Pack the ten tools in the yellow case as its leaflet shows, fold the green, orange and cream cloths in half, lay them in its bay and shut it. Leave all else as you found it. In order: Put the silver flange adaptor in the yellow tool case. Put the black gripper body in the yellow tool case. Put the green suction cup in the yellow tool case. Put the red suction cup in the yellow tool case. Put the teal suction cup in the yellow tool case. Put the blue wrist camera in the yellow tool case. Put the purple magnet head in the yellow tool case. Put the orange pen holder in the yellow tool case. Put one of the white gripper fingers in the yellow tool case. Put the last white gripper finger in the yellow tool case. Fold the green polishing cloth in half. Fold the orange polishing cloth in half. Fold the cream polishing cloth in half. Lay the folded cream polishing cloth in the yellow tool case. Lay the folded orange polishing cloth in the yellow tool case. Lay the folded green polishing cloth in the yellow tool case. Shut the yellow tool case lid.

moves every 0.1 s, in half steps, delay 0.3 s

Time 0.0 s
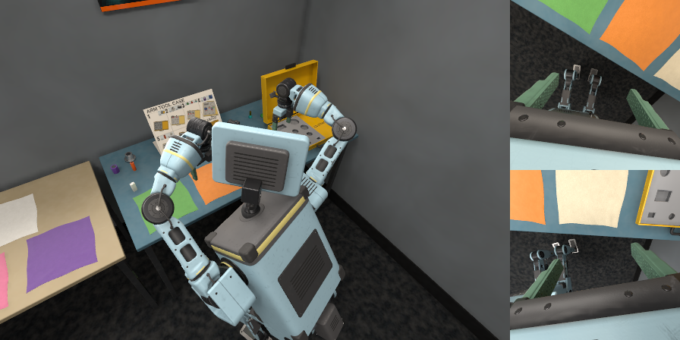C546 R539705517500600501563499578110e597668468 L456703441500600500564501577110e427677375

hold
R500496500 L500496500
R502486500e508504515 L502486500e495502509
R502472498e514498522 L502472498e494498515
R502462500e511486520 L502462500e498486512
R500452500e505476515 L500452500e506476511
R500448500500500500500e500470512 L500446498500500502500e509468507
R500454500e501468508 L500454500e509464503
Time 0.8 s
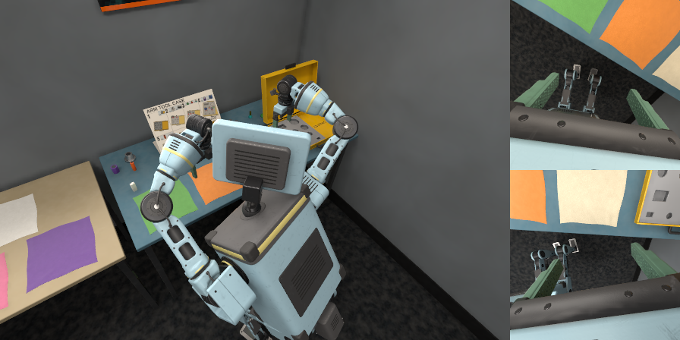C546 R540699517500600501563499578110e599667472 L457697441499600500564500577110e427675377

R500456500e503468506 L500458500e508460499
R500458500e503468506 L500458500e508458497
R500458500e503466504 L500458500e507458495
R500460500e503466504 L500460500e506460497
R500458500e503464504 L500456500e508458497
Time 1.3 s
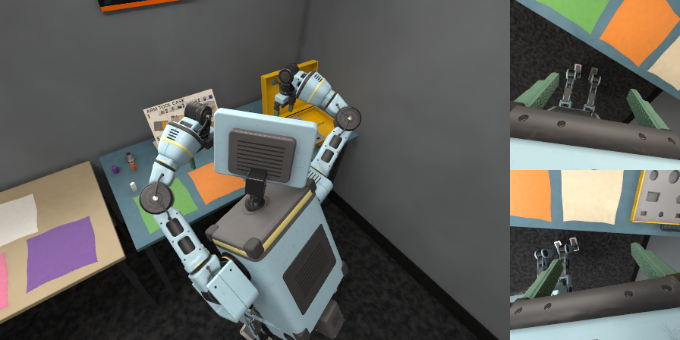C546 R540685517500600501563499578110e599658474 L457684441499600500564501577110e429665378

R500458500e502462502 L500458500e507456495
R500456500e500462502 L500458500e507458495
R500458500e501464504 L498458500e508460497
R498464500e503466504 L498462502e506462497
R498472502e503466506 L498472502e501466496
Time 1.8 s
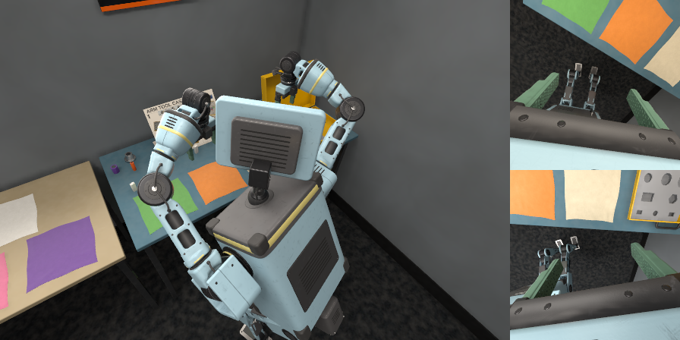C546 R540675517500600501563499578110e599649475 L457673441499600500564501577110e431656377

R498482502e505476507 L498484502500500498500e497474496
R498496502e501492508
Re499502504 L498502500
R500500500
R500496498500500500500
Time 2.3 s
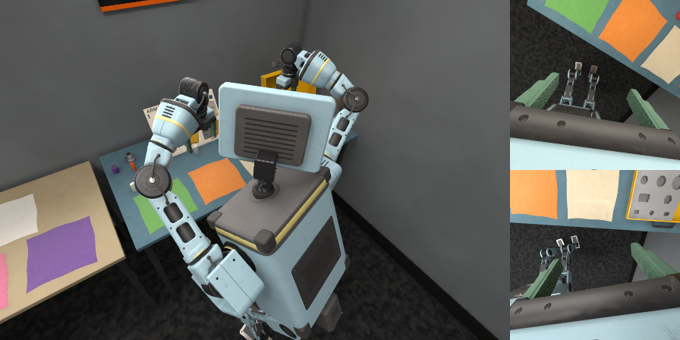C546 R540667517500600501563499578110e600640477 L456666441500600500564500577110e432646376

hold
B500500499
B502500494
B505500484
B509501472
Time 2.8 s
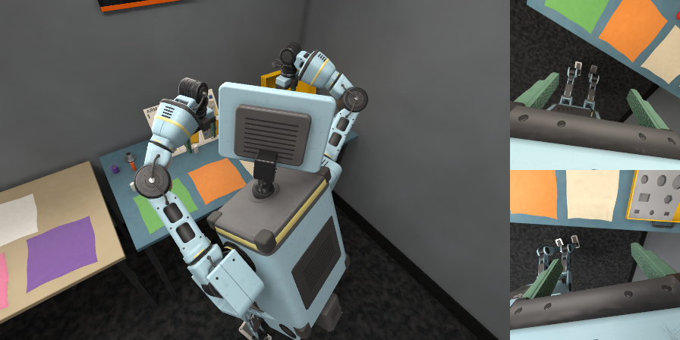C546 R540667517500600501563499578110e599640477 L456666441500600500564500577110e432646377

B512501462
B515501453
B517501444
B519501437
B521500430
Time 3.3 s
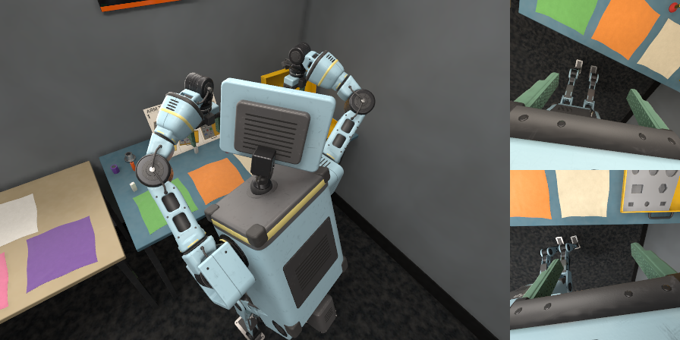C546 R553667518500600501572499570110e608640472 L461666453500600500572500569110e430646391

B523500426
B524501424
B524501423
B523500423
B523500425
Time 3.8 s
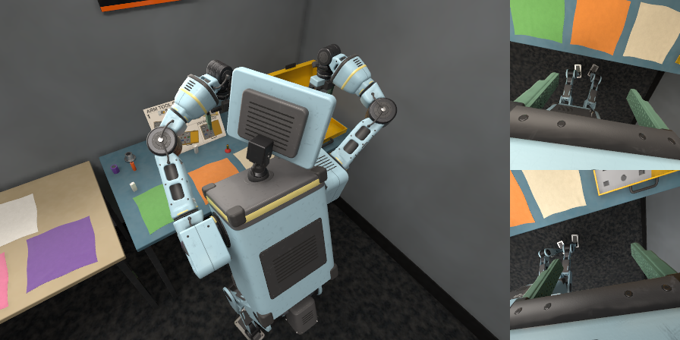C546 R585667515500600501588500548110e625640455 L479666476499600500588501547110e432646426

B522501429
B520501434
B518501441
B516501449
B513501458
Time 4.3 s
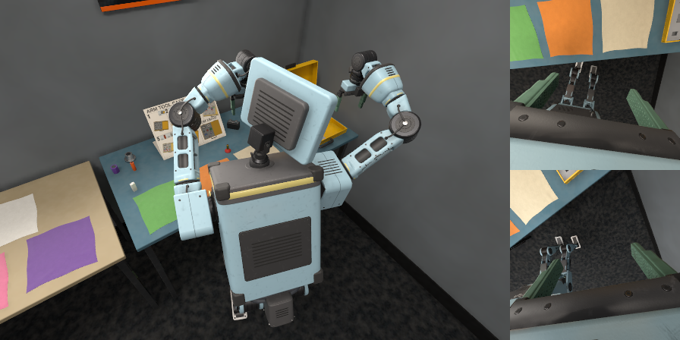C546 R615667503500600500598500522110e637640434 L502666495499600500598501521110e443646459

B510500467
B507500478
B503500489
L500500498 B504503497
B514508501
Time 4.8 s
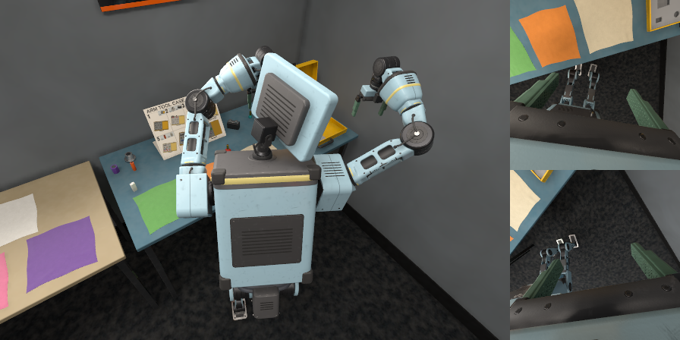C546 R629667494500600500600500508110e641640423 L516666502499600500600501507110e452646474

B527516501
B538522500
B546527499
B549528499
B546527500
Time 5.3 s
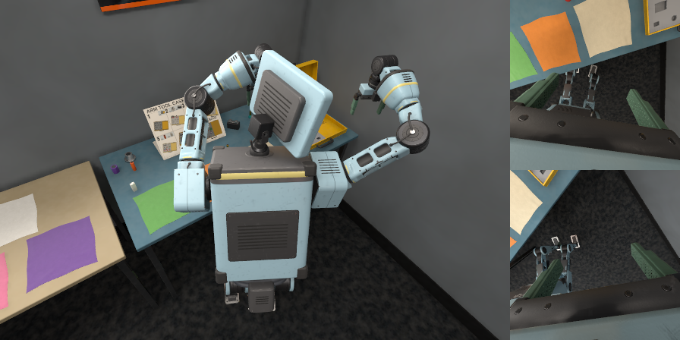C546 R625667500500600501600500507110e637640427 L513665509499600501600501505110e450646482

B540524500
B531518500
B519511500
hold
hold
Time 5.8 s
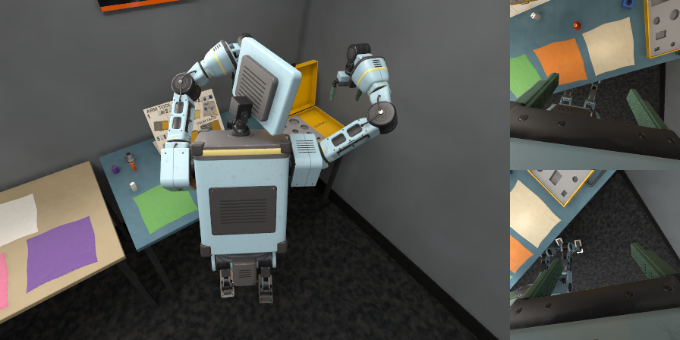C546 R607667526501600500600499507110e619640454 L495666536500600500600500505110e432646509

B500500500
L500500500
L490504512
L484504513497498496500
L483502511499498494500
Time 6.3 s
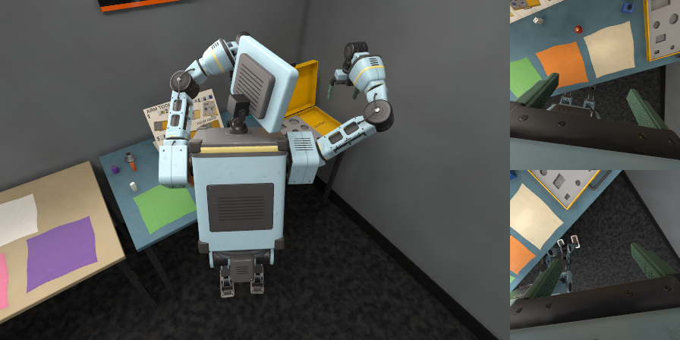C546 R607667527500600501600499507110e618640456 L495666536499600500600501505110e431646511

L476504516499498494500
L465506524499496494500
L456510529499496492500
L450514532498496490500
L443516533498494488500
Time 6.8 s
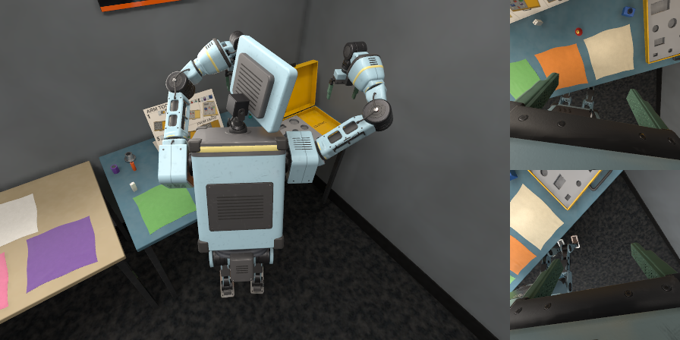C546 R607667527501600500600499507110e618640456 L489667540503600499600497507110e426648512

L435520535498492488500
L427526538498492488500e432544507
L419532537498490488500
L411536537500488488500
L406540531500488488500
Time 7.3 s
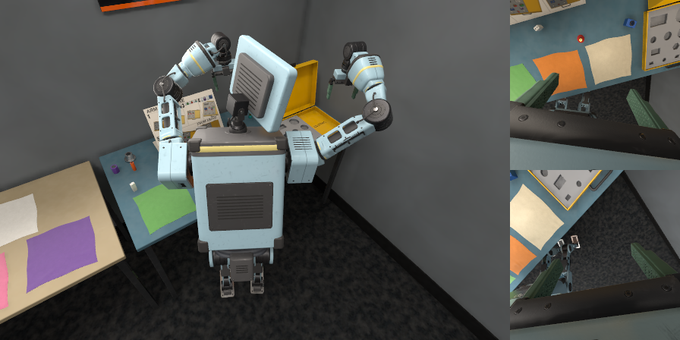C546 R607667527500600500600499507110e618640456 L474671550514599498598486513110e411654514

L401546528500488490500
L394550523500486490500
L391554517501484492500e418558469
L386558510501482494500
L385560502501482496500
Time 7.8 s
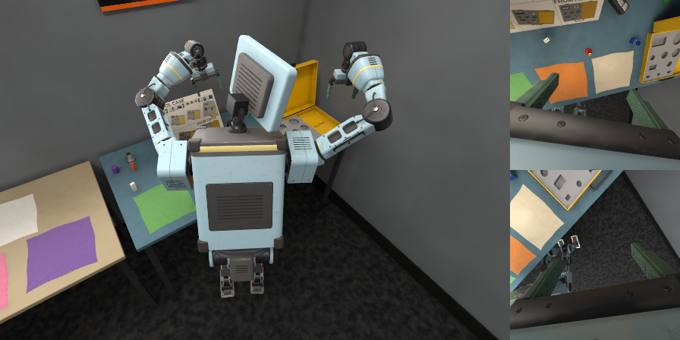C546 R607667527500600500600500507110e618640456 L445684559526596501593474525110e384670510

L382562495502482498500
L382562484502482500500
L383560476502482502500
L385560468503482504500e441542424
L388556461501482506500
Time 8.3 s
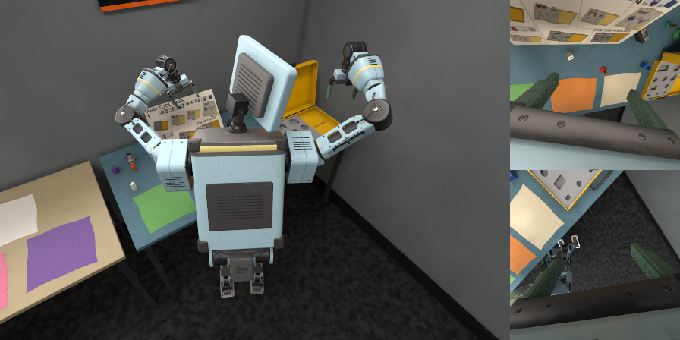C546 R607667527500600500600500507110e618640456 L412701559530595507587470540110e363684494

L391552453499482508500
L396546448500484510500
L402542443500486512500
L409536440500486512500
L417530438500486512500
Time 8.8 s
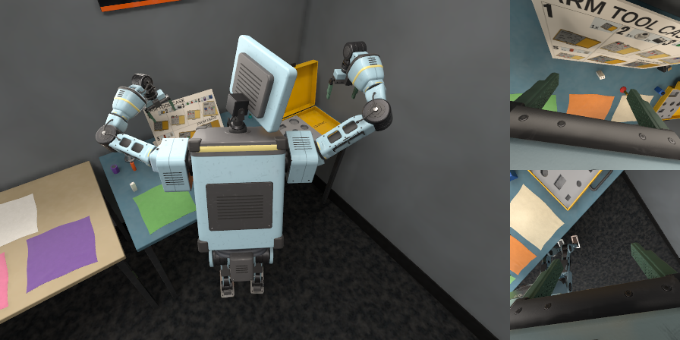C546 R607667527500600500600499507110e618640456 L385715549524596513581473553110e351691476

L423524437498488514500
L431518438496490515500
L436514439496490515500
L444510444496492515500
L453506449496494513500
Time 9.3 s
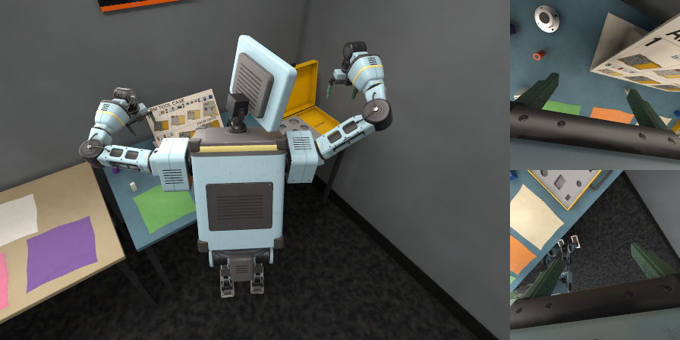C546 R607667527501600500600499507110e618640456 L361723532510598514576483563110e344691452

L460502454498494512500e504482451
L465502459498494511500e504480459
L472500464497496509500e505480465
L477498471497498509500
L482498479497498507500
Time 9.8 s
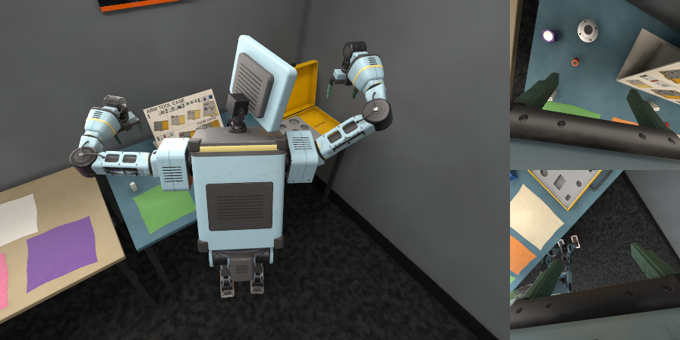C546 R607667527501600500600499507110e618640456 L347725517496599512573494568110e343687436

L490498487
L495500493498500502500
hold
hold
L497510507500500498496
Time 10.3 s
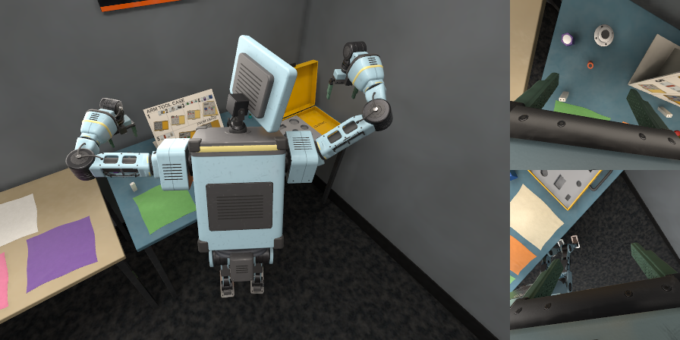C546 R607667527501600500600499507110e618640456 L342725511490599510572500570110e344684429

L492522513500500498489
L483538523497500496500
L478550528495500497490
L475560534495500495500
L474564539495500495490
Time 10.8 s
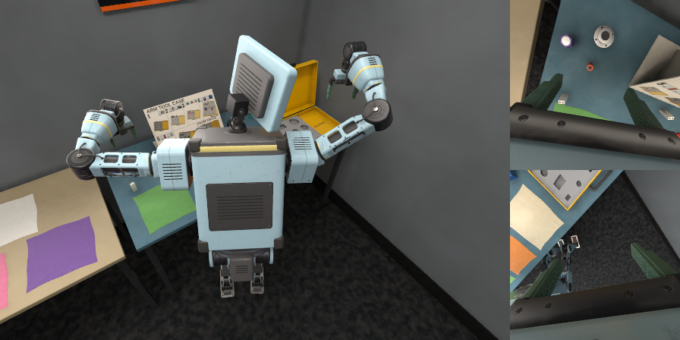C546 R607667527501600500600499507110e618640456 L341728513491599509572500570099e344684430

L474566539493498495500
L473564537495498495493
L475562536495500495500
L477554532495500497496
L483540523498500498500
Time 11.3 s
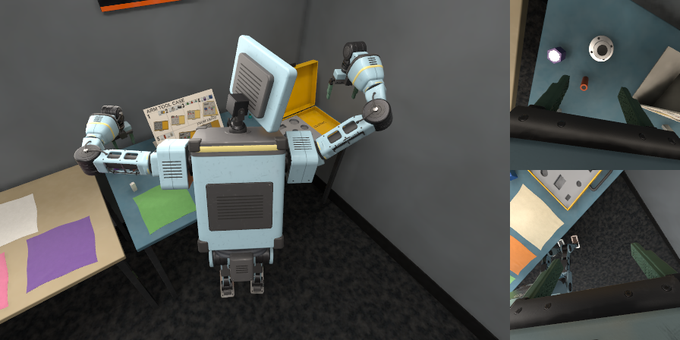C546 R607667527501600500600499507110e618640456 L333747524498600503571500570072e343692445

L488526514500500498500
L495512507
hold
hold
hold
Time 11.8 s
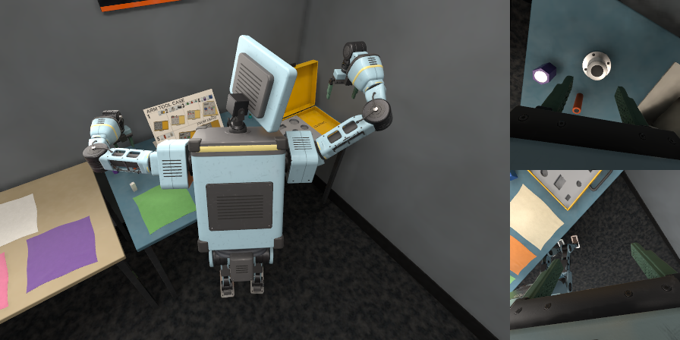C546 R607667527501600500600499507110e618640456 L329757529501600501571499570068e344698453

L496506503498500500497
L495516505498500500494
L493526507
L491534509
L493538507500500502500
L495538505
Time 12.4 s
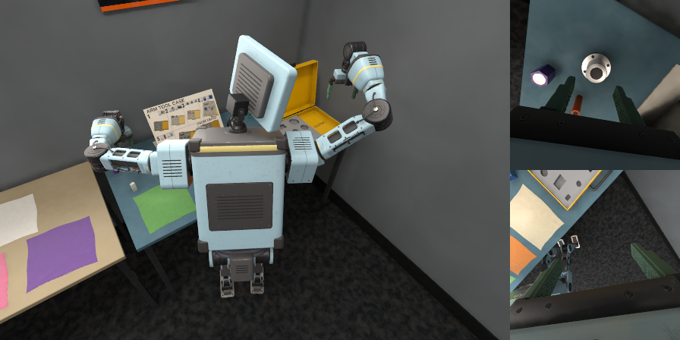C546 R607667527501600500600499507110e618640456 L329759530500600500571500570062e344699454

L496538503
L500538502
L500528500
L500520498
L500510500
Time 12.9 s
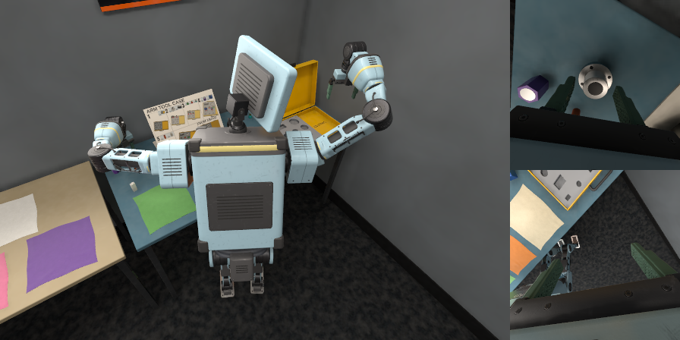C546 R607667527501600500600499507110e618640456 L327770531500600500571500570062e345703457

hold
hold
L500500500500500500460
L500500500500500500460
L500500500500500500460
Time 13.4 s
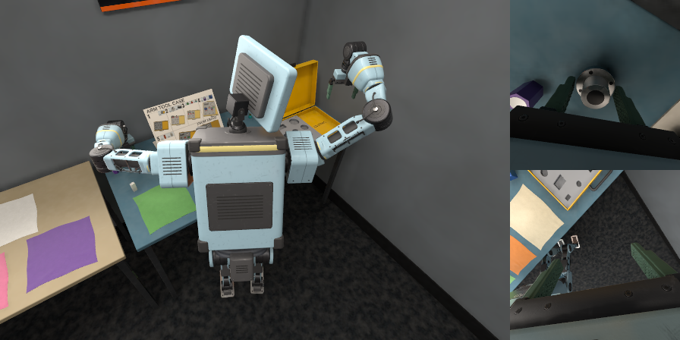C546 R607667527501600500600499507110e618640456 L327774531500600500571500570062e345703457

L500500500500500500460
L500500500500500500490
L500500500500500500490
L500500500500500500490
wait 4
L500484500
L500468500
L500446500
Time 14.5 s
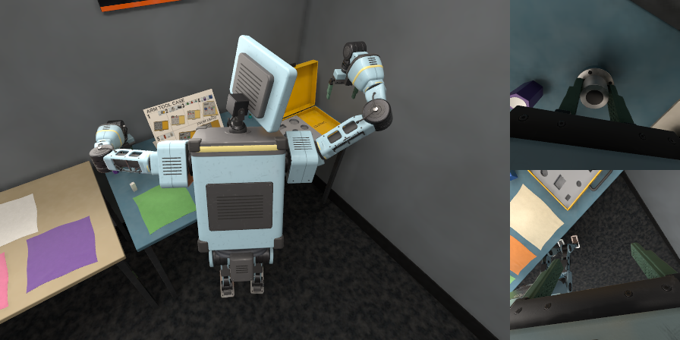C546 R607667527501600500600499507110e618640456 L327774531500600500571500570039e345703457

L502428500
L506414497
L513414494
L534426482
L556444471498498498500
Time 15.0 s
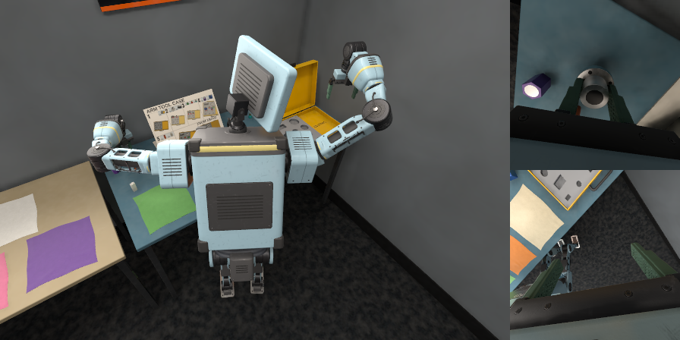C546 R607667527501600500600499507110e618640456 L328760531499600500571500570039e344699455

L571460460498494498500
L580474457500494500500
L582480458500496500500
L585482462500496498500
L589484474500494498500
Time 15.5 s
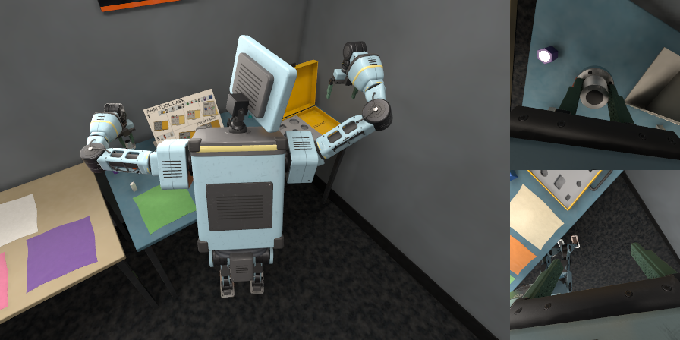C546 R607667527501600500600499507110e618640456 L339745525500600500570501571039e343694448

L593486485500494498500
L595490497498494498500
L597492509498494498500
L594494519500492498500e503524558
L591496524500490498500
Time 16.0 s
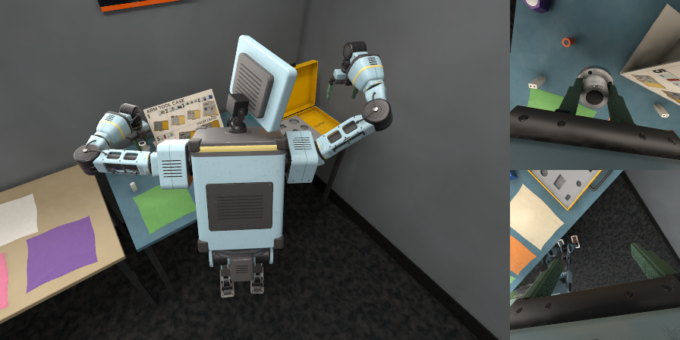C546 R607667527501600500600499507110e618640456 L365739517499600500566501575039e343691444

L588496530500490500500
L589500536500492500500
L586500541500492500500
L582500542500492498500
L584502543502492498500
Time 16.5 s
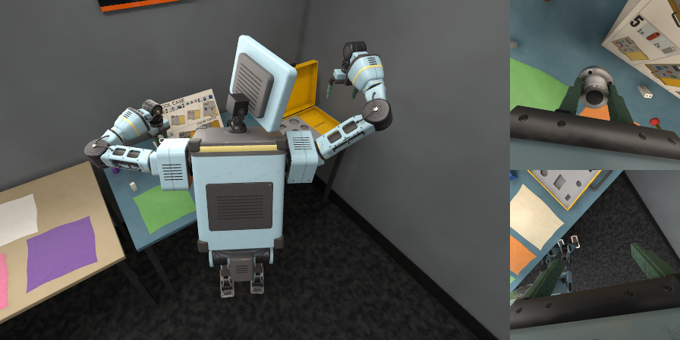C546 R607667527501600500600499507110e618640456 L388738522500600499560501580039e345697459

L584502545502494500500e546504582
L584502545500494500500e547484580
L582500544500492500500e548482573
L575500541500492500500e551492565
L567500536502494500500e547492553
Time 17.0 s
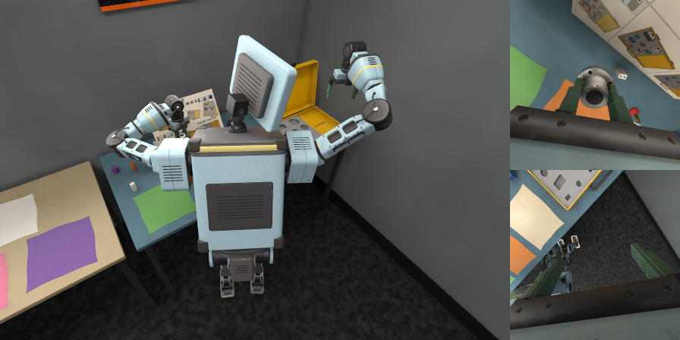C546 R607667527501600500600499507110e618640456 L414739535500600499554501584039e358702488

L551500526502496498500e534482537
L533500517e522488523
L513498508500498500500e510494511
hold
L500498500
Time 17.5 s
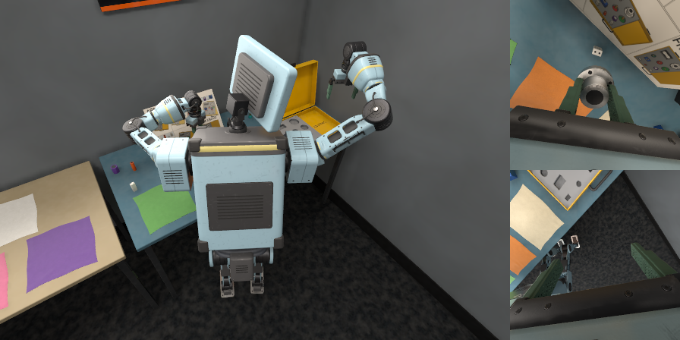C546 R607667528501600500600499507110e618640456 L431739545500600499549500587039e369699501

hold
hold
B501498498
B504494494
B506490489
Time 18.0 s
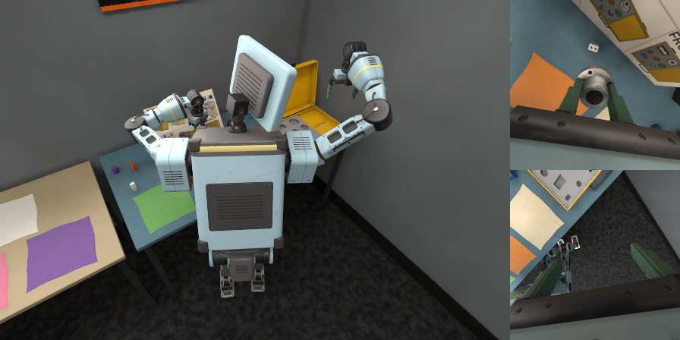C546 R607667527501600500600499507110e618640456 L432739545500600499548501588039e370699502

B508486484
B510481481
B512478477
B514475473
B516472470
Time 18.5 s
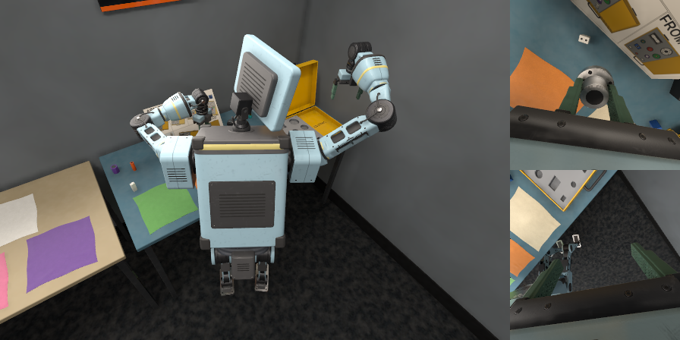C546 R615667526501600500600499503110e625640454 L442739551500600499552501586039e379699512

B517469468
B518467466
B519465463
B520463461
B521462460
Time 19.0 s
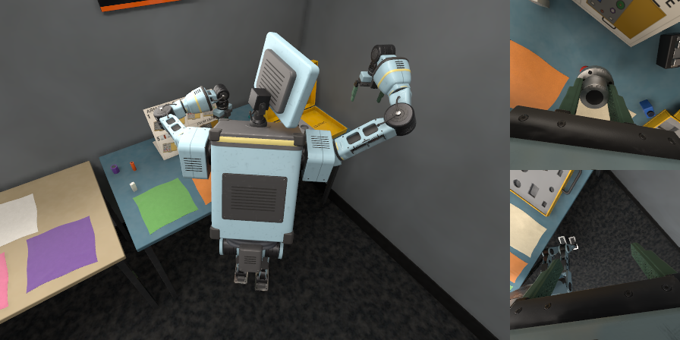C546 R640667520501600500600499491110e643640447 L471739564500600499561501579039e406699533

B520462461
B520462461
B520463461
B520464462
B519465463
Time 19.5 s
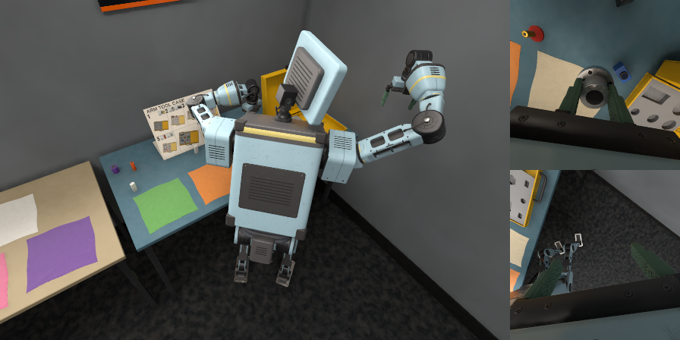C546 R670667510501600500598499478110e660640438 L508739577500600499571501570039e436699553

B518468466
B516470468
B515472471
B514475474
B512479478
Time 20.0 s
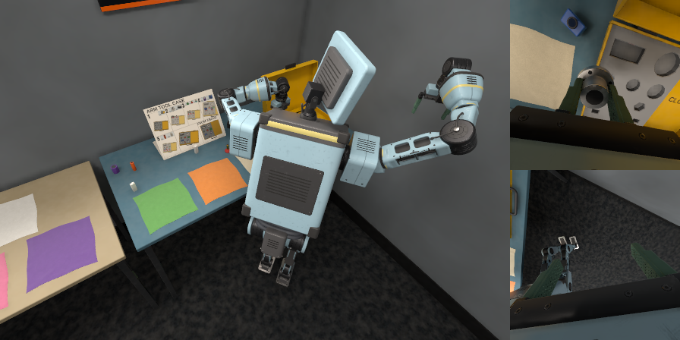C546 R702667493501600500593500463110e682640422 L552739584499600499581501558039e480699573

B510483482
B507487486
B505491490
B503495494
hold
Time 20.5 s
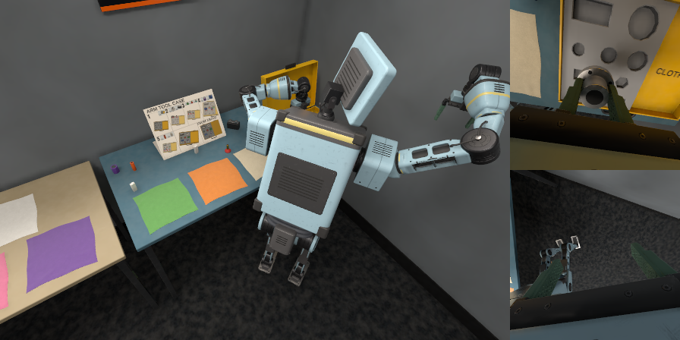C546 R718668481500600500589500455110e692640414 L577739585499600499586501551039e502699580

hold
hold
hold
hold
L500502510
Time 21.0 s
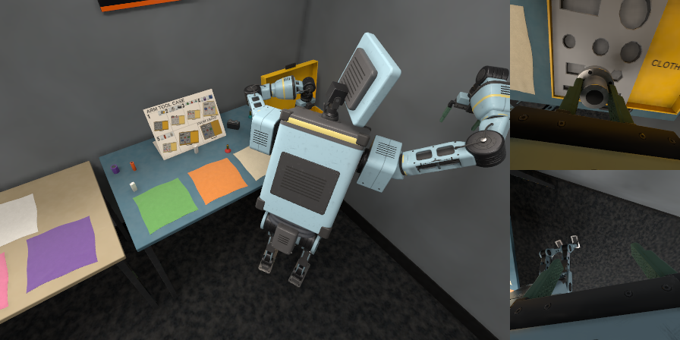C546 R720667479501600500589499454110e693640412 L581739585500600499587501550039e505699580

L496508525500498500500
L494514541
L495518556500496500500
L494522564502496500500
L493524568502496500500
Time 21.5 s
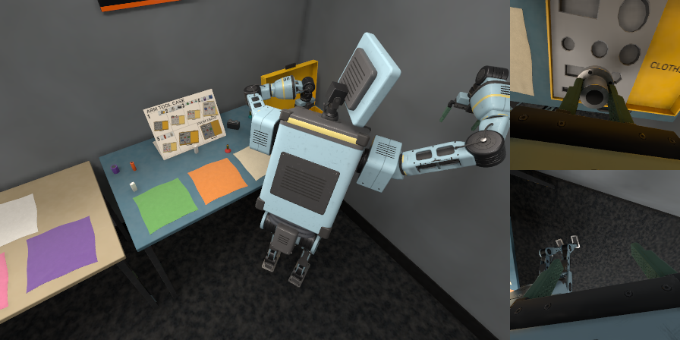C546 R720667479501600500589499454110e693640412 L580740589500600499586501551039e504699580

L491524570502496500500
L491524572502496500500
L493528572502496500500
L495530568500496500500
L494538552500496500500
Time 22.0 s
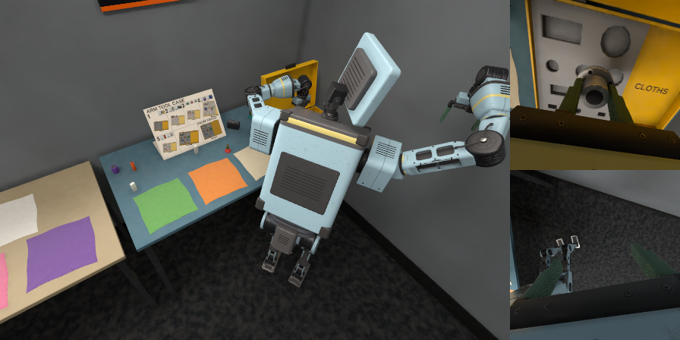C546 R720667479501600500589499454110e693640412 L578746605500600500585501553039e505701580

L497544533
L497542519
L499528508
L500514500
hold
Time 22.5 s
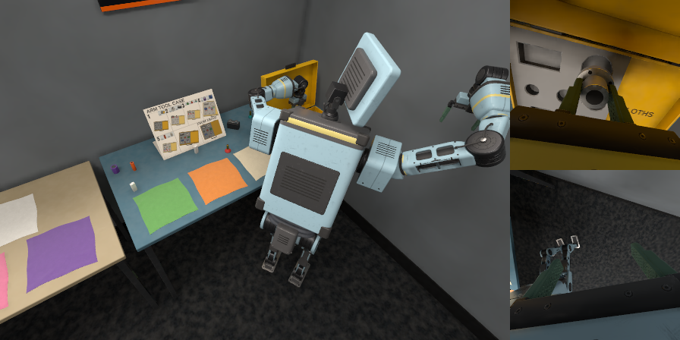C546 R720667479501600500589499454110e693640412 L576757621500600499583501556039e511705581

hold
hold
L502504500
L502510500
L500516500
L500520500
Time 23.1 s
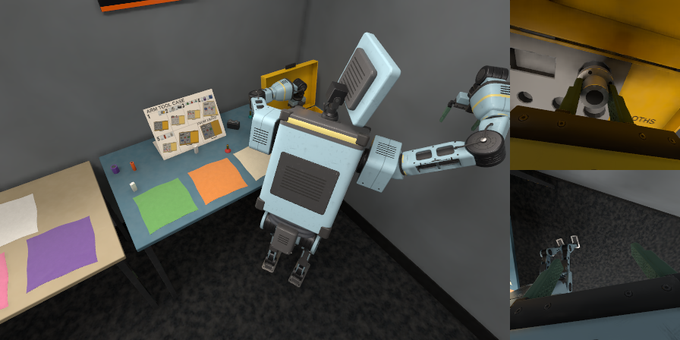C546 R720667479501600500589499454110e693640412 L576760622500600500583500556039e511706580

L500518500
L500514500
L500512500
L500514500
L500514500
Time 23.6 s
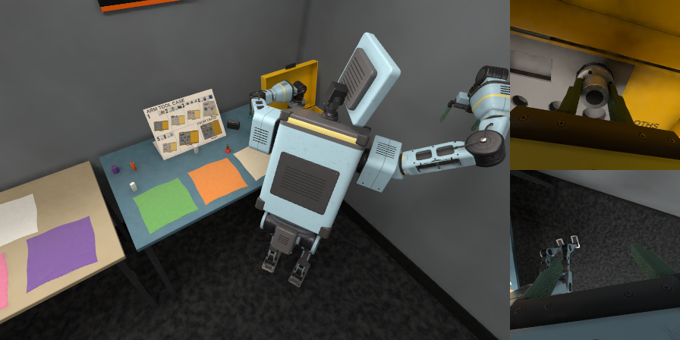C546 R720667479501600500589499454110e693640412 L577765621500600500583500556039e511708580

L500512500
L500512500
L500512500
L500510500
L500508500
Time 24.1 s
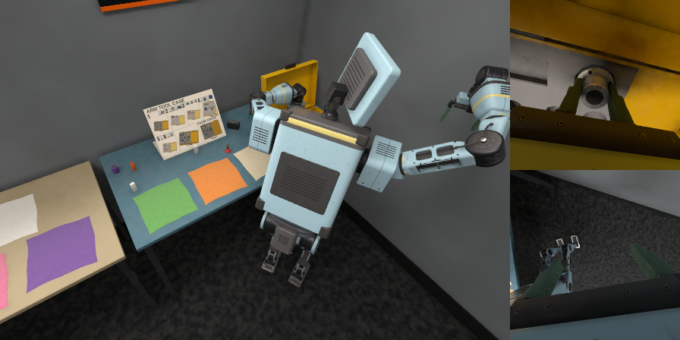C546 R720667479501600500589499454110e693640412 L577769621500600500583500556039e511709580

L500508500
L500506500
L500506500
hold
hold
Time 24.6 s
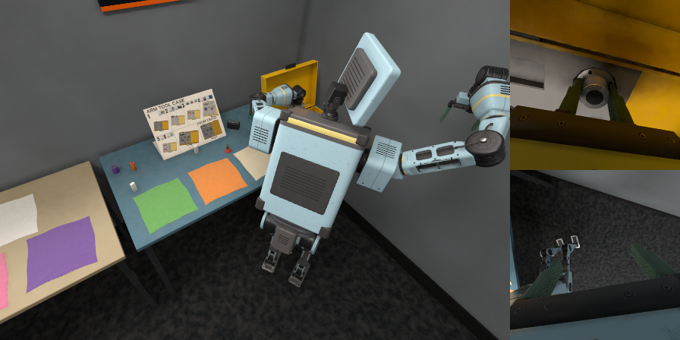C546 R720667479501600500589499454110e693640412 L577771621500600500583500556039e512710580

L500502500500500498500
L500498500
L500496500
L500492500
hold
hold
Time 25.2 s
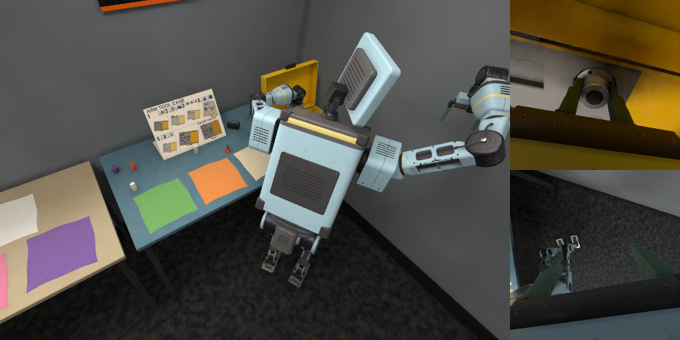C546 R720667479501600500589499454110e693640412 L577771621500600500583500556039e511711580

hold
L500492500
L500486500
L500482500
L498484500
L498490500
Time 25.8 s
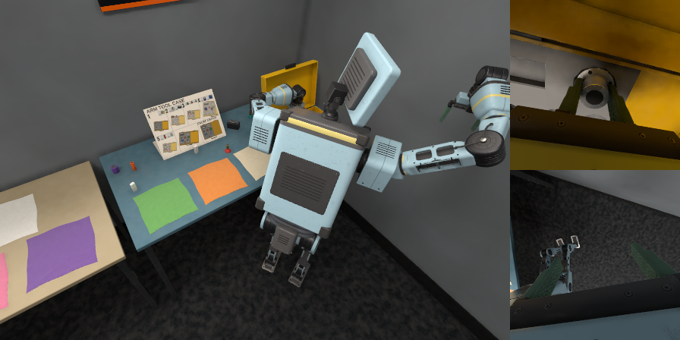C546 R720667479501600500589499454110e693640412 L577770621500600500583500556039e511710580

L500498500
L502506500
L500514500
L498516500
L500516500
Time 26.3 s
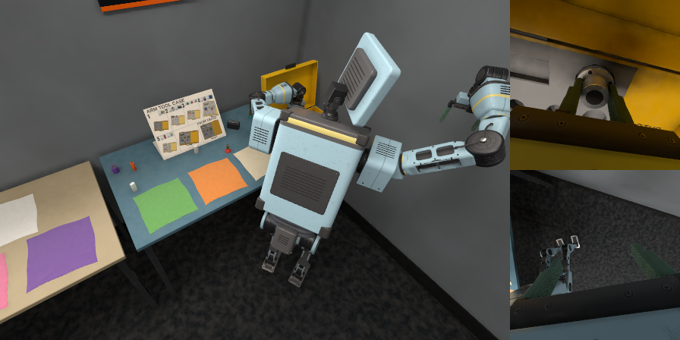C546 R720667479501600500589499454110e693640412 L576767622500600500583500556039e511709580

L500516500
L500514500
L500512500
L498516500
hold
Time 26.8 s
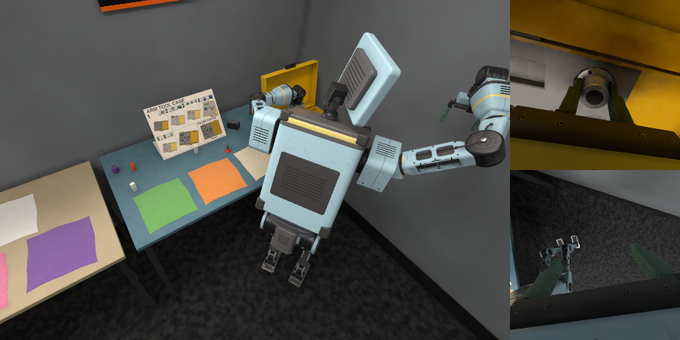C546 R720667479501600500589499454110e693640412 L577771621500600500583500556039e511711580

L498516500
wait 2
L498510500
L498506500
L498500500
L498498500
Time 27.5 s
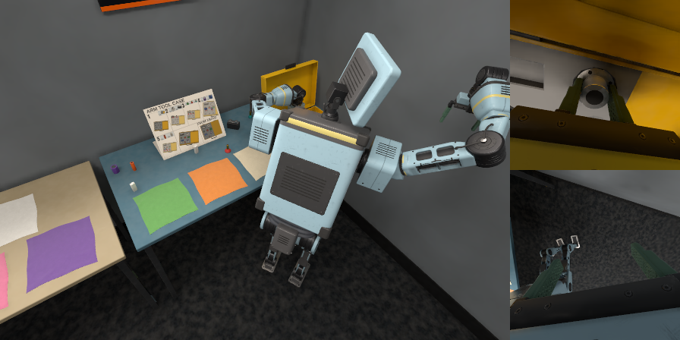C546 R720667479501600500589499454110e693640412 L577771621500600500583500556039e512711580

hold
hold
L500496500
L500494500
hold
hold
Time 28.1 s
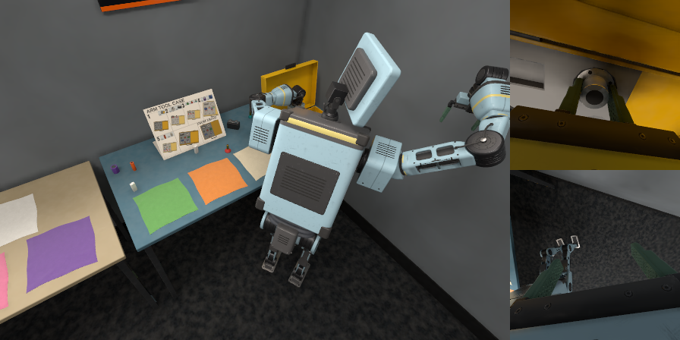C546 R720667479501600500589499454110e693640412 L577771621501600500583499556039e511711580

hold
L498492500
L498484500
L500480500
L500484500
L500490500
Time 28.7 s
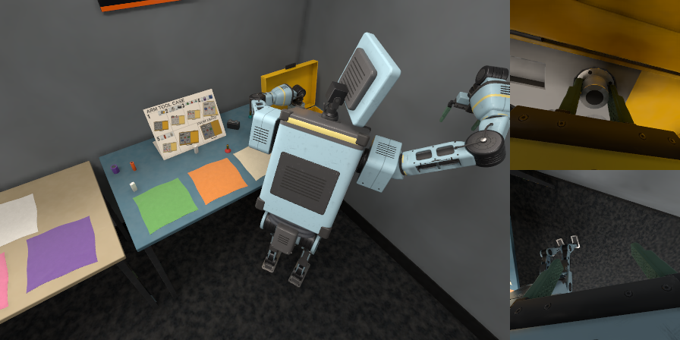C546 R720667479501600500589499454110e693640412 L577770621501600500583500556039e511710580

L500498500
L500508500
L500514500
L500518500
L498520500
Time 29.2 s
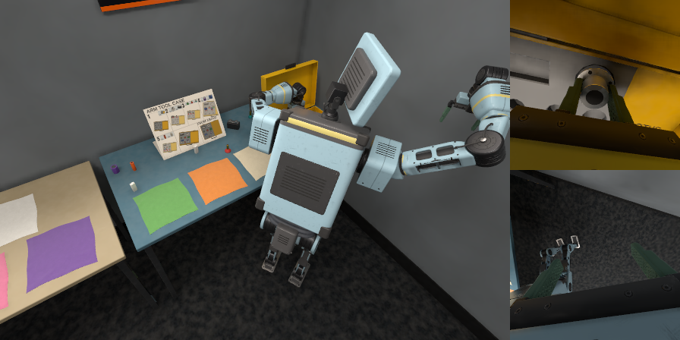C546 R720667479501600500589499454110e693640412 L576767622500600500583500556039e511709580

L498518500
L498514500
L498510500
hold
L498504500
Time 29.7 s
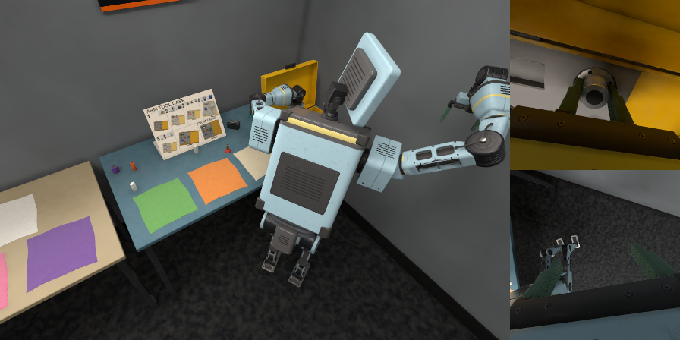C546 R720667479501600500589499454110e693640412 L577771621501600500583500556039e511711579

L498502500500500500513
hold
hold
L498502500
hold
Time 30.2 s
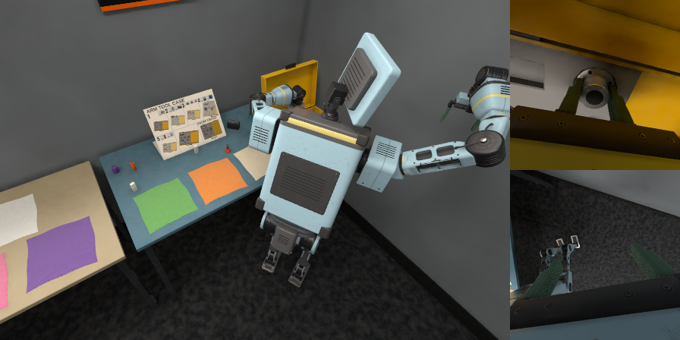C546 R720667479501600500589499454110e693640412 L577771621500600500583500556044e511711580

hold
L500488500
L500470500
L499446496
L494434487500498500503
L478438465500492500500
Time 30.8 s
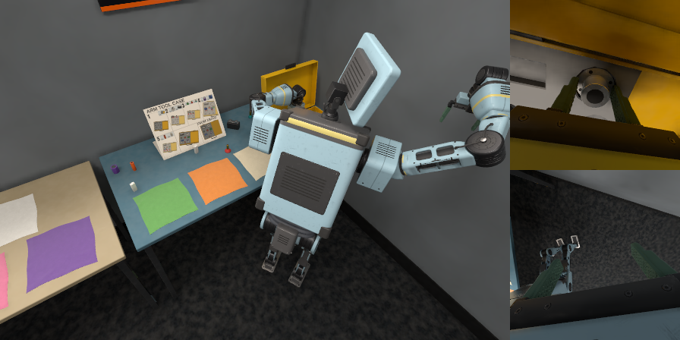C546 R720667479501600500589499454110e693640412 L576770621500600500583500556052e511710580

L461450444500486500504
L450464431500484500500e427482485
L448476425498484500503
L444482426498484500500
L438486431498484500500
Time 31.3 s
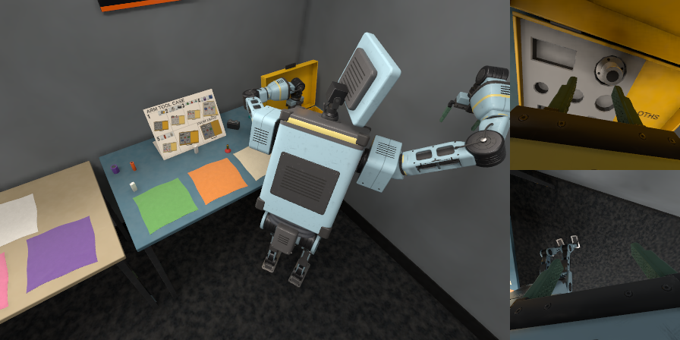C546 R720667479501600500589499454110e693640412 L570754612500600501578499562057e502705579

L431488436498482500500
L425490439498482500503
L422494444498482500500
L419496450498482500500
L416498455498482500500
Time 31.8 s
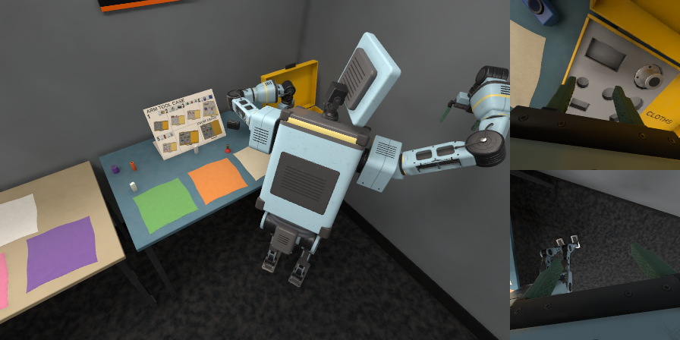C546 R720667479501600500589499454110e693640412 L551749592500600501566499575063e477701569

L413498461500482500503
L408500472500482500500
L406504485498482500500
L405508503498482500500
L408510519500484500500
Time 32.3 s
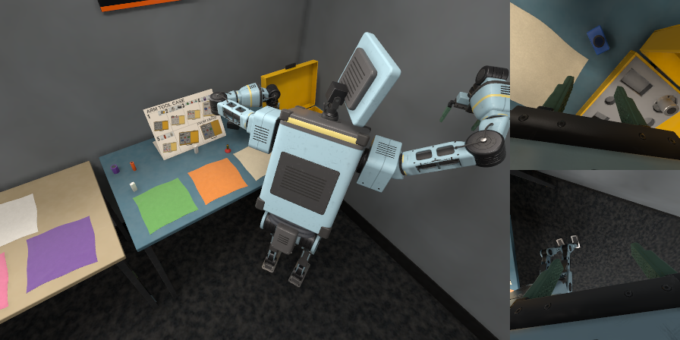C546 R720667479501600500589499454110e693640412 L530749581500600501554499584066e459696555

L412510532500486500500
L418512544500486500500e482492466
L423514553500488502500
L427514560500488502500
L429516560500488500500
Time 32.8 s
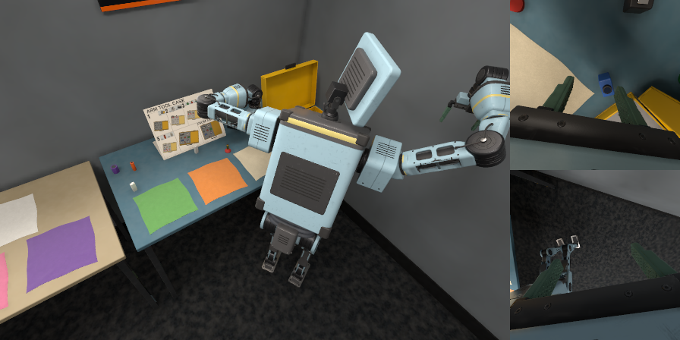C546 R720667479501600500589499454110e693640412 L505751585501600500540500592066e446688535

L433514559500488500500
L436512555500490500500
L443512550500492502500
L457510537502492502500
L474506524
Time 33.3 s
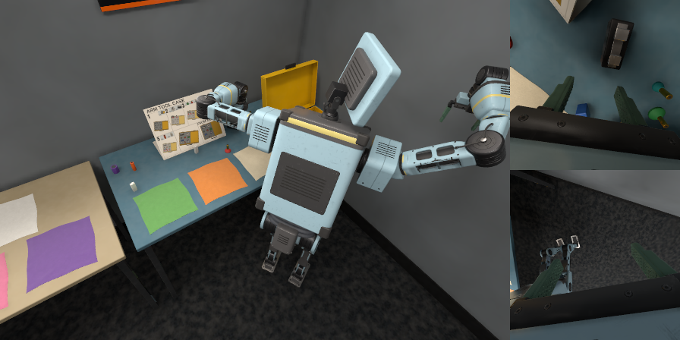C546 R720667479501600500589499454110e693640412 L483755602501600499528500596066e446688535

L486502512
L496500503500498500500
L500500500
hold
L500502500500500500497
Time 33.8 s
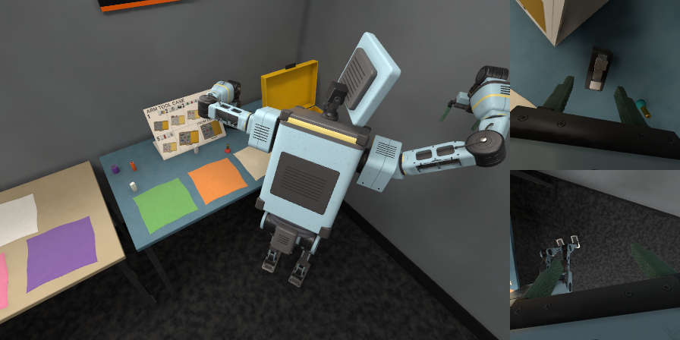C546 R720667479501600500589499454110e693640412 L476757608500600500525500597066e447689537

L498506500
L494514503500502502496
L491524506
L491532508
L493536505
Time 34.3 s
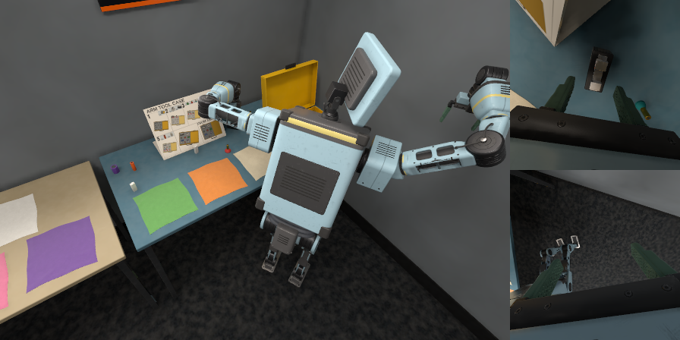C546 R720667479501600500589499454110e693640412 L476758608500600500525500597059e447689538

L494538503
L496538503
L500536502
L500528500
L500520500
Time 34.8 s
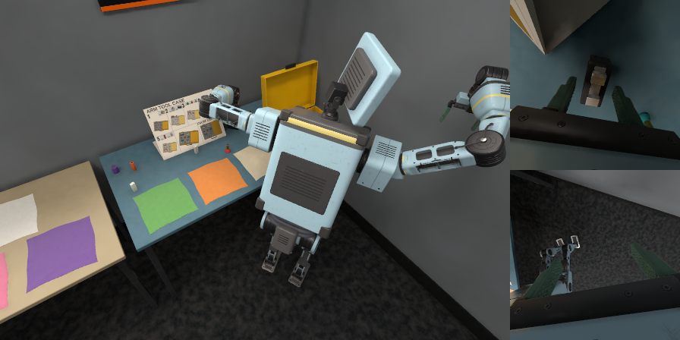C546 R720667479501600500589499454110e693640412 L474767610500600500525500597059e448690539

L500510500
hold
hold
L500500498500500500460
L500500500500500500460
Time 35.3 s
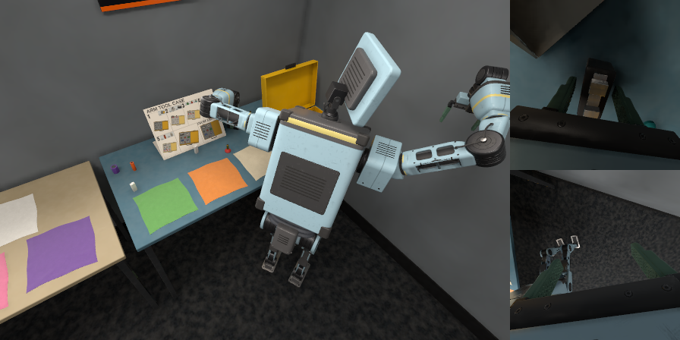C546 R720667479501600500589499454110e693640412 L474773610500600500525500597059e449692541

L500500500500500500460
L500500500500500500461
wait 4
L500486500
L500468500
L502444500
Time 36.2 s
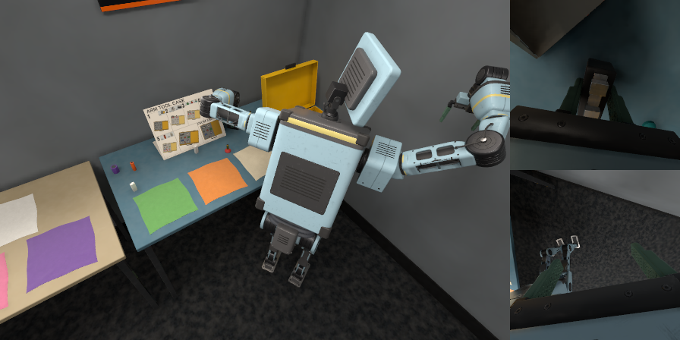C546 R720667479501600500589499454110e693640412 L474773610500600500525500597038e449692541

L505428495
L521426482500496500500
L539432467500490500500e486494478
L556456455500484498500
L564478445498480498500
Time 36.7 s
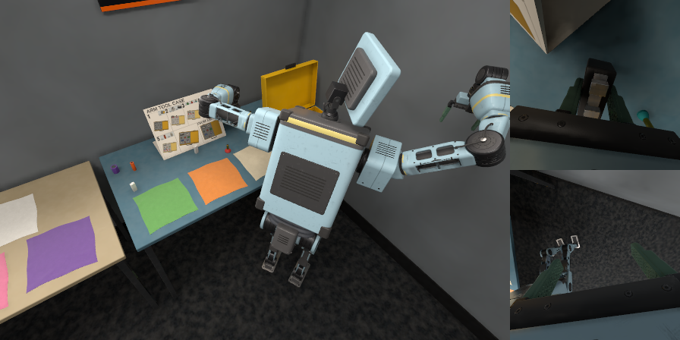C546 R720667479501600500589499454110e693640412 L475763609500600500525500597038e448690538

L569490438498480500500
L573492438500480500500
L571492440500480498500
L572492442500480498500
L575490448500480500500
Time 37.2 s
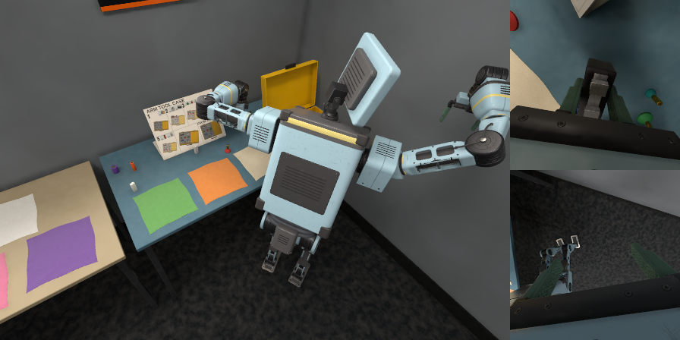C546 R720667479501600500589499454110e693640412 L491752595499600500509500600038e445687533

L582492453498478500500
L587494464498476500500
L588496478500476498500
L592496495500476498500
L591498512500476500500
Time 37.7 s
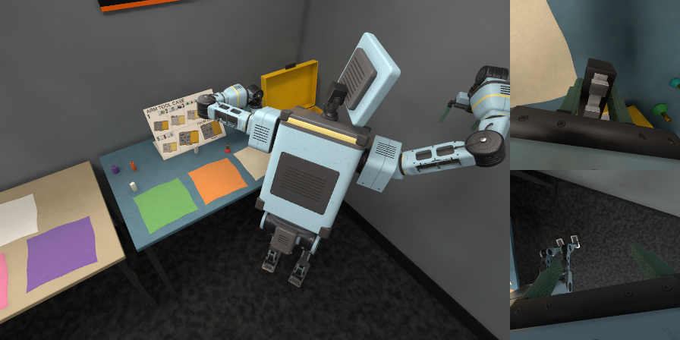C546 R720667479501600500589499454110e693640412 L510750581500600500490500600038e447689537

L587500527500478500500e571526578
L585500537500478500500e572520571
L582500544500478500500
L579504548500478498500
L560512559502480498500
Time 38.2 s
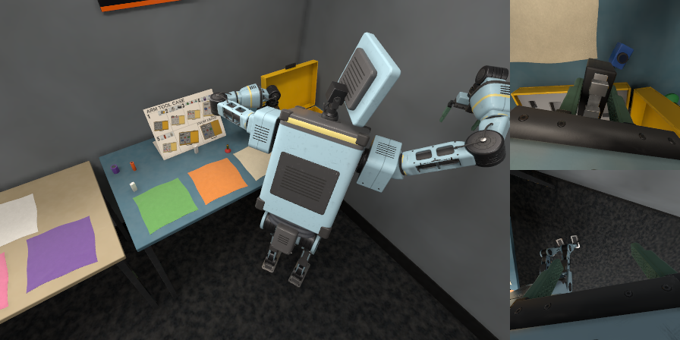C546 R720667479501600500589499454110e693640412 L535750581500600500468500595038e462697557

L535522567502480500500
L506534562502484500500
L486540551502488500500
L484538529
L493530509
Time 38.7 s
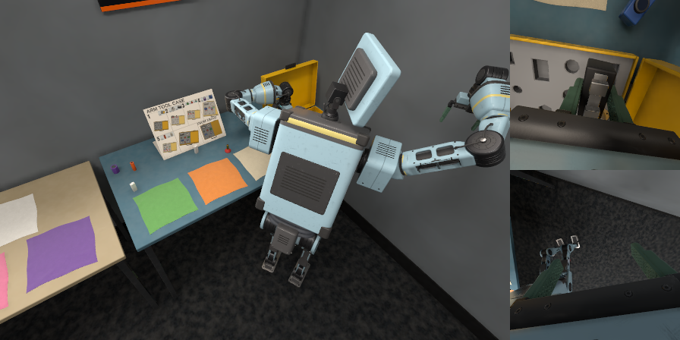C546 R720667479501600500589499454110e693640412 L553753596500600499450501586038e480702571

L498518500
hold
hold
hold
hold
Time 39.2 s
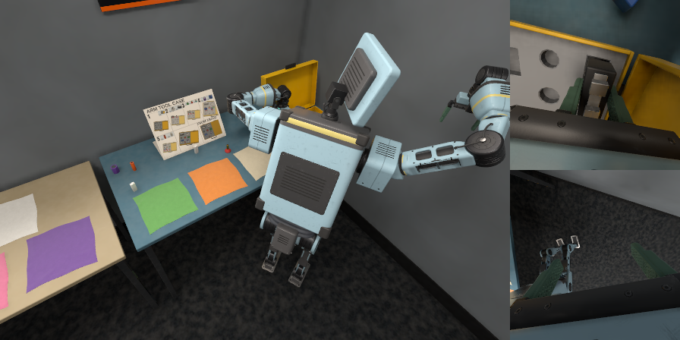C546 R720667479501600500589499454110e693640412 L551762603500600500445500584038e481706570

L504502499
L506506499
L506510499
L502512500
L500514500
L500512500
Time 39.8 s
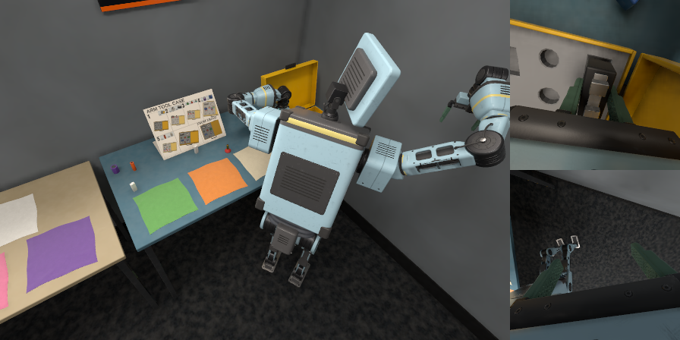C546 R720667479501600500589499454110e693640412 L552763603500600500445500584038e481706571

L500510500
L500510500
L500510500
L498510500
L500512500
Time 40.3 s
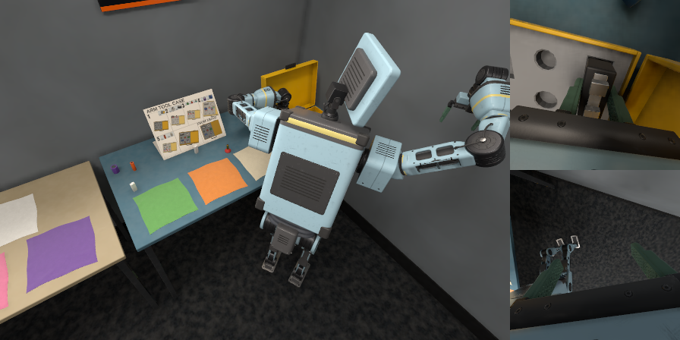C546 R720667479501600500589499454110e693640412 L552767603500600500445500584038e482708571

L500514500
L500512500
L500508500
L500508500
hold
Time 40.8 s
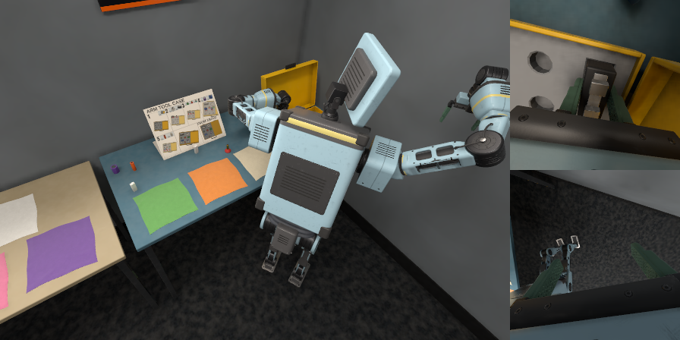C546 R720667479501600500589499454110e693640412 L552771604500600500445500584038e482709570

hold
L500504500
L500502500500500500513
Le498492500
hold
L500498500
L500500498
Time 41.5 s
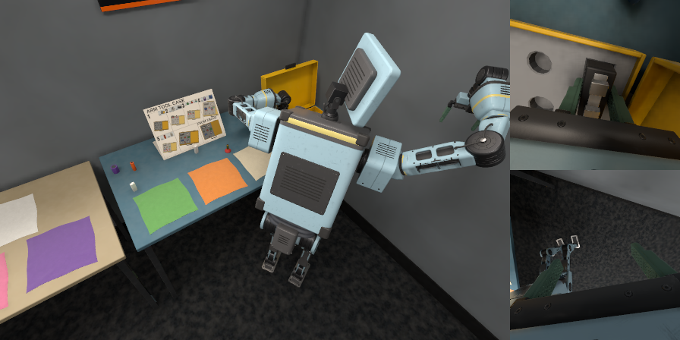C546 R720667479501600500589499454110e693640412 L552771604499600500445500584051e482708571

hold
hold
L500486500
L500470500
L500448498
L497436492500500498497
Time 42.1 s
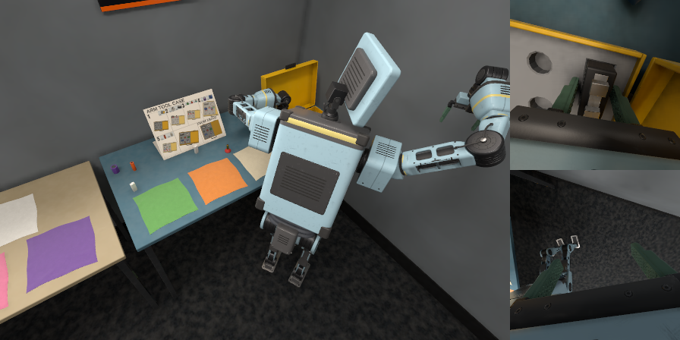C546 R720667479501600500589499454110e693640412 L552771603500600500445500584051e482708571

L484436474503500493500
L468448454507502491500
L454460442508502489500
L446470440508502487497
L436476452507504483500
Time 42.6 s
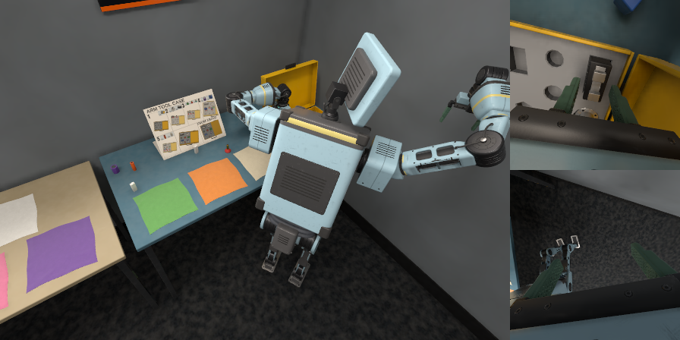C546 R720667479501600500589499454110e693640412 L550757601502600501445500584048e478703569

L428482465509506482500
L420488480511506482500
L416492495511508480497
L418496519509508480500
L423498541509508480500e468476428
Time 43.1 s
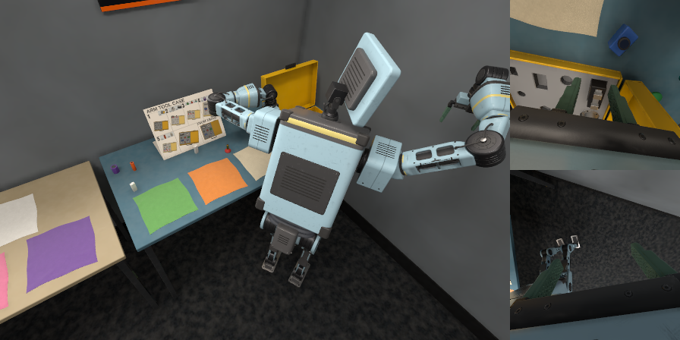C546 R720667479501600500589500454110e693640412 L534749587516598510448500585045e455694549

L435500559509508482500
L447502571507506483500
L454504578508506485500
L460504581508506487497
L465504583508506487500
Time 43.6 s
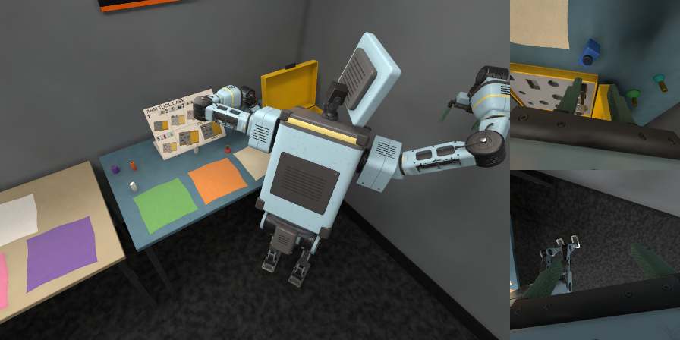C546 R720667479501600500589499454110e693640412 L512748596536592518455501589042e443685527

L469504584508506487500
L485510583508506487500
L505518582506506487500
L532526574505504491500
L552530561503502495500
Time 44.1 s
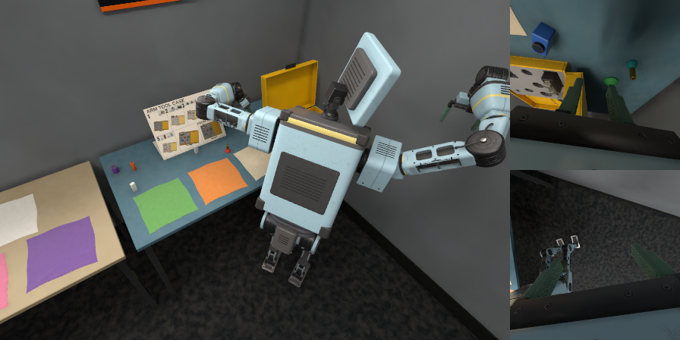C546 R720667479501600500589499454110e693640412 L502749619550584521460501592039e447690538

L561530549503502495500
L557528539
L545522529502500498500
L529512520
L514506510
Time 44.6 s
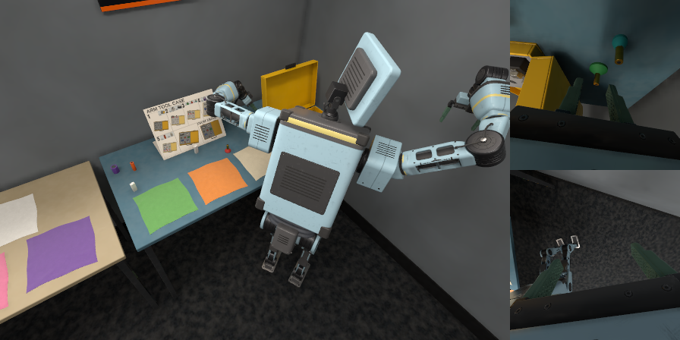C546 R720667479501600500589499454110e693640412 L511756635557580522463501593039e456696551

hold
hold
hold
hold
hold
hold
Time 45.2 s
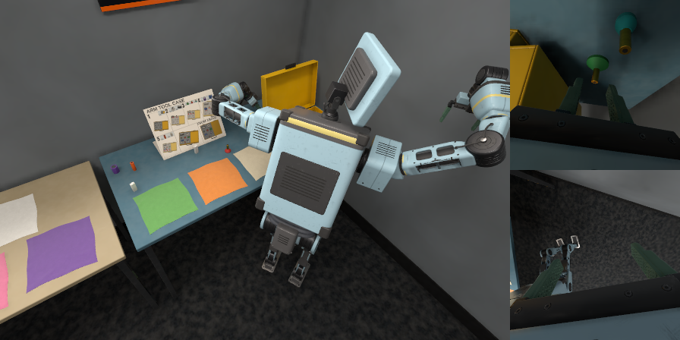C546 R720667479501600500589499454110e693640412 L518759640557579522463500593039e461699556

hold
L504506501500500500497
L509512505500500500496
L518520509
L524526510
L526530510e519508515
L526530512502500500500e521508519
L526530512
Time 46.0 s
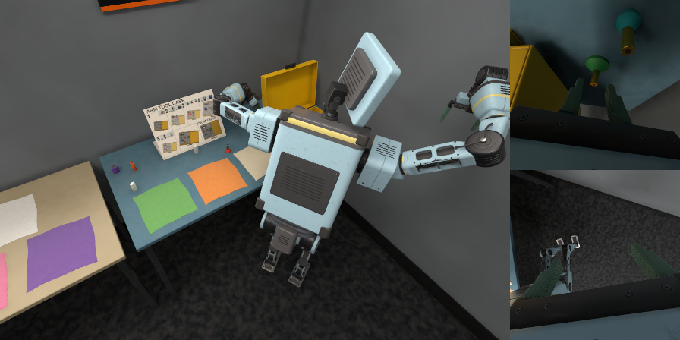C546 R720667479501600500589499454110e693640412 L522763642558579522464501593035e464701559

L524532508
L517526507
L511516506
L507506503
L502502500
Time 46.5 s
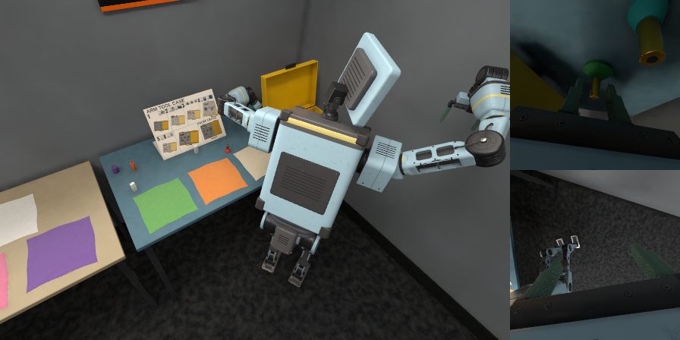C546 R720667479501600500589499454110e693640412 L528771644558579523464500593035e470705563

hold
L500500500500500500465
L500500500
hold
hold
hold
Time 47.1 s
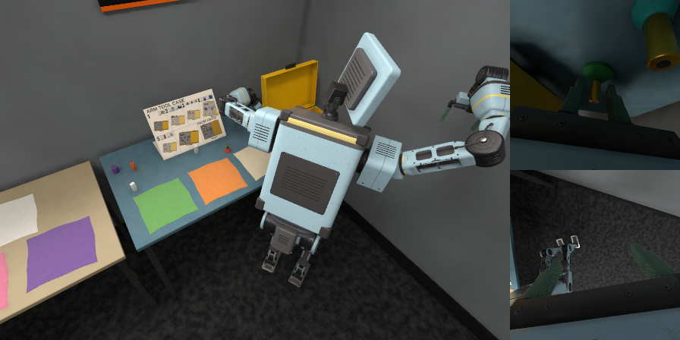C546 R720667479501600500589499454110e693640412 L529772645558578523464500593029e470705563

hold
hold
hold
hold
L498502498500502502508
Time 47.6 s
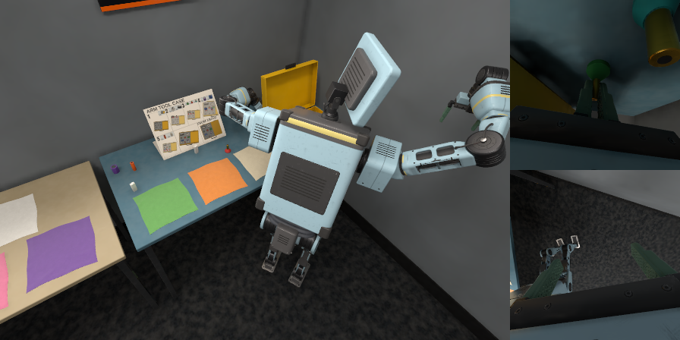C546 R720667479501600500589499454110e693640412 L529771645558578523463500593009e470705563

L498498498
L496486501
L494470501
L492448501498500500500
L483436497498500500508
L461440484
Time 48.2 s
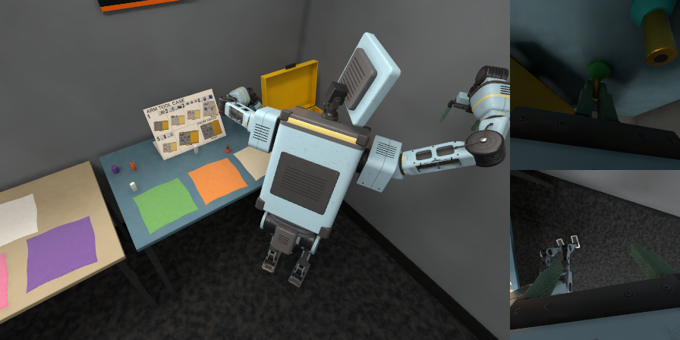C546 R720667479501600500589499454110e693640412 L528770645557579523464499593009e469704563

L442454467
L430470456
L425482451
L425486447
L432488442
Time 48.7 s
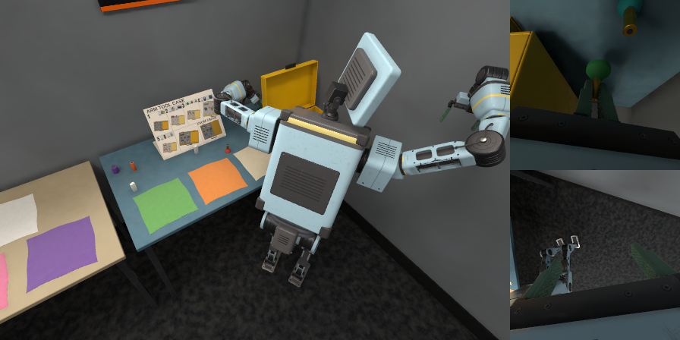C546 R720667479501600500589499454110e693640412 L520756641557579522464500593010e462698557

L448490431
L467492418
L496494414e464474429
L520496412e471482434
L537496415e479478443
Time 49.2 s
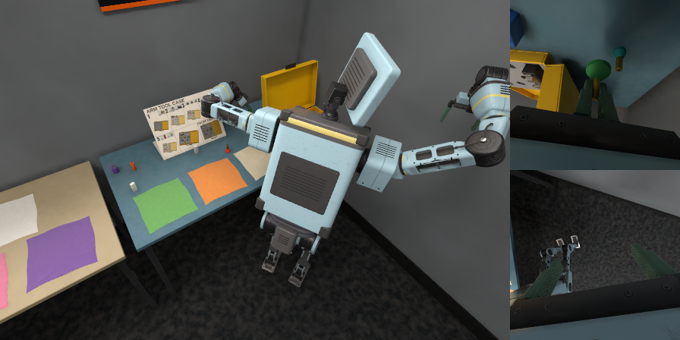C546 R720667479501600500589499454110e693640412 L501752623557579522464500593010e447689536

L544498418e484474450
L548500417e489478459
L546498422e492480465
L553498425e496480472
L560500432e500484488
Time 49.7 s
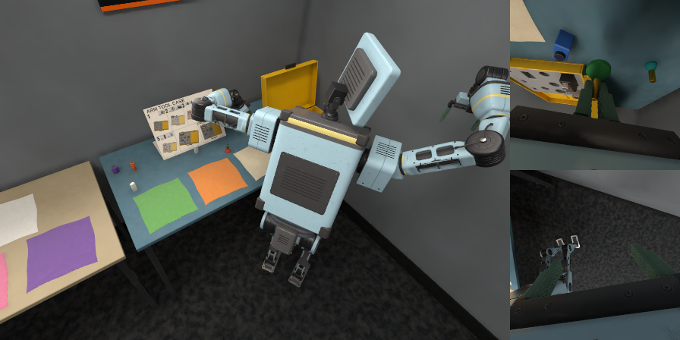C546 R720667479501600500589499454110e693640412 L509751599557579522464500593010e441683521

L572500444e503492508
L580500457e509502531
L587504476e513520555
L590504496500500500500
L591506512
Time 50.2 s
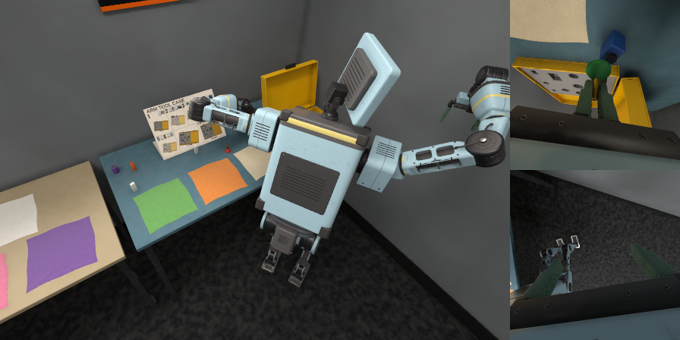C546 R720667479501600500589499454110e693640412 L526751581557579522464500593010e441680520

L591506524
L587504535
L583504539
L581506540
L583506539
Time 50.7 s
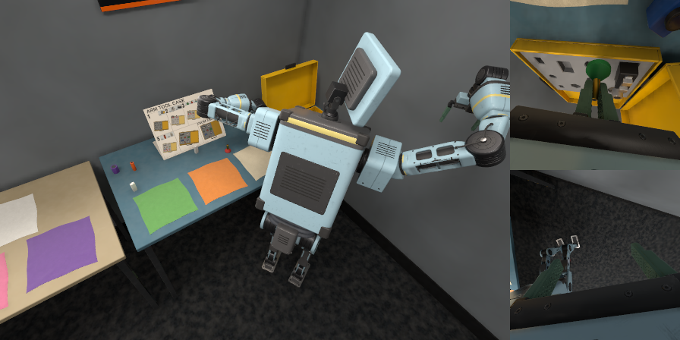C546 R720667479501600500589499454110e693640412 L551752582557579522465500593010e451693543

L583504539
L583504539e575532561
L583506539
L581510540
L569518540
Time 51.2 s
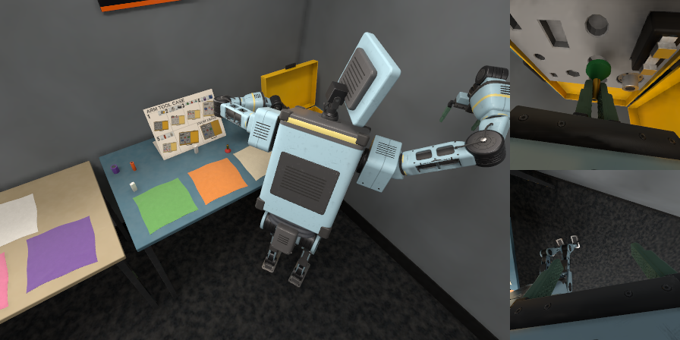C546 R720667479501600500589499454110e693640412 L571753592557579522464500593010e465704560

L554528536
L535528527
L521522519
L510512511
hold
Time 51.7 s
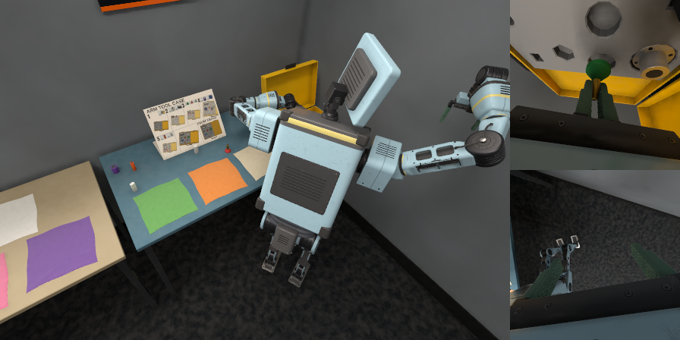C546 R720667479501600500589499454110e693640412 L591758603557579522464500593010e485711571

hold
hold
L503504504
L507508505
L507510503
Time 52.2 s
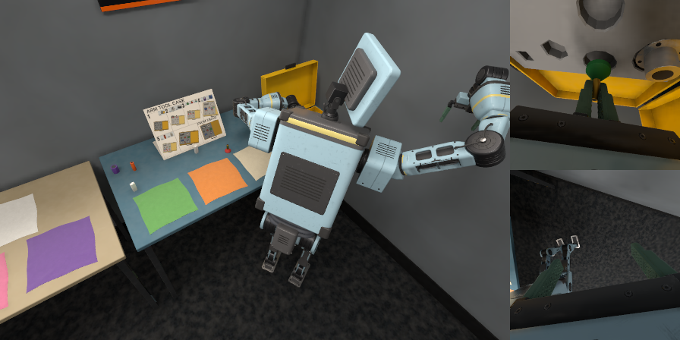C546 R720667479501600500589499454110e693640412 L594761606557579522464500593010e488713573

L502510500
L498512500
L498512500
L500512500
L500512500
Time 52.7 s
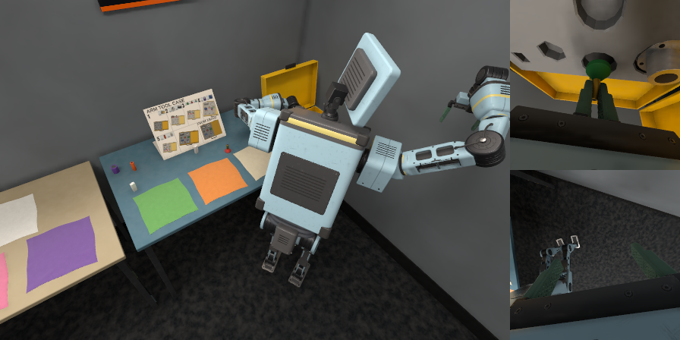C546 R720667479501600500589499454110e693641412 L595763607557579522464500593010e490714573

L500512500
L500512500
L500514500
L500514500
L500512500
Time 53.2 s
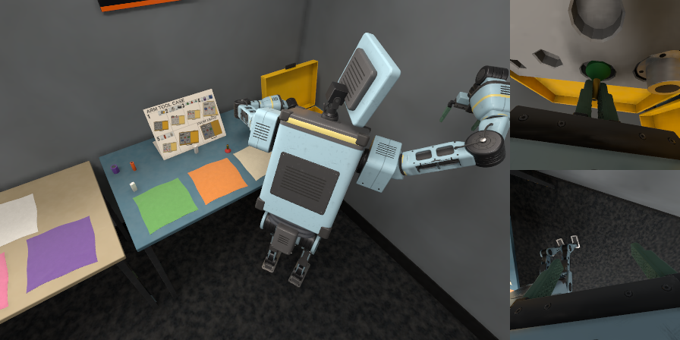C546 R720667479501600500589499454110e693641412 L595767607557579522464500593010e490716572

L500508500
hold
hold
L500502500
L500500500498500500520
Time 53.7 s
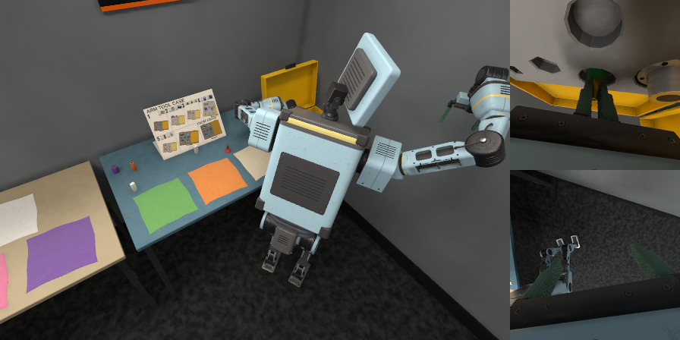C546 R720667479501600500589499454110e693640412 L595769607558579522464500593010e490717572

hold
hold
hold
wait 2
L498486498e496486503
L493470497
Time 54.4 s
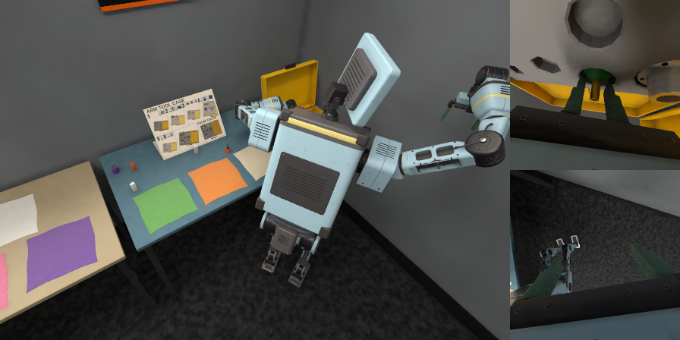C546 R720667479501600500589499454110e693641412 L595769607558579522464500593030e490717572

L485452494
L474444488500500502500
L453450475499504506500
L431466462496510513500
L420478456496512515500
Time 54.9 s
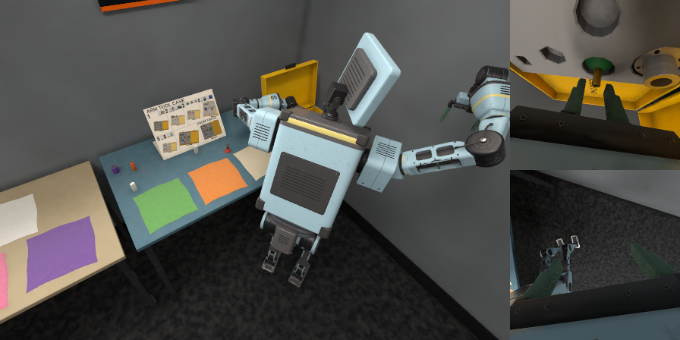C546 R720667479501600500589499454110e693640412 L593761606557579522464500593030e488713572

L418486454496512515500
L418490454496512515500
L418490454496512515503
L418490454496512515500
L416490455494510515500
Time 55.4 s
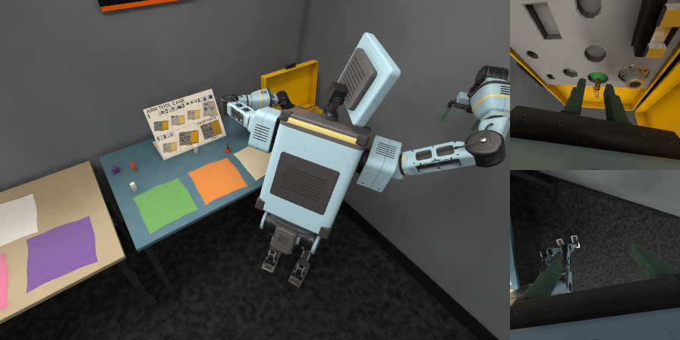C546 R720667479501600500589499454110e693640412 L571753594548586515474498596030e470704564

L416490457495510517500
L416492457497512517500
L414494459496512515500
L412496459496512515500
L413496461496512515500
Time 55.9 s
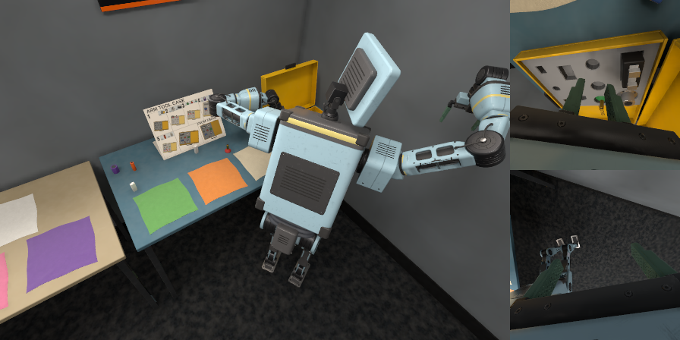C546 R720667479501600500589499454110e693640412 L548750581537593508484498599033e455695550

L413498461498510512500
L413500463500510512500e468470424
L413500465500512512503e471476422
L411502466500512512500
L409504464498510512500
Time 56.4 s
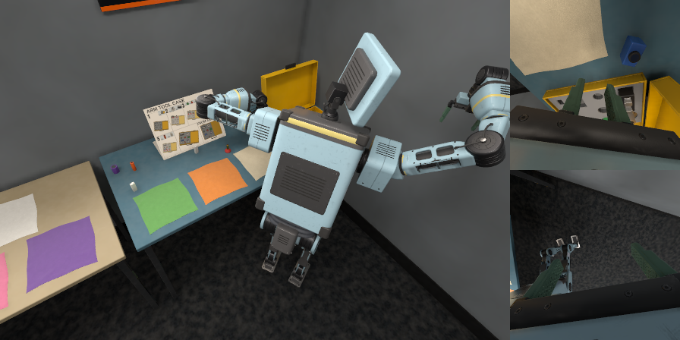C546 R720667479501600500589499454110e693640412 L524750570525597503494499600033e444686530

L412504468500510512500
L412504468500510514500
L412504468500510512500e500474425
L412504468500512512500e502478425
L410506468500512512500e506478426
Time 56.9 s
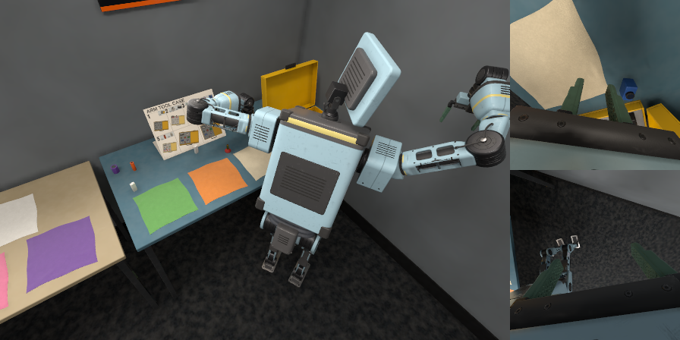C546 R720667479501600500589499454110e693640412 L499750561514599501505498600036e440676506

L414510469500510512500e511478440
L425524474500510512500e507484452
L442534479500508510500
L461534486501504506500
L476526492501504504500
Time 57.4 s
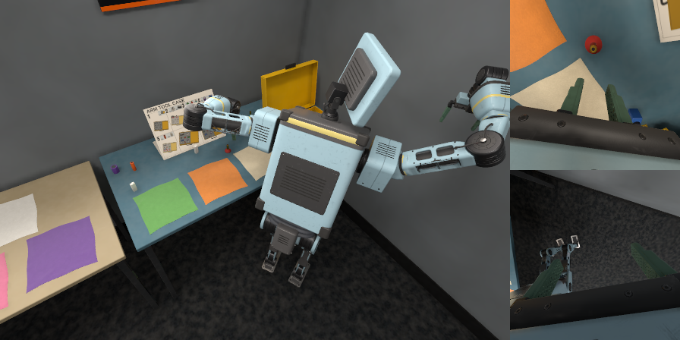C546 R720667479501600500589499454110e693640412 L476754552503600500516499599036e441671488

L487514496
hold
hold
hold
hold
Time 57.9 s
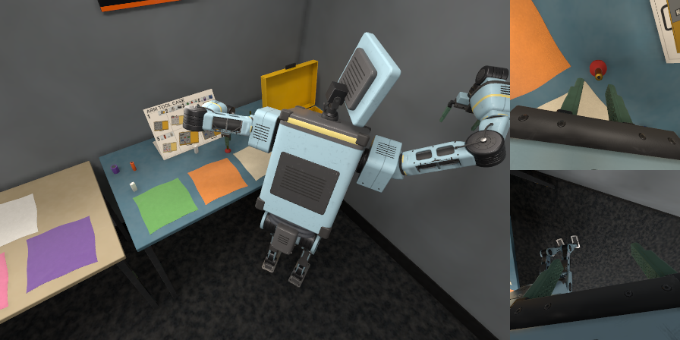C546 R720667479501600500589499454110e693640412 L470759550500600500519500598036e442670486

hold
hold
L502500500
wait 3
L497506505
L493516507500500500497
L491528508
L491538508
L493540505e495518521
L498540500e495518517
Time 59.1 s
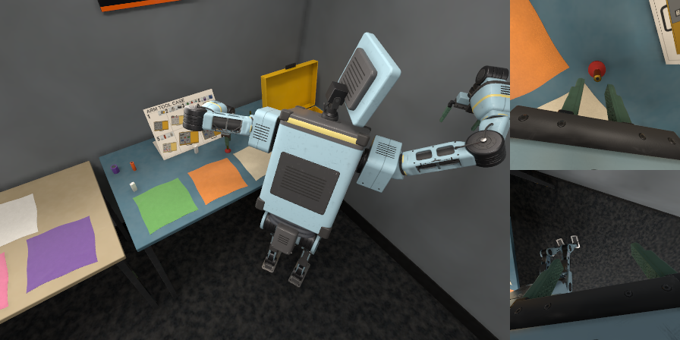C546 R720667479501600500589499454110e693640412 L469762551500600500519500598033e441671489

L500532500
L500522500
L500510500
hold
hold
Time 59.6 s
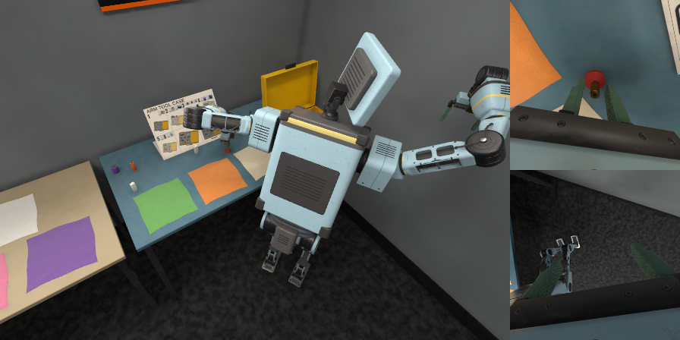C546 R720667479501600500589499454110e693640412 L468771552500600500519500598033e440674493

L500500498500500500497
hold
L500500500500500500497
hold
L500500500500500500497
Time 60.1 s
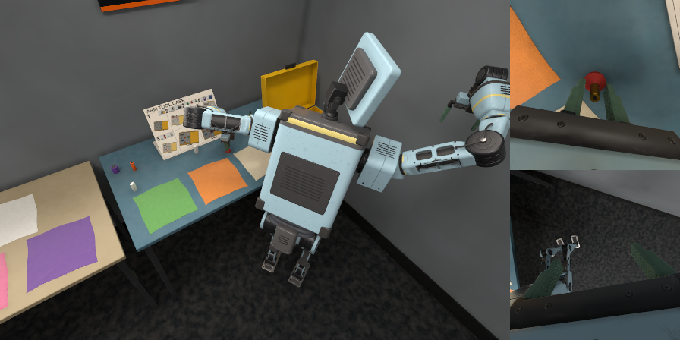C546 R720667479501600500589499454110e693640412 L468773552500600500519500598030e440674494

hold
L500500500500500500497
hold
L500500500500500500497
hold
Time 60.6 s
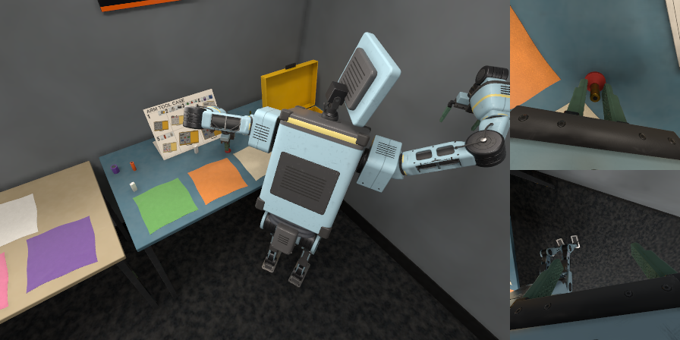C546 R720667479501600500589499454110e693640412 L468773552500600500519500598022e440674494

L500500500500500500497
hold
L500500500500500500497
hold
L500500500500500500497
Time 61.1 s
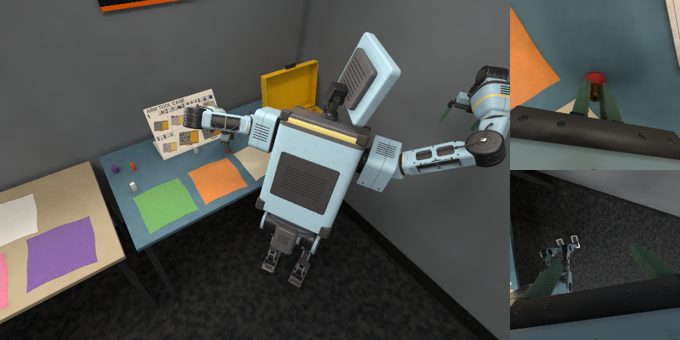C546 R720667479501600500589499454110e693640412 L468773552500600500519500598016e440674494

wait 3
L500486500
L500468500
L502448500e506488475
L506434501e508488472
L528430508498500500497e502490486
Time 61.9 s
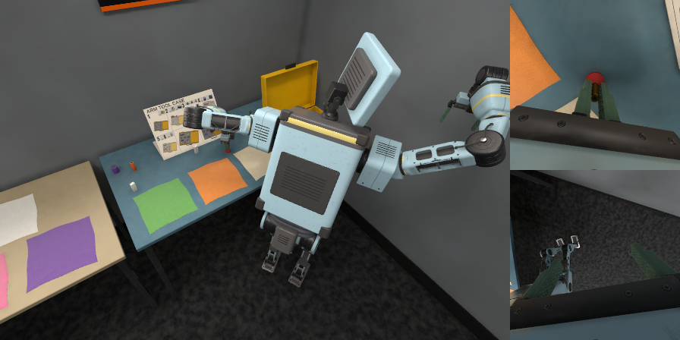C546 R720667479501600500589499454110e693640412 L468771552500600500519500598012e440673492

L553438514
L572460519
L584482521
L593492524500500498496
L593494524500500498508e498534589
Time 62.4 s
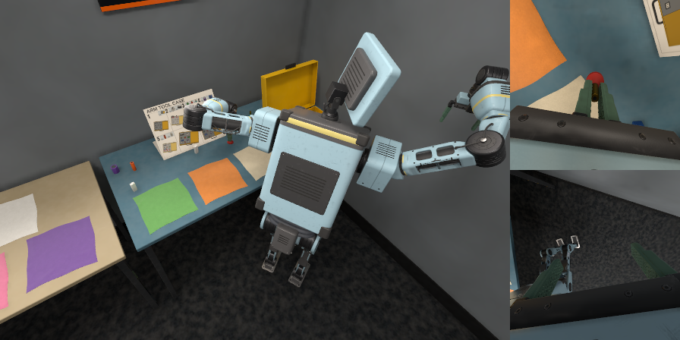C546 R720667479501600500589499454110e693640412 L476754554499600500519500598011e440671493

L593494524e503540597
L591492524500500500508e512542603
L593494526
L592494528
L590496528
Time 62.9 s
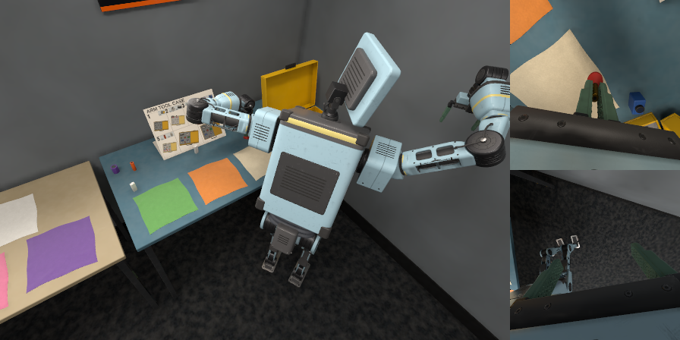C546 R720667479501600500589499454110e693640412 L501751560500600499519501598010e441680519

L590498530
L588498532
L587498537
L585500539
L586502541
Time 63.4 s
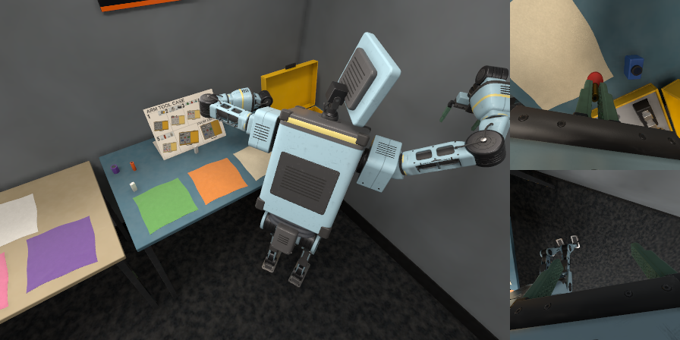C546 R720667479501600500589499454110e693640412 L523750567500600499519501598010e450691543

L584502543e579526564
L582502546e580518556
L580502546
L580504544502500500508
L580510544
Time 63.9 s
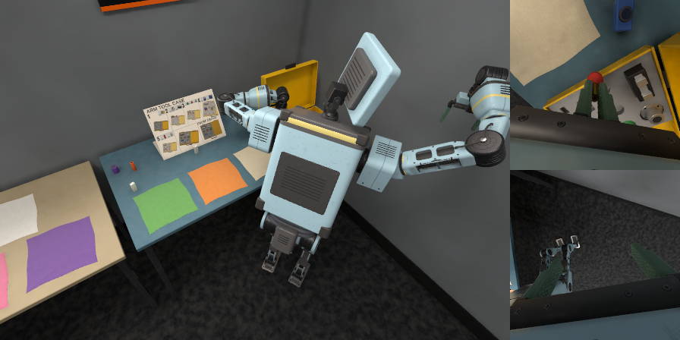C546 R720667479501600500589499454110e693640412 L550750580500600499519501598010e476703568

L578516544
L560534535
L540550524
L521548515
L509534509
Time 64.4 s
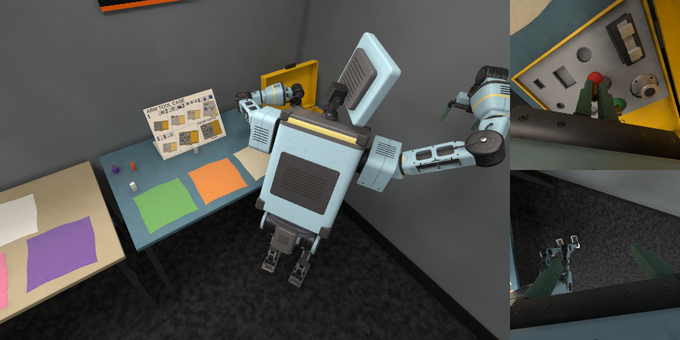C546 R720667479501600500589499454110e693640412 L570752591499600499519501598010e494707576

L505518503
hold
hold
hold
hold
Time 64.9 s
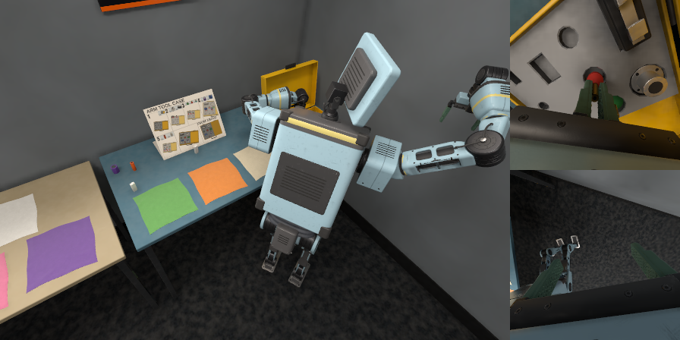C546 R720667479501600500589499454110e693640412 L576762595500600500519500598010e501711577

L500504498
L500508498
L500508498
L500508500
L500510500
L500512500
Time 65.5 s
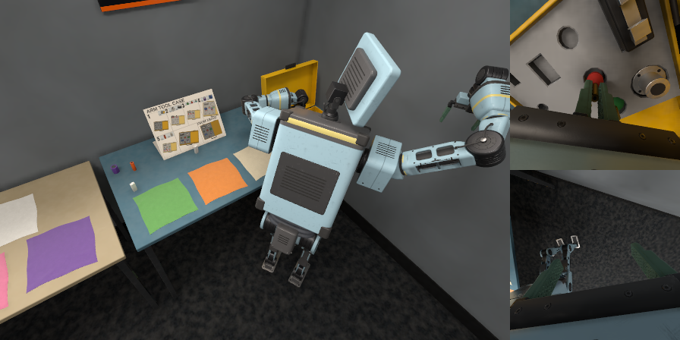C546 R720667479501600500589499454110e693640412 L576763595500600500519500598010e501712577

L500514500
L500512500
L500512500
L500512500
L500514500
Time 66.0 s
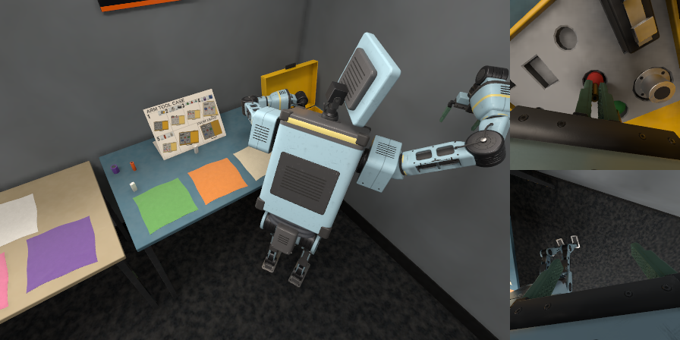C546 R720667479501600500589499454110e693640412 L576767595500600500519500598010e501713577

L500514500
L500512500
L500508500
hold
hold
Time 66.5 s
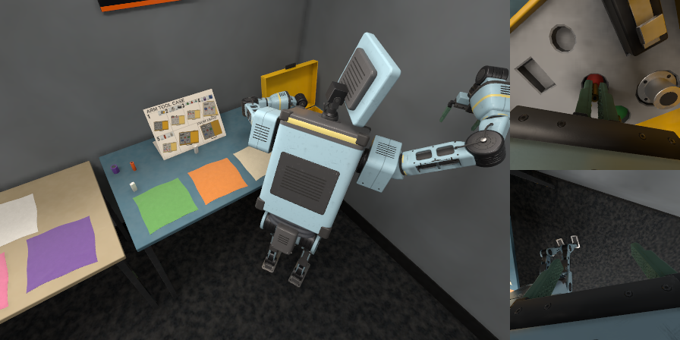C546 R720667479501600500589499454110e693640412 L576770595500600500519500598010e501715576

L500502500
L500500500500500500519
hold
hold
hold
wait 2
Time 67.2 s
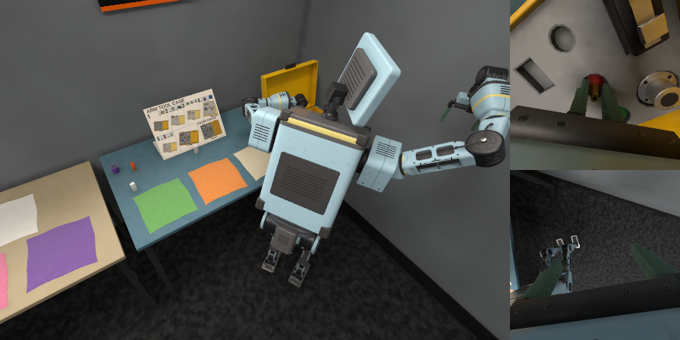C546 R720667479501600500589499454110e693640412 L576771595500600500519500598029e501715576

L500486500
L500470500
L498448498
L493436497
L470438491500496500500e469466499
L444452481498492500500
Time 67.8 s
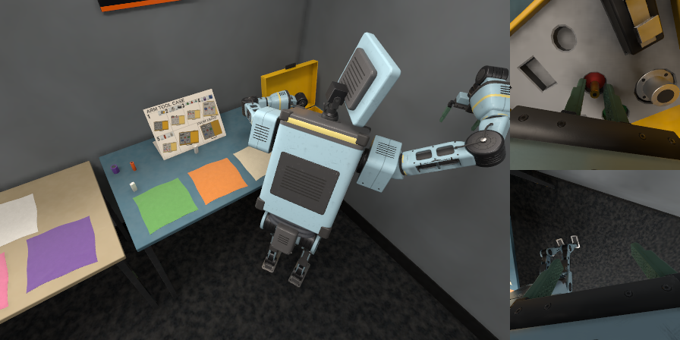C546 R720667479501600500589499454110e693640412 L576767595500600500519500598029e501714577

L425472474498492500500
L418488471500490500500
L416492469500490500500
L416492469498490500503
L414494471498490500500
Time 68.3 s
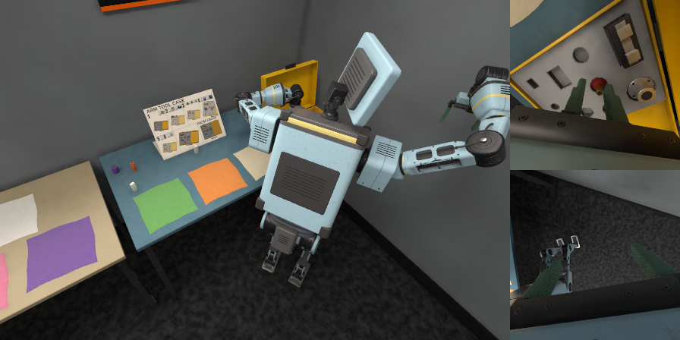C546 R720667479501600500589499454110e693640412 L562753590500600500514500599029e485706572

L412494470500490500500
L414494469500490500500
L412492471500490500500
L412494480498490500500
L413494490498488500500
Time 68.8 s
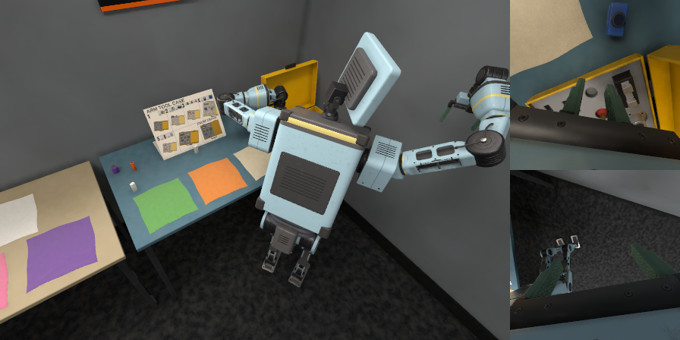C546 R720667479501600500589499454110e693640412 L539751581500600500504500600032e462699557

L412496504500488500500
L414498518500486500500
L418500533498484500500
L425502549500484502500e488490474
L433504559500484502500e494506491
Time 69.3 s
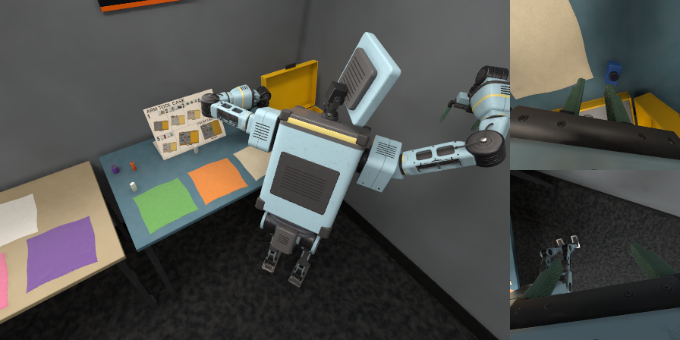C546 R720667479501600500589499454110e693640412 L514750579501600500493500600032e447688537

L440504566500484500500e503508506
L447506571500484500500
L447508573500484502503
L449504575502486502500
L450506577502486500500
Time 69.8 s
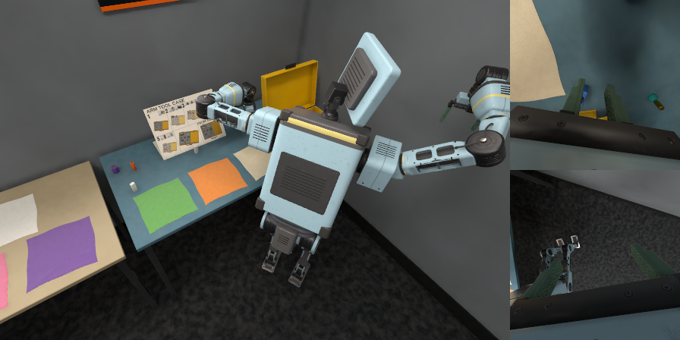C546 R720667479501600500589499454110e693640412 L497750592501600499479501598032e446687534

L458508578500484500500
L472510579500482502500
L501514581502486502500
L530518576502488502500
L555520568500490502500
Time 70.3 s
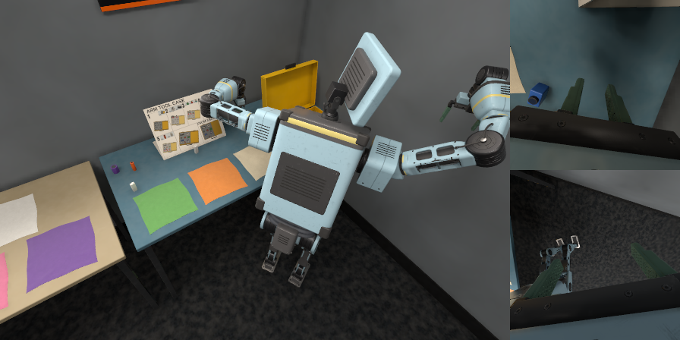C546 R720667479501600500589499454110e693640412 L483753613501600499464501593035e450691543

L570518558500492500500
L570516547502494500500
L561514539502496502500
L545510529502496502500
L532508521
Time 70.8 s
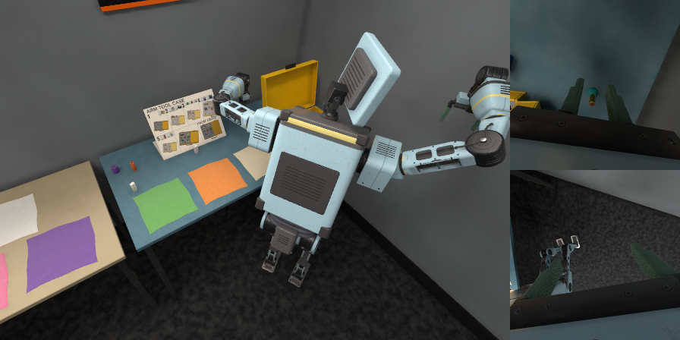C546 R720667479501600500589499454110e693640412 L492757632501600499454501589035e465700560

L516504510500498500500
L505502503
hold
hold
L500508500500500500497
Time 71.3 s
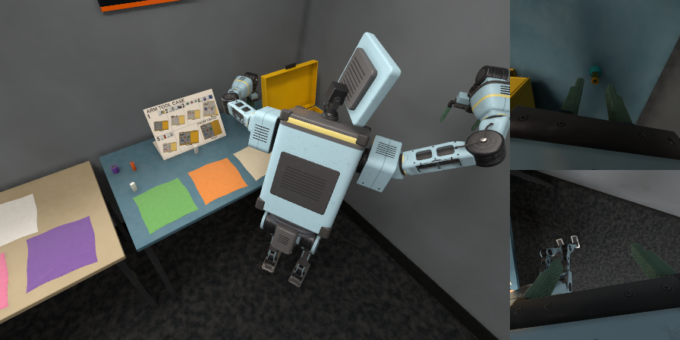C546 R720667479501600500589499454110e693640412 L503760639500600499451501587035e475703567

L500518500500502500496
L500528500e500502500
L500536500502500500500
L500538500
L500538500
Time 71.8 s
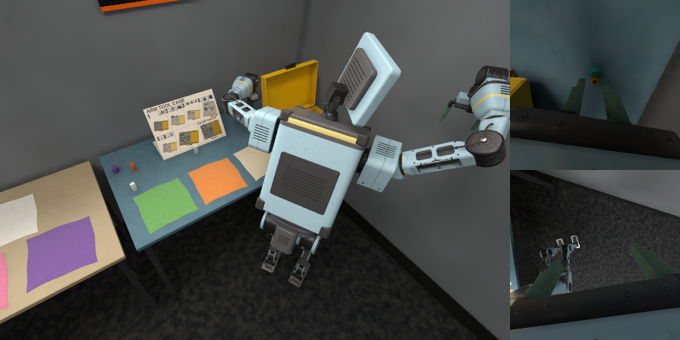C546 R720667479501600500589499454110e693640412 L502762639500600499451501587031e475704567

L500532500
L500522500
hold
L502502500
L500500500500500500497
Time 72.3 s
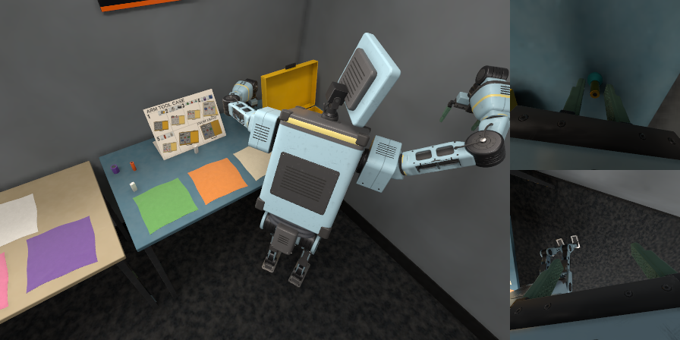C546 R720667479501600500589499454110e693640412 L502771639500600500451500587031e476706567

L500500500
L500500500500500500497
hold
L500500500500500500497
hold
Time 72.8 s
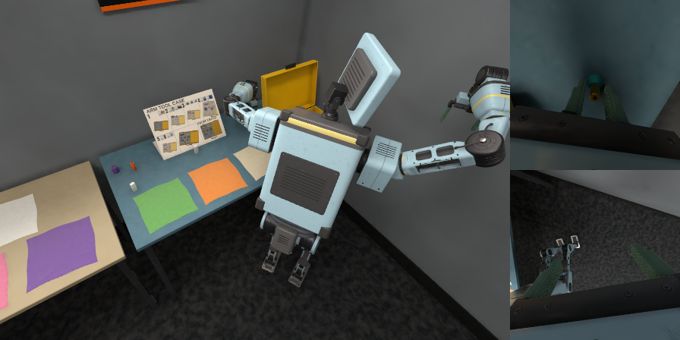C546 R720667479501600500589499454110e693640412 L503773639500600500451500587025e476707567

L500500500500500500497
hold
L500500500500500500497
hold
L500500500500500500497
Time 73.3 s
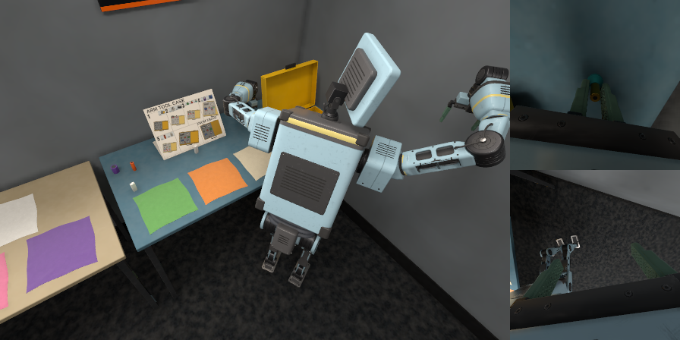C546 R720667479501600500589499454110e693640412 L503773639500600500451500587019e476707567

hold
L500500500500500500497
hold
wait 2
L498486500
L494470499
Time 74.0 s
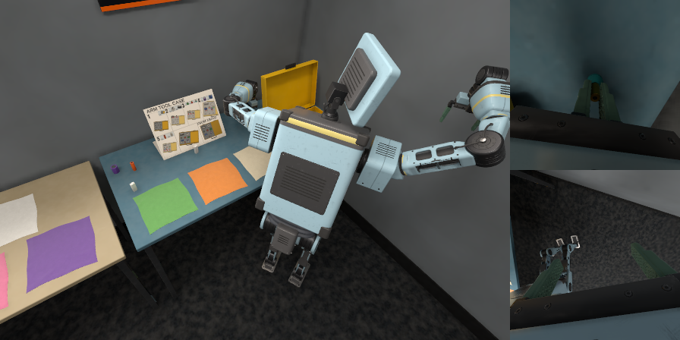C546 R720667479501600500589499454110e693640412 L503773639500600500451500587013e476707567

L483456493
L469448483498500500500
L451452469
L436462456
L433470448500500500500
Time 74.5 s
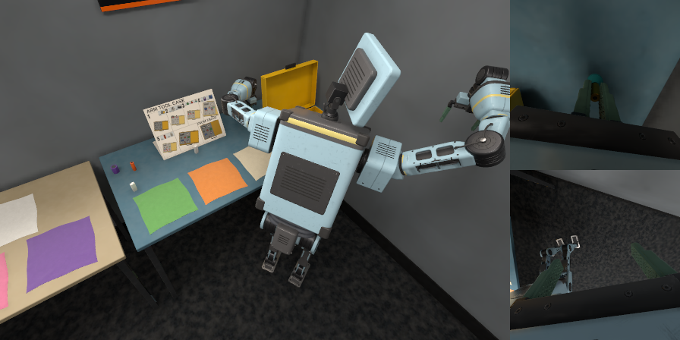C546 R720667479501600500589499454110e693640412 L500766638500600500451500587013e474705566

L439470445
L455470434
L476472423
L505480418
L529488418
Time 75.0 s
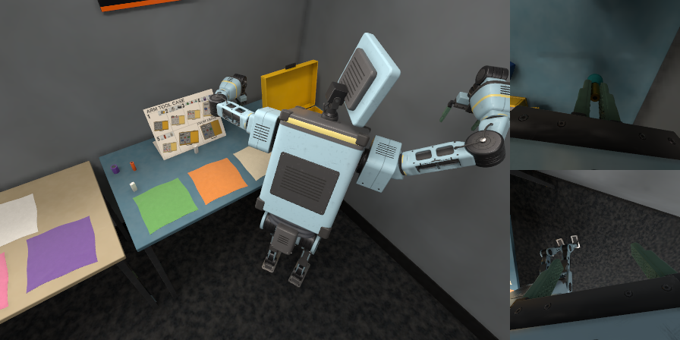C546 R720667479501600500589499454110e693641412 L483755623500600500451500587013e455695550

L544494420
L550496423
L553496425
L553496425
L553496425
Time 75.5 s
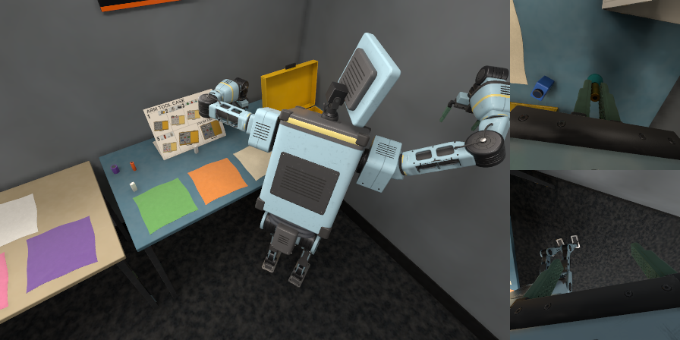C546 R720667479501600500589499454110e693641412 L489751603500600500451500587013e448689538

L553496425e491498483
L555496428
L561496436
L568498443
L578498453
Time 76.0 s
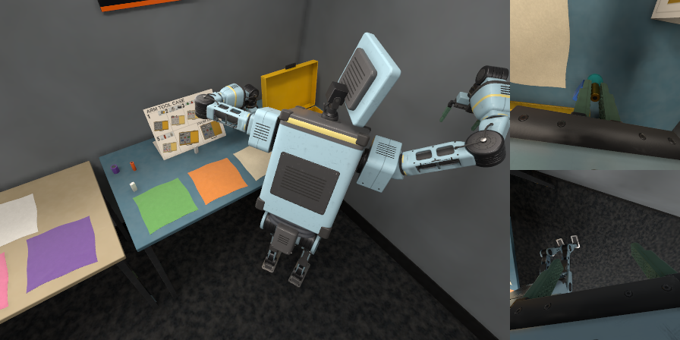C546 R720667479501600500589499454110e693640412 L503750582500600500451500587013e445685532

L585500472
L588502492
L589502510
L589502522
L586504531
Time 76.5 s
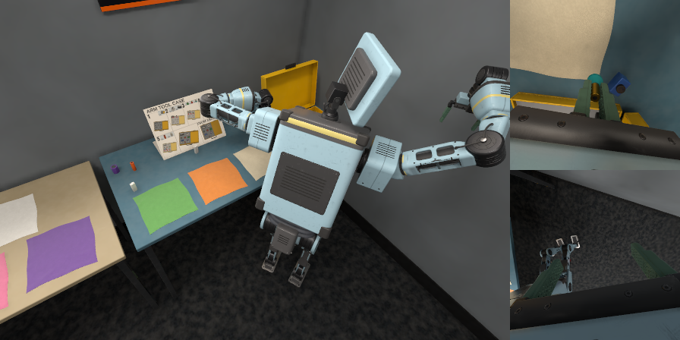C546 R720667479501600500589499454110e693640412 L526750570500600500451500587013e453693546

L585506537e580532568
L583508537e578524558
L579514536
L559534527
L537552518
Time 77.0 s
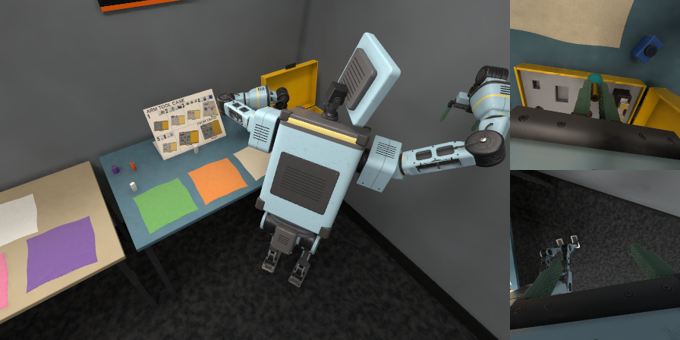C546 R720667479501600500589499454110e693640412 L548751577500600500451500587013e469702563

L518548511
L507536507
L503518504
hold
hold
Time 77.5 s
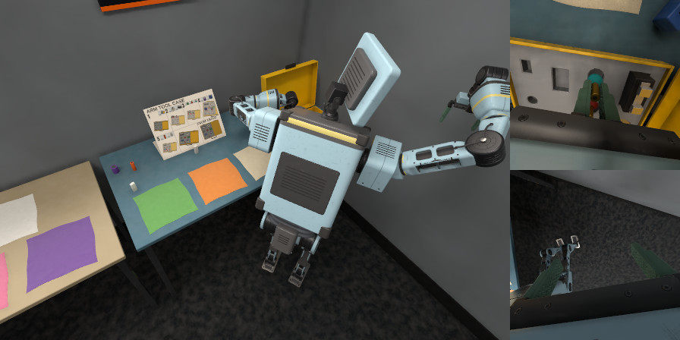C546 R720667479501600500589499454110e693640412 L560761583500600500451500587013e483710571

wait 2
L498504500
L498508500
L498512500
L500514500
L500514500
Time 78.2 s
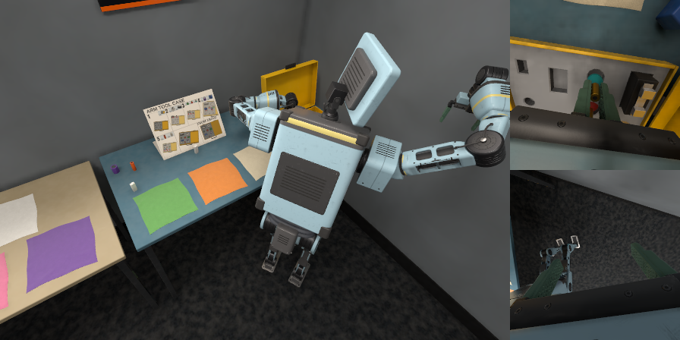C546 R720667479501600500589499454110e693640412 L560763583500600500451500587013e483710571

L500512500
L500512500
L500512498
L500512500
L500514500
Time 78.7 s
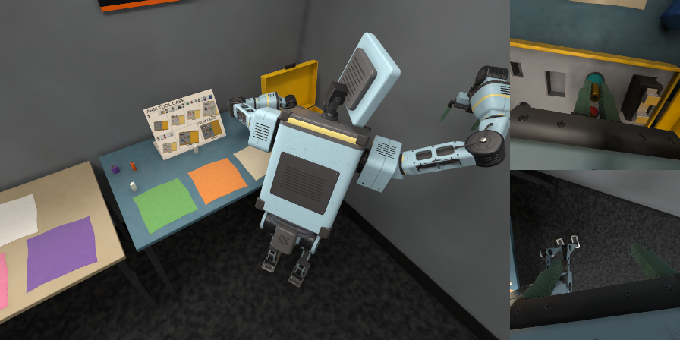C546 R720667479501600500589499454110e693640412 L560766583500600500451500587013e483712570

L500514500
L500514500
L500510500
L500506500
hold
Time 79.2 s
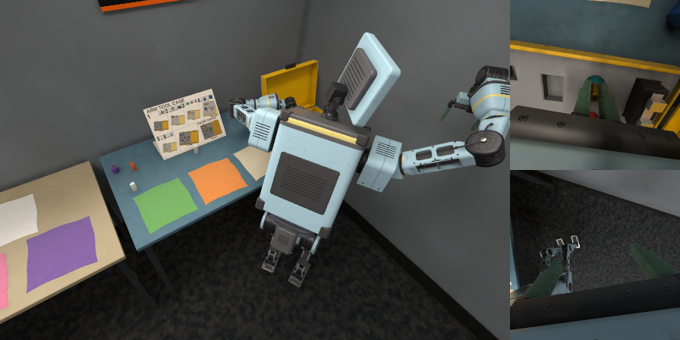C546 R720667479501600500589499454110e693640412 L560770583500600500451500587013e483713570

hold
hold
L500502500500500500516
L500500500
L500500500
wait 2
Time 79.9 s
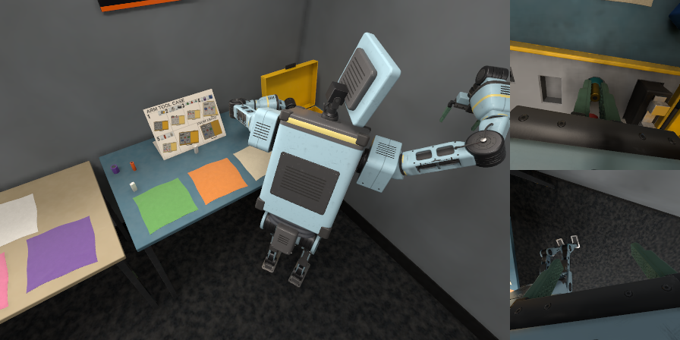C546 R720667479501600500589499454110e693640412 L560771583500600500451500587020e483713570

hold
L500484500
L500468500500500500503
L496448499
L486436498500502500510
L459442496500512500500
L430464493498524502506
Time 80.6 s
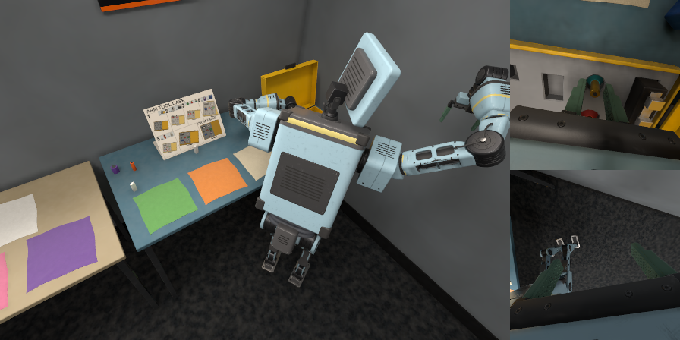C546 R720667479501600500589499454110e693640412 L560767583500600500451500587029e483712570

L412480492498528500500
L405492491500530500506
L406498495500530500500
L411506502498530500500
L422518517500530500500
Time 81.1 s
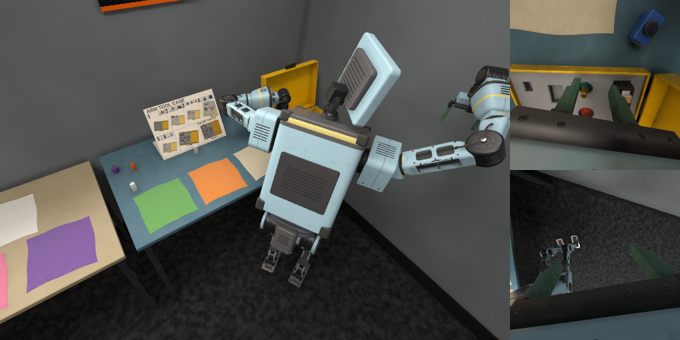C546 R720667479501600500589499454110e693640412 L545755582500600500465500594045e470704564

L435528527500526502504
L454526528500518502500
L471518521500512500500
L485510510
L496504503500502500500
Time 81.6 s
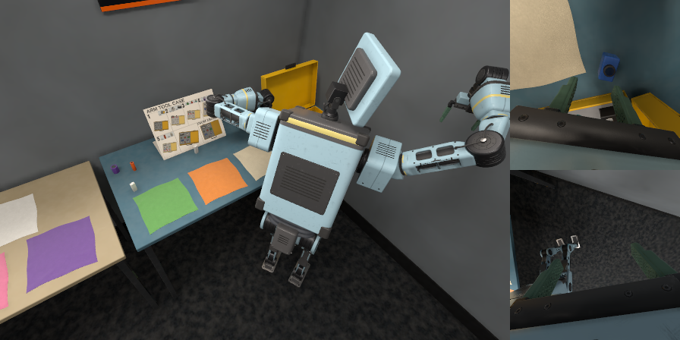C546 R720667479501600500589499454110e693640412 L523758584500600500492500600055e455696549

hold
hold
L500506502500496500496
L501516506500492500493
L501528506500490500500
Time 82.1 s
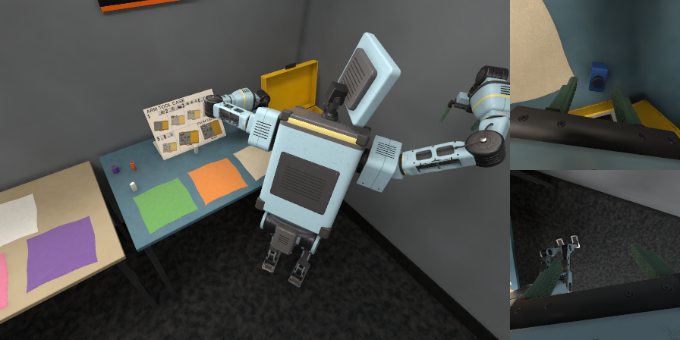C546 R720667479501600500589499454110e693640412 L519761587500600500498500600055e453695547

L501536506500492500500
L499540504500494500500
L500538502
L500530500
L500522500
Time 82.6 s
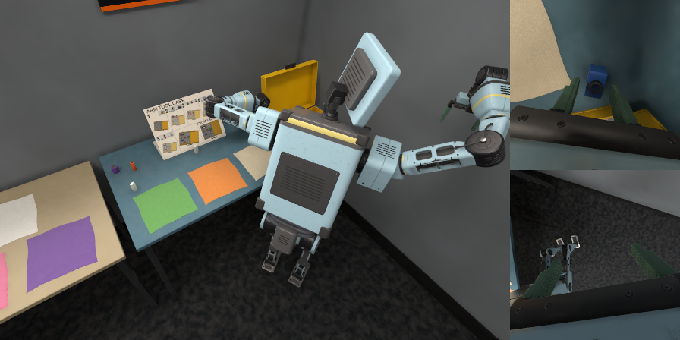C546 R720667479501600500589499454110e693640412 L519768588500600499491500600048e454697548

hold
L500502500
hold
L500500500502500500494
hold
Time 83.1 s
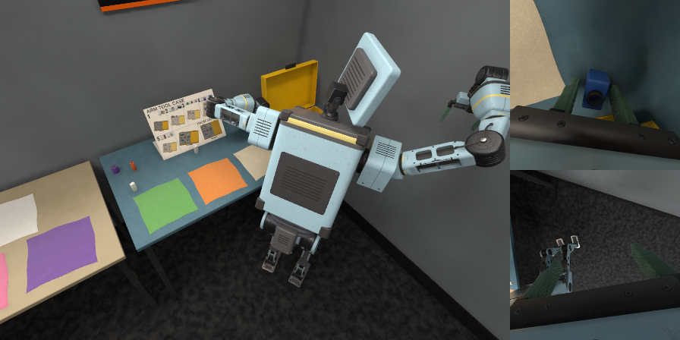C546 R720667479501600500589499454110e693640412 L519774588500600500490500600048e455699549

L500500500500500500494
hold
L500500500500500500494
hold
L500500500500500500494
hold
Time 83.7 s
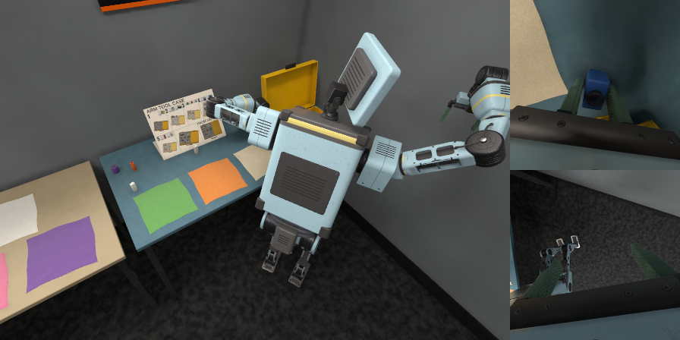C546 R720667479501600500589499454110e693640412 L519774588500600500490500600031e455699549

hold
hold
L500500500500500500494
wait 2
L502486500
L502468498
L502446498
L507430495
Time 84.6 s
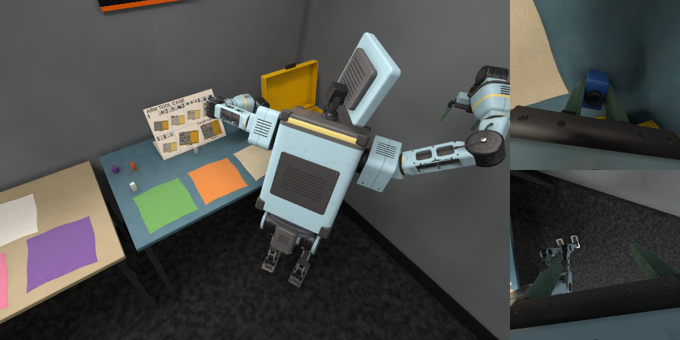C546 R720667479501600500589499454110e693640412 L519774588500600500490500600029e455699549

L528430487500494500500
L551440478498486500500
L572466470498482500500e537514543
L588486466500478500500e549520553
L592496465500476500500
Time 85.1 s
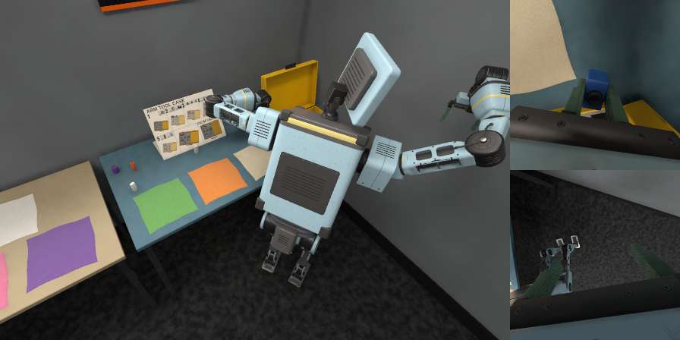C546 R720667479501600500589499454110e693640412 L523757586500600501487499599029e456697551

L589498463500478500500
L589496463500478500500
L590498465500478500500
L590500467500476498500
L586506470500476498500
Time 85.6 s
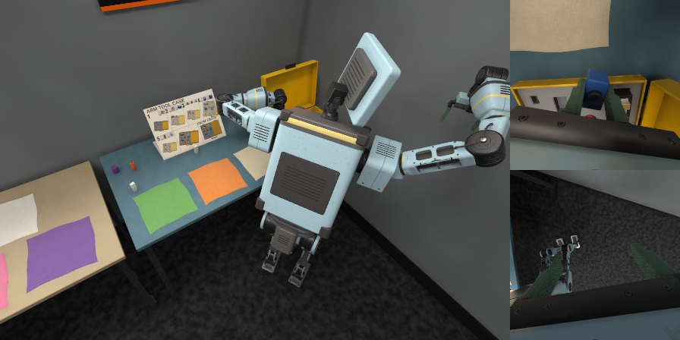C546 R720667479501600500589499454110e693640412 L545754578500600500468500595029e469703563

L572526484500482500500e573522527
L557542499500486500500
L537542504500490498500
L521532505500494498500
L509516505
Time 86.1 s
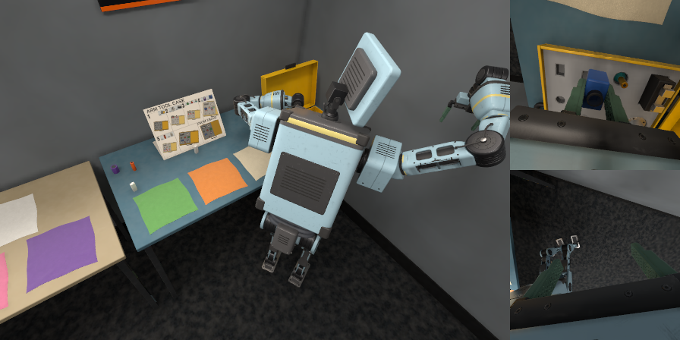C546 R720667479501600500589499454110e693640412 L568756570500600500450500586029e491711574

hold
hold
hold
L498504502500500502500
L496508503
L496510503
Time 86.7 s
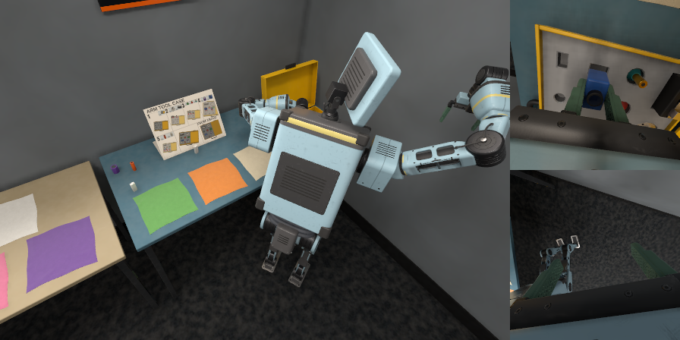C546 R720667479501600500589499454110e693640412 L574763571500600500445500584029e496714575

L498510502
L500512500
L500514498
L500514500
L500510500
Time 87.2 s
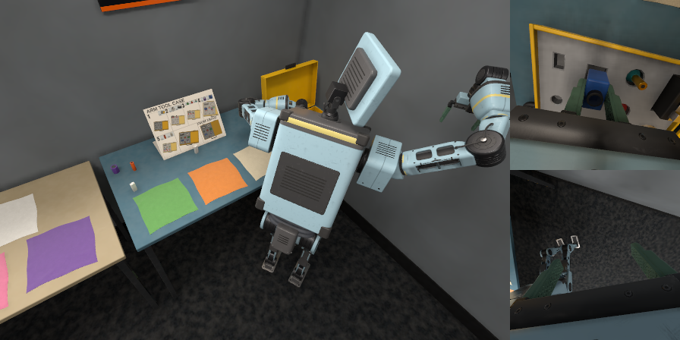C546 R720667479501600500589499454110e693640412 L573766572500600500445500584029e496715575

L500510500
L500512500
L500514500
L500514500
L500514500
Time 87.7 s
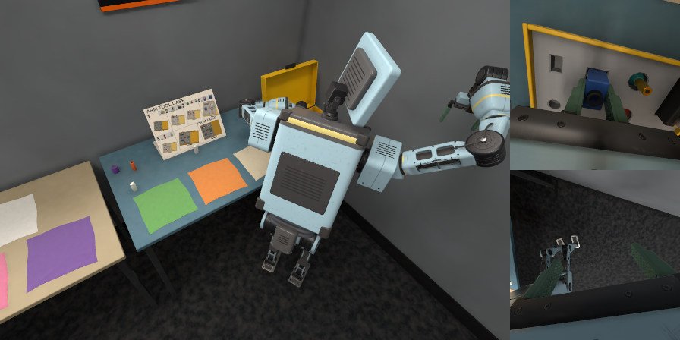C546 R720667479501600500589499454110e693640412 L573769572500600500445500584029e496717574

L500510500
L500510500
hold
hold
L500506500
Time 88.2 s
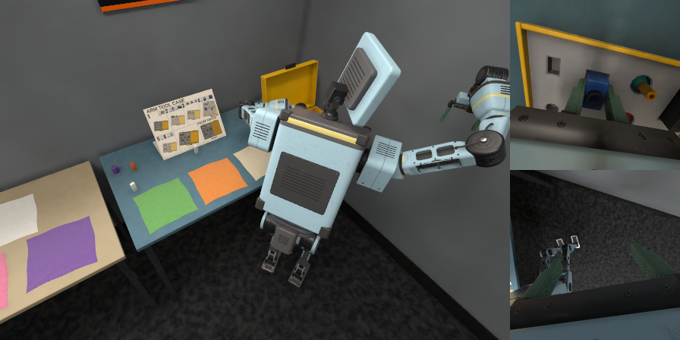C546 R720667479501600500589499454110e693640412 L573771572500600500445500584029e496718574

L500502500500500502513
L500500500
hold
hold
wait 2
L500486500
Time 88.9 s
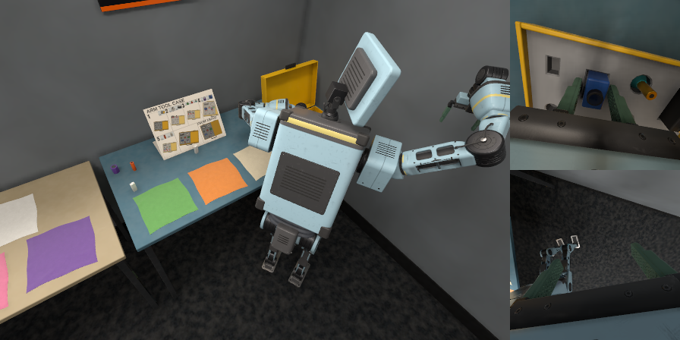C546 R720667479501600500589499454110e693640412 L573771572499600500445500584042e496718574

L500468500500500500504
L500448500
L500434500
L500428500
L500430500500500500503
L500444498
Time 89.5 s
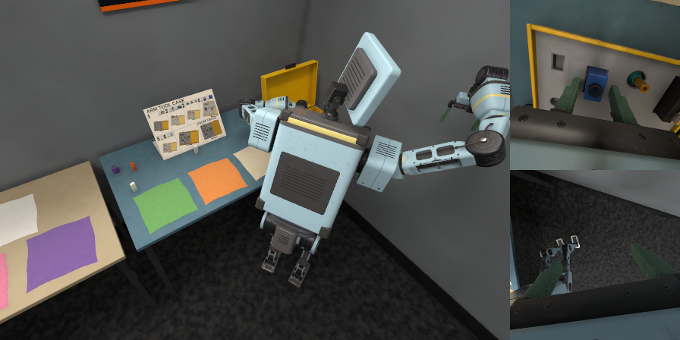C546 R720667479501600500589499454110e693640412 L573763572499600500445500584046e496714575

L500462498
L502482500
hold
L500500500
hold
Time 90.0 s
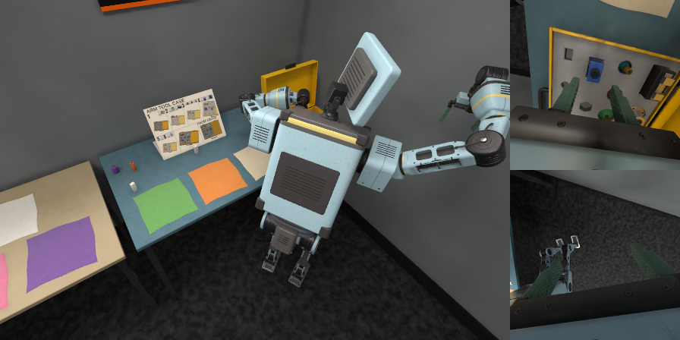C546 R720667479501600500589499454110e693640412 L573748572500600500445499584049e498709577

hold
B499503503
B496507509
B494512516
L496500501 B491516523
B489520528
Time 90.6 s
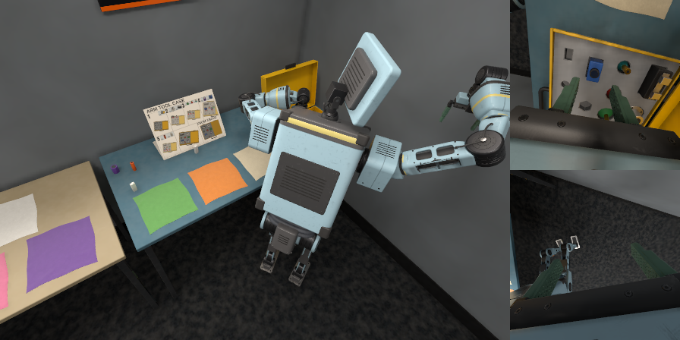C546 R720668480500600500589500454110e692640413 L572748572499600500445499583049e497709577

B487524533
B485527538
B484530542
B483532544
B481534547
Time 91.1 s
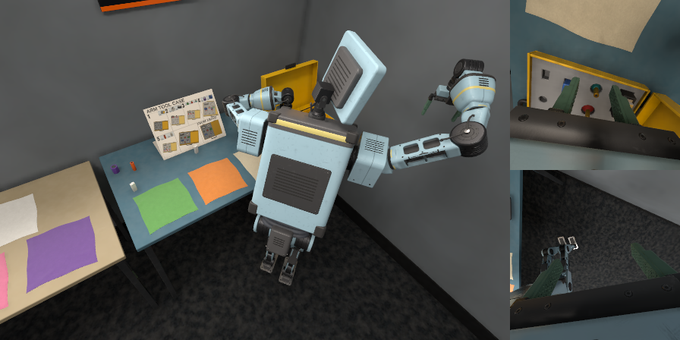C546 R704667495500600500593500464110e685640424 L548748571499600500436499577049e475708569

B480535550
B480535550
B480535549
B480535549
B481534547
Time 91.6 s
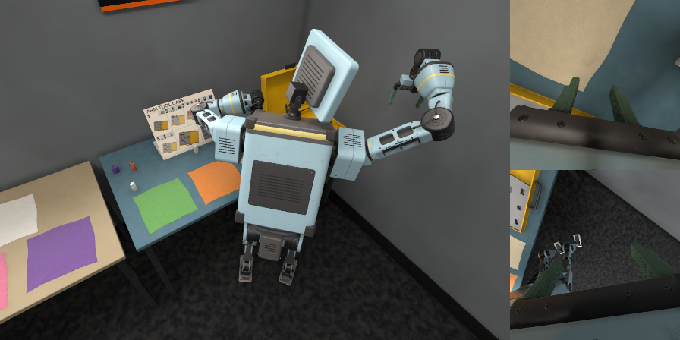C546 R673667517501600500598499481110e668640443 L506748563499600500423500564049e436709549

B482532544
B484529540
B486526537
B488522532
B490519527
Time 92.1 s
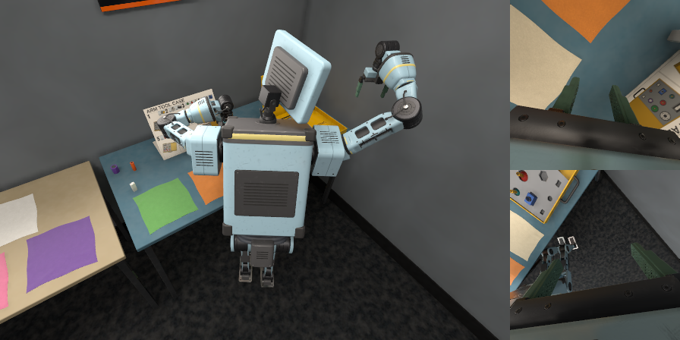C546 R639667533501600500600499499110e647640460 L466748549500600500413500550049e400709522

B492514520
B495510514
B497506508
hold
hold
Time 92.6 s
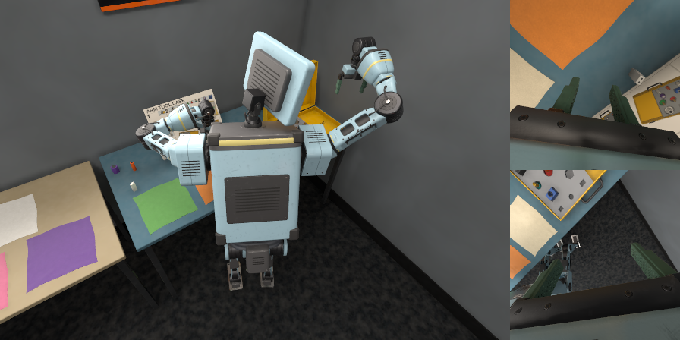C546 R618667539501600500599499510110e632640469 L444748536500600500408500540049e378709499

hold
hold
hold
L487500492
L471500484
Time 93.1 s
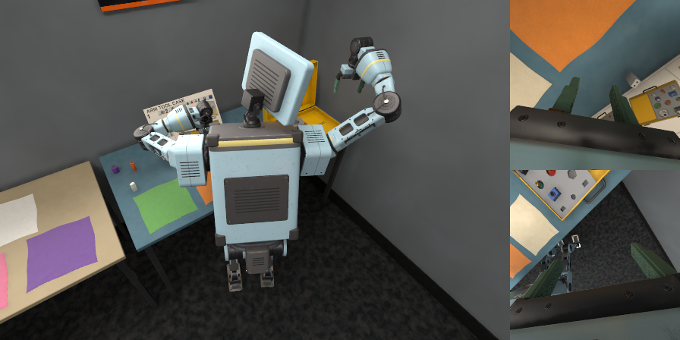C546 R617667540501600500599499510110e631640469 L444748536499600500408499539049e378709499

L453500473500498500500
L438498465
L425498459500498500500
L420498456500496500500
L418498454
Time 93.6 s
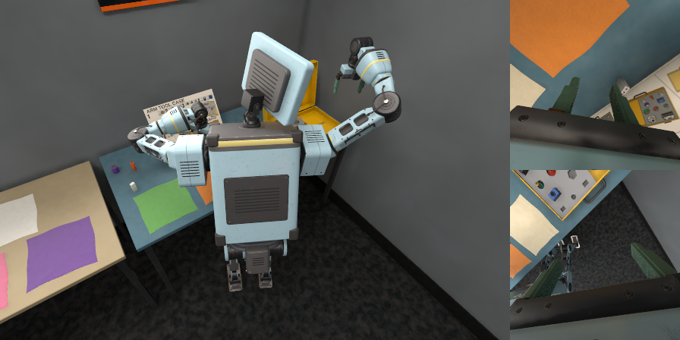C546 R617667540500600500599499510110e631640469 L434747530499600500408499539049e370707489

L417498452500498500500
L415498453500496500500
L414500455500496500503
L414500459
L415500461498498500500
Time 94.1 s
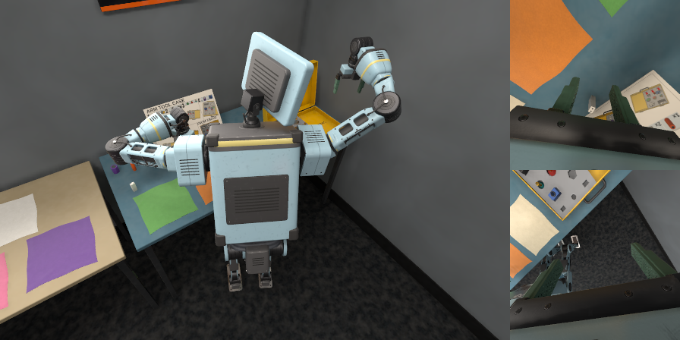C546 R617667540500600500599500510110e631640469 L413747519500600500407499536049e360701467

L413500465500496500500
L410502468500496500500
L408502472e510470436
L405502479500498500500e510480450
L406504483500496500500e508486464
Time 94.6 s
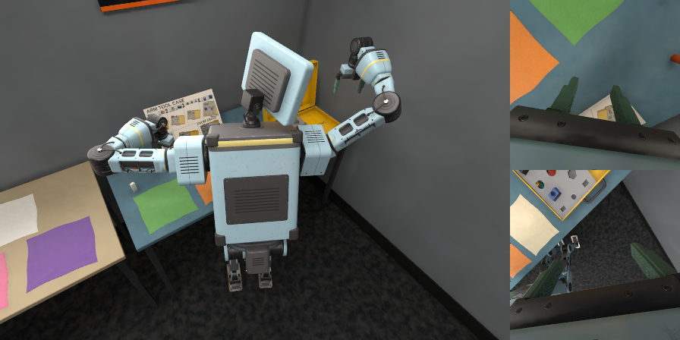C546 R617667540500600500599499510110e631640469 L389747508500600500406500533052e357688439

L407506487
L404508493500498502500
L407508499500498502500
L407508503500496500500
L406508507
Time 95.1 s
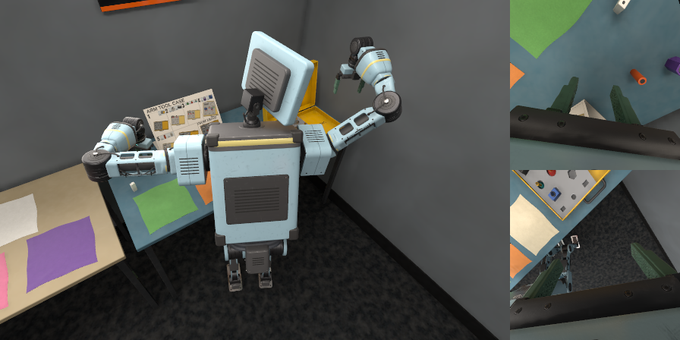C546 R617667540501600500599499510110e631640469 L360749503500600500405500531052e360681426

L406510509500498502500
L404510509500498502503
L404510509
L410514508500498502500
L426530508
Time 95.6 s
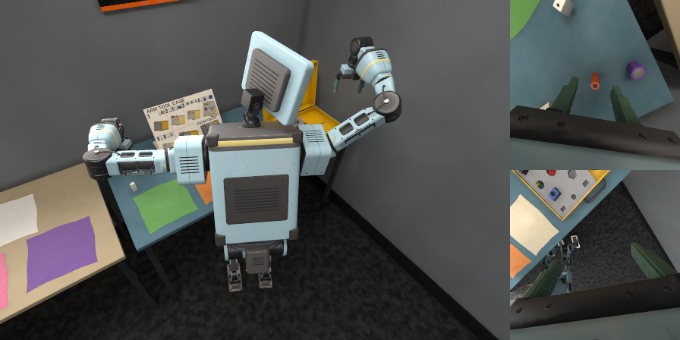C546 R617667540501600500599499510110e631640469 L334751504501600500404501529054e358684432

L444544507
L466542505
L484532503
L494518501
L498506500500498500500
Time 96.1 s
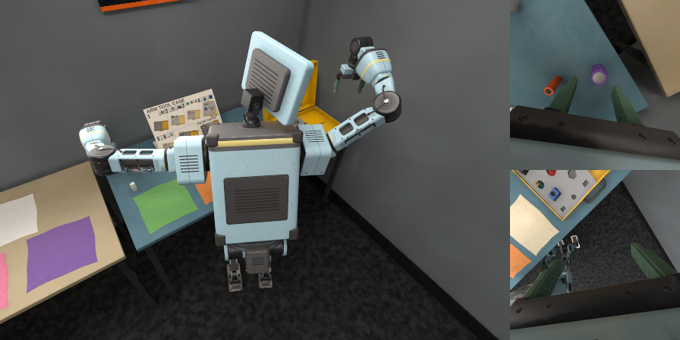C546 R617667540501600500599499510110e631640469 L316760506500600500404500528055e357690442

hold
hold
hold
hold
L500500502
L502500502
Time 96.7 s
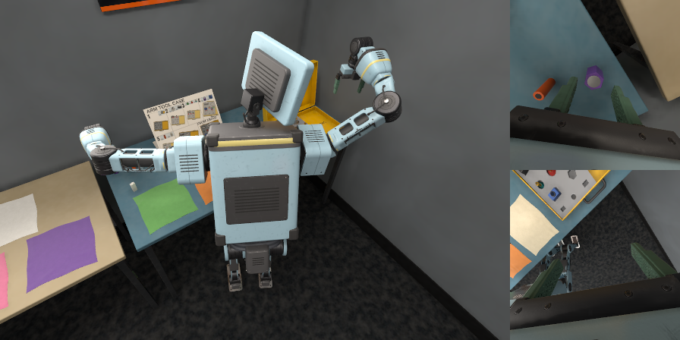C546 R617667540501600500599499510110e631640469 L315762506500600500404500527055e357691443

hold
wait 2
L500508500500500500496
L500516500
L502526502500502500497
L500532502
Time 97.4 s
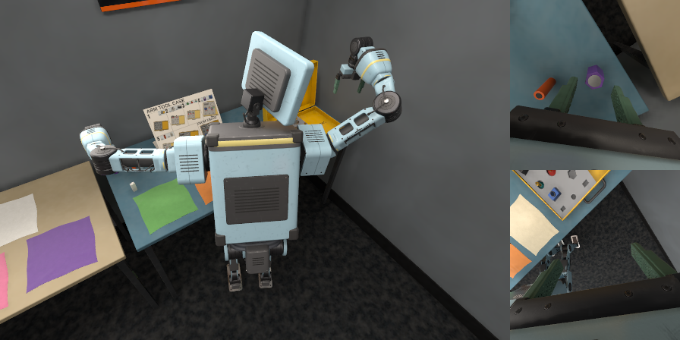C546 R617667540501600500599499510110e631640469 L315763506500600500404500527051e357691443

L500536500
L500534500
L500528500
L500518500
L500510500
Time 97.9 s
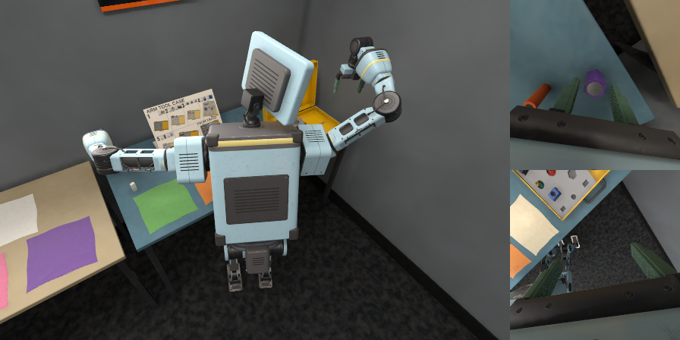C546 R617667540501600500599499510110e631640469 L316770506500600500404500528048e357692444

hold
hold
L500498500500500502494
hold
L500500500500500500494
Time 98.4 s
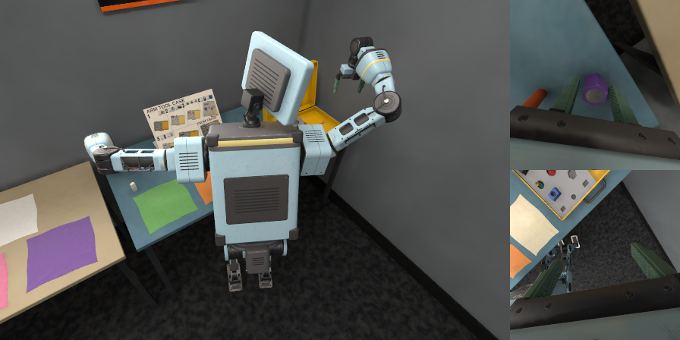C546 R617667540501600500599499510110e631640469 L316774506500600500404500528048e357694446

hold
L500500500500500500494
hold
L500500500500500500494
hold
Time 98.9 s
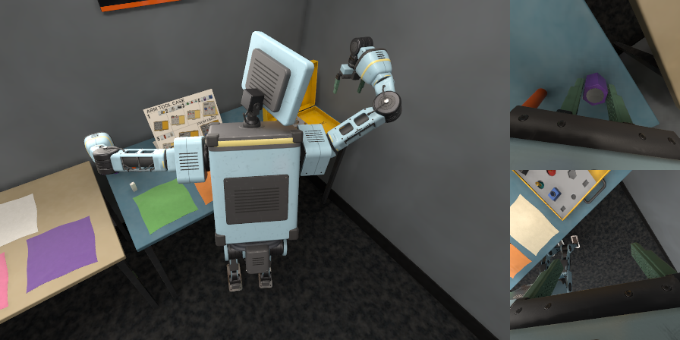C546 R617667540501600500599499510110e631640469 L316774506500600500404500528032e357694445

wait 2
L500486500
L500468500
L500446500
L504430499
L514420498
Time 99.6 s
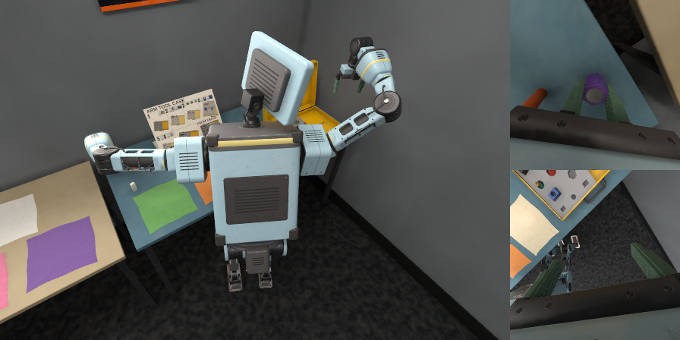C546 R617667540501600500599499510110e631640469 L316772506500600500404500528031e357693444

L532422495500504498500e501482469
L557444491500514498500e504482459
L579468487500524500500e507480452
L589482488500526500500
L593492487498524498500
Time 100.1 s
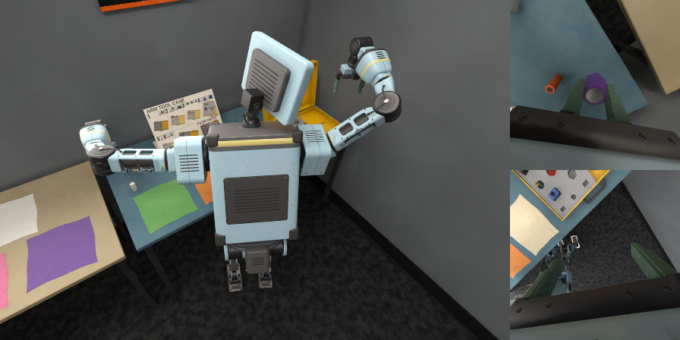C546 R617668540501600500599499510110e631640469 L320753505500600500405500530031e358687436

L593494487500524498500
L593494489500524498500
L594494491500524498500
L592494495500524498500
L592494504500524498500e498508502
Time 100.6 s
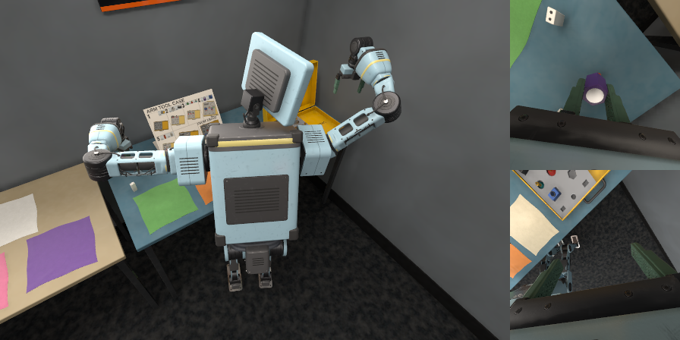C546 R617667540501600500599499510110e631640469 L345749502499600500415499552031e360681426

L593496509500522498500
L594498515500522498500
L592498518498522498500
L591496526500520498500
L588498530500518500500
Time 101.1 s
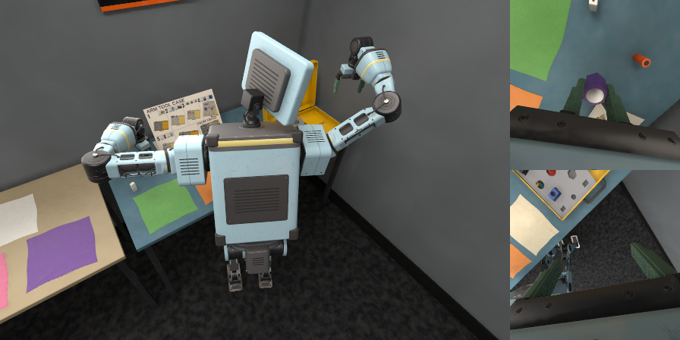C546 R617667540501600500599499510110e631640469 L368747502500600500427500568031e360682425

L587500535500518500500
L585500539500518500500
L584500543500518498500
L583500548500516498500
L581500548500516500500
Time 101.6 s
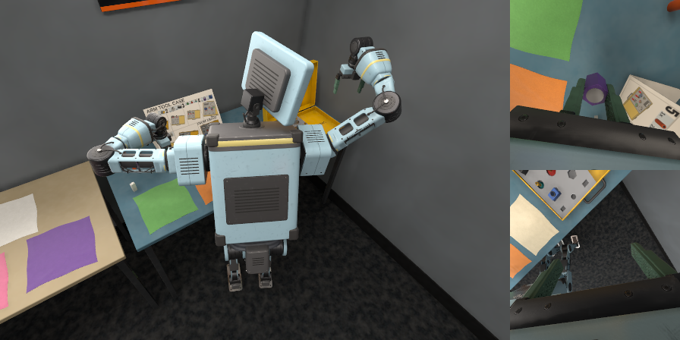C546 R617667540501600500599499510110e631640469 L396747510500600500442500582031e357691446

L578500546500516500500
L579500548502516500500e534530600
L581500550502516500500e540524599
L581498548500516500500e548522596
L579500548500516500500
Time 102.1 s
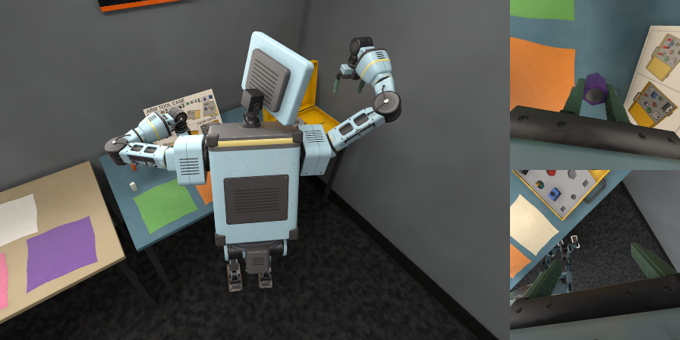C546 R617667540501600500599499510110e631640469 L418747523500600500456500590031e362703474

L579500548500516500500
L581500548500516498500e559502580
L581500550502516500500e561486575
L581500550502516500500e566490570
L581500548500516498500e571500564
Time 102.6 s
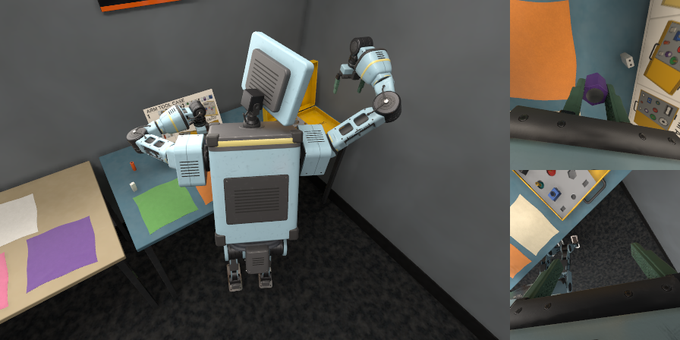C546 R617667540501600500599499510110e631640469 L440747537500600499471501596031e377707499

L578500546500516498500e570500556
L579500548502518500500
L581500550502518500500
L581498550502516500500
L581498548502516500500
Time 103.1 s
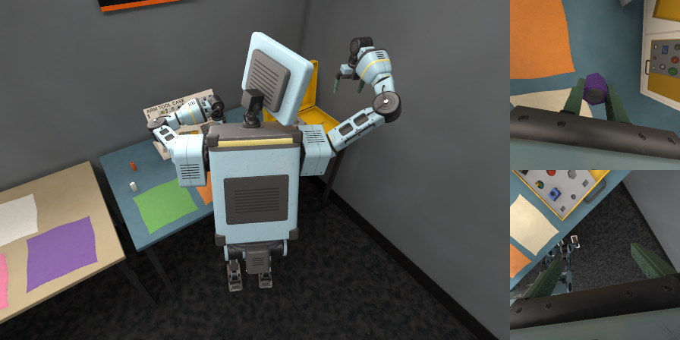C546 R617667540501600500599499510110e631640469 L462747551500600499486501599031e397706516

L572500543500514500500
L561500537500512500500
L545500529502510498500
L529500518502506498500
L513500508
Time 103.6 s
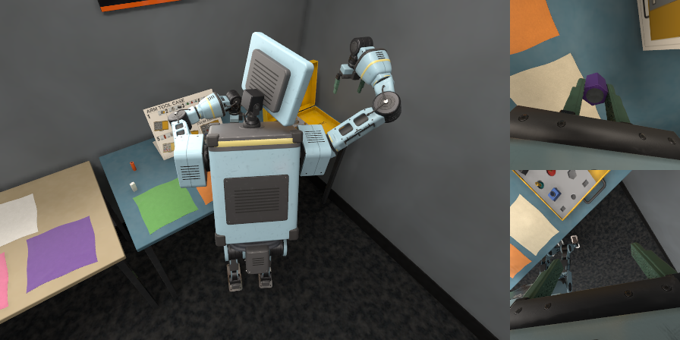C546 R617667540501600500599499510110e631640469 L483747563500600499501501600031e419704526

hold
hold
hold
hold
L500498500 B501498498
B503495494
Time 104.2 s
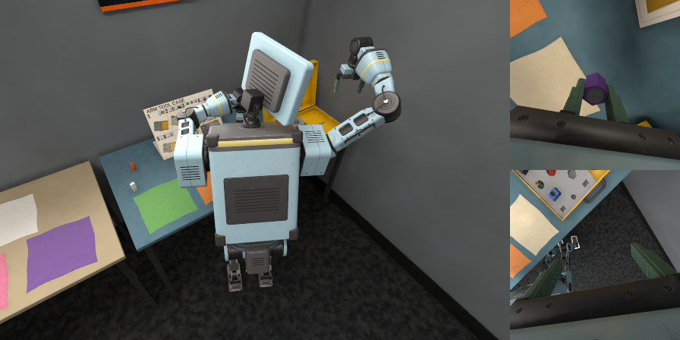C546 R617667540501600500599499510110e631640469 L489747567501600500505500600031e423703527

B506490489
B508484482
B511479477
B513475472
B515471468
B517468464
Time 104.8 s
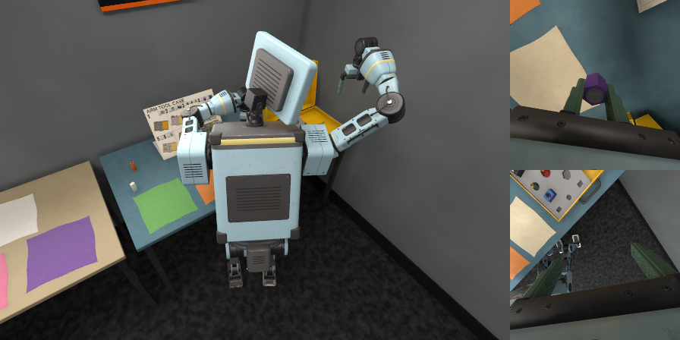C546 R624667539501600500600499507110e636640468 L497747570501600500508500600031e430703533

B518466461
B518465460
B519464459
B519464460
B518465461
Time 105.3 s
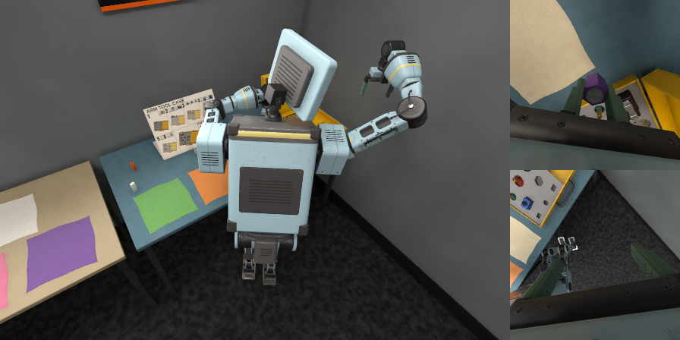C546 R652667532501600500600499494110e655640460 L530747580501600500521500598031e458703551

L500500500 B517467463
B515470465
B513474470
B512478475
B510482480
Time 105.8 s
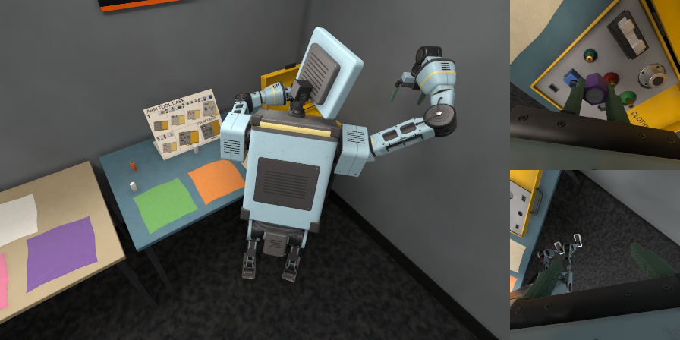C546 R684667520501600500598500479110e675640448 L570747585500600500535500594031e495703568

B507487485
B504492491
hold
hold
hold
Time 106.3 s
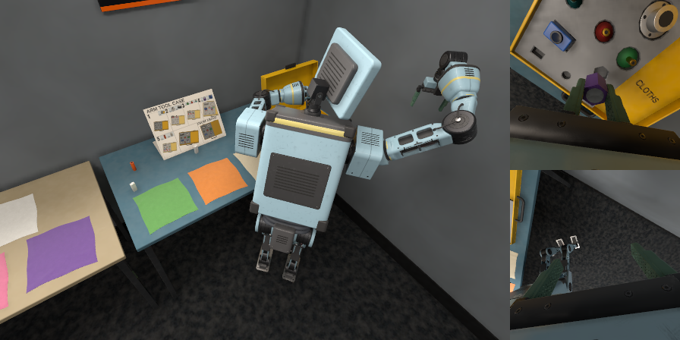C546 R703668510500600500595500470110e687640439 L596747586500600500544500590031e519703576

hold
hold
hold
hold
hold
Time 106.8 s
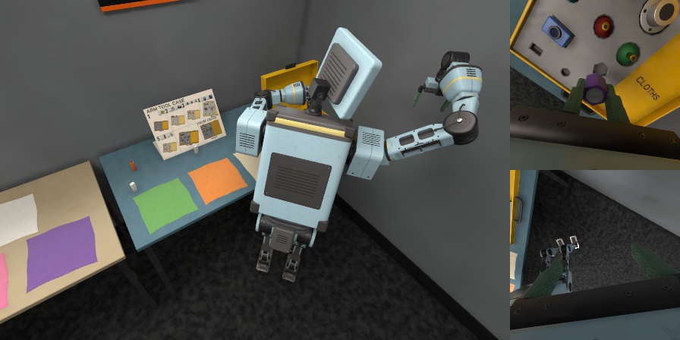C546 R702667509501600500595499470110e687640439 L596747586501600500544500590031e519703576

L503508504
L507520507
L511534508
L512542512
L510548511502502502500
L505548505
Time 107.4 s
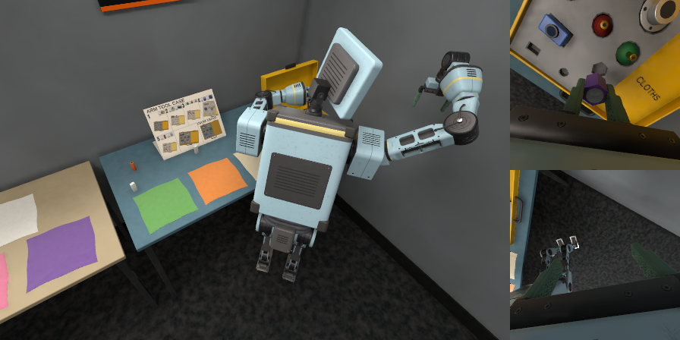C546 R703667509501600500595499470110e687640439 L596749586501600499544500590031e520704575

L502538502500500500500
L500526500
L500512500
L500502500
hold
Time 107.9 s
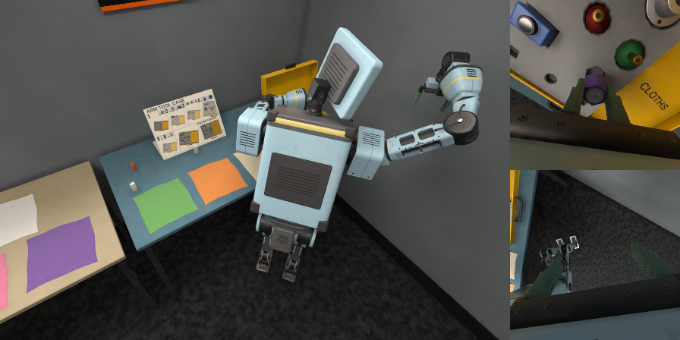C546 R703667509501600500595499470110e687640439 L599762588500600500545500589031e523710574

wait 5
L496502501
L494508501
L496510501
L498510502
L500512502
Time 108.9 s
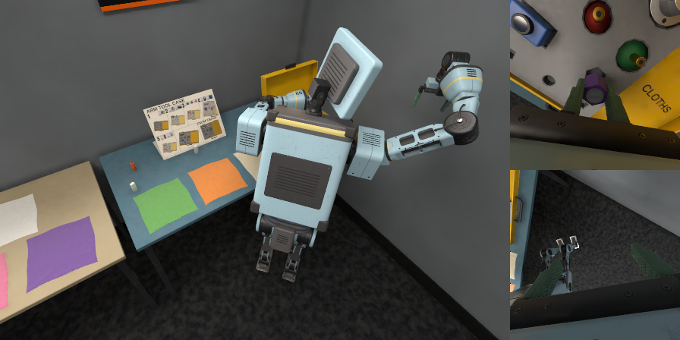C546 R703667509501600500595499470110e687640439 L598763588500600500545500589031e522710574

L500514500
L500512498
L500510500
L500512500
L500512500
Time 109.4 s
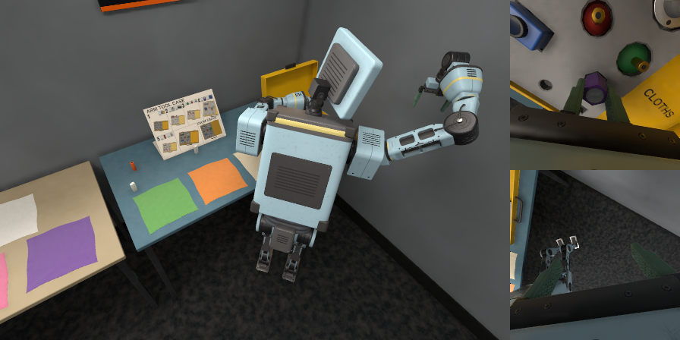C546 R703667509501600500595499470110e687640439 L598767589500600500545500589031e522712573

L500514500
L498514500
L498512498
L498510500
hold
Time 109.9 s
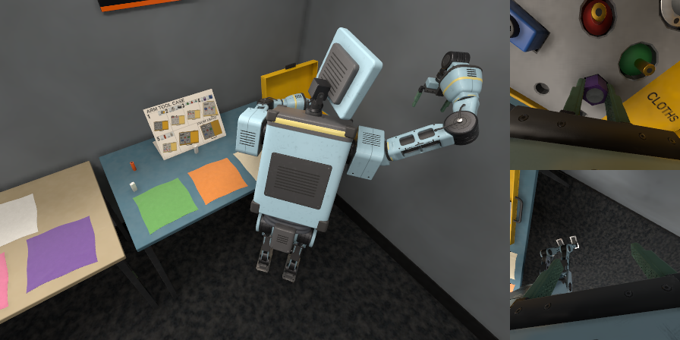C546 R703667509501600500595499470110e687640439 L598771589500600500545500589031e522714573

hold
hold
L498504500
L498502500500500500514
hold
L500500498
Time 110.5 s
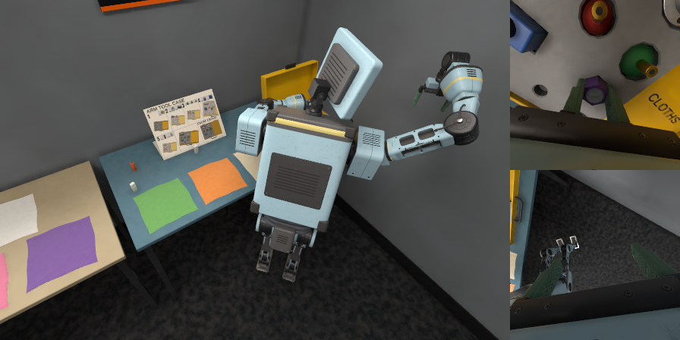C546 R703667509501600500595499470110e687640439 L598771589500600500545500589031e522714573

hold
hold
hold
L500486500
L500468500
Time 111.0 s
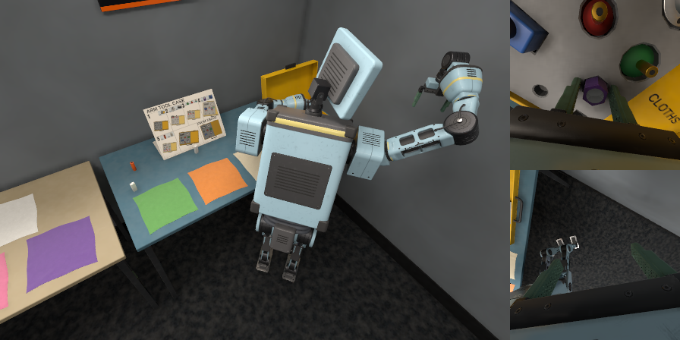C546 R703667509501600500595499470110e687640439 L598771588500600500545500589045e522714573

L500448502
L500432500
L500426500
L500428500
L500444500
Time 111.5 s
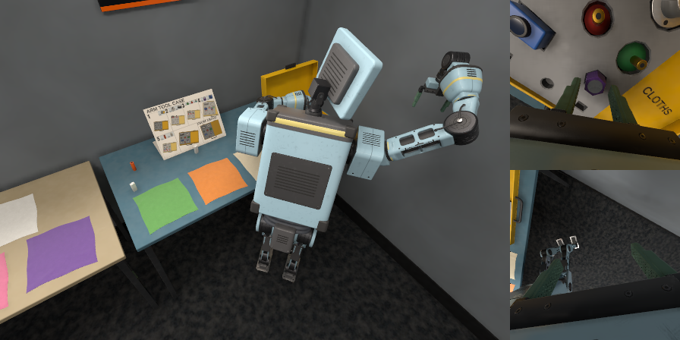C546 R703667509501600500595499470110e687640439 L598761589500600500545500589045e522709574

L502464500
L500482500
L500494500
hold
hold
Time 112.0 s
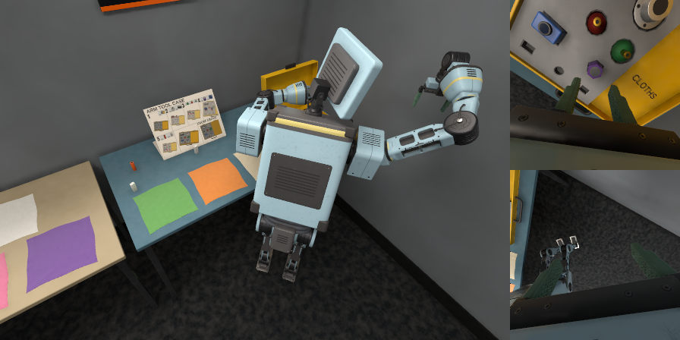C546 R703667509501600500595499470110e687640439 L598748588500600500545500589045e522703575

B499501501
B497505506
B495510512
B492516518
B488521524
B485525529
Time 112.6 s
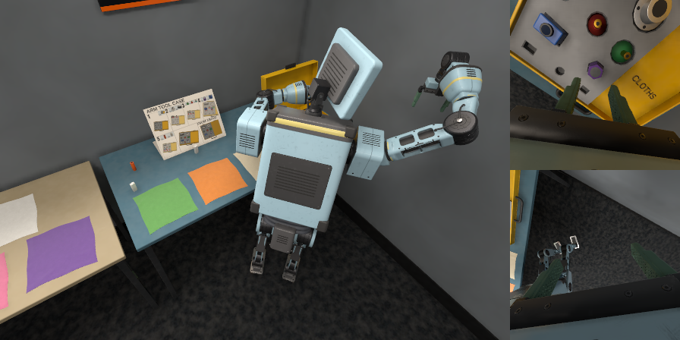C546 R702668510500600500596500470110e686640440 L597747588500600500544500590045e520702575

B484528533
B482531536
B481533539
B480534541
B479535542
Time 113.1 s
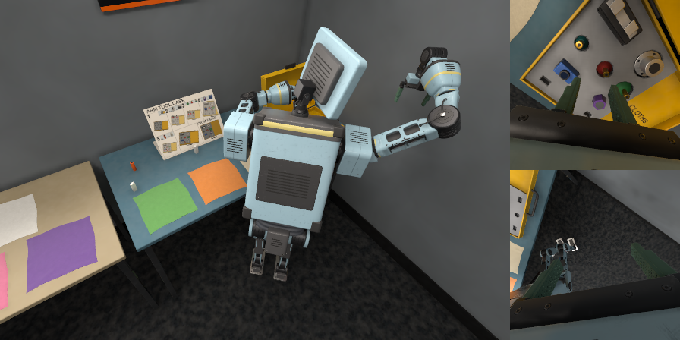C546 R683667521501600500598499480110e674640449 L570747588500600500535500594045e496702568

B479535541
B480533539
B482531538
B483529535
B485526531
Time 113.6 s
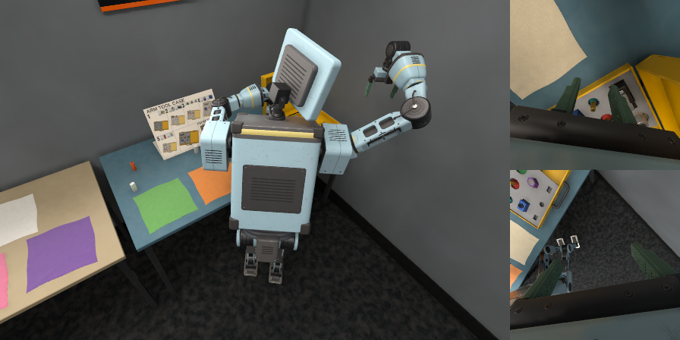C546 R647667535501600500600499497110e649640464 L525747582500600500519500598045e452702547

B488522526
B490518521
B493513515
B496507509
hold
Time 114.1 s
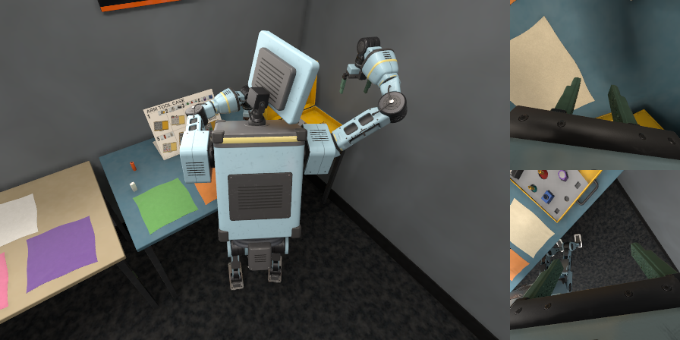C546 R621667541501600500600499509110e633640470 L494747573500600500507500600045e428702531

hold
hold
hold
hold
L487500492
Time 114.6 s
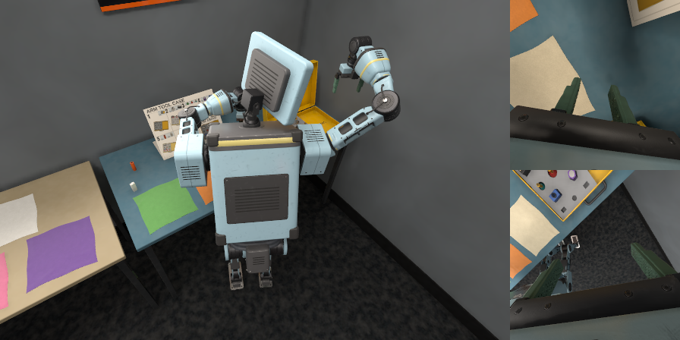C546 R617667542501600500599499511110e631640471 L489748571500600500505500600045e425702529

L473500484
L455500473
L439500461
L428500455
L421500452
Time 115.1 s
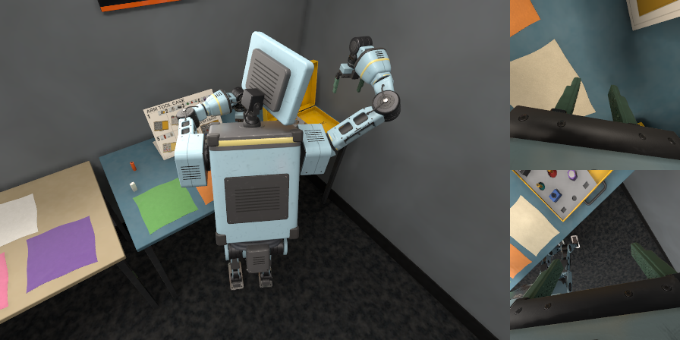C546 R617667542500600500599499511110e631640471 L485747569500600500505500600045e418703527

L421498452
L421498450
L421500450498498500500
L419500452
L417500450
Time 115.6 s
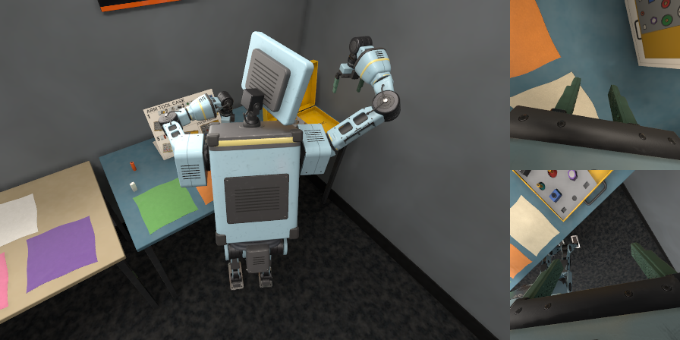C546 R617667542500600500599500511110e631640471 L464747556500600501505499600045e396705516

L417500448500500500497
L417500448
L419498450
L421498450
L419500450
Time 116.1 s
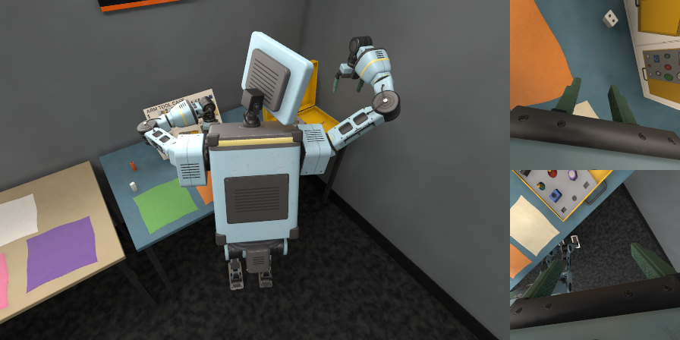C546 R617667542500600500599500511110e631640471 L444747543500600501504499600042e379705502

L419500450498498500500
L419500452
L419498452
L421498452
L418500454
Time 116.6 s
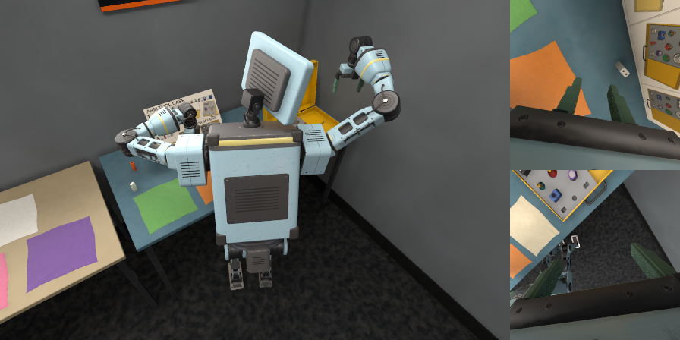C546 R617667542500600500599499511110e631640471 L419747528500600500503500600042e362700473

L416502457
L415500461
L413500465
L410502470
L406504472500498500500e507480440
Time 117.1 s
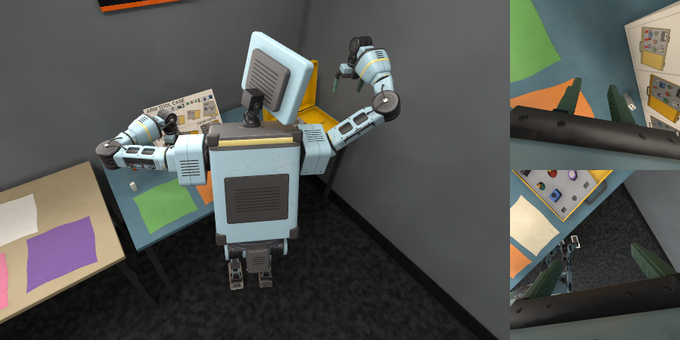C546 R617667542500600500599499511110e631640471 L397747515501600500503500600042e357692446

L408504480
L407506491
L407508499
L405508503
L406508507500498502500
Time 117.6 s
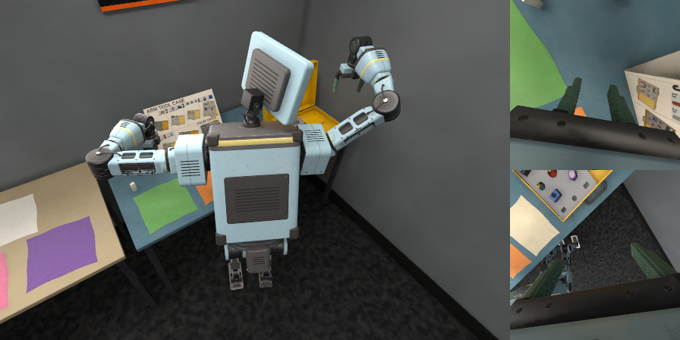C546 R617667541501600500599499511110e631640471 L372748508501600500502500600042e359686432

L410512508
L426526508
L444540505
L468540503
L484534503
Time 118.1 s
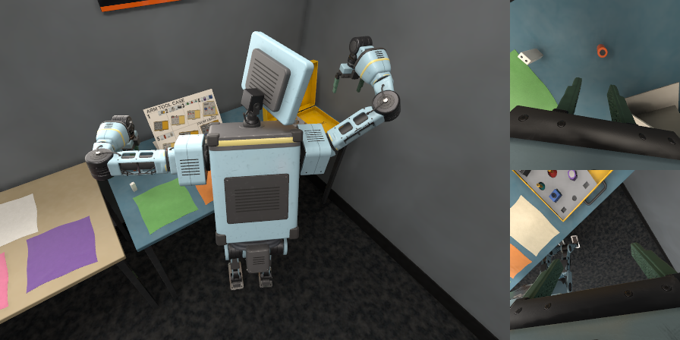C546 R617667542501600500599499511110e631640471 L348750509501600500501500600042e358686433

L494518501
hold
hold
hold
hold
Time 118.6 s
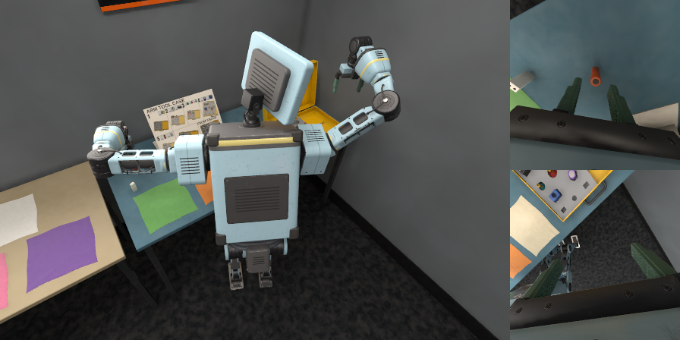C546 R617667542501600500599499511110e631640471 L340759510500600500501500600042e358688436

hold
L502502502
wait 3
L498508500500500500497
L498516500
L498528500498500500497
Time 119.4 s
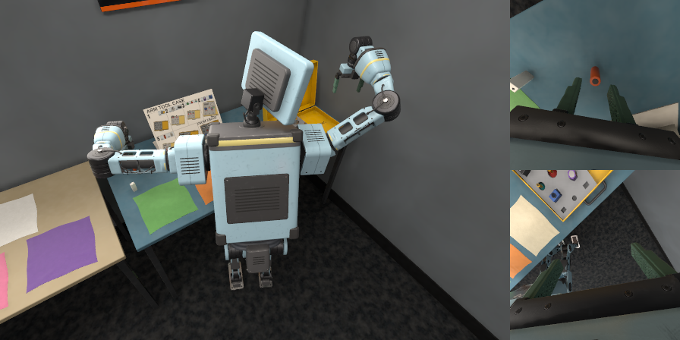C546 R617667542501600500599499511110e631640471 L340759510500600500501500600042e358688436

L498538500
L498542500
L498540500
L500530500
L502522500
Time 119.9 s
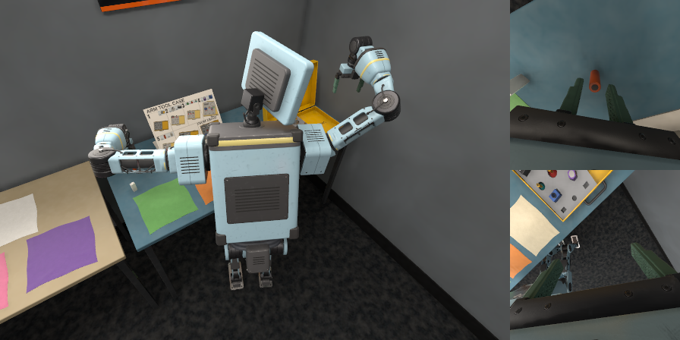C546 R617667542501600500599499511110e631640471 L340766510500600499501501600037e358690439

L500510500500500500497
L500502500500500500497
hold
L500500500500500500497
hold
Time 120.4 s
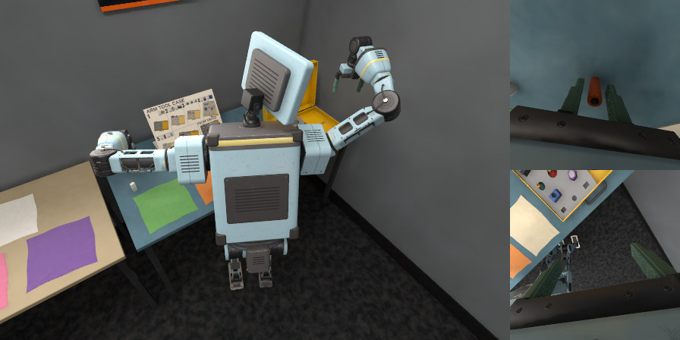C546 R617667542501600500599499511110e631640471 L340773510500600499501501600034e357691440

L500500500500500500497
hold
L500500500500500500497
hold
L500500500500500500497
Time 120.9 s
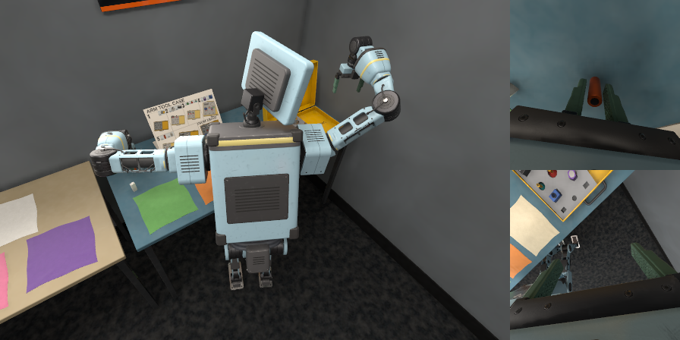C546 R617667542501600500599499511110e631640471 L340773510500600499501501600028e357691440

hold
L500500500500500500497
hold
L500500500500500500497
hold
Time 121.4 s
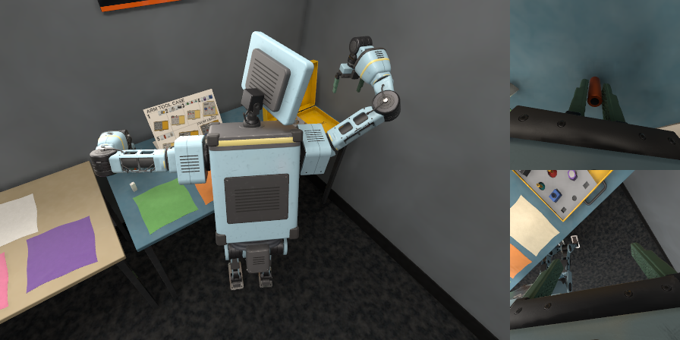C546 R617667542501600500599499511110e631640471 L340773510500600499501501600022e357691440

L500500500500500500497
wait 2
L500486500
L500468500
L500446500
L504432497
L516422497e502492475
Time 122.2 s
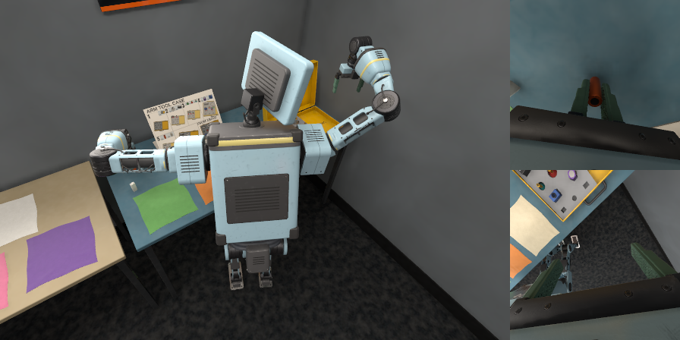C546 R617667542501600500599499511110e631640471 L340770510500600499501501600018e357690440

L532422495500502500500e504492475
L557446491500504500500e504494473
L581470485500506500500e505490471
L591486485500508500500
L593494485500506498500
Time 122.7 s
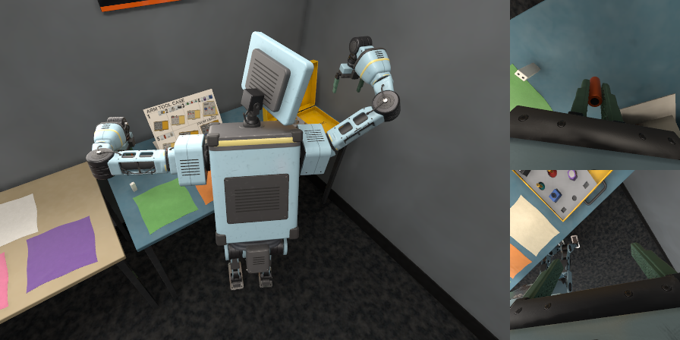C546 R617667542501600500599499511110e631640471 L347750509500600500503500600018e358687433

L593496489500506498500
L596496491500506500500
L597496497500506500500
L598496505500506498500
L595496511500506498500
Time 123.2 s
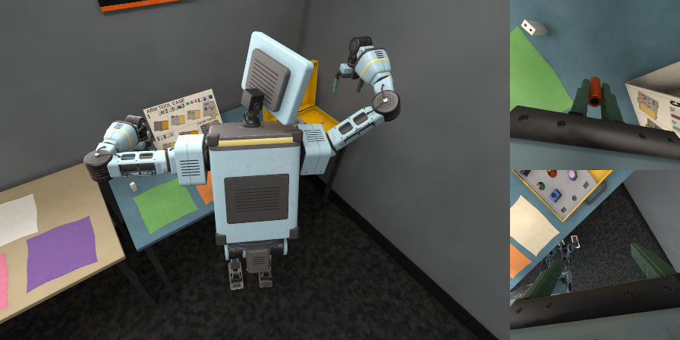C546 R617667542501600500599499511110e631640471 L372748506499600500509500600018e359685429

L596498515500506498500
L592500520
L593500524500504500500
L592500528500506500500
L588500530e510530600
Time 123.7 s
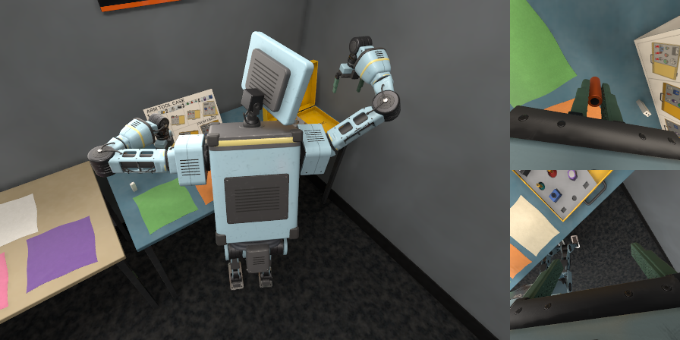C546 R617667542501600500599499511110e631640471 L396747508500600501514500599018e358688439

L588500532500504498500
L587498535
L589500536500504500500
L589500536500506500500
L589502536
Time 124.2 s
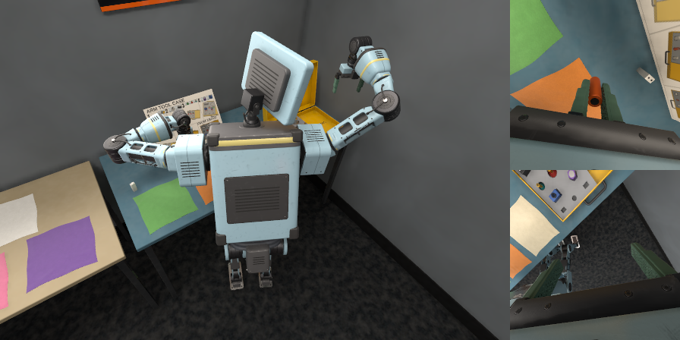C546 R617667542501600500599499511110e631640471 L421747516500600500518500598018e359697466

L587500537500504498500e559514592
L587500535500504498500e567506587
L587500535500504500500
L587500537502504500500
L587500535502504500500e572486568
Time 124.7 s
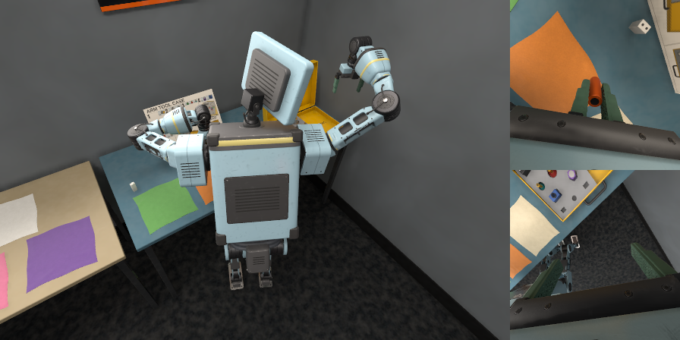C546 R617667542501600500599499511110e631640471 L445747526500600500522500598018e373704495

L589500534500504498500e577478563
L587500537500504500500e578488554
L587500537502504500500
L589500536502504498500
L582500533500504498500
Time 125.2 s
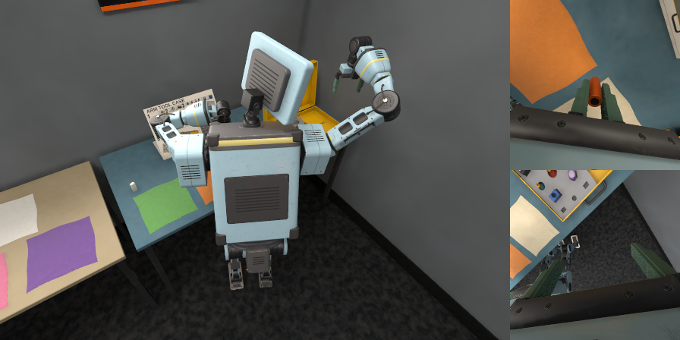C546 R617667542501600500599499511110e631640471 L472747537499600500526500597018e398703518

L569500527500504500500
L550500520
L533500515502502500500
L515500508
hold
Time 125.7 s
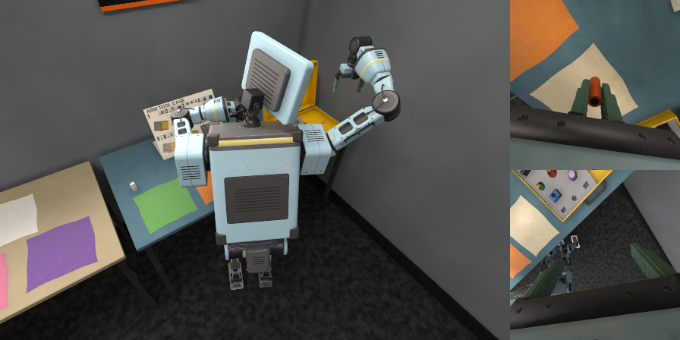C546 R617667542501600500599499511110e631640471 L491747545499600500529501596018e415703526

hold
hold
hold
B501498498
B503495494
B505490488
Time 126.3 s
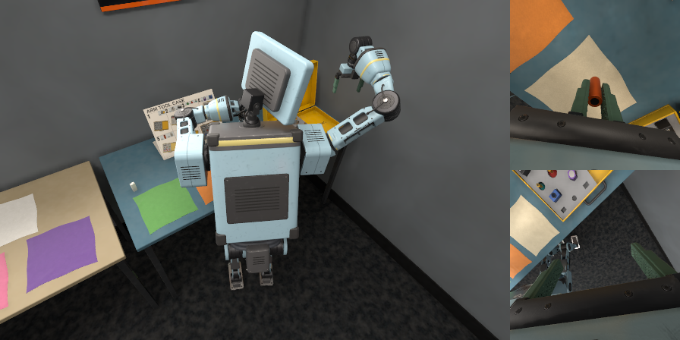C546 R617667542501600500599499511110e631640471 L494747547500600500529500596018e420702527

B508484482
B510479476
B512474471
B514471467
B516468464
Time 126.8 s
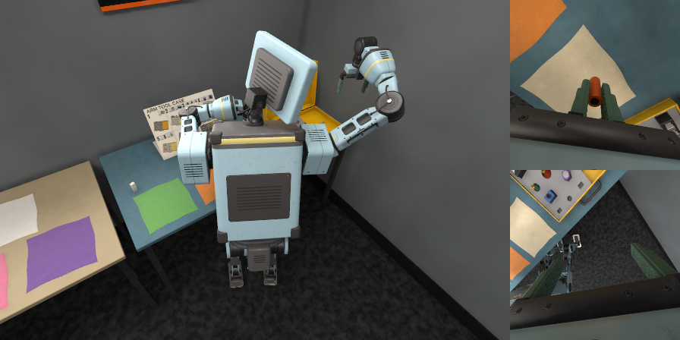C546 R624667540501600500600499508110e636640469 L501747549500600501532500595018e427702533

B517465460
B517464458
B517464459
B517464459
B516465460
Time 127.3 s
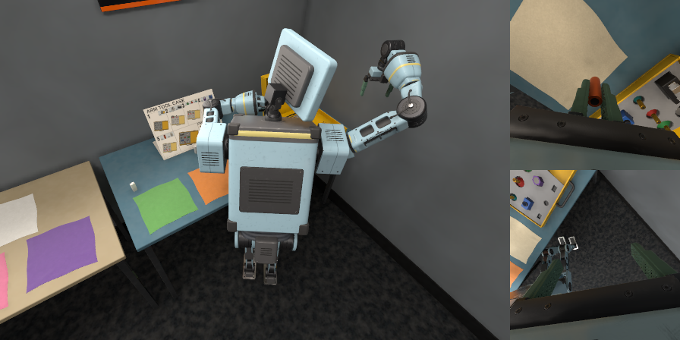C546 R652667533501600500600499494110e655640461 L532747558500600500545500589018e456702551

B515467462
B514470465
B513474470
B511478475
B509482480
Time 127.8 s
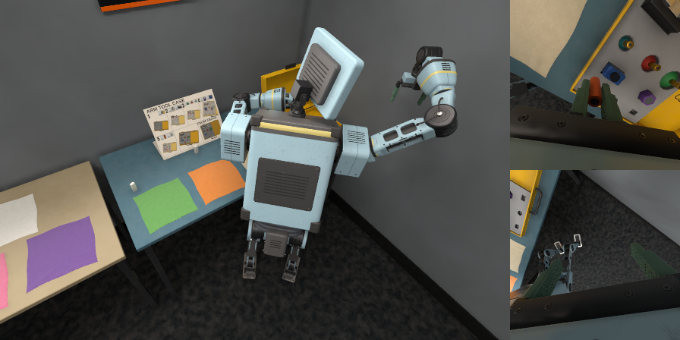C546 R687667518501600500597500478110e679640445 L573747563500600500559500581018e499702570

B506488486
B503493491
hold
hold
hold
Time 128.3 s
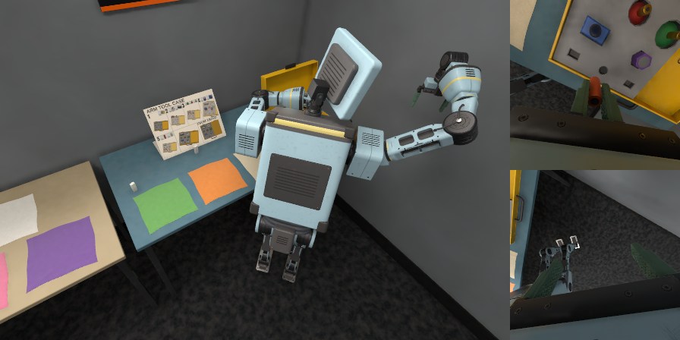C546 R702668509500600500595500470110e687640439 L592747563500600501565500576018e515702575

hold
L502500500
hold
hold
hold
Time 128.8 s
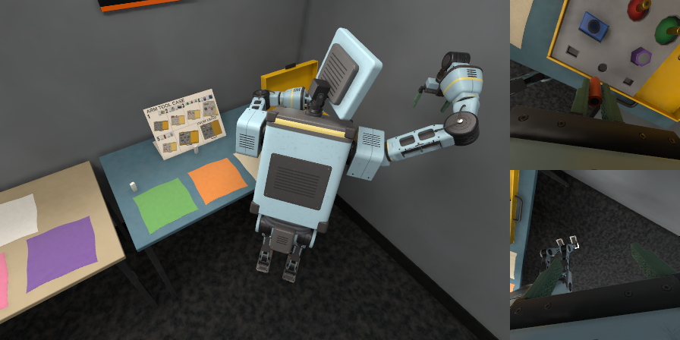C546 R702667508501600500595499470110e687640438 L592747563500600501566500576018e517702575

L503508504
L506520509
L506532515
L507542517
L506548513
L505546507
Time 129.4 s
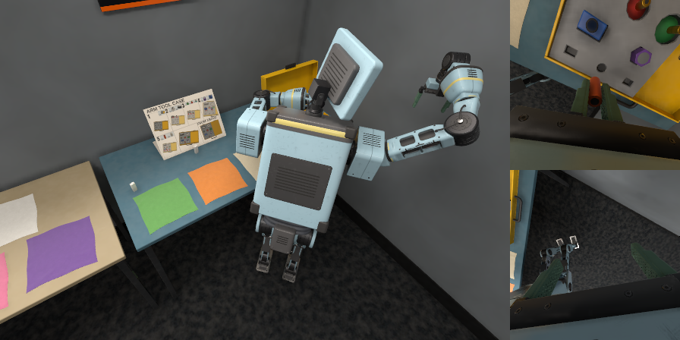C546 R703667508501600500595499470110e687640438 L593749563500600501566500576018e517703575

L502538502
L500526500
L500514500
hold
hold
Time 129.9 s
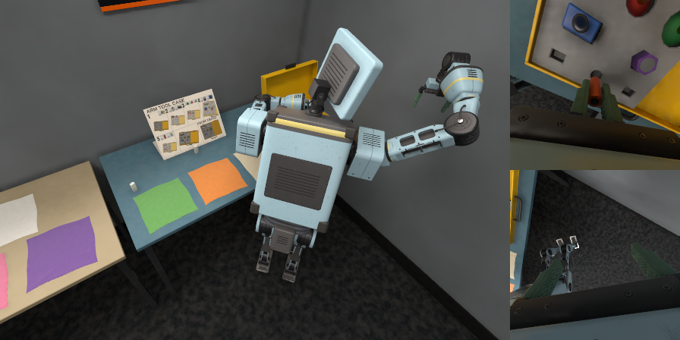C546 R703667508501600500595499470110e687640438 L594761566500600500566500575018e517709574

hold
hold
L498498500
hold
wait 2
L500504502498498500500
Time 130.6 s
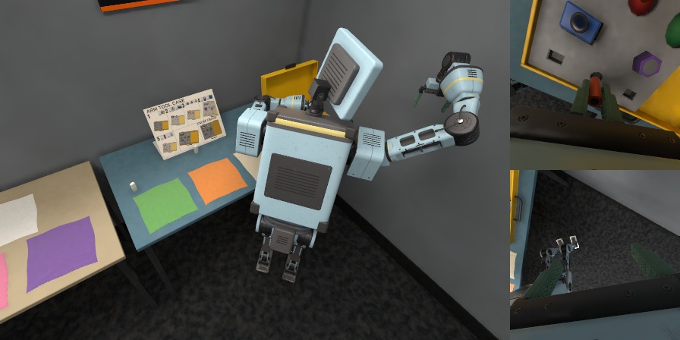C546 R703667508501600500595499470110e687640438 L594762566500600501566500575018e517710574

L501508504
L501510504
L500512502
L500512500
L500512500
L500512500
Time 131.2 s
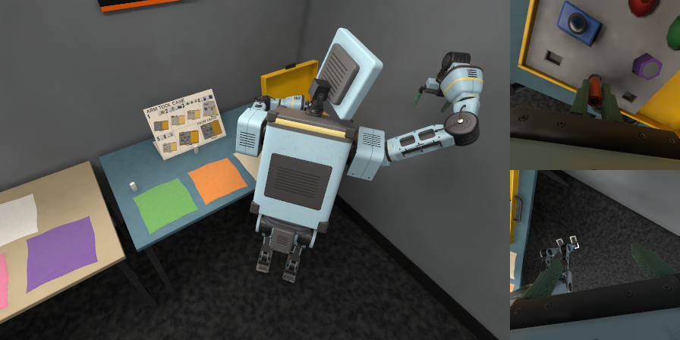C546 R703667508501600500595499470110e687640438 L594764567500600500565501576018e517710574

L500512500
L500512500
L500516500
L500516500
L500514500
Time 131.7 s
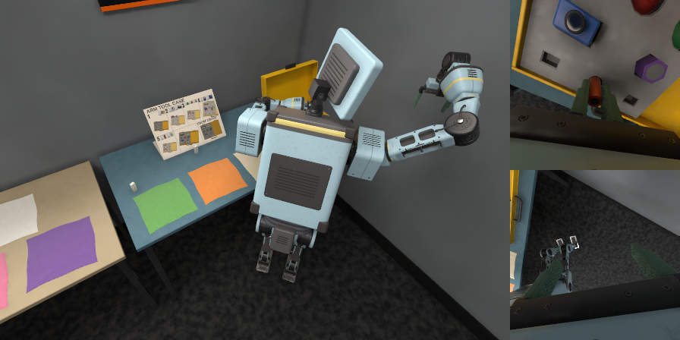C546 R703667508501600500595499470110e687640438 L594767567500600500565500576018e517712573

L500512500
L500510500
hold
hold
L500504500
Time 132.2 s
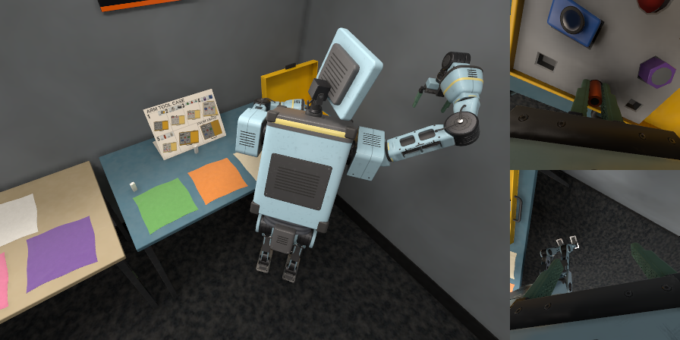C546 R702667508501600500595499470110e687640438 L594770567500600500565500576018e517714573

L500502500500500500516
hold
hold
hold
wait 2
L500486500
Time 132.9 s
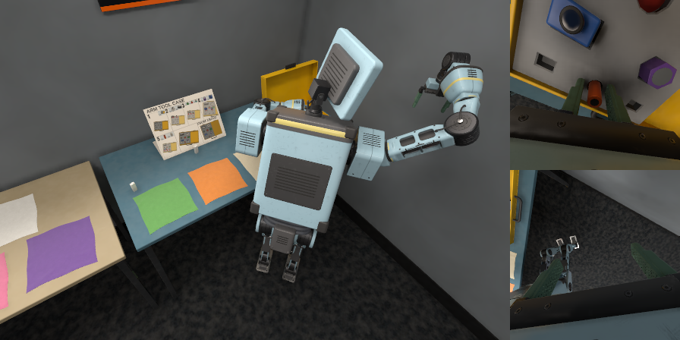C546 R703667508501600500595499470110e687640438 L594771567500600500565500576034e517714573

L500468500
L500448500
L496434499
L478430500500496500500
L453438499498488500500
L431462497498482500500
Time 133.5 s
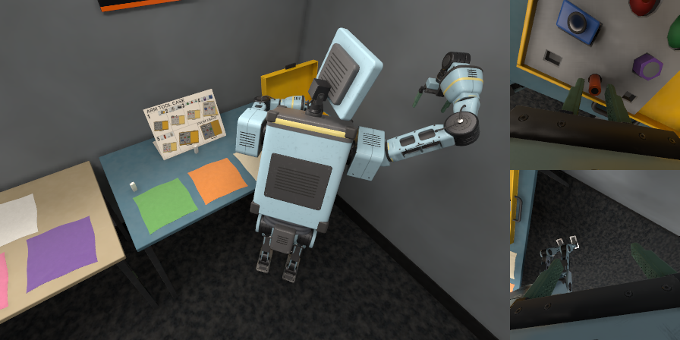C546 R703667508501600500595499470110e687640438 L594760567500600500565500576034e517709574

L416486495500480500500
L408496496500478500500
L406498497500478502500
L410498496498478502500
L410496496498478500500
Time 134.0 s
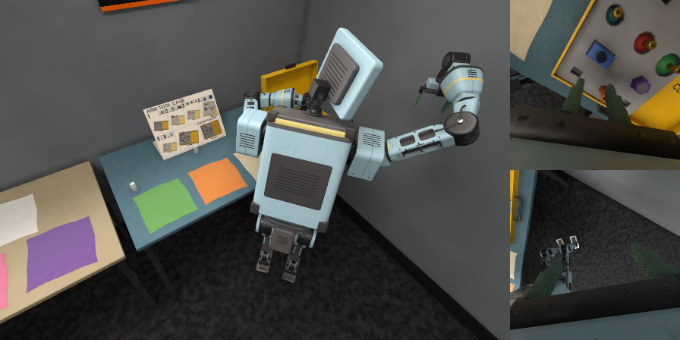C546 R703667508501600500595499470110e687640438 L577751566501600500554500584034e503705576

L410496496500478500500
L408496496500478502500
L410496496498478502500
L408498496498478500500
L408498496500478500500
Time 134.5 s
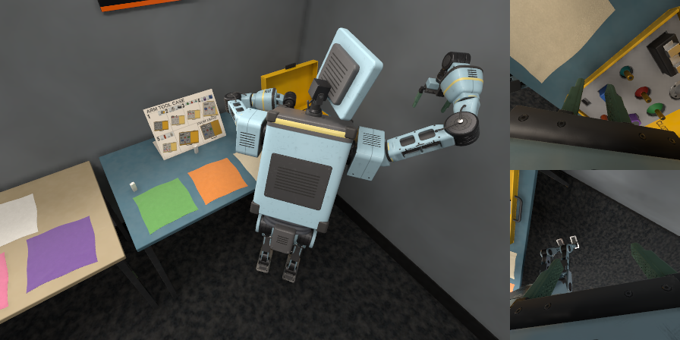C546 R702667508501600500595499470110e687640438 L550750565500600500533500595034e473705570

L408496494500478502500e410478444
L410496494500478502500e413474437
L412498494500478500500
L410498494498478500500
L410498492500478500500
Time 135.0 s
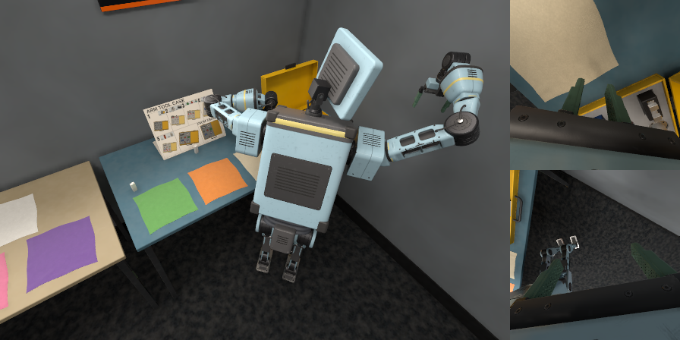C546 R702667508501600500595499470110e687640438 L524749564500600500511500599034e447700555

L407500491500478502500
L407500491500478502503
L409500490500476500500
L409500488500474500500
L411500486500474500500
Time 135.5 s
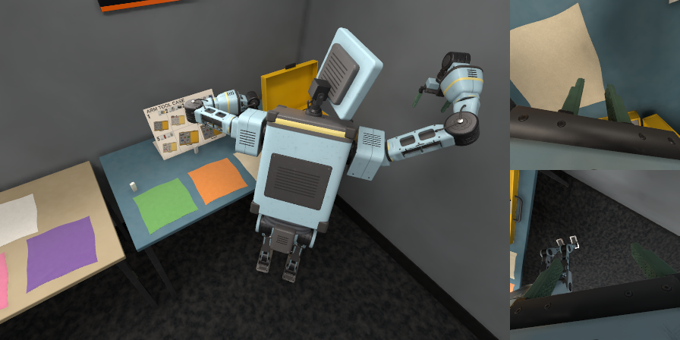C546 R702667508501600500595499470110e687640438 L499749561500600500490500599037e428693530

L411502486500474500500e478474402
L411502486500472502500
L411504486500472500500
L410504482498474500500
L410504482498474502500
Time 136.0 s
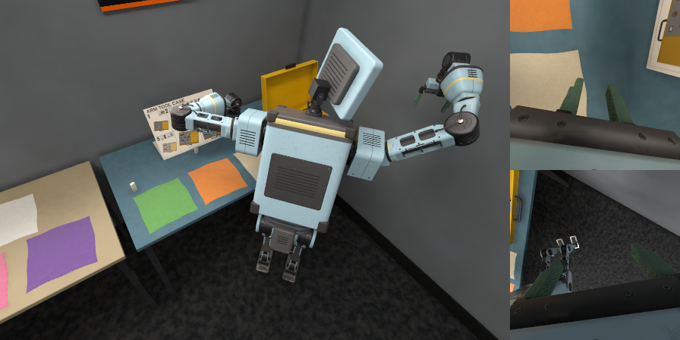C546 R703667508501600500595499470110e687640438 L474749558500600500465500594037e420684502

L410504482500472502500e505486432
L410504482500472500500e506490438
L410504484500474500500e508490448
L410504482500474502500e509490456
L412506482500472502500e508494464
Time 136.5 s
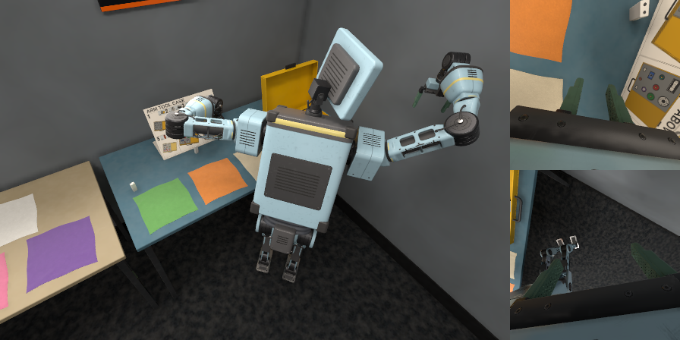C546 R703667508501600500595499470110e687640438 L452750553500600499444501583037e421679486

L414510483500472500500e506496473
L429522485500476500500e504500485
L444534489500482500500e501502494
L463536494500488502500e498506502
L481528497500492502500
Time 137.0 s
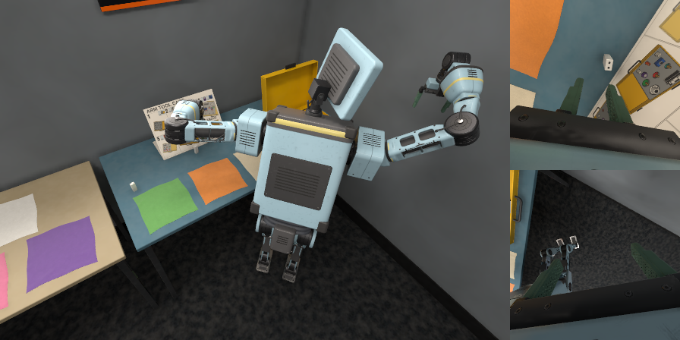C546 R703667508501600500595499470110e687640438 L427752548501600499424501566037e423677474

L494516499
hold
L500500500
hold
L500502500500500500497
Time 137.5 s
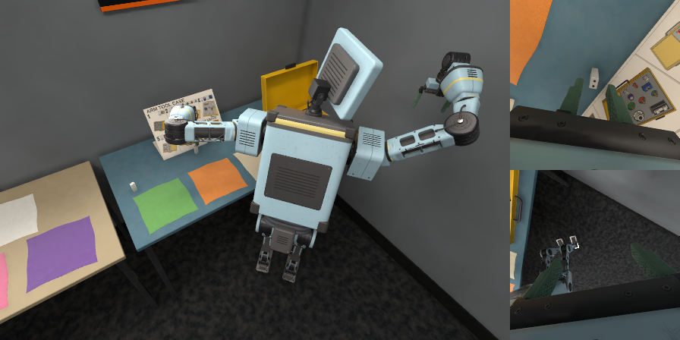C546 R703667508501600500595499470110e687640438 L421760547500600500419500559037e423678474

L502508502500498500500
L503516504500496500497
L503528504500496500496
L505536503
L502540502
L500540500e496514511
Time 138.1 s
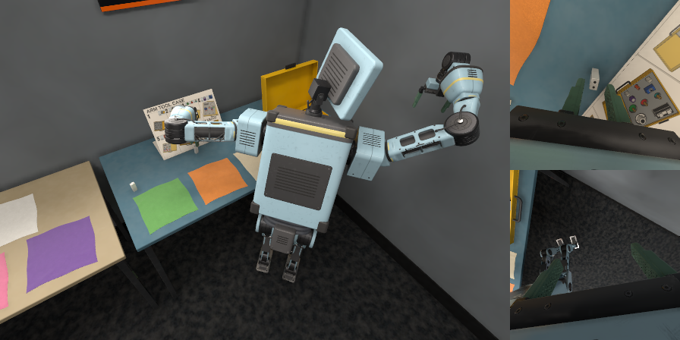C546 R703667508501600500595499470110e687640438 L421763547500600500418500557030e423679476

L500530500
L500520500
L500510500
L500502500
L500500500
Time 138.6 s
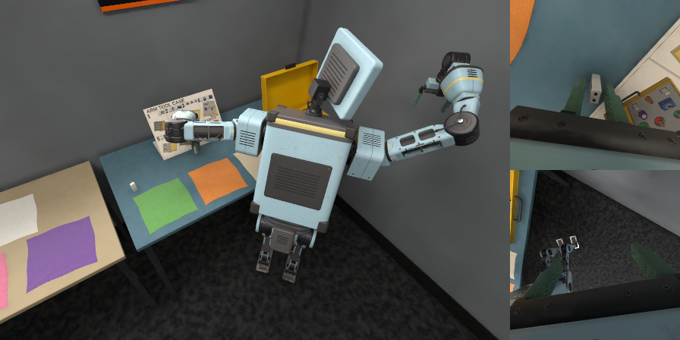C546 R702667508501600500595499470110e687640438 L421772548500600500418500557030e422681479

L500500500500500500497
hold
L500500500500500500497
hold
L500500500500500500497
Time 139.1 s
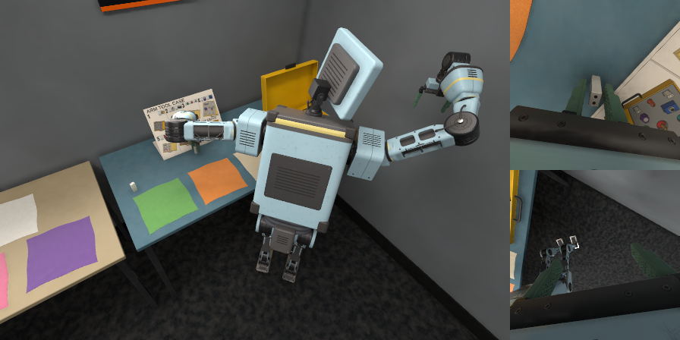C546 R703667508501600500595499470110e687640438 L421773548500600499418500557027e421681479

hold
L500500500500500500497
hold
L500500500500500500497
hold
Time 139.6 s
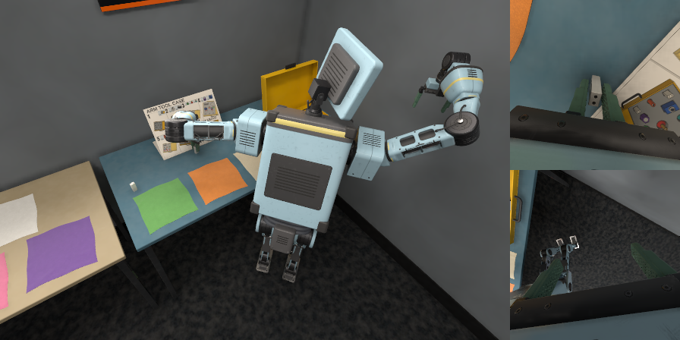C546 R703667508501600500595499470110e687640438 L421773548500600499418500557019e421681479

L500500500500500500497
hold
L500500500500500500497
hold
hold
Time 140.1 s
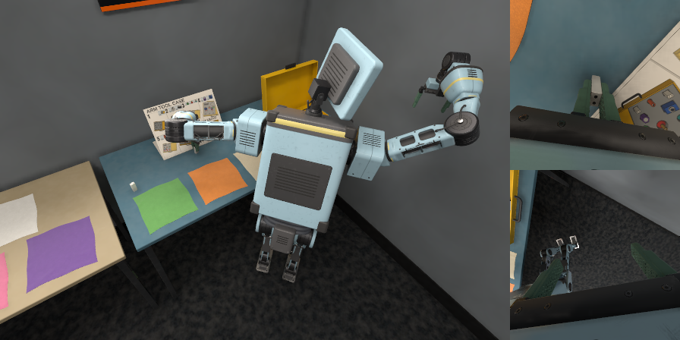C546 R703667508501600500595499470110e687640438 L421773548500600499418500557013e421681479

hold
L500486500
L502470498
L502450498
L506434499e506488477
L525430504e506488477
L549438512500502500500e503492493
L570460519500506500500e498496512
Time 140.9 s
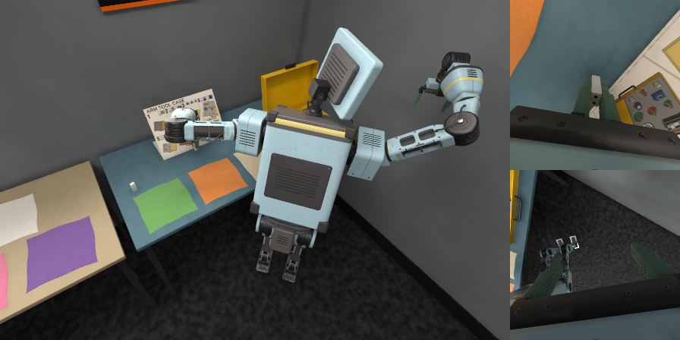C546 R703667508501600500595499470110e687640438 L422762547500600500418500557013e423678475

L581484524500506500500e493504530
L587494525500506500500
L589494526500506500500
L587496527500506500500
L587496527500506498500
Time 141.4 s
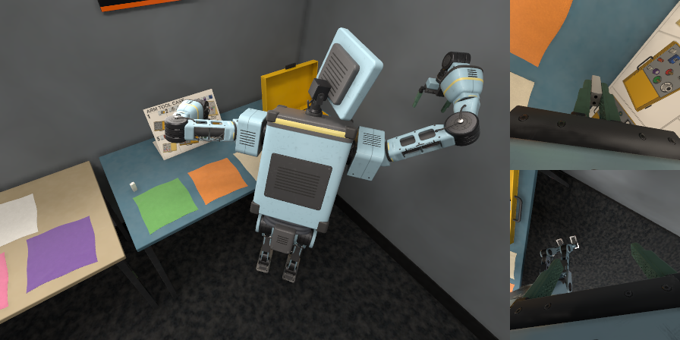C546 R703667508501600500595499470110e687640438 L438753552500600500420500560013e422678477

L589494526500506498500e494524566
L587494525500506500500e497528571
L589494526500506500500e500528579
L589496526500506500500
L591496522500506500500
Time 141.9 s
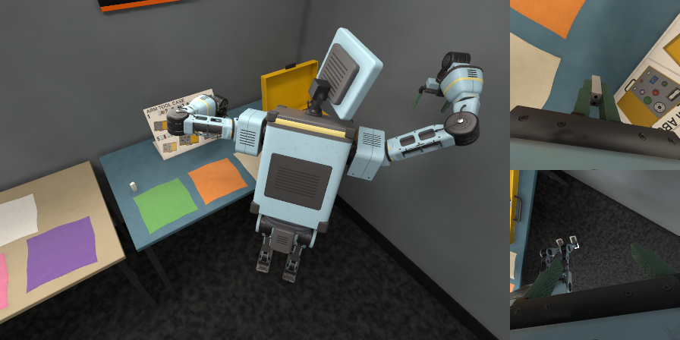C546 R702667508501600500595499470110e687640438 L465751559500600500424500565013e420683498

L592496520500506498500
L590496520500506498500
L588496518500506500500
L590496518500506500500
L590498516
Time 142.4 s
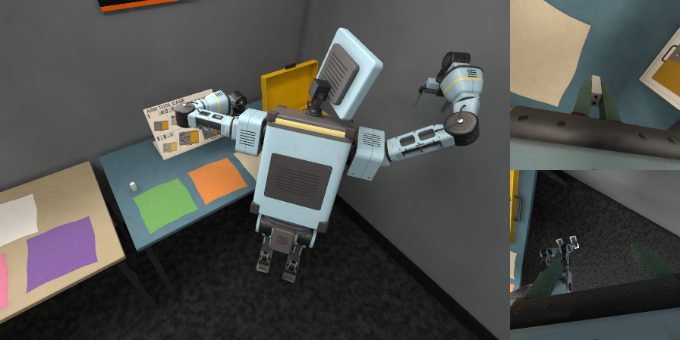C546 R702667508501600500595499470110e687640438 L490750566500600500428500569013e425691523

L591498514502504500500e561524588
L593498511502506500500
L593498509500506498500
L592498508500506498500
L590498508500504500500
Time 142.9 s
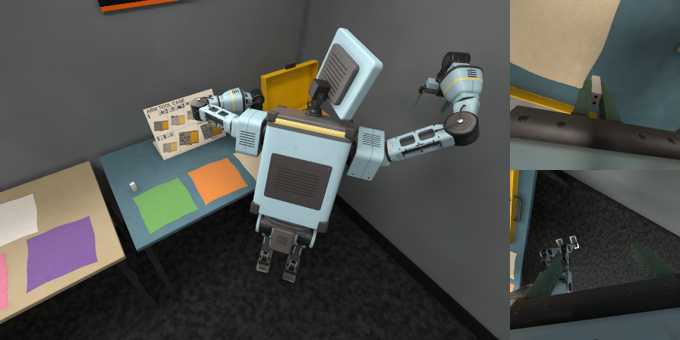C546 R703667508501600500595499470110e687640438 L512749570499600501431499572013e437697544

L588498506500504500500
L590500506500504500500e585506551
L592500506500504500500
L592498506500506500500
L592498506500506498500
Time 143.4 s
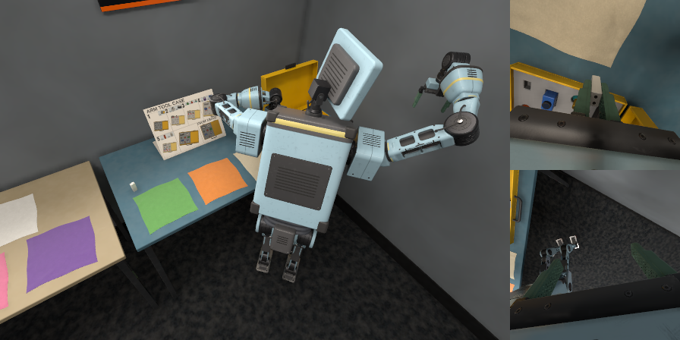C546 R702667508501600500595499470110e687640438 L540749572500600500434500575013e464703566

L590498506502504498500
L588500504502504500500
L590500506500504500500
L592498506500506500500
L594498505
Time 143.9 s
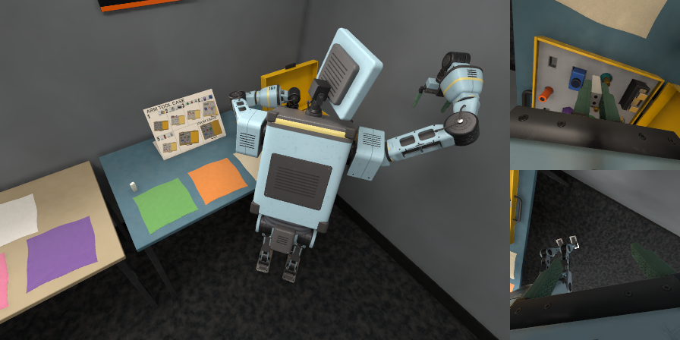C546 R703667508501600500595499470110e687640438 L563748574500600500437500578013e484704574

L592498506502504498500
L592498506502506498500
L590502508500506498500
L584516507500504500500
L574532508500504500500
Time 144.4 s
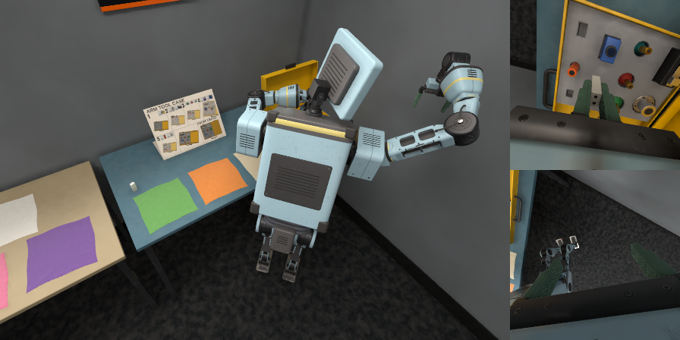C546 R702667508501600500595499470110e687640438 L591748575500600501442499581013e515703575

L558548509
L538558510502502498500
L524552508
L513534506
L507518503
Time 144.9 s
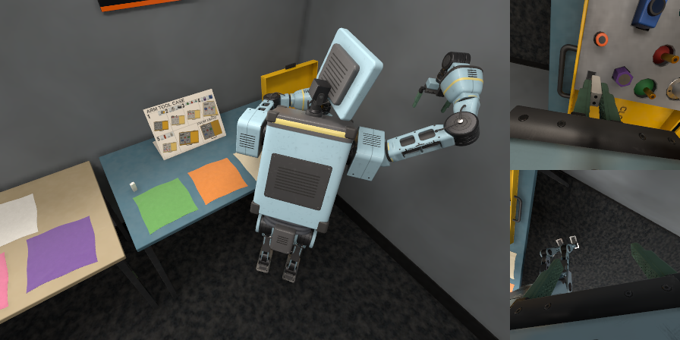C546 R703667508501600500595499470110e687640438 L609757577499600500444500583013e532706570

hold
L500500500
hold
hold
L500504498
L499508494498502500500
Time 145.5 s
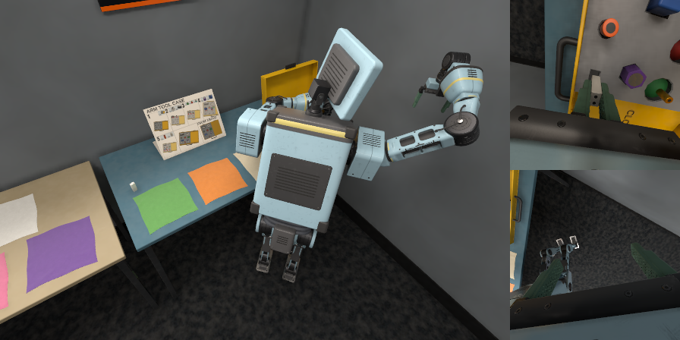C546 R703667508501600500595499470110e687640438 L611762578500600501444500583013e534708569

L499510496
L500508498
L500510500
L500512500
L500514500
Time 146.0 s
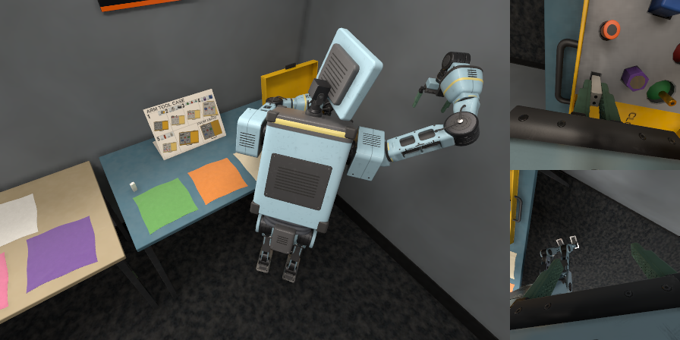C546 R703667508501600500595499470110e687640438 L611764578500600500445500584013e534709569

L500512500
L500512500
L500512500
L500514500
L500514500
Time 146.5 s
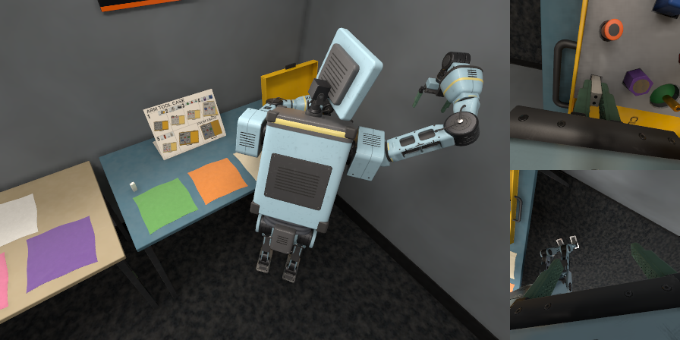C546 R703667508501600500595499470110e687640438 L611767577500600500445500584013e534711569

L500514500
L500510500
hold
L500506500
hold
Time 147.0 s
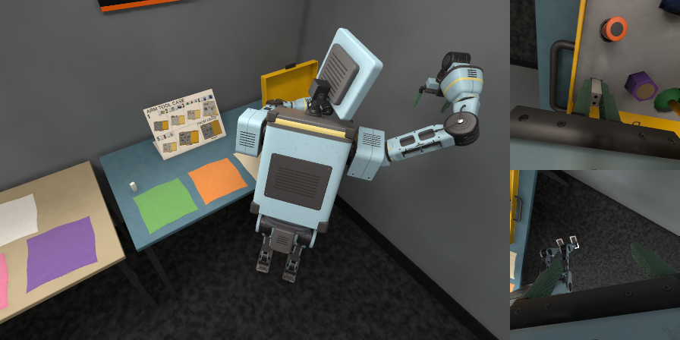C546 R702667508501600500595499470110e687640438 L611770577500600500445500584013e534712568

hold
L500502500
L500500500500500500514
hold
hold
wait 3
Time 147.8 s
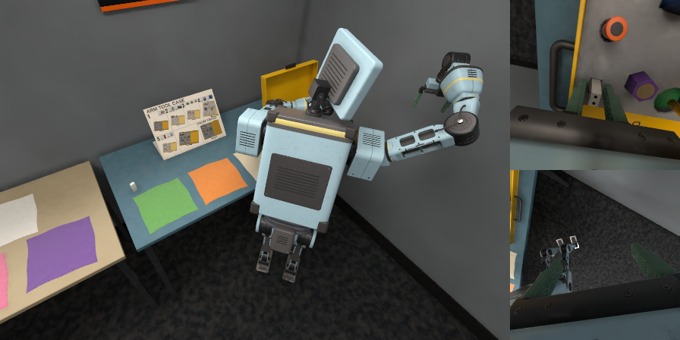C546 R703667508501600500595499470110e687640438 L611770577500600500445500584027e534712568

L500486500
L500472500
L500454500
L498440498500500502503
L485432492
L467436485
L446454478
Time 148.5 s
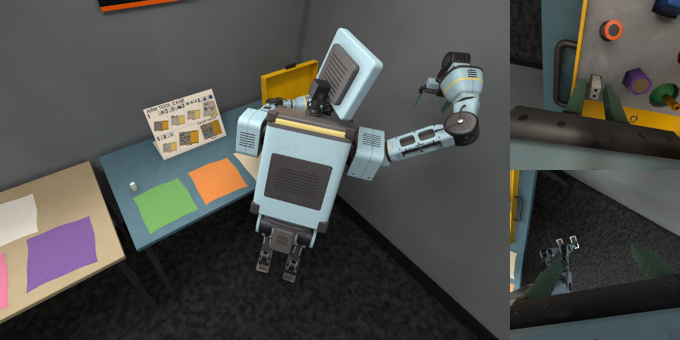C546 R703667508501600500595499470110e687640438 L611765577500600500445500584027e534710569

L433472472
L426484469
L424486468498500500503
L430486469
L439488473
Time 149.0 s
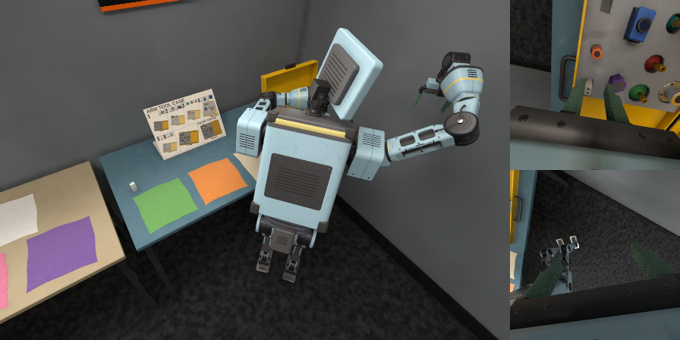C546 R702667508501600500595499470110e687640438 L601750573500600500445500584030e524704574

L456492481
L470496487
L485498492
hold
hold
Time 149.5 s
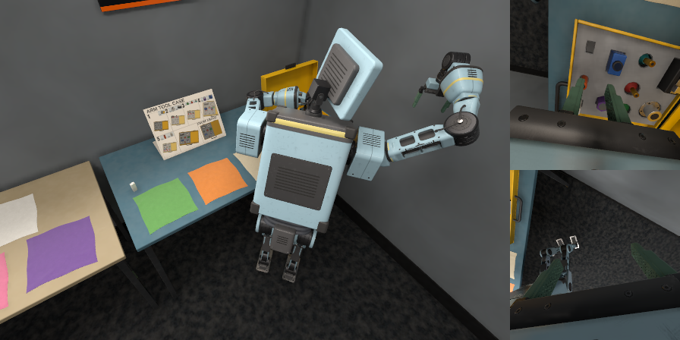C546 R702667508501600500595499470110e687640438 L583747565500600500445500584033e507704576

hold
B499502505
B496507518
B492513535
B488519550
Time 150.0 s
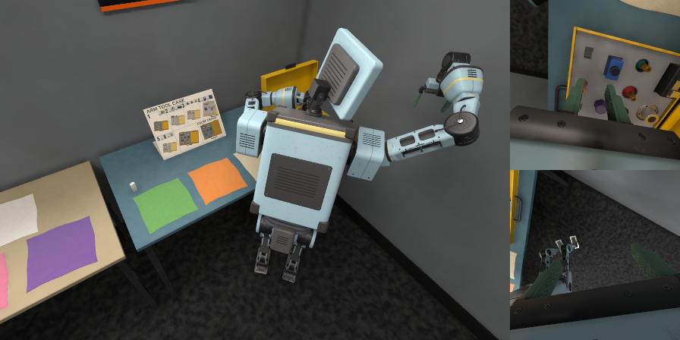C546 R702667509501600500595499470110e687640439 L581746564500600500445500583033e505704576

B486522559
B485523561
B486522557
B489518548
B492512534
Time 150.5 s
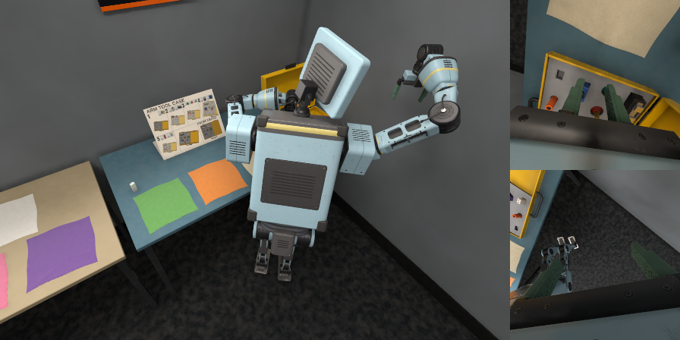C546 R678667532501600500599499489110e677640460 L549746563500600500430500571033e472704560

B496505516
hold
hold
hold
hold
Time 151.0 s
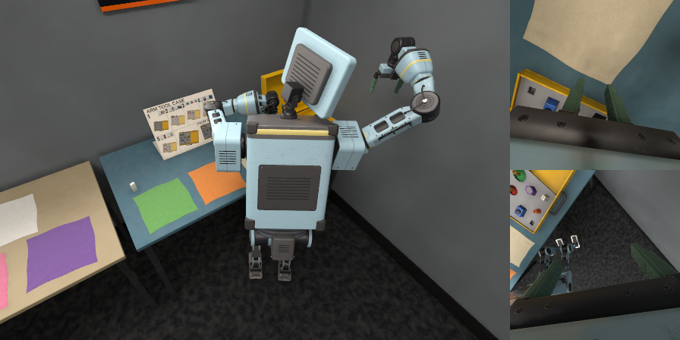C546 R663667542501600500600499499110e670640470 L531746559500600500423500564033e455704548

hold
hold
hold
L488500498e486484498
L470500493e467474493
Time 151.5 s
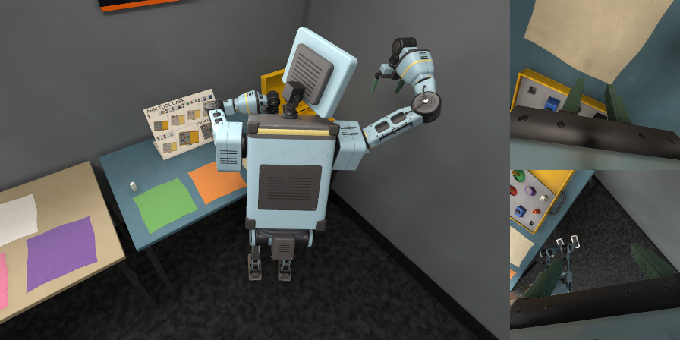C546 R664667542501600500600499499110e670640470 L531746560500600500423500564033e456704549

L449500488e449484486
L435500484e433496476
L422500482e424500468
L412500480500498500500e414498457
L407502478
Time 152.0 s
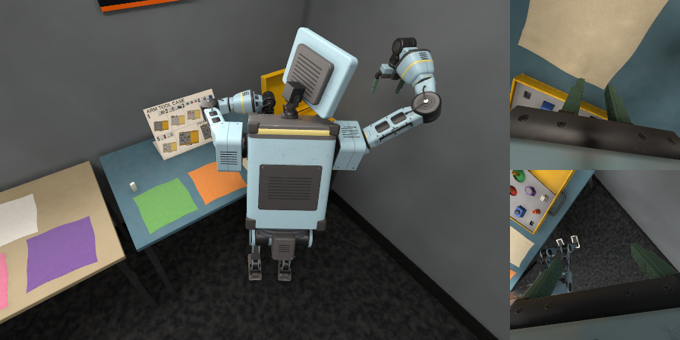C546 R664667542501600500600499499110e670640470 L521746557500600500423500564033e445701545

L412500480
L412500480
L412500480
L412500480500498500500
L409500478500498500503
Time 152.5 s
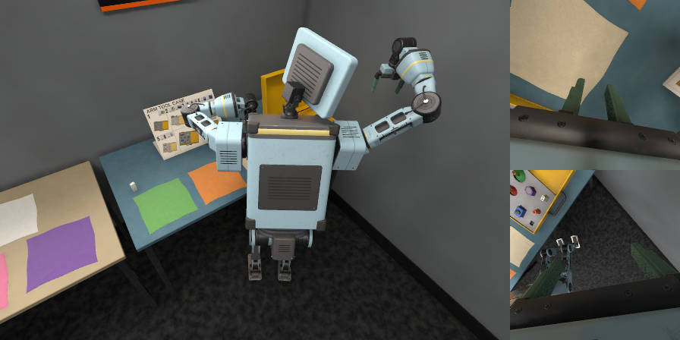C546 R664667542501600500600499499110e670640470 L499746552500600500422500563033e427701534

L411500476
L411500476
L413500475500498502500
L414502471
L414502469
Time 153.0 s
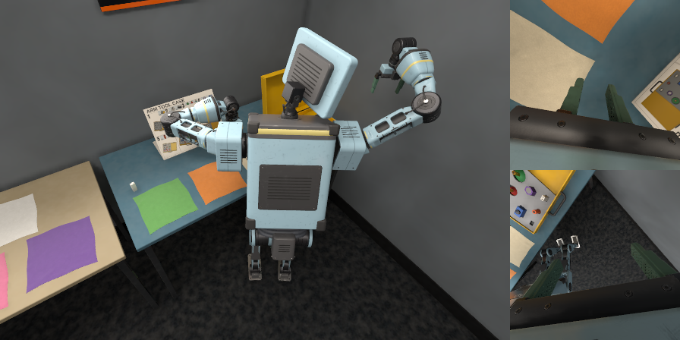C546 R664667542500600500600500499110e670640470 L472746545501600500422500562036e404698508

L416502467
L417502465
L417502465500498500500
L417502463
L419502460e499480403
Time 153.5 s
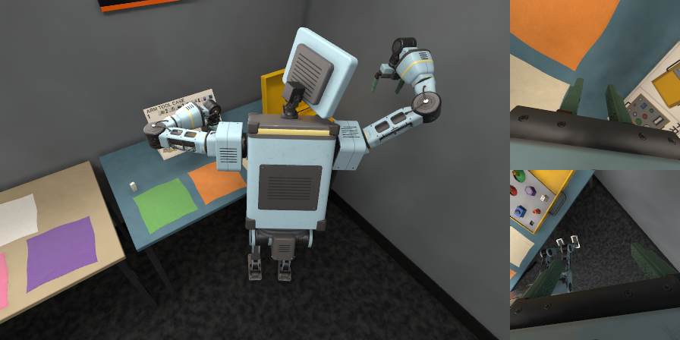C546 R664667542501600500600499499110e670640470 L449747536500600500421500562036e395692480

L420502456500498500500
L420502454
L421504452
L422504454498498502500
L423504452e521488432
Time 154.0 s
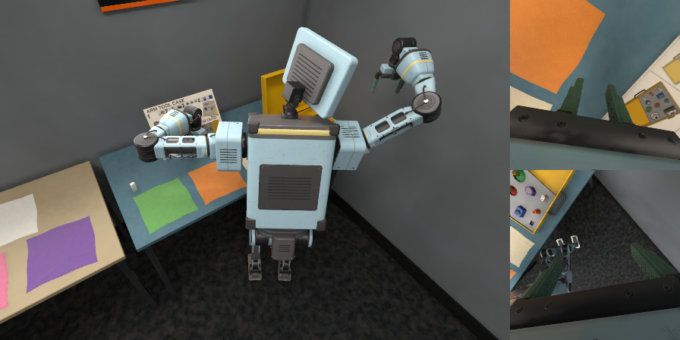C546 R664667542501600500600499499110e670640470 L426748525501600500420500560036e396686453

L427504449e524492433
L427502449500498500500e525490439
L425502447e526490445
L424504445e525492451
L424506445e523496456
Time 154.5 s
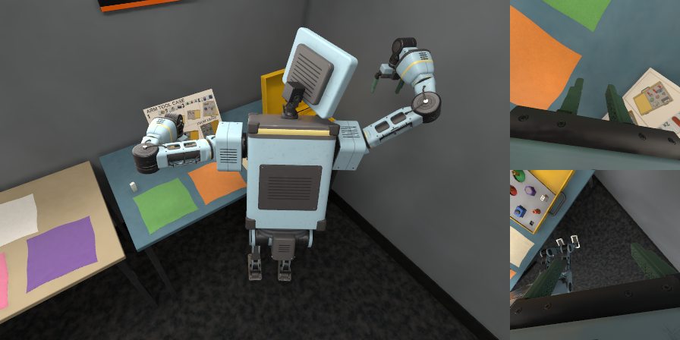C546 R664667542501600500600499499110e670640470 L405749511500600500420500559036e402682434

L427504449500498500500
L427504447
L427504447
L426504445500498502500e513504480
L427504447e508508487
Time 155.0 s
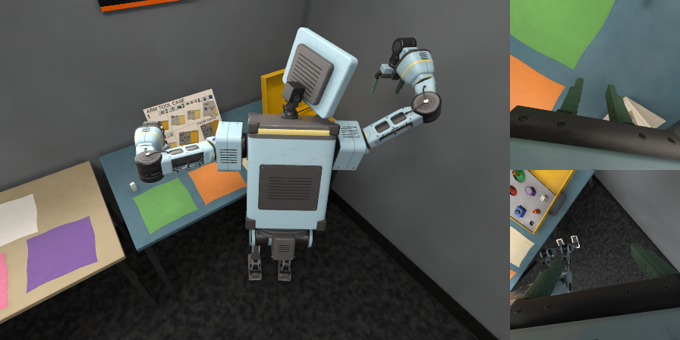C546 R664667542501600500600499499110e670640470 L385750496501600500419501559036e408680424

L427504449e505508491
L427506449500498500500
L429510449
L440522455
L454534465
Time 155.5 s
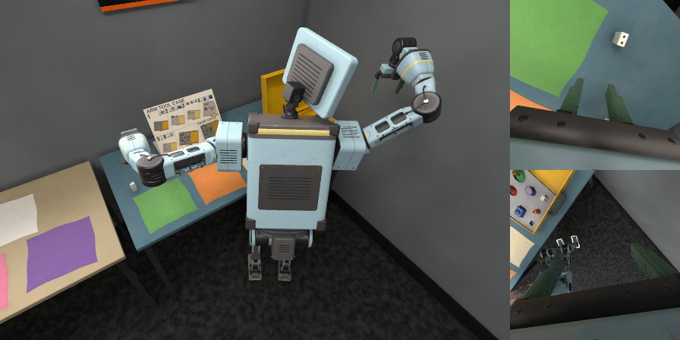C546 R664667542501600500600499499110e670640470 L364751482501600500418500557036e410682421

L472534478
L484528488e495516505
L493516495
hold
hold
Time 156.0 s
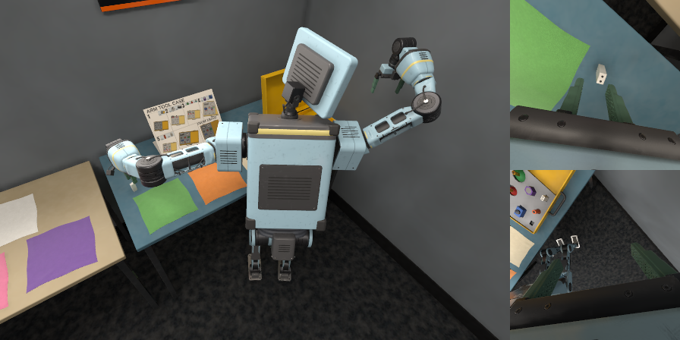C546 R664667542501600500600499499110e670640470 L353759473501600500418500557036e409685423

hold
hold
L496508503500502500497
L493516505498506500500
L491528508498508500496
L491536506500508500500
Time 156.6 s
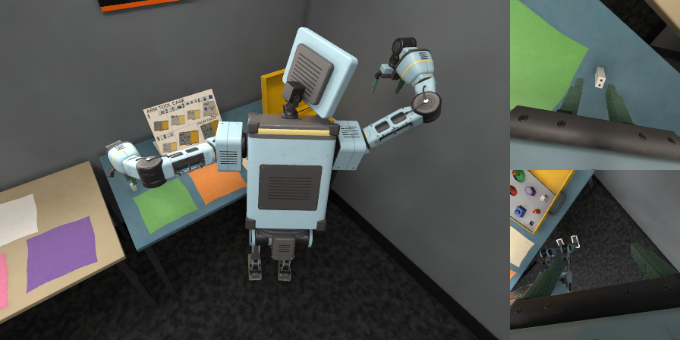C546 R664667542501600500600499499110e670640470 L352760473500600500418500558034e409686423

L494540503
L498540502
L500532500e497516505
L500522500
L500510500
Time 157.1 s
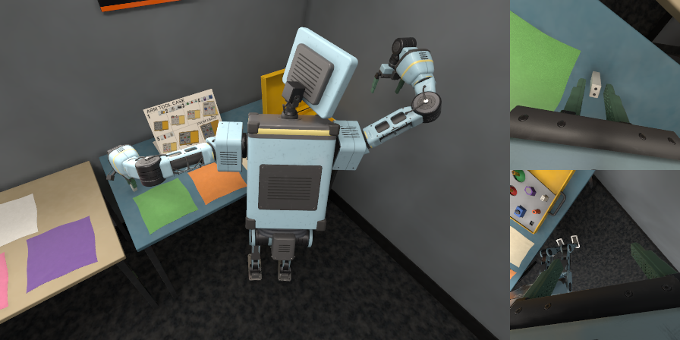C546 R664667542501600500600499499110e670640470 L351770474500600500421501562030e406688427

hold
hold
L500500500500500500497
hold
L500500500500500500497
hold
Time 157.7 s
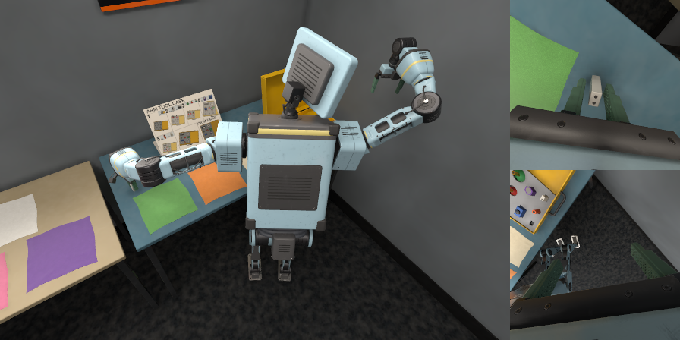C546 R664667542501600500600499499110e670640470 L351773474500600500421500562030e406690427

L500500500500500500497
hold
L500500500500500500497
hold
L500500500500500500497
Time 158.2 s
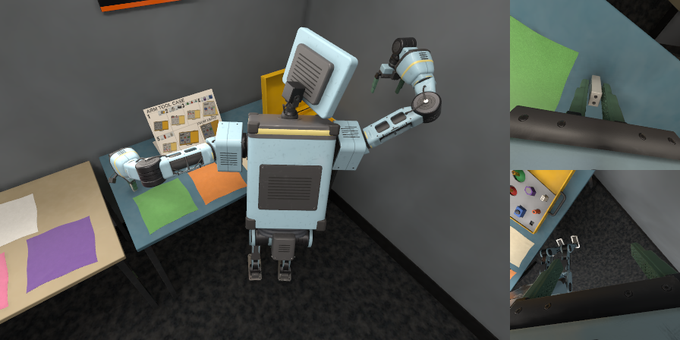C546 R664667542501600500600499499110e670640470 L351773474500600500421500562021e406690427

hold
L500500500500500500497
hold
L500500500500500500497
hold
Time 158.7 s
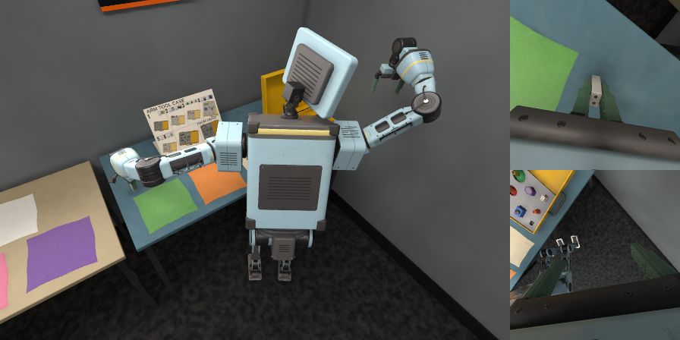C546 R664667542501600500600499499110e670640470 L351773474500600500421500562014e406690427

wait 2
L502486500
L502470500
L502448502
L509434507e510480486
L529436520e512480484
L550446536500502500500e512480484
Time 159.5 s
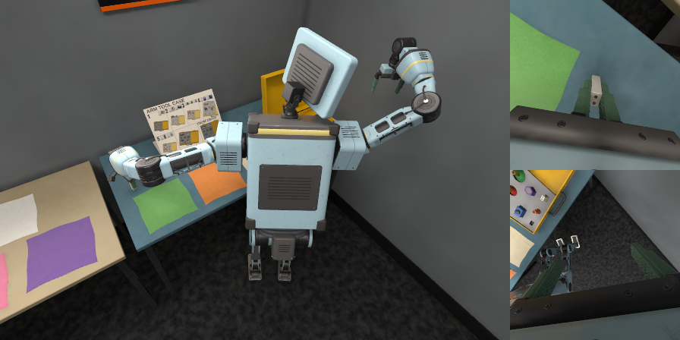C546 R664667542501600500600499499110e670640470 L351768474500600500421500562013e406689426

L564466546500504500500e507486491
L571488551500504500500
L573496553500504500500
L573496553
L576496555500502498500e493500509
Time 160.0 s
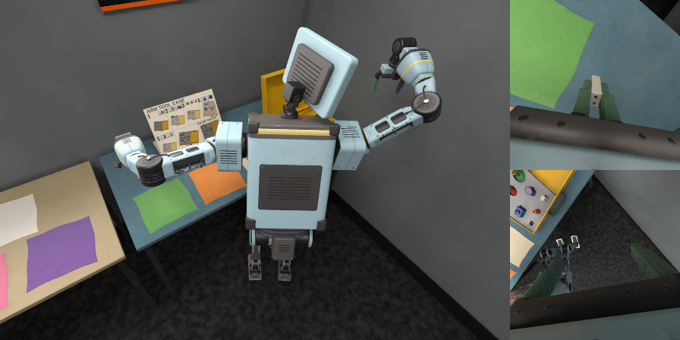C546 R664667542501600500600499499110e670640470 L365754484499600500423500563013e409683422

L576498555500504498500e490506514
L574498555500504500500e487500520
L574496555500504500500e484500527
L576496555e481504533
L575496553502504498500e480506540
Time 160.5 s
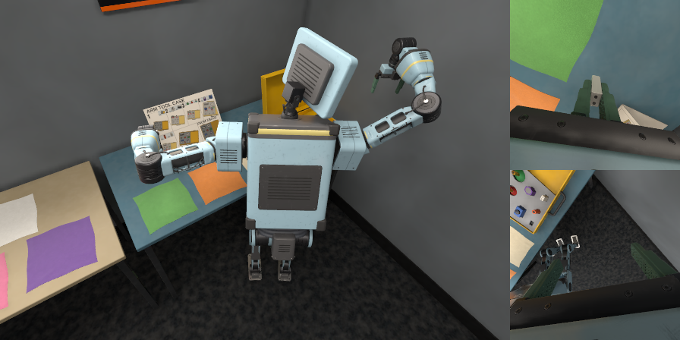C546 R664667542501600500600499499110e670640470 L386754499499600499425500566013e407682426

L576496555e478508542
L576496555500504500500e476512552
L576496555
L576496555500502500500
L575496553500504498500
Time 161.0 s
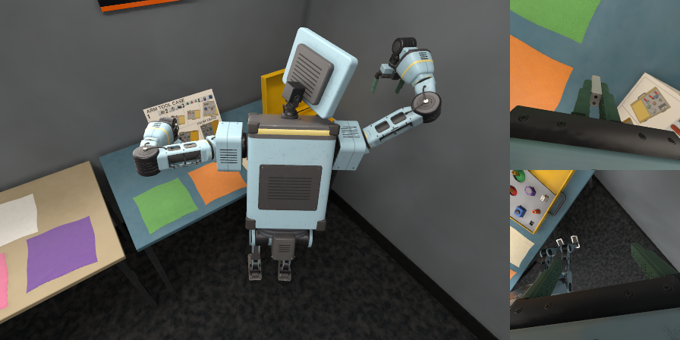C546 R664667542501600500600499499110e670640470 L407752514499600500427500568013e401684438

L573496553500504498500
L576496555500504500500
L575498553
L579498550502504500500
L579496548
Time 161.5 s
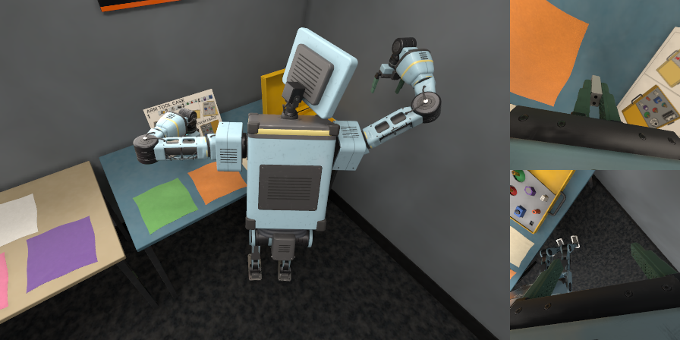C546 R664667542501600500600499499110e670640470 L425751528500600499429500570013e396687455

L580496544500504498500
L579496540
L583498537500504500500e521512596
L587498535e532510600
L588496532500504500500
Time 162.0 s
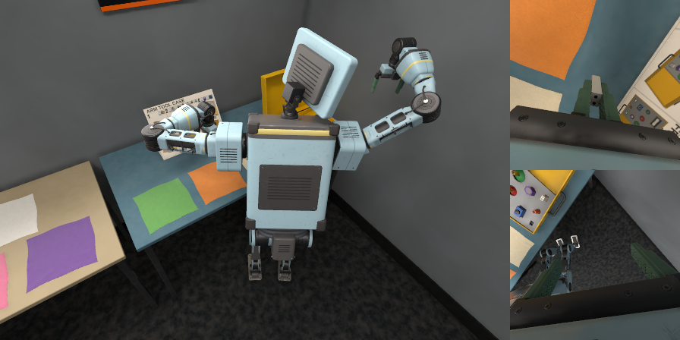C546 R664667542501600500600499499110e670640470 L447750541500600500431500573013e395693481

L589500526
L589500522502504500500
L590498520502504500500
L592498516500504500500
L593500513500504500500e567504578
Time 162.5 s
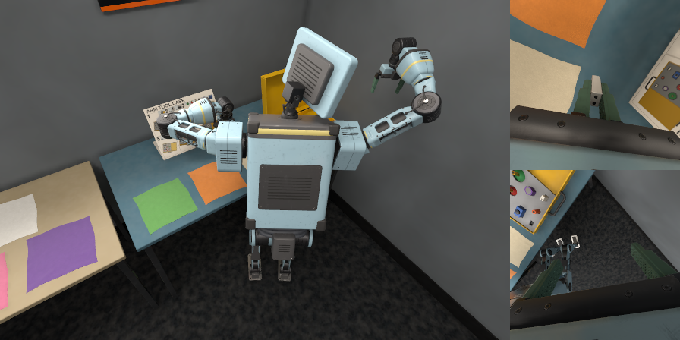C546 R664667542501600500600499499110e670640470 L474750550499600500434500575013e407698512

L595500509e568502572
L594500505500504498500e573504565
L591500502
L591500502502504500500
L591500500
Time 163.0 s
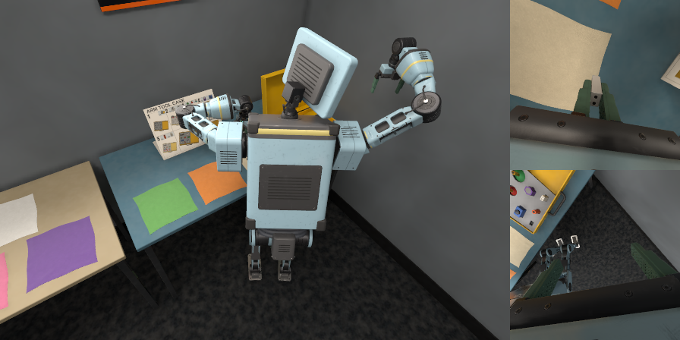C546 R664667542501600500600499499110e670640470 L500750554499600500437500577013e425700533

L591500498500504500500
L593500497
L591500500500504498500
L593500499
L593500499500504500500
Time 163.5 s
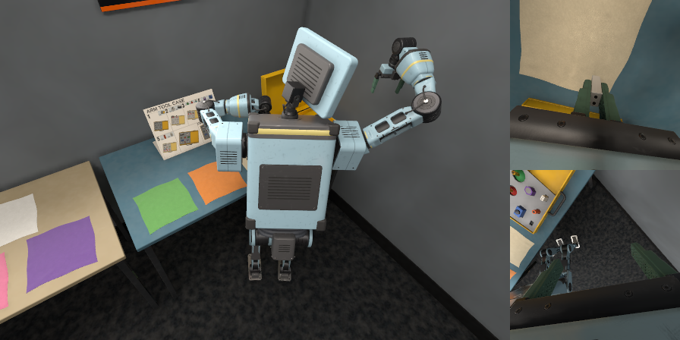C546 R664667542501600500600499499110e670640470 L523750553499600500439499579013e444701544

L593500499
L595500499502504498500e591492510
L591500500502504498500
L591502500
L587512500500502500500
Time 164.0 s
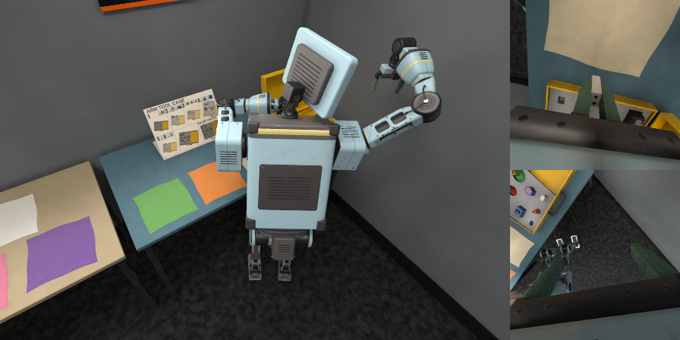C546 R664667542501600500600499499110e670640470 L548750553499600500441500581013e469702551

L582524503500504500500
L565542504
L545554505502502498500
L527550506
L515534506
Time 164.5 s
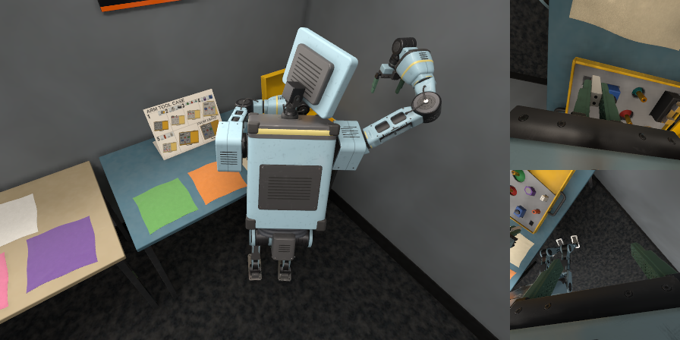C546 R664667542501600500600499499110e670640470 L572753554499600500444500583013e493702550

L509518503500502500500
hold
hold
hold
L500504502500498498500
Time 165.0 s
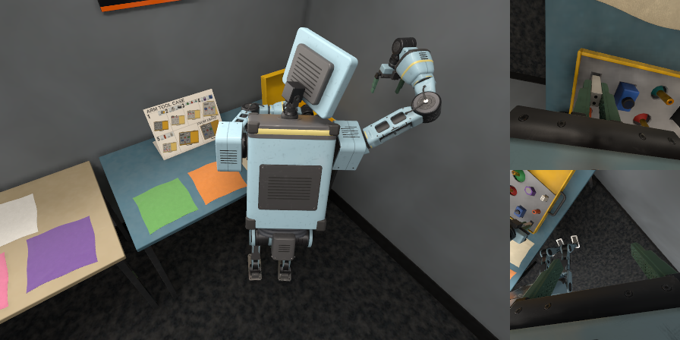C546 R664667542501600500600499499110e670640470 L578763555499600500445500584013e501706548

L502508502
L500512502
L500516502
L500514500
L500512500
L500512500
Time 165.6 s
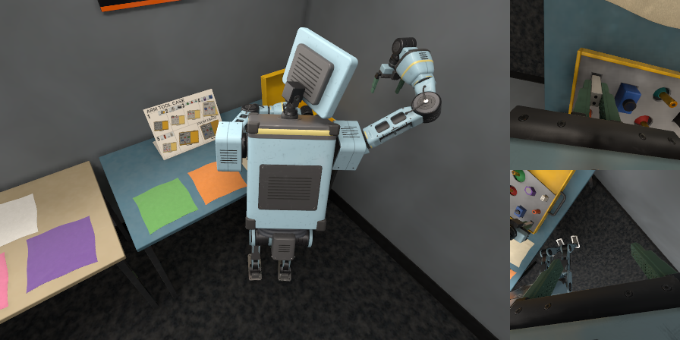C546 R664667542501600500600499499110e670640470 L578766555500600500444500583013e501708548

L500512500
L500514500
L500514500
L500512500
L500510500
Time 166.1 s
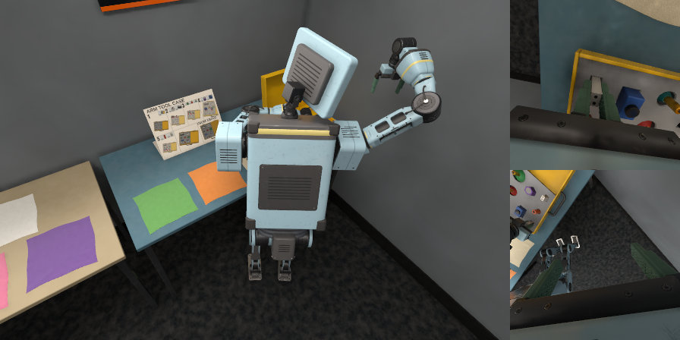C546 R664667542501600500600499499110e670640470 L578769555500600500444500583013e501709547

hold
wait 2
L500504500
L500500500500500500514
hold
hold
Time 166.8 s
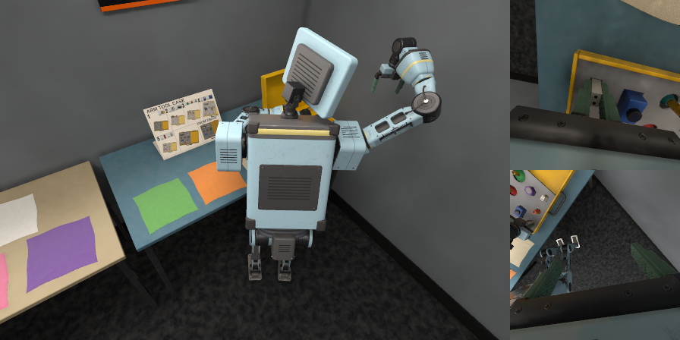C546 R664667542501600500600499499110e670640470 L578770555500600500444500583013e501710547

hold
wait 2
L500486500
L500470500
L500452500
L496438501500500500503
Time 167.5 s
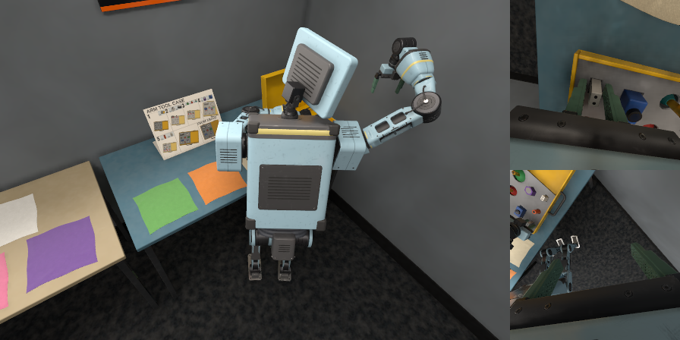C546 R664667542501600500600499499110e670640470 L578770555500600500444500583027e501710547

L483430505500504500500
L465430508498510500503
L441450513498516500500
L424468518500522500500
L418478519500524500500
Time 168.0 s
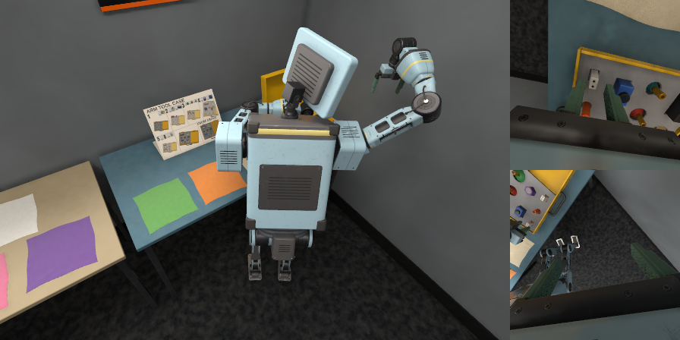C546 R664667542501600500600499499110e670640470 L576755556500600500446500584034e497701550

L420480517500524500505
L418480517500524502500
L418482519498522502500
L418482519498522500500
L418482519500524500505
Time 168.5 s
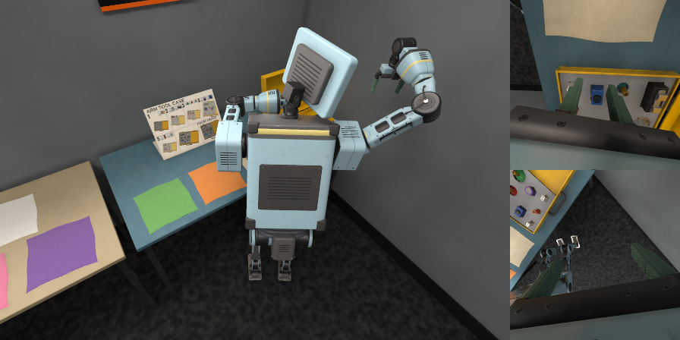C546 R664667542501600500600499499110e670640470 L555746560501600500465500594038e475698552

L418482517500524500500
L418480517500522500500
L424482518500520502500
L433486515498518502500
L451490510498514500500
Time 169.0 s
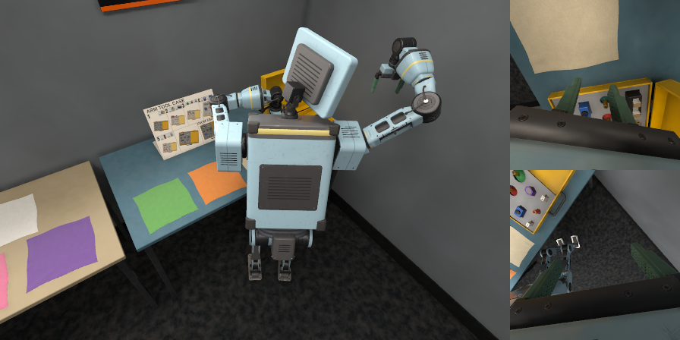C546 R664667542501600500600499499110e670640470 L534742565501600500485500599043e458696550

L467492509500510500503
L485496505
hold
L500500500
hold
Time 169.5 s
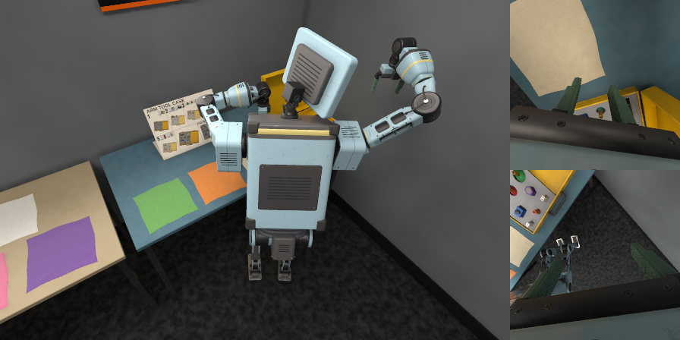C546 R664667542501600500600499499110e670640470 L518738569500600500500500600047e444695545

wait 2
B499501502
B495505509
B489510518
B483516528
B477521536
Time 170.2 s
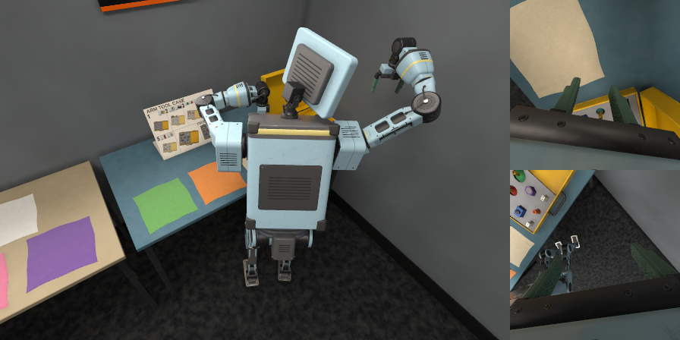C546 R663668543500600500600500500110e669640471 L516738568500600500500500600046e442694543

B473524543
B469527550
B466530555
B463532560
B462532561
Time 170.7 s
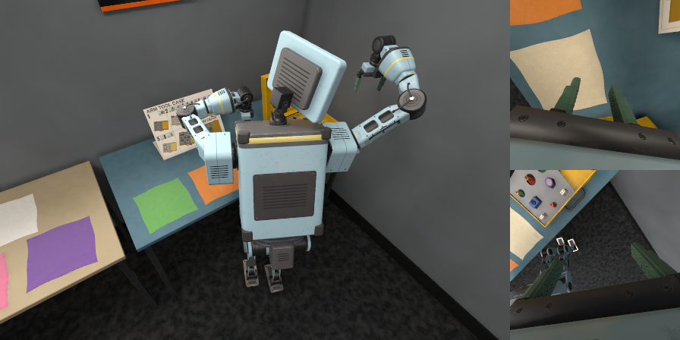C546 R636667546501600500599499515110e654640476 L487738550500600500485500599046e419694515

B461533562
B462533561
B464532559
B466530555
B470526549
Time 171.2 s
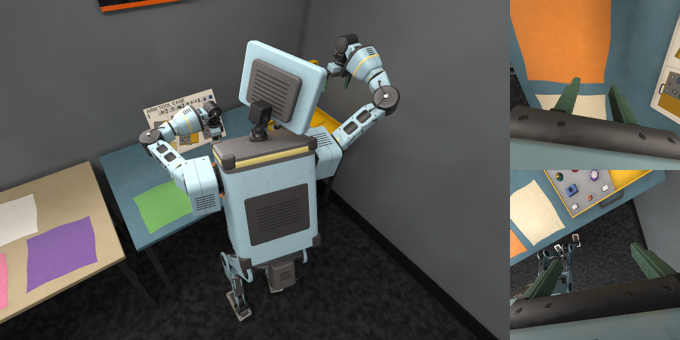C546 R599667545501600500594499535110e633640480 L453738517500600500465500594046e395695474

B474523543
B478519535
B484514526
B490510517
B496505508
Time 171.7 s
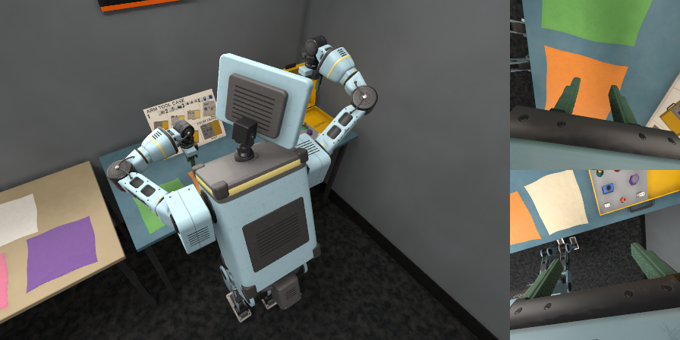C546 R566667536501600501585499553110e611640479 L428738481500600500447500585046e379695425

B499503502
B501505500
B500510499
B500516500
B500521500
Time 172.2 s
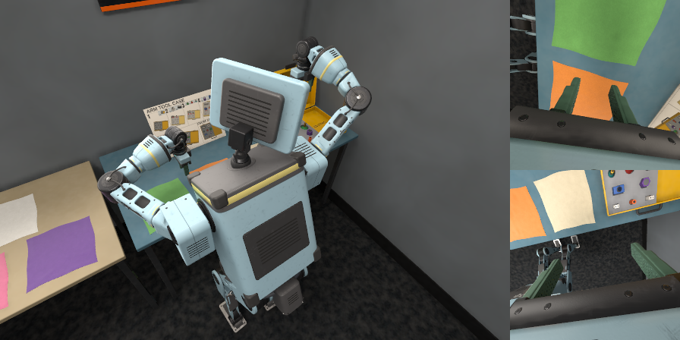C546 R559667534500600501583499556110e604640478 L423738472500600500444500583046e376695411

B500525500
B500528500
B500531501
B500533501
B500535500
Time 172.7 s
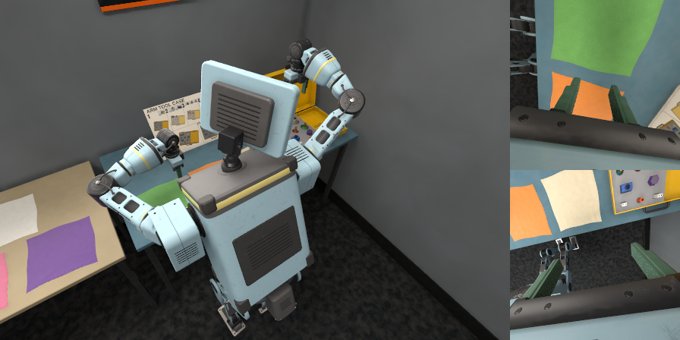C546 R548667527500600501583500556110e594640471 L413738466500600500444500583046e366694405

B500536500
B500536500
B500536500
B500536500
B500534500
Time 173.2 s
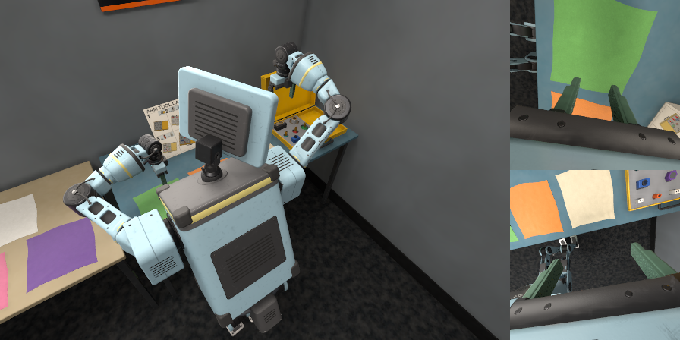C546 R534667517500600501583499556110e581640463 L398738456500600500444500583046e353694396

B500532500
B500528500
B500525500
B500522500
B500518500
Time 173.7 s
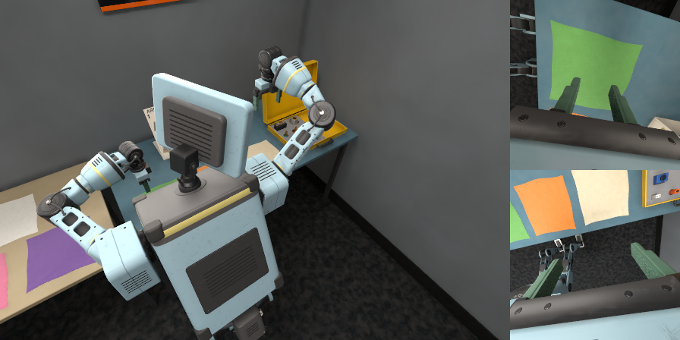C546 R517667506500600501583499556110e563640450 L381738444500600500444500583046e335695383

B500513500
B500507500
hold
hold
hold
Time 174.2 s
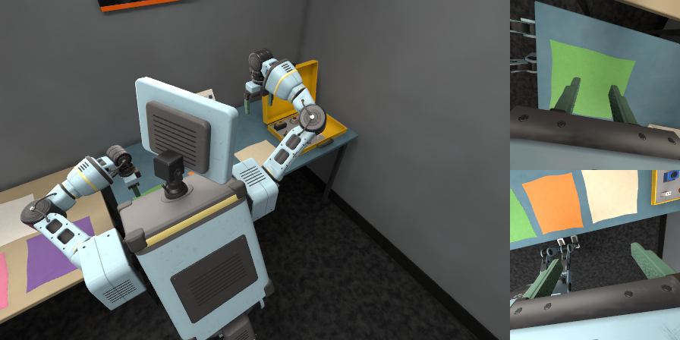C546 R509667501501600501583499556110e556640446 L374738439500600500444500583046e327695379

hold
hold
R500500500
R504504501
R508512501498504502500
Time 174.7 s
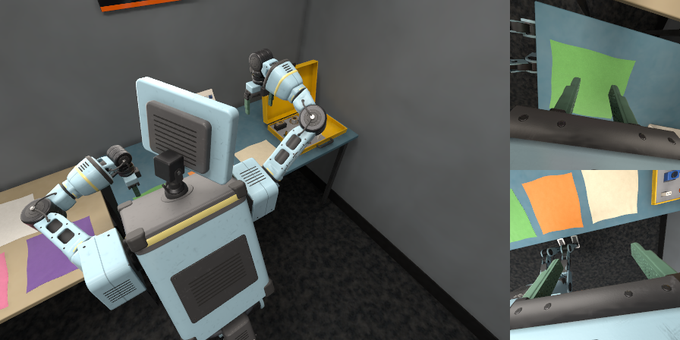C546 R510667501500600501583499556110e556640446 L374738440500600500444500583046e328694379

R512520498497506505500
R518528497495508505500
R520536499493510505500e522524498
R520544499491510508500e526530498
R519554495491512509500e530540499
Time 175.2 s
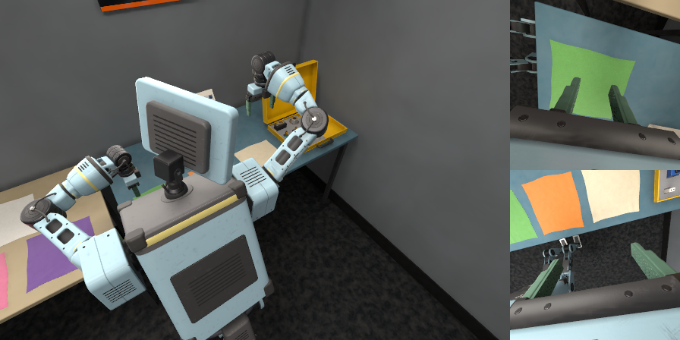C546 R512671501498600498585503553110e559644446 L374738440500600500444500583046e327694379

R517562493489512510500e531550501
R509570491485510510500e529556505
R500576488483510511500
R490582485483508511500
R477588481482506513500e521578517
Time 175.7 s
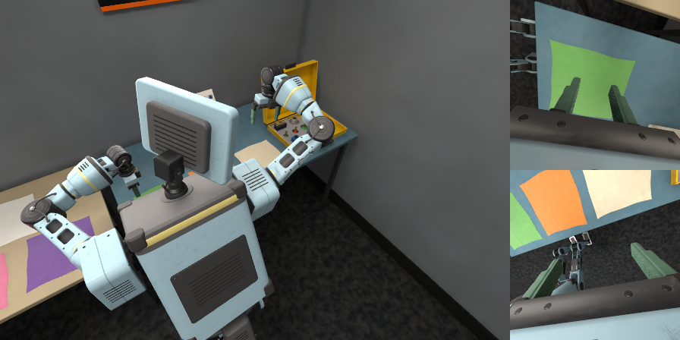C546 R517687499488599489589516543110e567656446 L374738440500600500444500583046e327695379

R462586478482504513500e514582522
R450588476482496513500e503582530
R442582481486486514500e494586535
R436576492493476517500e481584546
R429570501497468519500e467582550
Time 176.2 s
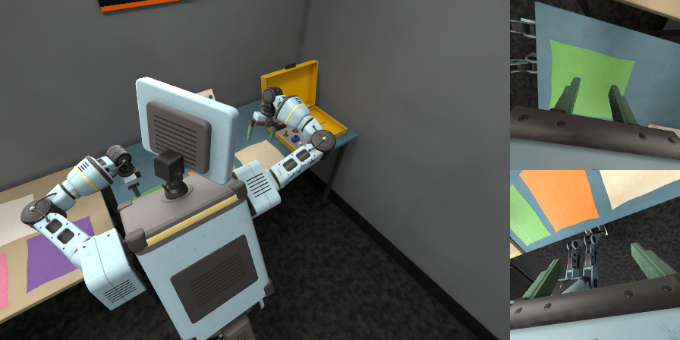C546 R509711494476593473587533536110e571677452 L374738440500600500444500583046e327694379

R419564501501462518500e458580551
R409558498505458517500e444568556
R399550492508456515500e436558555
R395540486510454515500e428546554
R390534481512452514500e419536553
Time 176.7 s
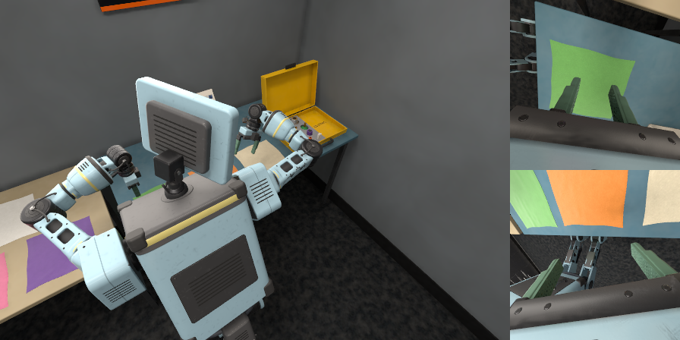C546 R490728492472588463569546556110e564696462 L374738440500600500444500583046e328694379

R389526479514452512500e411524553
R392518473516452510500e407512549
R398512468519452507500e408504543
R403506465521452507500e407496537
R409504464521452505500e408486531
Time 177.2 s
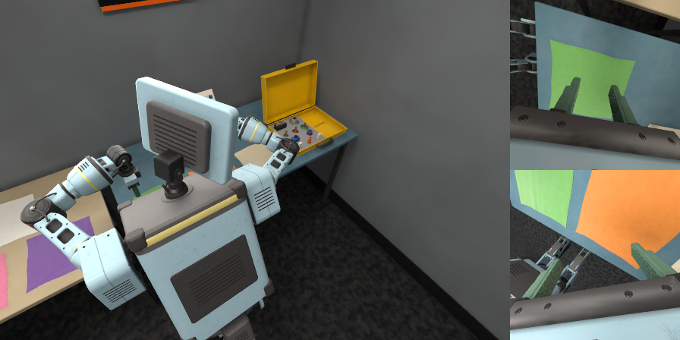C546 R457738486480590461526543587110e538708480 L374738440500600500444500583046e328695379

R418500467523456502500e411480524
R426498467523458502500e416474520
R434498468522460500500e423472514
R443496471520464499500e429470509
R449496474520466499500e434470505
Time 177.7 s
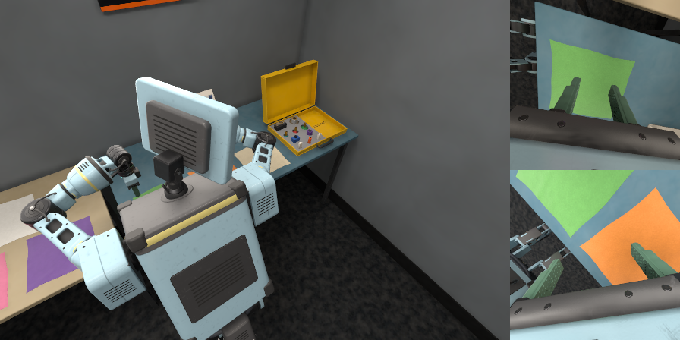C546 R435739477491596473486526596110e517706487 L374738440500600500444500583046e328694379

R458498476520470499500e448470502
R466498479518474499500e453472499
R473498484514478498500e461478498
R478496487512482498500e467480497
R482498491510488498500e475484498
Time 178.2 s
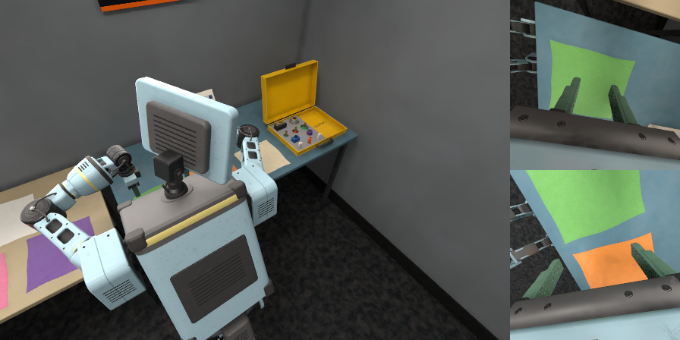C546 R420738469498600491455507589110e498697489 L374738440500600500444500583046e328694379

R489498494506492499500e486488498
R495500497
hold
hold
hold
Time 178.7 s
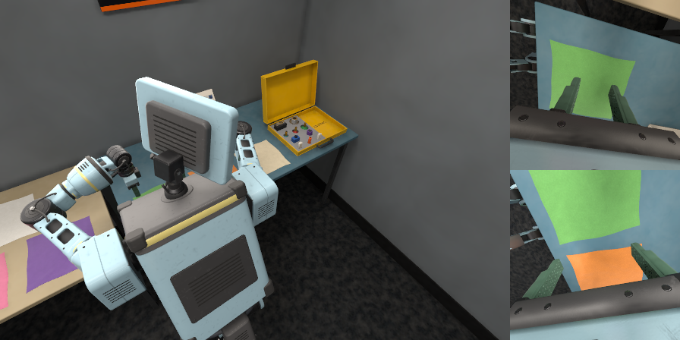C546 R416738466500600500444500583110e490692488 L374738440500600500444500583046e328694379

R500512500500500500493 L500512500
R498528500500500500478 L500528498
R498546500 L502548498
R498560500502500500474 L502562498
R498572502 L502572498
R498580502500500502475 L502578498
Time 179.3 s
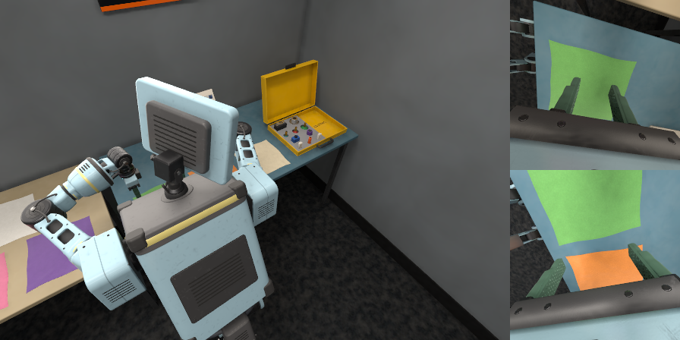C546 R415742466500600500444500583088e490695488 L374742439500600500444500583046e327698378

R498582502 L502582498
R498578502500500500492e497534494 L502580498
R498574500e495530495 L502576498
R498564500e497528494 L500566498
R500550500 L500550500
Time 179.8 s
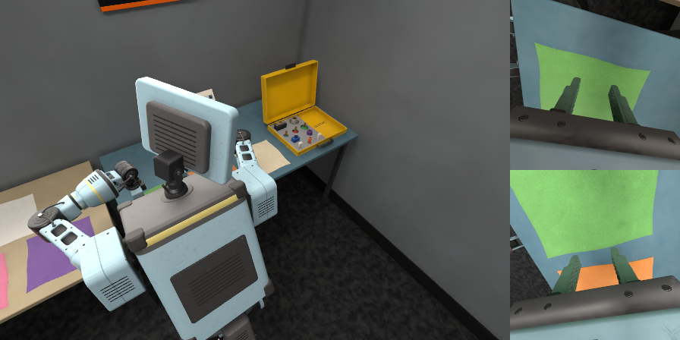C546 R415760467500600500444500583049e490704487 L375761439500600500444500583046e328706377

R500534500 L500532500
R500520500 L500520500
R500512500 L500514500
R500510500 L500510500
R500508500 L500514500
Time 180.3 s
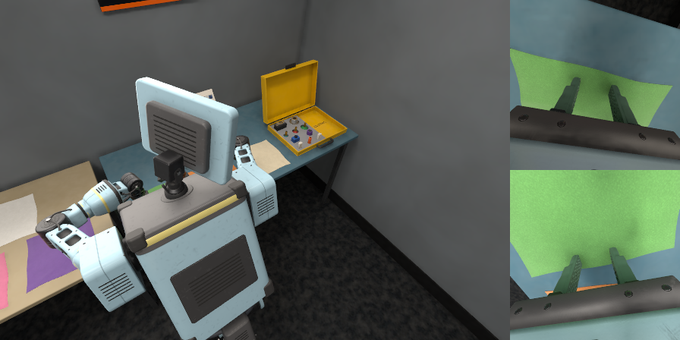C546 R415777467500600500444500583046e489712486 L375777438501600500444500583046e330715376

R500508500
R500510500 L500516500
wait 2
R500506500 L500510500
R500504500500500500494 L500504500500500500494
hold
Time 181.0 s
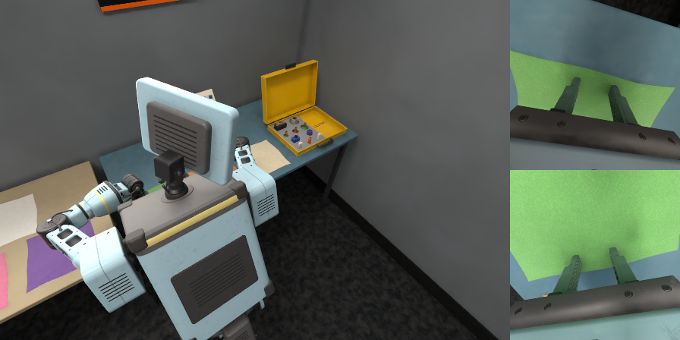C546 R415778467499600501444499583046e489712485 L375777439500600500444500583046e330715376

R500504500
hold
hold
R500504500500500498493 L500504500500500500493
hold
hold
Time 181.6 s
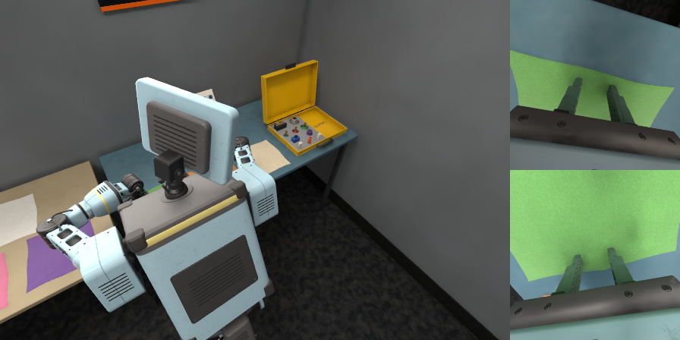C546 R414778467499600501444499583041e489712485 L375777439500600500444500583041e330715376

R500504500498500500494 L498504500500500500494
hold
hold
R502504500500500500494 L498504500500500500493
hold
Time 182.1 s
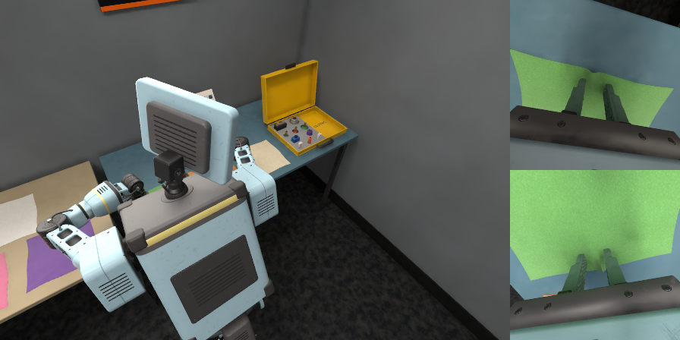C546 R414778467500600500444500583029e489712485 L375777438500600500444500583029e330715376

hold
R502504500500500498493 L500504500500500500494
hold
hold
R500504500500500500493 L500504500500500500493
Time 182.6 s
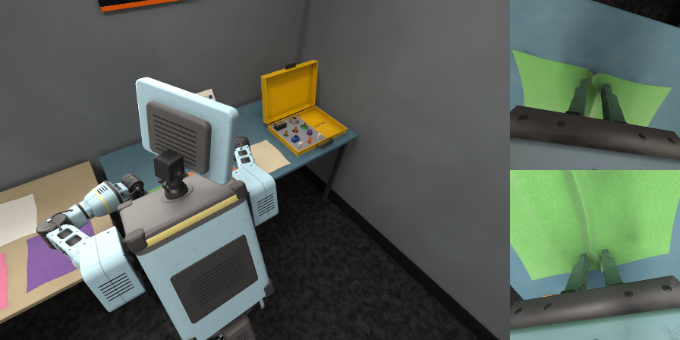C546 R414778467500600501444499583016e489712485 L375777439500600500444500583017e330715376

hold
hold
R500504500498500500495 L498504500500500500495
R500504500498500500495 L498504500500500500495
hold
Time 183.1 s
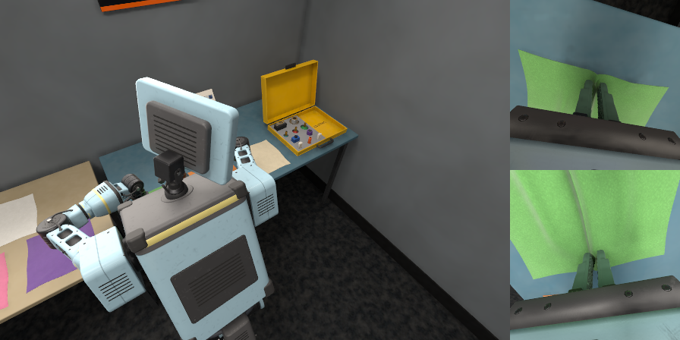C546 R414778467500600501444499583009e489712485 L375777438500600500444500583010e330715376

hold
hold
hold
hold
hold
hold
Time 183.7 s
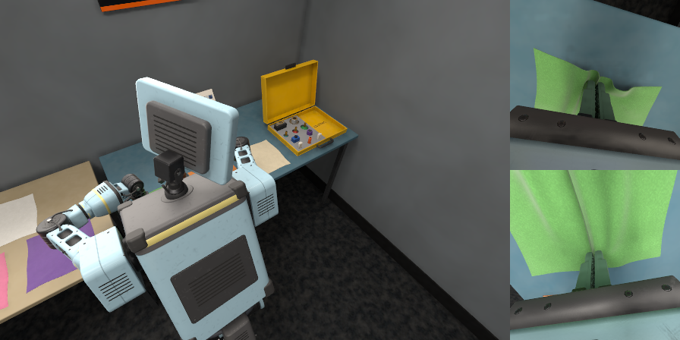C546 R414777467499600500444499583003e489712485 L375777438500600500444500583003e330715376

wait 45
R502496500 L498496500
R502488500 L498486500
R499474504 L498474502
R497462505 L497462507
R491456509 L494456511
R488454516 L490456516
R487454518 L487454520
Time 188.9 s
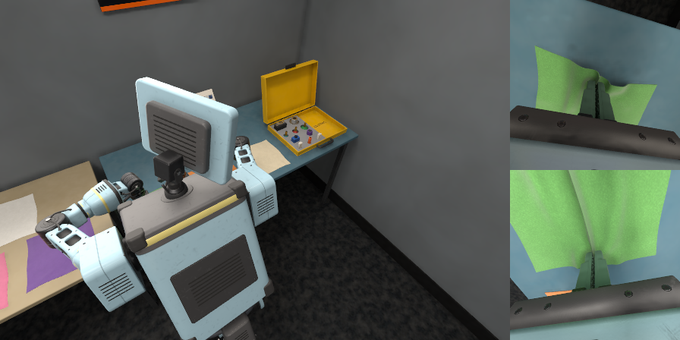C546 R414773467499600500444500583002e489710486 L375773439500600500444499583002e329712376

R485456521 L487456522
R485456521e486470502 L487456522e502470512
R485456521 L487456520
R485456521 L485456521
R485456521 L485458523
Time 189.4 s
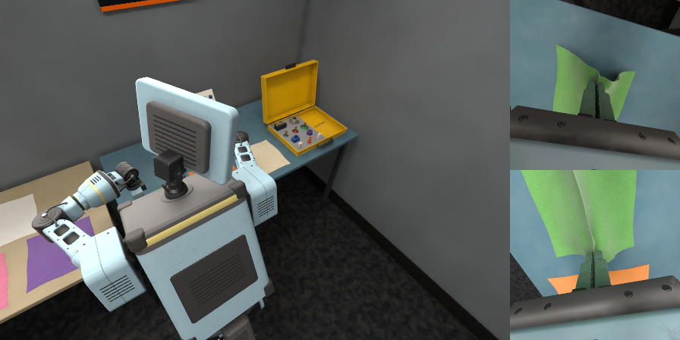C546 R411761472500600500444500583002e487703487 L372761444500600500444500583002e329705379

R487460520 L487460520
R489464518 L491464518
R492474511 L492474513
R493482507 L493482507
L496492503
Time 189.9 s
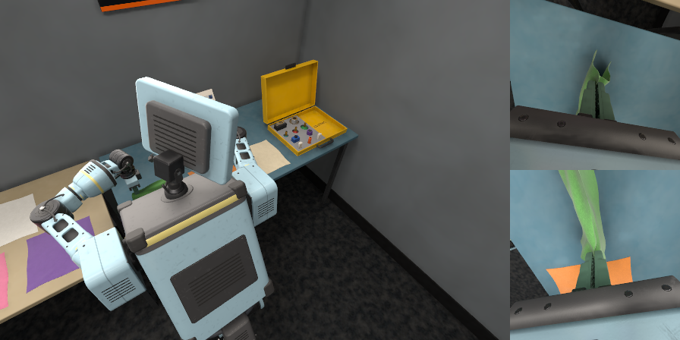C546 R407749477500600500444500583002e484697487 L368749450500600500444500583002e330699382

L500498502
hold
L500500500
R500500500
hold
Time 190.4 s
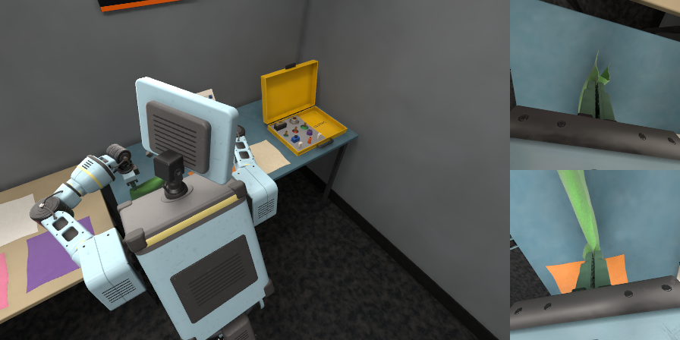C546 R406746479500600500444500583002e483696487 L367746451500600500444500583002e331698383

hold
hold
hold
hold
hold
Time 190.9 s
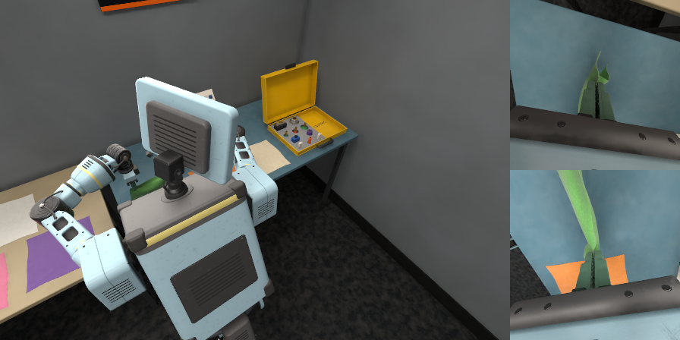C546 R406746479500600500444500583002e483696487 L367746451500600500444499583002e331698383

hold
hold
hold
hold
R503504495 L503504495
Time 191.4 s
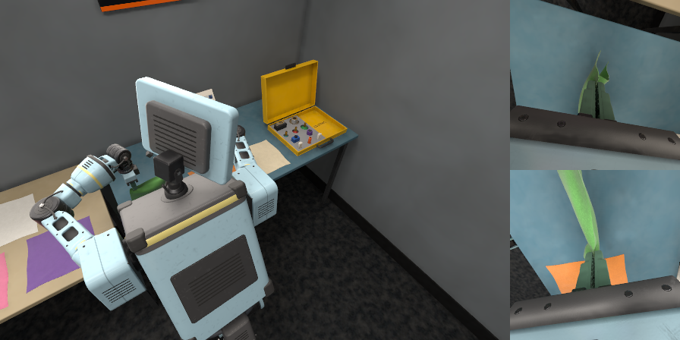C546 R406746479500600500444500583002e483696487 L367746451500600500444500583002e331698383

R508508489 L508508489
R513512482 L513512480
R516516475 L516516475
R520522473 L520522471
R520526471 L520526471
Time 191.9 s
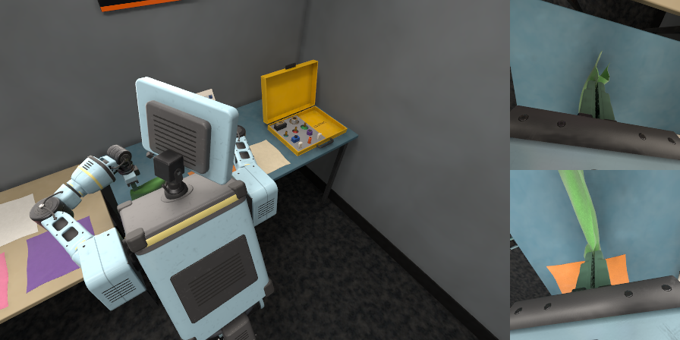C546 R407747477500600500444500583002e484697487 L368747450500600500444499583002e330699382

R520530471e514510502 L520530471
R520532473 L520532471
R520532473 L520532471498500498500
R520534471 L518532471
R520532473 L518532473
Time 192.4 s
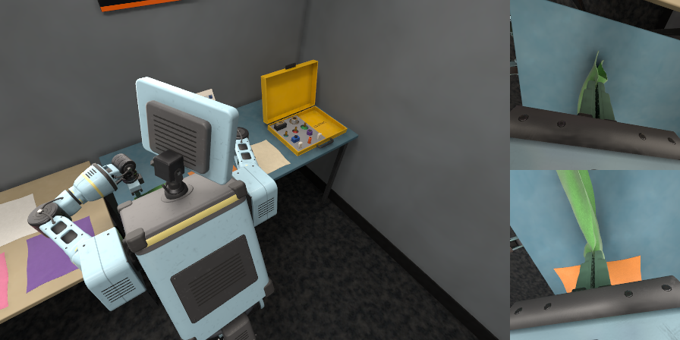C546 R412753470500600500444499583002e488700487 L373753442499600500444499583002e328702379

R520532473 L520534471
R520532473 L520532471
R520532473 L520530471
R520532473 L518532473
R518532471 L518532473
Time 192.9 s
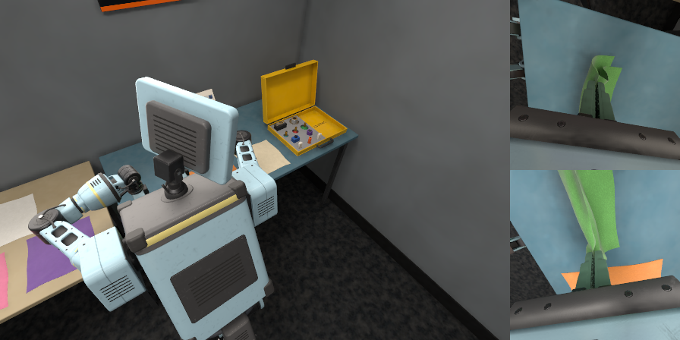C546 R417762462499600500444500583002e491705487 L378762434500600500444500583002e328708376

R520532471 L518532471
R520530473 L520530471
R518526475502500498500 L520526471
R518522475 L516520475e499506494
R515514479 L513514480
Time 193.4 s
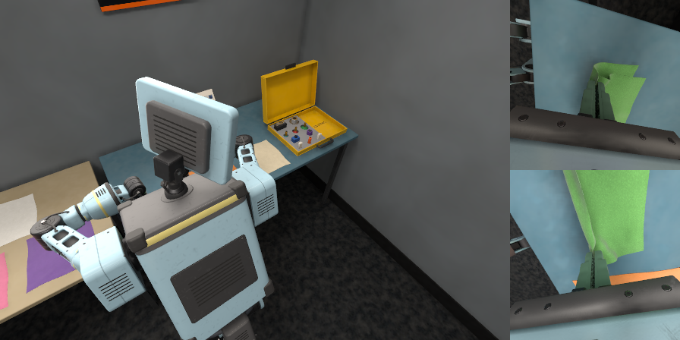C546 R423772453499600500444500583002e494712486 L384772426500600499444501583002e328714373

R510508486 L508508487
R505506493 L505508491500500500500
hold
hold
hold
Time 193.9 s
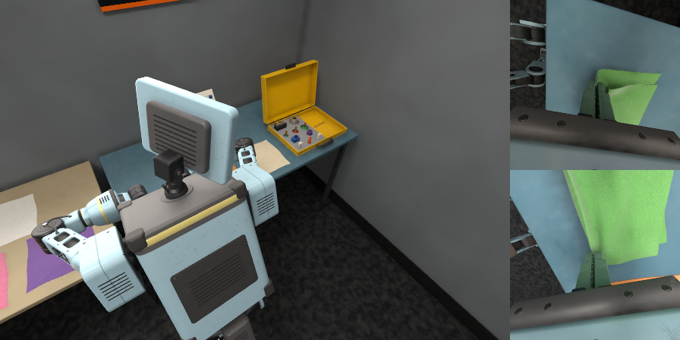C546 R427776448500600500444500583003e495714486 L388775420500600500444500583002e328715372

R500500500500500500520 L500500500500500500519
hold
hold
hold
R500498500500500500504 L500498500500500500505
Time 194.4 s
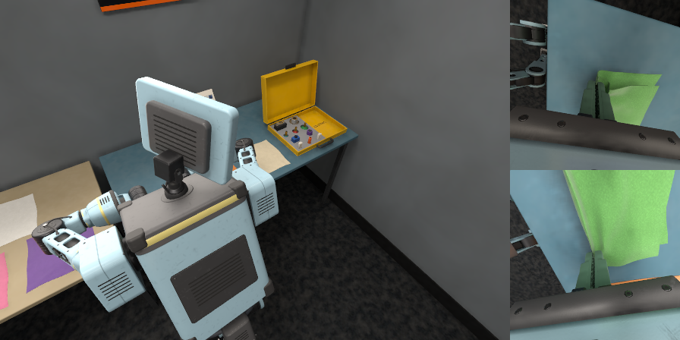C546 R427776448500600500444500583008e495714485 L388776420500600500444500583005e328716371

R502488498 L502488498
R503478495500500500507e501482506 L503478495500500502506
R502462498 L501464496
R498450502 L500450502
R492440511 L492440513
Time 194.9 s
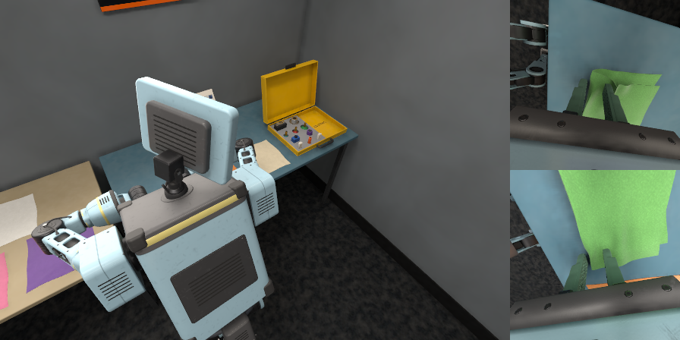C546 R427775448500600500444500583027e495714486 L388775420500600500444500583026e327715371

R487438520 L487436520500500498500
R483436523 L484436525
R481436523 L482438525
R483442523 L485442523
R487450520 L487448520
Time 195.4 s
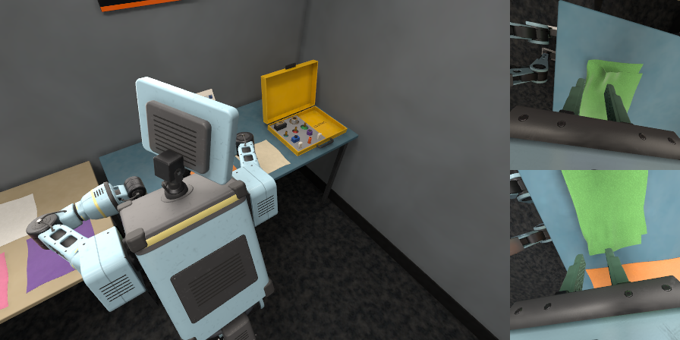C546 R426759451500600501444500583034e493704488 L386759422500600500444500583032e326706373

R490462516 L490462516
R493474509498500502500 L494474511
R497488505 L497488505
R500496502500500500500
hold
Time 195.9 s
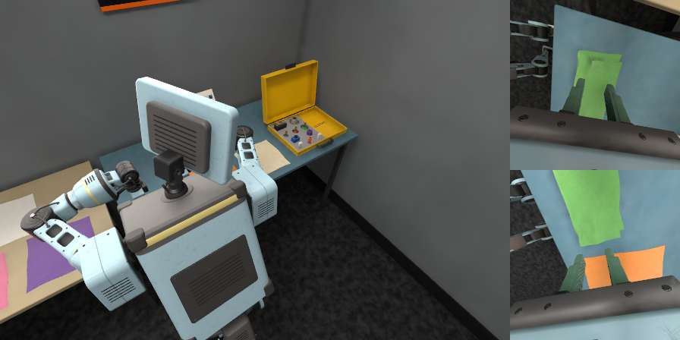C546 R422746456500600500444500583034e492698488 L383746428500600500444500583032e326700375

hold
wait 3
L500502502
hold
L500500500
hold
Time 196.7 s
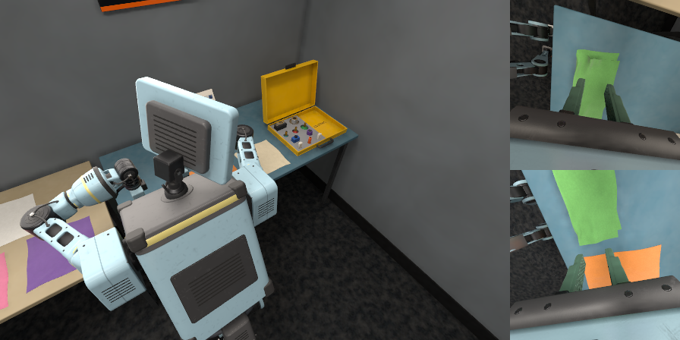C546 R422745456500600500444500583034e492697488 L382745428500600500444500583032e326700375

hold
B500499500
B500496499
B500491499
B501486499
B501482498
B501479497
B501475497
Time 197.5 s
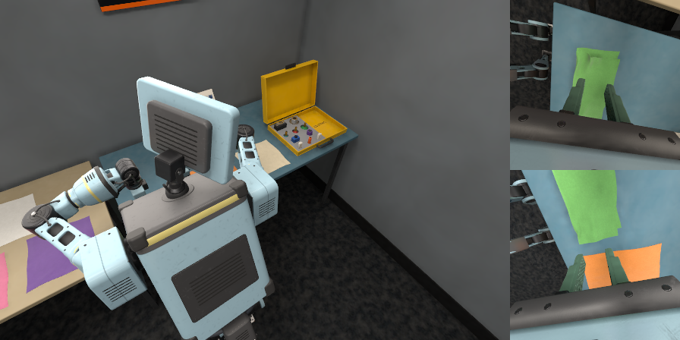C546 R424745458500600500444500583034e495697490 L384745430500600500444500583032e329700378

R500500500 B501472497
B501469496
B501467496
B501466496
B501464495
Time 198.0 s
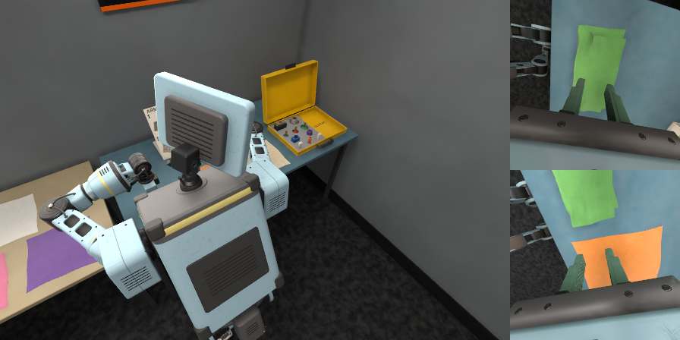C546 R436745466500600500445500584034e508697498 L396745439500600500445500583032e341700388

B502463495
B502463496
B501464496
B501465496
B501466496
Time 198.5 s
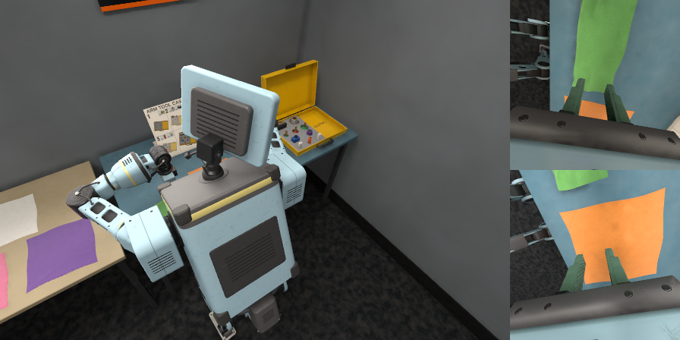C546 R452745477500600500446500584034e523697507 L412745450500600500446500584032e354700399

B501468496
B501470496
B501473496
B501477497
B501480498
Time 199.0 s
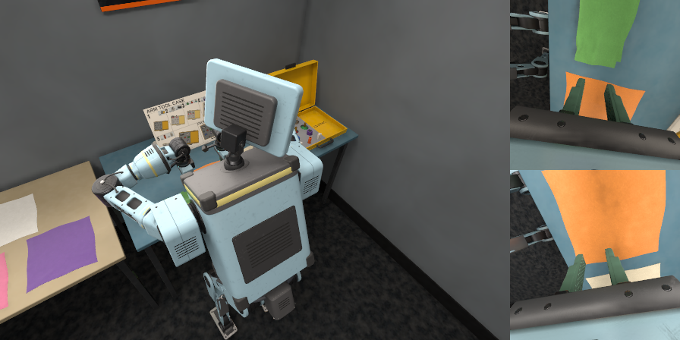C546 R469745488500600500448500585034e541697517 L429745462500600500448500585032e370700412

B501485498
B501489499
B500493499
hold
hold
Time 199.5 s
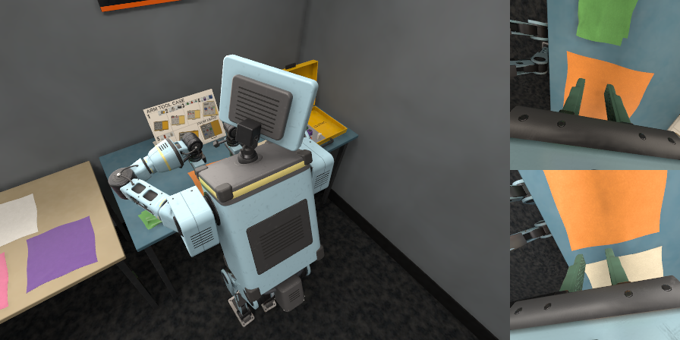C546 R481745496499600500449500586034e554697524 L441745470500600500449500586032e382700421

hold
hold
hold
hold
hold
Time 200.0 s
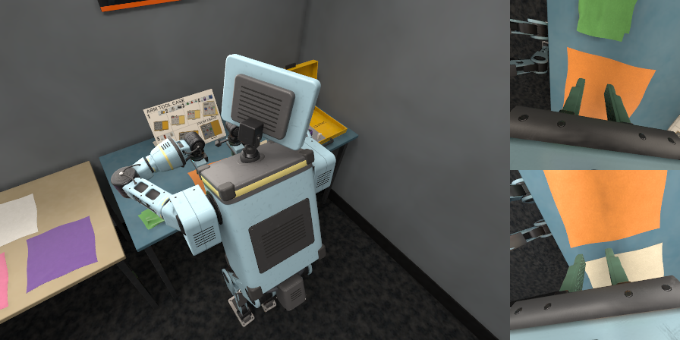C546 R482745496500600500449500586034e554697524 L441745471500600500449500586032e382700421

R500502500 L500502500
R499510504 L497510505
R496520511 L496520511500500500503
R493534517 L493534517500500500503
R489546522500500500503 L489546522
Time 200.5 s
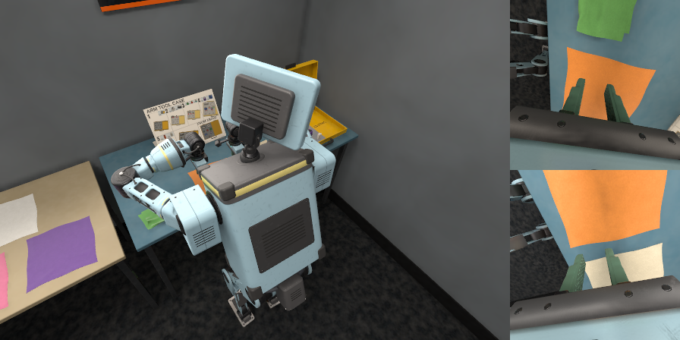C546 R482745496500600500449500586034e554697524 L441745471500600500449500586032e382700421

R488556526 L486554529
R486560529 L487560530
R486562529 L488562528
R488562526 L488562526500498500503
R495560517500498500500 L491560518
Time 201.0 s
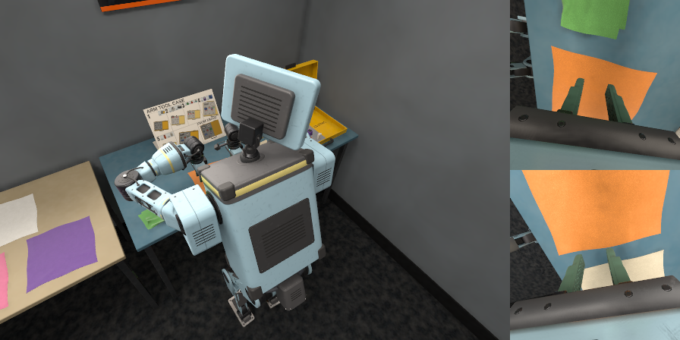C546 R479759503500600500449500586037e554705523 L438759478500600500449500586035e384707422

R497554509e499518496 L495554509
R498542502 L498542502
R500530500 L500530500
R500518500 L500518500
R500512500 L500512500
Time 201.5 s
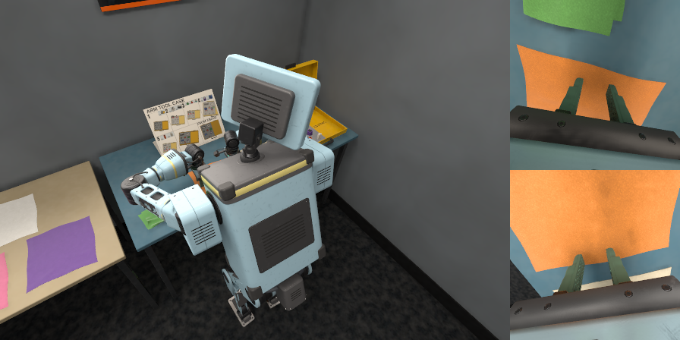C546 R477774507500600500448500585037e553711522 L437774482501600500448501585038e386714423

R500508500 L500510500
R500508500 L500508500
hold
R500504500 L500504500500500500497
hold
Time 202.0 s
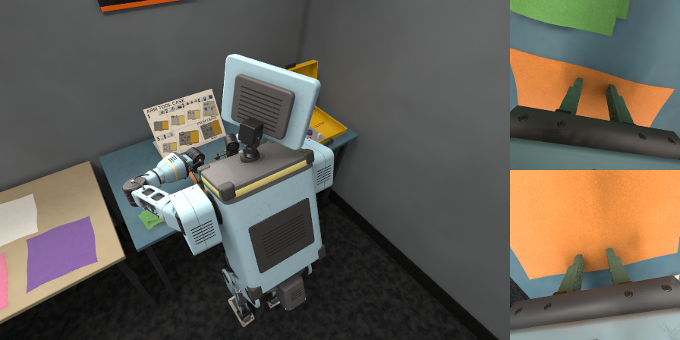C546 R477777507500600500448500585036e553713521 L436777482500600500448500585038e387716422

hold
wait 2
R500504500500500500494 L502504498500500500494
hold
L500504500
hold
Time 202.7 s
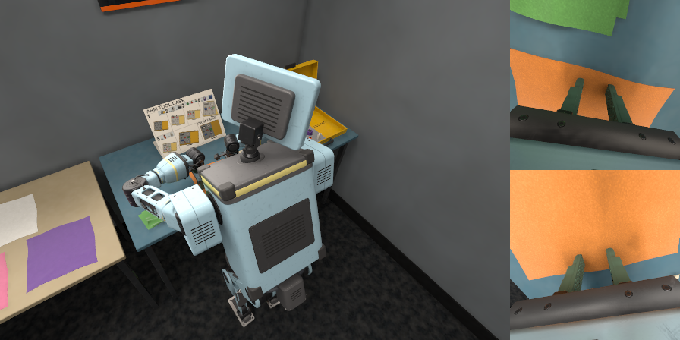C546 R477777507500600500448500585036e553713521 L436777482500600500448500585036e387716422

R502504500498500498493 L500504500500500500494
hold
hold
hold
R502504498500500500494 L500504500500500500494
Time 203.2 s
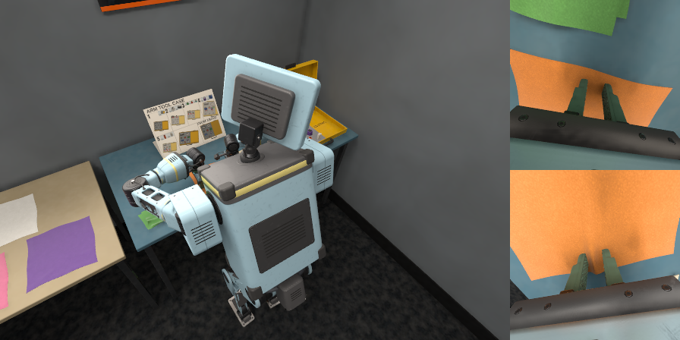C546 R477777507500600500448500585024e553713521 L437777482500600500448500585025e387716422

hold
hold
hold
R502504500498502498493 L500504500500500500492
hold
hold
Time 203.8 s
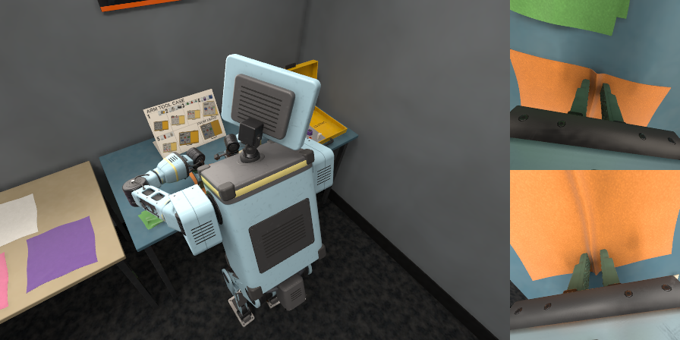C546 R477778507499600501448499585018e553713521 L437777482500600500448500585019e387716422

hold
R502504500500500500494 L500504498500500500494
R502504500500500500494 L500504500500500500494
hold
R500504500
hold
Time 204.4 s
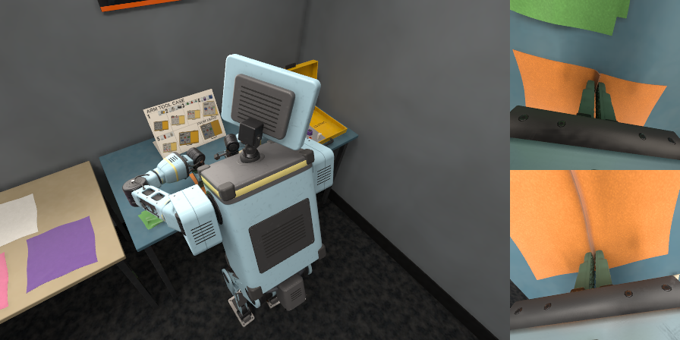C546 R477778507500600500448499586003e553713521 L437777482500600501448499586002e387716422

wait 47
R500496498 L498496500
R500488500 L498488500
R498474502 L498474502
R497462505 L499464504
R493456509 L496456511
R490456516 L490456516
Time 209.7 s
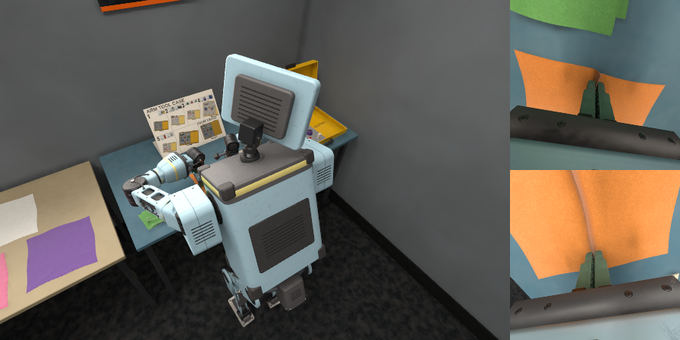C546 R477776507500600500449500586003e553712522 L436776482500600500448500586002e387714423

R489456520 L489456520
R487458520 L487456522
R487456520 L487454522
R487456520 L487456520
R487456520e486472502 L489458522
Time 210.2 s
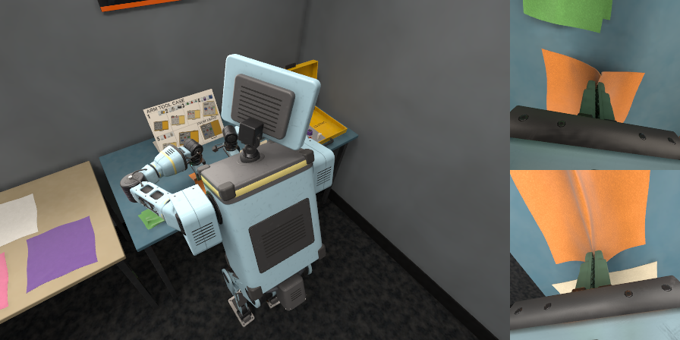C546 R475765510500600500449500586003e552707523 L435765485500600500448499585002e386710424

R487458522e488470502 L487458522
R489462520 L489462520
R490466516498498500500 L491466518
R492474511 L492474513
R495484507500500500500 L495482507
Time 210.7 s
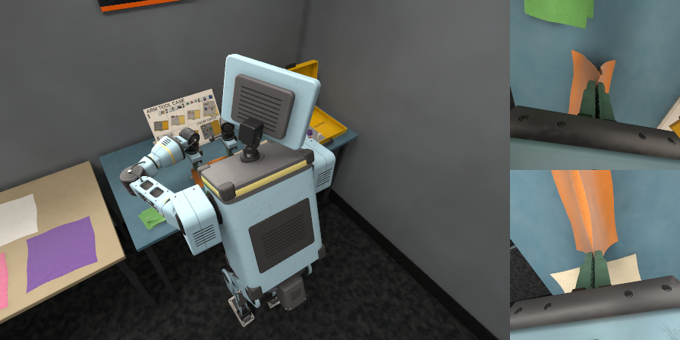C546 R471752517500600500449500586003e548699523 L431752492500600500448500585002e387702428

R500494500 L502494498
R507504491 L506504489
R511512482 L511512482
R516516473 L514518475
R517522469 L517522469e492508489
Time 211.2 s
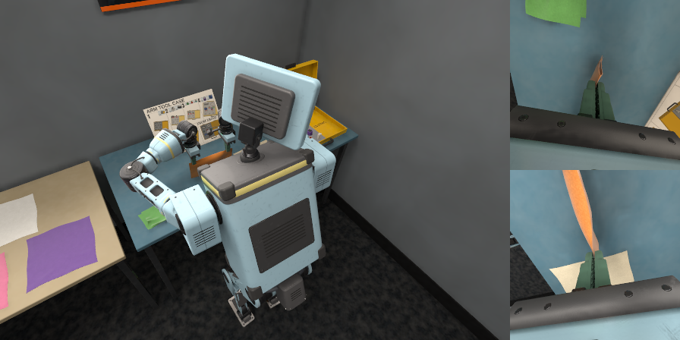C546 R470747519500600500448500585003e547697523 L430746494500600500448500586002e388700429

R517526469 L519526469e490508485
R518530471 L518528471
R518530471 L516530471498500498500
R518532471 L515534469
R518532471 L518532471
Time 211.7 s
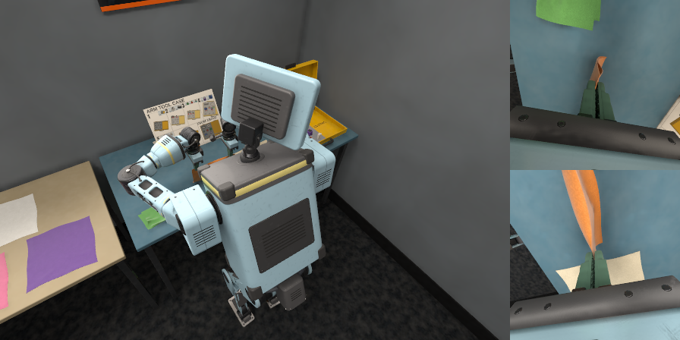C546 R475752511500600500448500586003e552701524 L434752486500600501448499585002e386703425

R518532471 L518532471
R516532473e508510499 L518532471
R518532471 L518532471
R518532471 L518532471
R518532471 L516530471
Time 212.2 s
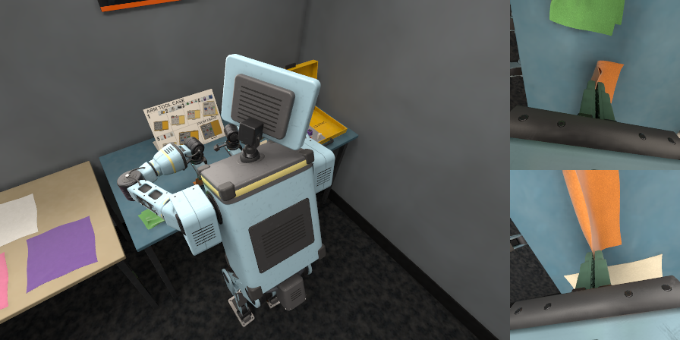C546 R479760504500600500448500585003e554706523 L439760479500600500448500586002e385707423

R518532471 L516532471
R518530471 L518532471
R518530471502500500500 L517530469
R518526471 L516526471
R514520475 L514520473
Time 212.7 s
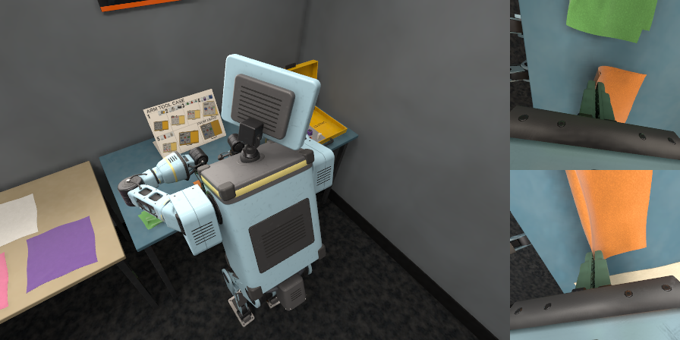C546 R484770495500600499448500585003e557711522 L444770470500600500448500586002e384714420

R511514482 L511514480
R510510486 L508510485
R505504493 L505504491
hold
hold
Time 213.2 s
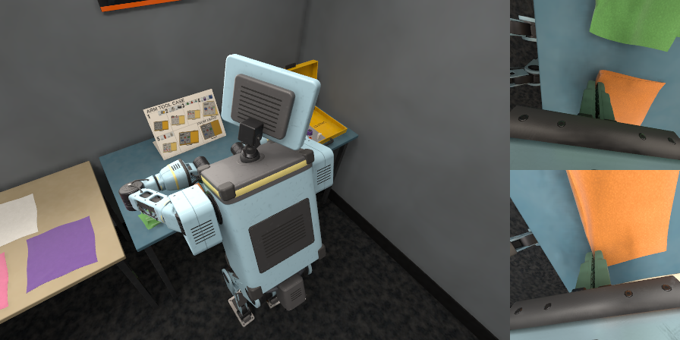C546 R488775489500600500448500585003e558714521 L447775464500600500448500585002e384717418

R500500500500500498519 L500500500500500502519
hold
R500500500500500500500 L500500500500500500500
hold
R500498500500500500505 L500498500500500500505
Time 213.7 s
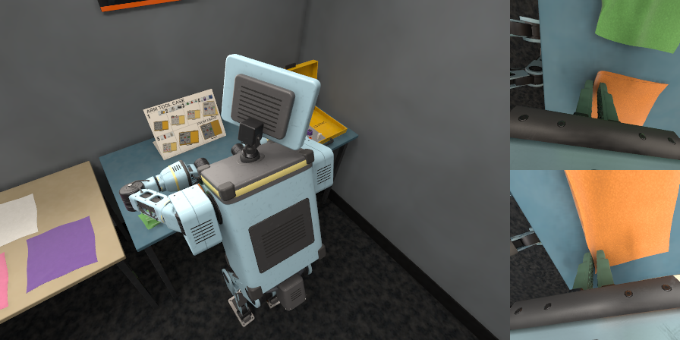C546 R489776488500600500448500585015e558715521 L448776462500600500448500586016e385717418

R502490498 L502490498
R503478495500500500506 L503478495500500500506
R501462496 L502462498
R498450500 L500450502
R492442511 L492440513
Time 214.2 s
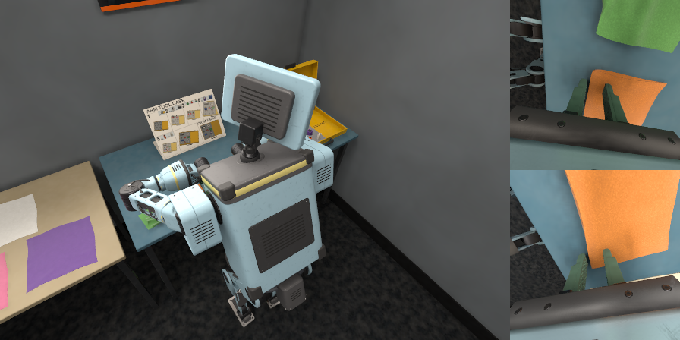C546 R489774487500600500448500586032e558714521 L448774462500600500448500586032e385717418

R487438520 L487438520
R484436525e493458507 L484436525e493458509
R482436525e491458508 L484438525e495458509
R483442523e493464505 L483442523
R485448521 L485448521
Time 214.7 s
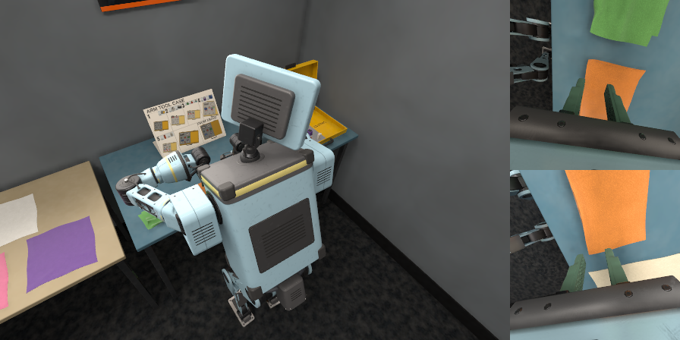C546 R487759490500600500448500586033e557708523 L446759465500600500448500586032e383710420

R490460516 L490460516
R493476509 L493476509
R497488505 L497488507
hold
hold
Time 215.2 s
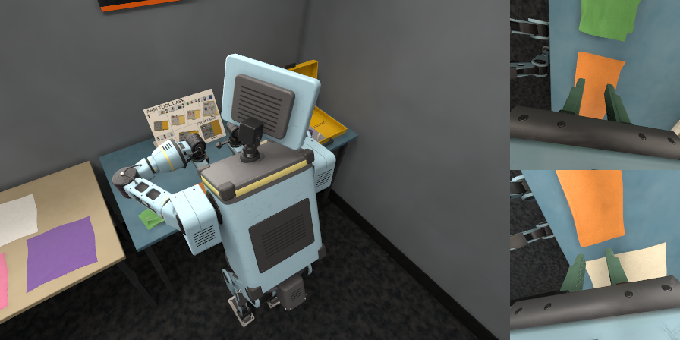C546 R483745496500600500448500586033e555698524 L442745470500600500448500586032e383700422

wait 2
B500497500
B500492501
R502500502498500502500 B501488501
B501485501
R500500502500500500500 B501481502
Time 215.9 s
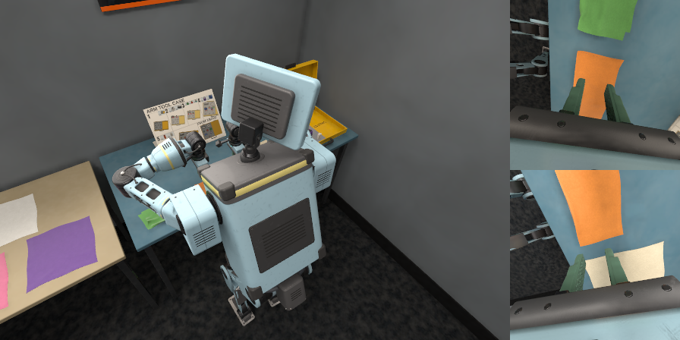C546 R484745496501600500448500585033e556698525 L443745471500600500448500585032e384700423

B501478502
R502500500 B501475502
B501473503
B501470503
B501467503
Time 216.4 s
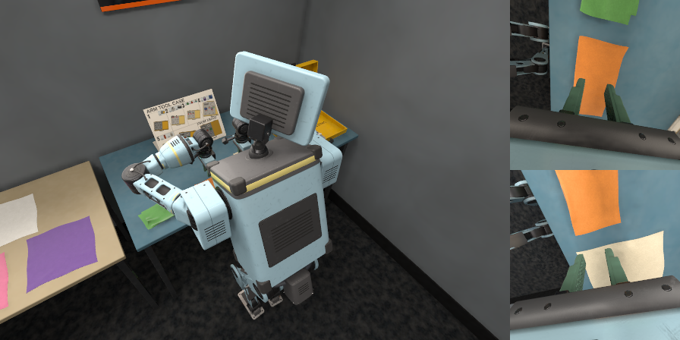C546 R491745502500600500448500585033e562698530 L451745476500600500448500585032e391700427

B501465503
B502464503
B502463504
L500500500 B502463504
B502463503
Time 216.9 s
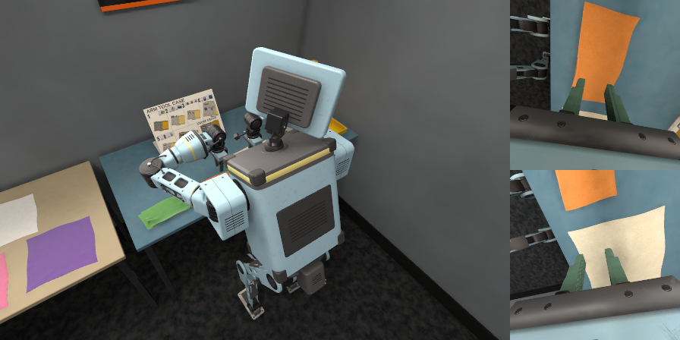C546 R505745511500600500447500585033e575698540 L465745485500600500447500585032e405700435

B501463503
B501463504
B502463504
B502465503
B501467503
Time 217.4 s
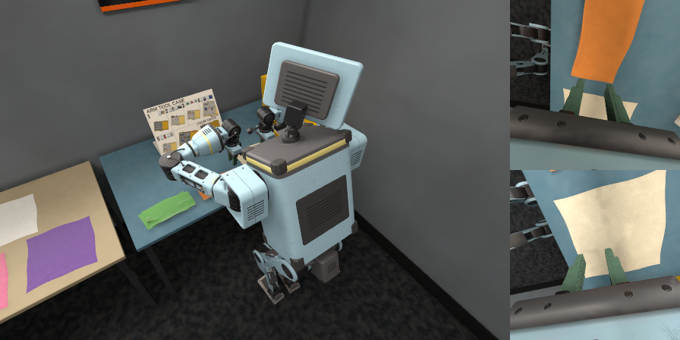C546 R523745523500600500445500584033e593698554 L483745497500600500445500584032e425700446

B501469503
B501472503
B501474502
B501477502
B501480502
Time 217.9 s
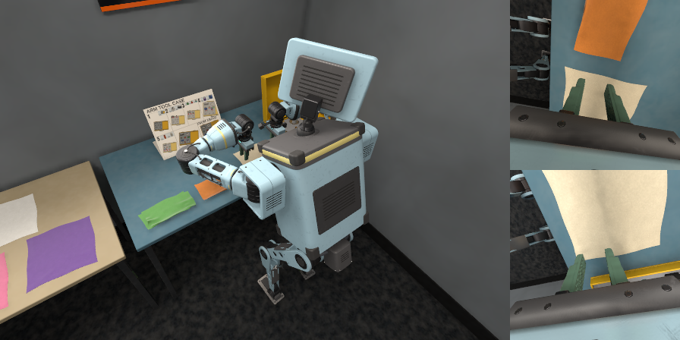C546 R536745533500600500444500583033e606698565 L497745506500600500444500583032e439700455

B501484501
R498500498 B501487501
B500491501
B500495501
hold
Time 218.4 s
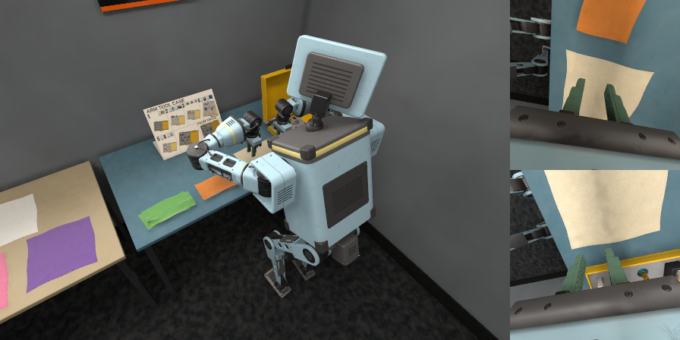C546 R544745539500600500444500583033e613698571 L504745512500600500444500583032e446700460

hold
hold
hold
hold
R499510504 L497510505
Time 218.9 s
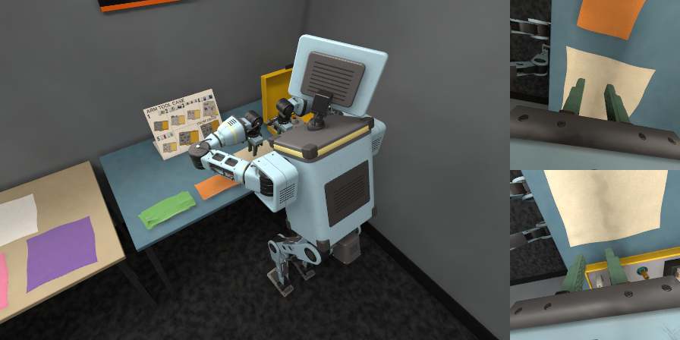C546 R544745540500600500444500583033e615698572 L505745513500600500444500583032e448700461

R493522509500500500503 L493522509500500500503
R491536518 L490536516
R489546522 L489546522
R488554526 L486554525
R484560527 L484558527
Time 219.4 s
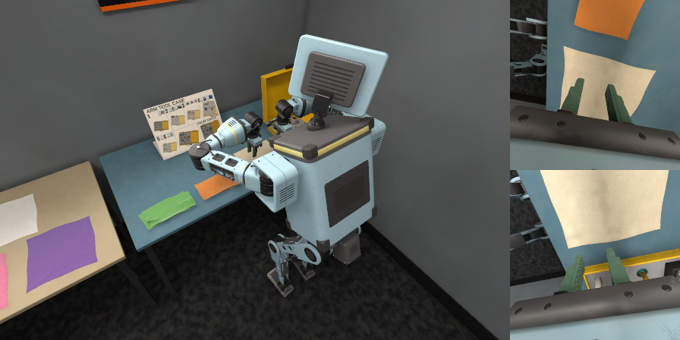C546 R543749542500600500444500583036e615700572 L504749515500600500444500583035e449702461

R484564527 L484564527
R488562524500502500503 L486562525502500500503
R492560515 L490560516
R495554507e499520496 L495554507
R498542502 L498542502
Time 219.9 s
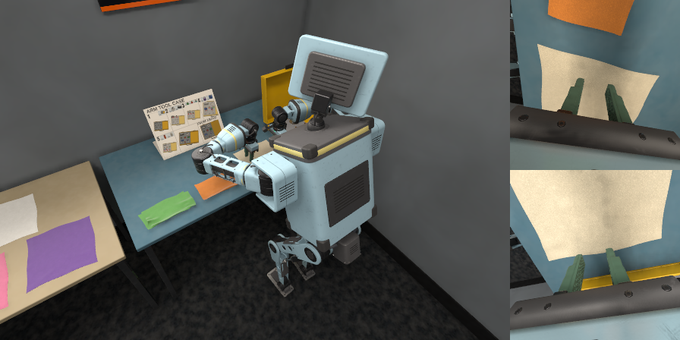C546 R540766549501600500444501583039e614708570 L500766522500600500444500583038e451710462

R500528502 L500528500
R500518500 L500518500
R500512500 L500514500
R500510500 L500510500
R500508500 L502508500
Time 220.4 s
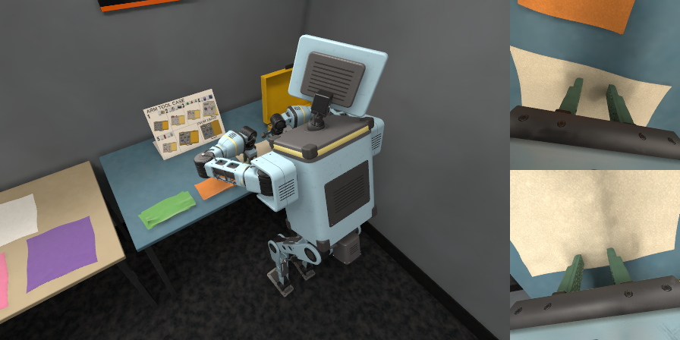C546 R539776550500600500444500583039e614713569 L499776523500600500444500583038e452715461

hold
R500504500500500500497 L500504500500500500497
R500504500500500500491 L500504500500500500491
hold
hold
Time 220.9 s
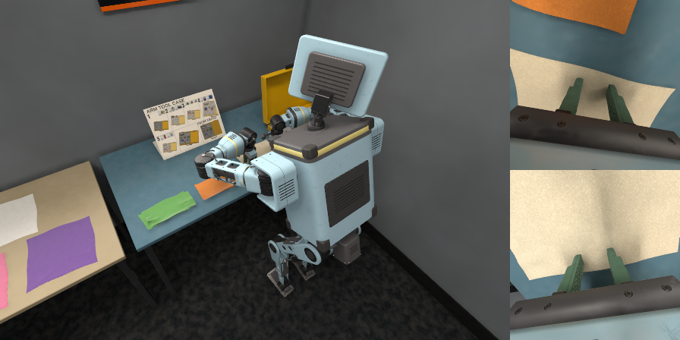C546 R539777550500600500444500583036e613713569 L499777523500600500444500583036e452716461

R502504498498500500494 L500504500500500500494
hold
hold
R502504500500500498494 L498504500500500500494
hold
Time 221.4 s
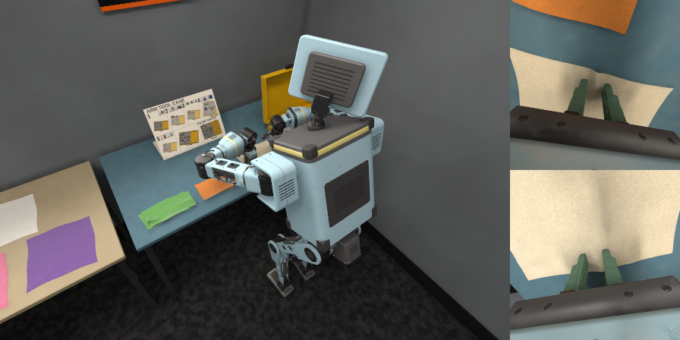C546 R539777550499600500444499583024e614714569 L500777523500600500444500583024e452716461

hold
R502504498498500500492 L500504500500500500492
hold
hold
R502504500500500498500
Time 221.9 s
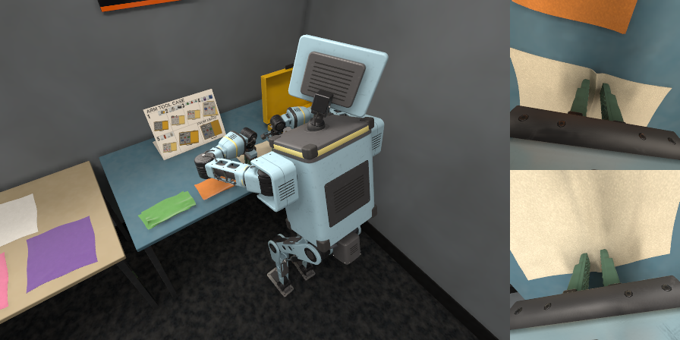C546 R539777550499600500444499583012e614714569 L500777523500600500444500583011e452716461

R502504500500500498494 L500504500500500500494
R502504500500500498494 L498504500500500500494
L498504500
hold
hold
R502504500498500500490
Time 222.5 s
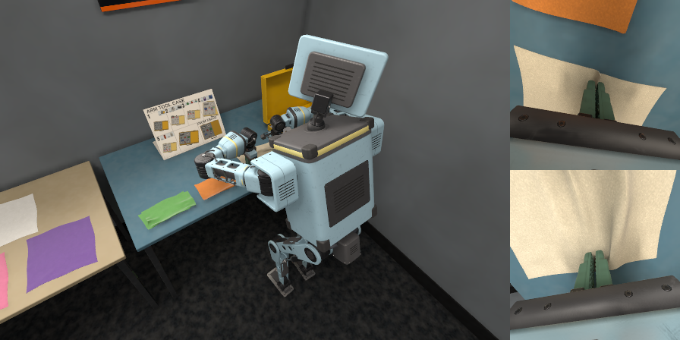C546 R539777550500600501444499583005e613714569 L500777523500600500444500583002e452716461

hold
R504504499500500498500
hold
hold
hold
hold
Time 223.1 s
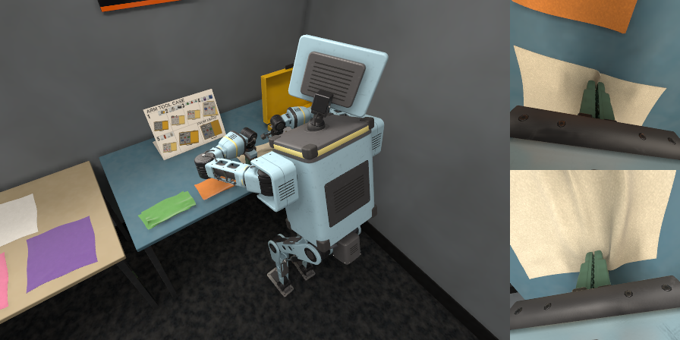C546 R538777550499600500444500583002e614714569 L500777523500600500444500583002e452716461

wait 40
R504496499 L498496500
R504488499 L498488500
R500474502 L498474502
R497464505 L497464505
R494456511 L493458509
R490456516 L490454516
R487456520 L487454520
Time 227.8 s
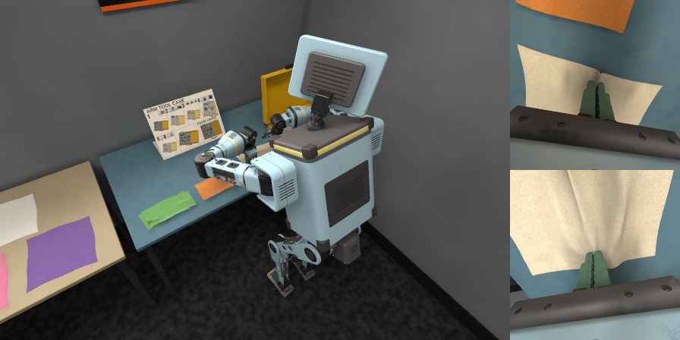C546 R539775550500600500444500583002e614712570 L500774523500600500444500583002e452715462

R485456521500500500500 L485456521
R487456520e490470504 L485458521
R487456520 L485456521
R487458520 L487458520
R487460520 L487460518
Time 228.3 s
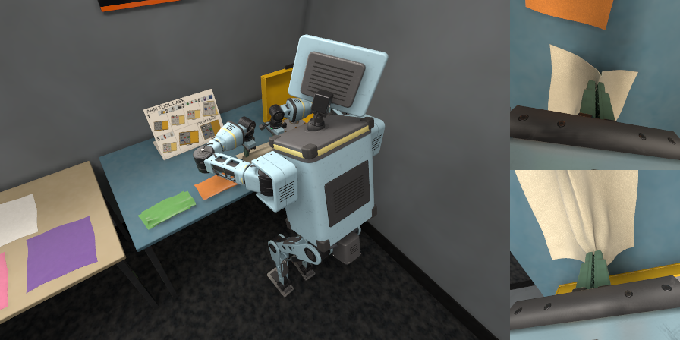C546 R535761555500600500444500583002e611705571 L496761528500600500444500583002e452707465

R487460520 L487460518
R488464516 L489464518
R492474511 L492474511
R495484509 L493482507
R497492505 L497492505
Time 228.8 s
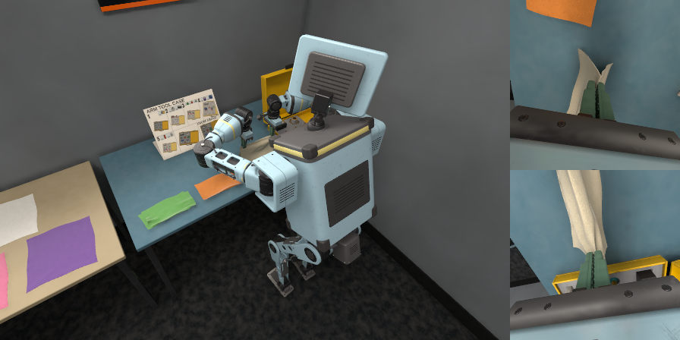C546 R532751560500600500444500583002e609700571 L493750533500600500444500583002e452702467

hold
hold
hold
hold
hold
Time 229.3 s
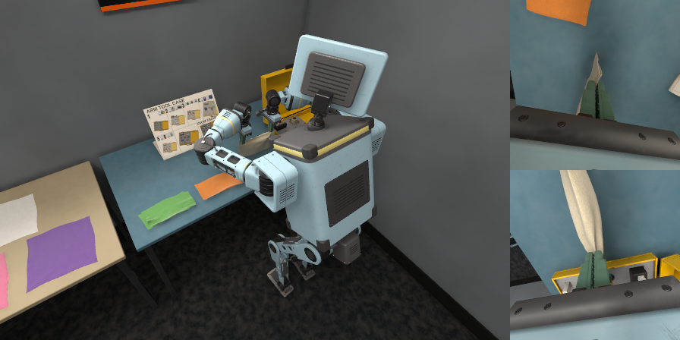C546 R530746562500600500444500583002e607698571 L492746535500600500444500583002e453700468

L498500498
hold
hold
hold
hold
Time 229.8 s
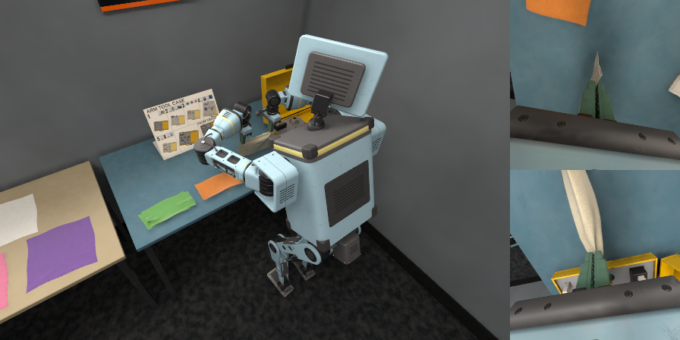C546 R530746562500600500444500583002e607698571 L491746535500600500444500583002e453700468

hold
hold
hold
hold
hold
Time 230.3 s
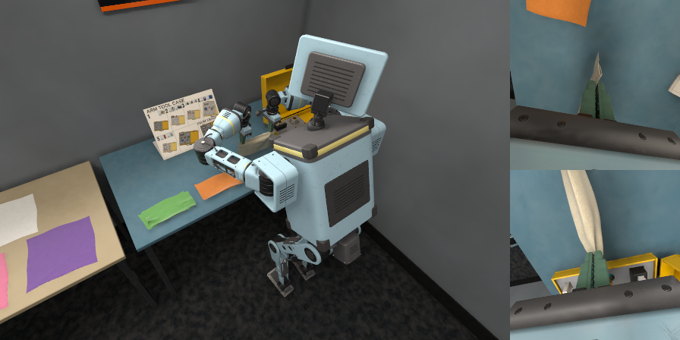C546 R530746562500600500444500583002e607698571 L491746535500600500444500583002e453700468

hold
hold
hold
hold
R505504495 L503504493
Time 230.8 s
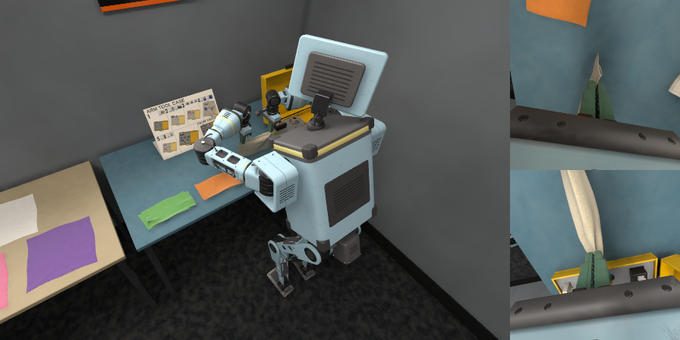C546 R530746562500600500444500583002e607698571 L491746535500600500444500583002e453700468

R508508489 L508506489e495498493
R513512482 L513512480e494500491
R518516475 L516516475
R520522471 L518522471
R520526471 L520526471
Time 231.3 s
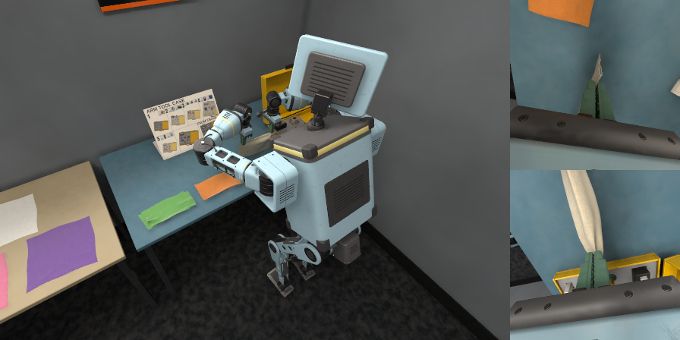C546 R532748560500600500444500583002e608698571 L493747533500600500444499583002e452700467

R520528473 L520528471
R520530473 L518530471
R520532473 L518532471
R520532473 L518532471
R520532473e510512500 L518532471
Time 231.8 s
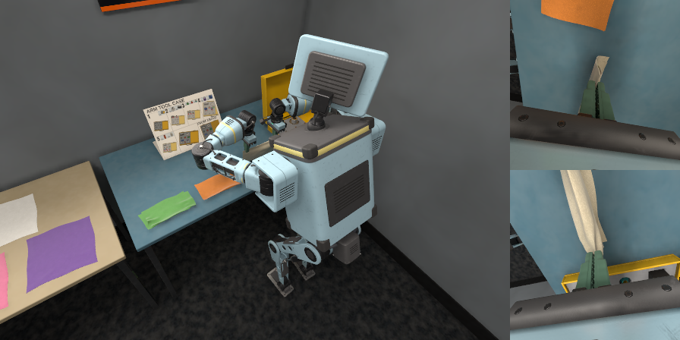C546 R537755552500600500444500583002e613703571 L498755525500600500444499583002e451704463

R520532473 L518532471
R520532473 L520532471
R520532473 L520530473
R520532473 L518532473
R520532473 L518532471
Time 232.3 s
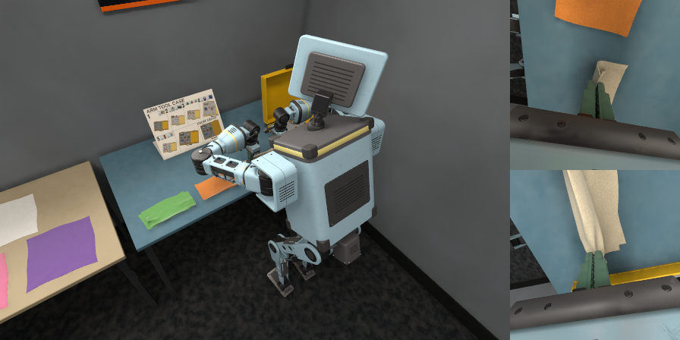C546 R542763545500600500444500583002e615706571 L503763517500600500444500583002e450709461

R520530473 L518532471
R520530473 L518530471
R518526475 L518526473
R519520477 L516520475
R515514481 L511512480
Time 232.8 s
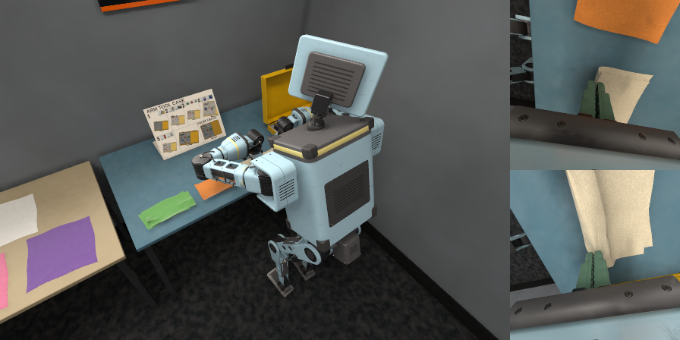C546 R548772536499600500444500583002e618713570 L509772509500600500444500583002e450716458

R510510486 L506508485
L503506491
hold
R502504502
hold
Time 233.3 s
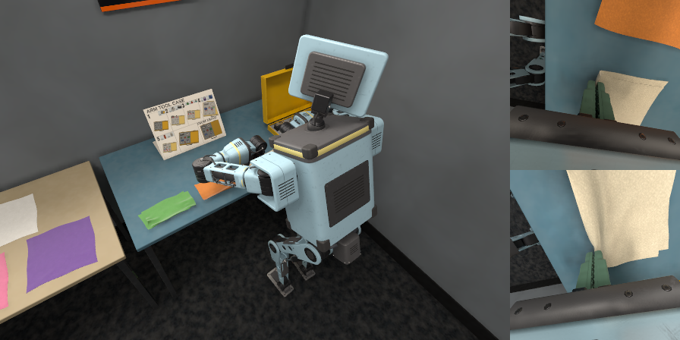C546 R551775531499600500444500583002e619715569 L512776504500600501444499583002e451718457

R502504502502500498520 L498498500498500500520
hold
hold
hold
R500498498500500500505 L500498500500500500504
R502488498 L502490498
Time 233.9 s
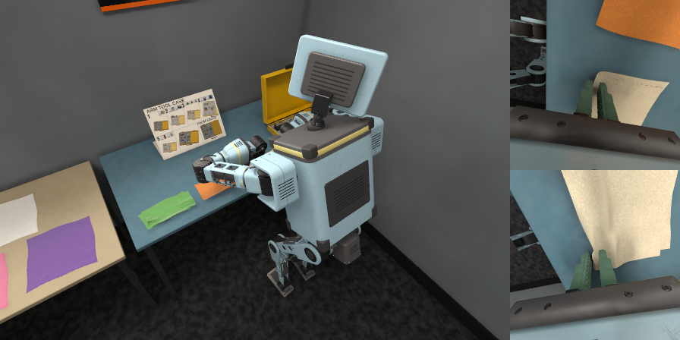C546 R552776532500600500444500583022e619716569 L512776504500600500444500583022e451718457

R503478495500500500506 L503478495500500500507e496484503
R502464498 L502462498e495474505
R498450502 L498450500
R492440511 L492442511
R485436521 L487438520
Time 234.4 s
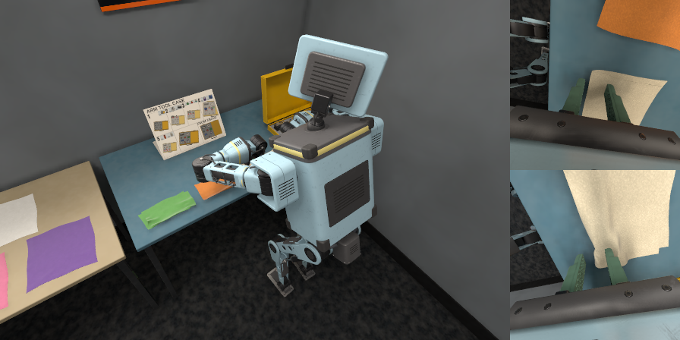C546 R552773531500600500444500583033e619713570 L512772504500600500444500583033e450715457

R481436523e491458509 L486436527
R482436525e491460508 L484436527
R485442523e495466505 L483442523
R487448520e494468503 L485448521
R488462516 L490462516
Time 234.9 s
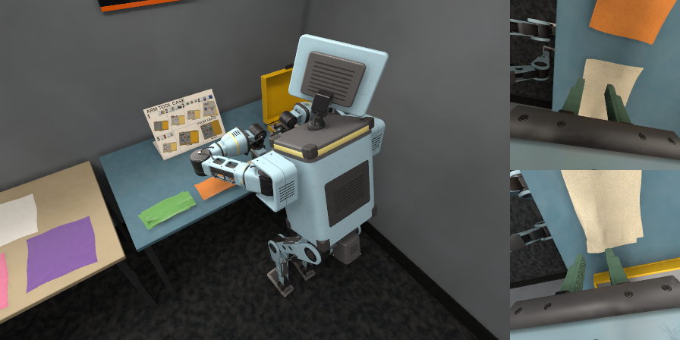C546 R549756535500600500444500583033e617703572 L509756508500600500444500583033e449706460

R493474509 L494474511
R497488505 L497488505
hold
L500500500
hold
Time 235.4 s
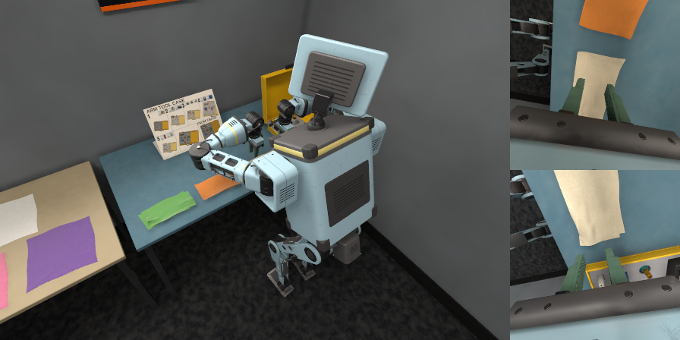C546 R546745540500600500444500583033e616698572 L506745512500600500444500583033e449701461

L502502500
R501512496500498502500 L503512495502500500500
R505526491 L507526491502500502500
R508544485502500502500 L512544486505500503500
R511556480505500503500 L517556481505500503500
R513562478505500503500 L519562479505500503500
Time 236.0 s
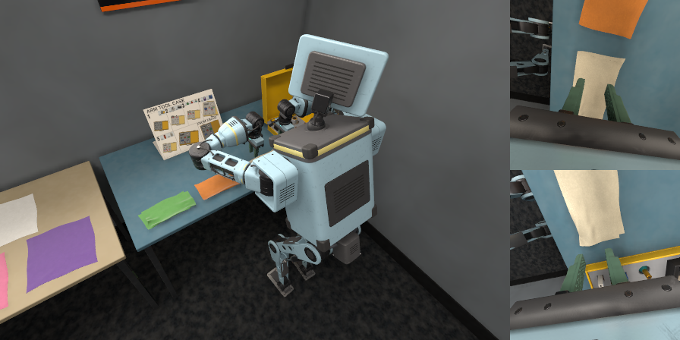C546 R546748539500600501444499583033e616700572 L507747511499600501444499583033e449702461

R511560480505500503500 L519560479505500503500
R511560480505500503500 L519560479505500503500
R511558480505500503500 L517558479506500501500
R507546483505500503500 L514546484504498501500
R506532487 L508532489
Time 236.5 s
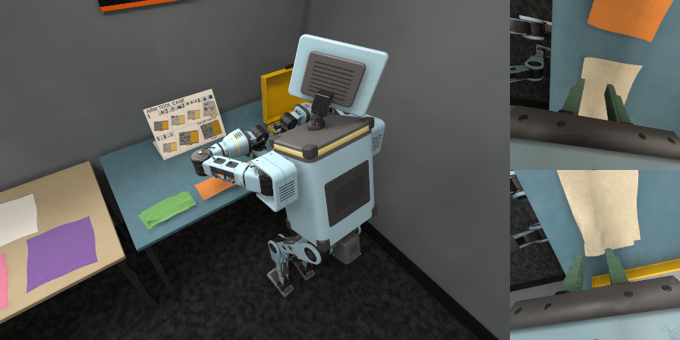C546 R549762534497600504444495582033e617707571 L512762506496600505444494583033e450710460

R503516495 L505516495
hold
R500500500 L500500500
hold
R500502500 L500504500
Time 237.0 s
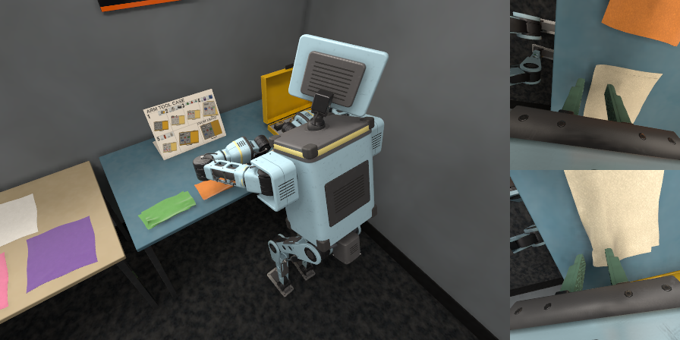C546 R551771530495600507444492582033e618714570 L514771503495600507443492582033e451716458

R500514500e500500502 L500514500
R500526500 L500524500e500506500
R500526500 L500526500
R500520500 L500518500
R500514500 L500514500
R500508500 L500508500
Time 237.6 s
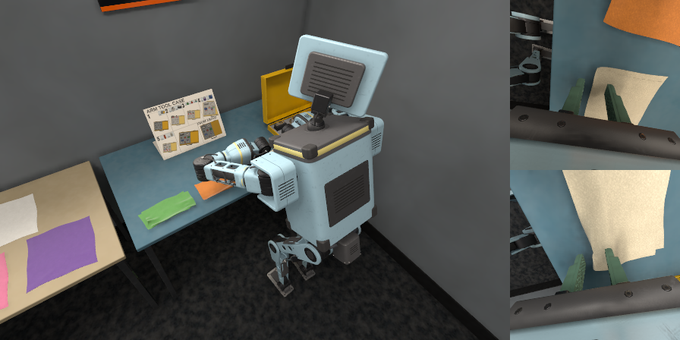C546 R551776530495600506444492582033e618715569 L514775503495600507443492582033e451718458

R500504500 L500504500
R500506500 L500506500
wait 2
R498504502500500500494 L498506502502500502494
R497504505500500502488 L497504505502500502488
R493504507502500502500 L492504511502500502500
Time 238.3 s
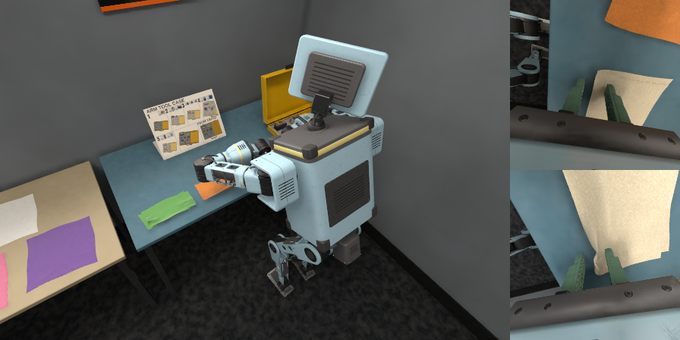C546 R551777530495600506444492582033e618716569 L514777503496600507444492582033e451719458

R493504509502500500494 L492504511500500500493
R494504511 L490504512
R495504509500500500494 L491504509502500502494
R494504511 L493504509
R495504509500500500495 L495504507500500500495
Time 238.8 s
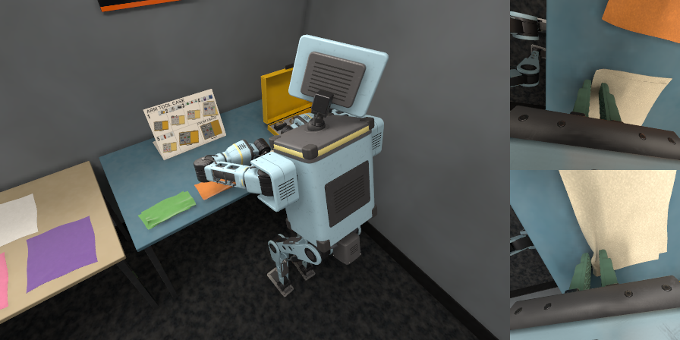C546 R550777531495600507443492582015e618716569 L514777504496600507444492582015e451719458

R495504507 L495504507
R497504507 L495504505
L495504505
hold
hold
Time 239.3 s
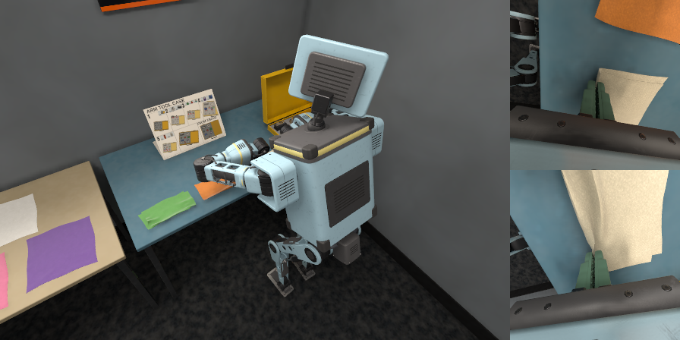C546 R549777532495600506443492582003e618716569 L513777506495600507444491583002e451718458

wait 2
R499494504 L495494505
R497482507 L495482507
R495468509 L493468509
R494456511 L492456513
R488448516502500502500 L487448520502500502500
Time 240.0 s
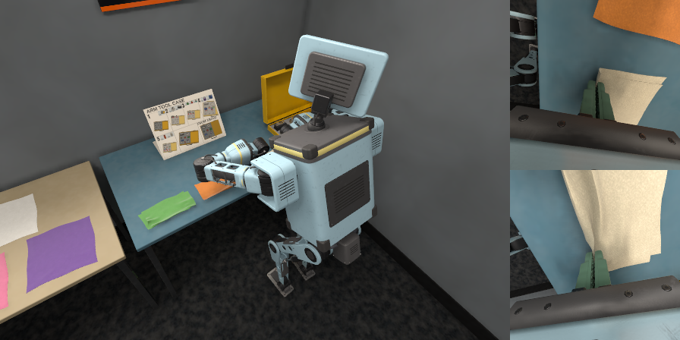C546 R549776533494600507443491582003e618715569 L512776506495600508444491582002e451717458

R485444523 L484444525
R484442525502500502500 L482442527502500502500
R482444525502500502500e493462505 L480444527502500502500
R484446525502500502500e493462505 L482444527502500502500
R481444523502502502500 L480446527502500502500
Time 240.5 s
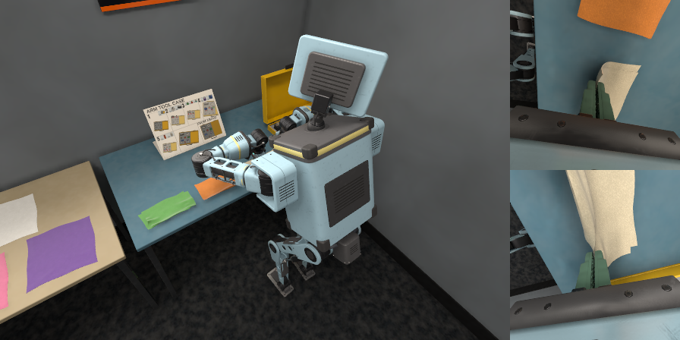C546 R546763538494599508444490582003e617707571 L509763512494599509444489582002e450709460

R477448520502502502500 L476450524502502502500
R472452513504504501500 L467452521503504504500
R472464502504510501500 L462464516502508502500
R472474492502516502500 L460474515502514500500
R470478489502518500500 L455480511502518502500
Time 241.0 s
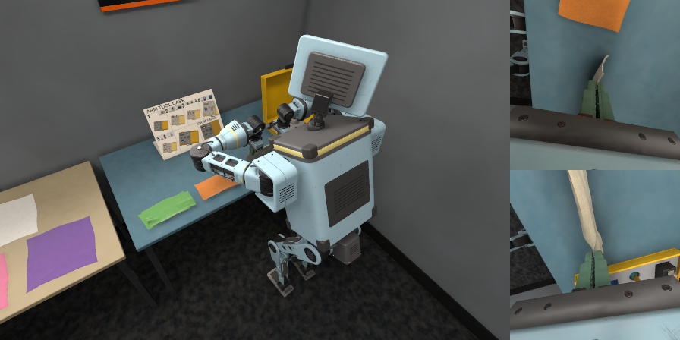C546 R540748544492599511445487582003e613698572 L503748519493599511445486582002e448701461

R469480485502518500500 L455482509504520501500
R467482483502518502500 L453482510504518501500e485484472
R465484483502518502500 L453484508502518502500e488484474
R465484481502518500500 L455484507502518500500
R465484481502518500500 L455484509502518500500
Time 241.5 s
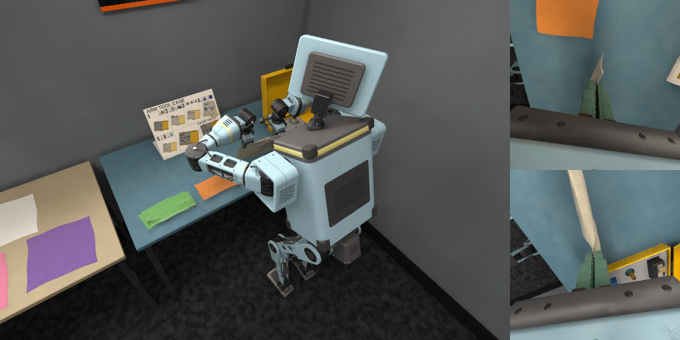C546 R532741541493599514458485589003e602695570 L491741522494599515458484589002e444697454

R465482481502518502500e455470483 L455484509502518502500
R465482483502518502500e459458482 L457482509502518502500
R463482484502518502500e456466479 L455480509502518502500
R461482482502518502500 L455482509502518502500
R463482482502518500500 L457484509502518502500
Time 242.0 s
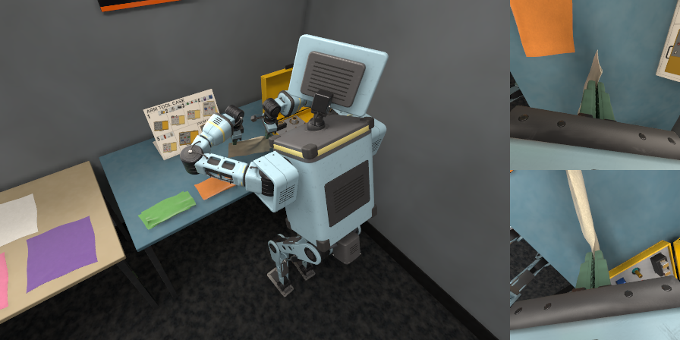C546 R522736536495598517474482595003e590688565 L478737525496598518474482595002e442695448

R463482482502518500500 L459484509502518502500
R465484481502518502500e461476474 L463484508502516500500
R469486485502516502500e472460476 L467486507502514500500
R478488489502510502500 L475488506502512502500
R485492492500506500500 L485492505500508502500
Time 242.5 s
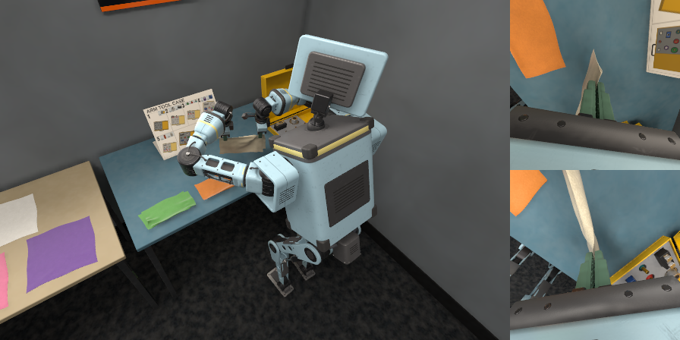C546 R511731531498598519491481598003e579683558 L466732527499598520491480598002e441693444

R491498497500504500500 L492498503
hold
R500500500 L500500500
hold
hold
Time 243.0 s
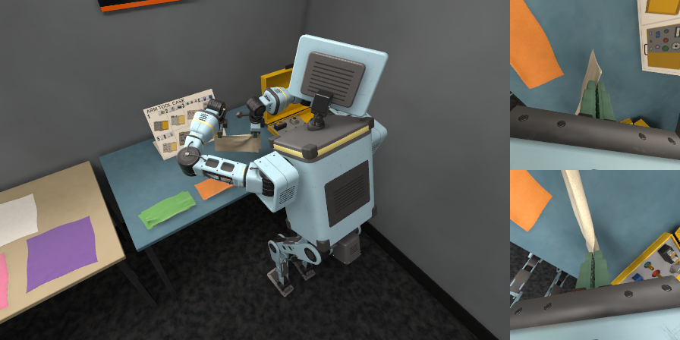C546 R507729529499598520499480598003e575679555 L462730528500598521499479598002e440692444

hold
hold
hold
hold
hold
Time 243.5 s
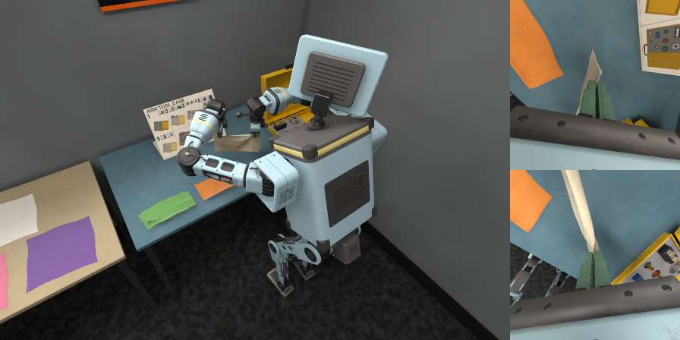C546 R507729529499598520499480598003e575679555 L462730528500598521499479598002e440692444

hold
hold
hold
hold
hold
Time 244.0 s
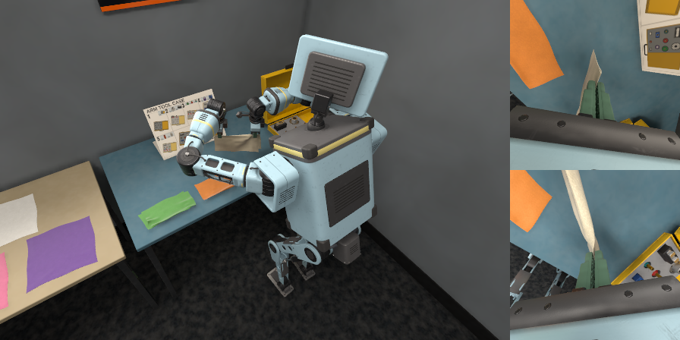C546 R507729529499598520499480598003e575679555 L462730528500598521499479598002e440692444

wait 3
B501500497
B502498490
B503495480
B505492470
B508490460
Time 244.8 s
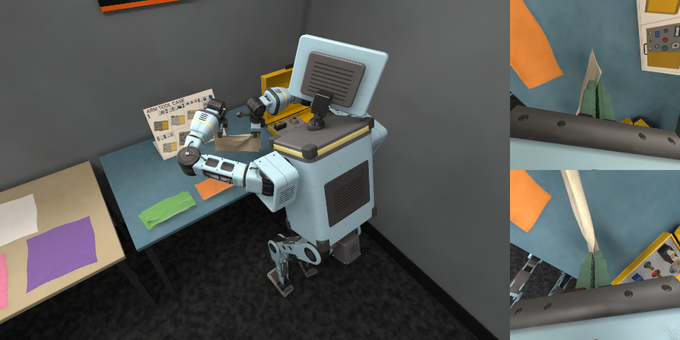C546 R508729530499598521500479598003e576679556 L463730530500598521500479598002e441692446

B509489452
B510487444
B511484437
B512483432
B513482427
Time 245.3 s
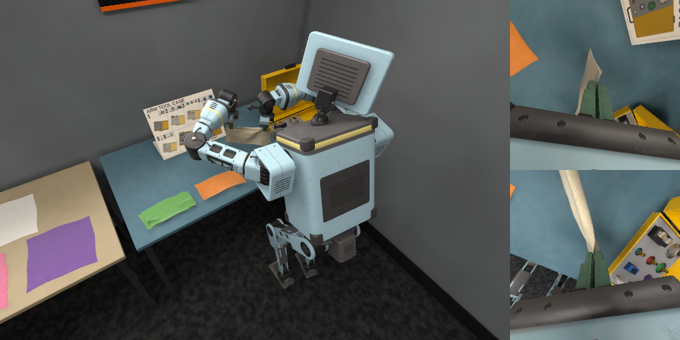C546 R526729547503598520516480597003e598679562 L481730555504598520516479597002e446692475

L500500500 B513481425
B513481423
B514481421
B514480421
B513481424
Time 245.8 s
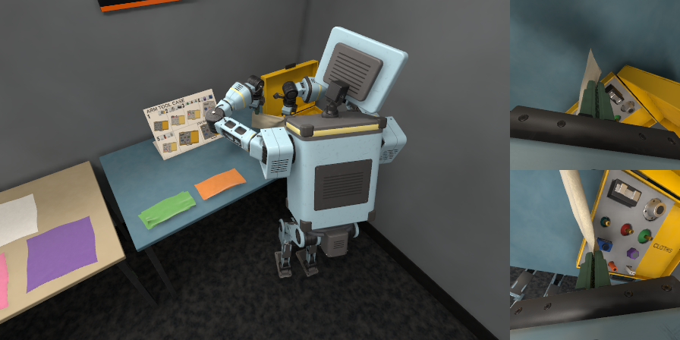C546 R562729570508598519542480588003e636679563 L522730589509598519542479588002e466692523

B512482426
B512483431
B511484437
B510486444
B509488451
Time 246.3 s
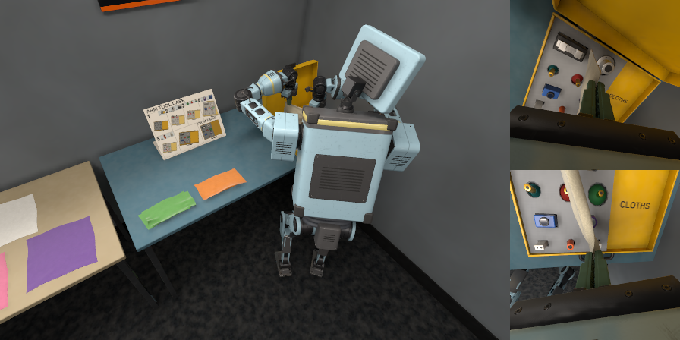C546 R605729581513598516566480573003e674679554 L572730611514598515566479573002e499692564

B507491461
B506493469
B504495479
B502497489
hold
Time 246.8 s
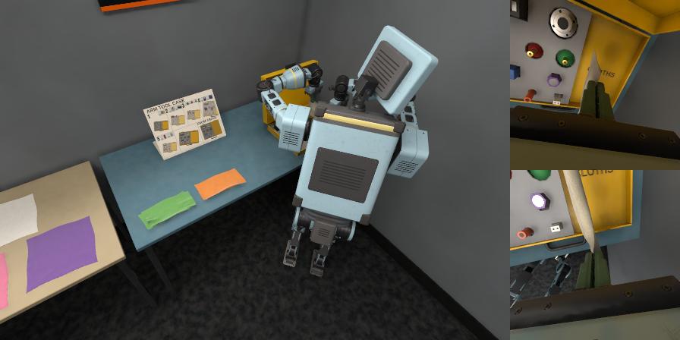C546 R632729581515598513577480560003e695679543 L605730617516598513577479560002e525692583

hold
hold
hold
hold
hold
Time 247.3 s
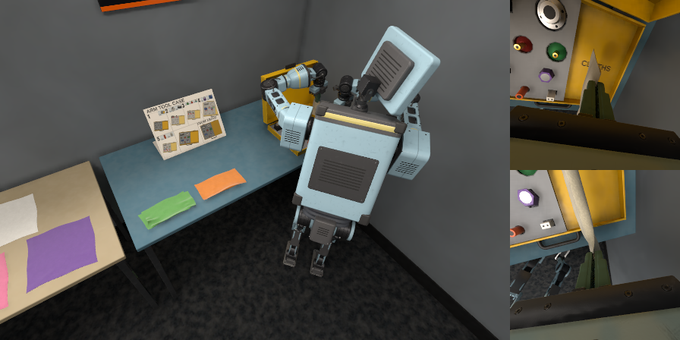C546 R635729581516598513578480559003e697679542 L608730617517598512578479559002e527692585

hold
hold
hold
hold
hold
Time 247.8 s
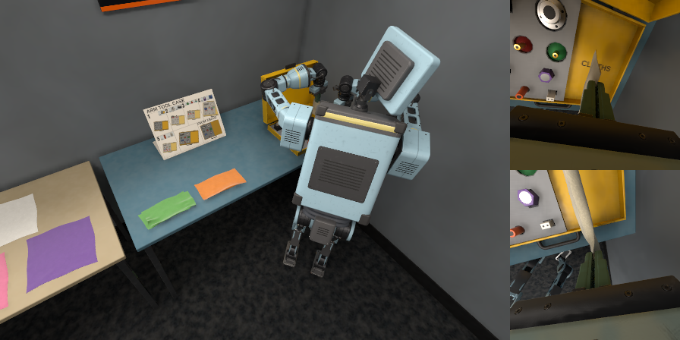C546 R635729581516598513578480559003e697679542 L608730617517598512578479559002e527692585

hold
hold
hold
hold
hold
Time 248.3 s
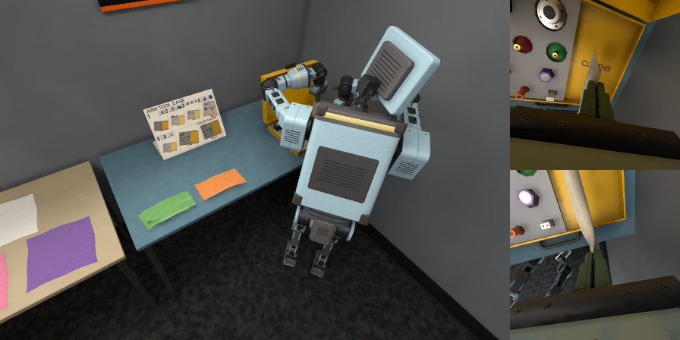C546 R635729581516598513578480559003e697679542 L608730618517598512578479559002e527692585

hold
hold
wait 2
R503502508 L503502508
R509506517500502498500 L509506519
R515510530 L515510532500502500500
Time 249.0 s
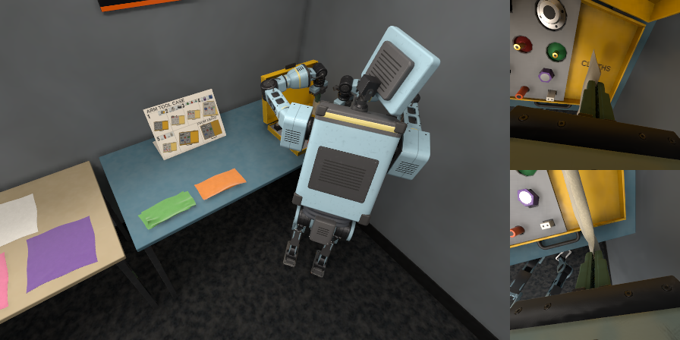C546 R635729581516598513578480559003e697679542 L608730618517598512578479559002e528692585

R519512542500502500500 L519512544
R522514549500502500500 L522512551500502500500
R523514553500502500500 L527514556
R523516553500502500500 L527514556502502500500
R525516555500504500500 L525514557502504500500
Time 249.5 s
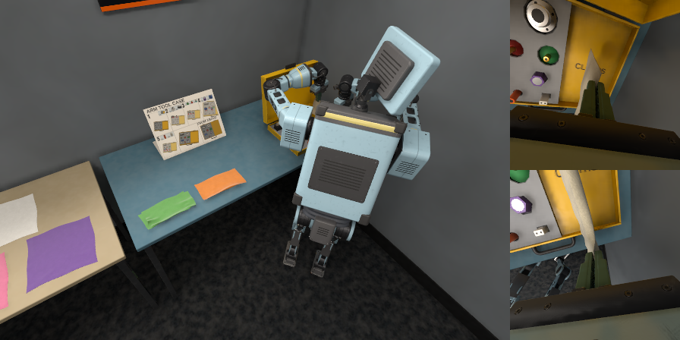C546 R638732589517598512579479558003e695681543 L612732626517598512579479558002e535693587

R525516555 L525514557
R525516553502502500500e481504505 L525516555502502500500
R524524549502502500500 L526524550
R525530543 L528532546
R523538533 L524538535
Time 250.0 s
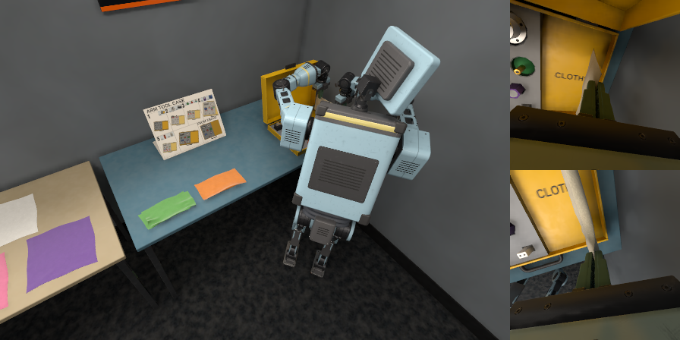C546 R645736604517598511580480556003e690684544 L619736641517598511580480556002e550694589

R522540523 L520538523
R514534512 L510532513
R505524503 L503524506
R496516499 L496514499
R489512494 L491510493500502500500
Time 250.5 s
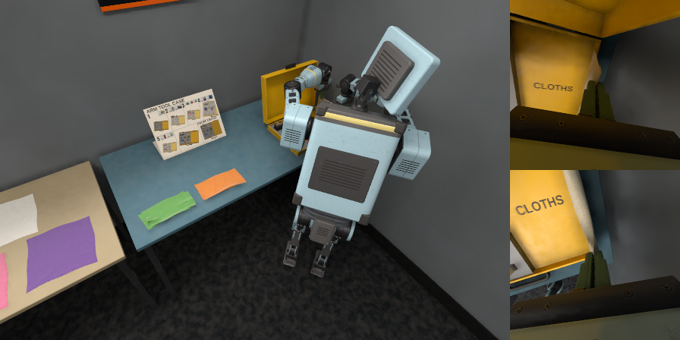C546 R651745613517598511581479555003e688690545 L626745651517598511581479556002e562697589

R482512487 L482512489
R477516483 L475518484
R473522482 L471522480
R473528480 L471526480
R473532480e494510501 L471532482
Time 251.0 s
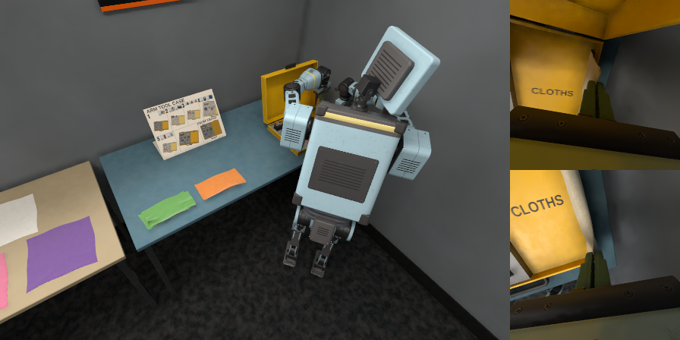C546 R649749612517598512581479555003e687692545 L624749650517598512581479555002e559699589

R473530482 L473530484
R473530482 L473532482
R475532482500502500500 L471530482
R473534480 L471532482
R473532480 L473532482
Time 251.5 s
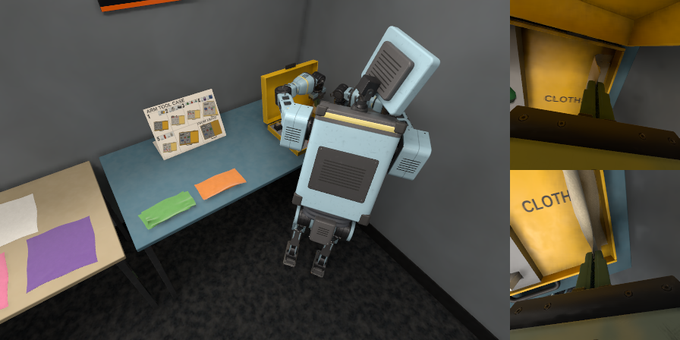C546 R641757607517598512581479555003e686695545 L616757644518598512581479555002e547704588

R475532482 L473532482
R475532482 L471532482
R473530482 L471530482
R473530480 L473532482
R473528482 L473528484
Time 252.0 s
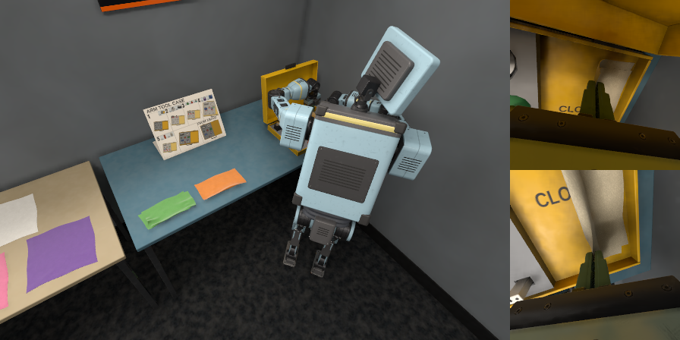C546 R634765602517598512581479555003e683700545 L608765639518598511581479555002e537708586

R477522483 L475522484
R482516487 L480514487
R489508492 L487508492500500502500
R495504495 L493504497
R500502498
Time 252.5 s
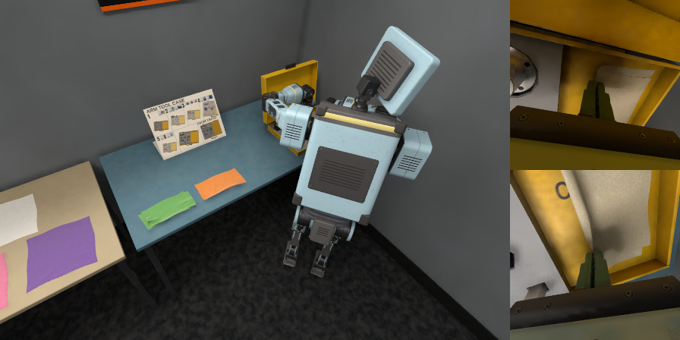C546 R626773596517598512581479555003e678705545 L600773634518598511581479555002e527711582

hold
L500500500
R500500500500500498519 L500500500500500500520
hold
R500500500500500500500
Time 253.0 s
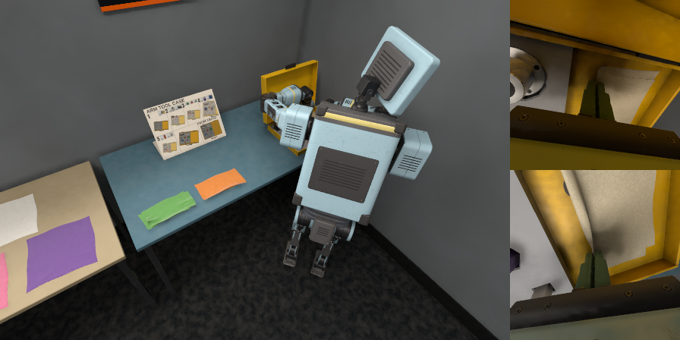C546 R625774596517598512581479555003e678706545 L599774633517598511581479555002e527711582

hold
R500498500
R496490499e500488500 L498490498
R493480495e500482502 L495480495
R493464493 L493464493
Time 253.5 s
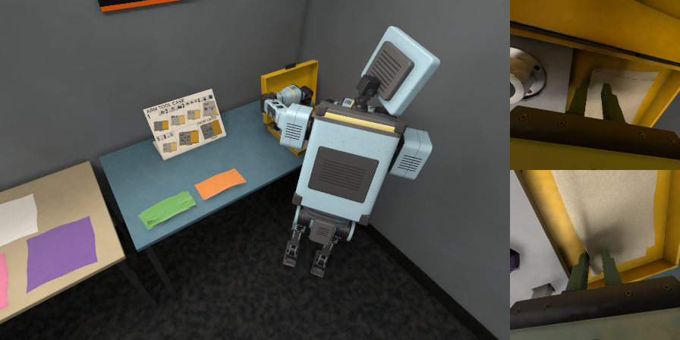C546 R625774596517598512581479555022e677706545 L599774633517598511581480555022e527711582

R494452491 L494454491
R501442492 L503442491
R509438491500500500510 L508438489500500500510
R515440481498498500500 L515440481500498500500e499470504
R522446472498498502500 L520446471
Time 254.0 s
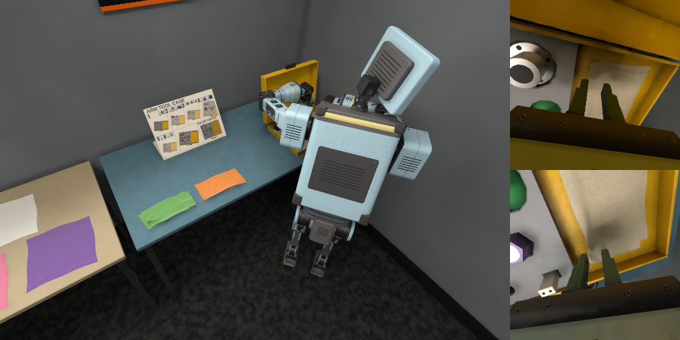C546 R623765594517598512581479555022e678701546 L598765632517598512581479555022e524708582

R527454465498496502500 L524454462498496502500
R532460460498496502500e549474492 L527460455497496505500
R530466463498496502500 L526466457496496503500
R527470465496496503500 L522470462498496502500
R518478473 L518478471
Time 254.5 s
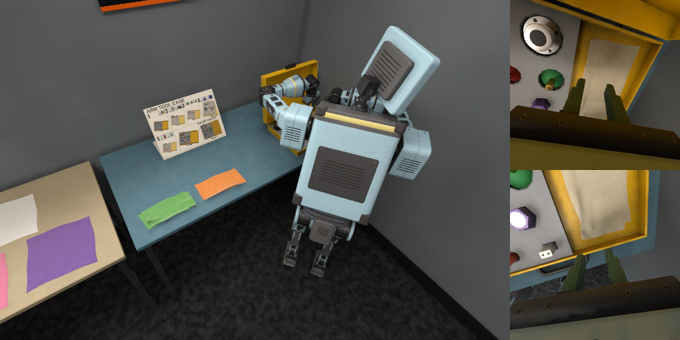C546 R629750587516598512580481557032e688693545 L603750624516598512580480557032e524701583

R511484482498498500500 L511484480498498500500
R507492491 L505492491
hold
hold
hold
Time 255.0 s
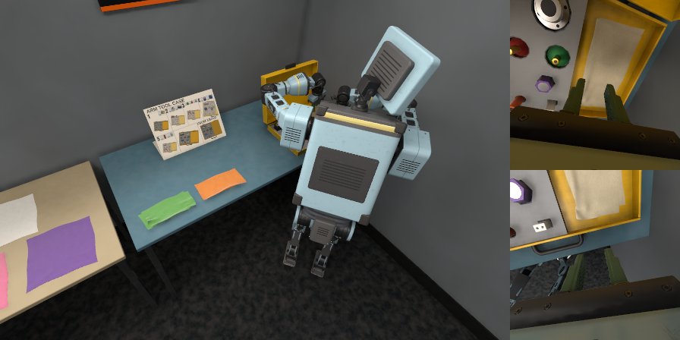C546 R635744580514598511578483559032e698689542 L608744616514598511578482560032e527699584

hold
B499502502
B497505506
B494508510
B492511515
B490514519
B488517522
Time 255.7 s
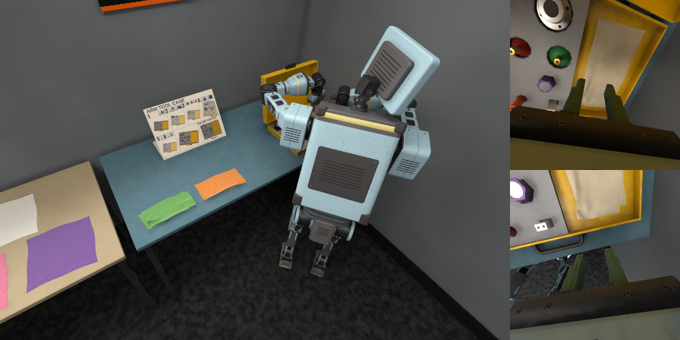C546 R634744580514599510578483560032e697689543 L606744616514598510578483560032e525699584

B486520525
R498500500 B484523529
B482525533
B480527536
B479529539
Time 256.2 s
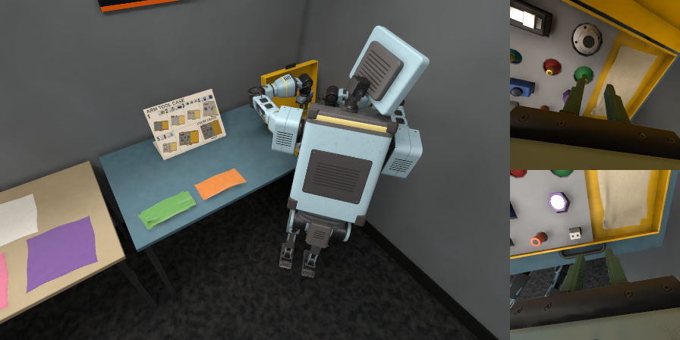C546 R615744578513598511573483566032e681689546 L585744612513598511573483566032e507699574

B477531541
B476533543
B475534545
B474535547
B473536548
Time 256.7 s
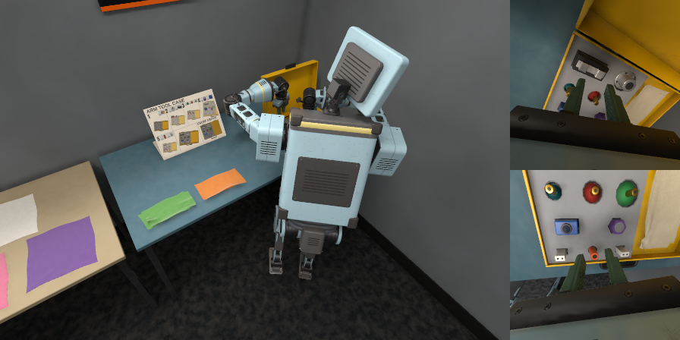C546 R581744572511598513563483576032e651689550 L547744601511598513563483576032e475699553

B473537548
B472538550
B472537550
B472537550
B473537548
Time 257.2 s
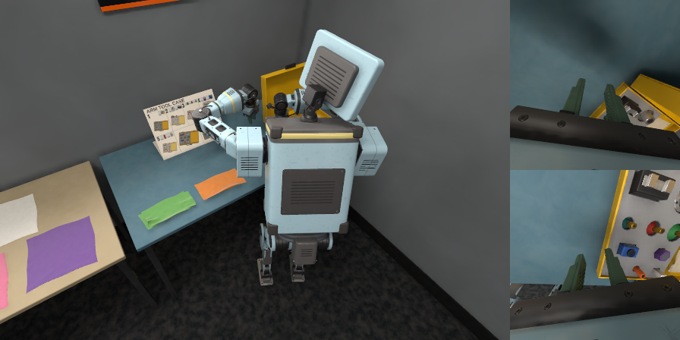C546 R540744558509598515549483586032e613689548 L501744580509598515548482586032e439699519

B474536547
B474534546
B475533545
B476532542
B478531540
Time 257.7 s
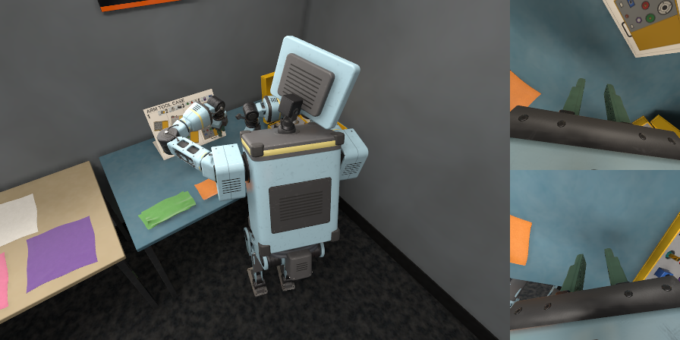C546 R497744532506598516530483594032e567689537 L454744546506598517530482594032e404699469

B479529538
B481527535
B482525532
B484522529
B487518525
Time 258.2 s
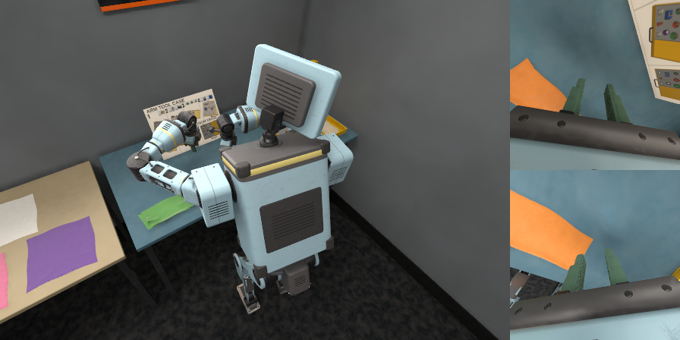C546 R469744507503598517515482597032e538689523 L424744514503598517514482597032e387699432

B489516522
B491513517
B493511513
B495507509
B497504505
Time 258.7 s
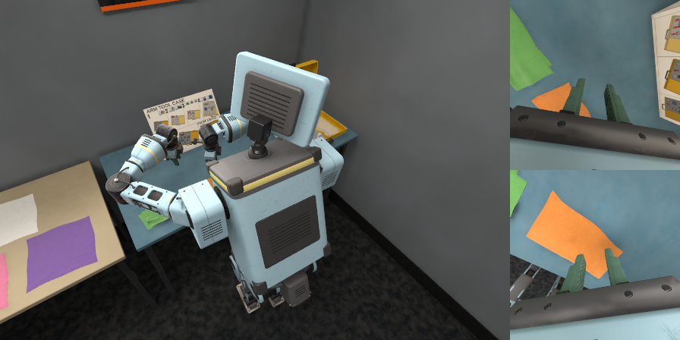C546 R454744490501598517506482598032e523689514 L409744493501598518505482598032e380699411

hold
hold
hold
hold
hold
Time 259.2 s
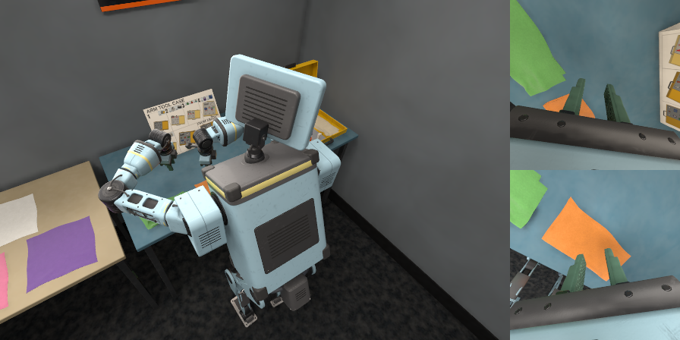C546 R450744485501598517503483598032e518689511 L404744486501598518502482598032e378699403

R510504500500496500500 L511504494500496500500
R525510502498490500500 L522510486498492500500
R539516502498486500500 L537518478498486498500
R551522502498482498500 L550522472496480499500
R559526503496476499500 L562526468496476501500
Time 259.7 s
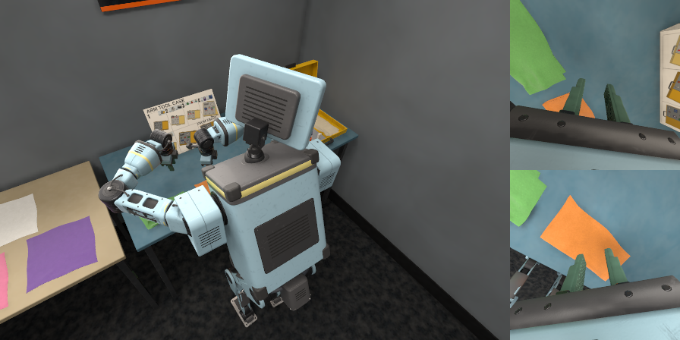C546 R451744485500598517500483598032e519689511 L406745485500598517500483598032e378699403

R565528504494474499500 L569530465496474499500
R565528504496474499500 L571530462496474499500
R565530502496474499500 L575530460494474499500
R565530502494474499500e564512518 L575530462496474499500
R563530502495474497500e561506517 L575530462496474499500
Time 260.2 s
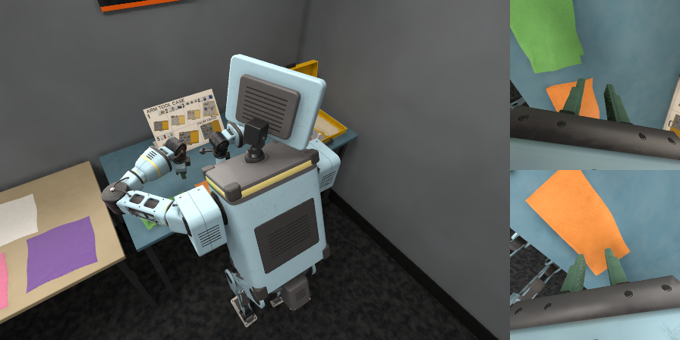C546 R466751486497599514480486597032e532693518 L421751477498599514480486597032e379702404

R555532503496474499500 L571532462494474499500
R549536502496474499500 L565534465496474499500
R540546500498480498500 L552546473498480498500
R532554495498488498500 L539554480498488498500
R520548497500494498500 L526546484500492500500e511524506
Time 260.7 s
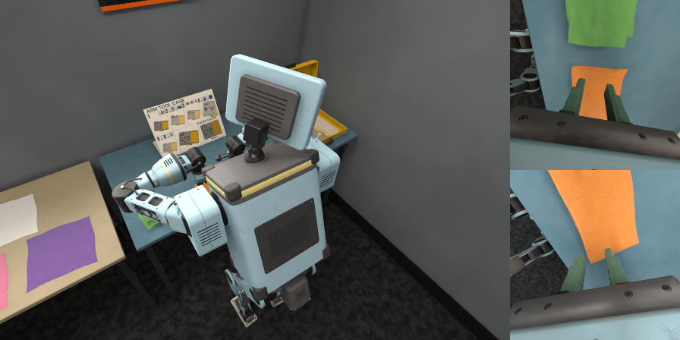C546 R484761487495600508454490588032e552698524 L443761465496600508454491588032e385711413

R512532498500496500500 L517532489500496500500
R506516499 L507516495
L502506500
hold
hold
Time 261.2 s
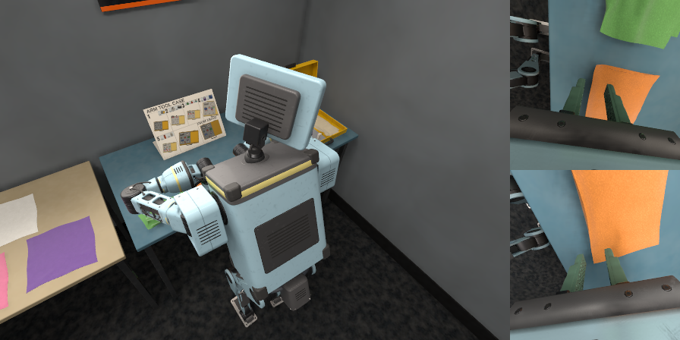C546 R490771486495600507448491585032e557704523 L450771461495600507448492585032e388717415

hold
hold
hold
L500498502
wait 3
R500514500 L500514500
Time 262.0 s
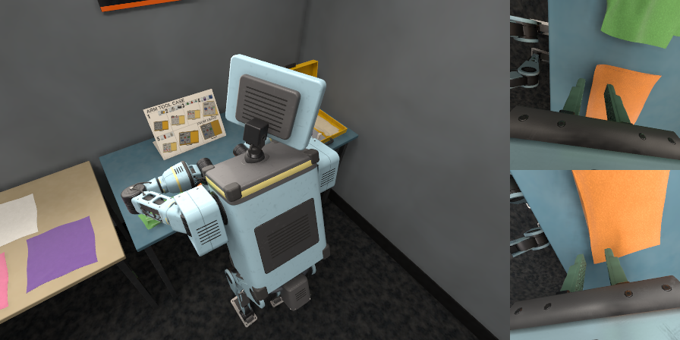C546 R490771486495600507448491585032e556704523 L450771462496600507448492585032e388717415

R500528500 L500526500
R500528500 L500526498
R500520500 L500520500
R500514500 L500514500
R500510500 L500510500
hold
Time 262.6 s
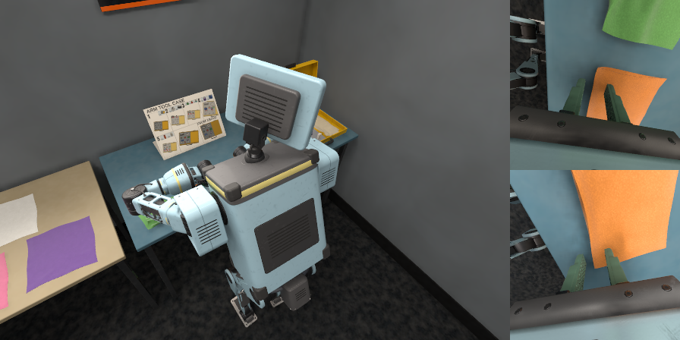C546 R489775486495600507448491585032e556706523 L450775462496600507448492585032e388719414

R500504500500500500495 L500502500500500500495
R500504502 L498504502
R497504507500500500494 L497502505500500500494
R495504509 L495502507
R495502509502502500494 L495502509500500500494
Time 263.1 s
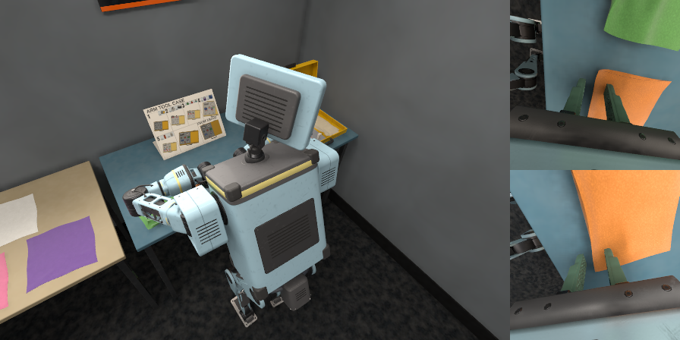C546 R490777486495600507447492585027e556708523 L450777461496600507448492585027e388720414

R495502509 L495502509
R495502507500500502493 L495502507502498502493
R495502509 L495502507
R498504511 L497502507500500500495
R497504509 L495502507
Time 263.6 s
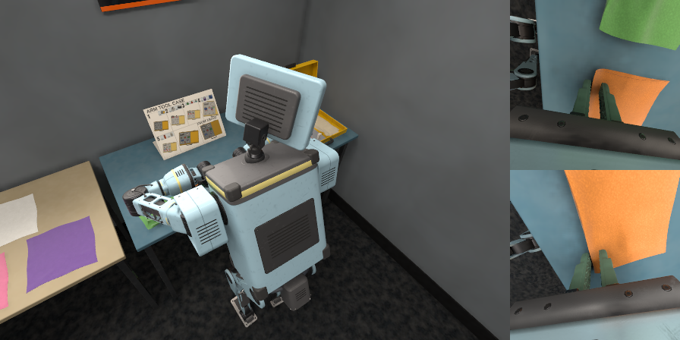C546 R489777487496600507448492585015e556708523 L449777463496600507448492585015e388720414

R497504509
L497502505
hold
hold
hold
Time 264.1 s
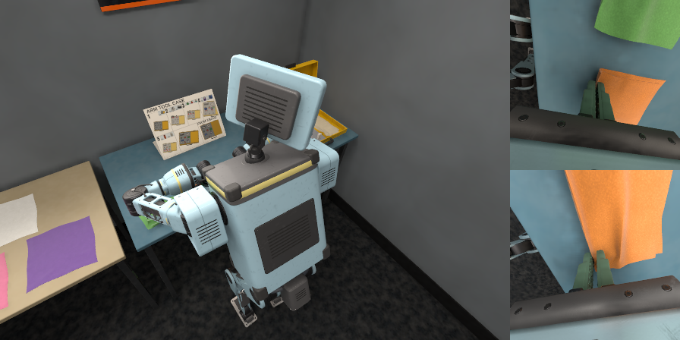C546 R488777488495600507447491585008e556707523 L449777464496600507448491585002e388720414

R499500504 L498498500
R500496502 L498494500
R500490502500500500495 L498490500
R500486500 L500488500
R500486500 L502486500
R500488500e498486502 L502486500
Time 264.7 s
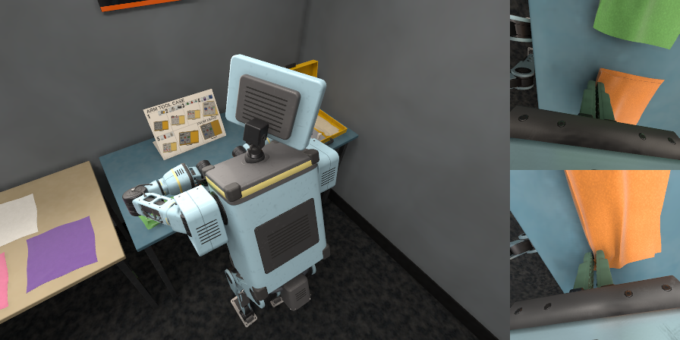C546 R488777489495600507448491585007e556707523 L448777464495600508448491585002e388720414

R500492500
hold
hold
hold
R498492502 L498492502
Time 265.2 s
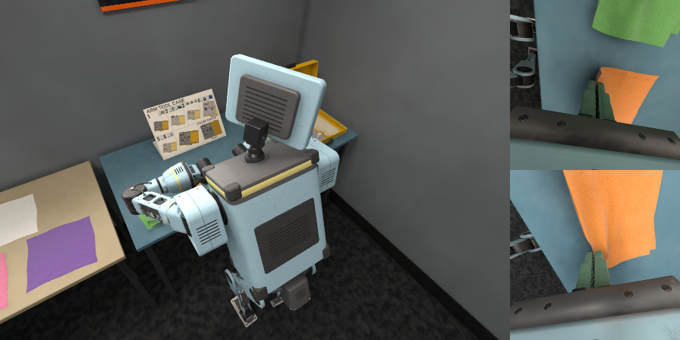C546 R488774489495600507448491585002e556705523 L449773464495600508448491585002e388718415

R497482505 L497480507
R492468511502500500500 L492468513
R489458518 L489460520
R485454523502500500500 L487454522502500502500
R484450525502500502500 L486448527
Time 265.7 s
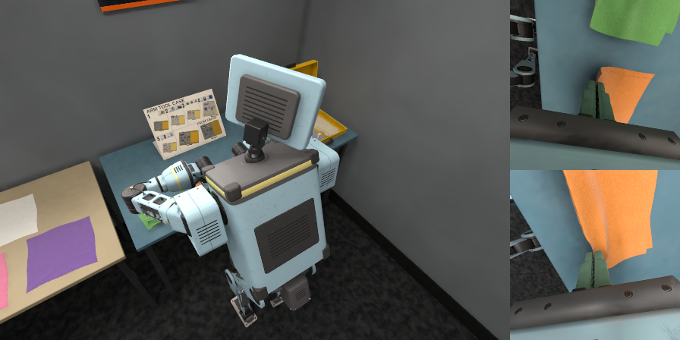C546 R487770490495600508448491585002e556702524 L448769466495600508448491585002e388716416

R482446525502500502500 L484446529502500502500
R482446527502500502500 L484448527502500502500
R482448525502500502500 L484448525502500502500
R479448524502500502500e492466499 L480448526504500501500
R476454516504504501500e484468499 L473454523504504501500
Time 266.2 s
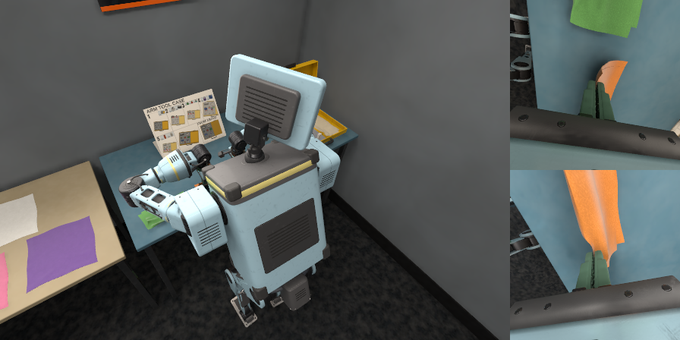C546 R482756497494599510448488584002e556695524 L444755473494599510448489584002e387708419

R475462506504510501500e477476498 L469464519502508502500
R473472496502514502500 L464472516502512502500e488476486
R472474490502516502500 L462476514502516502500
R471480486502516500500 L461480510502518500500
R469482485502518500500 L459482509502518500500
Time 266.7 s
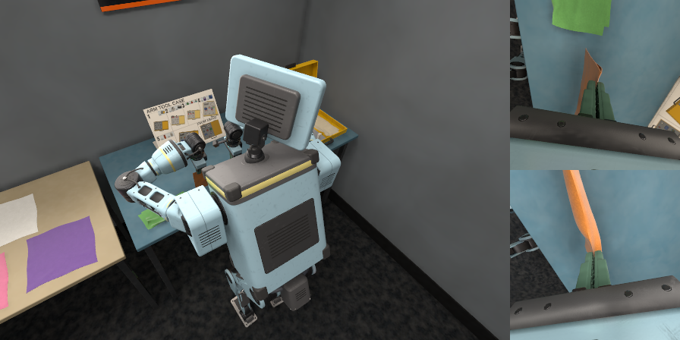C546 R476744500493599513453485587002e551687524 L436744479493599513453485587002e385701418

R467480485502518502500 L457482509502518502500
R469482485504518501500 L459484509502518502500
R469482483502518502500 L461482510502518500500
R467482483502516500500 L461480510502518500500
R467482483502516500500 L459482509502516502500
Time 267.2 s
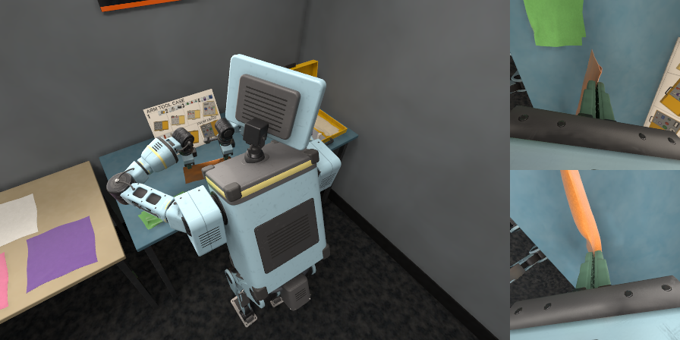C546 R468739496495599515467484593002e542685521 L426739481495599515467484593002e382699413

R467482483502518502500 L461482508502516502500
R467482483502518502500 L461482510502518500500
R465482483502518500500 L461482510502518500500
R465482481502518500500 L461482510502518502500
R465482483502516502500 L463482510502516502500
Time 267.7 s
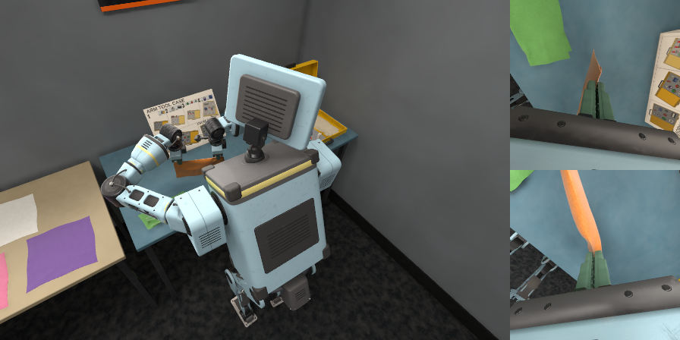C546 R458734491497598518485482597002e529681516 L414734484498598518485482597002e379696407

R469484485502514502500 L469484509502516500500
R471486486502514502500 L473484508502514500500
R478490491502512500500 L479488505502510502500
R487492494502508500500 L484492503502506502500
R493496495
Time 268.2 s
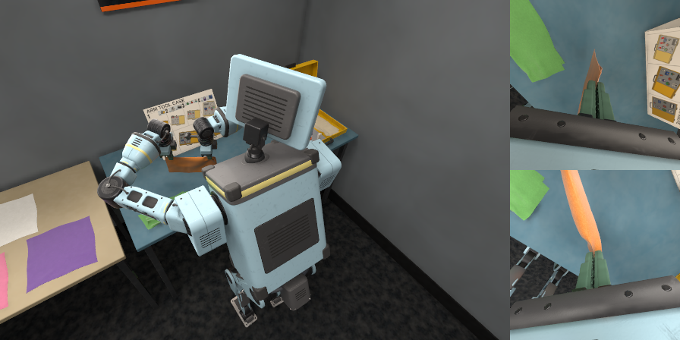C546 R450729486500598520498480598002e520679511 L405729486500598520499480598002e379694405

L498498500500502500500
hold
hold
hold
hold
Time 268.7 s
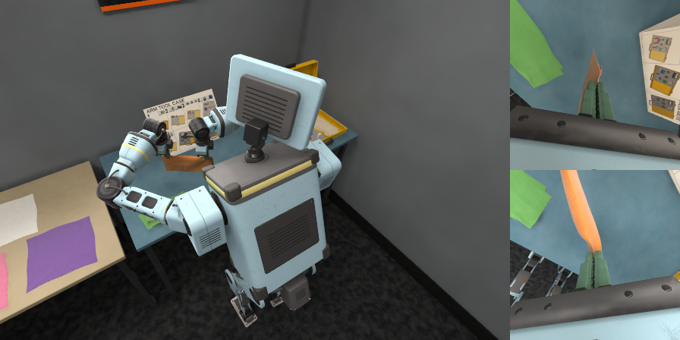C546 R447728485501598521503479598002e516678508 L402728487501598521503479598002e378694404

hold
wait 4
B501499499
B502497496
B504494492
B506490488
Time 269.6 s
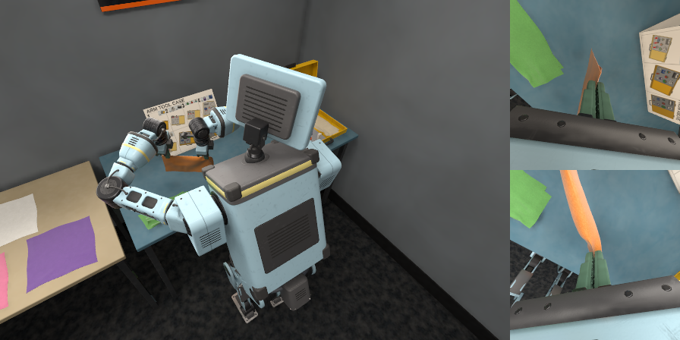C546 R448728485501598521503479598002e517678508 L402728487501598521503479598002e378694404

B508487484
B511484480
R500500502 B513481476
L500502502 B514478472
B515475469
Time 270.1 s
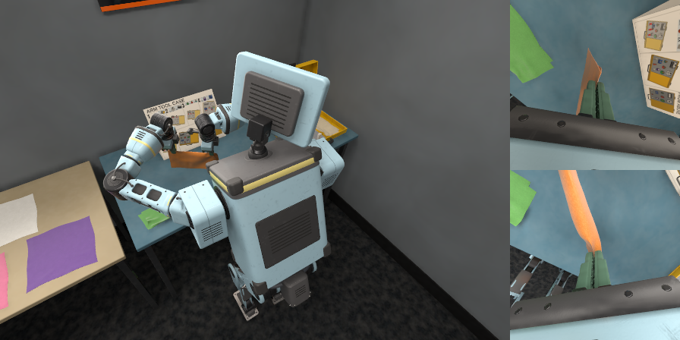C546 R454728493502598521507479597002e523678513 L409728497501598521507479597002e381694414

B517473465
B519470462
B520468460
B521466458
B521465456
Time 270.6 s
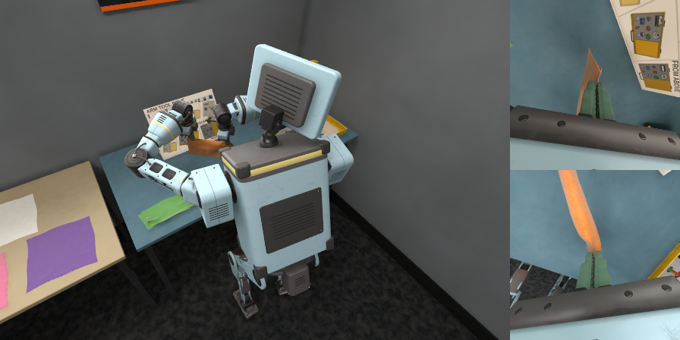C546 R474728515504598521519479596002e543678525 L429728524504598521519479596002e391694442

B522464454
B523462452
B524461452
B524460451
B524461451
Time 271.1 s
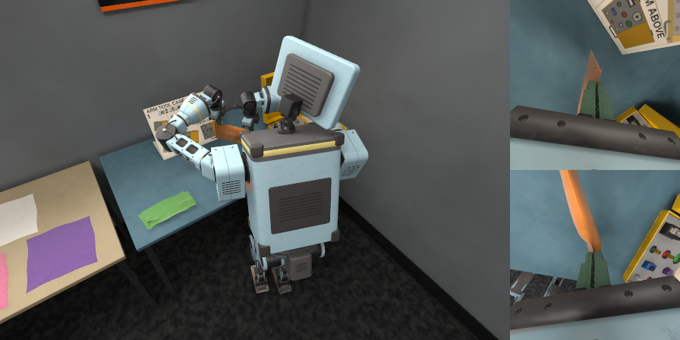C546 R509728543508598519536479591002e582678541 L467728560508598519536479591002e417694490

B524461451
B524461451
B523461451
B523462453
B522464455
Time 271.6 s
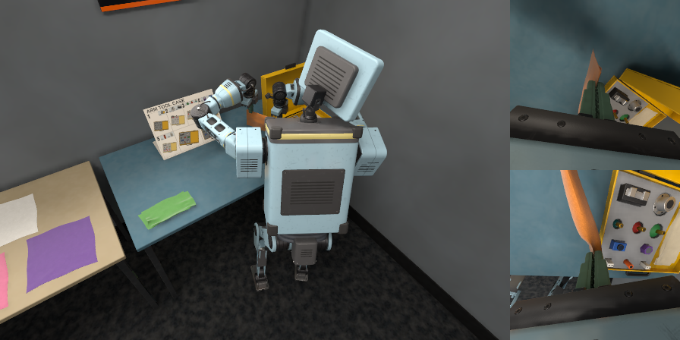C546 R550728564511598518553479582002e622678548 L513728589511598518553479582002e450694530

B522465456
B521467458
B519469461
B518471463
B517473466
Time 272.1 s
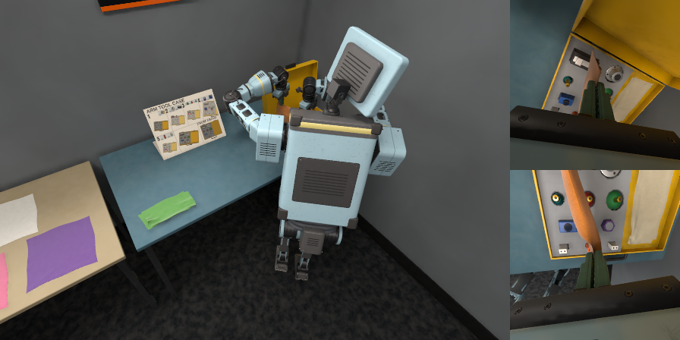C546 R588728576514598516565479573002e652678549 L554728606514598516565479573002e479694556

B515476470
B514479473
B512482477
B510485480
B508488484
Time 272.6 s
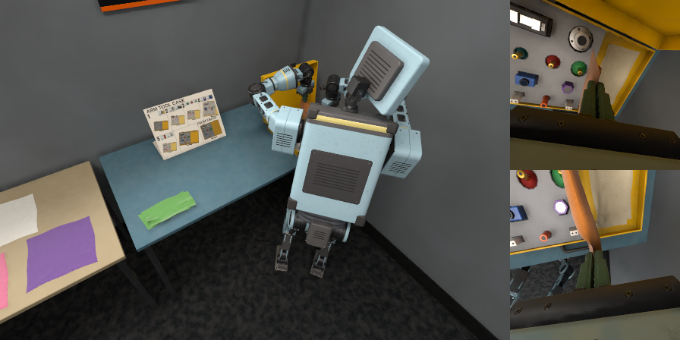C546 R620728580516598514574479563002e681678545 L590728615516598514574479563002e510694576

B506491489
B504494493
hold
hold
hold
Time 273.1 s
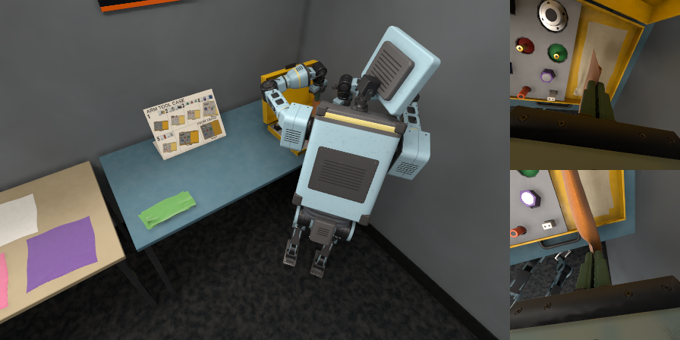C546 R635728581517598512578479558002e696678542 L608728618517598513578479558002e528694585

hold
hold
hold
hold
hold
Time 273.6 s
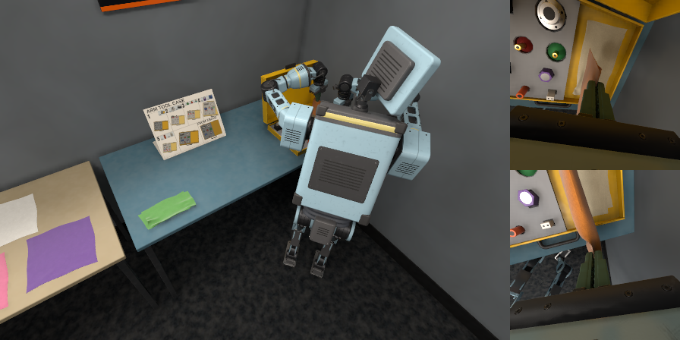C546 R635728581517598512578479558002e696678542 L608728618517598513578479558002e528694585

hold
hold
hold
hold
hold
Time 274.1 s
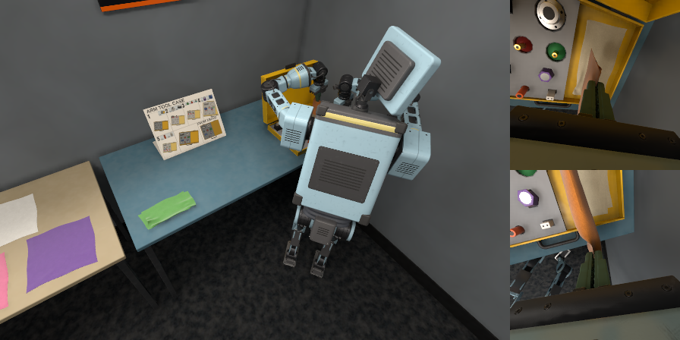C546 R635728581517598512578479558002e696678542 L608728618517598513578479558002e529694585

hold
hold
hold
hold
hold
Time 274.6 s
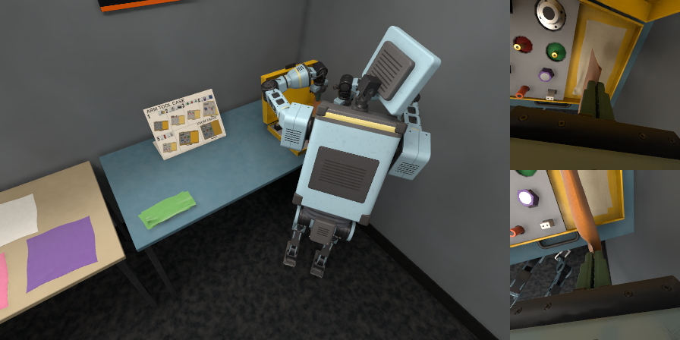C546 R635728581517598512578479558002e696678542 L608728618517598513578479558002e529694585

hold
hold
hold
R503502508 L504502510
R509506519 L509506519
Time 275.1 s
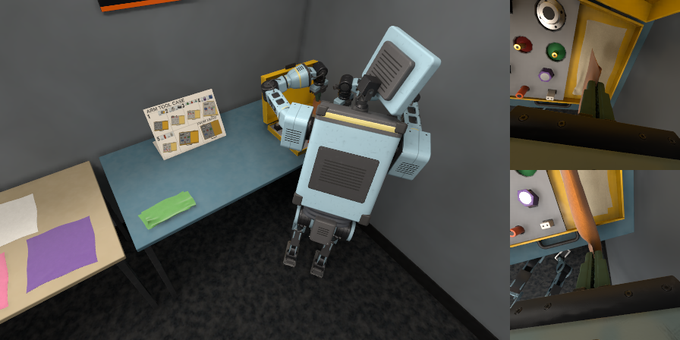C546 R635728581517598512578479558002e696678542 L608728618517598513578479558002e529694585

R515510530500502500500 L515510530500502500500
R518512540 L521512541
R521514545500502502500 L524514549500502500500
R524516551 L527514554
R525516553500504500500 L527516556502502500500
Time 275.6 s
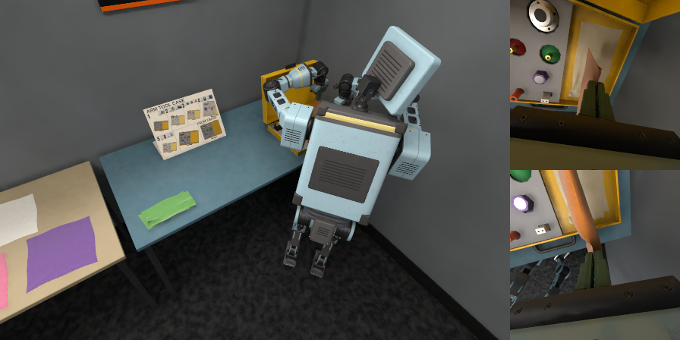C546 R638730588517598512579479558002e696680542 L611730624517598512579479558002e533694587

R523516553 L525516555502504500500
R525516553502502500500 L525516555
R527518552502502500500e483506505 L527516554502502500500
R526524547e483508505 L528524550
R525532541502502500500e486516504 L527532542502502500500
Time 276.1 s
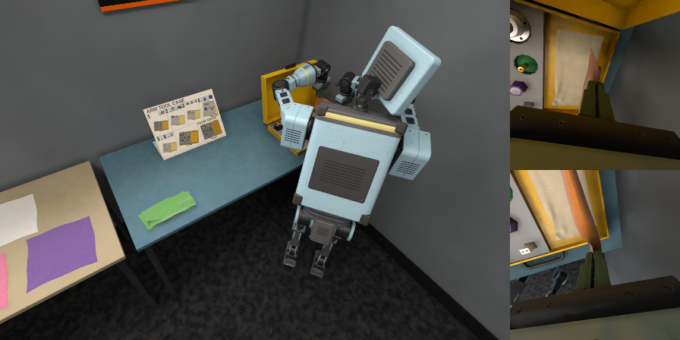C546 R644734602517598511580480556002e692683543 L618734639517598511580479556002e547695589

R523538531 L523538533
R520538523 L520538523
R512532512 L512532512
R505524503 L505524503
R495514497 L495516497
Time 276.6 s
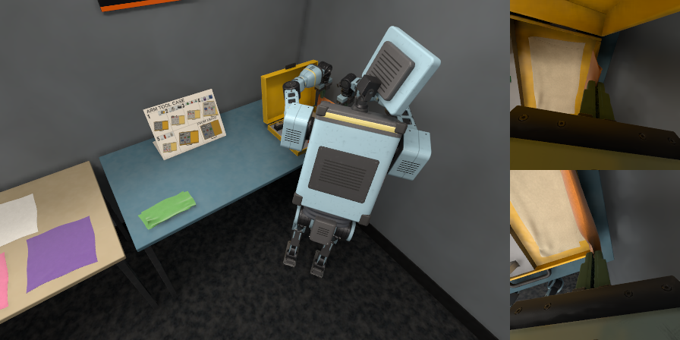C546 R651743612517598512581479555002e689688544 L625743650517598512581479555002e561697589

R489510494 L489510494
R482512489 L480512489
R477518483 L475516484
R473524480 L471522480
R471526480 L473528480
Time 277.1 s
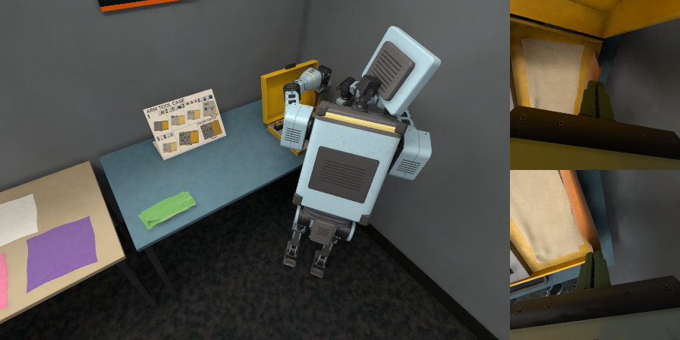C546 R650747612517598512581479555002e688690544 L624747649517598512581479555002e560699589

R471530480 L471530482
R473532482 L473532482
R473532482 L473532482
R473532482e490510500 L473532480
R473532482 L473530482
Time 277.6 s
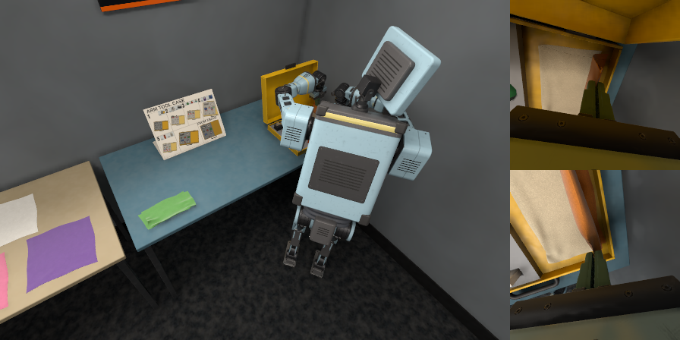C546 R642755606517598512581479555002e687695545 L616755644517598512581479555002e546704588

R473530482 L473532482
R473532480 L471534482
R473532482 L471532482
R473532482 L473530482
R473532482 L473532480
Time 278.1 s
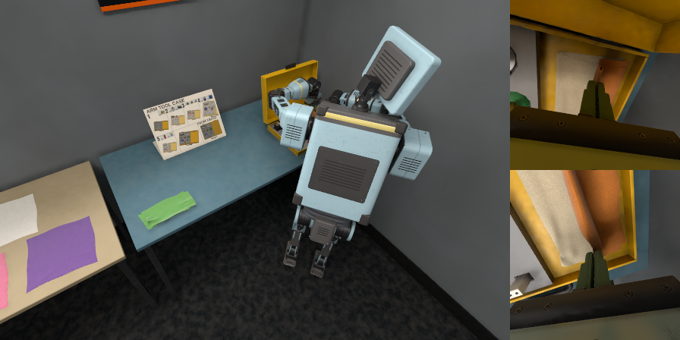C546 R634764601517598512581479555002e683699545 L608764639518598512581479555002e536709585

R473526482 L475526482
R477520483 L475522484
R482516487 L482514489
R487510492 L487510492
R493504497
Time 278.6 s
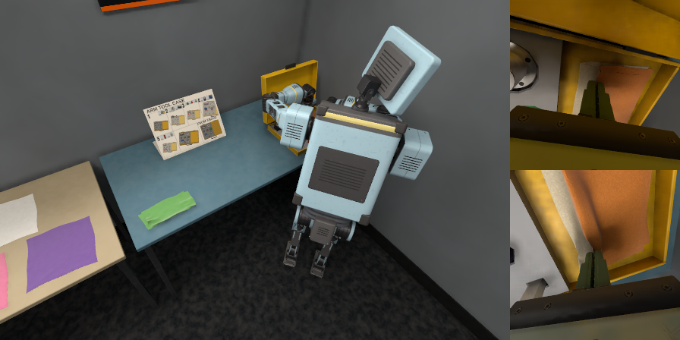C546 R627772596517598512581479555002e679704544 L601772634518598512581479555002e528712582

L498502498
hold
hold
R500500500500500500520 L500498500500500500520
hold
hold
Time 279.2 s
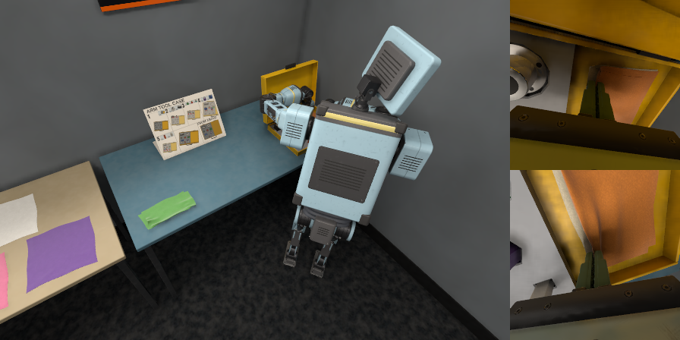C546 R625773595517598512581479555002e678704544 L599773632518598512581479555002e526712581

hold
R500498500
R498490498 L498492498
R495478497 L495480495
R493464493 L493464493
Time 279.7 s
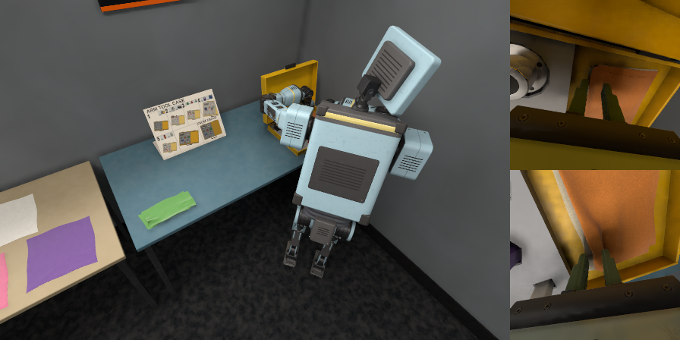C546 R625773594517598512581479555022e678705544 L599773632518598512581479555022e526712581

R494452491e503468506 L494450491
R500440490 L500440490
R510436488498500500510 L510436488498500500510
R517442479 L519442477498498502500
R525448468498498500500 L523450464
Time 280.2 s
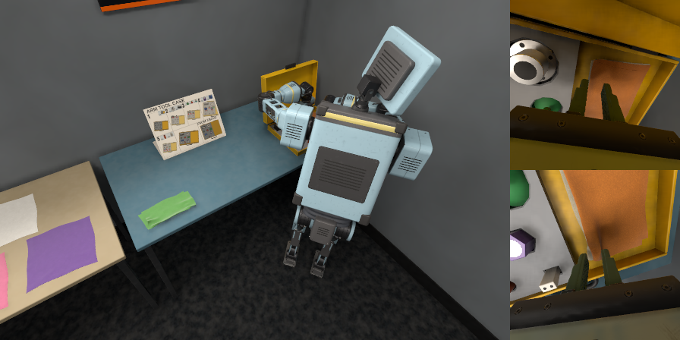C546 R624764593517598512581479555022e679700545 L598764631518598512581479555022e524709581

R530458457498496502500 L525458453498498502500
R529464453498496502500 L526464449498496502500
R527470453e547478488 L527468451498496502500
R526474459498498502500 L524472458498496502500
R522480470498498502500 L517480469e509486505
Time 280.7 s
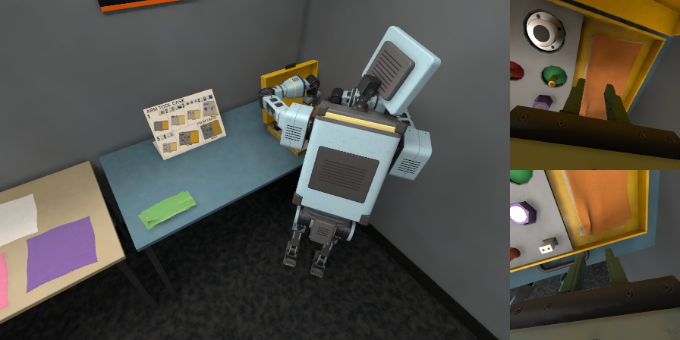C546 R631749583515598511580481557032e692691544 L604749620516598512580481557032e525703583

R513488480498498500500 L511488478498500500500
R504494489 L504494487498500500500
R502498498
L500500502
hold
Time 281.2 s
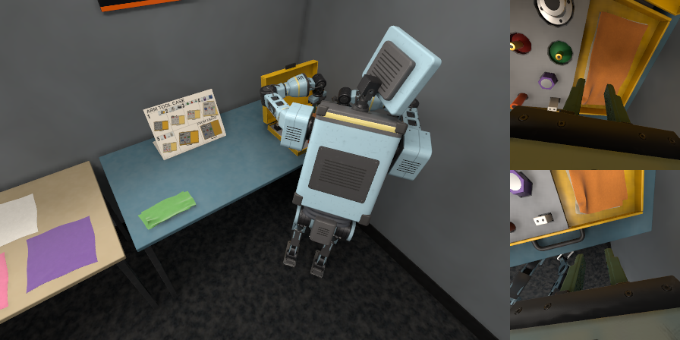C546 R635744576514598511579482559032e700688541 L608744612514598511579482559032e527701584

hold
B499502502
B497505506
B495507509
B493510513
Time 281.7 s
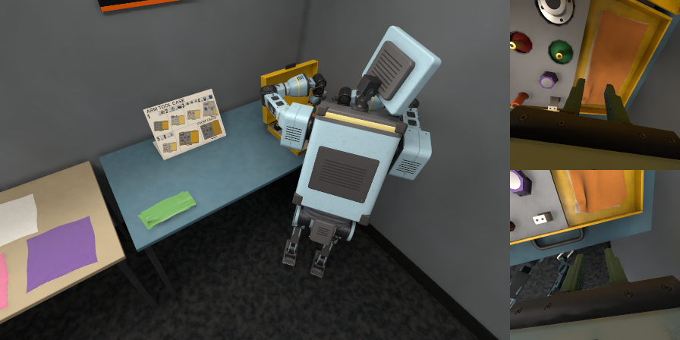C546 R635744576514598511579482559032e700688541 L608744613514598511579482559032e527701584

B492513517
B490516520
B488519523
B486522527
B484524530
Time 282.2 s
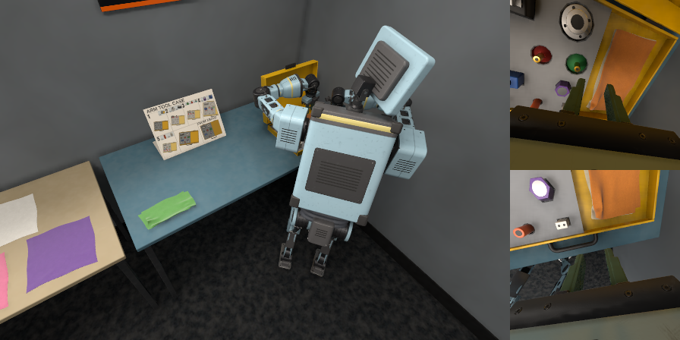C546 R624744576513598511576482562032e692688544 L595744611513598511576482563032e517701579

B483526533
B481528536
B480529538
B479531540
B478533543
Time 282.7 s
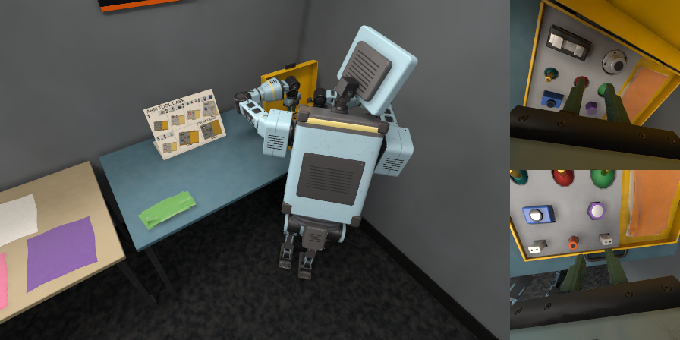C546 R593744572512598513567483572032e663688549 L560744603512598513567482572032e485701561

B477534544
B476535545
B475536547
B475537547
B475537548
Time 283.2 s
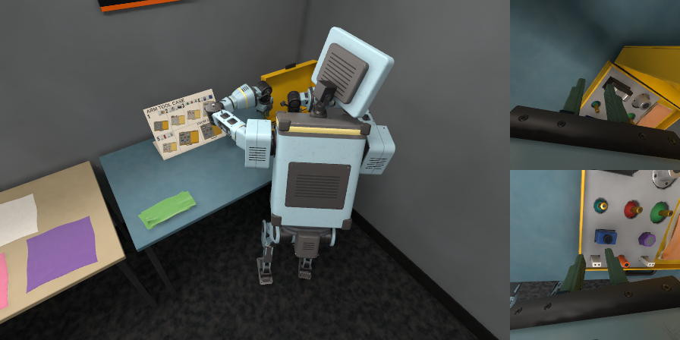C546 R559744563510598514556483581032e635688551 L521744589510598515556482581032e457701539

B475537548
L502500500 B474538549
B474538548
B475537547
B476536547
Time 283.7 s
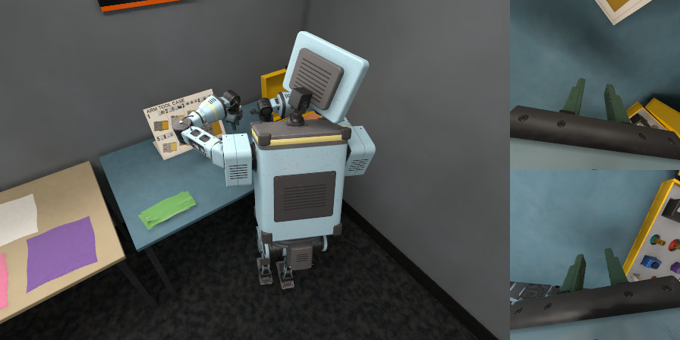C546 R519744546507598516540483590032e596688548 L477744564507598516540482590032e423701503

B476535546
B477533543
B478532541
B479531540
B481529538
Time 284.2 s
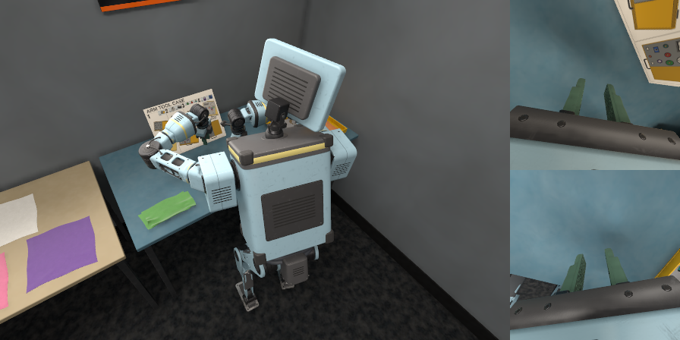C546 R483744521504598517523482596032e558688537 L439744531504598517523482596032e397701461

B482528535
B483526532
B485523530
B487520527
B488518523
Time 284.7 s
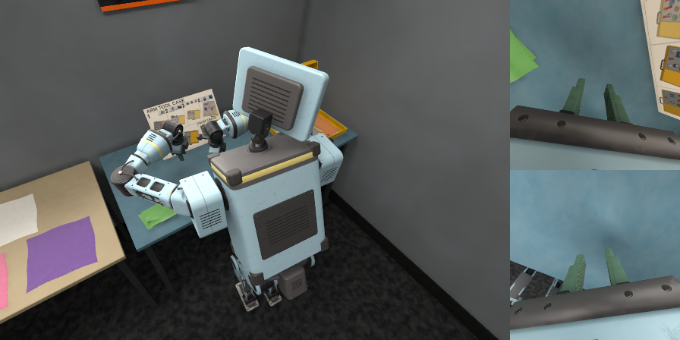C546 R458744497501598518509482598032e529688523 L413744501502598518509482598032e381701424

B490515519
B492513516
B494510512
B496507508
B498503504
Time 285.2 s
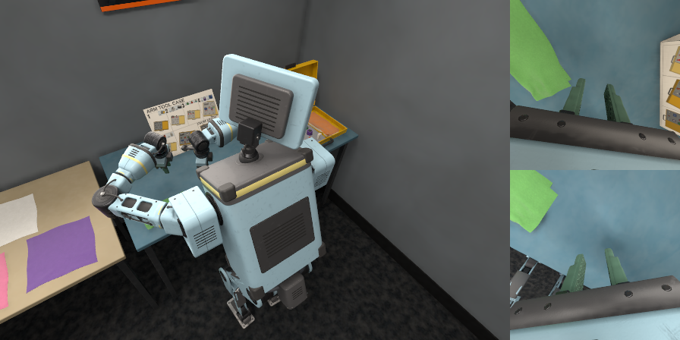C546 R444744479500598518500482598032e510688510 L398744478500598518500482598032e373701396

B499502502
B500504500
B500508500
B500513500
B500517500
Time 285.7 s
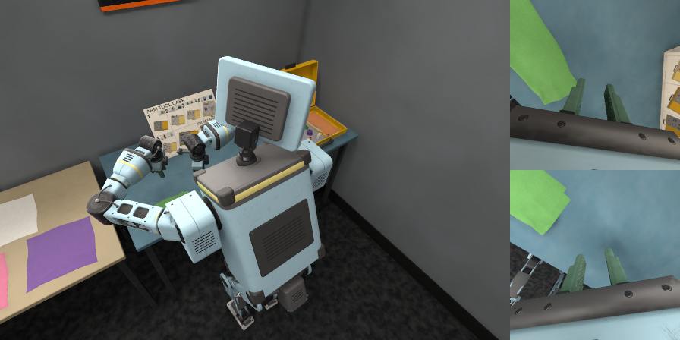C546 R441744476499598518498482598032e507688508 L396744474499598518498482598032e372701392

B500522500
B500525500
B500528500
B500531500
B500533500
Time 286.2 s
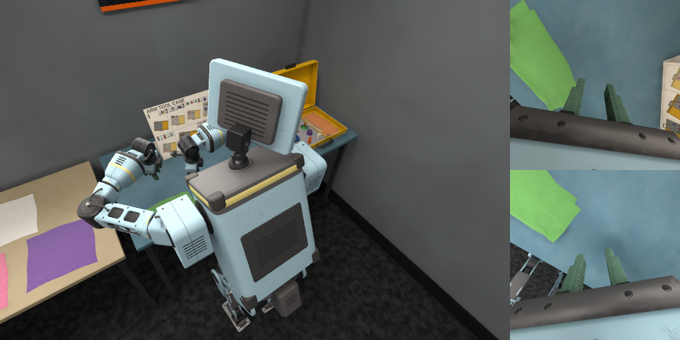C546 R433744470499598518498482598032e498688502 L387744469499598518498482598032e363701386

B500534500
B500536500
B500537500
B500536500
B500536500
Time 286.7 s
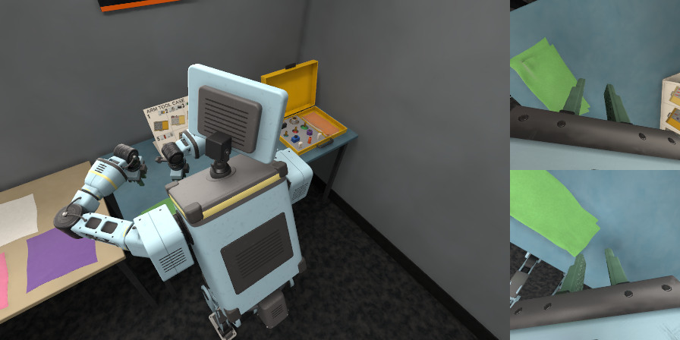C546 R417744459499598518498482598032e483688492 L372744458499598518498482598032e348701375

B500535500
B500533500
B500531500
B500528500
B500526500
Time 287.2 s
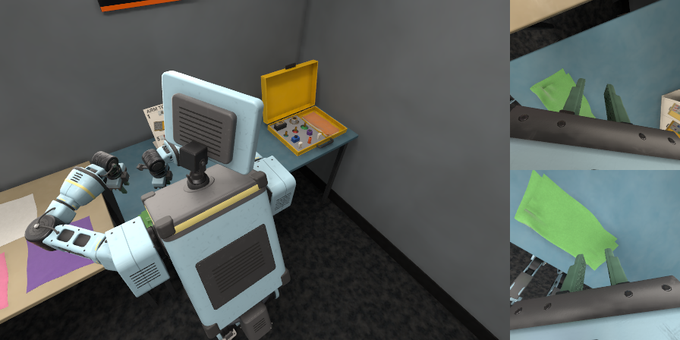C546 R402744449499598518498482598032e470688483 L357744448500598518498482598032e335701366

B500522500
B500518500
B500513500
B500509500
hold
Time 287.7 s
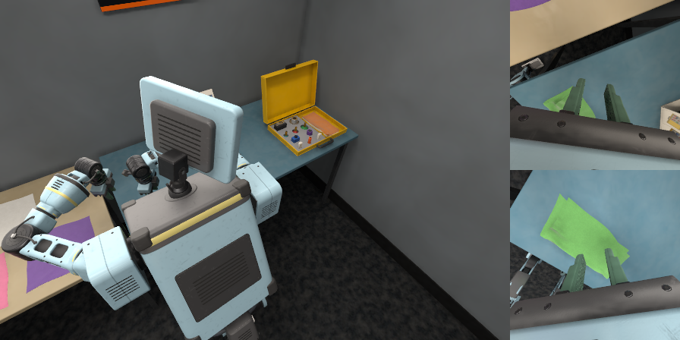C546 R390744441499598518498482598032e457688474 L345744440500598518498482598032e322701358

hold
hold
hold
hold
R500500500 L500502498
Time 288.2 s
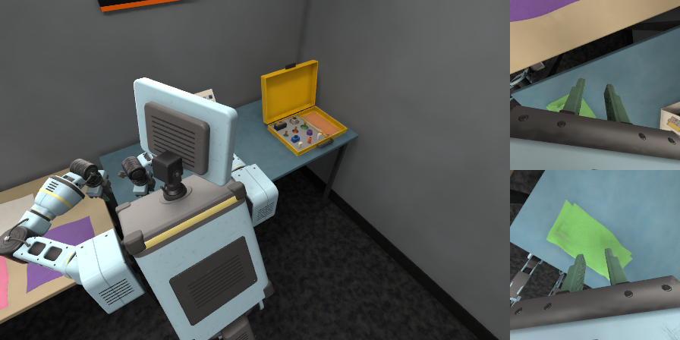C546 R388744439499598518498482598032e454688472 L342744438499598518498482598032e319701356

R511504502500496500500 L512504496500496500500
R525510504498490500500 L523510490498492500500
R540516508498486498500 L540516483498486498500
R550522510498482498500 L553522479496480499500
R558526511496476499500 L563528476496476499500
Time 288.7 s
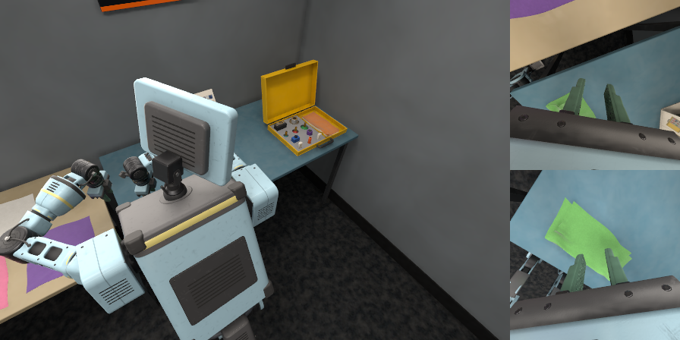C546 R390745440499599517495483598032e456689473 L345745437499598517495483598032e319701356

R563528514496474499500 L569528473496474499500
R565530514496474499500 L574530472496474499500
R565530512493474497500e563512524 L574530472496474499500
R565530512493474497500e566510522 L576530472496474499500
R563530512496474499500e566512518 L576530472494474499500
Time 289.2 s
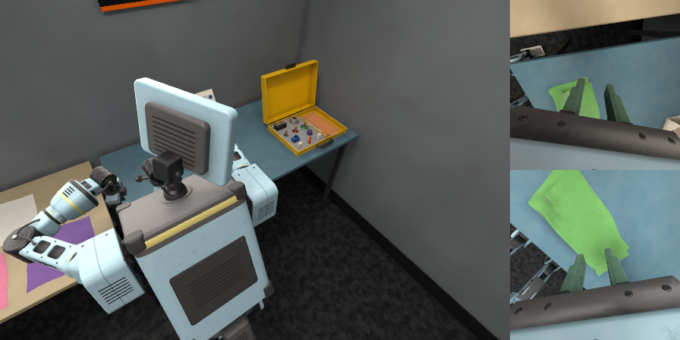C546 R406752443496599514473486595032e471693482 L362752430497599513473486595032e321706359

R556532511496474499500 L573530472494474499500
R550538510495476497500 L567536473496474499500
R539546506498482498500 L553544477498482498500
R530554499500488500500 L542554481500488498500
R520546497500492500500 L528548485500492500500
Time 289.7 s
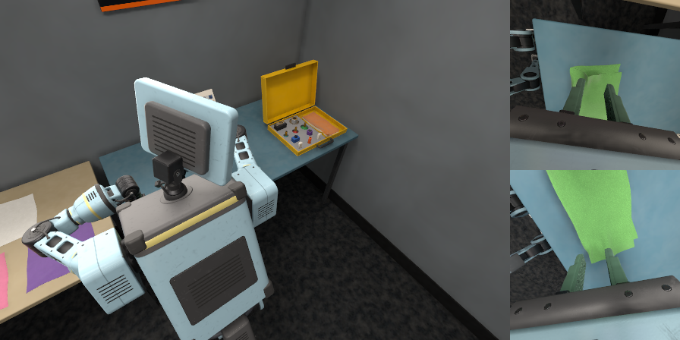C546 R423761447495600508450491586032e488697486 L382761423495600508450491586032e326714368

R512532498 L515532492500496500500
R504516499500498500500 L505516495
hold
R500500500 L500500500
hold
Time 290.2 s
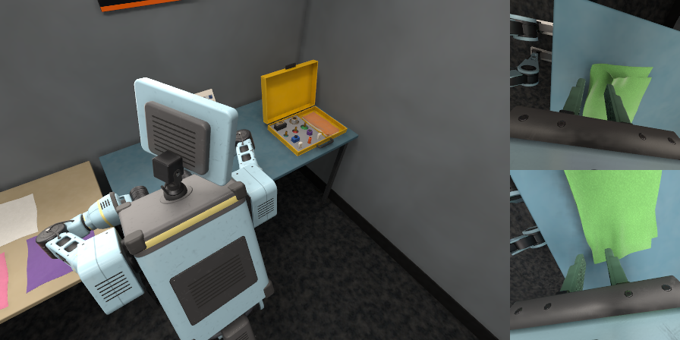C546 R428771446495600507444491583032e493703486 L389771419495600507444491582032e329721370

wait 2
R500514498 L498514502
R498526498 L499526504
R498526500 L499526504
R500520500 L498518502
R500514500 L500514500
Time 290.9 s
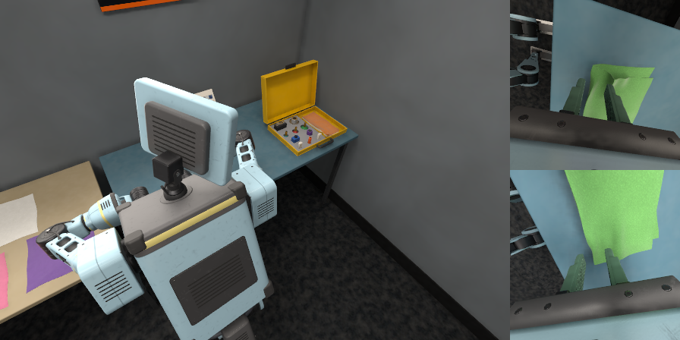C546 R428772446495600507444491582032e493704486 L389772420495600507444491582032e330721369

R500510500 L500510500
hold
R500504500500500500495 L500504500500500500495
R499504504
R495504507500500500489 L498504502500498500492
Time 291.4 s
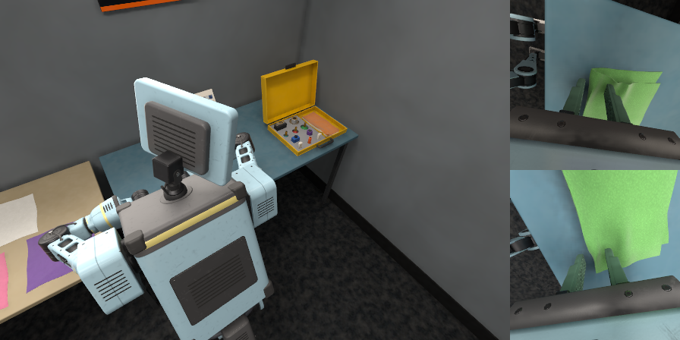C546 R427777446495600508444491582032e492707486 L389777420495600507444491583032e330724369

R494504511
R492504511500500500493e496492501 L499504504500500502493
R492504513
R494502511500502500494 L498504502502500500494
R495502509
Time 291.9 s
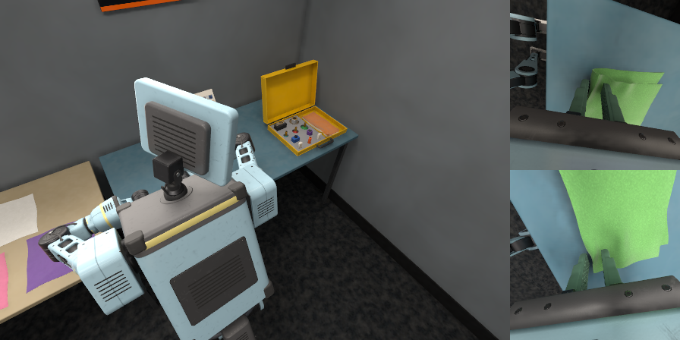C546 R427777447495600507444492582022e492707486 L389777420496600507444492582021e330724369

R495504507 L496504503
hold
hold
R497504505502500502495
L496504503
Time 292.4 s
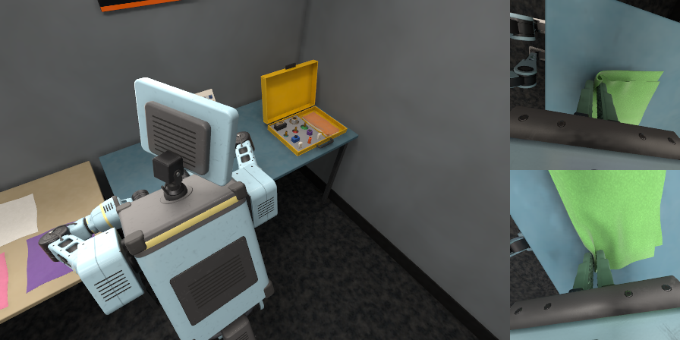C546 R426777449496600507444492583008e492705486 L389777420495600507444491583008e330724369

R497504505500500500500
hold
hold
hold
hold
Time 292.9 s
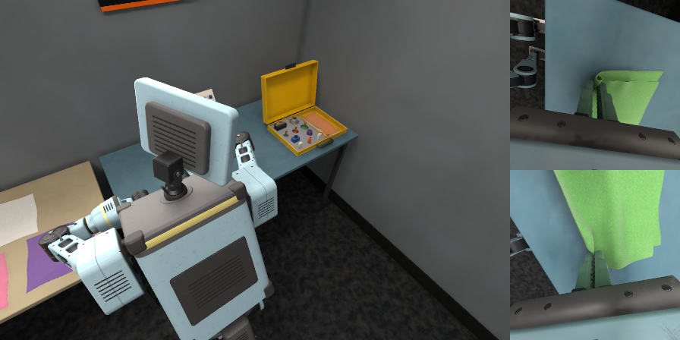C546 R425777449495600507444491582003e492705486 L389777420495600507444491582008e330724369

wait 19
R498506502
hold
hold
L496504503500500500495
hold
hold
hold
hold
hold
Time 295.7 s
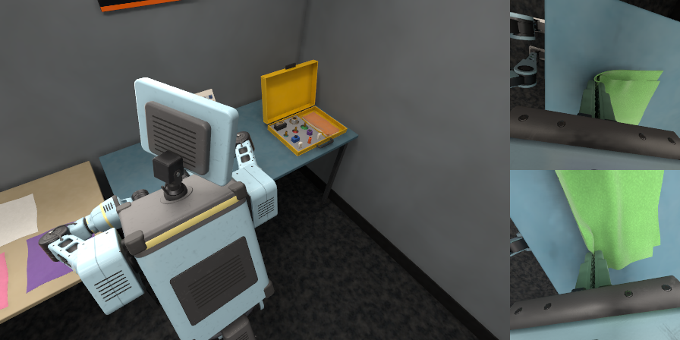C546 R425777449495600507444491582003e492705486 L390777420496600508444491583003e330724369

hold
R498496502 L494496503
R497484505 L493484505
R495470507 L490468512
R493458509 L490456514
R490446516502500502500 L487448520500500502500
R487444520 L484446525502500502500
R483444523502500502500 L482444529502500502500e495462517
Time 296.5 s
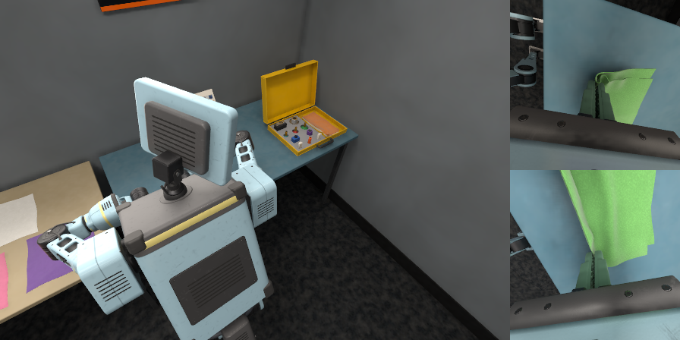C546 R425772450495600507444491582002e492702486 L388772422495600508444491582002e329720370

R481446523502500502500 L482446527502500502500
R482446525502500502500e498462502 L482446529502500502500
R481444523502500502500 L480446529502500502500
R479448518502500502500 L476448524502500502500
R474452512502504502500 L469452521503502504500
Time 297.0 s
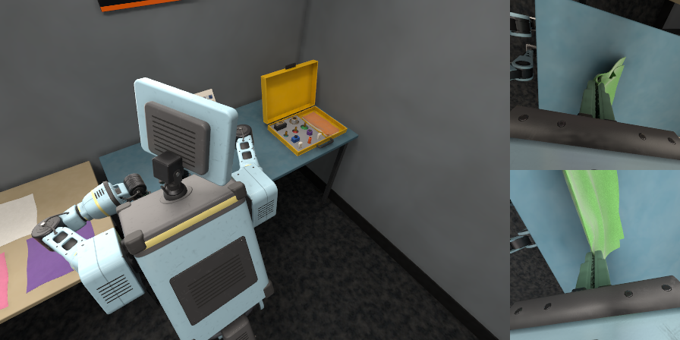C546 R421759455494599509444489582002e492695487 L384759428494599509444489582002e328713373

R472462500504510501500 L462462516504510501500
R472470490504514501500 L459472513504516499500
R471476484502518502500 L457478509502518502500
R469480483502518500500 L457480507502518502500
R469482481502518500500 L456482505502518500490
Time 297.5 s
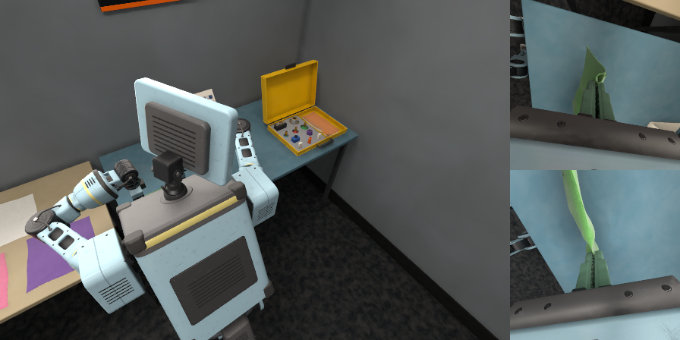C546 R415745459493599512447486584002e488687487 L376745435493599512447486584002e327705374

R466480479502518502500 L454482505502518500500
R464480479502518502500 L454480505502518502500
R464482477502518502500 L456480505502518502500
R464482477502518502500 L456482505502518502500
R464482479502518500500e456480479 L456482505502518502500
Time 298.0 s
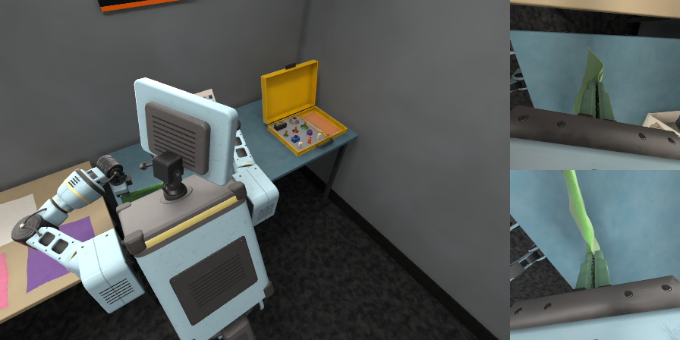C546 R406739454494599515462484591002e477684484 L364740437495599515462484591002e323701367

R464482479502518500500 L456482505502516502500
R464482477502518502500 L458480505502516500500
R462480478502518502500 L459480507502518500500
R462480478502516502500 L459480507502520502500
R464482479502516502500 L462482504502516502500
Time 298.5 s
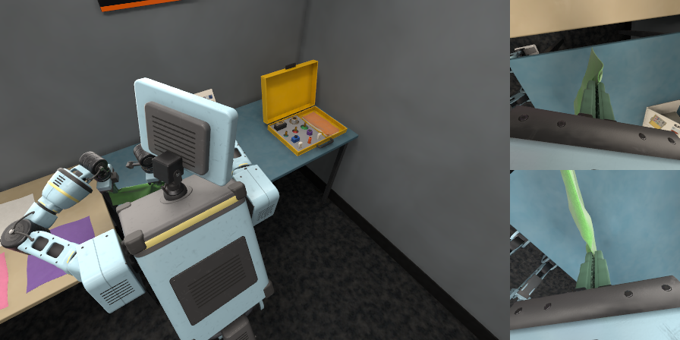C546 R396734448497598518479482596002e465680478 L352734438496598518479481596002e320699361

R469484483502514500500 L468486505502514500500
R478488487502510500500 L476490504502512500500
R485494492502506502500 L484492503
R493498497500504502500 L492494501500502502500
L498498500
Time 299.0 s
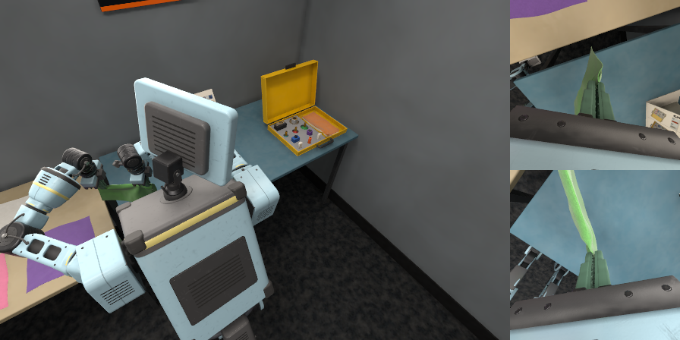C546 R386729442499598520494480598002e454677471 L341729440499598520494480598002e319696357

R500500500
hold
hold
hold
hold
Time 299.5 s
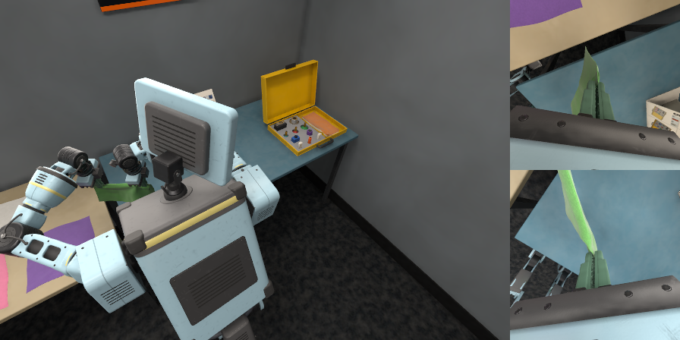C546 R384728441499598521498479598002e452677469 L339728440499598521497479598002e318696357

hold
hold
hold
hold
hold
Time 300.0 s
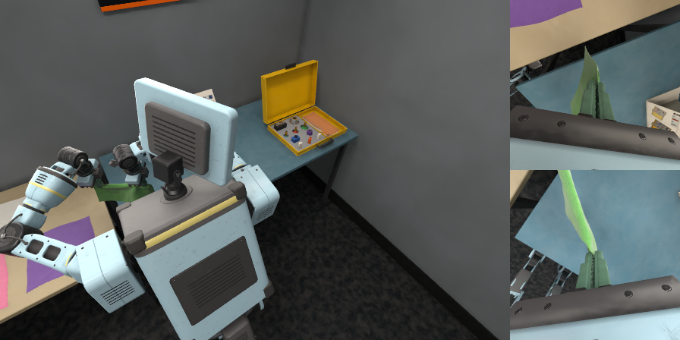C546 R384728441499598521498479598002e452677469 L339728440499598521497479598002e318696357

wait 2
B500497500
B500493500
B500489500
B500485500
B500480500
B500476500
B500473499
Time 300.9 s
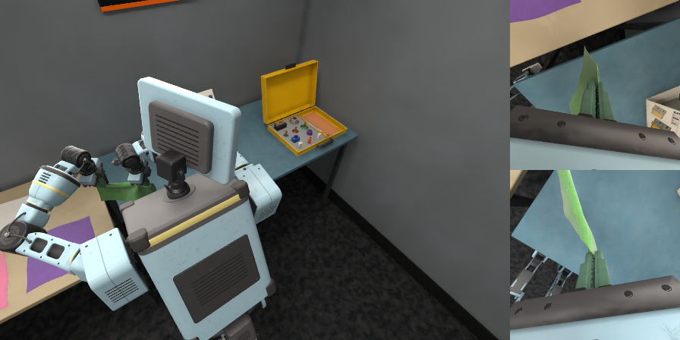C546 R388728443499598521498479598002e455677471 L343728442499598521497479598002e322696359

B500470499
B500468500
B500466500
B500464500
B500463499
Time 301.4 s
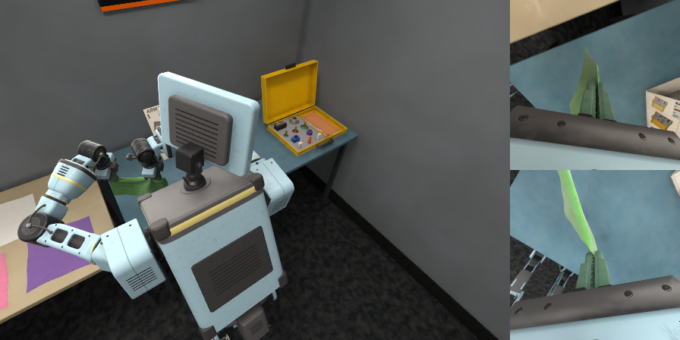C546 R401728452499598521498479598002e468677480 L355728451499598521497479598002e335696368

B500463499
B500464500
B500464500
B500465500
B501468499
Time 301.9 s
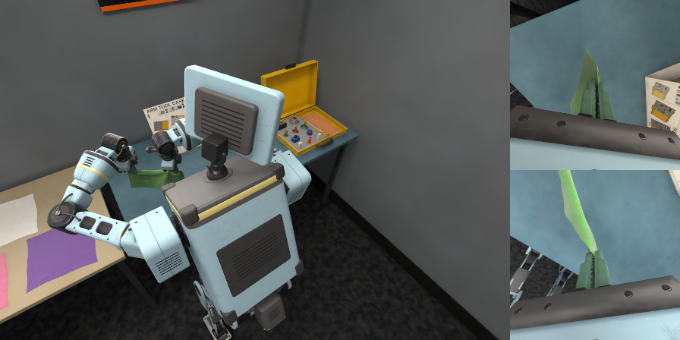C546 R416728463499598521498479598002e482677489 L371728462499598521498479598002e348696378

B501471499
B500474500
B500477500
B500480500
B500484500
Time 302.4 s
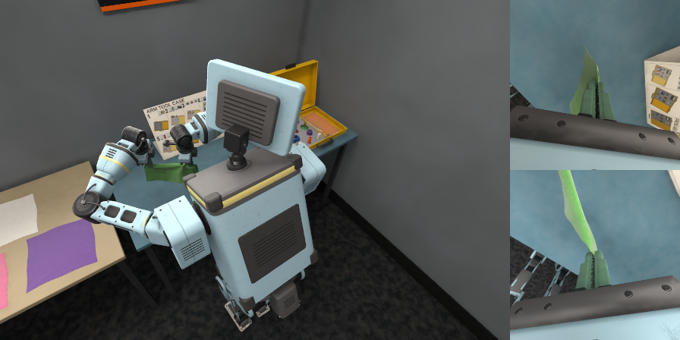C546 R432728474499598521498479598002e500677501 L387728473499598521498479598002e366696390

B500489500
B500493500
hold
B501498498
B503496494
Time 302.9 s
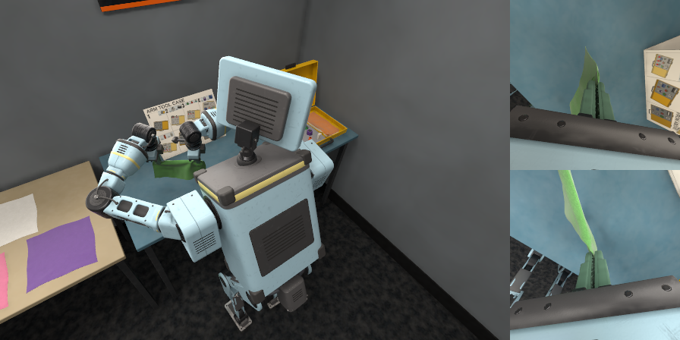C546 R439728478499598521498479598002e506677506 L393728477499598521498479598002e372696394

B505492490
B507489486
B508486482
B510483479
B512480476
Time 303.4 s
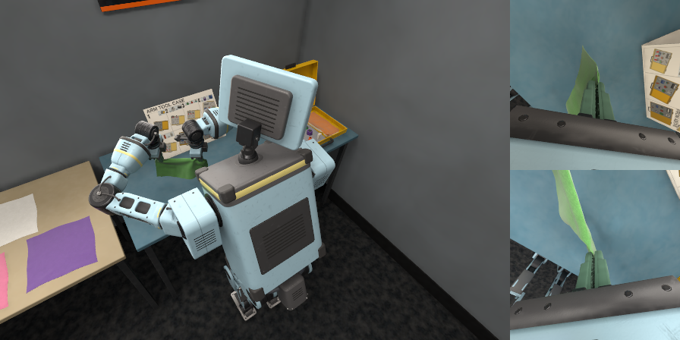C546 R443728483500598521501479598002e511677509 L397728484500598521500479598002e374696402

B514477472
B515475469
B516473466
B517471464
B518469461
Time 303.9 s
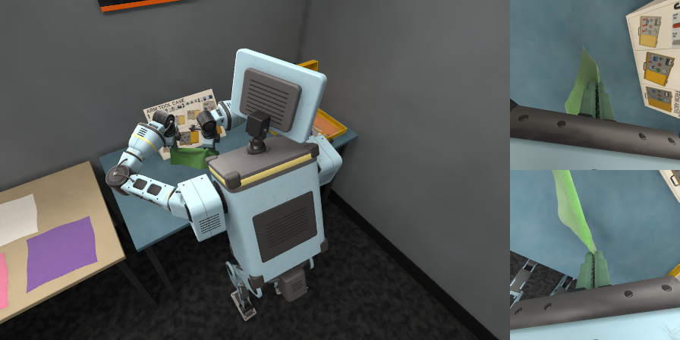C546 R456728500502598521509479597002e524677518 L411728504502598521509479597002e380696421

B519467459
B520464456
B521463455
B522462453
B522462453
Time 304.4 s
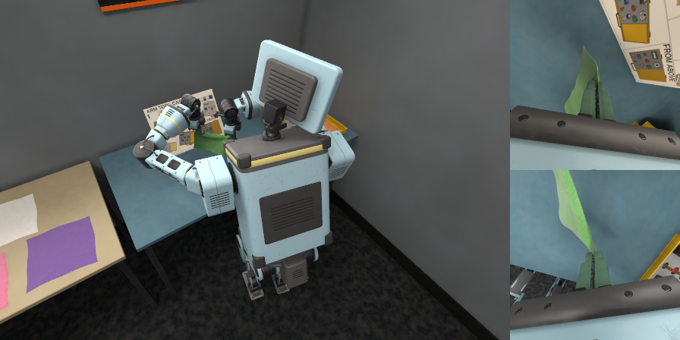C546 R482728525505598520524479595002e551677532 L438728536505598520523479595002e394696457

B523461452
B523460451
B522460451
B523460450
B523461451
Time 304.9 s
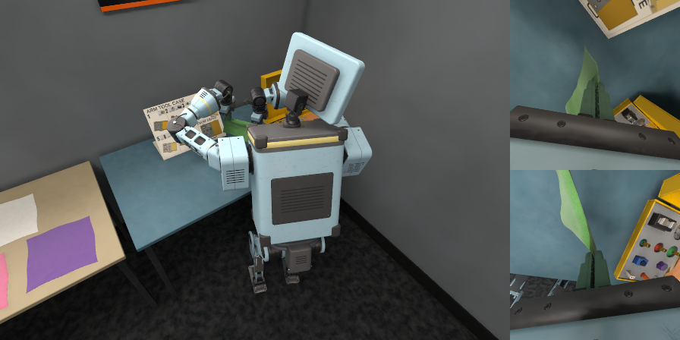C546 R518728550508598519540479589002e587677545 L477728569508598519540479589002e419696499

R500500500500500498500 B522461453
B521462454
B521464455
B520465456
B520466458
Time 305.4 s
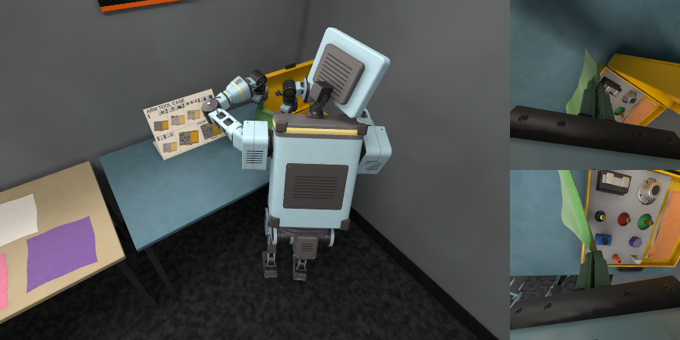C546 R560728568512598517556479580002e627677550 L523728595512598517556479580002e453696537

B519468460
B518470462
B516472465
B515474469
B514477472
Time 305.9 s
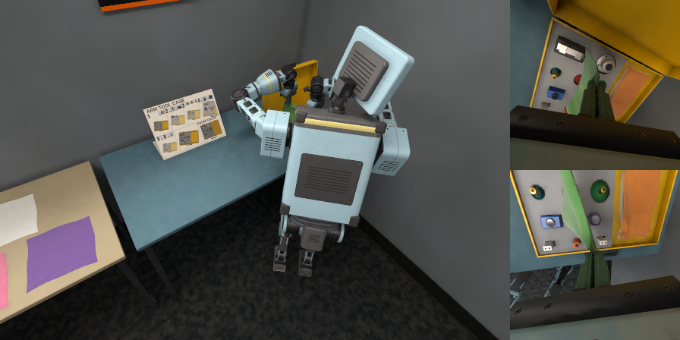C546 R598728577515598515569479570002e661676549 L566728609514598515568479570002e488696564

B512480474
B510483478
B509485482
B507488485
B505491489
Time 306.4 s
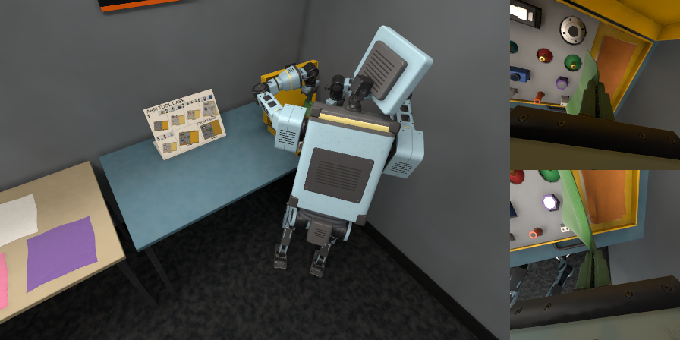C546 R625728580516598513576479562002e686676544 L597728615516598513576479562002e516696580

B504495493
hold
hold
hold
hold
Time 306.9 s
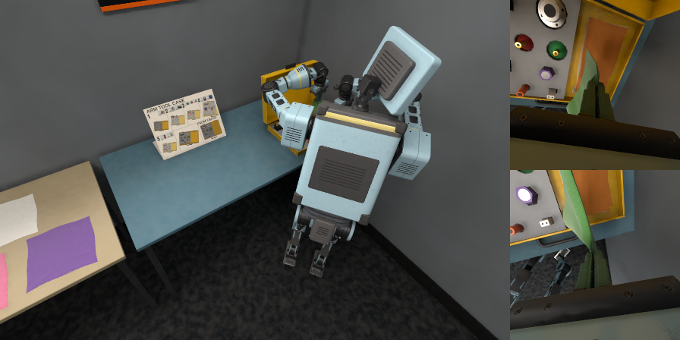C546 R636728580517598512579479558002e697676541 L609728617516598512579479558002e529696586

hold
hold
hold
hold
hold
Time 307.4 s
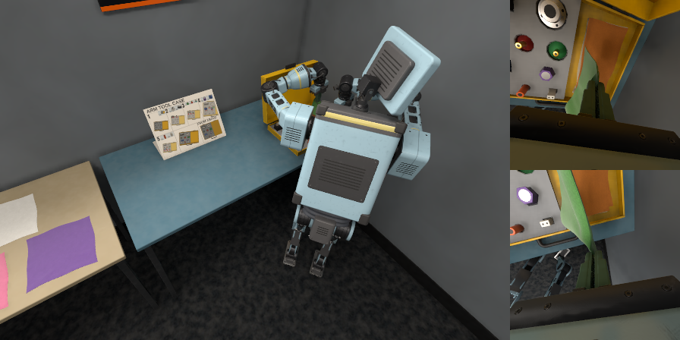C546 R635728580517598512579479558002e697676541 L609728617517598512578479558002e529696586

hold
hold
hold
hold
hold
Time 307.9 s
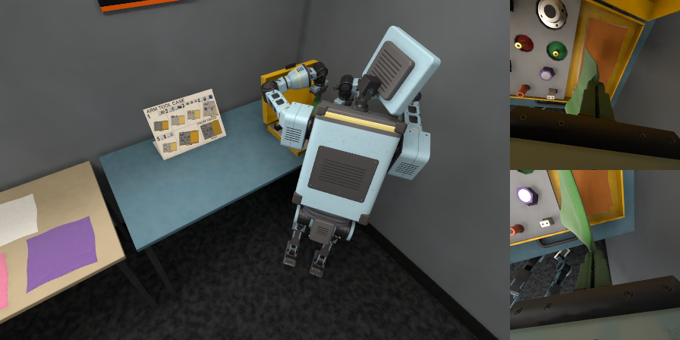C546 R635728580517598512579479558002e697676541 L609728617517598512578479558002e529696586

hold
hold
hold
hold
hold
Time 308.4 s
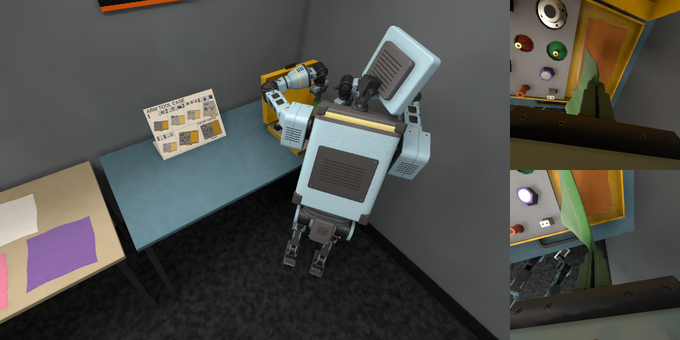C546 R635728580517598512579479558002e697676541 L609728617517598512578479558002e529696586

hold
hold
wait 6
R495504505500500502500 L495504505
R488508512499500504500 L488508512498502502500
R479514520497502505500 L479514522497502505500
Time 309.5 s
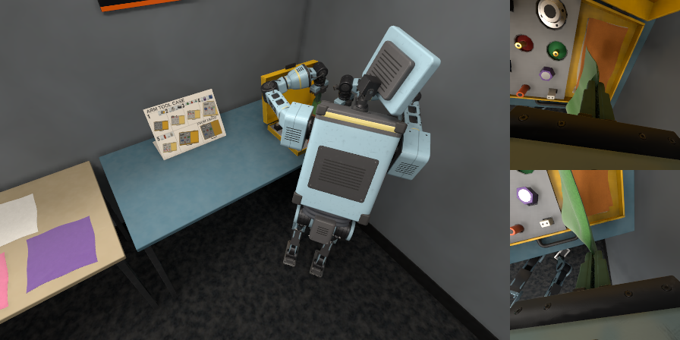C546 R635728580517598512579479558002e697676541 L608728617517598512578479558002e529696586

R470518525497504507500 L474520528495502507500
R464522530495504507500 L471522533495504507500
R462526530495504507500 L469524535495504509500
R464532528495504509500 L467532532495504509500
R467536523496502511500 L469538523493504509500
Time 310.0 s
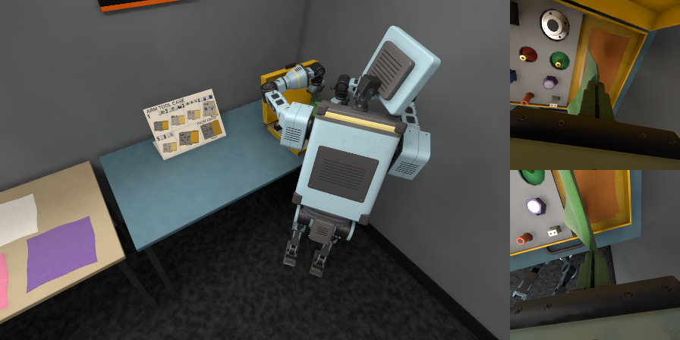C546 R629732586512599508581485557002e690680544 L603732623513599509580485557002e528697586

R474538514495500509500 L474540514493502509500
R483540505495500507500 L483538507495500509500
R490534500497500507500 L490532502497500507500
R498522500499500504500 L496524501
R505514503498502502500 L503514504498500502500
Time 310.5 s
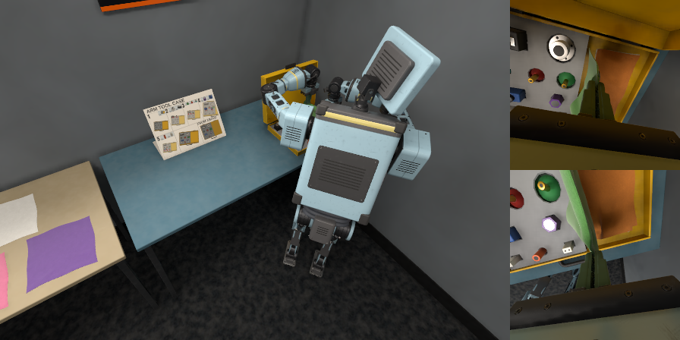C546 R621742591505600503582494556002e682688545 L595742629504600503583495556002e528700586

R511510506498502502500e508500499 L509510507
R518512511498500502500 L518512511
R525516516 L525516516498500502500
R529524518498500502500 L529524518
R531528519 L529528520500500502500
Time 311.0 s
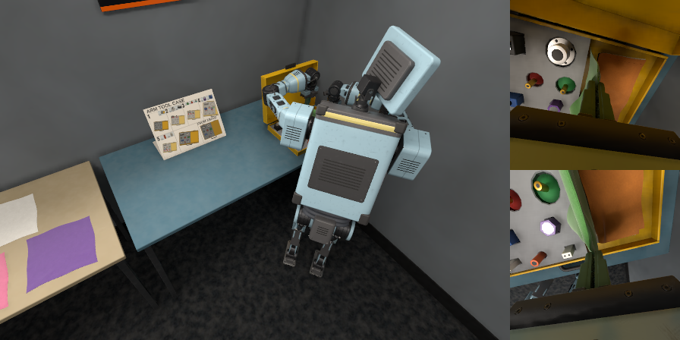C546 R623747592502600501583497556002e684691545 L597747630503600501583497556002e532701586

R529530520500500502500 L527530520
R525530518500500502500 L527530518500500502500
R527532518 L527532518
R527532518 L527532520
R527532518498500502500 L525532518498502502500
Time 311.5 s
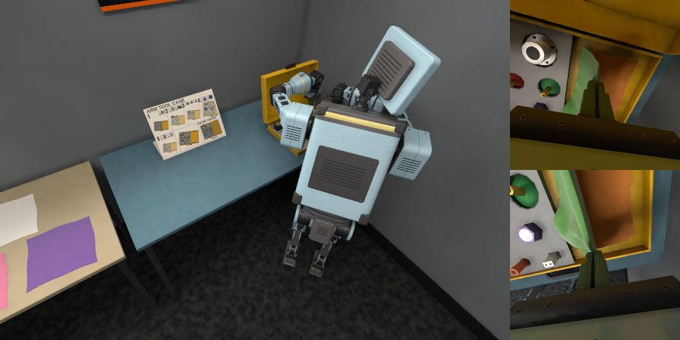C546 R630754598501600501583499556002e687695545 L605754635501600500582499557002e542704589

R527532516 L527532518
R527532518 L527532518
R527532518 L527532518
R527532518500500502500 L527532518500500502500
R527530518 L525530518
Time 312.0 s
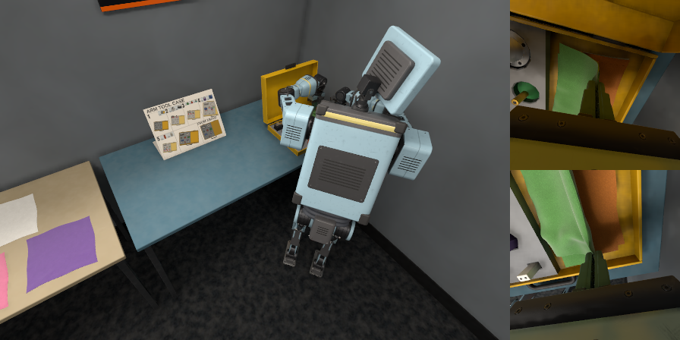C546 R638763603499600500583501556002e688701544 L612763641499600499583501556002e555707589

R527528518 L525528518
R525522516 L525522516
R518514511 L520516513
R511510508 L514510510
hold
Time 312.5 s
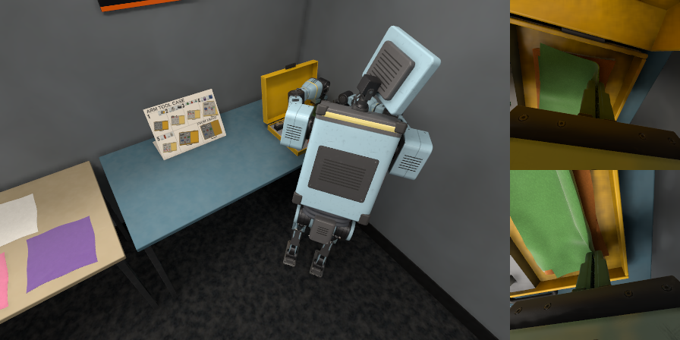C546 R645771608499600499583501556002e688705543 L619771646499600499583502556002e570708588

R502502502 L502502502
hold
hold
R500500500498500500500
R500498498e498492502 L498500500
R495492497 L496492499
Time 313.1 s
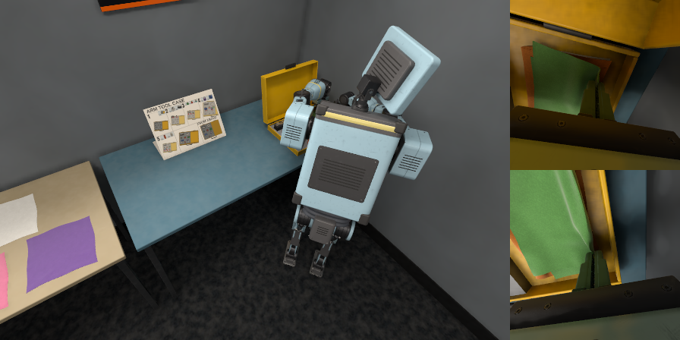C546 R647772609499600500582501557002e687706543 L621772647499600499583502556002e575708587

R491482495 L491482495500500498500
R484470490502500498500 L486470488502500498500
R477460485503500495500 L477460485502500498500
R473452482503500495500 L473452482501500496500
R471448480501502496500 L470448478501500494500
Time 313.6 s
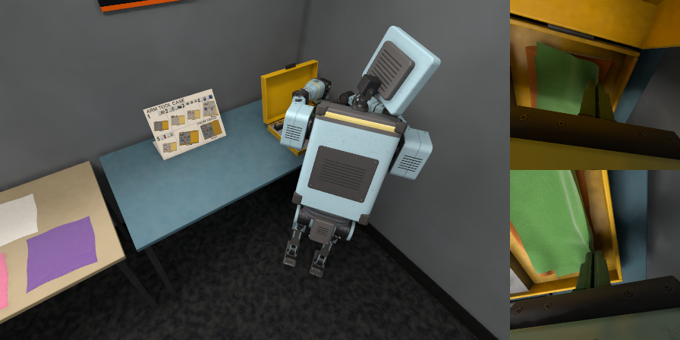C546 R646770608499600499582501557002e688703544 L620770646499600500583501556002e568707588

R471446480501502496500 L470446478503500495500
R469448481503500495500e496464503 L471448480503500495500
R469448481503498495500 L470446478501500496500
R470448478501500494500 L470448478501500496500
R472446478503500493500 L472446478503500493500
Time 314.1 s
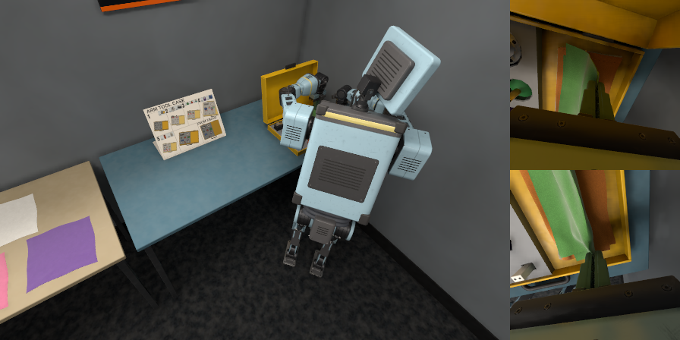C546 R639758603503600502583496556002e689697544 L613758641503600503583496556002e552704589

R476446477503500493500 L478446475503500493500
R483446472505500493500 L485446470505500493500
R493448467505498493500 L493450467505500493500
R508456458505498493500e525464492 L504456459505498493500
R519464454503498493500 L514462451503496493500
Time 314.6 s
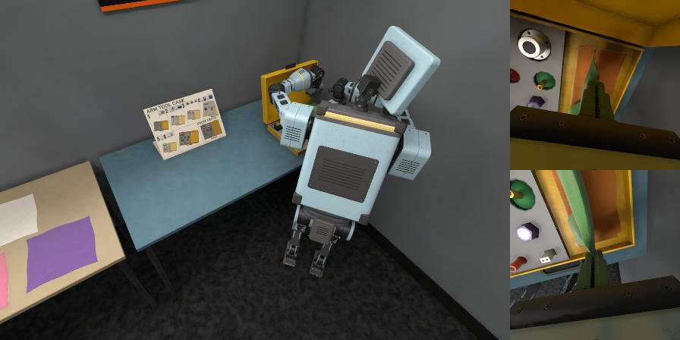C546 R631741597509599506582489556002e687686545 L605741634509599506582489556002e535699588

R523470456503496493500 L517468453503496493500
R520474460503496493500 L516476459503496495500
R515480469 L513482468501498496500
R511488480500498498500 L509488478
R505494491500498498500 L504494489500500498500
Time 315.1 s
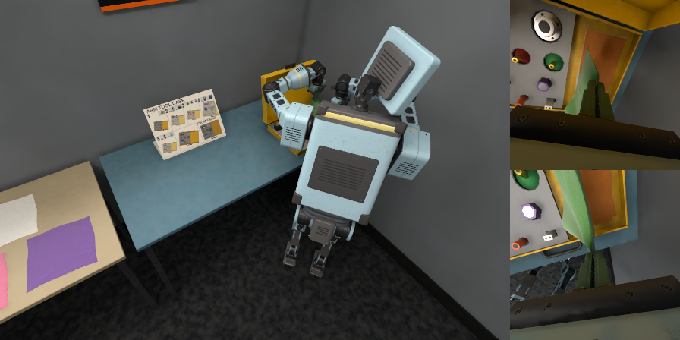C546 R634731586514598511580482557002e693679543 L607731623515598511580482557002e530697587

L502498498
hold
hold
hold
hold
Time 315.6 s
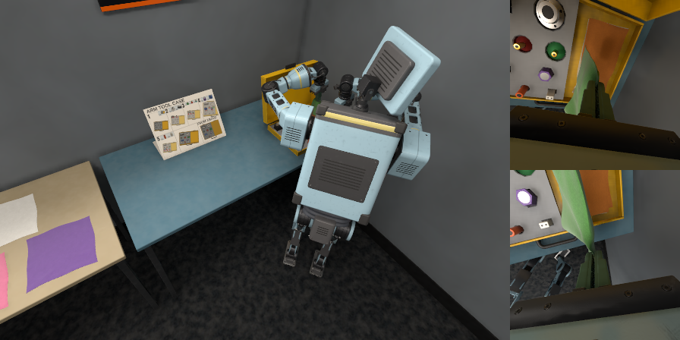C546 R636728581517598512579479558002e697677541 L609728618517598512579480558002e530696586

B499501505
B497502515
B494504526
B491506536
B489507544
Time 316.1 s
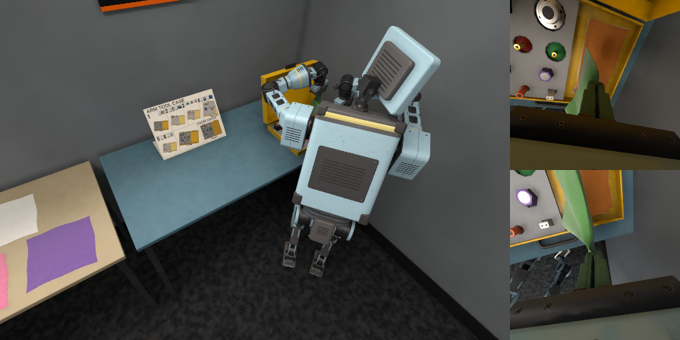C546 R635728582517598512578479559002e696677542 L608728618516598512579480558002e529696586

B488508553
B487508560
B485509566
B483510571
B482511575
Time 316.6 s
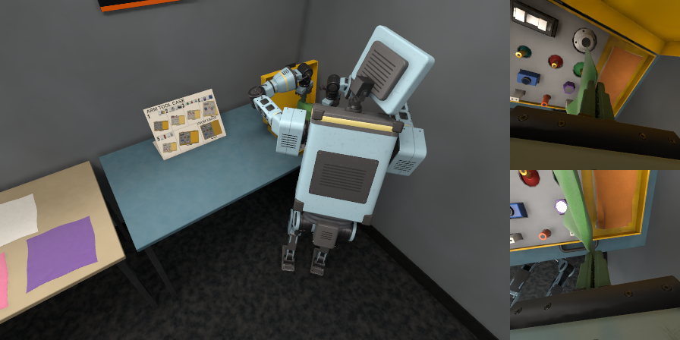C546 R611728580514598515567479571002e675677552 L577728612514598515567479571002e502696563

B482511577
B482511579
B482511578
B482511575
B483510572
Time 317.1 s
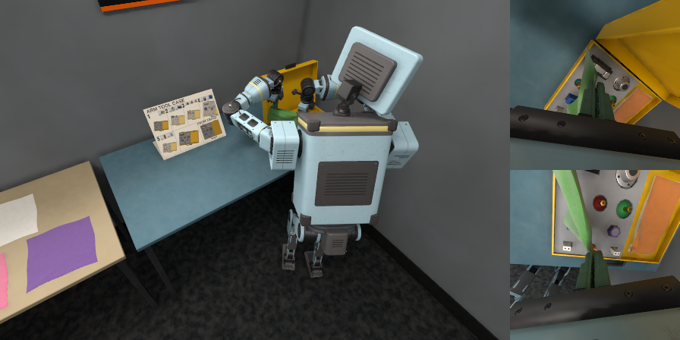C546 R571728569510598518544479587002e640677560 L531728590510598518545479587002e471696521

B485509567
B486509561
B488508553
B490506544
B492505535
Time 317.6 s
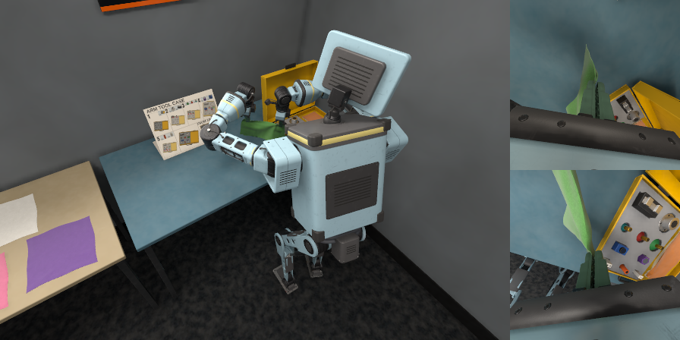C546 R538728547504598520519479596002e607677558 L493728556504598520519479596002e455696475

B494504526
B497503516
hold
hold
hold
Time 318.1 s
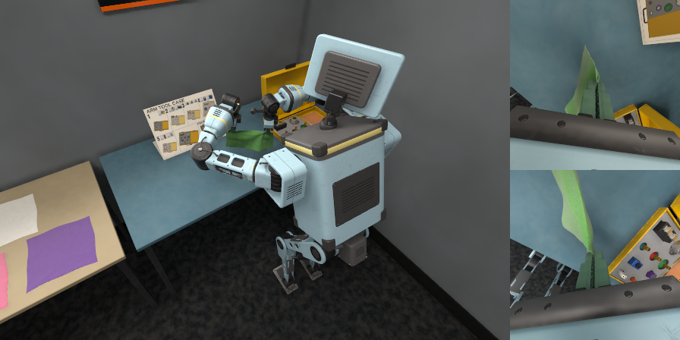C546 R523728533501598521505479598002e592677554 L478728535501598521505479598002e452696453

hold
hold
hold
hold
hold
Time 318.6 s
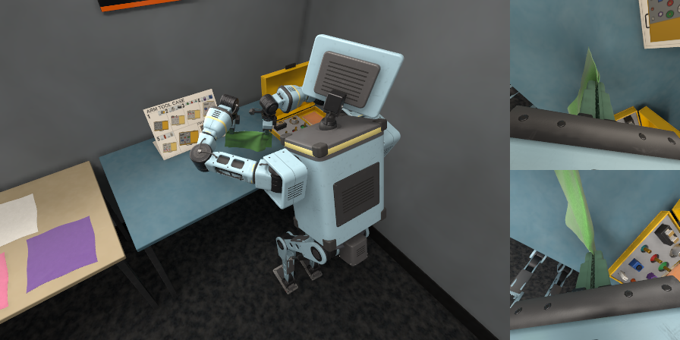C546 R523728533501598521505479598002e592677554 L477728535501598520505479598002e452696454

hold
hold
hold
hold
hold
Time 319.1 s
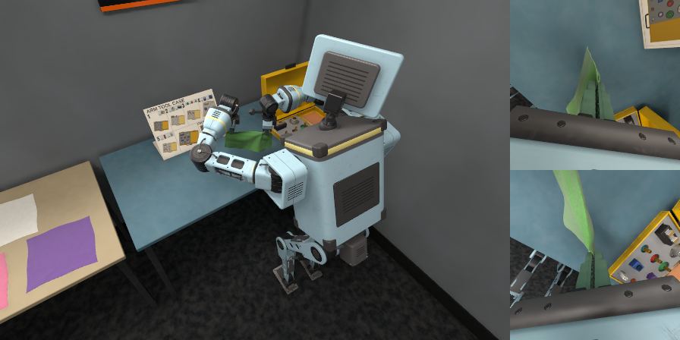C546 R523728533501598521505479598002e592677554 L477728535501598521505479598002e452696453

hold
hold
hold
hold
hold
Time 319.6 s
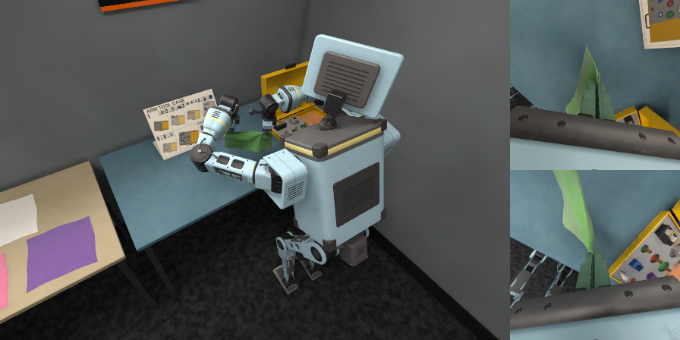C546 R523728533501598521505479598002e592677554 L477728535501598521505479598002e452696453

hold
hold
hold
hold
hold
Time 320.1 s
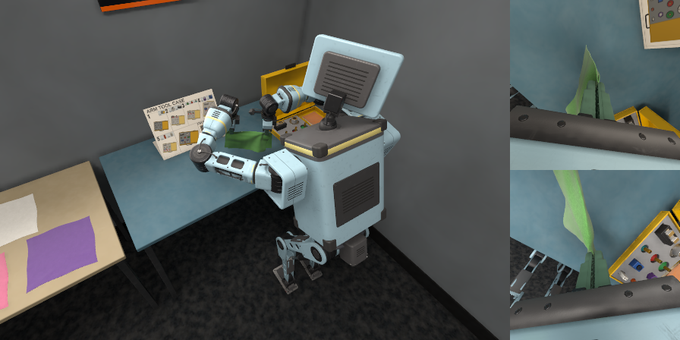C546 R523728533501598521505479598002e592677554 L477728535501598521505479598002e452696453

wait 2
R499508494498500500500 L499508494498500500500
R500518488496500501500 L500518488496500501500
R499532480492500501500 L499532480492500501500
R498540474490500502500 L498540474490500500500
R498546472490500500500 L498544472490500500500
R498544472490500500500 L498544472490500502500
R498544472488500502500 L498546472488500502500
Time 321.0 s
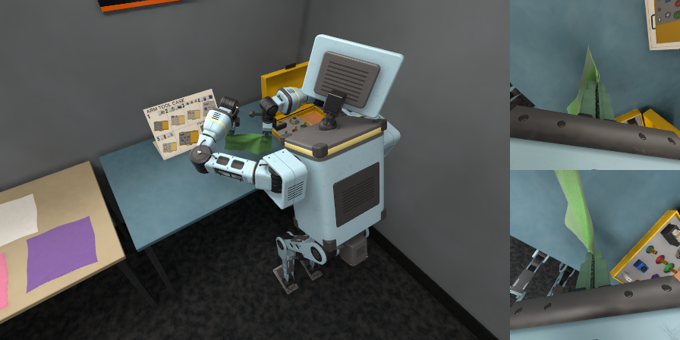C546 R523732530501598518505482598002e592680555 L477732532501598517505483598002e451698452

R500542474488500502500 L498542474490500500500
R499536484492500501500 L499534484492500499500
R499526494496500501500 L499526494494500501500
R501516504496500501500 L501518504
R503512516496500501500 L502512514496500501500
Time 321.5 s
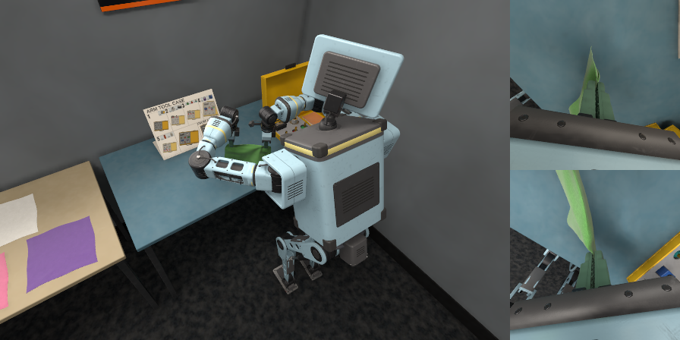C546 R522744522500600507505493600002e591689555 L477744525501600508505492600002e451702448

R502514526496500499500e513504508 L502514526
R503520534494500499500e516508510 L501520534494498501500
R502528538494500501500e518516511 L502528538494498501500
R502536540494500501500 L502534540494500501500
R502536540494500501500 L500536540496500501500
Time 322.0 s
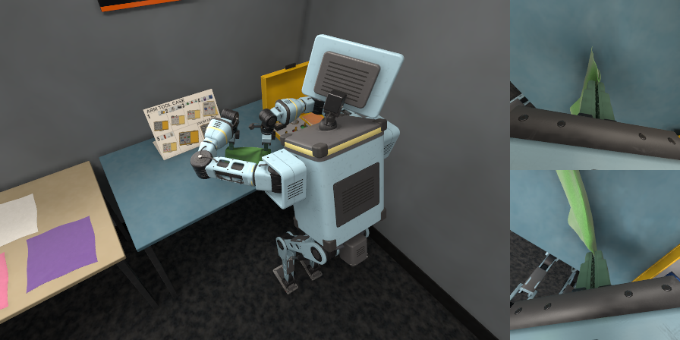C546 R522749525500600503505497600002e593692556 L477749527500600504506496600002e452704452

R504538538496500501500 L502536540496500501500
R504538538496500501500 L502538538496500501500
R502536538494500501500 L502538536496500501500
R502536538494500501500 L502536536494500501500
R502538538496500501500 L502538538494500501500
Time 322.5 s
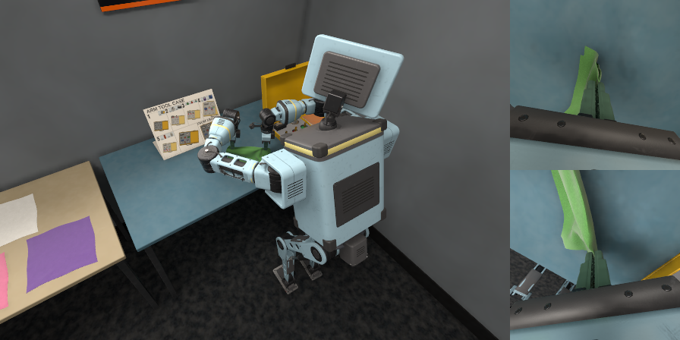C546 R523759535500600498505502600002e597698559 L477759538500600498505502600002e458708464

R502536540496500501500 L502538540496500501500
R504536538494500501500 L502536540496500501500
R502532536 L502530536
R501526534 L501526534
R502516528 L500518526
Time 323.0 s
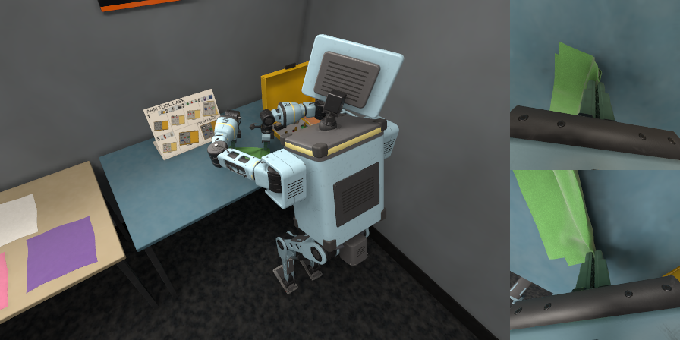C546 R524769546500600493505507600002e600705559 L478769549500600493505507600002e467711476

R501510520e500498500 L501510518
L500504510
R500500502 L501500504498500500500
hold
hold
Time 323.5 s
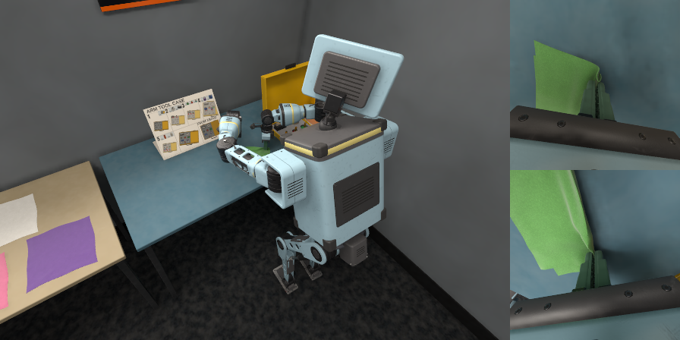C546 R524775555500600492505508600002e601707559 L478775557500600492505508600002e477712485

R500500500500500500520
hold
hold
hold
R500500500498500500508
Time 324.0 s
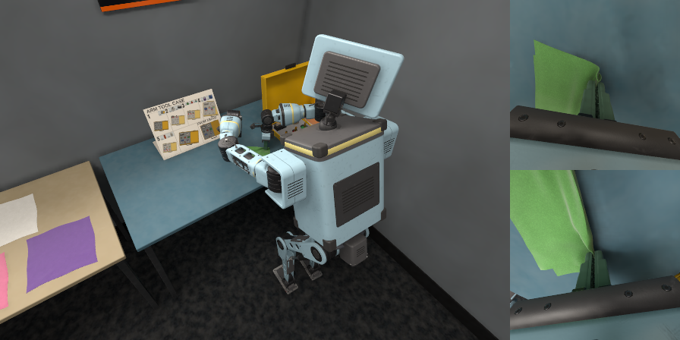C546 R524775555500600492505508600008e601707559 L478775557500600491505509599002e477712485

R501494504
R499488508500500500509
R500484510
R501482508
R501484506
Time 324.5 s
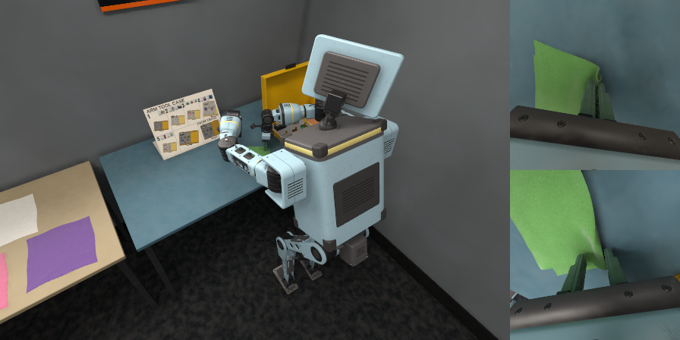C546 R524774555500600491505509599037e601707559 L478775557500600491505509599002e477712485

R500488502
R500494500
hold
hold
R497512496502500500500
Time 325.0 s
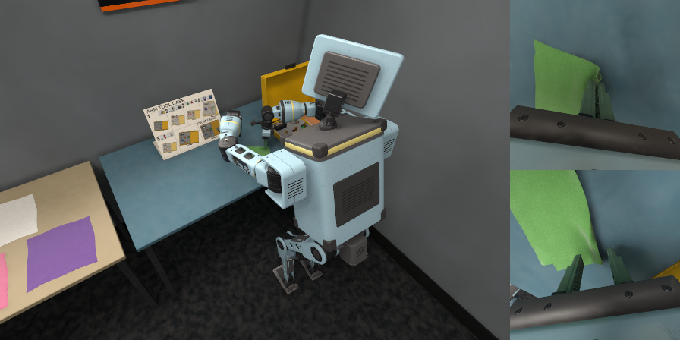C546 R524771557500600491505509599039e601705560 L478775557500600491505509599002e477712485

R494522491504500499500
R496526490504500499500
R499522492504500499500
R499520494
R500514498
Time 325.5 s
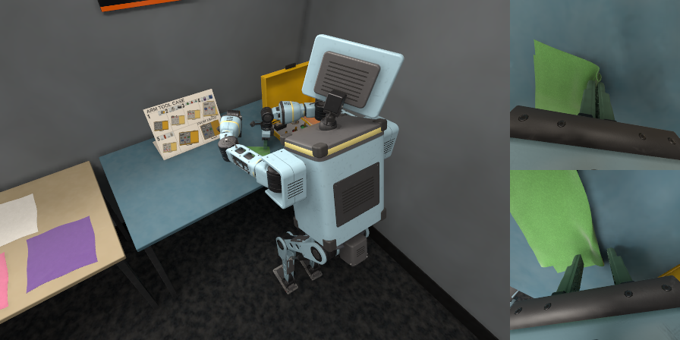C546 R524773556500600492505508600039e601706559 L478775557500600491505509599002e477712485

R500510500
R500506500
hold
R500502500500500500494
R500502502
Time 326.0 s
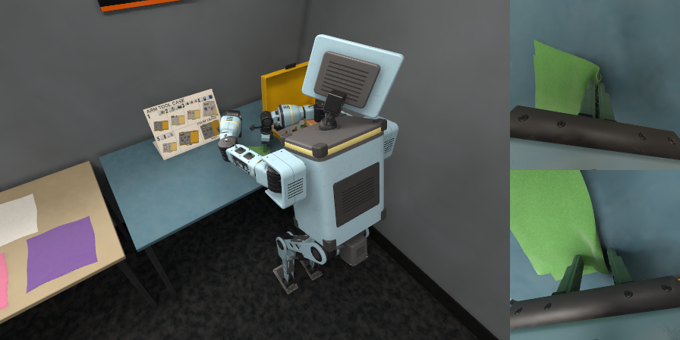C546 R523777555500600494505506600039e600709558 L478775557500600491505509599002e477712485

R501502504500500500492
hold
R501502504500500500493
R501502506
R501502506500500500494
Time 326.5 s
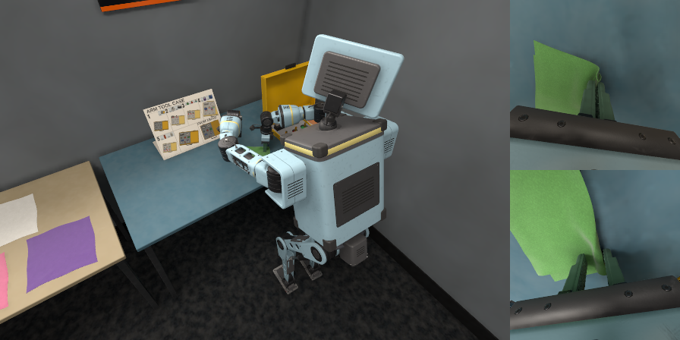C546 R523778555500600494505506600027e600709558 L478775557500600491505509599002e477712485

R501502506
hold
hold
R500502502502500500494
hold
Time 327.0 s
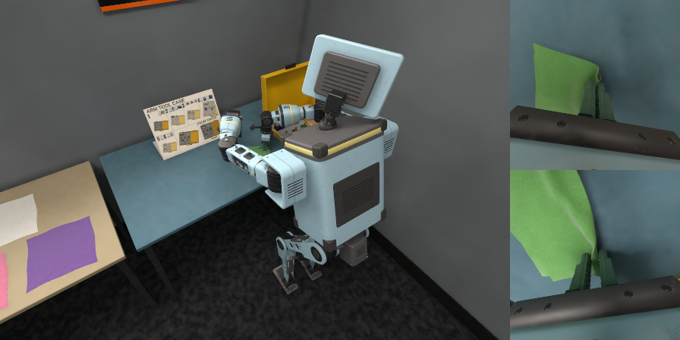C546 R524778556500600494505506600015e600709558 L478775557500600491505509599002e477712485

R501502504
R501502504500500500495
R501502504500500500495
hold
hold
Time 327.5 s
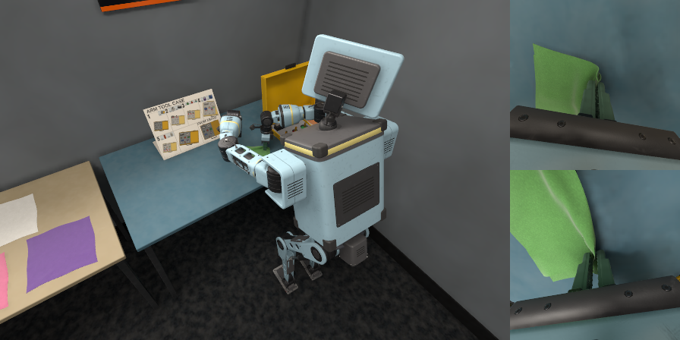C546 R524778556500600495505505600010e600709558 L478775557500600491505509599002e477712485

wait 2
R502496502498500500500 L500494500502500500500
R502484498 L500484500504500499500
R499468494e501476506 L497470496504500499500
R498456488504500499500 L498460490506500499500
R499448482508500499500 L499454482508500501500
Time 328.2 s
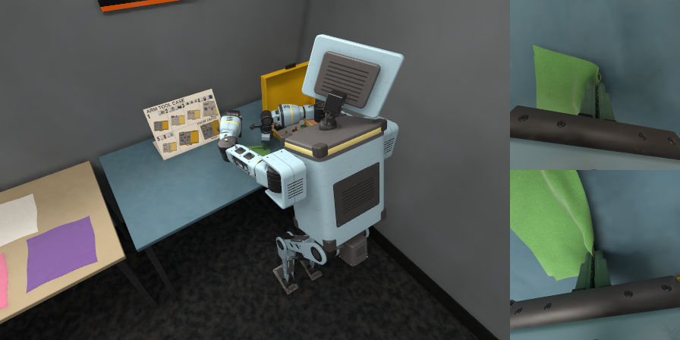C546 R524777556500600493505507600003e600709559 L478775557500600492505508600002e477712485

R498448476508500499500 L498452478506500501500
R498448472508500499500 L498450476506500499500
R499448470508500499500 L500452474508500497500
R497448470506500499500 L500452474508500499500
R497448470506500499500 L498452474506500499500
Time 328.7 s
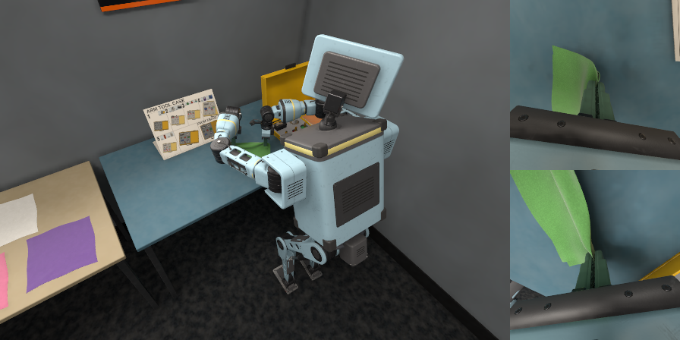C546 R523764552500600498505502600003e600700560 L478762553499600499505501600002e467707476

R499448470508500499500e489462496 L498452474506500499500
R500448472508500499500e487460494 L500452472506500499500
R498448472508500499500e487464492 L500450472508500499500
R498450472510500500500 L500450474510500498500
R500450474512500500500 L500450474512500500500
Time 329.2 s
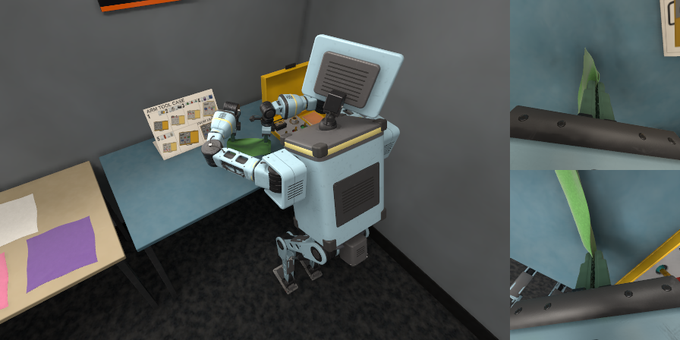C546 R523749543500600506505494600003e598690559 L478749546500600506505494600002e459703467

R500452474512500498500 L500452474512500500500
R500454476510500498500 L500454476510500498500
R500460478510500498500 L498460478508500499500
R499470484508500499500 L499470484506500499500
R498478490 L500478490504500499500
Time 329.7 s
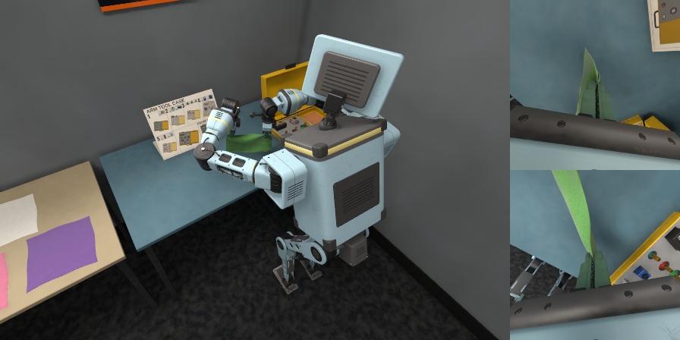C546 R523736537500599515505485599003e595683557 L478736539500599515505485599002e454700458

R499490496 L499490496502500500500
hold
hold
R500500500
R500500500502500500500
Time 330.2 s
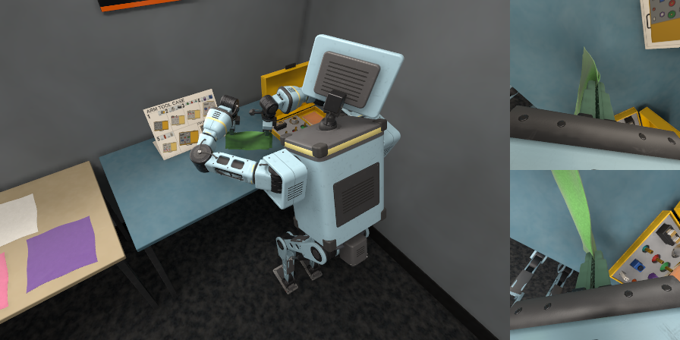C546 R523729533501598520505480598003e593678555 L477729535501598520505480598002e452697454

hold
hold
hold
hold
hold
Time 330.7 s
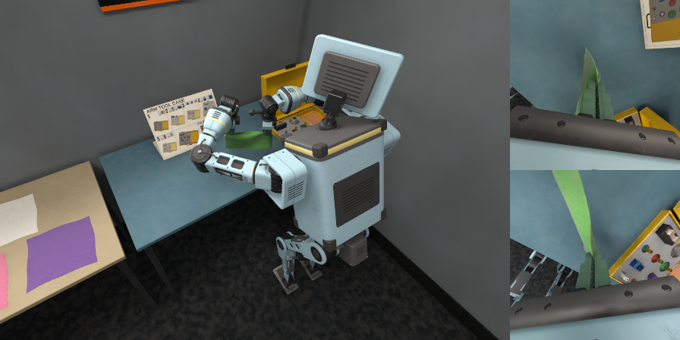C546 R523729533501598521505479598003e592678555 L477729535501598520505480598002e452697454

hold
hold
hold
hold
hold
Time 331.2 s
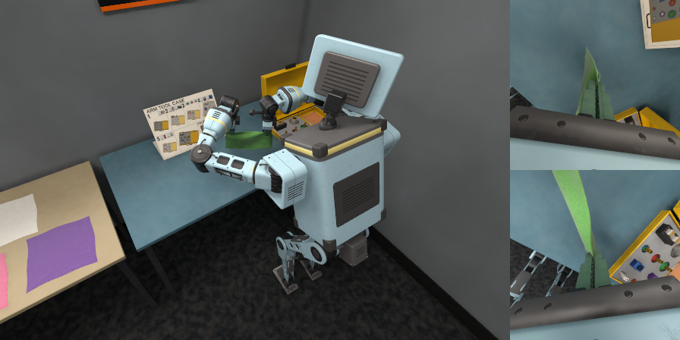C546 R523729533501598521505479598003e592678555 L477729535501598520505480598002e452697454

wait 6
B500500499
B502499493
B504497483
B506495472
B508493462
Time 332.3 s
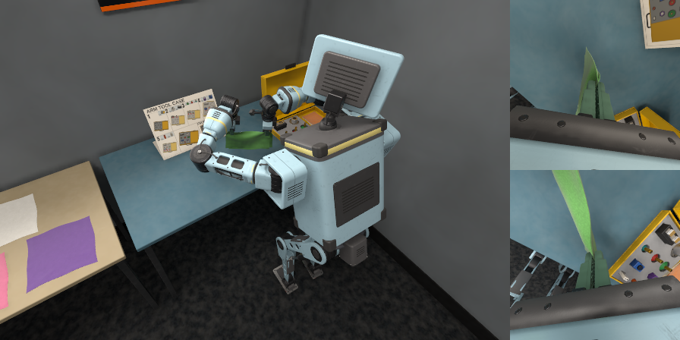C546 R524729533501598521506479598003e593678555 L478729536501598520506480598002e452697455

B510492453
B512491445
R500500500 B514489438
B515488432
B515487428
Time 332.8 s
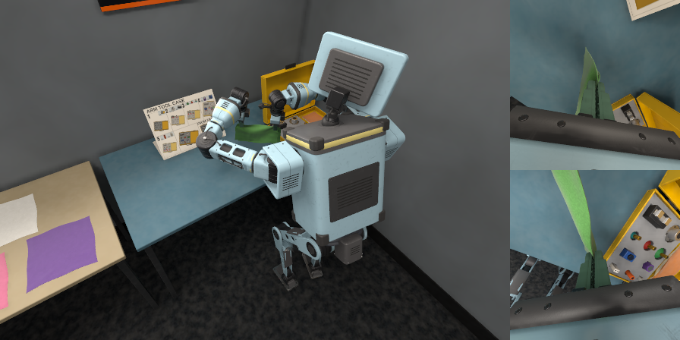C546 R537729547504598521519479596003e607678558 L493729555504598520519480596002e455697475

B516487425
B516486423
B516486422
B516486423
B516487426
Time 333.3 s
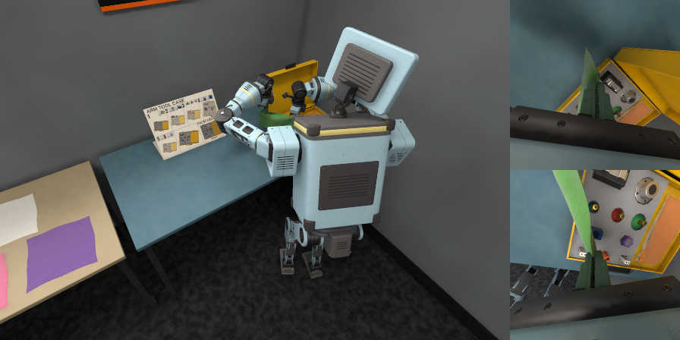C546 R570729568509598519544479587003e639678561 L530729589509598518544480588002e471697520

B515488431
B514489437
B512490443
B510492451
B508493460
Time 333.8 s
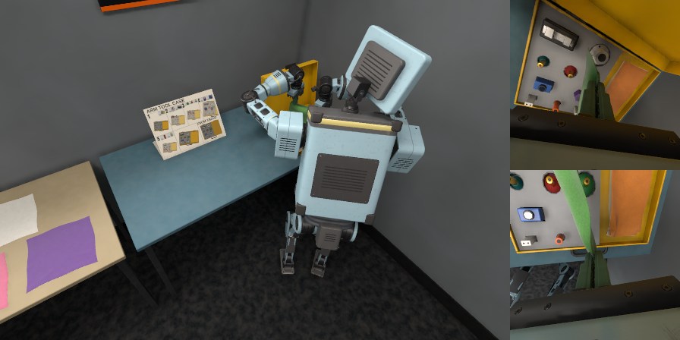C546 R613729581515598515568479570003e680678551 L580729613514598514568480570002e507697568

B507495470
B505497480
B502499490
hold
hold
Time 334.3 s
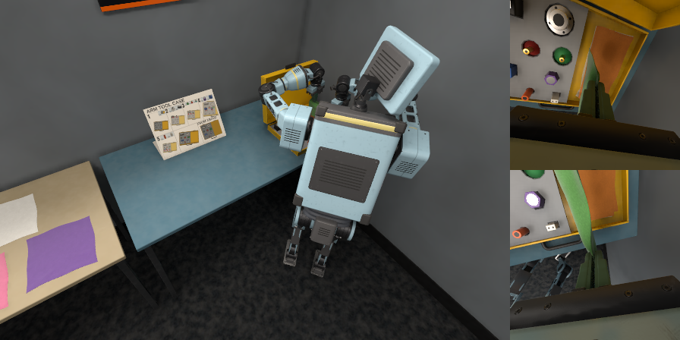C546 R633729582516598513577479560003e694678544 L605729618516598512577480560002e525697583

hold
hold
hold
hold
hold
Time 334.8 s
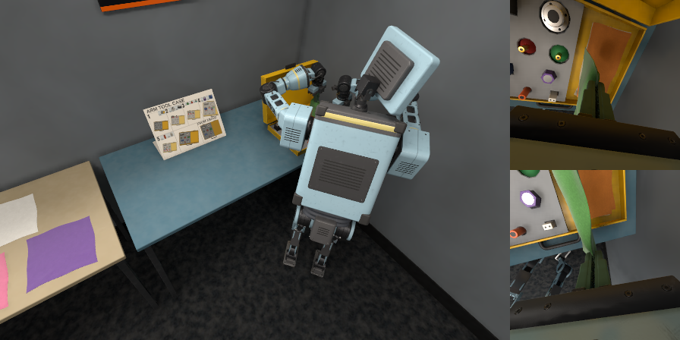C546 R634729582517598513578479559003e695678543 L606729618516598512578480560002e527697585

hold
hold
hold
hold
hold
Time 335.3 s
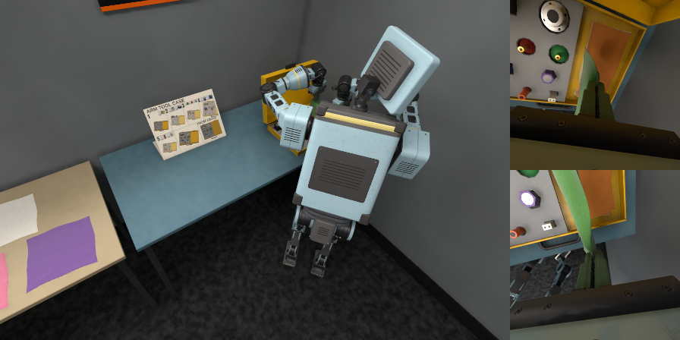C546 R634729582517598513578479559003e695678543 L606729618516598512578480560002e527697585

R495504505498500502500 L497504507
R490510512497502505500 L492510513498502502500
R483518519497502505500 L485518523497504505500
R478524526497504505500 L482524529495504507500
R473530531495504507500 L479528534495504507500
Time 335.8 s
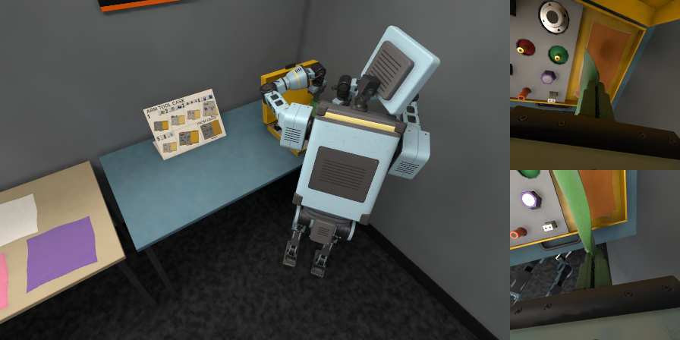C546 R633730582516598512578480559003e695678543 L606730619516598512578480559002e527697585

R471532531495504509500 L477530536495506509500
R472536527495504509500 L475536532495504509500
R473540523495504509500 L476540524495504509500
R478542514495502509500 L478542514495502509500
R483538505495500509500 L485540505495500507500
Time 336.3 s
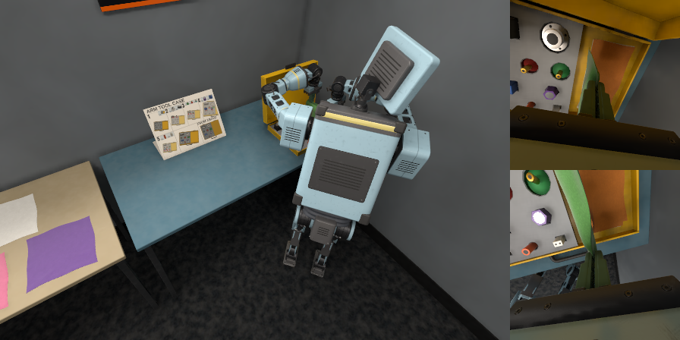C546 R625738590509599506582489557003e686685546 L600738628509599506582489557002e530699585

R490532500497500507500 L490532502497500507500
R496522501499500504500 L498522500499500504500
R505514503 L505514503498500502500
R513510506 L511510508
R520512513498500502500e510500498 L518512513498500502500
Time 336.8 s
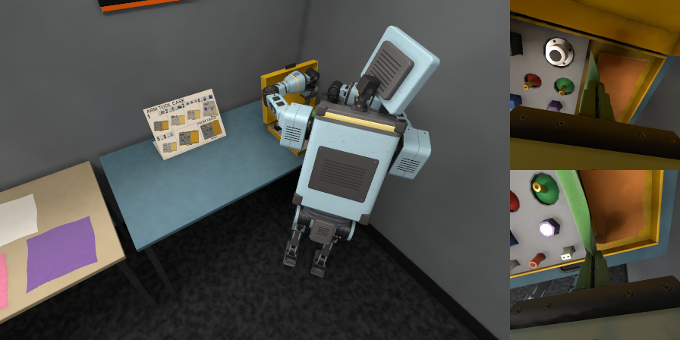C546 R621748592503600502582496556003e683692546 L596748630503600502583496556002e531702585

R525518518 L525518516
R529524520498502502500 L529524520498500502500
R531530519 L529530520
R531532519498500502500 L529530520500500502500
R529532520 L530532522
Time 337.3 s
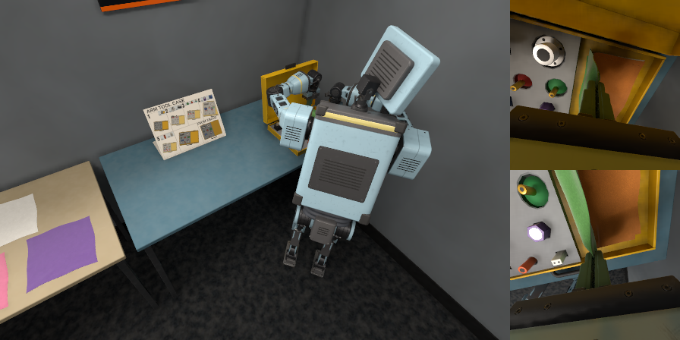C546 R627752596501600501583498556003e686694546 L601752634501600500582499557002e539704587

R529532520500500502500 L530532522500502502500
R531534519 L529534520
R531534519500500502500 L529534520500500502500
R529532518498500502500 L527532520
R529532520 L529532520498500500500
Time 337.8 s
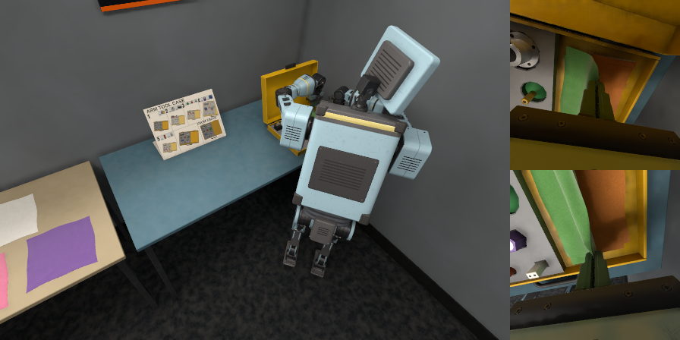C546 R635761602500600500583500556003e688700545 L610761639500600500583500556002e552706588

R527530520 L529532520
R527528518 L527530518500500502500
R525524516500500502500 L525524516
R520516513 L521516515
R514510510 L514510510
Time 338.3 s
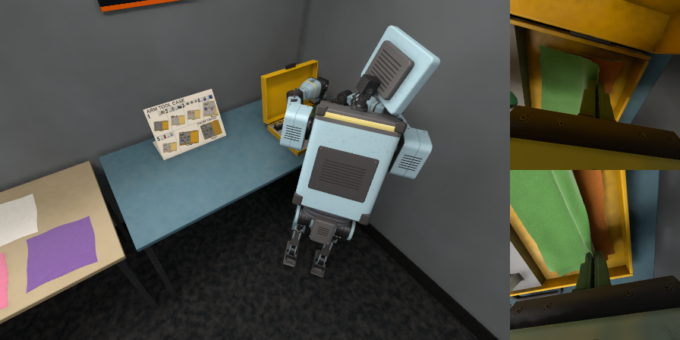C546 R643770607499600499583501556003e688705544 L617770645499600498583502556002e569708587

R507504505 L507504505
hold
R500500500
hold
hold
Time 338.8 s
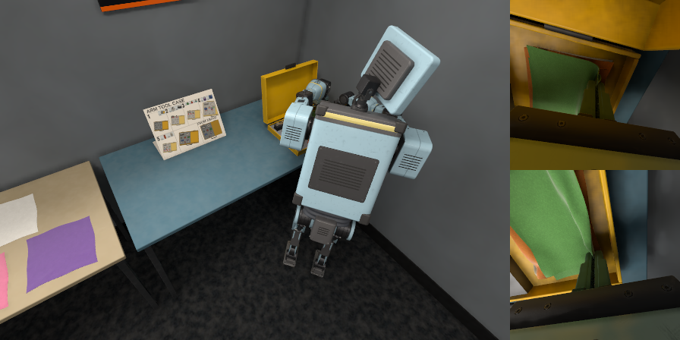C546 R647773609498600499583502556003e688706544 L621773647498600499583502556002e578707584

hold
hold
L498502500
hold
hold
R500500500500500500519 L500500500500500500520
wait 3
L500500498
hold
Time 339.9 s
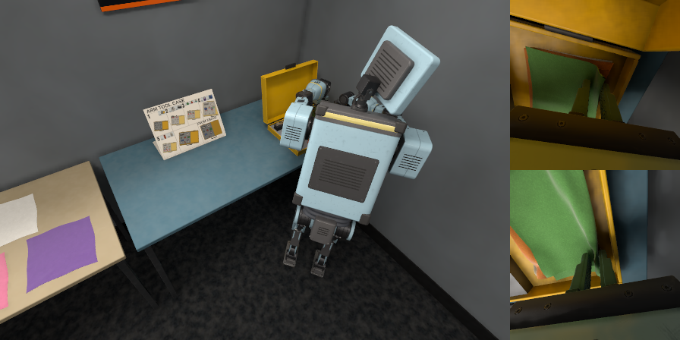C546 R647773609498600499583502556021e688706544 L621773647499600499583502556022e578708585

hold
hold
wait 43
R502494502 L502490502
R505486503 L505478503500500500503
R507474503 L507462503
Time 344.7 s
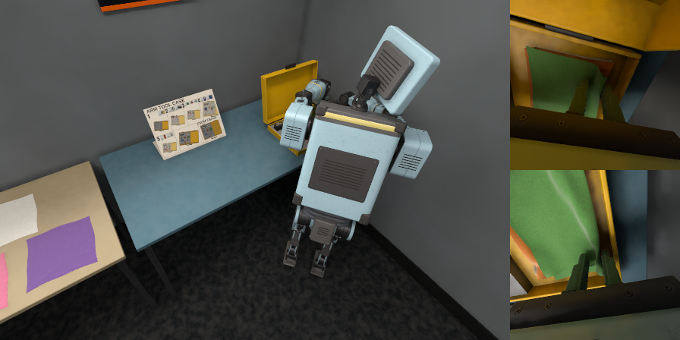C546 R647773609498600499583502556022e688706544 L621773647499600499583502556022e577708585

R506466501500500500505e507476505 L506450501500500500506
R504460499 L503440495
R501456496500500500505 L500436490500500500511
R499454492 L496436486502500502500
R498454490 L492434485507500503511
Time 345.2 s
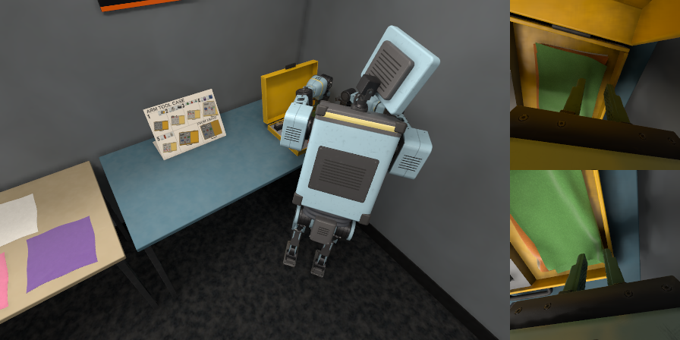C546 R648766610498600499583502556027e689703545 L622763647499600499583502556031e577704585

R498456486 L489436482509500505500
R495458483 L487438480509500507511
R492462477500500498500 L489438480507500507500
R492462475 L489436480509500505511
R492462475e517474495 L487436480509500505500
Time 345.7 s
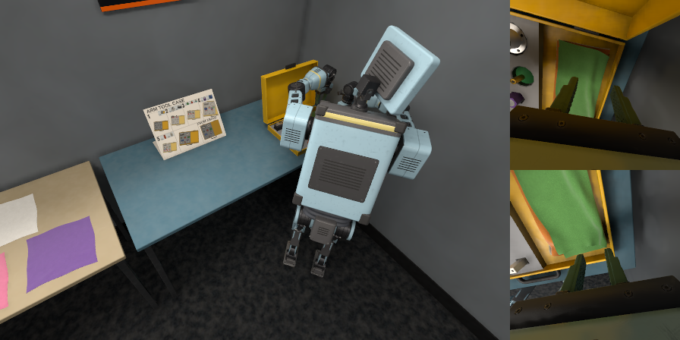C546 R648754607498600500583502556032e693697544 L620745643496600505583501556060e566697589

R490464475 L487438480509500505508
R490466475500500498500 L489444482507500505500
R495470479 L491450483507500505504
R495478485 L494462487505500503500e492468499
R496486490 L494474491502500502500e489468498
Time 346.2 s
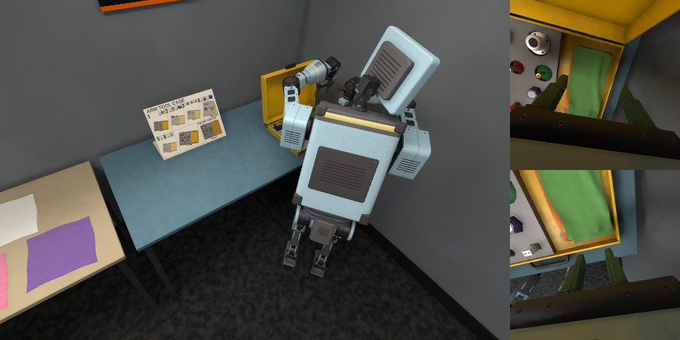C546 R645744600499600500583501556032e698691543 L617728637491599514583500556084e558690590

R497494496 L497486496e496484499
hold
R500500500
hold
B499501500
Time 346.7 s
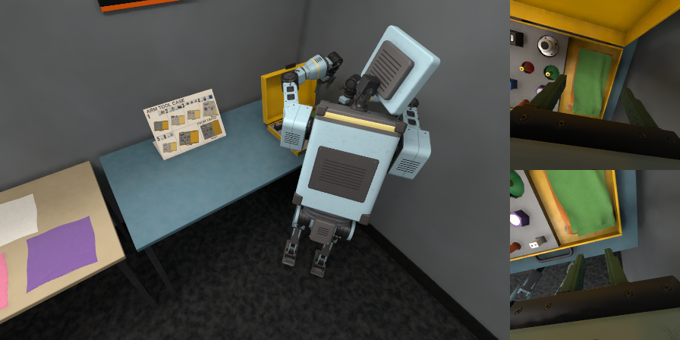C546 R644739597500600500583500556032e700688543 L615720635489598517583500556088e555683589

B494505496
L498500500 B485513489
B476521483
B470527479
B468528477
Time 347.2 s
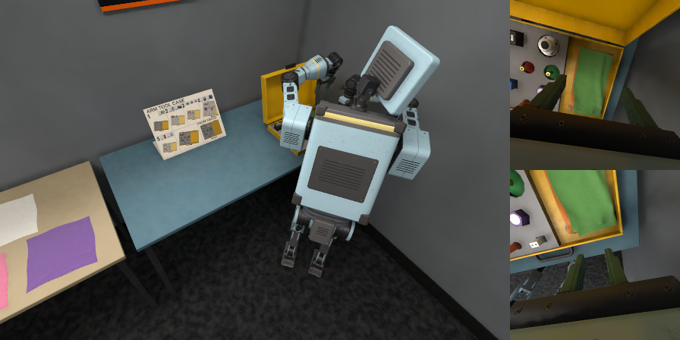C546 R644739596499600500583501555032e699688542 L615721634489598517583500556088e554683589

B471526478
B478520483
B488512490
L505502503500500502500
hold
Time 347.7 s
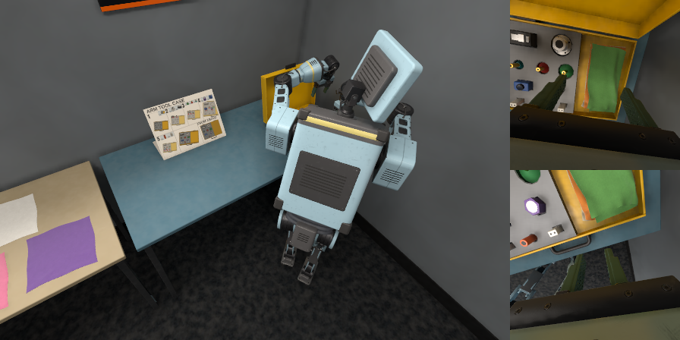C546 R634739582500600500587500549032e686688525 L608720623490598518587500549088e546683583

hold
hold
hold
hold
hold
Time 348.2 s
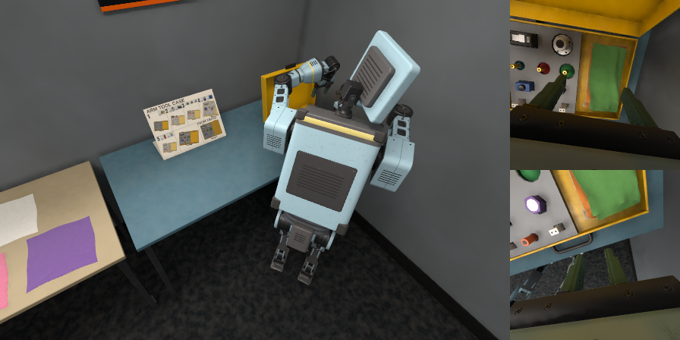C546 R634739582500600500588500548032e683688522 L609720622490598518588501548088e544683582

hold
hold
hold
R507500495500502500500 L492490503502500502503e494484499
R518500489500504500500 L483478507507498503505e486472498
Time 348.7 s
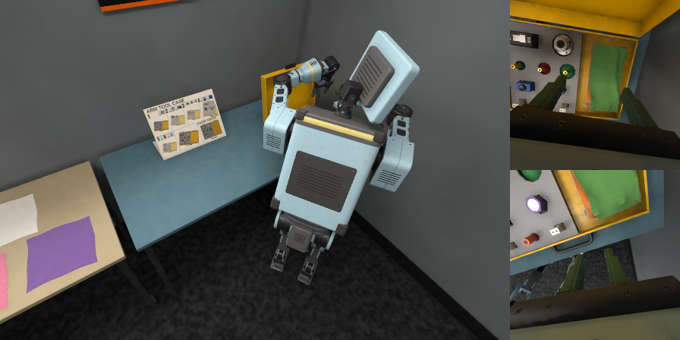C546 R634739581500600500588500548032e683688522 L608720622490598518588500548088e544683582

R529500481500506500500 L473462510511496506500e483464497
R538500474500508500500 L465454512513496508504e477452494
R546500470500512500500 L458444515516496510500
R550498468500512500500 L452436518518496511505e476442488
R549500466500512500500 L452436518518496511500e477440485
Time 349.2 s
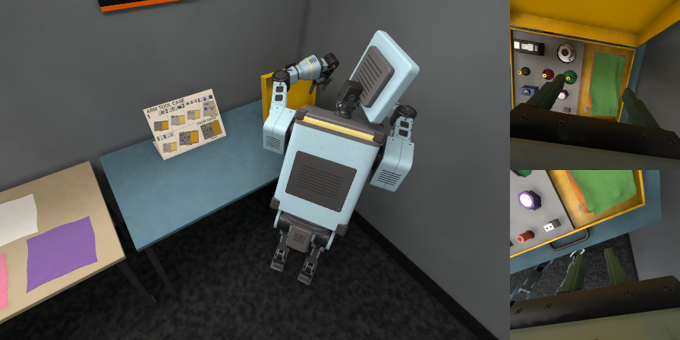C546 R638739578500600500590500545032e687688520 L604714624486596524587500549097e542678582

R553500465498512500500 L450434518520496511504e473442482
R553500465498512500500 L450436518520496513500e475452482
R551500465500512500500 L450436518520494513504e479456481
R552500467500512498500 L449440522520494511500e479464485
R552498467500512498500 L448442529518496511500
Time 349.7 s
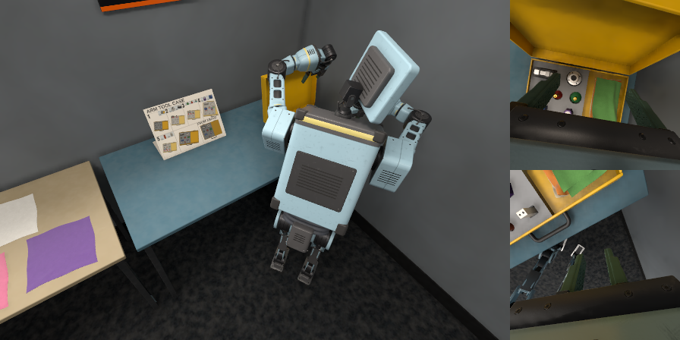C546 R652739569500600500594500534032e701688511 L590697629475588540585500553106e534663578

R549500466500512500500 L445456539511496508500
R550502468498510500500 L449470547
R546502470498510500500 L455480550
R540500473500510500500 L459488547
R531500479500508500500 L469494535
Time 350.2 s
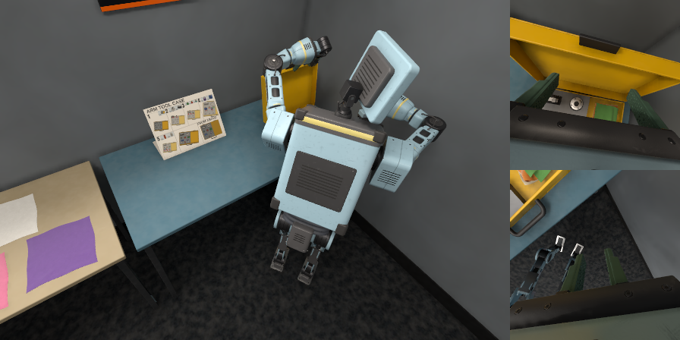C546 R667739560500600501597500523032e713688499 L576682637465579551582500557110e528654574

R520500487 L479496524
L490498512
hold
R500500500500502500500
hold
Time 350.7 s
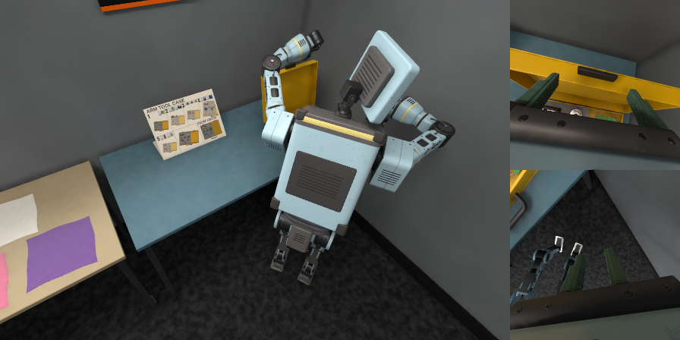C546 R675739555500600500599500517032e719689491 L567680647465579551582500557110e526655574

hold
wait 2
L502500502
hold
L502500500
hold
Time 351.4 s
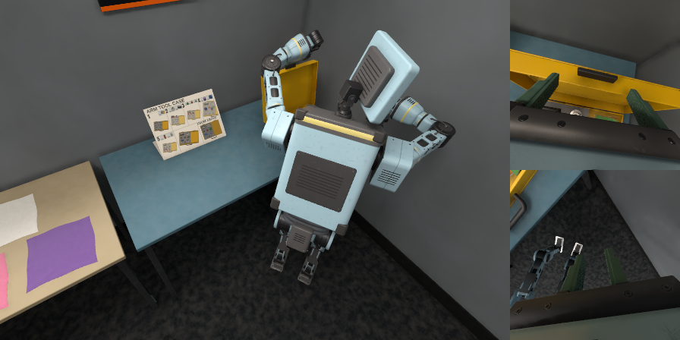C546 R675739555500600500599500516032e719689491 L567680647465579551582500557110e526655574

hold
L499506504
L495512509
L492518513
L490524516
L489526518
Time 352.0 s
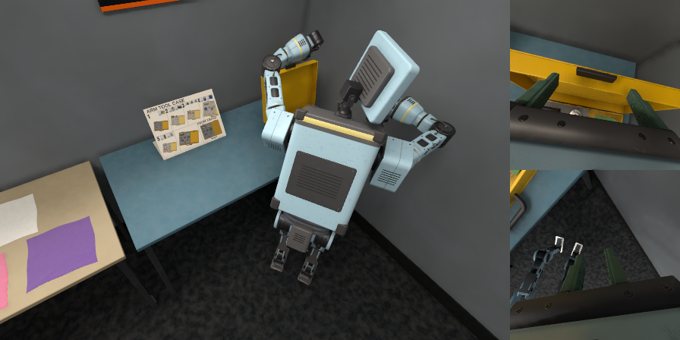C546 R675739555500600500599500516032e719689491 L567681648465579551583500557110e526656575

L489524518
L489524518
L491526518500500500497
L492520513
L493514509500500500497
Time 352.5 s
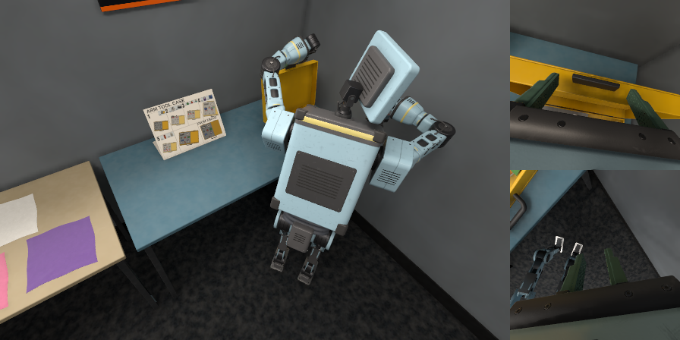C546 R675739555500600500599500516032e719689491 L565687652465579551582500557110e525658576

hold
L500502500500500500497
hold
L500500500500500500497
hold
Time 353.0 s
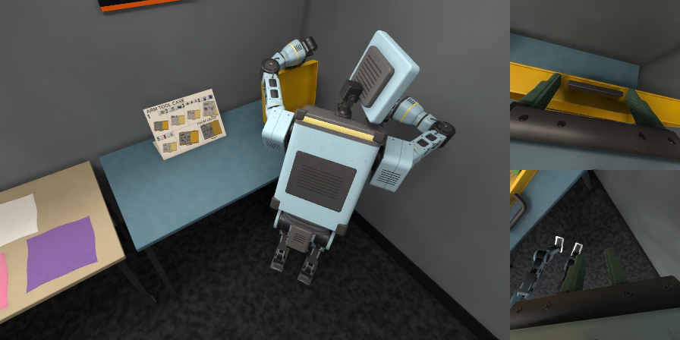C546 R675739555500600500599500516032e719689491 L563691655465579551582500557100e524661577

L500500500500500500497
hold
L500500500500500500497
hold
L500500500500500500497
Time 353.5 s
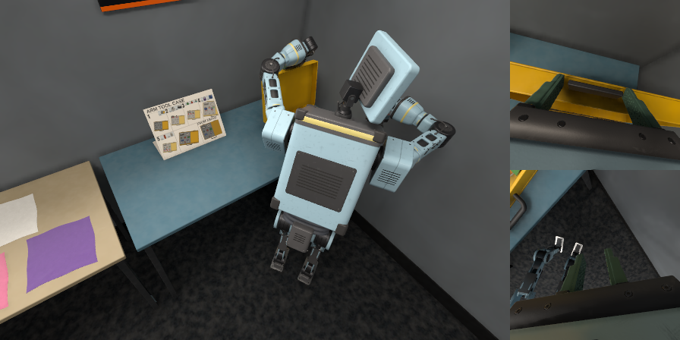C546 R675739555500600500599500516032e719689491 L563691655465579551582500557094e524661577

hold
L500500500500500500497
hold
L500500500500500500497
hold
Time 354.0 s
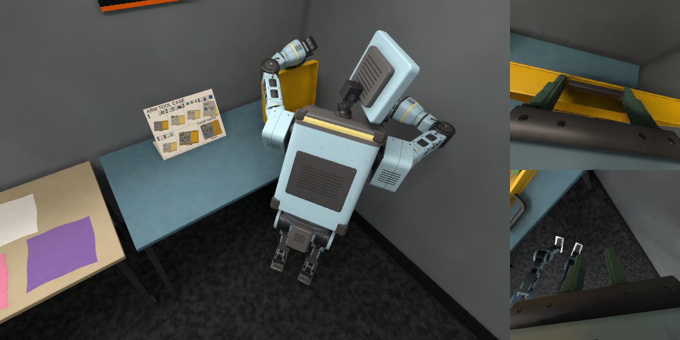C546 R675739555500600500599500516032e719689491 L563691655465579551582500557085e524661577

L500500500500500500497
hold
L500500500500500500497
hold
hold
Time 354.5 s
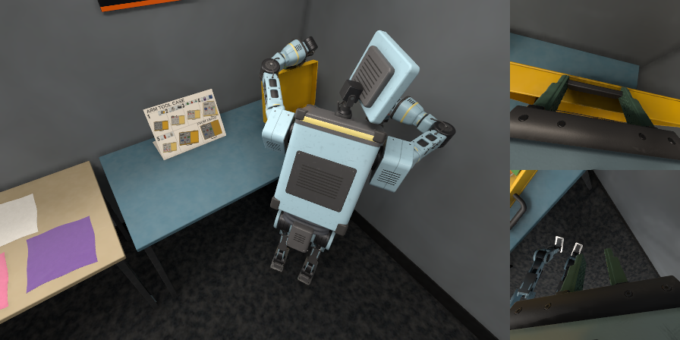C546 R675739555500600500599500516032e719689491 L563691655465579551583500557080e524661577

hold
L500500500500500500497
hold
hold
L500500500500500500508
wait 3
L498500500
L497500505
L495500507
L497502507
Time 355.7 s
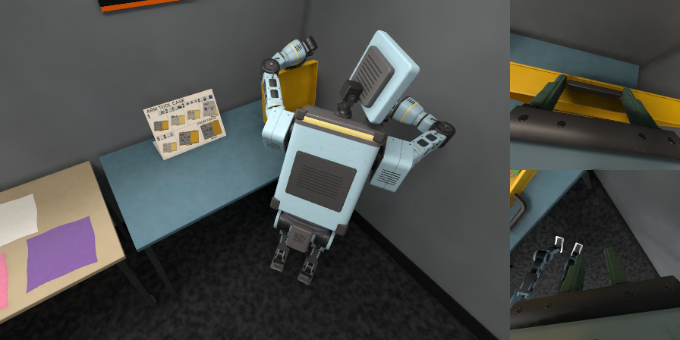C546 R675739555500600500599500516032e719689491 L563691655465579551583500557088e525661577

L497502505
L498500502
hold
hold
L500500500500500500497
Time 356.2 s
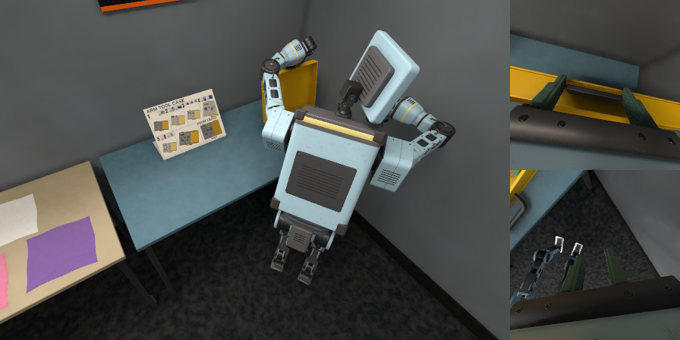C546 R675739555500600500599500516032e719689491 L562691656465579551583500556088e525661577

hold
L500500500500500500497
hold
L500500500500500500497
hold
L500500500500500500497
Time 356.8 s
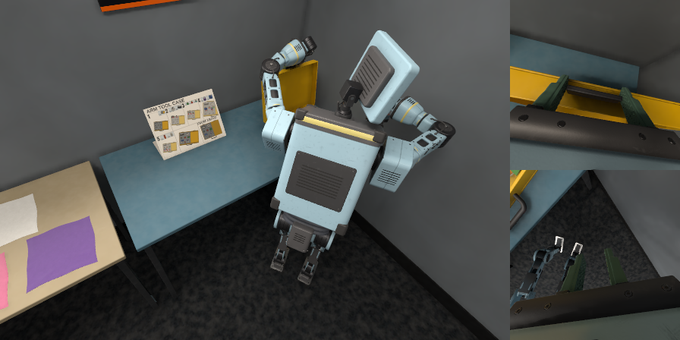C546 R675739555500600500599500516032e719689491 L562691656465579551583500556082e525661577

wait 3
L507496491
L511494482
L518492475
L522492470
L525492464
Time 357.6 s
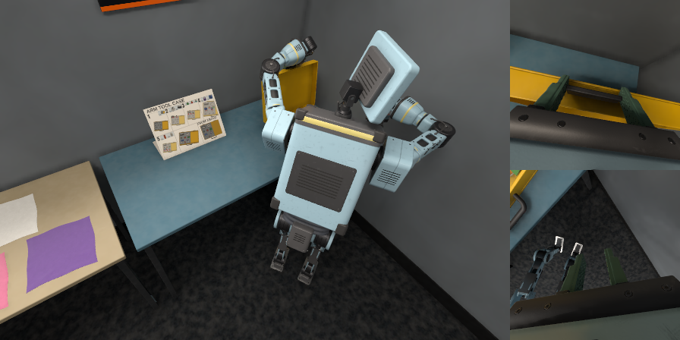C546 R675739555500600500599500516032e719689491 L563691656465579551583500556080e525661577

L526492461498500498500
L530492457
L531494454498498498500
L533496452498498498500
L536498450
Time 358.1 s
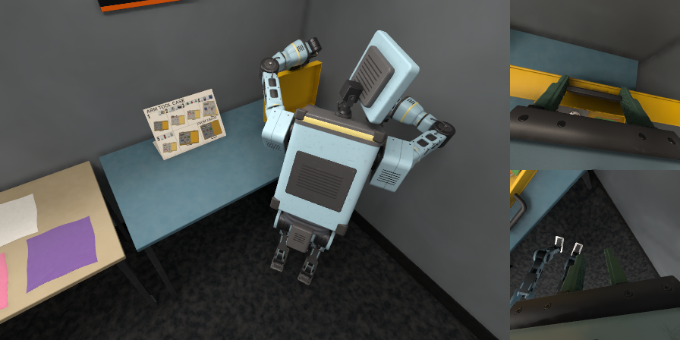C546 R675739555500600500599500516032e719689491 L568689647466579551583500555080e524659576

L538500447498498498500e514488496
L540502445498498498500e515486495
L542506445498498498500e519484495
L541508443497498496500e521476491
Re500494500 L541512443e521480493
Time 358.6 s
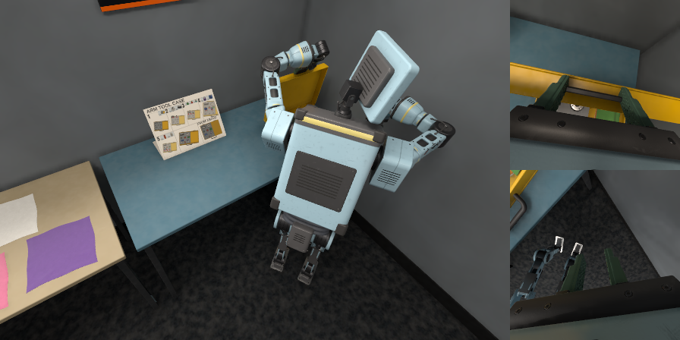C546 R675739555500600500599500516032e719689491 L578689632466580550583500556080e526656575

L543514442498500498500e524490496
L542518445496498499500e528496500
L544520444e530490495
L542524447498500498500e531478489
L542526447496502499500
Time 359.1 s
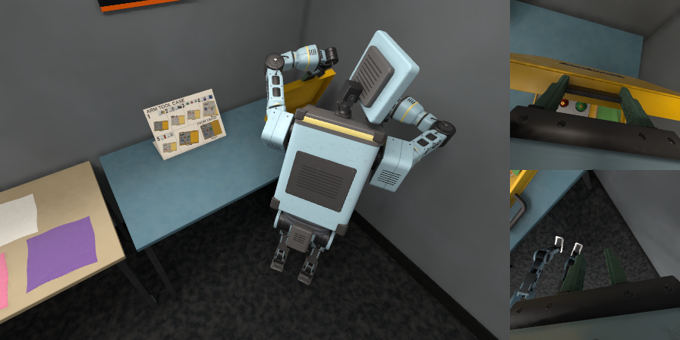C546 R675739555500600500599500516032e719689491 L588693617467581549583500556080e531653574

L540528449
L539530453
L537532456496500499500
L538532457
L534532460
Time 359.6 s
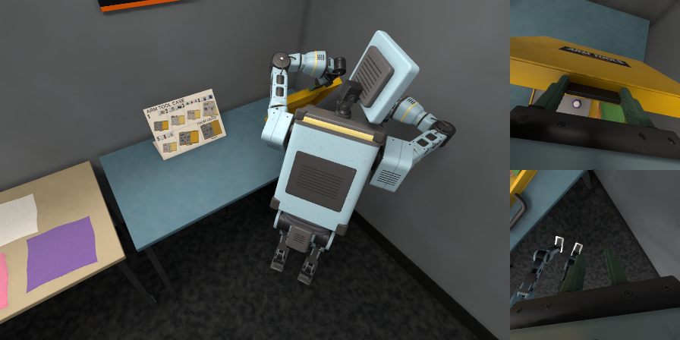C546 R675739555500600500599500516032e719688491 L598701603468582548583499556080e539651573

L533530464498500498500
L531530467
L528528471
L526526476498498498500
L525524478
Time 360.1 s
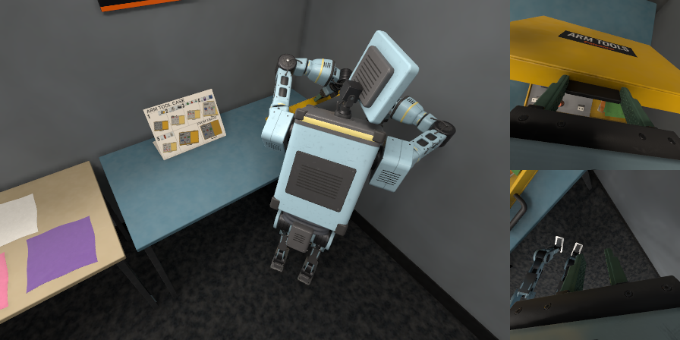C546 R675739555500600500599500516032e719688491 L604710593469583546583500556080e545653574

L521520482
L518514485e518502497
L515506492e514498496
Le508498497
L510496500498498498500
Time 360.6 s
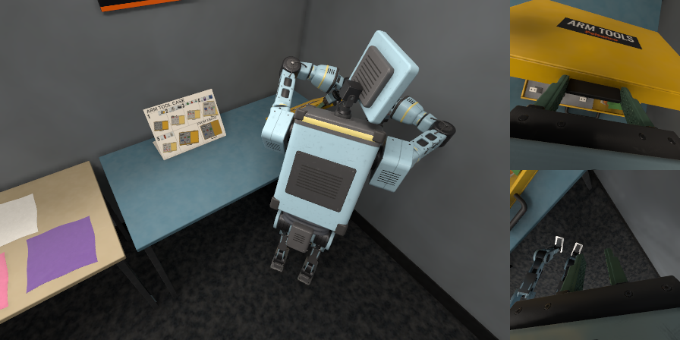C546 R675739555500600500599500516032e719688491 L609718586469583546583500556080e551657574

hold
hold
L508500499
L509506494
L509514491
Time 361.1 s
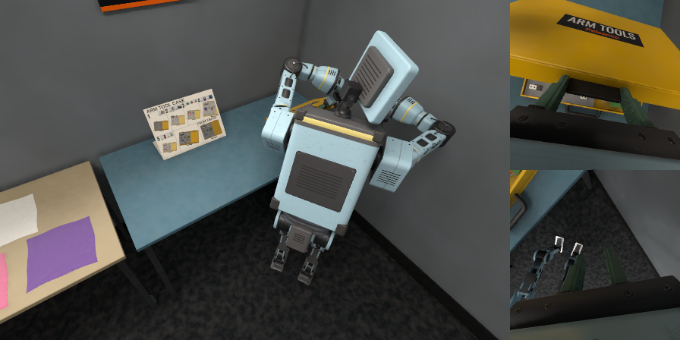C546 R675739555500600500599500516032e719689491 L609719585470584545583500556080e552657574

L508520489
L510524486
L512530484496500501500
L513536482
L513538482
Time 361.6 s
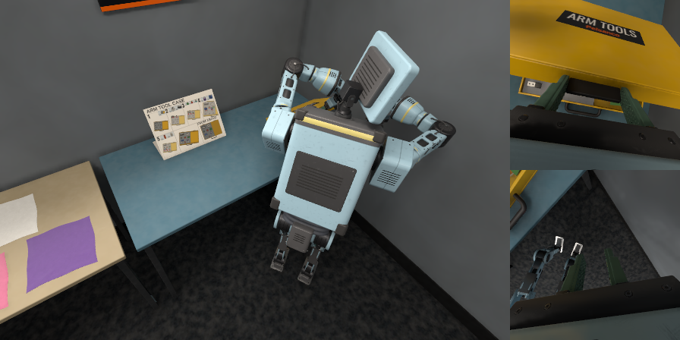C546 R675739555500600500599500516032e720689491 L611722583470584546583499556080e553658574

L513542482498498498500
L511544482496498499500
L512548484
L512550484
L510550486498498500500e526524498
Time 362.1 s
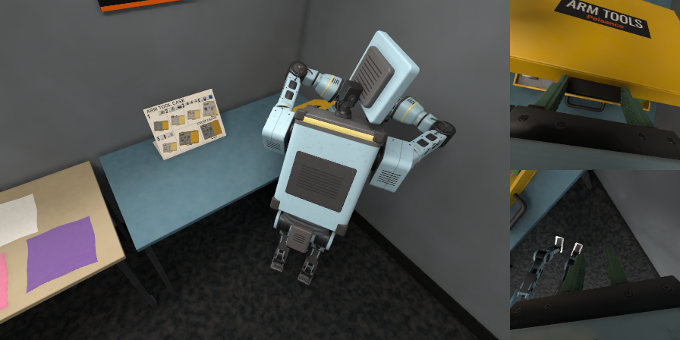C546 R675739554500600500599500516032e720689491 L615733577471585545583499556080e560664575

L508550489
L506550489496498499500
L507550491
L505548493496498501500
L503546495
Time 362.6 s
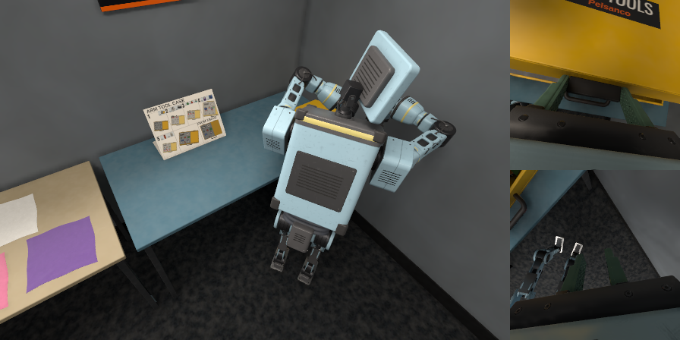C546 R675739555500600500599500516032e719688491 L617745573471585544583499556080e566670574

L502542498
L502538498498498500500
L500532500
L500526500498498500500
L498518502
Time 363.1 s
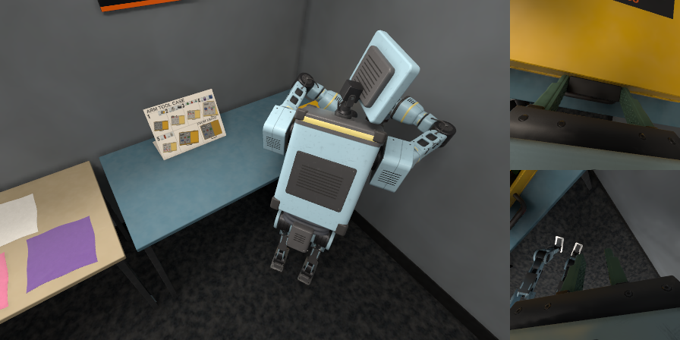C546 R675739554500600500599500516032e719688491 L619758570472586543583499555080e570678575

L498514502
L498508502
hold
hold
hold
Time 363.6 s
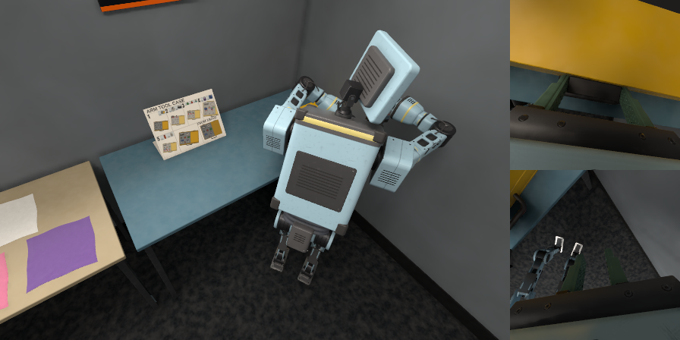C546 R675739554500600500599500516032e719688491 L620764570472586542583499555080e571682575

L500504502498498500525
L502500500500500500500
L503490495
L506476489
L509462480
L506450475498500500500
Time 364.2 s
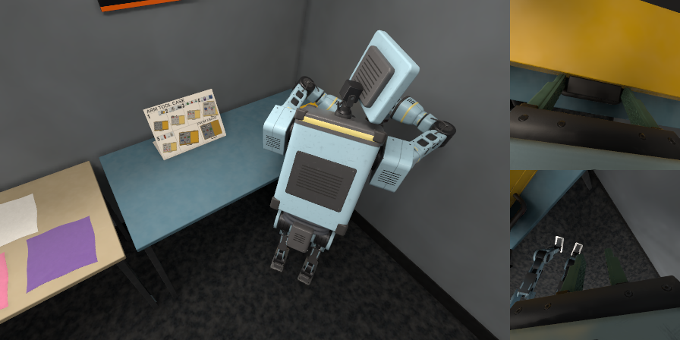C546 R675739555500600500599500516032e719688491 L620764570472586543583499555097e571682574

L500440472493500497500
L489436467491498495500e478454502
R500500500 L484434466491498493500e472458504
Re500496500 L485434468491498493500e468464505
L485440472491500495500e472468502
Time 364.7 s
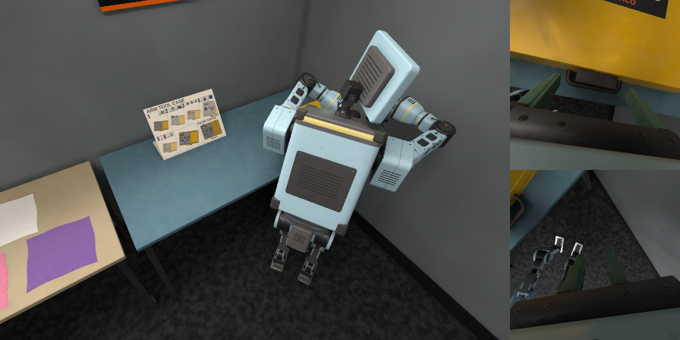C546 R675739555500600500599500516032e719689491 L621751563474588540583500555105e570673574

L485448472491500495500e476470500
L489460480493498497500e484478499
L494474487496498499500
L497488494
hold
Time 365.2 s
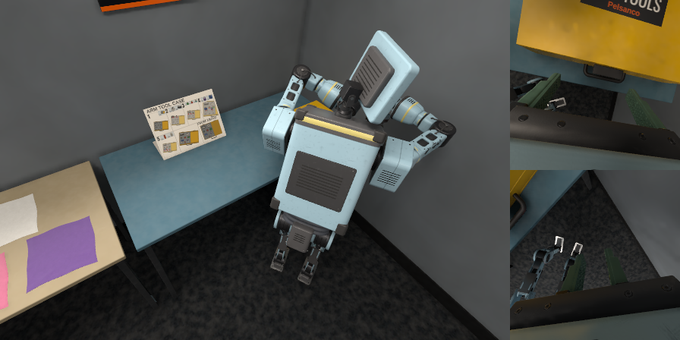C546 R675739555500600500599500516032e720688491 L617735555479592533583499556105e563664574

L500500500
hold
hold
hold
hold
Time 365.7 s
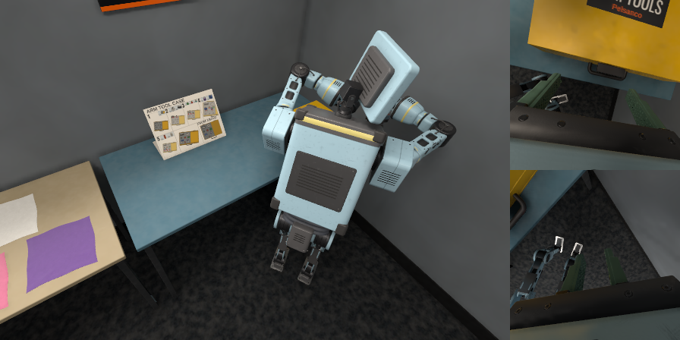C546 R675739555500600500599500516032e720688491 L616732554479593531582500557105e562664574

hold
hold
hold
hold
hold
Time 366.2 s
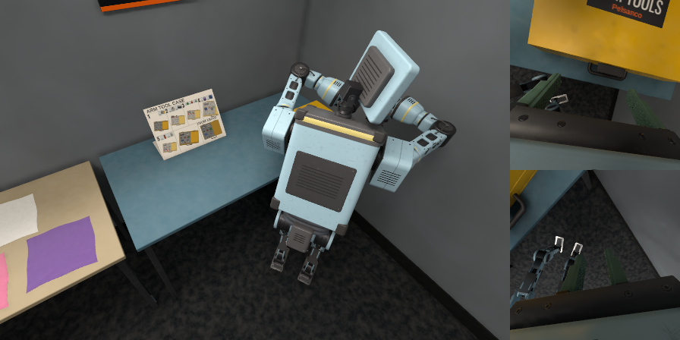C546 R675739555500600500599500516032e719688491 L616732554479593531582500557105e562664574

done
